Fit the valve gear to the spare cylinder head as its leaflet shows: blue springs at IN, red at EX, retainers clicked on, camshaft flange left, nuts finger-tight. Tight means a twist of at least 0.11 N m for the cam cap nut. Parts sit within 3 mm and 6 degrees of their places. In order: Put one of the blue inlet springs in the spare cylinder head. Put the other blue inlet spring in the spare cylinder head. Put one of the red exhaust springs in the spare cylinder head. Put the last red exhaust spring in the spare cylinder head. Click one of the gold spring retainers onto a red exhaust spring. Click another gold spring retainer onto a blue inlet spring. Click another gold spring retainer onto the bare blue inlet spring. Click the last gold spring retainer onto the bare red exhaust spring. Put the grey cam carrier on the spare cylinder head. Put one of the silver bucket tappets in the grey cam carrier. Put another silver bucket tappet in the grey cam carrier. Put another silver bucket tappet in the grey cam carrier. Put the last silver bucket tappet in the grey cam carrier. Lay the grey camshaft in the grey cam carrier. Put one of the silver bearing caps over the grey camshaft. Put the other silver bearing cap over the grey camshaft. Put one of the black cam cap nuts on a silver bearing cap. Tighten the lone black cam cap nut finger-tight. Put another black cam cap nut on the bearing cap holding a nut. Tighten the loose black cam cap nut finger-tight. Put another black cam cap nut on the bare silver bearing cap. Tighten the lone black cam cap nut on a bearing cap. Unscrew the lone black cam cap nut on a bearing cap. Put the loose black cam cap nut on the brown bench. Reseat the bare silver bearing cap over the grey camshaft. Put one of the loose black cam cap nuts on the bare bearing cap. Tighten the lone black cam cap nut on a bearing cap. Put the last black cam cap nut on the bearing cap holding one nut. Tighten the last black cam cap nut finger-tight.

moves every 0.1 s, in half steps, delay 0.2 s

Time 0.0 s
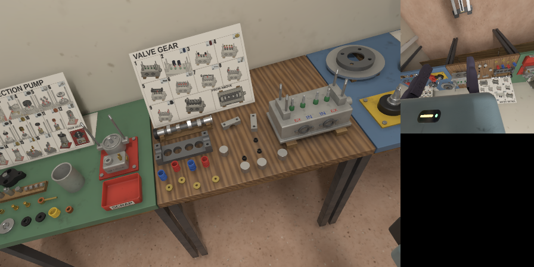C550 R540597270500600499402500481072e569589208

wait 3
Re501490495
R500502500
Re504480488
Re506476487
Re505472485
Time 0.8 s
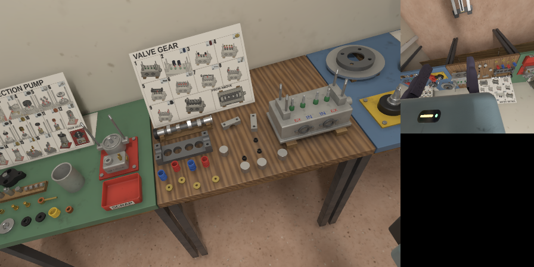C550 R540598270500600499402500481072e570587206

Re503474486
Re503470486
Re505466485
Re505462485
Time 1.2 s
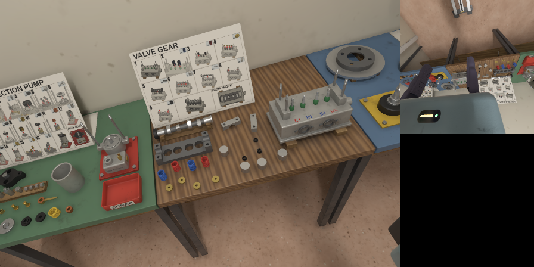C550 R540598270500600499402500481072e571581203

Re505462485
R498500501e503460486
Re503460486
Re504458488
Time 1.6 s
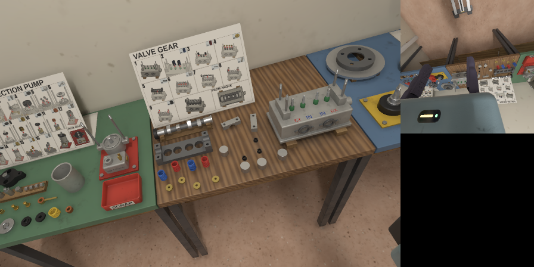C550 R540598270500600499402500481072e572572200

Re504458488
Re503458489
Re502458492
Re502458492
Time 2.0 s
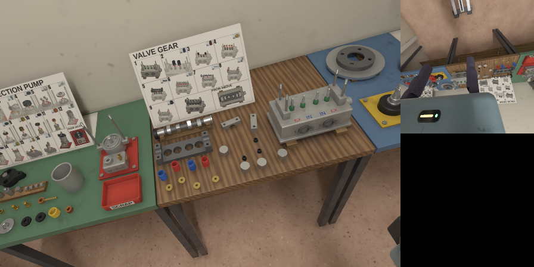C550 R540598270500600499402500481072e572563197

Re503460493
Re502460496
Re501460497
Re501460497
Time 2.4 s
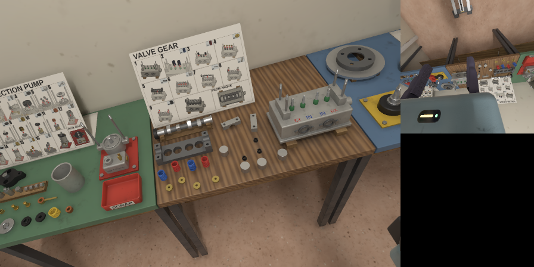C550 R540598270500600499402500481072e573554196

Re499460498
Re500460500
Re500460500
R498498501e498460501
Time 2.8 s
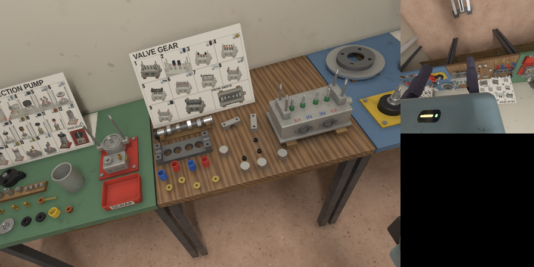C550 R540598270500600499402500481072e573545196

Re499460503
Re499460503
Re499464503
Re499470503
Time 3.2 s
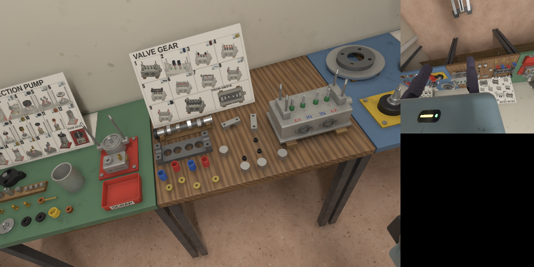C550 R540598270500600499402500481072e573536196

Re499478503
Re499482503
R500498500e499484503
Re500488500
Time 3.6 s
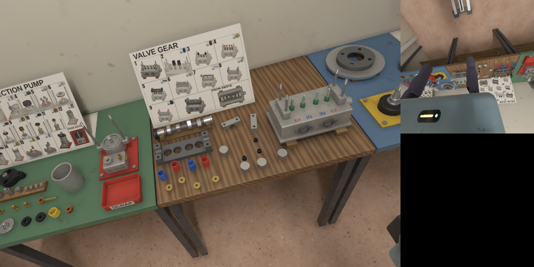C550 R540598270501600499402500481072e572531197

hold
hold
hold
hold
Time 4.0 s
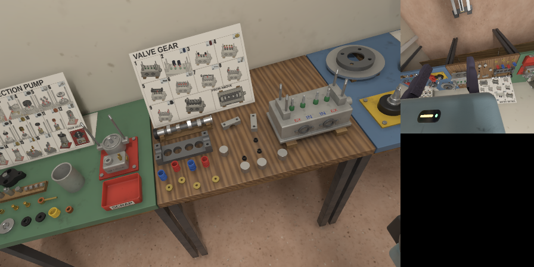C550 R540598270500600499402500481072e572529197

B503500501
B510500506
B521500512
B532500518
B543499524
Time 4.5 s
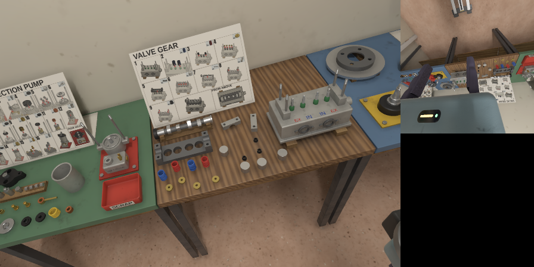C550 R537597273500600500402500479072e571529201

B550498528
B557497532
B560495534
B562494536
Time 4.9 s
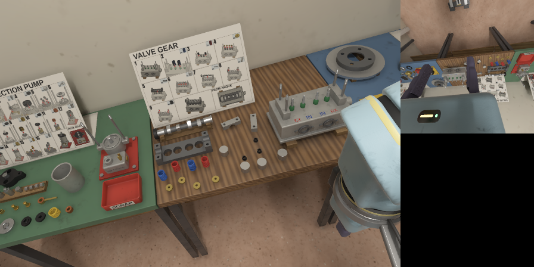C550 R526597291501600500404500471072e566529222

B561492535
B558490534
B556490533
B549490529
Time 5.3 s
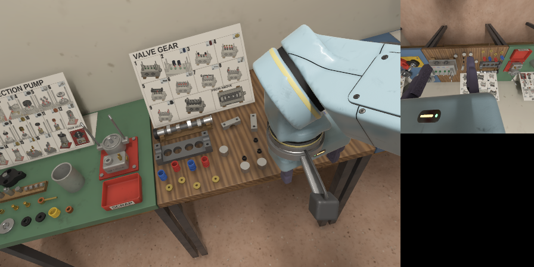C550 R512597312501600500408500461072e559529248

B542490525
B532491520
B524493515
B514497509
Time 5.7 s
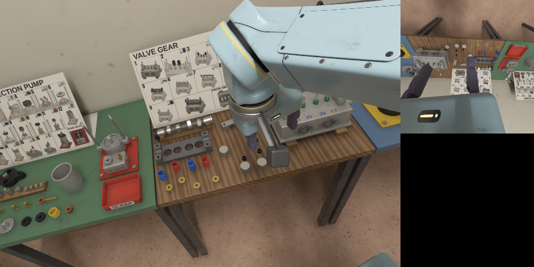C550 R502597326501600500411500454072e554529266

hold
hold
hold
hold
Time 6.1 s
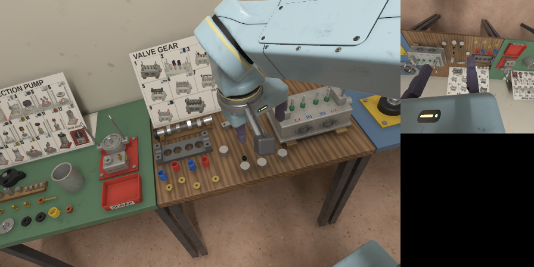C550 R500597328501600500412500452072e553529269

hold
hold
R489516509500498500500
R476536522500498500460
R464554534500496500500
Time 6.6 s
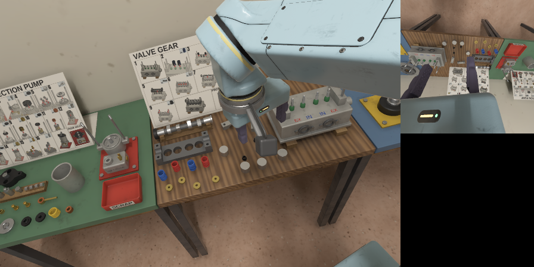C550 R500598329501600500412500452072e552530270

R457566540500496500500
R452574544500494500500
R450576545500494500500
R450574545501494502500
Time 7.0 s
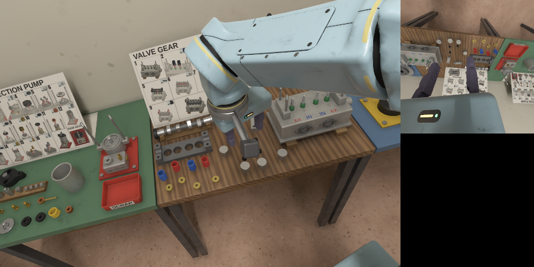C550 R492610337501600499414501450041e543532284

R448576546501494502500
R451576546501496502500
R451578546501494502500
R450578545501494502500
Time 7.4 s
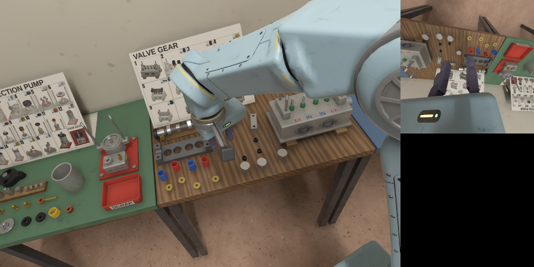C550 R481627347501600499416500445032e531539299

R450578545501494502500
R452576544500494500500
R453576545500496500500
R451578546501496502500
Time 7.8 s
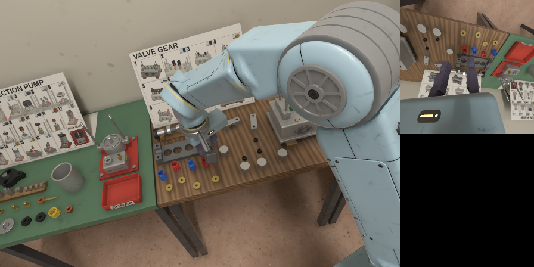C550 R470644357500600499419500441032e519550313

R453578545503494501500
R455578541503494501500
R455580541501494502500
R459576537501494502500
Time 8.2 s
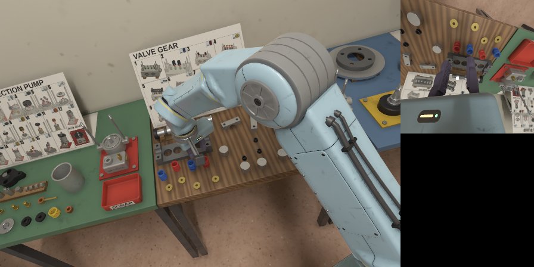C550 R460661366501600500421500438032e508565325

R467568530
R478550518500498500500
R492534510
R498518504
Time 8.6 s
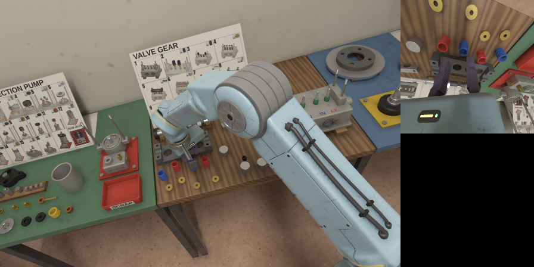C550 R452677374500600500424500435032e501578332

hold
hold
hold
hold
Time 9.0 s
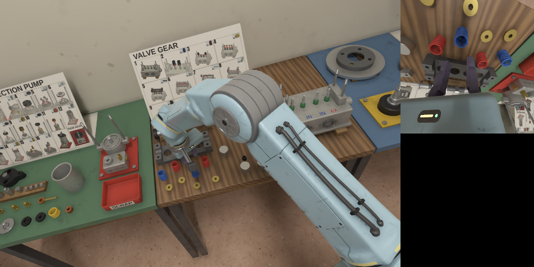C550 R451681374500600500424500435032e500580333

R505482485500498500500
R511468472
R512472469501498502500
R509492476
R505514485
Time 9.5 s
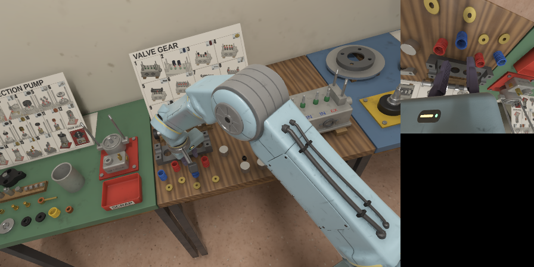C550 R453676370500600500425500434032e502574329

R503524493
R502520499
hold
hold
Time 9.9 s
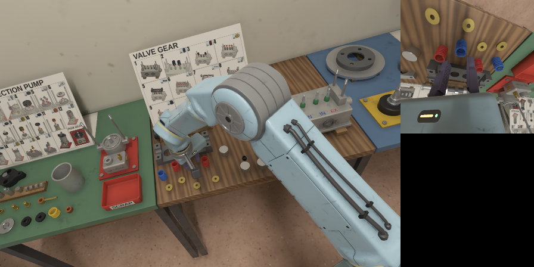C550 R454680368500600500425500434032e502575329

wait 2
R499514498
R497526499
R498530501
R500524500
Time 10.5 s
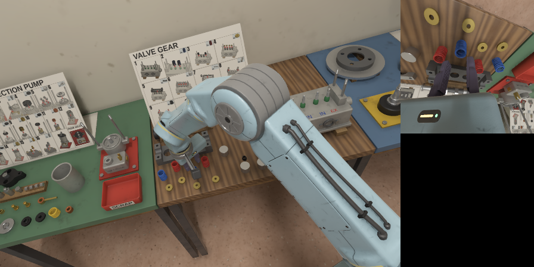C550 R454682368500600500425500434032e501577330

R502522499
R500518500
R502510503
R502504503
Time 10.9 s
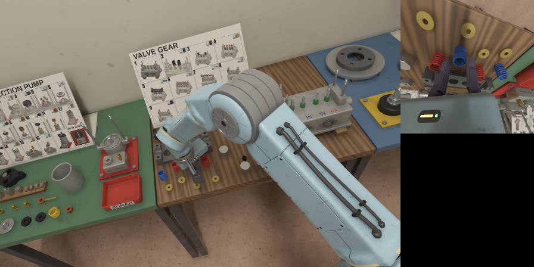C550 R454687368500600500425500434032e500580331

hold
hold
R500500500499500498485
hold
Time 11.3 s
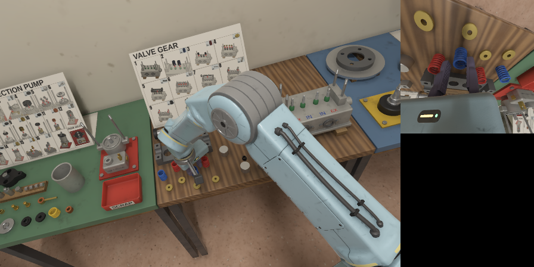C550 R454688368500600500425500434032e500580332

hold
hold
hold
hold
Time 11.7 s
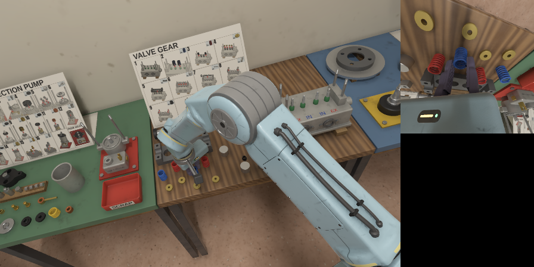C550 R454688368500600500425500434023e499580332

R500500500500500500490
hold
hold
hold
hold
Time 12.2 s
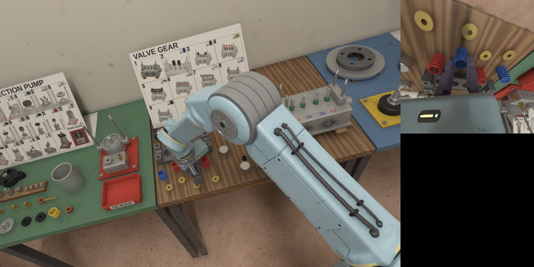C550 R454688368500600500425500434023e499580332

R503478501
R508452502
R525430510
R542422519
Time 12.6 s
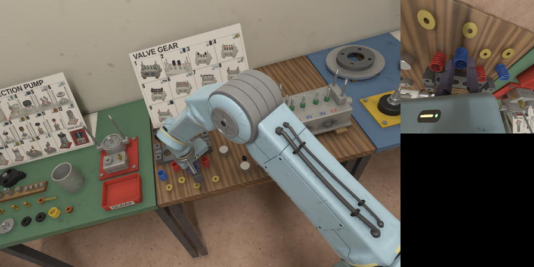C550 R455683368500600500425500434023e501577331

R558422526500500500500
R569428528
R576432533
R579436534
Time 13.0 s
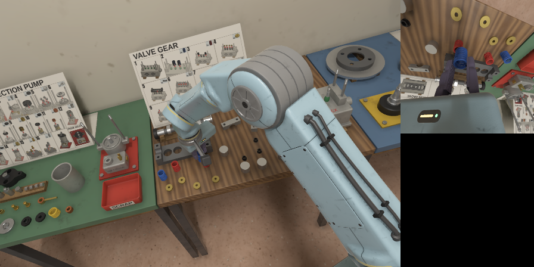C550 R467666373500600500425500434023e513565329

R580442535
R583446536
R586450537
R589450539
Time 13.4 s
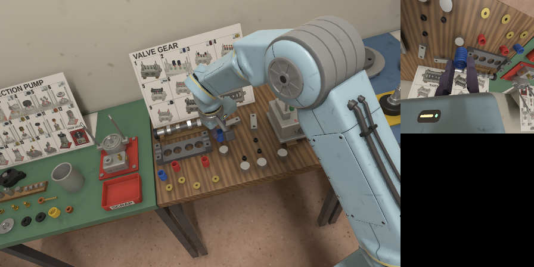C550 R484653381500600500425500434023e526557327

R589454539
R588458537
R591460538
R593462542
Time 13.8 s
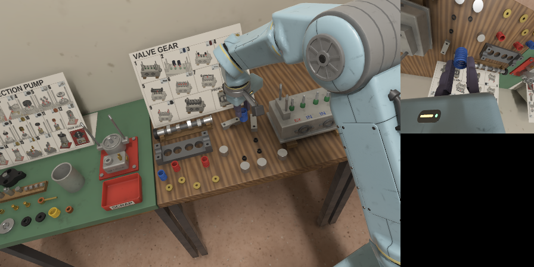C550 R504643389500600499425500434023e537552326

R595468541499500498500
R592472540
R595476541
R595482541
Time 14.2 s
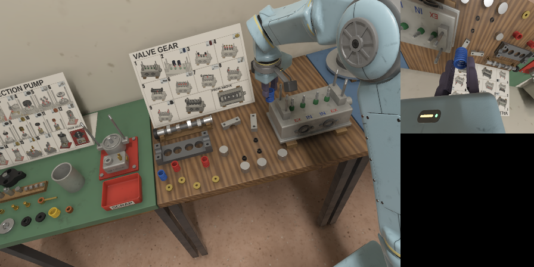C550 R525636397500600499425500434023e547551327

R595490541e547514520
R598500541
R588516537
R574532532
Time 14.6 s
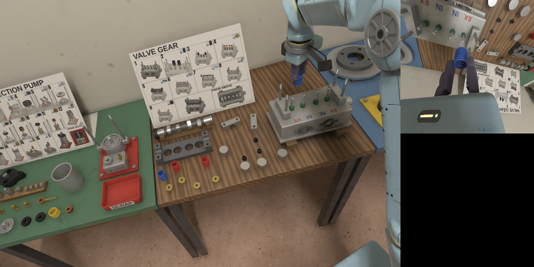C550 R546633406500600499425499434023e557554331

R551548523501502497500
R533556515
R516552507500500500500
R507538503
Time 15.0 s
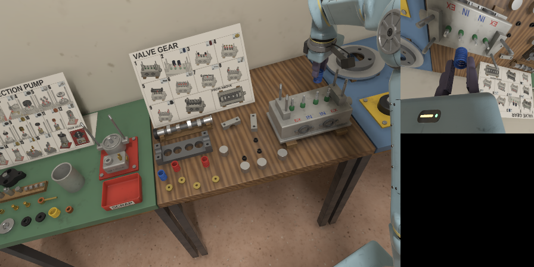C550 R559643411501600499424500435023e562560337

R500520500
hold
hold
hold
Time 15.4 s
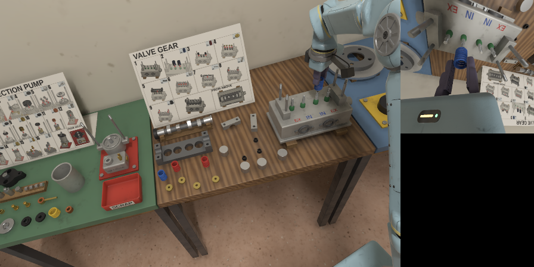C550 R559648412501600499424500435023e563562339

hold
R500514496
R500532493
R501544495
R502548499
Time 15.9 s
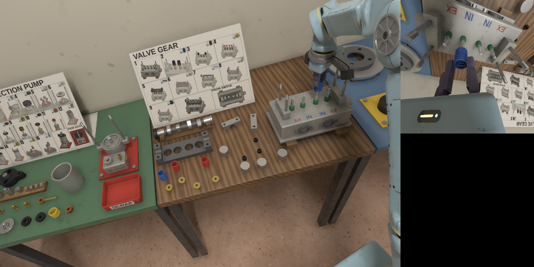C550 R559651411501600499424500434023e563562340

R500544500
R500532500
R500526500
R500522500
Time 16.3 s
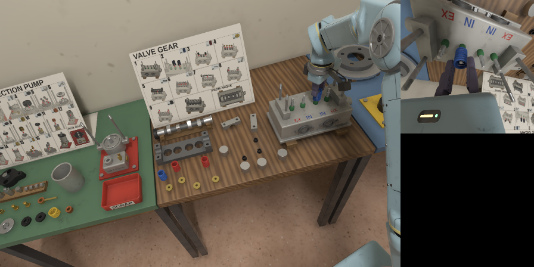C550 R559661410501600499424500434023e564566343

R500514500
hold
hold
R500502500500500500515
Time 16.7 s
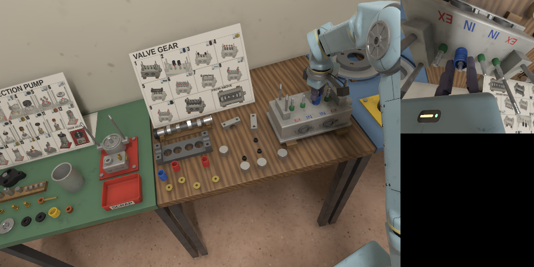C550 R559663410501600499424500435023e564567344

R500502500500500500507
hold
hold
hold
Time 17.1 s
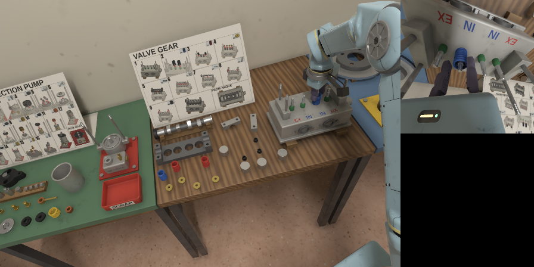C550 R559664410501600499424500435030e564567344

hold
R499498498
R499492498
R497470499
R495448499500498500504
R479428492
R460418484
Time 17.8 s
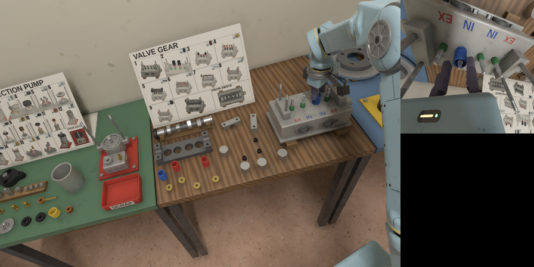C550 R559659410501600499424500434030e563564341

R435428478500500500497
R415444472
R403466468
R399480465
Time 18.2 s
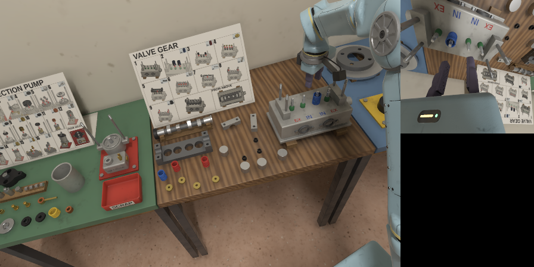C550 R548643407501600499425500434031e556556334

R395492466
R395500466
R394508464
R397512465
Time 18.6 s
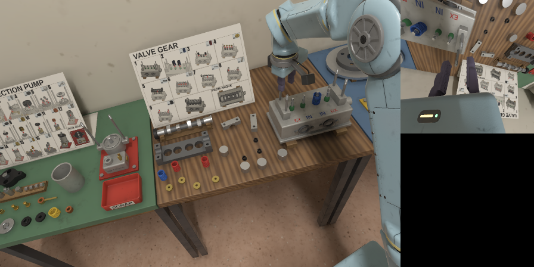C550 R526640400501600499425500434031e546553330

R397516465
R398520466
R399524465501500502500
R397526465
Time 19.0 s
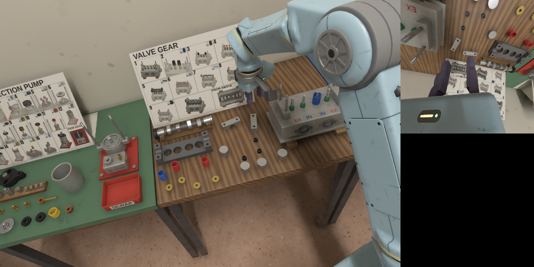C550 R503642392501600499425500434031e534555328

R400528467
R400532467e448528506
R399536465
R402536466
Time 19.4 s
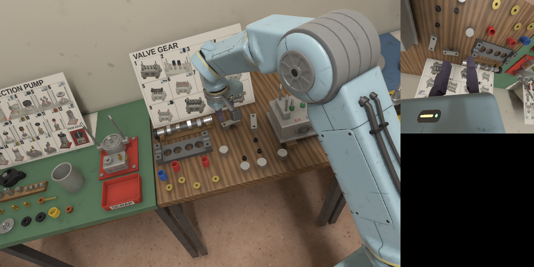C550 R480648385501600500425500434031e522560328

R401538464
R403540468
R403544468
R406546468
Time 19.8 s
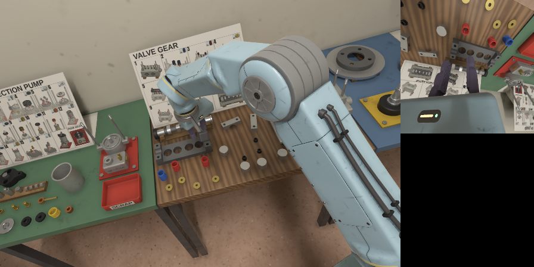C550 R458657378501600500425501434031e508568328

R409548469
R411552470
R421558473
R437556477
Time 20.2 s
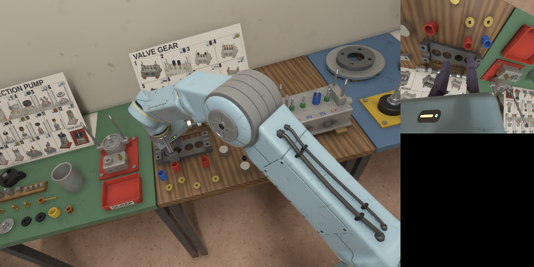C550 R438667371501600500425501434031e493582327

R461548486499500503500
R482538494
R497522499
hold
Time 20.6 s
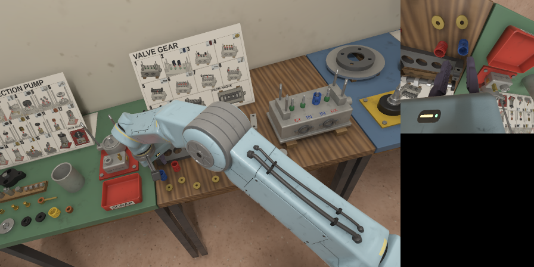C550 R426678367500600500425500434031e486592327

hold
hold
hold
R499516503500502500500
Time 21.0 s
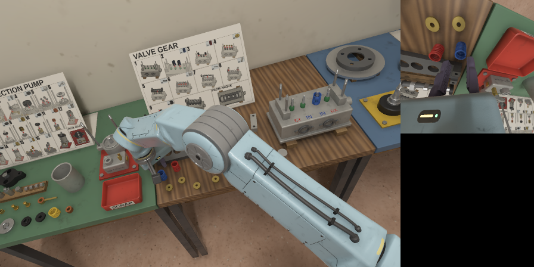C550 R426680367500600500425500434031e486592327

R498532504
R499536503
R501526502
R504516502
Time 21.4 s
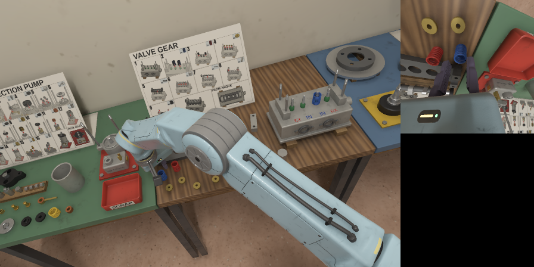C550 R425685368500600500424500435031e485596328

hold
R501502502
R500500500500500500485
hold
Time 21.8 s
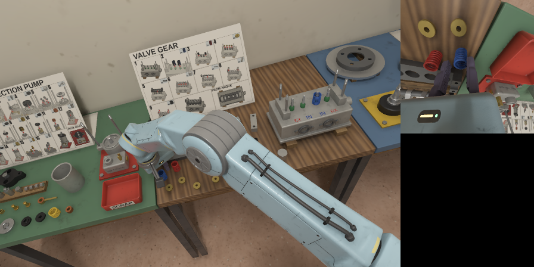C550 R426688368500600500424500435031e485597328

hold
hold
hold
hold
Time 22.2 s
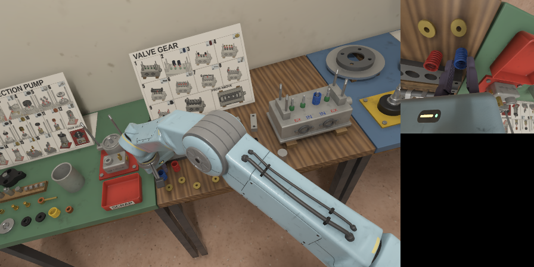C550 R426688368500600500424500435023e485597328

R500500500500500500490
hold
hold
hold
hold
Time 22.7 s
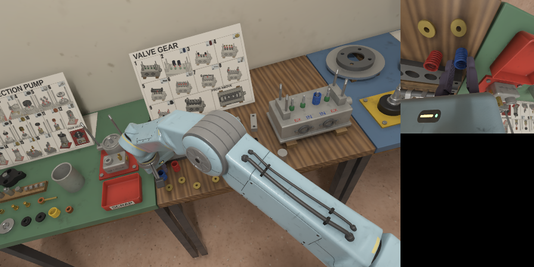C550 R426688368500600500424500435023e485597328

R503476501
R508450505
R527432509
R547426516
R565424522
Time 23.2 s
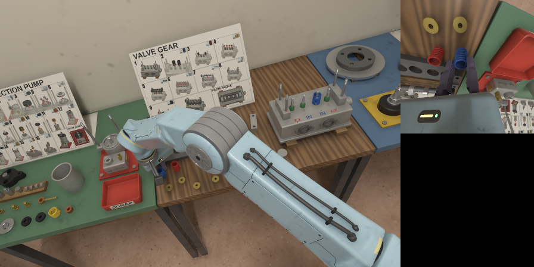C550 R427681369500600500424500435023e488590328

R574430525
R580438528
R584442531
R589444530
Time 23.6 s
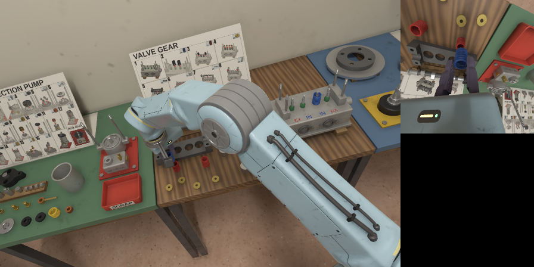C550 R442665373500600500424500435023e500575328

R589450530
R589452530
R590454532
R592456533
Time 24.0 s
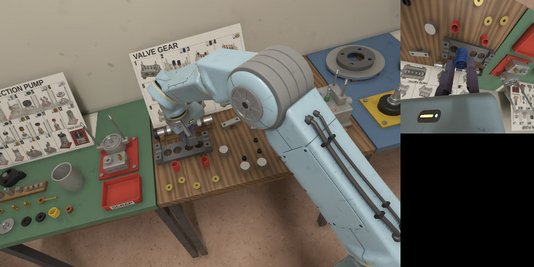C550 R461653380500600500424499435023e514564328

R594460532
R595462533
R595464533
R595468533
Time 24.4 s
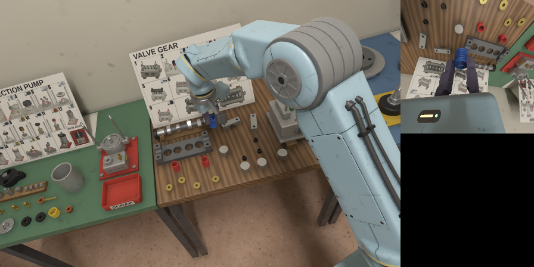C550 R482644386500600499424499435023e527557327

R598470534
R599472536e558486502
R597476532
R601480535
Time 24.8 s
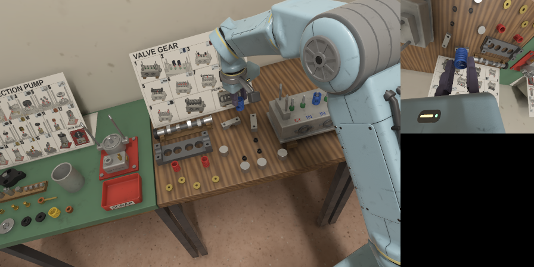C550 R503637393500600499424499435023e539553327

R599486536
R602494536
R600502533
R591516531
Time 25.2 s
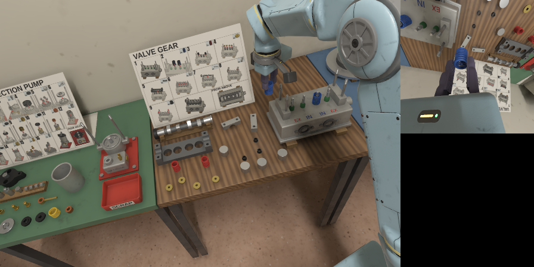C550 R525633401499600499424499435023e549552329

R584532531502500499500
R563548523
R541556513
R518552506
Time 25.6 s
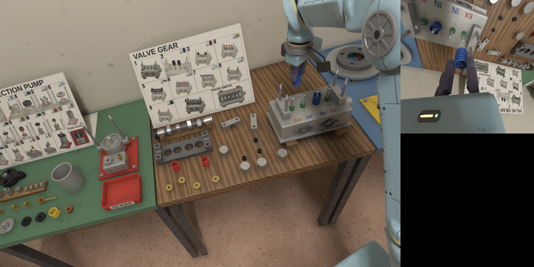C550 R545638407500600499424499435023e557556334

R507538503
R503520501
hold
hold
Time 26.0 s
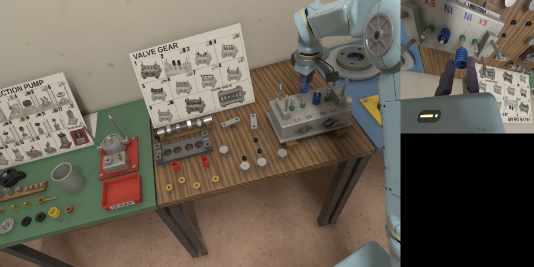C550 R549648408500600499424499435023e558559337

hold
hold
R498516501
R498534501501500502500
R500546500
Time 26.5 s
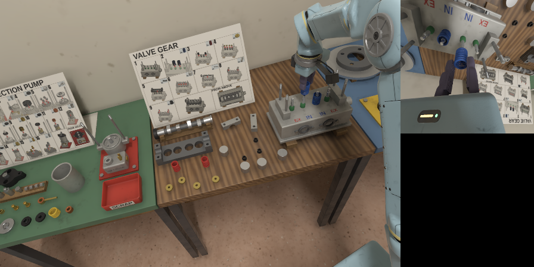C550 R549648408500600500424500435023e558560337

R502548499
R500542500
R500532500
R500526500
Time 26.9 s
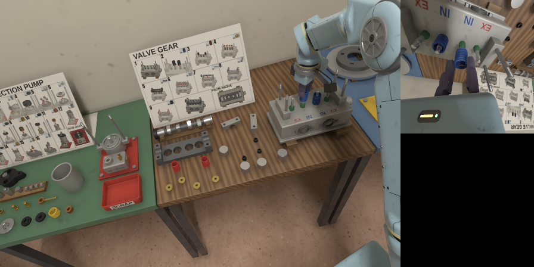C550 R549658408499600500424499435023e559563341

R500522500
R500514500
hold
hold
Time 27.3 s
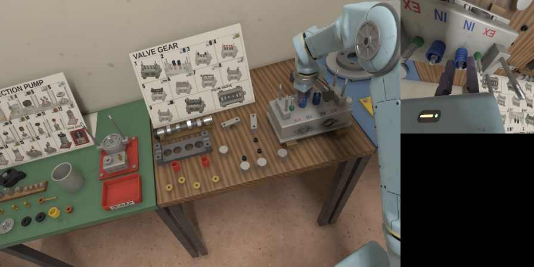C550 R549663408499600500424499435023e558565343

R500500500
hold
R498500501
hold
R500500500500500500514
R500500500500500500507
hold
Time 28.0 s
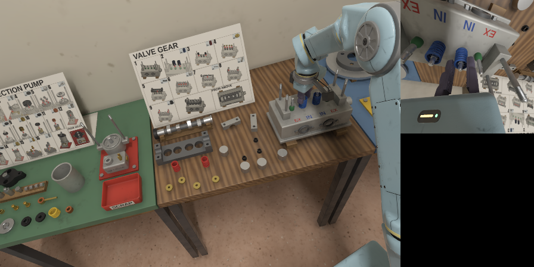C550 R549663408499600500424499435027e558565343

hold
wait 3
R499500498
R498496497
R498476497
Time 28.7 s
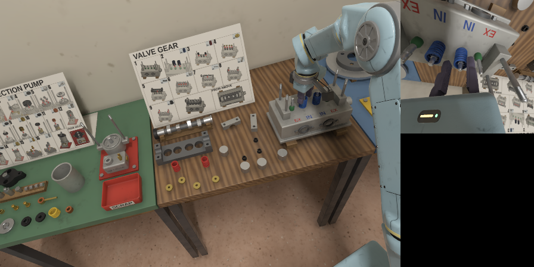C550 R549663408499600500424499435030e558565343

R496452498498500501504
R488428496
R476416491
R455422483500498500497
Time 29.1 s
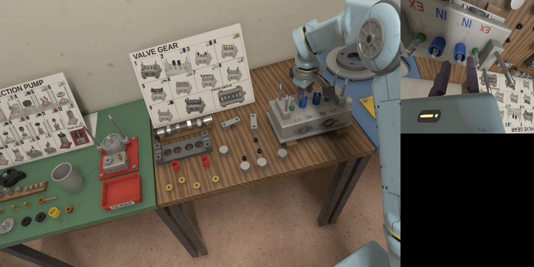C550 R547654408499600499424499435034e558561339

R436440476
R419462470
R409480466
R404498465
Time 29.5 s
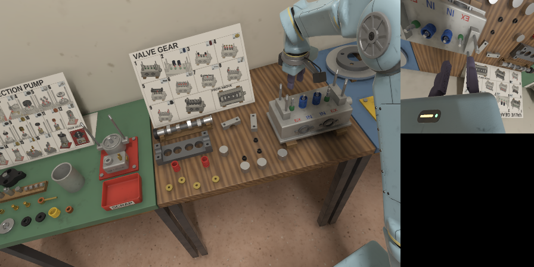C550 R534640403499600500425499434031e552554331

R403512463
R403524463
R408530465
R406536466
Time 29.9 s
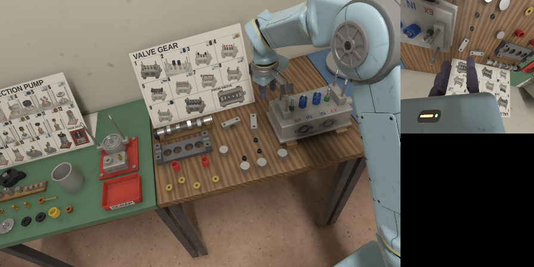C550 R513642395499600500425499434031e541553329

R408540465
R411544465
R415546468502502499500
R416550469
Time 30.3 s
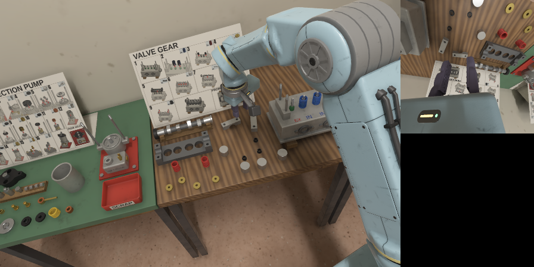C550 R493651388499600500425499434031e530557329

R417556468500500500500
R421560471
R424564471
R433564475
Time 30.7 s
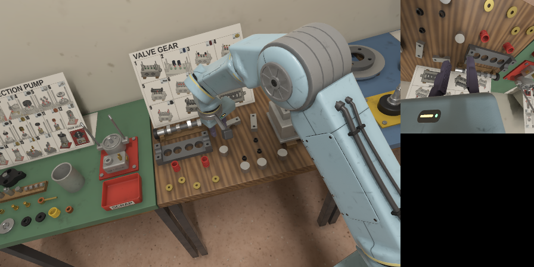C550 R474663381500600500424500435031e517564331

R448564480
R469552488
R488538496
R497520499
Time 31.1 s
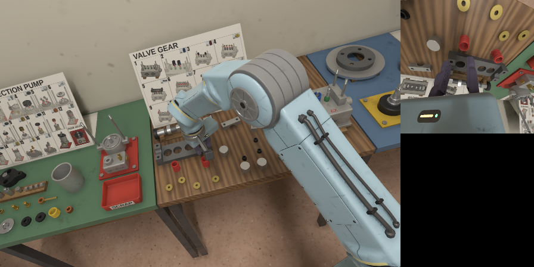C550 R463676377500600500424500435031e507573333

hold
hold
hold
hold
R502514499
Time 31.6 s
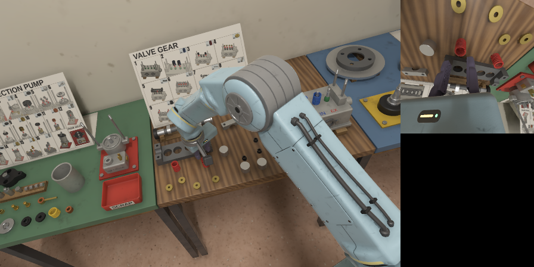C550 R463679377500600500424500435031e507575333

R502528499
R501534497
R501528497
R500524500
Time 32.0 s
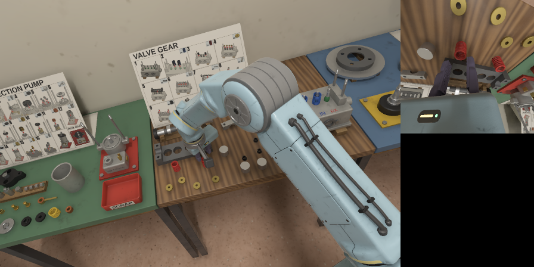C550 R463683377500600500424500435031e506577334

R501522502
R501514502
R504504502
hold
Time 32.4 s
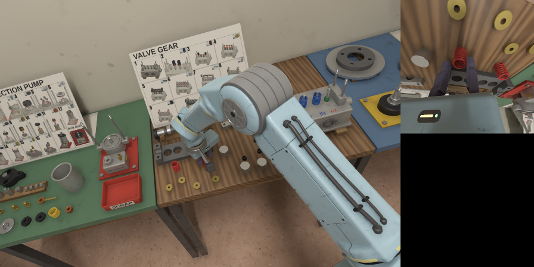C550 R463688377500600500424500435031e505580336

hold
R500500500499498498485
hold
R500500500500500500500
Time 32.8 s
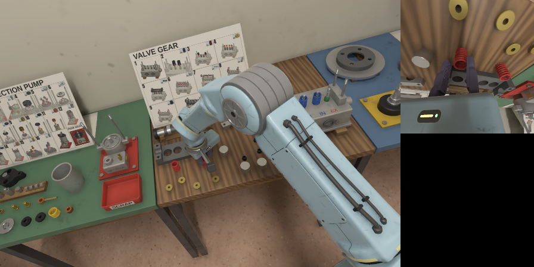C550 R463688377500600500425500434029e505580336

hold
hold
hold
R498500501500500500490
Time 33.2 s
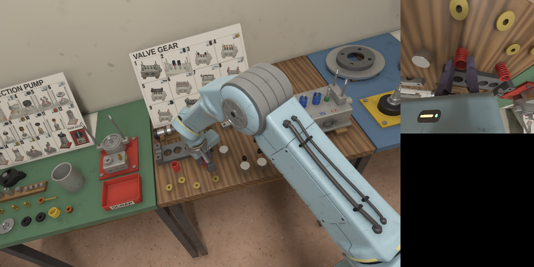C550 R463688377500600500425500434023e505580336

hold
hold
hold
hold
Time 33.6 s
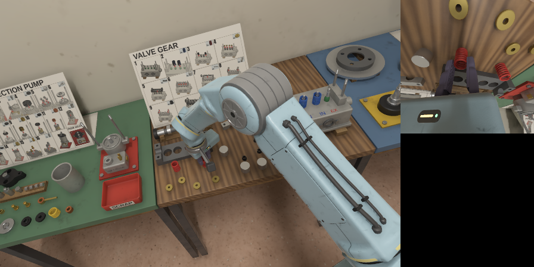C550 R463688377500600500425500434023e505580336

hold
R502476499
R504448500500496500500
R514422503500490500500
R524410509500482500500
R539404514500478500500
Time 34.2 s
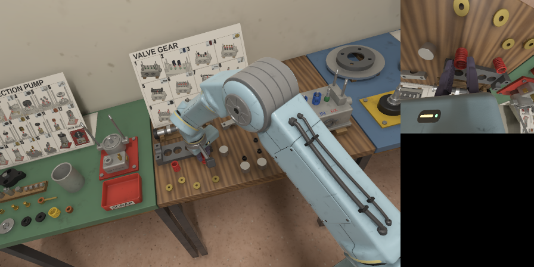C550 R465678377500600500427500432023e508574333

R553410517500478500500
R565418522500476500500
R573430524499476498500
R580436528499478498500
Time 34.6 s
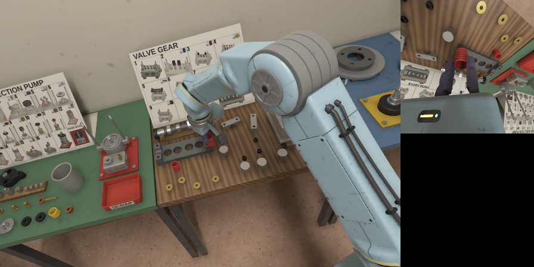C550 R476658381500600500440500420023e520562330

R586442530500478500500
R589448530498476501500
R591454531500476500500
R594462532500478500500e564484498
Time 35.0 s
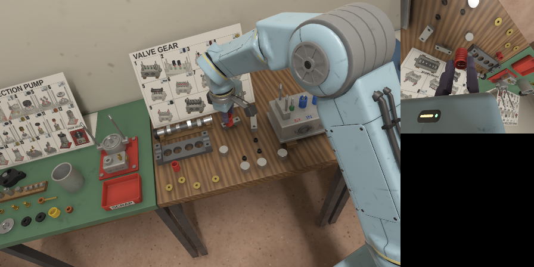C550 R494645387500600500455499411023e534555328

R596466531500478500500e562488502
R598470534500476500500
R598474534500476500500
R601482535499478498500
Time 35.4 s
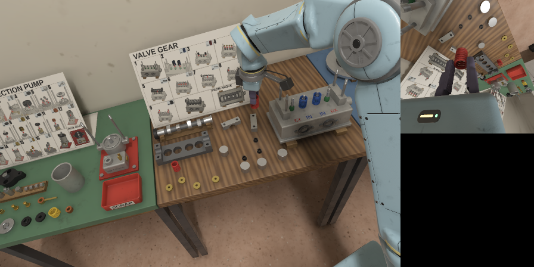C550 R515637394500600499472499404023e548551328

R601486535499478498500
R600490533500476500500
R602494534502476499500
R602500534502478499500
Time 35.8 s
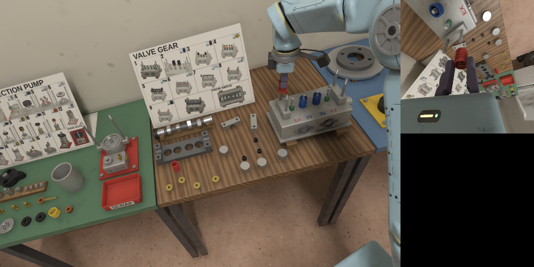C550 R537634401500600499489499401023e559552329

R601508535500478500500
R597520532500478500500
R594530532500478500500
R571540525500480500500
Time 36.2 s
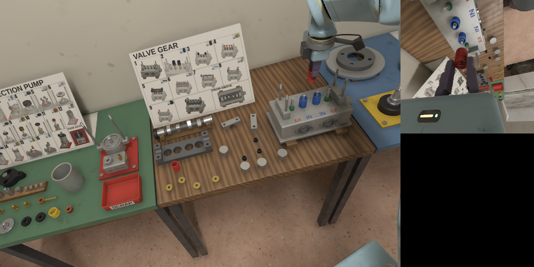C550 R560636408500600499506499400023e569556333

R550548516502484499500
R524546509502490499500
R508536502
R500520500
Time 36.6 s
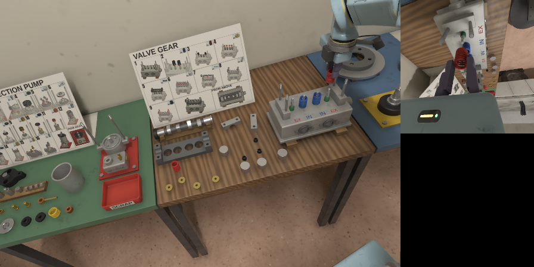C550 R571645411500600499518499402023e576562337

R500506500
hold
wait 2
R499516498500498500500
R499532498
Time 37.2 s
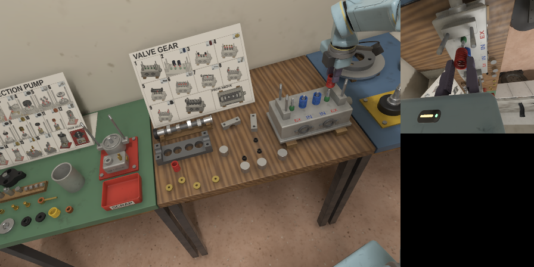C550 R571648411500600499518499402023e576563338

R499544498
R499548498
R500544500
R500534500
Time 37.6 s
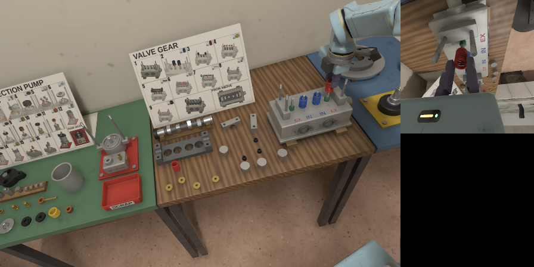C550 R571655411500600499519499402023e577566341

R500526500
R500522500
R500514500
hold
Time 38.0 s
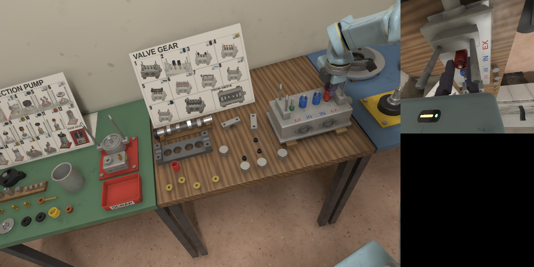C550 R571663411500600499519499402023e577569343

hold
R500500500
hold
R498500501
hold
R500500500500500500515
R500500500500500500507
hold
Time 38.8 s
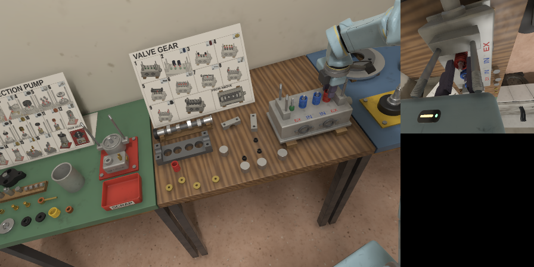C550 R571664411501600499519499402023e577569343

hold
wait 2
R502500499
R502496496
R501474497
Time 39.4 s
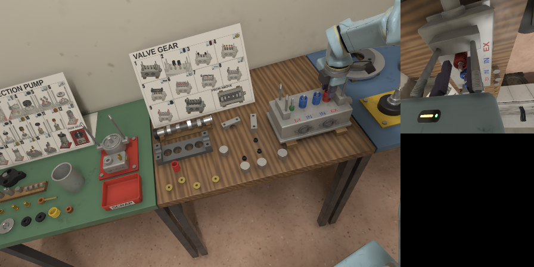C550 R571664411501600499519499402030e577569343

R495450499500500500504
R480428494
R462420488499500503500
R437426482499500503497
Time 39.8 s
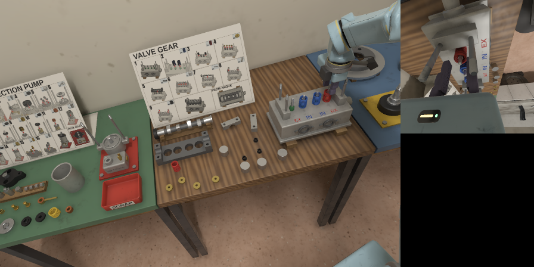C550 R570656410501600499519499402034e576564339

R420444476499500503500
R403462472499500503500
R402478470499500503500
R400492470498500504500
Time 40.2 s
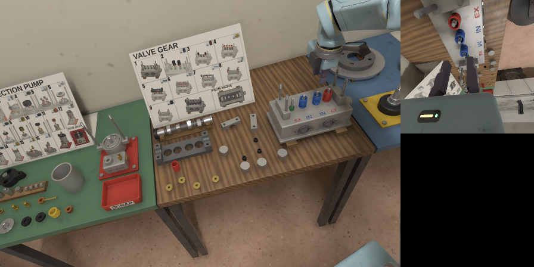C550 R555641406499600499519500402031e568556333

R397500469
R398506471499500503500
R399512468
R399516468499500503500
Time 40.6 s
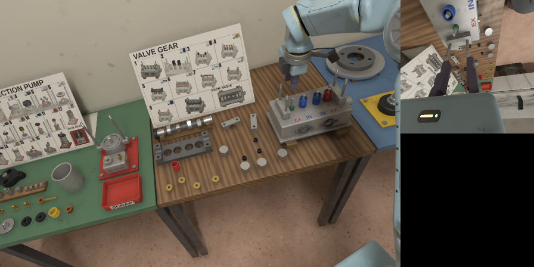C550 R533640400497600498519499402031e558554331

R397520469
R397524469499500503500
R398526471499500503500
R400530470499500503500
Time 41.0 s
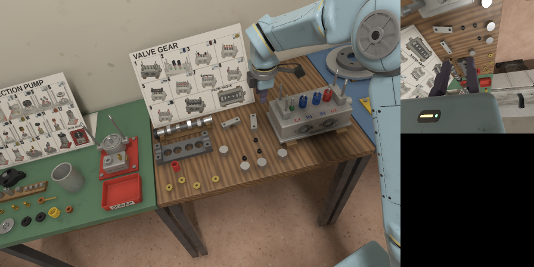C550 R511644393495600498519499402031e548555332

R400532470500500504500
R402532470
R405534471499500503500
R402538470499500503500
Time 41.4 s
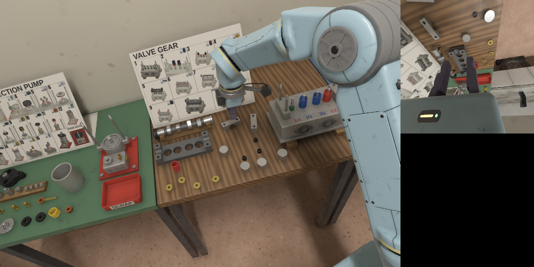C550 R488650387493600498519500402031e536559334

R402540470499500503500
R405544471499500503500
R405546471499500503500
R411548472500500504500
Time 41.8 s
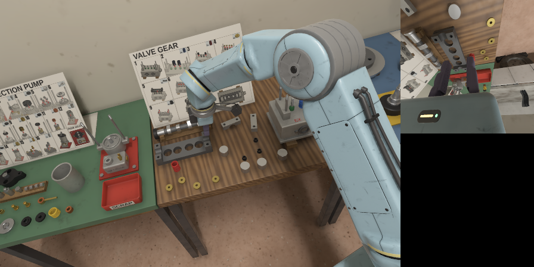C550 R467659381491600497519499402031e522567336

R413552473
R423554477
R436554480499500503500
R462548488
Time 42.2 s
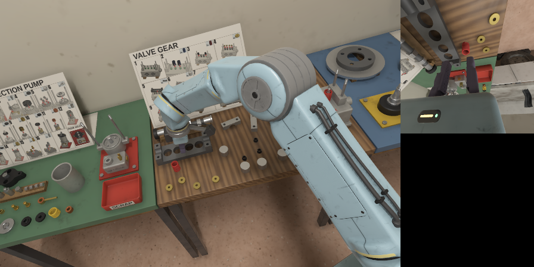C550 R447670375489599497519500402031e508578337

R486538497
R497520499
hold
hold
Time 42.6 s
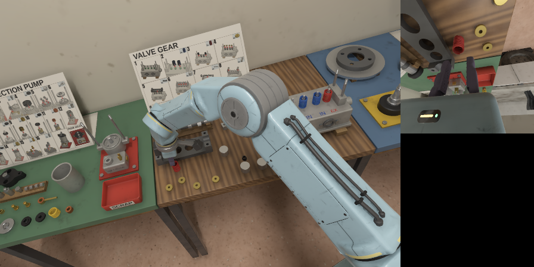C550 R440680373488599497519499402031e503584338

hold
hold
R499512503
R499524505
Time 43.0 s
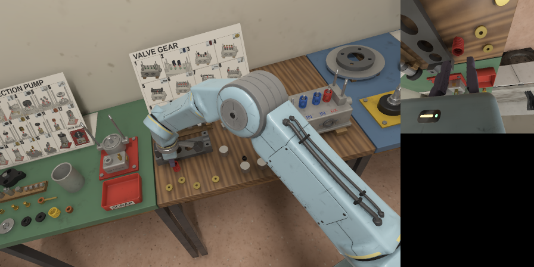C550 R440680373488599497519500402031e503584338

R499528505
R499526503
R500522500
R500518500
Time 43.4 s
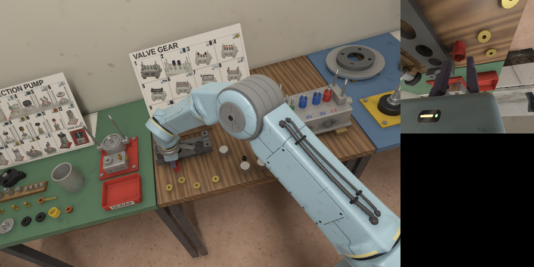C550 R440685374488599497519500402031e502588339

R500510500
R499504503
hold
R499500503500500500485
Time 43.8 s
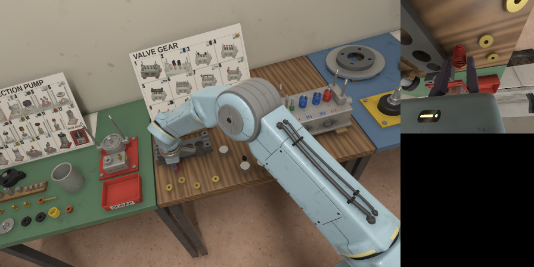C550 R440688374488599497519500402031e501590340

R500500500
hold
hold
hold
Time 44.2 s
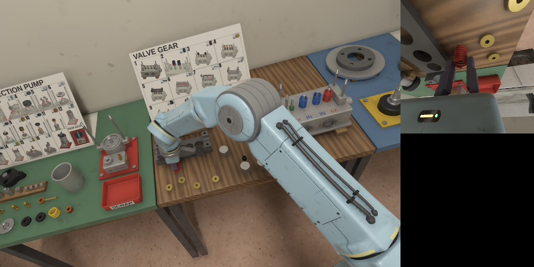C550 R440688374488599497519500402024e501590340

hold
R500500500500500500490
hold
hold
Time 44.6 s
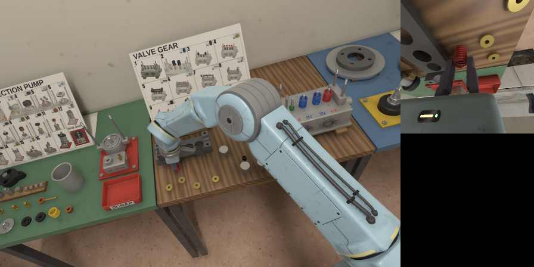C550 R440688374488599497519500402023e501590340

hold
hold
R503476501
R508448502
R526426508
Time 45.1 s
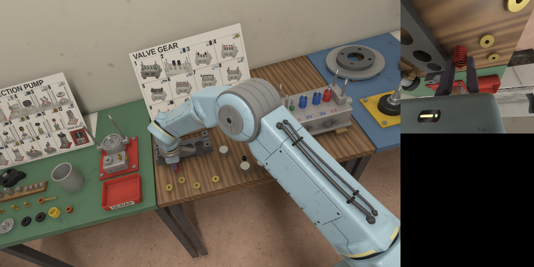C550 R440686374488599497519499402023e502589339

R545418517
R565420522500500500500
R573424524
R579430527
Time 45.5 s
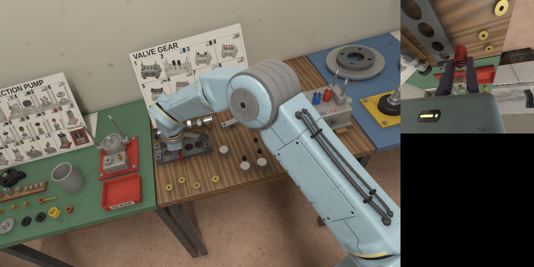C550 R449669377488599498519500402023e512576337

R585434528
R588442529
R590442529
R593444530
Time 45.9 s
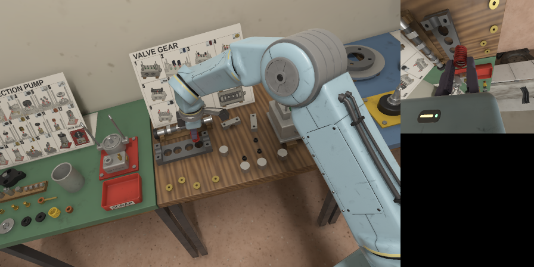C550 R467655383488599498519500402023e526565336

R593450530e569470493
R597454532
R599458531
R596462531
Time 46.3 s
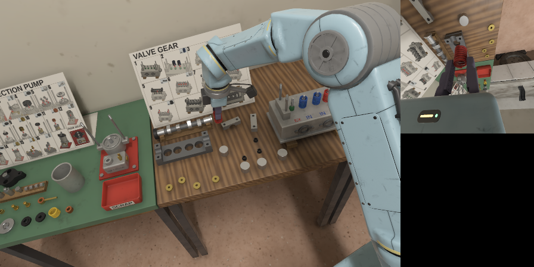C550 R489643389488599497519500402023e541557334

R597464532
R602468534
R604476533
R604486533
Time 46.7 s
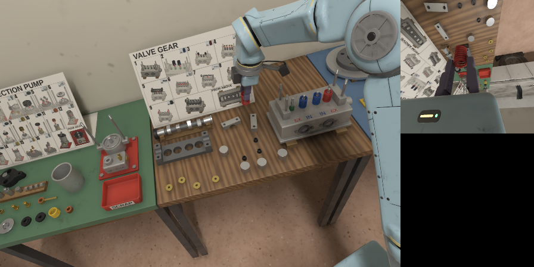C550 R510635396488599497519500402023e553554331

R601496535
R594512532
R582530527
R559548520
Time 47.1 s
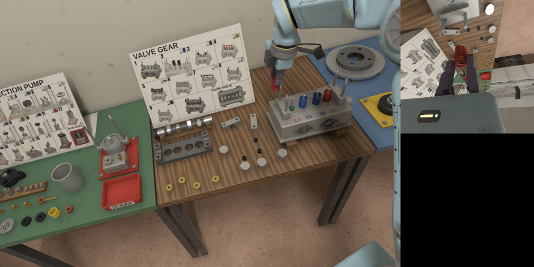C550 R532634403488599497519499402023e563555332

R538558512
R518554506
R508540502
R500522500
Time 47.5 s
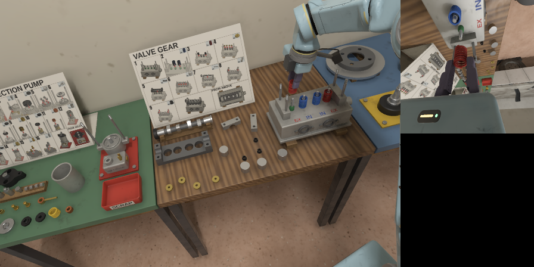C550 R542645406488599497519499402023e568559337

hold
hold
hold
hold
R498516501
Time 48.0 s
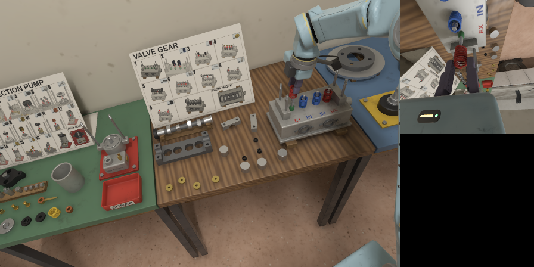C550 R542648406488599497519499402023e568560338

R498534501
R498546501
R500548500
R500540500
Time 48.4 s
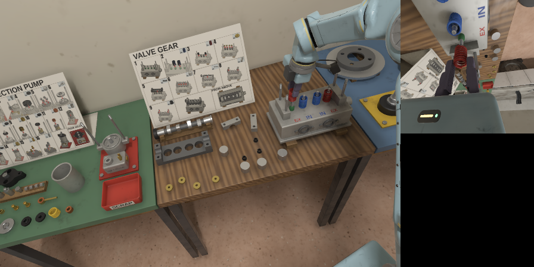C550 R541654406488599497519499402023e568563340

R500532500
R500526500
R500524500
R500514500
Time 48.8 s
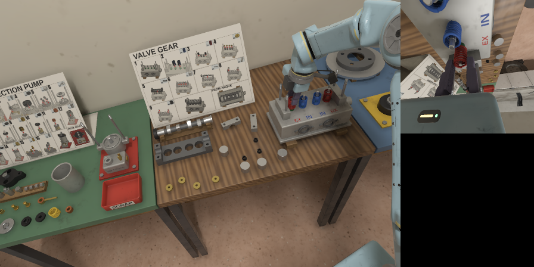C550 R542662406488599497519499402023e568566343

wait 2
R500500500500500500500
hold
R498500501
hold
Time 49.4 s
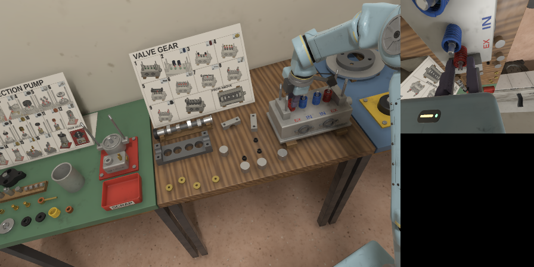C550 R542663406488599497519500402023e568567343

R498500501500500500514
R498500501500500500507
hold
hold
hold
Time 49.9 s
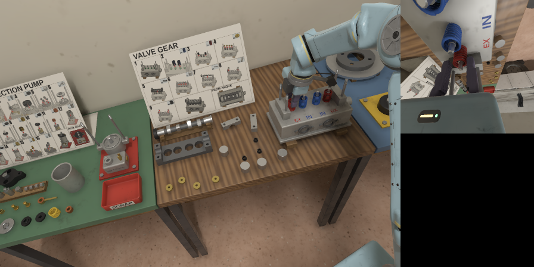C550 R541663406488599497519499402030e568567343

hold
R502502499
R502498496
R501476497
R498450497500504500504
R491426494499510498500
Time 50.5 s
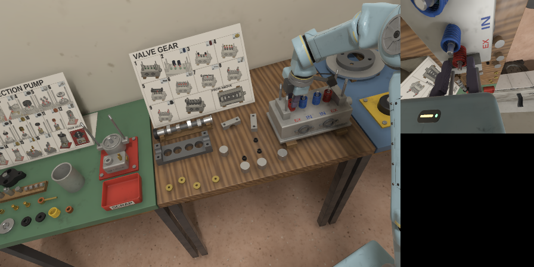C550 R542661405488599497519499402030e568566342

R481410488499516498500
R463410478501518497500
R450420467501520497500
R435436458501520497500
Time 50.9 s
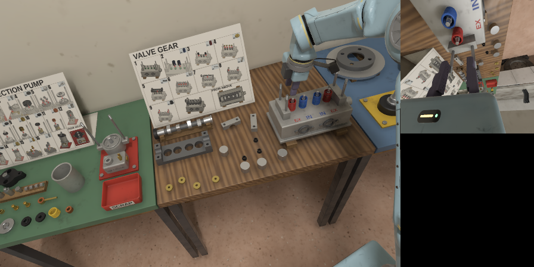C550 R537643403489599498508499400034e564556334

R424454453498520497500
R417472448498520497503
R412488444501520497503
R415502444501520497497
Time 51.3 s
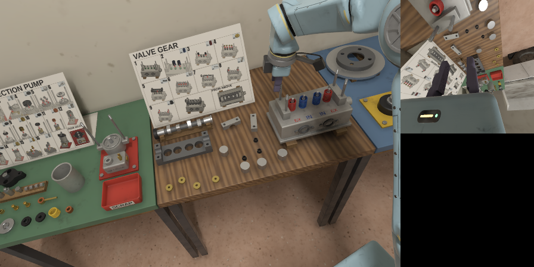C550 R521633393491600500492499400034e554548324

R415514444498520497500
R416528446498520497500
R417538448499522498500
R422548449499522498500
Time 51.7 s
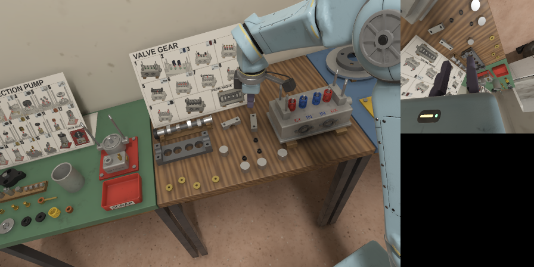C550 R502635381494600501477500403031e544546320

R429554452499520498500
R431564456498520497500
R436570460498520497500
R442578463499520498500
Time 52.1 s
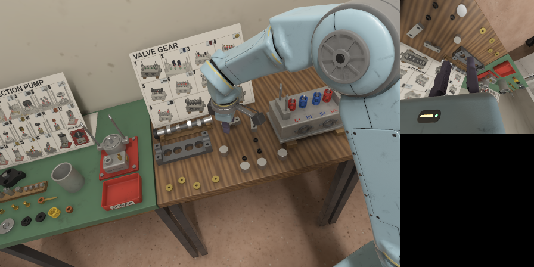C550 R486647370496600501461499408031e532549320

R452584468501520497500
R460592473498520497500
R468594478498520497500
R480592486499520498500
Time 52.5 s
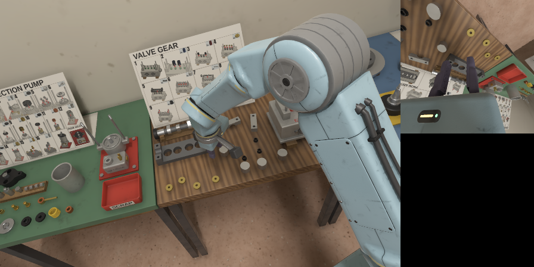C550 R474666363499600500448500415031e518558324

R488586491500516500500
R495564496500510500500
R499542498
R500520500500502500500
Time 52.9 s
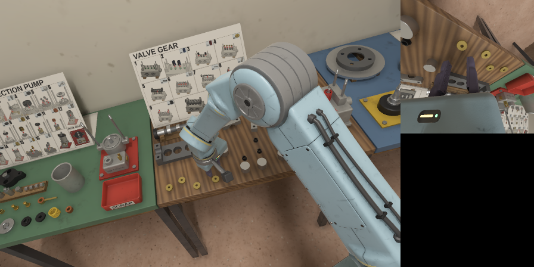C550 R471684361500600500438500421031e509568329

hold
hold
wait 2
R499518498
R499536498
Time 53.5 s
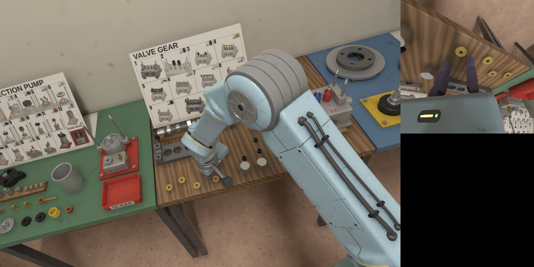C550 R471687361500600500437500422031e508570330

R499538498
R502526499500502500500
R503514501
R502506503
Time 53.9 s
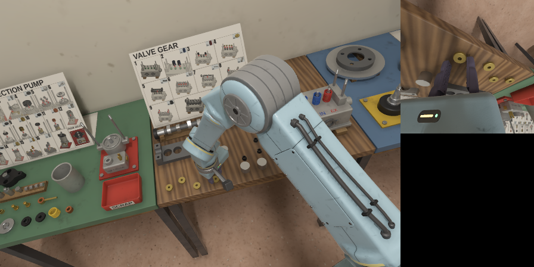C550 R471693361500600500437500422031e505574332

hold
hold
R500500500500500500485
hold
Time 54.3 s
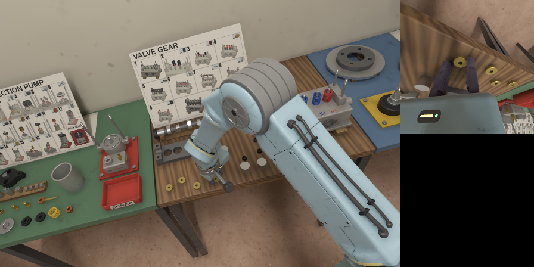C550 R472694361500600500437500423031e505575332

hold
hold
hold
R500500500500500500491
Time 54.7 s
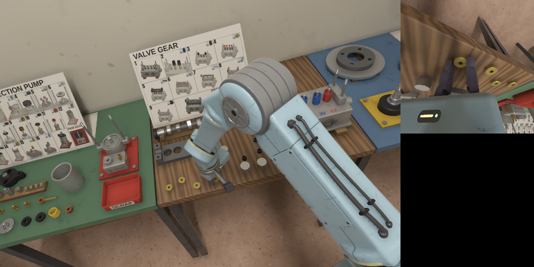C550 R472694361500600500437500423023e505575332

hold
hold
R500476500
R503450501
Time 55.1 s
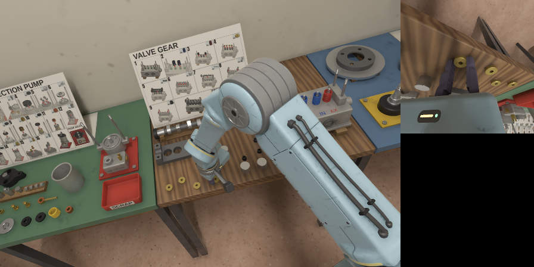C550 R472694361500600500437500423023e505575332

R510424505
R521410511
R535408519
R546410526
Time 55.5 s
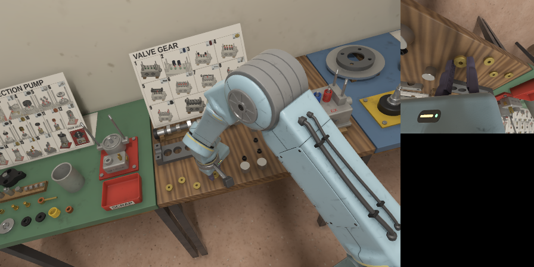C550 R473682362500600500437500423023e512565328

R556420531
R564426536
R571436539
R577442542
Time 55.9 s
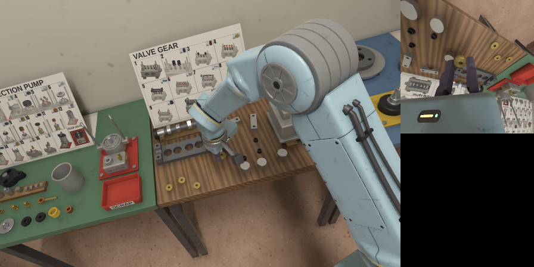C550 R484663368500600500437500423023e525554324

R581448544
R582454546
R585460547501500497500
R586466546
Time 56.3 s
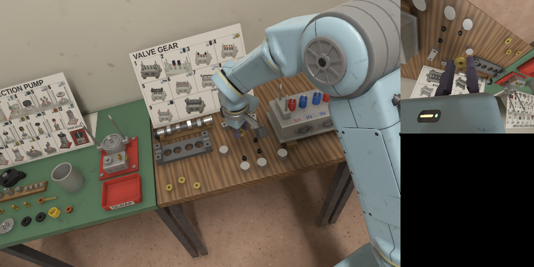C550 R501651377500600499437499423023e537549322

R587472547
R590476548
R588480549
R588484549
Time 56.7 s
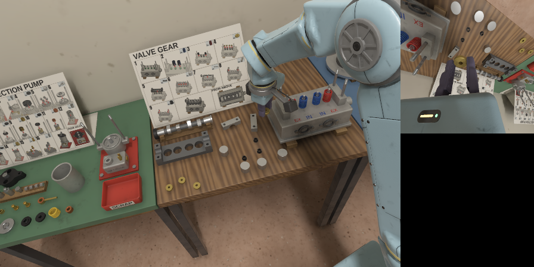C550 R521643387501600500437500423023e546548324

R594490550
R594494550
R591502550
R591508550
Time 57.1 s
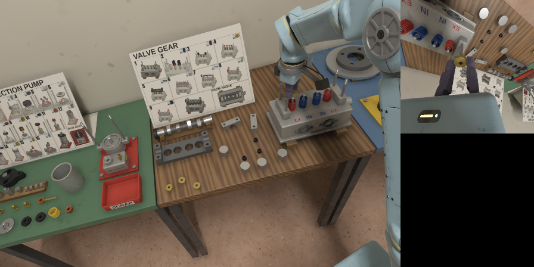C550 R541640397500600499437500423023e555551328

R587520547
R583530543
R562542533
R544548522
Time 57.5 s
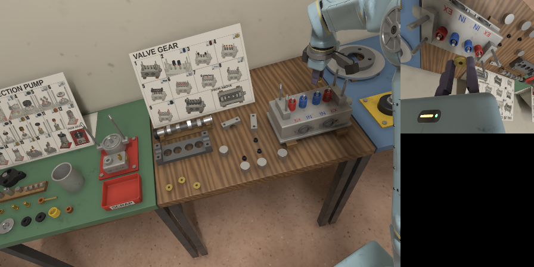C550 R560643408500600499437500423023e564558336

R522544513
R508536505
R500520500
hold
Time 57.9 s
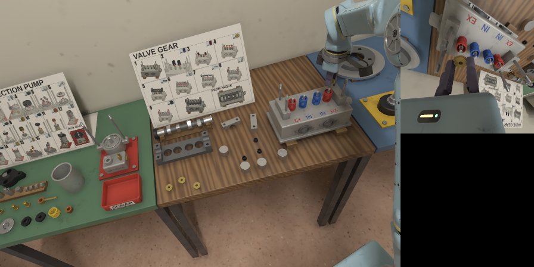C550 R569653412500600499437500423023e567564341

hold
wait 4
R500502500
R500508500
R500512500498500501500
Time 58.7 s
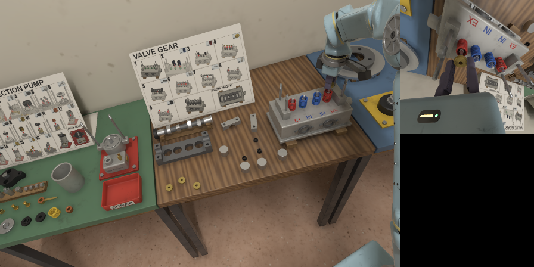C550 R569654412500600499437500423023e567564341

R502512499
R502510499
R500510500
R500510500
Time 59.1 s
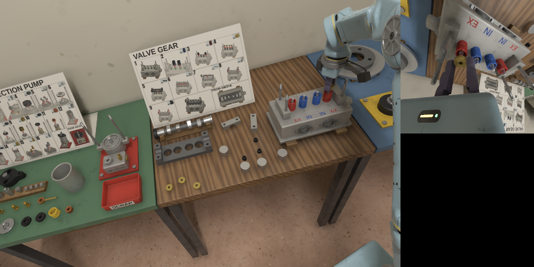C550 R569657412500600499437499423023e568565342

R500510500
R500510500
R500510500
R500510500
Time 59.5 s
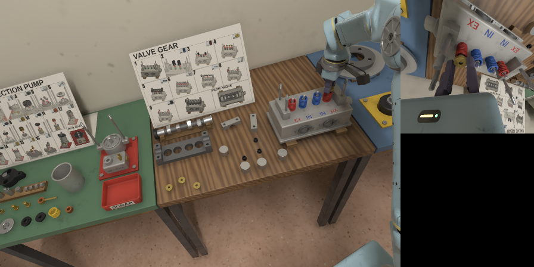C550 R569659412500600499437499423023e568566343

R500510500
R500510500
R500512500
hold
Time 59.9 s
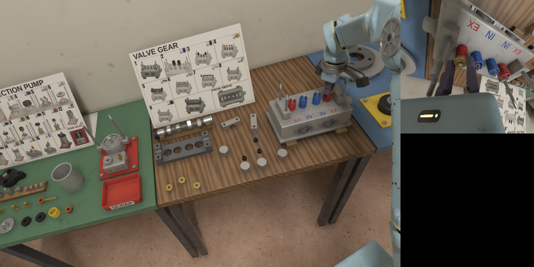C550 R569661412500600499437499423023e568567343

R500510500
R500504500
R500500500
R500494500
R500492500
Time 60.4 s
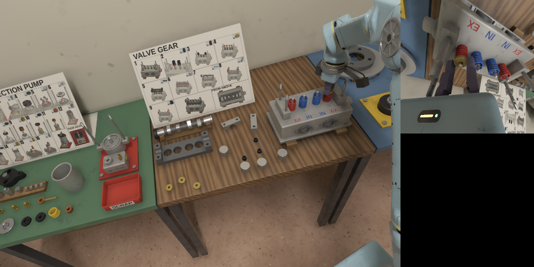C550 R569661412500600499437499423023e568567343

hold
hold
R500500500
hold
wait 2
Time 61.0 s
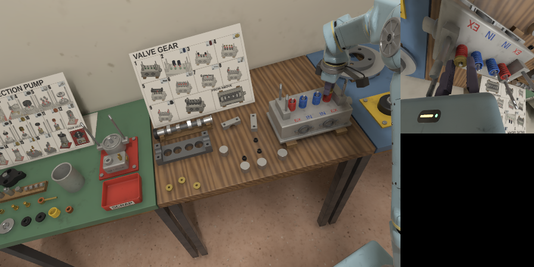C550 R569661412500600499436499423023e568567343

R499500498500500500515
R499500498500500500507
hold
hold
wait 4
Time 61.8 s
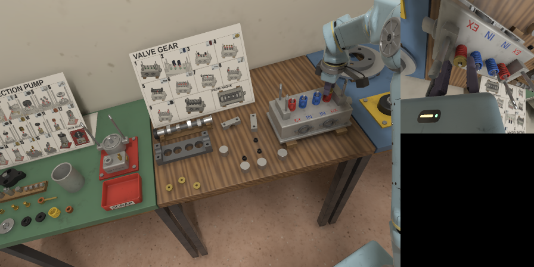C550 R569661412500600499437499423030e568566343

R500494500
R499486498
R497468499
R493454497500498500504
R480446491
R464444482
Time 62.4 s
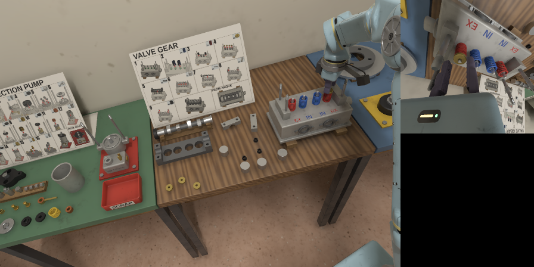C550 R568656411500600499437499423030e567563341

R440450471
R424460460
R412472455
R409484455
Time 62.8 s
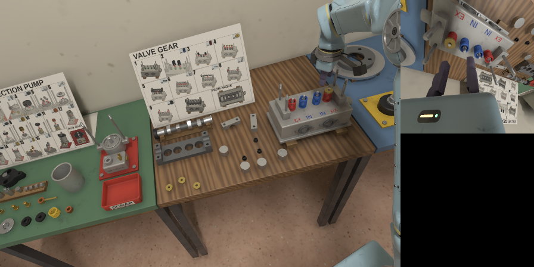C550 R558644407500600499437499422034e561555333

R406494454500500500503
R405500452500500500503
R408506453500500500503
R406510454500500500503
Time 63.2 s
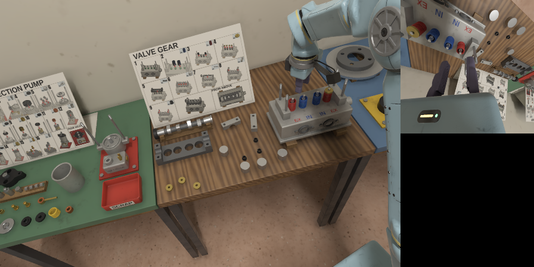C550 R538641397500600499437500422034e552550327

R408514453498500501497
R406516454
R409520455500500500500
R408524453
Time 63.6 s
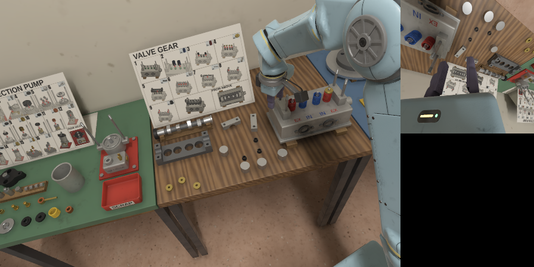C550 R517644386500600499437499422033e542549323

R408528453
R409530455
R412534455
R412536455
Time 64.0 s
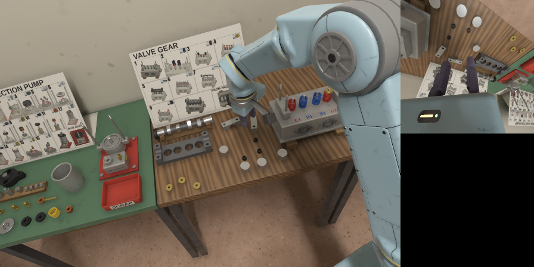C550 R497649377500600499437500422032e531551322

R415542456
R417546459
R422550461
R421556459
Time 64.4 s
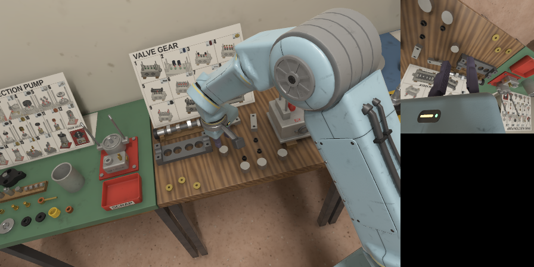C550 R478658367501600499437500422032e519556322

R428564462
R436572469
R453578477
R469574484
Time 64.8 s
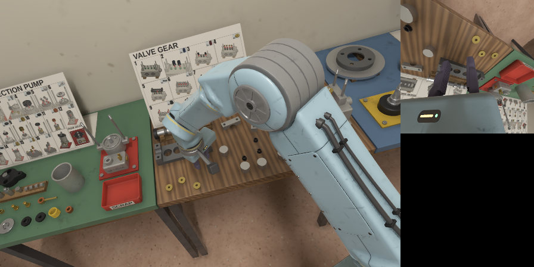C550 R461671359501600499437500422032e505565323

R483558492
R493540497
R500520500
hold
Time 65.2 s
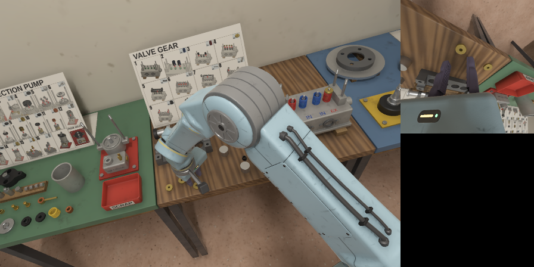C550 R455686356501600499437500422032e498574325

hold
hold
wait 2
R502516499
R502530499501502502500
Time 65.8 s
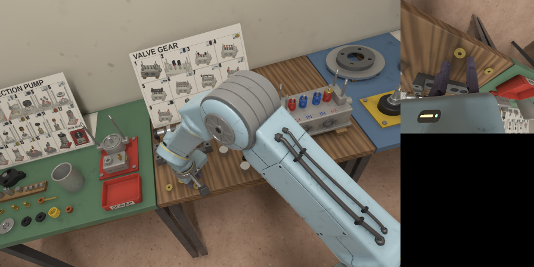C550 R455687356500600500437500422032e498574325

R502532499
R503524501
R502514503
hold
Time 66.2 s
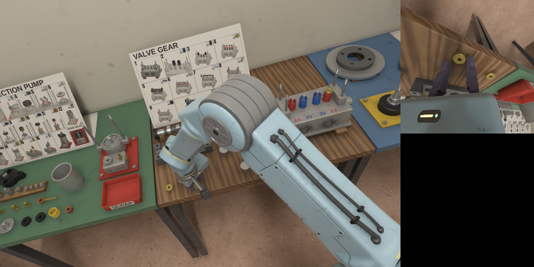C550 R456693356500600500436500423032e496578327

R501500502
R500500500500500500485
hold
hold
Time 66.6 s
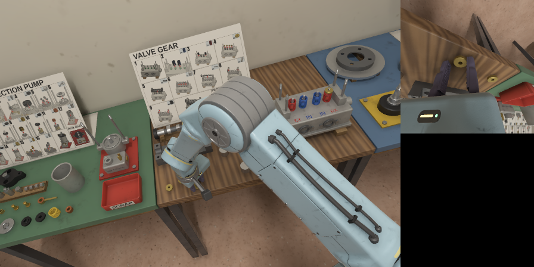C550 R456694357500600500436500423032e496578327

hold
hold
hold
R500500500500500500492
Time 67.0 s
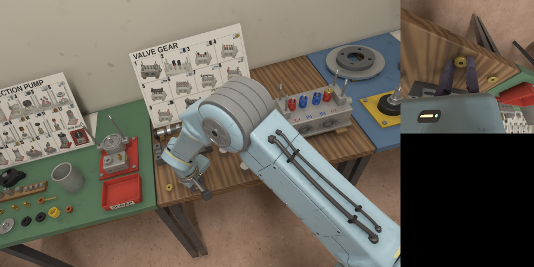C550 R456694357500600500436500423023e496578327

hold
hold
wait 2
R504476502
R508448505
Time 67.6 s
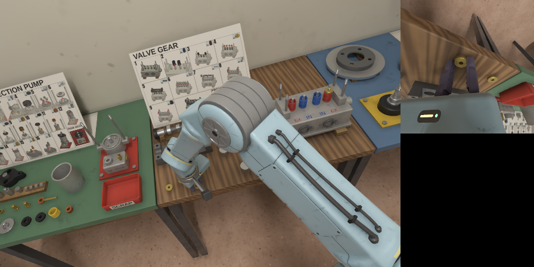C550 R456694357500600500436500423023e496578327

R524426513
R542420523
R558418533
R568422538
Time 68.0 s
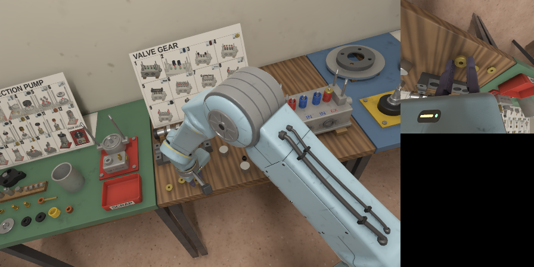C550 R459682359500600500436500423023e504568325

R573432542
R576438545
R580438547
R582442546
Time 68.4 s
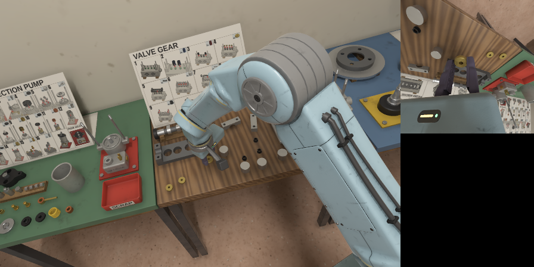C550 R475666367499600500436500423023e519558325

R582448546
R584450550
R587454550
R587458550
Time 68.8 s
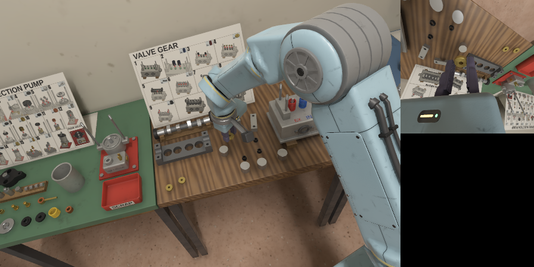C550 R493653377499600500436499423023e532552324

R590462551
R590464551
R592470552
R593476553501498502500
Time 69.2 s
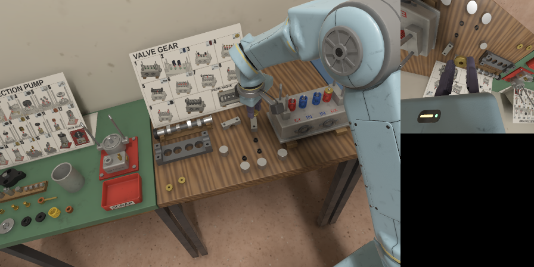C550 R513644388499600499436499423023e543550325

R596486554
R593496553500500500500
R586514548
R573530542
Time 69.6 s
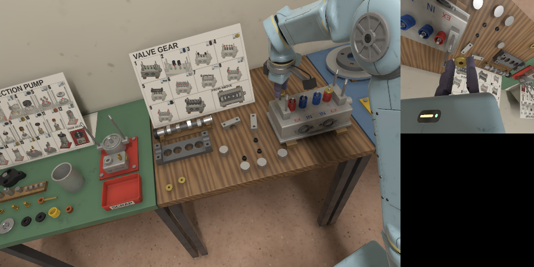C550 R533640399498600500437499422023e552552330

R554546531
R535558519
R517554508
R507540503
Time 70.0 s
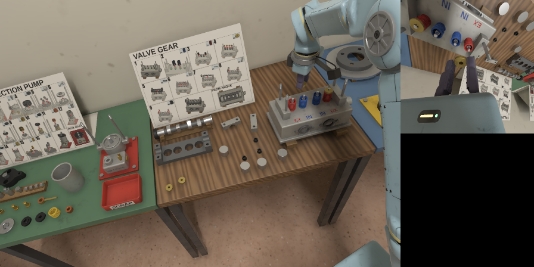C550 R548647407498600499437498422023e558559337

R500520500
R500508500
hold
hold
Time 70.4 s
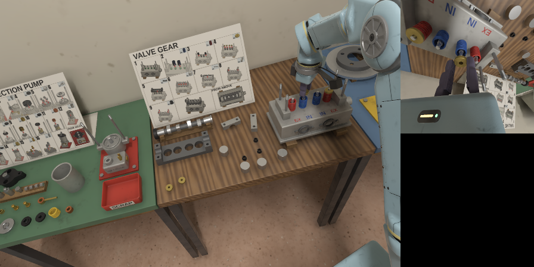C550 R549655408499600500437499422023e558561339

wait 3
R498502501
R499506503
R499510503
R501510502
R500510500
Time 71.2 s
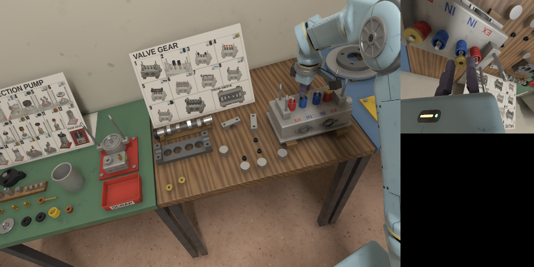C550 R549656408499600500437499422023e558562340

R500512500
R500512500
R500512500
R500510500
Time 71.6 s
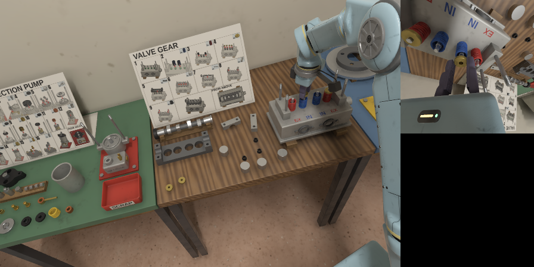C550 R549658408499600500437499422023e558563341

R500510500
R500510500
R500508500
R498512501
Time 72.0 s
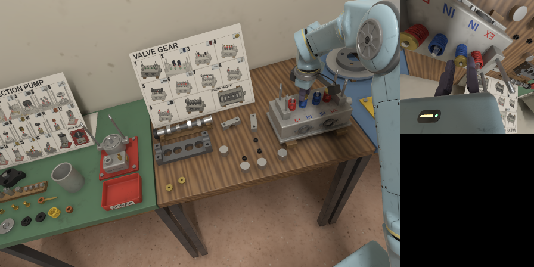C550 R549660408499600500437499423023e558564341

R498512501
hold
R498508501
R498504501
R498500501
R498494501
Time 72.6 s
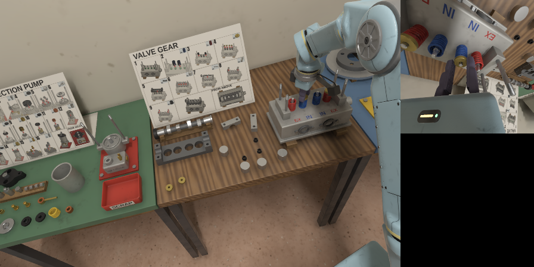C550 R549660408499600500437499423023e558564341

hold
hold
R500500500500500500500
hold
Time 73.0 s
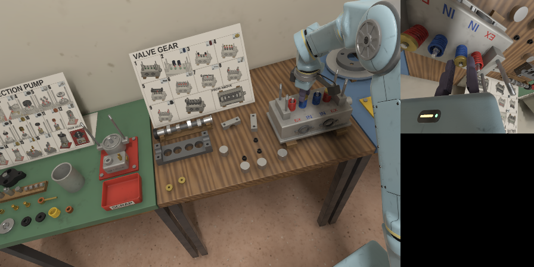C550 R549660408499600500437499423023e558564341

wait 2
R498500501500500500514
R498500501500500500507
R500500500
hold
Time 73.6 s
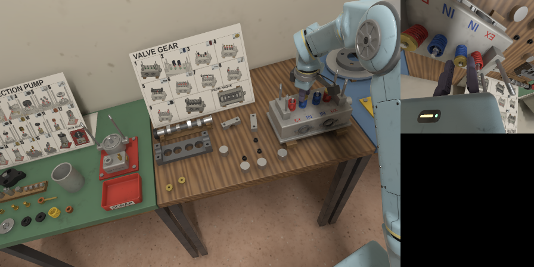C550 R549660408499600499437499423030e558564341

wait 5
R502500499
hold
hold
R500496500
R500488500
R497468499
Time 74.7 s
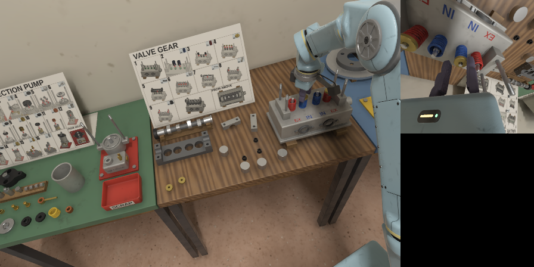C550 R549660408499600499437499423030e558563341

R495448499501500502504
R484428493
R470418485500500500500
R445430475499500498497
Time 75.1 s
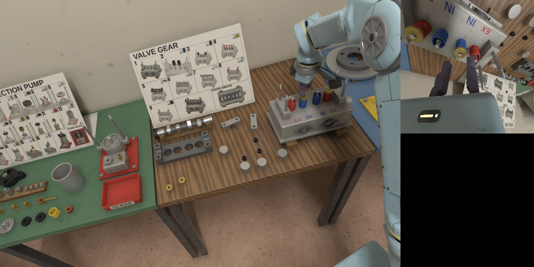C550 R548649407498600500437499423034e558559337

R424448467
R412470463
R407488458
R404502458
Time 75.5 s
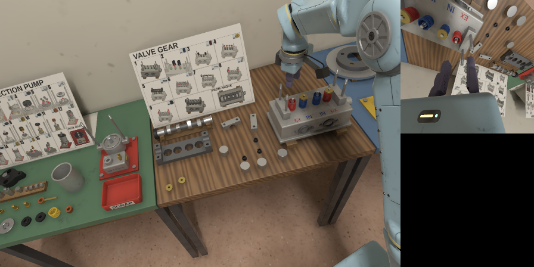C550 R532637401499600500437499423031e550552329

R404512458
R405520459
R406526457
R407530458
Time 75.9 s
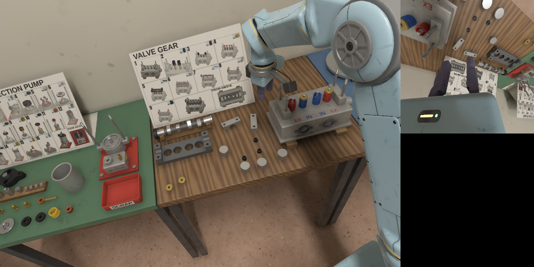C550 R511639392499600500437499423031e540551326

R410534459
R410540459
R411540461
R411544461
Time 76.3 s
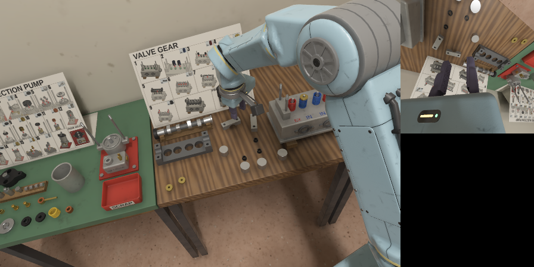C550 R491647383499600500437500423031e530553325

R411546461
R413550461
R417552464
R419554463500500500500
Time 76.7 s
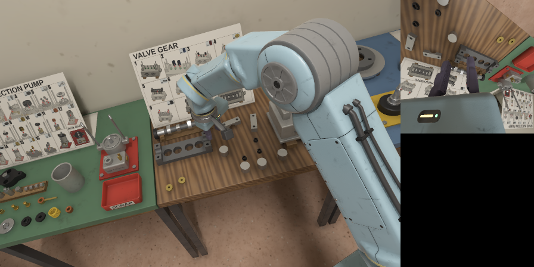C550 R471657375500600500437500423031e517560325

R420558465
R423562465
R426566468
R436570471
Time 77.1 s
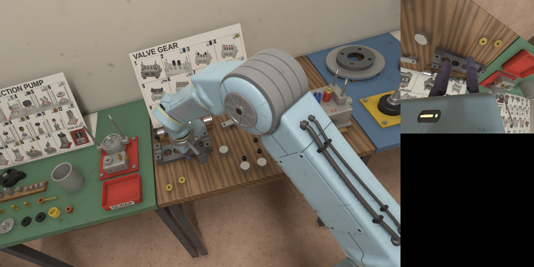C550 R454670367500600500437500423031e503569325

R451568478
R474554488
R491538496
R498518501
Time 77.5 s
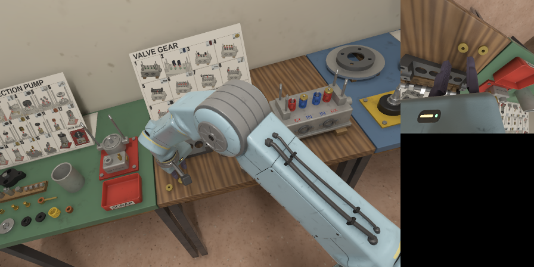C550 R443684362500600500437500423031e493580326

R500506500500500500500
hold
hold
hold
R500516500
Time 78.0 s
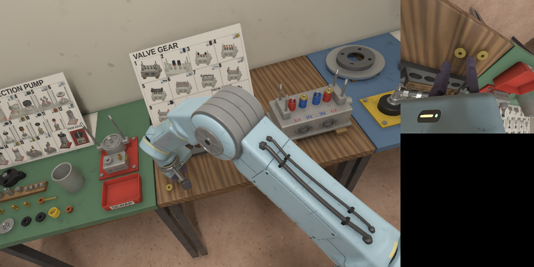C550 R442686362500600500437500423031e492582326

R500532500
R500534500
R501526502500498500500
R502514503
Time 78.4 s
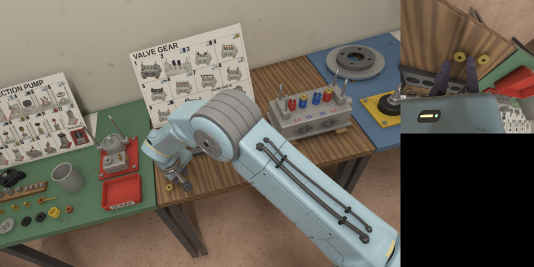C550 R442692362500600500437500423031e491585327

R502508503
hold
hold
R500500500500500500485
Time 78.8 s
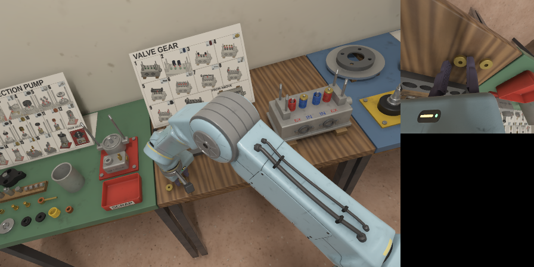C550 R443694363500600500437500422031e491587328

hold
hold
hold
hold
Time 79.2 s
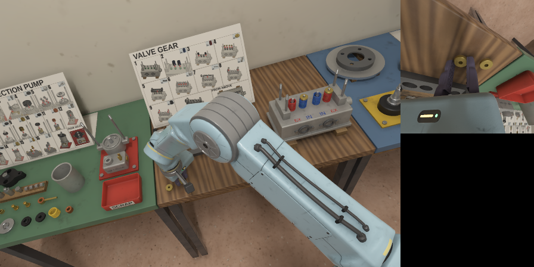C550 R443694363500600500437500422023e491587328

R500500500500500500491
hold
hold
R503476501
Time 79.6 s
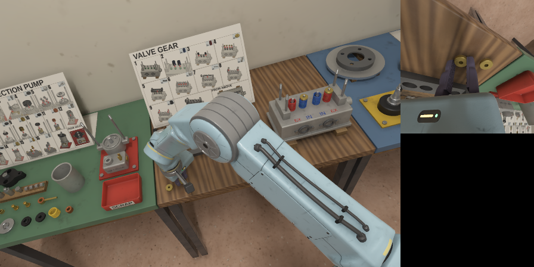C550 R443694363500600500437500422023e491587328

R508450502
R525434510
R542428519500498500500
R561426526500496500500
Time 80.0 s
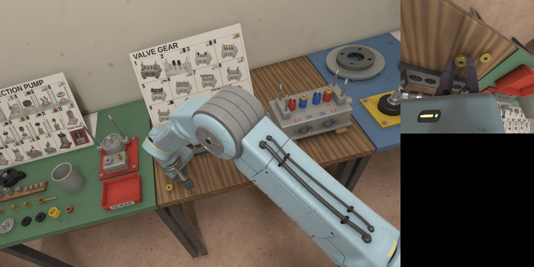C550 R445685364500600500437500422023e494580327

R572430529500496500500
R579436534499496498500
R580442535
R583446536500496500500
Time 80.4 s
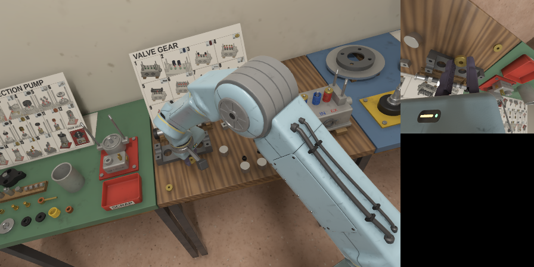C550 R460670370500600500440500420023e507568327

R585450535
R587452536500496500500
R587454536500496500500
R588458537500496500500
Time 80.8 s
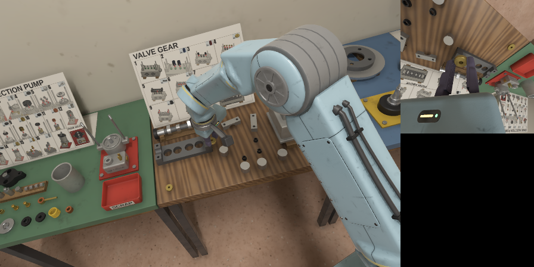C550 R479658378500600500442500419023e521559327

R589460539
R591462538500496500500
R591464538
R592468540500496500500
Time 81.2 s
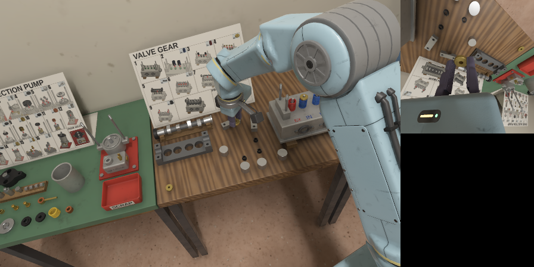C550 R499649386499600500444500417023e534553327

R592470540
R595472541500496500500
R596476538
R597482539501496497500
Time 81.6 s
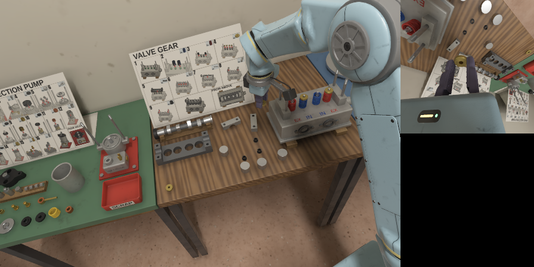C550 R520642394499600500446499416023e545551328

R595488541
R596496542500498500500
R598504541500496500500
R591518538
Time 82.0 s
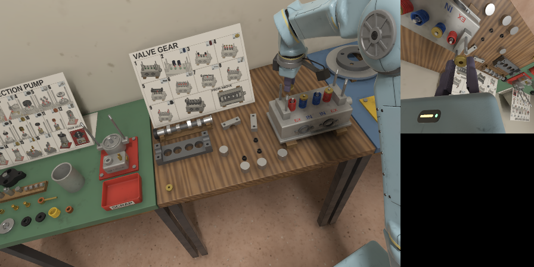C550 R541639402500600500448500414023e555553331

R575532531500498500500
R557546524501498502500
R537556515501498502500
R519552507502498499500
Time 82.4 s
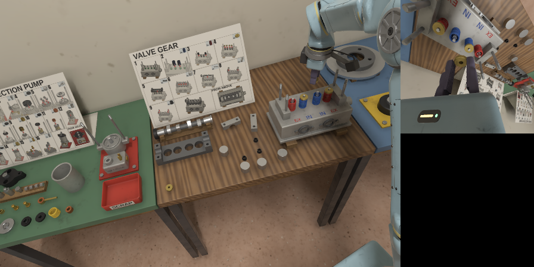C550 R558646409499600500450499413023e563559337

R507538503
R500518500
R499506498
hold
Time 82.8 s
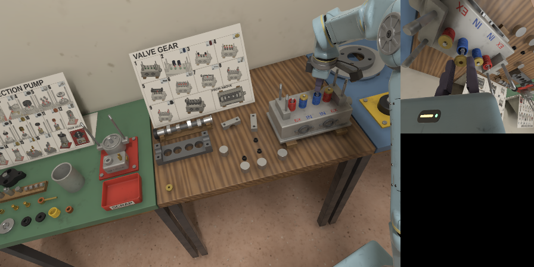C550 R560654410499600500451500413023e565562340

hold
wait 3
R500504500
R498508501
R498510501
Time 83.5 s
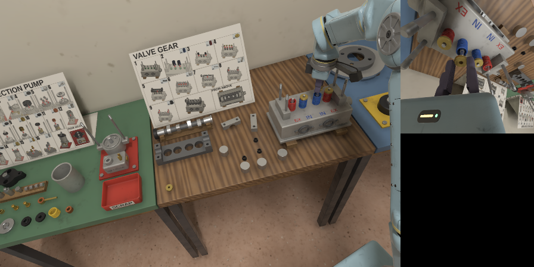C550 R560655410499600500451500413023e565562340

R500510500
R500510500
R500510500
R498512501
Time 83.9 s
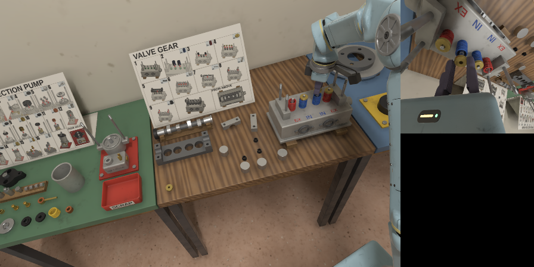C550 R560657410499600500451500413023e565563341

R498516501
R499510503500498500500
R499510503
R498510501
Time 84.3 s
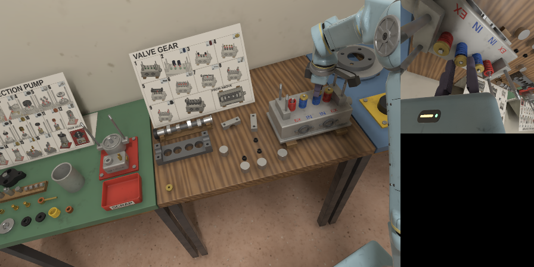C550 R560659410500600500451500413023e565564342

R498510501
R498514501
R498514504
hold
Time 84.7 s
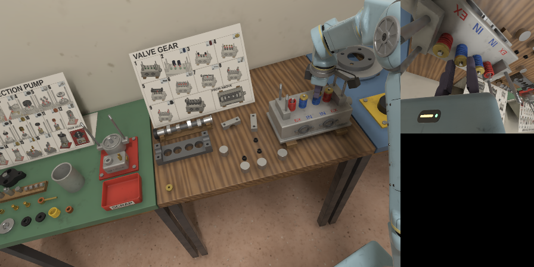C550 R560660410500600500452500412023e565565342

R498512504
R498506504
R498502504
R498496504
hold
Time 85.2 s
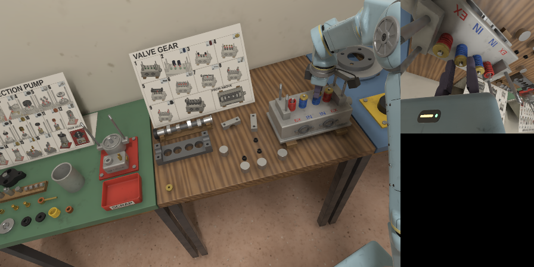C550 R560660410500600500452500413023e565565342

hold
R500500500500500500500
hold
R498500501
hold
R498500501500500500515
R498500501500500500508
hold
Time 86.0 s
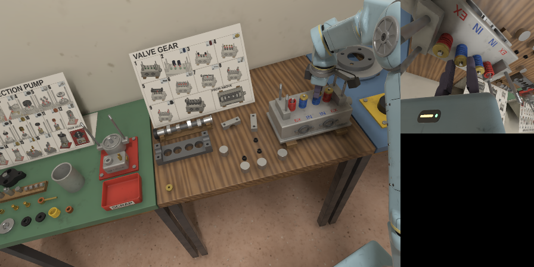C550 R560660410500600500451500413023e564565342

hold
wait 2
R500496500
R498488501
R497468499
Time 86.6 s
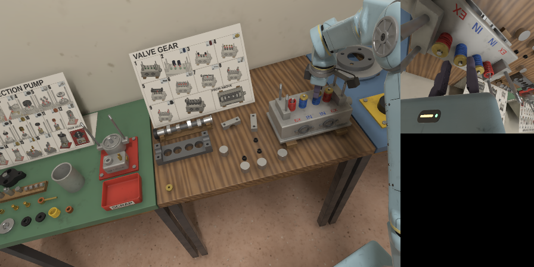C550 R560660410500600500451500413031e564564342

R491450496
R474440488
R453442480
R429452468
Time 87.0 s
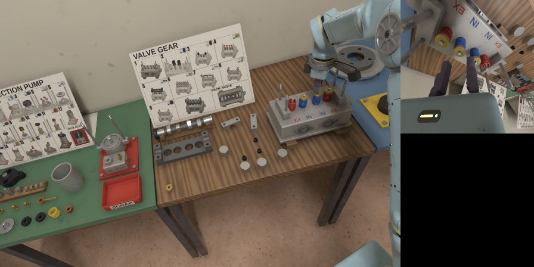C550 R557650409500600500451500413031e563560338

R411464461
R401476457
R401486457
R401494457
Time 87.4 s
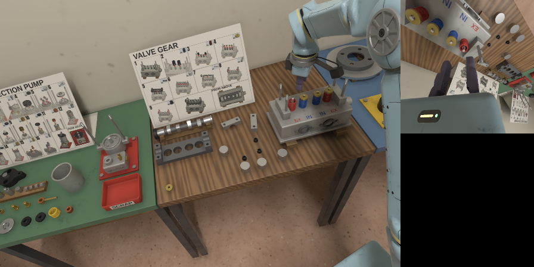C550 R539642401500600500451500413031e554553330

R397500455
R395506454
R399510456
R399512456
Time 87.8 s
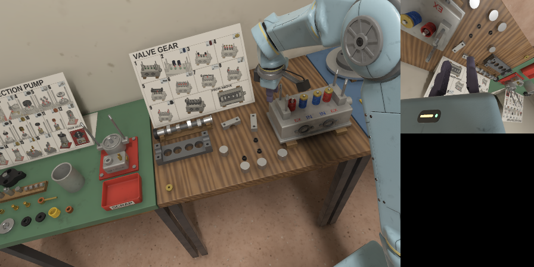C550 R516641392500600500451500413031e543551326

R400516455
R399520456
R401522457
R402524459
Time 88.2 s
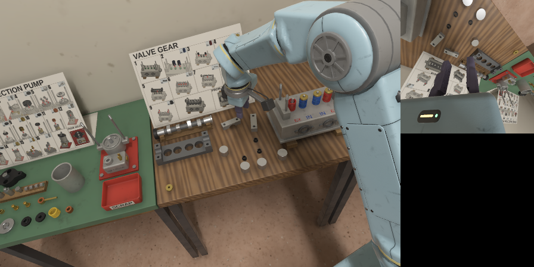C550 R494645382500600500451500413031e532552324

R401528457
R403532456
R404534458
R407540458
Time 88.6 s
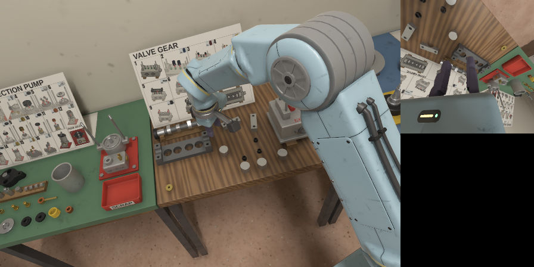C550 R472651373500600500451500413031e519556323

R407544458
R411548461498500501500
R411554461
R417564464
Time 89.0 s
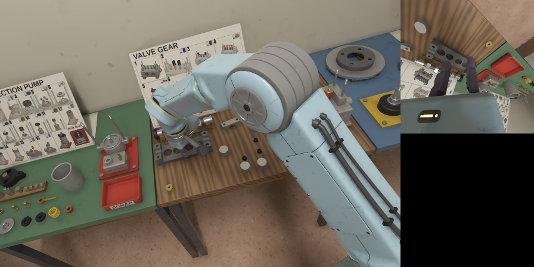C550 R452660364500600500451500413031e505565323

R424572467
R439578474
R458578481
R479564489
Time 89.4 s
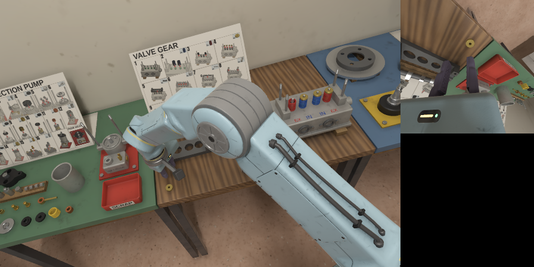C550 R435676358501600500451500413031e492578322

R493544497
R498520501
hold
R500500500
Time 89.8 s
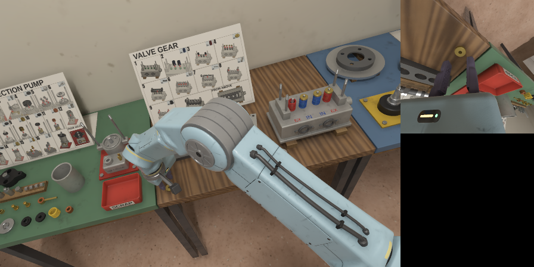C550 R432686356500600500451500413031e487585323

hold
hold
R501516502
R501534502500498500500
R501536502
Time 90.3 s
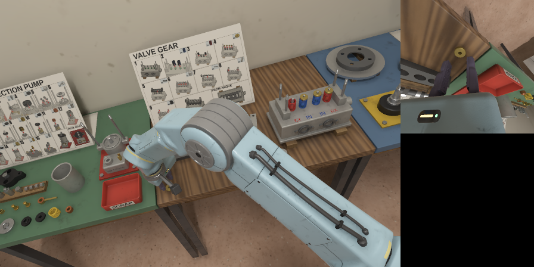C550 R432687356500600500452500413031e487586324

R500526500
R501514502
R502508503
hold
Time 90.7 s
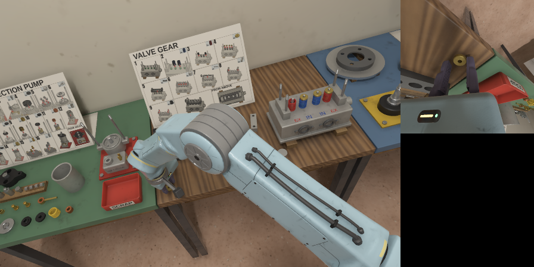C550 R432693357500600500452500412031e486590325

hold
R500500500500500500485
hold
hold
hold
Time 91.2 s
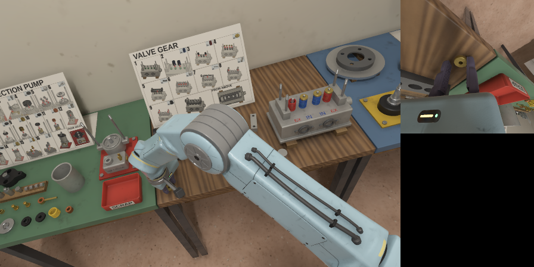C550 R433694357500600500452500412029e486590325

hold
hold
R500500500500500500492
hold
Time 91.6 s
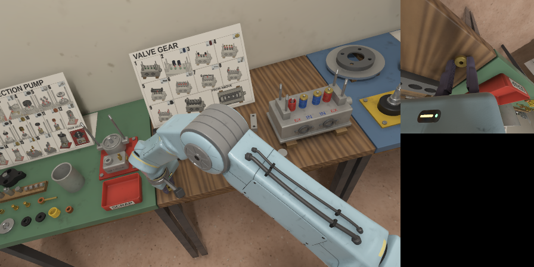C550 R433694357500600500452500412022e486590325

hold
R503474501
R507448503
R525430510
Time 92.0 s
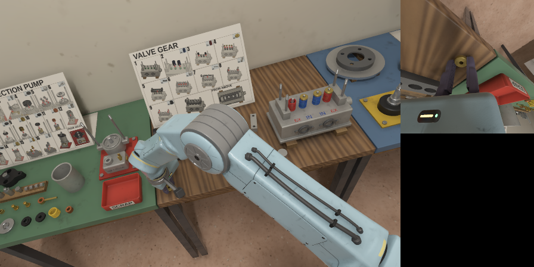C550 R433693357500600500452500412022e487588325

R546424521500500500500
R561424531
R570428535
R577434538
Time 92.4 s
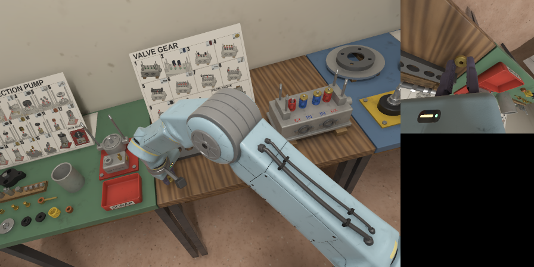C550 R440678360500600500452500412022e496576324

R579440538500500500500
R582444539
R585448540
R589450542
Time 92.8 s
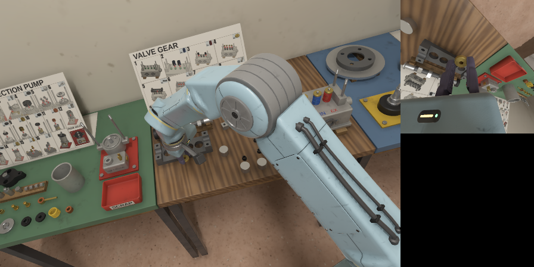C550 R457664368499600500452500412022e510564325

R587454543
R590456544
R590458544
R590462544
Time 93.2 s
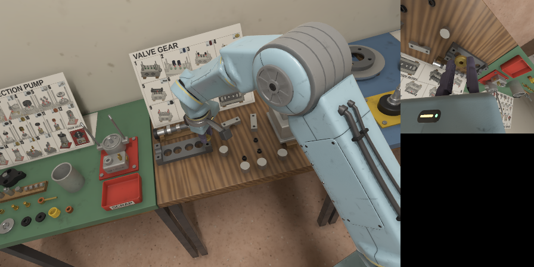C550 R477653377499600500452500412022e523557326

R592466543
R595468545
R594472546
R594476546
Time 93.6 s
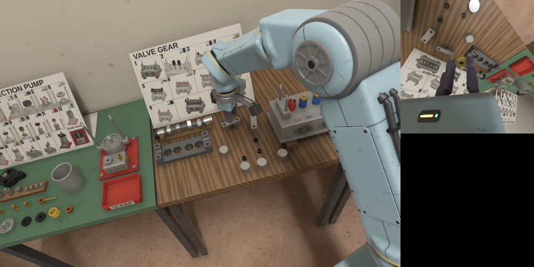C550 R497644386499600500452499412022e535553326

R596482547
R599490547502500499500
R598500546
R590516544
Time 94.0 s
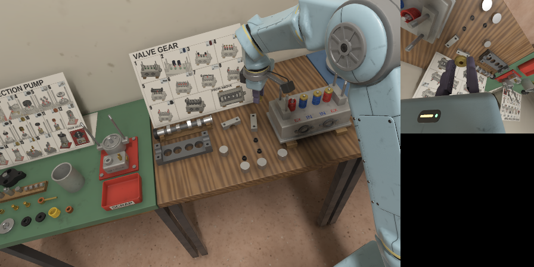C550 R518640396499600500452499412022e546552329

R581532540
R558548530
R535556516
R517552508
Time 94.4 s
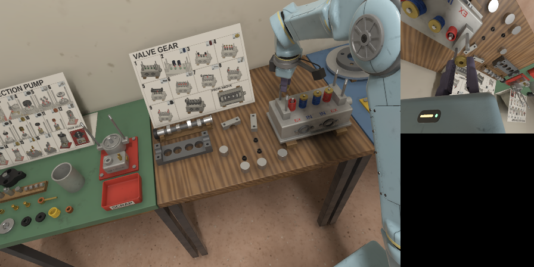C550 R537644405500600500452500412022e553557335

R507540503
R500520500
R500506500
hold
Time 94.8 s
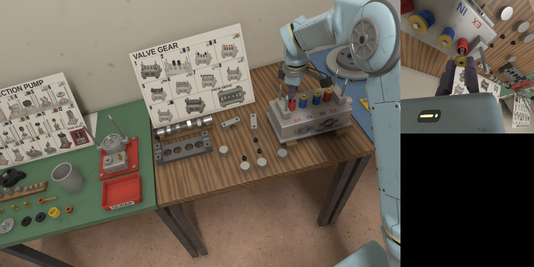C550 R540655406500600500452500412022e554561339

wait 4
R500502500
R500506500501500502500
R500510500
R500512500
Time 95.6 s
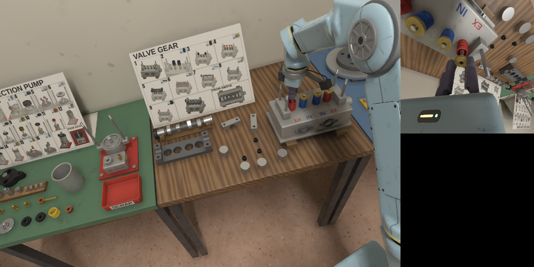C550 R540655406499600500452500412022e554561339

R500512500
R500512500
R498514501
R498518501
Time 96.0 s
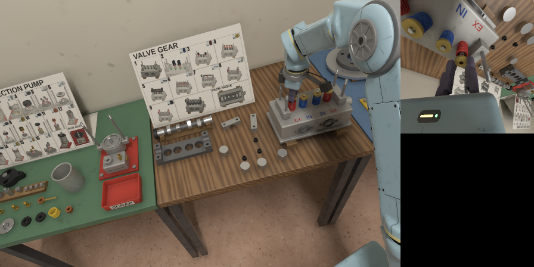C550 R541657406499600501452500412022e554561339

R498512501
R498510501
R498512501
R498512501
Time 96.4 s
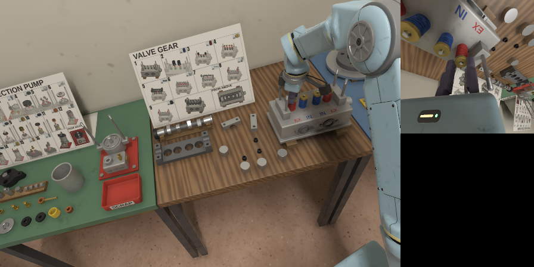C550 R541660406499600500452500412022e554563340

R498516501
hold
hold
R497512502
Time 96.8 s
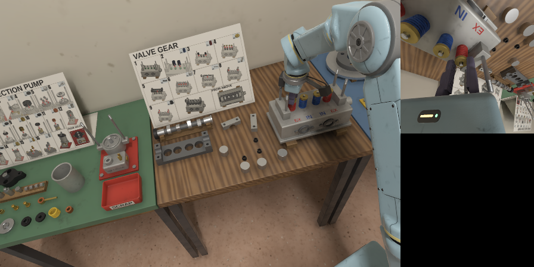C550 R541660406499600501452501412022e554563340

R497506502
R498502501
R498498501
hold
R497496502
hold
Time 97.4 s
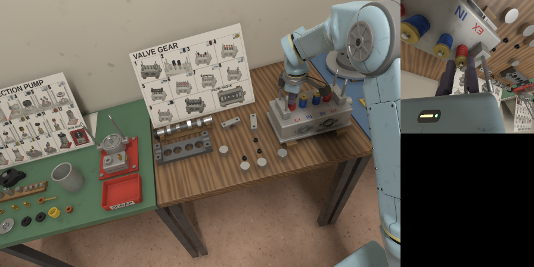C550 R541660406499600500452500412022e554563340

hold
R500500500500500500500
hold
R498500501
hold
R498500501500500500514
R498500501500500500508
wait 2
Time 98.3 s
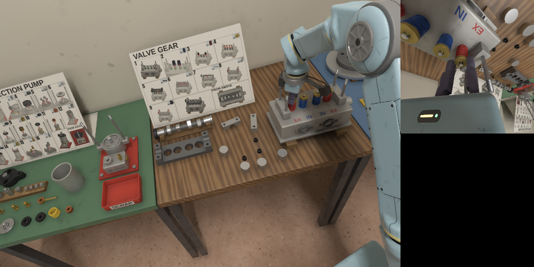C550 R540660406499600500452500413029e554563340

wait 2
R500496500
R499490498
R497470499
R496448500500502500503
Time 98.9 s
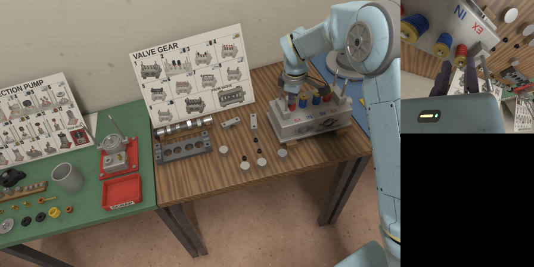C550 R540660406499600500452500413030e554562340

R487424498500512500500
R476414498500520500500
R455426499500520500495
R438448498498520501500
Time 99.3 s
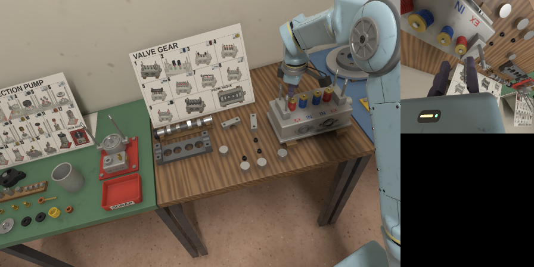C550 R538646406499600501446500416033e552557334

R417470499498522501500
R406490499500524500500
R397514497499524498500
R396528498500526500500
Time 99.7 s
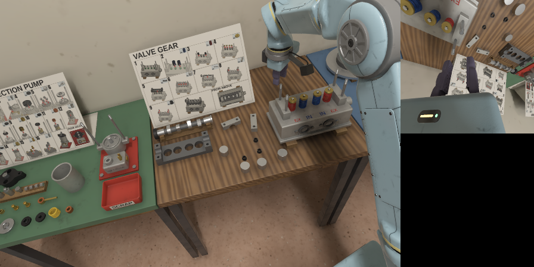C550 R523636406499600501433500426028e543556333

R398538499498526501500
R401546499498526501500
R403554498500526500500
R407558498500526500500
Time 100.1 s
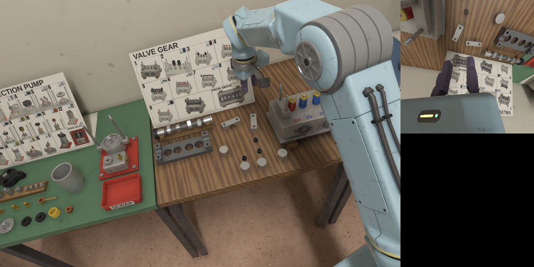C550 R501643406500600500420500440028e529564337

R412562498500526500500
R415568498500526500500
R419572498500524500500
R423576497501526502500
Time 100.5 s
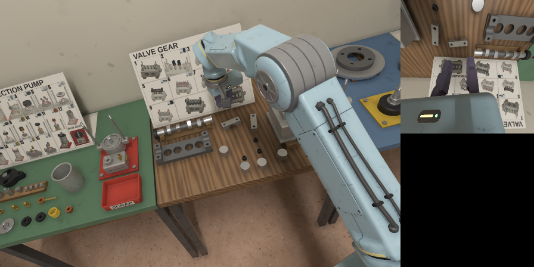C550 R480656406500600500409500458028e515577340

R434578500501526502500
R451574500498522501500
R469562500500514500500
R488544500
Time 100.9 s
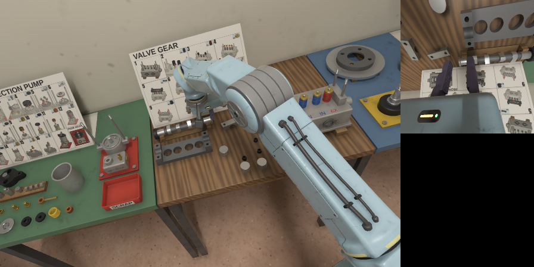C550 R465673406500600500403500476028e504592342

R497520499
hold
hold
hold
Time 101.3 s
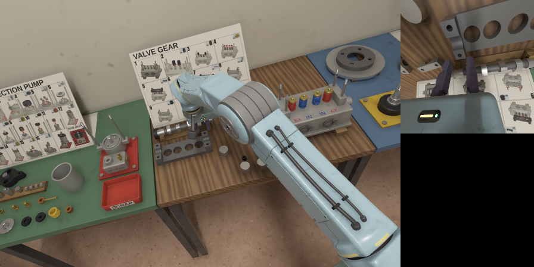C550 R462681406500600500402500480028e502596343

hold
R504516500498502501500
R506532499
R504536500
R502530499
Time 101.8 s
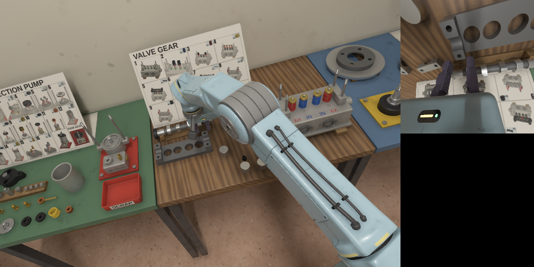C550 R463683406500600500402499481028e502598344

R502528499
R501526502
R501516502
R503508501
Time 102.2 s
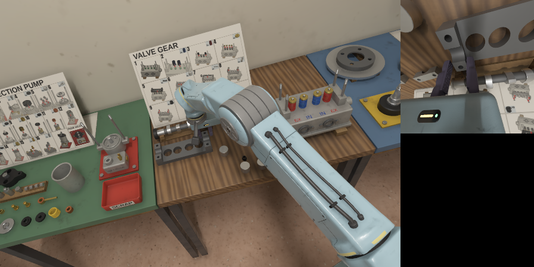C550 R463690406500600500402499481028e502601345

hold
R502500499
R502500499500500500485
hold
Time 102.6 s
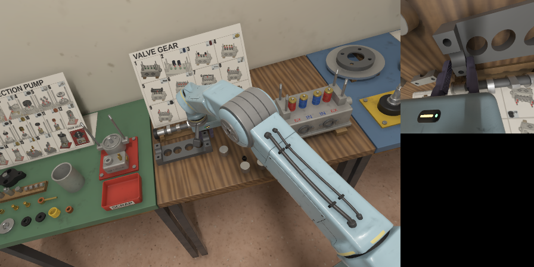C550 R463691406499600500402499481028e502601345

hold
hold
hold
hold
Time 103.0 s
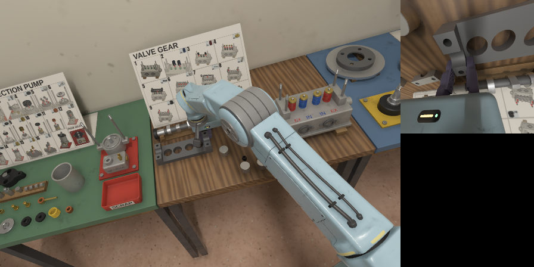C550 R463691406500600500402500481022e502601345

hold
hold
R500482500
R501460502
R505430501
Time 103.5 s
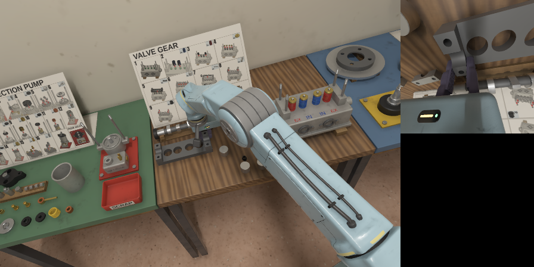C550 R464691406500600500402500481021e502601345

R515408502
R534398505
R547398509
R563406511
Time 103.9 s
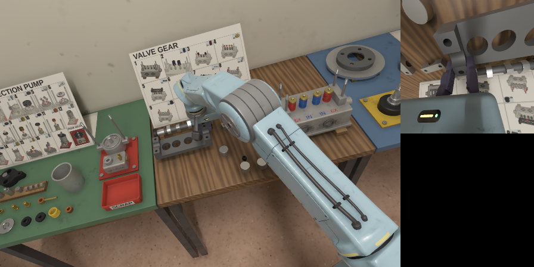C550 R466676406501600500402501481021e505589342

R575416511
R583424513499500505500
R588430514
R593438514498502504500
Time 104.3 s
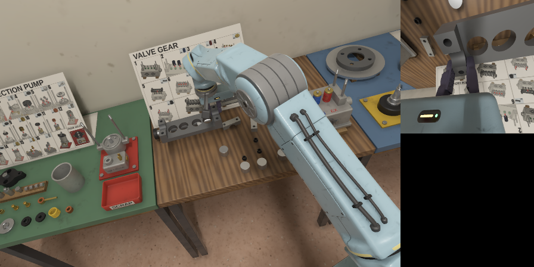C550 R481657408500600500402500480021e516575340

R596444516
R599448517
R600454514498500504500
R603460515
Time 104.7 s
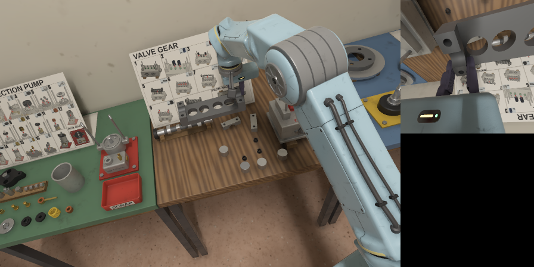C550 R502645411499600500402499481021e529566338

R603464515498502504500
R606468517
R605470515
R605476515499500505500
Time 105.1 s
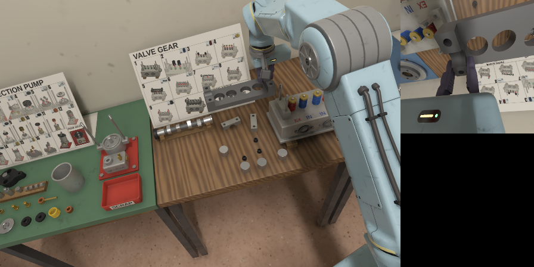C550 R524637414499600499402498481021e541562338

R608480516
R608484516
R606490517
R603498515
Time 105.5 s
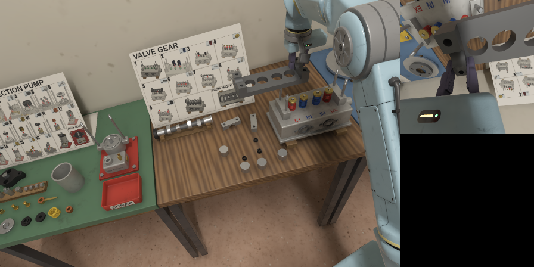C550 R548633417497600498402497480021e553562340

R594506513
R573514509498502504500
R551522507
R525526503
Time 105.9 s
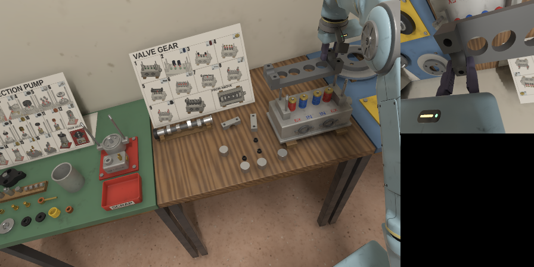C550 R570634420497600498402497481021e563565343

R510524501
hold
R499502498
hold
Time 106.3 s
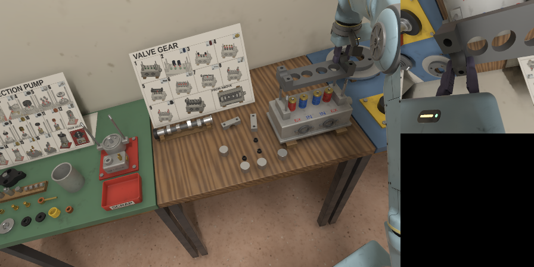C550 R575640421497600498402496482021e565568344

hold
R499496498498500504500
hold
R499496498499500505500
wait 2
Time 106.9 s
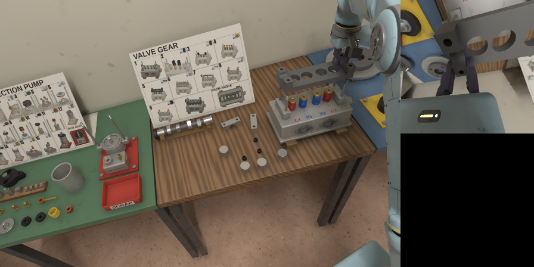C550 R575640421496600498402495481021e565568344

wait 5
R499496498
hold
hold
R496496498498500501500
R494496494500498496500
R493498493500498493500
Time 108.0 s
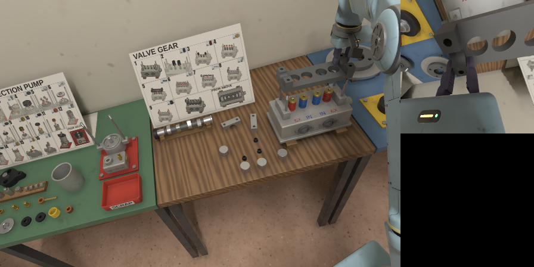C550 R575640421496600498402496482021e565567344

R494502494500500496500
R498504497500500500500
R499504498
R499506498
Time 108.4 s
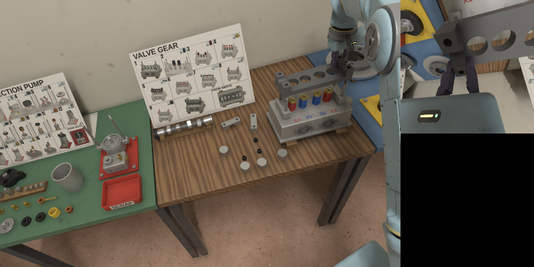C550 R574641420502600499402502481021e562566343

R499508498
R502510499
R502512499
R500496500498500504500
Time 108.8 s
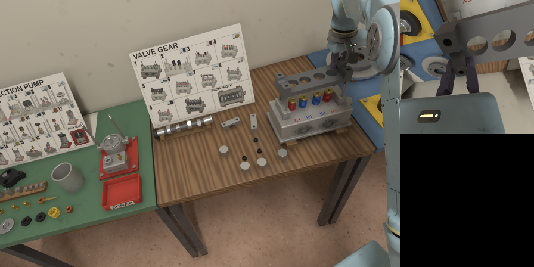C550 R573642420500600499402500481021e563566344

R500496500498500501500
hold
hold
hold
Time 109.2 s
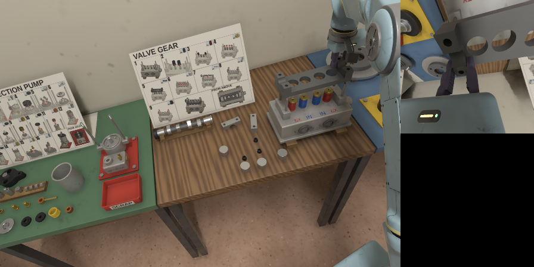C550 R573642420500600499402500481021e563567344

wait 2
R501490497
R501482497
R499478498498500501500
R497480499
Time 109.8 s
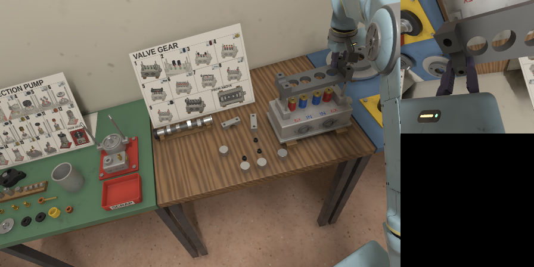C550 R574640420501600499402501480021e562566343

hold
hold
hold
hold
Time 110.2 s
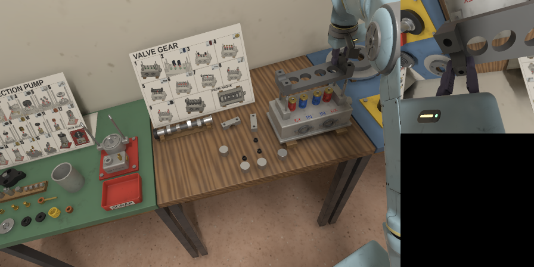C550 R574638420502600499402502481021e562565343

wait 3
R500498500
R500502500498500501500
R500506500
R499508498
R499508498
R499506498
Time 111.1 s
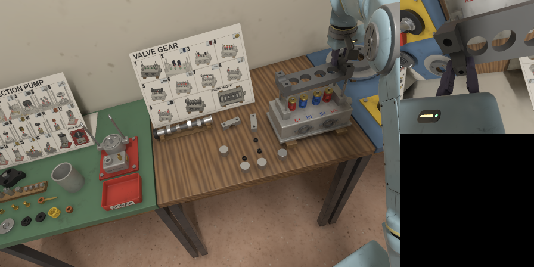C550 R574640420503600498402502481021e562566343

R499508498
R500510500
R500512500
R500514500
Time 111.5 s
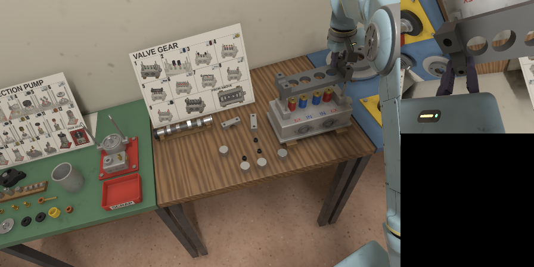C550 R573642420500600498402500481021e563567344

R500498500499500503500
R500496500498500501500
hold
hold
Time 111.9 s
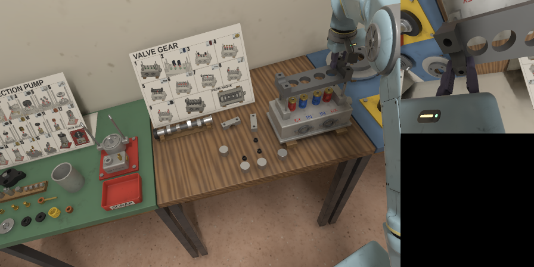C550 R574642420500600499402500481021e563567344

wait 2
R500498500499500498500
hold
R501500497
hold
R500500500
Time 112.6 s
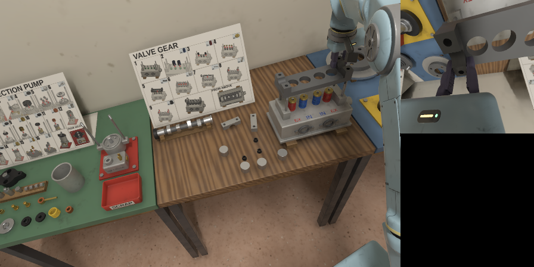C550 R573642420501600498402500480021e562567344

hold
hold
R499500498
hold
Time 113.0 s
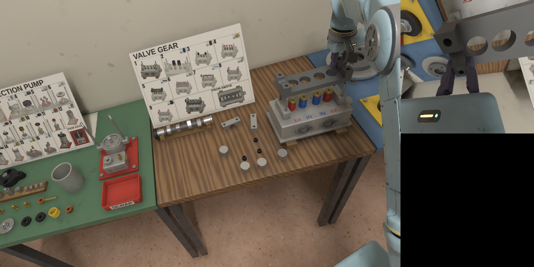C550 R573642420501600498402500481021e563567344

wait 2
R500498500
R500498500497502499500
R500500500498502501500
R498500501499500503500
R498498501
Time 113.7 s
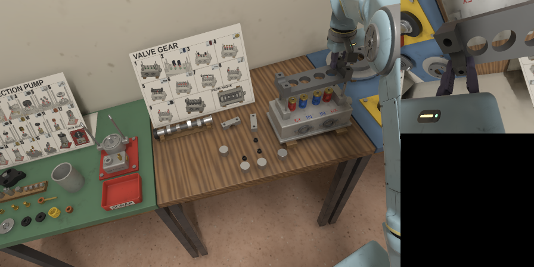C550 R573642420501600498402500481021e562567344

hold
R499500503
R501500502
R503500498
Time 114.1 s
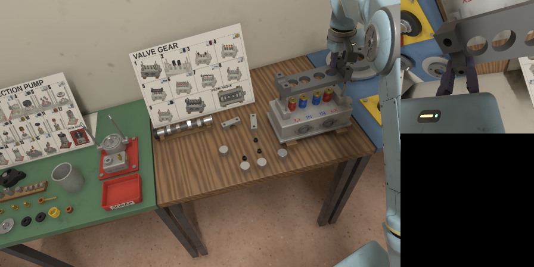C550 R573642421500600498402500481021e563567344

hold
R501500495
R501500495
R500498496
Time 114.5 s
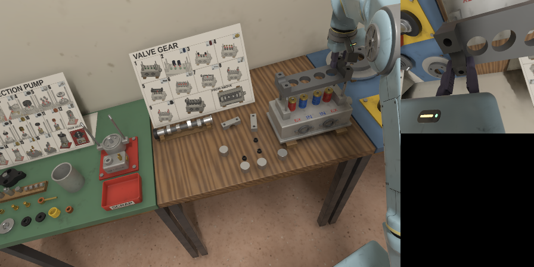C550 R574642420500600498402500481021e563567344

R498500497
R495500499
R493500500
R494498501
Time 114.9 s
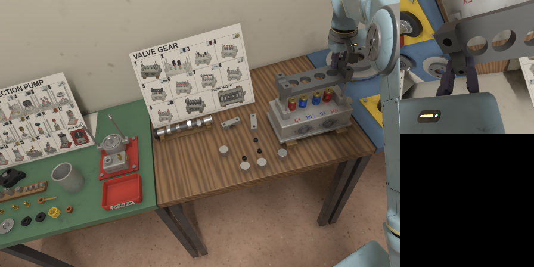C550 R574642420500600498402500481021e563567344

R495498503
R498498504
R500498504
hold
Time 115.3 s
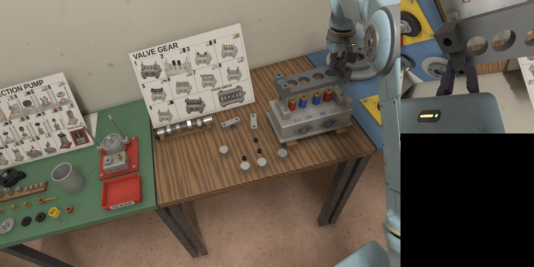C550 R573642420500600498402500481021e562567344

R503500501
R504500500
R504500500
R504500500
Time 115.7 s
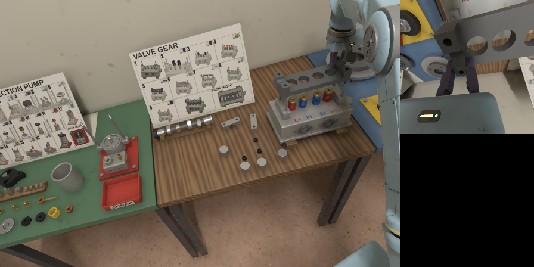C550 R573642421500600498402500481021e562568345

R504500500
R503500498
R502500496
R502500496
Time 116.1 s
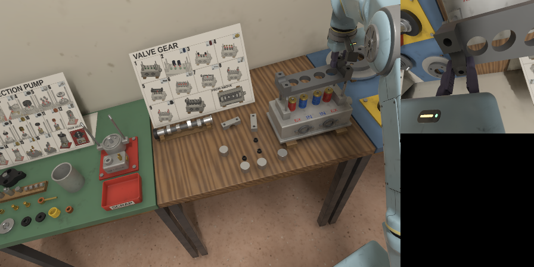C550 R574642421500600498402500481021e563568345

hold
R500500496
hold
R498498497499500503500
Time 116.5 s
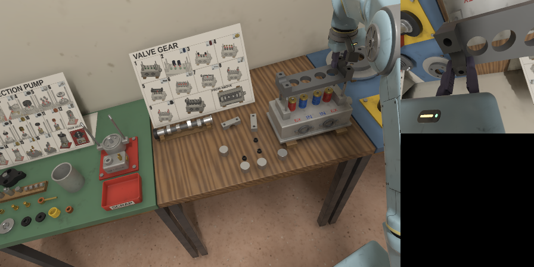C550 R574642420500600498402500481021e563567344

R497498499
hold
R497500499
hold
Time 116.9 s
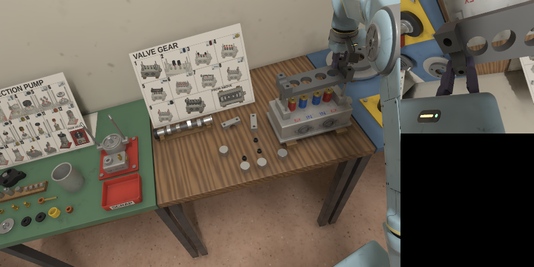C550 R574642420501600498402500481021e563567344

R497498499499500503500
R498498501498498501500
R500500500499498498500
R499500498
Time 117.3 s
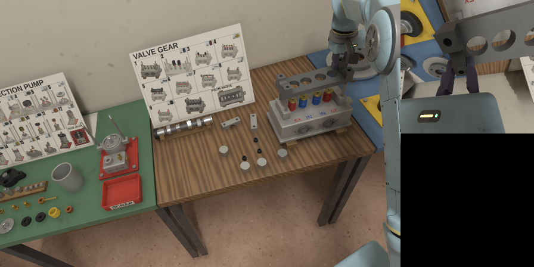C550 R574643420502600498402501481021e563567344

R499500498500500500500
R499500498499500498500
R499500498
R502500499498500501500
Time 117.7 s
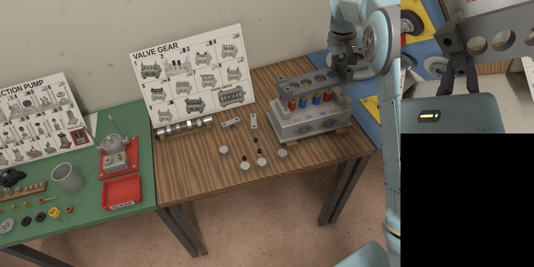C550 R574644420505600499402504480021e561567344

R502502499500500500500
R502502499499502498500
R502500499
R502500499500500500500
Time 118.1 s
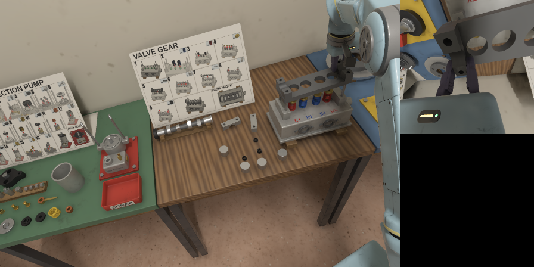C550 R574645420507600499402507481021e560568345

R502500499
R502500499499500498500
R502502499
R500502500
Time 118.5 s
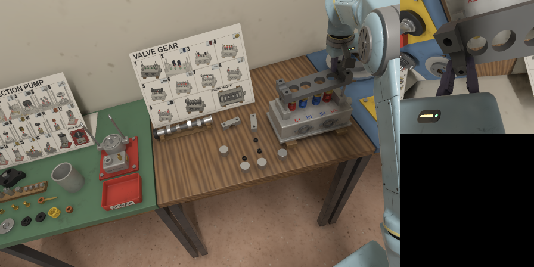C550 R575646420507600499402507481021e560568345

R500502500498500501500
R500500500499500503500
R500500500499500503500
R499498498499500503500
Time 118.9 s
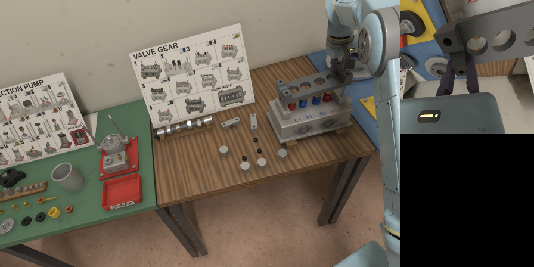C550 R575647420506600498402506481021e561568345

R499498498
R499498498
R499500498
R499502498
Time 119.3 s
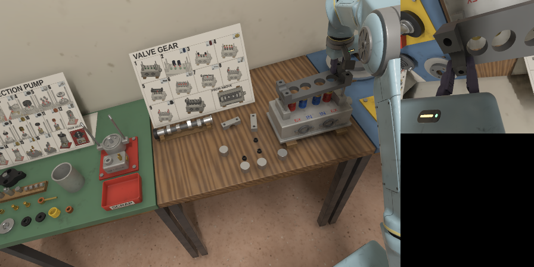C550 R575647420506600498402506481021e561568345

R500500500498500501500
R500500500
hold
R499500498
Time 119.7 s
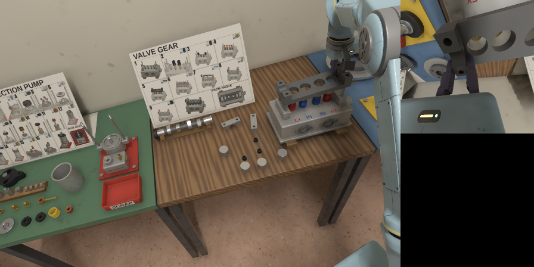C550 R575648420506600498402505481021e561569345

R499500498
R499500498
R500500500498500501500
R500500500
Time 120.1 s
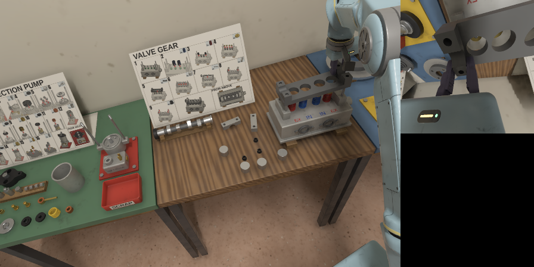C550 R575648420506600498402505481021e561569346

R499500498498500501500
R499500498
hold
R499500498
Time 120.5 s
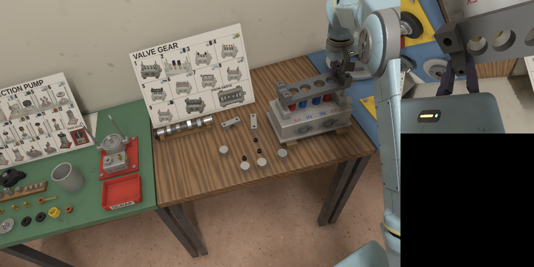C550 R575649420505600498402505481021e561569346

R500500500499500503500
R500500500
R499500498
hold
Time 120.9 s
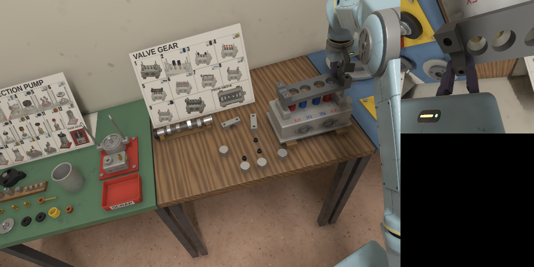C550 R575650420505600498402504481021e561569346

R499500498498500501500
R500500500
R500500500
R500500500
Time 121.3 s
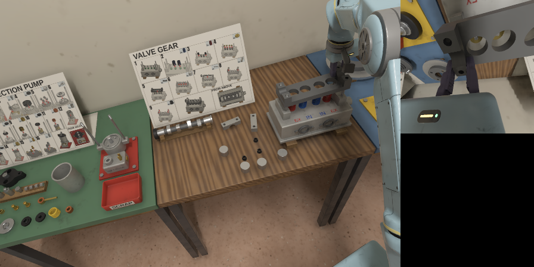C550 R575650420505600498402504481021e561570346

hold
R499500498
R499500498
hold
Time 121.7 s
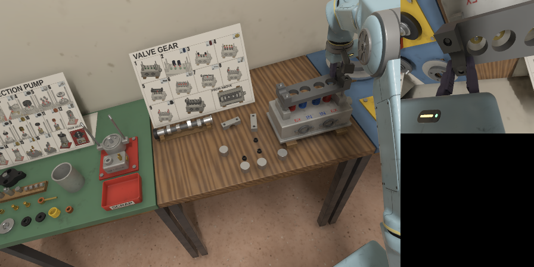C550 R575651420505600498402504481021e561570346

R499500498
R499502498
hold
R500500500
R500500500
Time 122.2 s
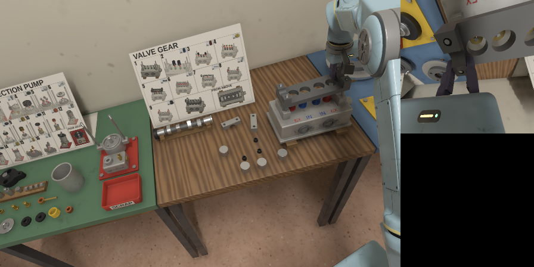C550 R575652420505600498402504481021e562570347

R500500500498500501500
R499500498
R499500498
R499500498498500501500
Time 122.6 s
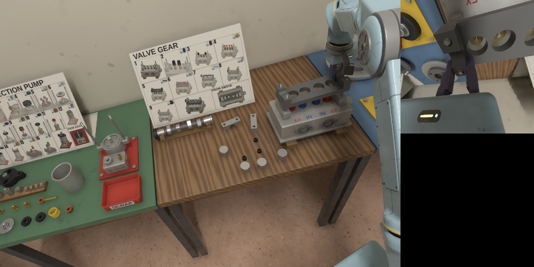C550 R575652420505600497402504481021e562570347

R500500500
R500500500
hold
R499500498
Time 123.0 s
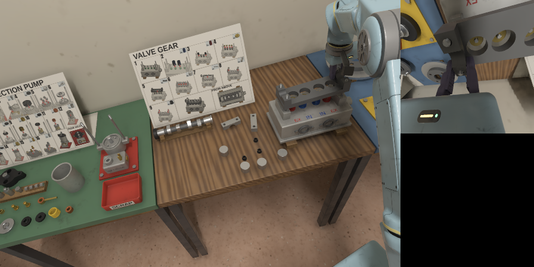C550 R575653420505600497402504481021e562571347

hold
R500500500
R500500500
hold
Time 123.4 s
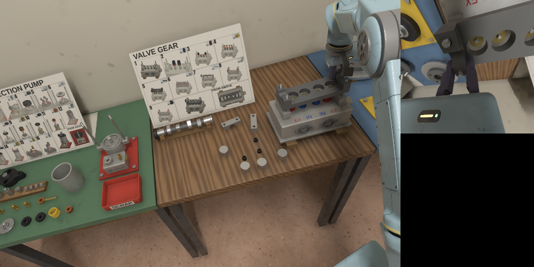C550 R575653420505600497402504481021e562571347

R499500498
hold
R499500498
R500500500
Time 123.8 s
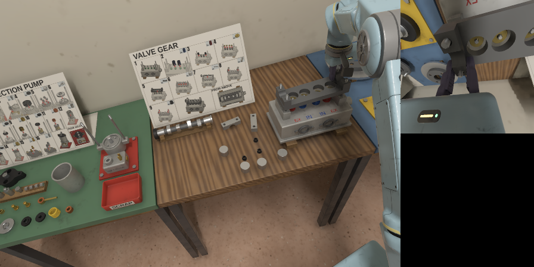C550 R575654420505600497402504481021e562571347

hold
R500500500
hold
hold
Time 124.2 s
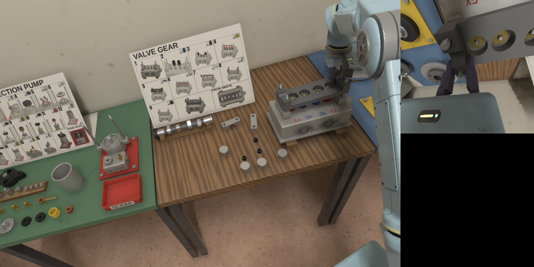C550 R575655420505600497402504481021e562572348

R501500497
R501504497499500503500
R502504499
R500506500
R500506500499500503500
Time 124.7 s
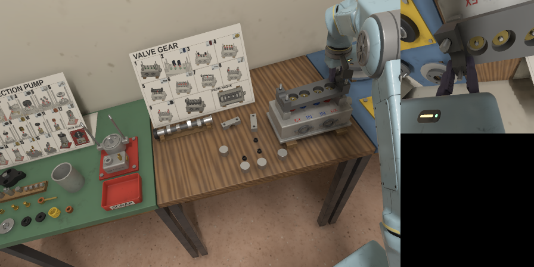C550 R575656420504600497402504481021e562572348

R502506499
R502504499
R502506499499500503500
hold
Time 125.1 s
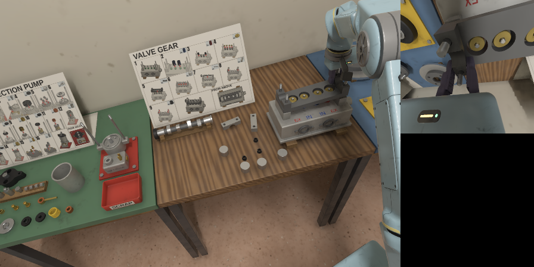C550 R575658420503600497402503481021e563573348

R502502499
hold
hold
hold
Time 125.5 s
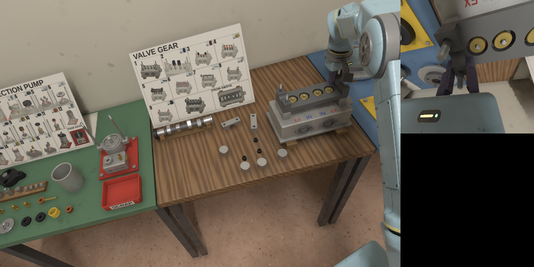C550 R575659420501600497402501481021e563573349

R500496500499500503500
hold
hold
hold
R499500498500500500514
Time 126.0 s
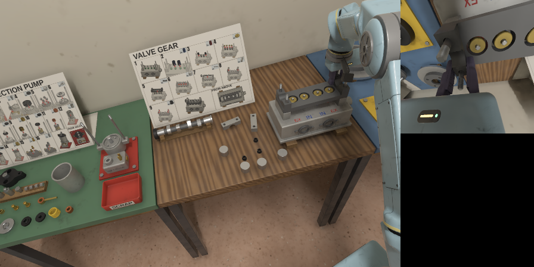C550 R575659420501600497402500481021e564573349

R499500498500500500506
hold
hold
hold
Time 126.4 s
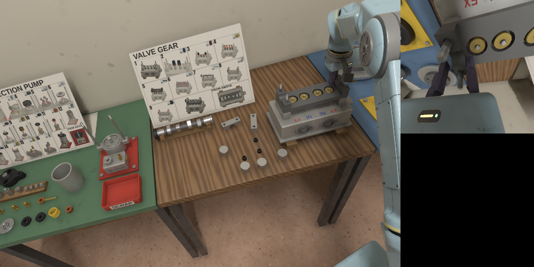C550 R575658420501600497402501481035e564573348

hold
hold
hold
hold
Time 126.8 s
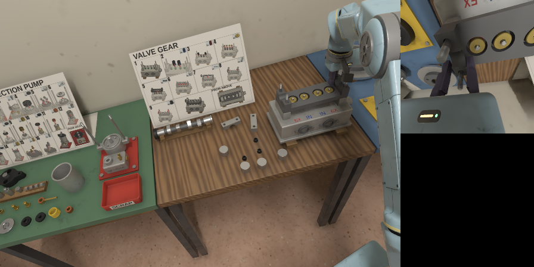C550 R575659420501600497402500481027e564573348

hold
R498498501501500497500
R498494501503500493500
R497474499
R495450496499500498510
R489434490500500500500
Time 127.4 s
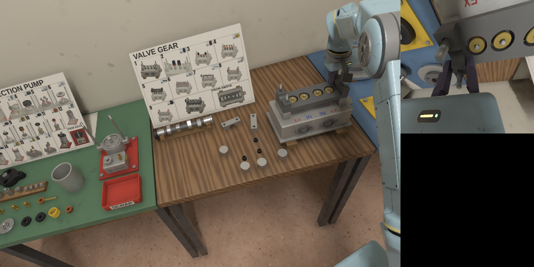C550 R574657420504600498402503481027e562571347

R476432484
R458444469
R441460457
R425480445
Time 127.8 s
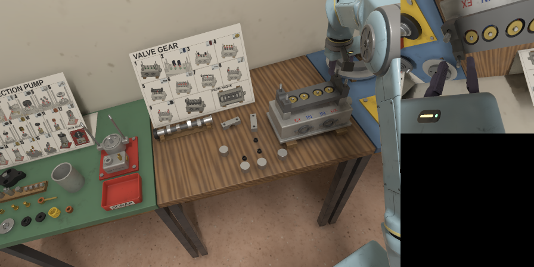C550 R571644417504600499402503481037e559563341

R416498439499500503500
R412514436
R415524437
R415532437
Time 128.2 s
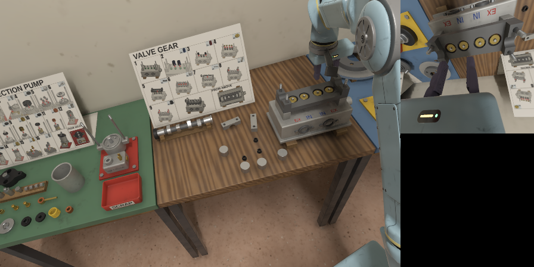C550 R554641405503600499402502481037e551554331

R419538440501500502500
R421544440
R421550443
R425556445
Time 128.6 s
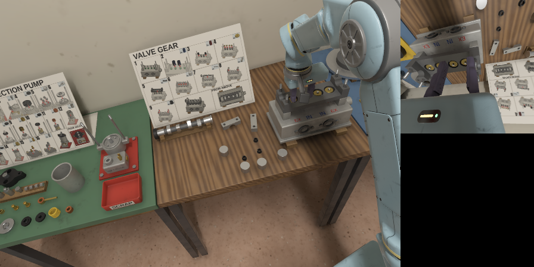C550 R535648392502600499402502481037e542550325

R428564448501498502500
R435568451
R439576453
R450580465
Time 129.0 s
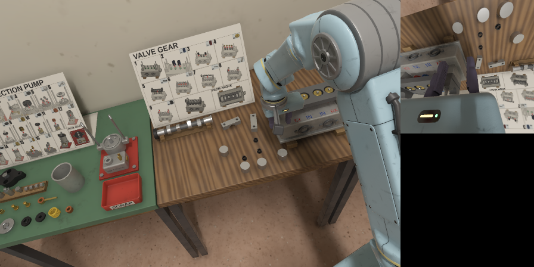C550 R519661380501600500402501480037e533553326

R466582474499500503500
R482564485
R493544493
R499520498
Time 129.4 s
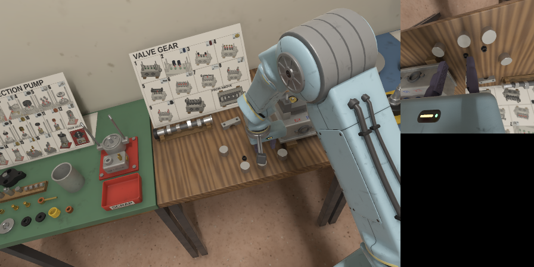C550 R509679373500600500402500480037e525561331

hold
R501500502
hold
R500500500
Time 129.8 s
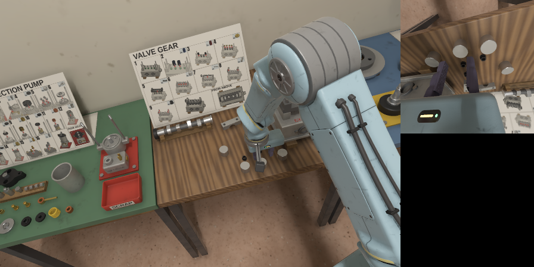C550 R509683372500600500402500480037e524562333

hold
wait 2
R498518497500502500500
R496536493
R497538495
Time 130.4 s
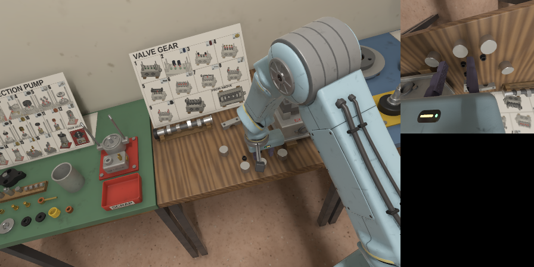C550 R509683373500600500402500481037e524563333

R500526500
R503516501
hold
R502502499
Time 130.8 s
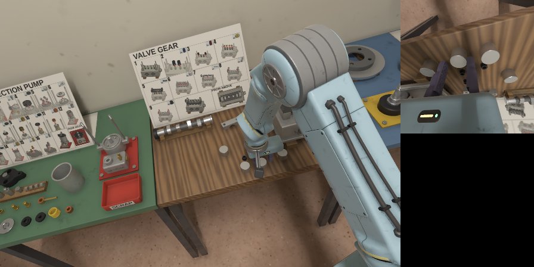C550 R508690372500600500402500481037e522567336

R503500501502500499485
hold
R500500500500500500500
hold
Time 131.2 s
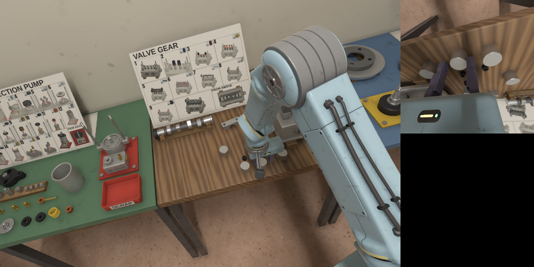C550 R509690372501600500402501481031e522567336

hold
hold
R500500500500500500490
hold
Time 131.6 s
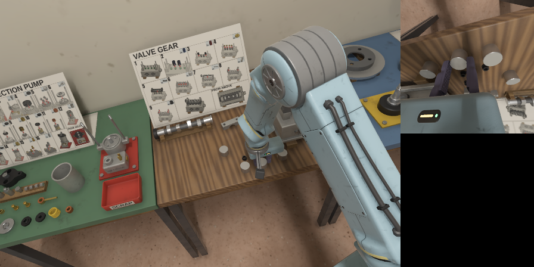C550 R509690372501600500402501481030e522567336

hold
hold
hold
R500474500
R501446502
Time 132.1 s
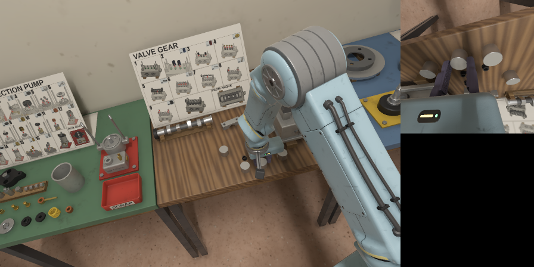C550 R509690372501600500402501481029e522567336

R507420507
R515406517
R525400525
R530402531
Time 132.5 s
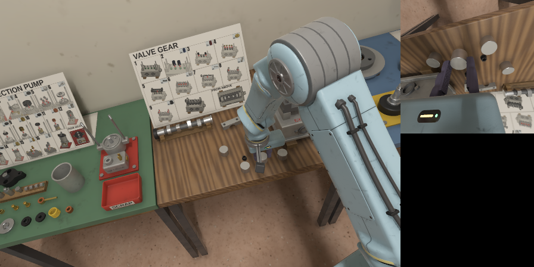C550 R510677373501600500402501481029e527557329

R538404540
R545410543
R551416549
R554424554
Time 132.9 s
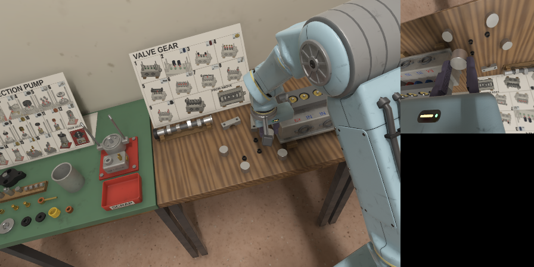C550 R517656380500600500402500481029e536549322

R558430561
R563438565
R566456565
R566476565
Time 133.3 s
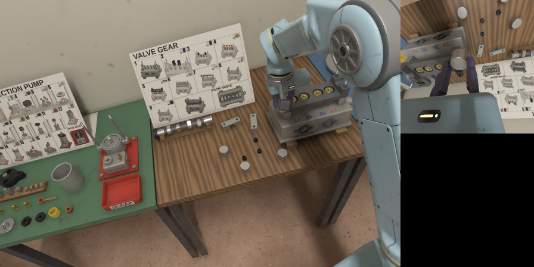C550 R530639392500600500402500481029e543549323

R560502560
R549528550
R531554532
R519568519
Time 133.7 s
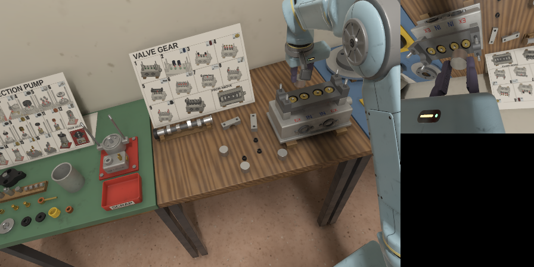C550 R544636406500600500402500481029e548555332

R508560509
R504542502
R500520500
hold
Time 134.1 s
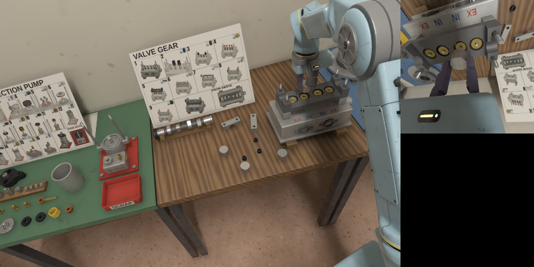C550 R547649410500600500402500481029e549560338

R499500498
hold
R500500500
hold
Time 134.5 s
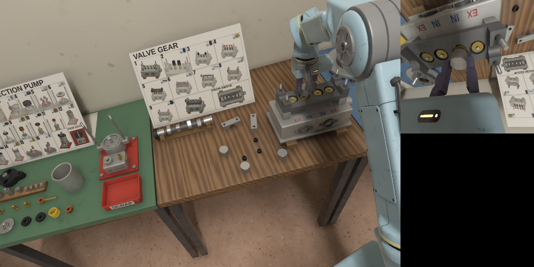C550 R547651409500600500402500481029e549560338

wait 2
R500502500
R501506502
R501510502
R501510502
R503510501502500499500
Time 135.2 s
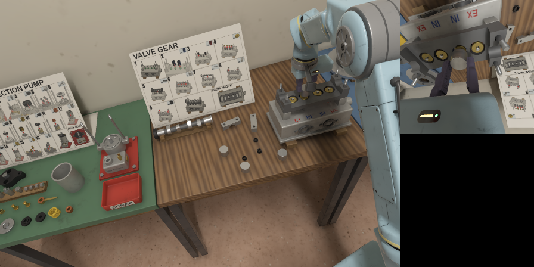C550 R547652410500600500402500481029e549561339

R502510499
R500510500
R498508501
R500508500
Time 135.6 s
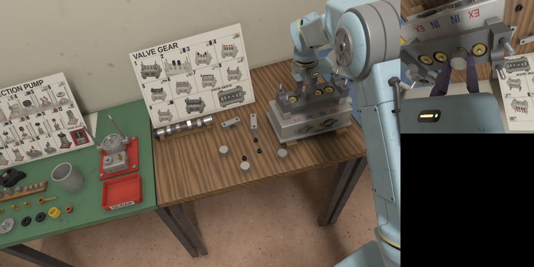C550 R548654410501600501402501481029e549562339

R500510500
R500512500
R500510500
R500512500
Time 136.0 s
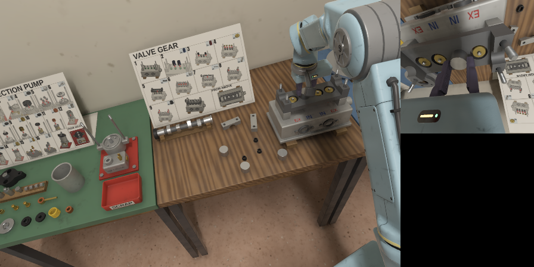C550 R547656410501600500402501481029e549563340

R501516502
R501500502
hold
R500490500
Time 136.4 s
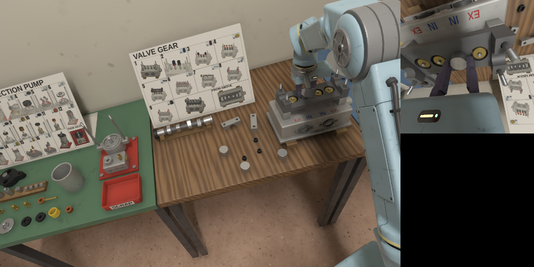C550 R547658410501600500402501481029e549563341

hold
hold
hold
R502488499
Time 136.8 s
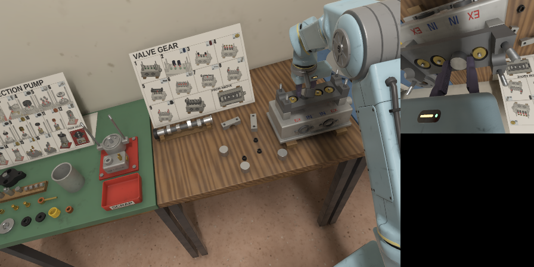C550 R547656410501600500402501481029e549563340

R502476499
R502474499
R500478500
R498486501
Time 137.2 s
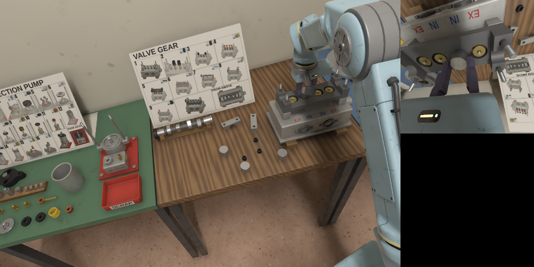C550 R548653410501600501402501481029e549561339

hold
hold
hold
hold
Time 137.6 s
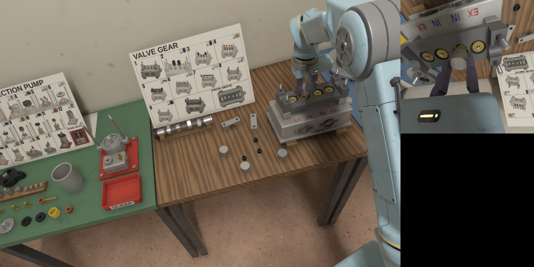C550 R547651410501600501402501481029e549561338

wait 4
R501500502
hold
hold
hold
R500502500
R500508500
R500510500499500498500
R502510499
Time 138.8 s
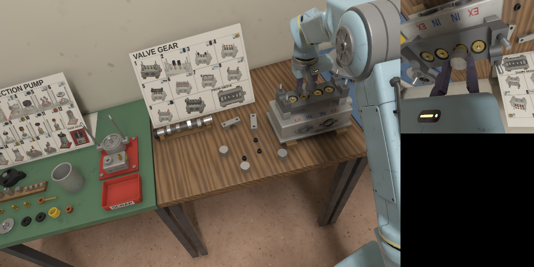C550 R548651410501600501402501481029e549561339

R499510498
R499512498
R500512500
R500512500
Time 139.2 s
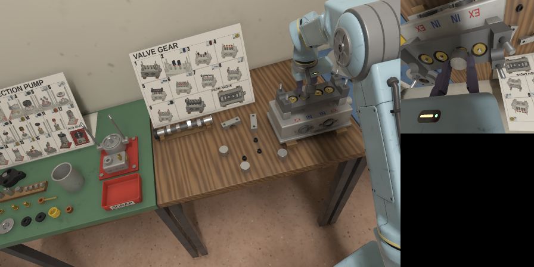C550 R548654410501600500402501481029e548562339

R500512500
R501514502
R501512502
R503510501
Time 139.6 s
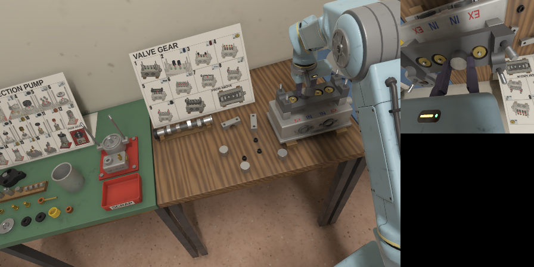C550 R547657410501600500402501481029e548563341

R503512501
R501508502
hold
hold
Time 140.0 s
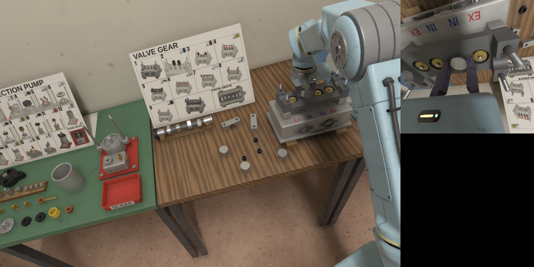C550 R547659410501600500402501481029e548564341

R500500500
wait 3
R498500501500500500515
R498500501500500500507
hold
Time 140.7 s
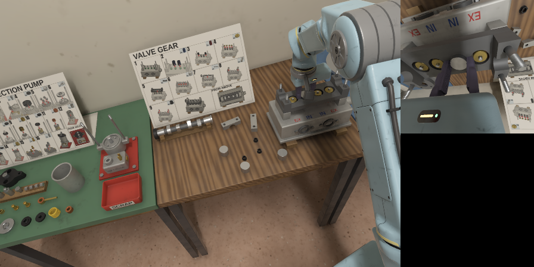C550 R547659410502600500402502481030e548564341

hold
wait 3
R500496500
R499476498
R496452493500500500504
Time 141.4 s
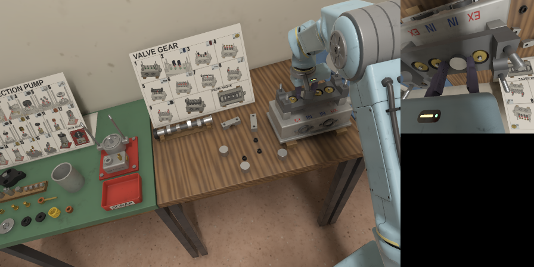C550 R547658410502600500402502481037e548564341

R486436478500498500500
R474434462500494500500
R459450441500492500497
R450476425498492501500
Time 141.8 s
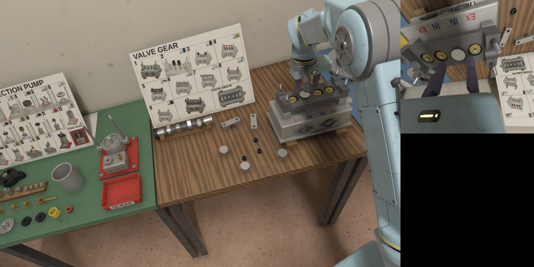C550 R544646405501600500402501480041e547556334

R447510420498492501500
R449538421500492500500
R457566433500492500500
R465582446498492501500
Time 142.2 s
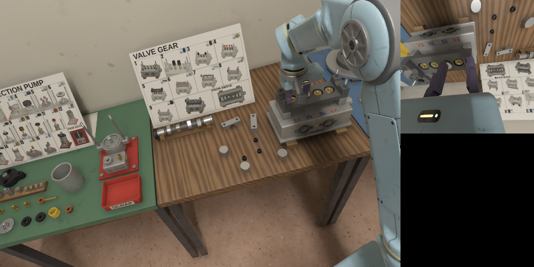C550 R533647388501600500404501474038e543549323

R474594462498492501500
R481598472500492500500
R490598483500494500500
R495586491500494500500
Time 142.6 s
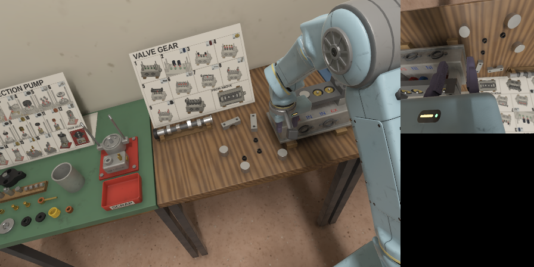C550 R527667379501600500405501467038e538554328

R497566495
R498544497
R500520500
hold
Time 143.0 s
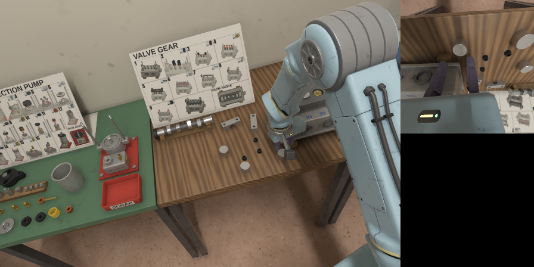C550 R526682378501600500406501465038e536562336

hold
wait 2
R499518498
R499534498501498502500
R500536500
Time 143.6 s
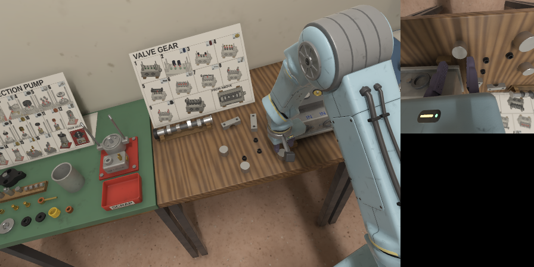C550 R526683378501600500406501465038e535563338

R503526501
R503516501
R503506501
R503502501
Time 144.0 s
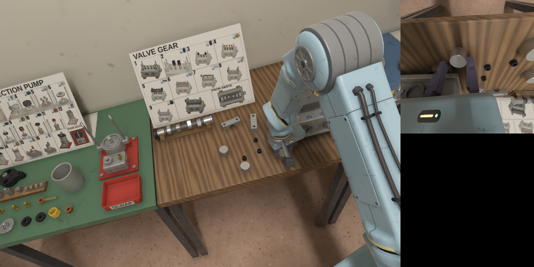C550 R526690378500600500407500464038e535567341

hold
R500500500500500500485
R500500500
hold
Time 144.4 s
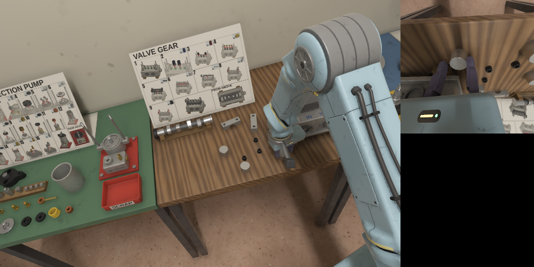C550 R526691378500600500407500464037e535567341

hold
hold
hold
R500500500500500500490
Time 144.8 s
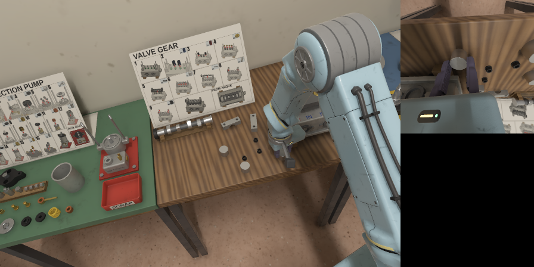C550 R526691378500600500407500464030e535567341

hold
hold
hold
hold
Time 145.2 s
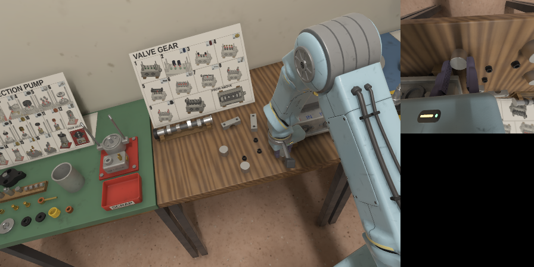C550 R526691378500600500407500464029e535567341

R500478500
R501452502500498500500
R504426502500494500500
R506412506500490500500
R512404512499488498500
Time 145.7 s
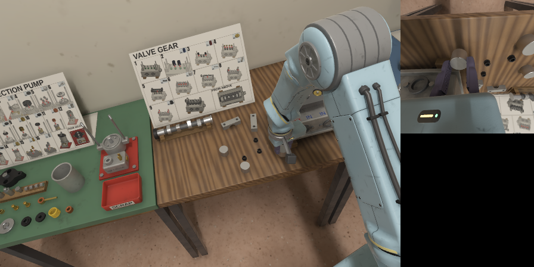C550 R527681378500600500407500462029e537561336

R518400517497486499500
R525408525498486501500
R532414534500488500500
R542424542500486500500
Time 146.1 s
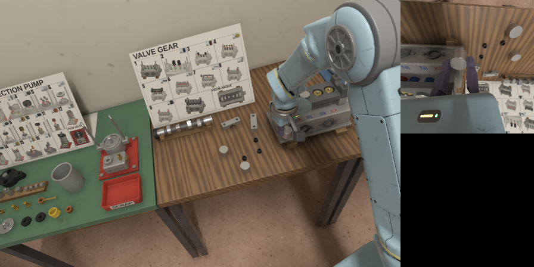C550 R530660382500600500412500453029e544551326

R550434551500486500500
R561450561500486500500
R566464565500486500500
R568486569500486500500
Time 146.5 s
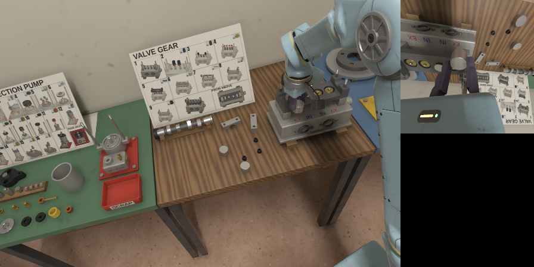C550 R541645393500600500417500444029e551549326

R568504569500488500500
R560520560500490500500
R546528545502492499500
R525530525502494499500
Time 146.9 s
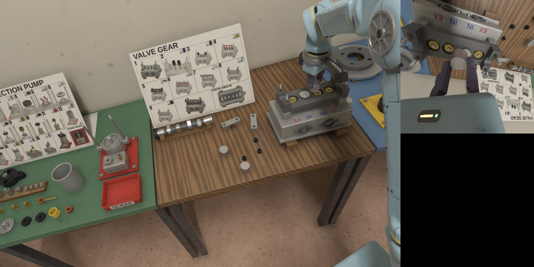C550 R556645407500600499423499437029e558557335

R509530511
R501518502
hold
hold
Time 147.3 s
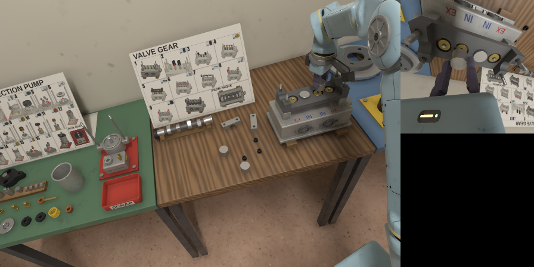C550 R559651410500600499424500434029e560561339

hold
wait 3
R500502500
R499506498
R499510498501500502500
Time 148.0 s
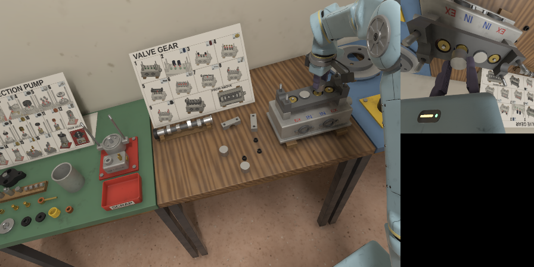C550 R559651410500600500424500435029e560561339

R497512499
R500512500
R499512498
R500510500
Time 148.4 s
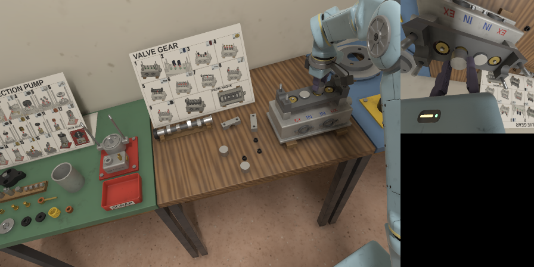C550 R559653410500600500424500435029e560562340

R500510500
R500512500
R500512500
R500512500
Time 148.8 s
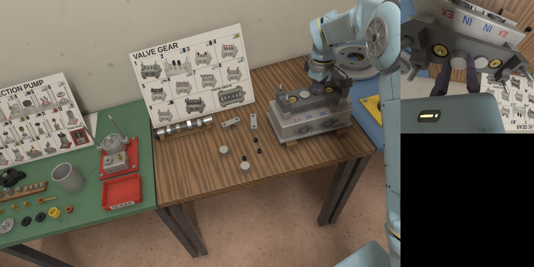C550 R559656410499600500424500435029e560562340

R500510500
R500510500
R500508500
hold
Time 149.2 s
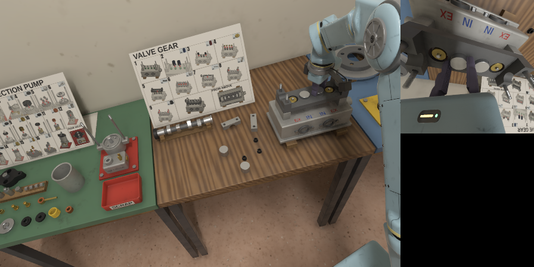C550 R559658410500600500424500435029e560564341

R500502500
hold
hold
R500502500498500501515
R500502500498500501507
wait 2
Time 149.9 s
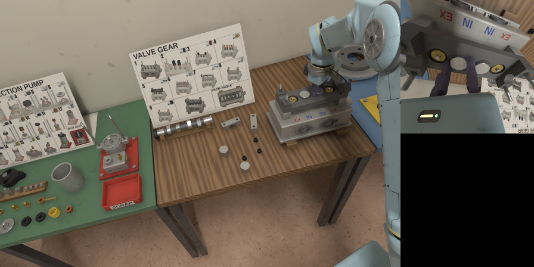C550 R559659410499600500424499435029e561564342

hold
hold
hold
hold
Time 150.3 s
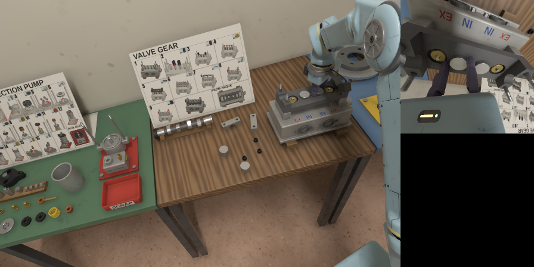C550 R559659410499600500424499435037e561564342

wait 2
R500500500
R499494498
R496472498
R493450497500498500504
R480438494
R462440488500500500500
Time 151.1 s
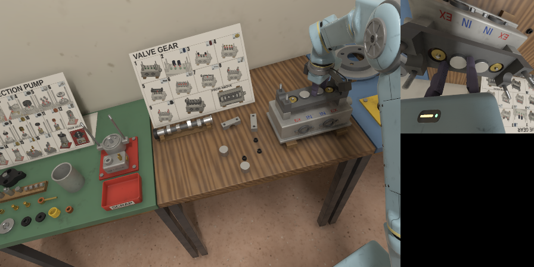C550 R558655410499600499424499435037e560561339

R439450481500500500497
R419464474500500500500
R404484469
R400502470
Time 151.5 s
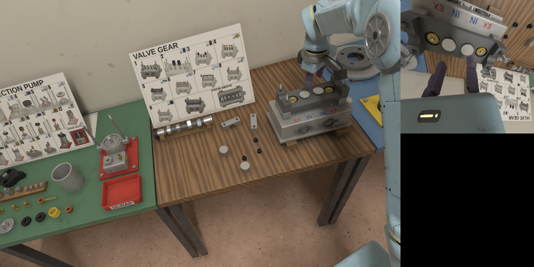C550 R548643406499600500425499434038e554555333

R399514468
R398522466
R399530468
R400536470
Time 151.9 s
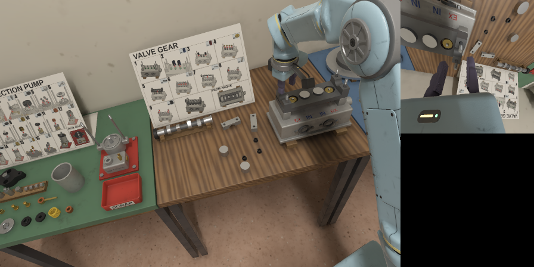C550 R526644400499600500425500434038e543554330

R403544468
R406550468
R412554471
R413560473
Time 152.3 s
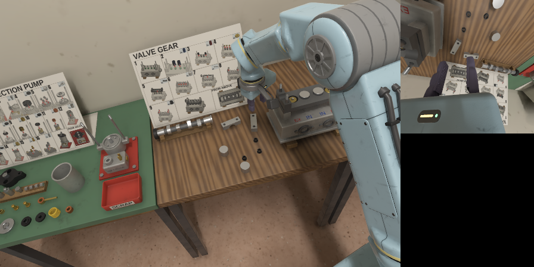C550 R504652393500600500425500434038e531558331

R419568474
R428574478
R442582482
R461580486
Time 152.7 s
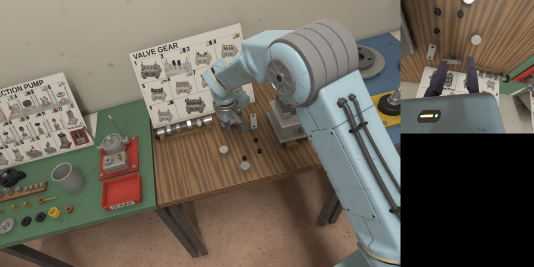C550 R486666388500600500425500434038e519567334

R480564494
R493540500
R499522498
hold
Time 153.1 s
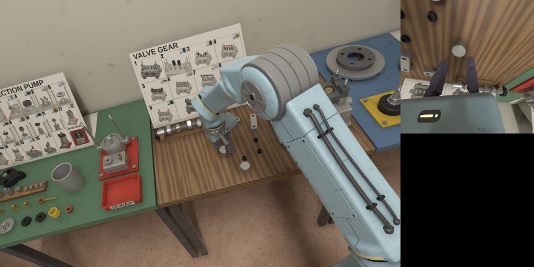C550 R478682386500600500425500434038e513575338

hold
hold
hold
R502514503
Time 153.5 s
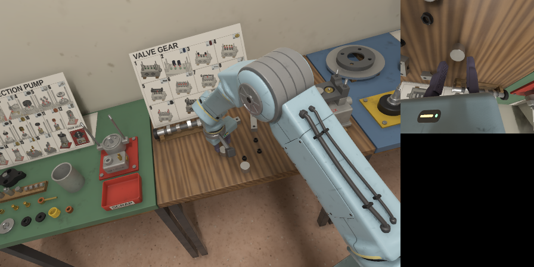C550 R478683385500600500425500434038e513575338

R501530506499502498500
R501532506
R502524503
R504514502
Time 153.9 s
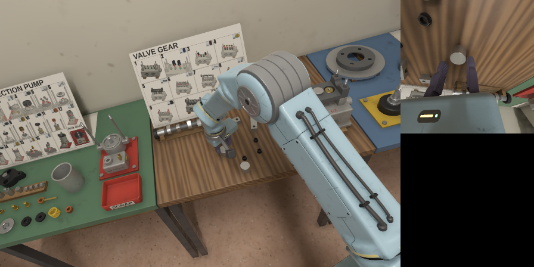C550 R479688386500600499424500435038e511579340

R502506503
hold
hold
R500500500500500500485
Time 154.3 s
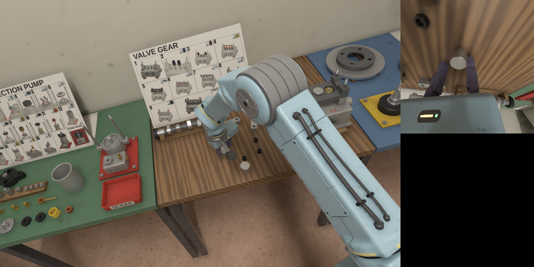C550 R479690387500600500424500435038e511580341

hold
hold
hold
hold
hold
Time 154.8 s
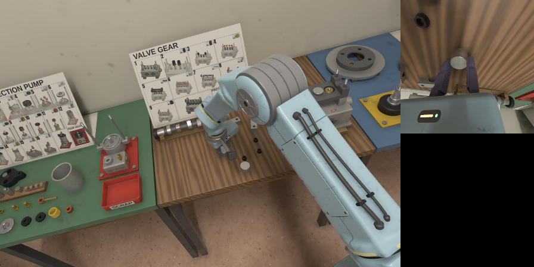C550 R479690387500600500424500435030e511580341

R500500500500500500490
hold
hold
hold
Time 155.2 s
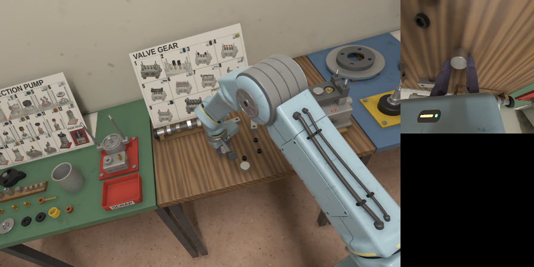C550 R479690387500600500424500435029e511580341

hold
R502478499
R505452501500498500500
R516428507500490500500
R529416508500484500500
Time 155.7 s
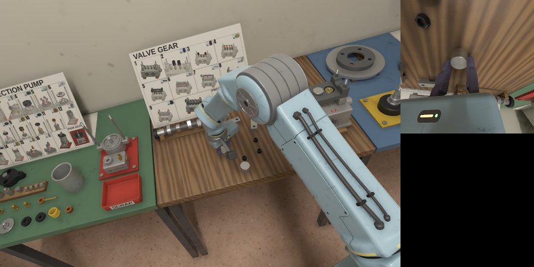C550 R479687387500600500424500435029e513577339

R542412512500480500500
R553412517500478500500
R562418521500478500500
R564422520500478500500
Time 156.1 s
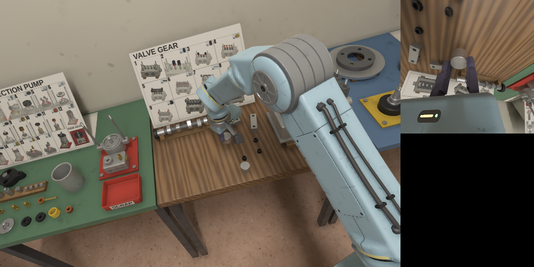C550 R487669389500600500433500426029e523565335

R567426522500478500500
R570432523498478501500
R576438524499478498500
R581440526500478500500
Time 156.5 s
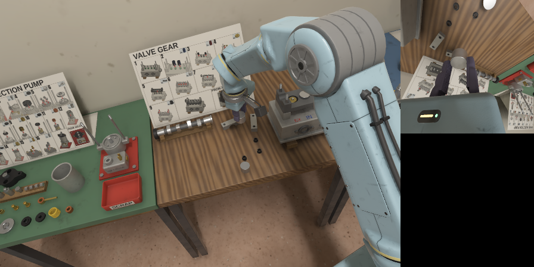C550 R501652393500600500447500415029e535557332

R584446526500478500500
R587454527500480500500
R585466528500480500500
R584484526500480500500
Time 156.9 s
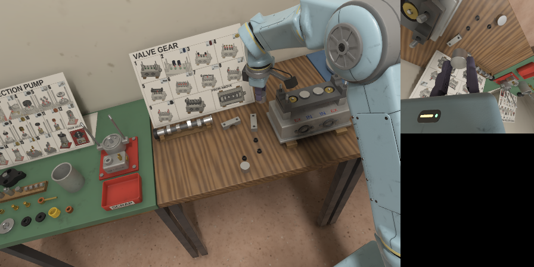C550 R519639399500600499462499408029e547553330

R576508524500482500500
R561530519499486498500
R539550514499486498500
R524560509500486500500
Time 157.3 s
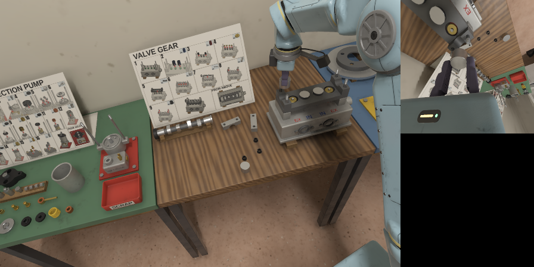C550 R537638404500600499475499403029e555555332

R512554504500490500500
R503538501
R499520498
hold
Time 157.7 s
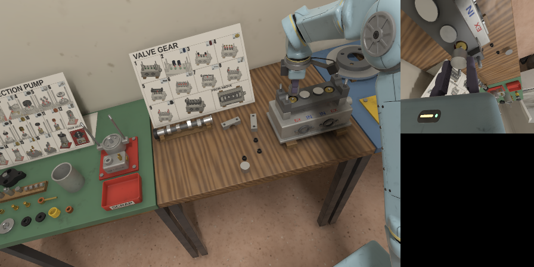C550 R541649405500600498484498401029e557559337

hold
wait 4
R500502500
R500506500
R500510500
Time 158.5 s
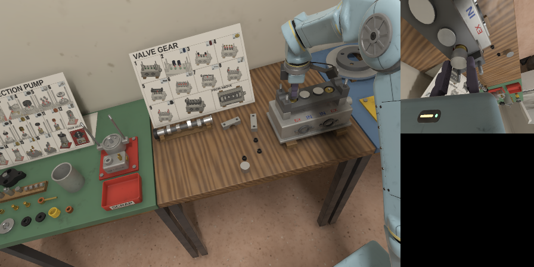C550 R541651405500600498484498401029e557559337

R500512500
R500512500
R500512500
R500510500
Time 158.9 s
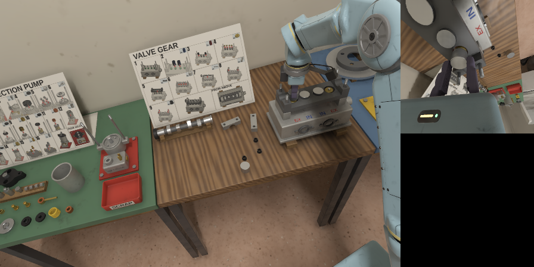C550 R541653405500600498484498401029e557560338

R500510500
R500510500
R500512500
R500512500
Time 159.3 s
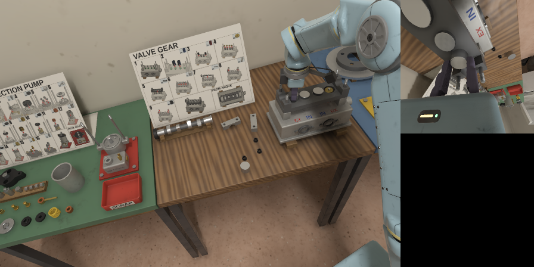C550 R541655405500600498484498401029e557561339

R500512500
R500510500
R500506500
hold
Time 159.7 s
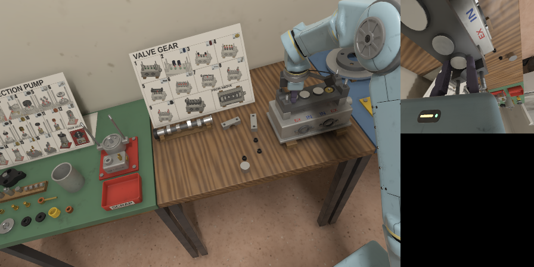C550 R541658405500600498484498401029e557562340

R500504500500498500500
hold
R500500500500500500500
hold
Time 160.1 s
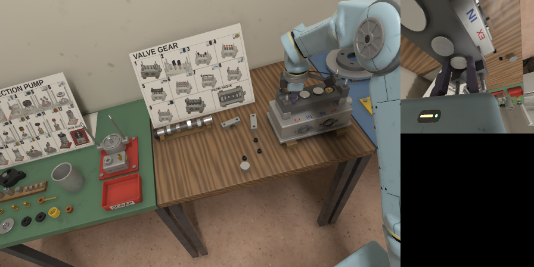C550 R541658405500600499484499401029e557562340

R498500501
hold
hold
R500500500
hold
R498500501
hold
R498500501500500500515
R498500501500500500507
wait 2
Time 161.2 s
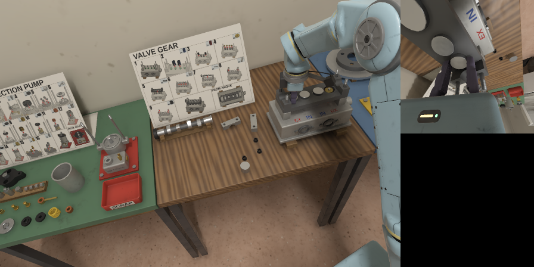C550 R541658405500600499484499401038e557562340

hold
hold
R502500499
R502496496
R501474497
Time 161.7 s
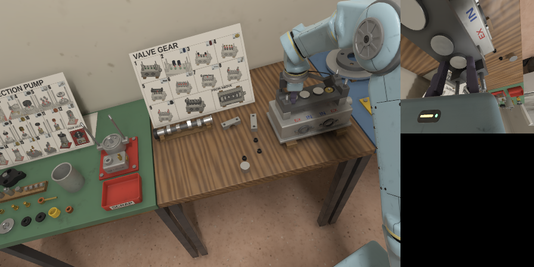C550 R541658405500600499484499401036e557562340

R498448497500500500504
R493426493
R484416486
R471424476501498502497
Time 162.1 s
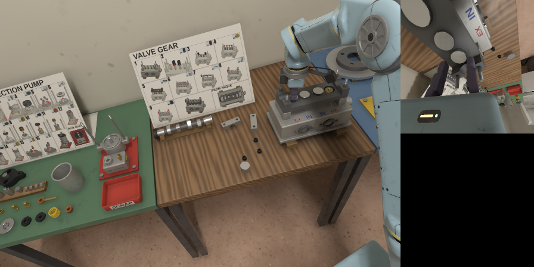C550 R541650404500600499484499401041e557557335

R462446465
R449476451500500500500
R438502444
R432528438
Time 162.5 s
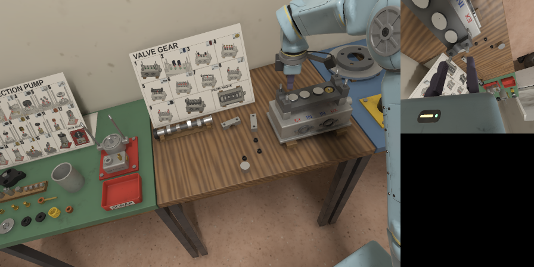C550 R534636398500600500484499401037e553550327

R431548437
R433560440
R437566442
R441574445
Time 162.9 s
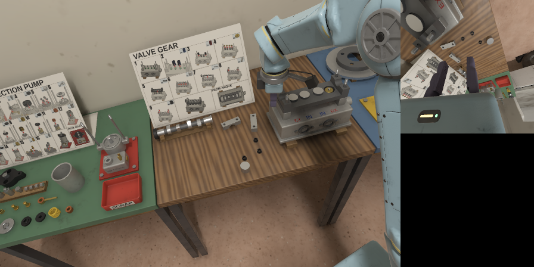C550 R519643385500600500484500401037e546548323

R443580448
R449584454
R455586457
R461588463
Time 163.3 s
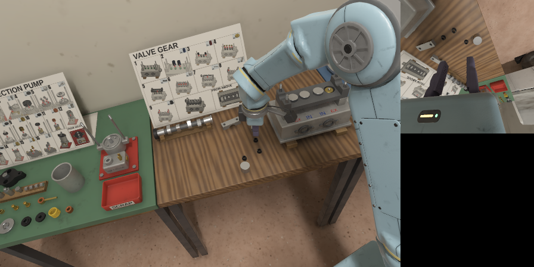C550 R506660373500600499485499401037e537552327

R470582474
R484562486
R494544494
R499520498
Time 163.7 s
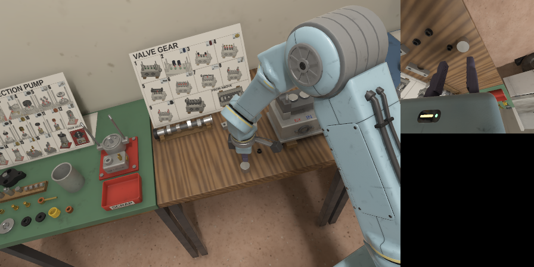C550 R499678367500600499485499401037e528561333

hold
R500500500
hold
hold
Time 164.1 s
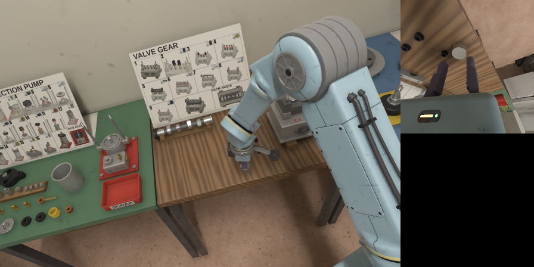C550 R498682366500600500485500401037e526562334

hold
R500518500
R500536500502500499500
R498538501
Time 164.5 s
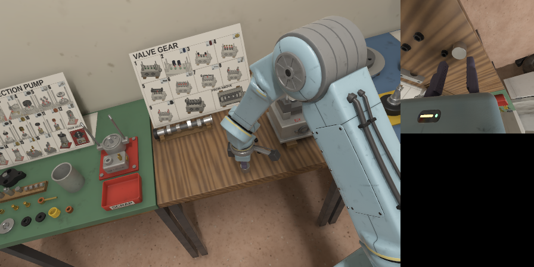C550 R498684366500600500485500401037e526563334

R498528501
R499514503
R499506503
R501502502
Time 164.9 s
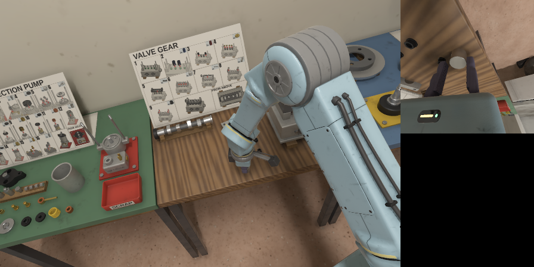C550 R498690367501600500485500401037e523567337

hold
R500500500501500502485
hold
hold
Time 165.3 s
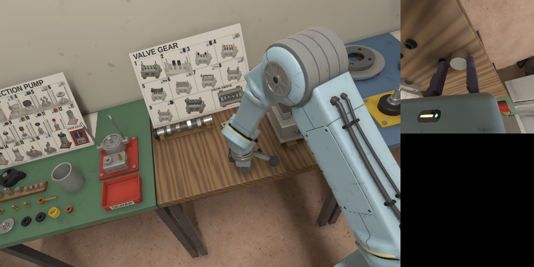C550 R498690367500600501485501401037e523568337

hold
hold
hold
R500500500500500500490
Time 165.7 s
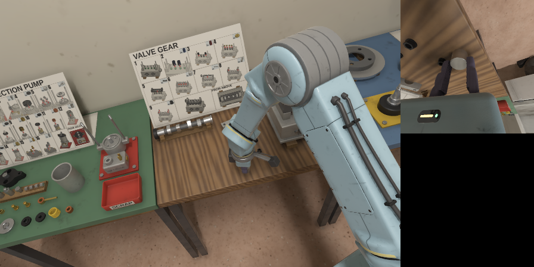C550 R498690367500600501485501401030e523568337

hold
hold
hold
hold
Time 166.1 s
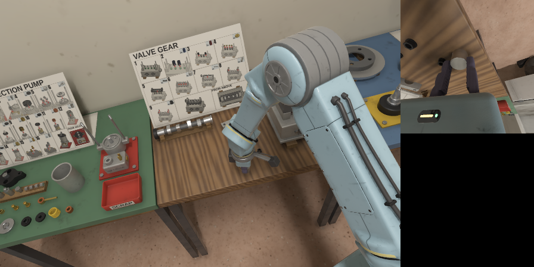C550 R498690367500600501485501401029e523568337

R500476500
R503448501
R507420503500498500500
R511406507499496498500
R520400514499496498500
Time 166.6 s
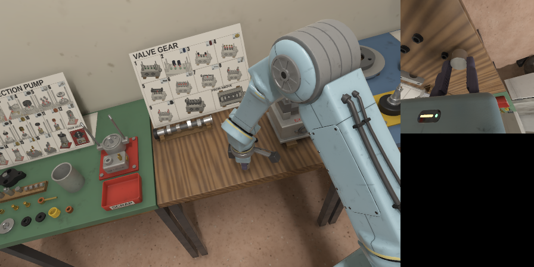C550 R499680367500600501485501401029e527561333

R530402519500496500500
R542408526500496500500
R552414532498494501500
R560426536498494501500
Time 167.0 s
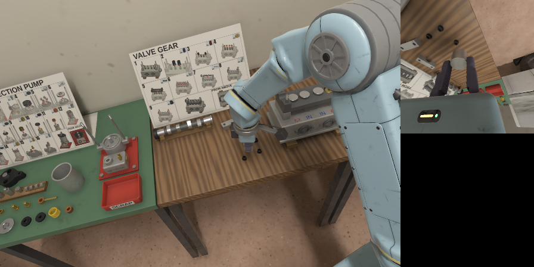C550 R505659371500600501488501401029e538550324

R568434543500496500500
R575446546500496500500
R580454550500496500500
R583466552500496500500
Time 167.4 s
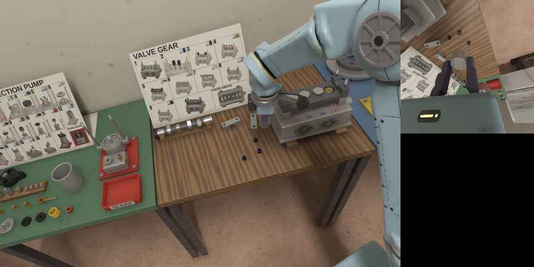C550 R520644380500600500492500400029e549546320

R587474555500494500500
R586484553
R589490554502496499500
R590498555502496499500
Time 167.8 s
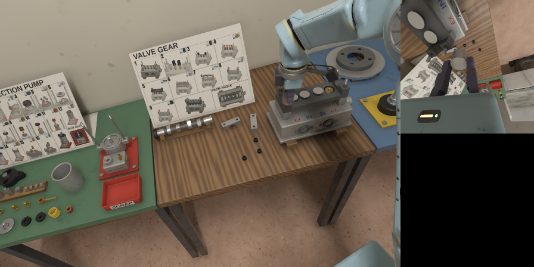C550 R539638391499600500495500400029e558547323

R591506557500496500500
R588516556500496500500
R582526551502496499500
R571536543502496499500
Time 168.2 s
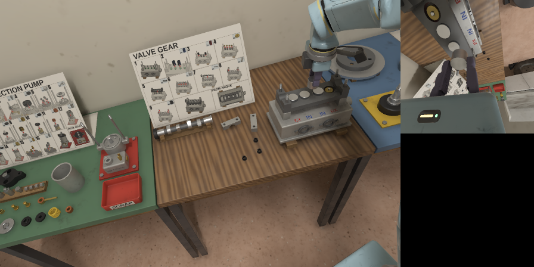C550 R558639403499600500499500400029e566553330

R557544536500496500500
R531542521
R511536507
R501518502
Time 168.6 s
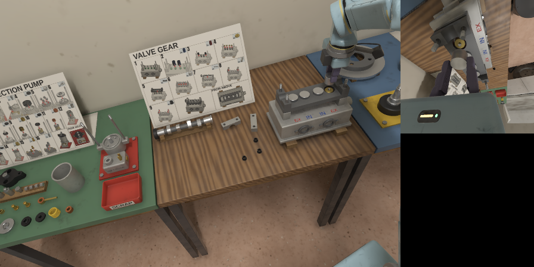C550 R571648411499600500501500400029e573561337

hold
hold
R499500498
hold
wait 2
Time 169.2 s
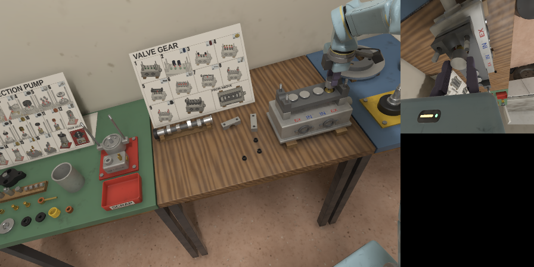C550 R571651411500600500501500400029e573562338

R500502500
R499506498
R499510498
R499512498
R501510497
R499510498
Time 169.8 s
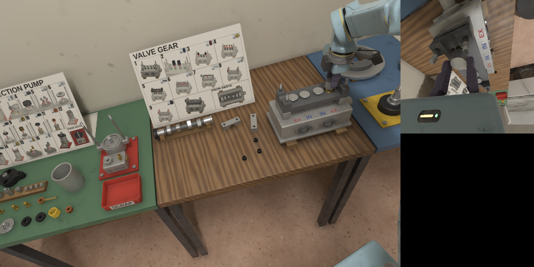C550 R571652410500600500501500400029e573562339

R500510500
R500510500
R500508500
R500508500
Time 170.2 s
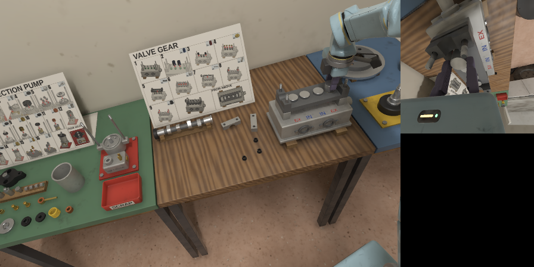C550 R571655410500600500502500400029e573563339

R500510500
R500510500
R500510500
R500510500
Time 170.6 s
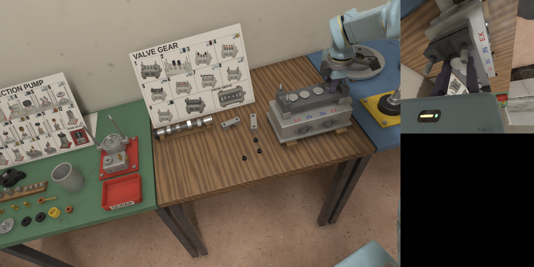C550 R571657410499600500501500400029e573564340

R500510500
R500508500
R500504500
R500504500
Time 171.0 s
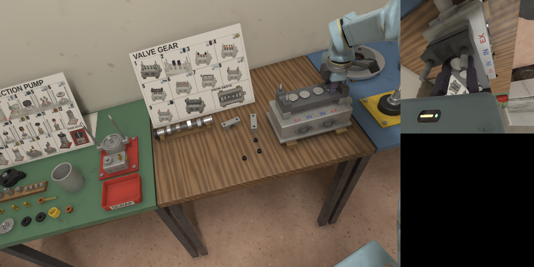C550 R571659410499600500501500400029e573565341

hold
R500504500500500500500
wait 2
R500500500500500500500
hold
R498500501
hold
R500500500500500500514
R500500500500500500507
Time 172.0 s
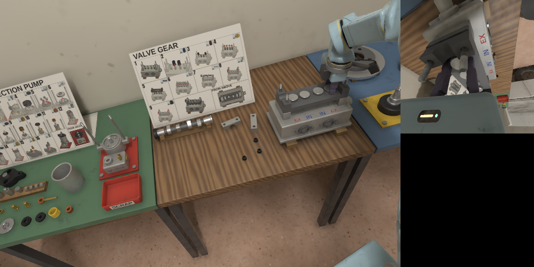C550 R571659410500600501501501400029e573565341

hold
hold
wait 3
R501496497
R500476496
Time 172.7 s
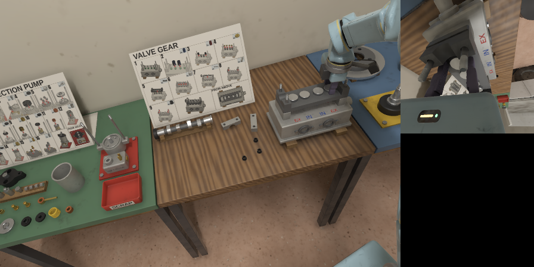C550 R571659410500600501501501400037e573565341

R493452497501500502490
R477442500503498501500
R456446501503496501500
R426452501504496500500
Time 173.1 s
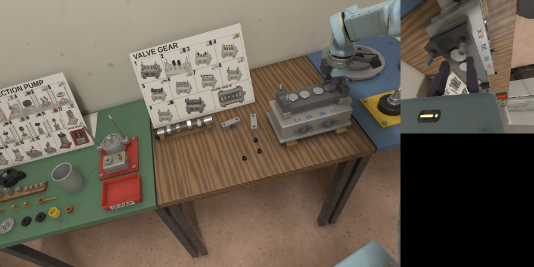C550 R569650410499600502502502400026e572561337

R407464501504496500500
R395478501504496500500
R391490501505496501500
R391500501505496501500
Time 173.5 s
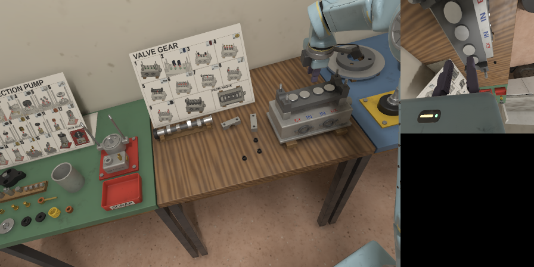C550 R550642410499600505505505400027e563557335

R389504502505496501500
R392510503504496500500
R391514501506496499500
R393518502507496500500
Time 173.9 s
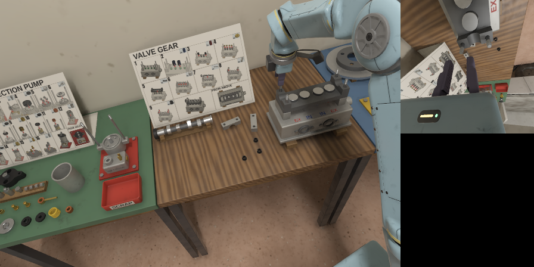C550 R525643411499600509508509401027e551559336

R393520502505496501500
R395524501505496501500
R392526500505496501500
R395528501505496501500
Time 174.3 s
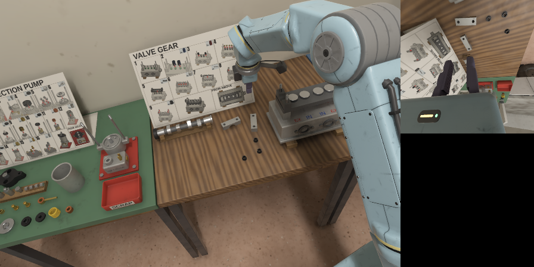C550 R502647412498599514511514402027e537564339

R398532501505496501500
R398534501505496501500
R398536501507496500500
R401542502507496500500
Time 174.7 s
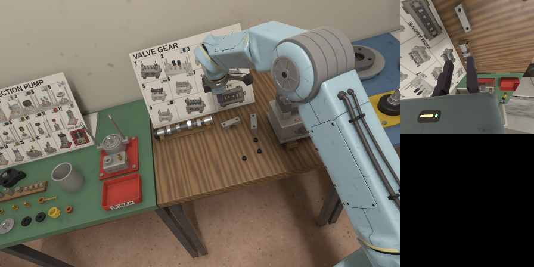C550 R479654412497598518514518403027e523573341

R404546500505496501500
R407552501505496501500
R409558501507496503500
R426564501507496503500
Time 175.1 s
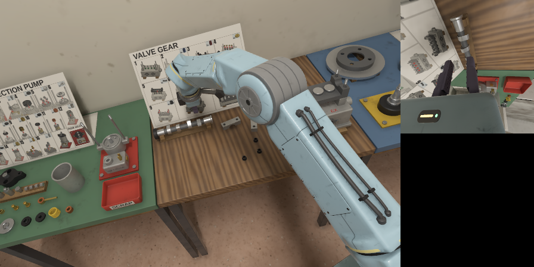C550 R457664413497598522517522404027e508587343

R445568503505498501500
R471556502
R488542500
R498518501
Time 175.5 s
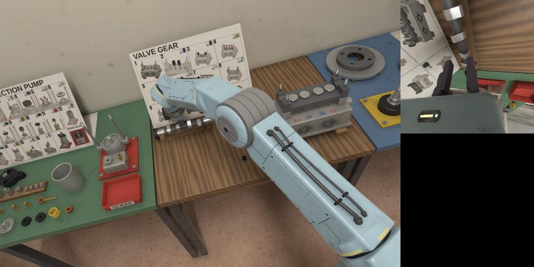C550 R445678413495597525519525405027e499602343

R501506502
hold
hold
hold
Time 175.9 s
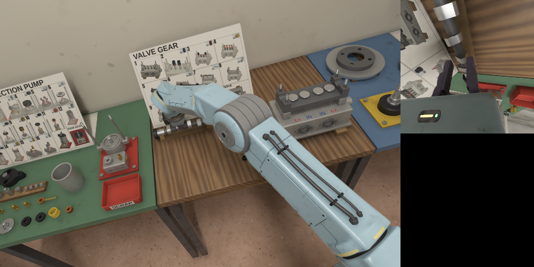C550 R445681413495597525518526405027e499603344

R502506503510500501500
R502514508516500504500
R502518508512500504500
R501522509505500501500
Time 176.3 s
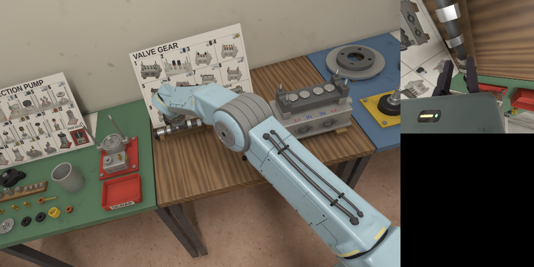C550 R445682414494595531518532407027e499601343

R501526509
R498524508
R499522510
R498518508
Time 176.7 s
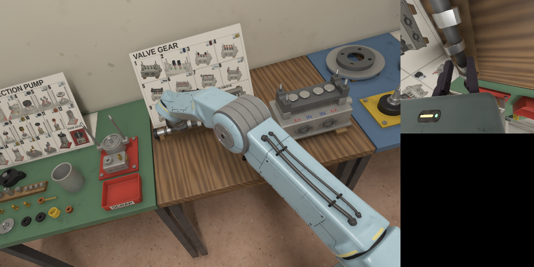C550 R445687416493594534518534408027e498605344

R499512505
R500506504
hold
hold
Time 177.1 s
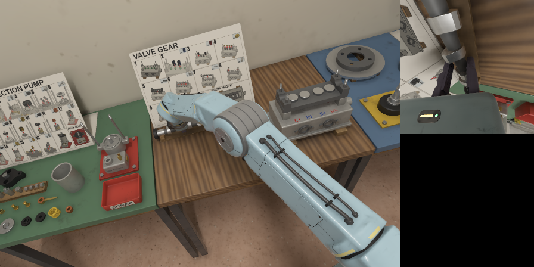C550 R445690418493594533518534408027e498609345

R500498500500500500485
hold
hold
hold
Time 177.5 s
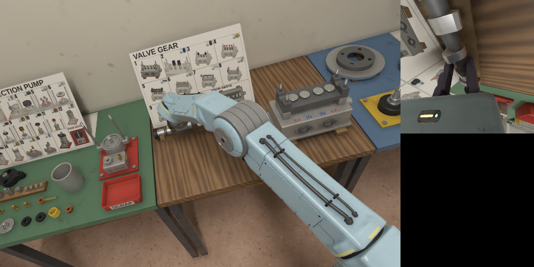C550 R445690418493594533518534408019e498609345

hold
hold
R500500500500500500490
hold
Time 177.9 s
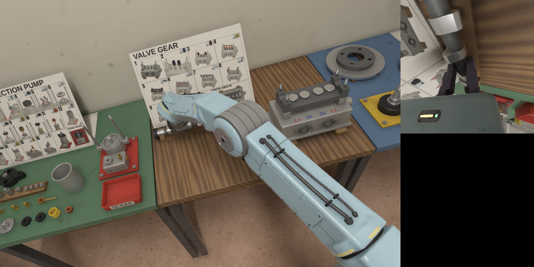C550 R445690418493594534518534408019e498609345

hold
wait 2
R500476500
R500450500
R509414499
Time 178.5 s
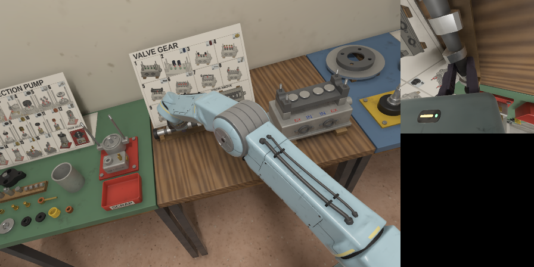C550 R445690418494594533518534408019e498608345

R524392497
R543396497500500500500
R559406497498500501500
R572420496
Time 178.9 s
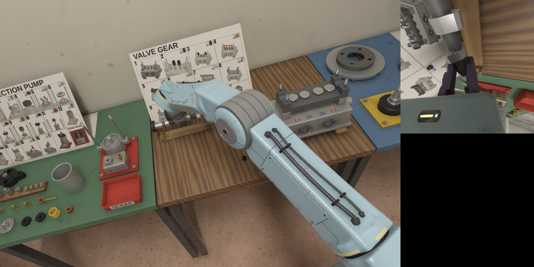C550 R449673417494594533518533408019e503593342

R581424495
R585432493498500501500
R587440494
R593446495
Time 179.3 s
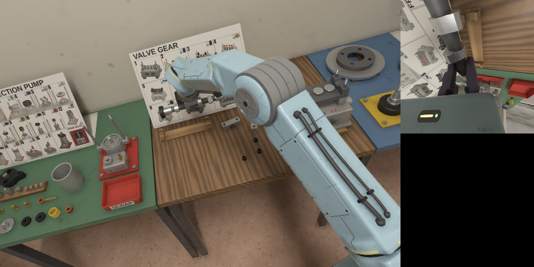C550 R465657416494595532518532407019e516576340

R595450494500502500500
R597454495
R599460493498500501500
R602462494498500501500
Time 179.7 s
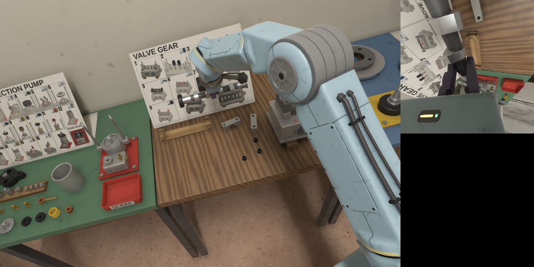C550 R485647414494595530518531407019e530563336

R602466494
R602470494500500500500
R604474493497500499500
R606480494
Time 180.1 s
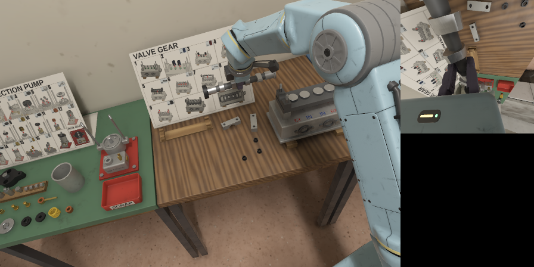C550 R507641413494596529518530406019e544555332

R605484492
R604490493
R602494494498500501500
R599508493
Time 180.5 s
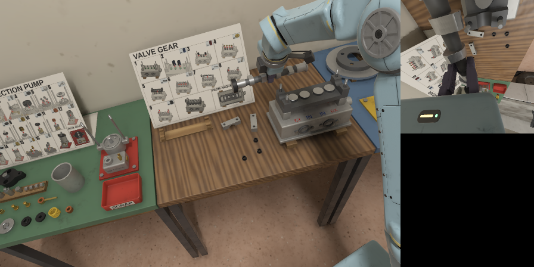C550 R530638411494596527519528406019e557551328

R592518493500502500500
R571530494500502500500
R547538497
R525538499500500500500
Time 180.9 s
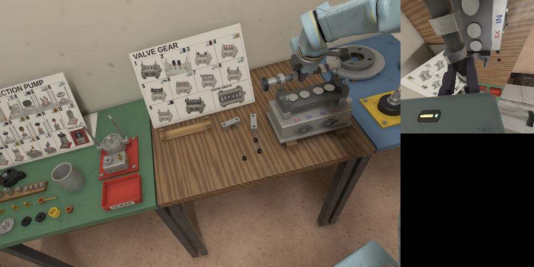C550 R550642409494596526518527405019e568551328

R511528498
R501512497
hold
hold
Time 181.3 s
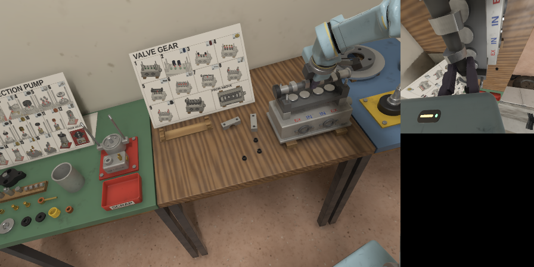C550 R555650409494597525518526405019e569554330

hold
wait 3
R502496499
R502500499
R502504499498498501500
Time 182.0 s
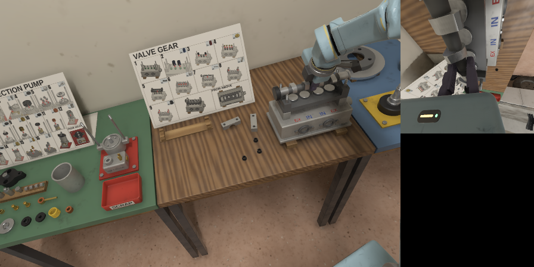C550 R555650409495597526518526405019e569554331

R500504500
R500504500
R499504498
R501506497
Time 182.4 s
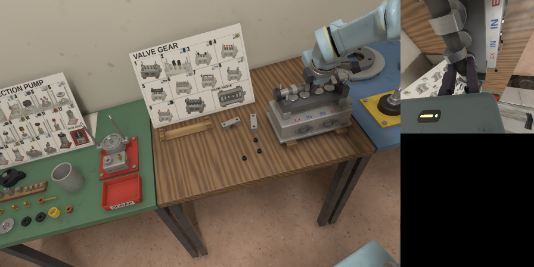C550 R555653409494597524519525405019e570555332

R502506499
R502504499
R499502498
R499502498
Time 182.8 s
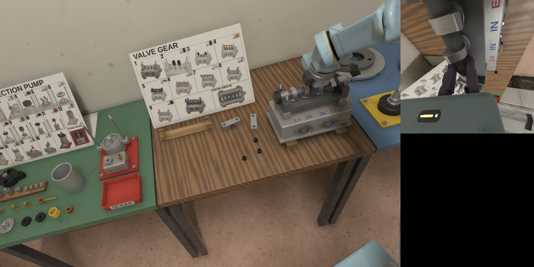C550 R556655409494597524519525405019e570556333

R499500498
hold
hold
R500494500
hold
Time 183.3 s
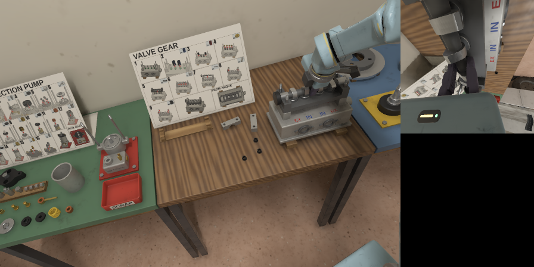C550 R556656409494597525519526405019e570556333

hold
R499494498503500501500
R499494498500500500500
R502494499500500500500
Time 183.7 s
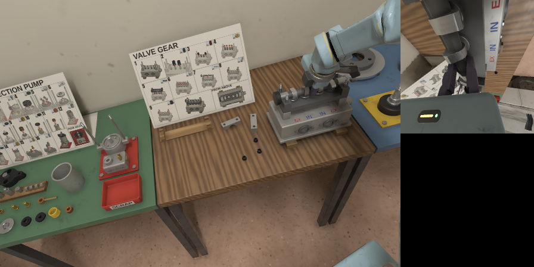C550 R556656409494597524519525405019e570556333

R500494500
hold
hold
R500500500500500500514
R500500500500500500507
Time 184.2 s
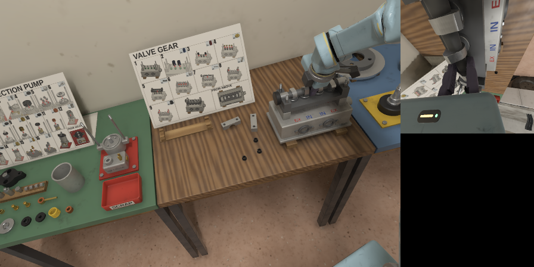C550 R555656409494597524519525405019e570556333

hold
hold
hold
hold
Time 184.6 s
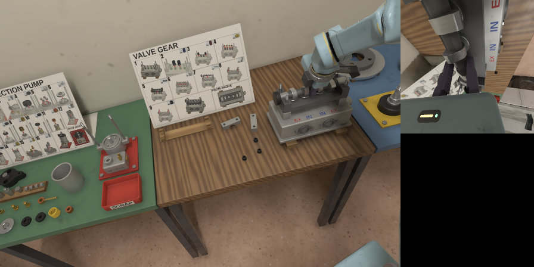C550 R555656409494597524519525405026e570556333

R501502497
R502500496
R502480492
R498458489500500500503
R486448492
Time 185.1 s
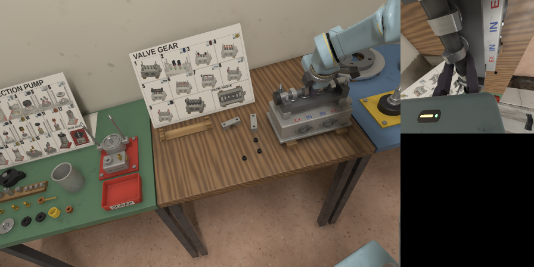C550 R556655409494597524519525405026e570555332

R469450500497498499500
R441460508495496499500
R419474509495496499500
R405490509492496498500
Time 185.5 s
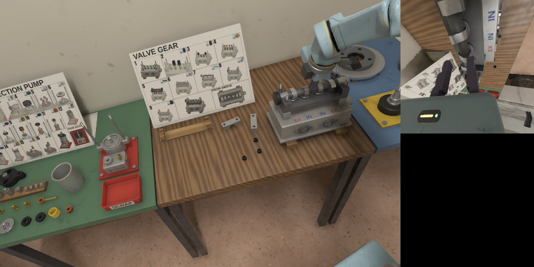C550 R551644408494597523520524405029e566552328

R401502511492494498500
R400514512492494498500
R401522511492496498500
R403530510492496498500
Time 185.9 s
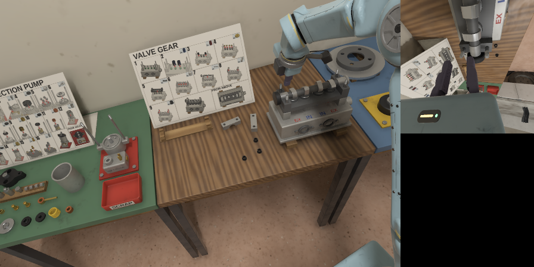C550 R530643410495598518524518405029e555556334

R403536510493494497500
R409542509493494497500
R411550507492494498500
R419560509492494498500
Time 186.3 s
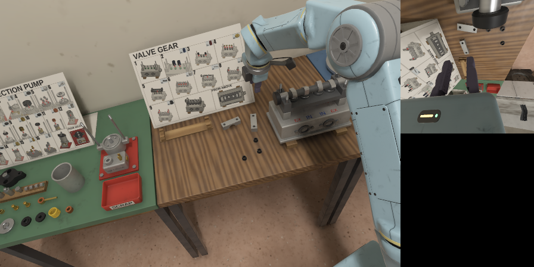C550 R509650413496599512528512405029e542566342

R425568508493494497500
R434578507493496497500
R445584506493496497500
R463584504493494497500
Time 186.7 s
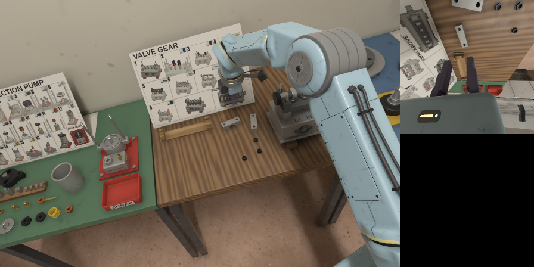C550 R492663415498600506532506405029e530581350

R478576502495496499500
R491560501497498499500
R496540500
R500518500
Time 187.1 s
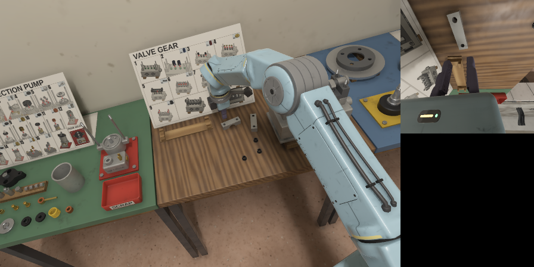C550 R484681416500600500535500406029e524595354

hold
R500500500
hold
hold
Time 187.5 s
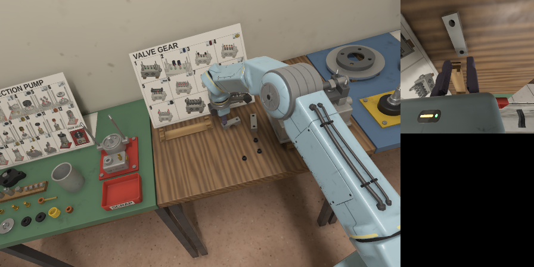C550 R484685416500600501535501406029e524596355

hold
R501514497
R500528496
R499532498
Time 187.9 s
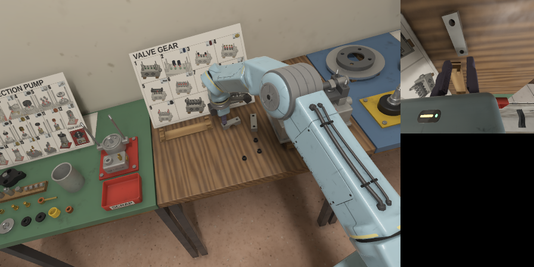C550 R484686416500600501535501406029e523597355

R499528498
R500524500
R500520500
R499512503
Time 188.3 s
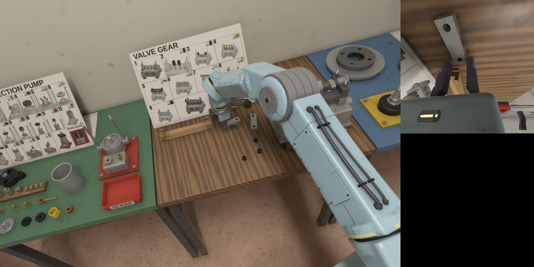C550 R484692415500600501535501406029e523600356

R499506503
R499502503
hold
hold
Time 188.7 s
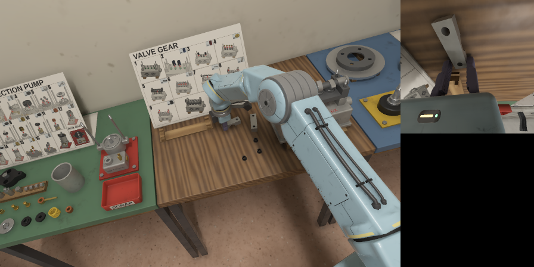C550 R484694416500600501535501406029e523602356

R500500500498500501485
hold
hold
hold
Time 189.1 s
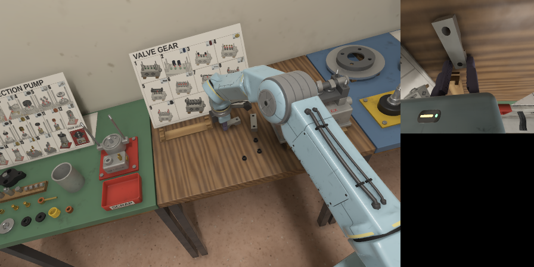C550 R484694416500600500535500406022e523603357

hold
hold
R500500500500500500490
hold
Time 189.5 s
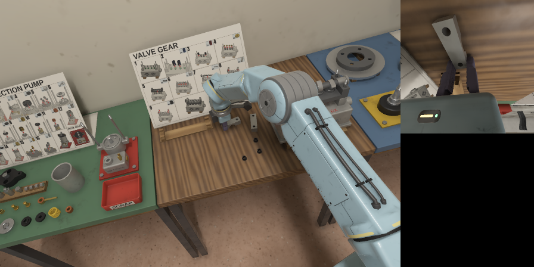C550 R484694416499600500535500406021e523603357

hold
hold
hold
R500476500500502500500
R502450499500508500500
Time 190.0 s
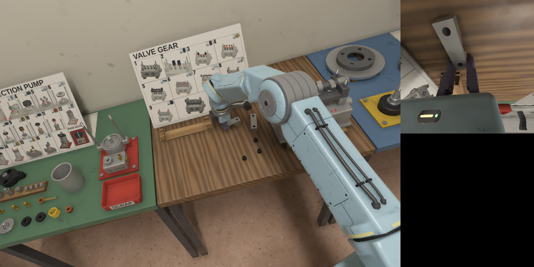C550 R484694416500600500535500406021e523603357

R507424500500518500500
R512408500499530498500
R518398503500538500500
R526402501500540500500
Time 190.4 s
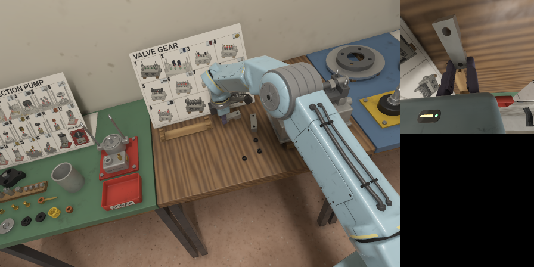C550 R485679416500600500522500402021e524592353

R540406504500542500500
R547410504500542500500
R558418507499542498500
R567424506497542499500
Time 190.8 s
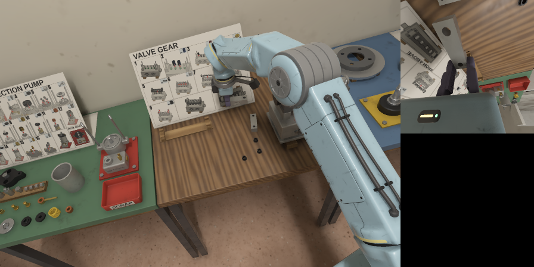C550 R493657417500600501490501400021e528579348

R577432507498542501500
R583440506500540500500
R589450507500540500500
R592458509500542500500
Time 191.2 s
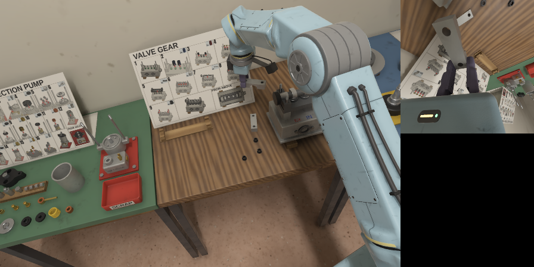C550 R510642418500600501459500409021e536570344

R598466511500542500500
R597472509499542498500
R600478510499542498500
R602486510500542500500
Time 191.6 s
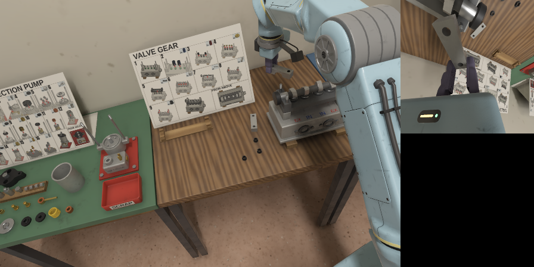C550 R531634419500600501432501427021e545564341

R602492510500542500500
R601498509500542500500
R601504509500542500500
R600510510500540500500
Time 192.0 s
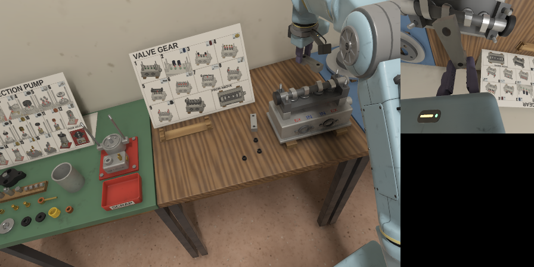C550 R553632421500600501412500453021e554563341

R587518508500536500500
R570524507499530498500
R540526504499516498500
R517526501500506500500
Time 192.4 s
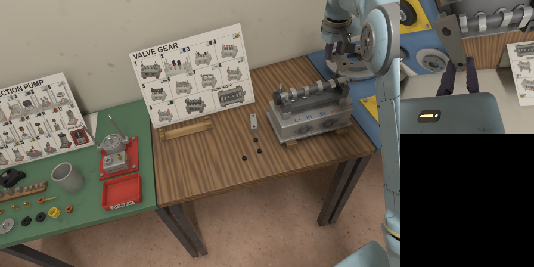C550 R572636423500600500402501478021e561566344

R504518500
hold
hold
hold
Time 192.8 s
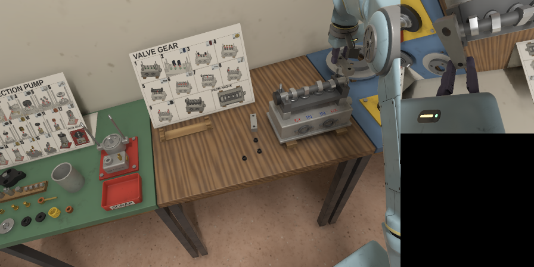C550 R574640423500600500402501481021e562568345

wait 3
R500502500
R502506499
R501510497
R499512498
R500510500
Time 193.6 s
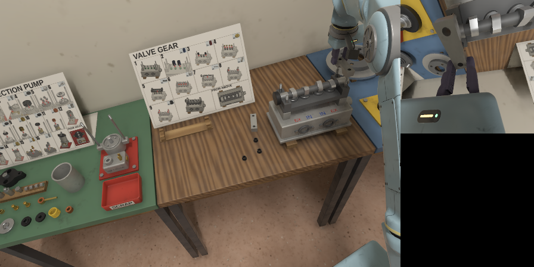C550 R574641422500600500402501481021e562568345

R502510499
R501510497
R499512498
R500512500
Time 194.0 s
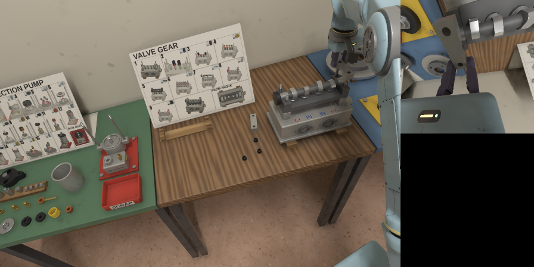C550 R574643422500600500402500481021e562568345

R500510500
R500508500
R500510500
R500510500
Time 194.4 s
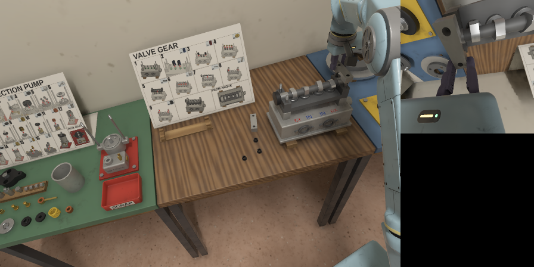C550 R574646422500600500402501481021e562569346

R500510500
R500510500
R500510500
R500510500
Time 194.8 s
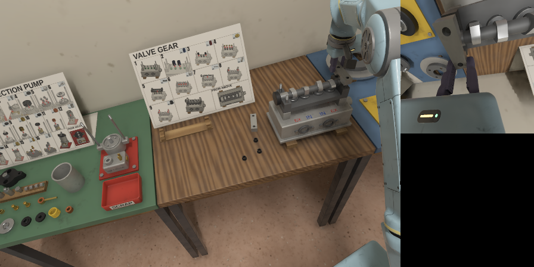C550 R574648422500600500402501481021e562570346

R500510500
R500512500
R500510500
R500510500
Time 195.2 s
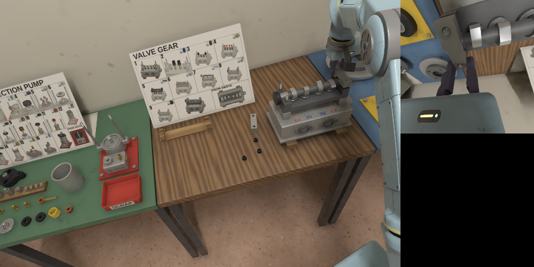C550 R574650422500600500402501481021e562570347

R500508500
hold
hold
R500504500500500500514
R500504500500500500507
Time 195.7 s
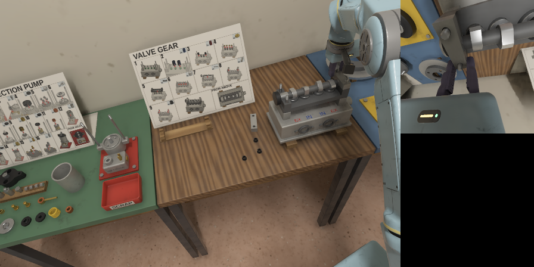C550 R574652422501600500402501481021e562571347

hold
hold
hold
hold
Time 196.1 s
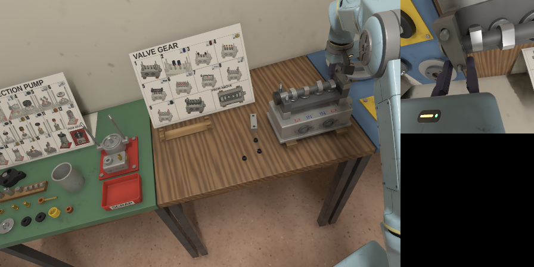C550 R574652422501600500402501481028e562571347

R500496500
R497492499
R496476500
R493462500
R479458501497502499500
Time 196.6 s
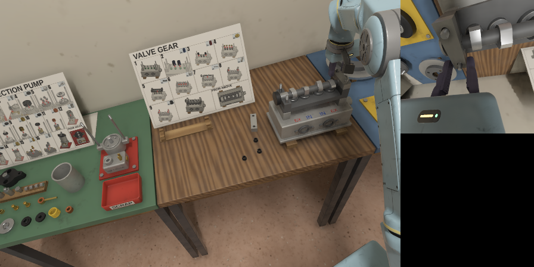C550 R574650422501600500402501481028e562570346

R459466502497504499500
R432486504496506500500
R412502505495508499500
R404520507493508500500
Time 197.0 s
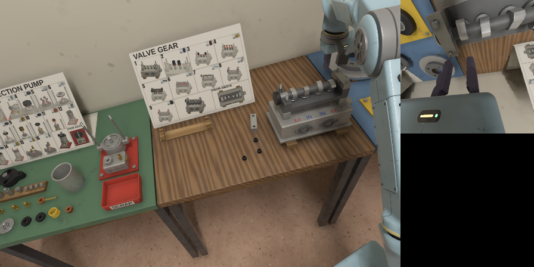C550 R565643423501600499401501484028e557569346

R404530504493508500500
R409536504493510500500
R407542505493510500500
R411548507496508500500
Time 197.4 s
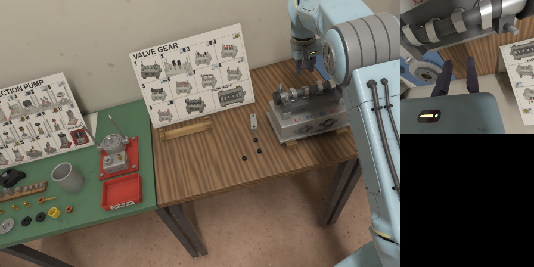C550 R544648424501600493400501490028e546575349

R413552506496508500500
R416556504494508501500
R420562504494508501500
R425566504494508501500
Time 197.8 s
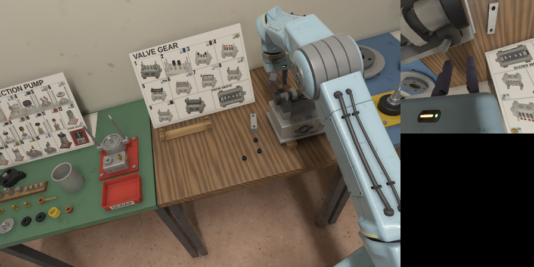C550 R525660426501599489400500497028e536586354

R431570502493510500500
R448574503494508501500
R464570503496506500500
R481554500
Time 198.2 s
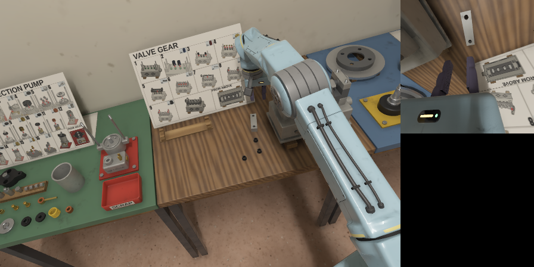C550 R510675427500599484400500503028e528602358

R490538499500502500500
R500518500
hold
R500500500
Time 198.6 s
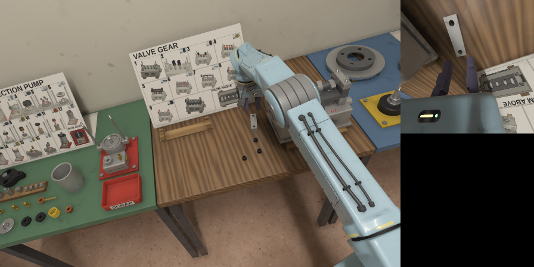C550 R508684427500599483400501505028e526609360

hold
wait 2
R502514499
R501526497
R501532497498500501500
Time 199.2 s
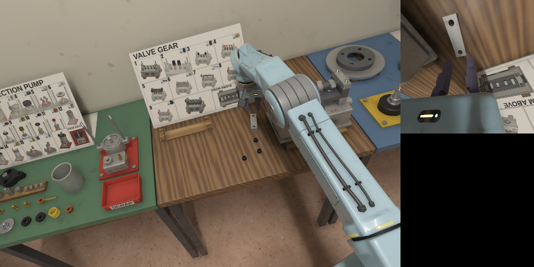C550 R508685427499599483400500505028e526610360

R502526499
R502528499
R500534500
R500534500
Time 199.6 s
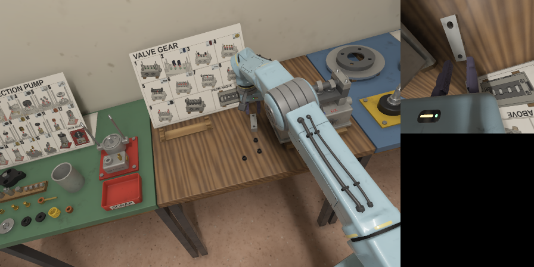C550 R508688426502598483400503505028e526613360

R500534500501500509486
hold
hold
hold
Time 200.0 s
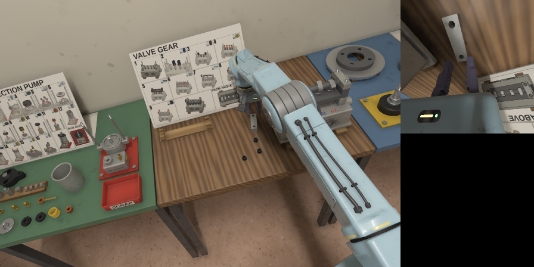C550 R509689426505598483400506505019e525614360

hold
hold
R498532501499502514515
hold
hold
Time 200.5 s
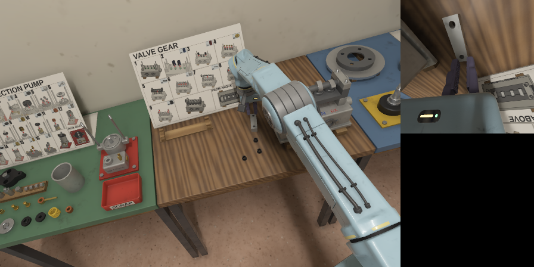C550 R509689426505598482400506505014e525614360

R498530501502500515500
R497530502
R494528501
R494516501
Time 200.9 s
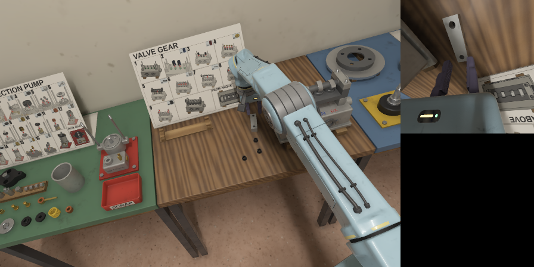C550 R509689426505598482400506505029e525614360

R494496501
R496474500
R498450501
R499452503
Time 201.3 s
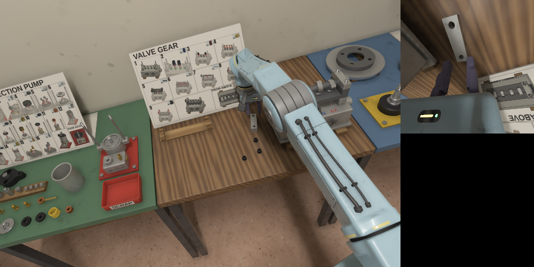C550 R508688426502598481400503505029e526611360

R499480503501500502500
R498506501
R500522500
R500522500
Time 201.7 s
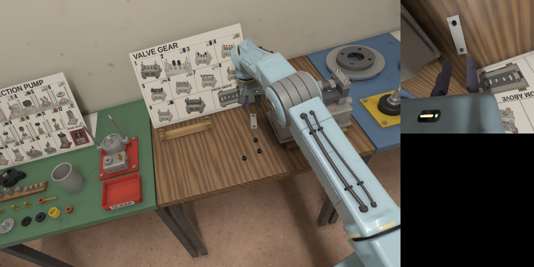C550 R508680426499598483400500505029e527607359

R500512500
hold
hold
hold
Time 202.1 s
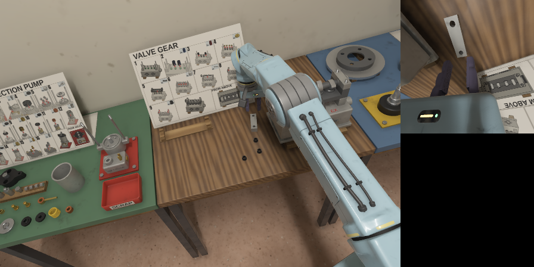C550 R508684426499598483400500505029e527609360

hold
R500514500
R500528500
R501532502
R500528500
R500530500
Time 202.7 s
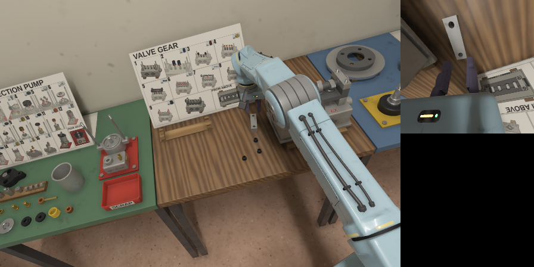C550 R508688426499598483400500505029e527611360

R499536498
R499536498
R499534498499500510485
R499534498
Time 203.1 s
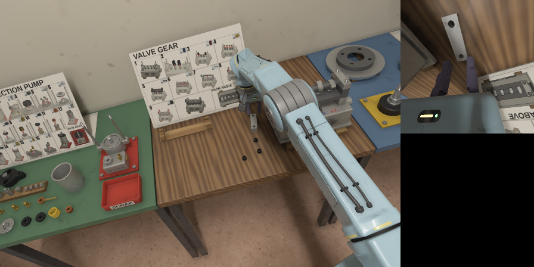C550 R509688426504598483400505505029e525613360

hold
hold
hold
hold
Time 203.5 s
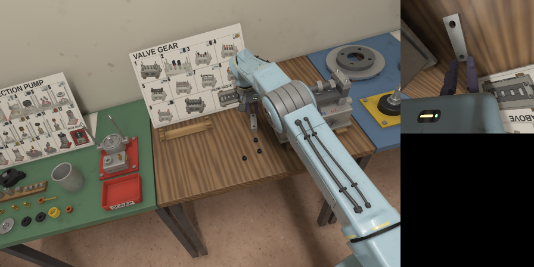C550 R509689426505598482400506505014e525614360

R498532501501502513515
hold
hold
hold
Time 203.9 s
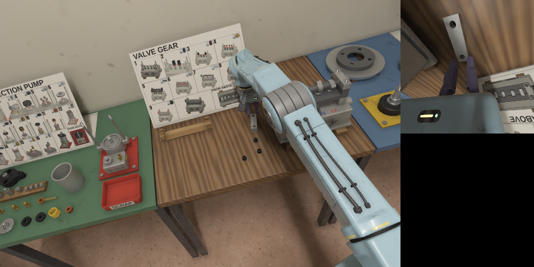C550 R509689426505598482400506505028e525614360

R496530500
R493528500
R493518500
R493498500
R494474501
R497450502
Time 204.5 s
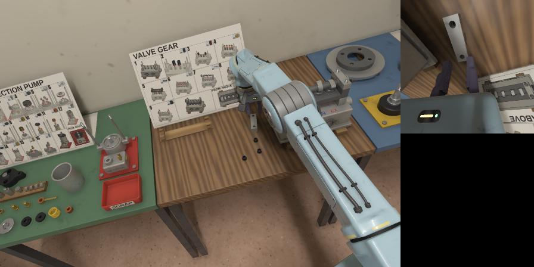C550 R509688426504598482400505505029e525613360

R499452503
hold
R500508500
R500520500
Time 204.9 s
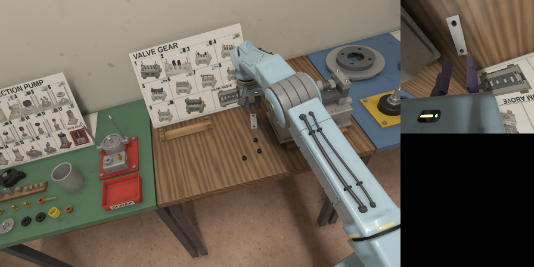C550 R508680426500598483400501506029e527607359

R500522500
hold
hold
hold
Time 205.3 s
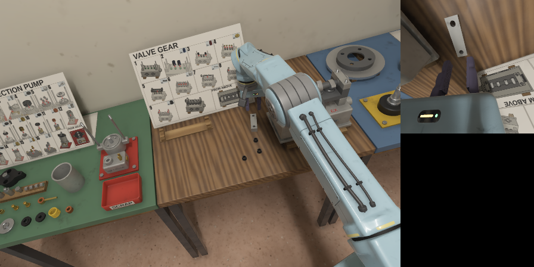C550 R508684426499598483400500506029e527609360

hold
hold
R500514500
R500528500
R500532500500498500500
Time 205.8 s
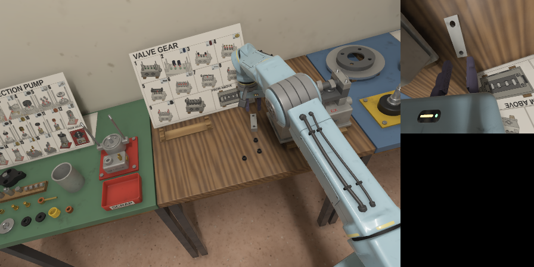C550 R508684426499599483400500506029e527609360

R500526500
R500530500
R498534501
R497536499
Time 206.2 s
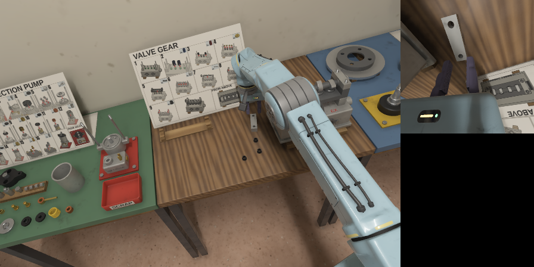C550 R509688426501599483400502505029e526612360

R497534499499500510485
R497534499
hold
hold
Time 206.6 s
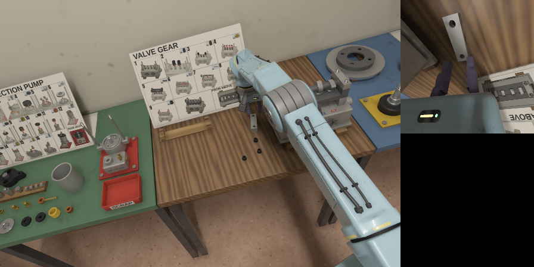C550 R509689426504598483400505505025e525613360

hold
hold
R496516500501500513516
R496502500501498513520
R497494499500494512500
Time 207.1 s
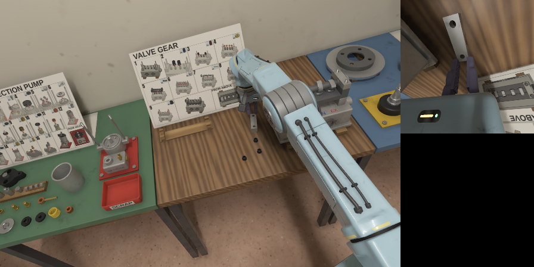C550 R509689426505598483400506505014e525613360

R497492499501490509500
R497492499501482506500
R496494498500476504500
R498498497501476502500
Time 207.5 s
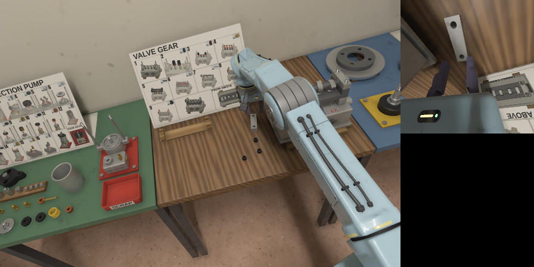C550 R509687426501598483400501499034e526610360

R498502497500480500500
R498506497500486500500
R499510498
R500508500500498500500
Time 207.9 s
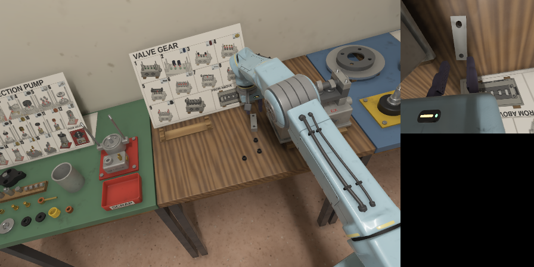C550 R508687425503598483402500483034e526610360

hold
hold
hold
R500502500
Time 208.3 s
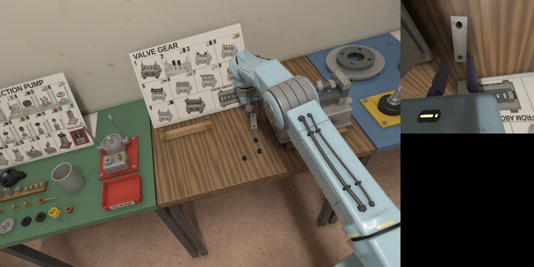C550 R508688425503598483402500481034e526610360

R500508500
R500512500
R500512500
R500510500
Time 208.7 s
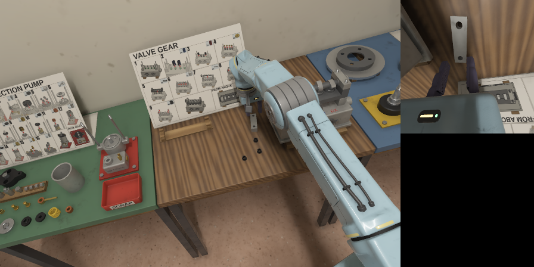C550 R508690425503598483402500481034e526611360

R500510500
R502510499
R504510500
R505506501
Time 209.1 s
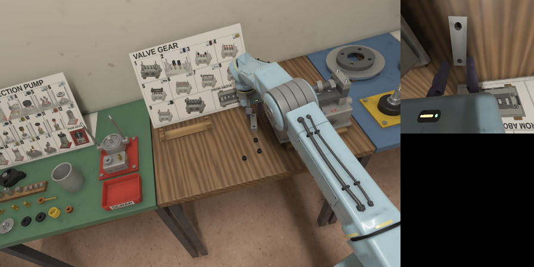C550 R508692425503598483402500481034e526612360

hold
R500502500
hold
hold
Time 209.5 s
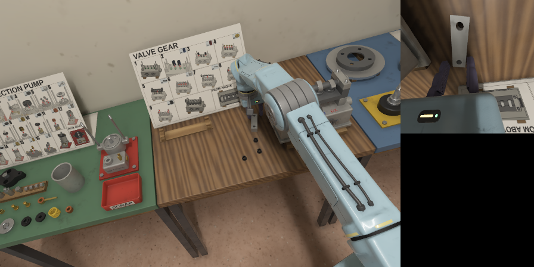C550 R509693425503598483402500481034e526613360

R501500502500500500496
R503500501500500500480
hold
hold
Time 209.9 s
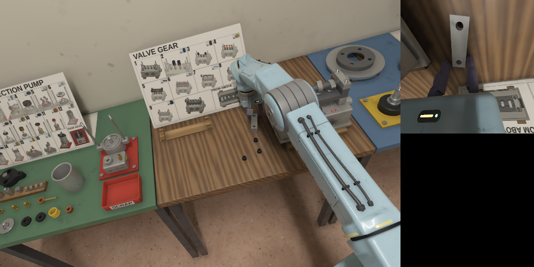C550 R509693425503598483402500481025e526613360

hold
hold
hold
R500500500500500500490
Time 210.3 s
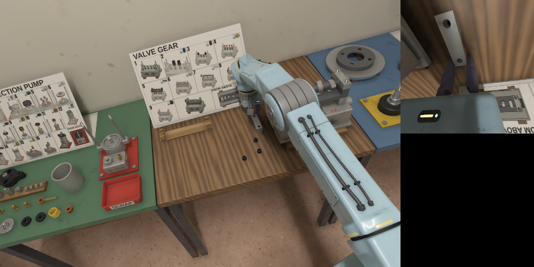C550 R509693425503598483402500481021e526613360

hold
hold
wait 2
R500474500
R500446500
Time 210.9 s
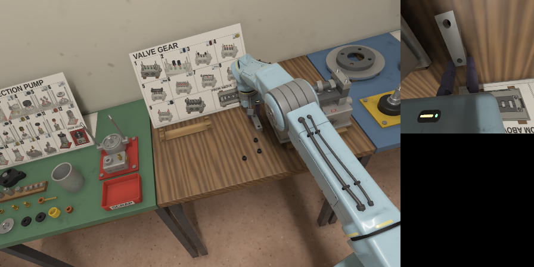C550 R509693425503598483402500481021e526613360

R502418499
R503402498
R507394496
R510394494
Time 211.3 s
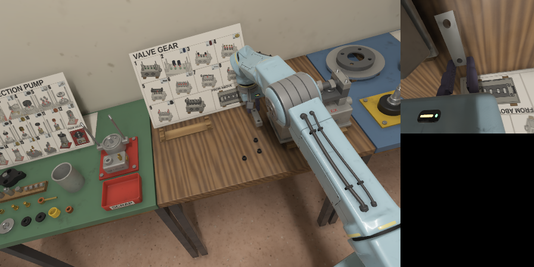C550 R510679425503599483402500481021e527602358

R516394492
R522396489
R530398484499500498500
R537402480
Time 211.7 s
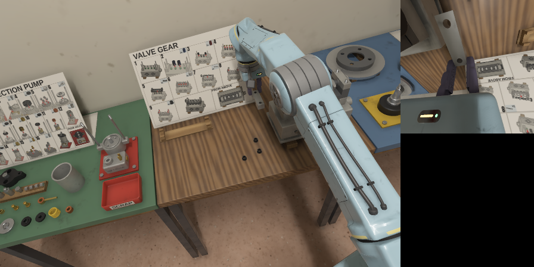C550 R512656424503599483402500481021e529589354

R548416475
R558438472
R555472471
R545502475
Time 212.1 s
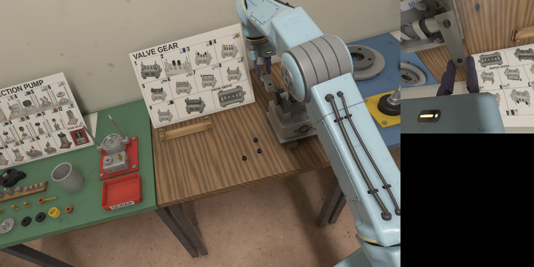C550 R522636419504598483402500481021e535575347

R528522485
R511528495
R502520499
R500508500
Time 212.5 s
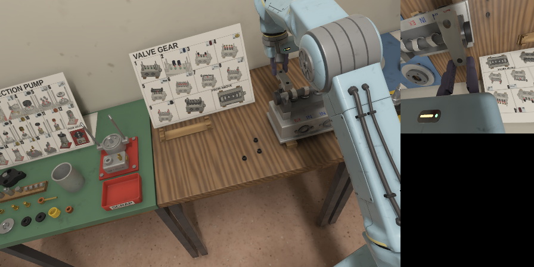C550 R530637414503598483402500481021e538570344

hold
hold
hold
hold
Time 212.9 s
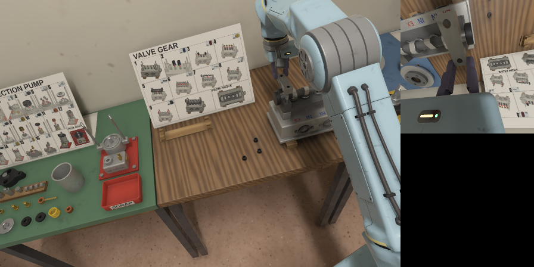C550 R530639414504598483402500481021e538570344

hold
R500502500
R501506502
R500510504
R500510504
R499510503
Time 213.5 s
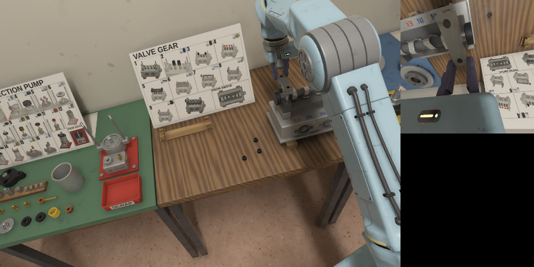C550 R530640415504598483402500481021e538571345

R501510502500502500500
R501510502
R501510502
R500510500
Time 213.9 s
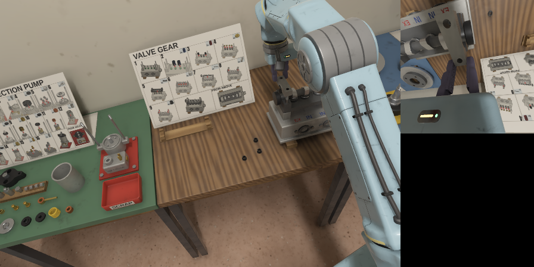C550 R530643415503598483402500482021e538572346

R500512500
R500510500
R500510500
R500510500
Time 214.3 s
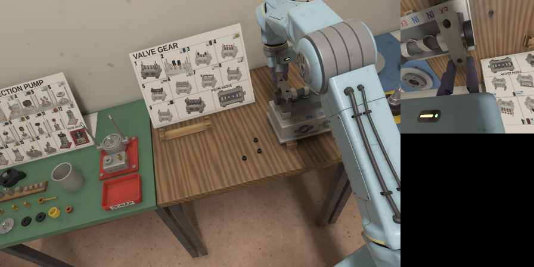C550 R530645415504598483402500482021e538573346

R500510500
R500510500
R500510500
R500510500
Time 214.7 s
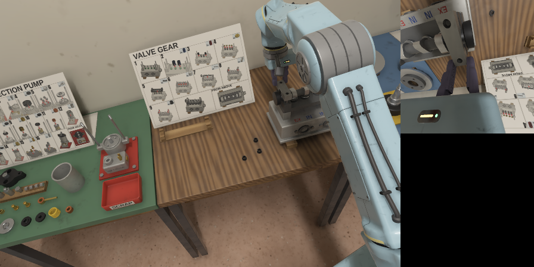C550 R530647415504598483402500482021e538573347

R500510500
R502510499
R500510500
R500508500
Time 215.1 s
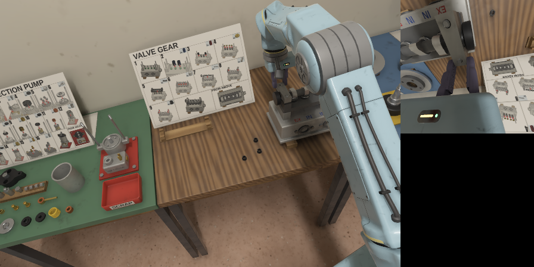C550 R530650415504598483402500482021e538574347

R500508500
hold
hold
R500504500500500500514
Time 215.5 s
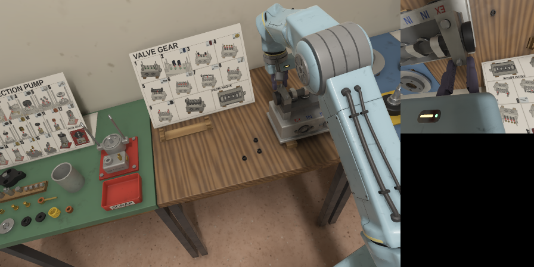C550 R530651415504598483402500482021e537575348

R500504500500500500507
hold
hold
hold
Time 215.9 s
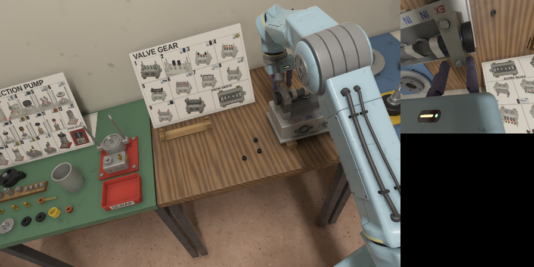C550 R530651415504598483402501482028e537575348

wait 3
R500498500
R497492499
R496474498
R494456494500498500494
R485450483503496501500
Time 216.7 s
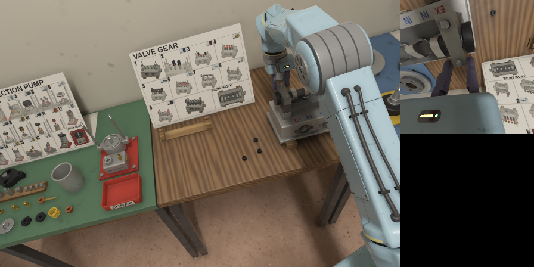C550 R530650415504598483402500482028e537574347

R472460470503492501500
R455480450504488502500
R443502437505486501500
R438522430507484500500
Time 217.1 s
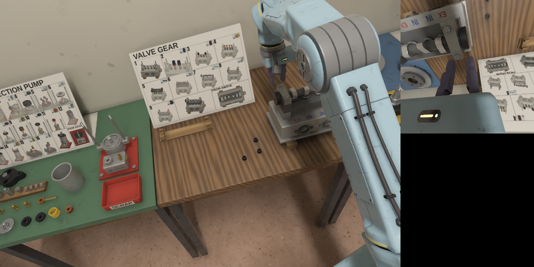C550 R525641410504599485403500477022e535565340

R436540429508484502500
R442556435507484503500
R447564441507484503500
R452574448507484503500
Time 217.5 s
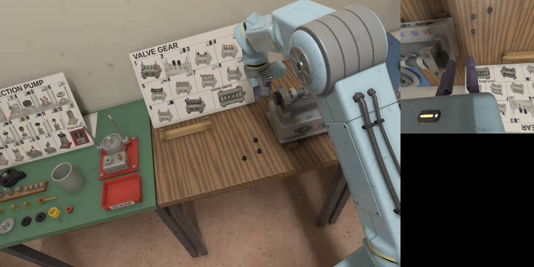C550 R512647395504599491406500466022e529558331

R456582452507484503500
R464588461507484503500
R471592468505484504500
R480592479505486504500
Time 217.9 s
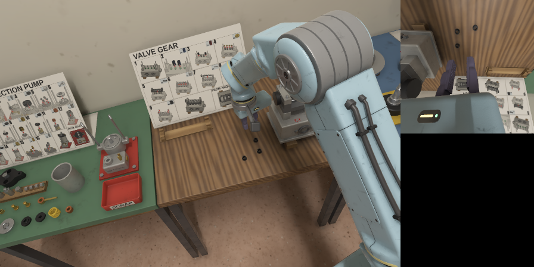C550 R501664384502600496411500454022e523560330

R488584488507488503500
R494562494504492502500
R497542499
R501520502
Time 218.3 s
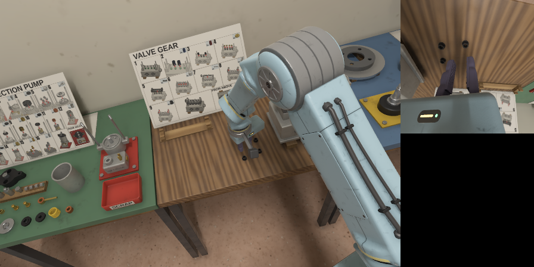C550 R497683380500600500416500445022e519569336

hold
hold
hold
hold
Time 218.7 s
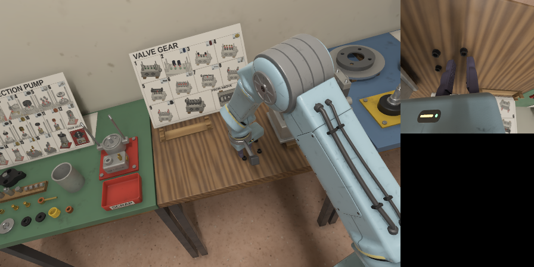C550 R497687380500600500416500445022e519570337

R498516501500502500500
R498532501500504500500
R498534501
R501524502
R502514503
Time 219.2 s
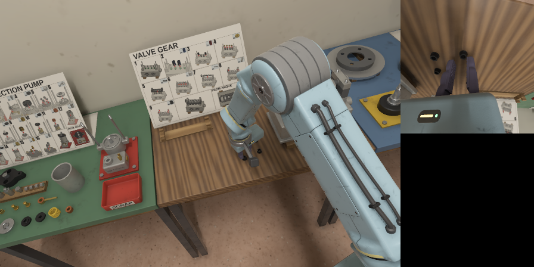C550 R497692380500600500416500446022e517574339

hold
hold
R500500500500500500484
hold
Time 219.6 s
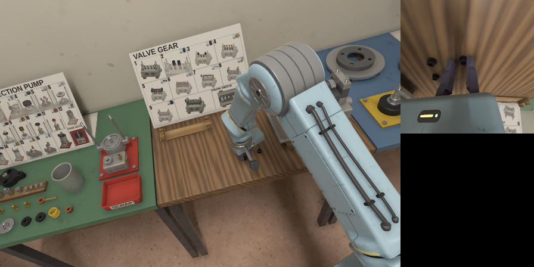C550 R497694381500600500416500446022e517575340

hold
hold
hold
hold
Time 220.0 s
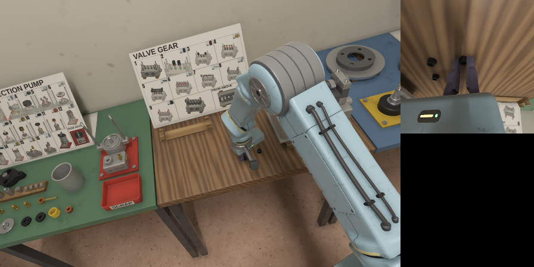C550 R497694381500600500416500446012e517575340

hold
hold
R502476499
R503448501500498500500
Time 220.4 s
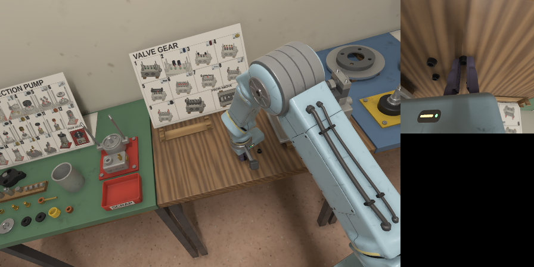C550 R497694381500600500416500446012e517575340

R509422504500492500500
R518408506500486500500
R530402510500482500500
R542406514500482500500
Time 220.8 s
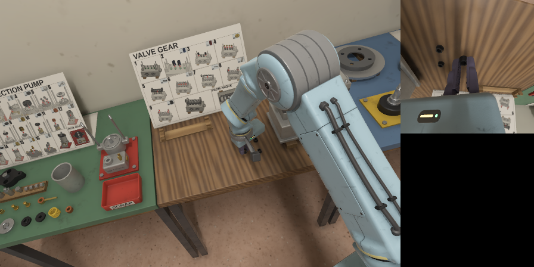C550 R499679381500600500419500442012e523565334

R552410520500482500500
R563416523499482498500
R569426526499482498500
R576432529498482501500
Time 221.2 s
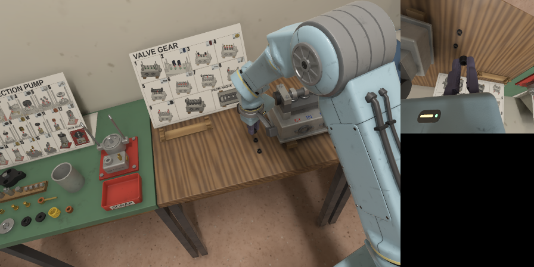C550 R511659385500600500428500431012e534554328

R582438527498482501500
R584444531500482500500
R587452531500482500500
R590456532500482500500
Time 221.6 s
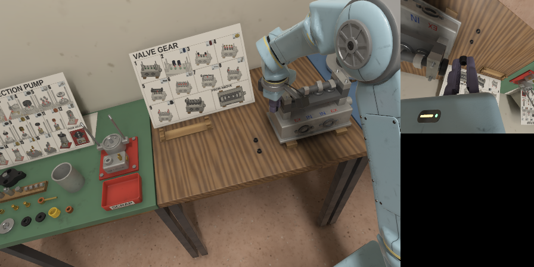C550 R528645391500600500438499422012e546550325

R594462534500482500500
R595468533499482498500
R598476534499484498500
R596482535500484500500
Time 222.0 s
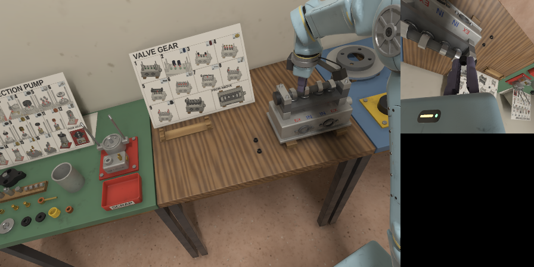C550 R549636398500600499450499414012e557549326

R602490536502482499500
R598498534502482499500
R580514528500484500500
R560526522500488500500
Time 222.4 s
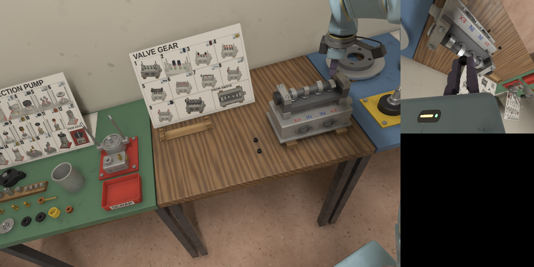C550 R571634405500600499461499408012e567553330

R533532512500494500500
R512530504
R501518502
hold
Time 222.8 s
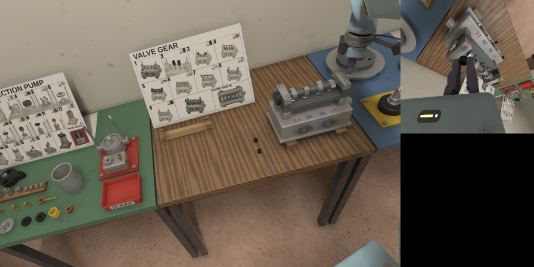C550 R579640408500600499467499406012e572558334

hold
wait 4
R499502498
R499508498
R499510498
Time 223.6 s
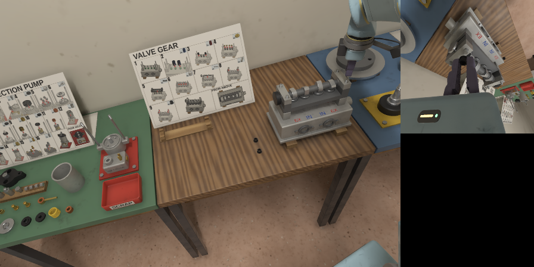C550 R579641408500600499467499406012e572558334

R499512498
R498510497
R498510497
R499510498
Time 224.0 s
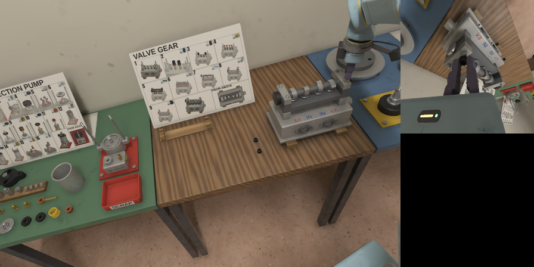C550 R579643408500600499467499406012e572558335

R500512500
R500512500
R500510500
R500508500
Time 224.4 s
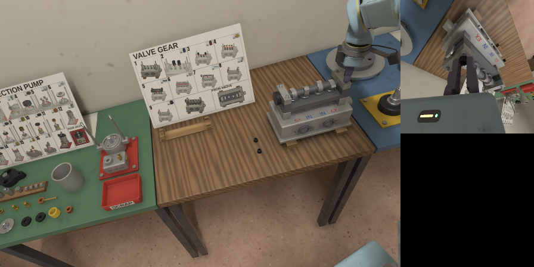C550 R579646408500600499467499406012e572559335

R500508500
hold
hold
R498502501500542500500
R497504502500586500500
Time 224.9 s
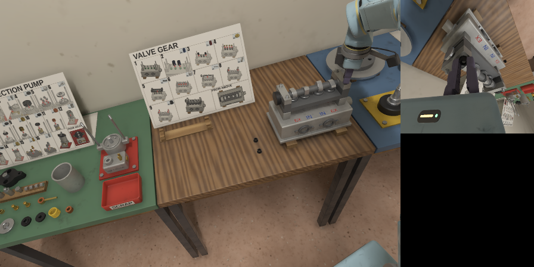C550 R579647408500600499467499406012e572559336

R497504502499604498500
R497504502499604498500
R498504504500602500500
R498504504500606500500
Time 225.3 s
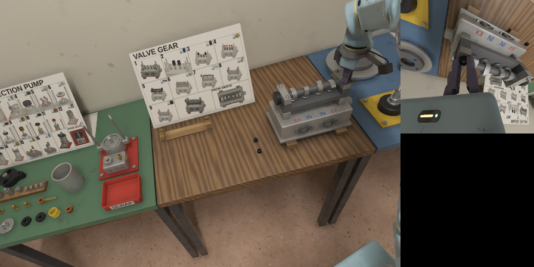C550 R578647408500600499419500441012e566559337

R499504503500606500500
R499504503498606501500
R499504503498604501500
R501504502498604501500
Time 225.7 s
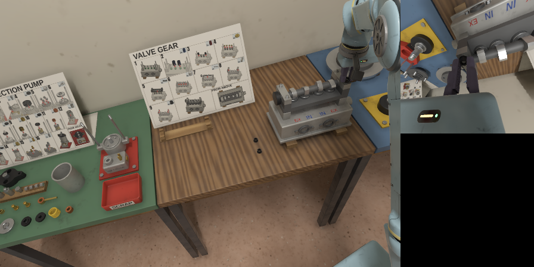C550 R578647409501600500401500516012e559561339

R501504502498606501500
R501504502498604501500
R503504501498604501500
R503506501500606500500
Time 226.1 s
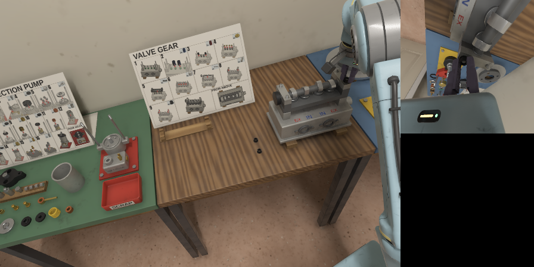C550 R579647410501600500442501581012e552563341

R502506499500606500500
R502506499501602502500
R501506497501604502500
R501506497500604500500
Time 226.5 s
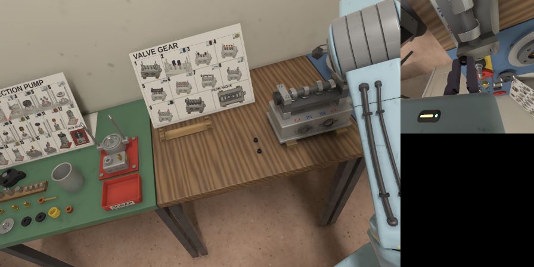C550 R580647410501600499517500599012e545567343

R501506497500604500500
R500506496501606502500
R500506496500604500500
R500506496500600500500
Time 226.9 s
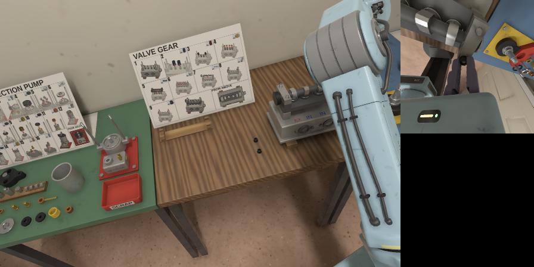C550 R581647410501600499582500558012e537571345

R498506497500584500500
R499506498500560500500
R497506499500532500500
hold
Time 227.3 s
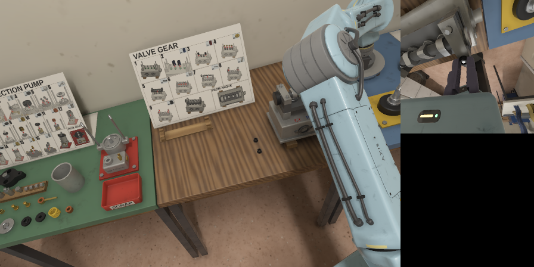C550 R581647409500600499600500494012e532576347

hold
R500500500
hold
R498500501
hold
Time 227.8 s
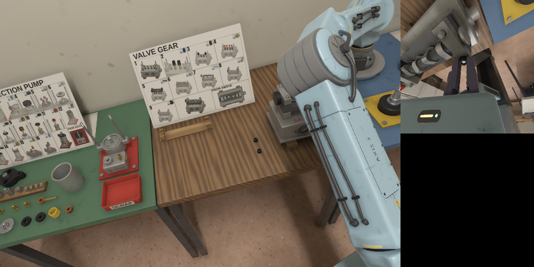C550 R581647408500600499599499485012e531576347

R498500501500500500514
R498500501500500500509
hold
hold
hold
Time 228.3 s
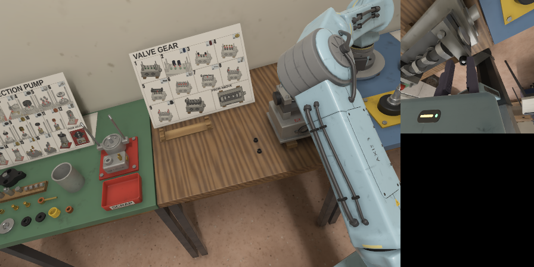C550 R581647408501600499599499485021e531577347

R501500502500486500500
R502502503500468500500
R503502505501440502500
R501500506501410502500
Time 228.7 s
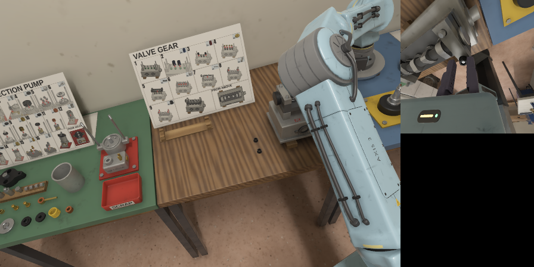C550 R581647409501600499600499497021e532576347

R498498508500396500500
R495498508500394500500
R494500506500392500500
R494500506500394500500
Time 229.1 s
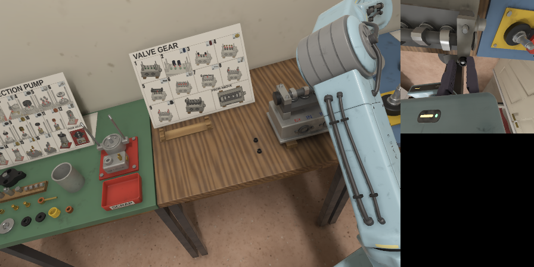C550 R581647410500600499575500566021e540570345

R491500505500394500500
R492500502500394500500
R492498498500392500500
R492498498498394501500
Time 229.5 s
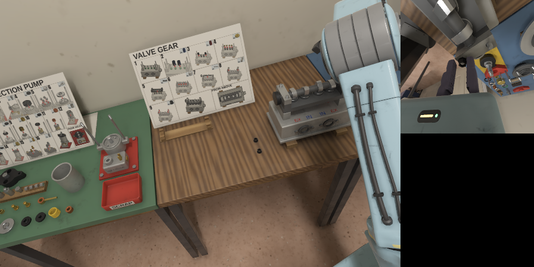C550 R579647411500600500503500600021e547566343

R493498497500392500500
R494500494500394500500
R493500493499394498500
R496500493499394498500
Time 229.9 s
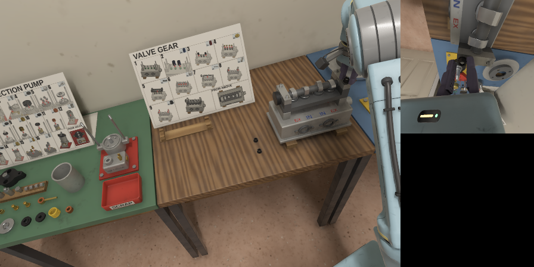C550 R578647410500600500429500570021e555562340

R498500492500392500500
R499500491500392500500
R502500492500392500500
R503500493500392500500
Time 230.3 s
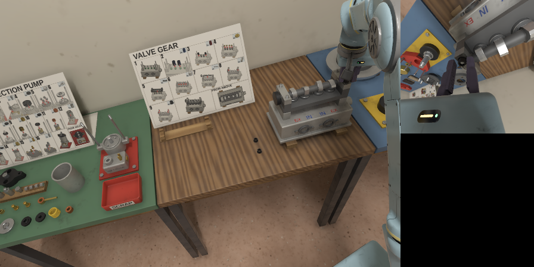C550 R577647409501600499400501496021e562560338

R505498492500394500500
R505498492500394500500
R506500494500392500500
R510500497500392500500
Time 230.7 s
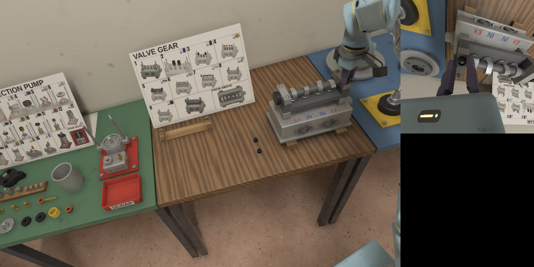C550 R578647407501600499435500424021e569558336

R509500499500392500500
R509500499500396500500
R505500501498414501500
R503500505498444501485
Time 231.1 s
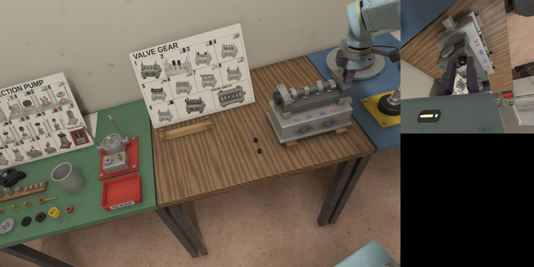C550 R580647407501600500510500401021e577559334

R501502506500472500500
hold
R498500501
hold
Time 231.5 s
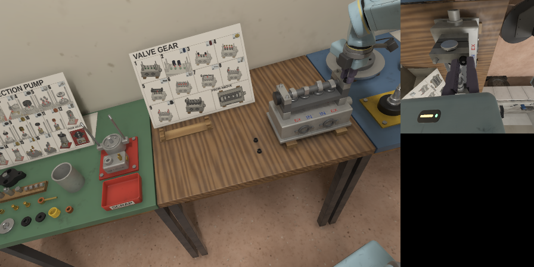C550 R580647407501600499537499407012e579560335

hold
R500500500500502500500
R497500499501536502500
R495500499501582502500
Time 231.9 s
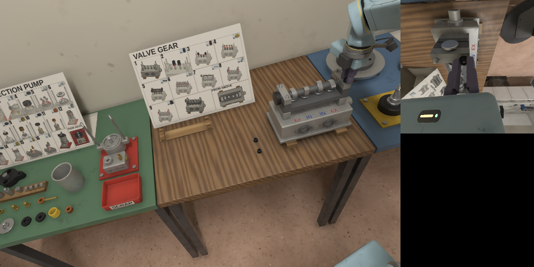C550 R580647408501600499536499407012e579560335

R493500500500606500500
R493502500500610500500
R494502501500610500500
R495502503500610500500
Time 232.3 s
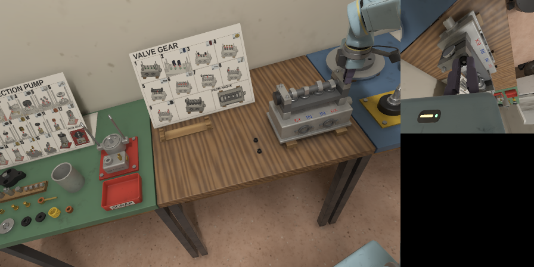C550 R579647407500600500466500406012e573559335

R495502503500610500500
R496502505498608501500
R496502505498612501500
R497502507500610500500
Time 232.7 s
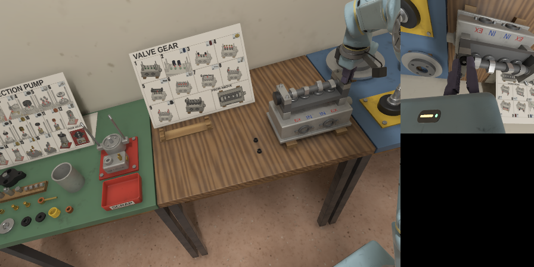C550 R578647408501600500407500462012e565559337

R499502505500610500500
R500502504500610500500
R501502506500610500500
R503502505500610500500
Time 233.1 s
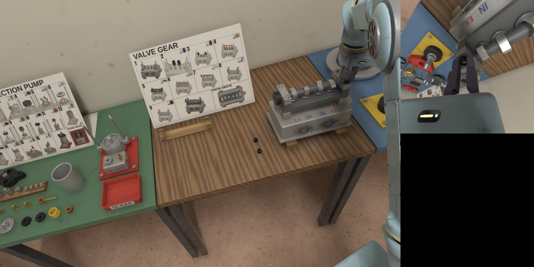C550 R578647410501600500410501544012e558561339

R502502503500608500500
R504504502500610500500
R505504501500608500500
R504504500501610502500
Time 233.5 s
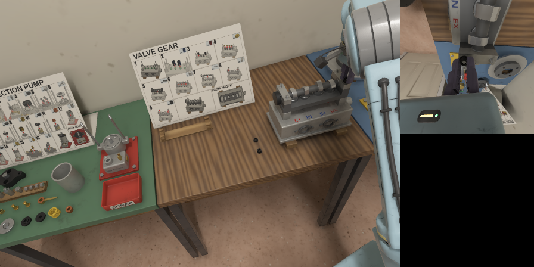C550 R579647410501600499473501596012e550564341

R504504500501610502500
R503504498500610500500
R502504496500610500500
R502504496500610500500
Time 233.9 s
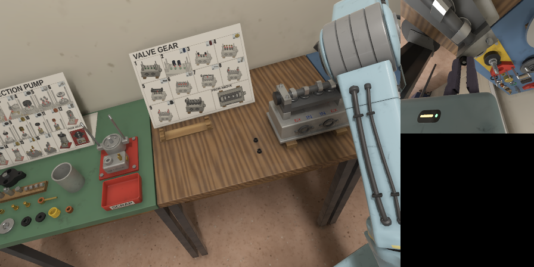C550 R580647410501600499554500584012e543568344

R501504495500610500500
R501504495500606500500
R499504494500590500500
R500504496500566500500
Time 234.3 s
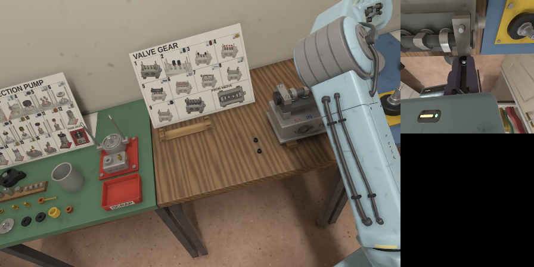C550 R581647409500600499599500517012e535573346

R498504497500536500500
R499504498500514500500
hold
hold
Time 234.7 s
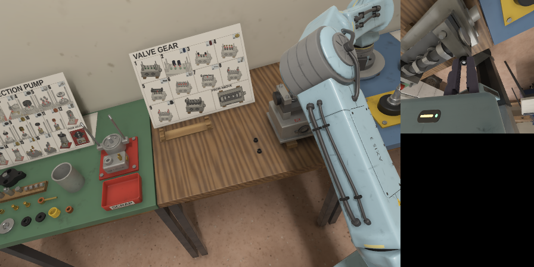C550 R581647409500600499599500485012e532576347

R500500500500500500500
hold
R498500501
hold
R498500501500498500514
R498500501500498500509
hold
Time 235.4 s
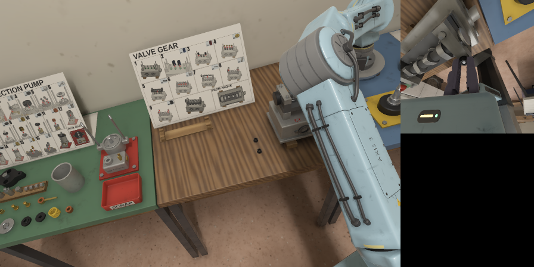C550 R581647409501600499599499484012e532576347

hold
R498500501500496500500
R501502502500480500500
R504504502500460500500
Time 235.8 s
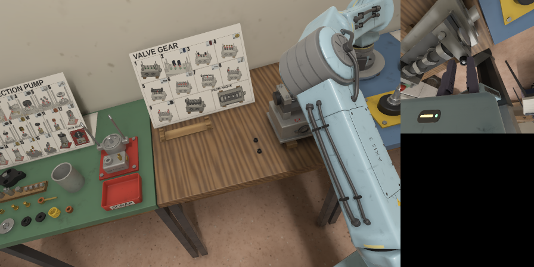C550 R581647409501600499599499485021e532576347

R502504503500430500500
R500500504498402501500
R497500507498392501500
R495500508500394500500
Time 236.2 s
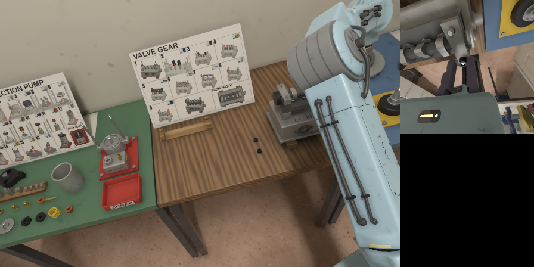C550 R581647410501600499593500536021e537572346

R493498507500392500500
R494500506498394501500
R493500504498394501500
R493500500500394500500
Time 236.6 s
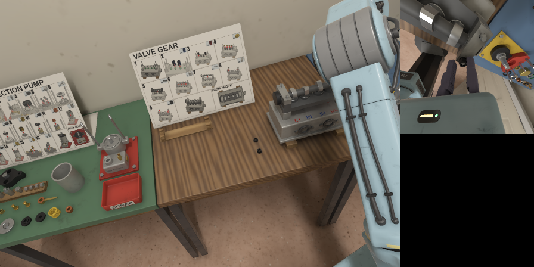C550 R580647411501600499537501593021e545567344

R492498498500392500500
R492498498500394500500
R493500497500394500500
R494500494500392500500
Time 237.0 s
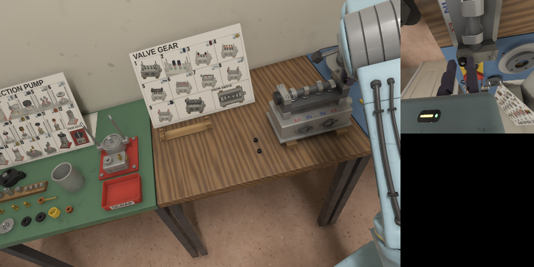C550 R578647411501600499458501591021e552563341

R496498493498392501500
R496500493500392500500
R498500492500392500500
R499498491500392500500
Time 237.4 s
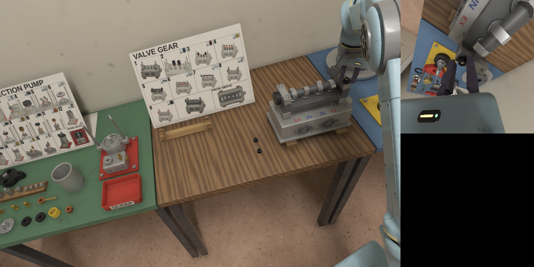C550 R577647410501600499405501531021e559561339

R502500492500392500500
R502500492500394500500
R505500492500394500500
R506500494500394500500
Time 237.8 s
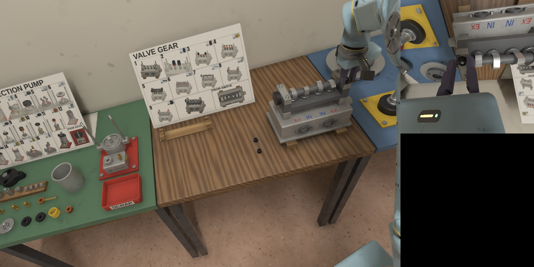C550 R577647408501600499413500451021e567559337

R507500496500392500500
R507500496500392500500
R510500497500394500500
R509500499500398500500
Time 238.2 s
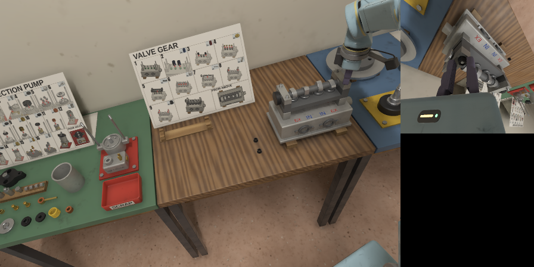C550 R579647407501600499477499403021e574559335

R505500504500426500500
R501500506500454500486
R500500504500478500500
hold
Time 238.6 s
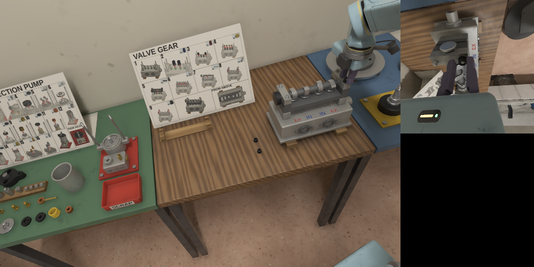C550 R580647407501600499535499406018e579560335

hold
hold
hold
R500500500500512500500
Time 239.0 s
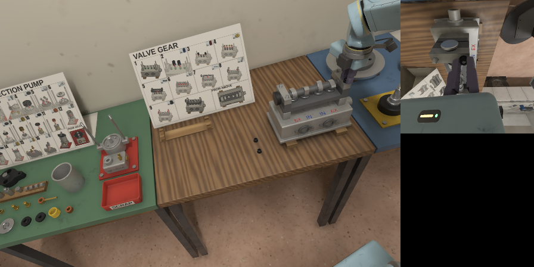C550 R580647407501600499537499407012e580560335

R497500499500552500500
R496500500500590500500
R496500500500606500500
R496500500500610500500
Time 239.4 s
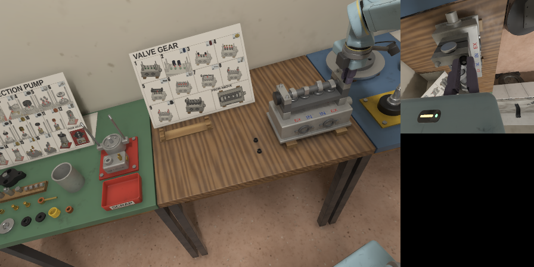C550 R579647407501600499501499400012e576560335

R495502503500610500500
R495502503500610500500
R498502504500610500500
R498502504500612500500
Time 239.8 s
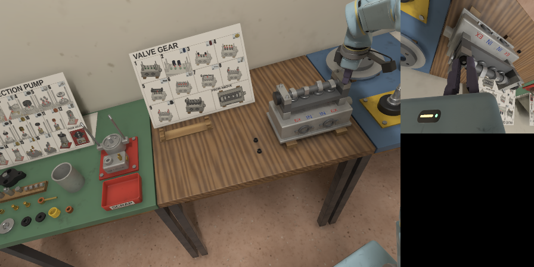C550 R578647408500600499427500432012e569559336

R498502504499610498500
R499502505499610498500
R500502504500610500500
R500502504500608500500
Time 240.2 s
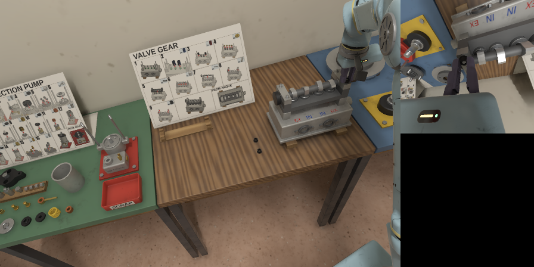C550 R578647409501600500401501510012e561560338

R502502503500610500500
R502502503498610501500
R504502502498610501500
R503502501500608500500
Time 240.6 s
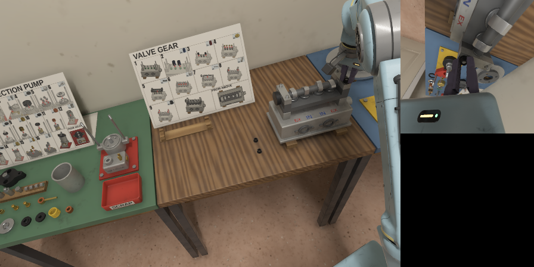C550 R579647410501600499441501581012e554562340

R503504501500608500500
R504504500500610500500
R503504498500610500500
R503504498500612500500
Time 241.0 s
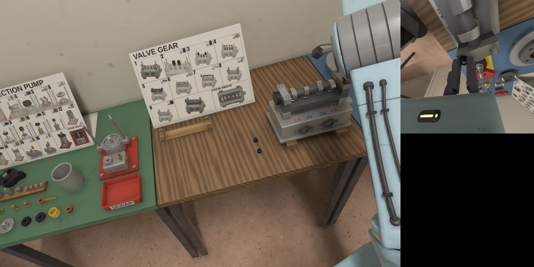C550 R580647410501600499520501598012e547566343

R502504496500610500500
R502504496500610500500
R500504496502608499500
R500504496502604499500
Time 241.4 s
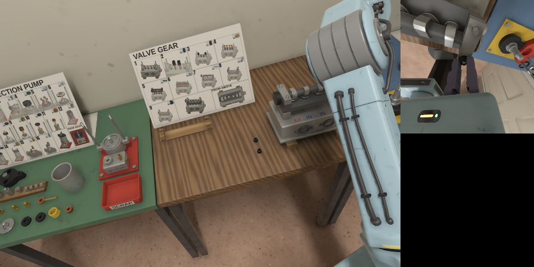C550 R581647410500600499587500550012e539570345

R498504497500582500500
R499504498500556500500
R499504498500530500500
hold
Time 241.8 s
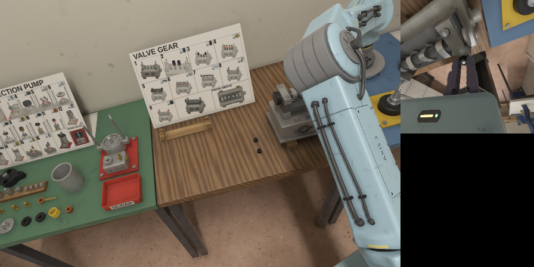C550 R581647409500600499599499489012e533575347

R498504501
hold
R498504501500498500515
R498504501500498500509
hold
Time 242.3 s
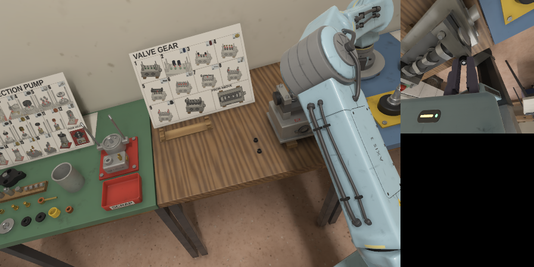C550 R581647409500600499599499484012e532576347

hold
R498502501500494500500
R501502502500480500500
R504502502500460500500
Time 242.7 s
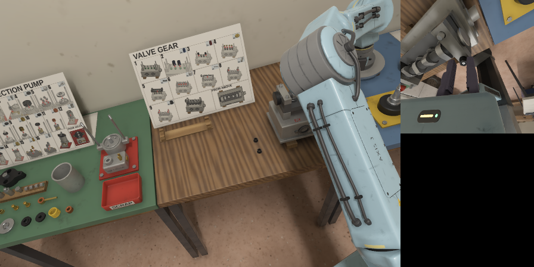C550 R581647409501600499599499485021e532576347

R503502505500430500500
R501500506498408501500
R497500507498400501500
R495500508501398502500
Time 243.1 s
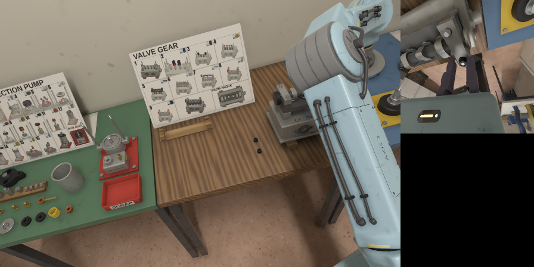C550 R582648409501600499597499524021e537572346

R494498506501398502500
R493498504500400500500
R492498502500398500500
R492500502500400500500
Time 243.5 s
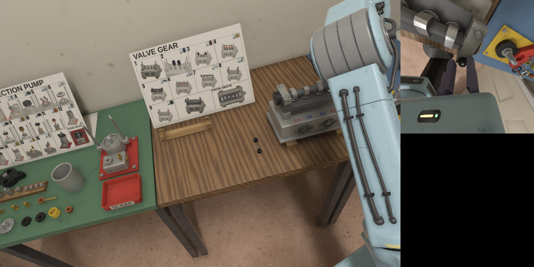C550 R581648411500600500552500585021e545567343

R494500501499400498500
R493500500499398498500
R492498495498400501500
R494500494498398501500
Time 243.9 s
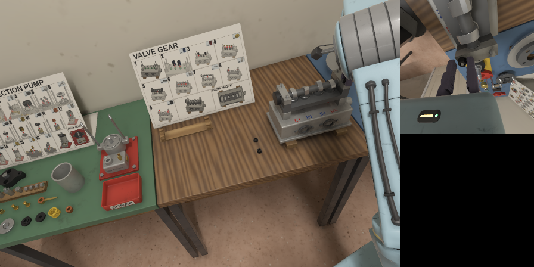C550 R579648411501600499477501597021e552564342

R495500496500400500500
R494500494500400500500
R498500492500400500500
R499500491500398500500
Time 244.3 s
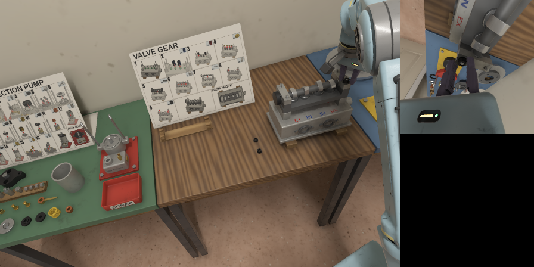C550 R578647410501600499416501554021e558561339

R500498493500398500500
R500500493500398500500
R502500492500400500500
R505500492500404500500
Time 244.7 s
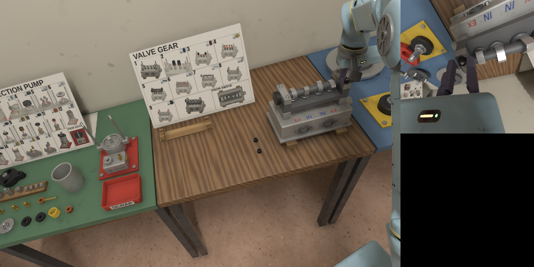C550 R577647409501600499402501479021e565560337

R506498499500428500500
R507500503500454500485
R504500502500478500500
R503500501
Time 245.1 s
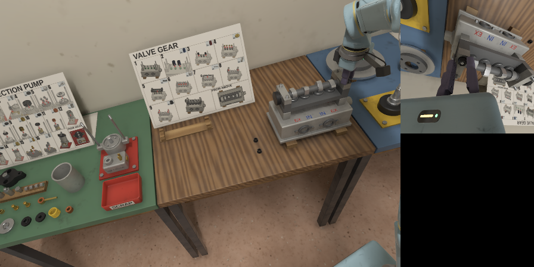C550 R578647408501600499433500425021e570559336

hold
hold
hold
R500500500500510500500
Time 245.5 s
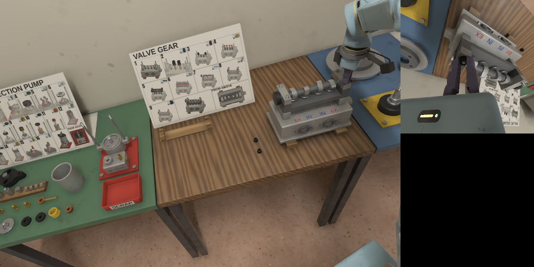C550 R578647408501600499438500421012e571559336

R498500501500548500500
R498502504500584500500
R498502504500596500500
R498502504500600500500
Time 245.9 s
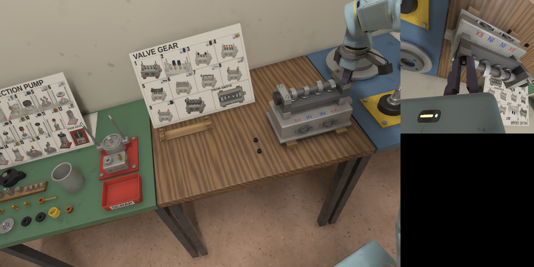C550 R578647408501600499421500439012e568559337

R499502505500600500500
R500502504500598500500
R500502504500600500500
R500502504500600500500
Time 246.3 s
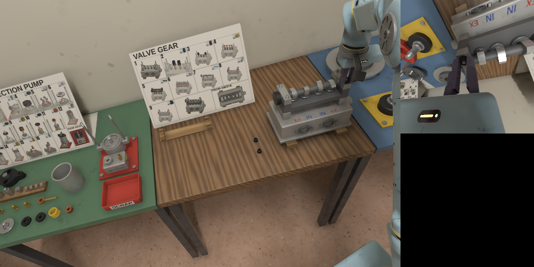C550 R578647409500600499401500511012e561560338

R502502503500602500500
R502502503500600500500
R504502502500600500500
R504502502500600500500
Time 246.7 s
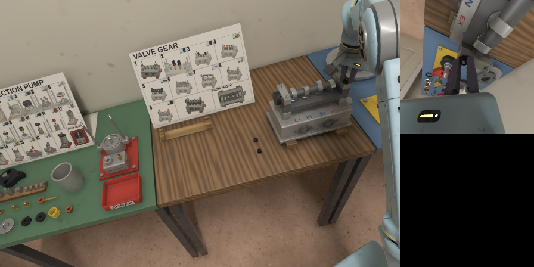C550 R579647410501600499436501577012e554563340

R503504501500600500500
R503504501500600500500
R504504500500598500500
R503504498500600500500
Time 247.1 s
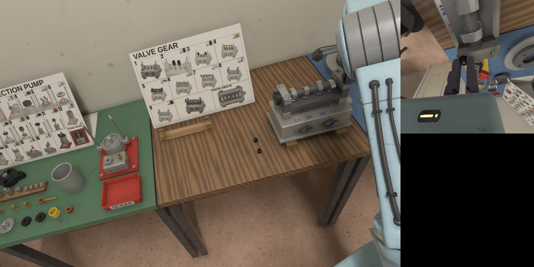C550 R580647410501600499508501600012e547566342

R503504498500602500500
R502504496500600500500
R502504496500600500500
R501504497502594499500
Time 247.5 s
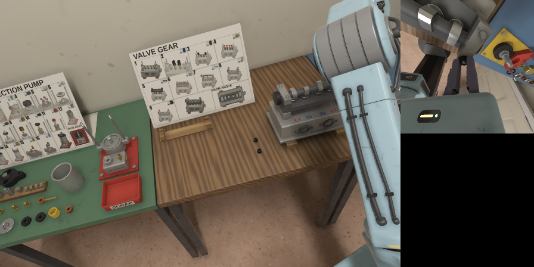C550 R581647410500600499575500567012e540570344

R501504497502578499500
R499504498500562500500
R499504498500554500500
R499504498500548500500
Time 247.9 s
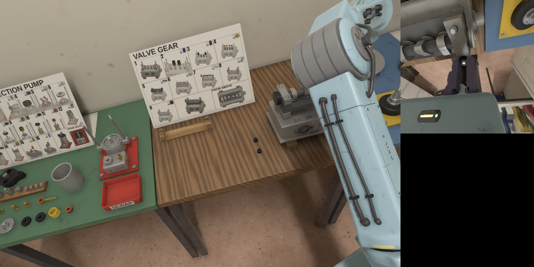C550 R581647409500600499600500509012e534574346

R500504500500528500500
R500504500500510500500
hold
hold
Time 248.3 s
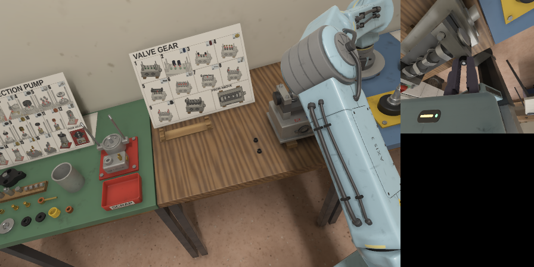C550 R581647409500600499598500481012e532575347

R500500500
hold
R498500501
hold
R500500500
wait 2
R498500501
R498500501500500500514
R498500501500500500509
hold
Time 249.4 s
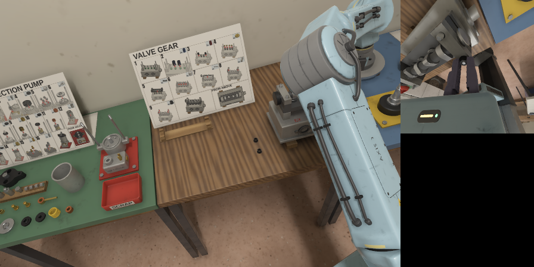C550 R581647409500600499598500481012e532575347

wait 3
R500500500
R503498501
R499480498
R491462496500496500504
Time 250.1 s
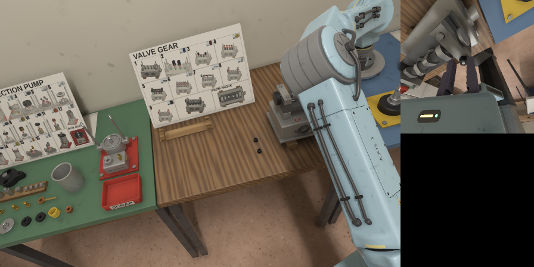C550 R581647409500600499598499481021e532575347

R463456490500478500500
R437462482500458500500
R414470475502444499497
R403480472500436500500
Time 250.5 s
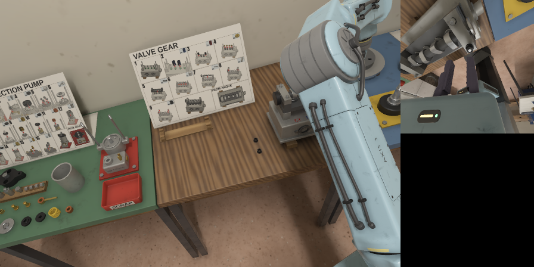C550 R574639407500600499600500497025e529569341

R401492472499434498500
R401502472500434500500
R401510472500434500500
R402520473500434500500
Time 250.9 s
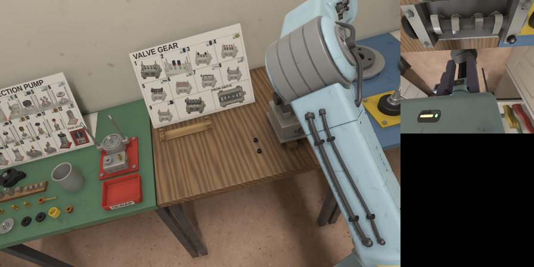C550 R552636400501600500589499546022e522560329

R404534474500436500500
R409544474498434501500
R415556477498434501500
R425566480500434500500
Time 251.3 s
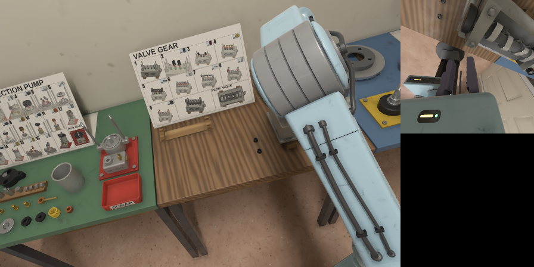C550 R531643395500600500555500584022e516557322

R436578483500434500500
R446588484500434500500
R459596487500434500500
R471596492500436500500
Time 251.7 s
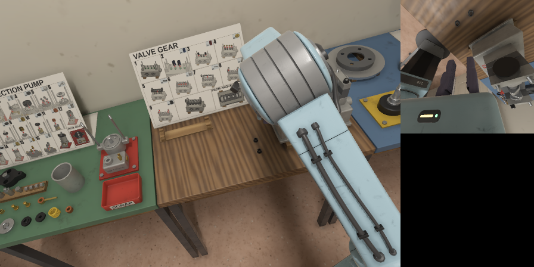C550 R516660391500600500506500600022e512562325

R481596495500440500500
R489586497500448500500
R496566498500466500500
R499542498501484502500
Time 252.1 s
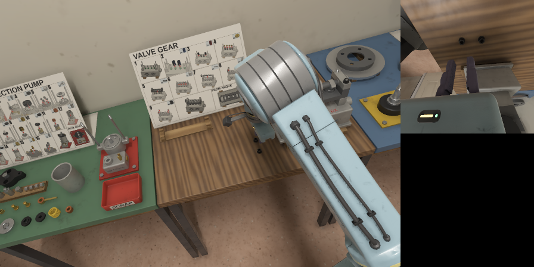C550 R511681390501600500461500592022e512571334

R499522498
R500506500500498500500
hold
R500500500
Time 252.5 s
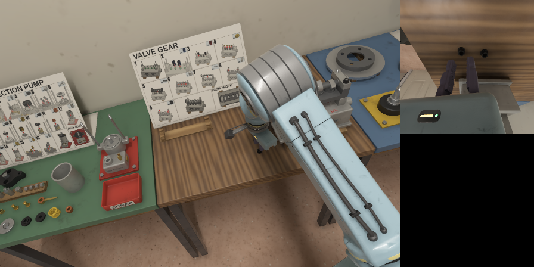C550 R511687390500600500454500589022e513574337

hold
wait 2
R501516497500498500500
R500532496500496500500
R500534496
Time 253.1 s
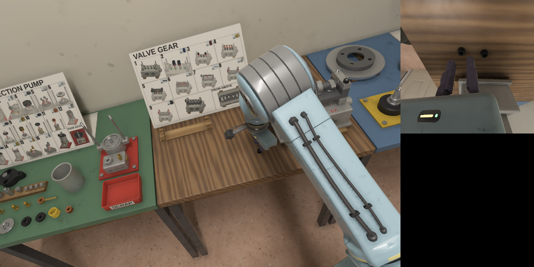C550 R511688389500600500454500589022e512575337

R501524497
R502514496
R501506497
hold
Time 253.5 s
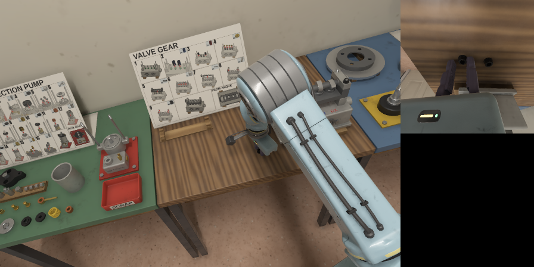C550 R511694389500600500453500588022e512578339

R500500500
R500500500500500500484
hold
hold
hold
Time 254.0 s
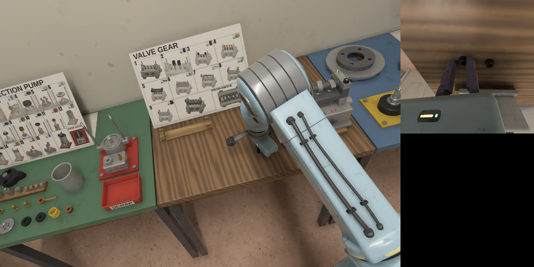C550 R511694388500600500453500588014e512578339

hold
hold
hold
hold
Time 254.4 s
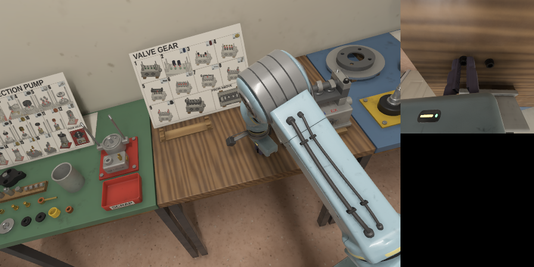C550 R511694388500600500453500588012e512578339

R502476499500496500500
R503446501500490500500
R504418502500478500500
R508402505500466500500
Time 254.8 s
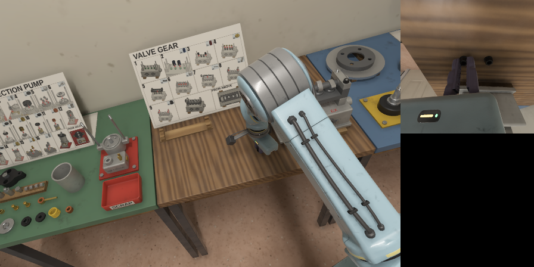C550 R512689388500600501450500586012e513574337

R517394508500458500500
R523396512499454498500
R531398516499452498500
R541400522500452500500
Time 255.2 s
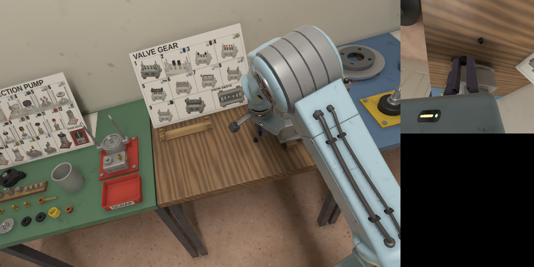C550 R515666390500600500426500567012e521561329

R553408529498452501500
R560416534498454501500
R570428537500454500500
R578440539500454500500
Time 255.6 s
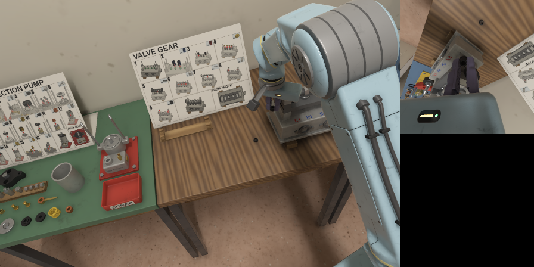C550 R526646396500600499407500536012e534553326

R585452544500452500500
R590464548500452500500
R593478549500454500500
R598488553502452499500
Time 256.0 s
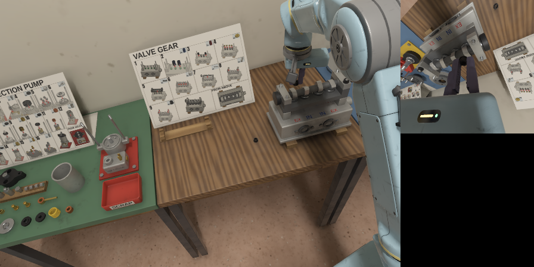C550 R544634405500600499400500501012e546553330

R598500553502452499500
R593510549500454500500
R583520543500458500500
R569528536502466499500
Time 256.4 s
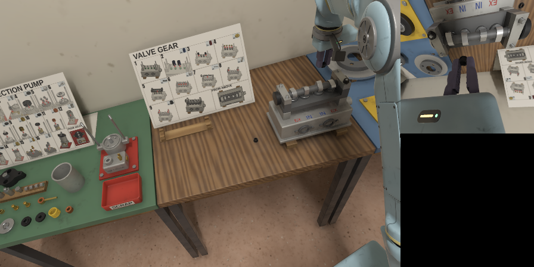C550 R565634416500600499406500466012e558561339

R541532522502478499500
R518530510500490500500
R504518502
hold
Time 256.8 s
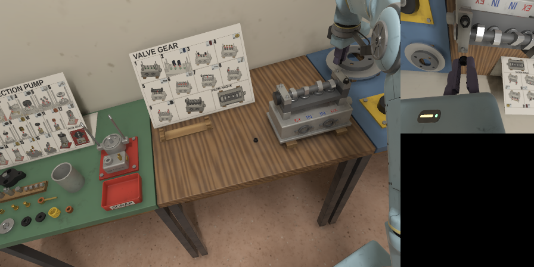C550 R576640421500600499414500449012e565567344

hold
R500500500
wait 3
R500502500
R500508500
R500512500
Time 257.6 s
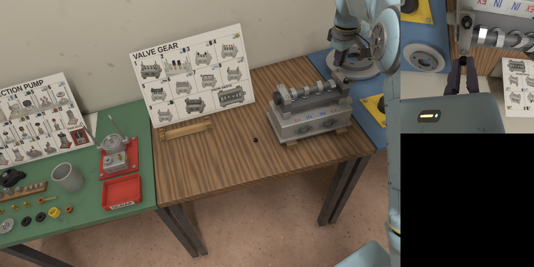C550 R576641421500600499414500449012e565567344

R500512500
R500510500
R500510500502500499500
R500510500
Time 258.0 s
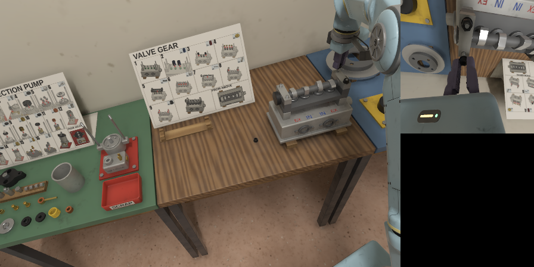C550 R576644421500600499414500450012e565568345

R500508500
R500510500
R500510500
R500510500
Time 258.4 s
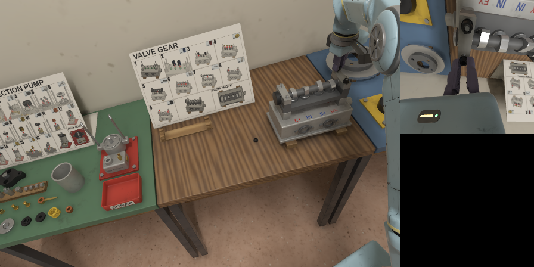C550 R576646421501600499414500449012e565568345

hold
hold
R499504503500544500500
R498504504500588500500
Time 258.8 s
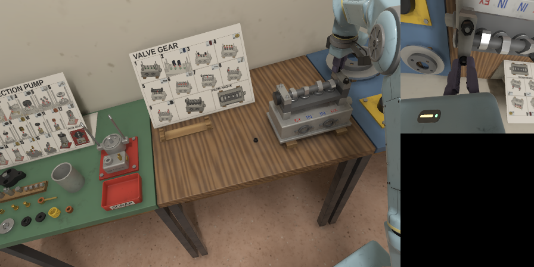C550 R576647421501600499414500449012e565569345

R499504505500600500500
R499504505500604500500
R500504504500606500500
R500504504500606500500
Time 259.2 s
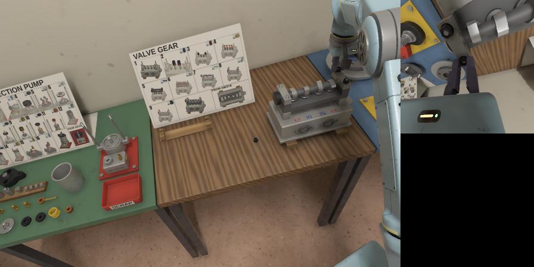C550 R576647422501600499402501519012e559570347

R502504503500606500500
R502504503500606500500
R502504503500608500500
R504504502500604500500
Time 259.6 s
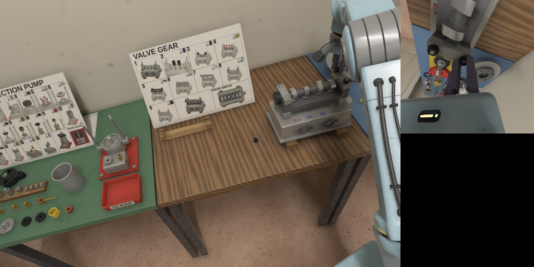C550 R576647423501600499445501584012e554573349

R503506501500604500500
R503506501501606502500
R503506501501608502500
R503506498500606500500
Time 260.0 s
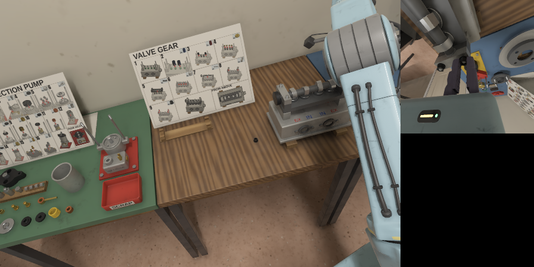C550 R578647423501600499521501598012e548576350

R503506498500604500500
R501506497500604500500
R501506497502606499500
R500506496502602499500
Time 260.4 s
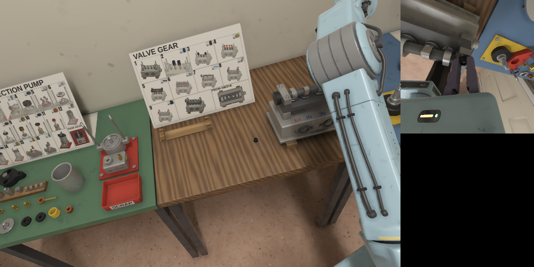C550 R579647423500600499585500553012e542580352

R498506497500584500500
R499506498500562500500
R498506501500534500500
R498506501
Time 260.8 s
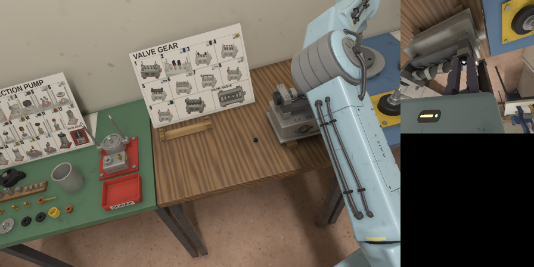C550 R579647422500600499600500493012e537583353

hold
hold
R500500500
hold
R498500501
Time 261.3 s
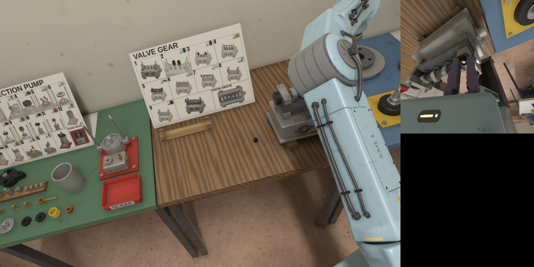C550 R579647422500600499599500488012e537583353

hold
R498500501500500500514
R498500501500500500509
hold
hold
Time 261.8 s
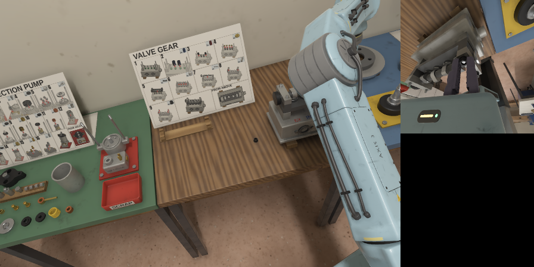C550 R579647422500600499599499488019e537583353

R498502501500494500500
R502502503500478500500
R503502505500456500500
R501500506500424500500
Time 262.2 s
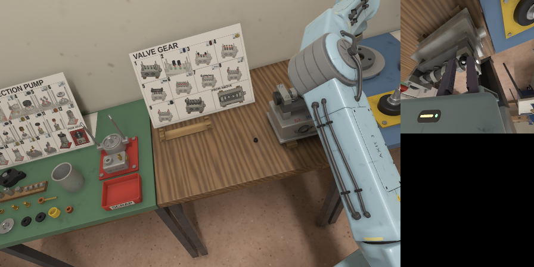C550 R579647422501600499600499492021e538583353

R499500505500402500500
R497500507500394500500
R495500508498392501500
R494500506498392501500
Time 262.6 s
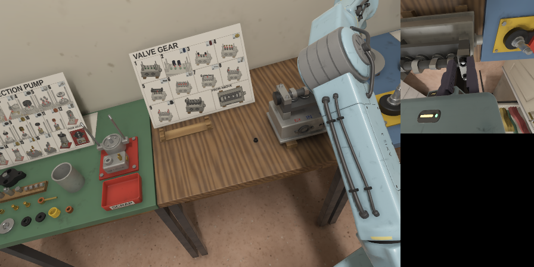C550 R579647423501600499586499550021e543579352

R493500504500394500500
R492498502500394500500
R493498500500392500500
R492500498498392501500
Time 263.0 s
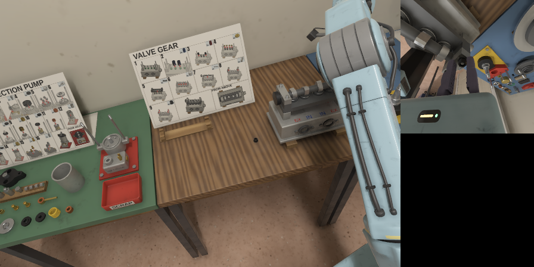C550 R577647424501600500522500598021e549576350

R492498498498392501500
R493500497500392500500
R494500494500392500500
R495500491500392500500
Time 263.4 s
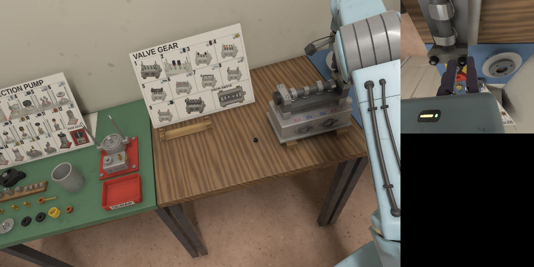C550 R576647424500600499443501582021e555573349

R498500492500392500500
R500498493500394500500
R499498491500390500500
R502500492500392500500
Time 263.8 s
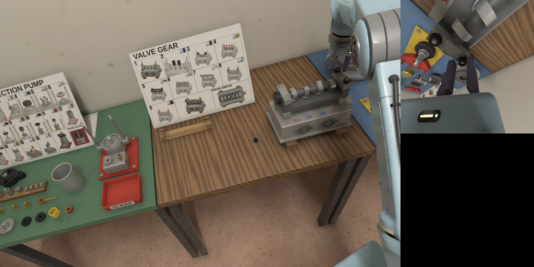C550 R575647422501600499401501514021e561570346

R505500492500392500500
R506500494500392500500
R506500494500392500500
R507500496500394500500
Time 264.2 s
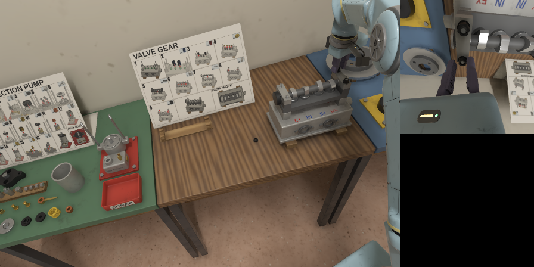C550 R576647420501600499423500436021e568568345

R508500498500394500500
R509500499500392500500
R507500500500404500500
R505500504500428500500
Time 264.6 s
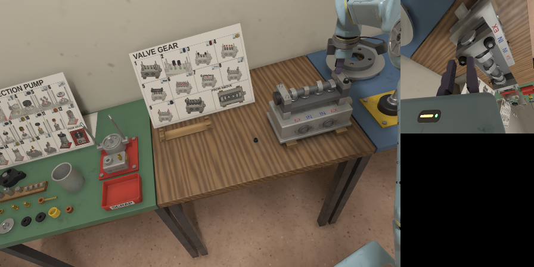C550 R577647420501600499494499400021e574568344

R501500506500460500485
R499500503500484500500
R499500503501496502500
hold
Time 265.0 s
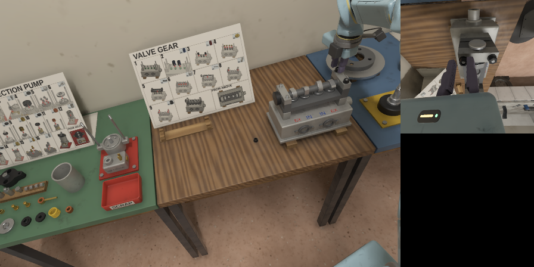C550 R578647420501600499540499408017e577569344

hold
hold
R500500500500518500500
R497500499500558500500
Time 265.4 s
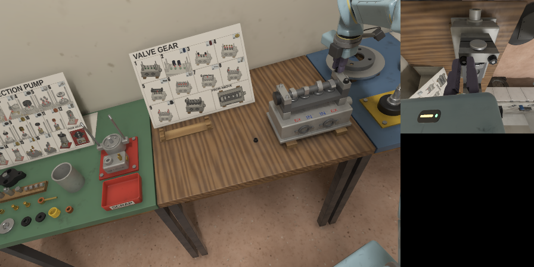C550 R578647420501600499540499408012e577570344

R496500500500592500500
R494500501500602500500
R494500501500604500500
R495502503500608500500
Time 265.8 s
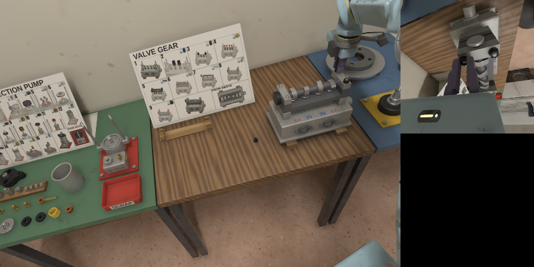C550 R577647420501600499492499400012e573569344

R496502505500608500500
R496502505500610500500
R497502507500610500500
R497502507500610500500
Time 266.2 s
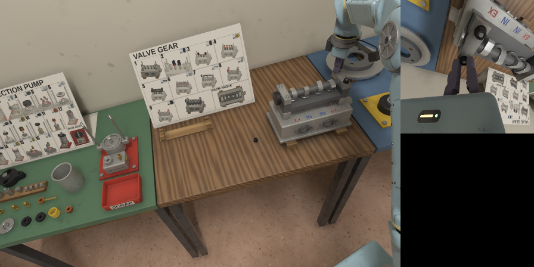C550 R576647421500600499422500438012e566569345

R500502507500610500500
R500502507500608500500
R501502506500610500500
R501502506500610500500
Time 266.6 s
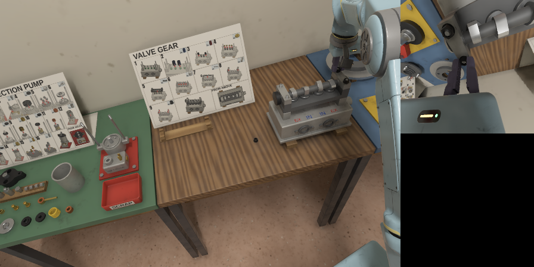C550 R576647422500600499401500517012e560570347

R503502505500610500500
R505502504500610500500
R505504504500608500500
R505504501500610500500
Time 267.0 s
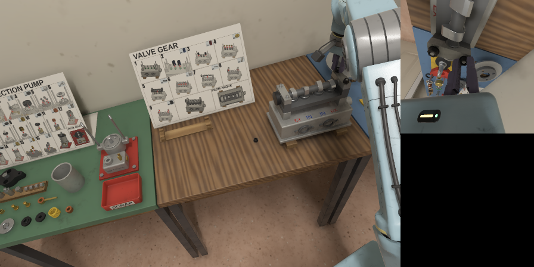C550 R576647423501600500447501585012e553573349

R505504501500608500500
R504504500500610500500
R504504500500610500500
R503504498500612500500
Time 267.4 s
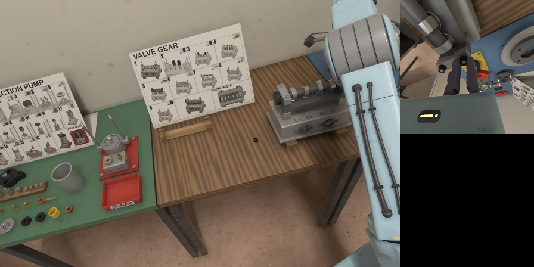C550 R578647423501600499527500596012e547576350

R502504496500610500500
R502504496500610500500
R501504495500604500500
R500504496500582500500
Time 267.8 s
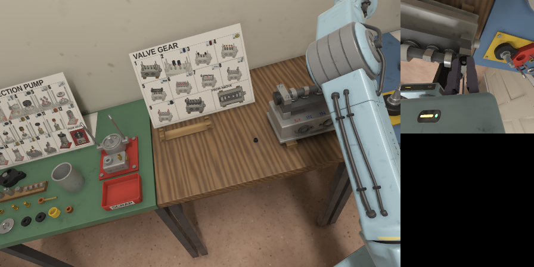C550 R579647423500600499590500543012e541580352

R499504498500556500500
R499504498500530500500
hold
hold
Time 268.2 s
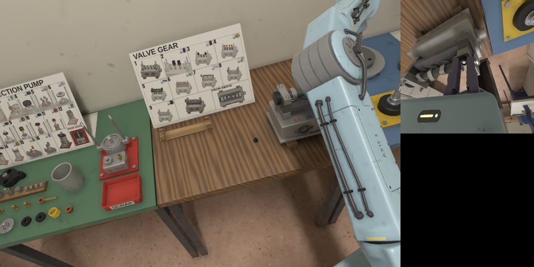C550 R579647422500600499599500489012e538583353

R500504500500500500514
R498504501500500500509
R498504501
hold
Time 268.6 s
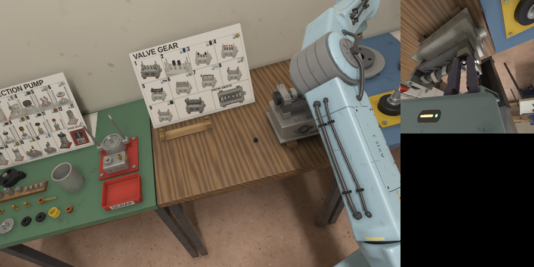C550 R579647422500600499599500487017e538583353

R500502500500494500500
R501502502500480500500
R504502502500460500500
R503500505500430500500
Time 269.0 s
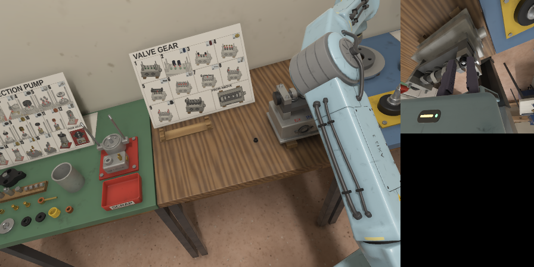C550 R579647422501600499600499491021e538583353

R500500507500404500500
R498500508500392500500
R494500506500392500500
R493498504498394501500
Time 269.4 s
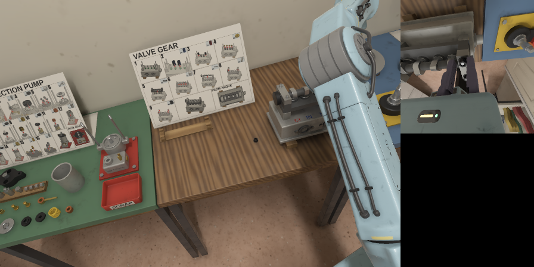C550 R579647423501600499588500548021e544579352

R493498504498394501500
R493500504500394500500
R491500501500392500500
R492500498500394500500
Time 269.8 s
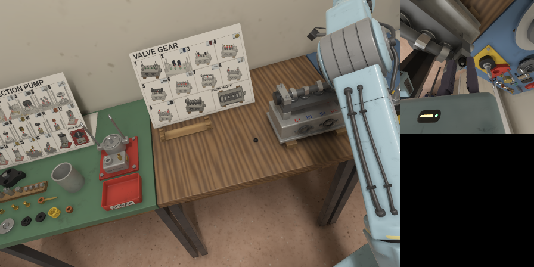C550 R578647424500600499525501597021e550576350

R493498497500394500500
R492500495500394500500
R494500494500394500500
R496498493500392500500
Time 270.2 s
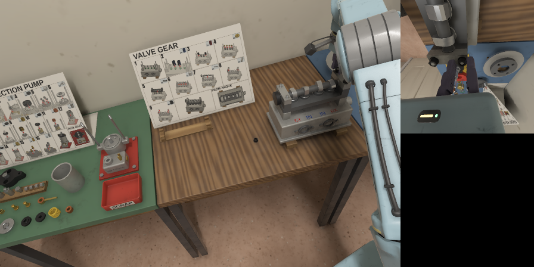C550 R576647424501600499446501584021e555573348

R498500492500394500500
R498500492499392498500
R500498493499392498500
R502500492500392500500
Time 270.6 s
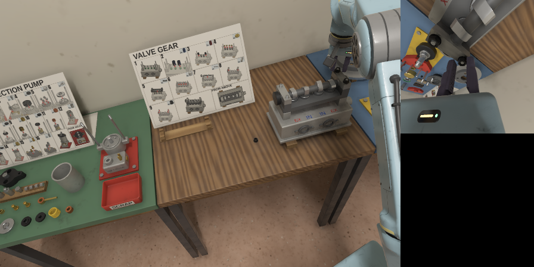C550 R575647422500600499402500518021e561570346

R505500492500394500500
R505500492500392500500
R506500494500394500500
R507500496500392500500
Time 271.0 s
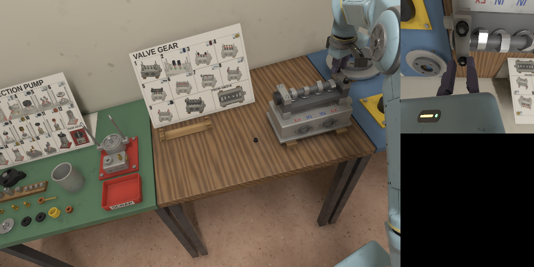C550 R575647421501600499420500440021e568568345

R508498498500392500500
R509500499500392500500
R509500499498400501500
R504500502498424501500
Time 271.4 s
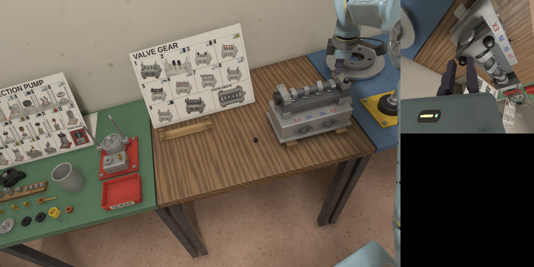C550 R577647420501600500490500400021e575568344

R501500506500454500486
R500500504500478500500
hold
R501502502501500502500
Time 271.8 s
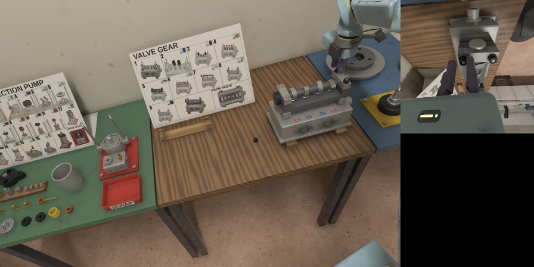C550 R578647420501600499539499408014e577570344

hold
hold
R500500500500512500500
R498502501500550500500
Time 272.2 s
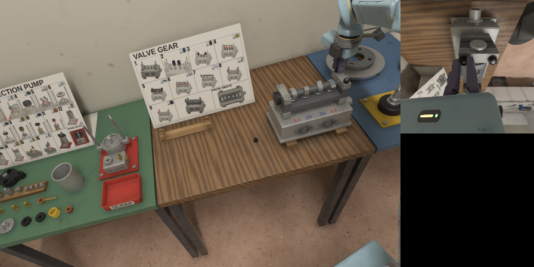C550 R578647420500600499540499408012e578570344

R496502500500586500500
R494502501499602498500
R495502503499606498500
R495502503500606500500
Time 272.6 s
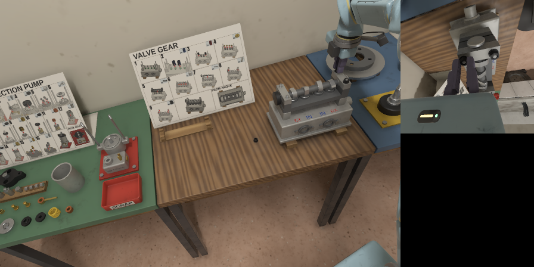C550 R577647420500600499496499400012e574569344

R496502505500608500500
R496502505499608498500
R497502507499612498500
R497502507500612500500
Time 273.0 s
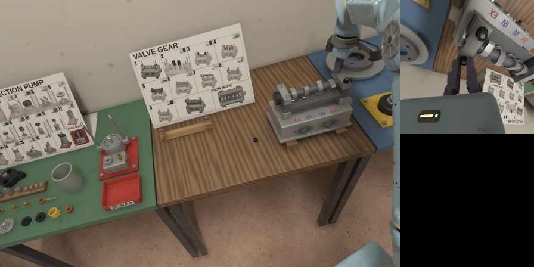C550 R576647421500600499425500434012e567569345

R500502507500608500500
R500502507499610498500
R502504508499608498500
R502504508500610500500
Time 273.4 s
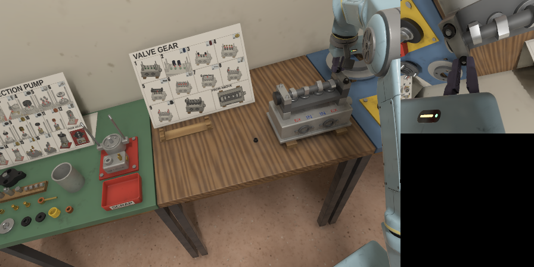C550 R576647422500600499401500513012e560570347

R504504507500610500500
R505504504500610500500
R505504504500608500500
R507504503499610498500
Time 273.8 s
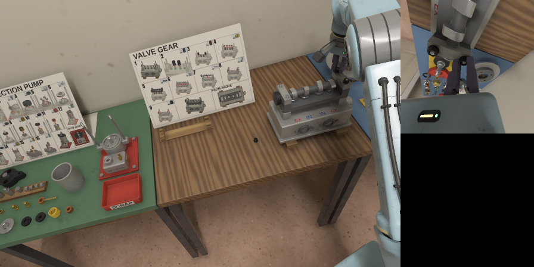C550 R576647423500600499444501583012e554573349

R505504501500612500500
R504504500502610499500
R506504499500610500500
R505504497500610500500
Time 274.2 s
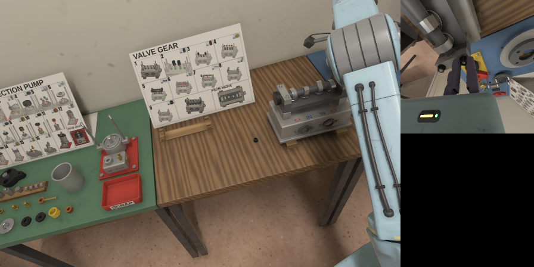C550 R578647423500600499524501597012e548576350

R505504497500612500500
R502506496500608500500
R501506495499606498500
R500506496499588498500
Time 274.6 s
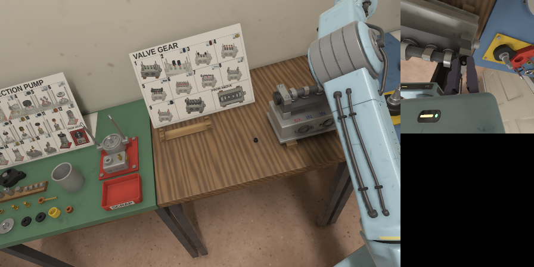C550 R579647423500600499589500546012e542580352

R501506497502562499500
R499506498502532499500
R500506500500512500500
hold
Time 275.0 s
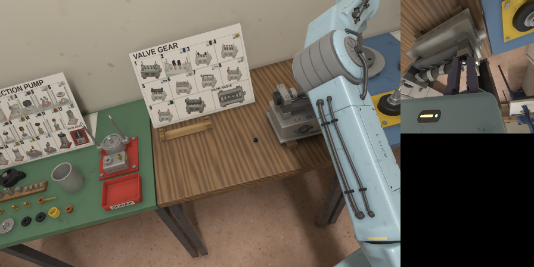C550 R579647422500600500600499490012e538582352

hold
R500500500500500500500
hold
R498500501
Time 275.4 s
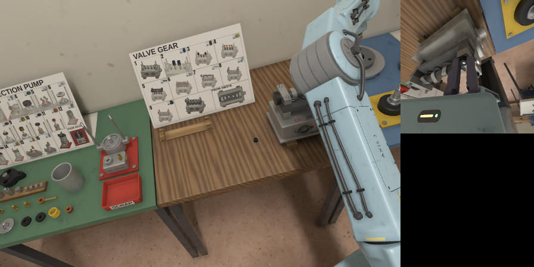C550 R579647422500600500599500487012e538582352

hold
R498500501500498500514
R498500501500500500509
R498500501500500500500
hold
R498502501500494500500
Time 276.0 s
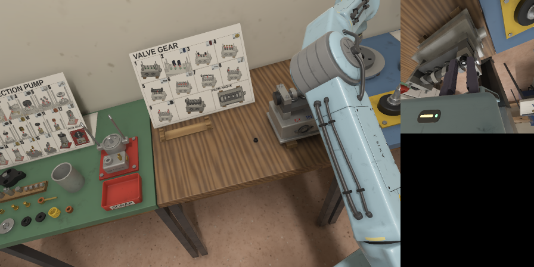C550 R579647422501600500599499487021e538583352

R501504502500478500500
R504504502498458501500
R503502505498428501500
R500500507500402500500
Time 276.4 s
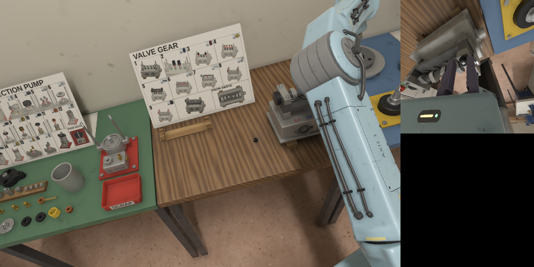C550 R579647422501600499600499499021e539582353

R497500507500394500500
R494500506500392500500
R494498506500394500500
R493498504498394501500
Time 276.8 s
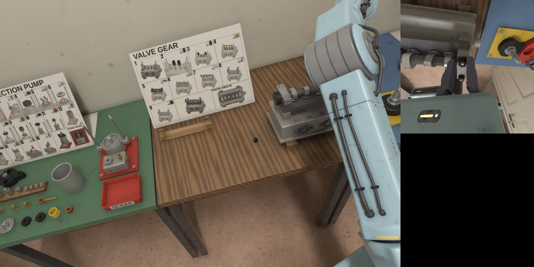C550 R579648423501600499575500566021e546578351

R492500502498394501500
R491500501500394500500
R492500498500394500500
R493500497500392500500
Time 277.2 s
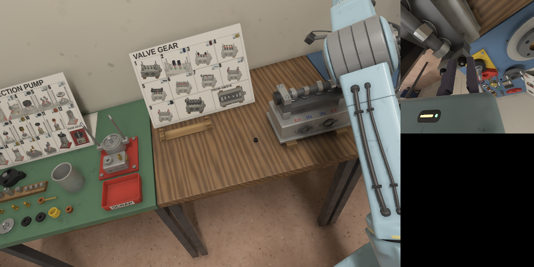C550 R577648424501600499503501600021e552575350

R493500497500392500500
R494498494500394500500
R496498493500394500500
R498500492500392500500
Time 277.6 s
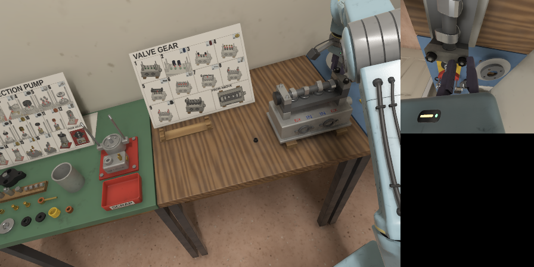C550 R576648424501600500428501570021e557572348

R498500492500392500500
R499500491500392500500
R502500492499394498500
R505500492500394500500
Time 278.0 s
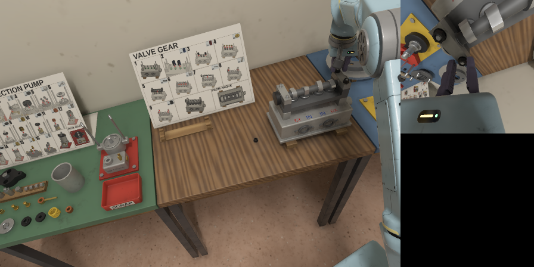C550 R575647422500600500400500495021e564569346

R506500494500394500500
R506498494500394500500
R507498496500394500500
R510500497500394500500
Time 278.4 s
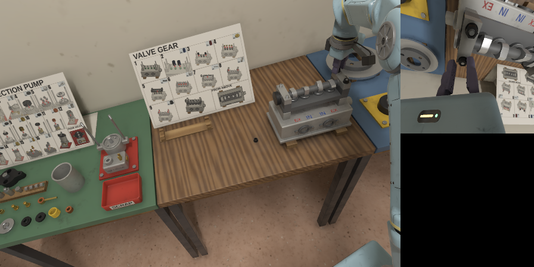C550 R576648420501600499436500423021e570568344

R509502499500392500500
R505500501500402500500
R505500504500428500500
R503500505500456500485
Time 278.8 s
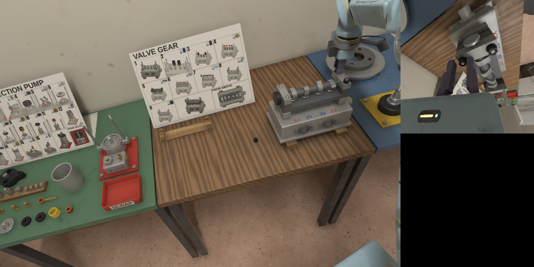C550 R577648420501600499512499401021e576569344

R500500504500480500500
hold
hold
hold
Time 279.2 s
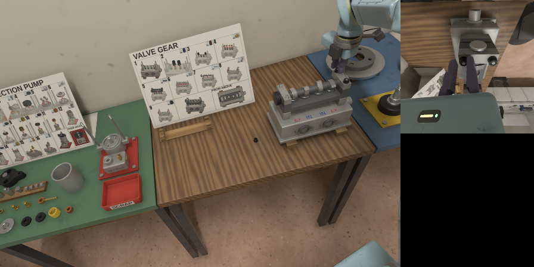C550 R578647420501600499540499408013e578570344

hold
R498500501500514500500
R497500499501552502500
R496500500501588502500
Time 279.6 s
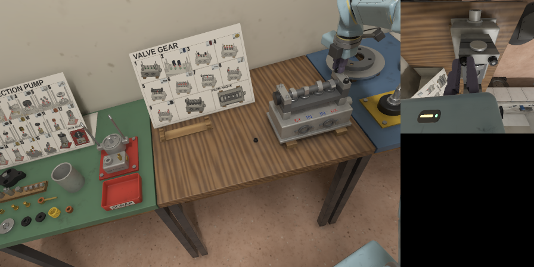C550 R578647421501600499538499408012e577570344

R494500501500604500500
R492502502500606500500
R493502504500608500500
R494502506500608500500
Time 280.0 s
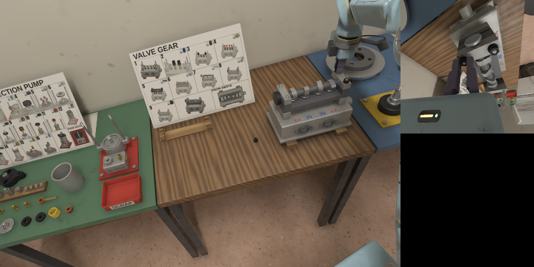C550 R577647420500600499474500404012e572569344

R495502508500608500500
R495502508500608500500
R498502508500608500500
R499502510500608500500
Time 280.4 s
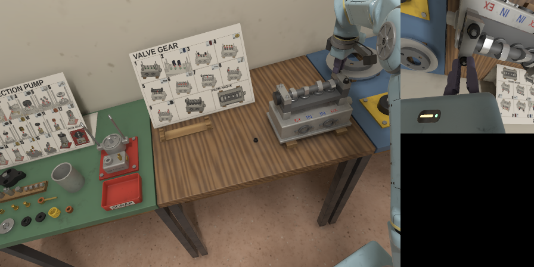C550 R576647421500600499411500454012e565569345

R501502509500608500500
R501502509500608500500
R503502510499610498500
R505502509500610500500
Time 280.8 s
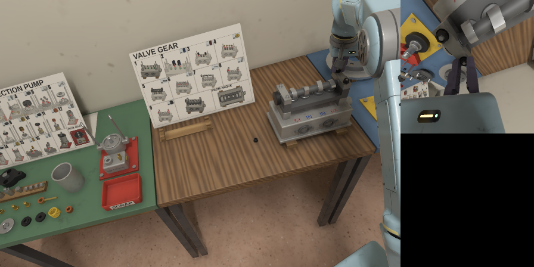C550 R576647422500600499406500535012e559571347

R506502506502608499500
R506504506502610499500
R508504505500608500500
R507504503500610500500
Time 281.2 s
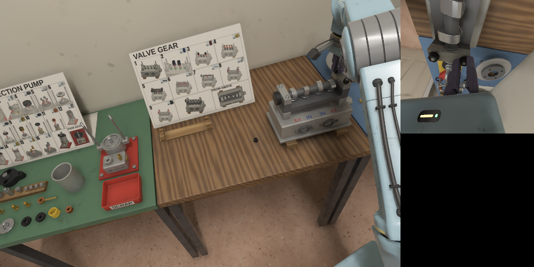C550 R576647423501600499462501593012e553573349

R507504500500610500500
R506504499500608500500
R506504499500610500500
R505504497500604500500
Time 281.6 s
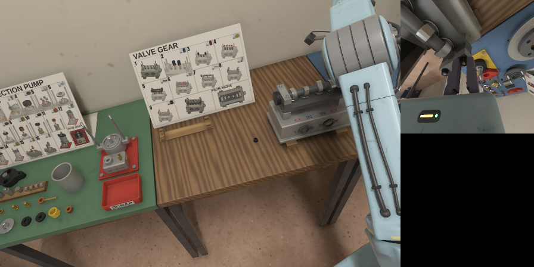C550 R578647423500600499543501590012e547577351

R503504498500582500500
R502504496499564498500
R501504497499556498500
R501504497500548500500
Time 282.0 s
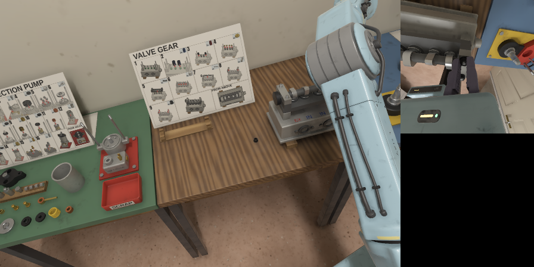C550 R579647423500600499591500542012e542580352

R501504497500530500500
hold
hold
R500504500500502500514
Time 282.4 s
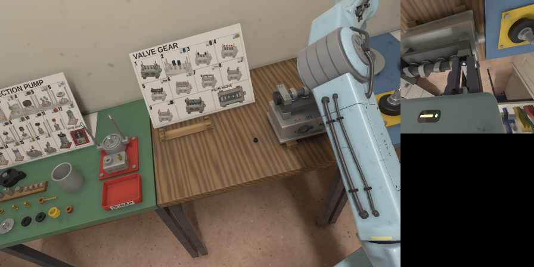C550 R579647422501600499599500516012e540581352

R500504500500502500509
R499504498500500500500
hold
hold
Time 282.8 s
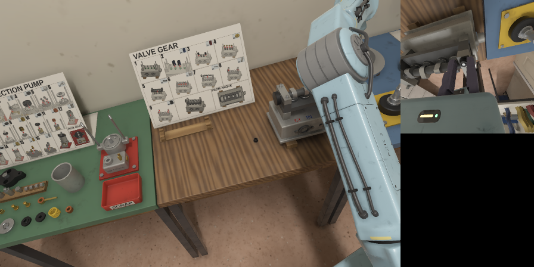C550 R579648422501600499599499515022e540581352

hold
R502498499
R503494501
R500476500
R491460496500496500500
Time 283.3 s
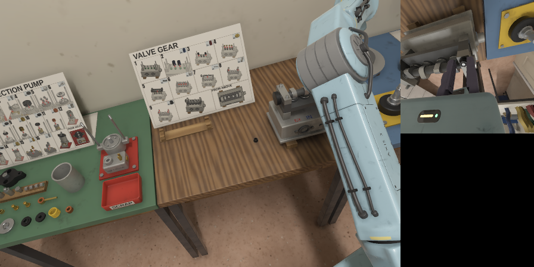C550 R579647422501600499599499515021e540581352

R462452488500482500500
R434454480500466500500
R412462471500454500500
R406474468500448500500
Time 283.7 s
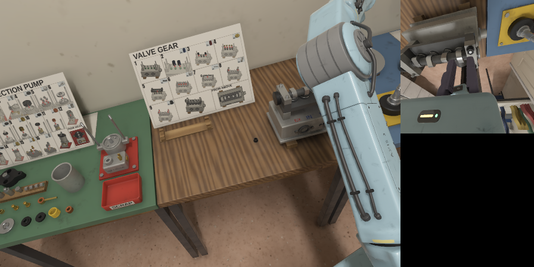C550 R571638420500600500596500529021e537574347

R400486470500446500500
R397494469500448500500
R396506467500448500500
R398518466500446500500
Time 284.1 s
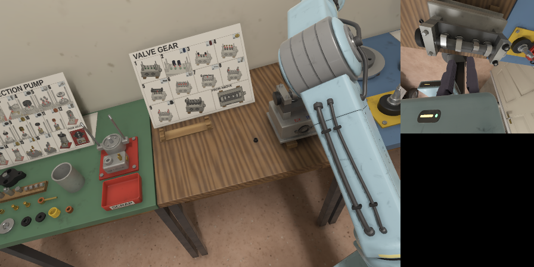C550 R549634413500600500577500564021e527565337

R404534469500448500500
R411548472500448500500
R416562474500446500500
R428572478500448500500
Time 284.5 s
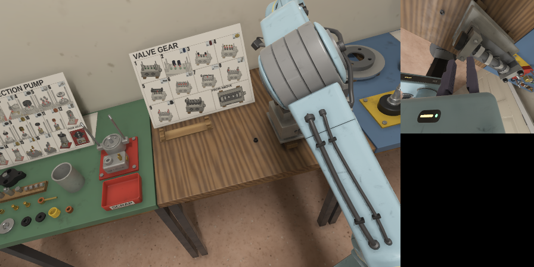C550 R528641407500600501545499590021e519563330

R439586481498448501500
R448596485500448500500
R463598490500448500500
R473602491500448500500
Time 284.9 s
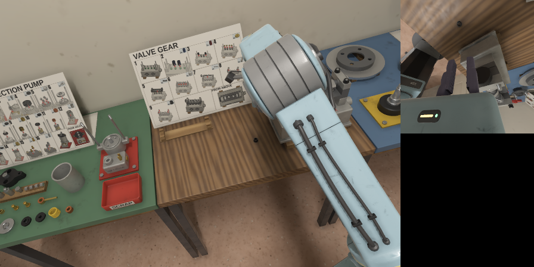C550 R514660403500600500506500600021e513568332

R485598495500452500500
R491592496500458500500
R497570499500472500500
R500542500500488500500
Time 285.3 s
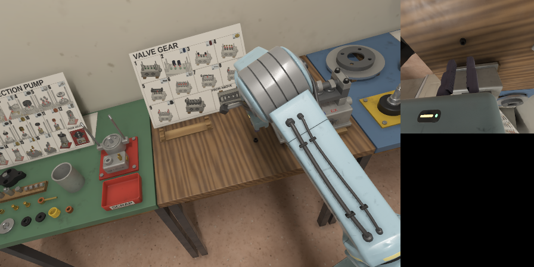C550 R510681401500600500469500595021e512578339

R500520500501496502500
hold
R500498500500500500500
R500498500
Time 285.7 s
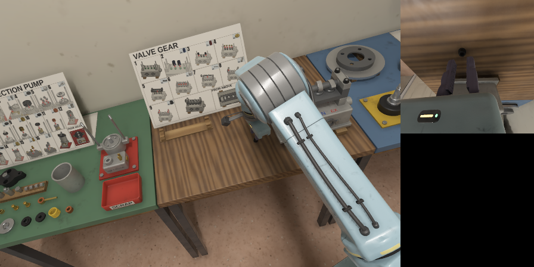C550 R510687401500600500463500593021e513581342

hold
hold
R502516499
R505532497
R505534497
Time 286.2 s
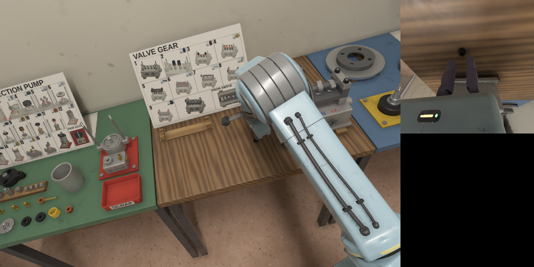C550 R510687402500600500463500593021e513581342

R503526498
R501516497
R501506497
hold
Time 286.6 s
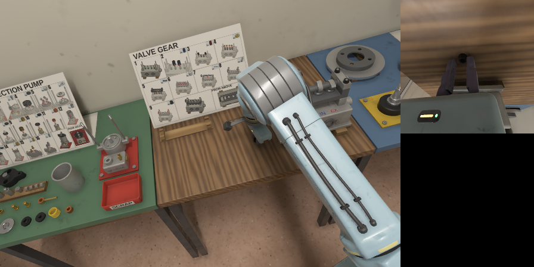C550 R511694401500600500463500593021e513585344

hold
R499500498500500500485
hold
hold
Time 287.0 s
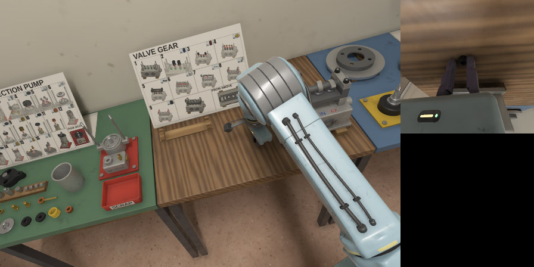C550 R511694401500600500463500593021e513585344

hold
hold
hold
hold
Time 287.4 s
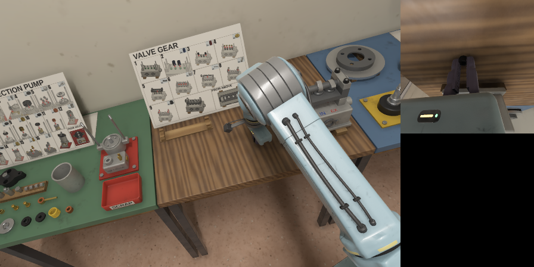C550 R510695400500600500463500593012e512585344

hold
R500476500500496500500
R501448502500488500500
R501424502500470500500
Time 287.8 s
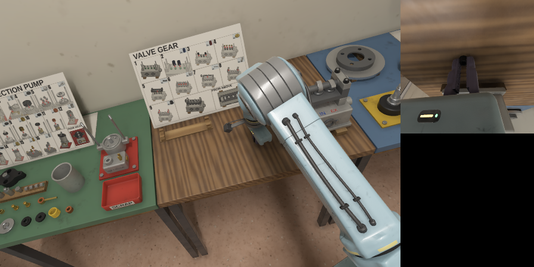C550 R510693400500600500462500593012e513583343

R503416501500452500500
R503410501500442500500
R507410503500438500500
R508412505500436500500
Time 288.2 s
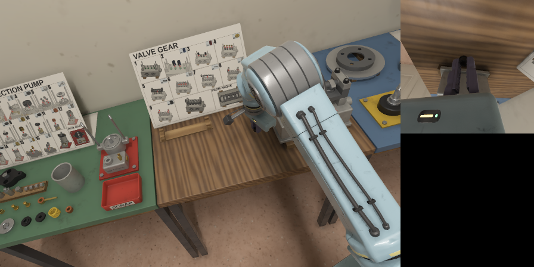C550 R511675401500600500434500575012e518572338

R509412506500436500500
R511414507499436498500
R514414508499436498500
R518414510500436500500
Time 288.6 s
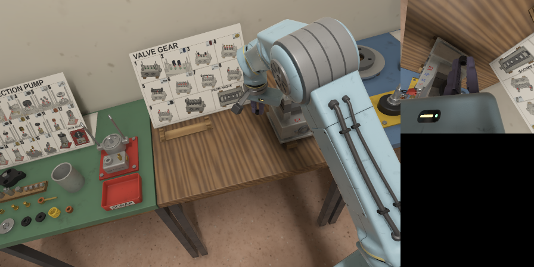C550 R513655402500600500406500535012e527562334

R522414513500436500500
R528420516500436500500
R533424520500436500500
R542436523500442500500
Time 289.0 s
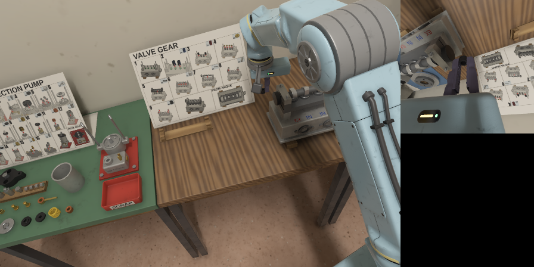C550 R518637404500600499401500487012e536556331

R547460527500446500500
R546494526499450498500
R542524523499454498500
R528550518500454500500
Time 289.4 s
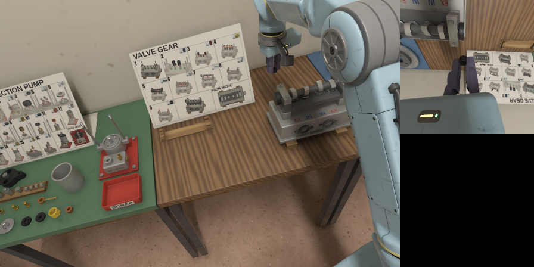C550 R528627410501600499415500447012e543556333

R518562510500454500500
R508554505500468500500
R503540501500486500500
R500520500502496499500
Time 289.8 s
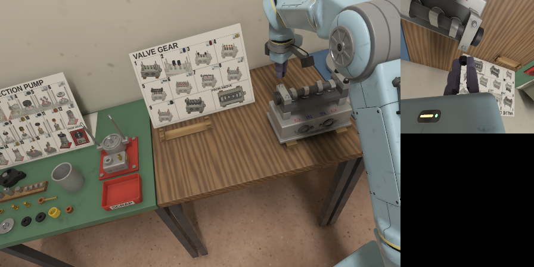C550 R532639412501600498436499423012e547561338

R500506500
hold
hold
hold
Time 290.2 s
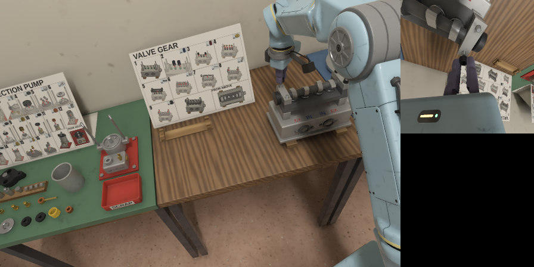C550 R532642412502600499437500422012e547561339

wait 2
R500502500
R498506501
R498510501
R499512503
R499512503498502501500
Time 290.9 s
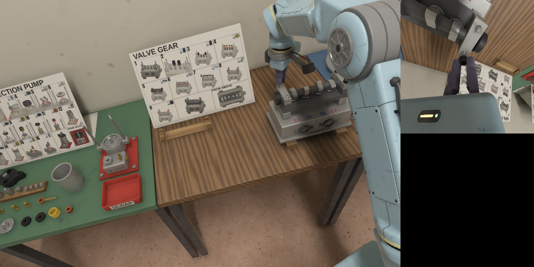C550 R532643413502600499437500422012e547562339

R499510503
R500510500500500500500
R500510500
R500510500
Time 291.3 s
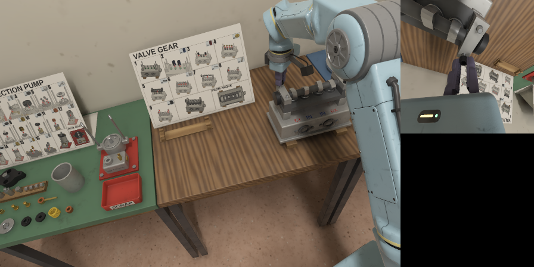C550 R532645413501600498436499423012e547563340

R500510500
R500508500
R500504500
hold
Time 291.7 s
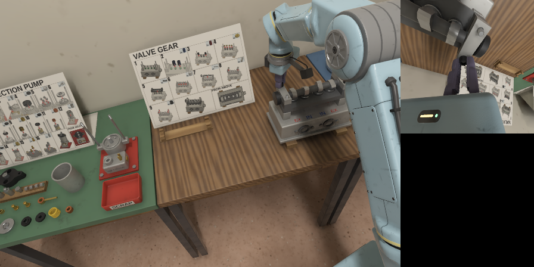C550 R532647413501600499437500423012e547564341

hold
R498504501500546500500
R498504504500590500500
R498504504500606500500
R499504505502608499500
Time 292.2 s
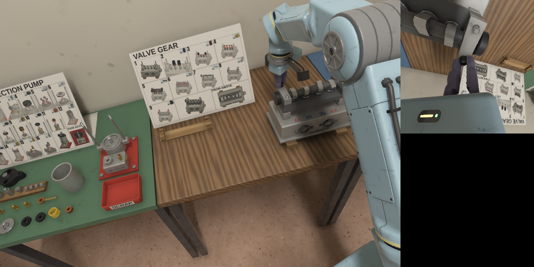C550 R532647413501600499415500447012e544564340

R500504504502608499500
R500504504500608500500
R500504504500608500500
R502504503500606500500
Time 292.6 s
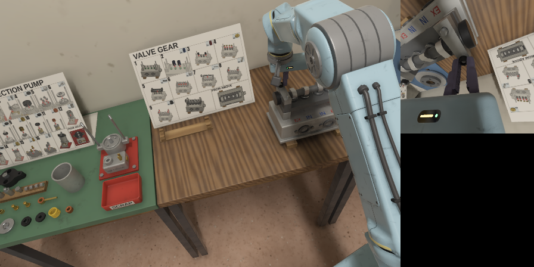C550 R532647415501600499404501526012e537565340

R502504503500608500500
R501504502500608500500
R503504501500608500500
R503504501500606500500
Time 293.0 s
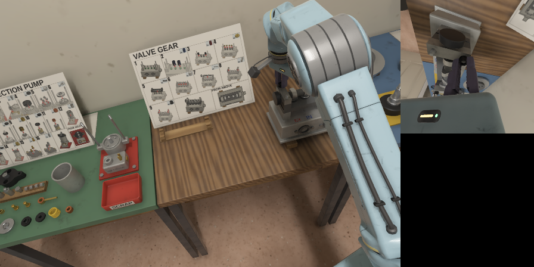C550 R533647415501600499453501588012e530567340

R502504499500610500500
R502506499500608500500
R502506499500606500500
R501506497500608500500
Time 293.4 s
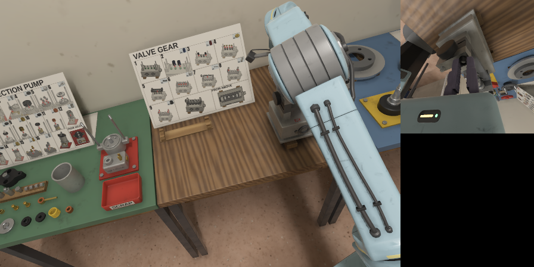C550 R534647415501600499531501595012e523570339

R501506497502608499500
R499506498502604499500
R499506498502586499500
R498506501502562499500
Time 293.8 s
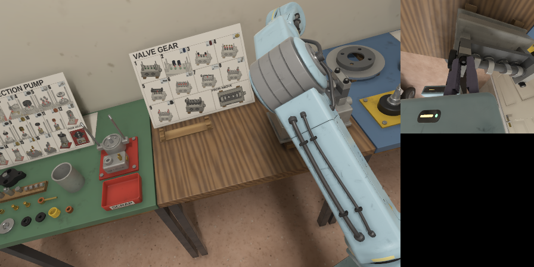C550 R535647414501600499590500544012e516574339

R498506501500534500500
hold
hold
R500500500
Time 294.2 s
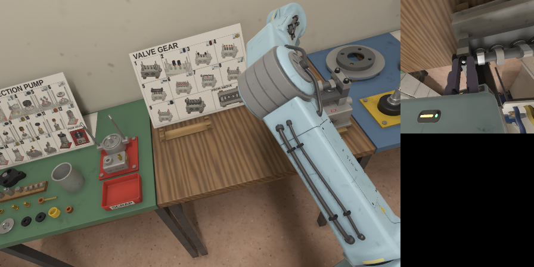C550 R535647414501600499599500517012e513576338

hold
R498500501
hold
R500500500
hold
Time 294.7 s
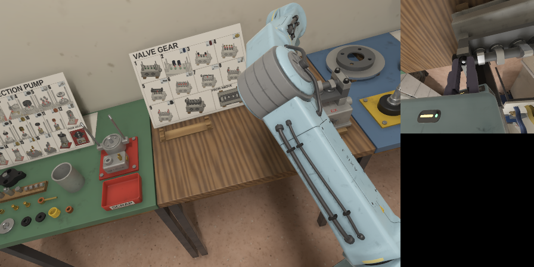C550 R535647414501600499599500517012e513576338

R498500501
hold
R498500501500500500515
R498500501500500500509
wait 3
R499500503500490500500
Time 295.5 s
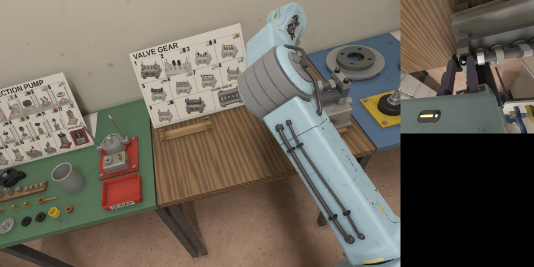C550 R535647414501600499599499517021e513576338

R501500506500474500500
R501500506501446502500
R500500507501414502500
R497500507500396500500
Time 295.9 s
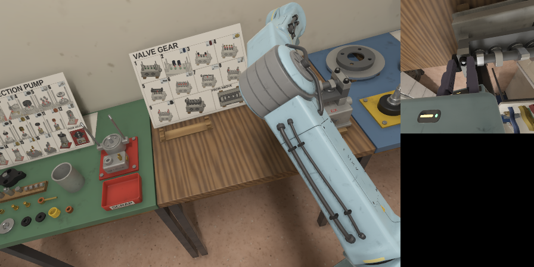C550 R535647415501600499595499530021e516575339

R494500506500392500500
R493500504498392501500
R492498502498394501500
R491500501500394500500
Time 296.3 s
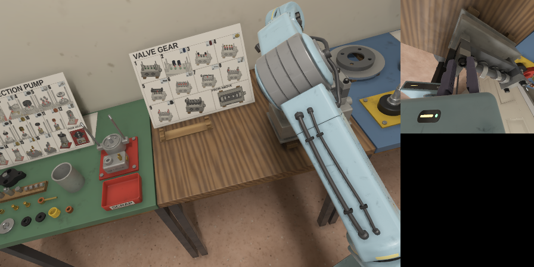C550 R534647416501600499546500589021e523571340

R491500501500394500500
R493500497500392500500
R493500497500392500500
R494498494500392500500
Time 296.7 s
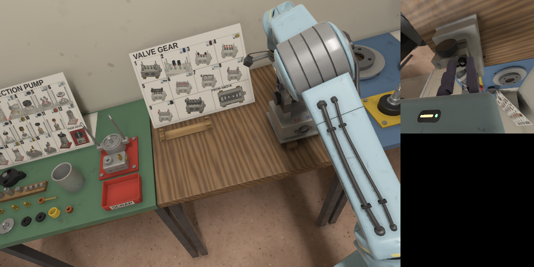C550 R532647416501600499467501594021e530568340

R496500493498392501500
R498500492498394501500
R498498492500394500500
R498498492500394500500
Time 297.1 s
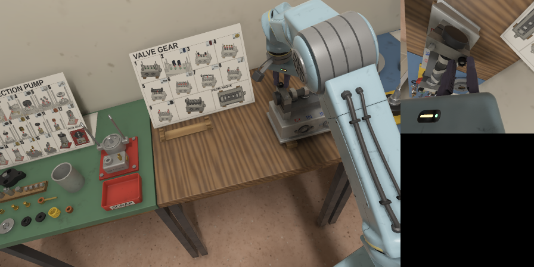C550 R531647415501600499408501539021e537565340

R502500492500394500500
R505502492500392500500
R505500492500392500500
R506498494500394500500
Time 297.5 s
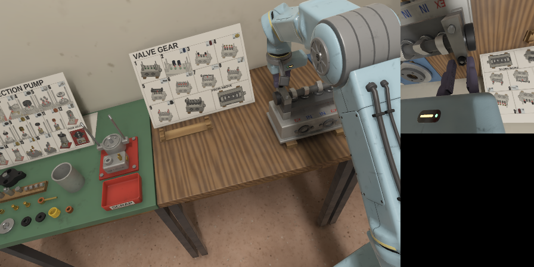C550 R531647413501600499409501459021e544563340

R507500496500394500500
R508500498499394503500
R508500498498392501500
R510500501500394500500
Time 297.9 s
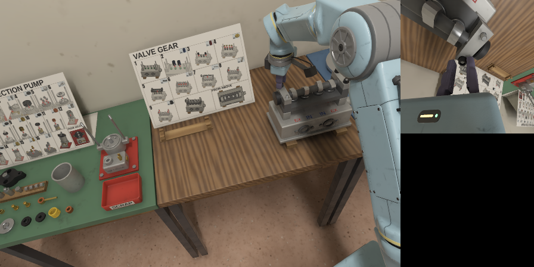C550 R532647412501600499468500405021e551563341

R508500502501392502500
R505500504501412502500
R501500506500438500485
R499500505500466500500
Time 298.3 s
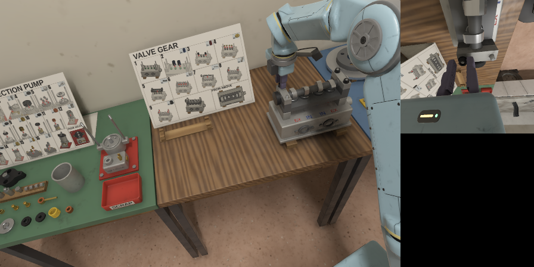C550 R534647412501600499546499411021e558564342

hold
hold
hold
hold
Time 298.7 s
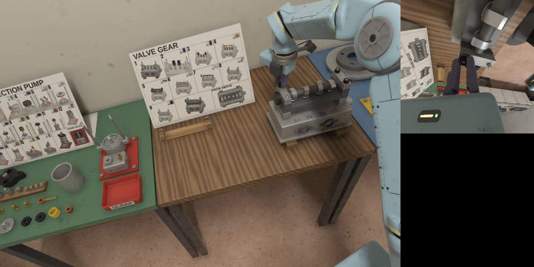C550 R534647413501600499564499424012e559565342

hold
R498500501500528500500
R497500499500570500500
R495502499500596500500
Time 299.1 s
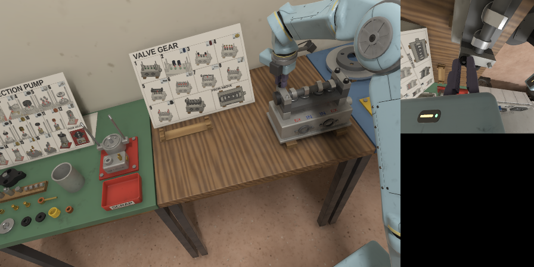C550 R534647413501600499562499421012e558565342

R495502499500606500500
R494502501499606498500
R494502501499608498500
R495502503500608500500
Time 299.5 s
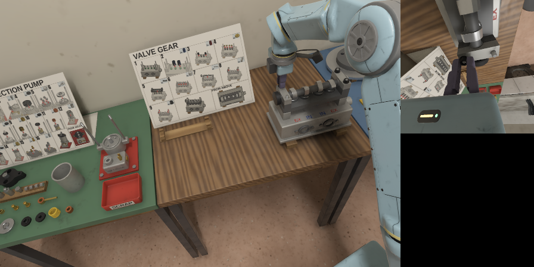C550 R533647412500600499494499400012e552563341

R495502503500610500500
R496502505499608498500
R497502507499612498500
R497502507500610500500
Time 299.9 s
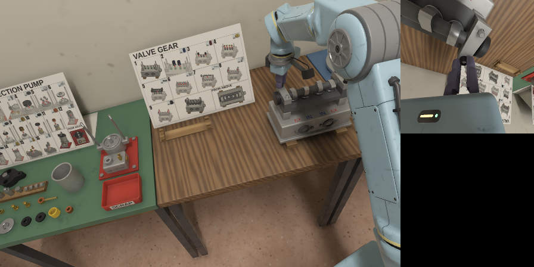C550 R532647413500600499422500437012e544563340

R499502505500608500500
R500502507499610498500
R501502506499610498500
R501502506500608500500
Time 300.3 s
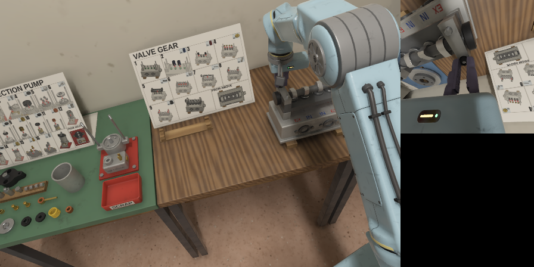C550 R532647414501600499401501516012e537565340

R503504505500610500500
R503504505500610500500
R504504502500608500500
R504504502502608499500
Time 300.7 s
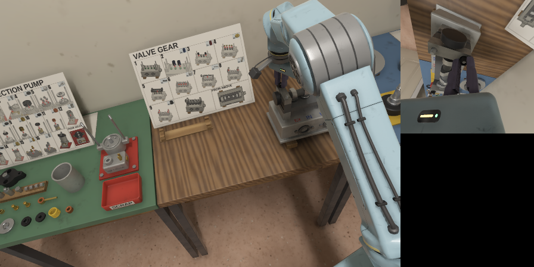C550 R532647415501600499447501585012e530567340

R505504501500610500500
R504504500500608500500
R503504498500610500500
R503504498499610498500
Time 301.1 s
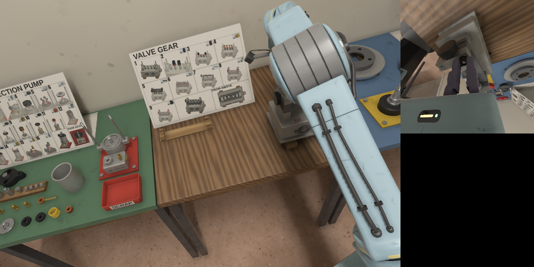C550 R533647415500600499527501596012e523570339

R502504496499608498500
R502504496502598499500
R501504497502578499500
R499504498500550500500
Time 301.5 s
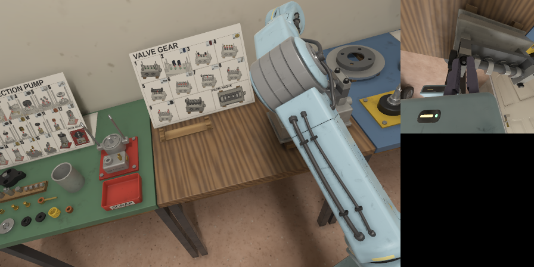C550 R534647415501600499589500546012e515574339

R499504498500520500500
R500504500500504500500
hold
hold
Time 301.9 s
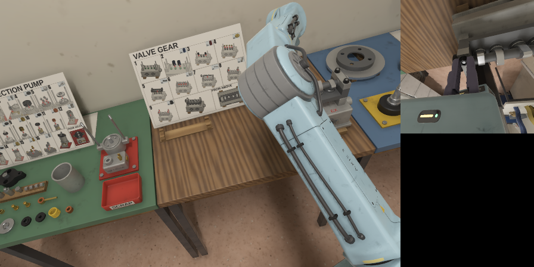C550 R535647414501600499599500516012e513576338

R498504501500500500514
R498504501500500500509
R498504501500498500500
hold
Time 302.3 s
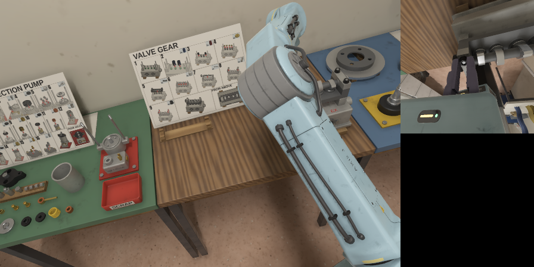C550 R535647415501600499599499515021e513576339

R499502498500492500500
R503502501500476500500
R502502503498450501500
R500500507498420501500
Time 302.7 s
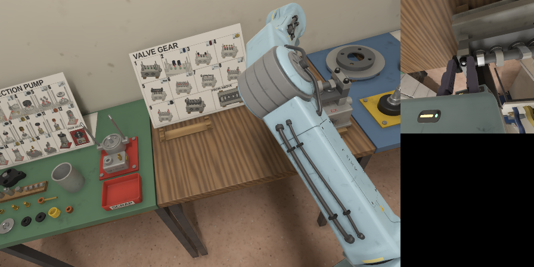C550 R535647415501600499597499524021e514575339

R497500507500400500500
R494500506500394500500
R493500504498392501500
R493498504498390501500
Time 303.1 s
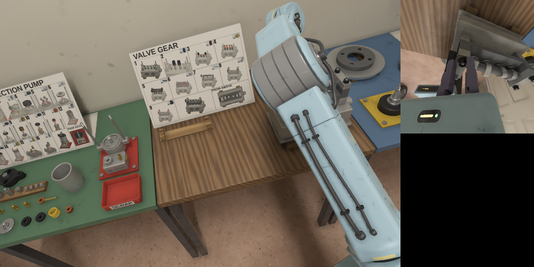C550 R534647416501600499559500581021e521572339

R494498501500392500500
R493500500501394502500
R492500498498394501500
R492500495500394500500
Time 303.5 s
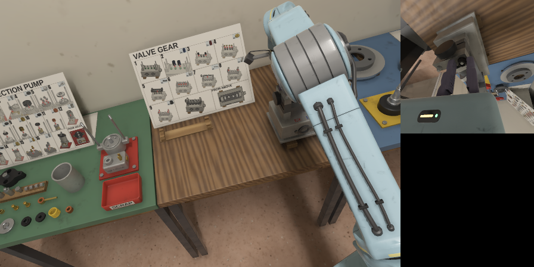C550 R533647416501600499479501598021e528568340

R492500495500394500500
R496498493500394500500
R496500493500394500500
R498500492500394500500
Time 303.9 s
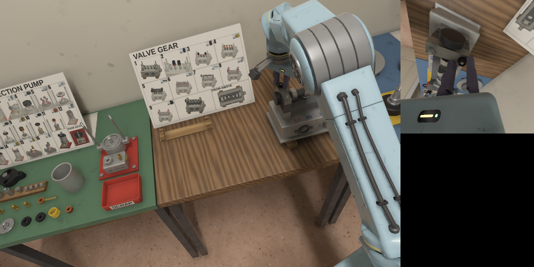C550 R531647415501600499415501552021e535566340

R499500491500392500500
R502500492498392501500
R503498493500394500500
R505500492500392500500
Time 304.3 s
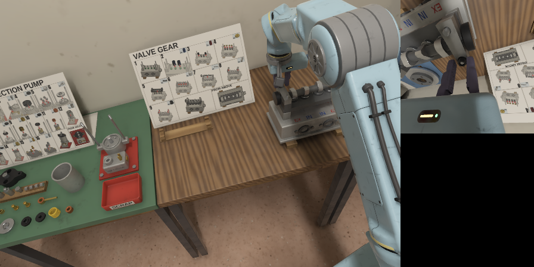C550 R531647413501600499404500473021e542564340

R505500492500394500500
R507500496500394500500
R508500498500394500500
R508500498498392501500
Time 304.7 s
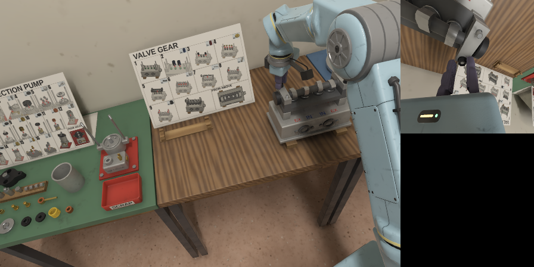C550 R532647412501600499454500411021e549563340

R509500499498394501500
R508500502501392502500
R507500503501406502500
R503500505500432500500
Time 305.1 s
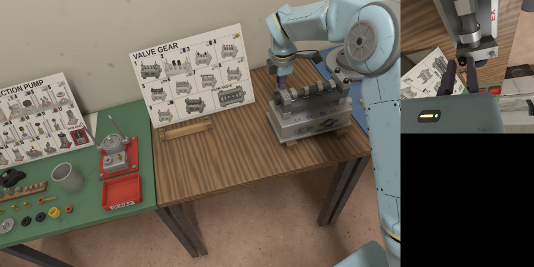C550 R534647412501600499534499406021e556564341

R500500507500460500485
hold
hold
R499500503500500500500
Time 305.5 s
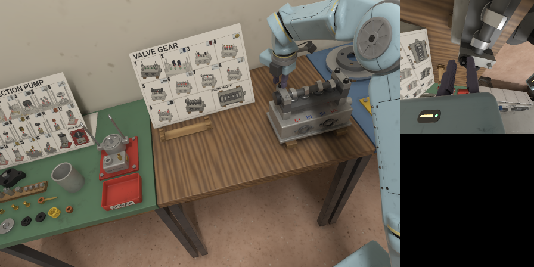C550 R534647413501600499564499423013e559565342

hold
hold
R500500500500522500500
R497500499500564500500
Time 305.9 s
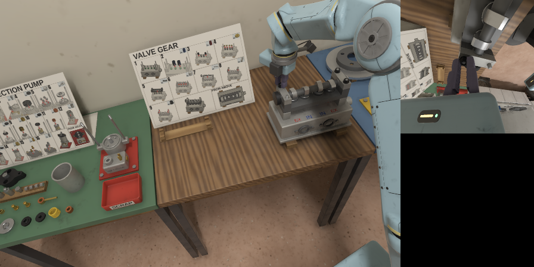C550 R534647413501600499565498424012e559565343

R495500499500594500500
R495500499500604500500
R494500501502604499500
R494500501502606499500
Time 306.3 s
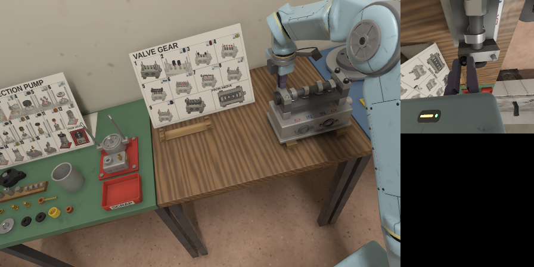C550 R533647412500600499508499400012e554564341

R495500503500610500500
R495500503499608498500
R494502506499612498500
R497502507500610500500
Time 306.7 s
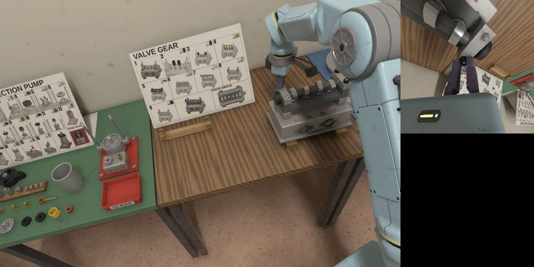C550 R532647413501600499432500426012e547563340

R497502507500608500500
R498502508499610498500
R500502507499612498500
R500502507502612499500
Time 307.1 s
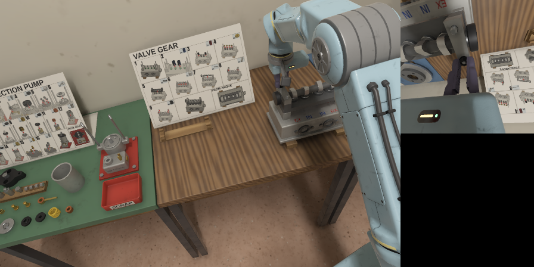C550 R532647414501600499400501501012e539564340

R501502506502608499500
R503502505500610500500
R503502505500610500500
R505502504500610500500
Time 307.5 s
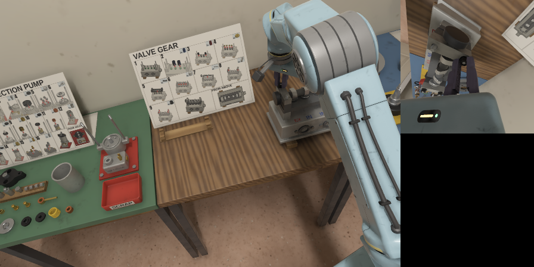C550 R532647415501600499434501575012e532566340

R504502502500610500500
R505504501500612500500
R504504500500610500500
R504504500500610500500
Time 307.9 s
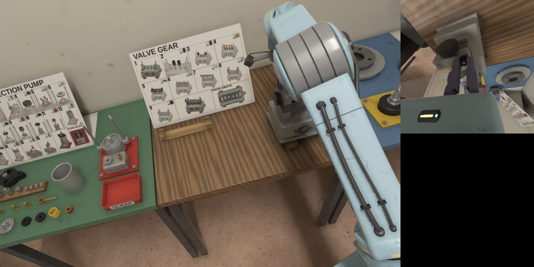C550 R533647415501600499513501599012e525569339

R503504498499612498500
R502504496499610498500
R502504496502602499500
R501504497502578499500
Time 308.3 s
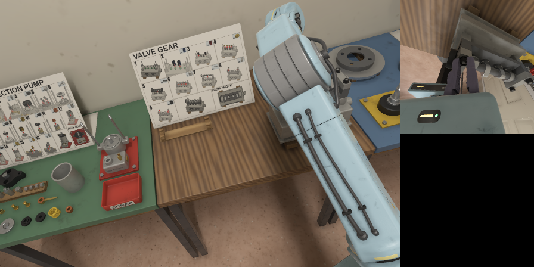C550 R534647415501600499583500556012e517573339

R501504497500552500500
R499504498500528500500
hold
hold
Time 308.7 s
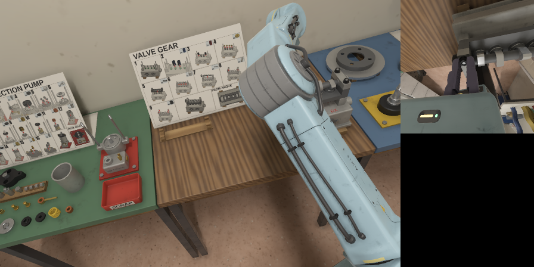C550 R535647414501600499599500517012e513576339

R498504501500498500515
R498504501500498500509
hold
hold
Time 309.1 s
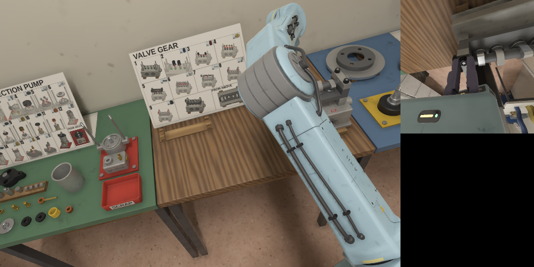C550 R535647414501600499599499516020e513576339

hold
R500502500500488500500
R503502501500470500500
R502502503498440501500
R500500507498412501500
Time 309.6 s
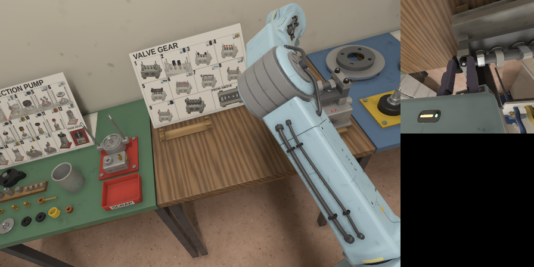C550 R535647415501600499597499522021e514575339

R495500508500396500500
R494500506500394500500
R493500504498392501500
R493498504498392501500
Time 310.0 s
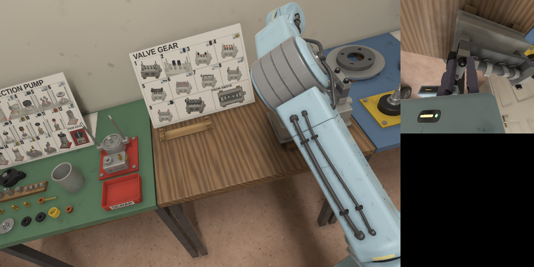C550 R534648416501600499562500579021e521572340

R491500501500392500500
R492500498500394500500
R493500497498394501500
R493500497498392501500
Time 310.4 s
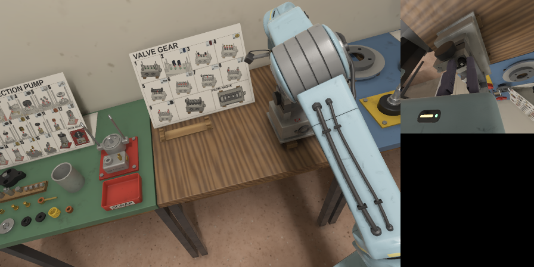C550 R533648416501600499485501599021e528568340

R494498494500392500500
R495498491500394500500
R496500493498392501500
R499500494500394500500
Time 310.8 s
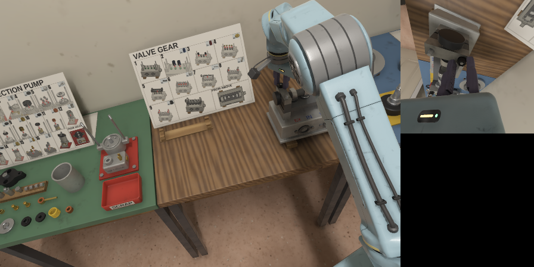C550 R531648415501600499417501555021e535566340

R500500493500394500500
R501500490500392500500
R505500492500392500500
R505498492500392500500
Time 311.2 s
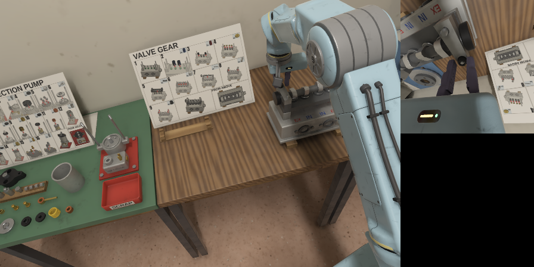C550 R531648414501600499403501477021e542564340

R506498494498394501500
R507500496498392501500
R508502498501394502500
R509500499501394502500
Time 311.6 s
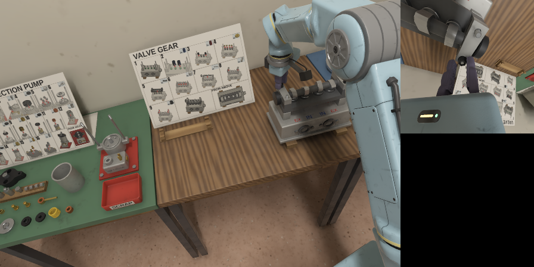C550 R532647412501600499452499413021e550563341

R510498501500392500500
R508500502500396500500
R505500504500412500500
R501500506500442500486
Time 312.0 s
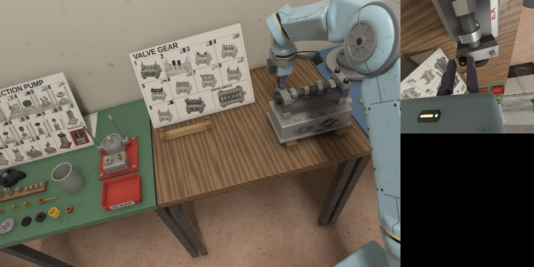C550 R534648412501600499531499405021e557564342

R499500505498470501500
hold
R498502501500498500500
hold
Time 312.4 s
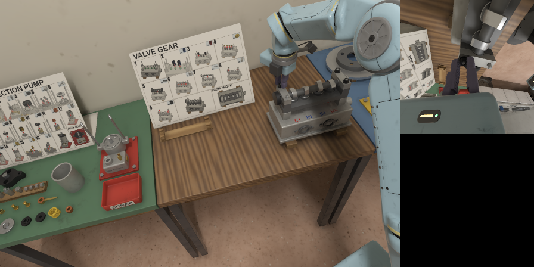C550 R534647413501600499564498423012e559565343

hold
R500502500500504500500
R498502501500534500500
R496502498500576500500
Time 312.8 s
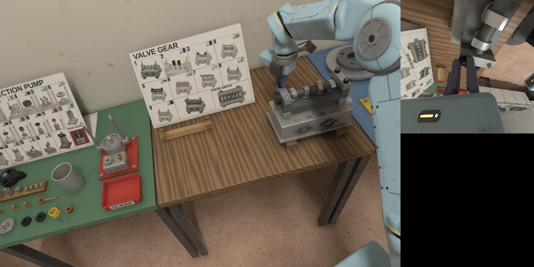C550 R534647413501600499564498423012e559565343

R495502499502600499500
R493502500502606499500
R494502501500606500500
R493502504500606500500
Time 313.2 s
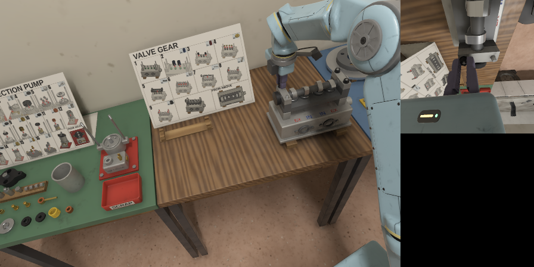C550 R533647412501600499511499401012e553564341

R493502504499608498500
R494502506499608498500
R495502508502606499500
R495502508502608499500
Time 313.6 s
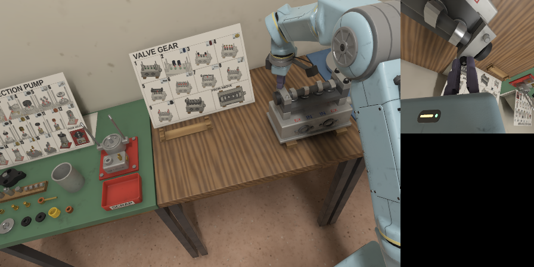C550 R532647413501600499435499424012e546564340

R498502508500608500500
R498504508500606500500
R501504509499608498500
R502504508499606498500
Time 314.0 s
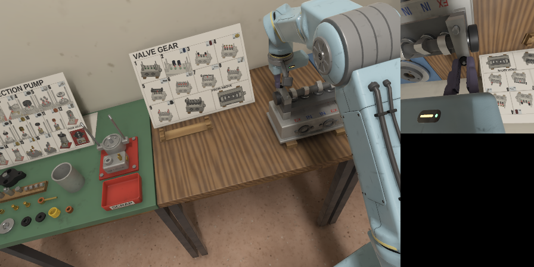C550 R532647414500600499400500496012e539564340

R502504508502608499500
R504504507502606499500
R506504506500606500500
R505504504500608500500
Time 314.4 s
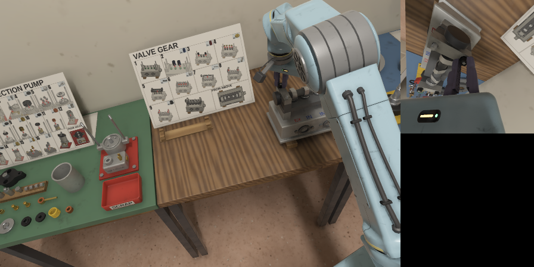C550 R532647415501600499429501570012e532566340

R507504503499608498500
R505504501499608498500
R507504500502608499500
R506504499502606499500
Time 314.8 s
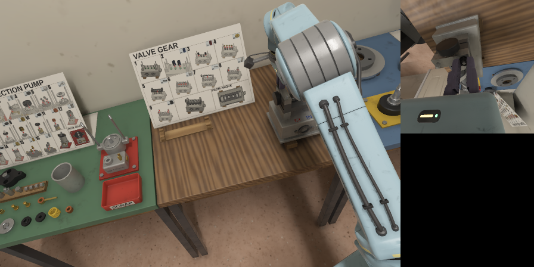C550 R533647415501600499502501600012e525569340

R503504498500590500500
R503504498500570500500
R502504499500558500500
R502504499499552498500
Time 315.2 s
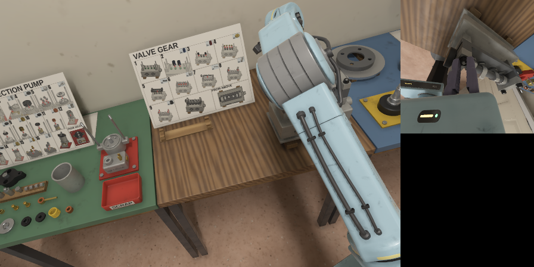C550 R534647415500600499568500573012e519572339

R502504499500536500500
R500504500500516500500
hold
R500504500
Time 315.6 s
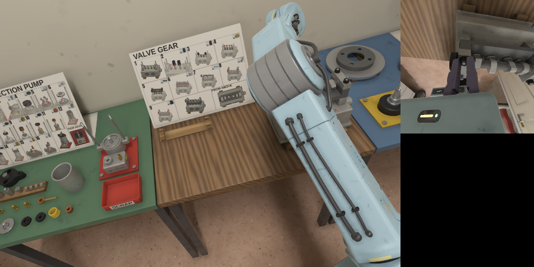C550 R534647415500600499587500549012e517574339

R500500500500500500500
hold
R498500501
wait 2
R500500500
hold
R498500501
hold
R498500501500500500514
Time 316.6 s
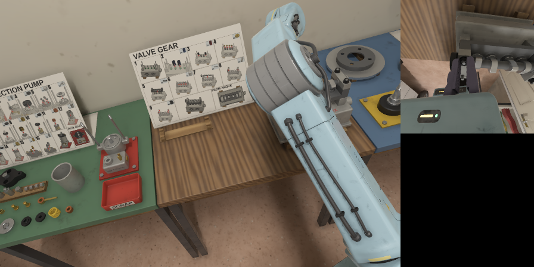C550 R534647415501600499587500549012e517574339

R498500501500500500509
hold
hold
hold
hold
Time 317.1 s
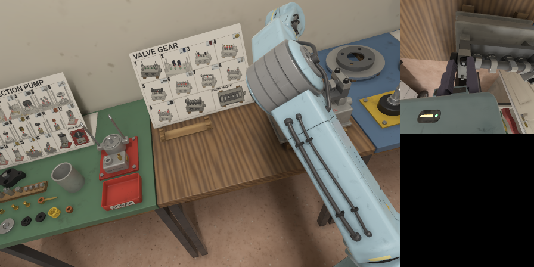C550 R534647415501600499587500549021e517574339

R502500499
R504498500500502500500
R504480500
R507460496500496500500
R516460483497482499500
R527474472495466496500
R537492461493450493500
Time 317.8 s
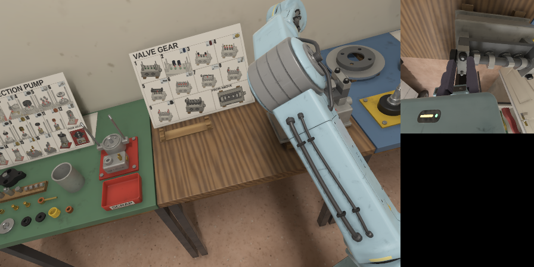C550 R536642414501600499586500551021e519570337

R545508451492442491500
R548520448491438489500
R547528450493436488500
R545532454494438487500
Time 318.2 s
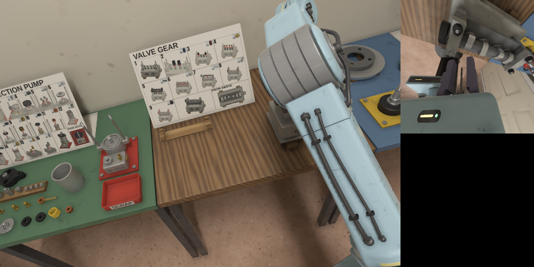C550 R544641405508600495560499580021e522562332

R545536454496438486500
R543538455497438488500
R542542458499438487500
R542542461501438486500
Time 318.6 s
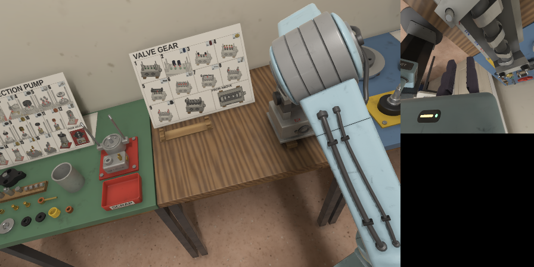C550 R554649394519598498516499599021e525557327

R538544463502440487500
R536546464504440488500
R535548465506440487500
R533550466506438487500
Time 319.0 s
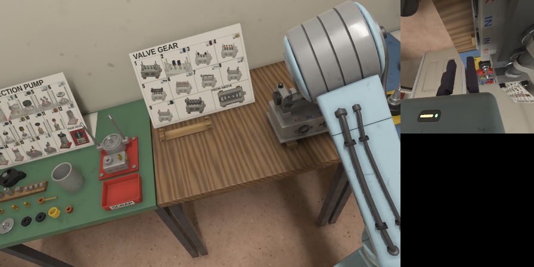C550 R563658385526596509469500595021e530553325

R533552470507438489500
R530554472508438490500
R526556473511438491500
R523560477512438493500
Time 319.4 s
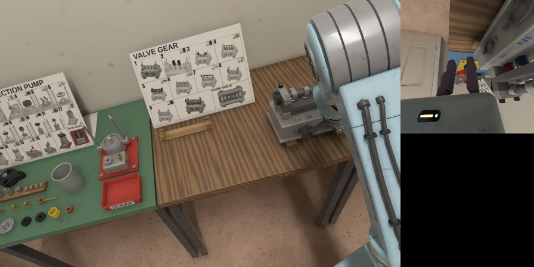C550 R570670378526593527429500570021e538553328

R521562480511438495500
R514562484511442495500e538552559
R505558490511450498500e525558557
R501548495507466500500
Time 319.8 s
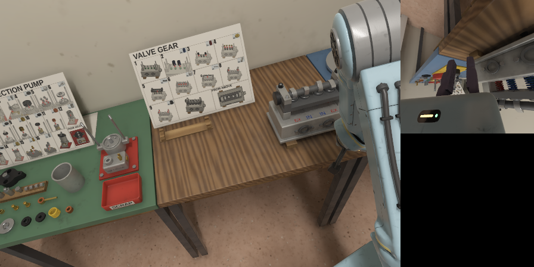C550 R575683373514589544404500530021e548561339

R503538498504484500500
R500520500502494499500
hold
hold
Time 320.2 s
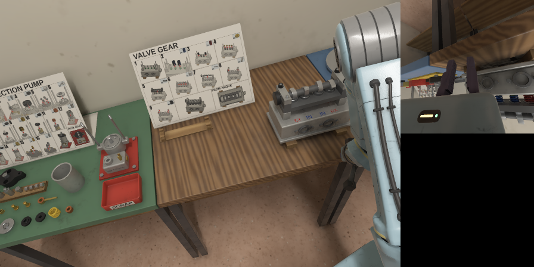C550 R575693372504587549400500508021e551570346

R500500500
hold
hold
R486478499507496500486
R468458501514490501479
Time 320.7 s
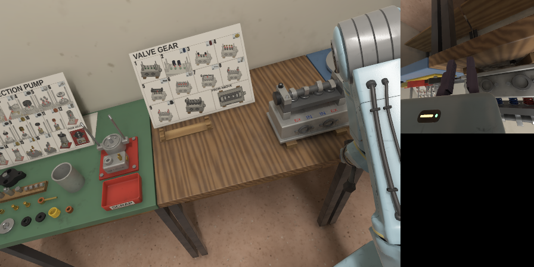C550 R575693372504587550400500508021e551570346

R446456507517486501500
R429466518520484502500
R419482524523484503500
R416492528523484503500
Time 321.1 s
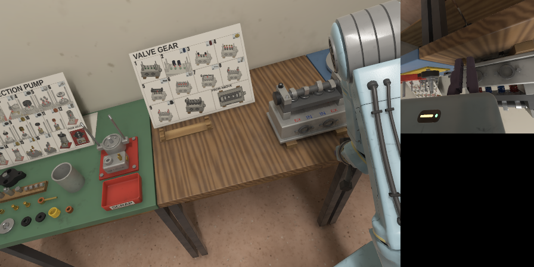C550 R566685373499581559400499500000e545565341

R415498530522484501500
R414498531522486501500
R425498531517488501500
R446498531513490502500
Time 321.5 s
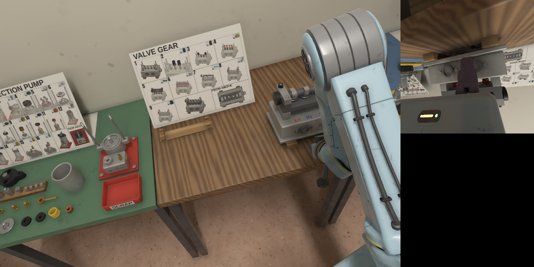C550 R548683380491570571401499488000e533569342

R468498531
R484500528503498501500
R493500516e490504499
R499500505
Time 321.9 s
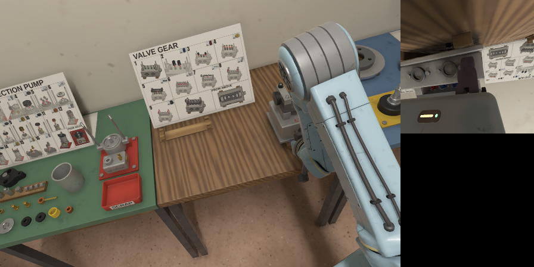C550 R537683387486564575402500482000e529570342

hold
hold
hold
hold
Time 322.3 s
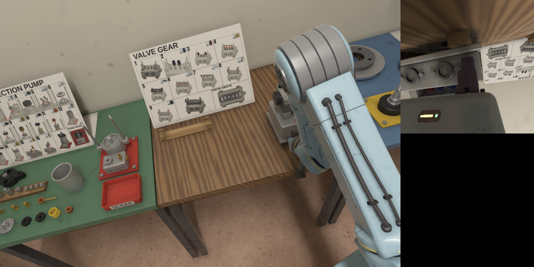C550 R537683388486564575402500482000e528571342

R499500503
R500500507
R499500510
R499500510
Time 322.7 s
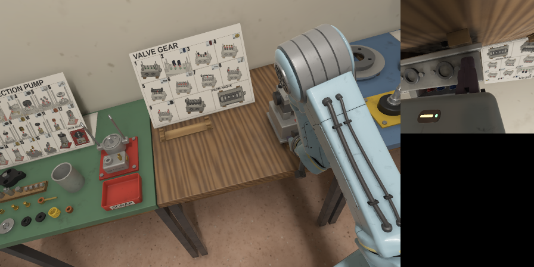C550 R537683389486564576402500482000e528571342

R496500509
R497500511
R497500514
R495500519
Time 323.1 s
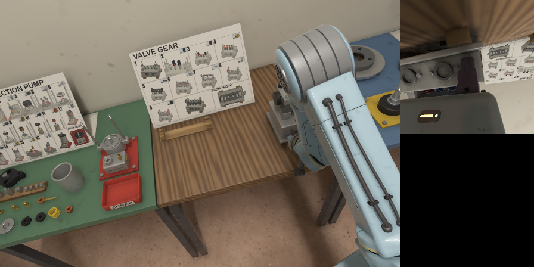C550 R537683390486564575402500482000e528571342

R493500523
R493500527
R492500533
R492500537
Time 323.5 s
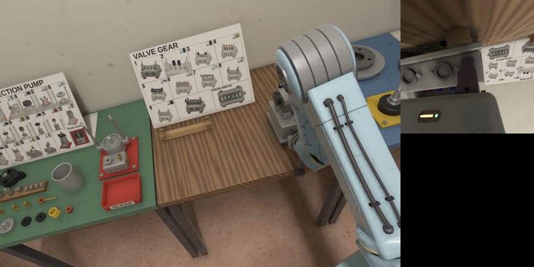C550 R537683390486565574402500482000e528571341

R490500541
R500502504503500501500
hold
R498502504
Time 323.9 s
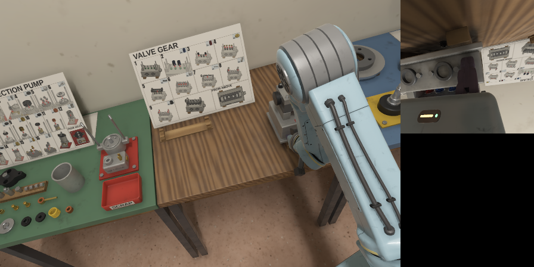C550 R537683390486566574402500482000e528570341

hold
hold
hold
R500490488503500501500
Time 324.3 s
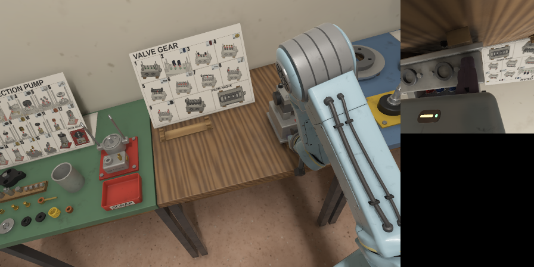C550 R537683390486565574402500482000e528570342

R503476475
R504456476
R503440489500502500521
R506438499493524500500
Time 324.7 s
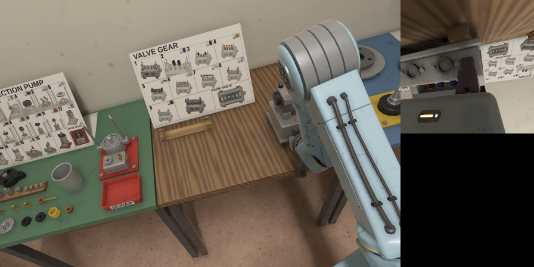C550 R537678387486564575402500482000e529566338

R508444502486546499500
R504454502483554499500
R507462503482556501500
R505466504483554503500
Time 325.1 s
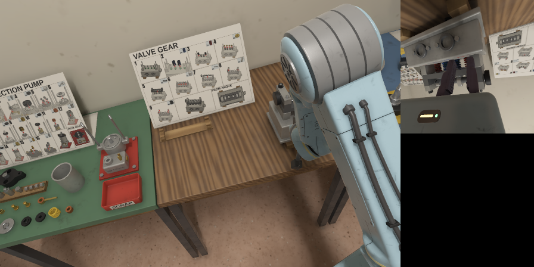C550 R539665387507570571401500510021e524554322

R502470503484548505500
R499474503486544504500
R500474507487546506500
R496472509486546508500e405556471
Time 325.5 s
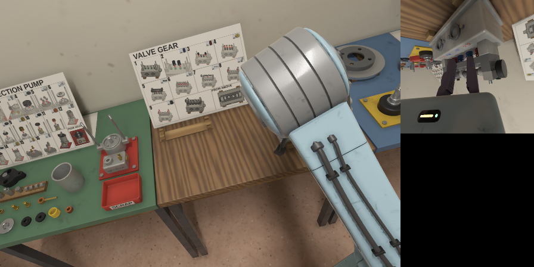C550 R541659387528579555411500546021e507555311

R499470510487550510500e432552488
R502468511487556510500e455544504
R499466514488558512500
R499466517489560516500
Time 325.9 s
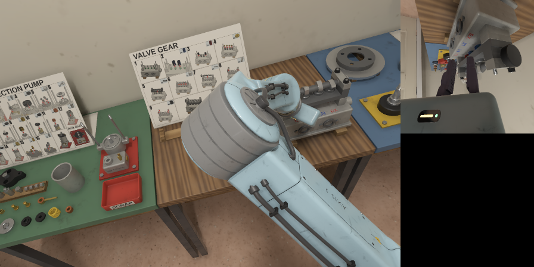C550 R540652389539585534435499576021e492566308

R500470519490562518500
R499470522493562519500
R497472525495562519500
R494474529498562520500
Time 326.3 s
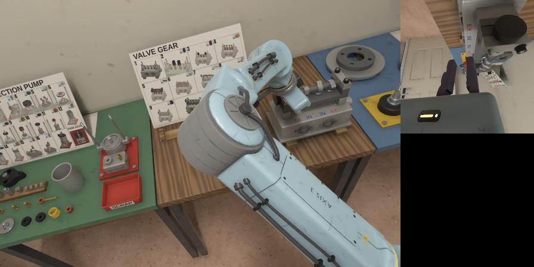C550 R539644393538592510477499597021e491573316

R494476532498562520500
R495478534501562521500
R494482536505562520500
R493486539507562519500
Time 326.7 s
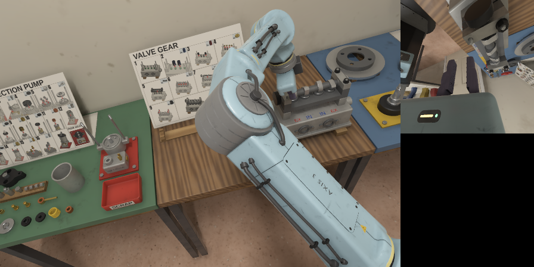C550 R538638400525597494524500597021e497577327

R493490542509562518500
R494494544510562517500
R494498544512560516500
R494508541513554513500e507534526
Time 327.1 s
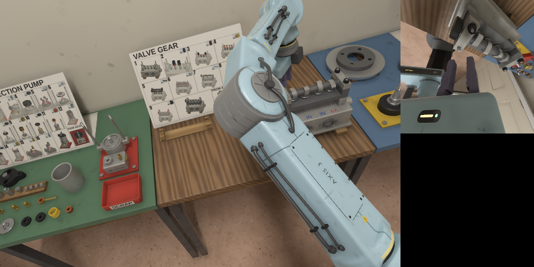C550 R536635409509599493566499575021e503581336

R496516533513546511500
R497524518509528506500
R501526509504512502500
hold
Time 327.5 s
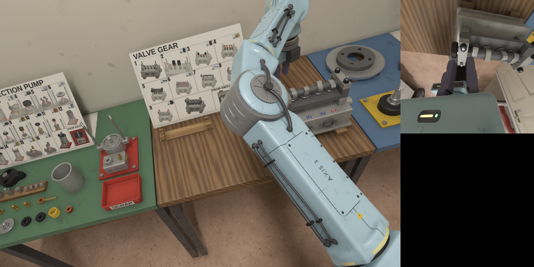C550 R535638415500600500587500549021e504588340

hold
R502500499
hold
hold
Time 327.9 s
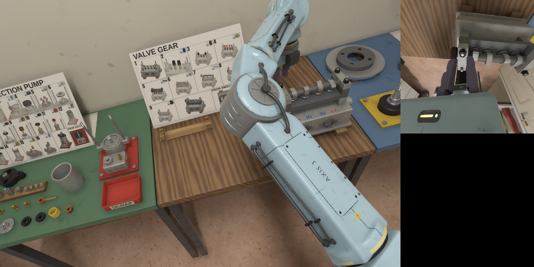C550 R535640416500600500588500548021e503589340

R500516496500498500500
R499532494500496500500
R498534497500496500500
R499524498
R498514497
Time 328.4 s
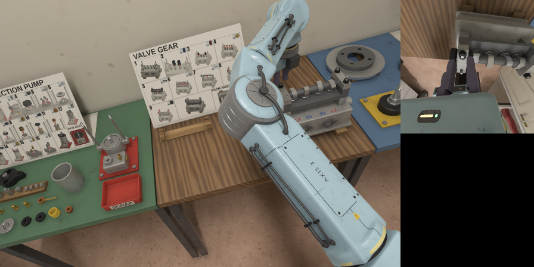C550 R535645415500600500587500549021e502591340

R496506498
R497502499
hold
R499500498500500500486
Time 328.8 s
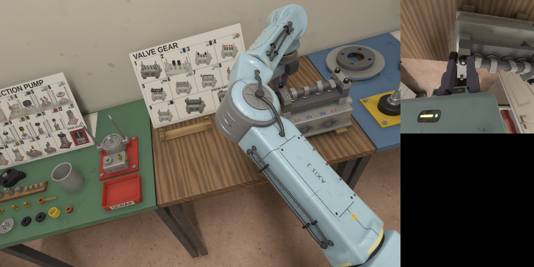C550 R535647415500600500587500550021e501592340

hold
hold
hold
hold
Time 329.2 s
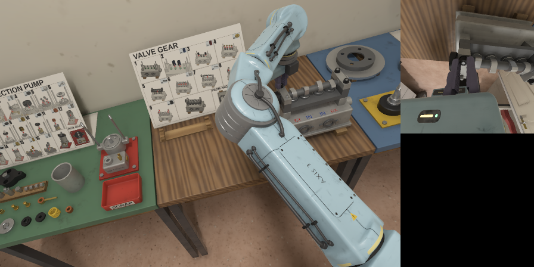C550 R535647415500600500587500550012e501592340

R500500500
hold
hold
R498500501500484500500
R498500501500466500500
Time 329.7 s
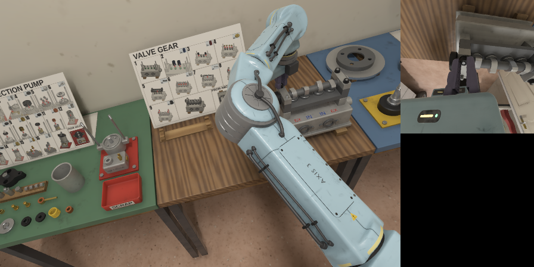C550 R535647415500600500587500550012e501592340

R497500502500450500500
R497500502500436500500
R495500503500418500500e518474499
R494500501500402500500
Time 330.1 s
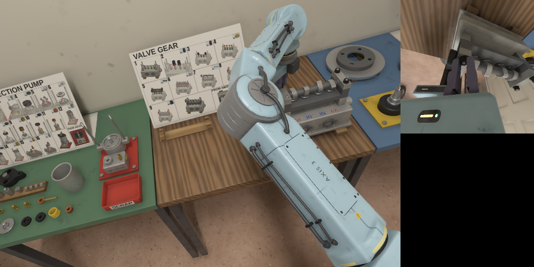C550 R534647415500600500564500577012e503588340

R494498501500396500500
R493498500500396500500
R492498498500396500500
R493498497500396500500e527470495
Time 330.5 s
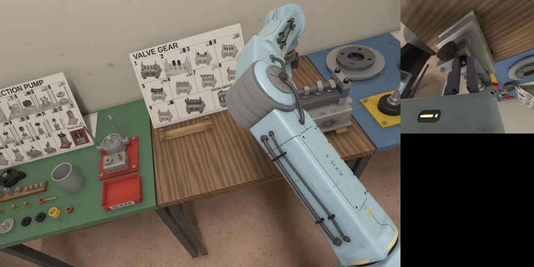C550 R533647416500600500493500600012e509580339

R493498497500396500500
R494498494500398500500
R496498493500396500500
R496498493500394500500
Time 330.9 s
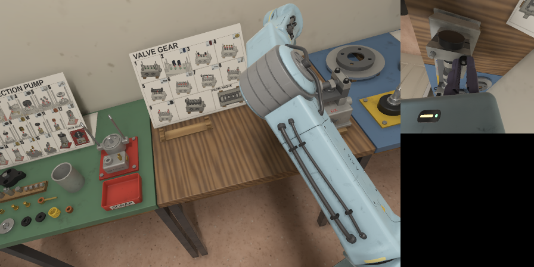C550 R532647415500600500425500566012e516574338

R498496492500394500500
R500496493500396500500e530478496
R502496492502396499500
R502496492502396499500
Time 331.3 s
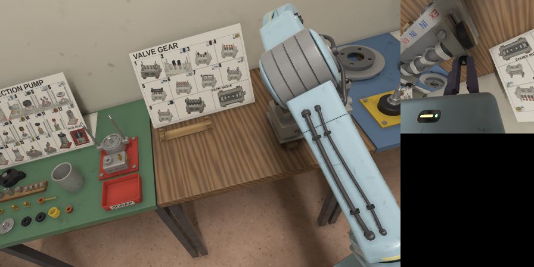C550 R532647414500600500400500493012e523569338

R505496492500396500500
R506496494500398500500
R507496496502396499500
R507496496502396499500
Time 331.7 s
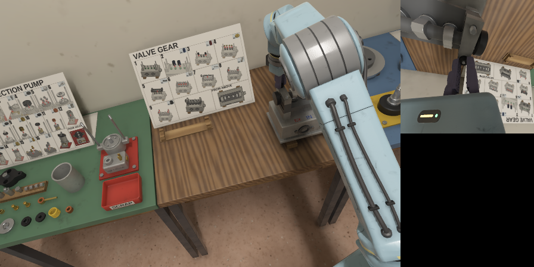C550 R532647413500600500435500424012e531565338

R508496498502396499500e532490502
R509496499502398499500e530492503
R508496502502396499500e534494503
R508494502502400499500
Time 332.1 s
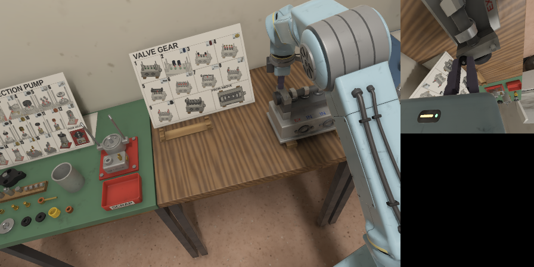C550 R533647412500600500508500400012e538563338

R507494503500420500500
R507494503501442502500
R504494502503468501500
hold
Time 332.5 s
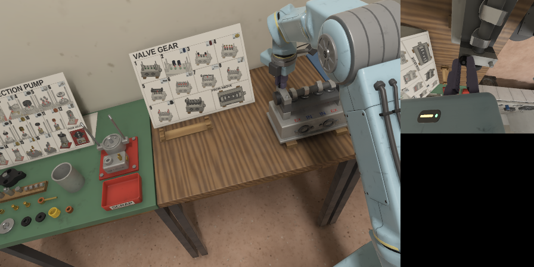C550 R534648413500600499565500424012e544563339

hold
R500500500500500500500
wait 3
R500500500500500500514
R500500500500500500509
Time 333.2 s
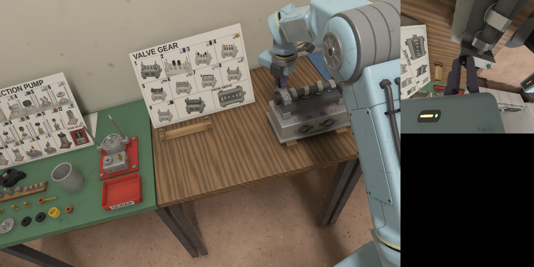C550 R534648413500600500569500427012e545563339

hold
hold
R498500501500502500500
R501498497500514500500
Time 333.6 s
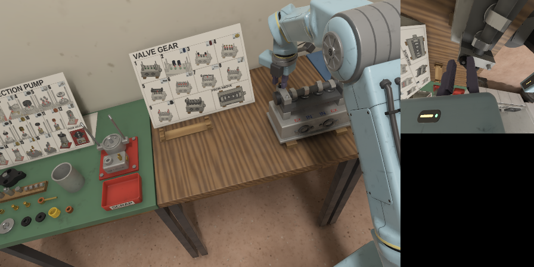C550 R534647413500600500569500427021e545563339

R502496496500532500500
R500496496500562500500
R495500496500590500500
R493500497500602500500
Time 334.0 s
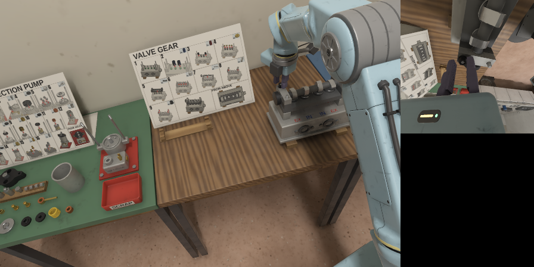C550 R534647412500600500547500412021e543562338

R493500500498606501500
R491500501498608501500
R492502502500610500500e456510497
R493500504500608500500e454514498
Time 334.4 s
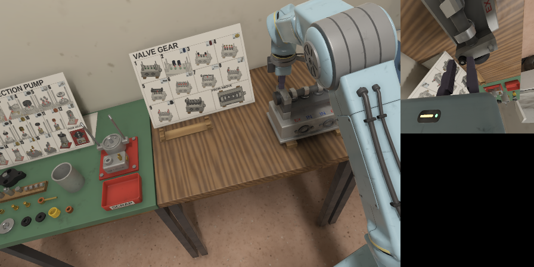C550 R533647412500600500469500405021e536563337

R494500506498608501500
R495500508498606501500
R495502508498608501500
R497502507500608500500
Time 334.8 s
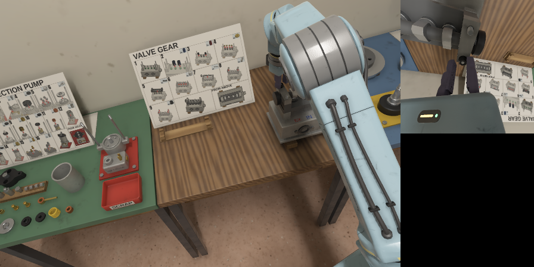C550 R531647413499600500409499458021e527566337

R501502509499606498500
R502500508498606501500e463528504
R502500508498608501500
R504500507498608501500
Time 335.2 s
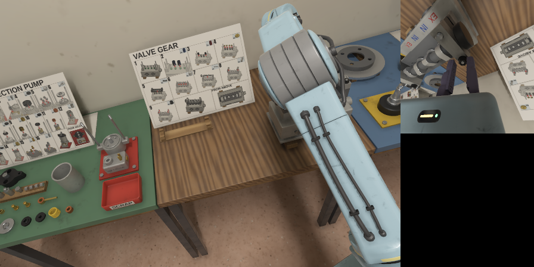C550 R531647415500600500408500539021e519571338

R506502506500608500500
R509502504500606500500
R508502502498606501500e468534505
R508500502498606501500
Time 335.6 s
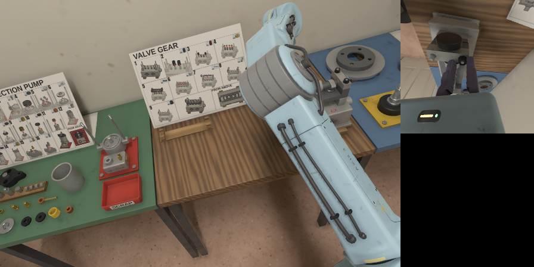C550 R532647416500600500466500594021e512577339

R507502500500606500500
R510502497500608500500
R509502495498608501500e472540503
R506500494498606501500
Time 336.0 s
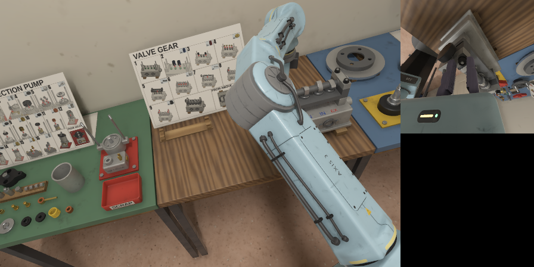C550 R534647416500600500546500589021e506585340

R503500493500606500500
R501502495500584500500
R497502495500554500485
R498500497500528500500
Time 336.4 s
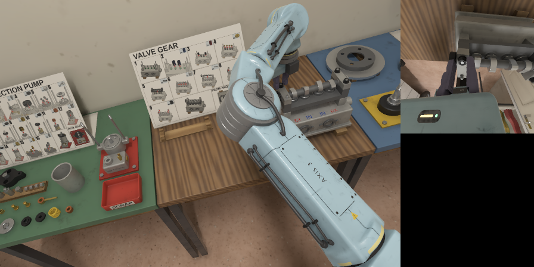C550 R535647415500600500594500534021e500593341

hold
R500500500500502500500
hold
hold
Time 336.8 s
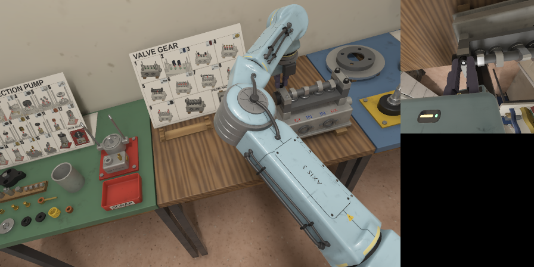C550 R535647414500600500598500521012e499594340

R500500500500496500500
R501500502500462500500
R499500503500418500500e517472497
R498500504500394500500
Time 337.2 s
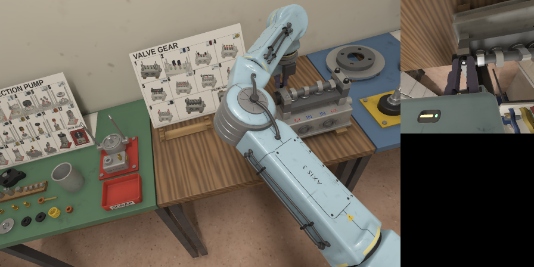C550 R535647414500600500595500533012e500593340

R496500505500390500500
R495498503500388500500
R494498501500390500500
R493498500500392500500e527464495
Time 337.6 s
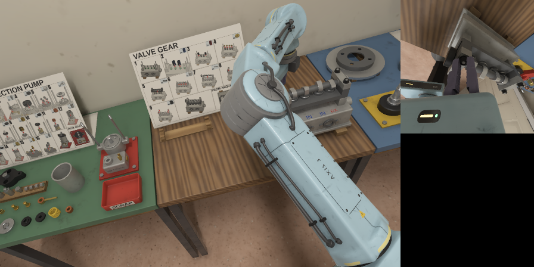C550 R534647415500600500540500591012e506584339

R493498500501390502500
R493498497501390502500
R493498497500392500500
R494498494502392499500e527472495
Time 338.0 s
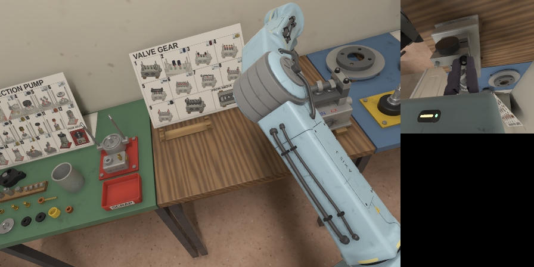C550 R533647415500600500459500591012e513576339

R496496493502390499500e527474495
R498496492500390500500e533474496
R498496492500390500500
R499496491502392499500
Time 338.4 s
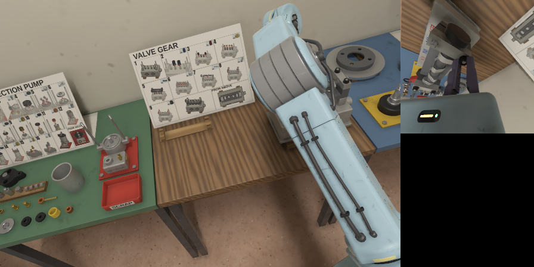C550 R532647415500600500405500530012e520571338

R502496492502390499500
R502496492500390500500
R505496492500390500500
R506496494502390499500
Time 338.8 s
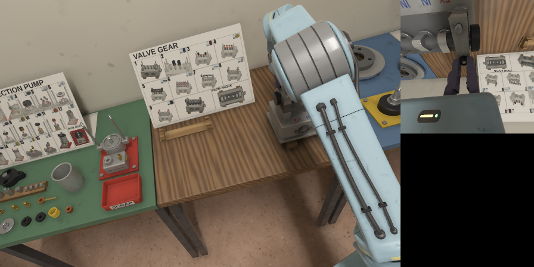C550 R532647413500600500414500449012e528566338

R507496496502390499500e532486499
R507496496502392499500
R508494498502392499500
R509494499502390499500
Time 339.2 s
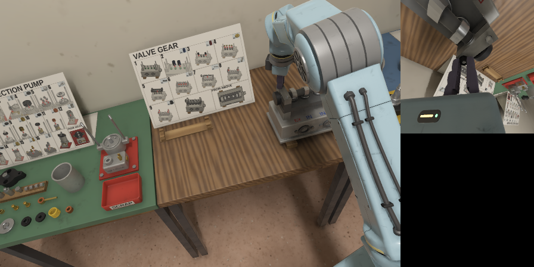C550 R533647412500600500481500402012e536563338

R508494502502392499500
R508494502502412499500
R505494501500434500500
R504494502500462500500
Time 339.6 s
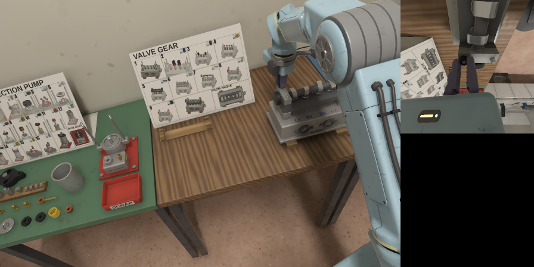C550 R534647413500600500555500416012e544562339

hold
R503494501
hold
R500500500500500500500
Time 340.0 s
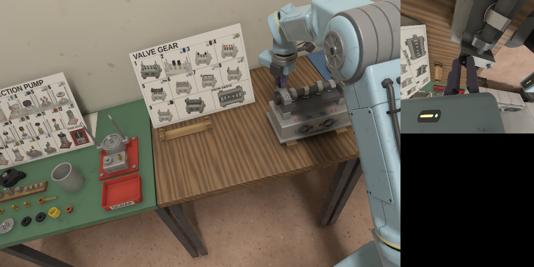C550 R534647413500600500569500427012e546563339

hold
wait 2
R500500500500502500515
R500500500500500500509
hold
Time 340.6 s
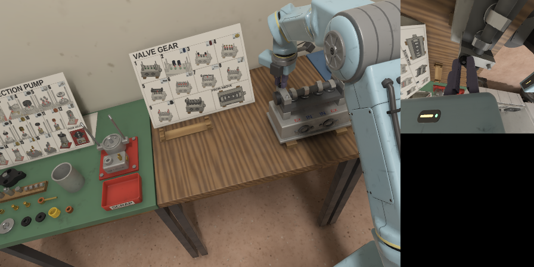C550 R534647413500600500569500427014e546563340

hold
hold
R499498498501512502500
R502496496501530502500
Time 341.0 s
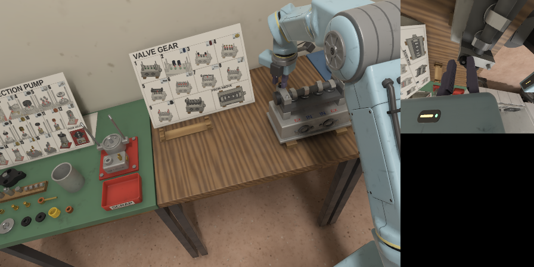C550 R534647413500600500569500428021e546563340

R501496495500556500500
R498498497500584500500
R492500498500602500500
R492500498498606501500
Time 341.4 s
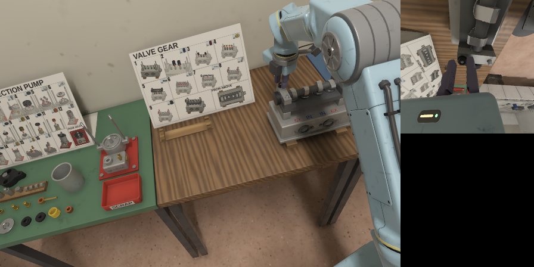C550 R534647412500600500533500406021e543562338

R491502501498608501500
R492500502498608501500
R492500502498606501500e456512497
R493500504499606498500
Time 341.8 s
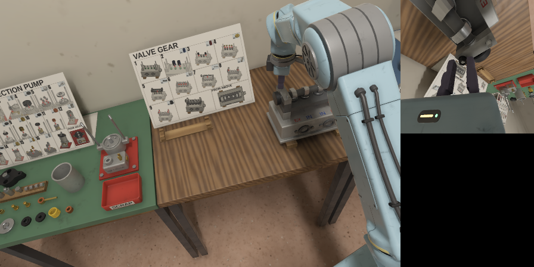C550 R532647412499600500453500412021e535563337

R493500507499608498500
R496502509498608501500
R501502509498606501500
R500502507498606501500
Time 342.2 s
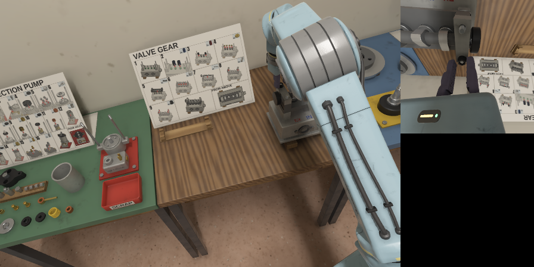C550 R531647413500600500403500474021e526566337

R500500507500608500500
R502500508500608500500e460528503
R504500507498610501500
R506502506498608501500
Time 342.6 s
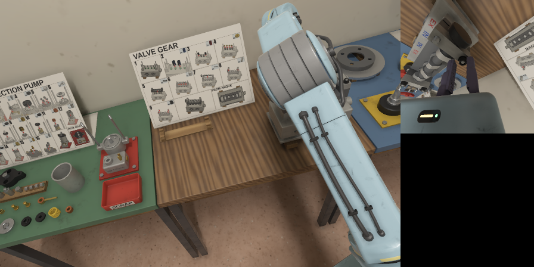C550 R531646415500600500415500553021e518571338

R508502505498604501500
R508502502500608500500
R508502502500608500500e467534504
R509500499498608501500
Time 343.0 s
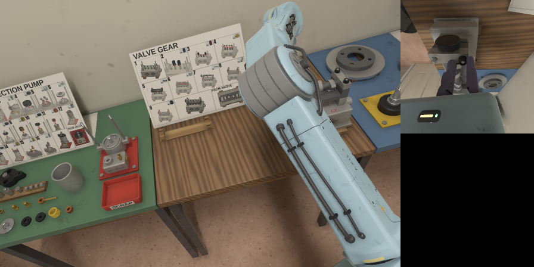C550 R533647416500600500481500598021e512578339

R508500498498606501500
R509502495500606500500
R507502496500606500500e469542503
R506502494500608500500
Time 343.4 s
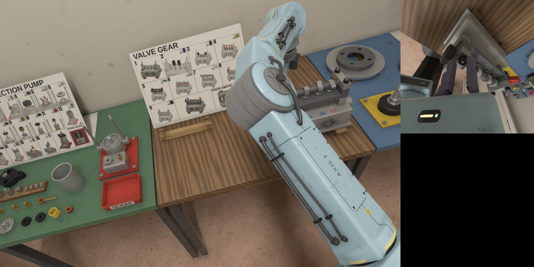C550 R535647415500600500560500580021e505585340

R503502493500590500500
R499500494500562500485
R496500498500532500500
R497500499500512500500
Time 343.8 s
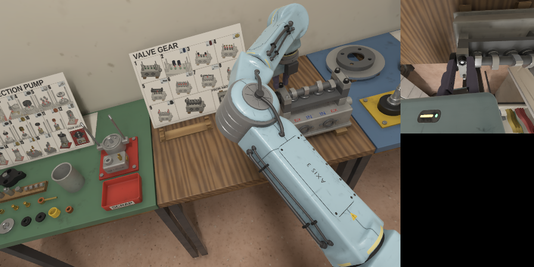C550 R535647414500600500596500527018e500593340

hold
hold
hold
hold
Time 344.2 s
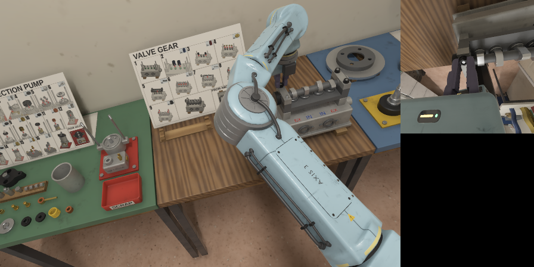C550 R535647414500600500598500521012e500593340

R500500500500470500500
R499500503500426500500
R498500504500398500500
R496500505500392500500e526462496
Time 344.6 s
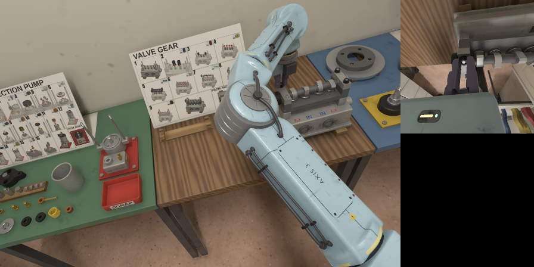C550 R535647415500600500589500546012e502590340

R495500503500390500500
R494498501500388500500
R493498500500390500500
R493498500500390500500e528470497
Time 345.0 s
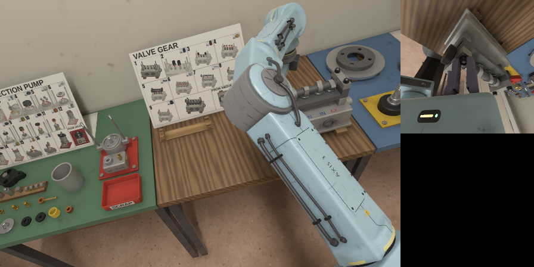C550 R534647415500600500525500597012e508581339

R493498497500392500500
R493498497500390500500
R494498494500388500500
R496498493500390500500
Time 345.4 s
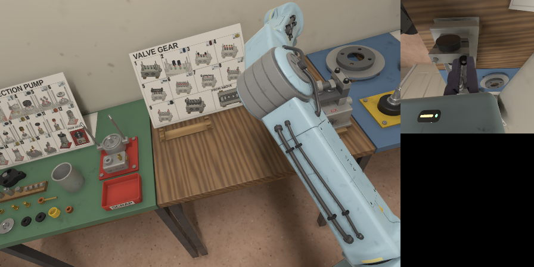C550 R533647415500600500444500583012e515575338

R498498492500390500500
R498496492502392499500
R499496491502390499500e530478496
R502496492500390500500
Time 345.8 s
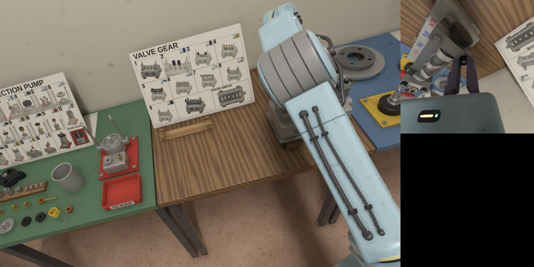C550 R532647414500600500401500514012e523568338

R502496492500392500500
R505496492502392499500
R506496494502392499500
R506496494502390499500
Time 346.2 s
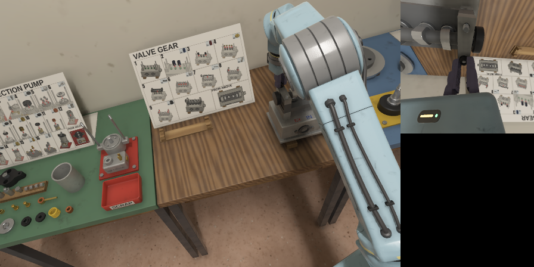C550 R532647413500600500424500436012e531565338

R507496496502392499500
R508496498502390499500e533490501
R509496499500388500500e533494504
R507496500502392499500
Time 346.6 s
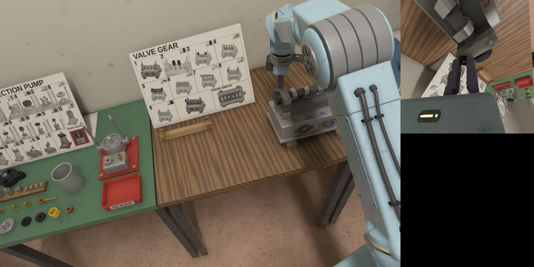C550 R533647412500600500498500400012e539563338

R508494502502406499500
R505494501500430500500
R505494501500458500500
R503494501500482500500
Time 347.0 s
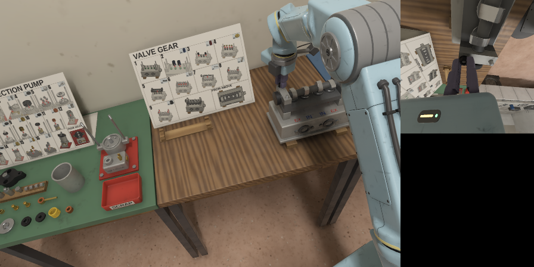C550 R534647413500600500562500422012e545562339

hold
hold
R500500500500500500500
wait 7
R498500501500500500514
R498500501500500500509
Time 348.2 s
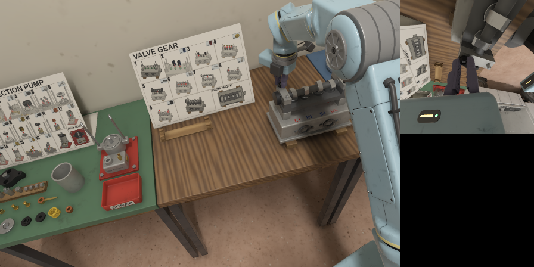C550 R534647413500600500569500427012e546562340

hold
hold
R498500501
R500498500501512502500
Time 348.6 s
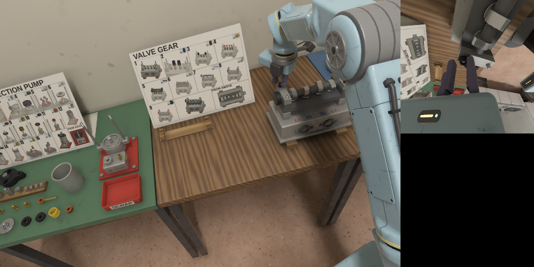C550 R534647413500600499569500427021e546563340

R502496496501530502500
R501496495500560500500
R497498495500588500500
R491500496500602500500
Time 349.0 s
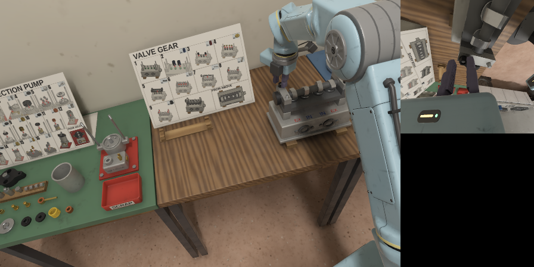C550 R534646412499600500555500417021e544562339

R490500499498606501500
R491502501498610501500
R492502502500608500500
R492500502498606501500e456512497
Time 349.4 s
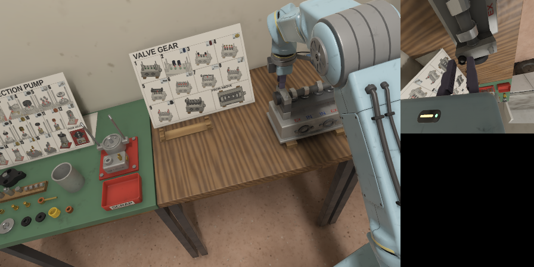C550 R533646412499600500481500402021e537562337

R493500504498606501500
R495500508497608499500
R496500509497608499500
R498502508500608500500
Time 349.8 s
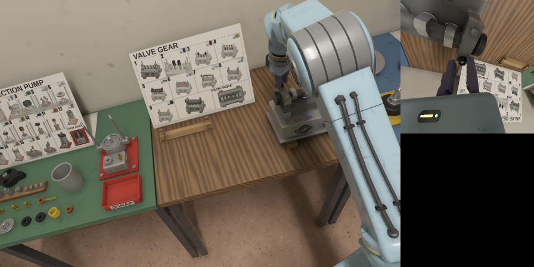C550 R531646413499600500415500447021e528565337

R500502507500606500500
R502500508498608501500
R503500510498608501500e464528506
R504502507498606501500e463530504
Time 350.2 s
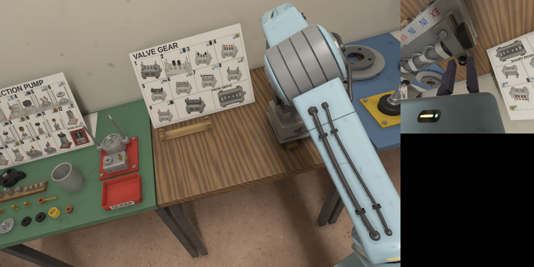C550 R531646414500600500404500527021e521570338

R505502504500608500500
R508502505500608500500
R508500502498608501500
R507502500498606501500
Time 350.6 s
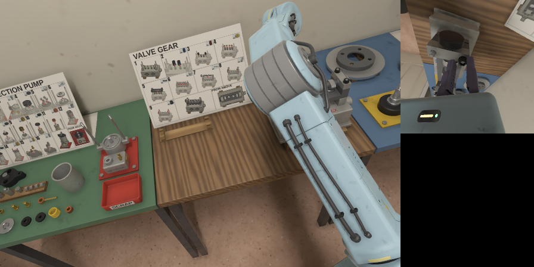C550 R532646416500600500455500589021e513576339

R509502499500608500500e468536505
R508500498500606500500e467538504
R507500496498606501500e472536503
R509500495498608501500e474536504
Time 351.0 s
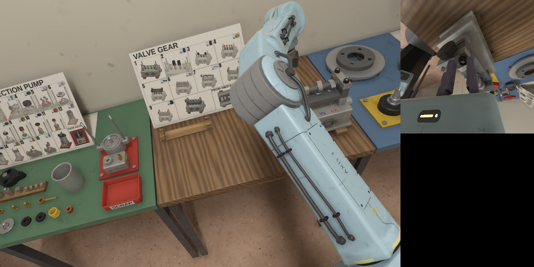C550 R534646416500600500534500594021e507583340

R506502494500604500500e473538502
R501502495500586500500
R497502495500560500485
R498500497500530500500
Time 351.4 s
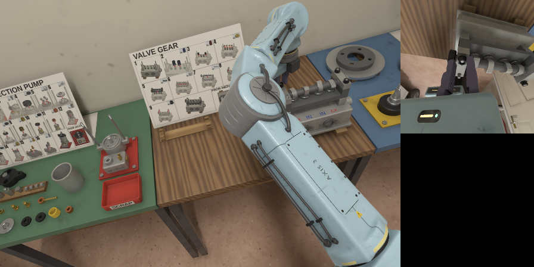C550 R535646415500600500591500541021e501591340

R499500498500510500500
hold
hold
R500500500
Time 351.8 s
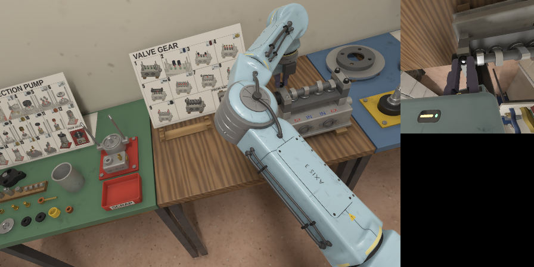C550 R535646414500600500598500521012e500593340

R500500500500498500500
R498500501500470500500
R499500503500428500500
R498500504500406500500
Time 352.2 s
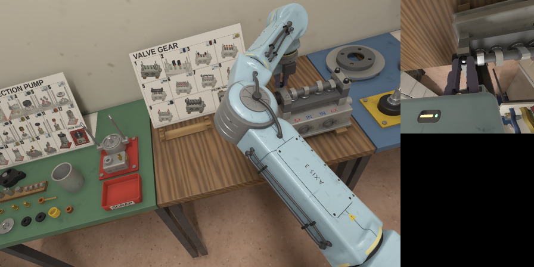C550 R535646414500600500597500525012e501591340

R496500505500400500500
R495498503500402500500e524468497
R494498501500402500500
R493498500500400500500
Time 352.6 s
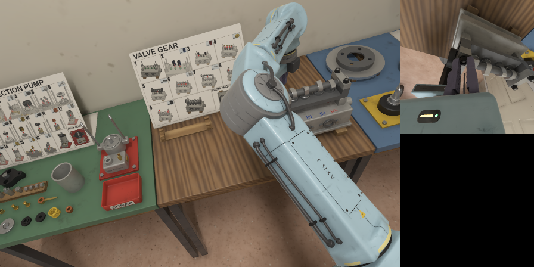C550 R534646415500600500558500582012e506584339

R493498500500400500500
R493498497500400500500
R493498497500398500500e526472496
R492498495500402500500
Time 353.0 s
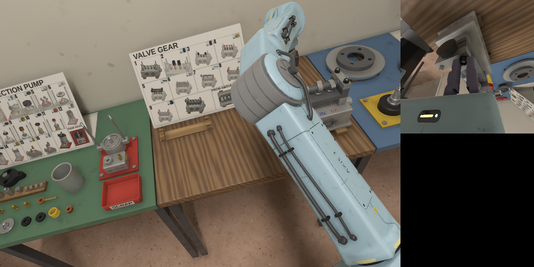C550 R533646416500600500485500599012e513576339

R494498494500402500500
R496496493500400500500
R496496493500402500500
R498496492500402500500
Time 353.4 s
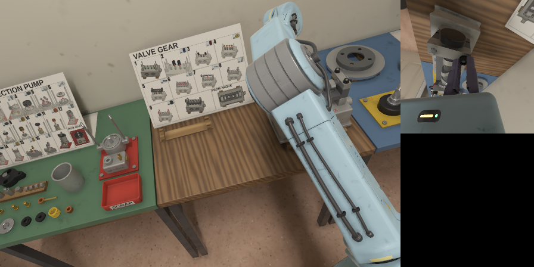C550 R532646415500600500420500560012e519571338

R499496491500398500500
R499496491500400500500e527482495
R502496492502400499500
R502496492502400499500
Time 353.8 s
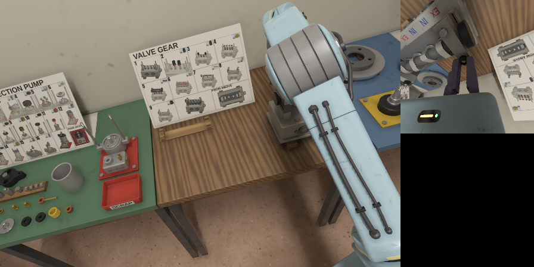C550 R532647414500600500401500489012e526567338

R505496492500400500500
R506496494500400500500
R506496494500402500500
R505496497502416499500
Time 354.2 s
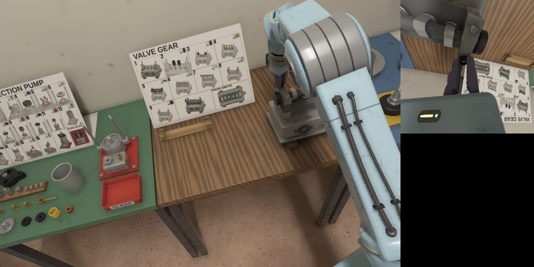C550 R532647413500600500436500423012e534564338

R505500497502436499500
R503500498500460500500
hold
hold
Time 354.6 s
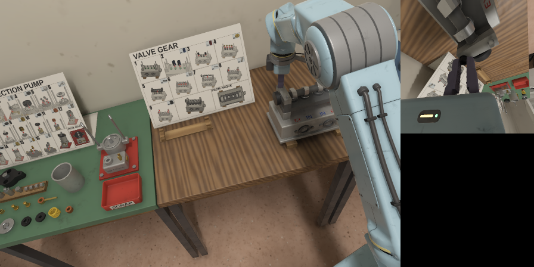C550 R533646412500600501489501401012e539562338

hold
R502498499
R502494499
R502490499
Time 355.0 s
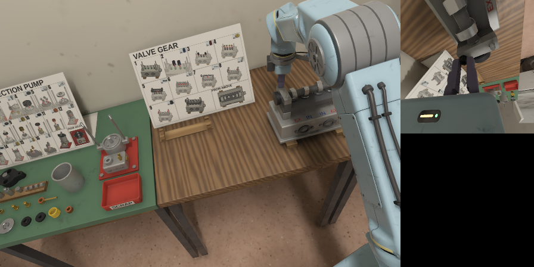C550 R533646412500600500492500400012e539562338

R502488499
R500490500
R498490501
hold
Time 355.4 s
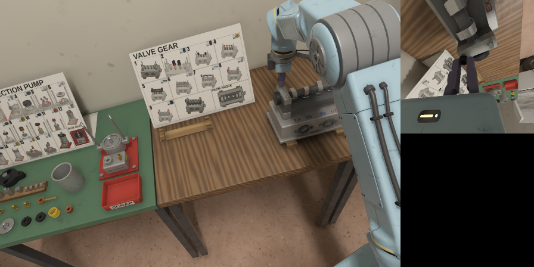C550 R533644412500600500491500400012e539561337

hold
R500500500
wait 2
R499486498
R498470497
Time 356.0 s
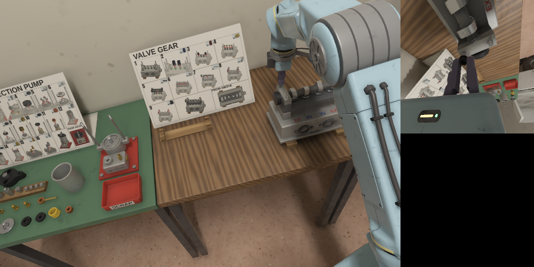C550 R533643412500600500491500400012e539561337

R484468486500504500500
R467484473500512500500
R448506457500524500500e462482469
R436528445500532500500
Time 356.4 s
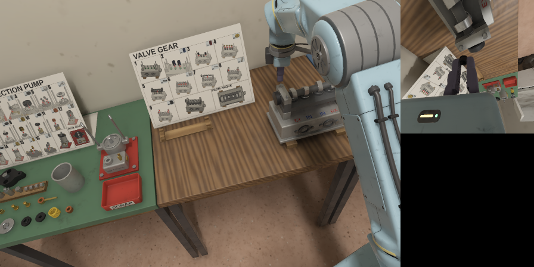C550 R529638409500600500487500401012e538558333

R432548443499536498500
R437560447498536501500
R446570453498536501500
R451578457500538500500
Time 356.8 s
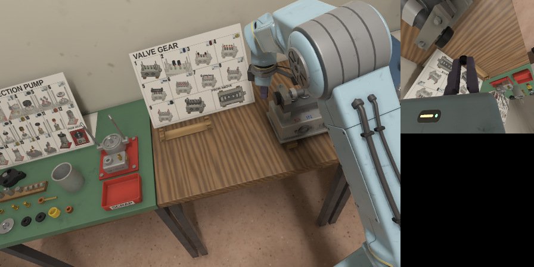C550 R515647397500600500462500408012e528556327

R454586463500538500500
R462590469500536500500
R471594476500538500500
R477594481500538500500e453550519
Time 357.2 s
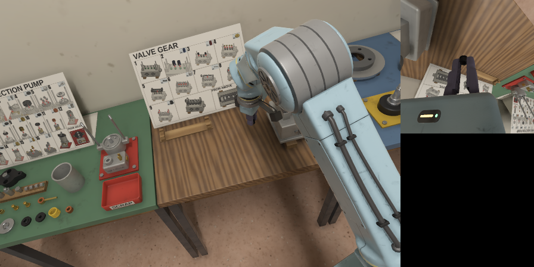C550 R505666389500600500437500422012e517562328

R484596486500534500500e458554523
R491588494500530500500e469552526
R497568495500522500500e479542522
R499546498500512500500e489530516
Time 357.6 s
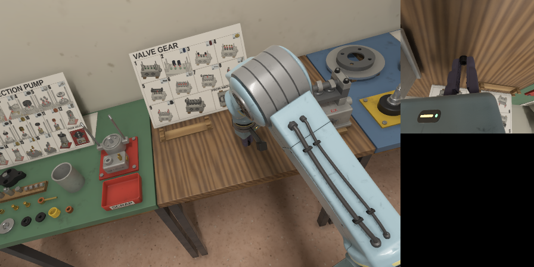C550 R502686386500600500419500441012e509573333

R500526500e496516509
Re499506503
hold
hold
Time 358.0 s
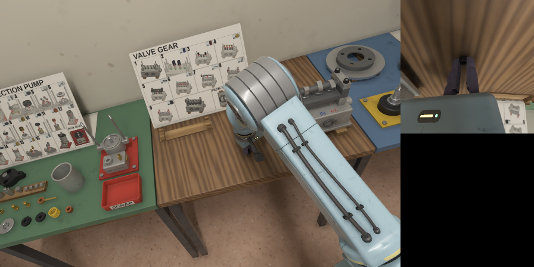C550 R502693386500600500416500446012e507578336

hold
R500502500
R500506500
R500508500
R500508500
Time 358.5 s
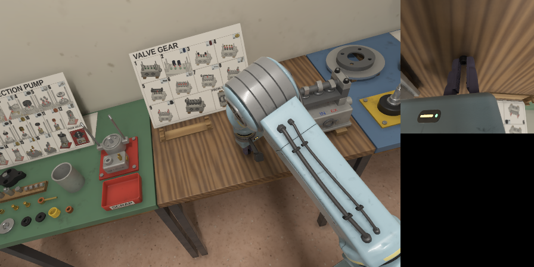C550 R501693386500600500416500446012e507578336

R500506500501500502500
hold
R500500500
hold
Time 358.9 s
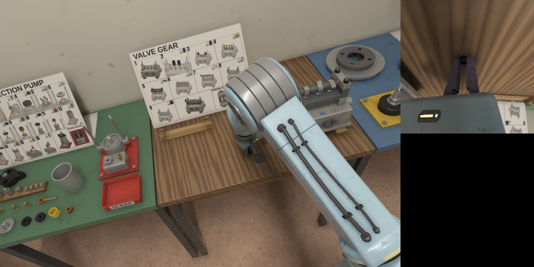C550 R501694386500600500416500446012e507579337

hold
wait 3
R498500501500500500514
R500500500500500500509
R500500500
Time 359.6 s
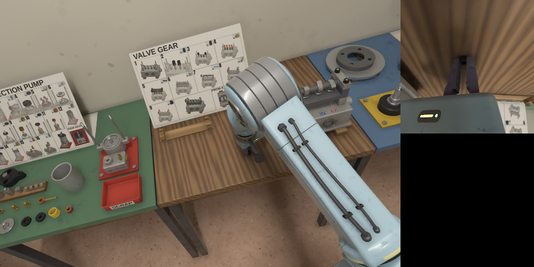C550 R501694386500600500416500446012e507579337

hold
hold
hold
R496498498
R495494496
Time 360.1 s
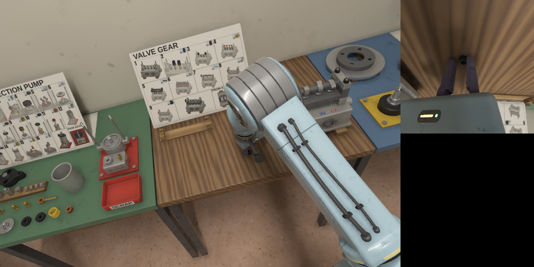C550 R501694386500600500416500446021e507578337

R498476497
R503454501503502501509
R505428504511508507500
R509410506522514513500
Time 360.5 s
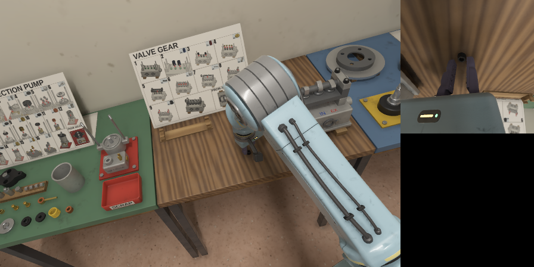C550 R501689386499600501416500446021e508575334

R519400512529516517500
R527402514532518518500
R538406517534518517500
R545412517535518516500
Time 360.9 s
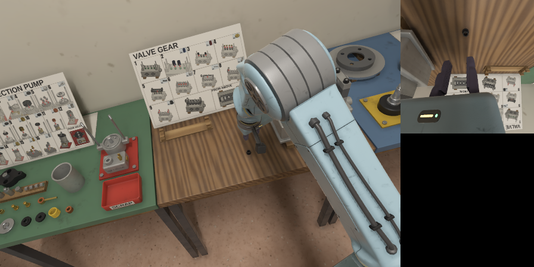C550 R505668388489597522410500457030e519557324

R554420519534518514500
R558430518531516512500
R554446519527514509500
R553458517523514507500
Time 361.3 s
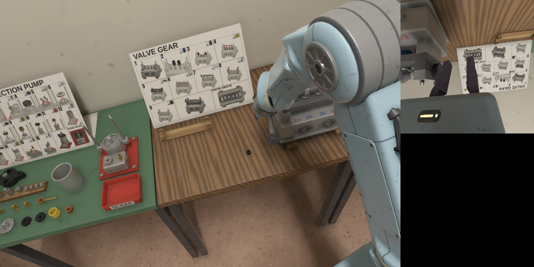C550 R516651391484587547405500469030e536545315

R549466515520512506500
R546472514520510506500
R550484516520510506500e560498503
R543498513516508504500e546504510
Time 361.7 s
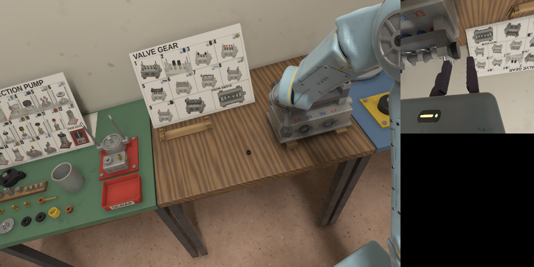C550 R527643395486577563403500478030e553542313

R524514509511504503500e530510519
R509520504e515512521
R500516500
hold
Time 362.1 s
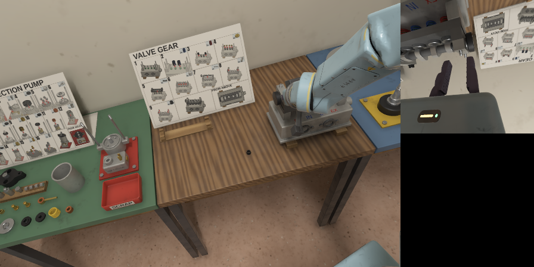C550 R533645397486570570402500481030e560543317

R502500499
hold
hold
R498514508499500498500
R496528516496500498500
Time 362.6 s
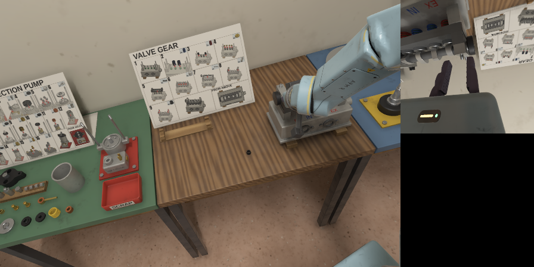C550 R533645396486570570402500481030e560544317

R495532519496500498500
R498522513
R500512504
R503504501
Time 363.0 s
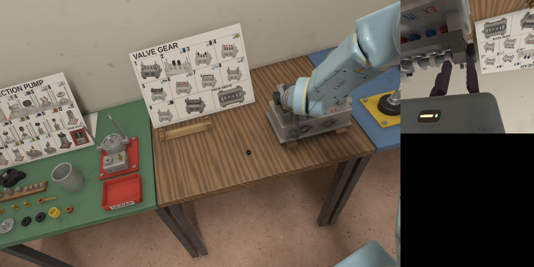C550 R532651400487572568402501481030e558547323

hold
hold
R500502500499500498483
hold
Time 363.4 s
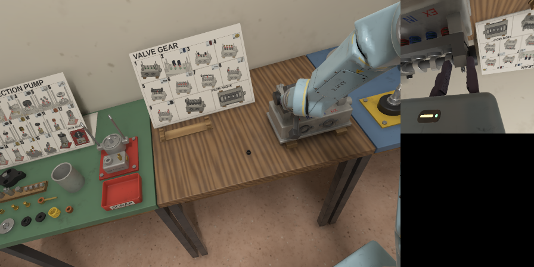C550 R533651400487572568402501481030e559548323

hold
hold
hold
hold
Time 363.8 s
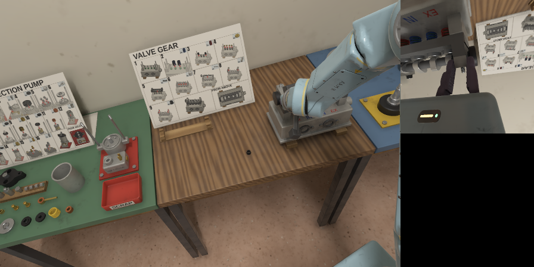C550 R533652400488572568402502481021e558547323

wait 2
R500496500
R500492500
R500490500
R501488502
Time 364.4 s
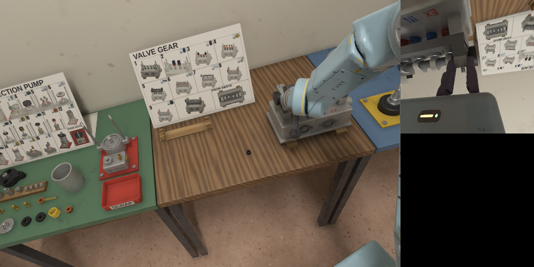C550 R533651400488572568402501481021e558547323

R501488502
R500488500
R500488500
R500488500
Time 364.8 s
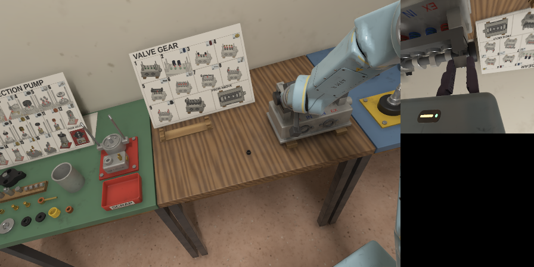C550 R533649400488572568402502481021e557546321

R498488501
R498488501
R500488500
R500490500
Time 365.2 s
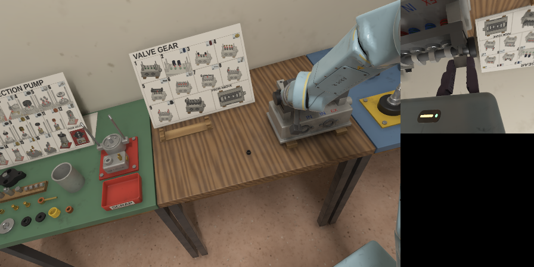C550 R533646400488572568402501481021e557545319

R500490500
R500490500
R500492500
R500496500
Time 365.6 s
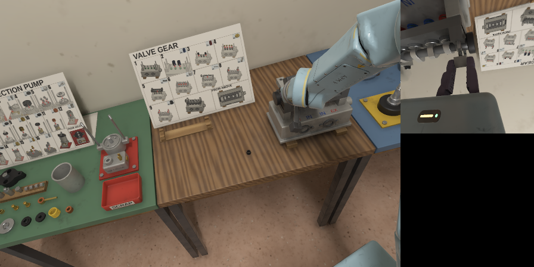C550 R533644400488572568402501481021e556543317

R500498500
hold
hold
R504494488498500501500
R509490473
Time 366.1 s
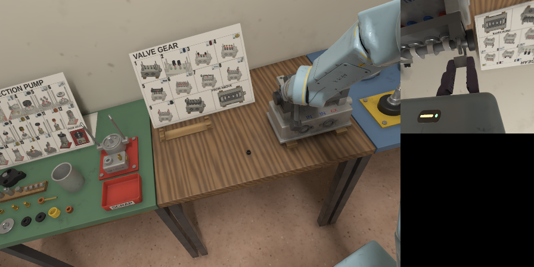C550 R533643400488572568402502481021e556543317

R520490448496500500500
R529498428492500498500
R535504415489500497500
R539514418489500497500
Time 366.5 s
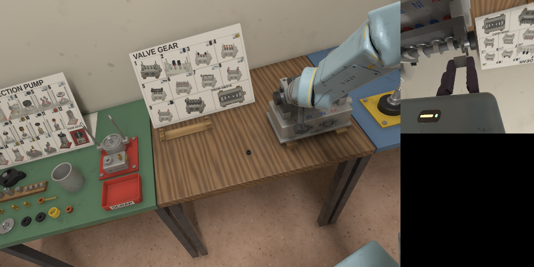C550 R536641392488574566402501481021e559539309

R545534435487500498500
R547554455483500499500
R548572478482500497500
R544580495484500496500
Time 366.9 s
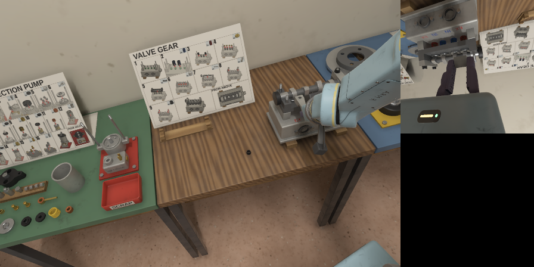C550 R545647376489580559402500481021e565538305

R540588501486500497500
R533588501492500498500e542554580
R522584501504500500500e556566581
R514582501518502503500e567582583
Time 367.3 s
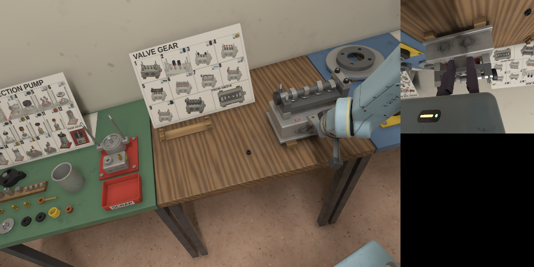C550 R554665374491587549402500481021e573547321

R506578499525502506500
R501572497525500506500
R501560497521500504500
R499544498515500502500
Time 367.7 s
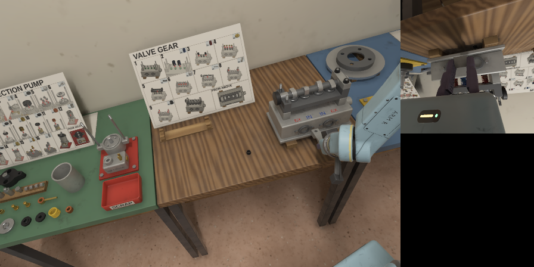C550 R556682374489580559402500481021e586567339

R499532498511500503500
R500524500
R501514502503500501500
hold
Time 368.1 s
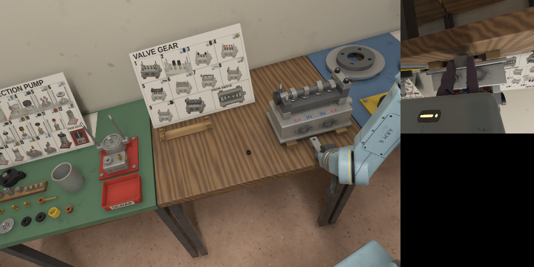C550 R556692374487573567402500481021e591579346

hold
hold
hold
R499500503
R497500507
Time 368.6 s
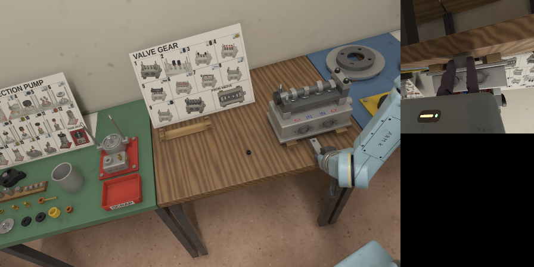C550 R556693374487572568402500481021e591580346

R496502509
R497502511
R497500511
R497500511
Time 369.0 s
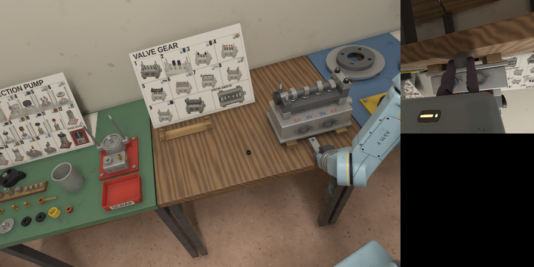C550 R555693376487572568402500481021e590580347

R497500511
R497500511
R497498511
R499500510
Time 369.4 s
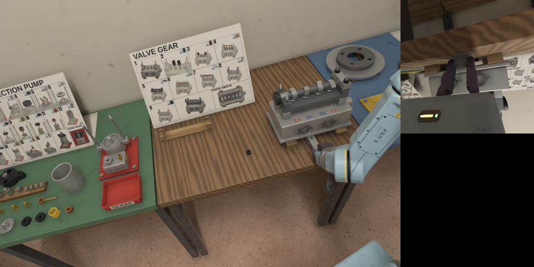C550 R555693378487572568402500481021e589580347

R499500510
R497500511
R497498511
R497500511
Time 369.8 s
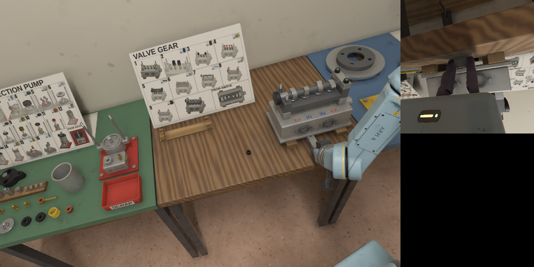C550 R554693381487572568402500481021e588580347

R497500511
R497500511
R497498511
R497500511
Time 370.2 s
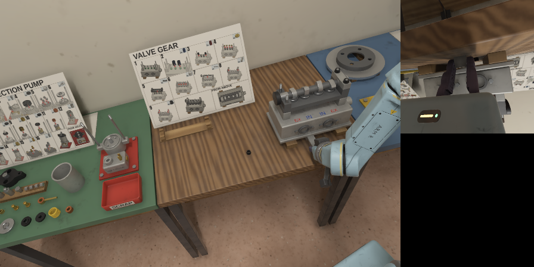C550 R554693383487572568402500481021e588579348

R497500511e503504501
R498500508
R499500510
R497500511
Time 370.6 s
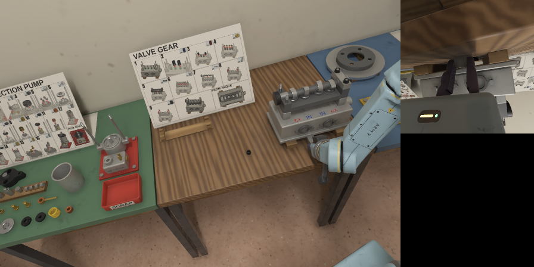C550 R553693385487572568402500481021e588580348

R497500511
R497498511
R497498511
R499500510
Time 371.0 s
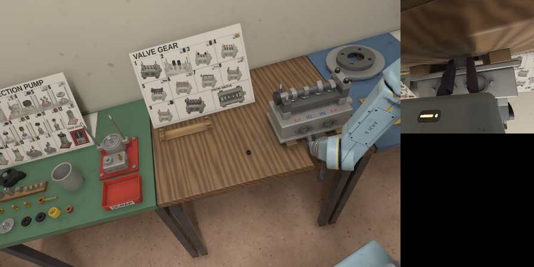C550 R553693388487572568402500481021e587580348

R499500510
R497500511
R497500511
R496500509
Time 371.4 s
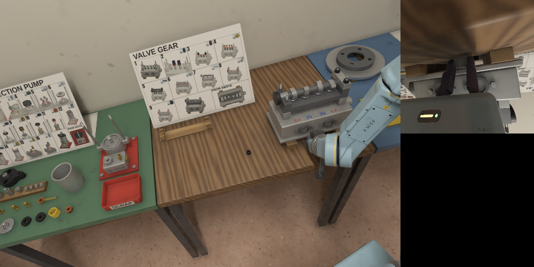C550 R552693390487572568402500481021e586580348

R494500506
R492500502
R490500499
R489500497
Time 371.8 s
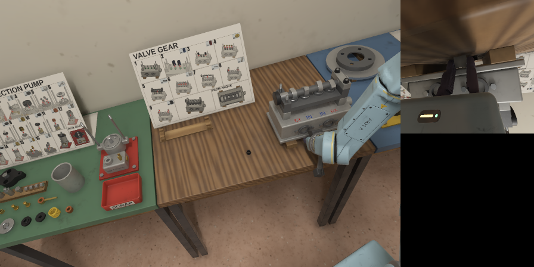C550 R551693392487572568402500481021e584580349

R489500497
R489498497
R489498497
R487500498
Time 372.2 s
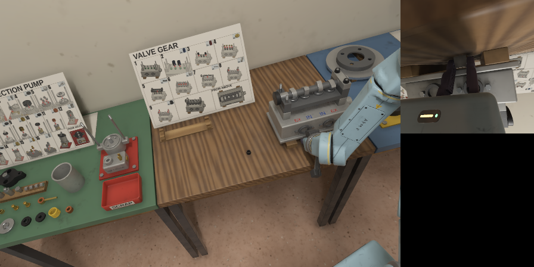C550 R549693391487572568402500481021e582580349

hold
R497500499
hold
hold
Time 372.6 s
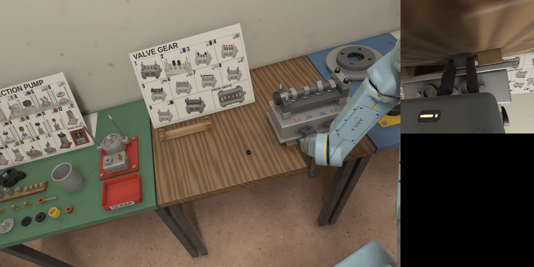C550 R547693391487572568402500481021e581580350

hold
R501500497
R501500495
R502500492
R503500489
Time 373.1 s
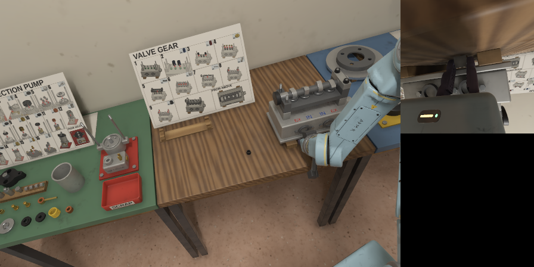C550 R547693390487572568402500481021e581580350

R502500487
R503500489
R503500489
R503500489
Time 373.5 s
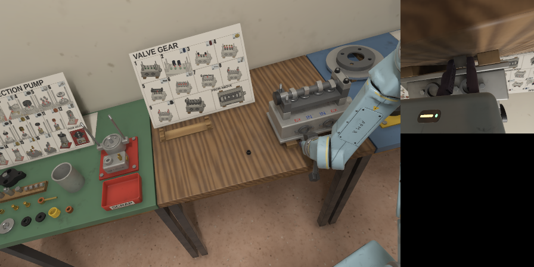C550 R548693388487572568402500481021e582580350

R501500490
R501500490
R503500489
R503500489
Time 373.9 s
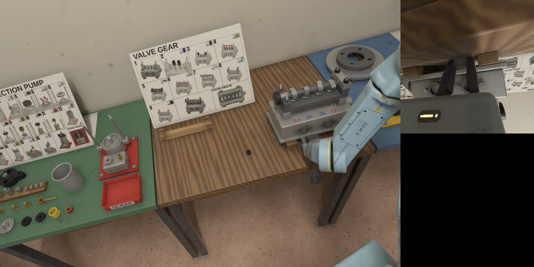C550 R548693386487572568402500481021e582580350

R502500492
hold
hold
hold
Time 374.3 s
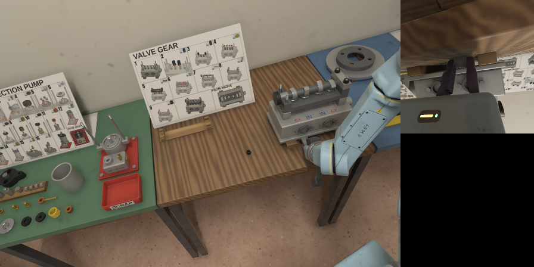C550 R549693384487572568402500481021e583580349

hold
R503498489
R504498479
R504500476e513506499
R504502476
R505500478
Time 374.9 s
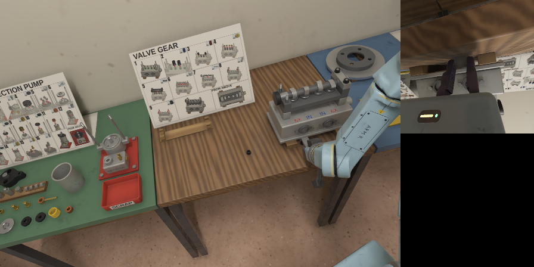C550 R549693381487572568402500481021e584580349

R504500476
R504500476
R504500476
R504500479
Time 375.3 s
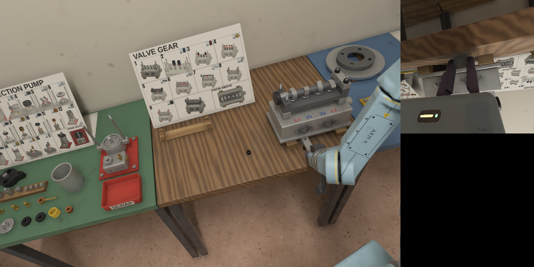C550 R550693376487572568402500481021e586581349

R505500481
R503500489
hold
R500500500
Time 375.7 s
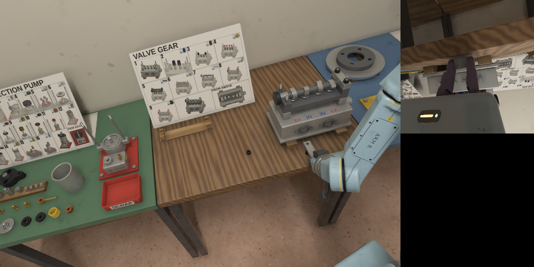C550 R551693371487572568402500481021e587581349

hold
R500498500
R501486502
R499474503
R497458502495500499500
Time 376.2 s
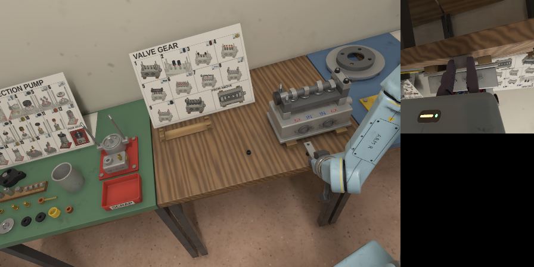C550 R551692371487572568402500481021e587580348

R495446503489500497500e476420449
R493436504481500495500e470406432
R493432507475500494500e455402422
R487426506475500494500e438404414
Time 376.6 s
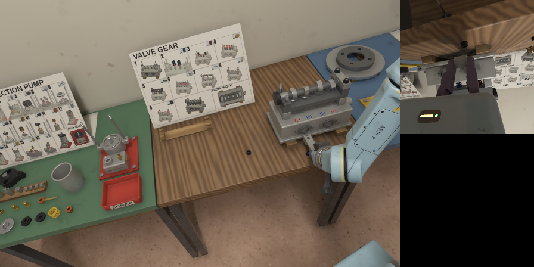C550 R550681372489578562402501481021e582564338

R485418502478500495500e428412408
R482408501e431422406
R475404501502500499500e451438408
R474408504513500502500e471452414
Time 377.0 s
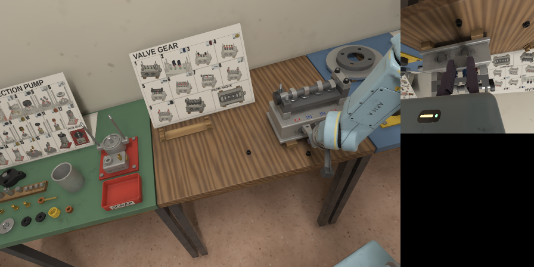C550 R547663373492586550402501481021e567545318

R473410509516498504500
R471422522516498504500
R469440542515500502500
R470464563513500502500
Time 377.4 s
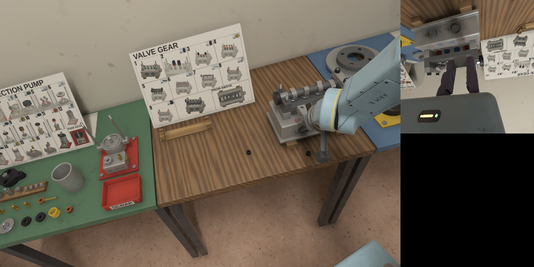C550 R541644375490580559402501481021e561536301

R471486576509500504500
R475500578508500502500
R478506572508500502500
R482510555
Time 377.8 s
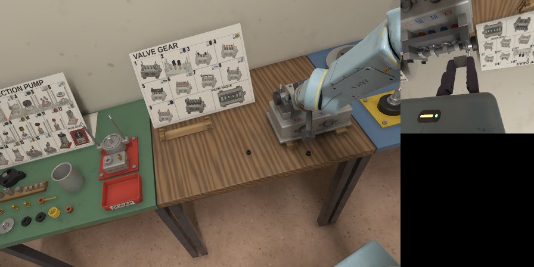C550 R535639391489576565402501481021e557539308

R491516538503500501500
R495516522
hold
hold
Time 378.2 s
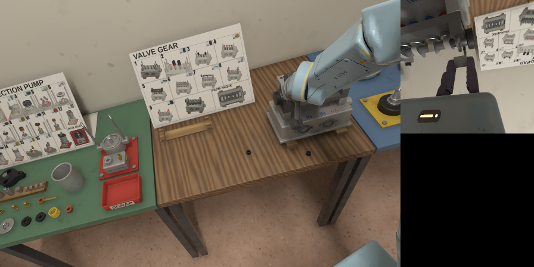C550 R533642400488574566402501481021e556543316

hold
R500500500
hold
hold
hold
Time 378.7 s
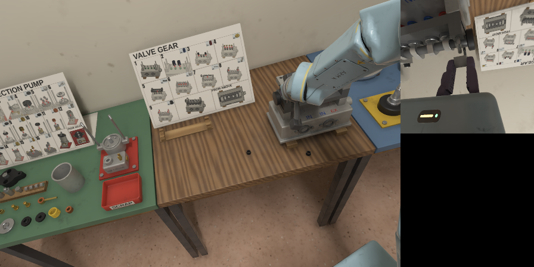C550 R533643400488574566402501481021e556543316

R502502499
R502506499503500501500
R501510497
R499510498
R500510500
R500510500
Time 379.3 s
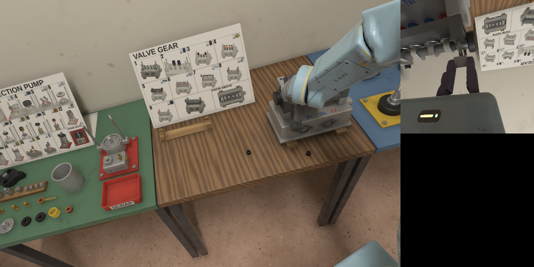C550 R533644400488573567402501481021e558544318

R500512500
R500510500
R500510500
R500510500
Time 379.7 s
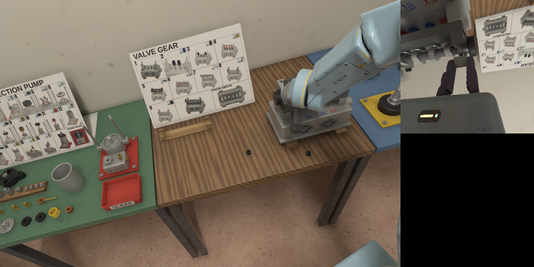C550 R533647400488573567402501481021e559545320

R500510500
R500510500
R500510500
R500510500
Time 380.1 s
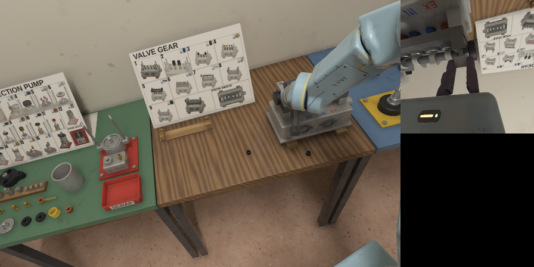C550 R533649400488573567402501481021e559546322

R500510500
R500510500
R502510499
R502506499
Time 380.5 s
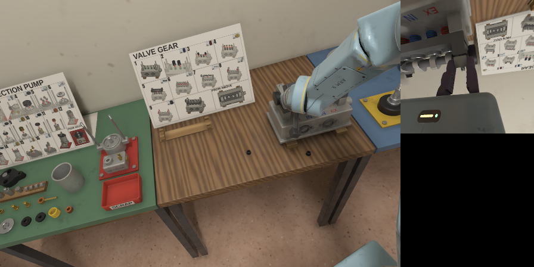C550 R533651400488573567402501481021e560548323

R502504499500502500500
hold
hold
R500500500500500500500
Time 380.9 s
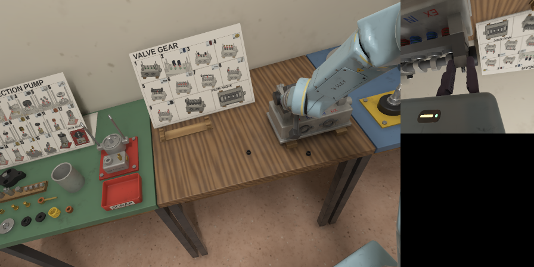C550 R533652400488572568402501481021e560548324

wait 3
R498500501500500500515
R498500501500500500507
R500500500
hold
hold
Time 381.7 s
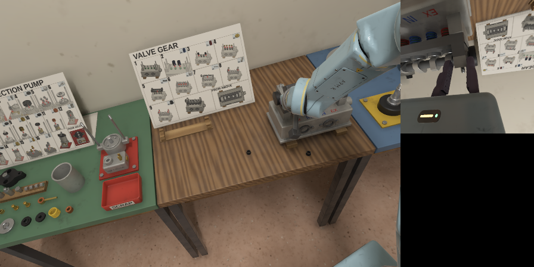C550 R533652400488572568402501481028e560548324

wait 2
R497496499
R496478498497500499500
R495460496497500499494
R484456493492496498500
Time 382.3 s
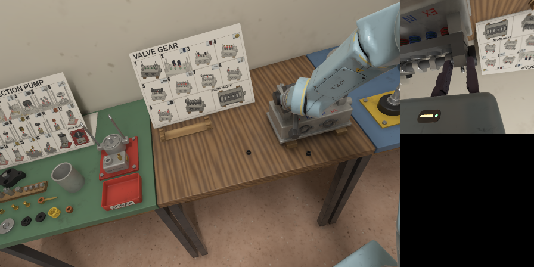C550 R532650400488573568402502481028e559547322

R470466490484492496500
R457486484481490495500
R454506481484490496500
R455518483484490496500
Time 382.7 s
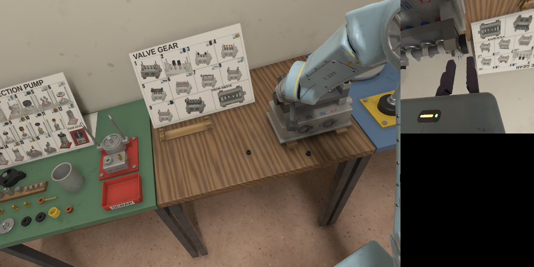C550 R526643397487579559403501476022e547542314

R447536478477488493500
R434558472468484489500
R433578471464480487500e418546531
R441586473466480486500e430554543
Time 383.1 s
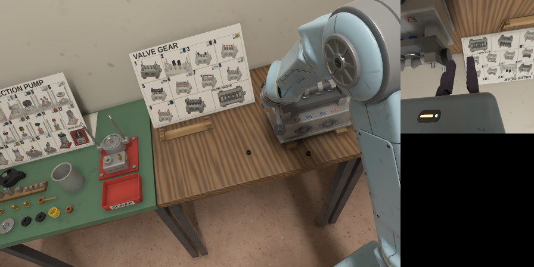C550 R514650393486589543406501467022e530546315

R452592475465482484500e433562548
R459596478466482483500e437572550
R472596484469482484500e446576549
R483588487472484484500
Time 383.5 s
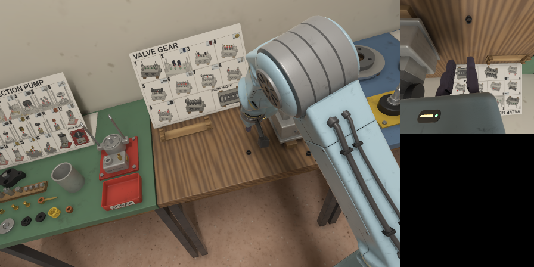C550 R503670388493598516411501453022e515560325

R492570491479488489500
R498548497490494495500
R502524499
hold
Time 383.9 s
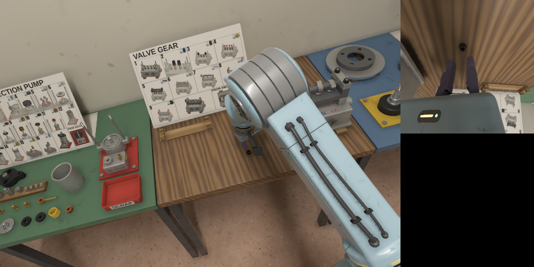C550 R501686386500600500416500446022e508573333

R500500500
hold
hold
R501518502
R501534502500502500500
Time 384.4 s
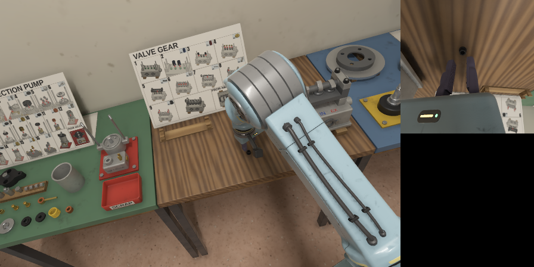C550 R501687386500600500416500446022e508573333

R501536502
R501526502
R503516501
R504508502
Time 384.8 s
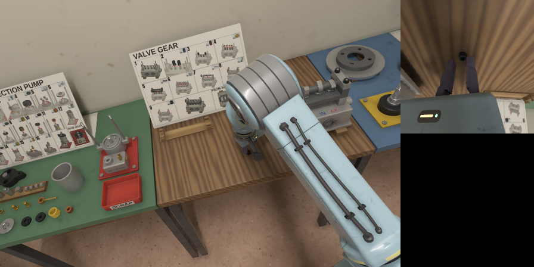C550 R501693386500600500415500447022e508578337

hold
hold
R500498500500500500484
hold
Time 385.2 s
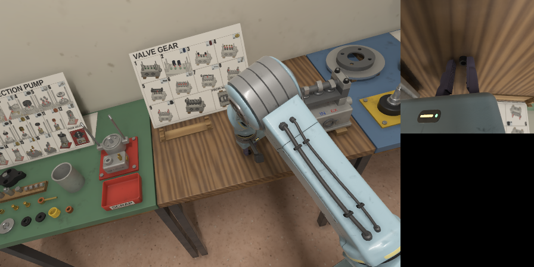C550 R502695386500600500416500446022e508579337

R500500500
hold
hold
hold
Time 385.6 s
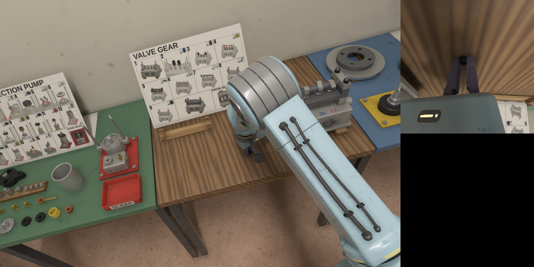C550 R502694386500600500416500446012e508578337

hold
hold
R500478500
R500452500500496500500
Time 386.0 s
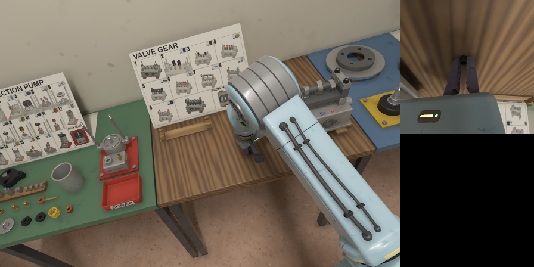C550 R502694386500600500416500446012e508578337

R504428502500488500500
R506412506500482500500
R511402510499476498500
R518402515499472498500
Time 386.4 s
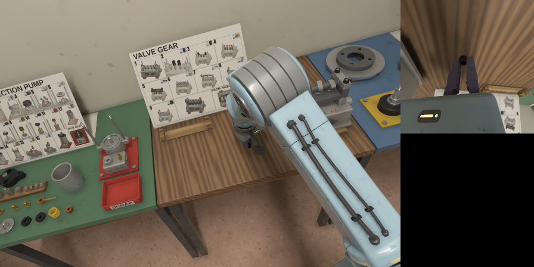C550 R502680387500600500420500440012e511569332

R525406522498472501500e534458479
R530410526498474501500e535466484
R536414532499474498500
R546418540499472498500
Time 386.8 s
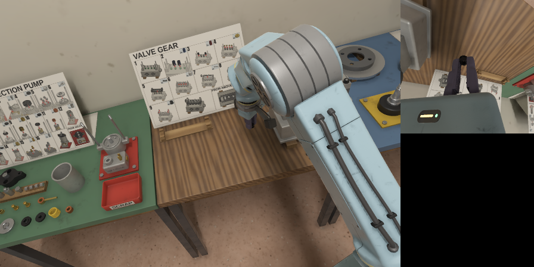C550 R507659391500600499434499425012e519559327

R551428546500474500500
R557436552500474500500
R563448558500474500500
R566466558500474500500
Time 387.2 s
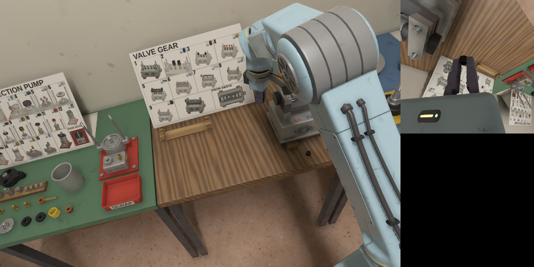C550 R519642401501600499451500413012e529556328

R557486552500478500500
R545504538500484500500
R523518523502490499500
R511524510
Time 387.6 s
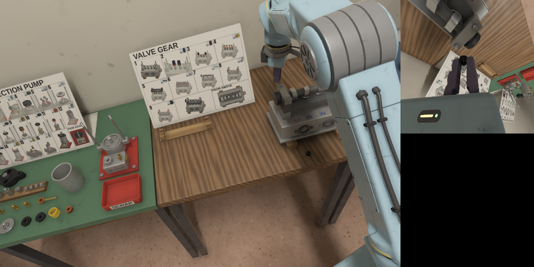C550 R531638412501600499466499406012e536560335

R501516502
R500506500
hold
hold
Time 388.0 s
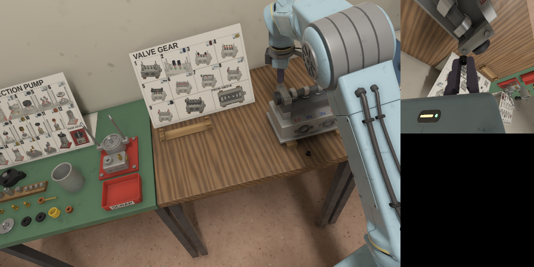C550 R532641413501600500468500405012e537562337

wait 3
R502502499
R502506499
R501510497498502501500
R499512498
R500512500
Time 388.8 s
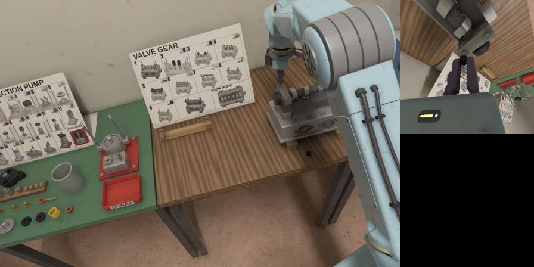C550 R533643412501600499467500406012e537562337

R500510500501500502500
R500510500
R500508500
R500510500
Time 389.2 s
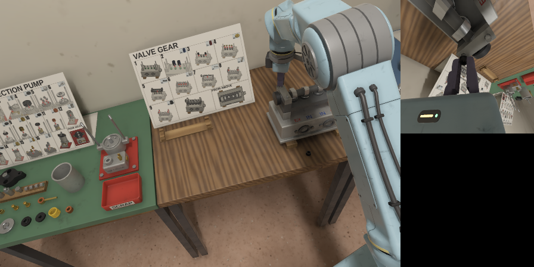C550 R533645412500600499467500406012e537563338

R500510500
R502508499
R502502499
hold
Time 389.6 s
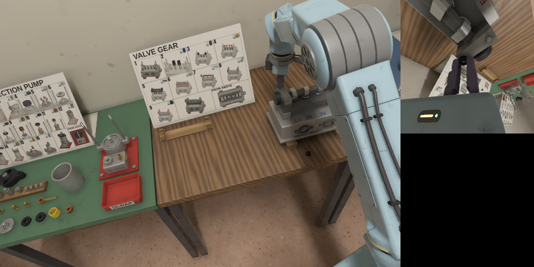C550 R532647413500600500467500406012e537563338

hold
R500502500499544498500
R498502501499588498500
R497502502499604498500
R498502504499606498500e457516498
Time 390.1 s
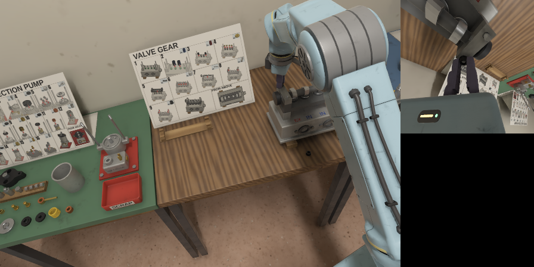C550 R532647413500600500438500421012e534564338

R499504503499606498500
R499504503499606498500
R500504504500606500500
R502504503500604500500
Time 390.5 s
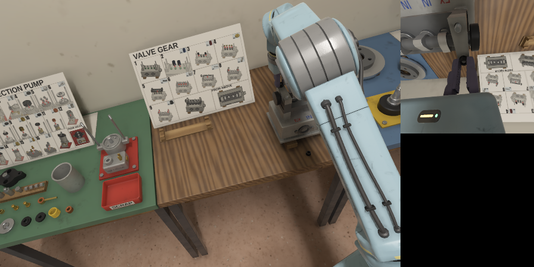C550 R532647414501600500401501490012e526567338

R502504503497606499500e462526502
R504504502498608501500
R504504502500606500500
R503504501500606500500
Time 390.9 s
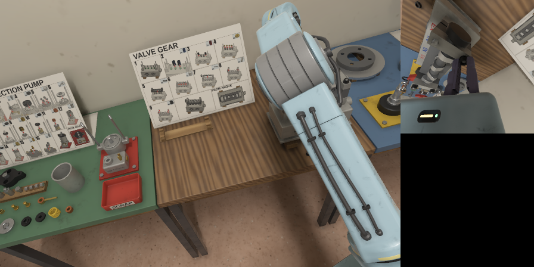C550 R532647415501600500423501564012e518572338

R504504500500606500500
R504506500500606500500e464536503
R504506500500606500500
R503506498500606500500
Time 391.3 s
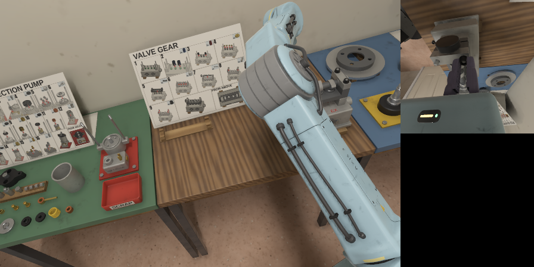C550 R533647416501600500493500600012e512578339

R505506497500608500500
R504506495500606500500e465542505
R504506495500606500500
R502506496500602500500
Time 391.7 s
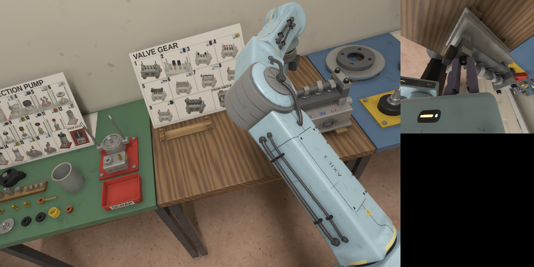C550 R534646415500600499567500574012e505585340

R502506496499584498500
R501506497499560498500
R501506497500532500500
hold
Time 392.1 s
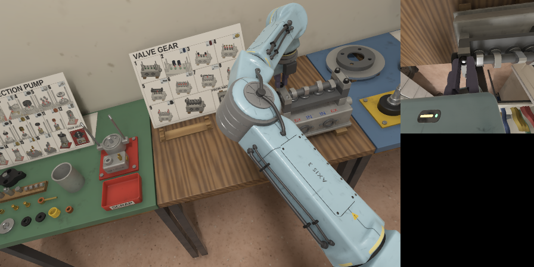C550 R535646414500600499598500521012e501592340

R500506500499502498500
hold
hold
R500500500500500500500
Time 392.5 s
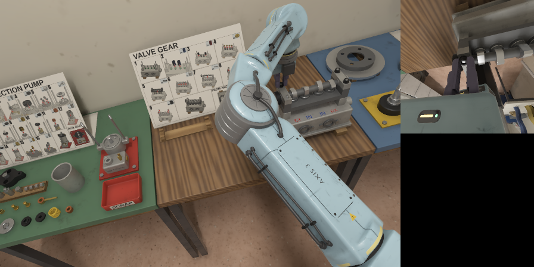C550 R535646414500600499599500516012e500593340

hold
R498500501
hold
R500500500
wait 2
R498500501
R498500501500500500514
R498500501500500500509
hold
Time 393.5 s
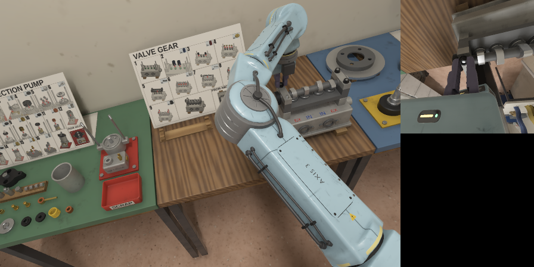C550 R535646414501600499599500516014e500592340

hold
hold
R500500500500490500500
R504502502500474500500
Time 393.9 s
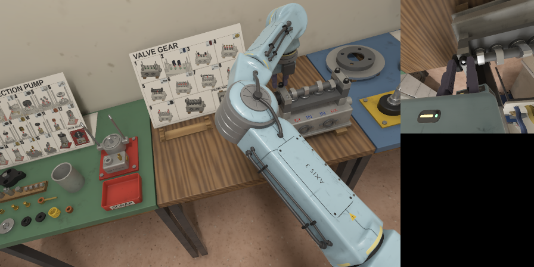C550 R535646414501600499599499516021e500593340

R503502505500446500500
R500500507500414500500
R494498506499398503500
R494498506498394501500
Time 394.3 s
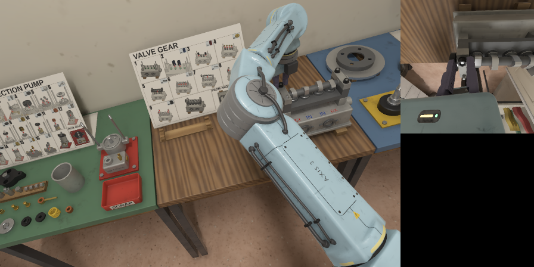C550 R535647415501600499584499554021e503588340

R494500506500392500500e527468498
R492500502500394500500e524472497
R491498501500392500500e528470497
R493498500500392500500e530468496
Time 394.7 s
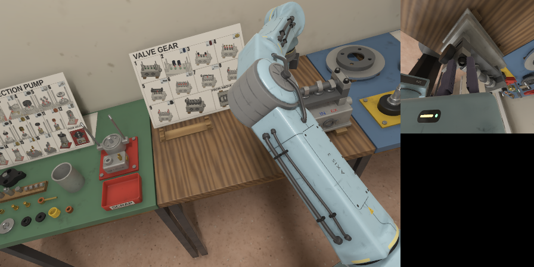C550 R534647416501600499518501598021e510580340

R493500497498392501500
R492500495498392501500
R492498495500392500500
R494498494500392500500
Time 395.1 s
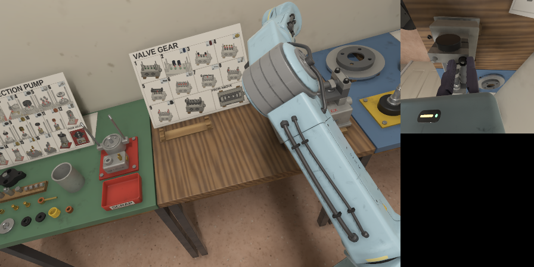C550 R532647416501600499440501580021e517574339

R498500492500394500500
R498500492500392500500e527478495
R499498491500394500500e527480495
R502500492500392500500e533482496
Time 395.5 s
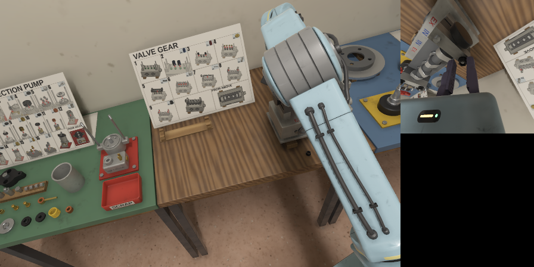C550 R531647414501600499401501510021e524568338

R505498492500392500500
R503500493500392500500
R506500494500392500500
R509500495500392500500
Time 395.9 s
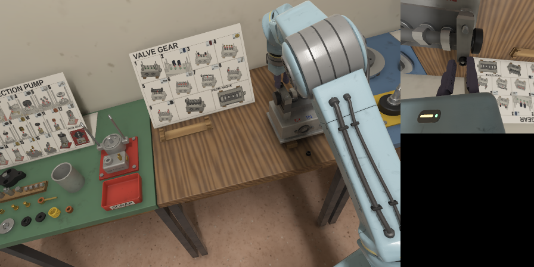C550 R531647412501600499425500434021e532564337

R508498498500392500500
R506498499500392500500
R509500499498394501500
R510500501498392501500
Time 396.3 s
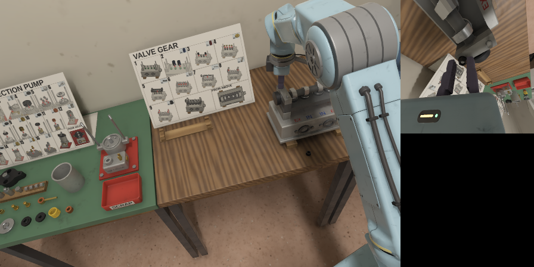C550 R533647412501600499498500400021e540562338

R506500506501412502500e523500507
R501500506501438502485
R498500504500466500500
R501502502500488500500
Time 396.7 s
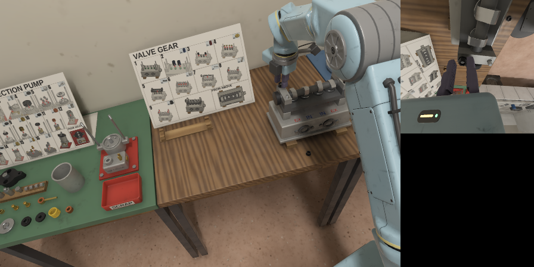C550 R534646412500600499560499420020e546562339

R500500500
hold
hold
hold
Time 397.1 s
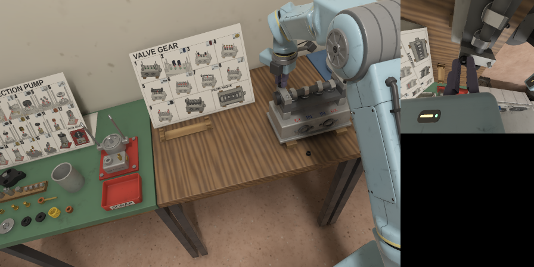C550 R534647413500600500564499423012e546562340

R499500498500530500500
R496502498500574500500
R496502498500602500500
R495502499499608498500
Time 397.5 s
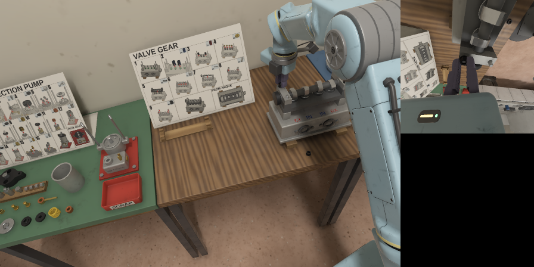C550 R534647413500600500541500409012e544562339

R495502499499608498500
R494502501500610500500
R495502503500612500500
R495502503500608500500e457514498
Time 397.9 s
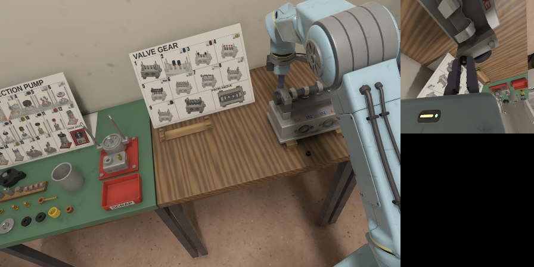C550 R533647412500600500460500408012e537563338

R496502505500608500500
R496502505499610498500
R499502505499610498500
R499504505500610500500
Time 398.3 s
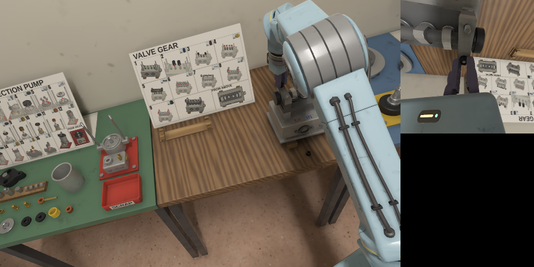C550 R532646413501600500405501468012e528566338

R501504506500608500500
R503504505500610500500
R503504505500610500500e460528503
R505504504500608500500
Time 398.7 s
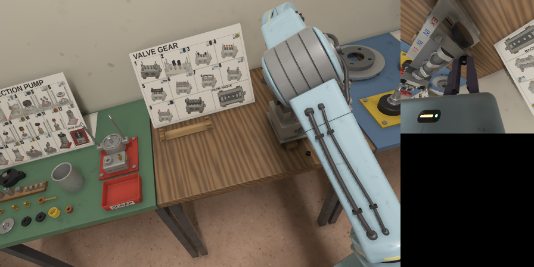C550 R532646415501600500414501550012e521570338

R507504503500608500500
R505504501500608500500
R507504500500612500500
R506506499500612500500e465536505
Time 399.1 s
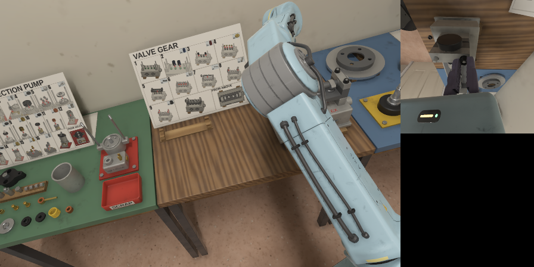C550 R533646415501600500478500598012e513576339

R508506498500610500500
R507506496499610498500
R506506494499612498500e467544504
R506506494500608500500e467546504
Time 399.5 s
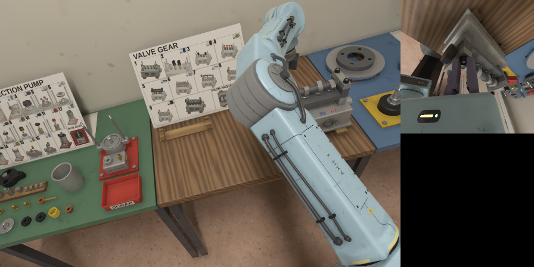C550 R534646415501600500560500580012e506583339

R503506493500594500500
R503506493499572498500
R502506496499542498500
R501506497499516498500
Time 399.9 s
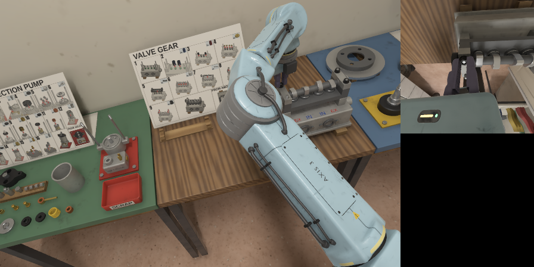C550 R535646415500600500597500523012e501591340

hold
R501506497500500500500
hold
R500500500500500500500
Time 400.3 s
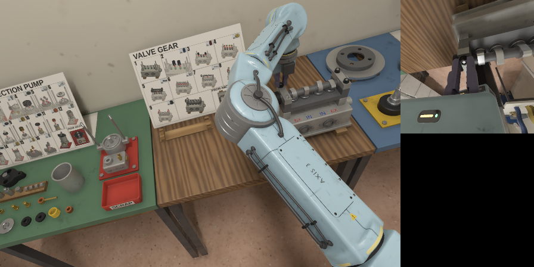C550 R535646414501600500599500516012e500592340

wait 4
R498500501500500500515
R498500501500500500509
hold
hold
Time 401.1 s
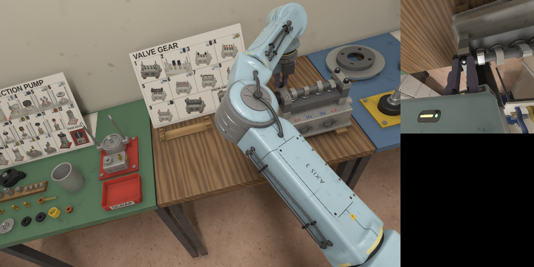C550 R535646414501600500599499515015e500592340

R500502500500492500500
R503504501498476501500
R504506502498452501500
R503504505500420500500
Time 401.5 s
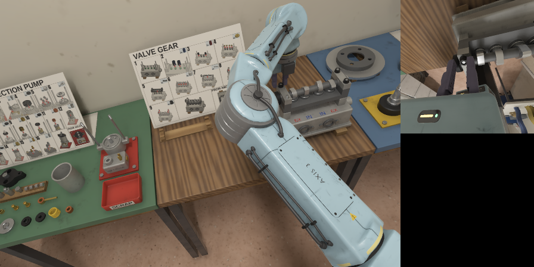C550 R535646415501600500598499520021e501591340

R496500505500400500500
R494498506500392500500
R493498504500392500500
R492498502500392500500e527470498
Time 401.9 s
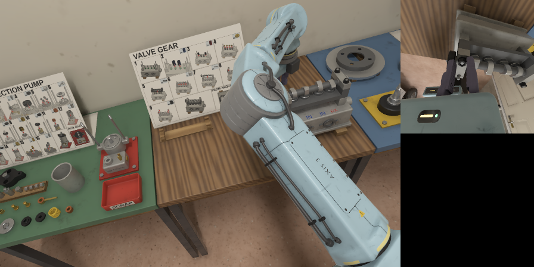C550 R535647415501600499567500574021e507584340

R492498502498392501500e527474498
R491500501498394501500
R492500498500392500500
R492498495500392500500
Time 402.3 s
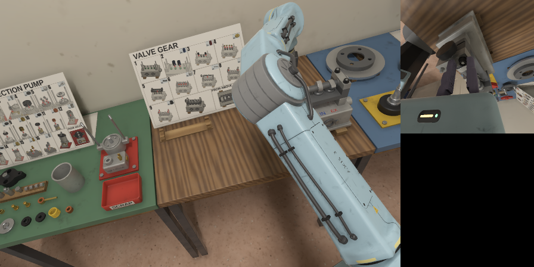C550 R533647416500600499491501600021e513577339

R494498494500392500500
R497500495500394500500
R496500493500392500500
R498498492500392500500
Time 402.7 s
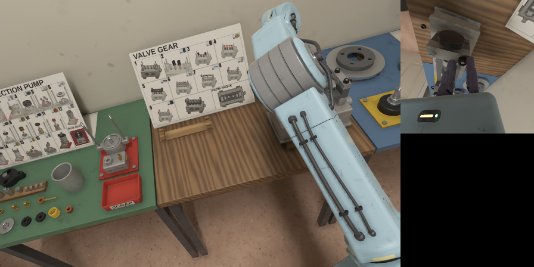C550 R532647415501600499421501561021e521571339

R499498491500394500500e527480495
R502500492500392500500
R502500492500392500500
R505500492500394500500
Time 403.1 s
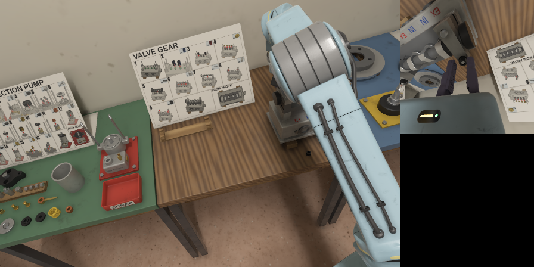C550 R531647413501600499401501483021e528566338

R506498494500392500500
R507500496500394500500
R508500498500392500500
R508498498500394500500
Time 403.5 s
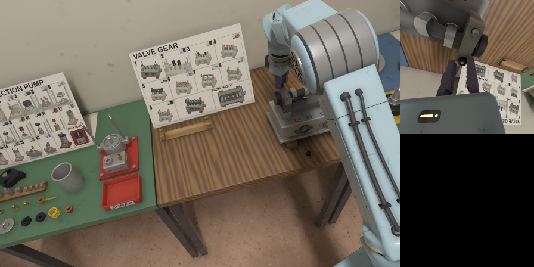C550 R532647412501600499445500416021e536563338

R507500500500392500500e533496504
R508500502500394500500
R507500503498404501500
R503500505499434503500
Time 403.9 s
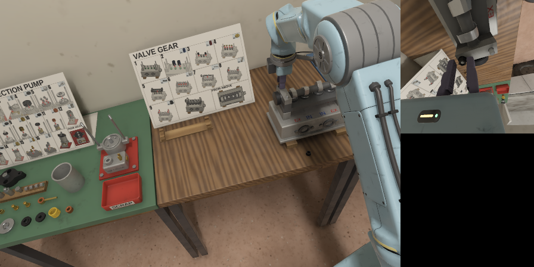C550 R534647412501600499524499403021e544562339

R499500505501462502485
R498500504500484500500
hold
hold
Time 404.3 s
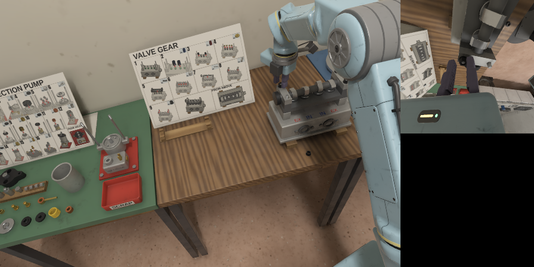C550 R534647413501600500564499423019e547563340

hold
hold
R500500500500522500500
R499502498500566500500
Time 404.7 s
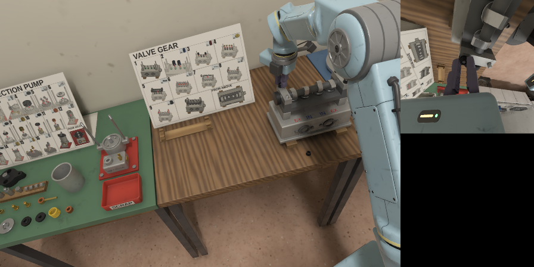C550 R534647413501600499564499423012e547563340

R496502498500596500500
R495502499500608500500
R496502500499608498500e456504494
R496502500499610498500
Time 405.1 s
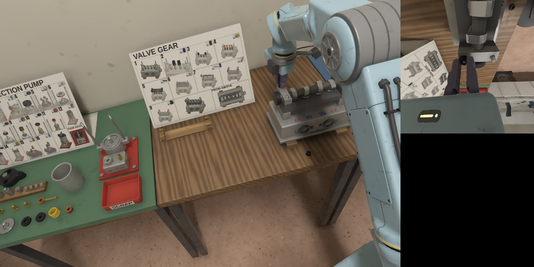C550 R533647412500600499516499401012e542562339

R495502503499610498500
R495502503499610498500
R496502505499610498500
R498502504499610498500
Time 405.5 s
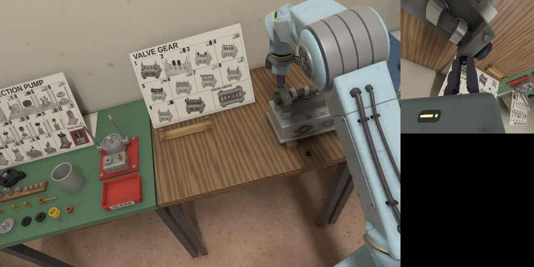C550 R532647413500600499437500422012e533564338

R499502505499610498500
R499504505500610500500e458522500
R501504506500610500500
R503504505499610498500
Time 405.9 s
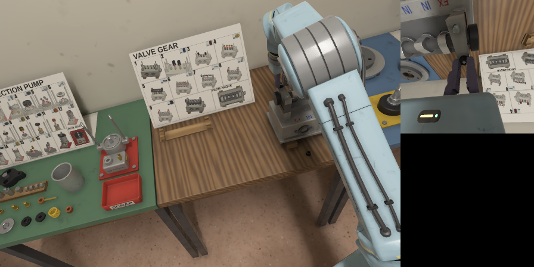C550 R532647414500600499400500495012e525568338

R503504505499608498500
R505504504499610498500
R505504504500610500500
R505504501500610500500e463532504
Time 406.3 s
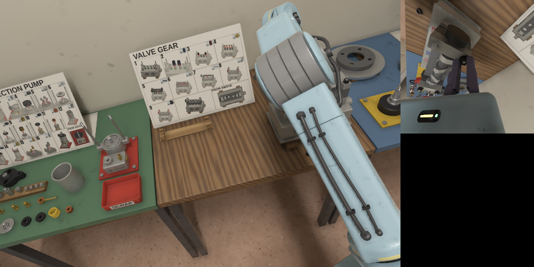C550 R532647415500600499430501571012e518573338

R507504500499610498500
R506506499499610498500
R506506499500610500500
R507506496500608500500
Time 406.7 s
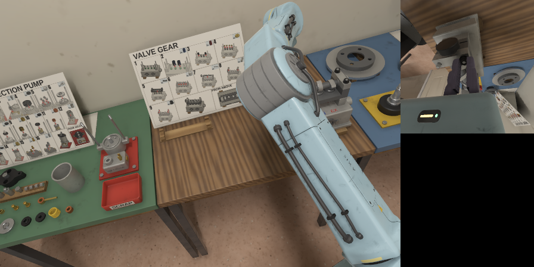C550 R533647416501600499507501600012e510579339

R507506496499610498500e466542502
R506506494499610498500e465548505
R504506495499600498500
R504506495500576500500
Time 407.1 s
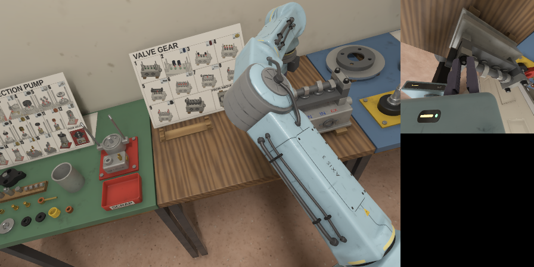C550 R534646415500600499579500562012e503588340

R502506496502548499500
R501506497499522498500
hold
hold
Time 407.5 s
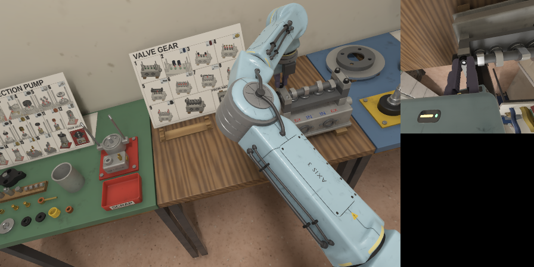C550 R535646414500600500599500516012e501592340

R500500500500500500500
hold
R498500501
hold
R498500501500500500514
R498500501500500500509
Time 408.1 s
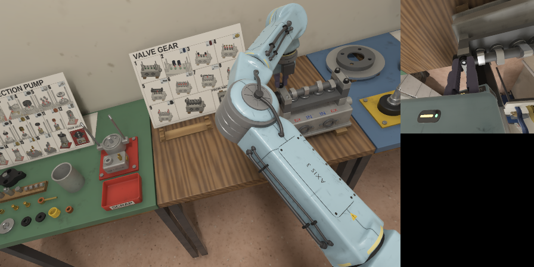C550 R535646414500600499599500515012e501592340

hold
hold
R497500499500498500500
R500502500500486500500
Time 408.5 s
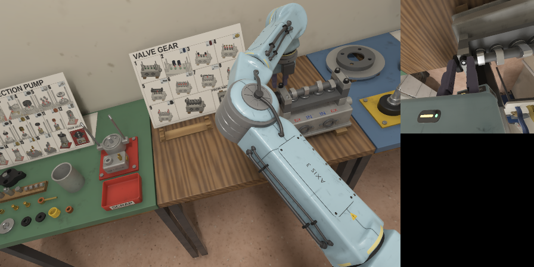C550 R535646415501600499599499515021e501592340

R505506501500470500500
R504506502498440501500
R499502505498412501500
R495498508501396502500
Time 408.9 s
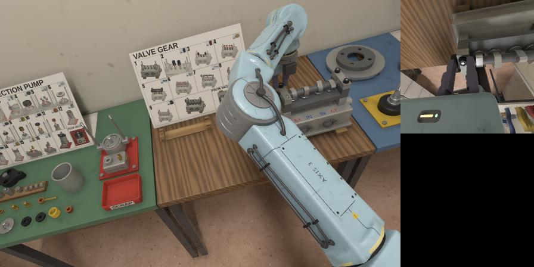C550 R535647415501600499592499539021e502589340

R494498506500392500500
R493498504498394501500
R490500503498392501500e528472499
R491500501500394500500e524474497
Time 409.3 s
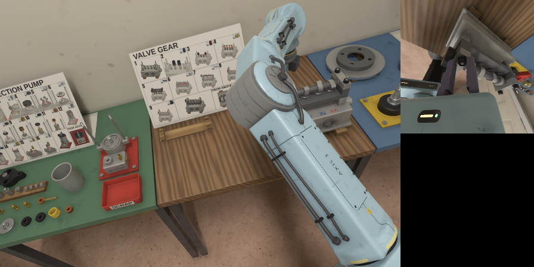C550 R534647416501600499535501594021e510581340

R490500499500394500500e526472496
R493498497500394500500e528472497
R495498496500392500500
R494498494498392501500
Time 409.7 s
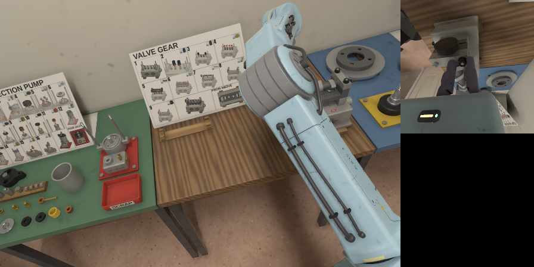C550 R532647416501600500456501590021e515575339

R494498494498394501500
R496500493500394500500
R498500492500394500500
R499500491500394500500
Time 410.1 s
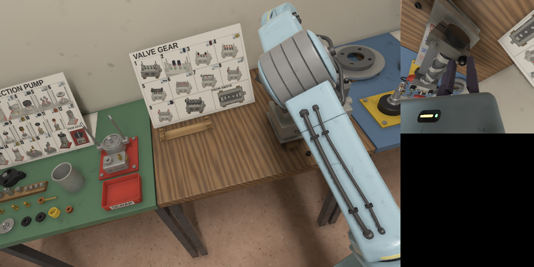C550 R531647415501600499404501528021e523569339

R502500492500392500500e530482496
R504498491500392500500
R505500492500394500500
R507498496501392502500
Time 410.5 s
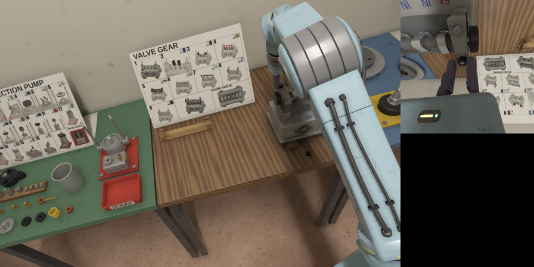C550 R531647413501600499414500449021e530565338

R507500496500392500500
R508500498500392500500
R509500499500394500500
R510498501500392500500
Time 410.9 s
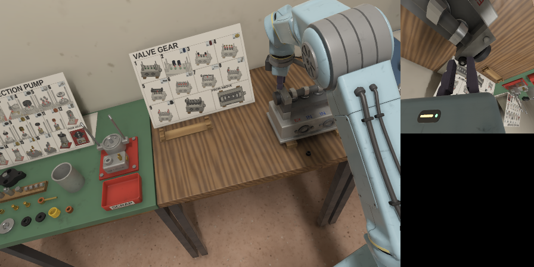C550 R533647412501600499480499402021e539563338

R508500502500396500500e529498506
R505500504500414500500
R501500506498444501486
R500500504498470501500
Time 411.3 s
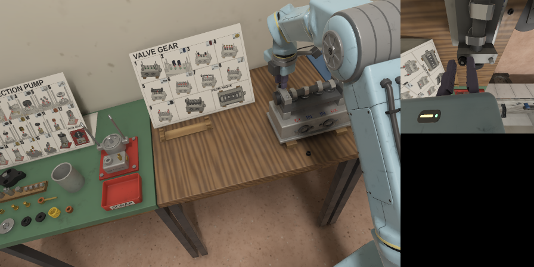C550 R534647412501600500553499415021e546562339

hold
hold
hold
hold
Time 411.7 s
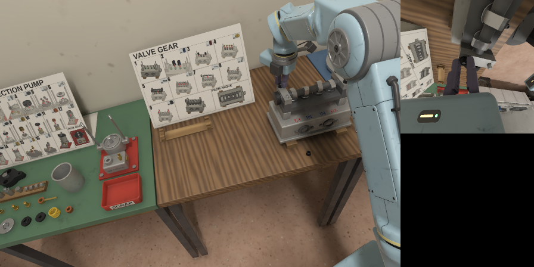C550 R534647413501600499564499423012e547563340

hold
R499500498500532500500
R495500496500578500500
R493500497500604500500
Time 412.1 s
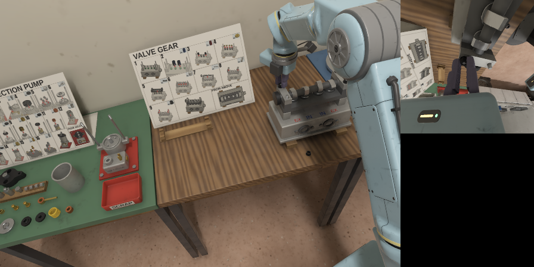C550 R534647413501600499556499417012e546563340

R492502498500608500500
R493502500500610500500
R494502501499610498500
R493502504499608498500e456510497
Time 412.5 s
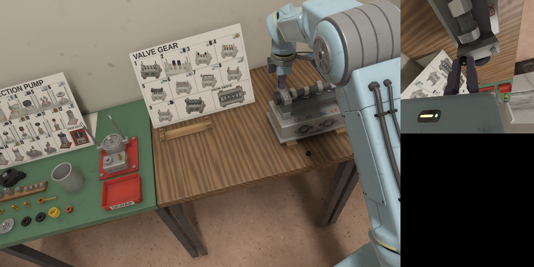C550 R533647412500600499479499402012e540563339

R493502504500608500500e453512496
R494502506502606499500e458514497
R497502507501608497500
R498502508499608498500
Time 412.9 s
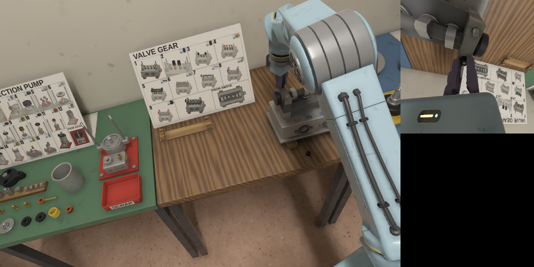C550 R532647413500600499413500450012e530565338

R500502507500608500500
R501502509500608500500
R502504508500608500500
R504504507501608497500
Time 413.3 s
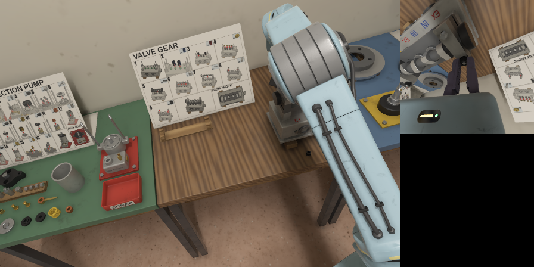C550 R532647414500600499405501530012e523569338

R506504506499608498500e460530503
R508504505500608500500
R508504505500608500500
R508504502499610498500
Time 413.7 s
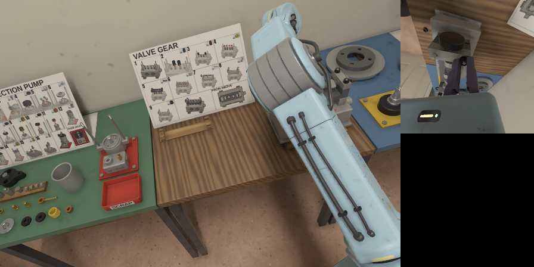C550 R532647415500600499457501590012e515574339

R509504499501608497500
R509504499501590497500
R506504499500568500500e476528503
R506504499500556500500
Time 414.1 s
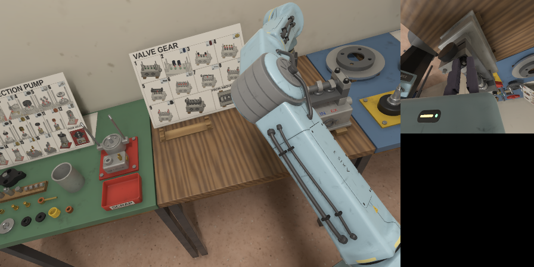C550 R533647416501600499533500594012e509580339

R505504497499552498500
R505504497499538498500
hold
R503504498500504500500
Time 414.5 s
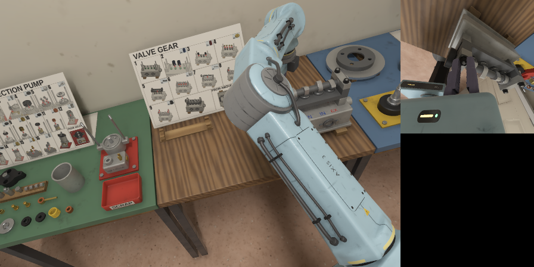C550 R534647415501600499565500576012e506584340

hold
R500500500500500500500
hold
hold
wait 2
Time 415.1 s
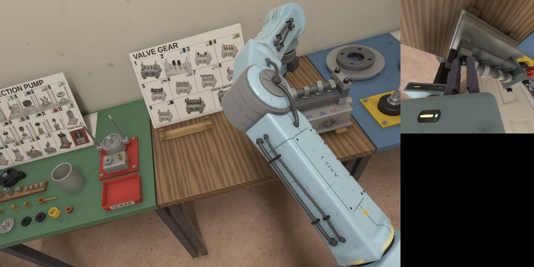C550 R534647415500600500566500575012e506584340

R500500500500500500514
R500500500500500500509
hold
hold
hold
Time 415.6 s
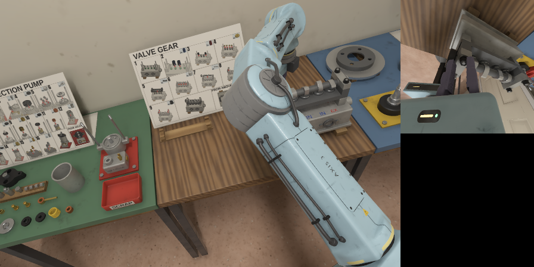C550 R534647415500600500566500575021e506584340

hold
R503500501
R505498501500502500500
R506480499
R506462491500498500500
R515462470500488500500
R527478448500476500500
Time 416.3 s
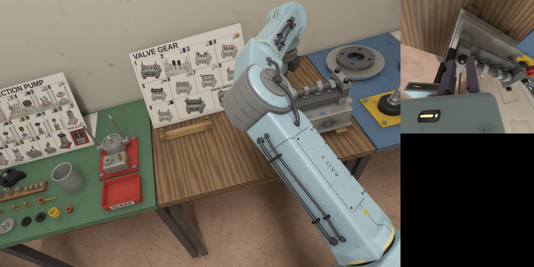C550 R535644415500600500566500575021e507582339

R537502426499466498500
R542526416499460498500
R540550419500456500500
R537566426498454501500
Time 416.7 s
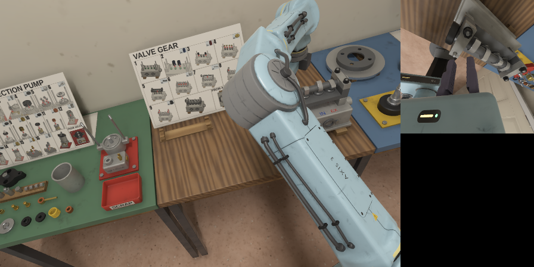C550 R541642402501600500550500587021e507570330

R533580438498456501500e508492498
R525590449500458500500e507506512
R519598462499456498500
R514600473500456500500
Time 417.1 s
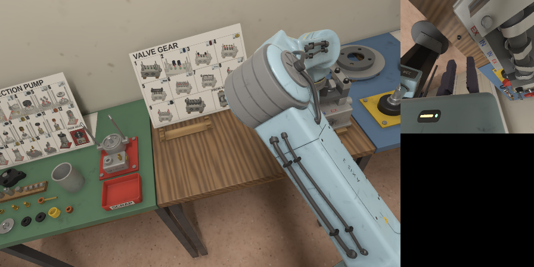C550 R549657387500600500518500598021e509567328

R508598483500460500500
R505588490500466500500
R501566495500478500500
R501544497500490500500
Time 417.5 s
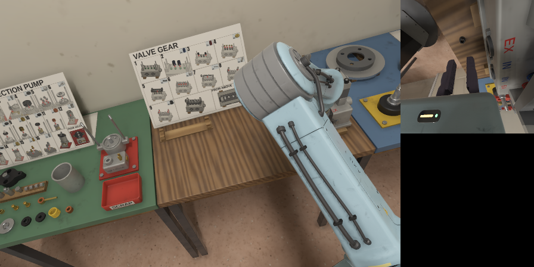C550 R551679382500600500486500599021e513573337

R499520498500496500500
R500506500
hold
hold
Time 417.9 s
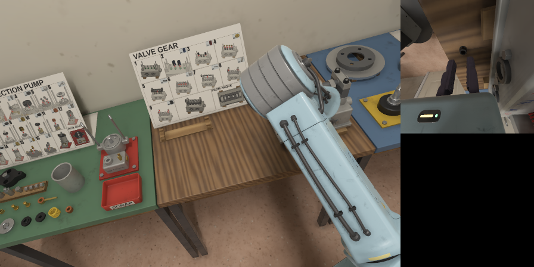C550 R551687381500600500478500597021e514576340

hold
R500516500500506500500
R497532499500510500500
R497534499500508500500
R499524498
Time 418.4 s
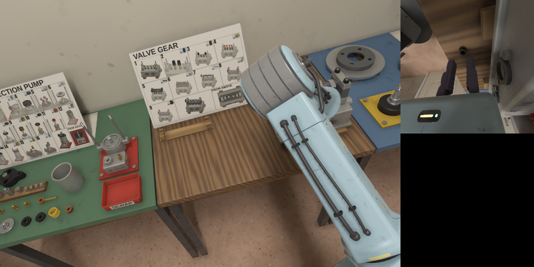C550 R551690381500600500481500598021e514579341

R501514497
R501506497
R501502497
hold
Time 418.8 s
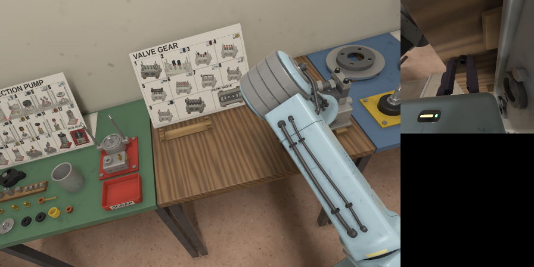C550 R551694381500600500483500599021e514581343

hold
R500500500500500500485
hold
hold
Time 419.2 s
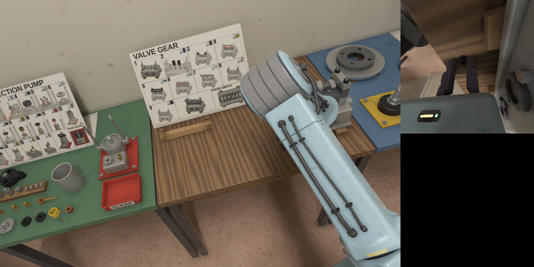C550 R551694381500600500483500599018e514581343

hold
hold
hold
hold
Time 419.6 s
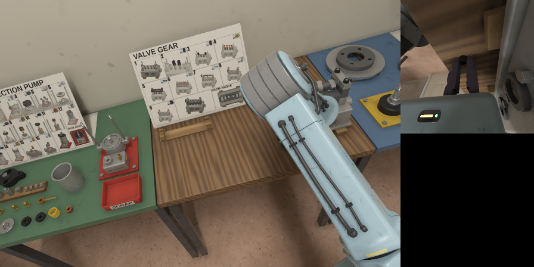C550 R551694381500600500483500599012e514581343

hold
R500476500
R500454500500496500500
R498444501500474500500
R496446505500452500500
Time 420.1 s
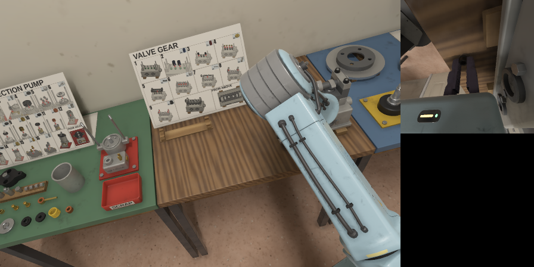C550 R551689381500600500482500598012e514578341

R495444508500440500500e518456475
R493446507500438500500
R492446510500438500500
R491444512500438500500
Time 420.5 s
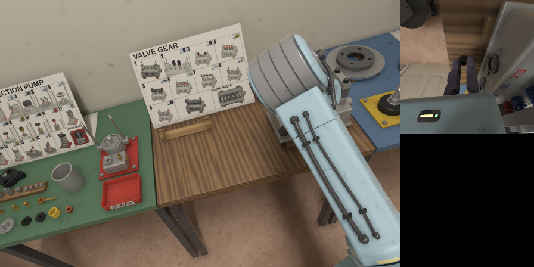C550 R550677382500600500443500582012e518568335

R488446514500438500500
R485448514500438500500
R486448516500438500500
R487450517500438500500
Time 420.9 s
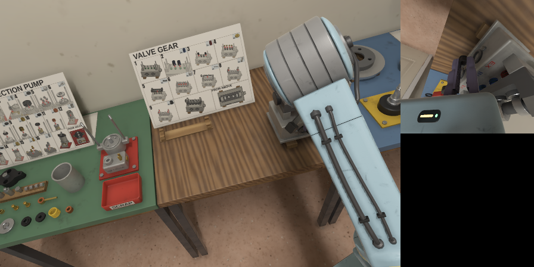C550 R547665385499600499411500546012e524559330

R484450519498438501500
R482450520498438501500
R480452521500438500500
R480452521500438500500
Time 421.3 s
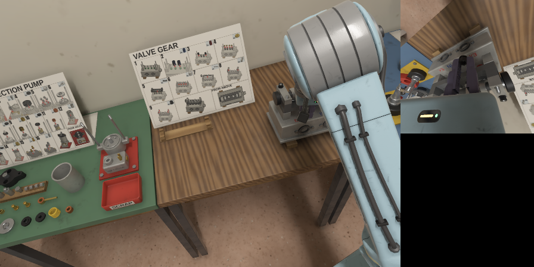C550 R544654389499600498400499500012e529554326

R480454524500438500500e510492494
R478456525500438500500
R474460527500440500500
R477462528500442500500
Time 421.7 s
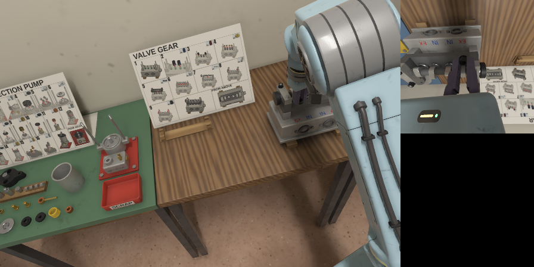C550 R539644394500600498411499454012e532552325

R478474525500452500500
R482490520500466500500
R488506512500480500500
R496518505
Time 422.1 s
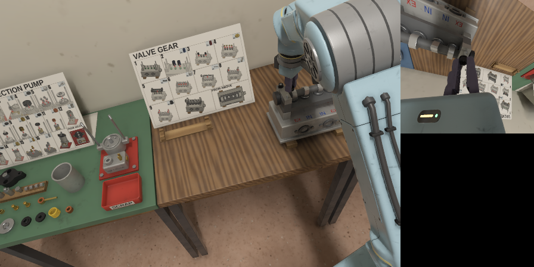C550 R535638400501600498434499425012e534553327

R498516501
R500506500500500500500
hold
hold
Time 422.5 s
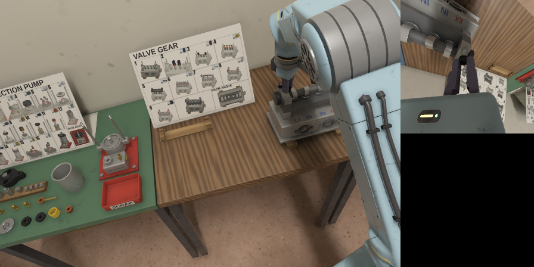C550 R534641400501600498436499423012e534554328

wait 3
R500502500
R500508500
R500512500
R500512500
R499510498
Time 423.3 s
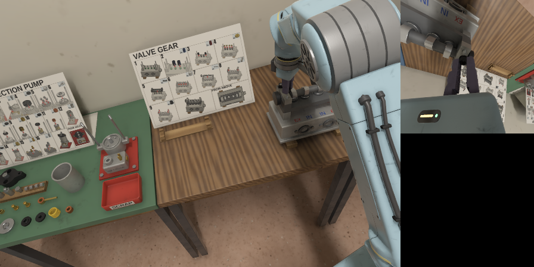C550 R534642400501600498436499423012e534555329

R499510498
R498512501
R498512501
R500510500
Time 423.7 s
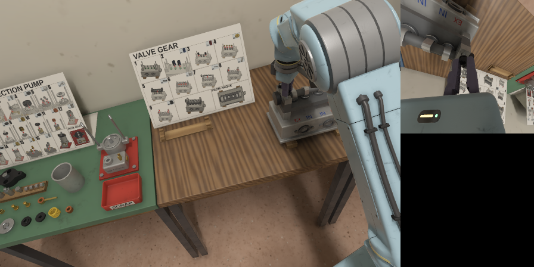C550 R534645400501600498436499423012e533555329

R500508500
R500510500
R500508500
hold
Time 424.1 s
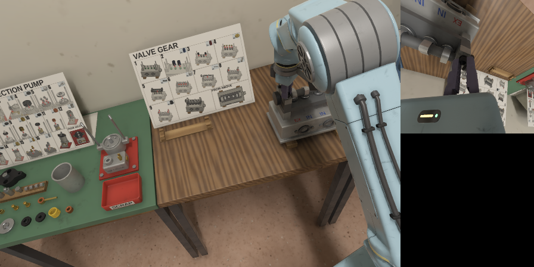C550 R534647400501600498436499423012e533556330

hold
R500502500501546502500
R499502503503590501500
R500502504502604499500e457514498
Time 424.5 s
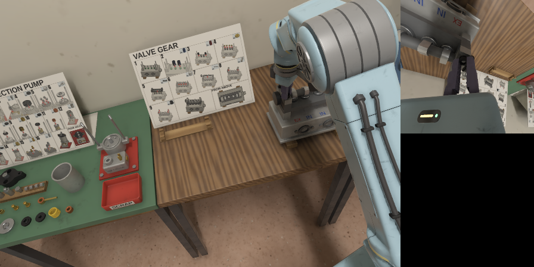C550 R534647401501600499426499433012e532556330

R500502504500606500500
R500504504500606500500
R502504503499606498500
R502504503499608498500
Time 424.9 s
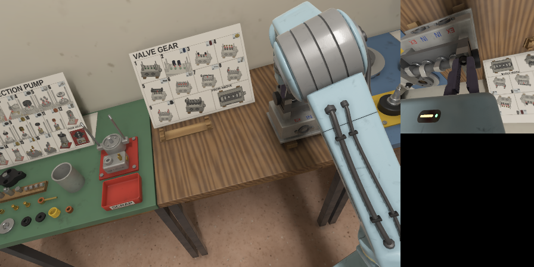C550 R534647402500600500400500505012e523559330

R502504503500610500500e454530502
R504504502500608500500
R503504501500608500500
R503504501500608500500
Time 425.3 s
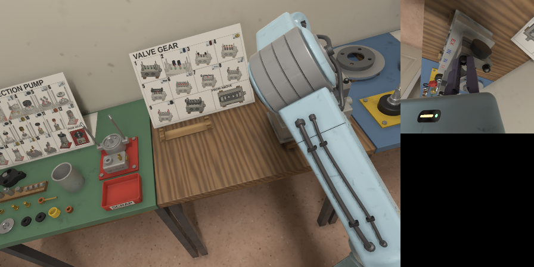C550 R535647403501600500435501576012e515565330

R503504501500608500500
R502504499500608500500e454542505
R502506499500608500500
R502506499500606500500
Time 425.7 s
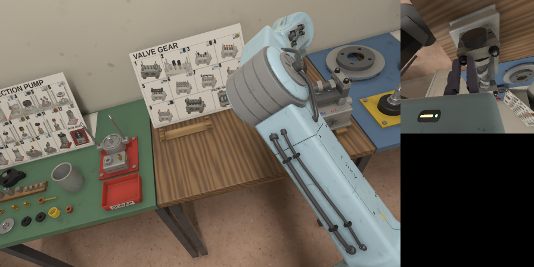C550 R536647403500600499512501599012e506572331

R502506499500606500500
R502506499502608499500
R502506499501604497500e462556507
R500506500501584497500
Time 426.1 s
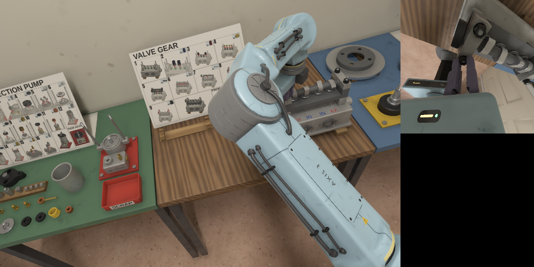C550 R537647402500600499580500560012e498581332

R501506502502560499500
R499506503502534499500
R500506504502512499500
hold
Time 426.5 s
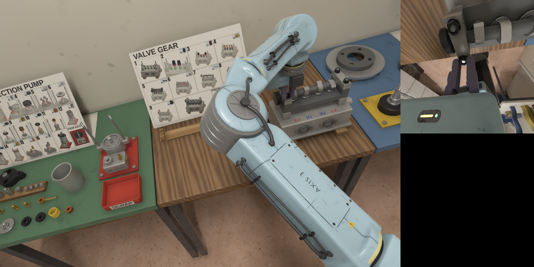C550 R537647401500600499599500517012e494588332

hold
R501502502500500500500
hold
R499502503
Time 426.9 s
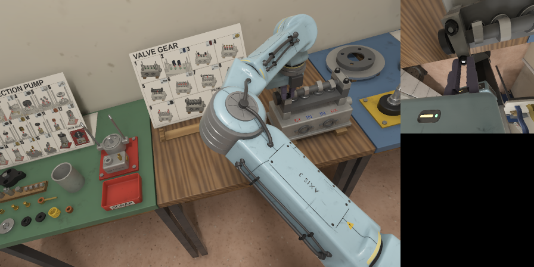C550 R537647401500600499599500516012e494588332

hold
R500500500
hold
hold
hold
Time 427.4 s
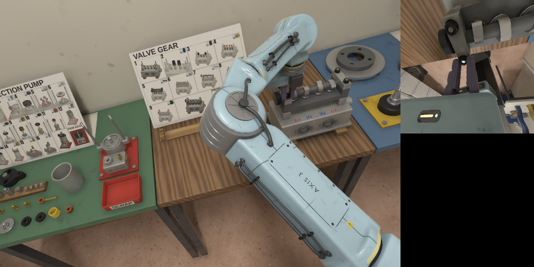C550 R537647401500600499599500516012e494588332

R498500501500500500514
R498500501500500500509
hold
hold
R500500500500496500500
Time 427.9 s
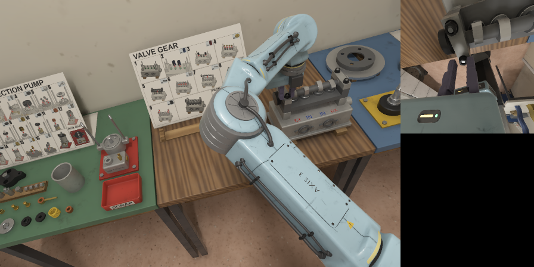C550 R537647401500600499599500516021e494588332

R502500503500482500500
R505500509500460500500
R503500510500430500500
R498500508501404502500
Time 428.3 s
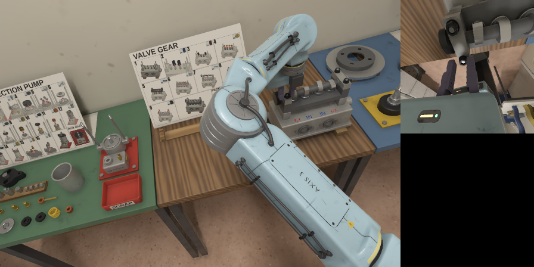C550 R537647401501600499597500526021e495586333

R493498507501394502500
R491498505500392500500
R493500504500392500500e533462496
R492500502500394500500e533466496
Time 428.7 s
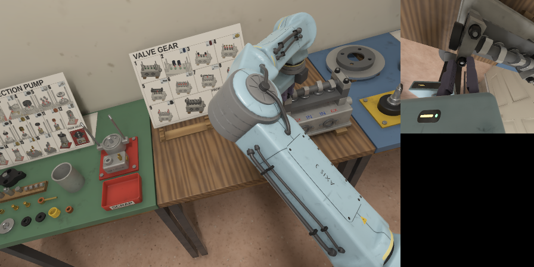C550 R537647403501600499555500584021e503576332

R493498500498394501500e536466497
R492498498498394501500
R491500496500394500500
R492500495500394500500
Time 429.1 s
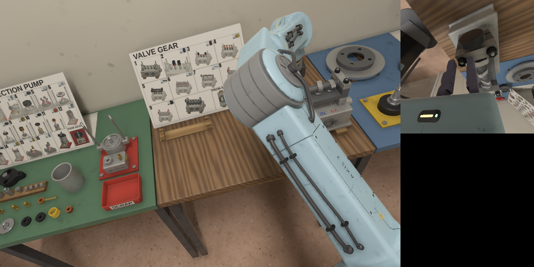C550 R535647403500600499476501597021e511568331

R494498494500392500500
R496498493500392500500
R498500492500392500500
R499500491500392500500
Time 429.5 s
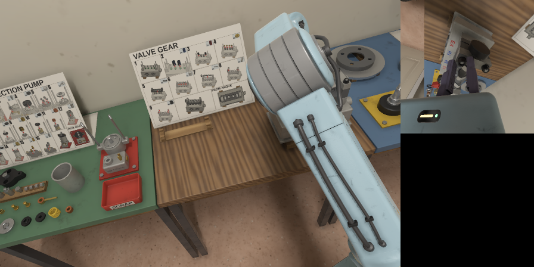C550 R534647402501600499413501549021e520561330

R502498492500394500500e536482497
R502498492500392500500
R504500491500392500500
R506500494500392500500
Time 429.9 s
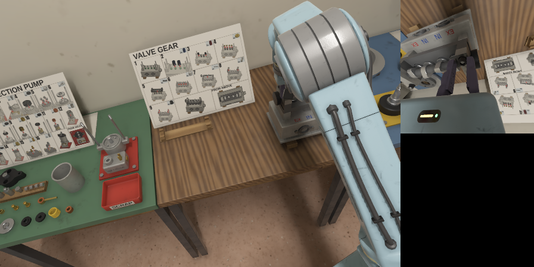C550 R533647401501600499405500470021e528557329

R507500496500390500500
R507500496500392500500
R508500498500396500500
R509498499500394500500e533494504
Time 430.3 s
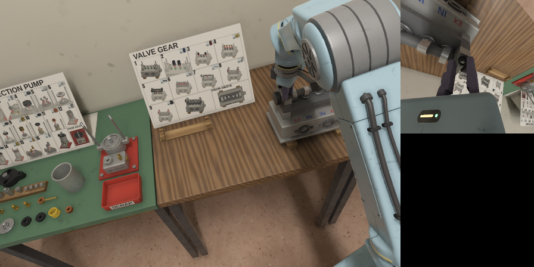C550 R535647399501600499459500409021e538554330

R510498501500394500500e531496505
R507500503498398501500
R503500505498426501500
R499500505501452502485
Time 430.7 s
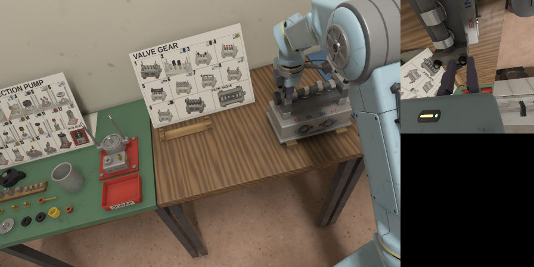C550 R536647399501600499538499407021e545553331

R499500503501476502500
R501500502500494500500
hold
hold
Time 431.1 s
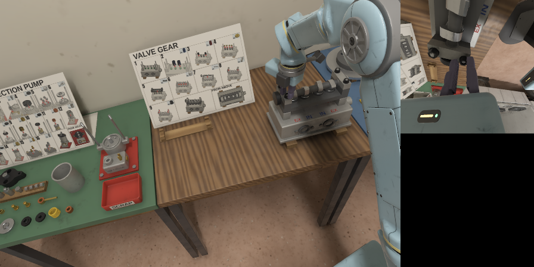C550 R536647400500600499565499424012e548554331

hold
R500500500500512500500
R497502499500552500500
R496502498500590500500
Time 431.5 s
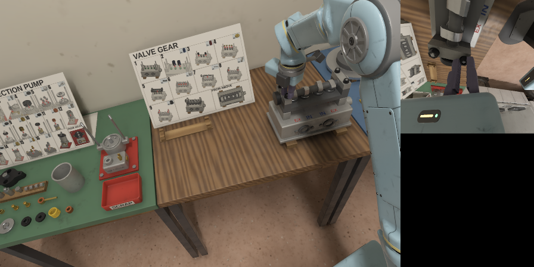C550 R536647400501600499564499423012e547554331

R495502499500606500500
R494502501500610500500
R494502501500610500500e455508495
R495502503499610498500
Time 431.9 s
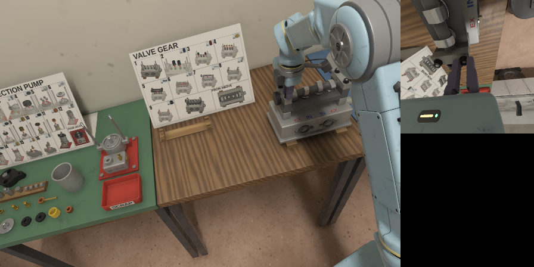C550 R536647400500600499501499400012e540554330

R495502503499612498500
R496502505500608500500
R497502507500608500500
R497502507500610500500
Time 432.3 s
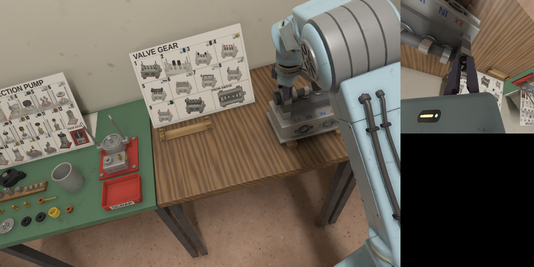C550 R534647400500600499426500433012e531556329

R500504507499612498500
R500504507499608498500e453524503
R502504508500610500500
R502504508500608500500
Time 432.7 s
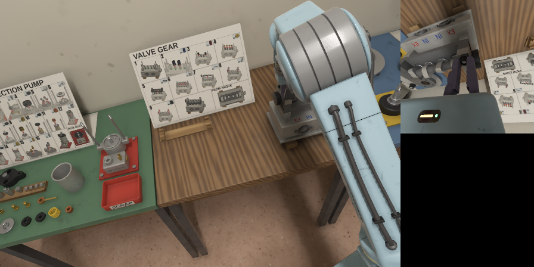C550 R534647401500600499401501510012e522560329

R504504507500608500500
R506504506500610500500e454534505
R507504503499612498500
R507504503499608498500
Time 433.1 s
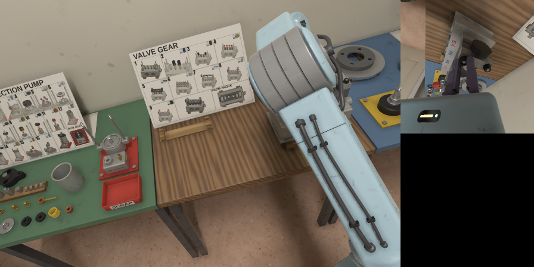C550 R534647402500600499441501581012e513566330

R508504502502610499500
R507506500502610499500
R508506498499612498500
R508506498499610498500e458554507
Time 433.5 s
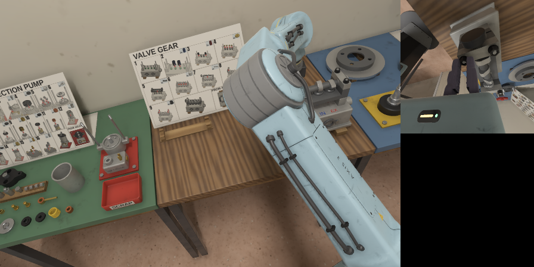C550 R536646403500600499521500598012e504573331

R507506496500610500500
R504506495502606499500
R504506495501582497500
R502506496499558498500
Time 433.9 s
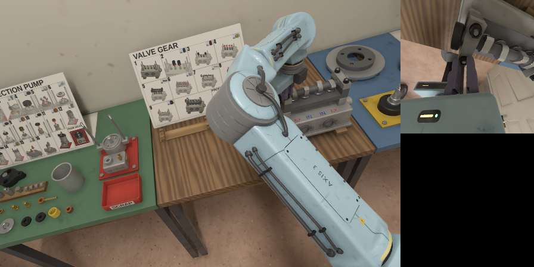C550 R537646402500600499586500550012e496584332

R502506499500530500500
R502506499
hold
hold
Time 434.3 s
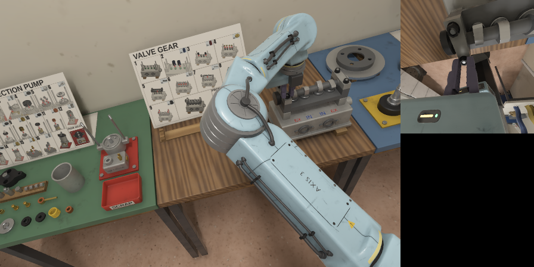C550 R537646402500600500599500516012e494587332

R500500500500500500500
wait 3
R498500501500500500514
R498500501500500500509
hold
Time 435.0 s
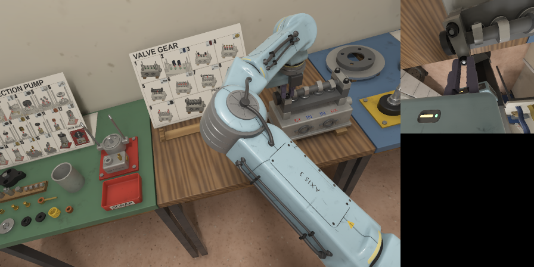C550 R537646402500600500599500515015e494587332

hold
R500500500500498500500
R503504501500484500500
R505506501498464501500
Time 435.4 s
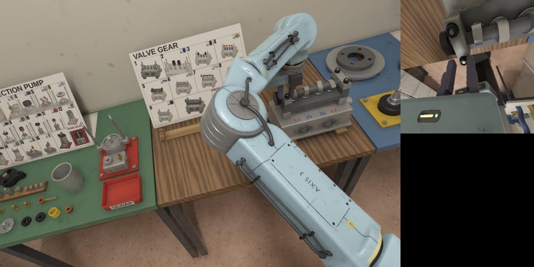C550 R537646402501600500599499516021e494587332

R503504505498434501500
R500500507500408500500
R494498506500394500500
R493498504500392500500
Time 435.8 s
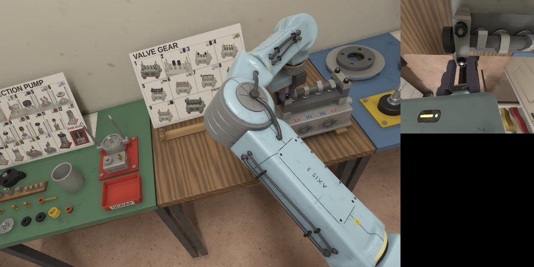C550 R537647403501600499581500559021e499581332

R493498504500392500500e533462496
R492498502500394500500
R491500501498392501500
R493500500498394501500
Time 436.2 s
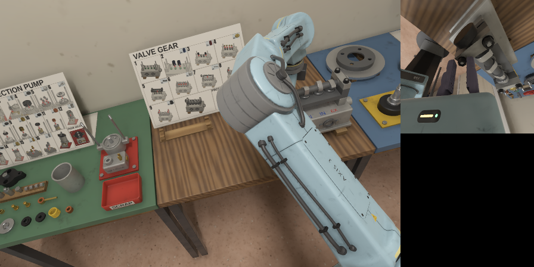C550 R536647403501600500511500599021e506572331

R492500498500394500500
R492498495500392500500
R494498494500394500500
R496500493500392500500e535476495
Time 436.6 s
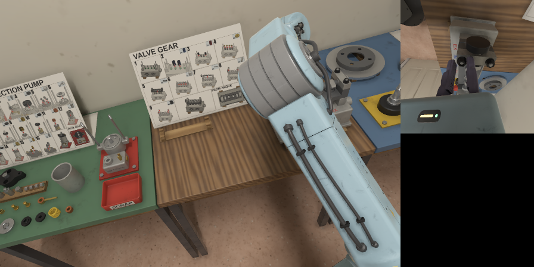C550 R534647403501600499435501576021e516564330

R497500490500392500500e533478496
R498498492500392500500
R500498493500394500500
R502500492500394500500
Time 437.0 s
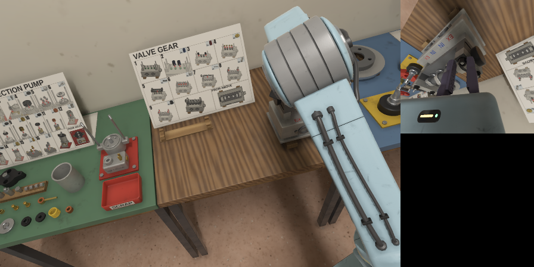C550 R533647401501600499400501503021e524559330

R504500491500392500500
R506498494500394500500
R507500496500394500500
R507500496500392500500
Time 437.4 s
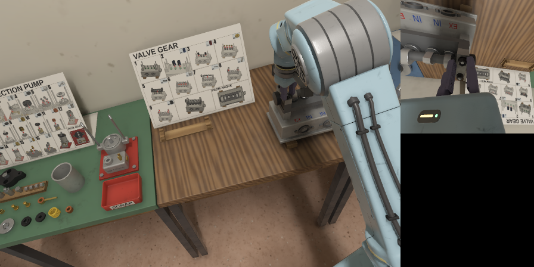C550 R534647400501600499429500429021e533555329

R508500498500394500500e534494503
R509500499500394500500e533496504
R507500500500392500500e535496504
R508498502500396500500
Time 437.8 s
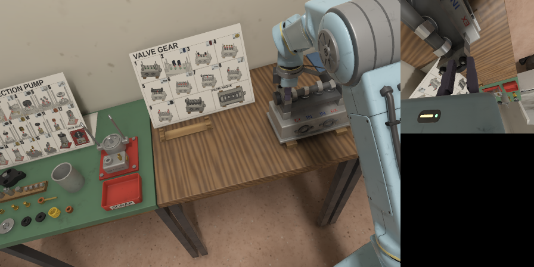C550 R536647399501600499504499400021e541554330

R505498504498418501500
R501500506498448501485
R500502504500474500500
hold
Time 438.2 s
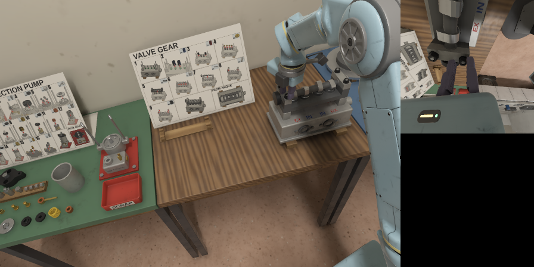C550 R537647400501600499561499421020e548554332

R498500501
hold
hold
R500500500501504502500
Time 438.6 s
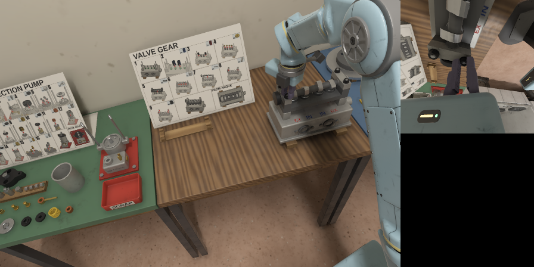C550 R537647400501600499564499423012e548554332

R497500499501542502500
R495500499500586500500
R495500499500606500500
R493500500500610500500
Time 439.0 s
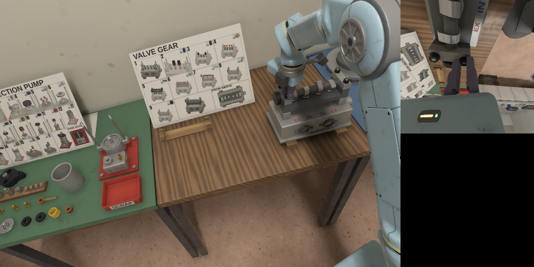C550 R536647400500600499536499407012e545554331

R492500502500612500500e455506495
R492500502500610500500e453508496
R493500504499612498500
R494502506499610498500
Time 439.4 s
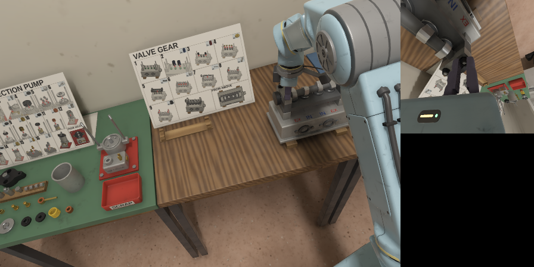C550 R535647400500600499455499411012e536555330

R495502508500610500500
R496502509502612499500
R499502510502612499500
R499502510500612500500e452522501
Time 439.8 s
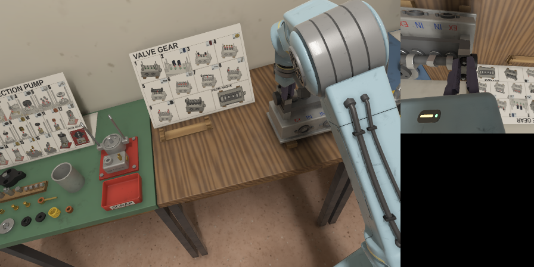C550 R534647400500600499403500474012e528557329

R501502509500610500500
R503502510501608497500
R505502509499612498500
R507502507500612500500
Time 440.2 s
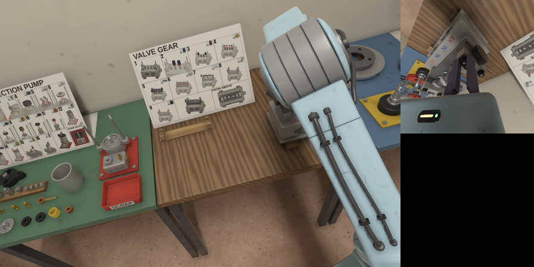C550 R534647402500600499416501554012e518562330

R508504505502612499500
R508504505501610497500e454540505
R508504502499612498500e454544505
R510504501502610499500
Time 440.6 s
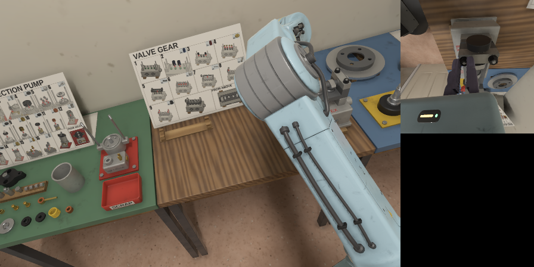C550 R535647403500600499485501599012e509569330

R509504499502610499500
R508504498499610498500
R509504495499612498500e459554506
R507504496501608497500
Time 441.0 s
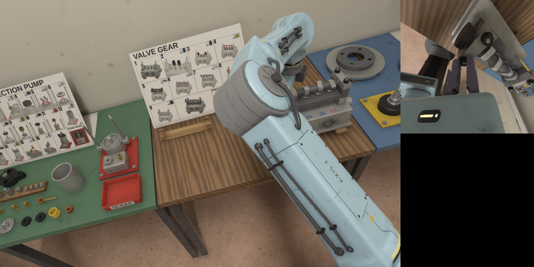C550 R536647403500600499564501577012e501577331

R506504494501588497500
R504504495502562499500
R502504496500534500500
R503504498499512498500
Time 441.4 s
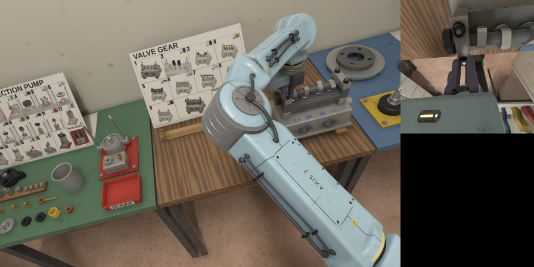C550 R537647402500600500598500521012e495586332

hold
hold
R500500500500500500500
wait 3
R500500500500500500515
R498500501500500500509
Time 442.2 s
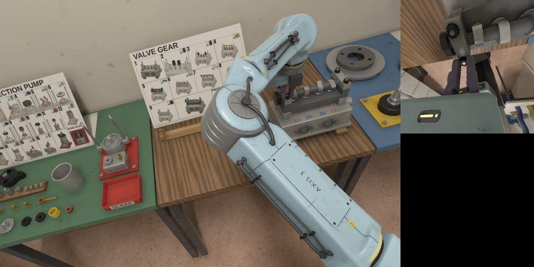C550 R537647402500600500599500516012e494587332

hold
hold
R500500500500494500500
R503502501500480500500
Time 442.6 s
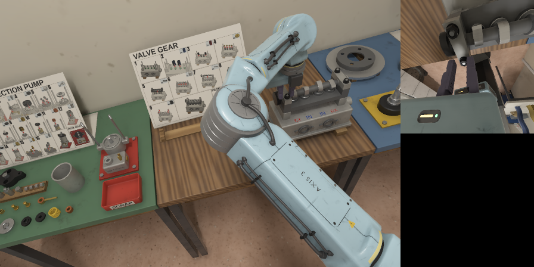C550 R537647402500600500599500516021e494587332

R505504501500458500500
R503502505500428500500
R499500505498404501500
R494500506498394501500
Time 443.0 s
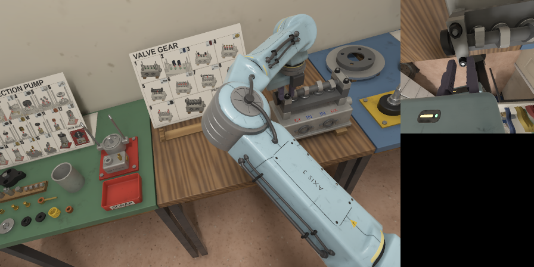C550 R538647402501600500592499539021e498583332

R493498507500390500500
R490498503500392500500
R491498501500394500500e533466496
R493500500500394500500e533470496
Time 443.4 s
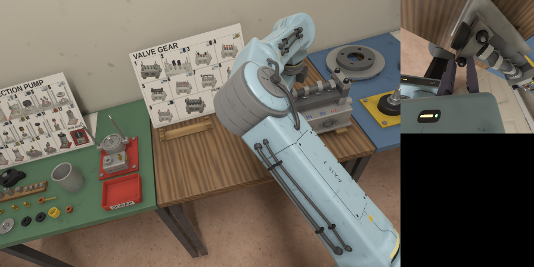C550 R536647403501600499535500594021e506573331

R492500498498392501500
R493498497498394501500
R493498497500394500500
R494500494500392500500
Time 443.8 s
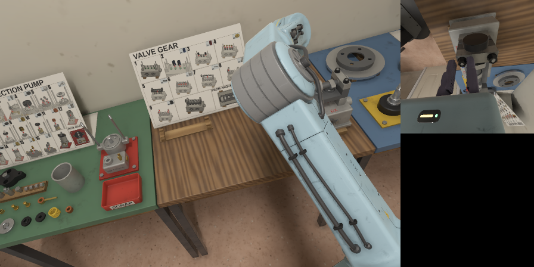C550 R535647403501600499456501590021e514566331

R496500493500392500500
R498498492500394500500e533478496
R499498491500392500500e533480496
R499500491500392500500
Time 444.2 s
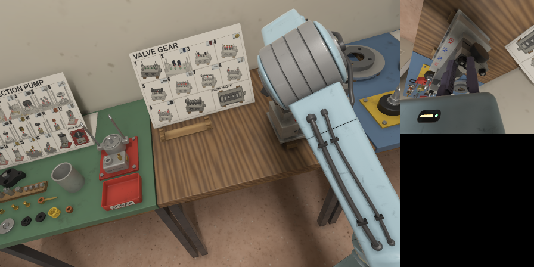C550 R533647402501600499404501528021e523560330

R502500492500392500500
R505500492500392500500
R506500494500392500500
R507498496500392500500
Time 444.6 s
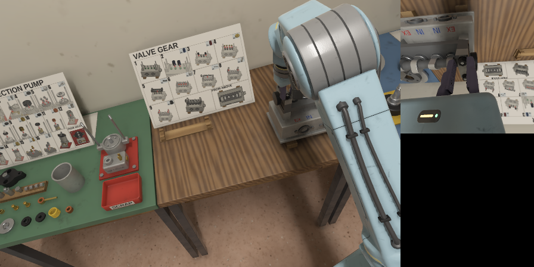C550 R534647400501600499414500449021e532556329

R507498496500392500500
R508500498500392500500
R509500499498394501500e534496505
R510500501498392501500e534498505
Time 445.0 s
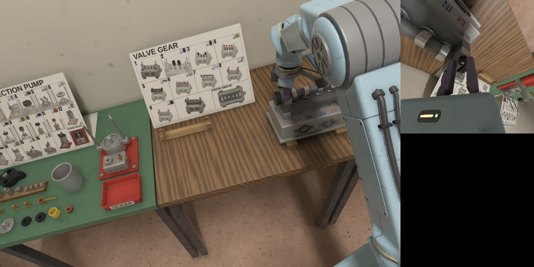C550 R535647399501600500479500402021e541554330

R507500503500402500500
R503500505501426502500
R499500505501456502485
R500500504500480500500
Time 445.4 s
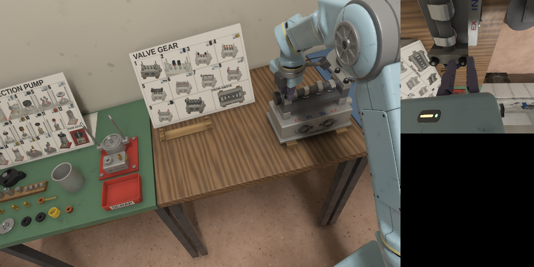C550 R537647399501600499553499415021e547554331

hold
hold
hold
hold
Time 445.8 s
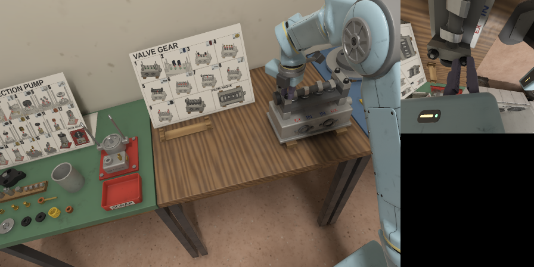C550 R537647400501600499565499424012e548554332

R500500500500514500500
R497500499500556500500
R495500499500592500500
R495500499500604500500
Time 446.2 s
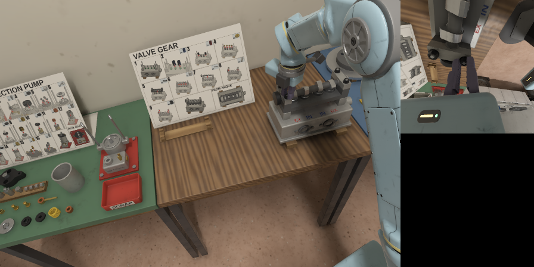C550 R536647400501600499556499417012e547554331

R494500501500606500500
R495500503500606500500
R493500504500608500500e453508496
R494502506499608498500e451510497
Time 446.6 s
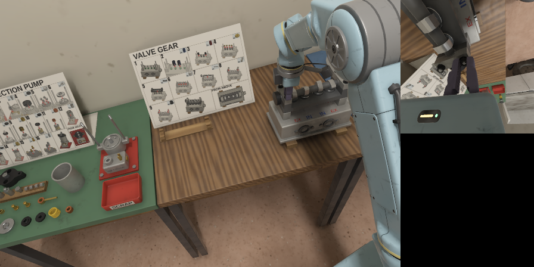C550 R535647400500600499481499402011e540555330

R495502508499608498500
R497502507501610497500
R498502508501608497500
R498502508500606500500
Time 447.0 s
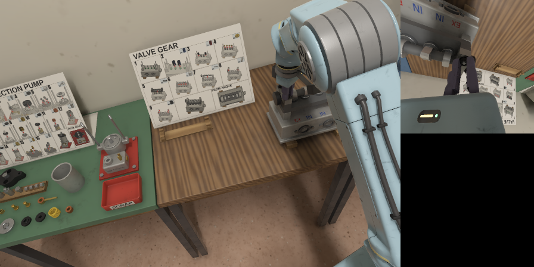C550 R534647400500600499415500448012e530557330

R501502509500606500500
R502502508502608499500e454524502
R503502510502610499500e452528501
R505502509499608498500
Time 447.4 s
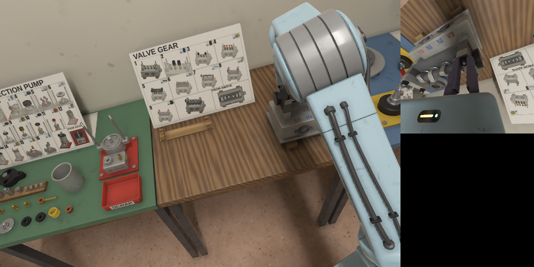C550 R534647401500600499403500526012e521560330

R506504506500606500500
R508504505502606499500
R508504505501608497500
R508504502499608498500e455540506
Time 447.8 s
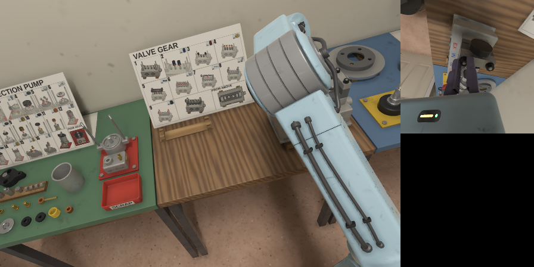C550 R535647402500600499453501588012e513566330

R508504502500606500500
R509504499502606499500
R508504498501600497500
R506504499499582498500
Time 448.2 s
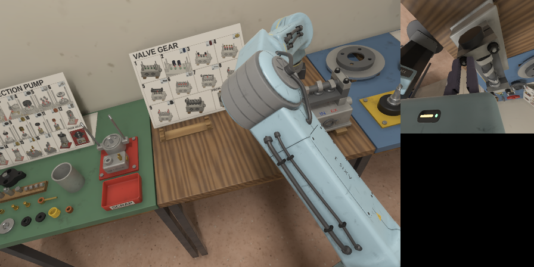C550 R536647403500600499532501595012e504574331

R506504499500562500500
R505504497502554499500
R503504498501548497500
R503504498499528498500e486522504
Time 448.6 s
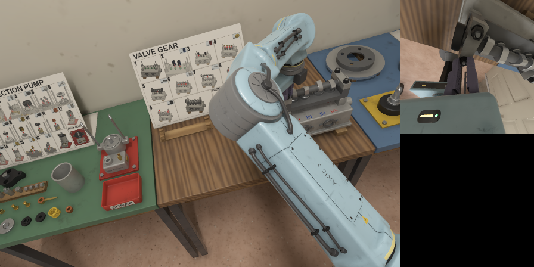C550 R536647402500600499578501562012e499580332

hold
hold
R500500500500500500500
hold
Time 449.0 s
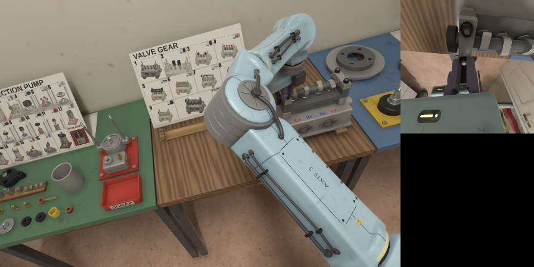C550 R537647402500600499587500549012e497582332

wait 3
R500500500500500500514
R500500500500500500509
hold
hold
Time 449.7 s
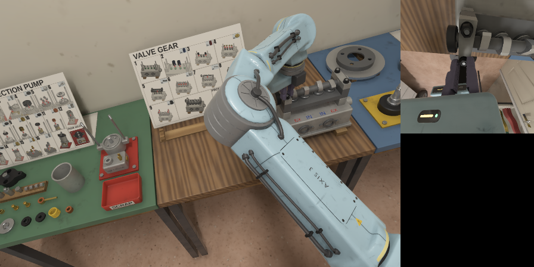C550 R537647402500600499587500549023e497582332

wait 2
R503500501500502500500
R505498501500502500519
R505484501
R503466501
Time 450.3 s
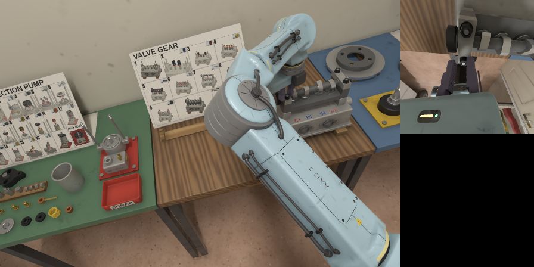C550 R537647402500600499588500548021e498582332

R502448499
R501434495
R503430482
R505428466
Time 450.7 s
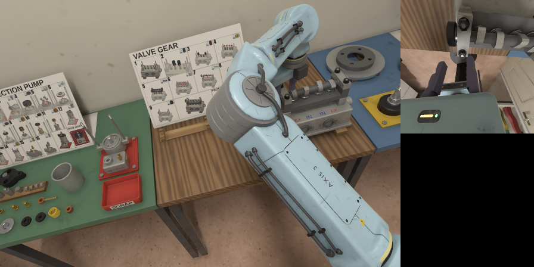C550 R538638402500600499588500548040e500576330

R508436444
R512448427
R511460423
R510468428
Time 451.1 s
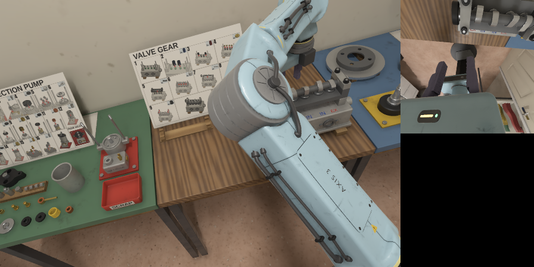C550 R539624393500600500588500548040e501565319

R508478448
R507486465e492488472
R503494482e493498488
Re498500497
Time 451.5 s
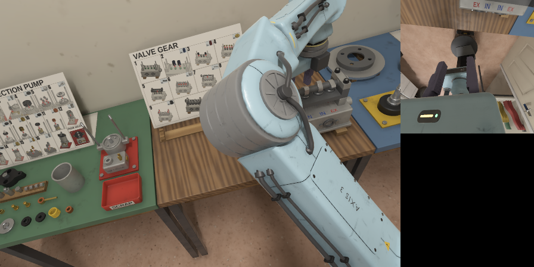C550 R541617379500600500588500548040e500558308

hold
hold
hold
hold
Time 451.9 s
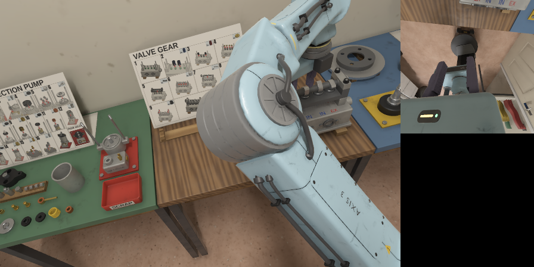C550 R541617378500600499588500548040e500558308

hold
hold
hold
hold
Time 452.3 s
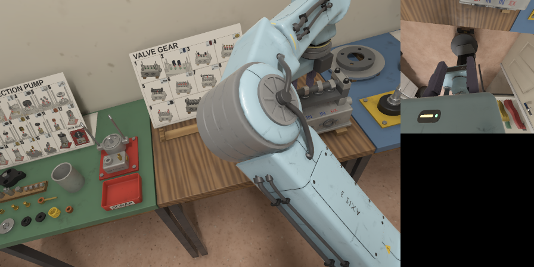C550 R541617378500600499588500548040e500558308

hold
hold
hold
hold
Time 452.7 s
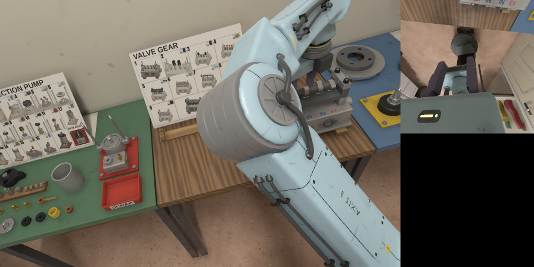C550 R541617378500600499588500548040e500558308

done
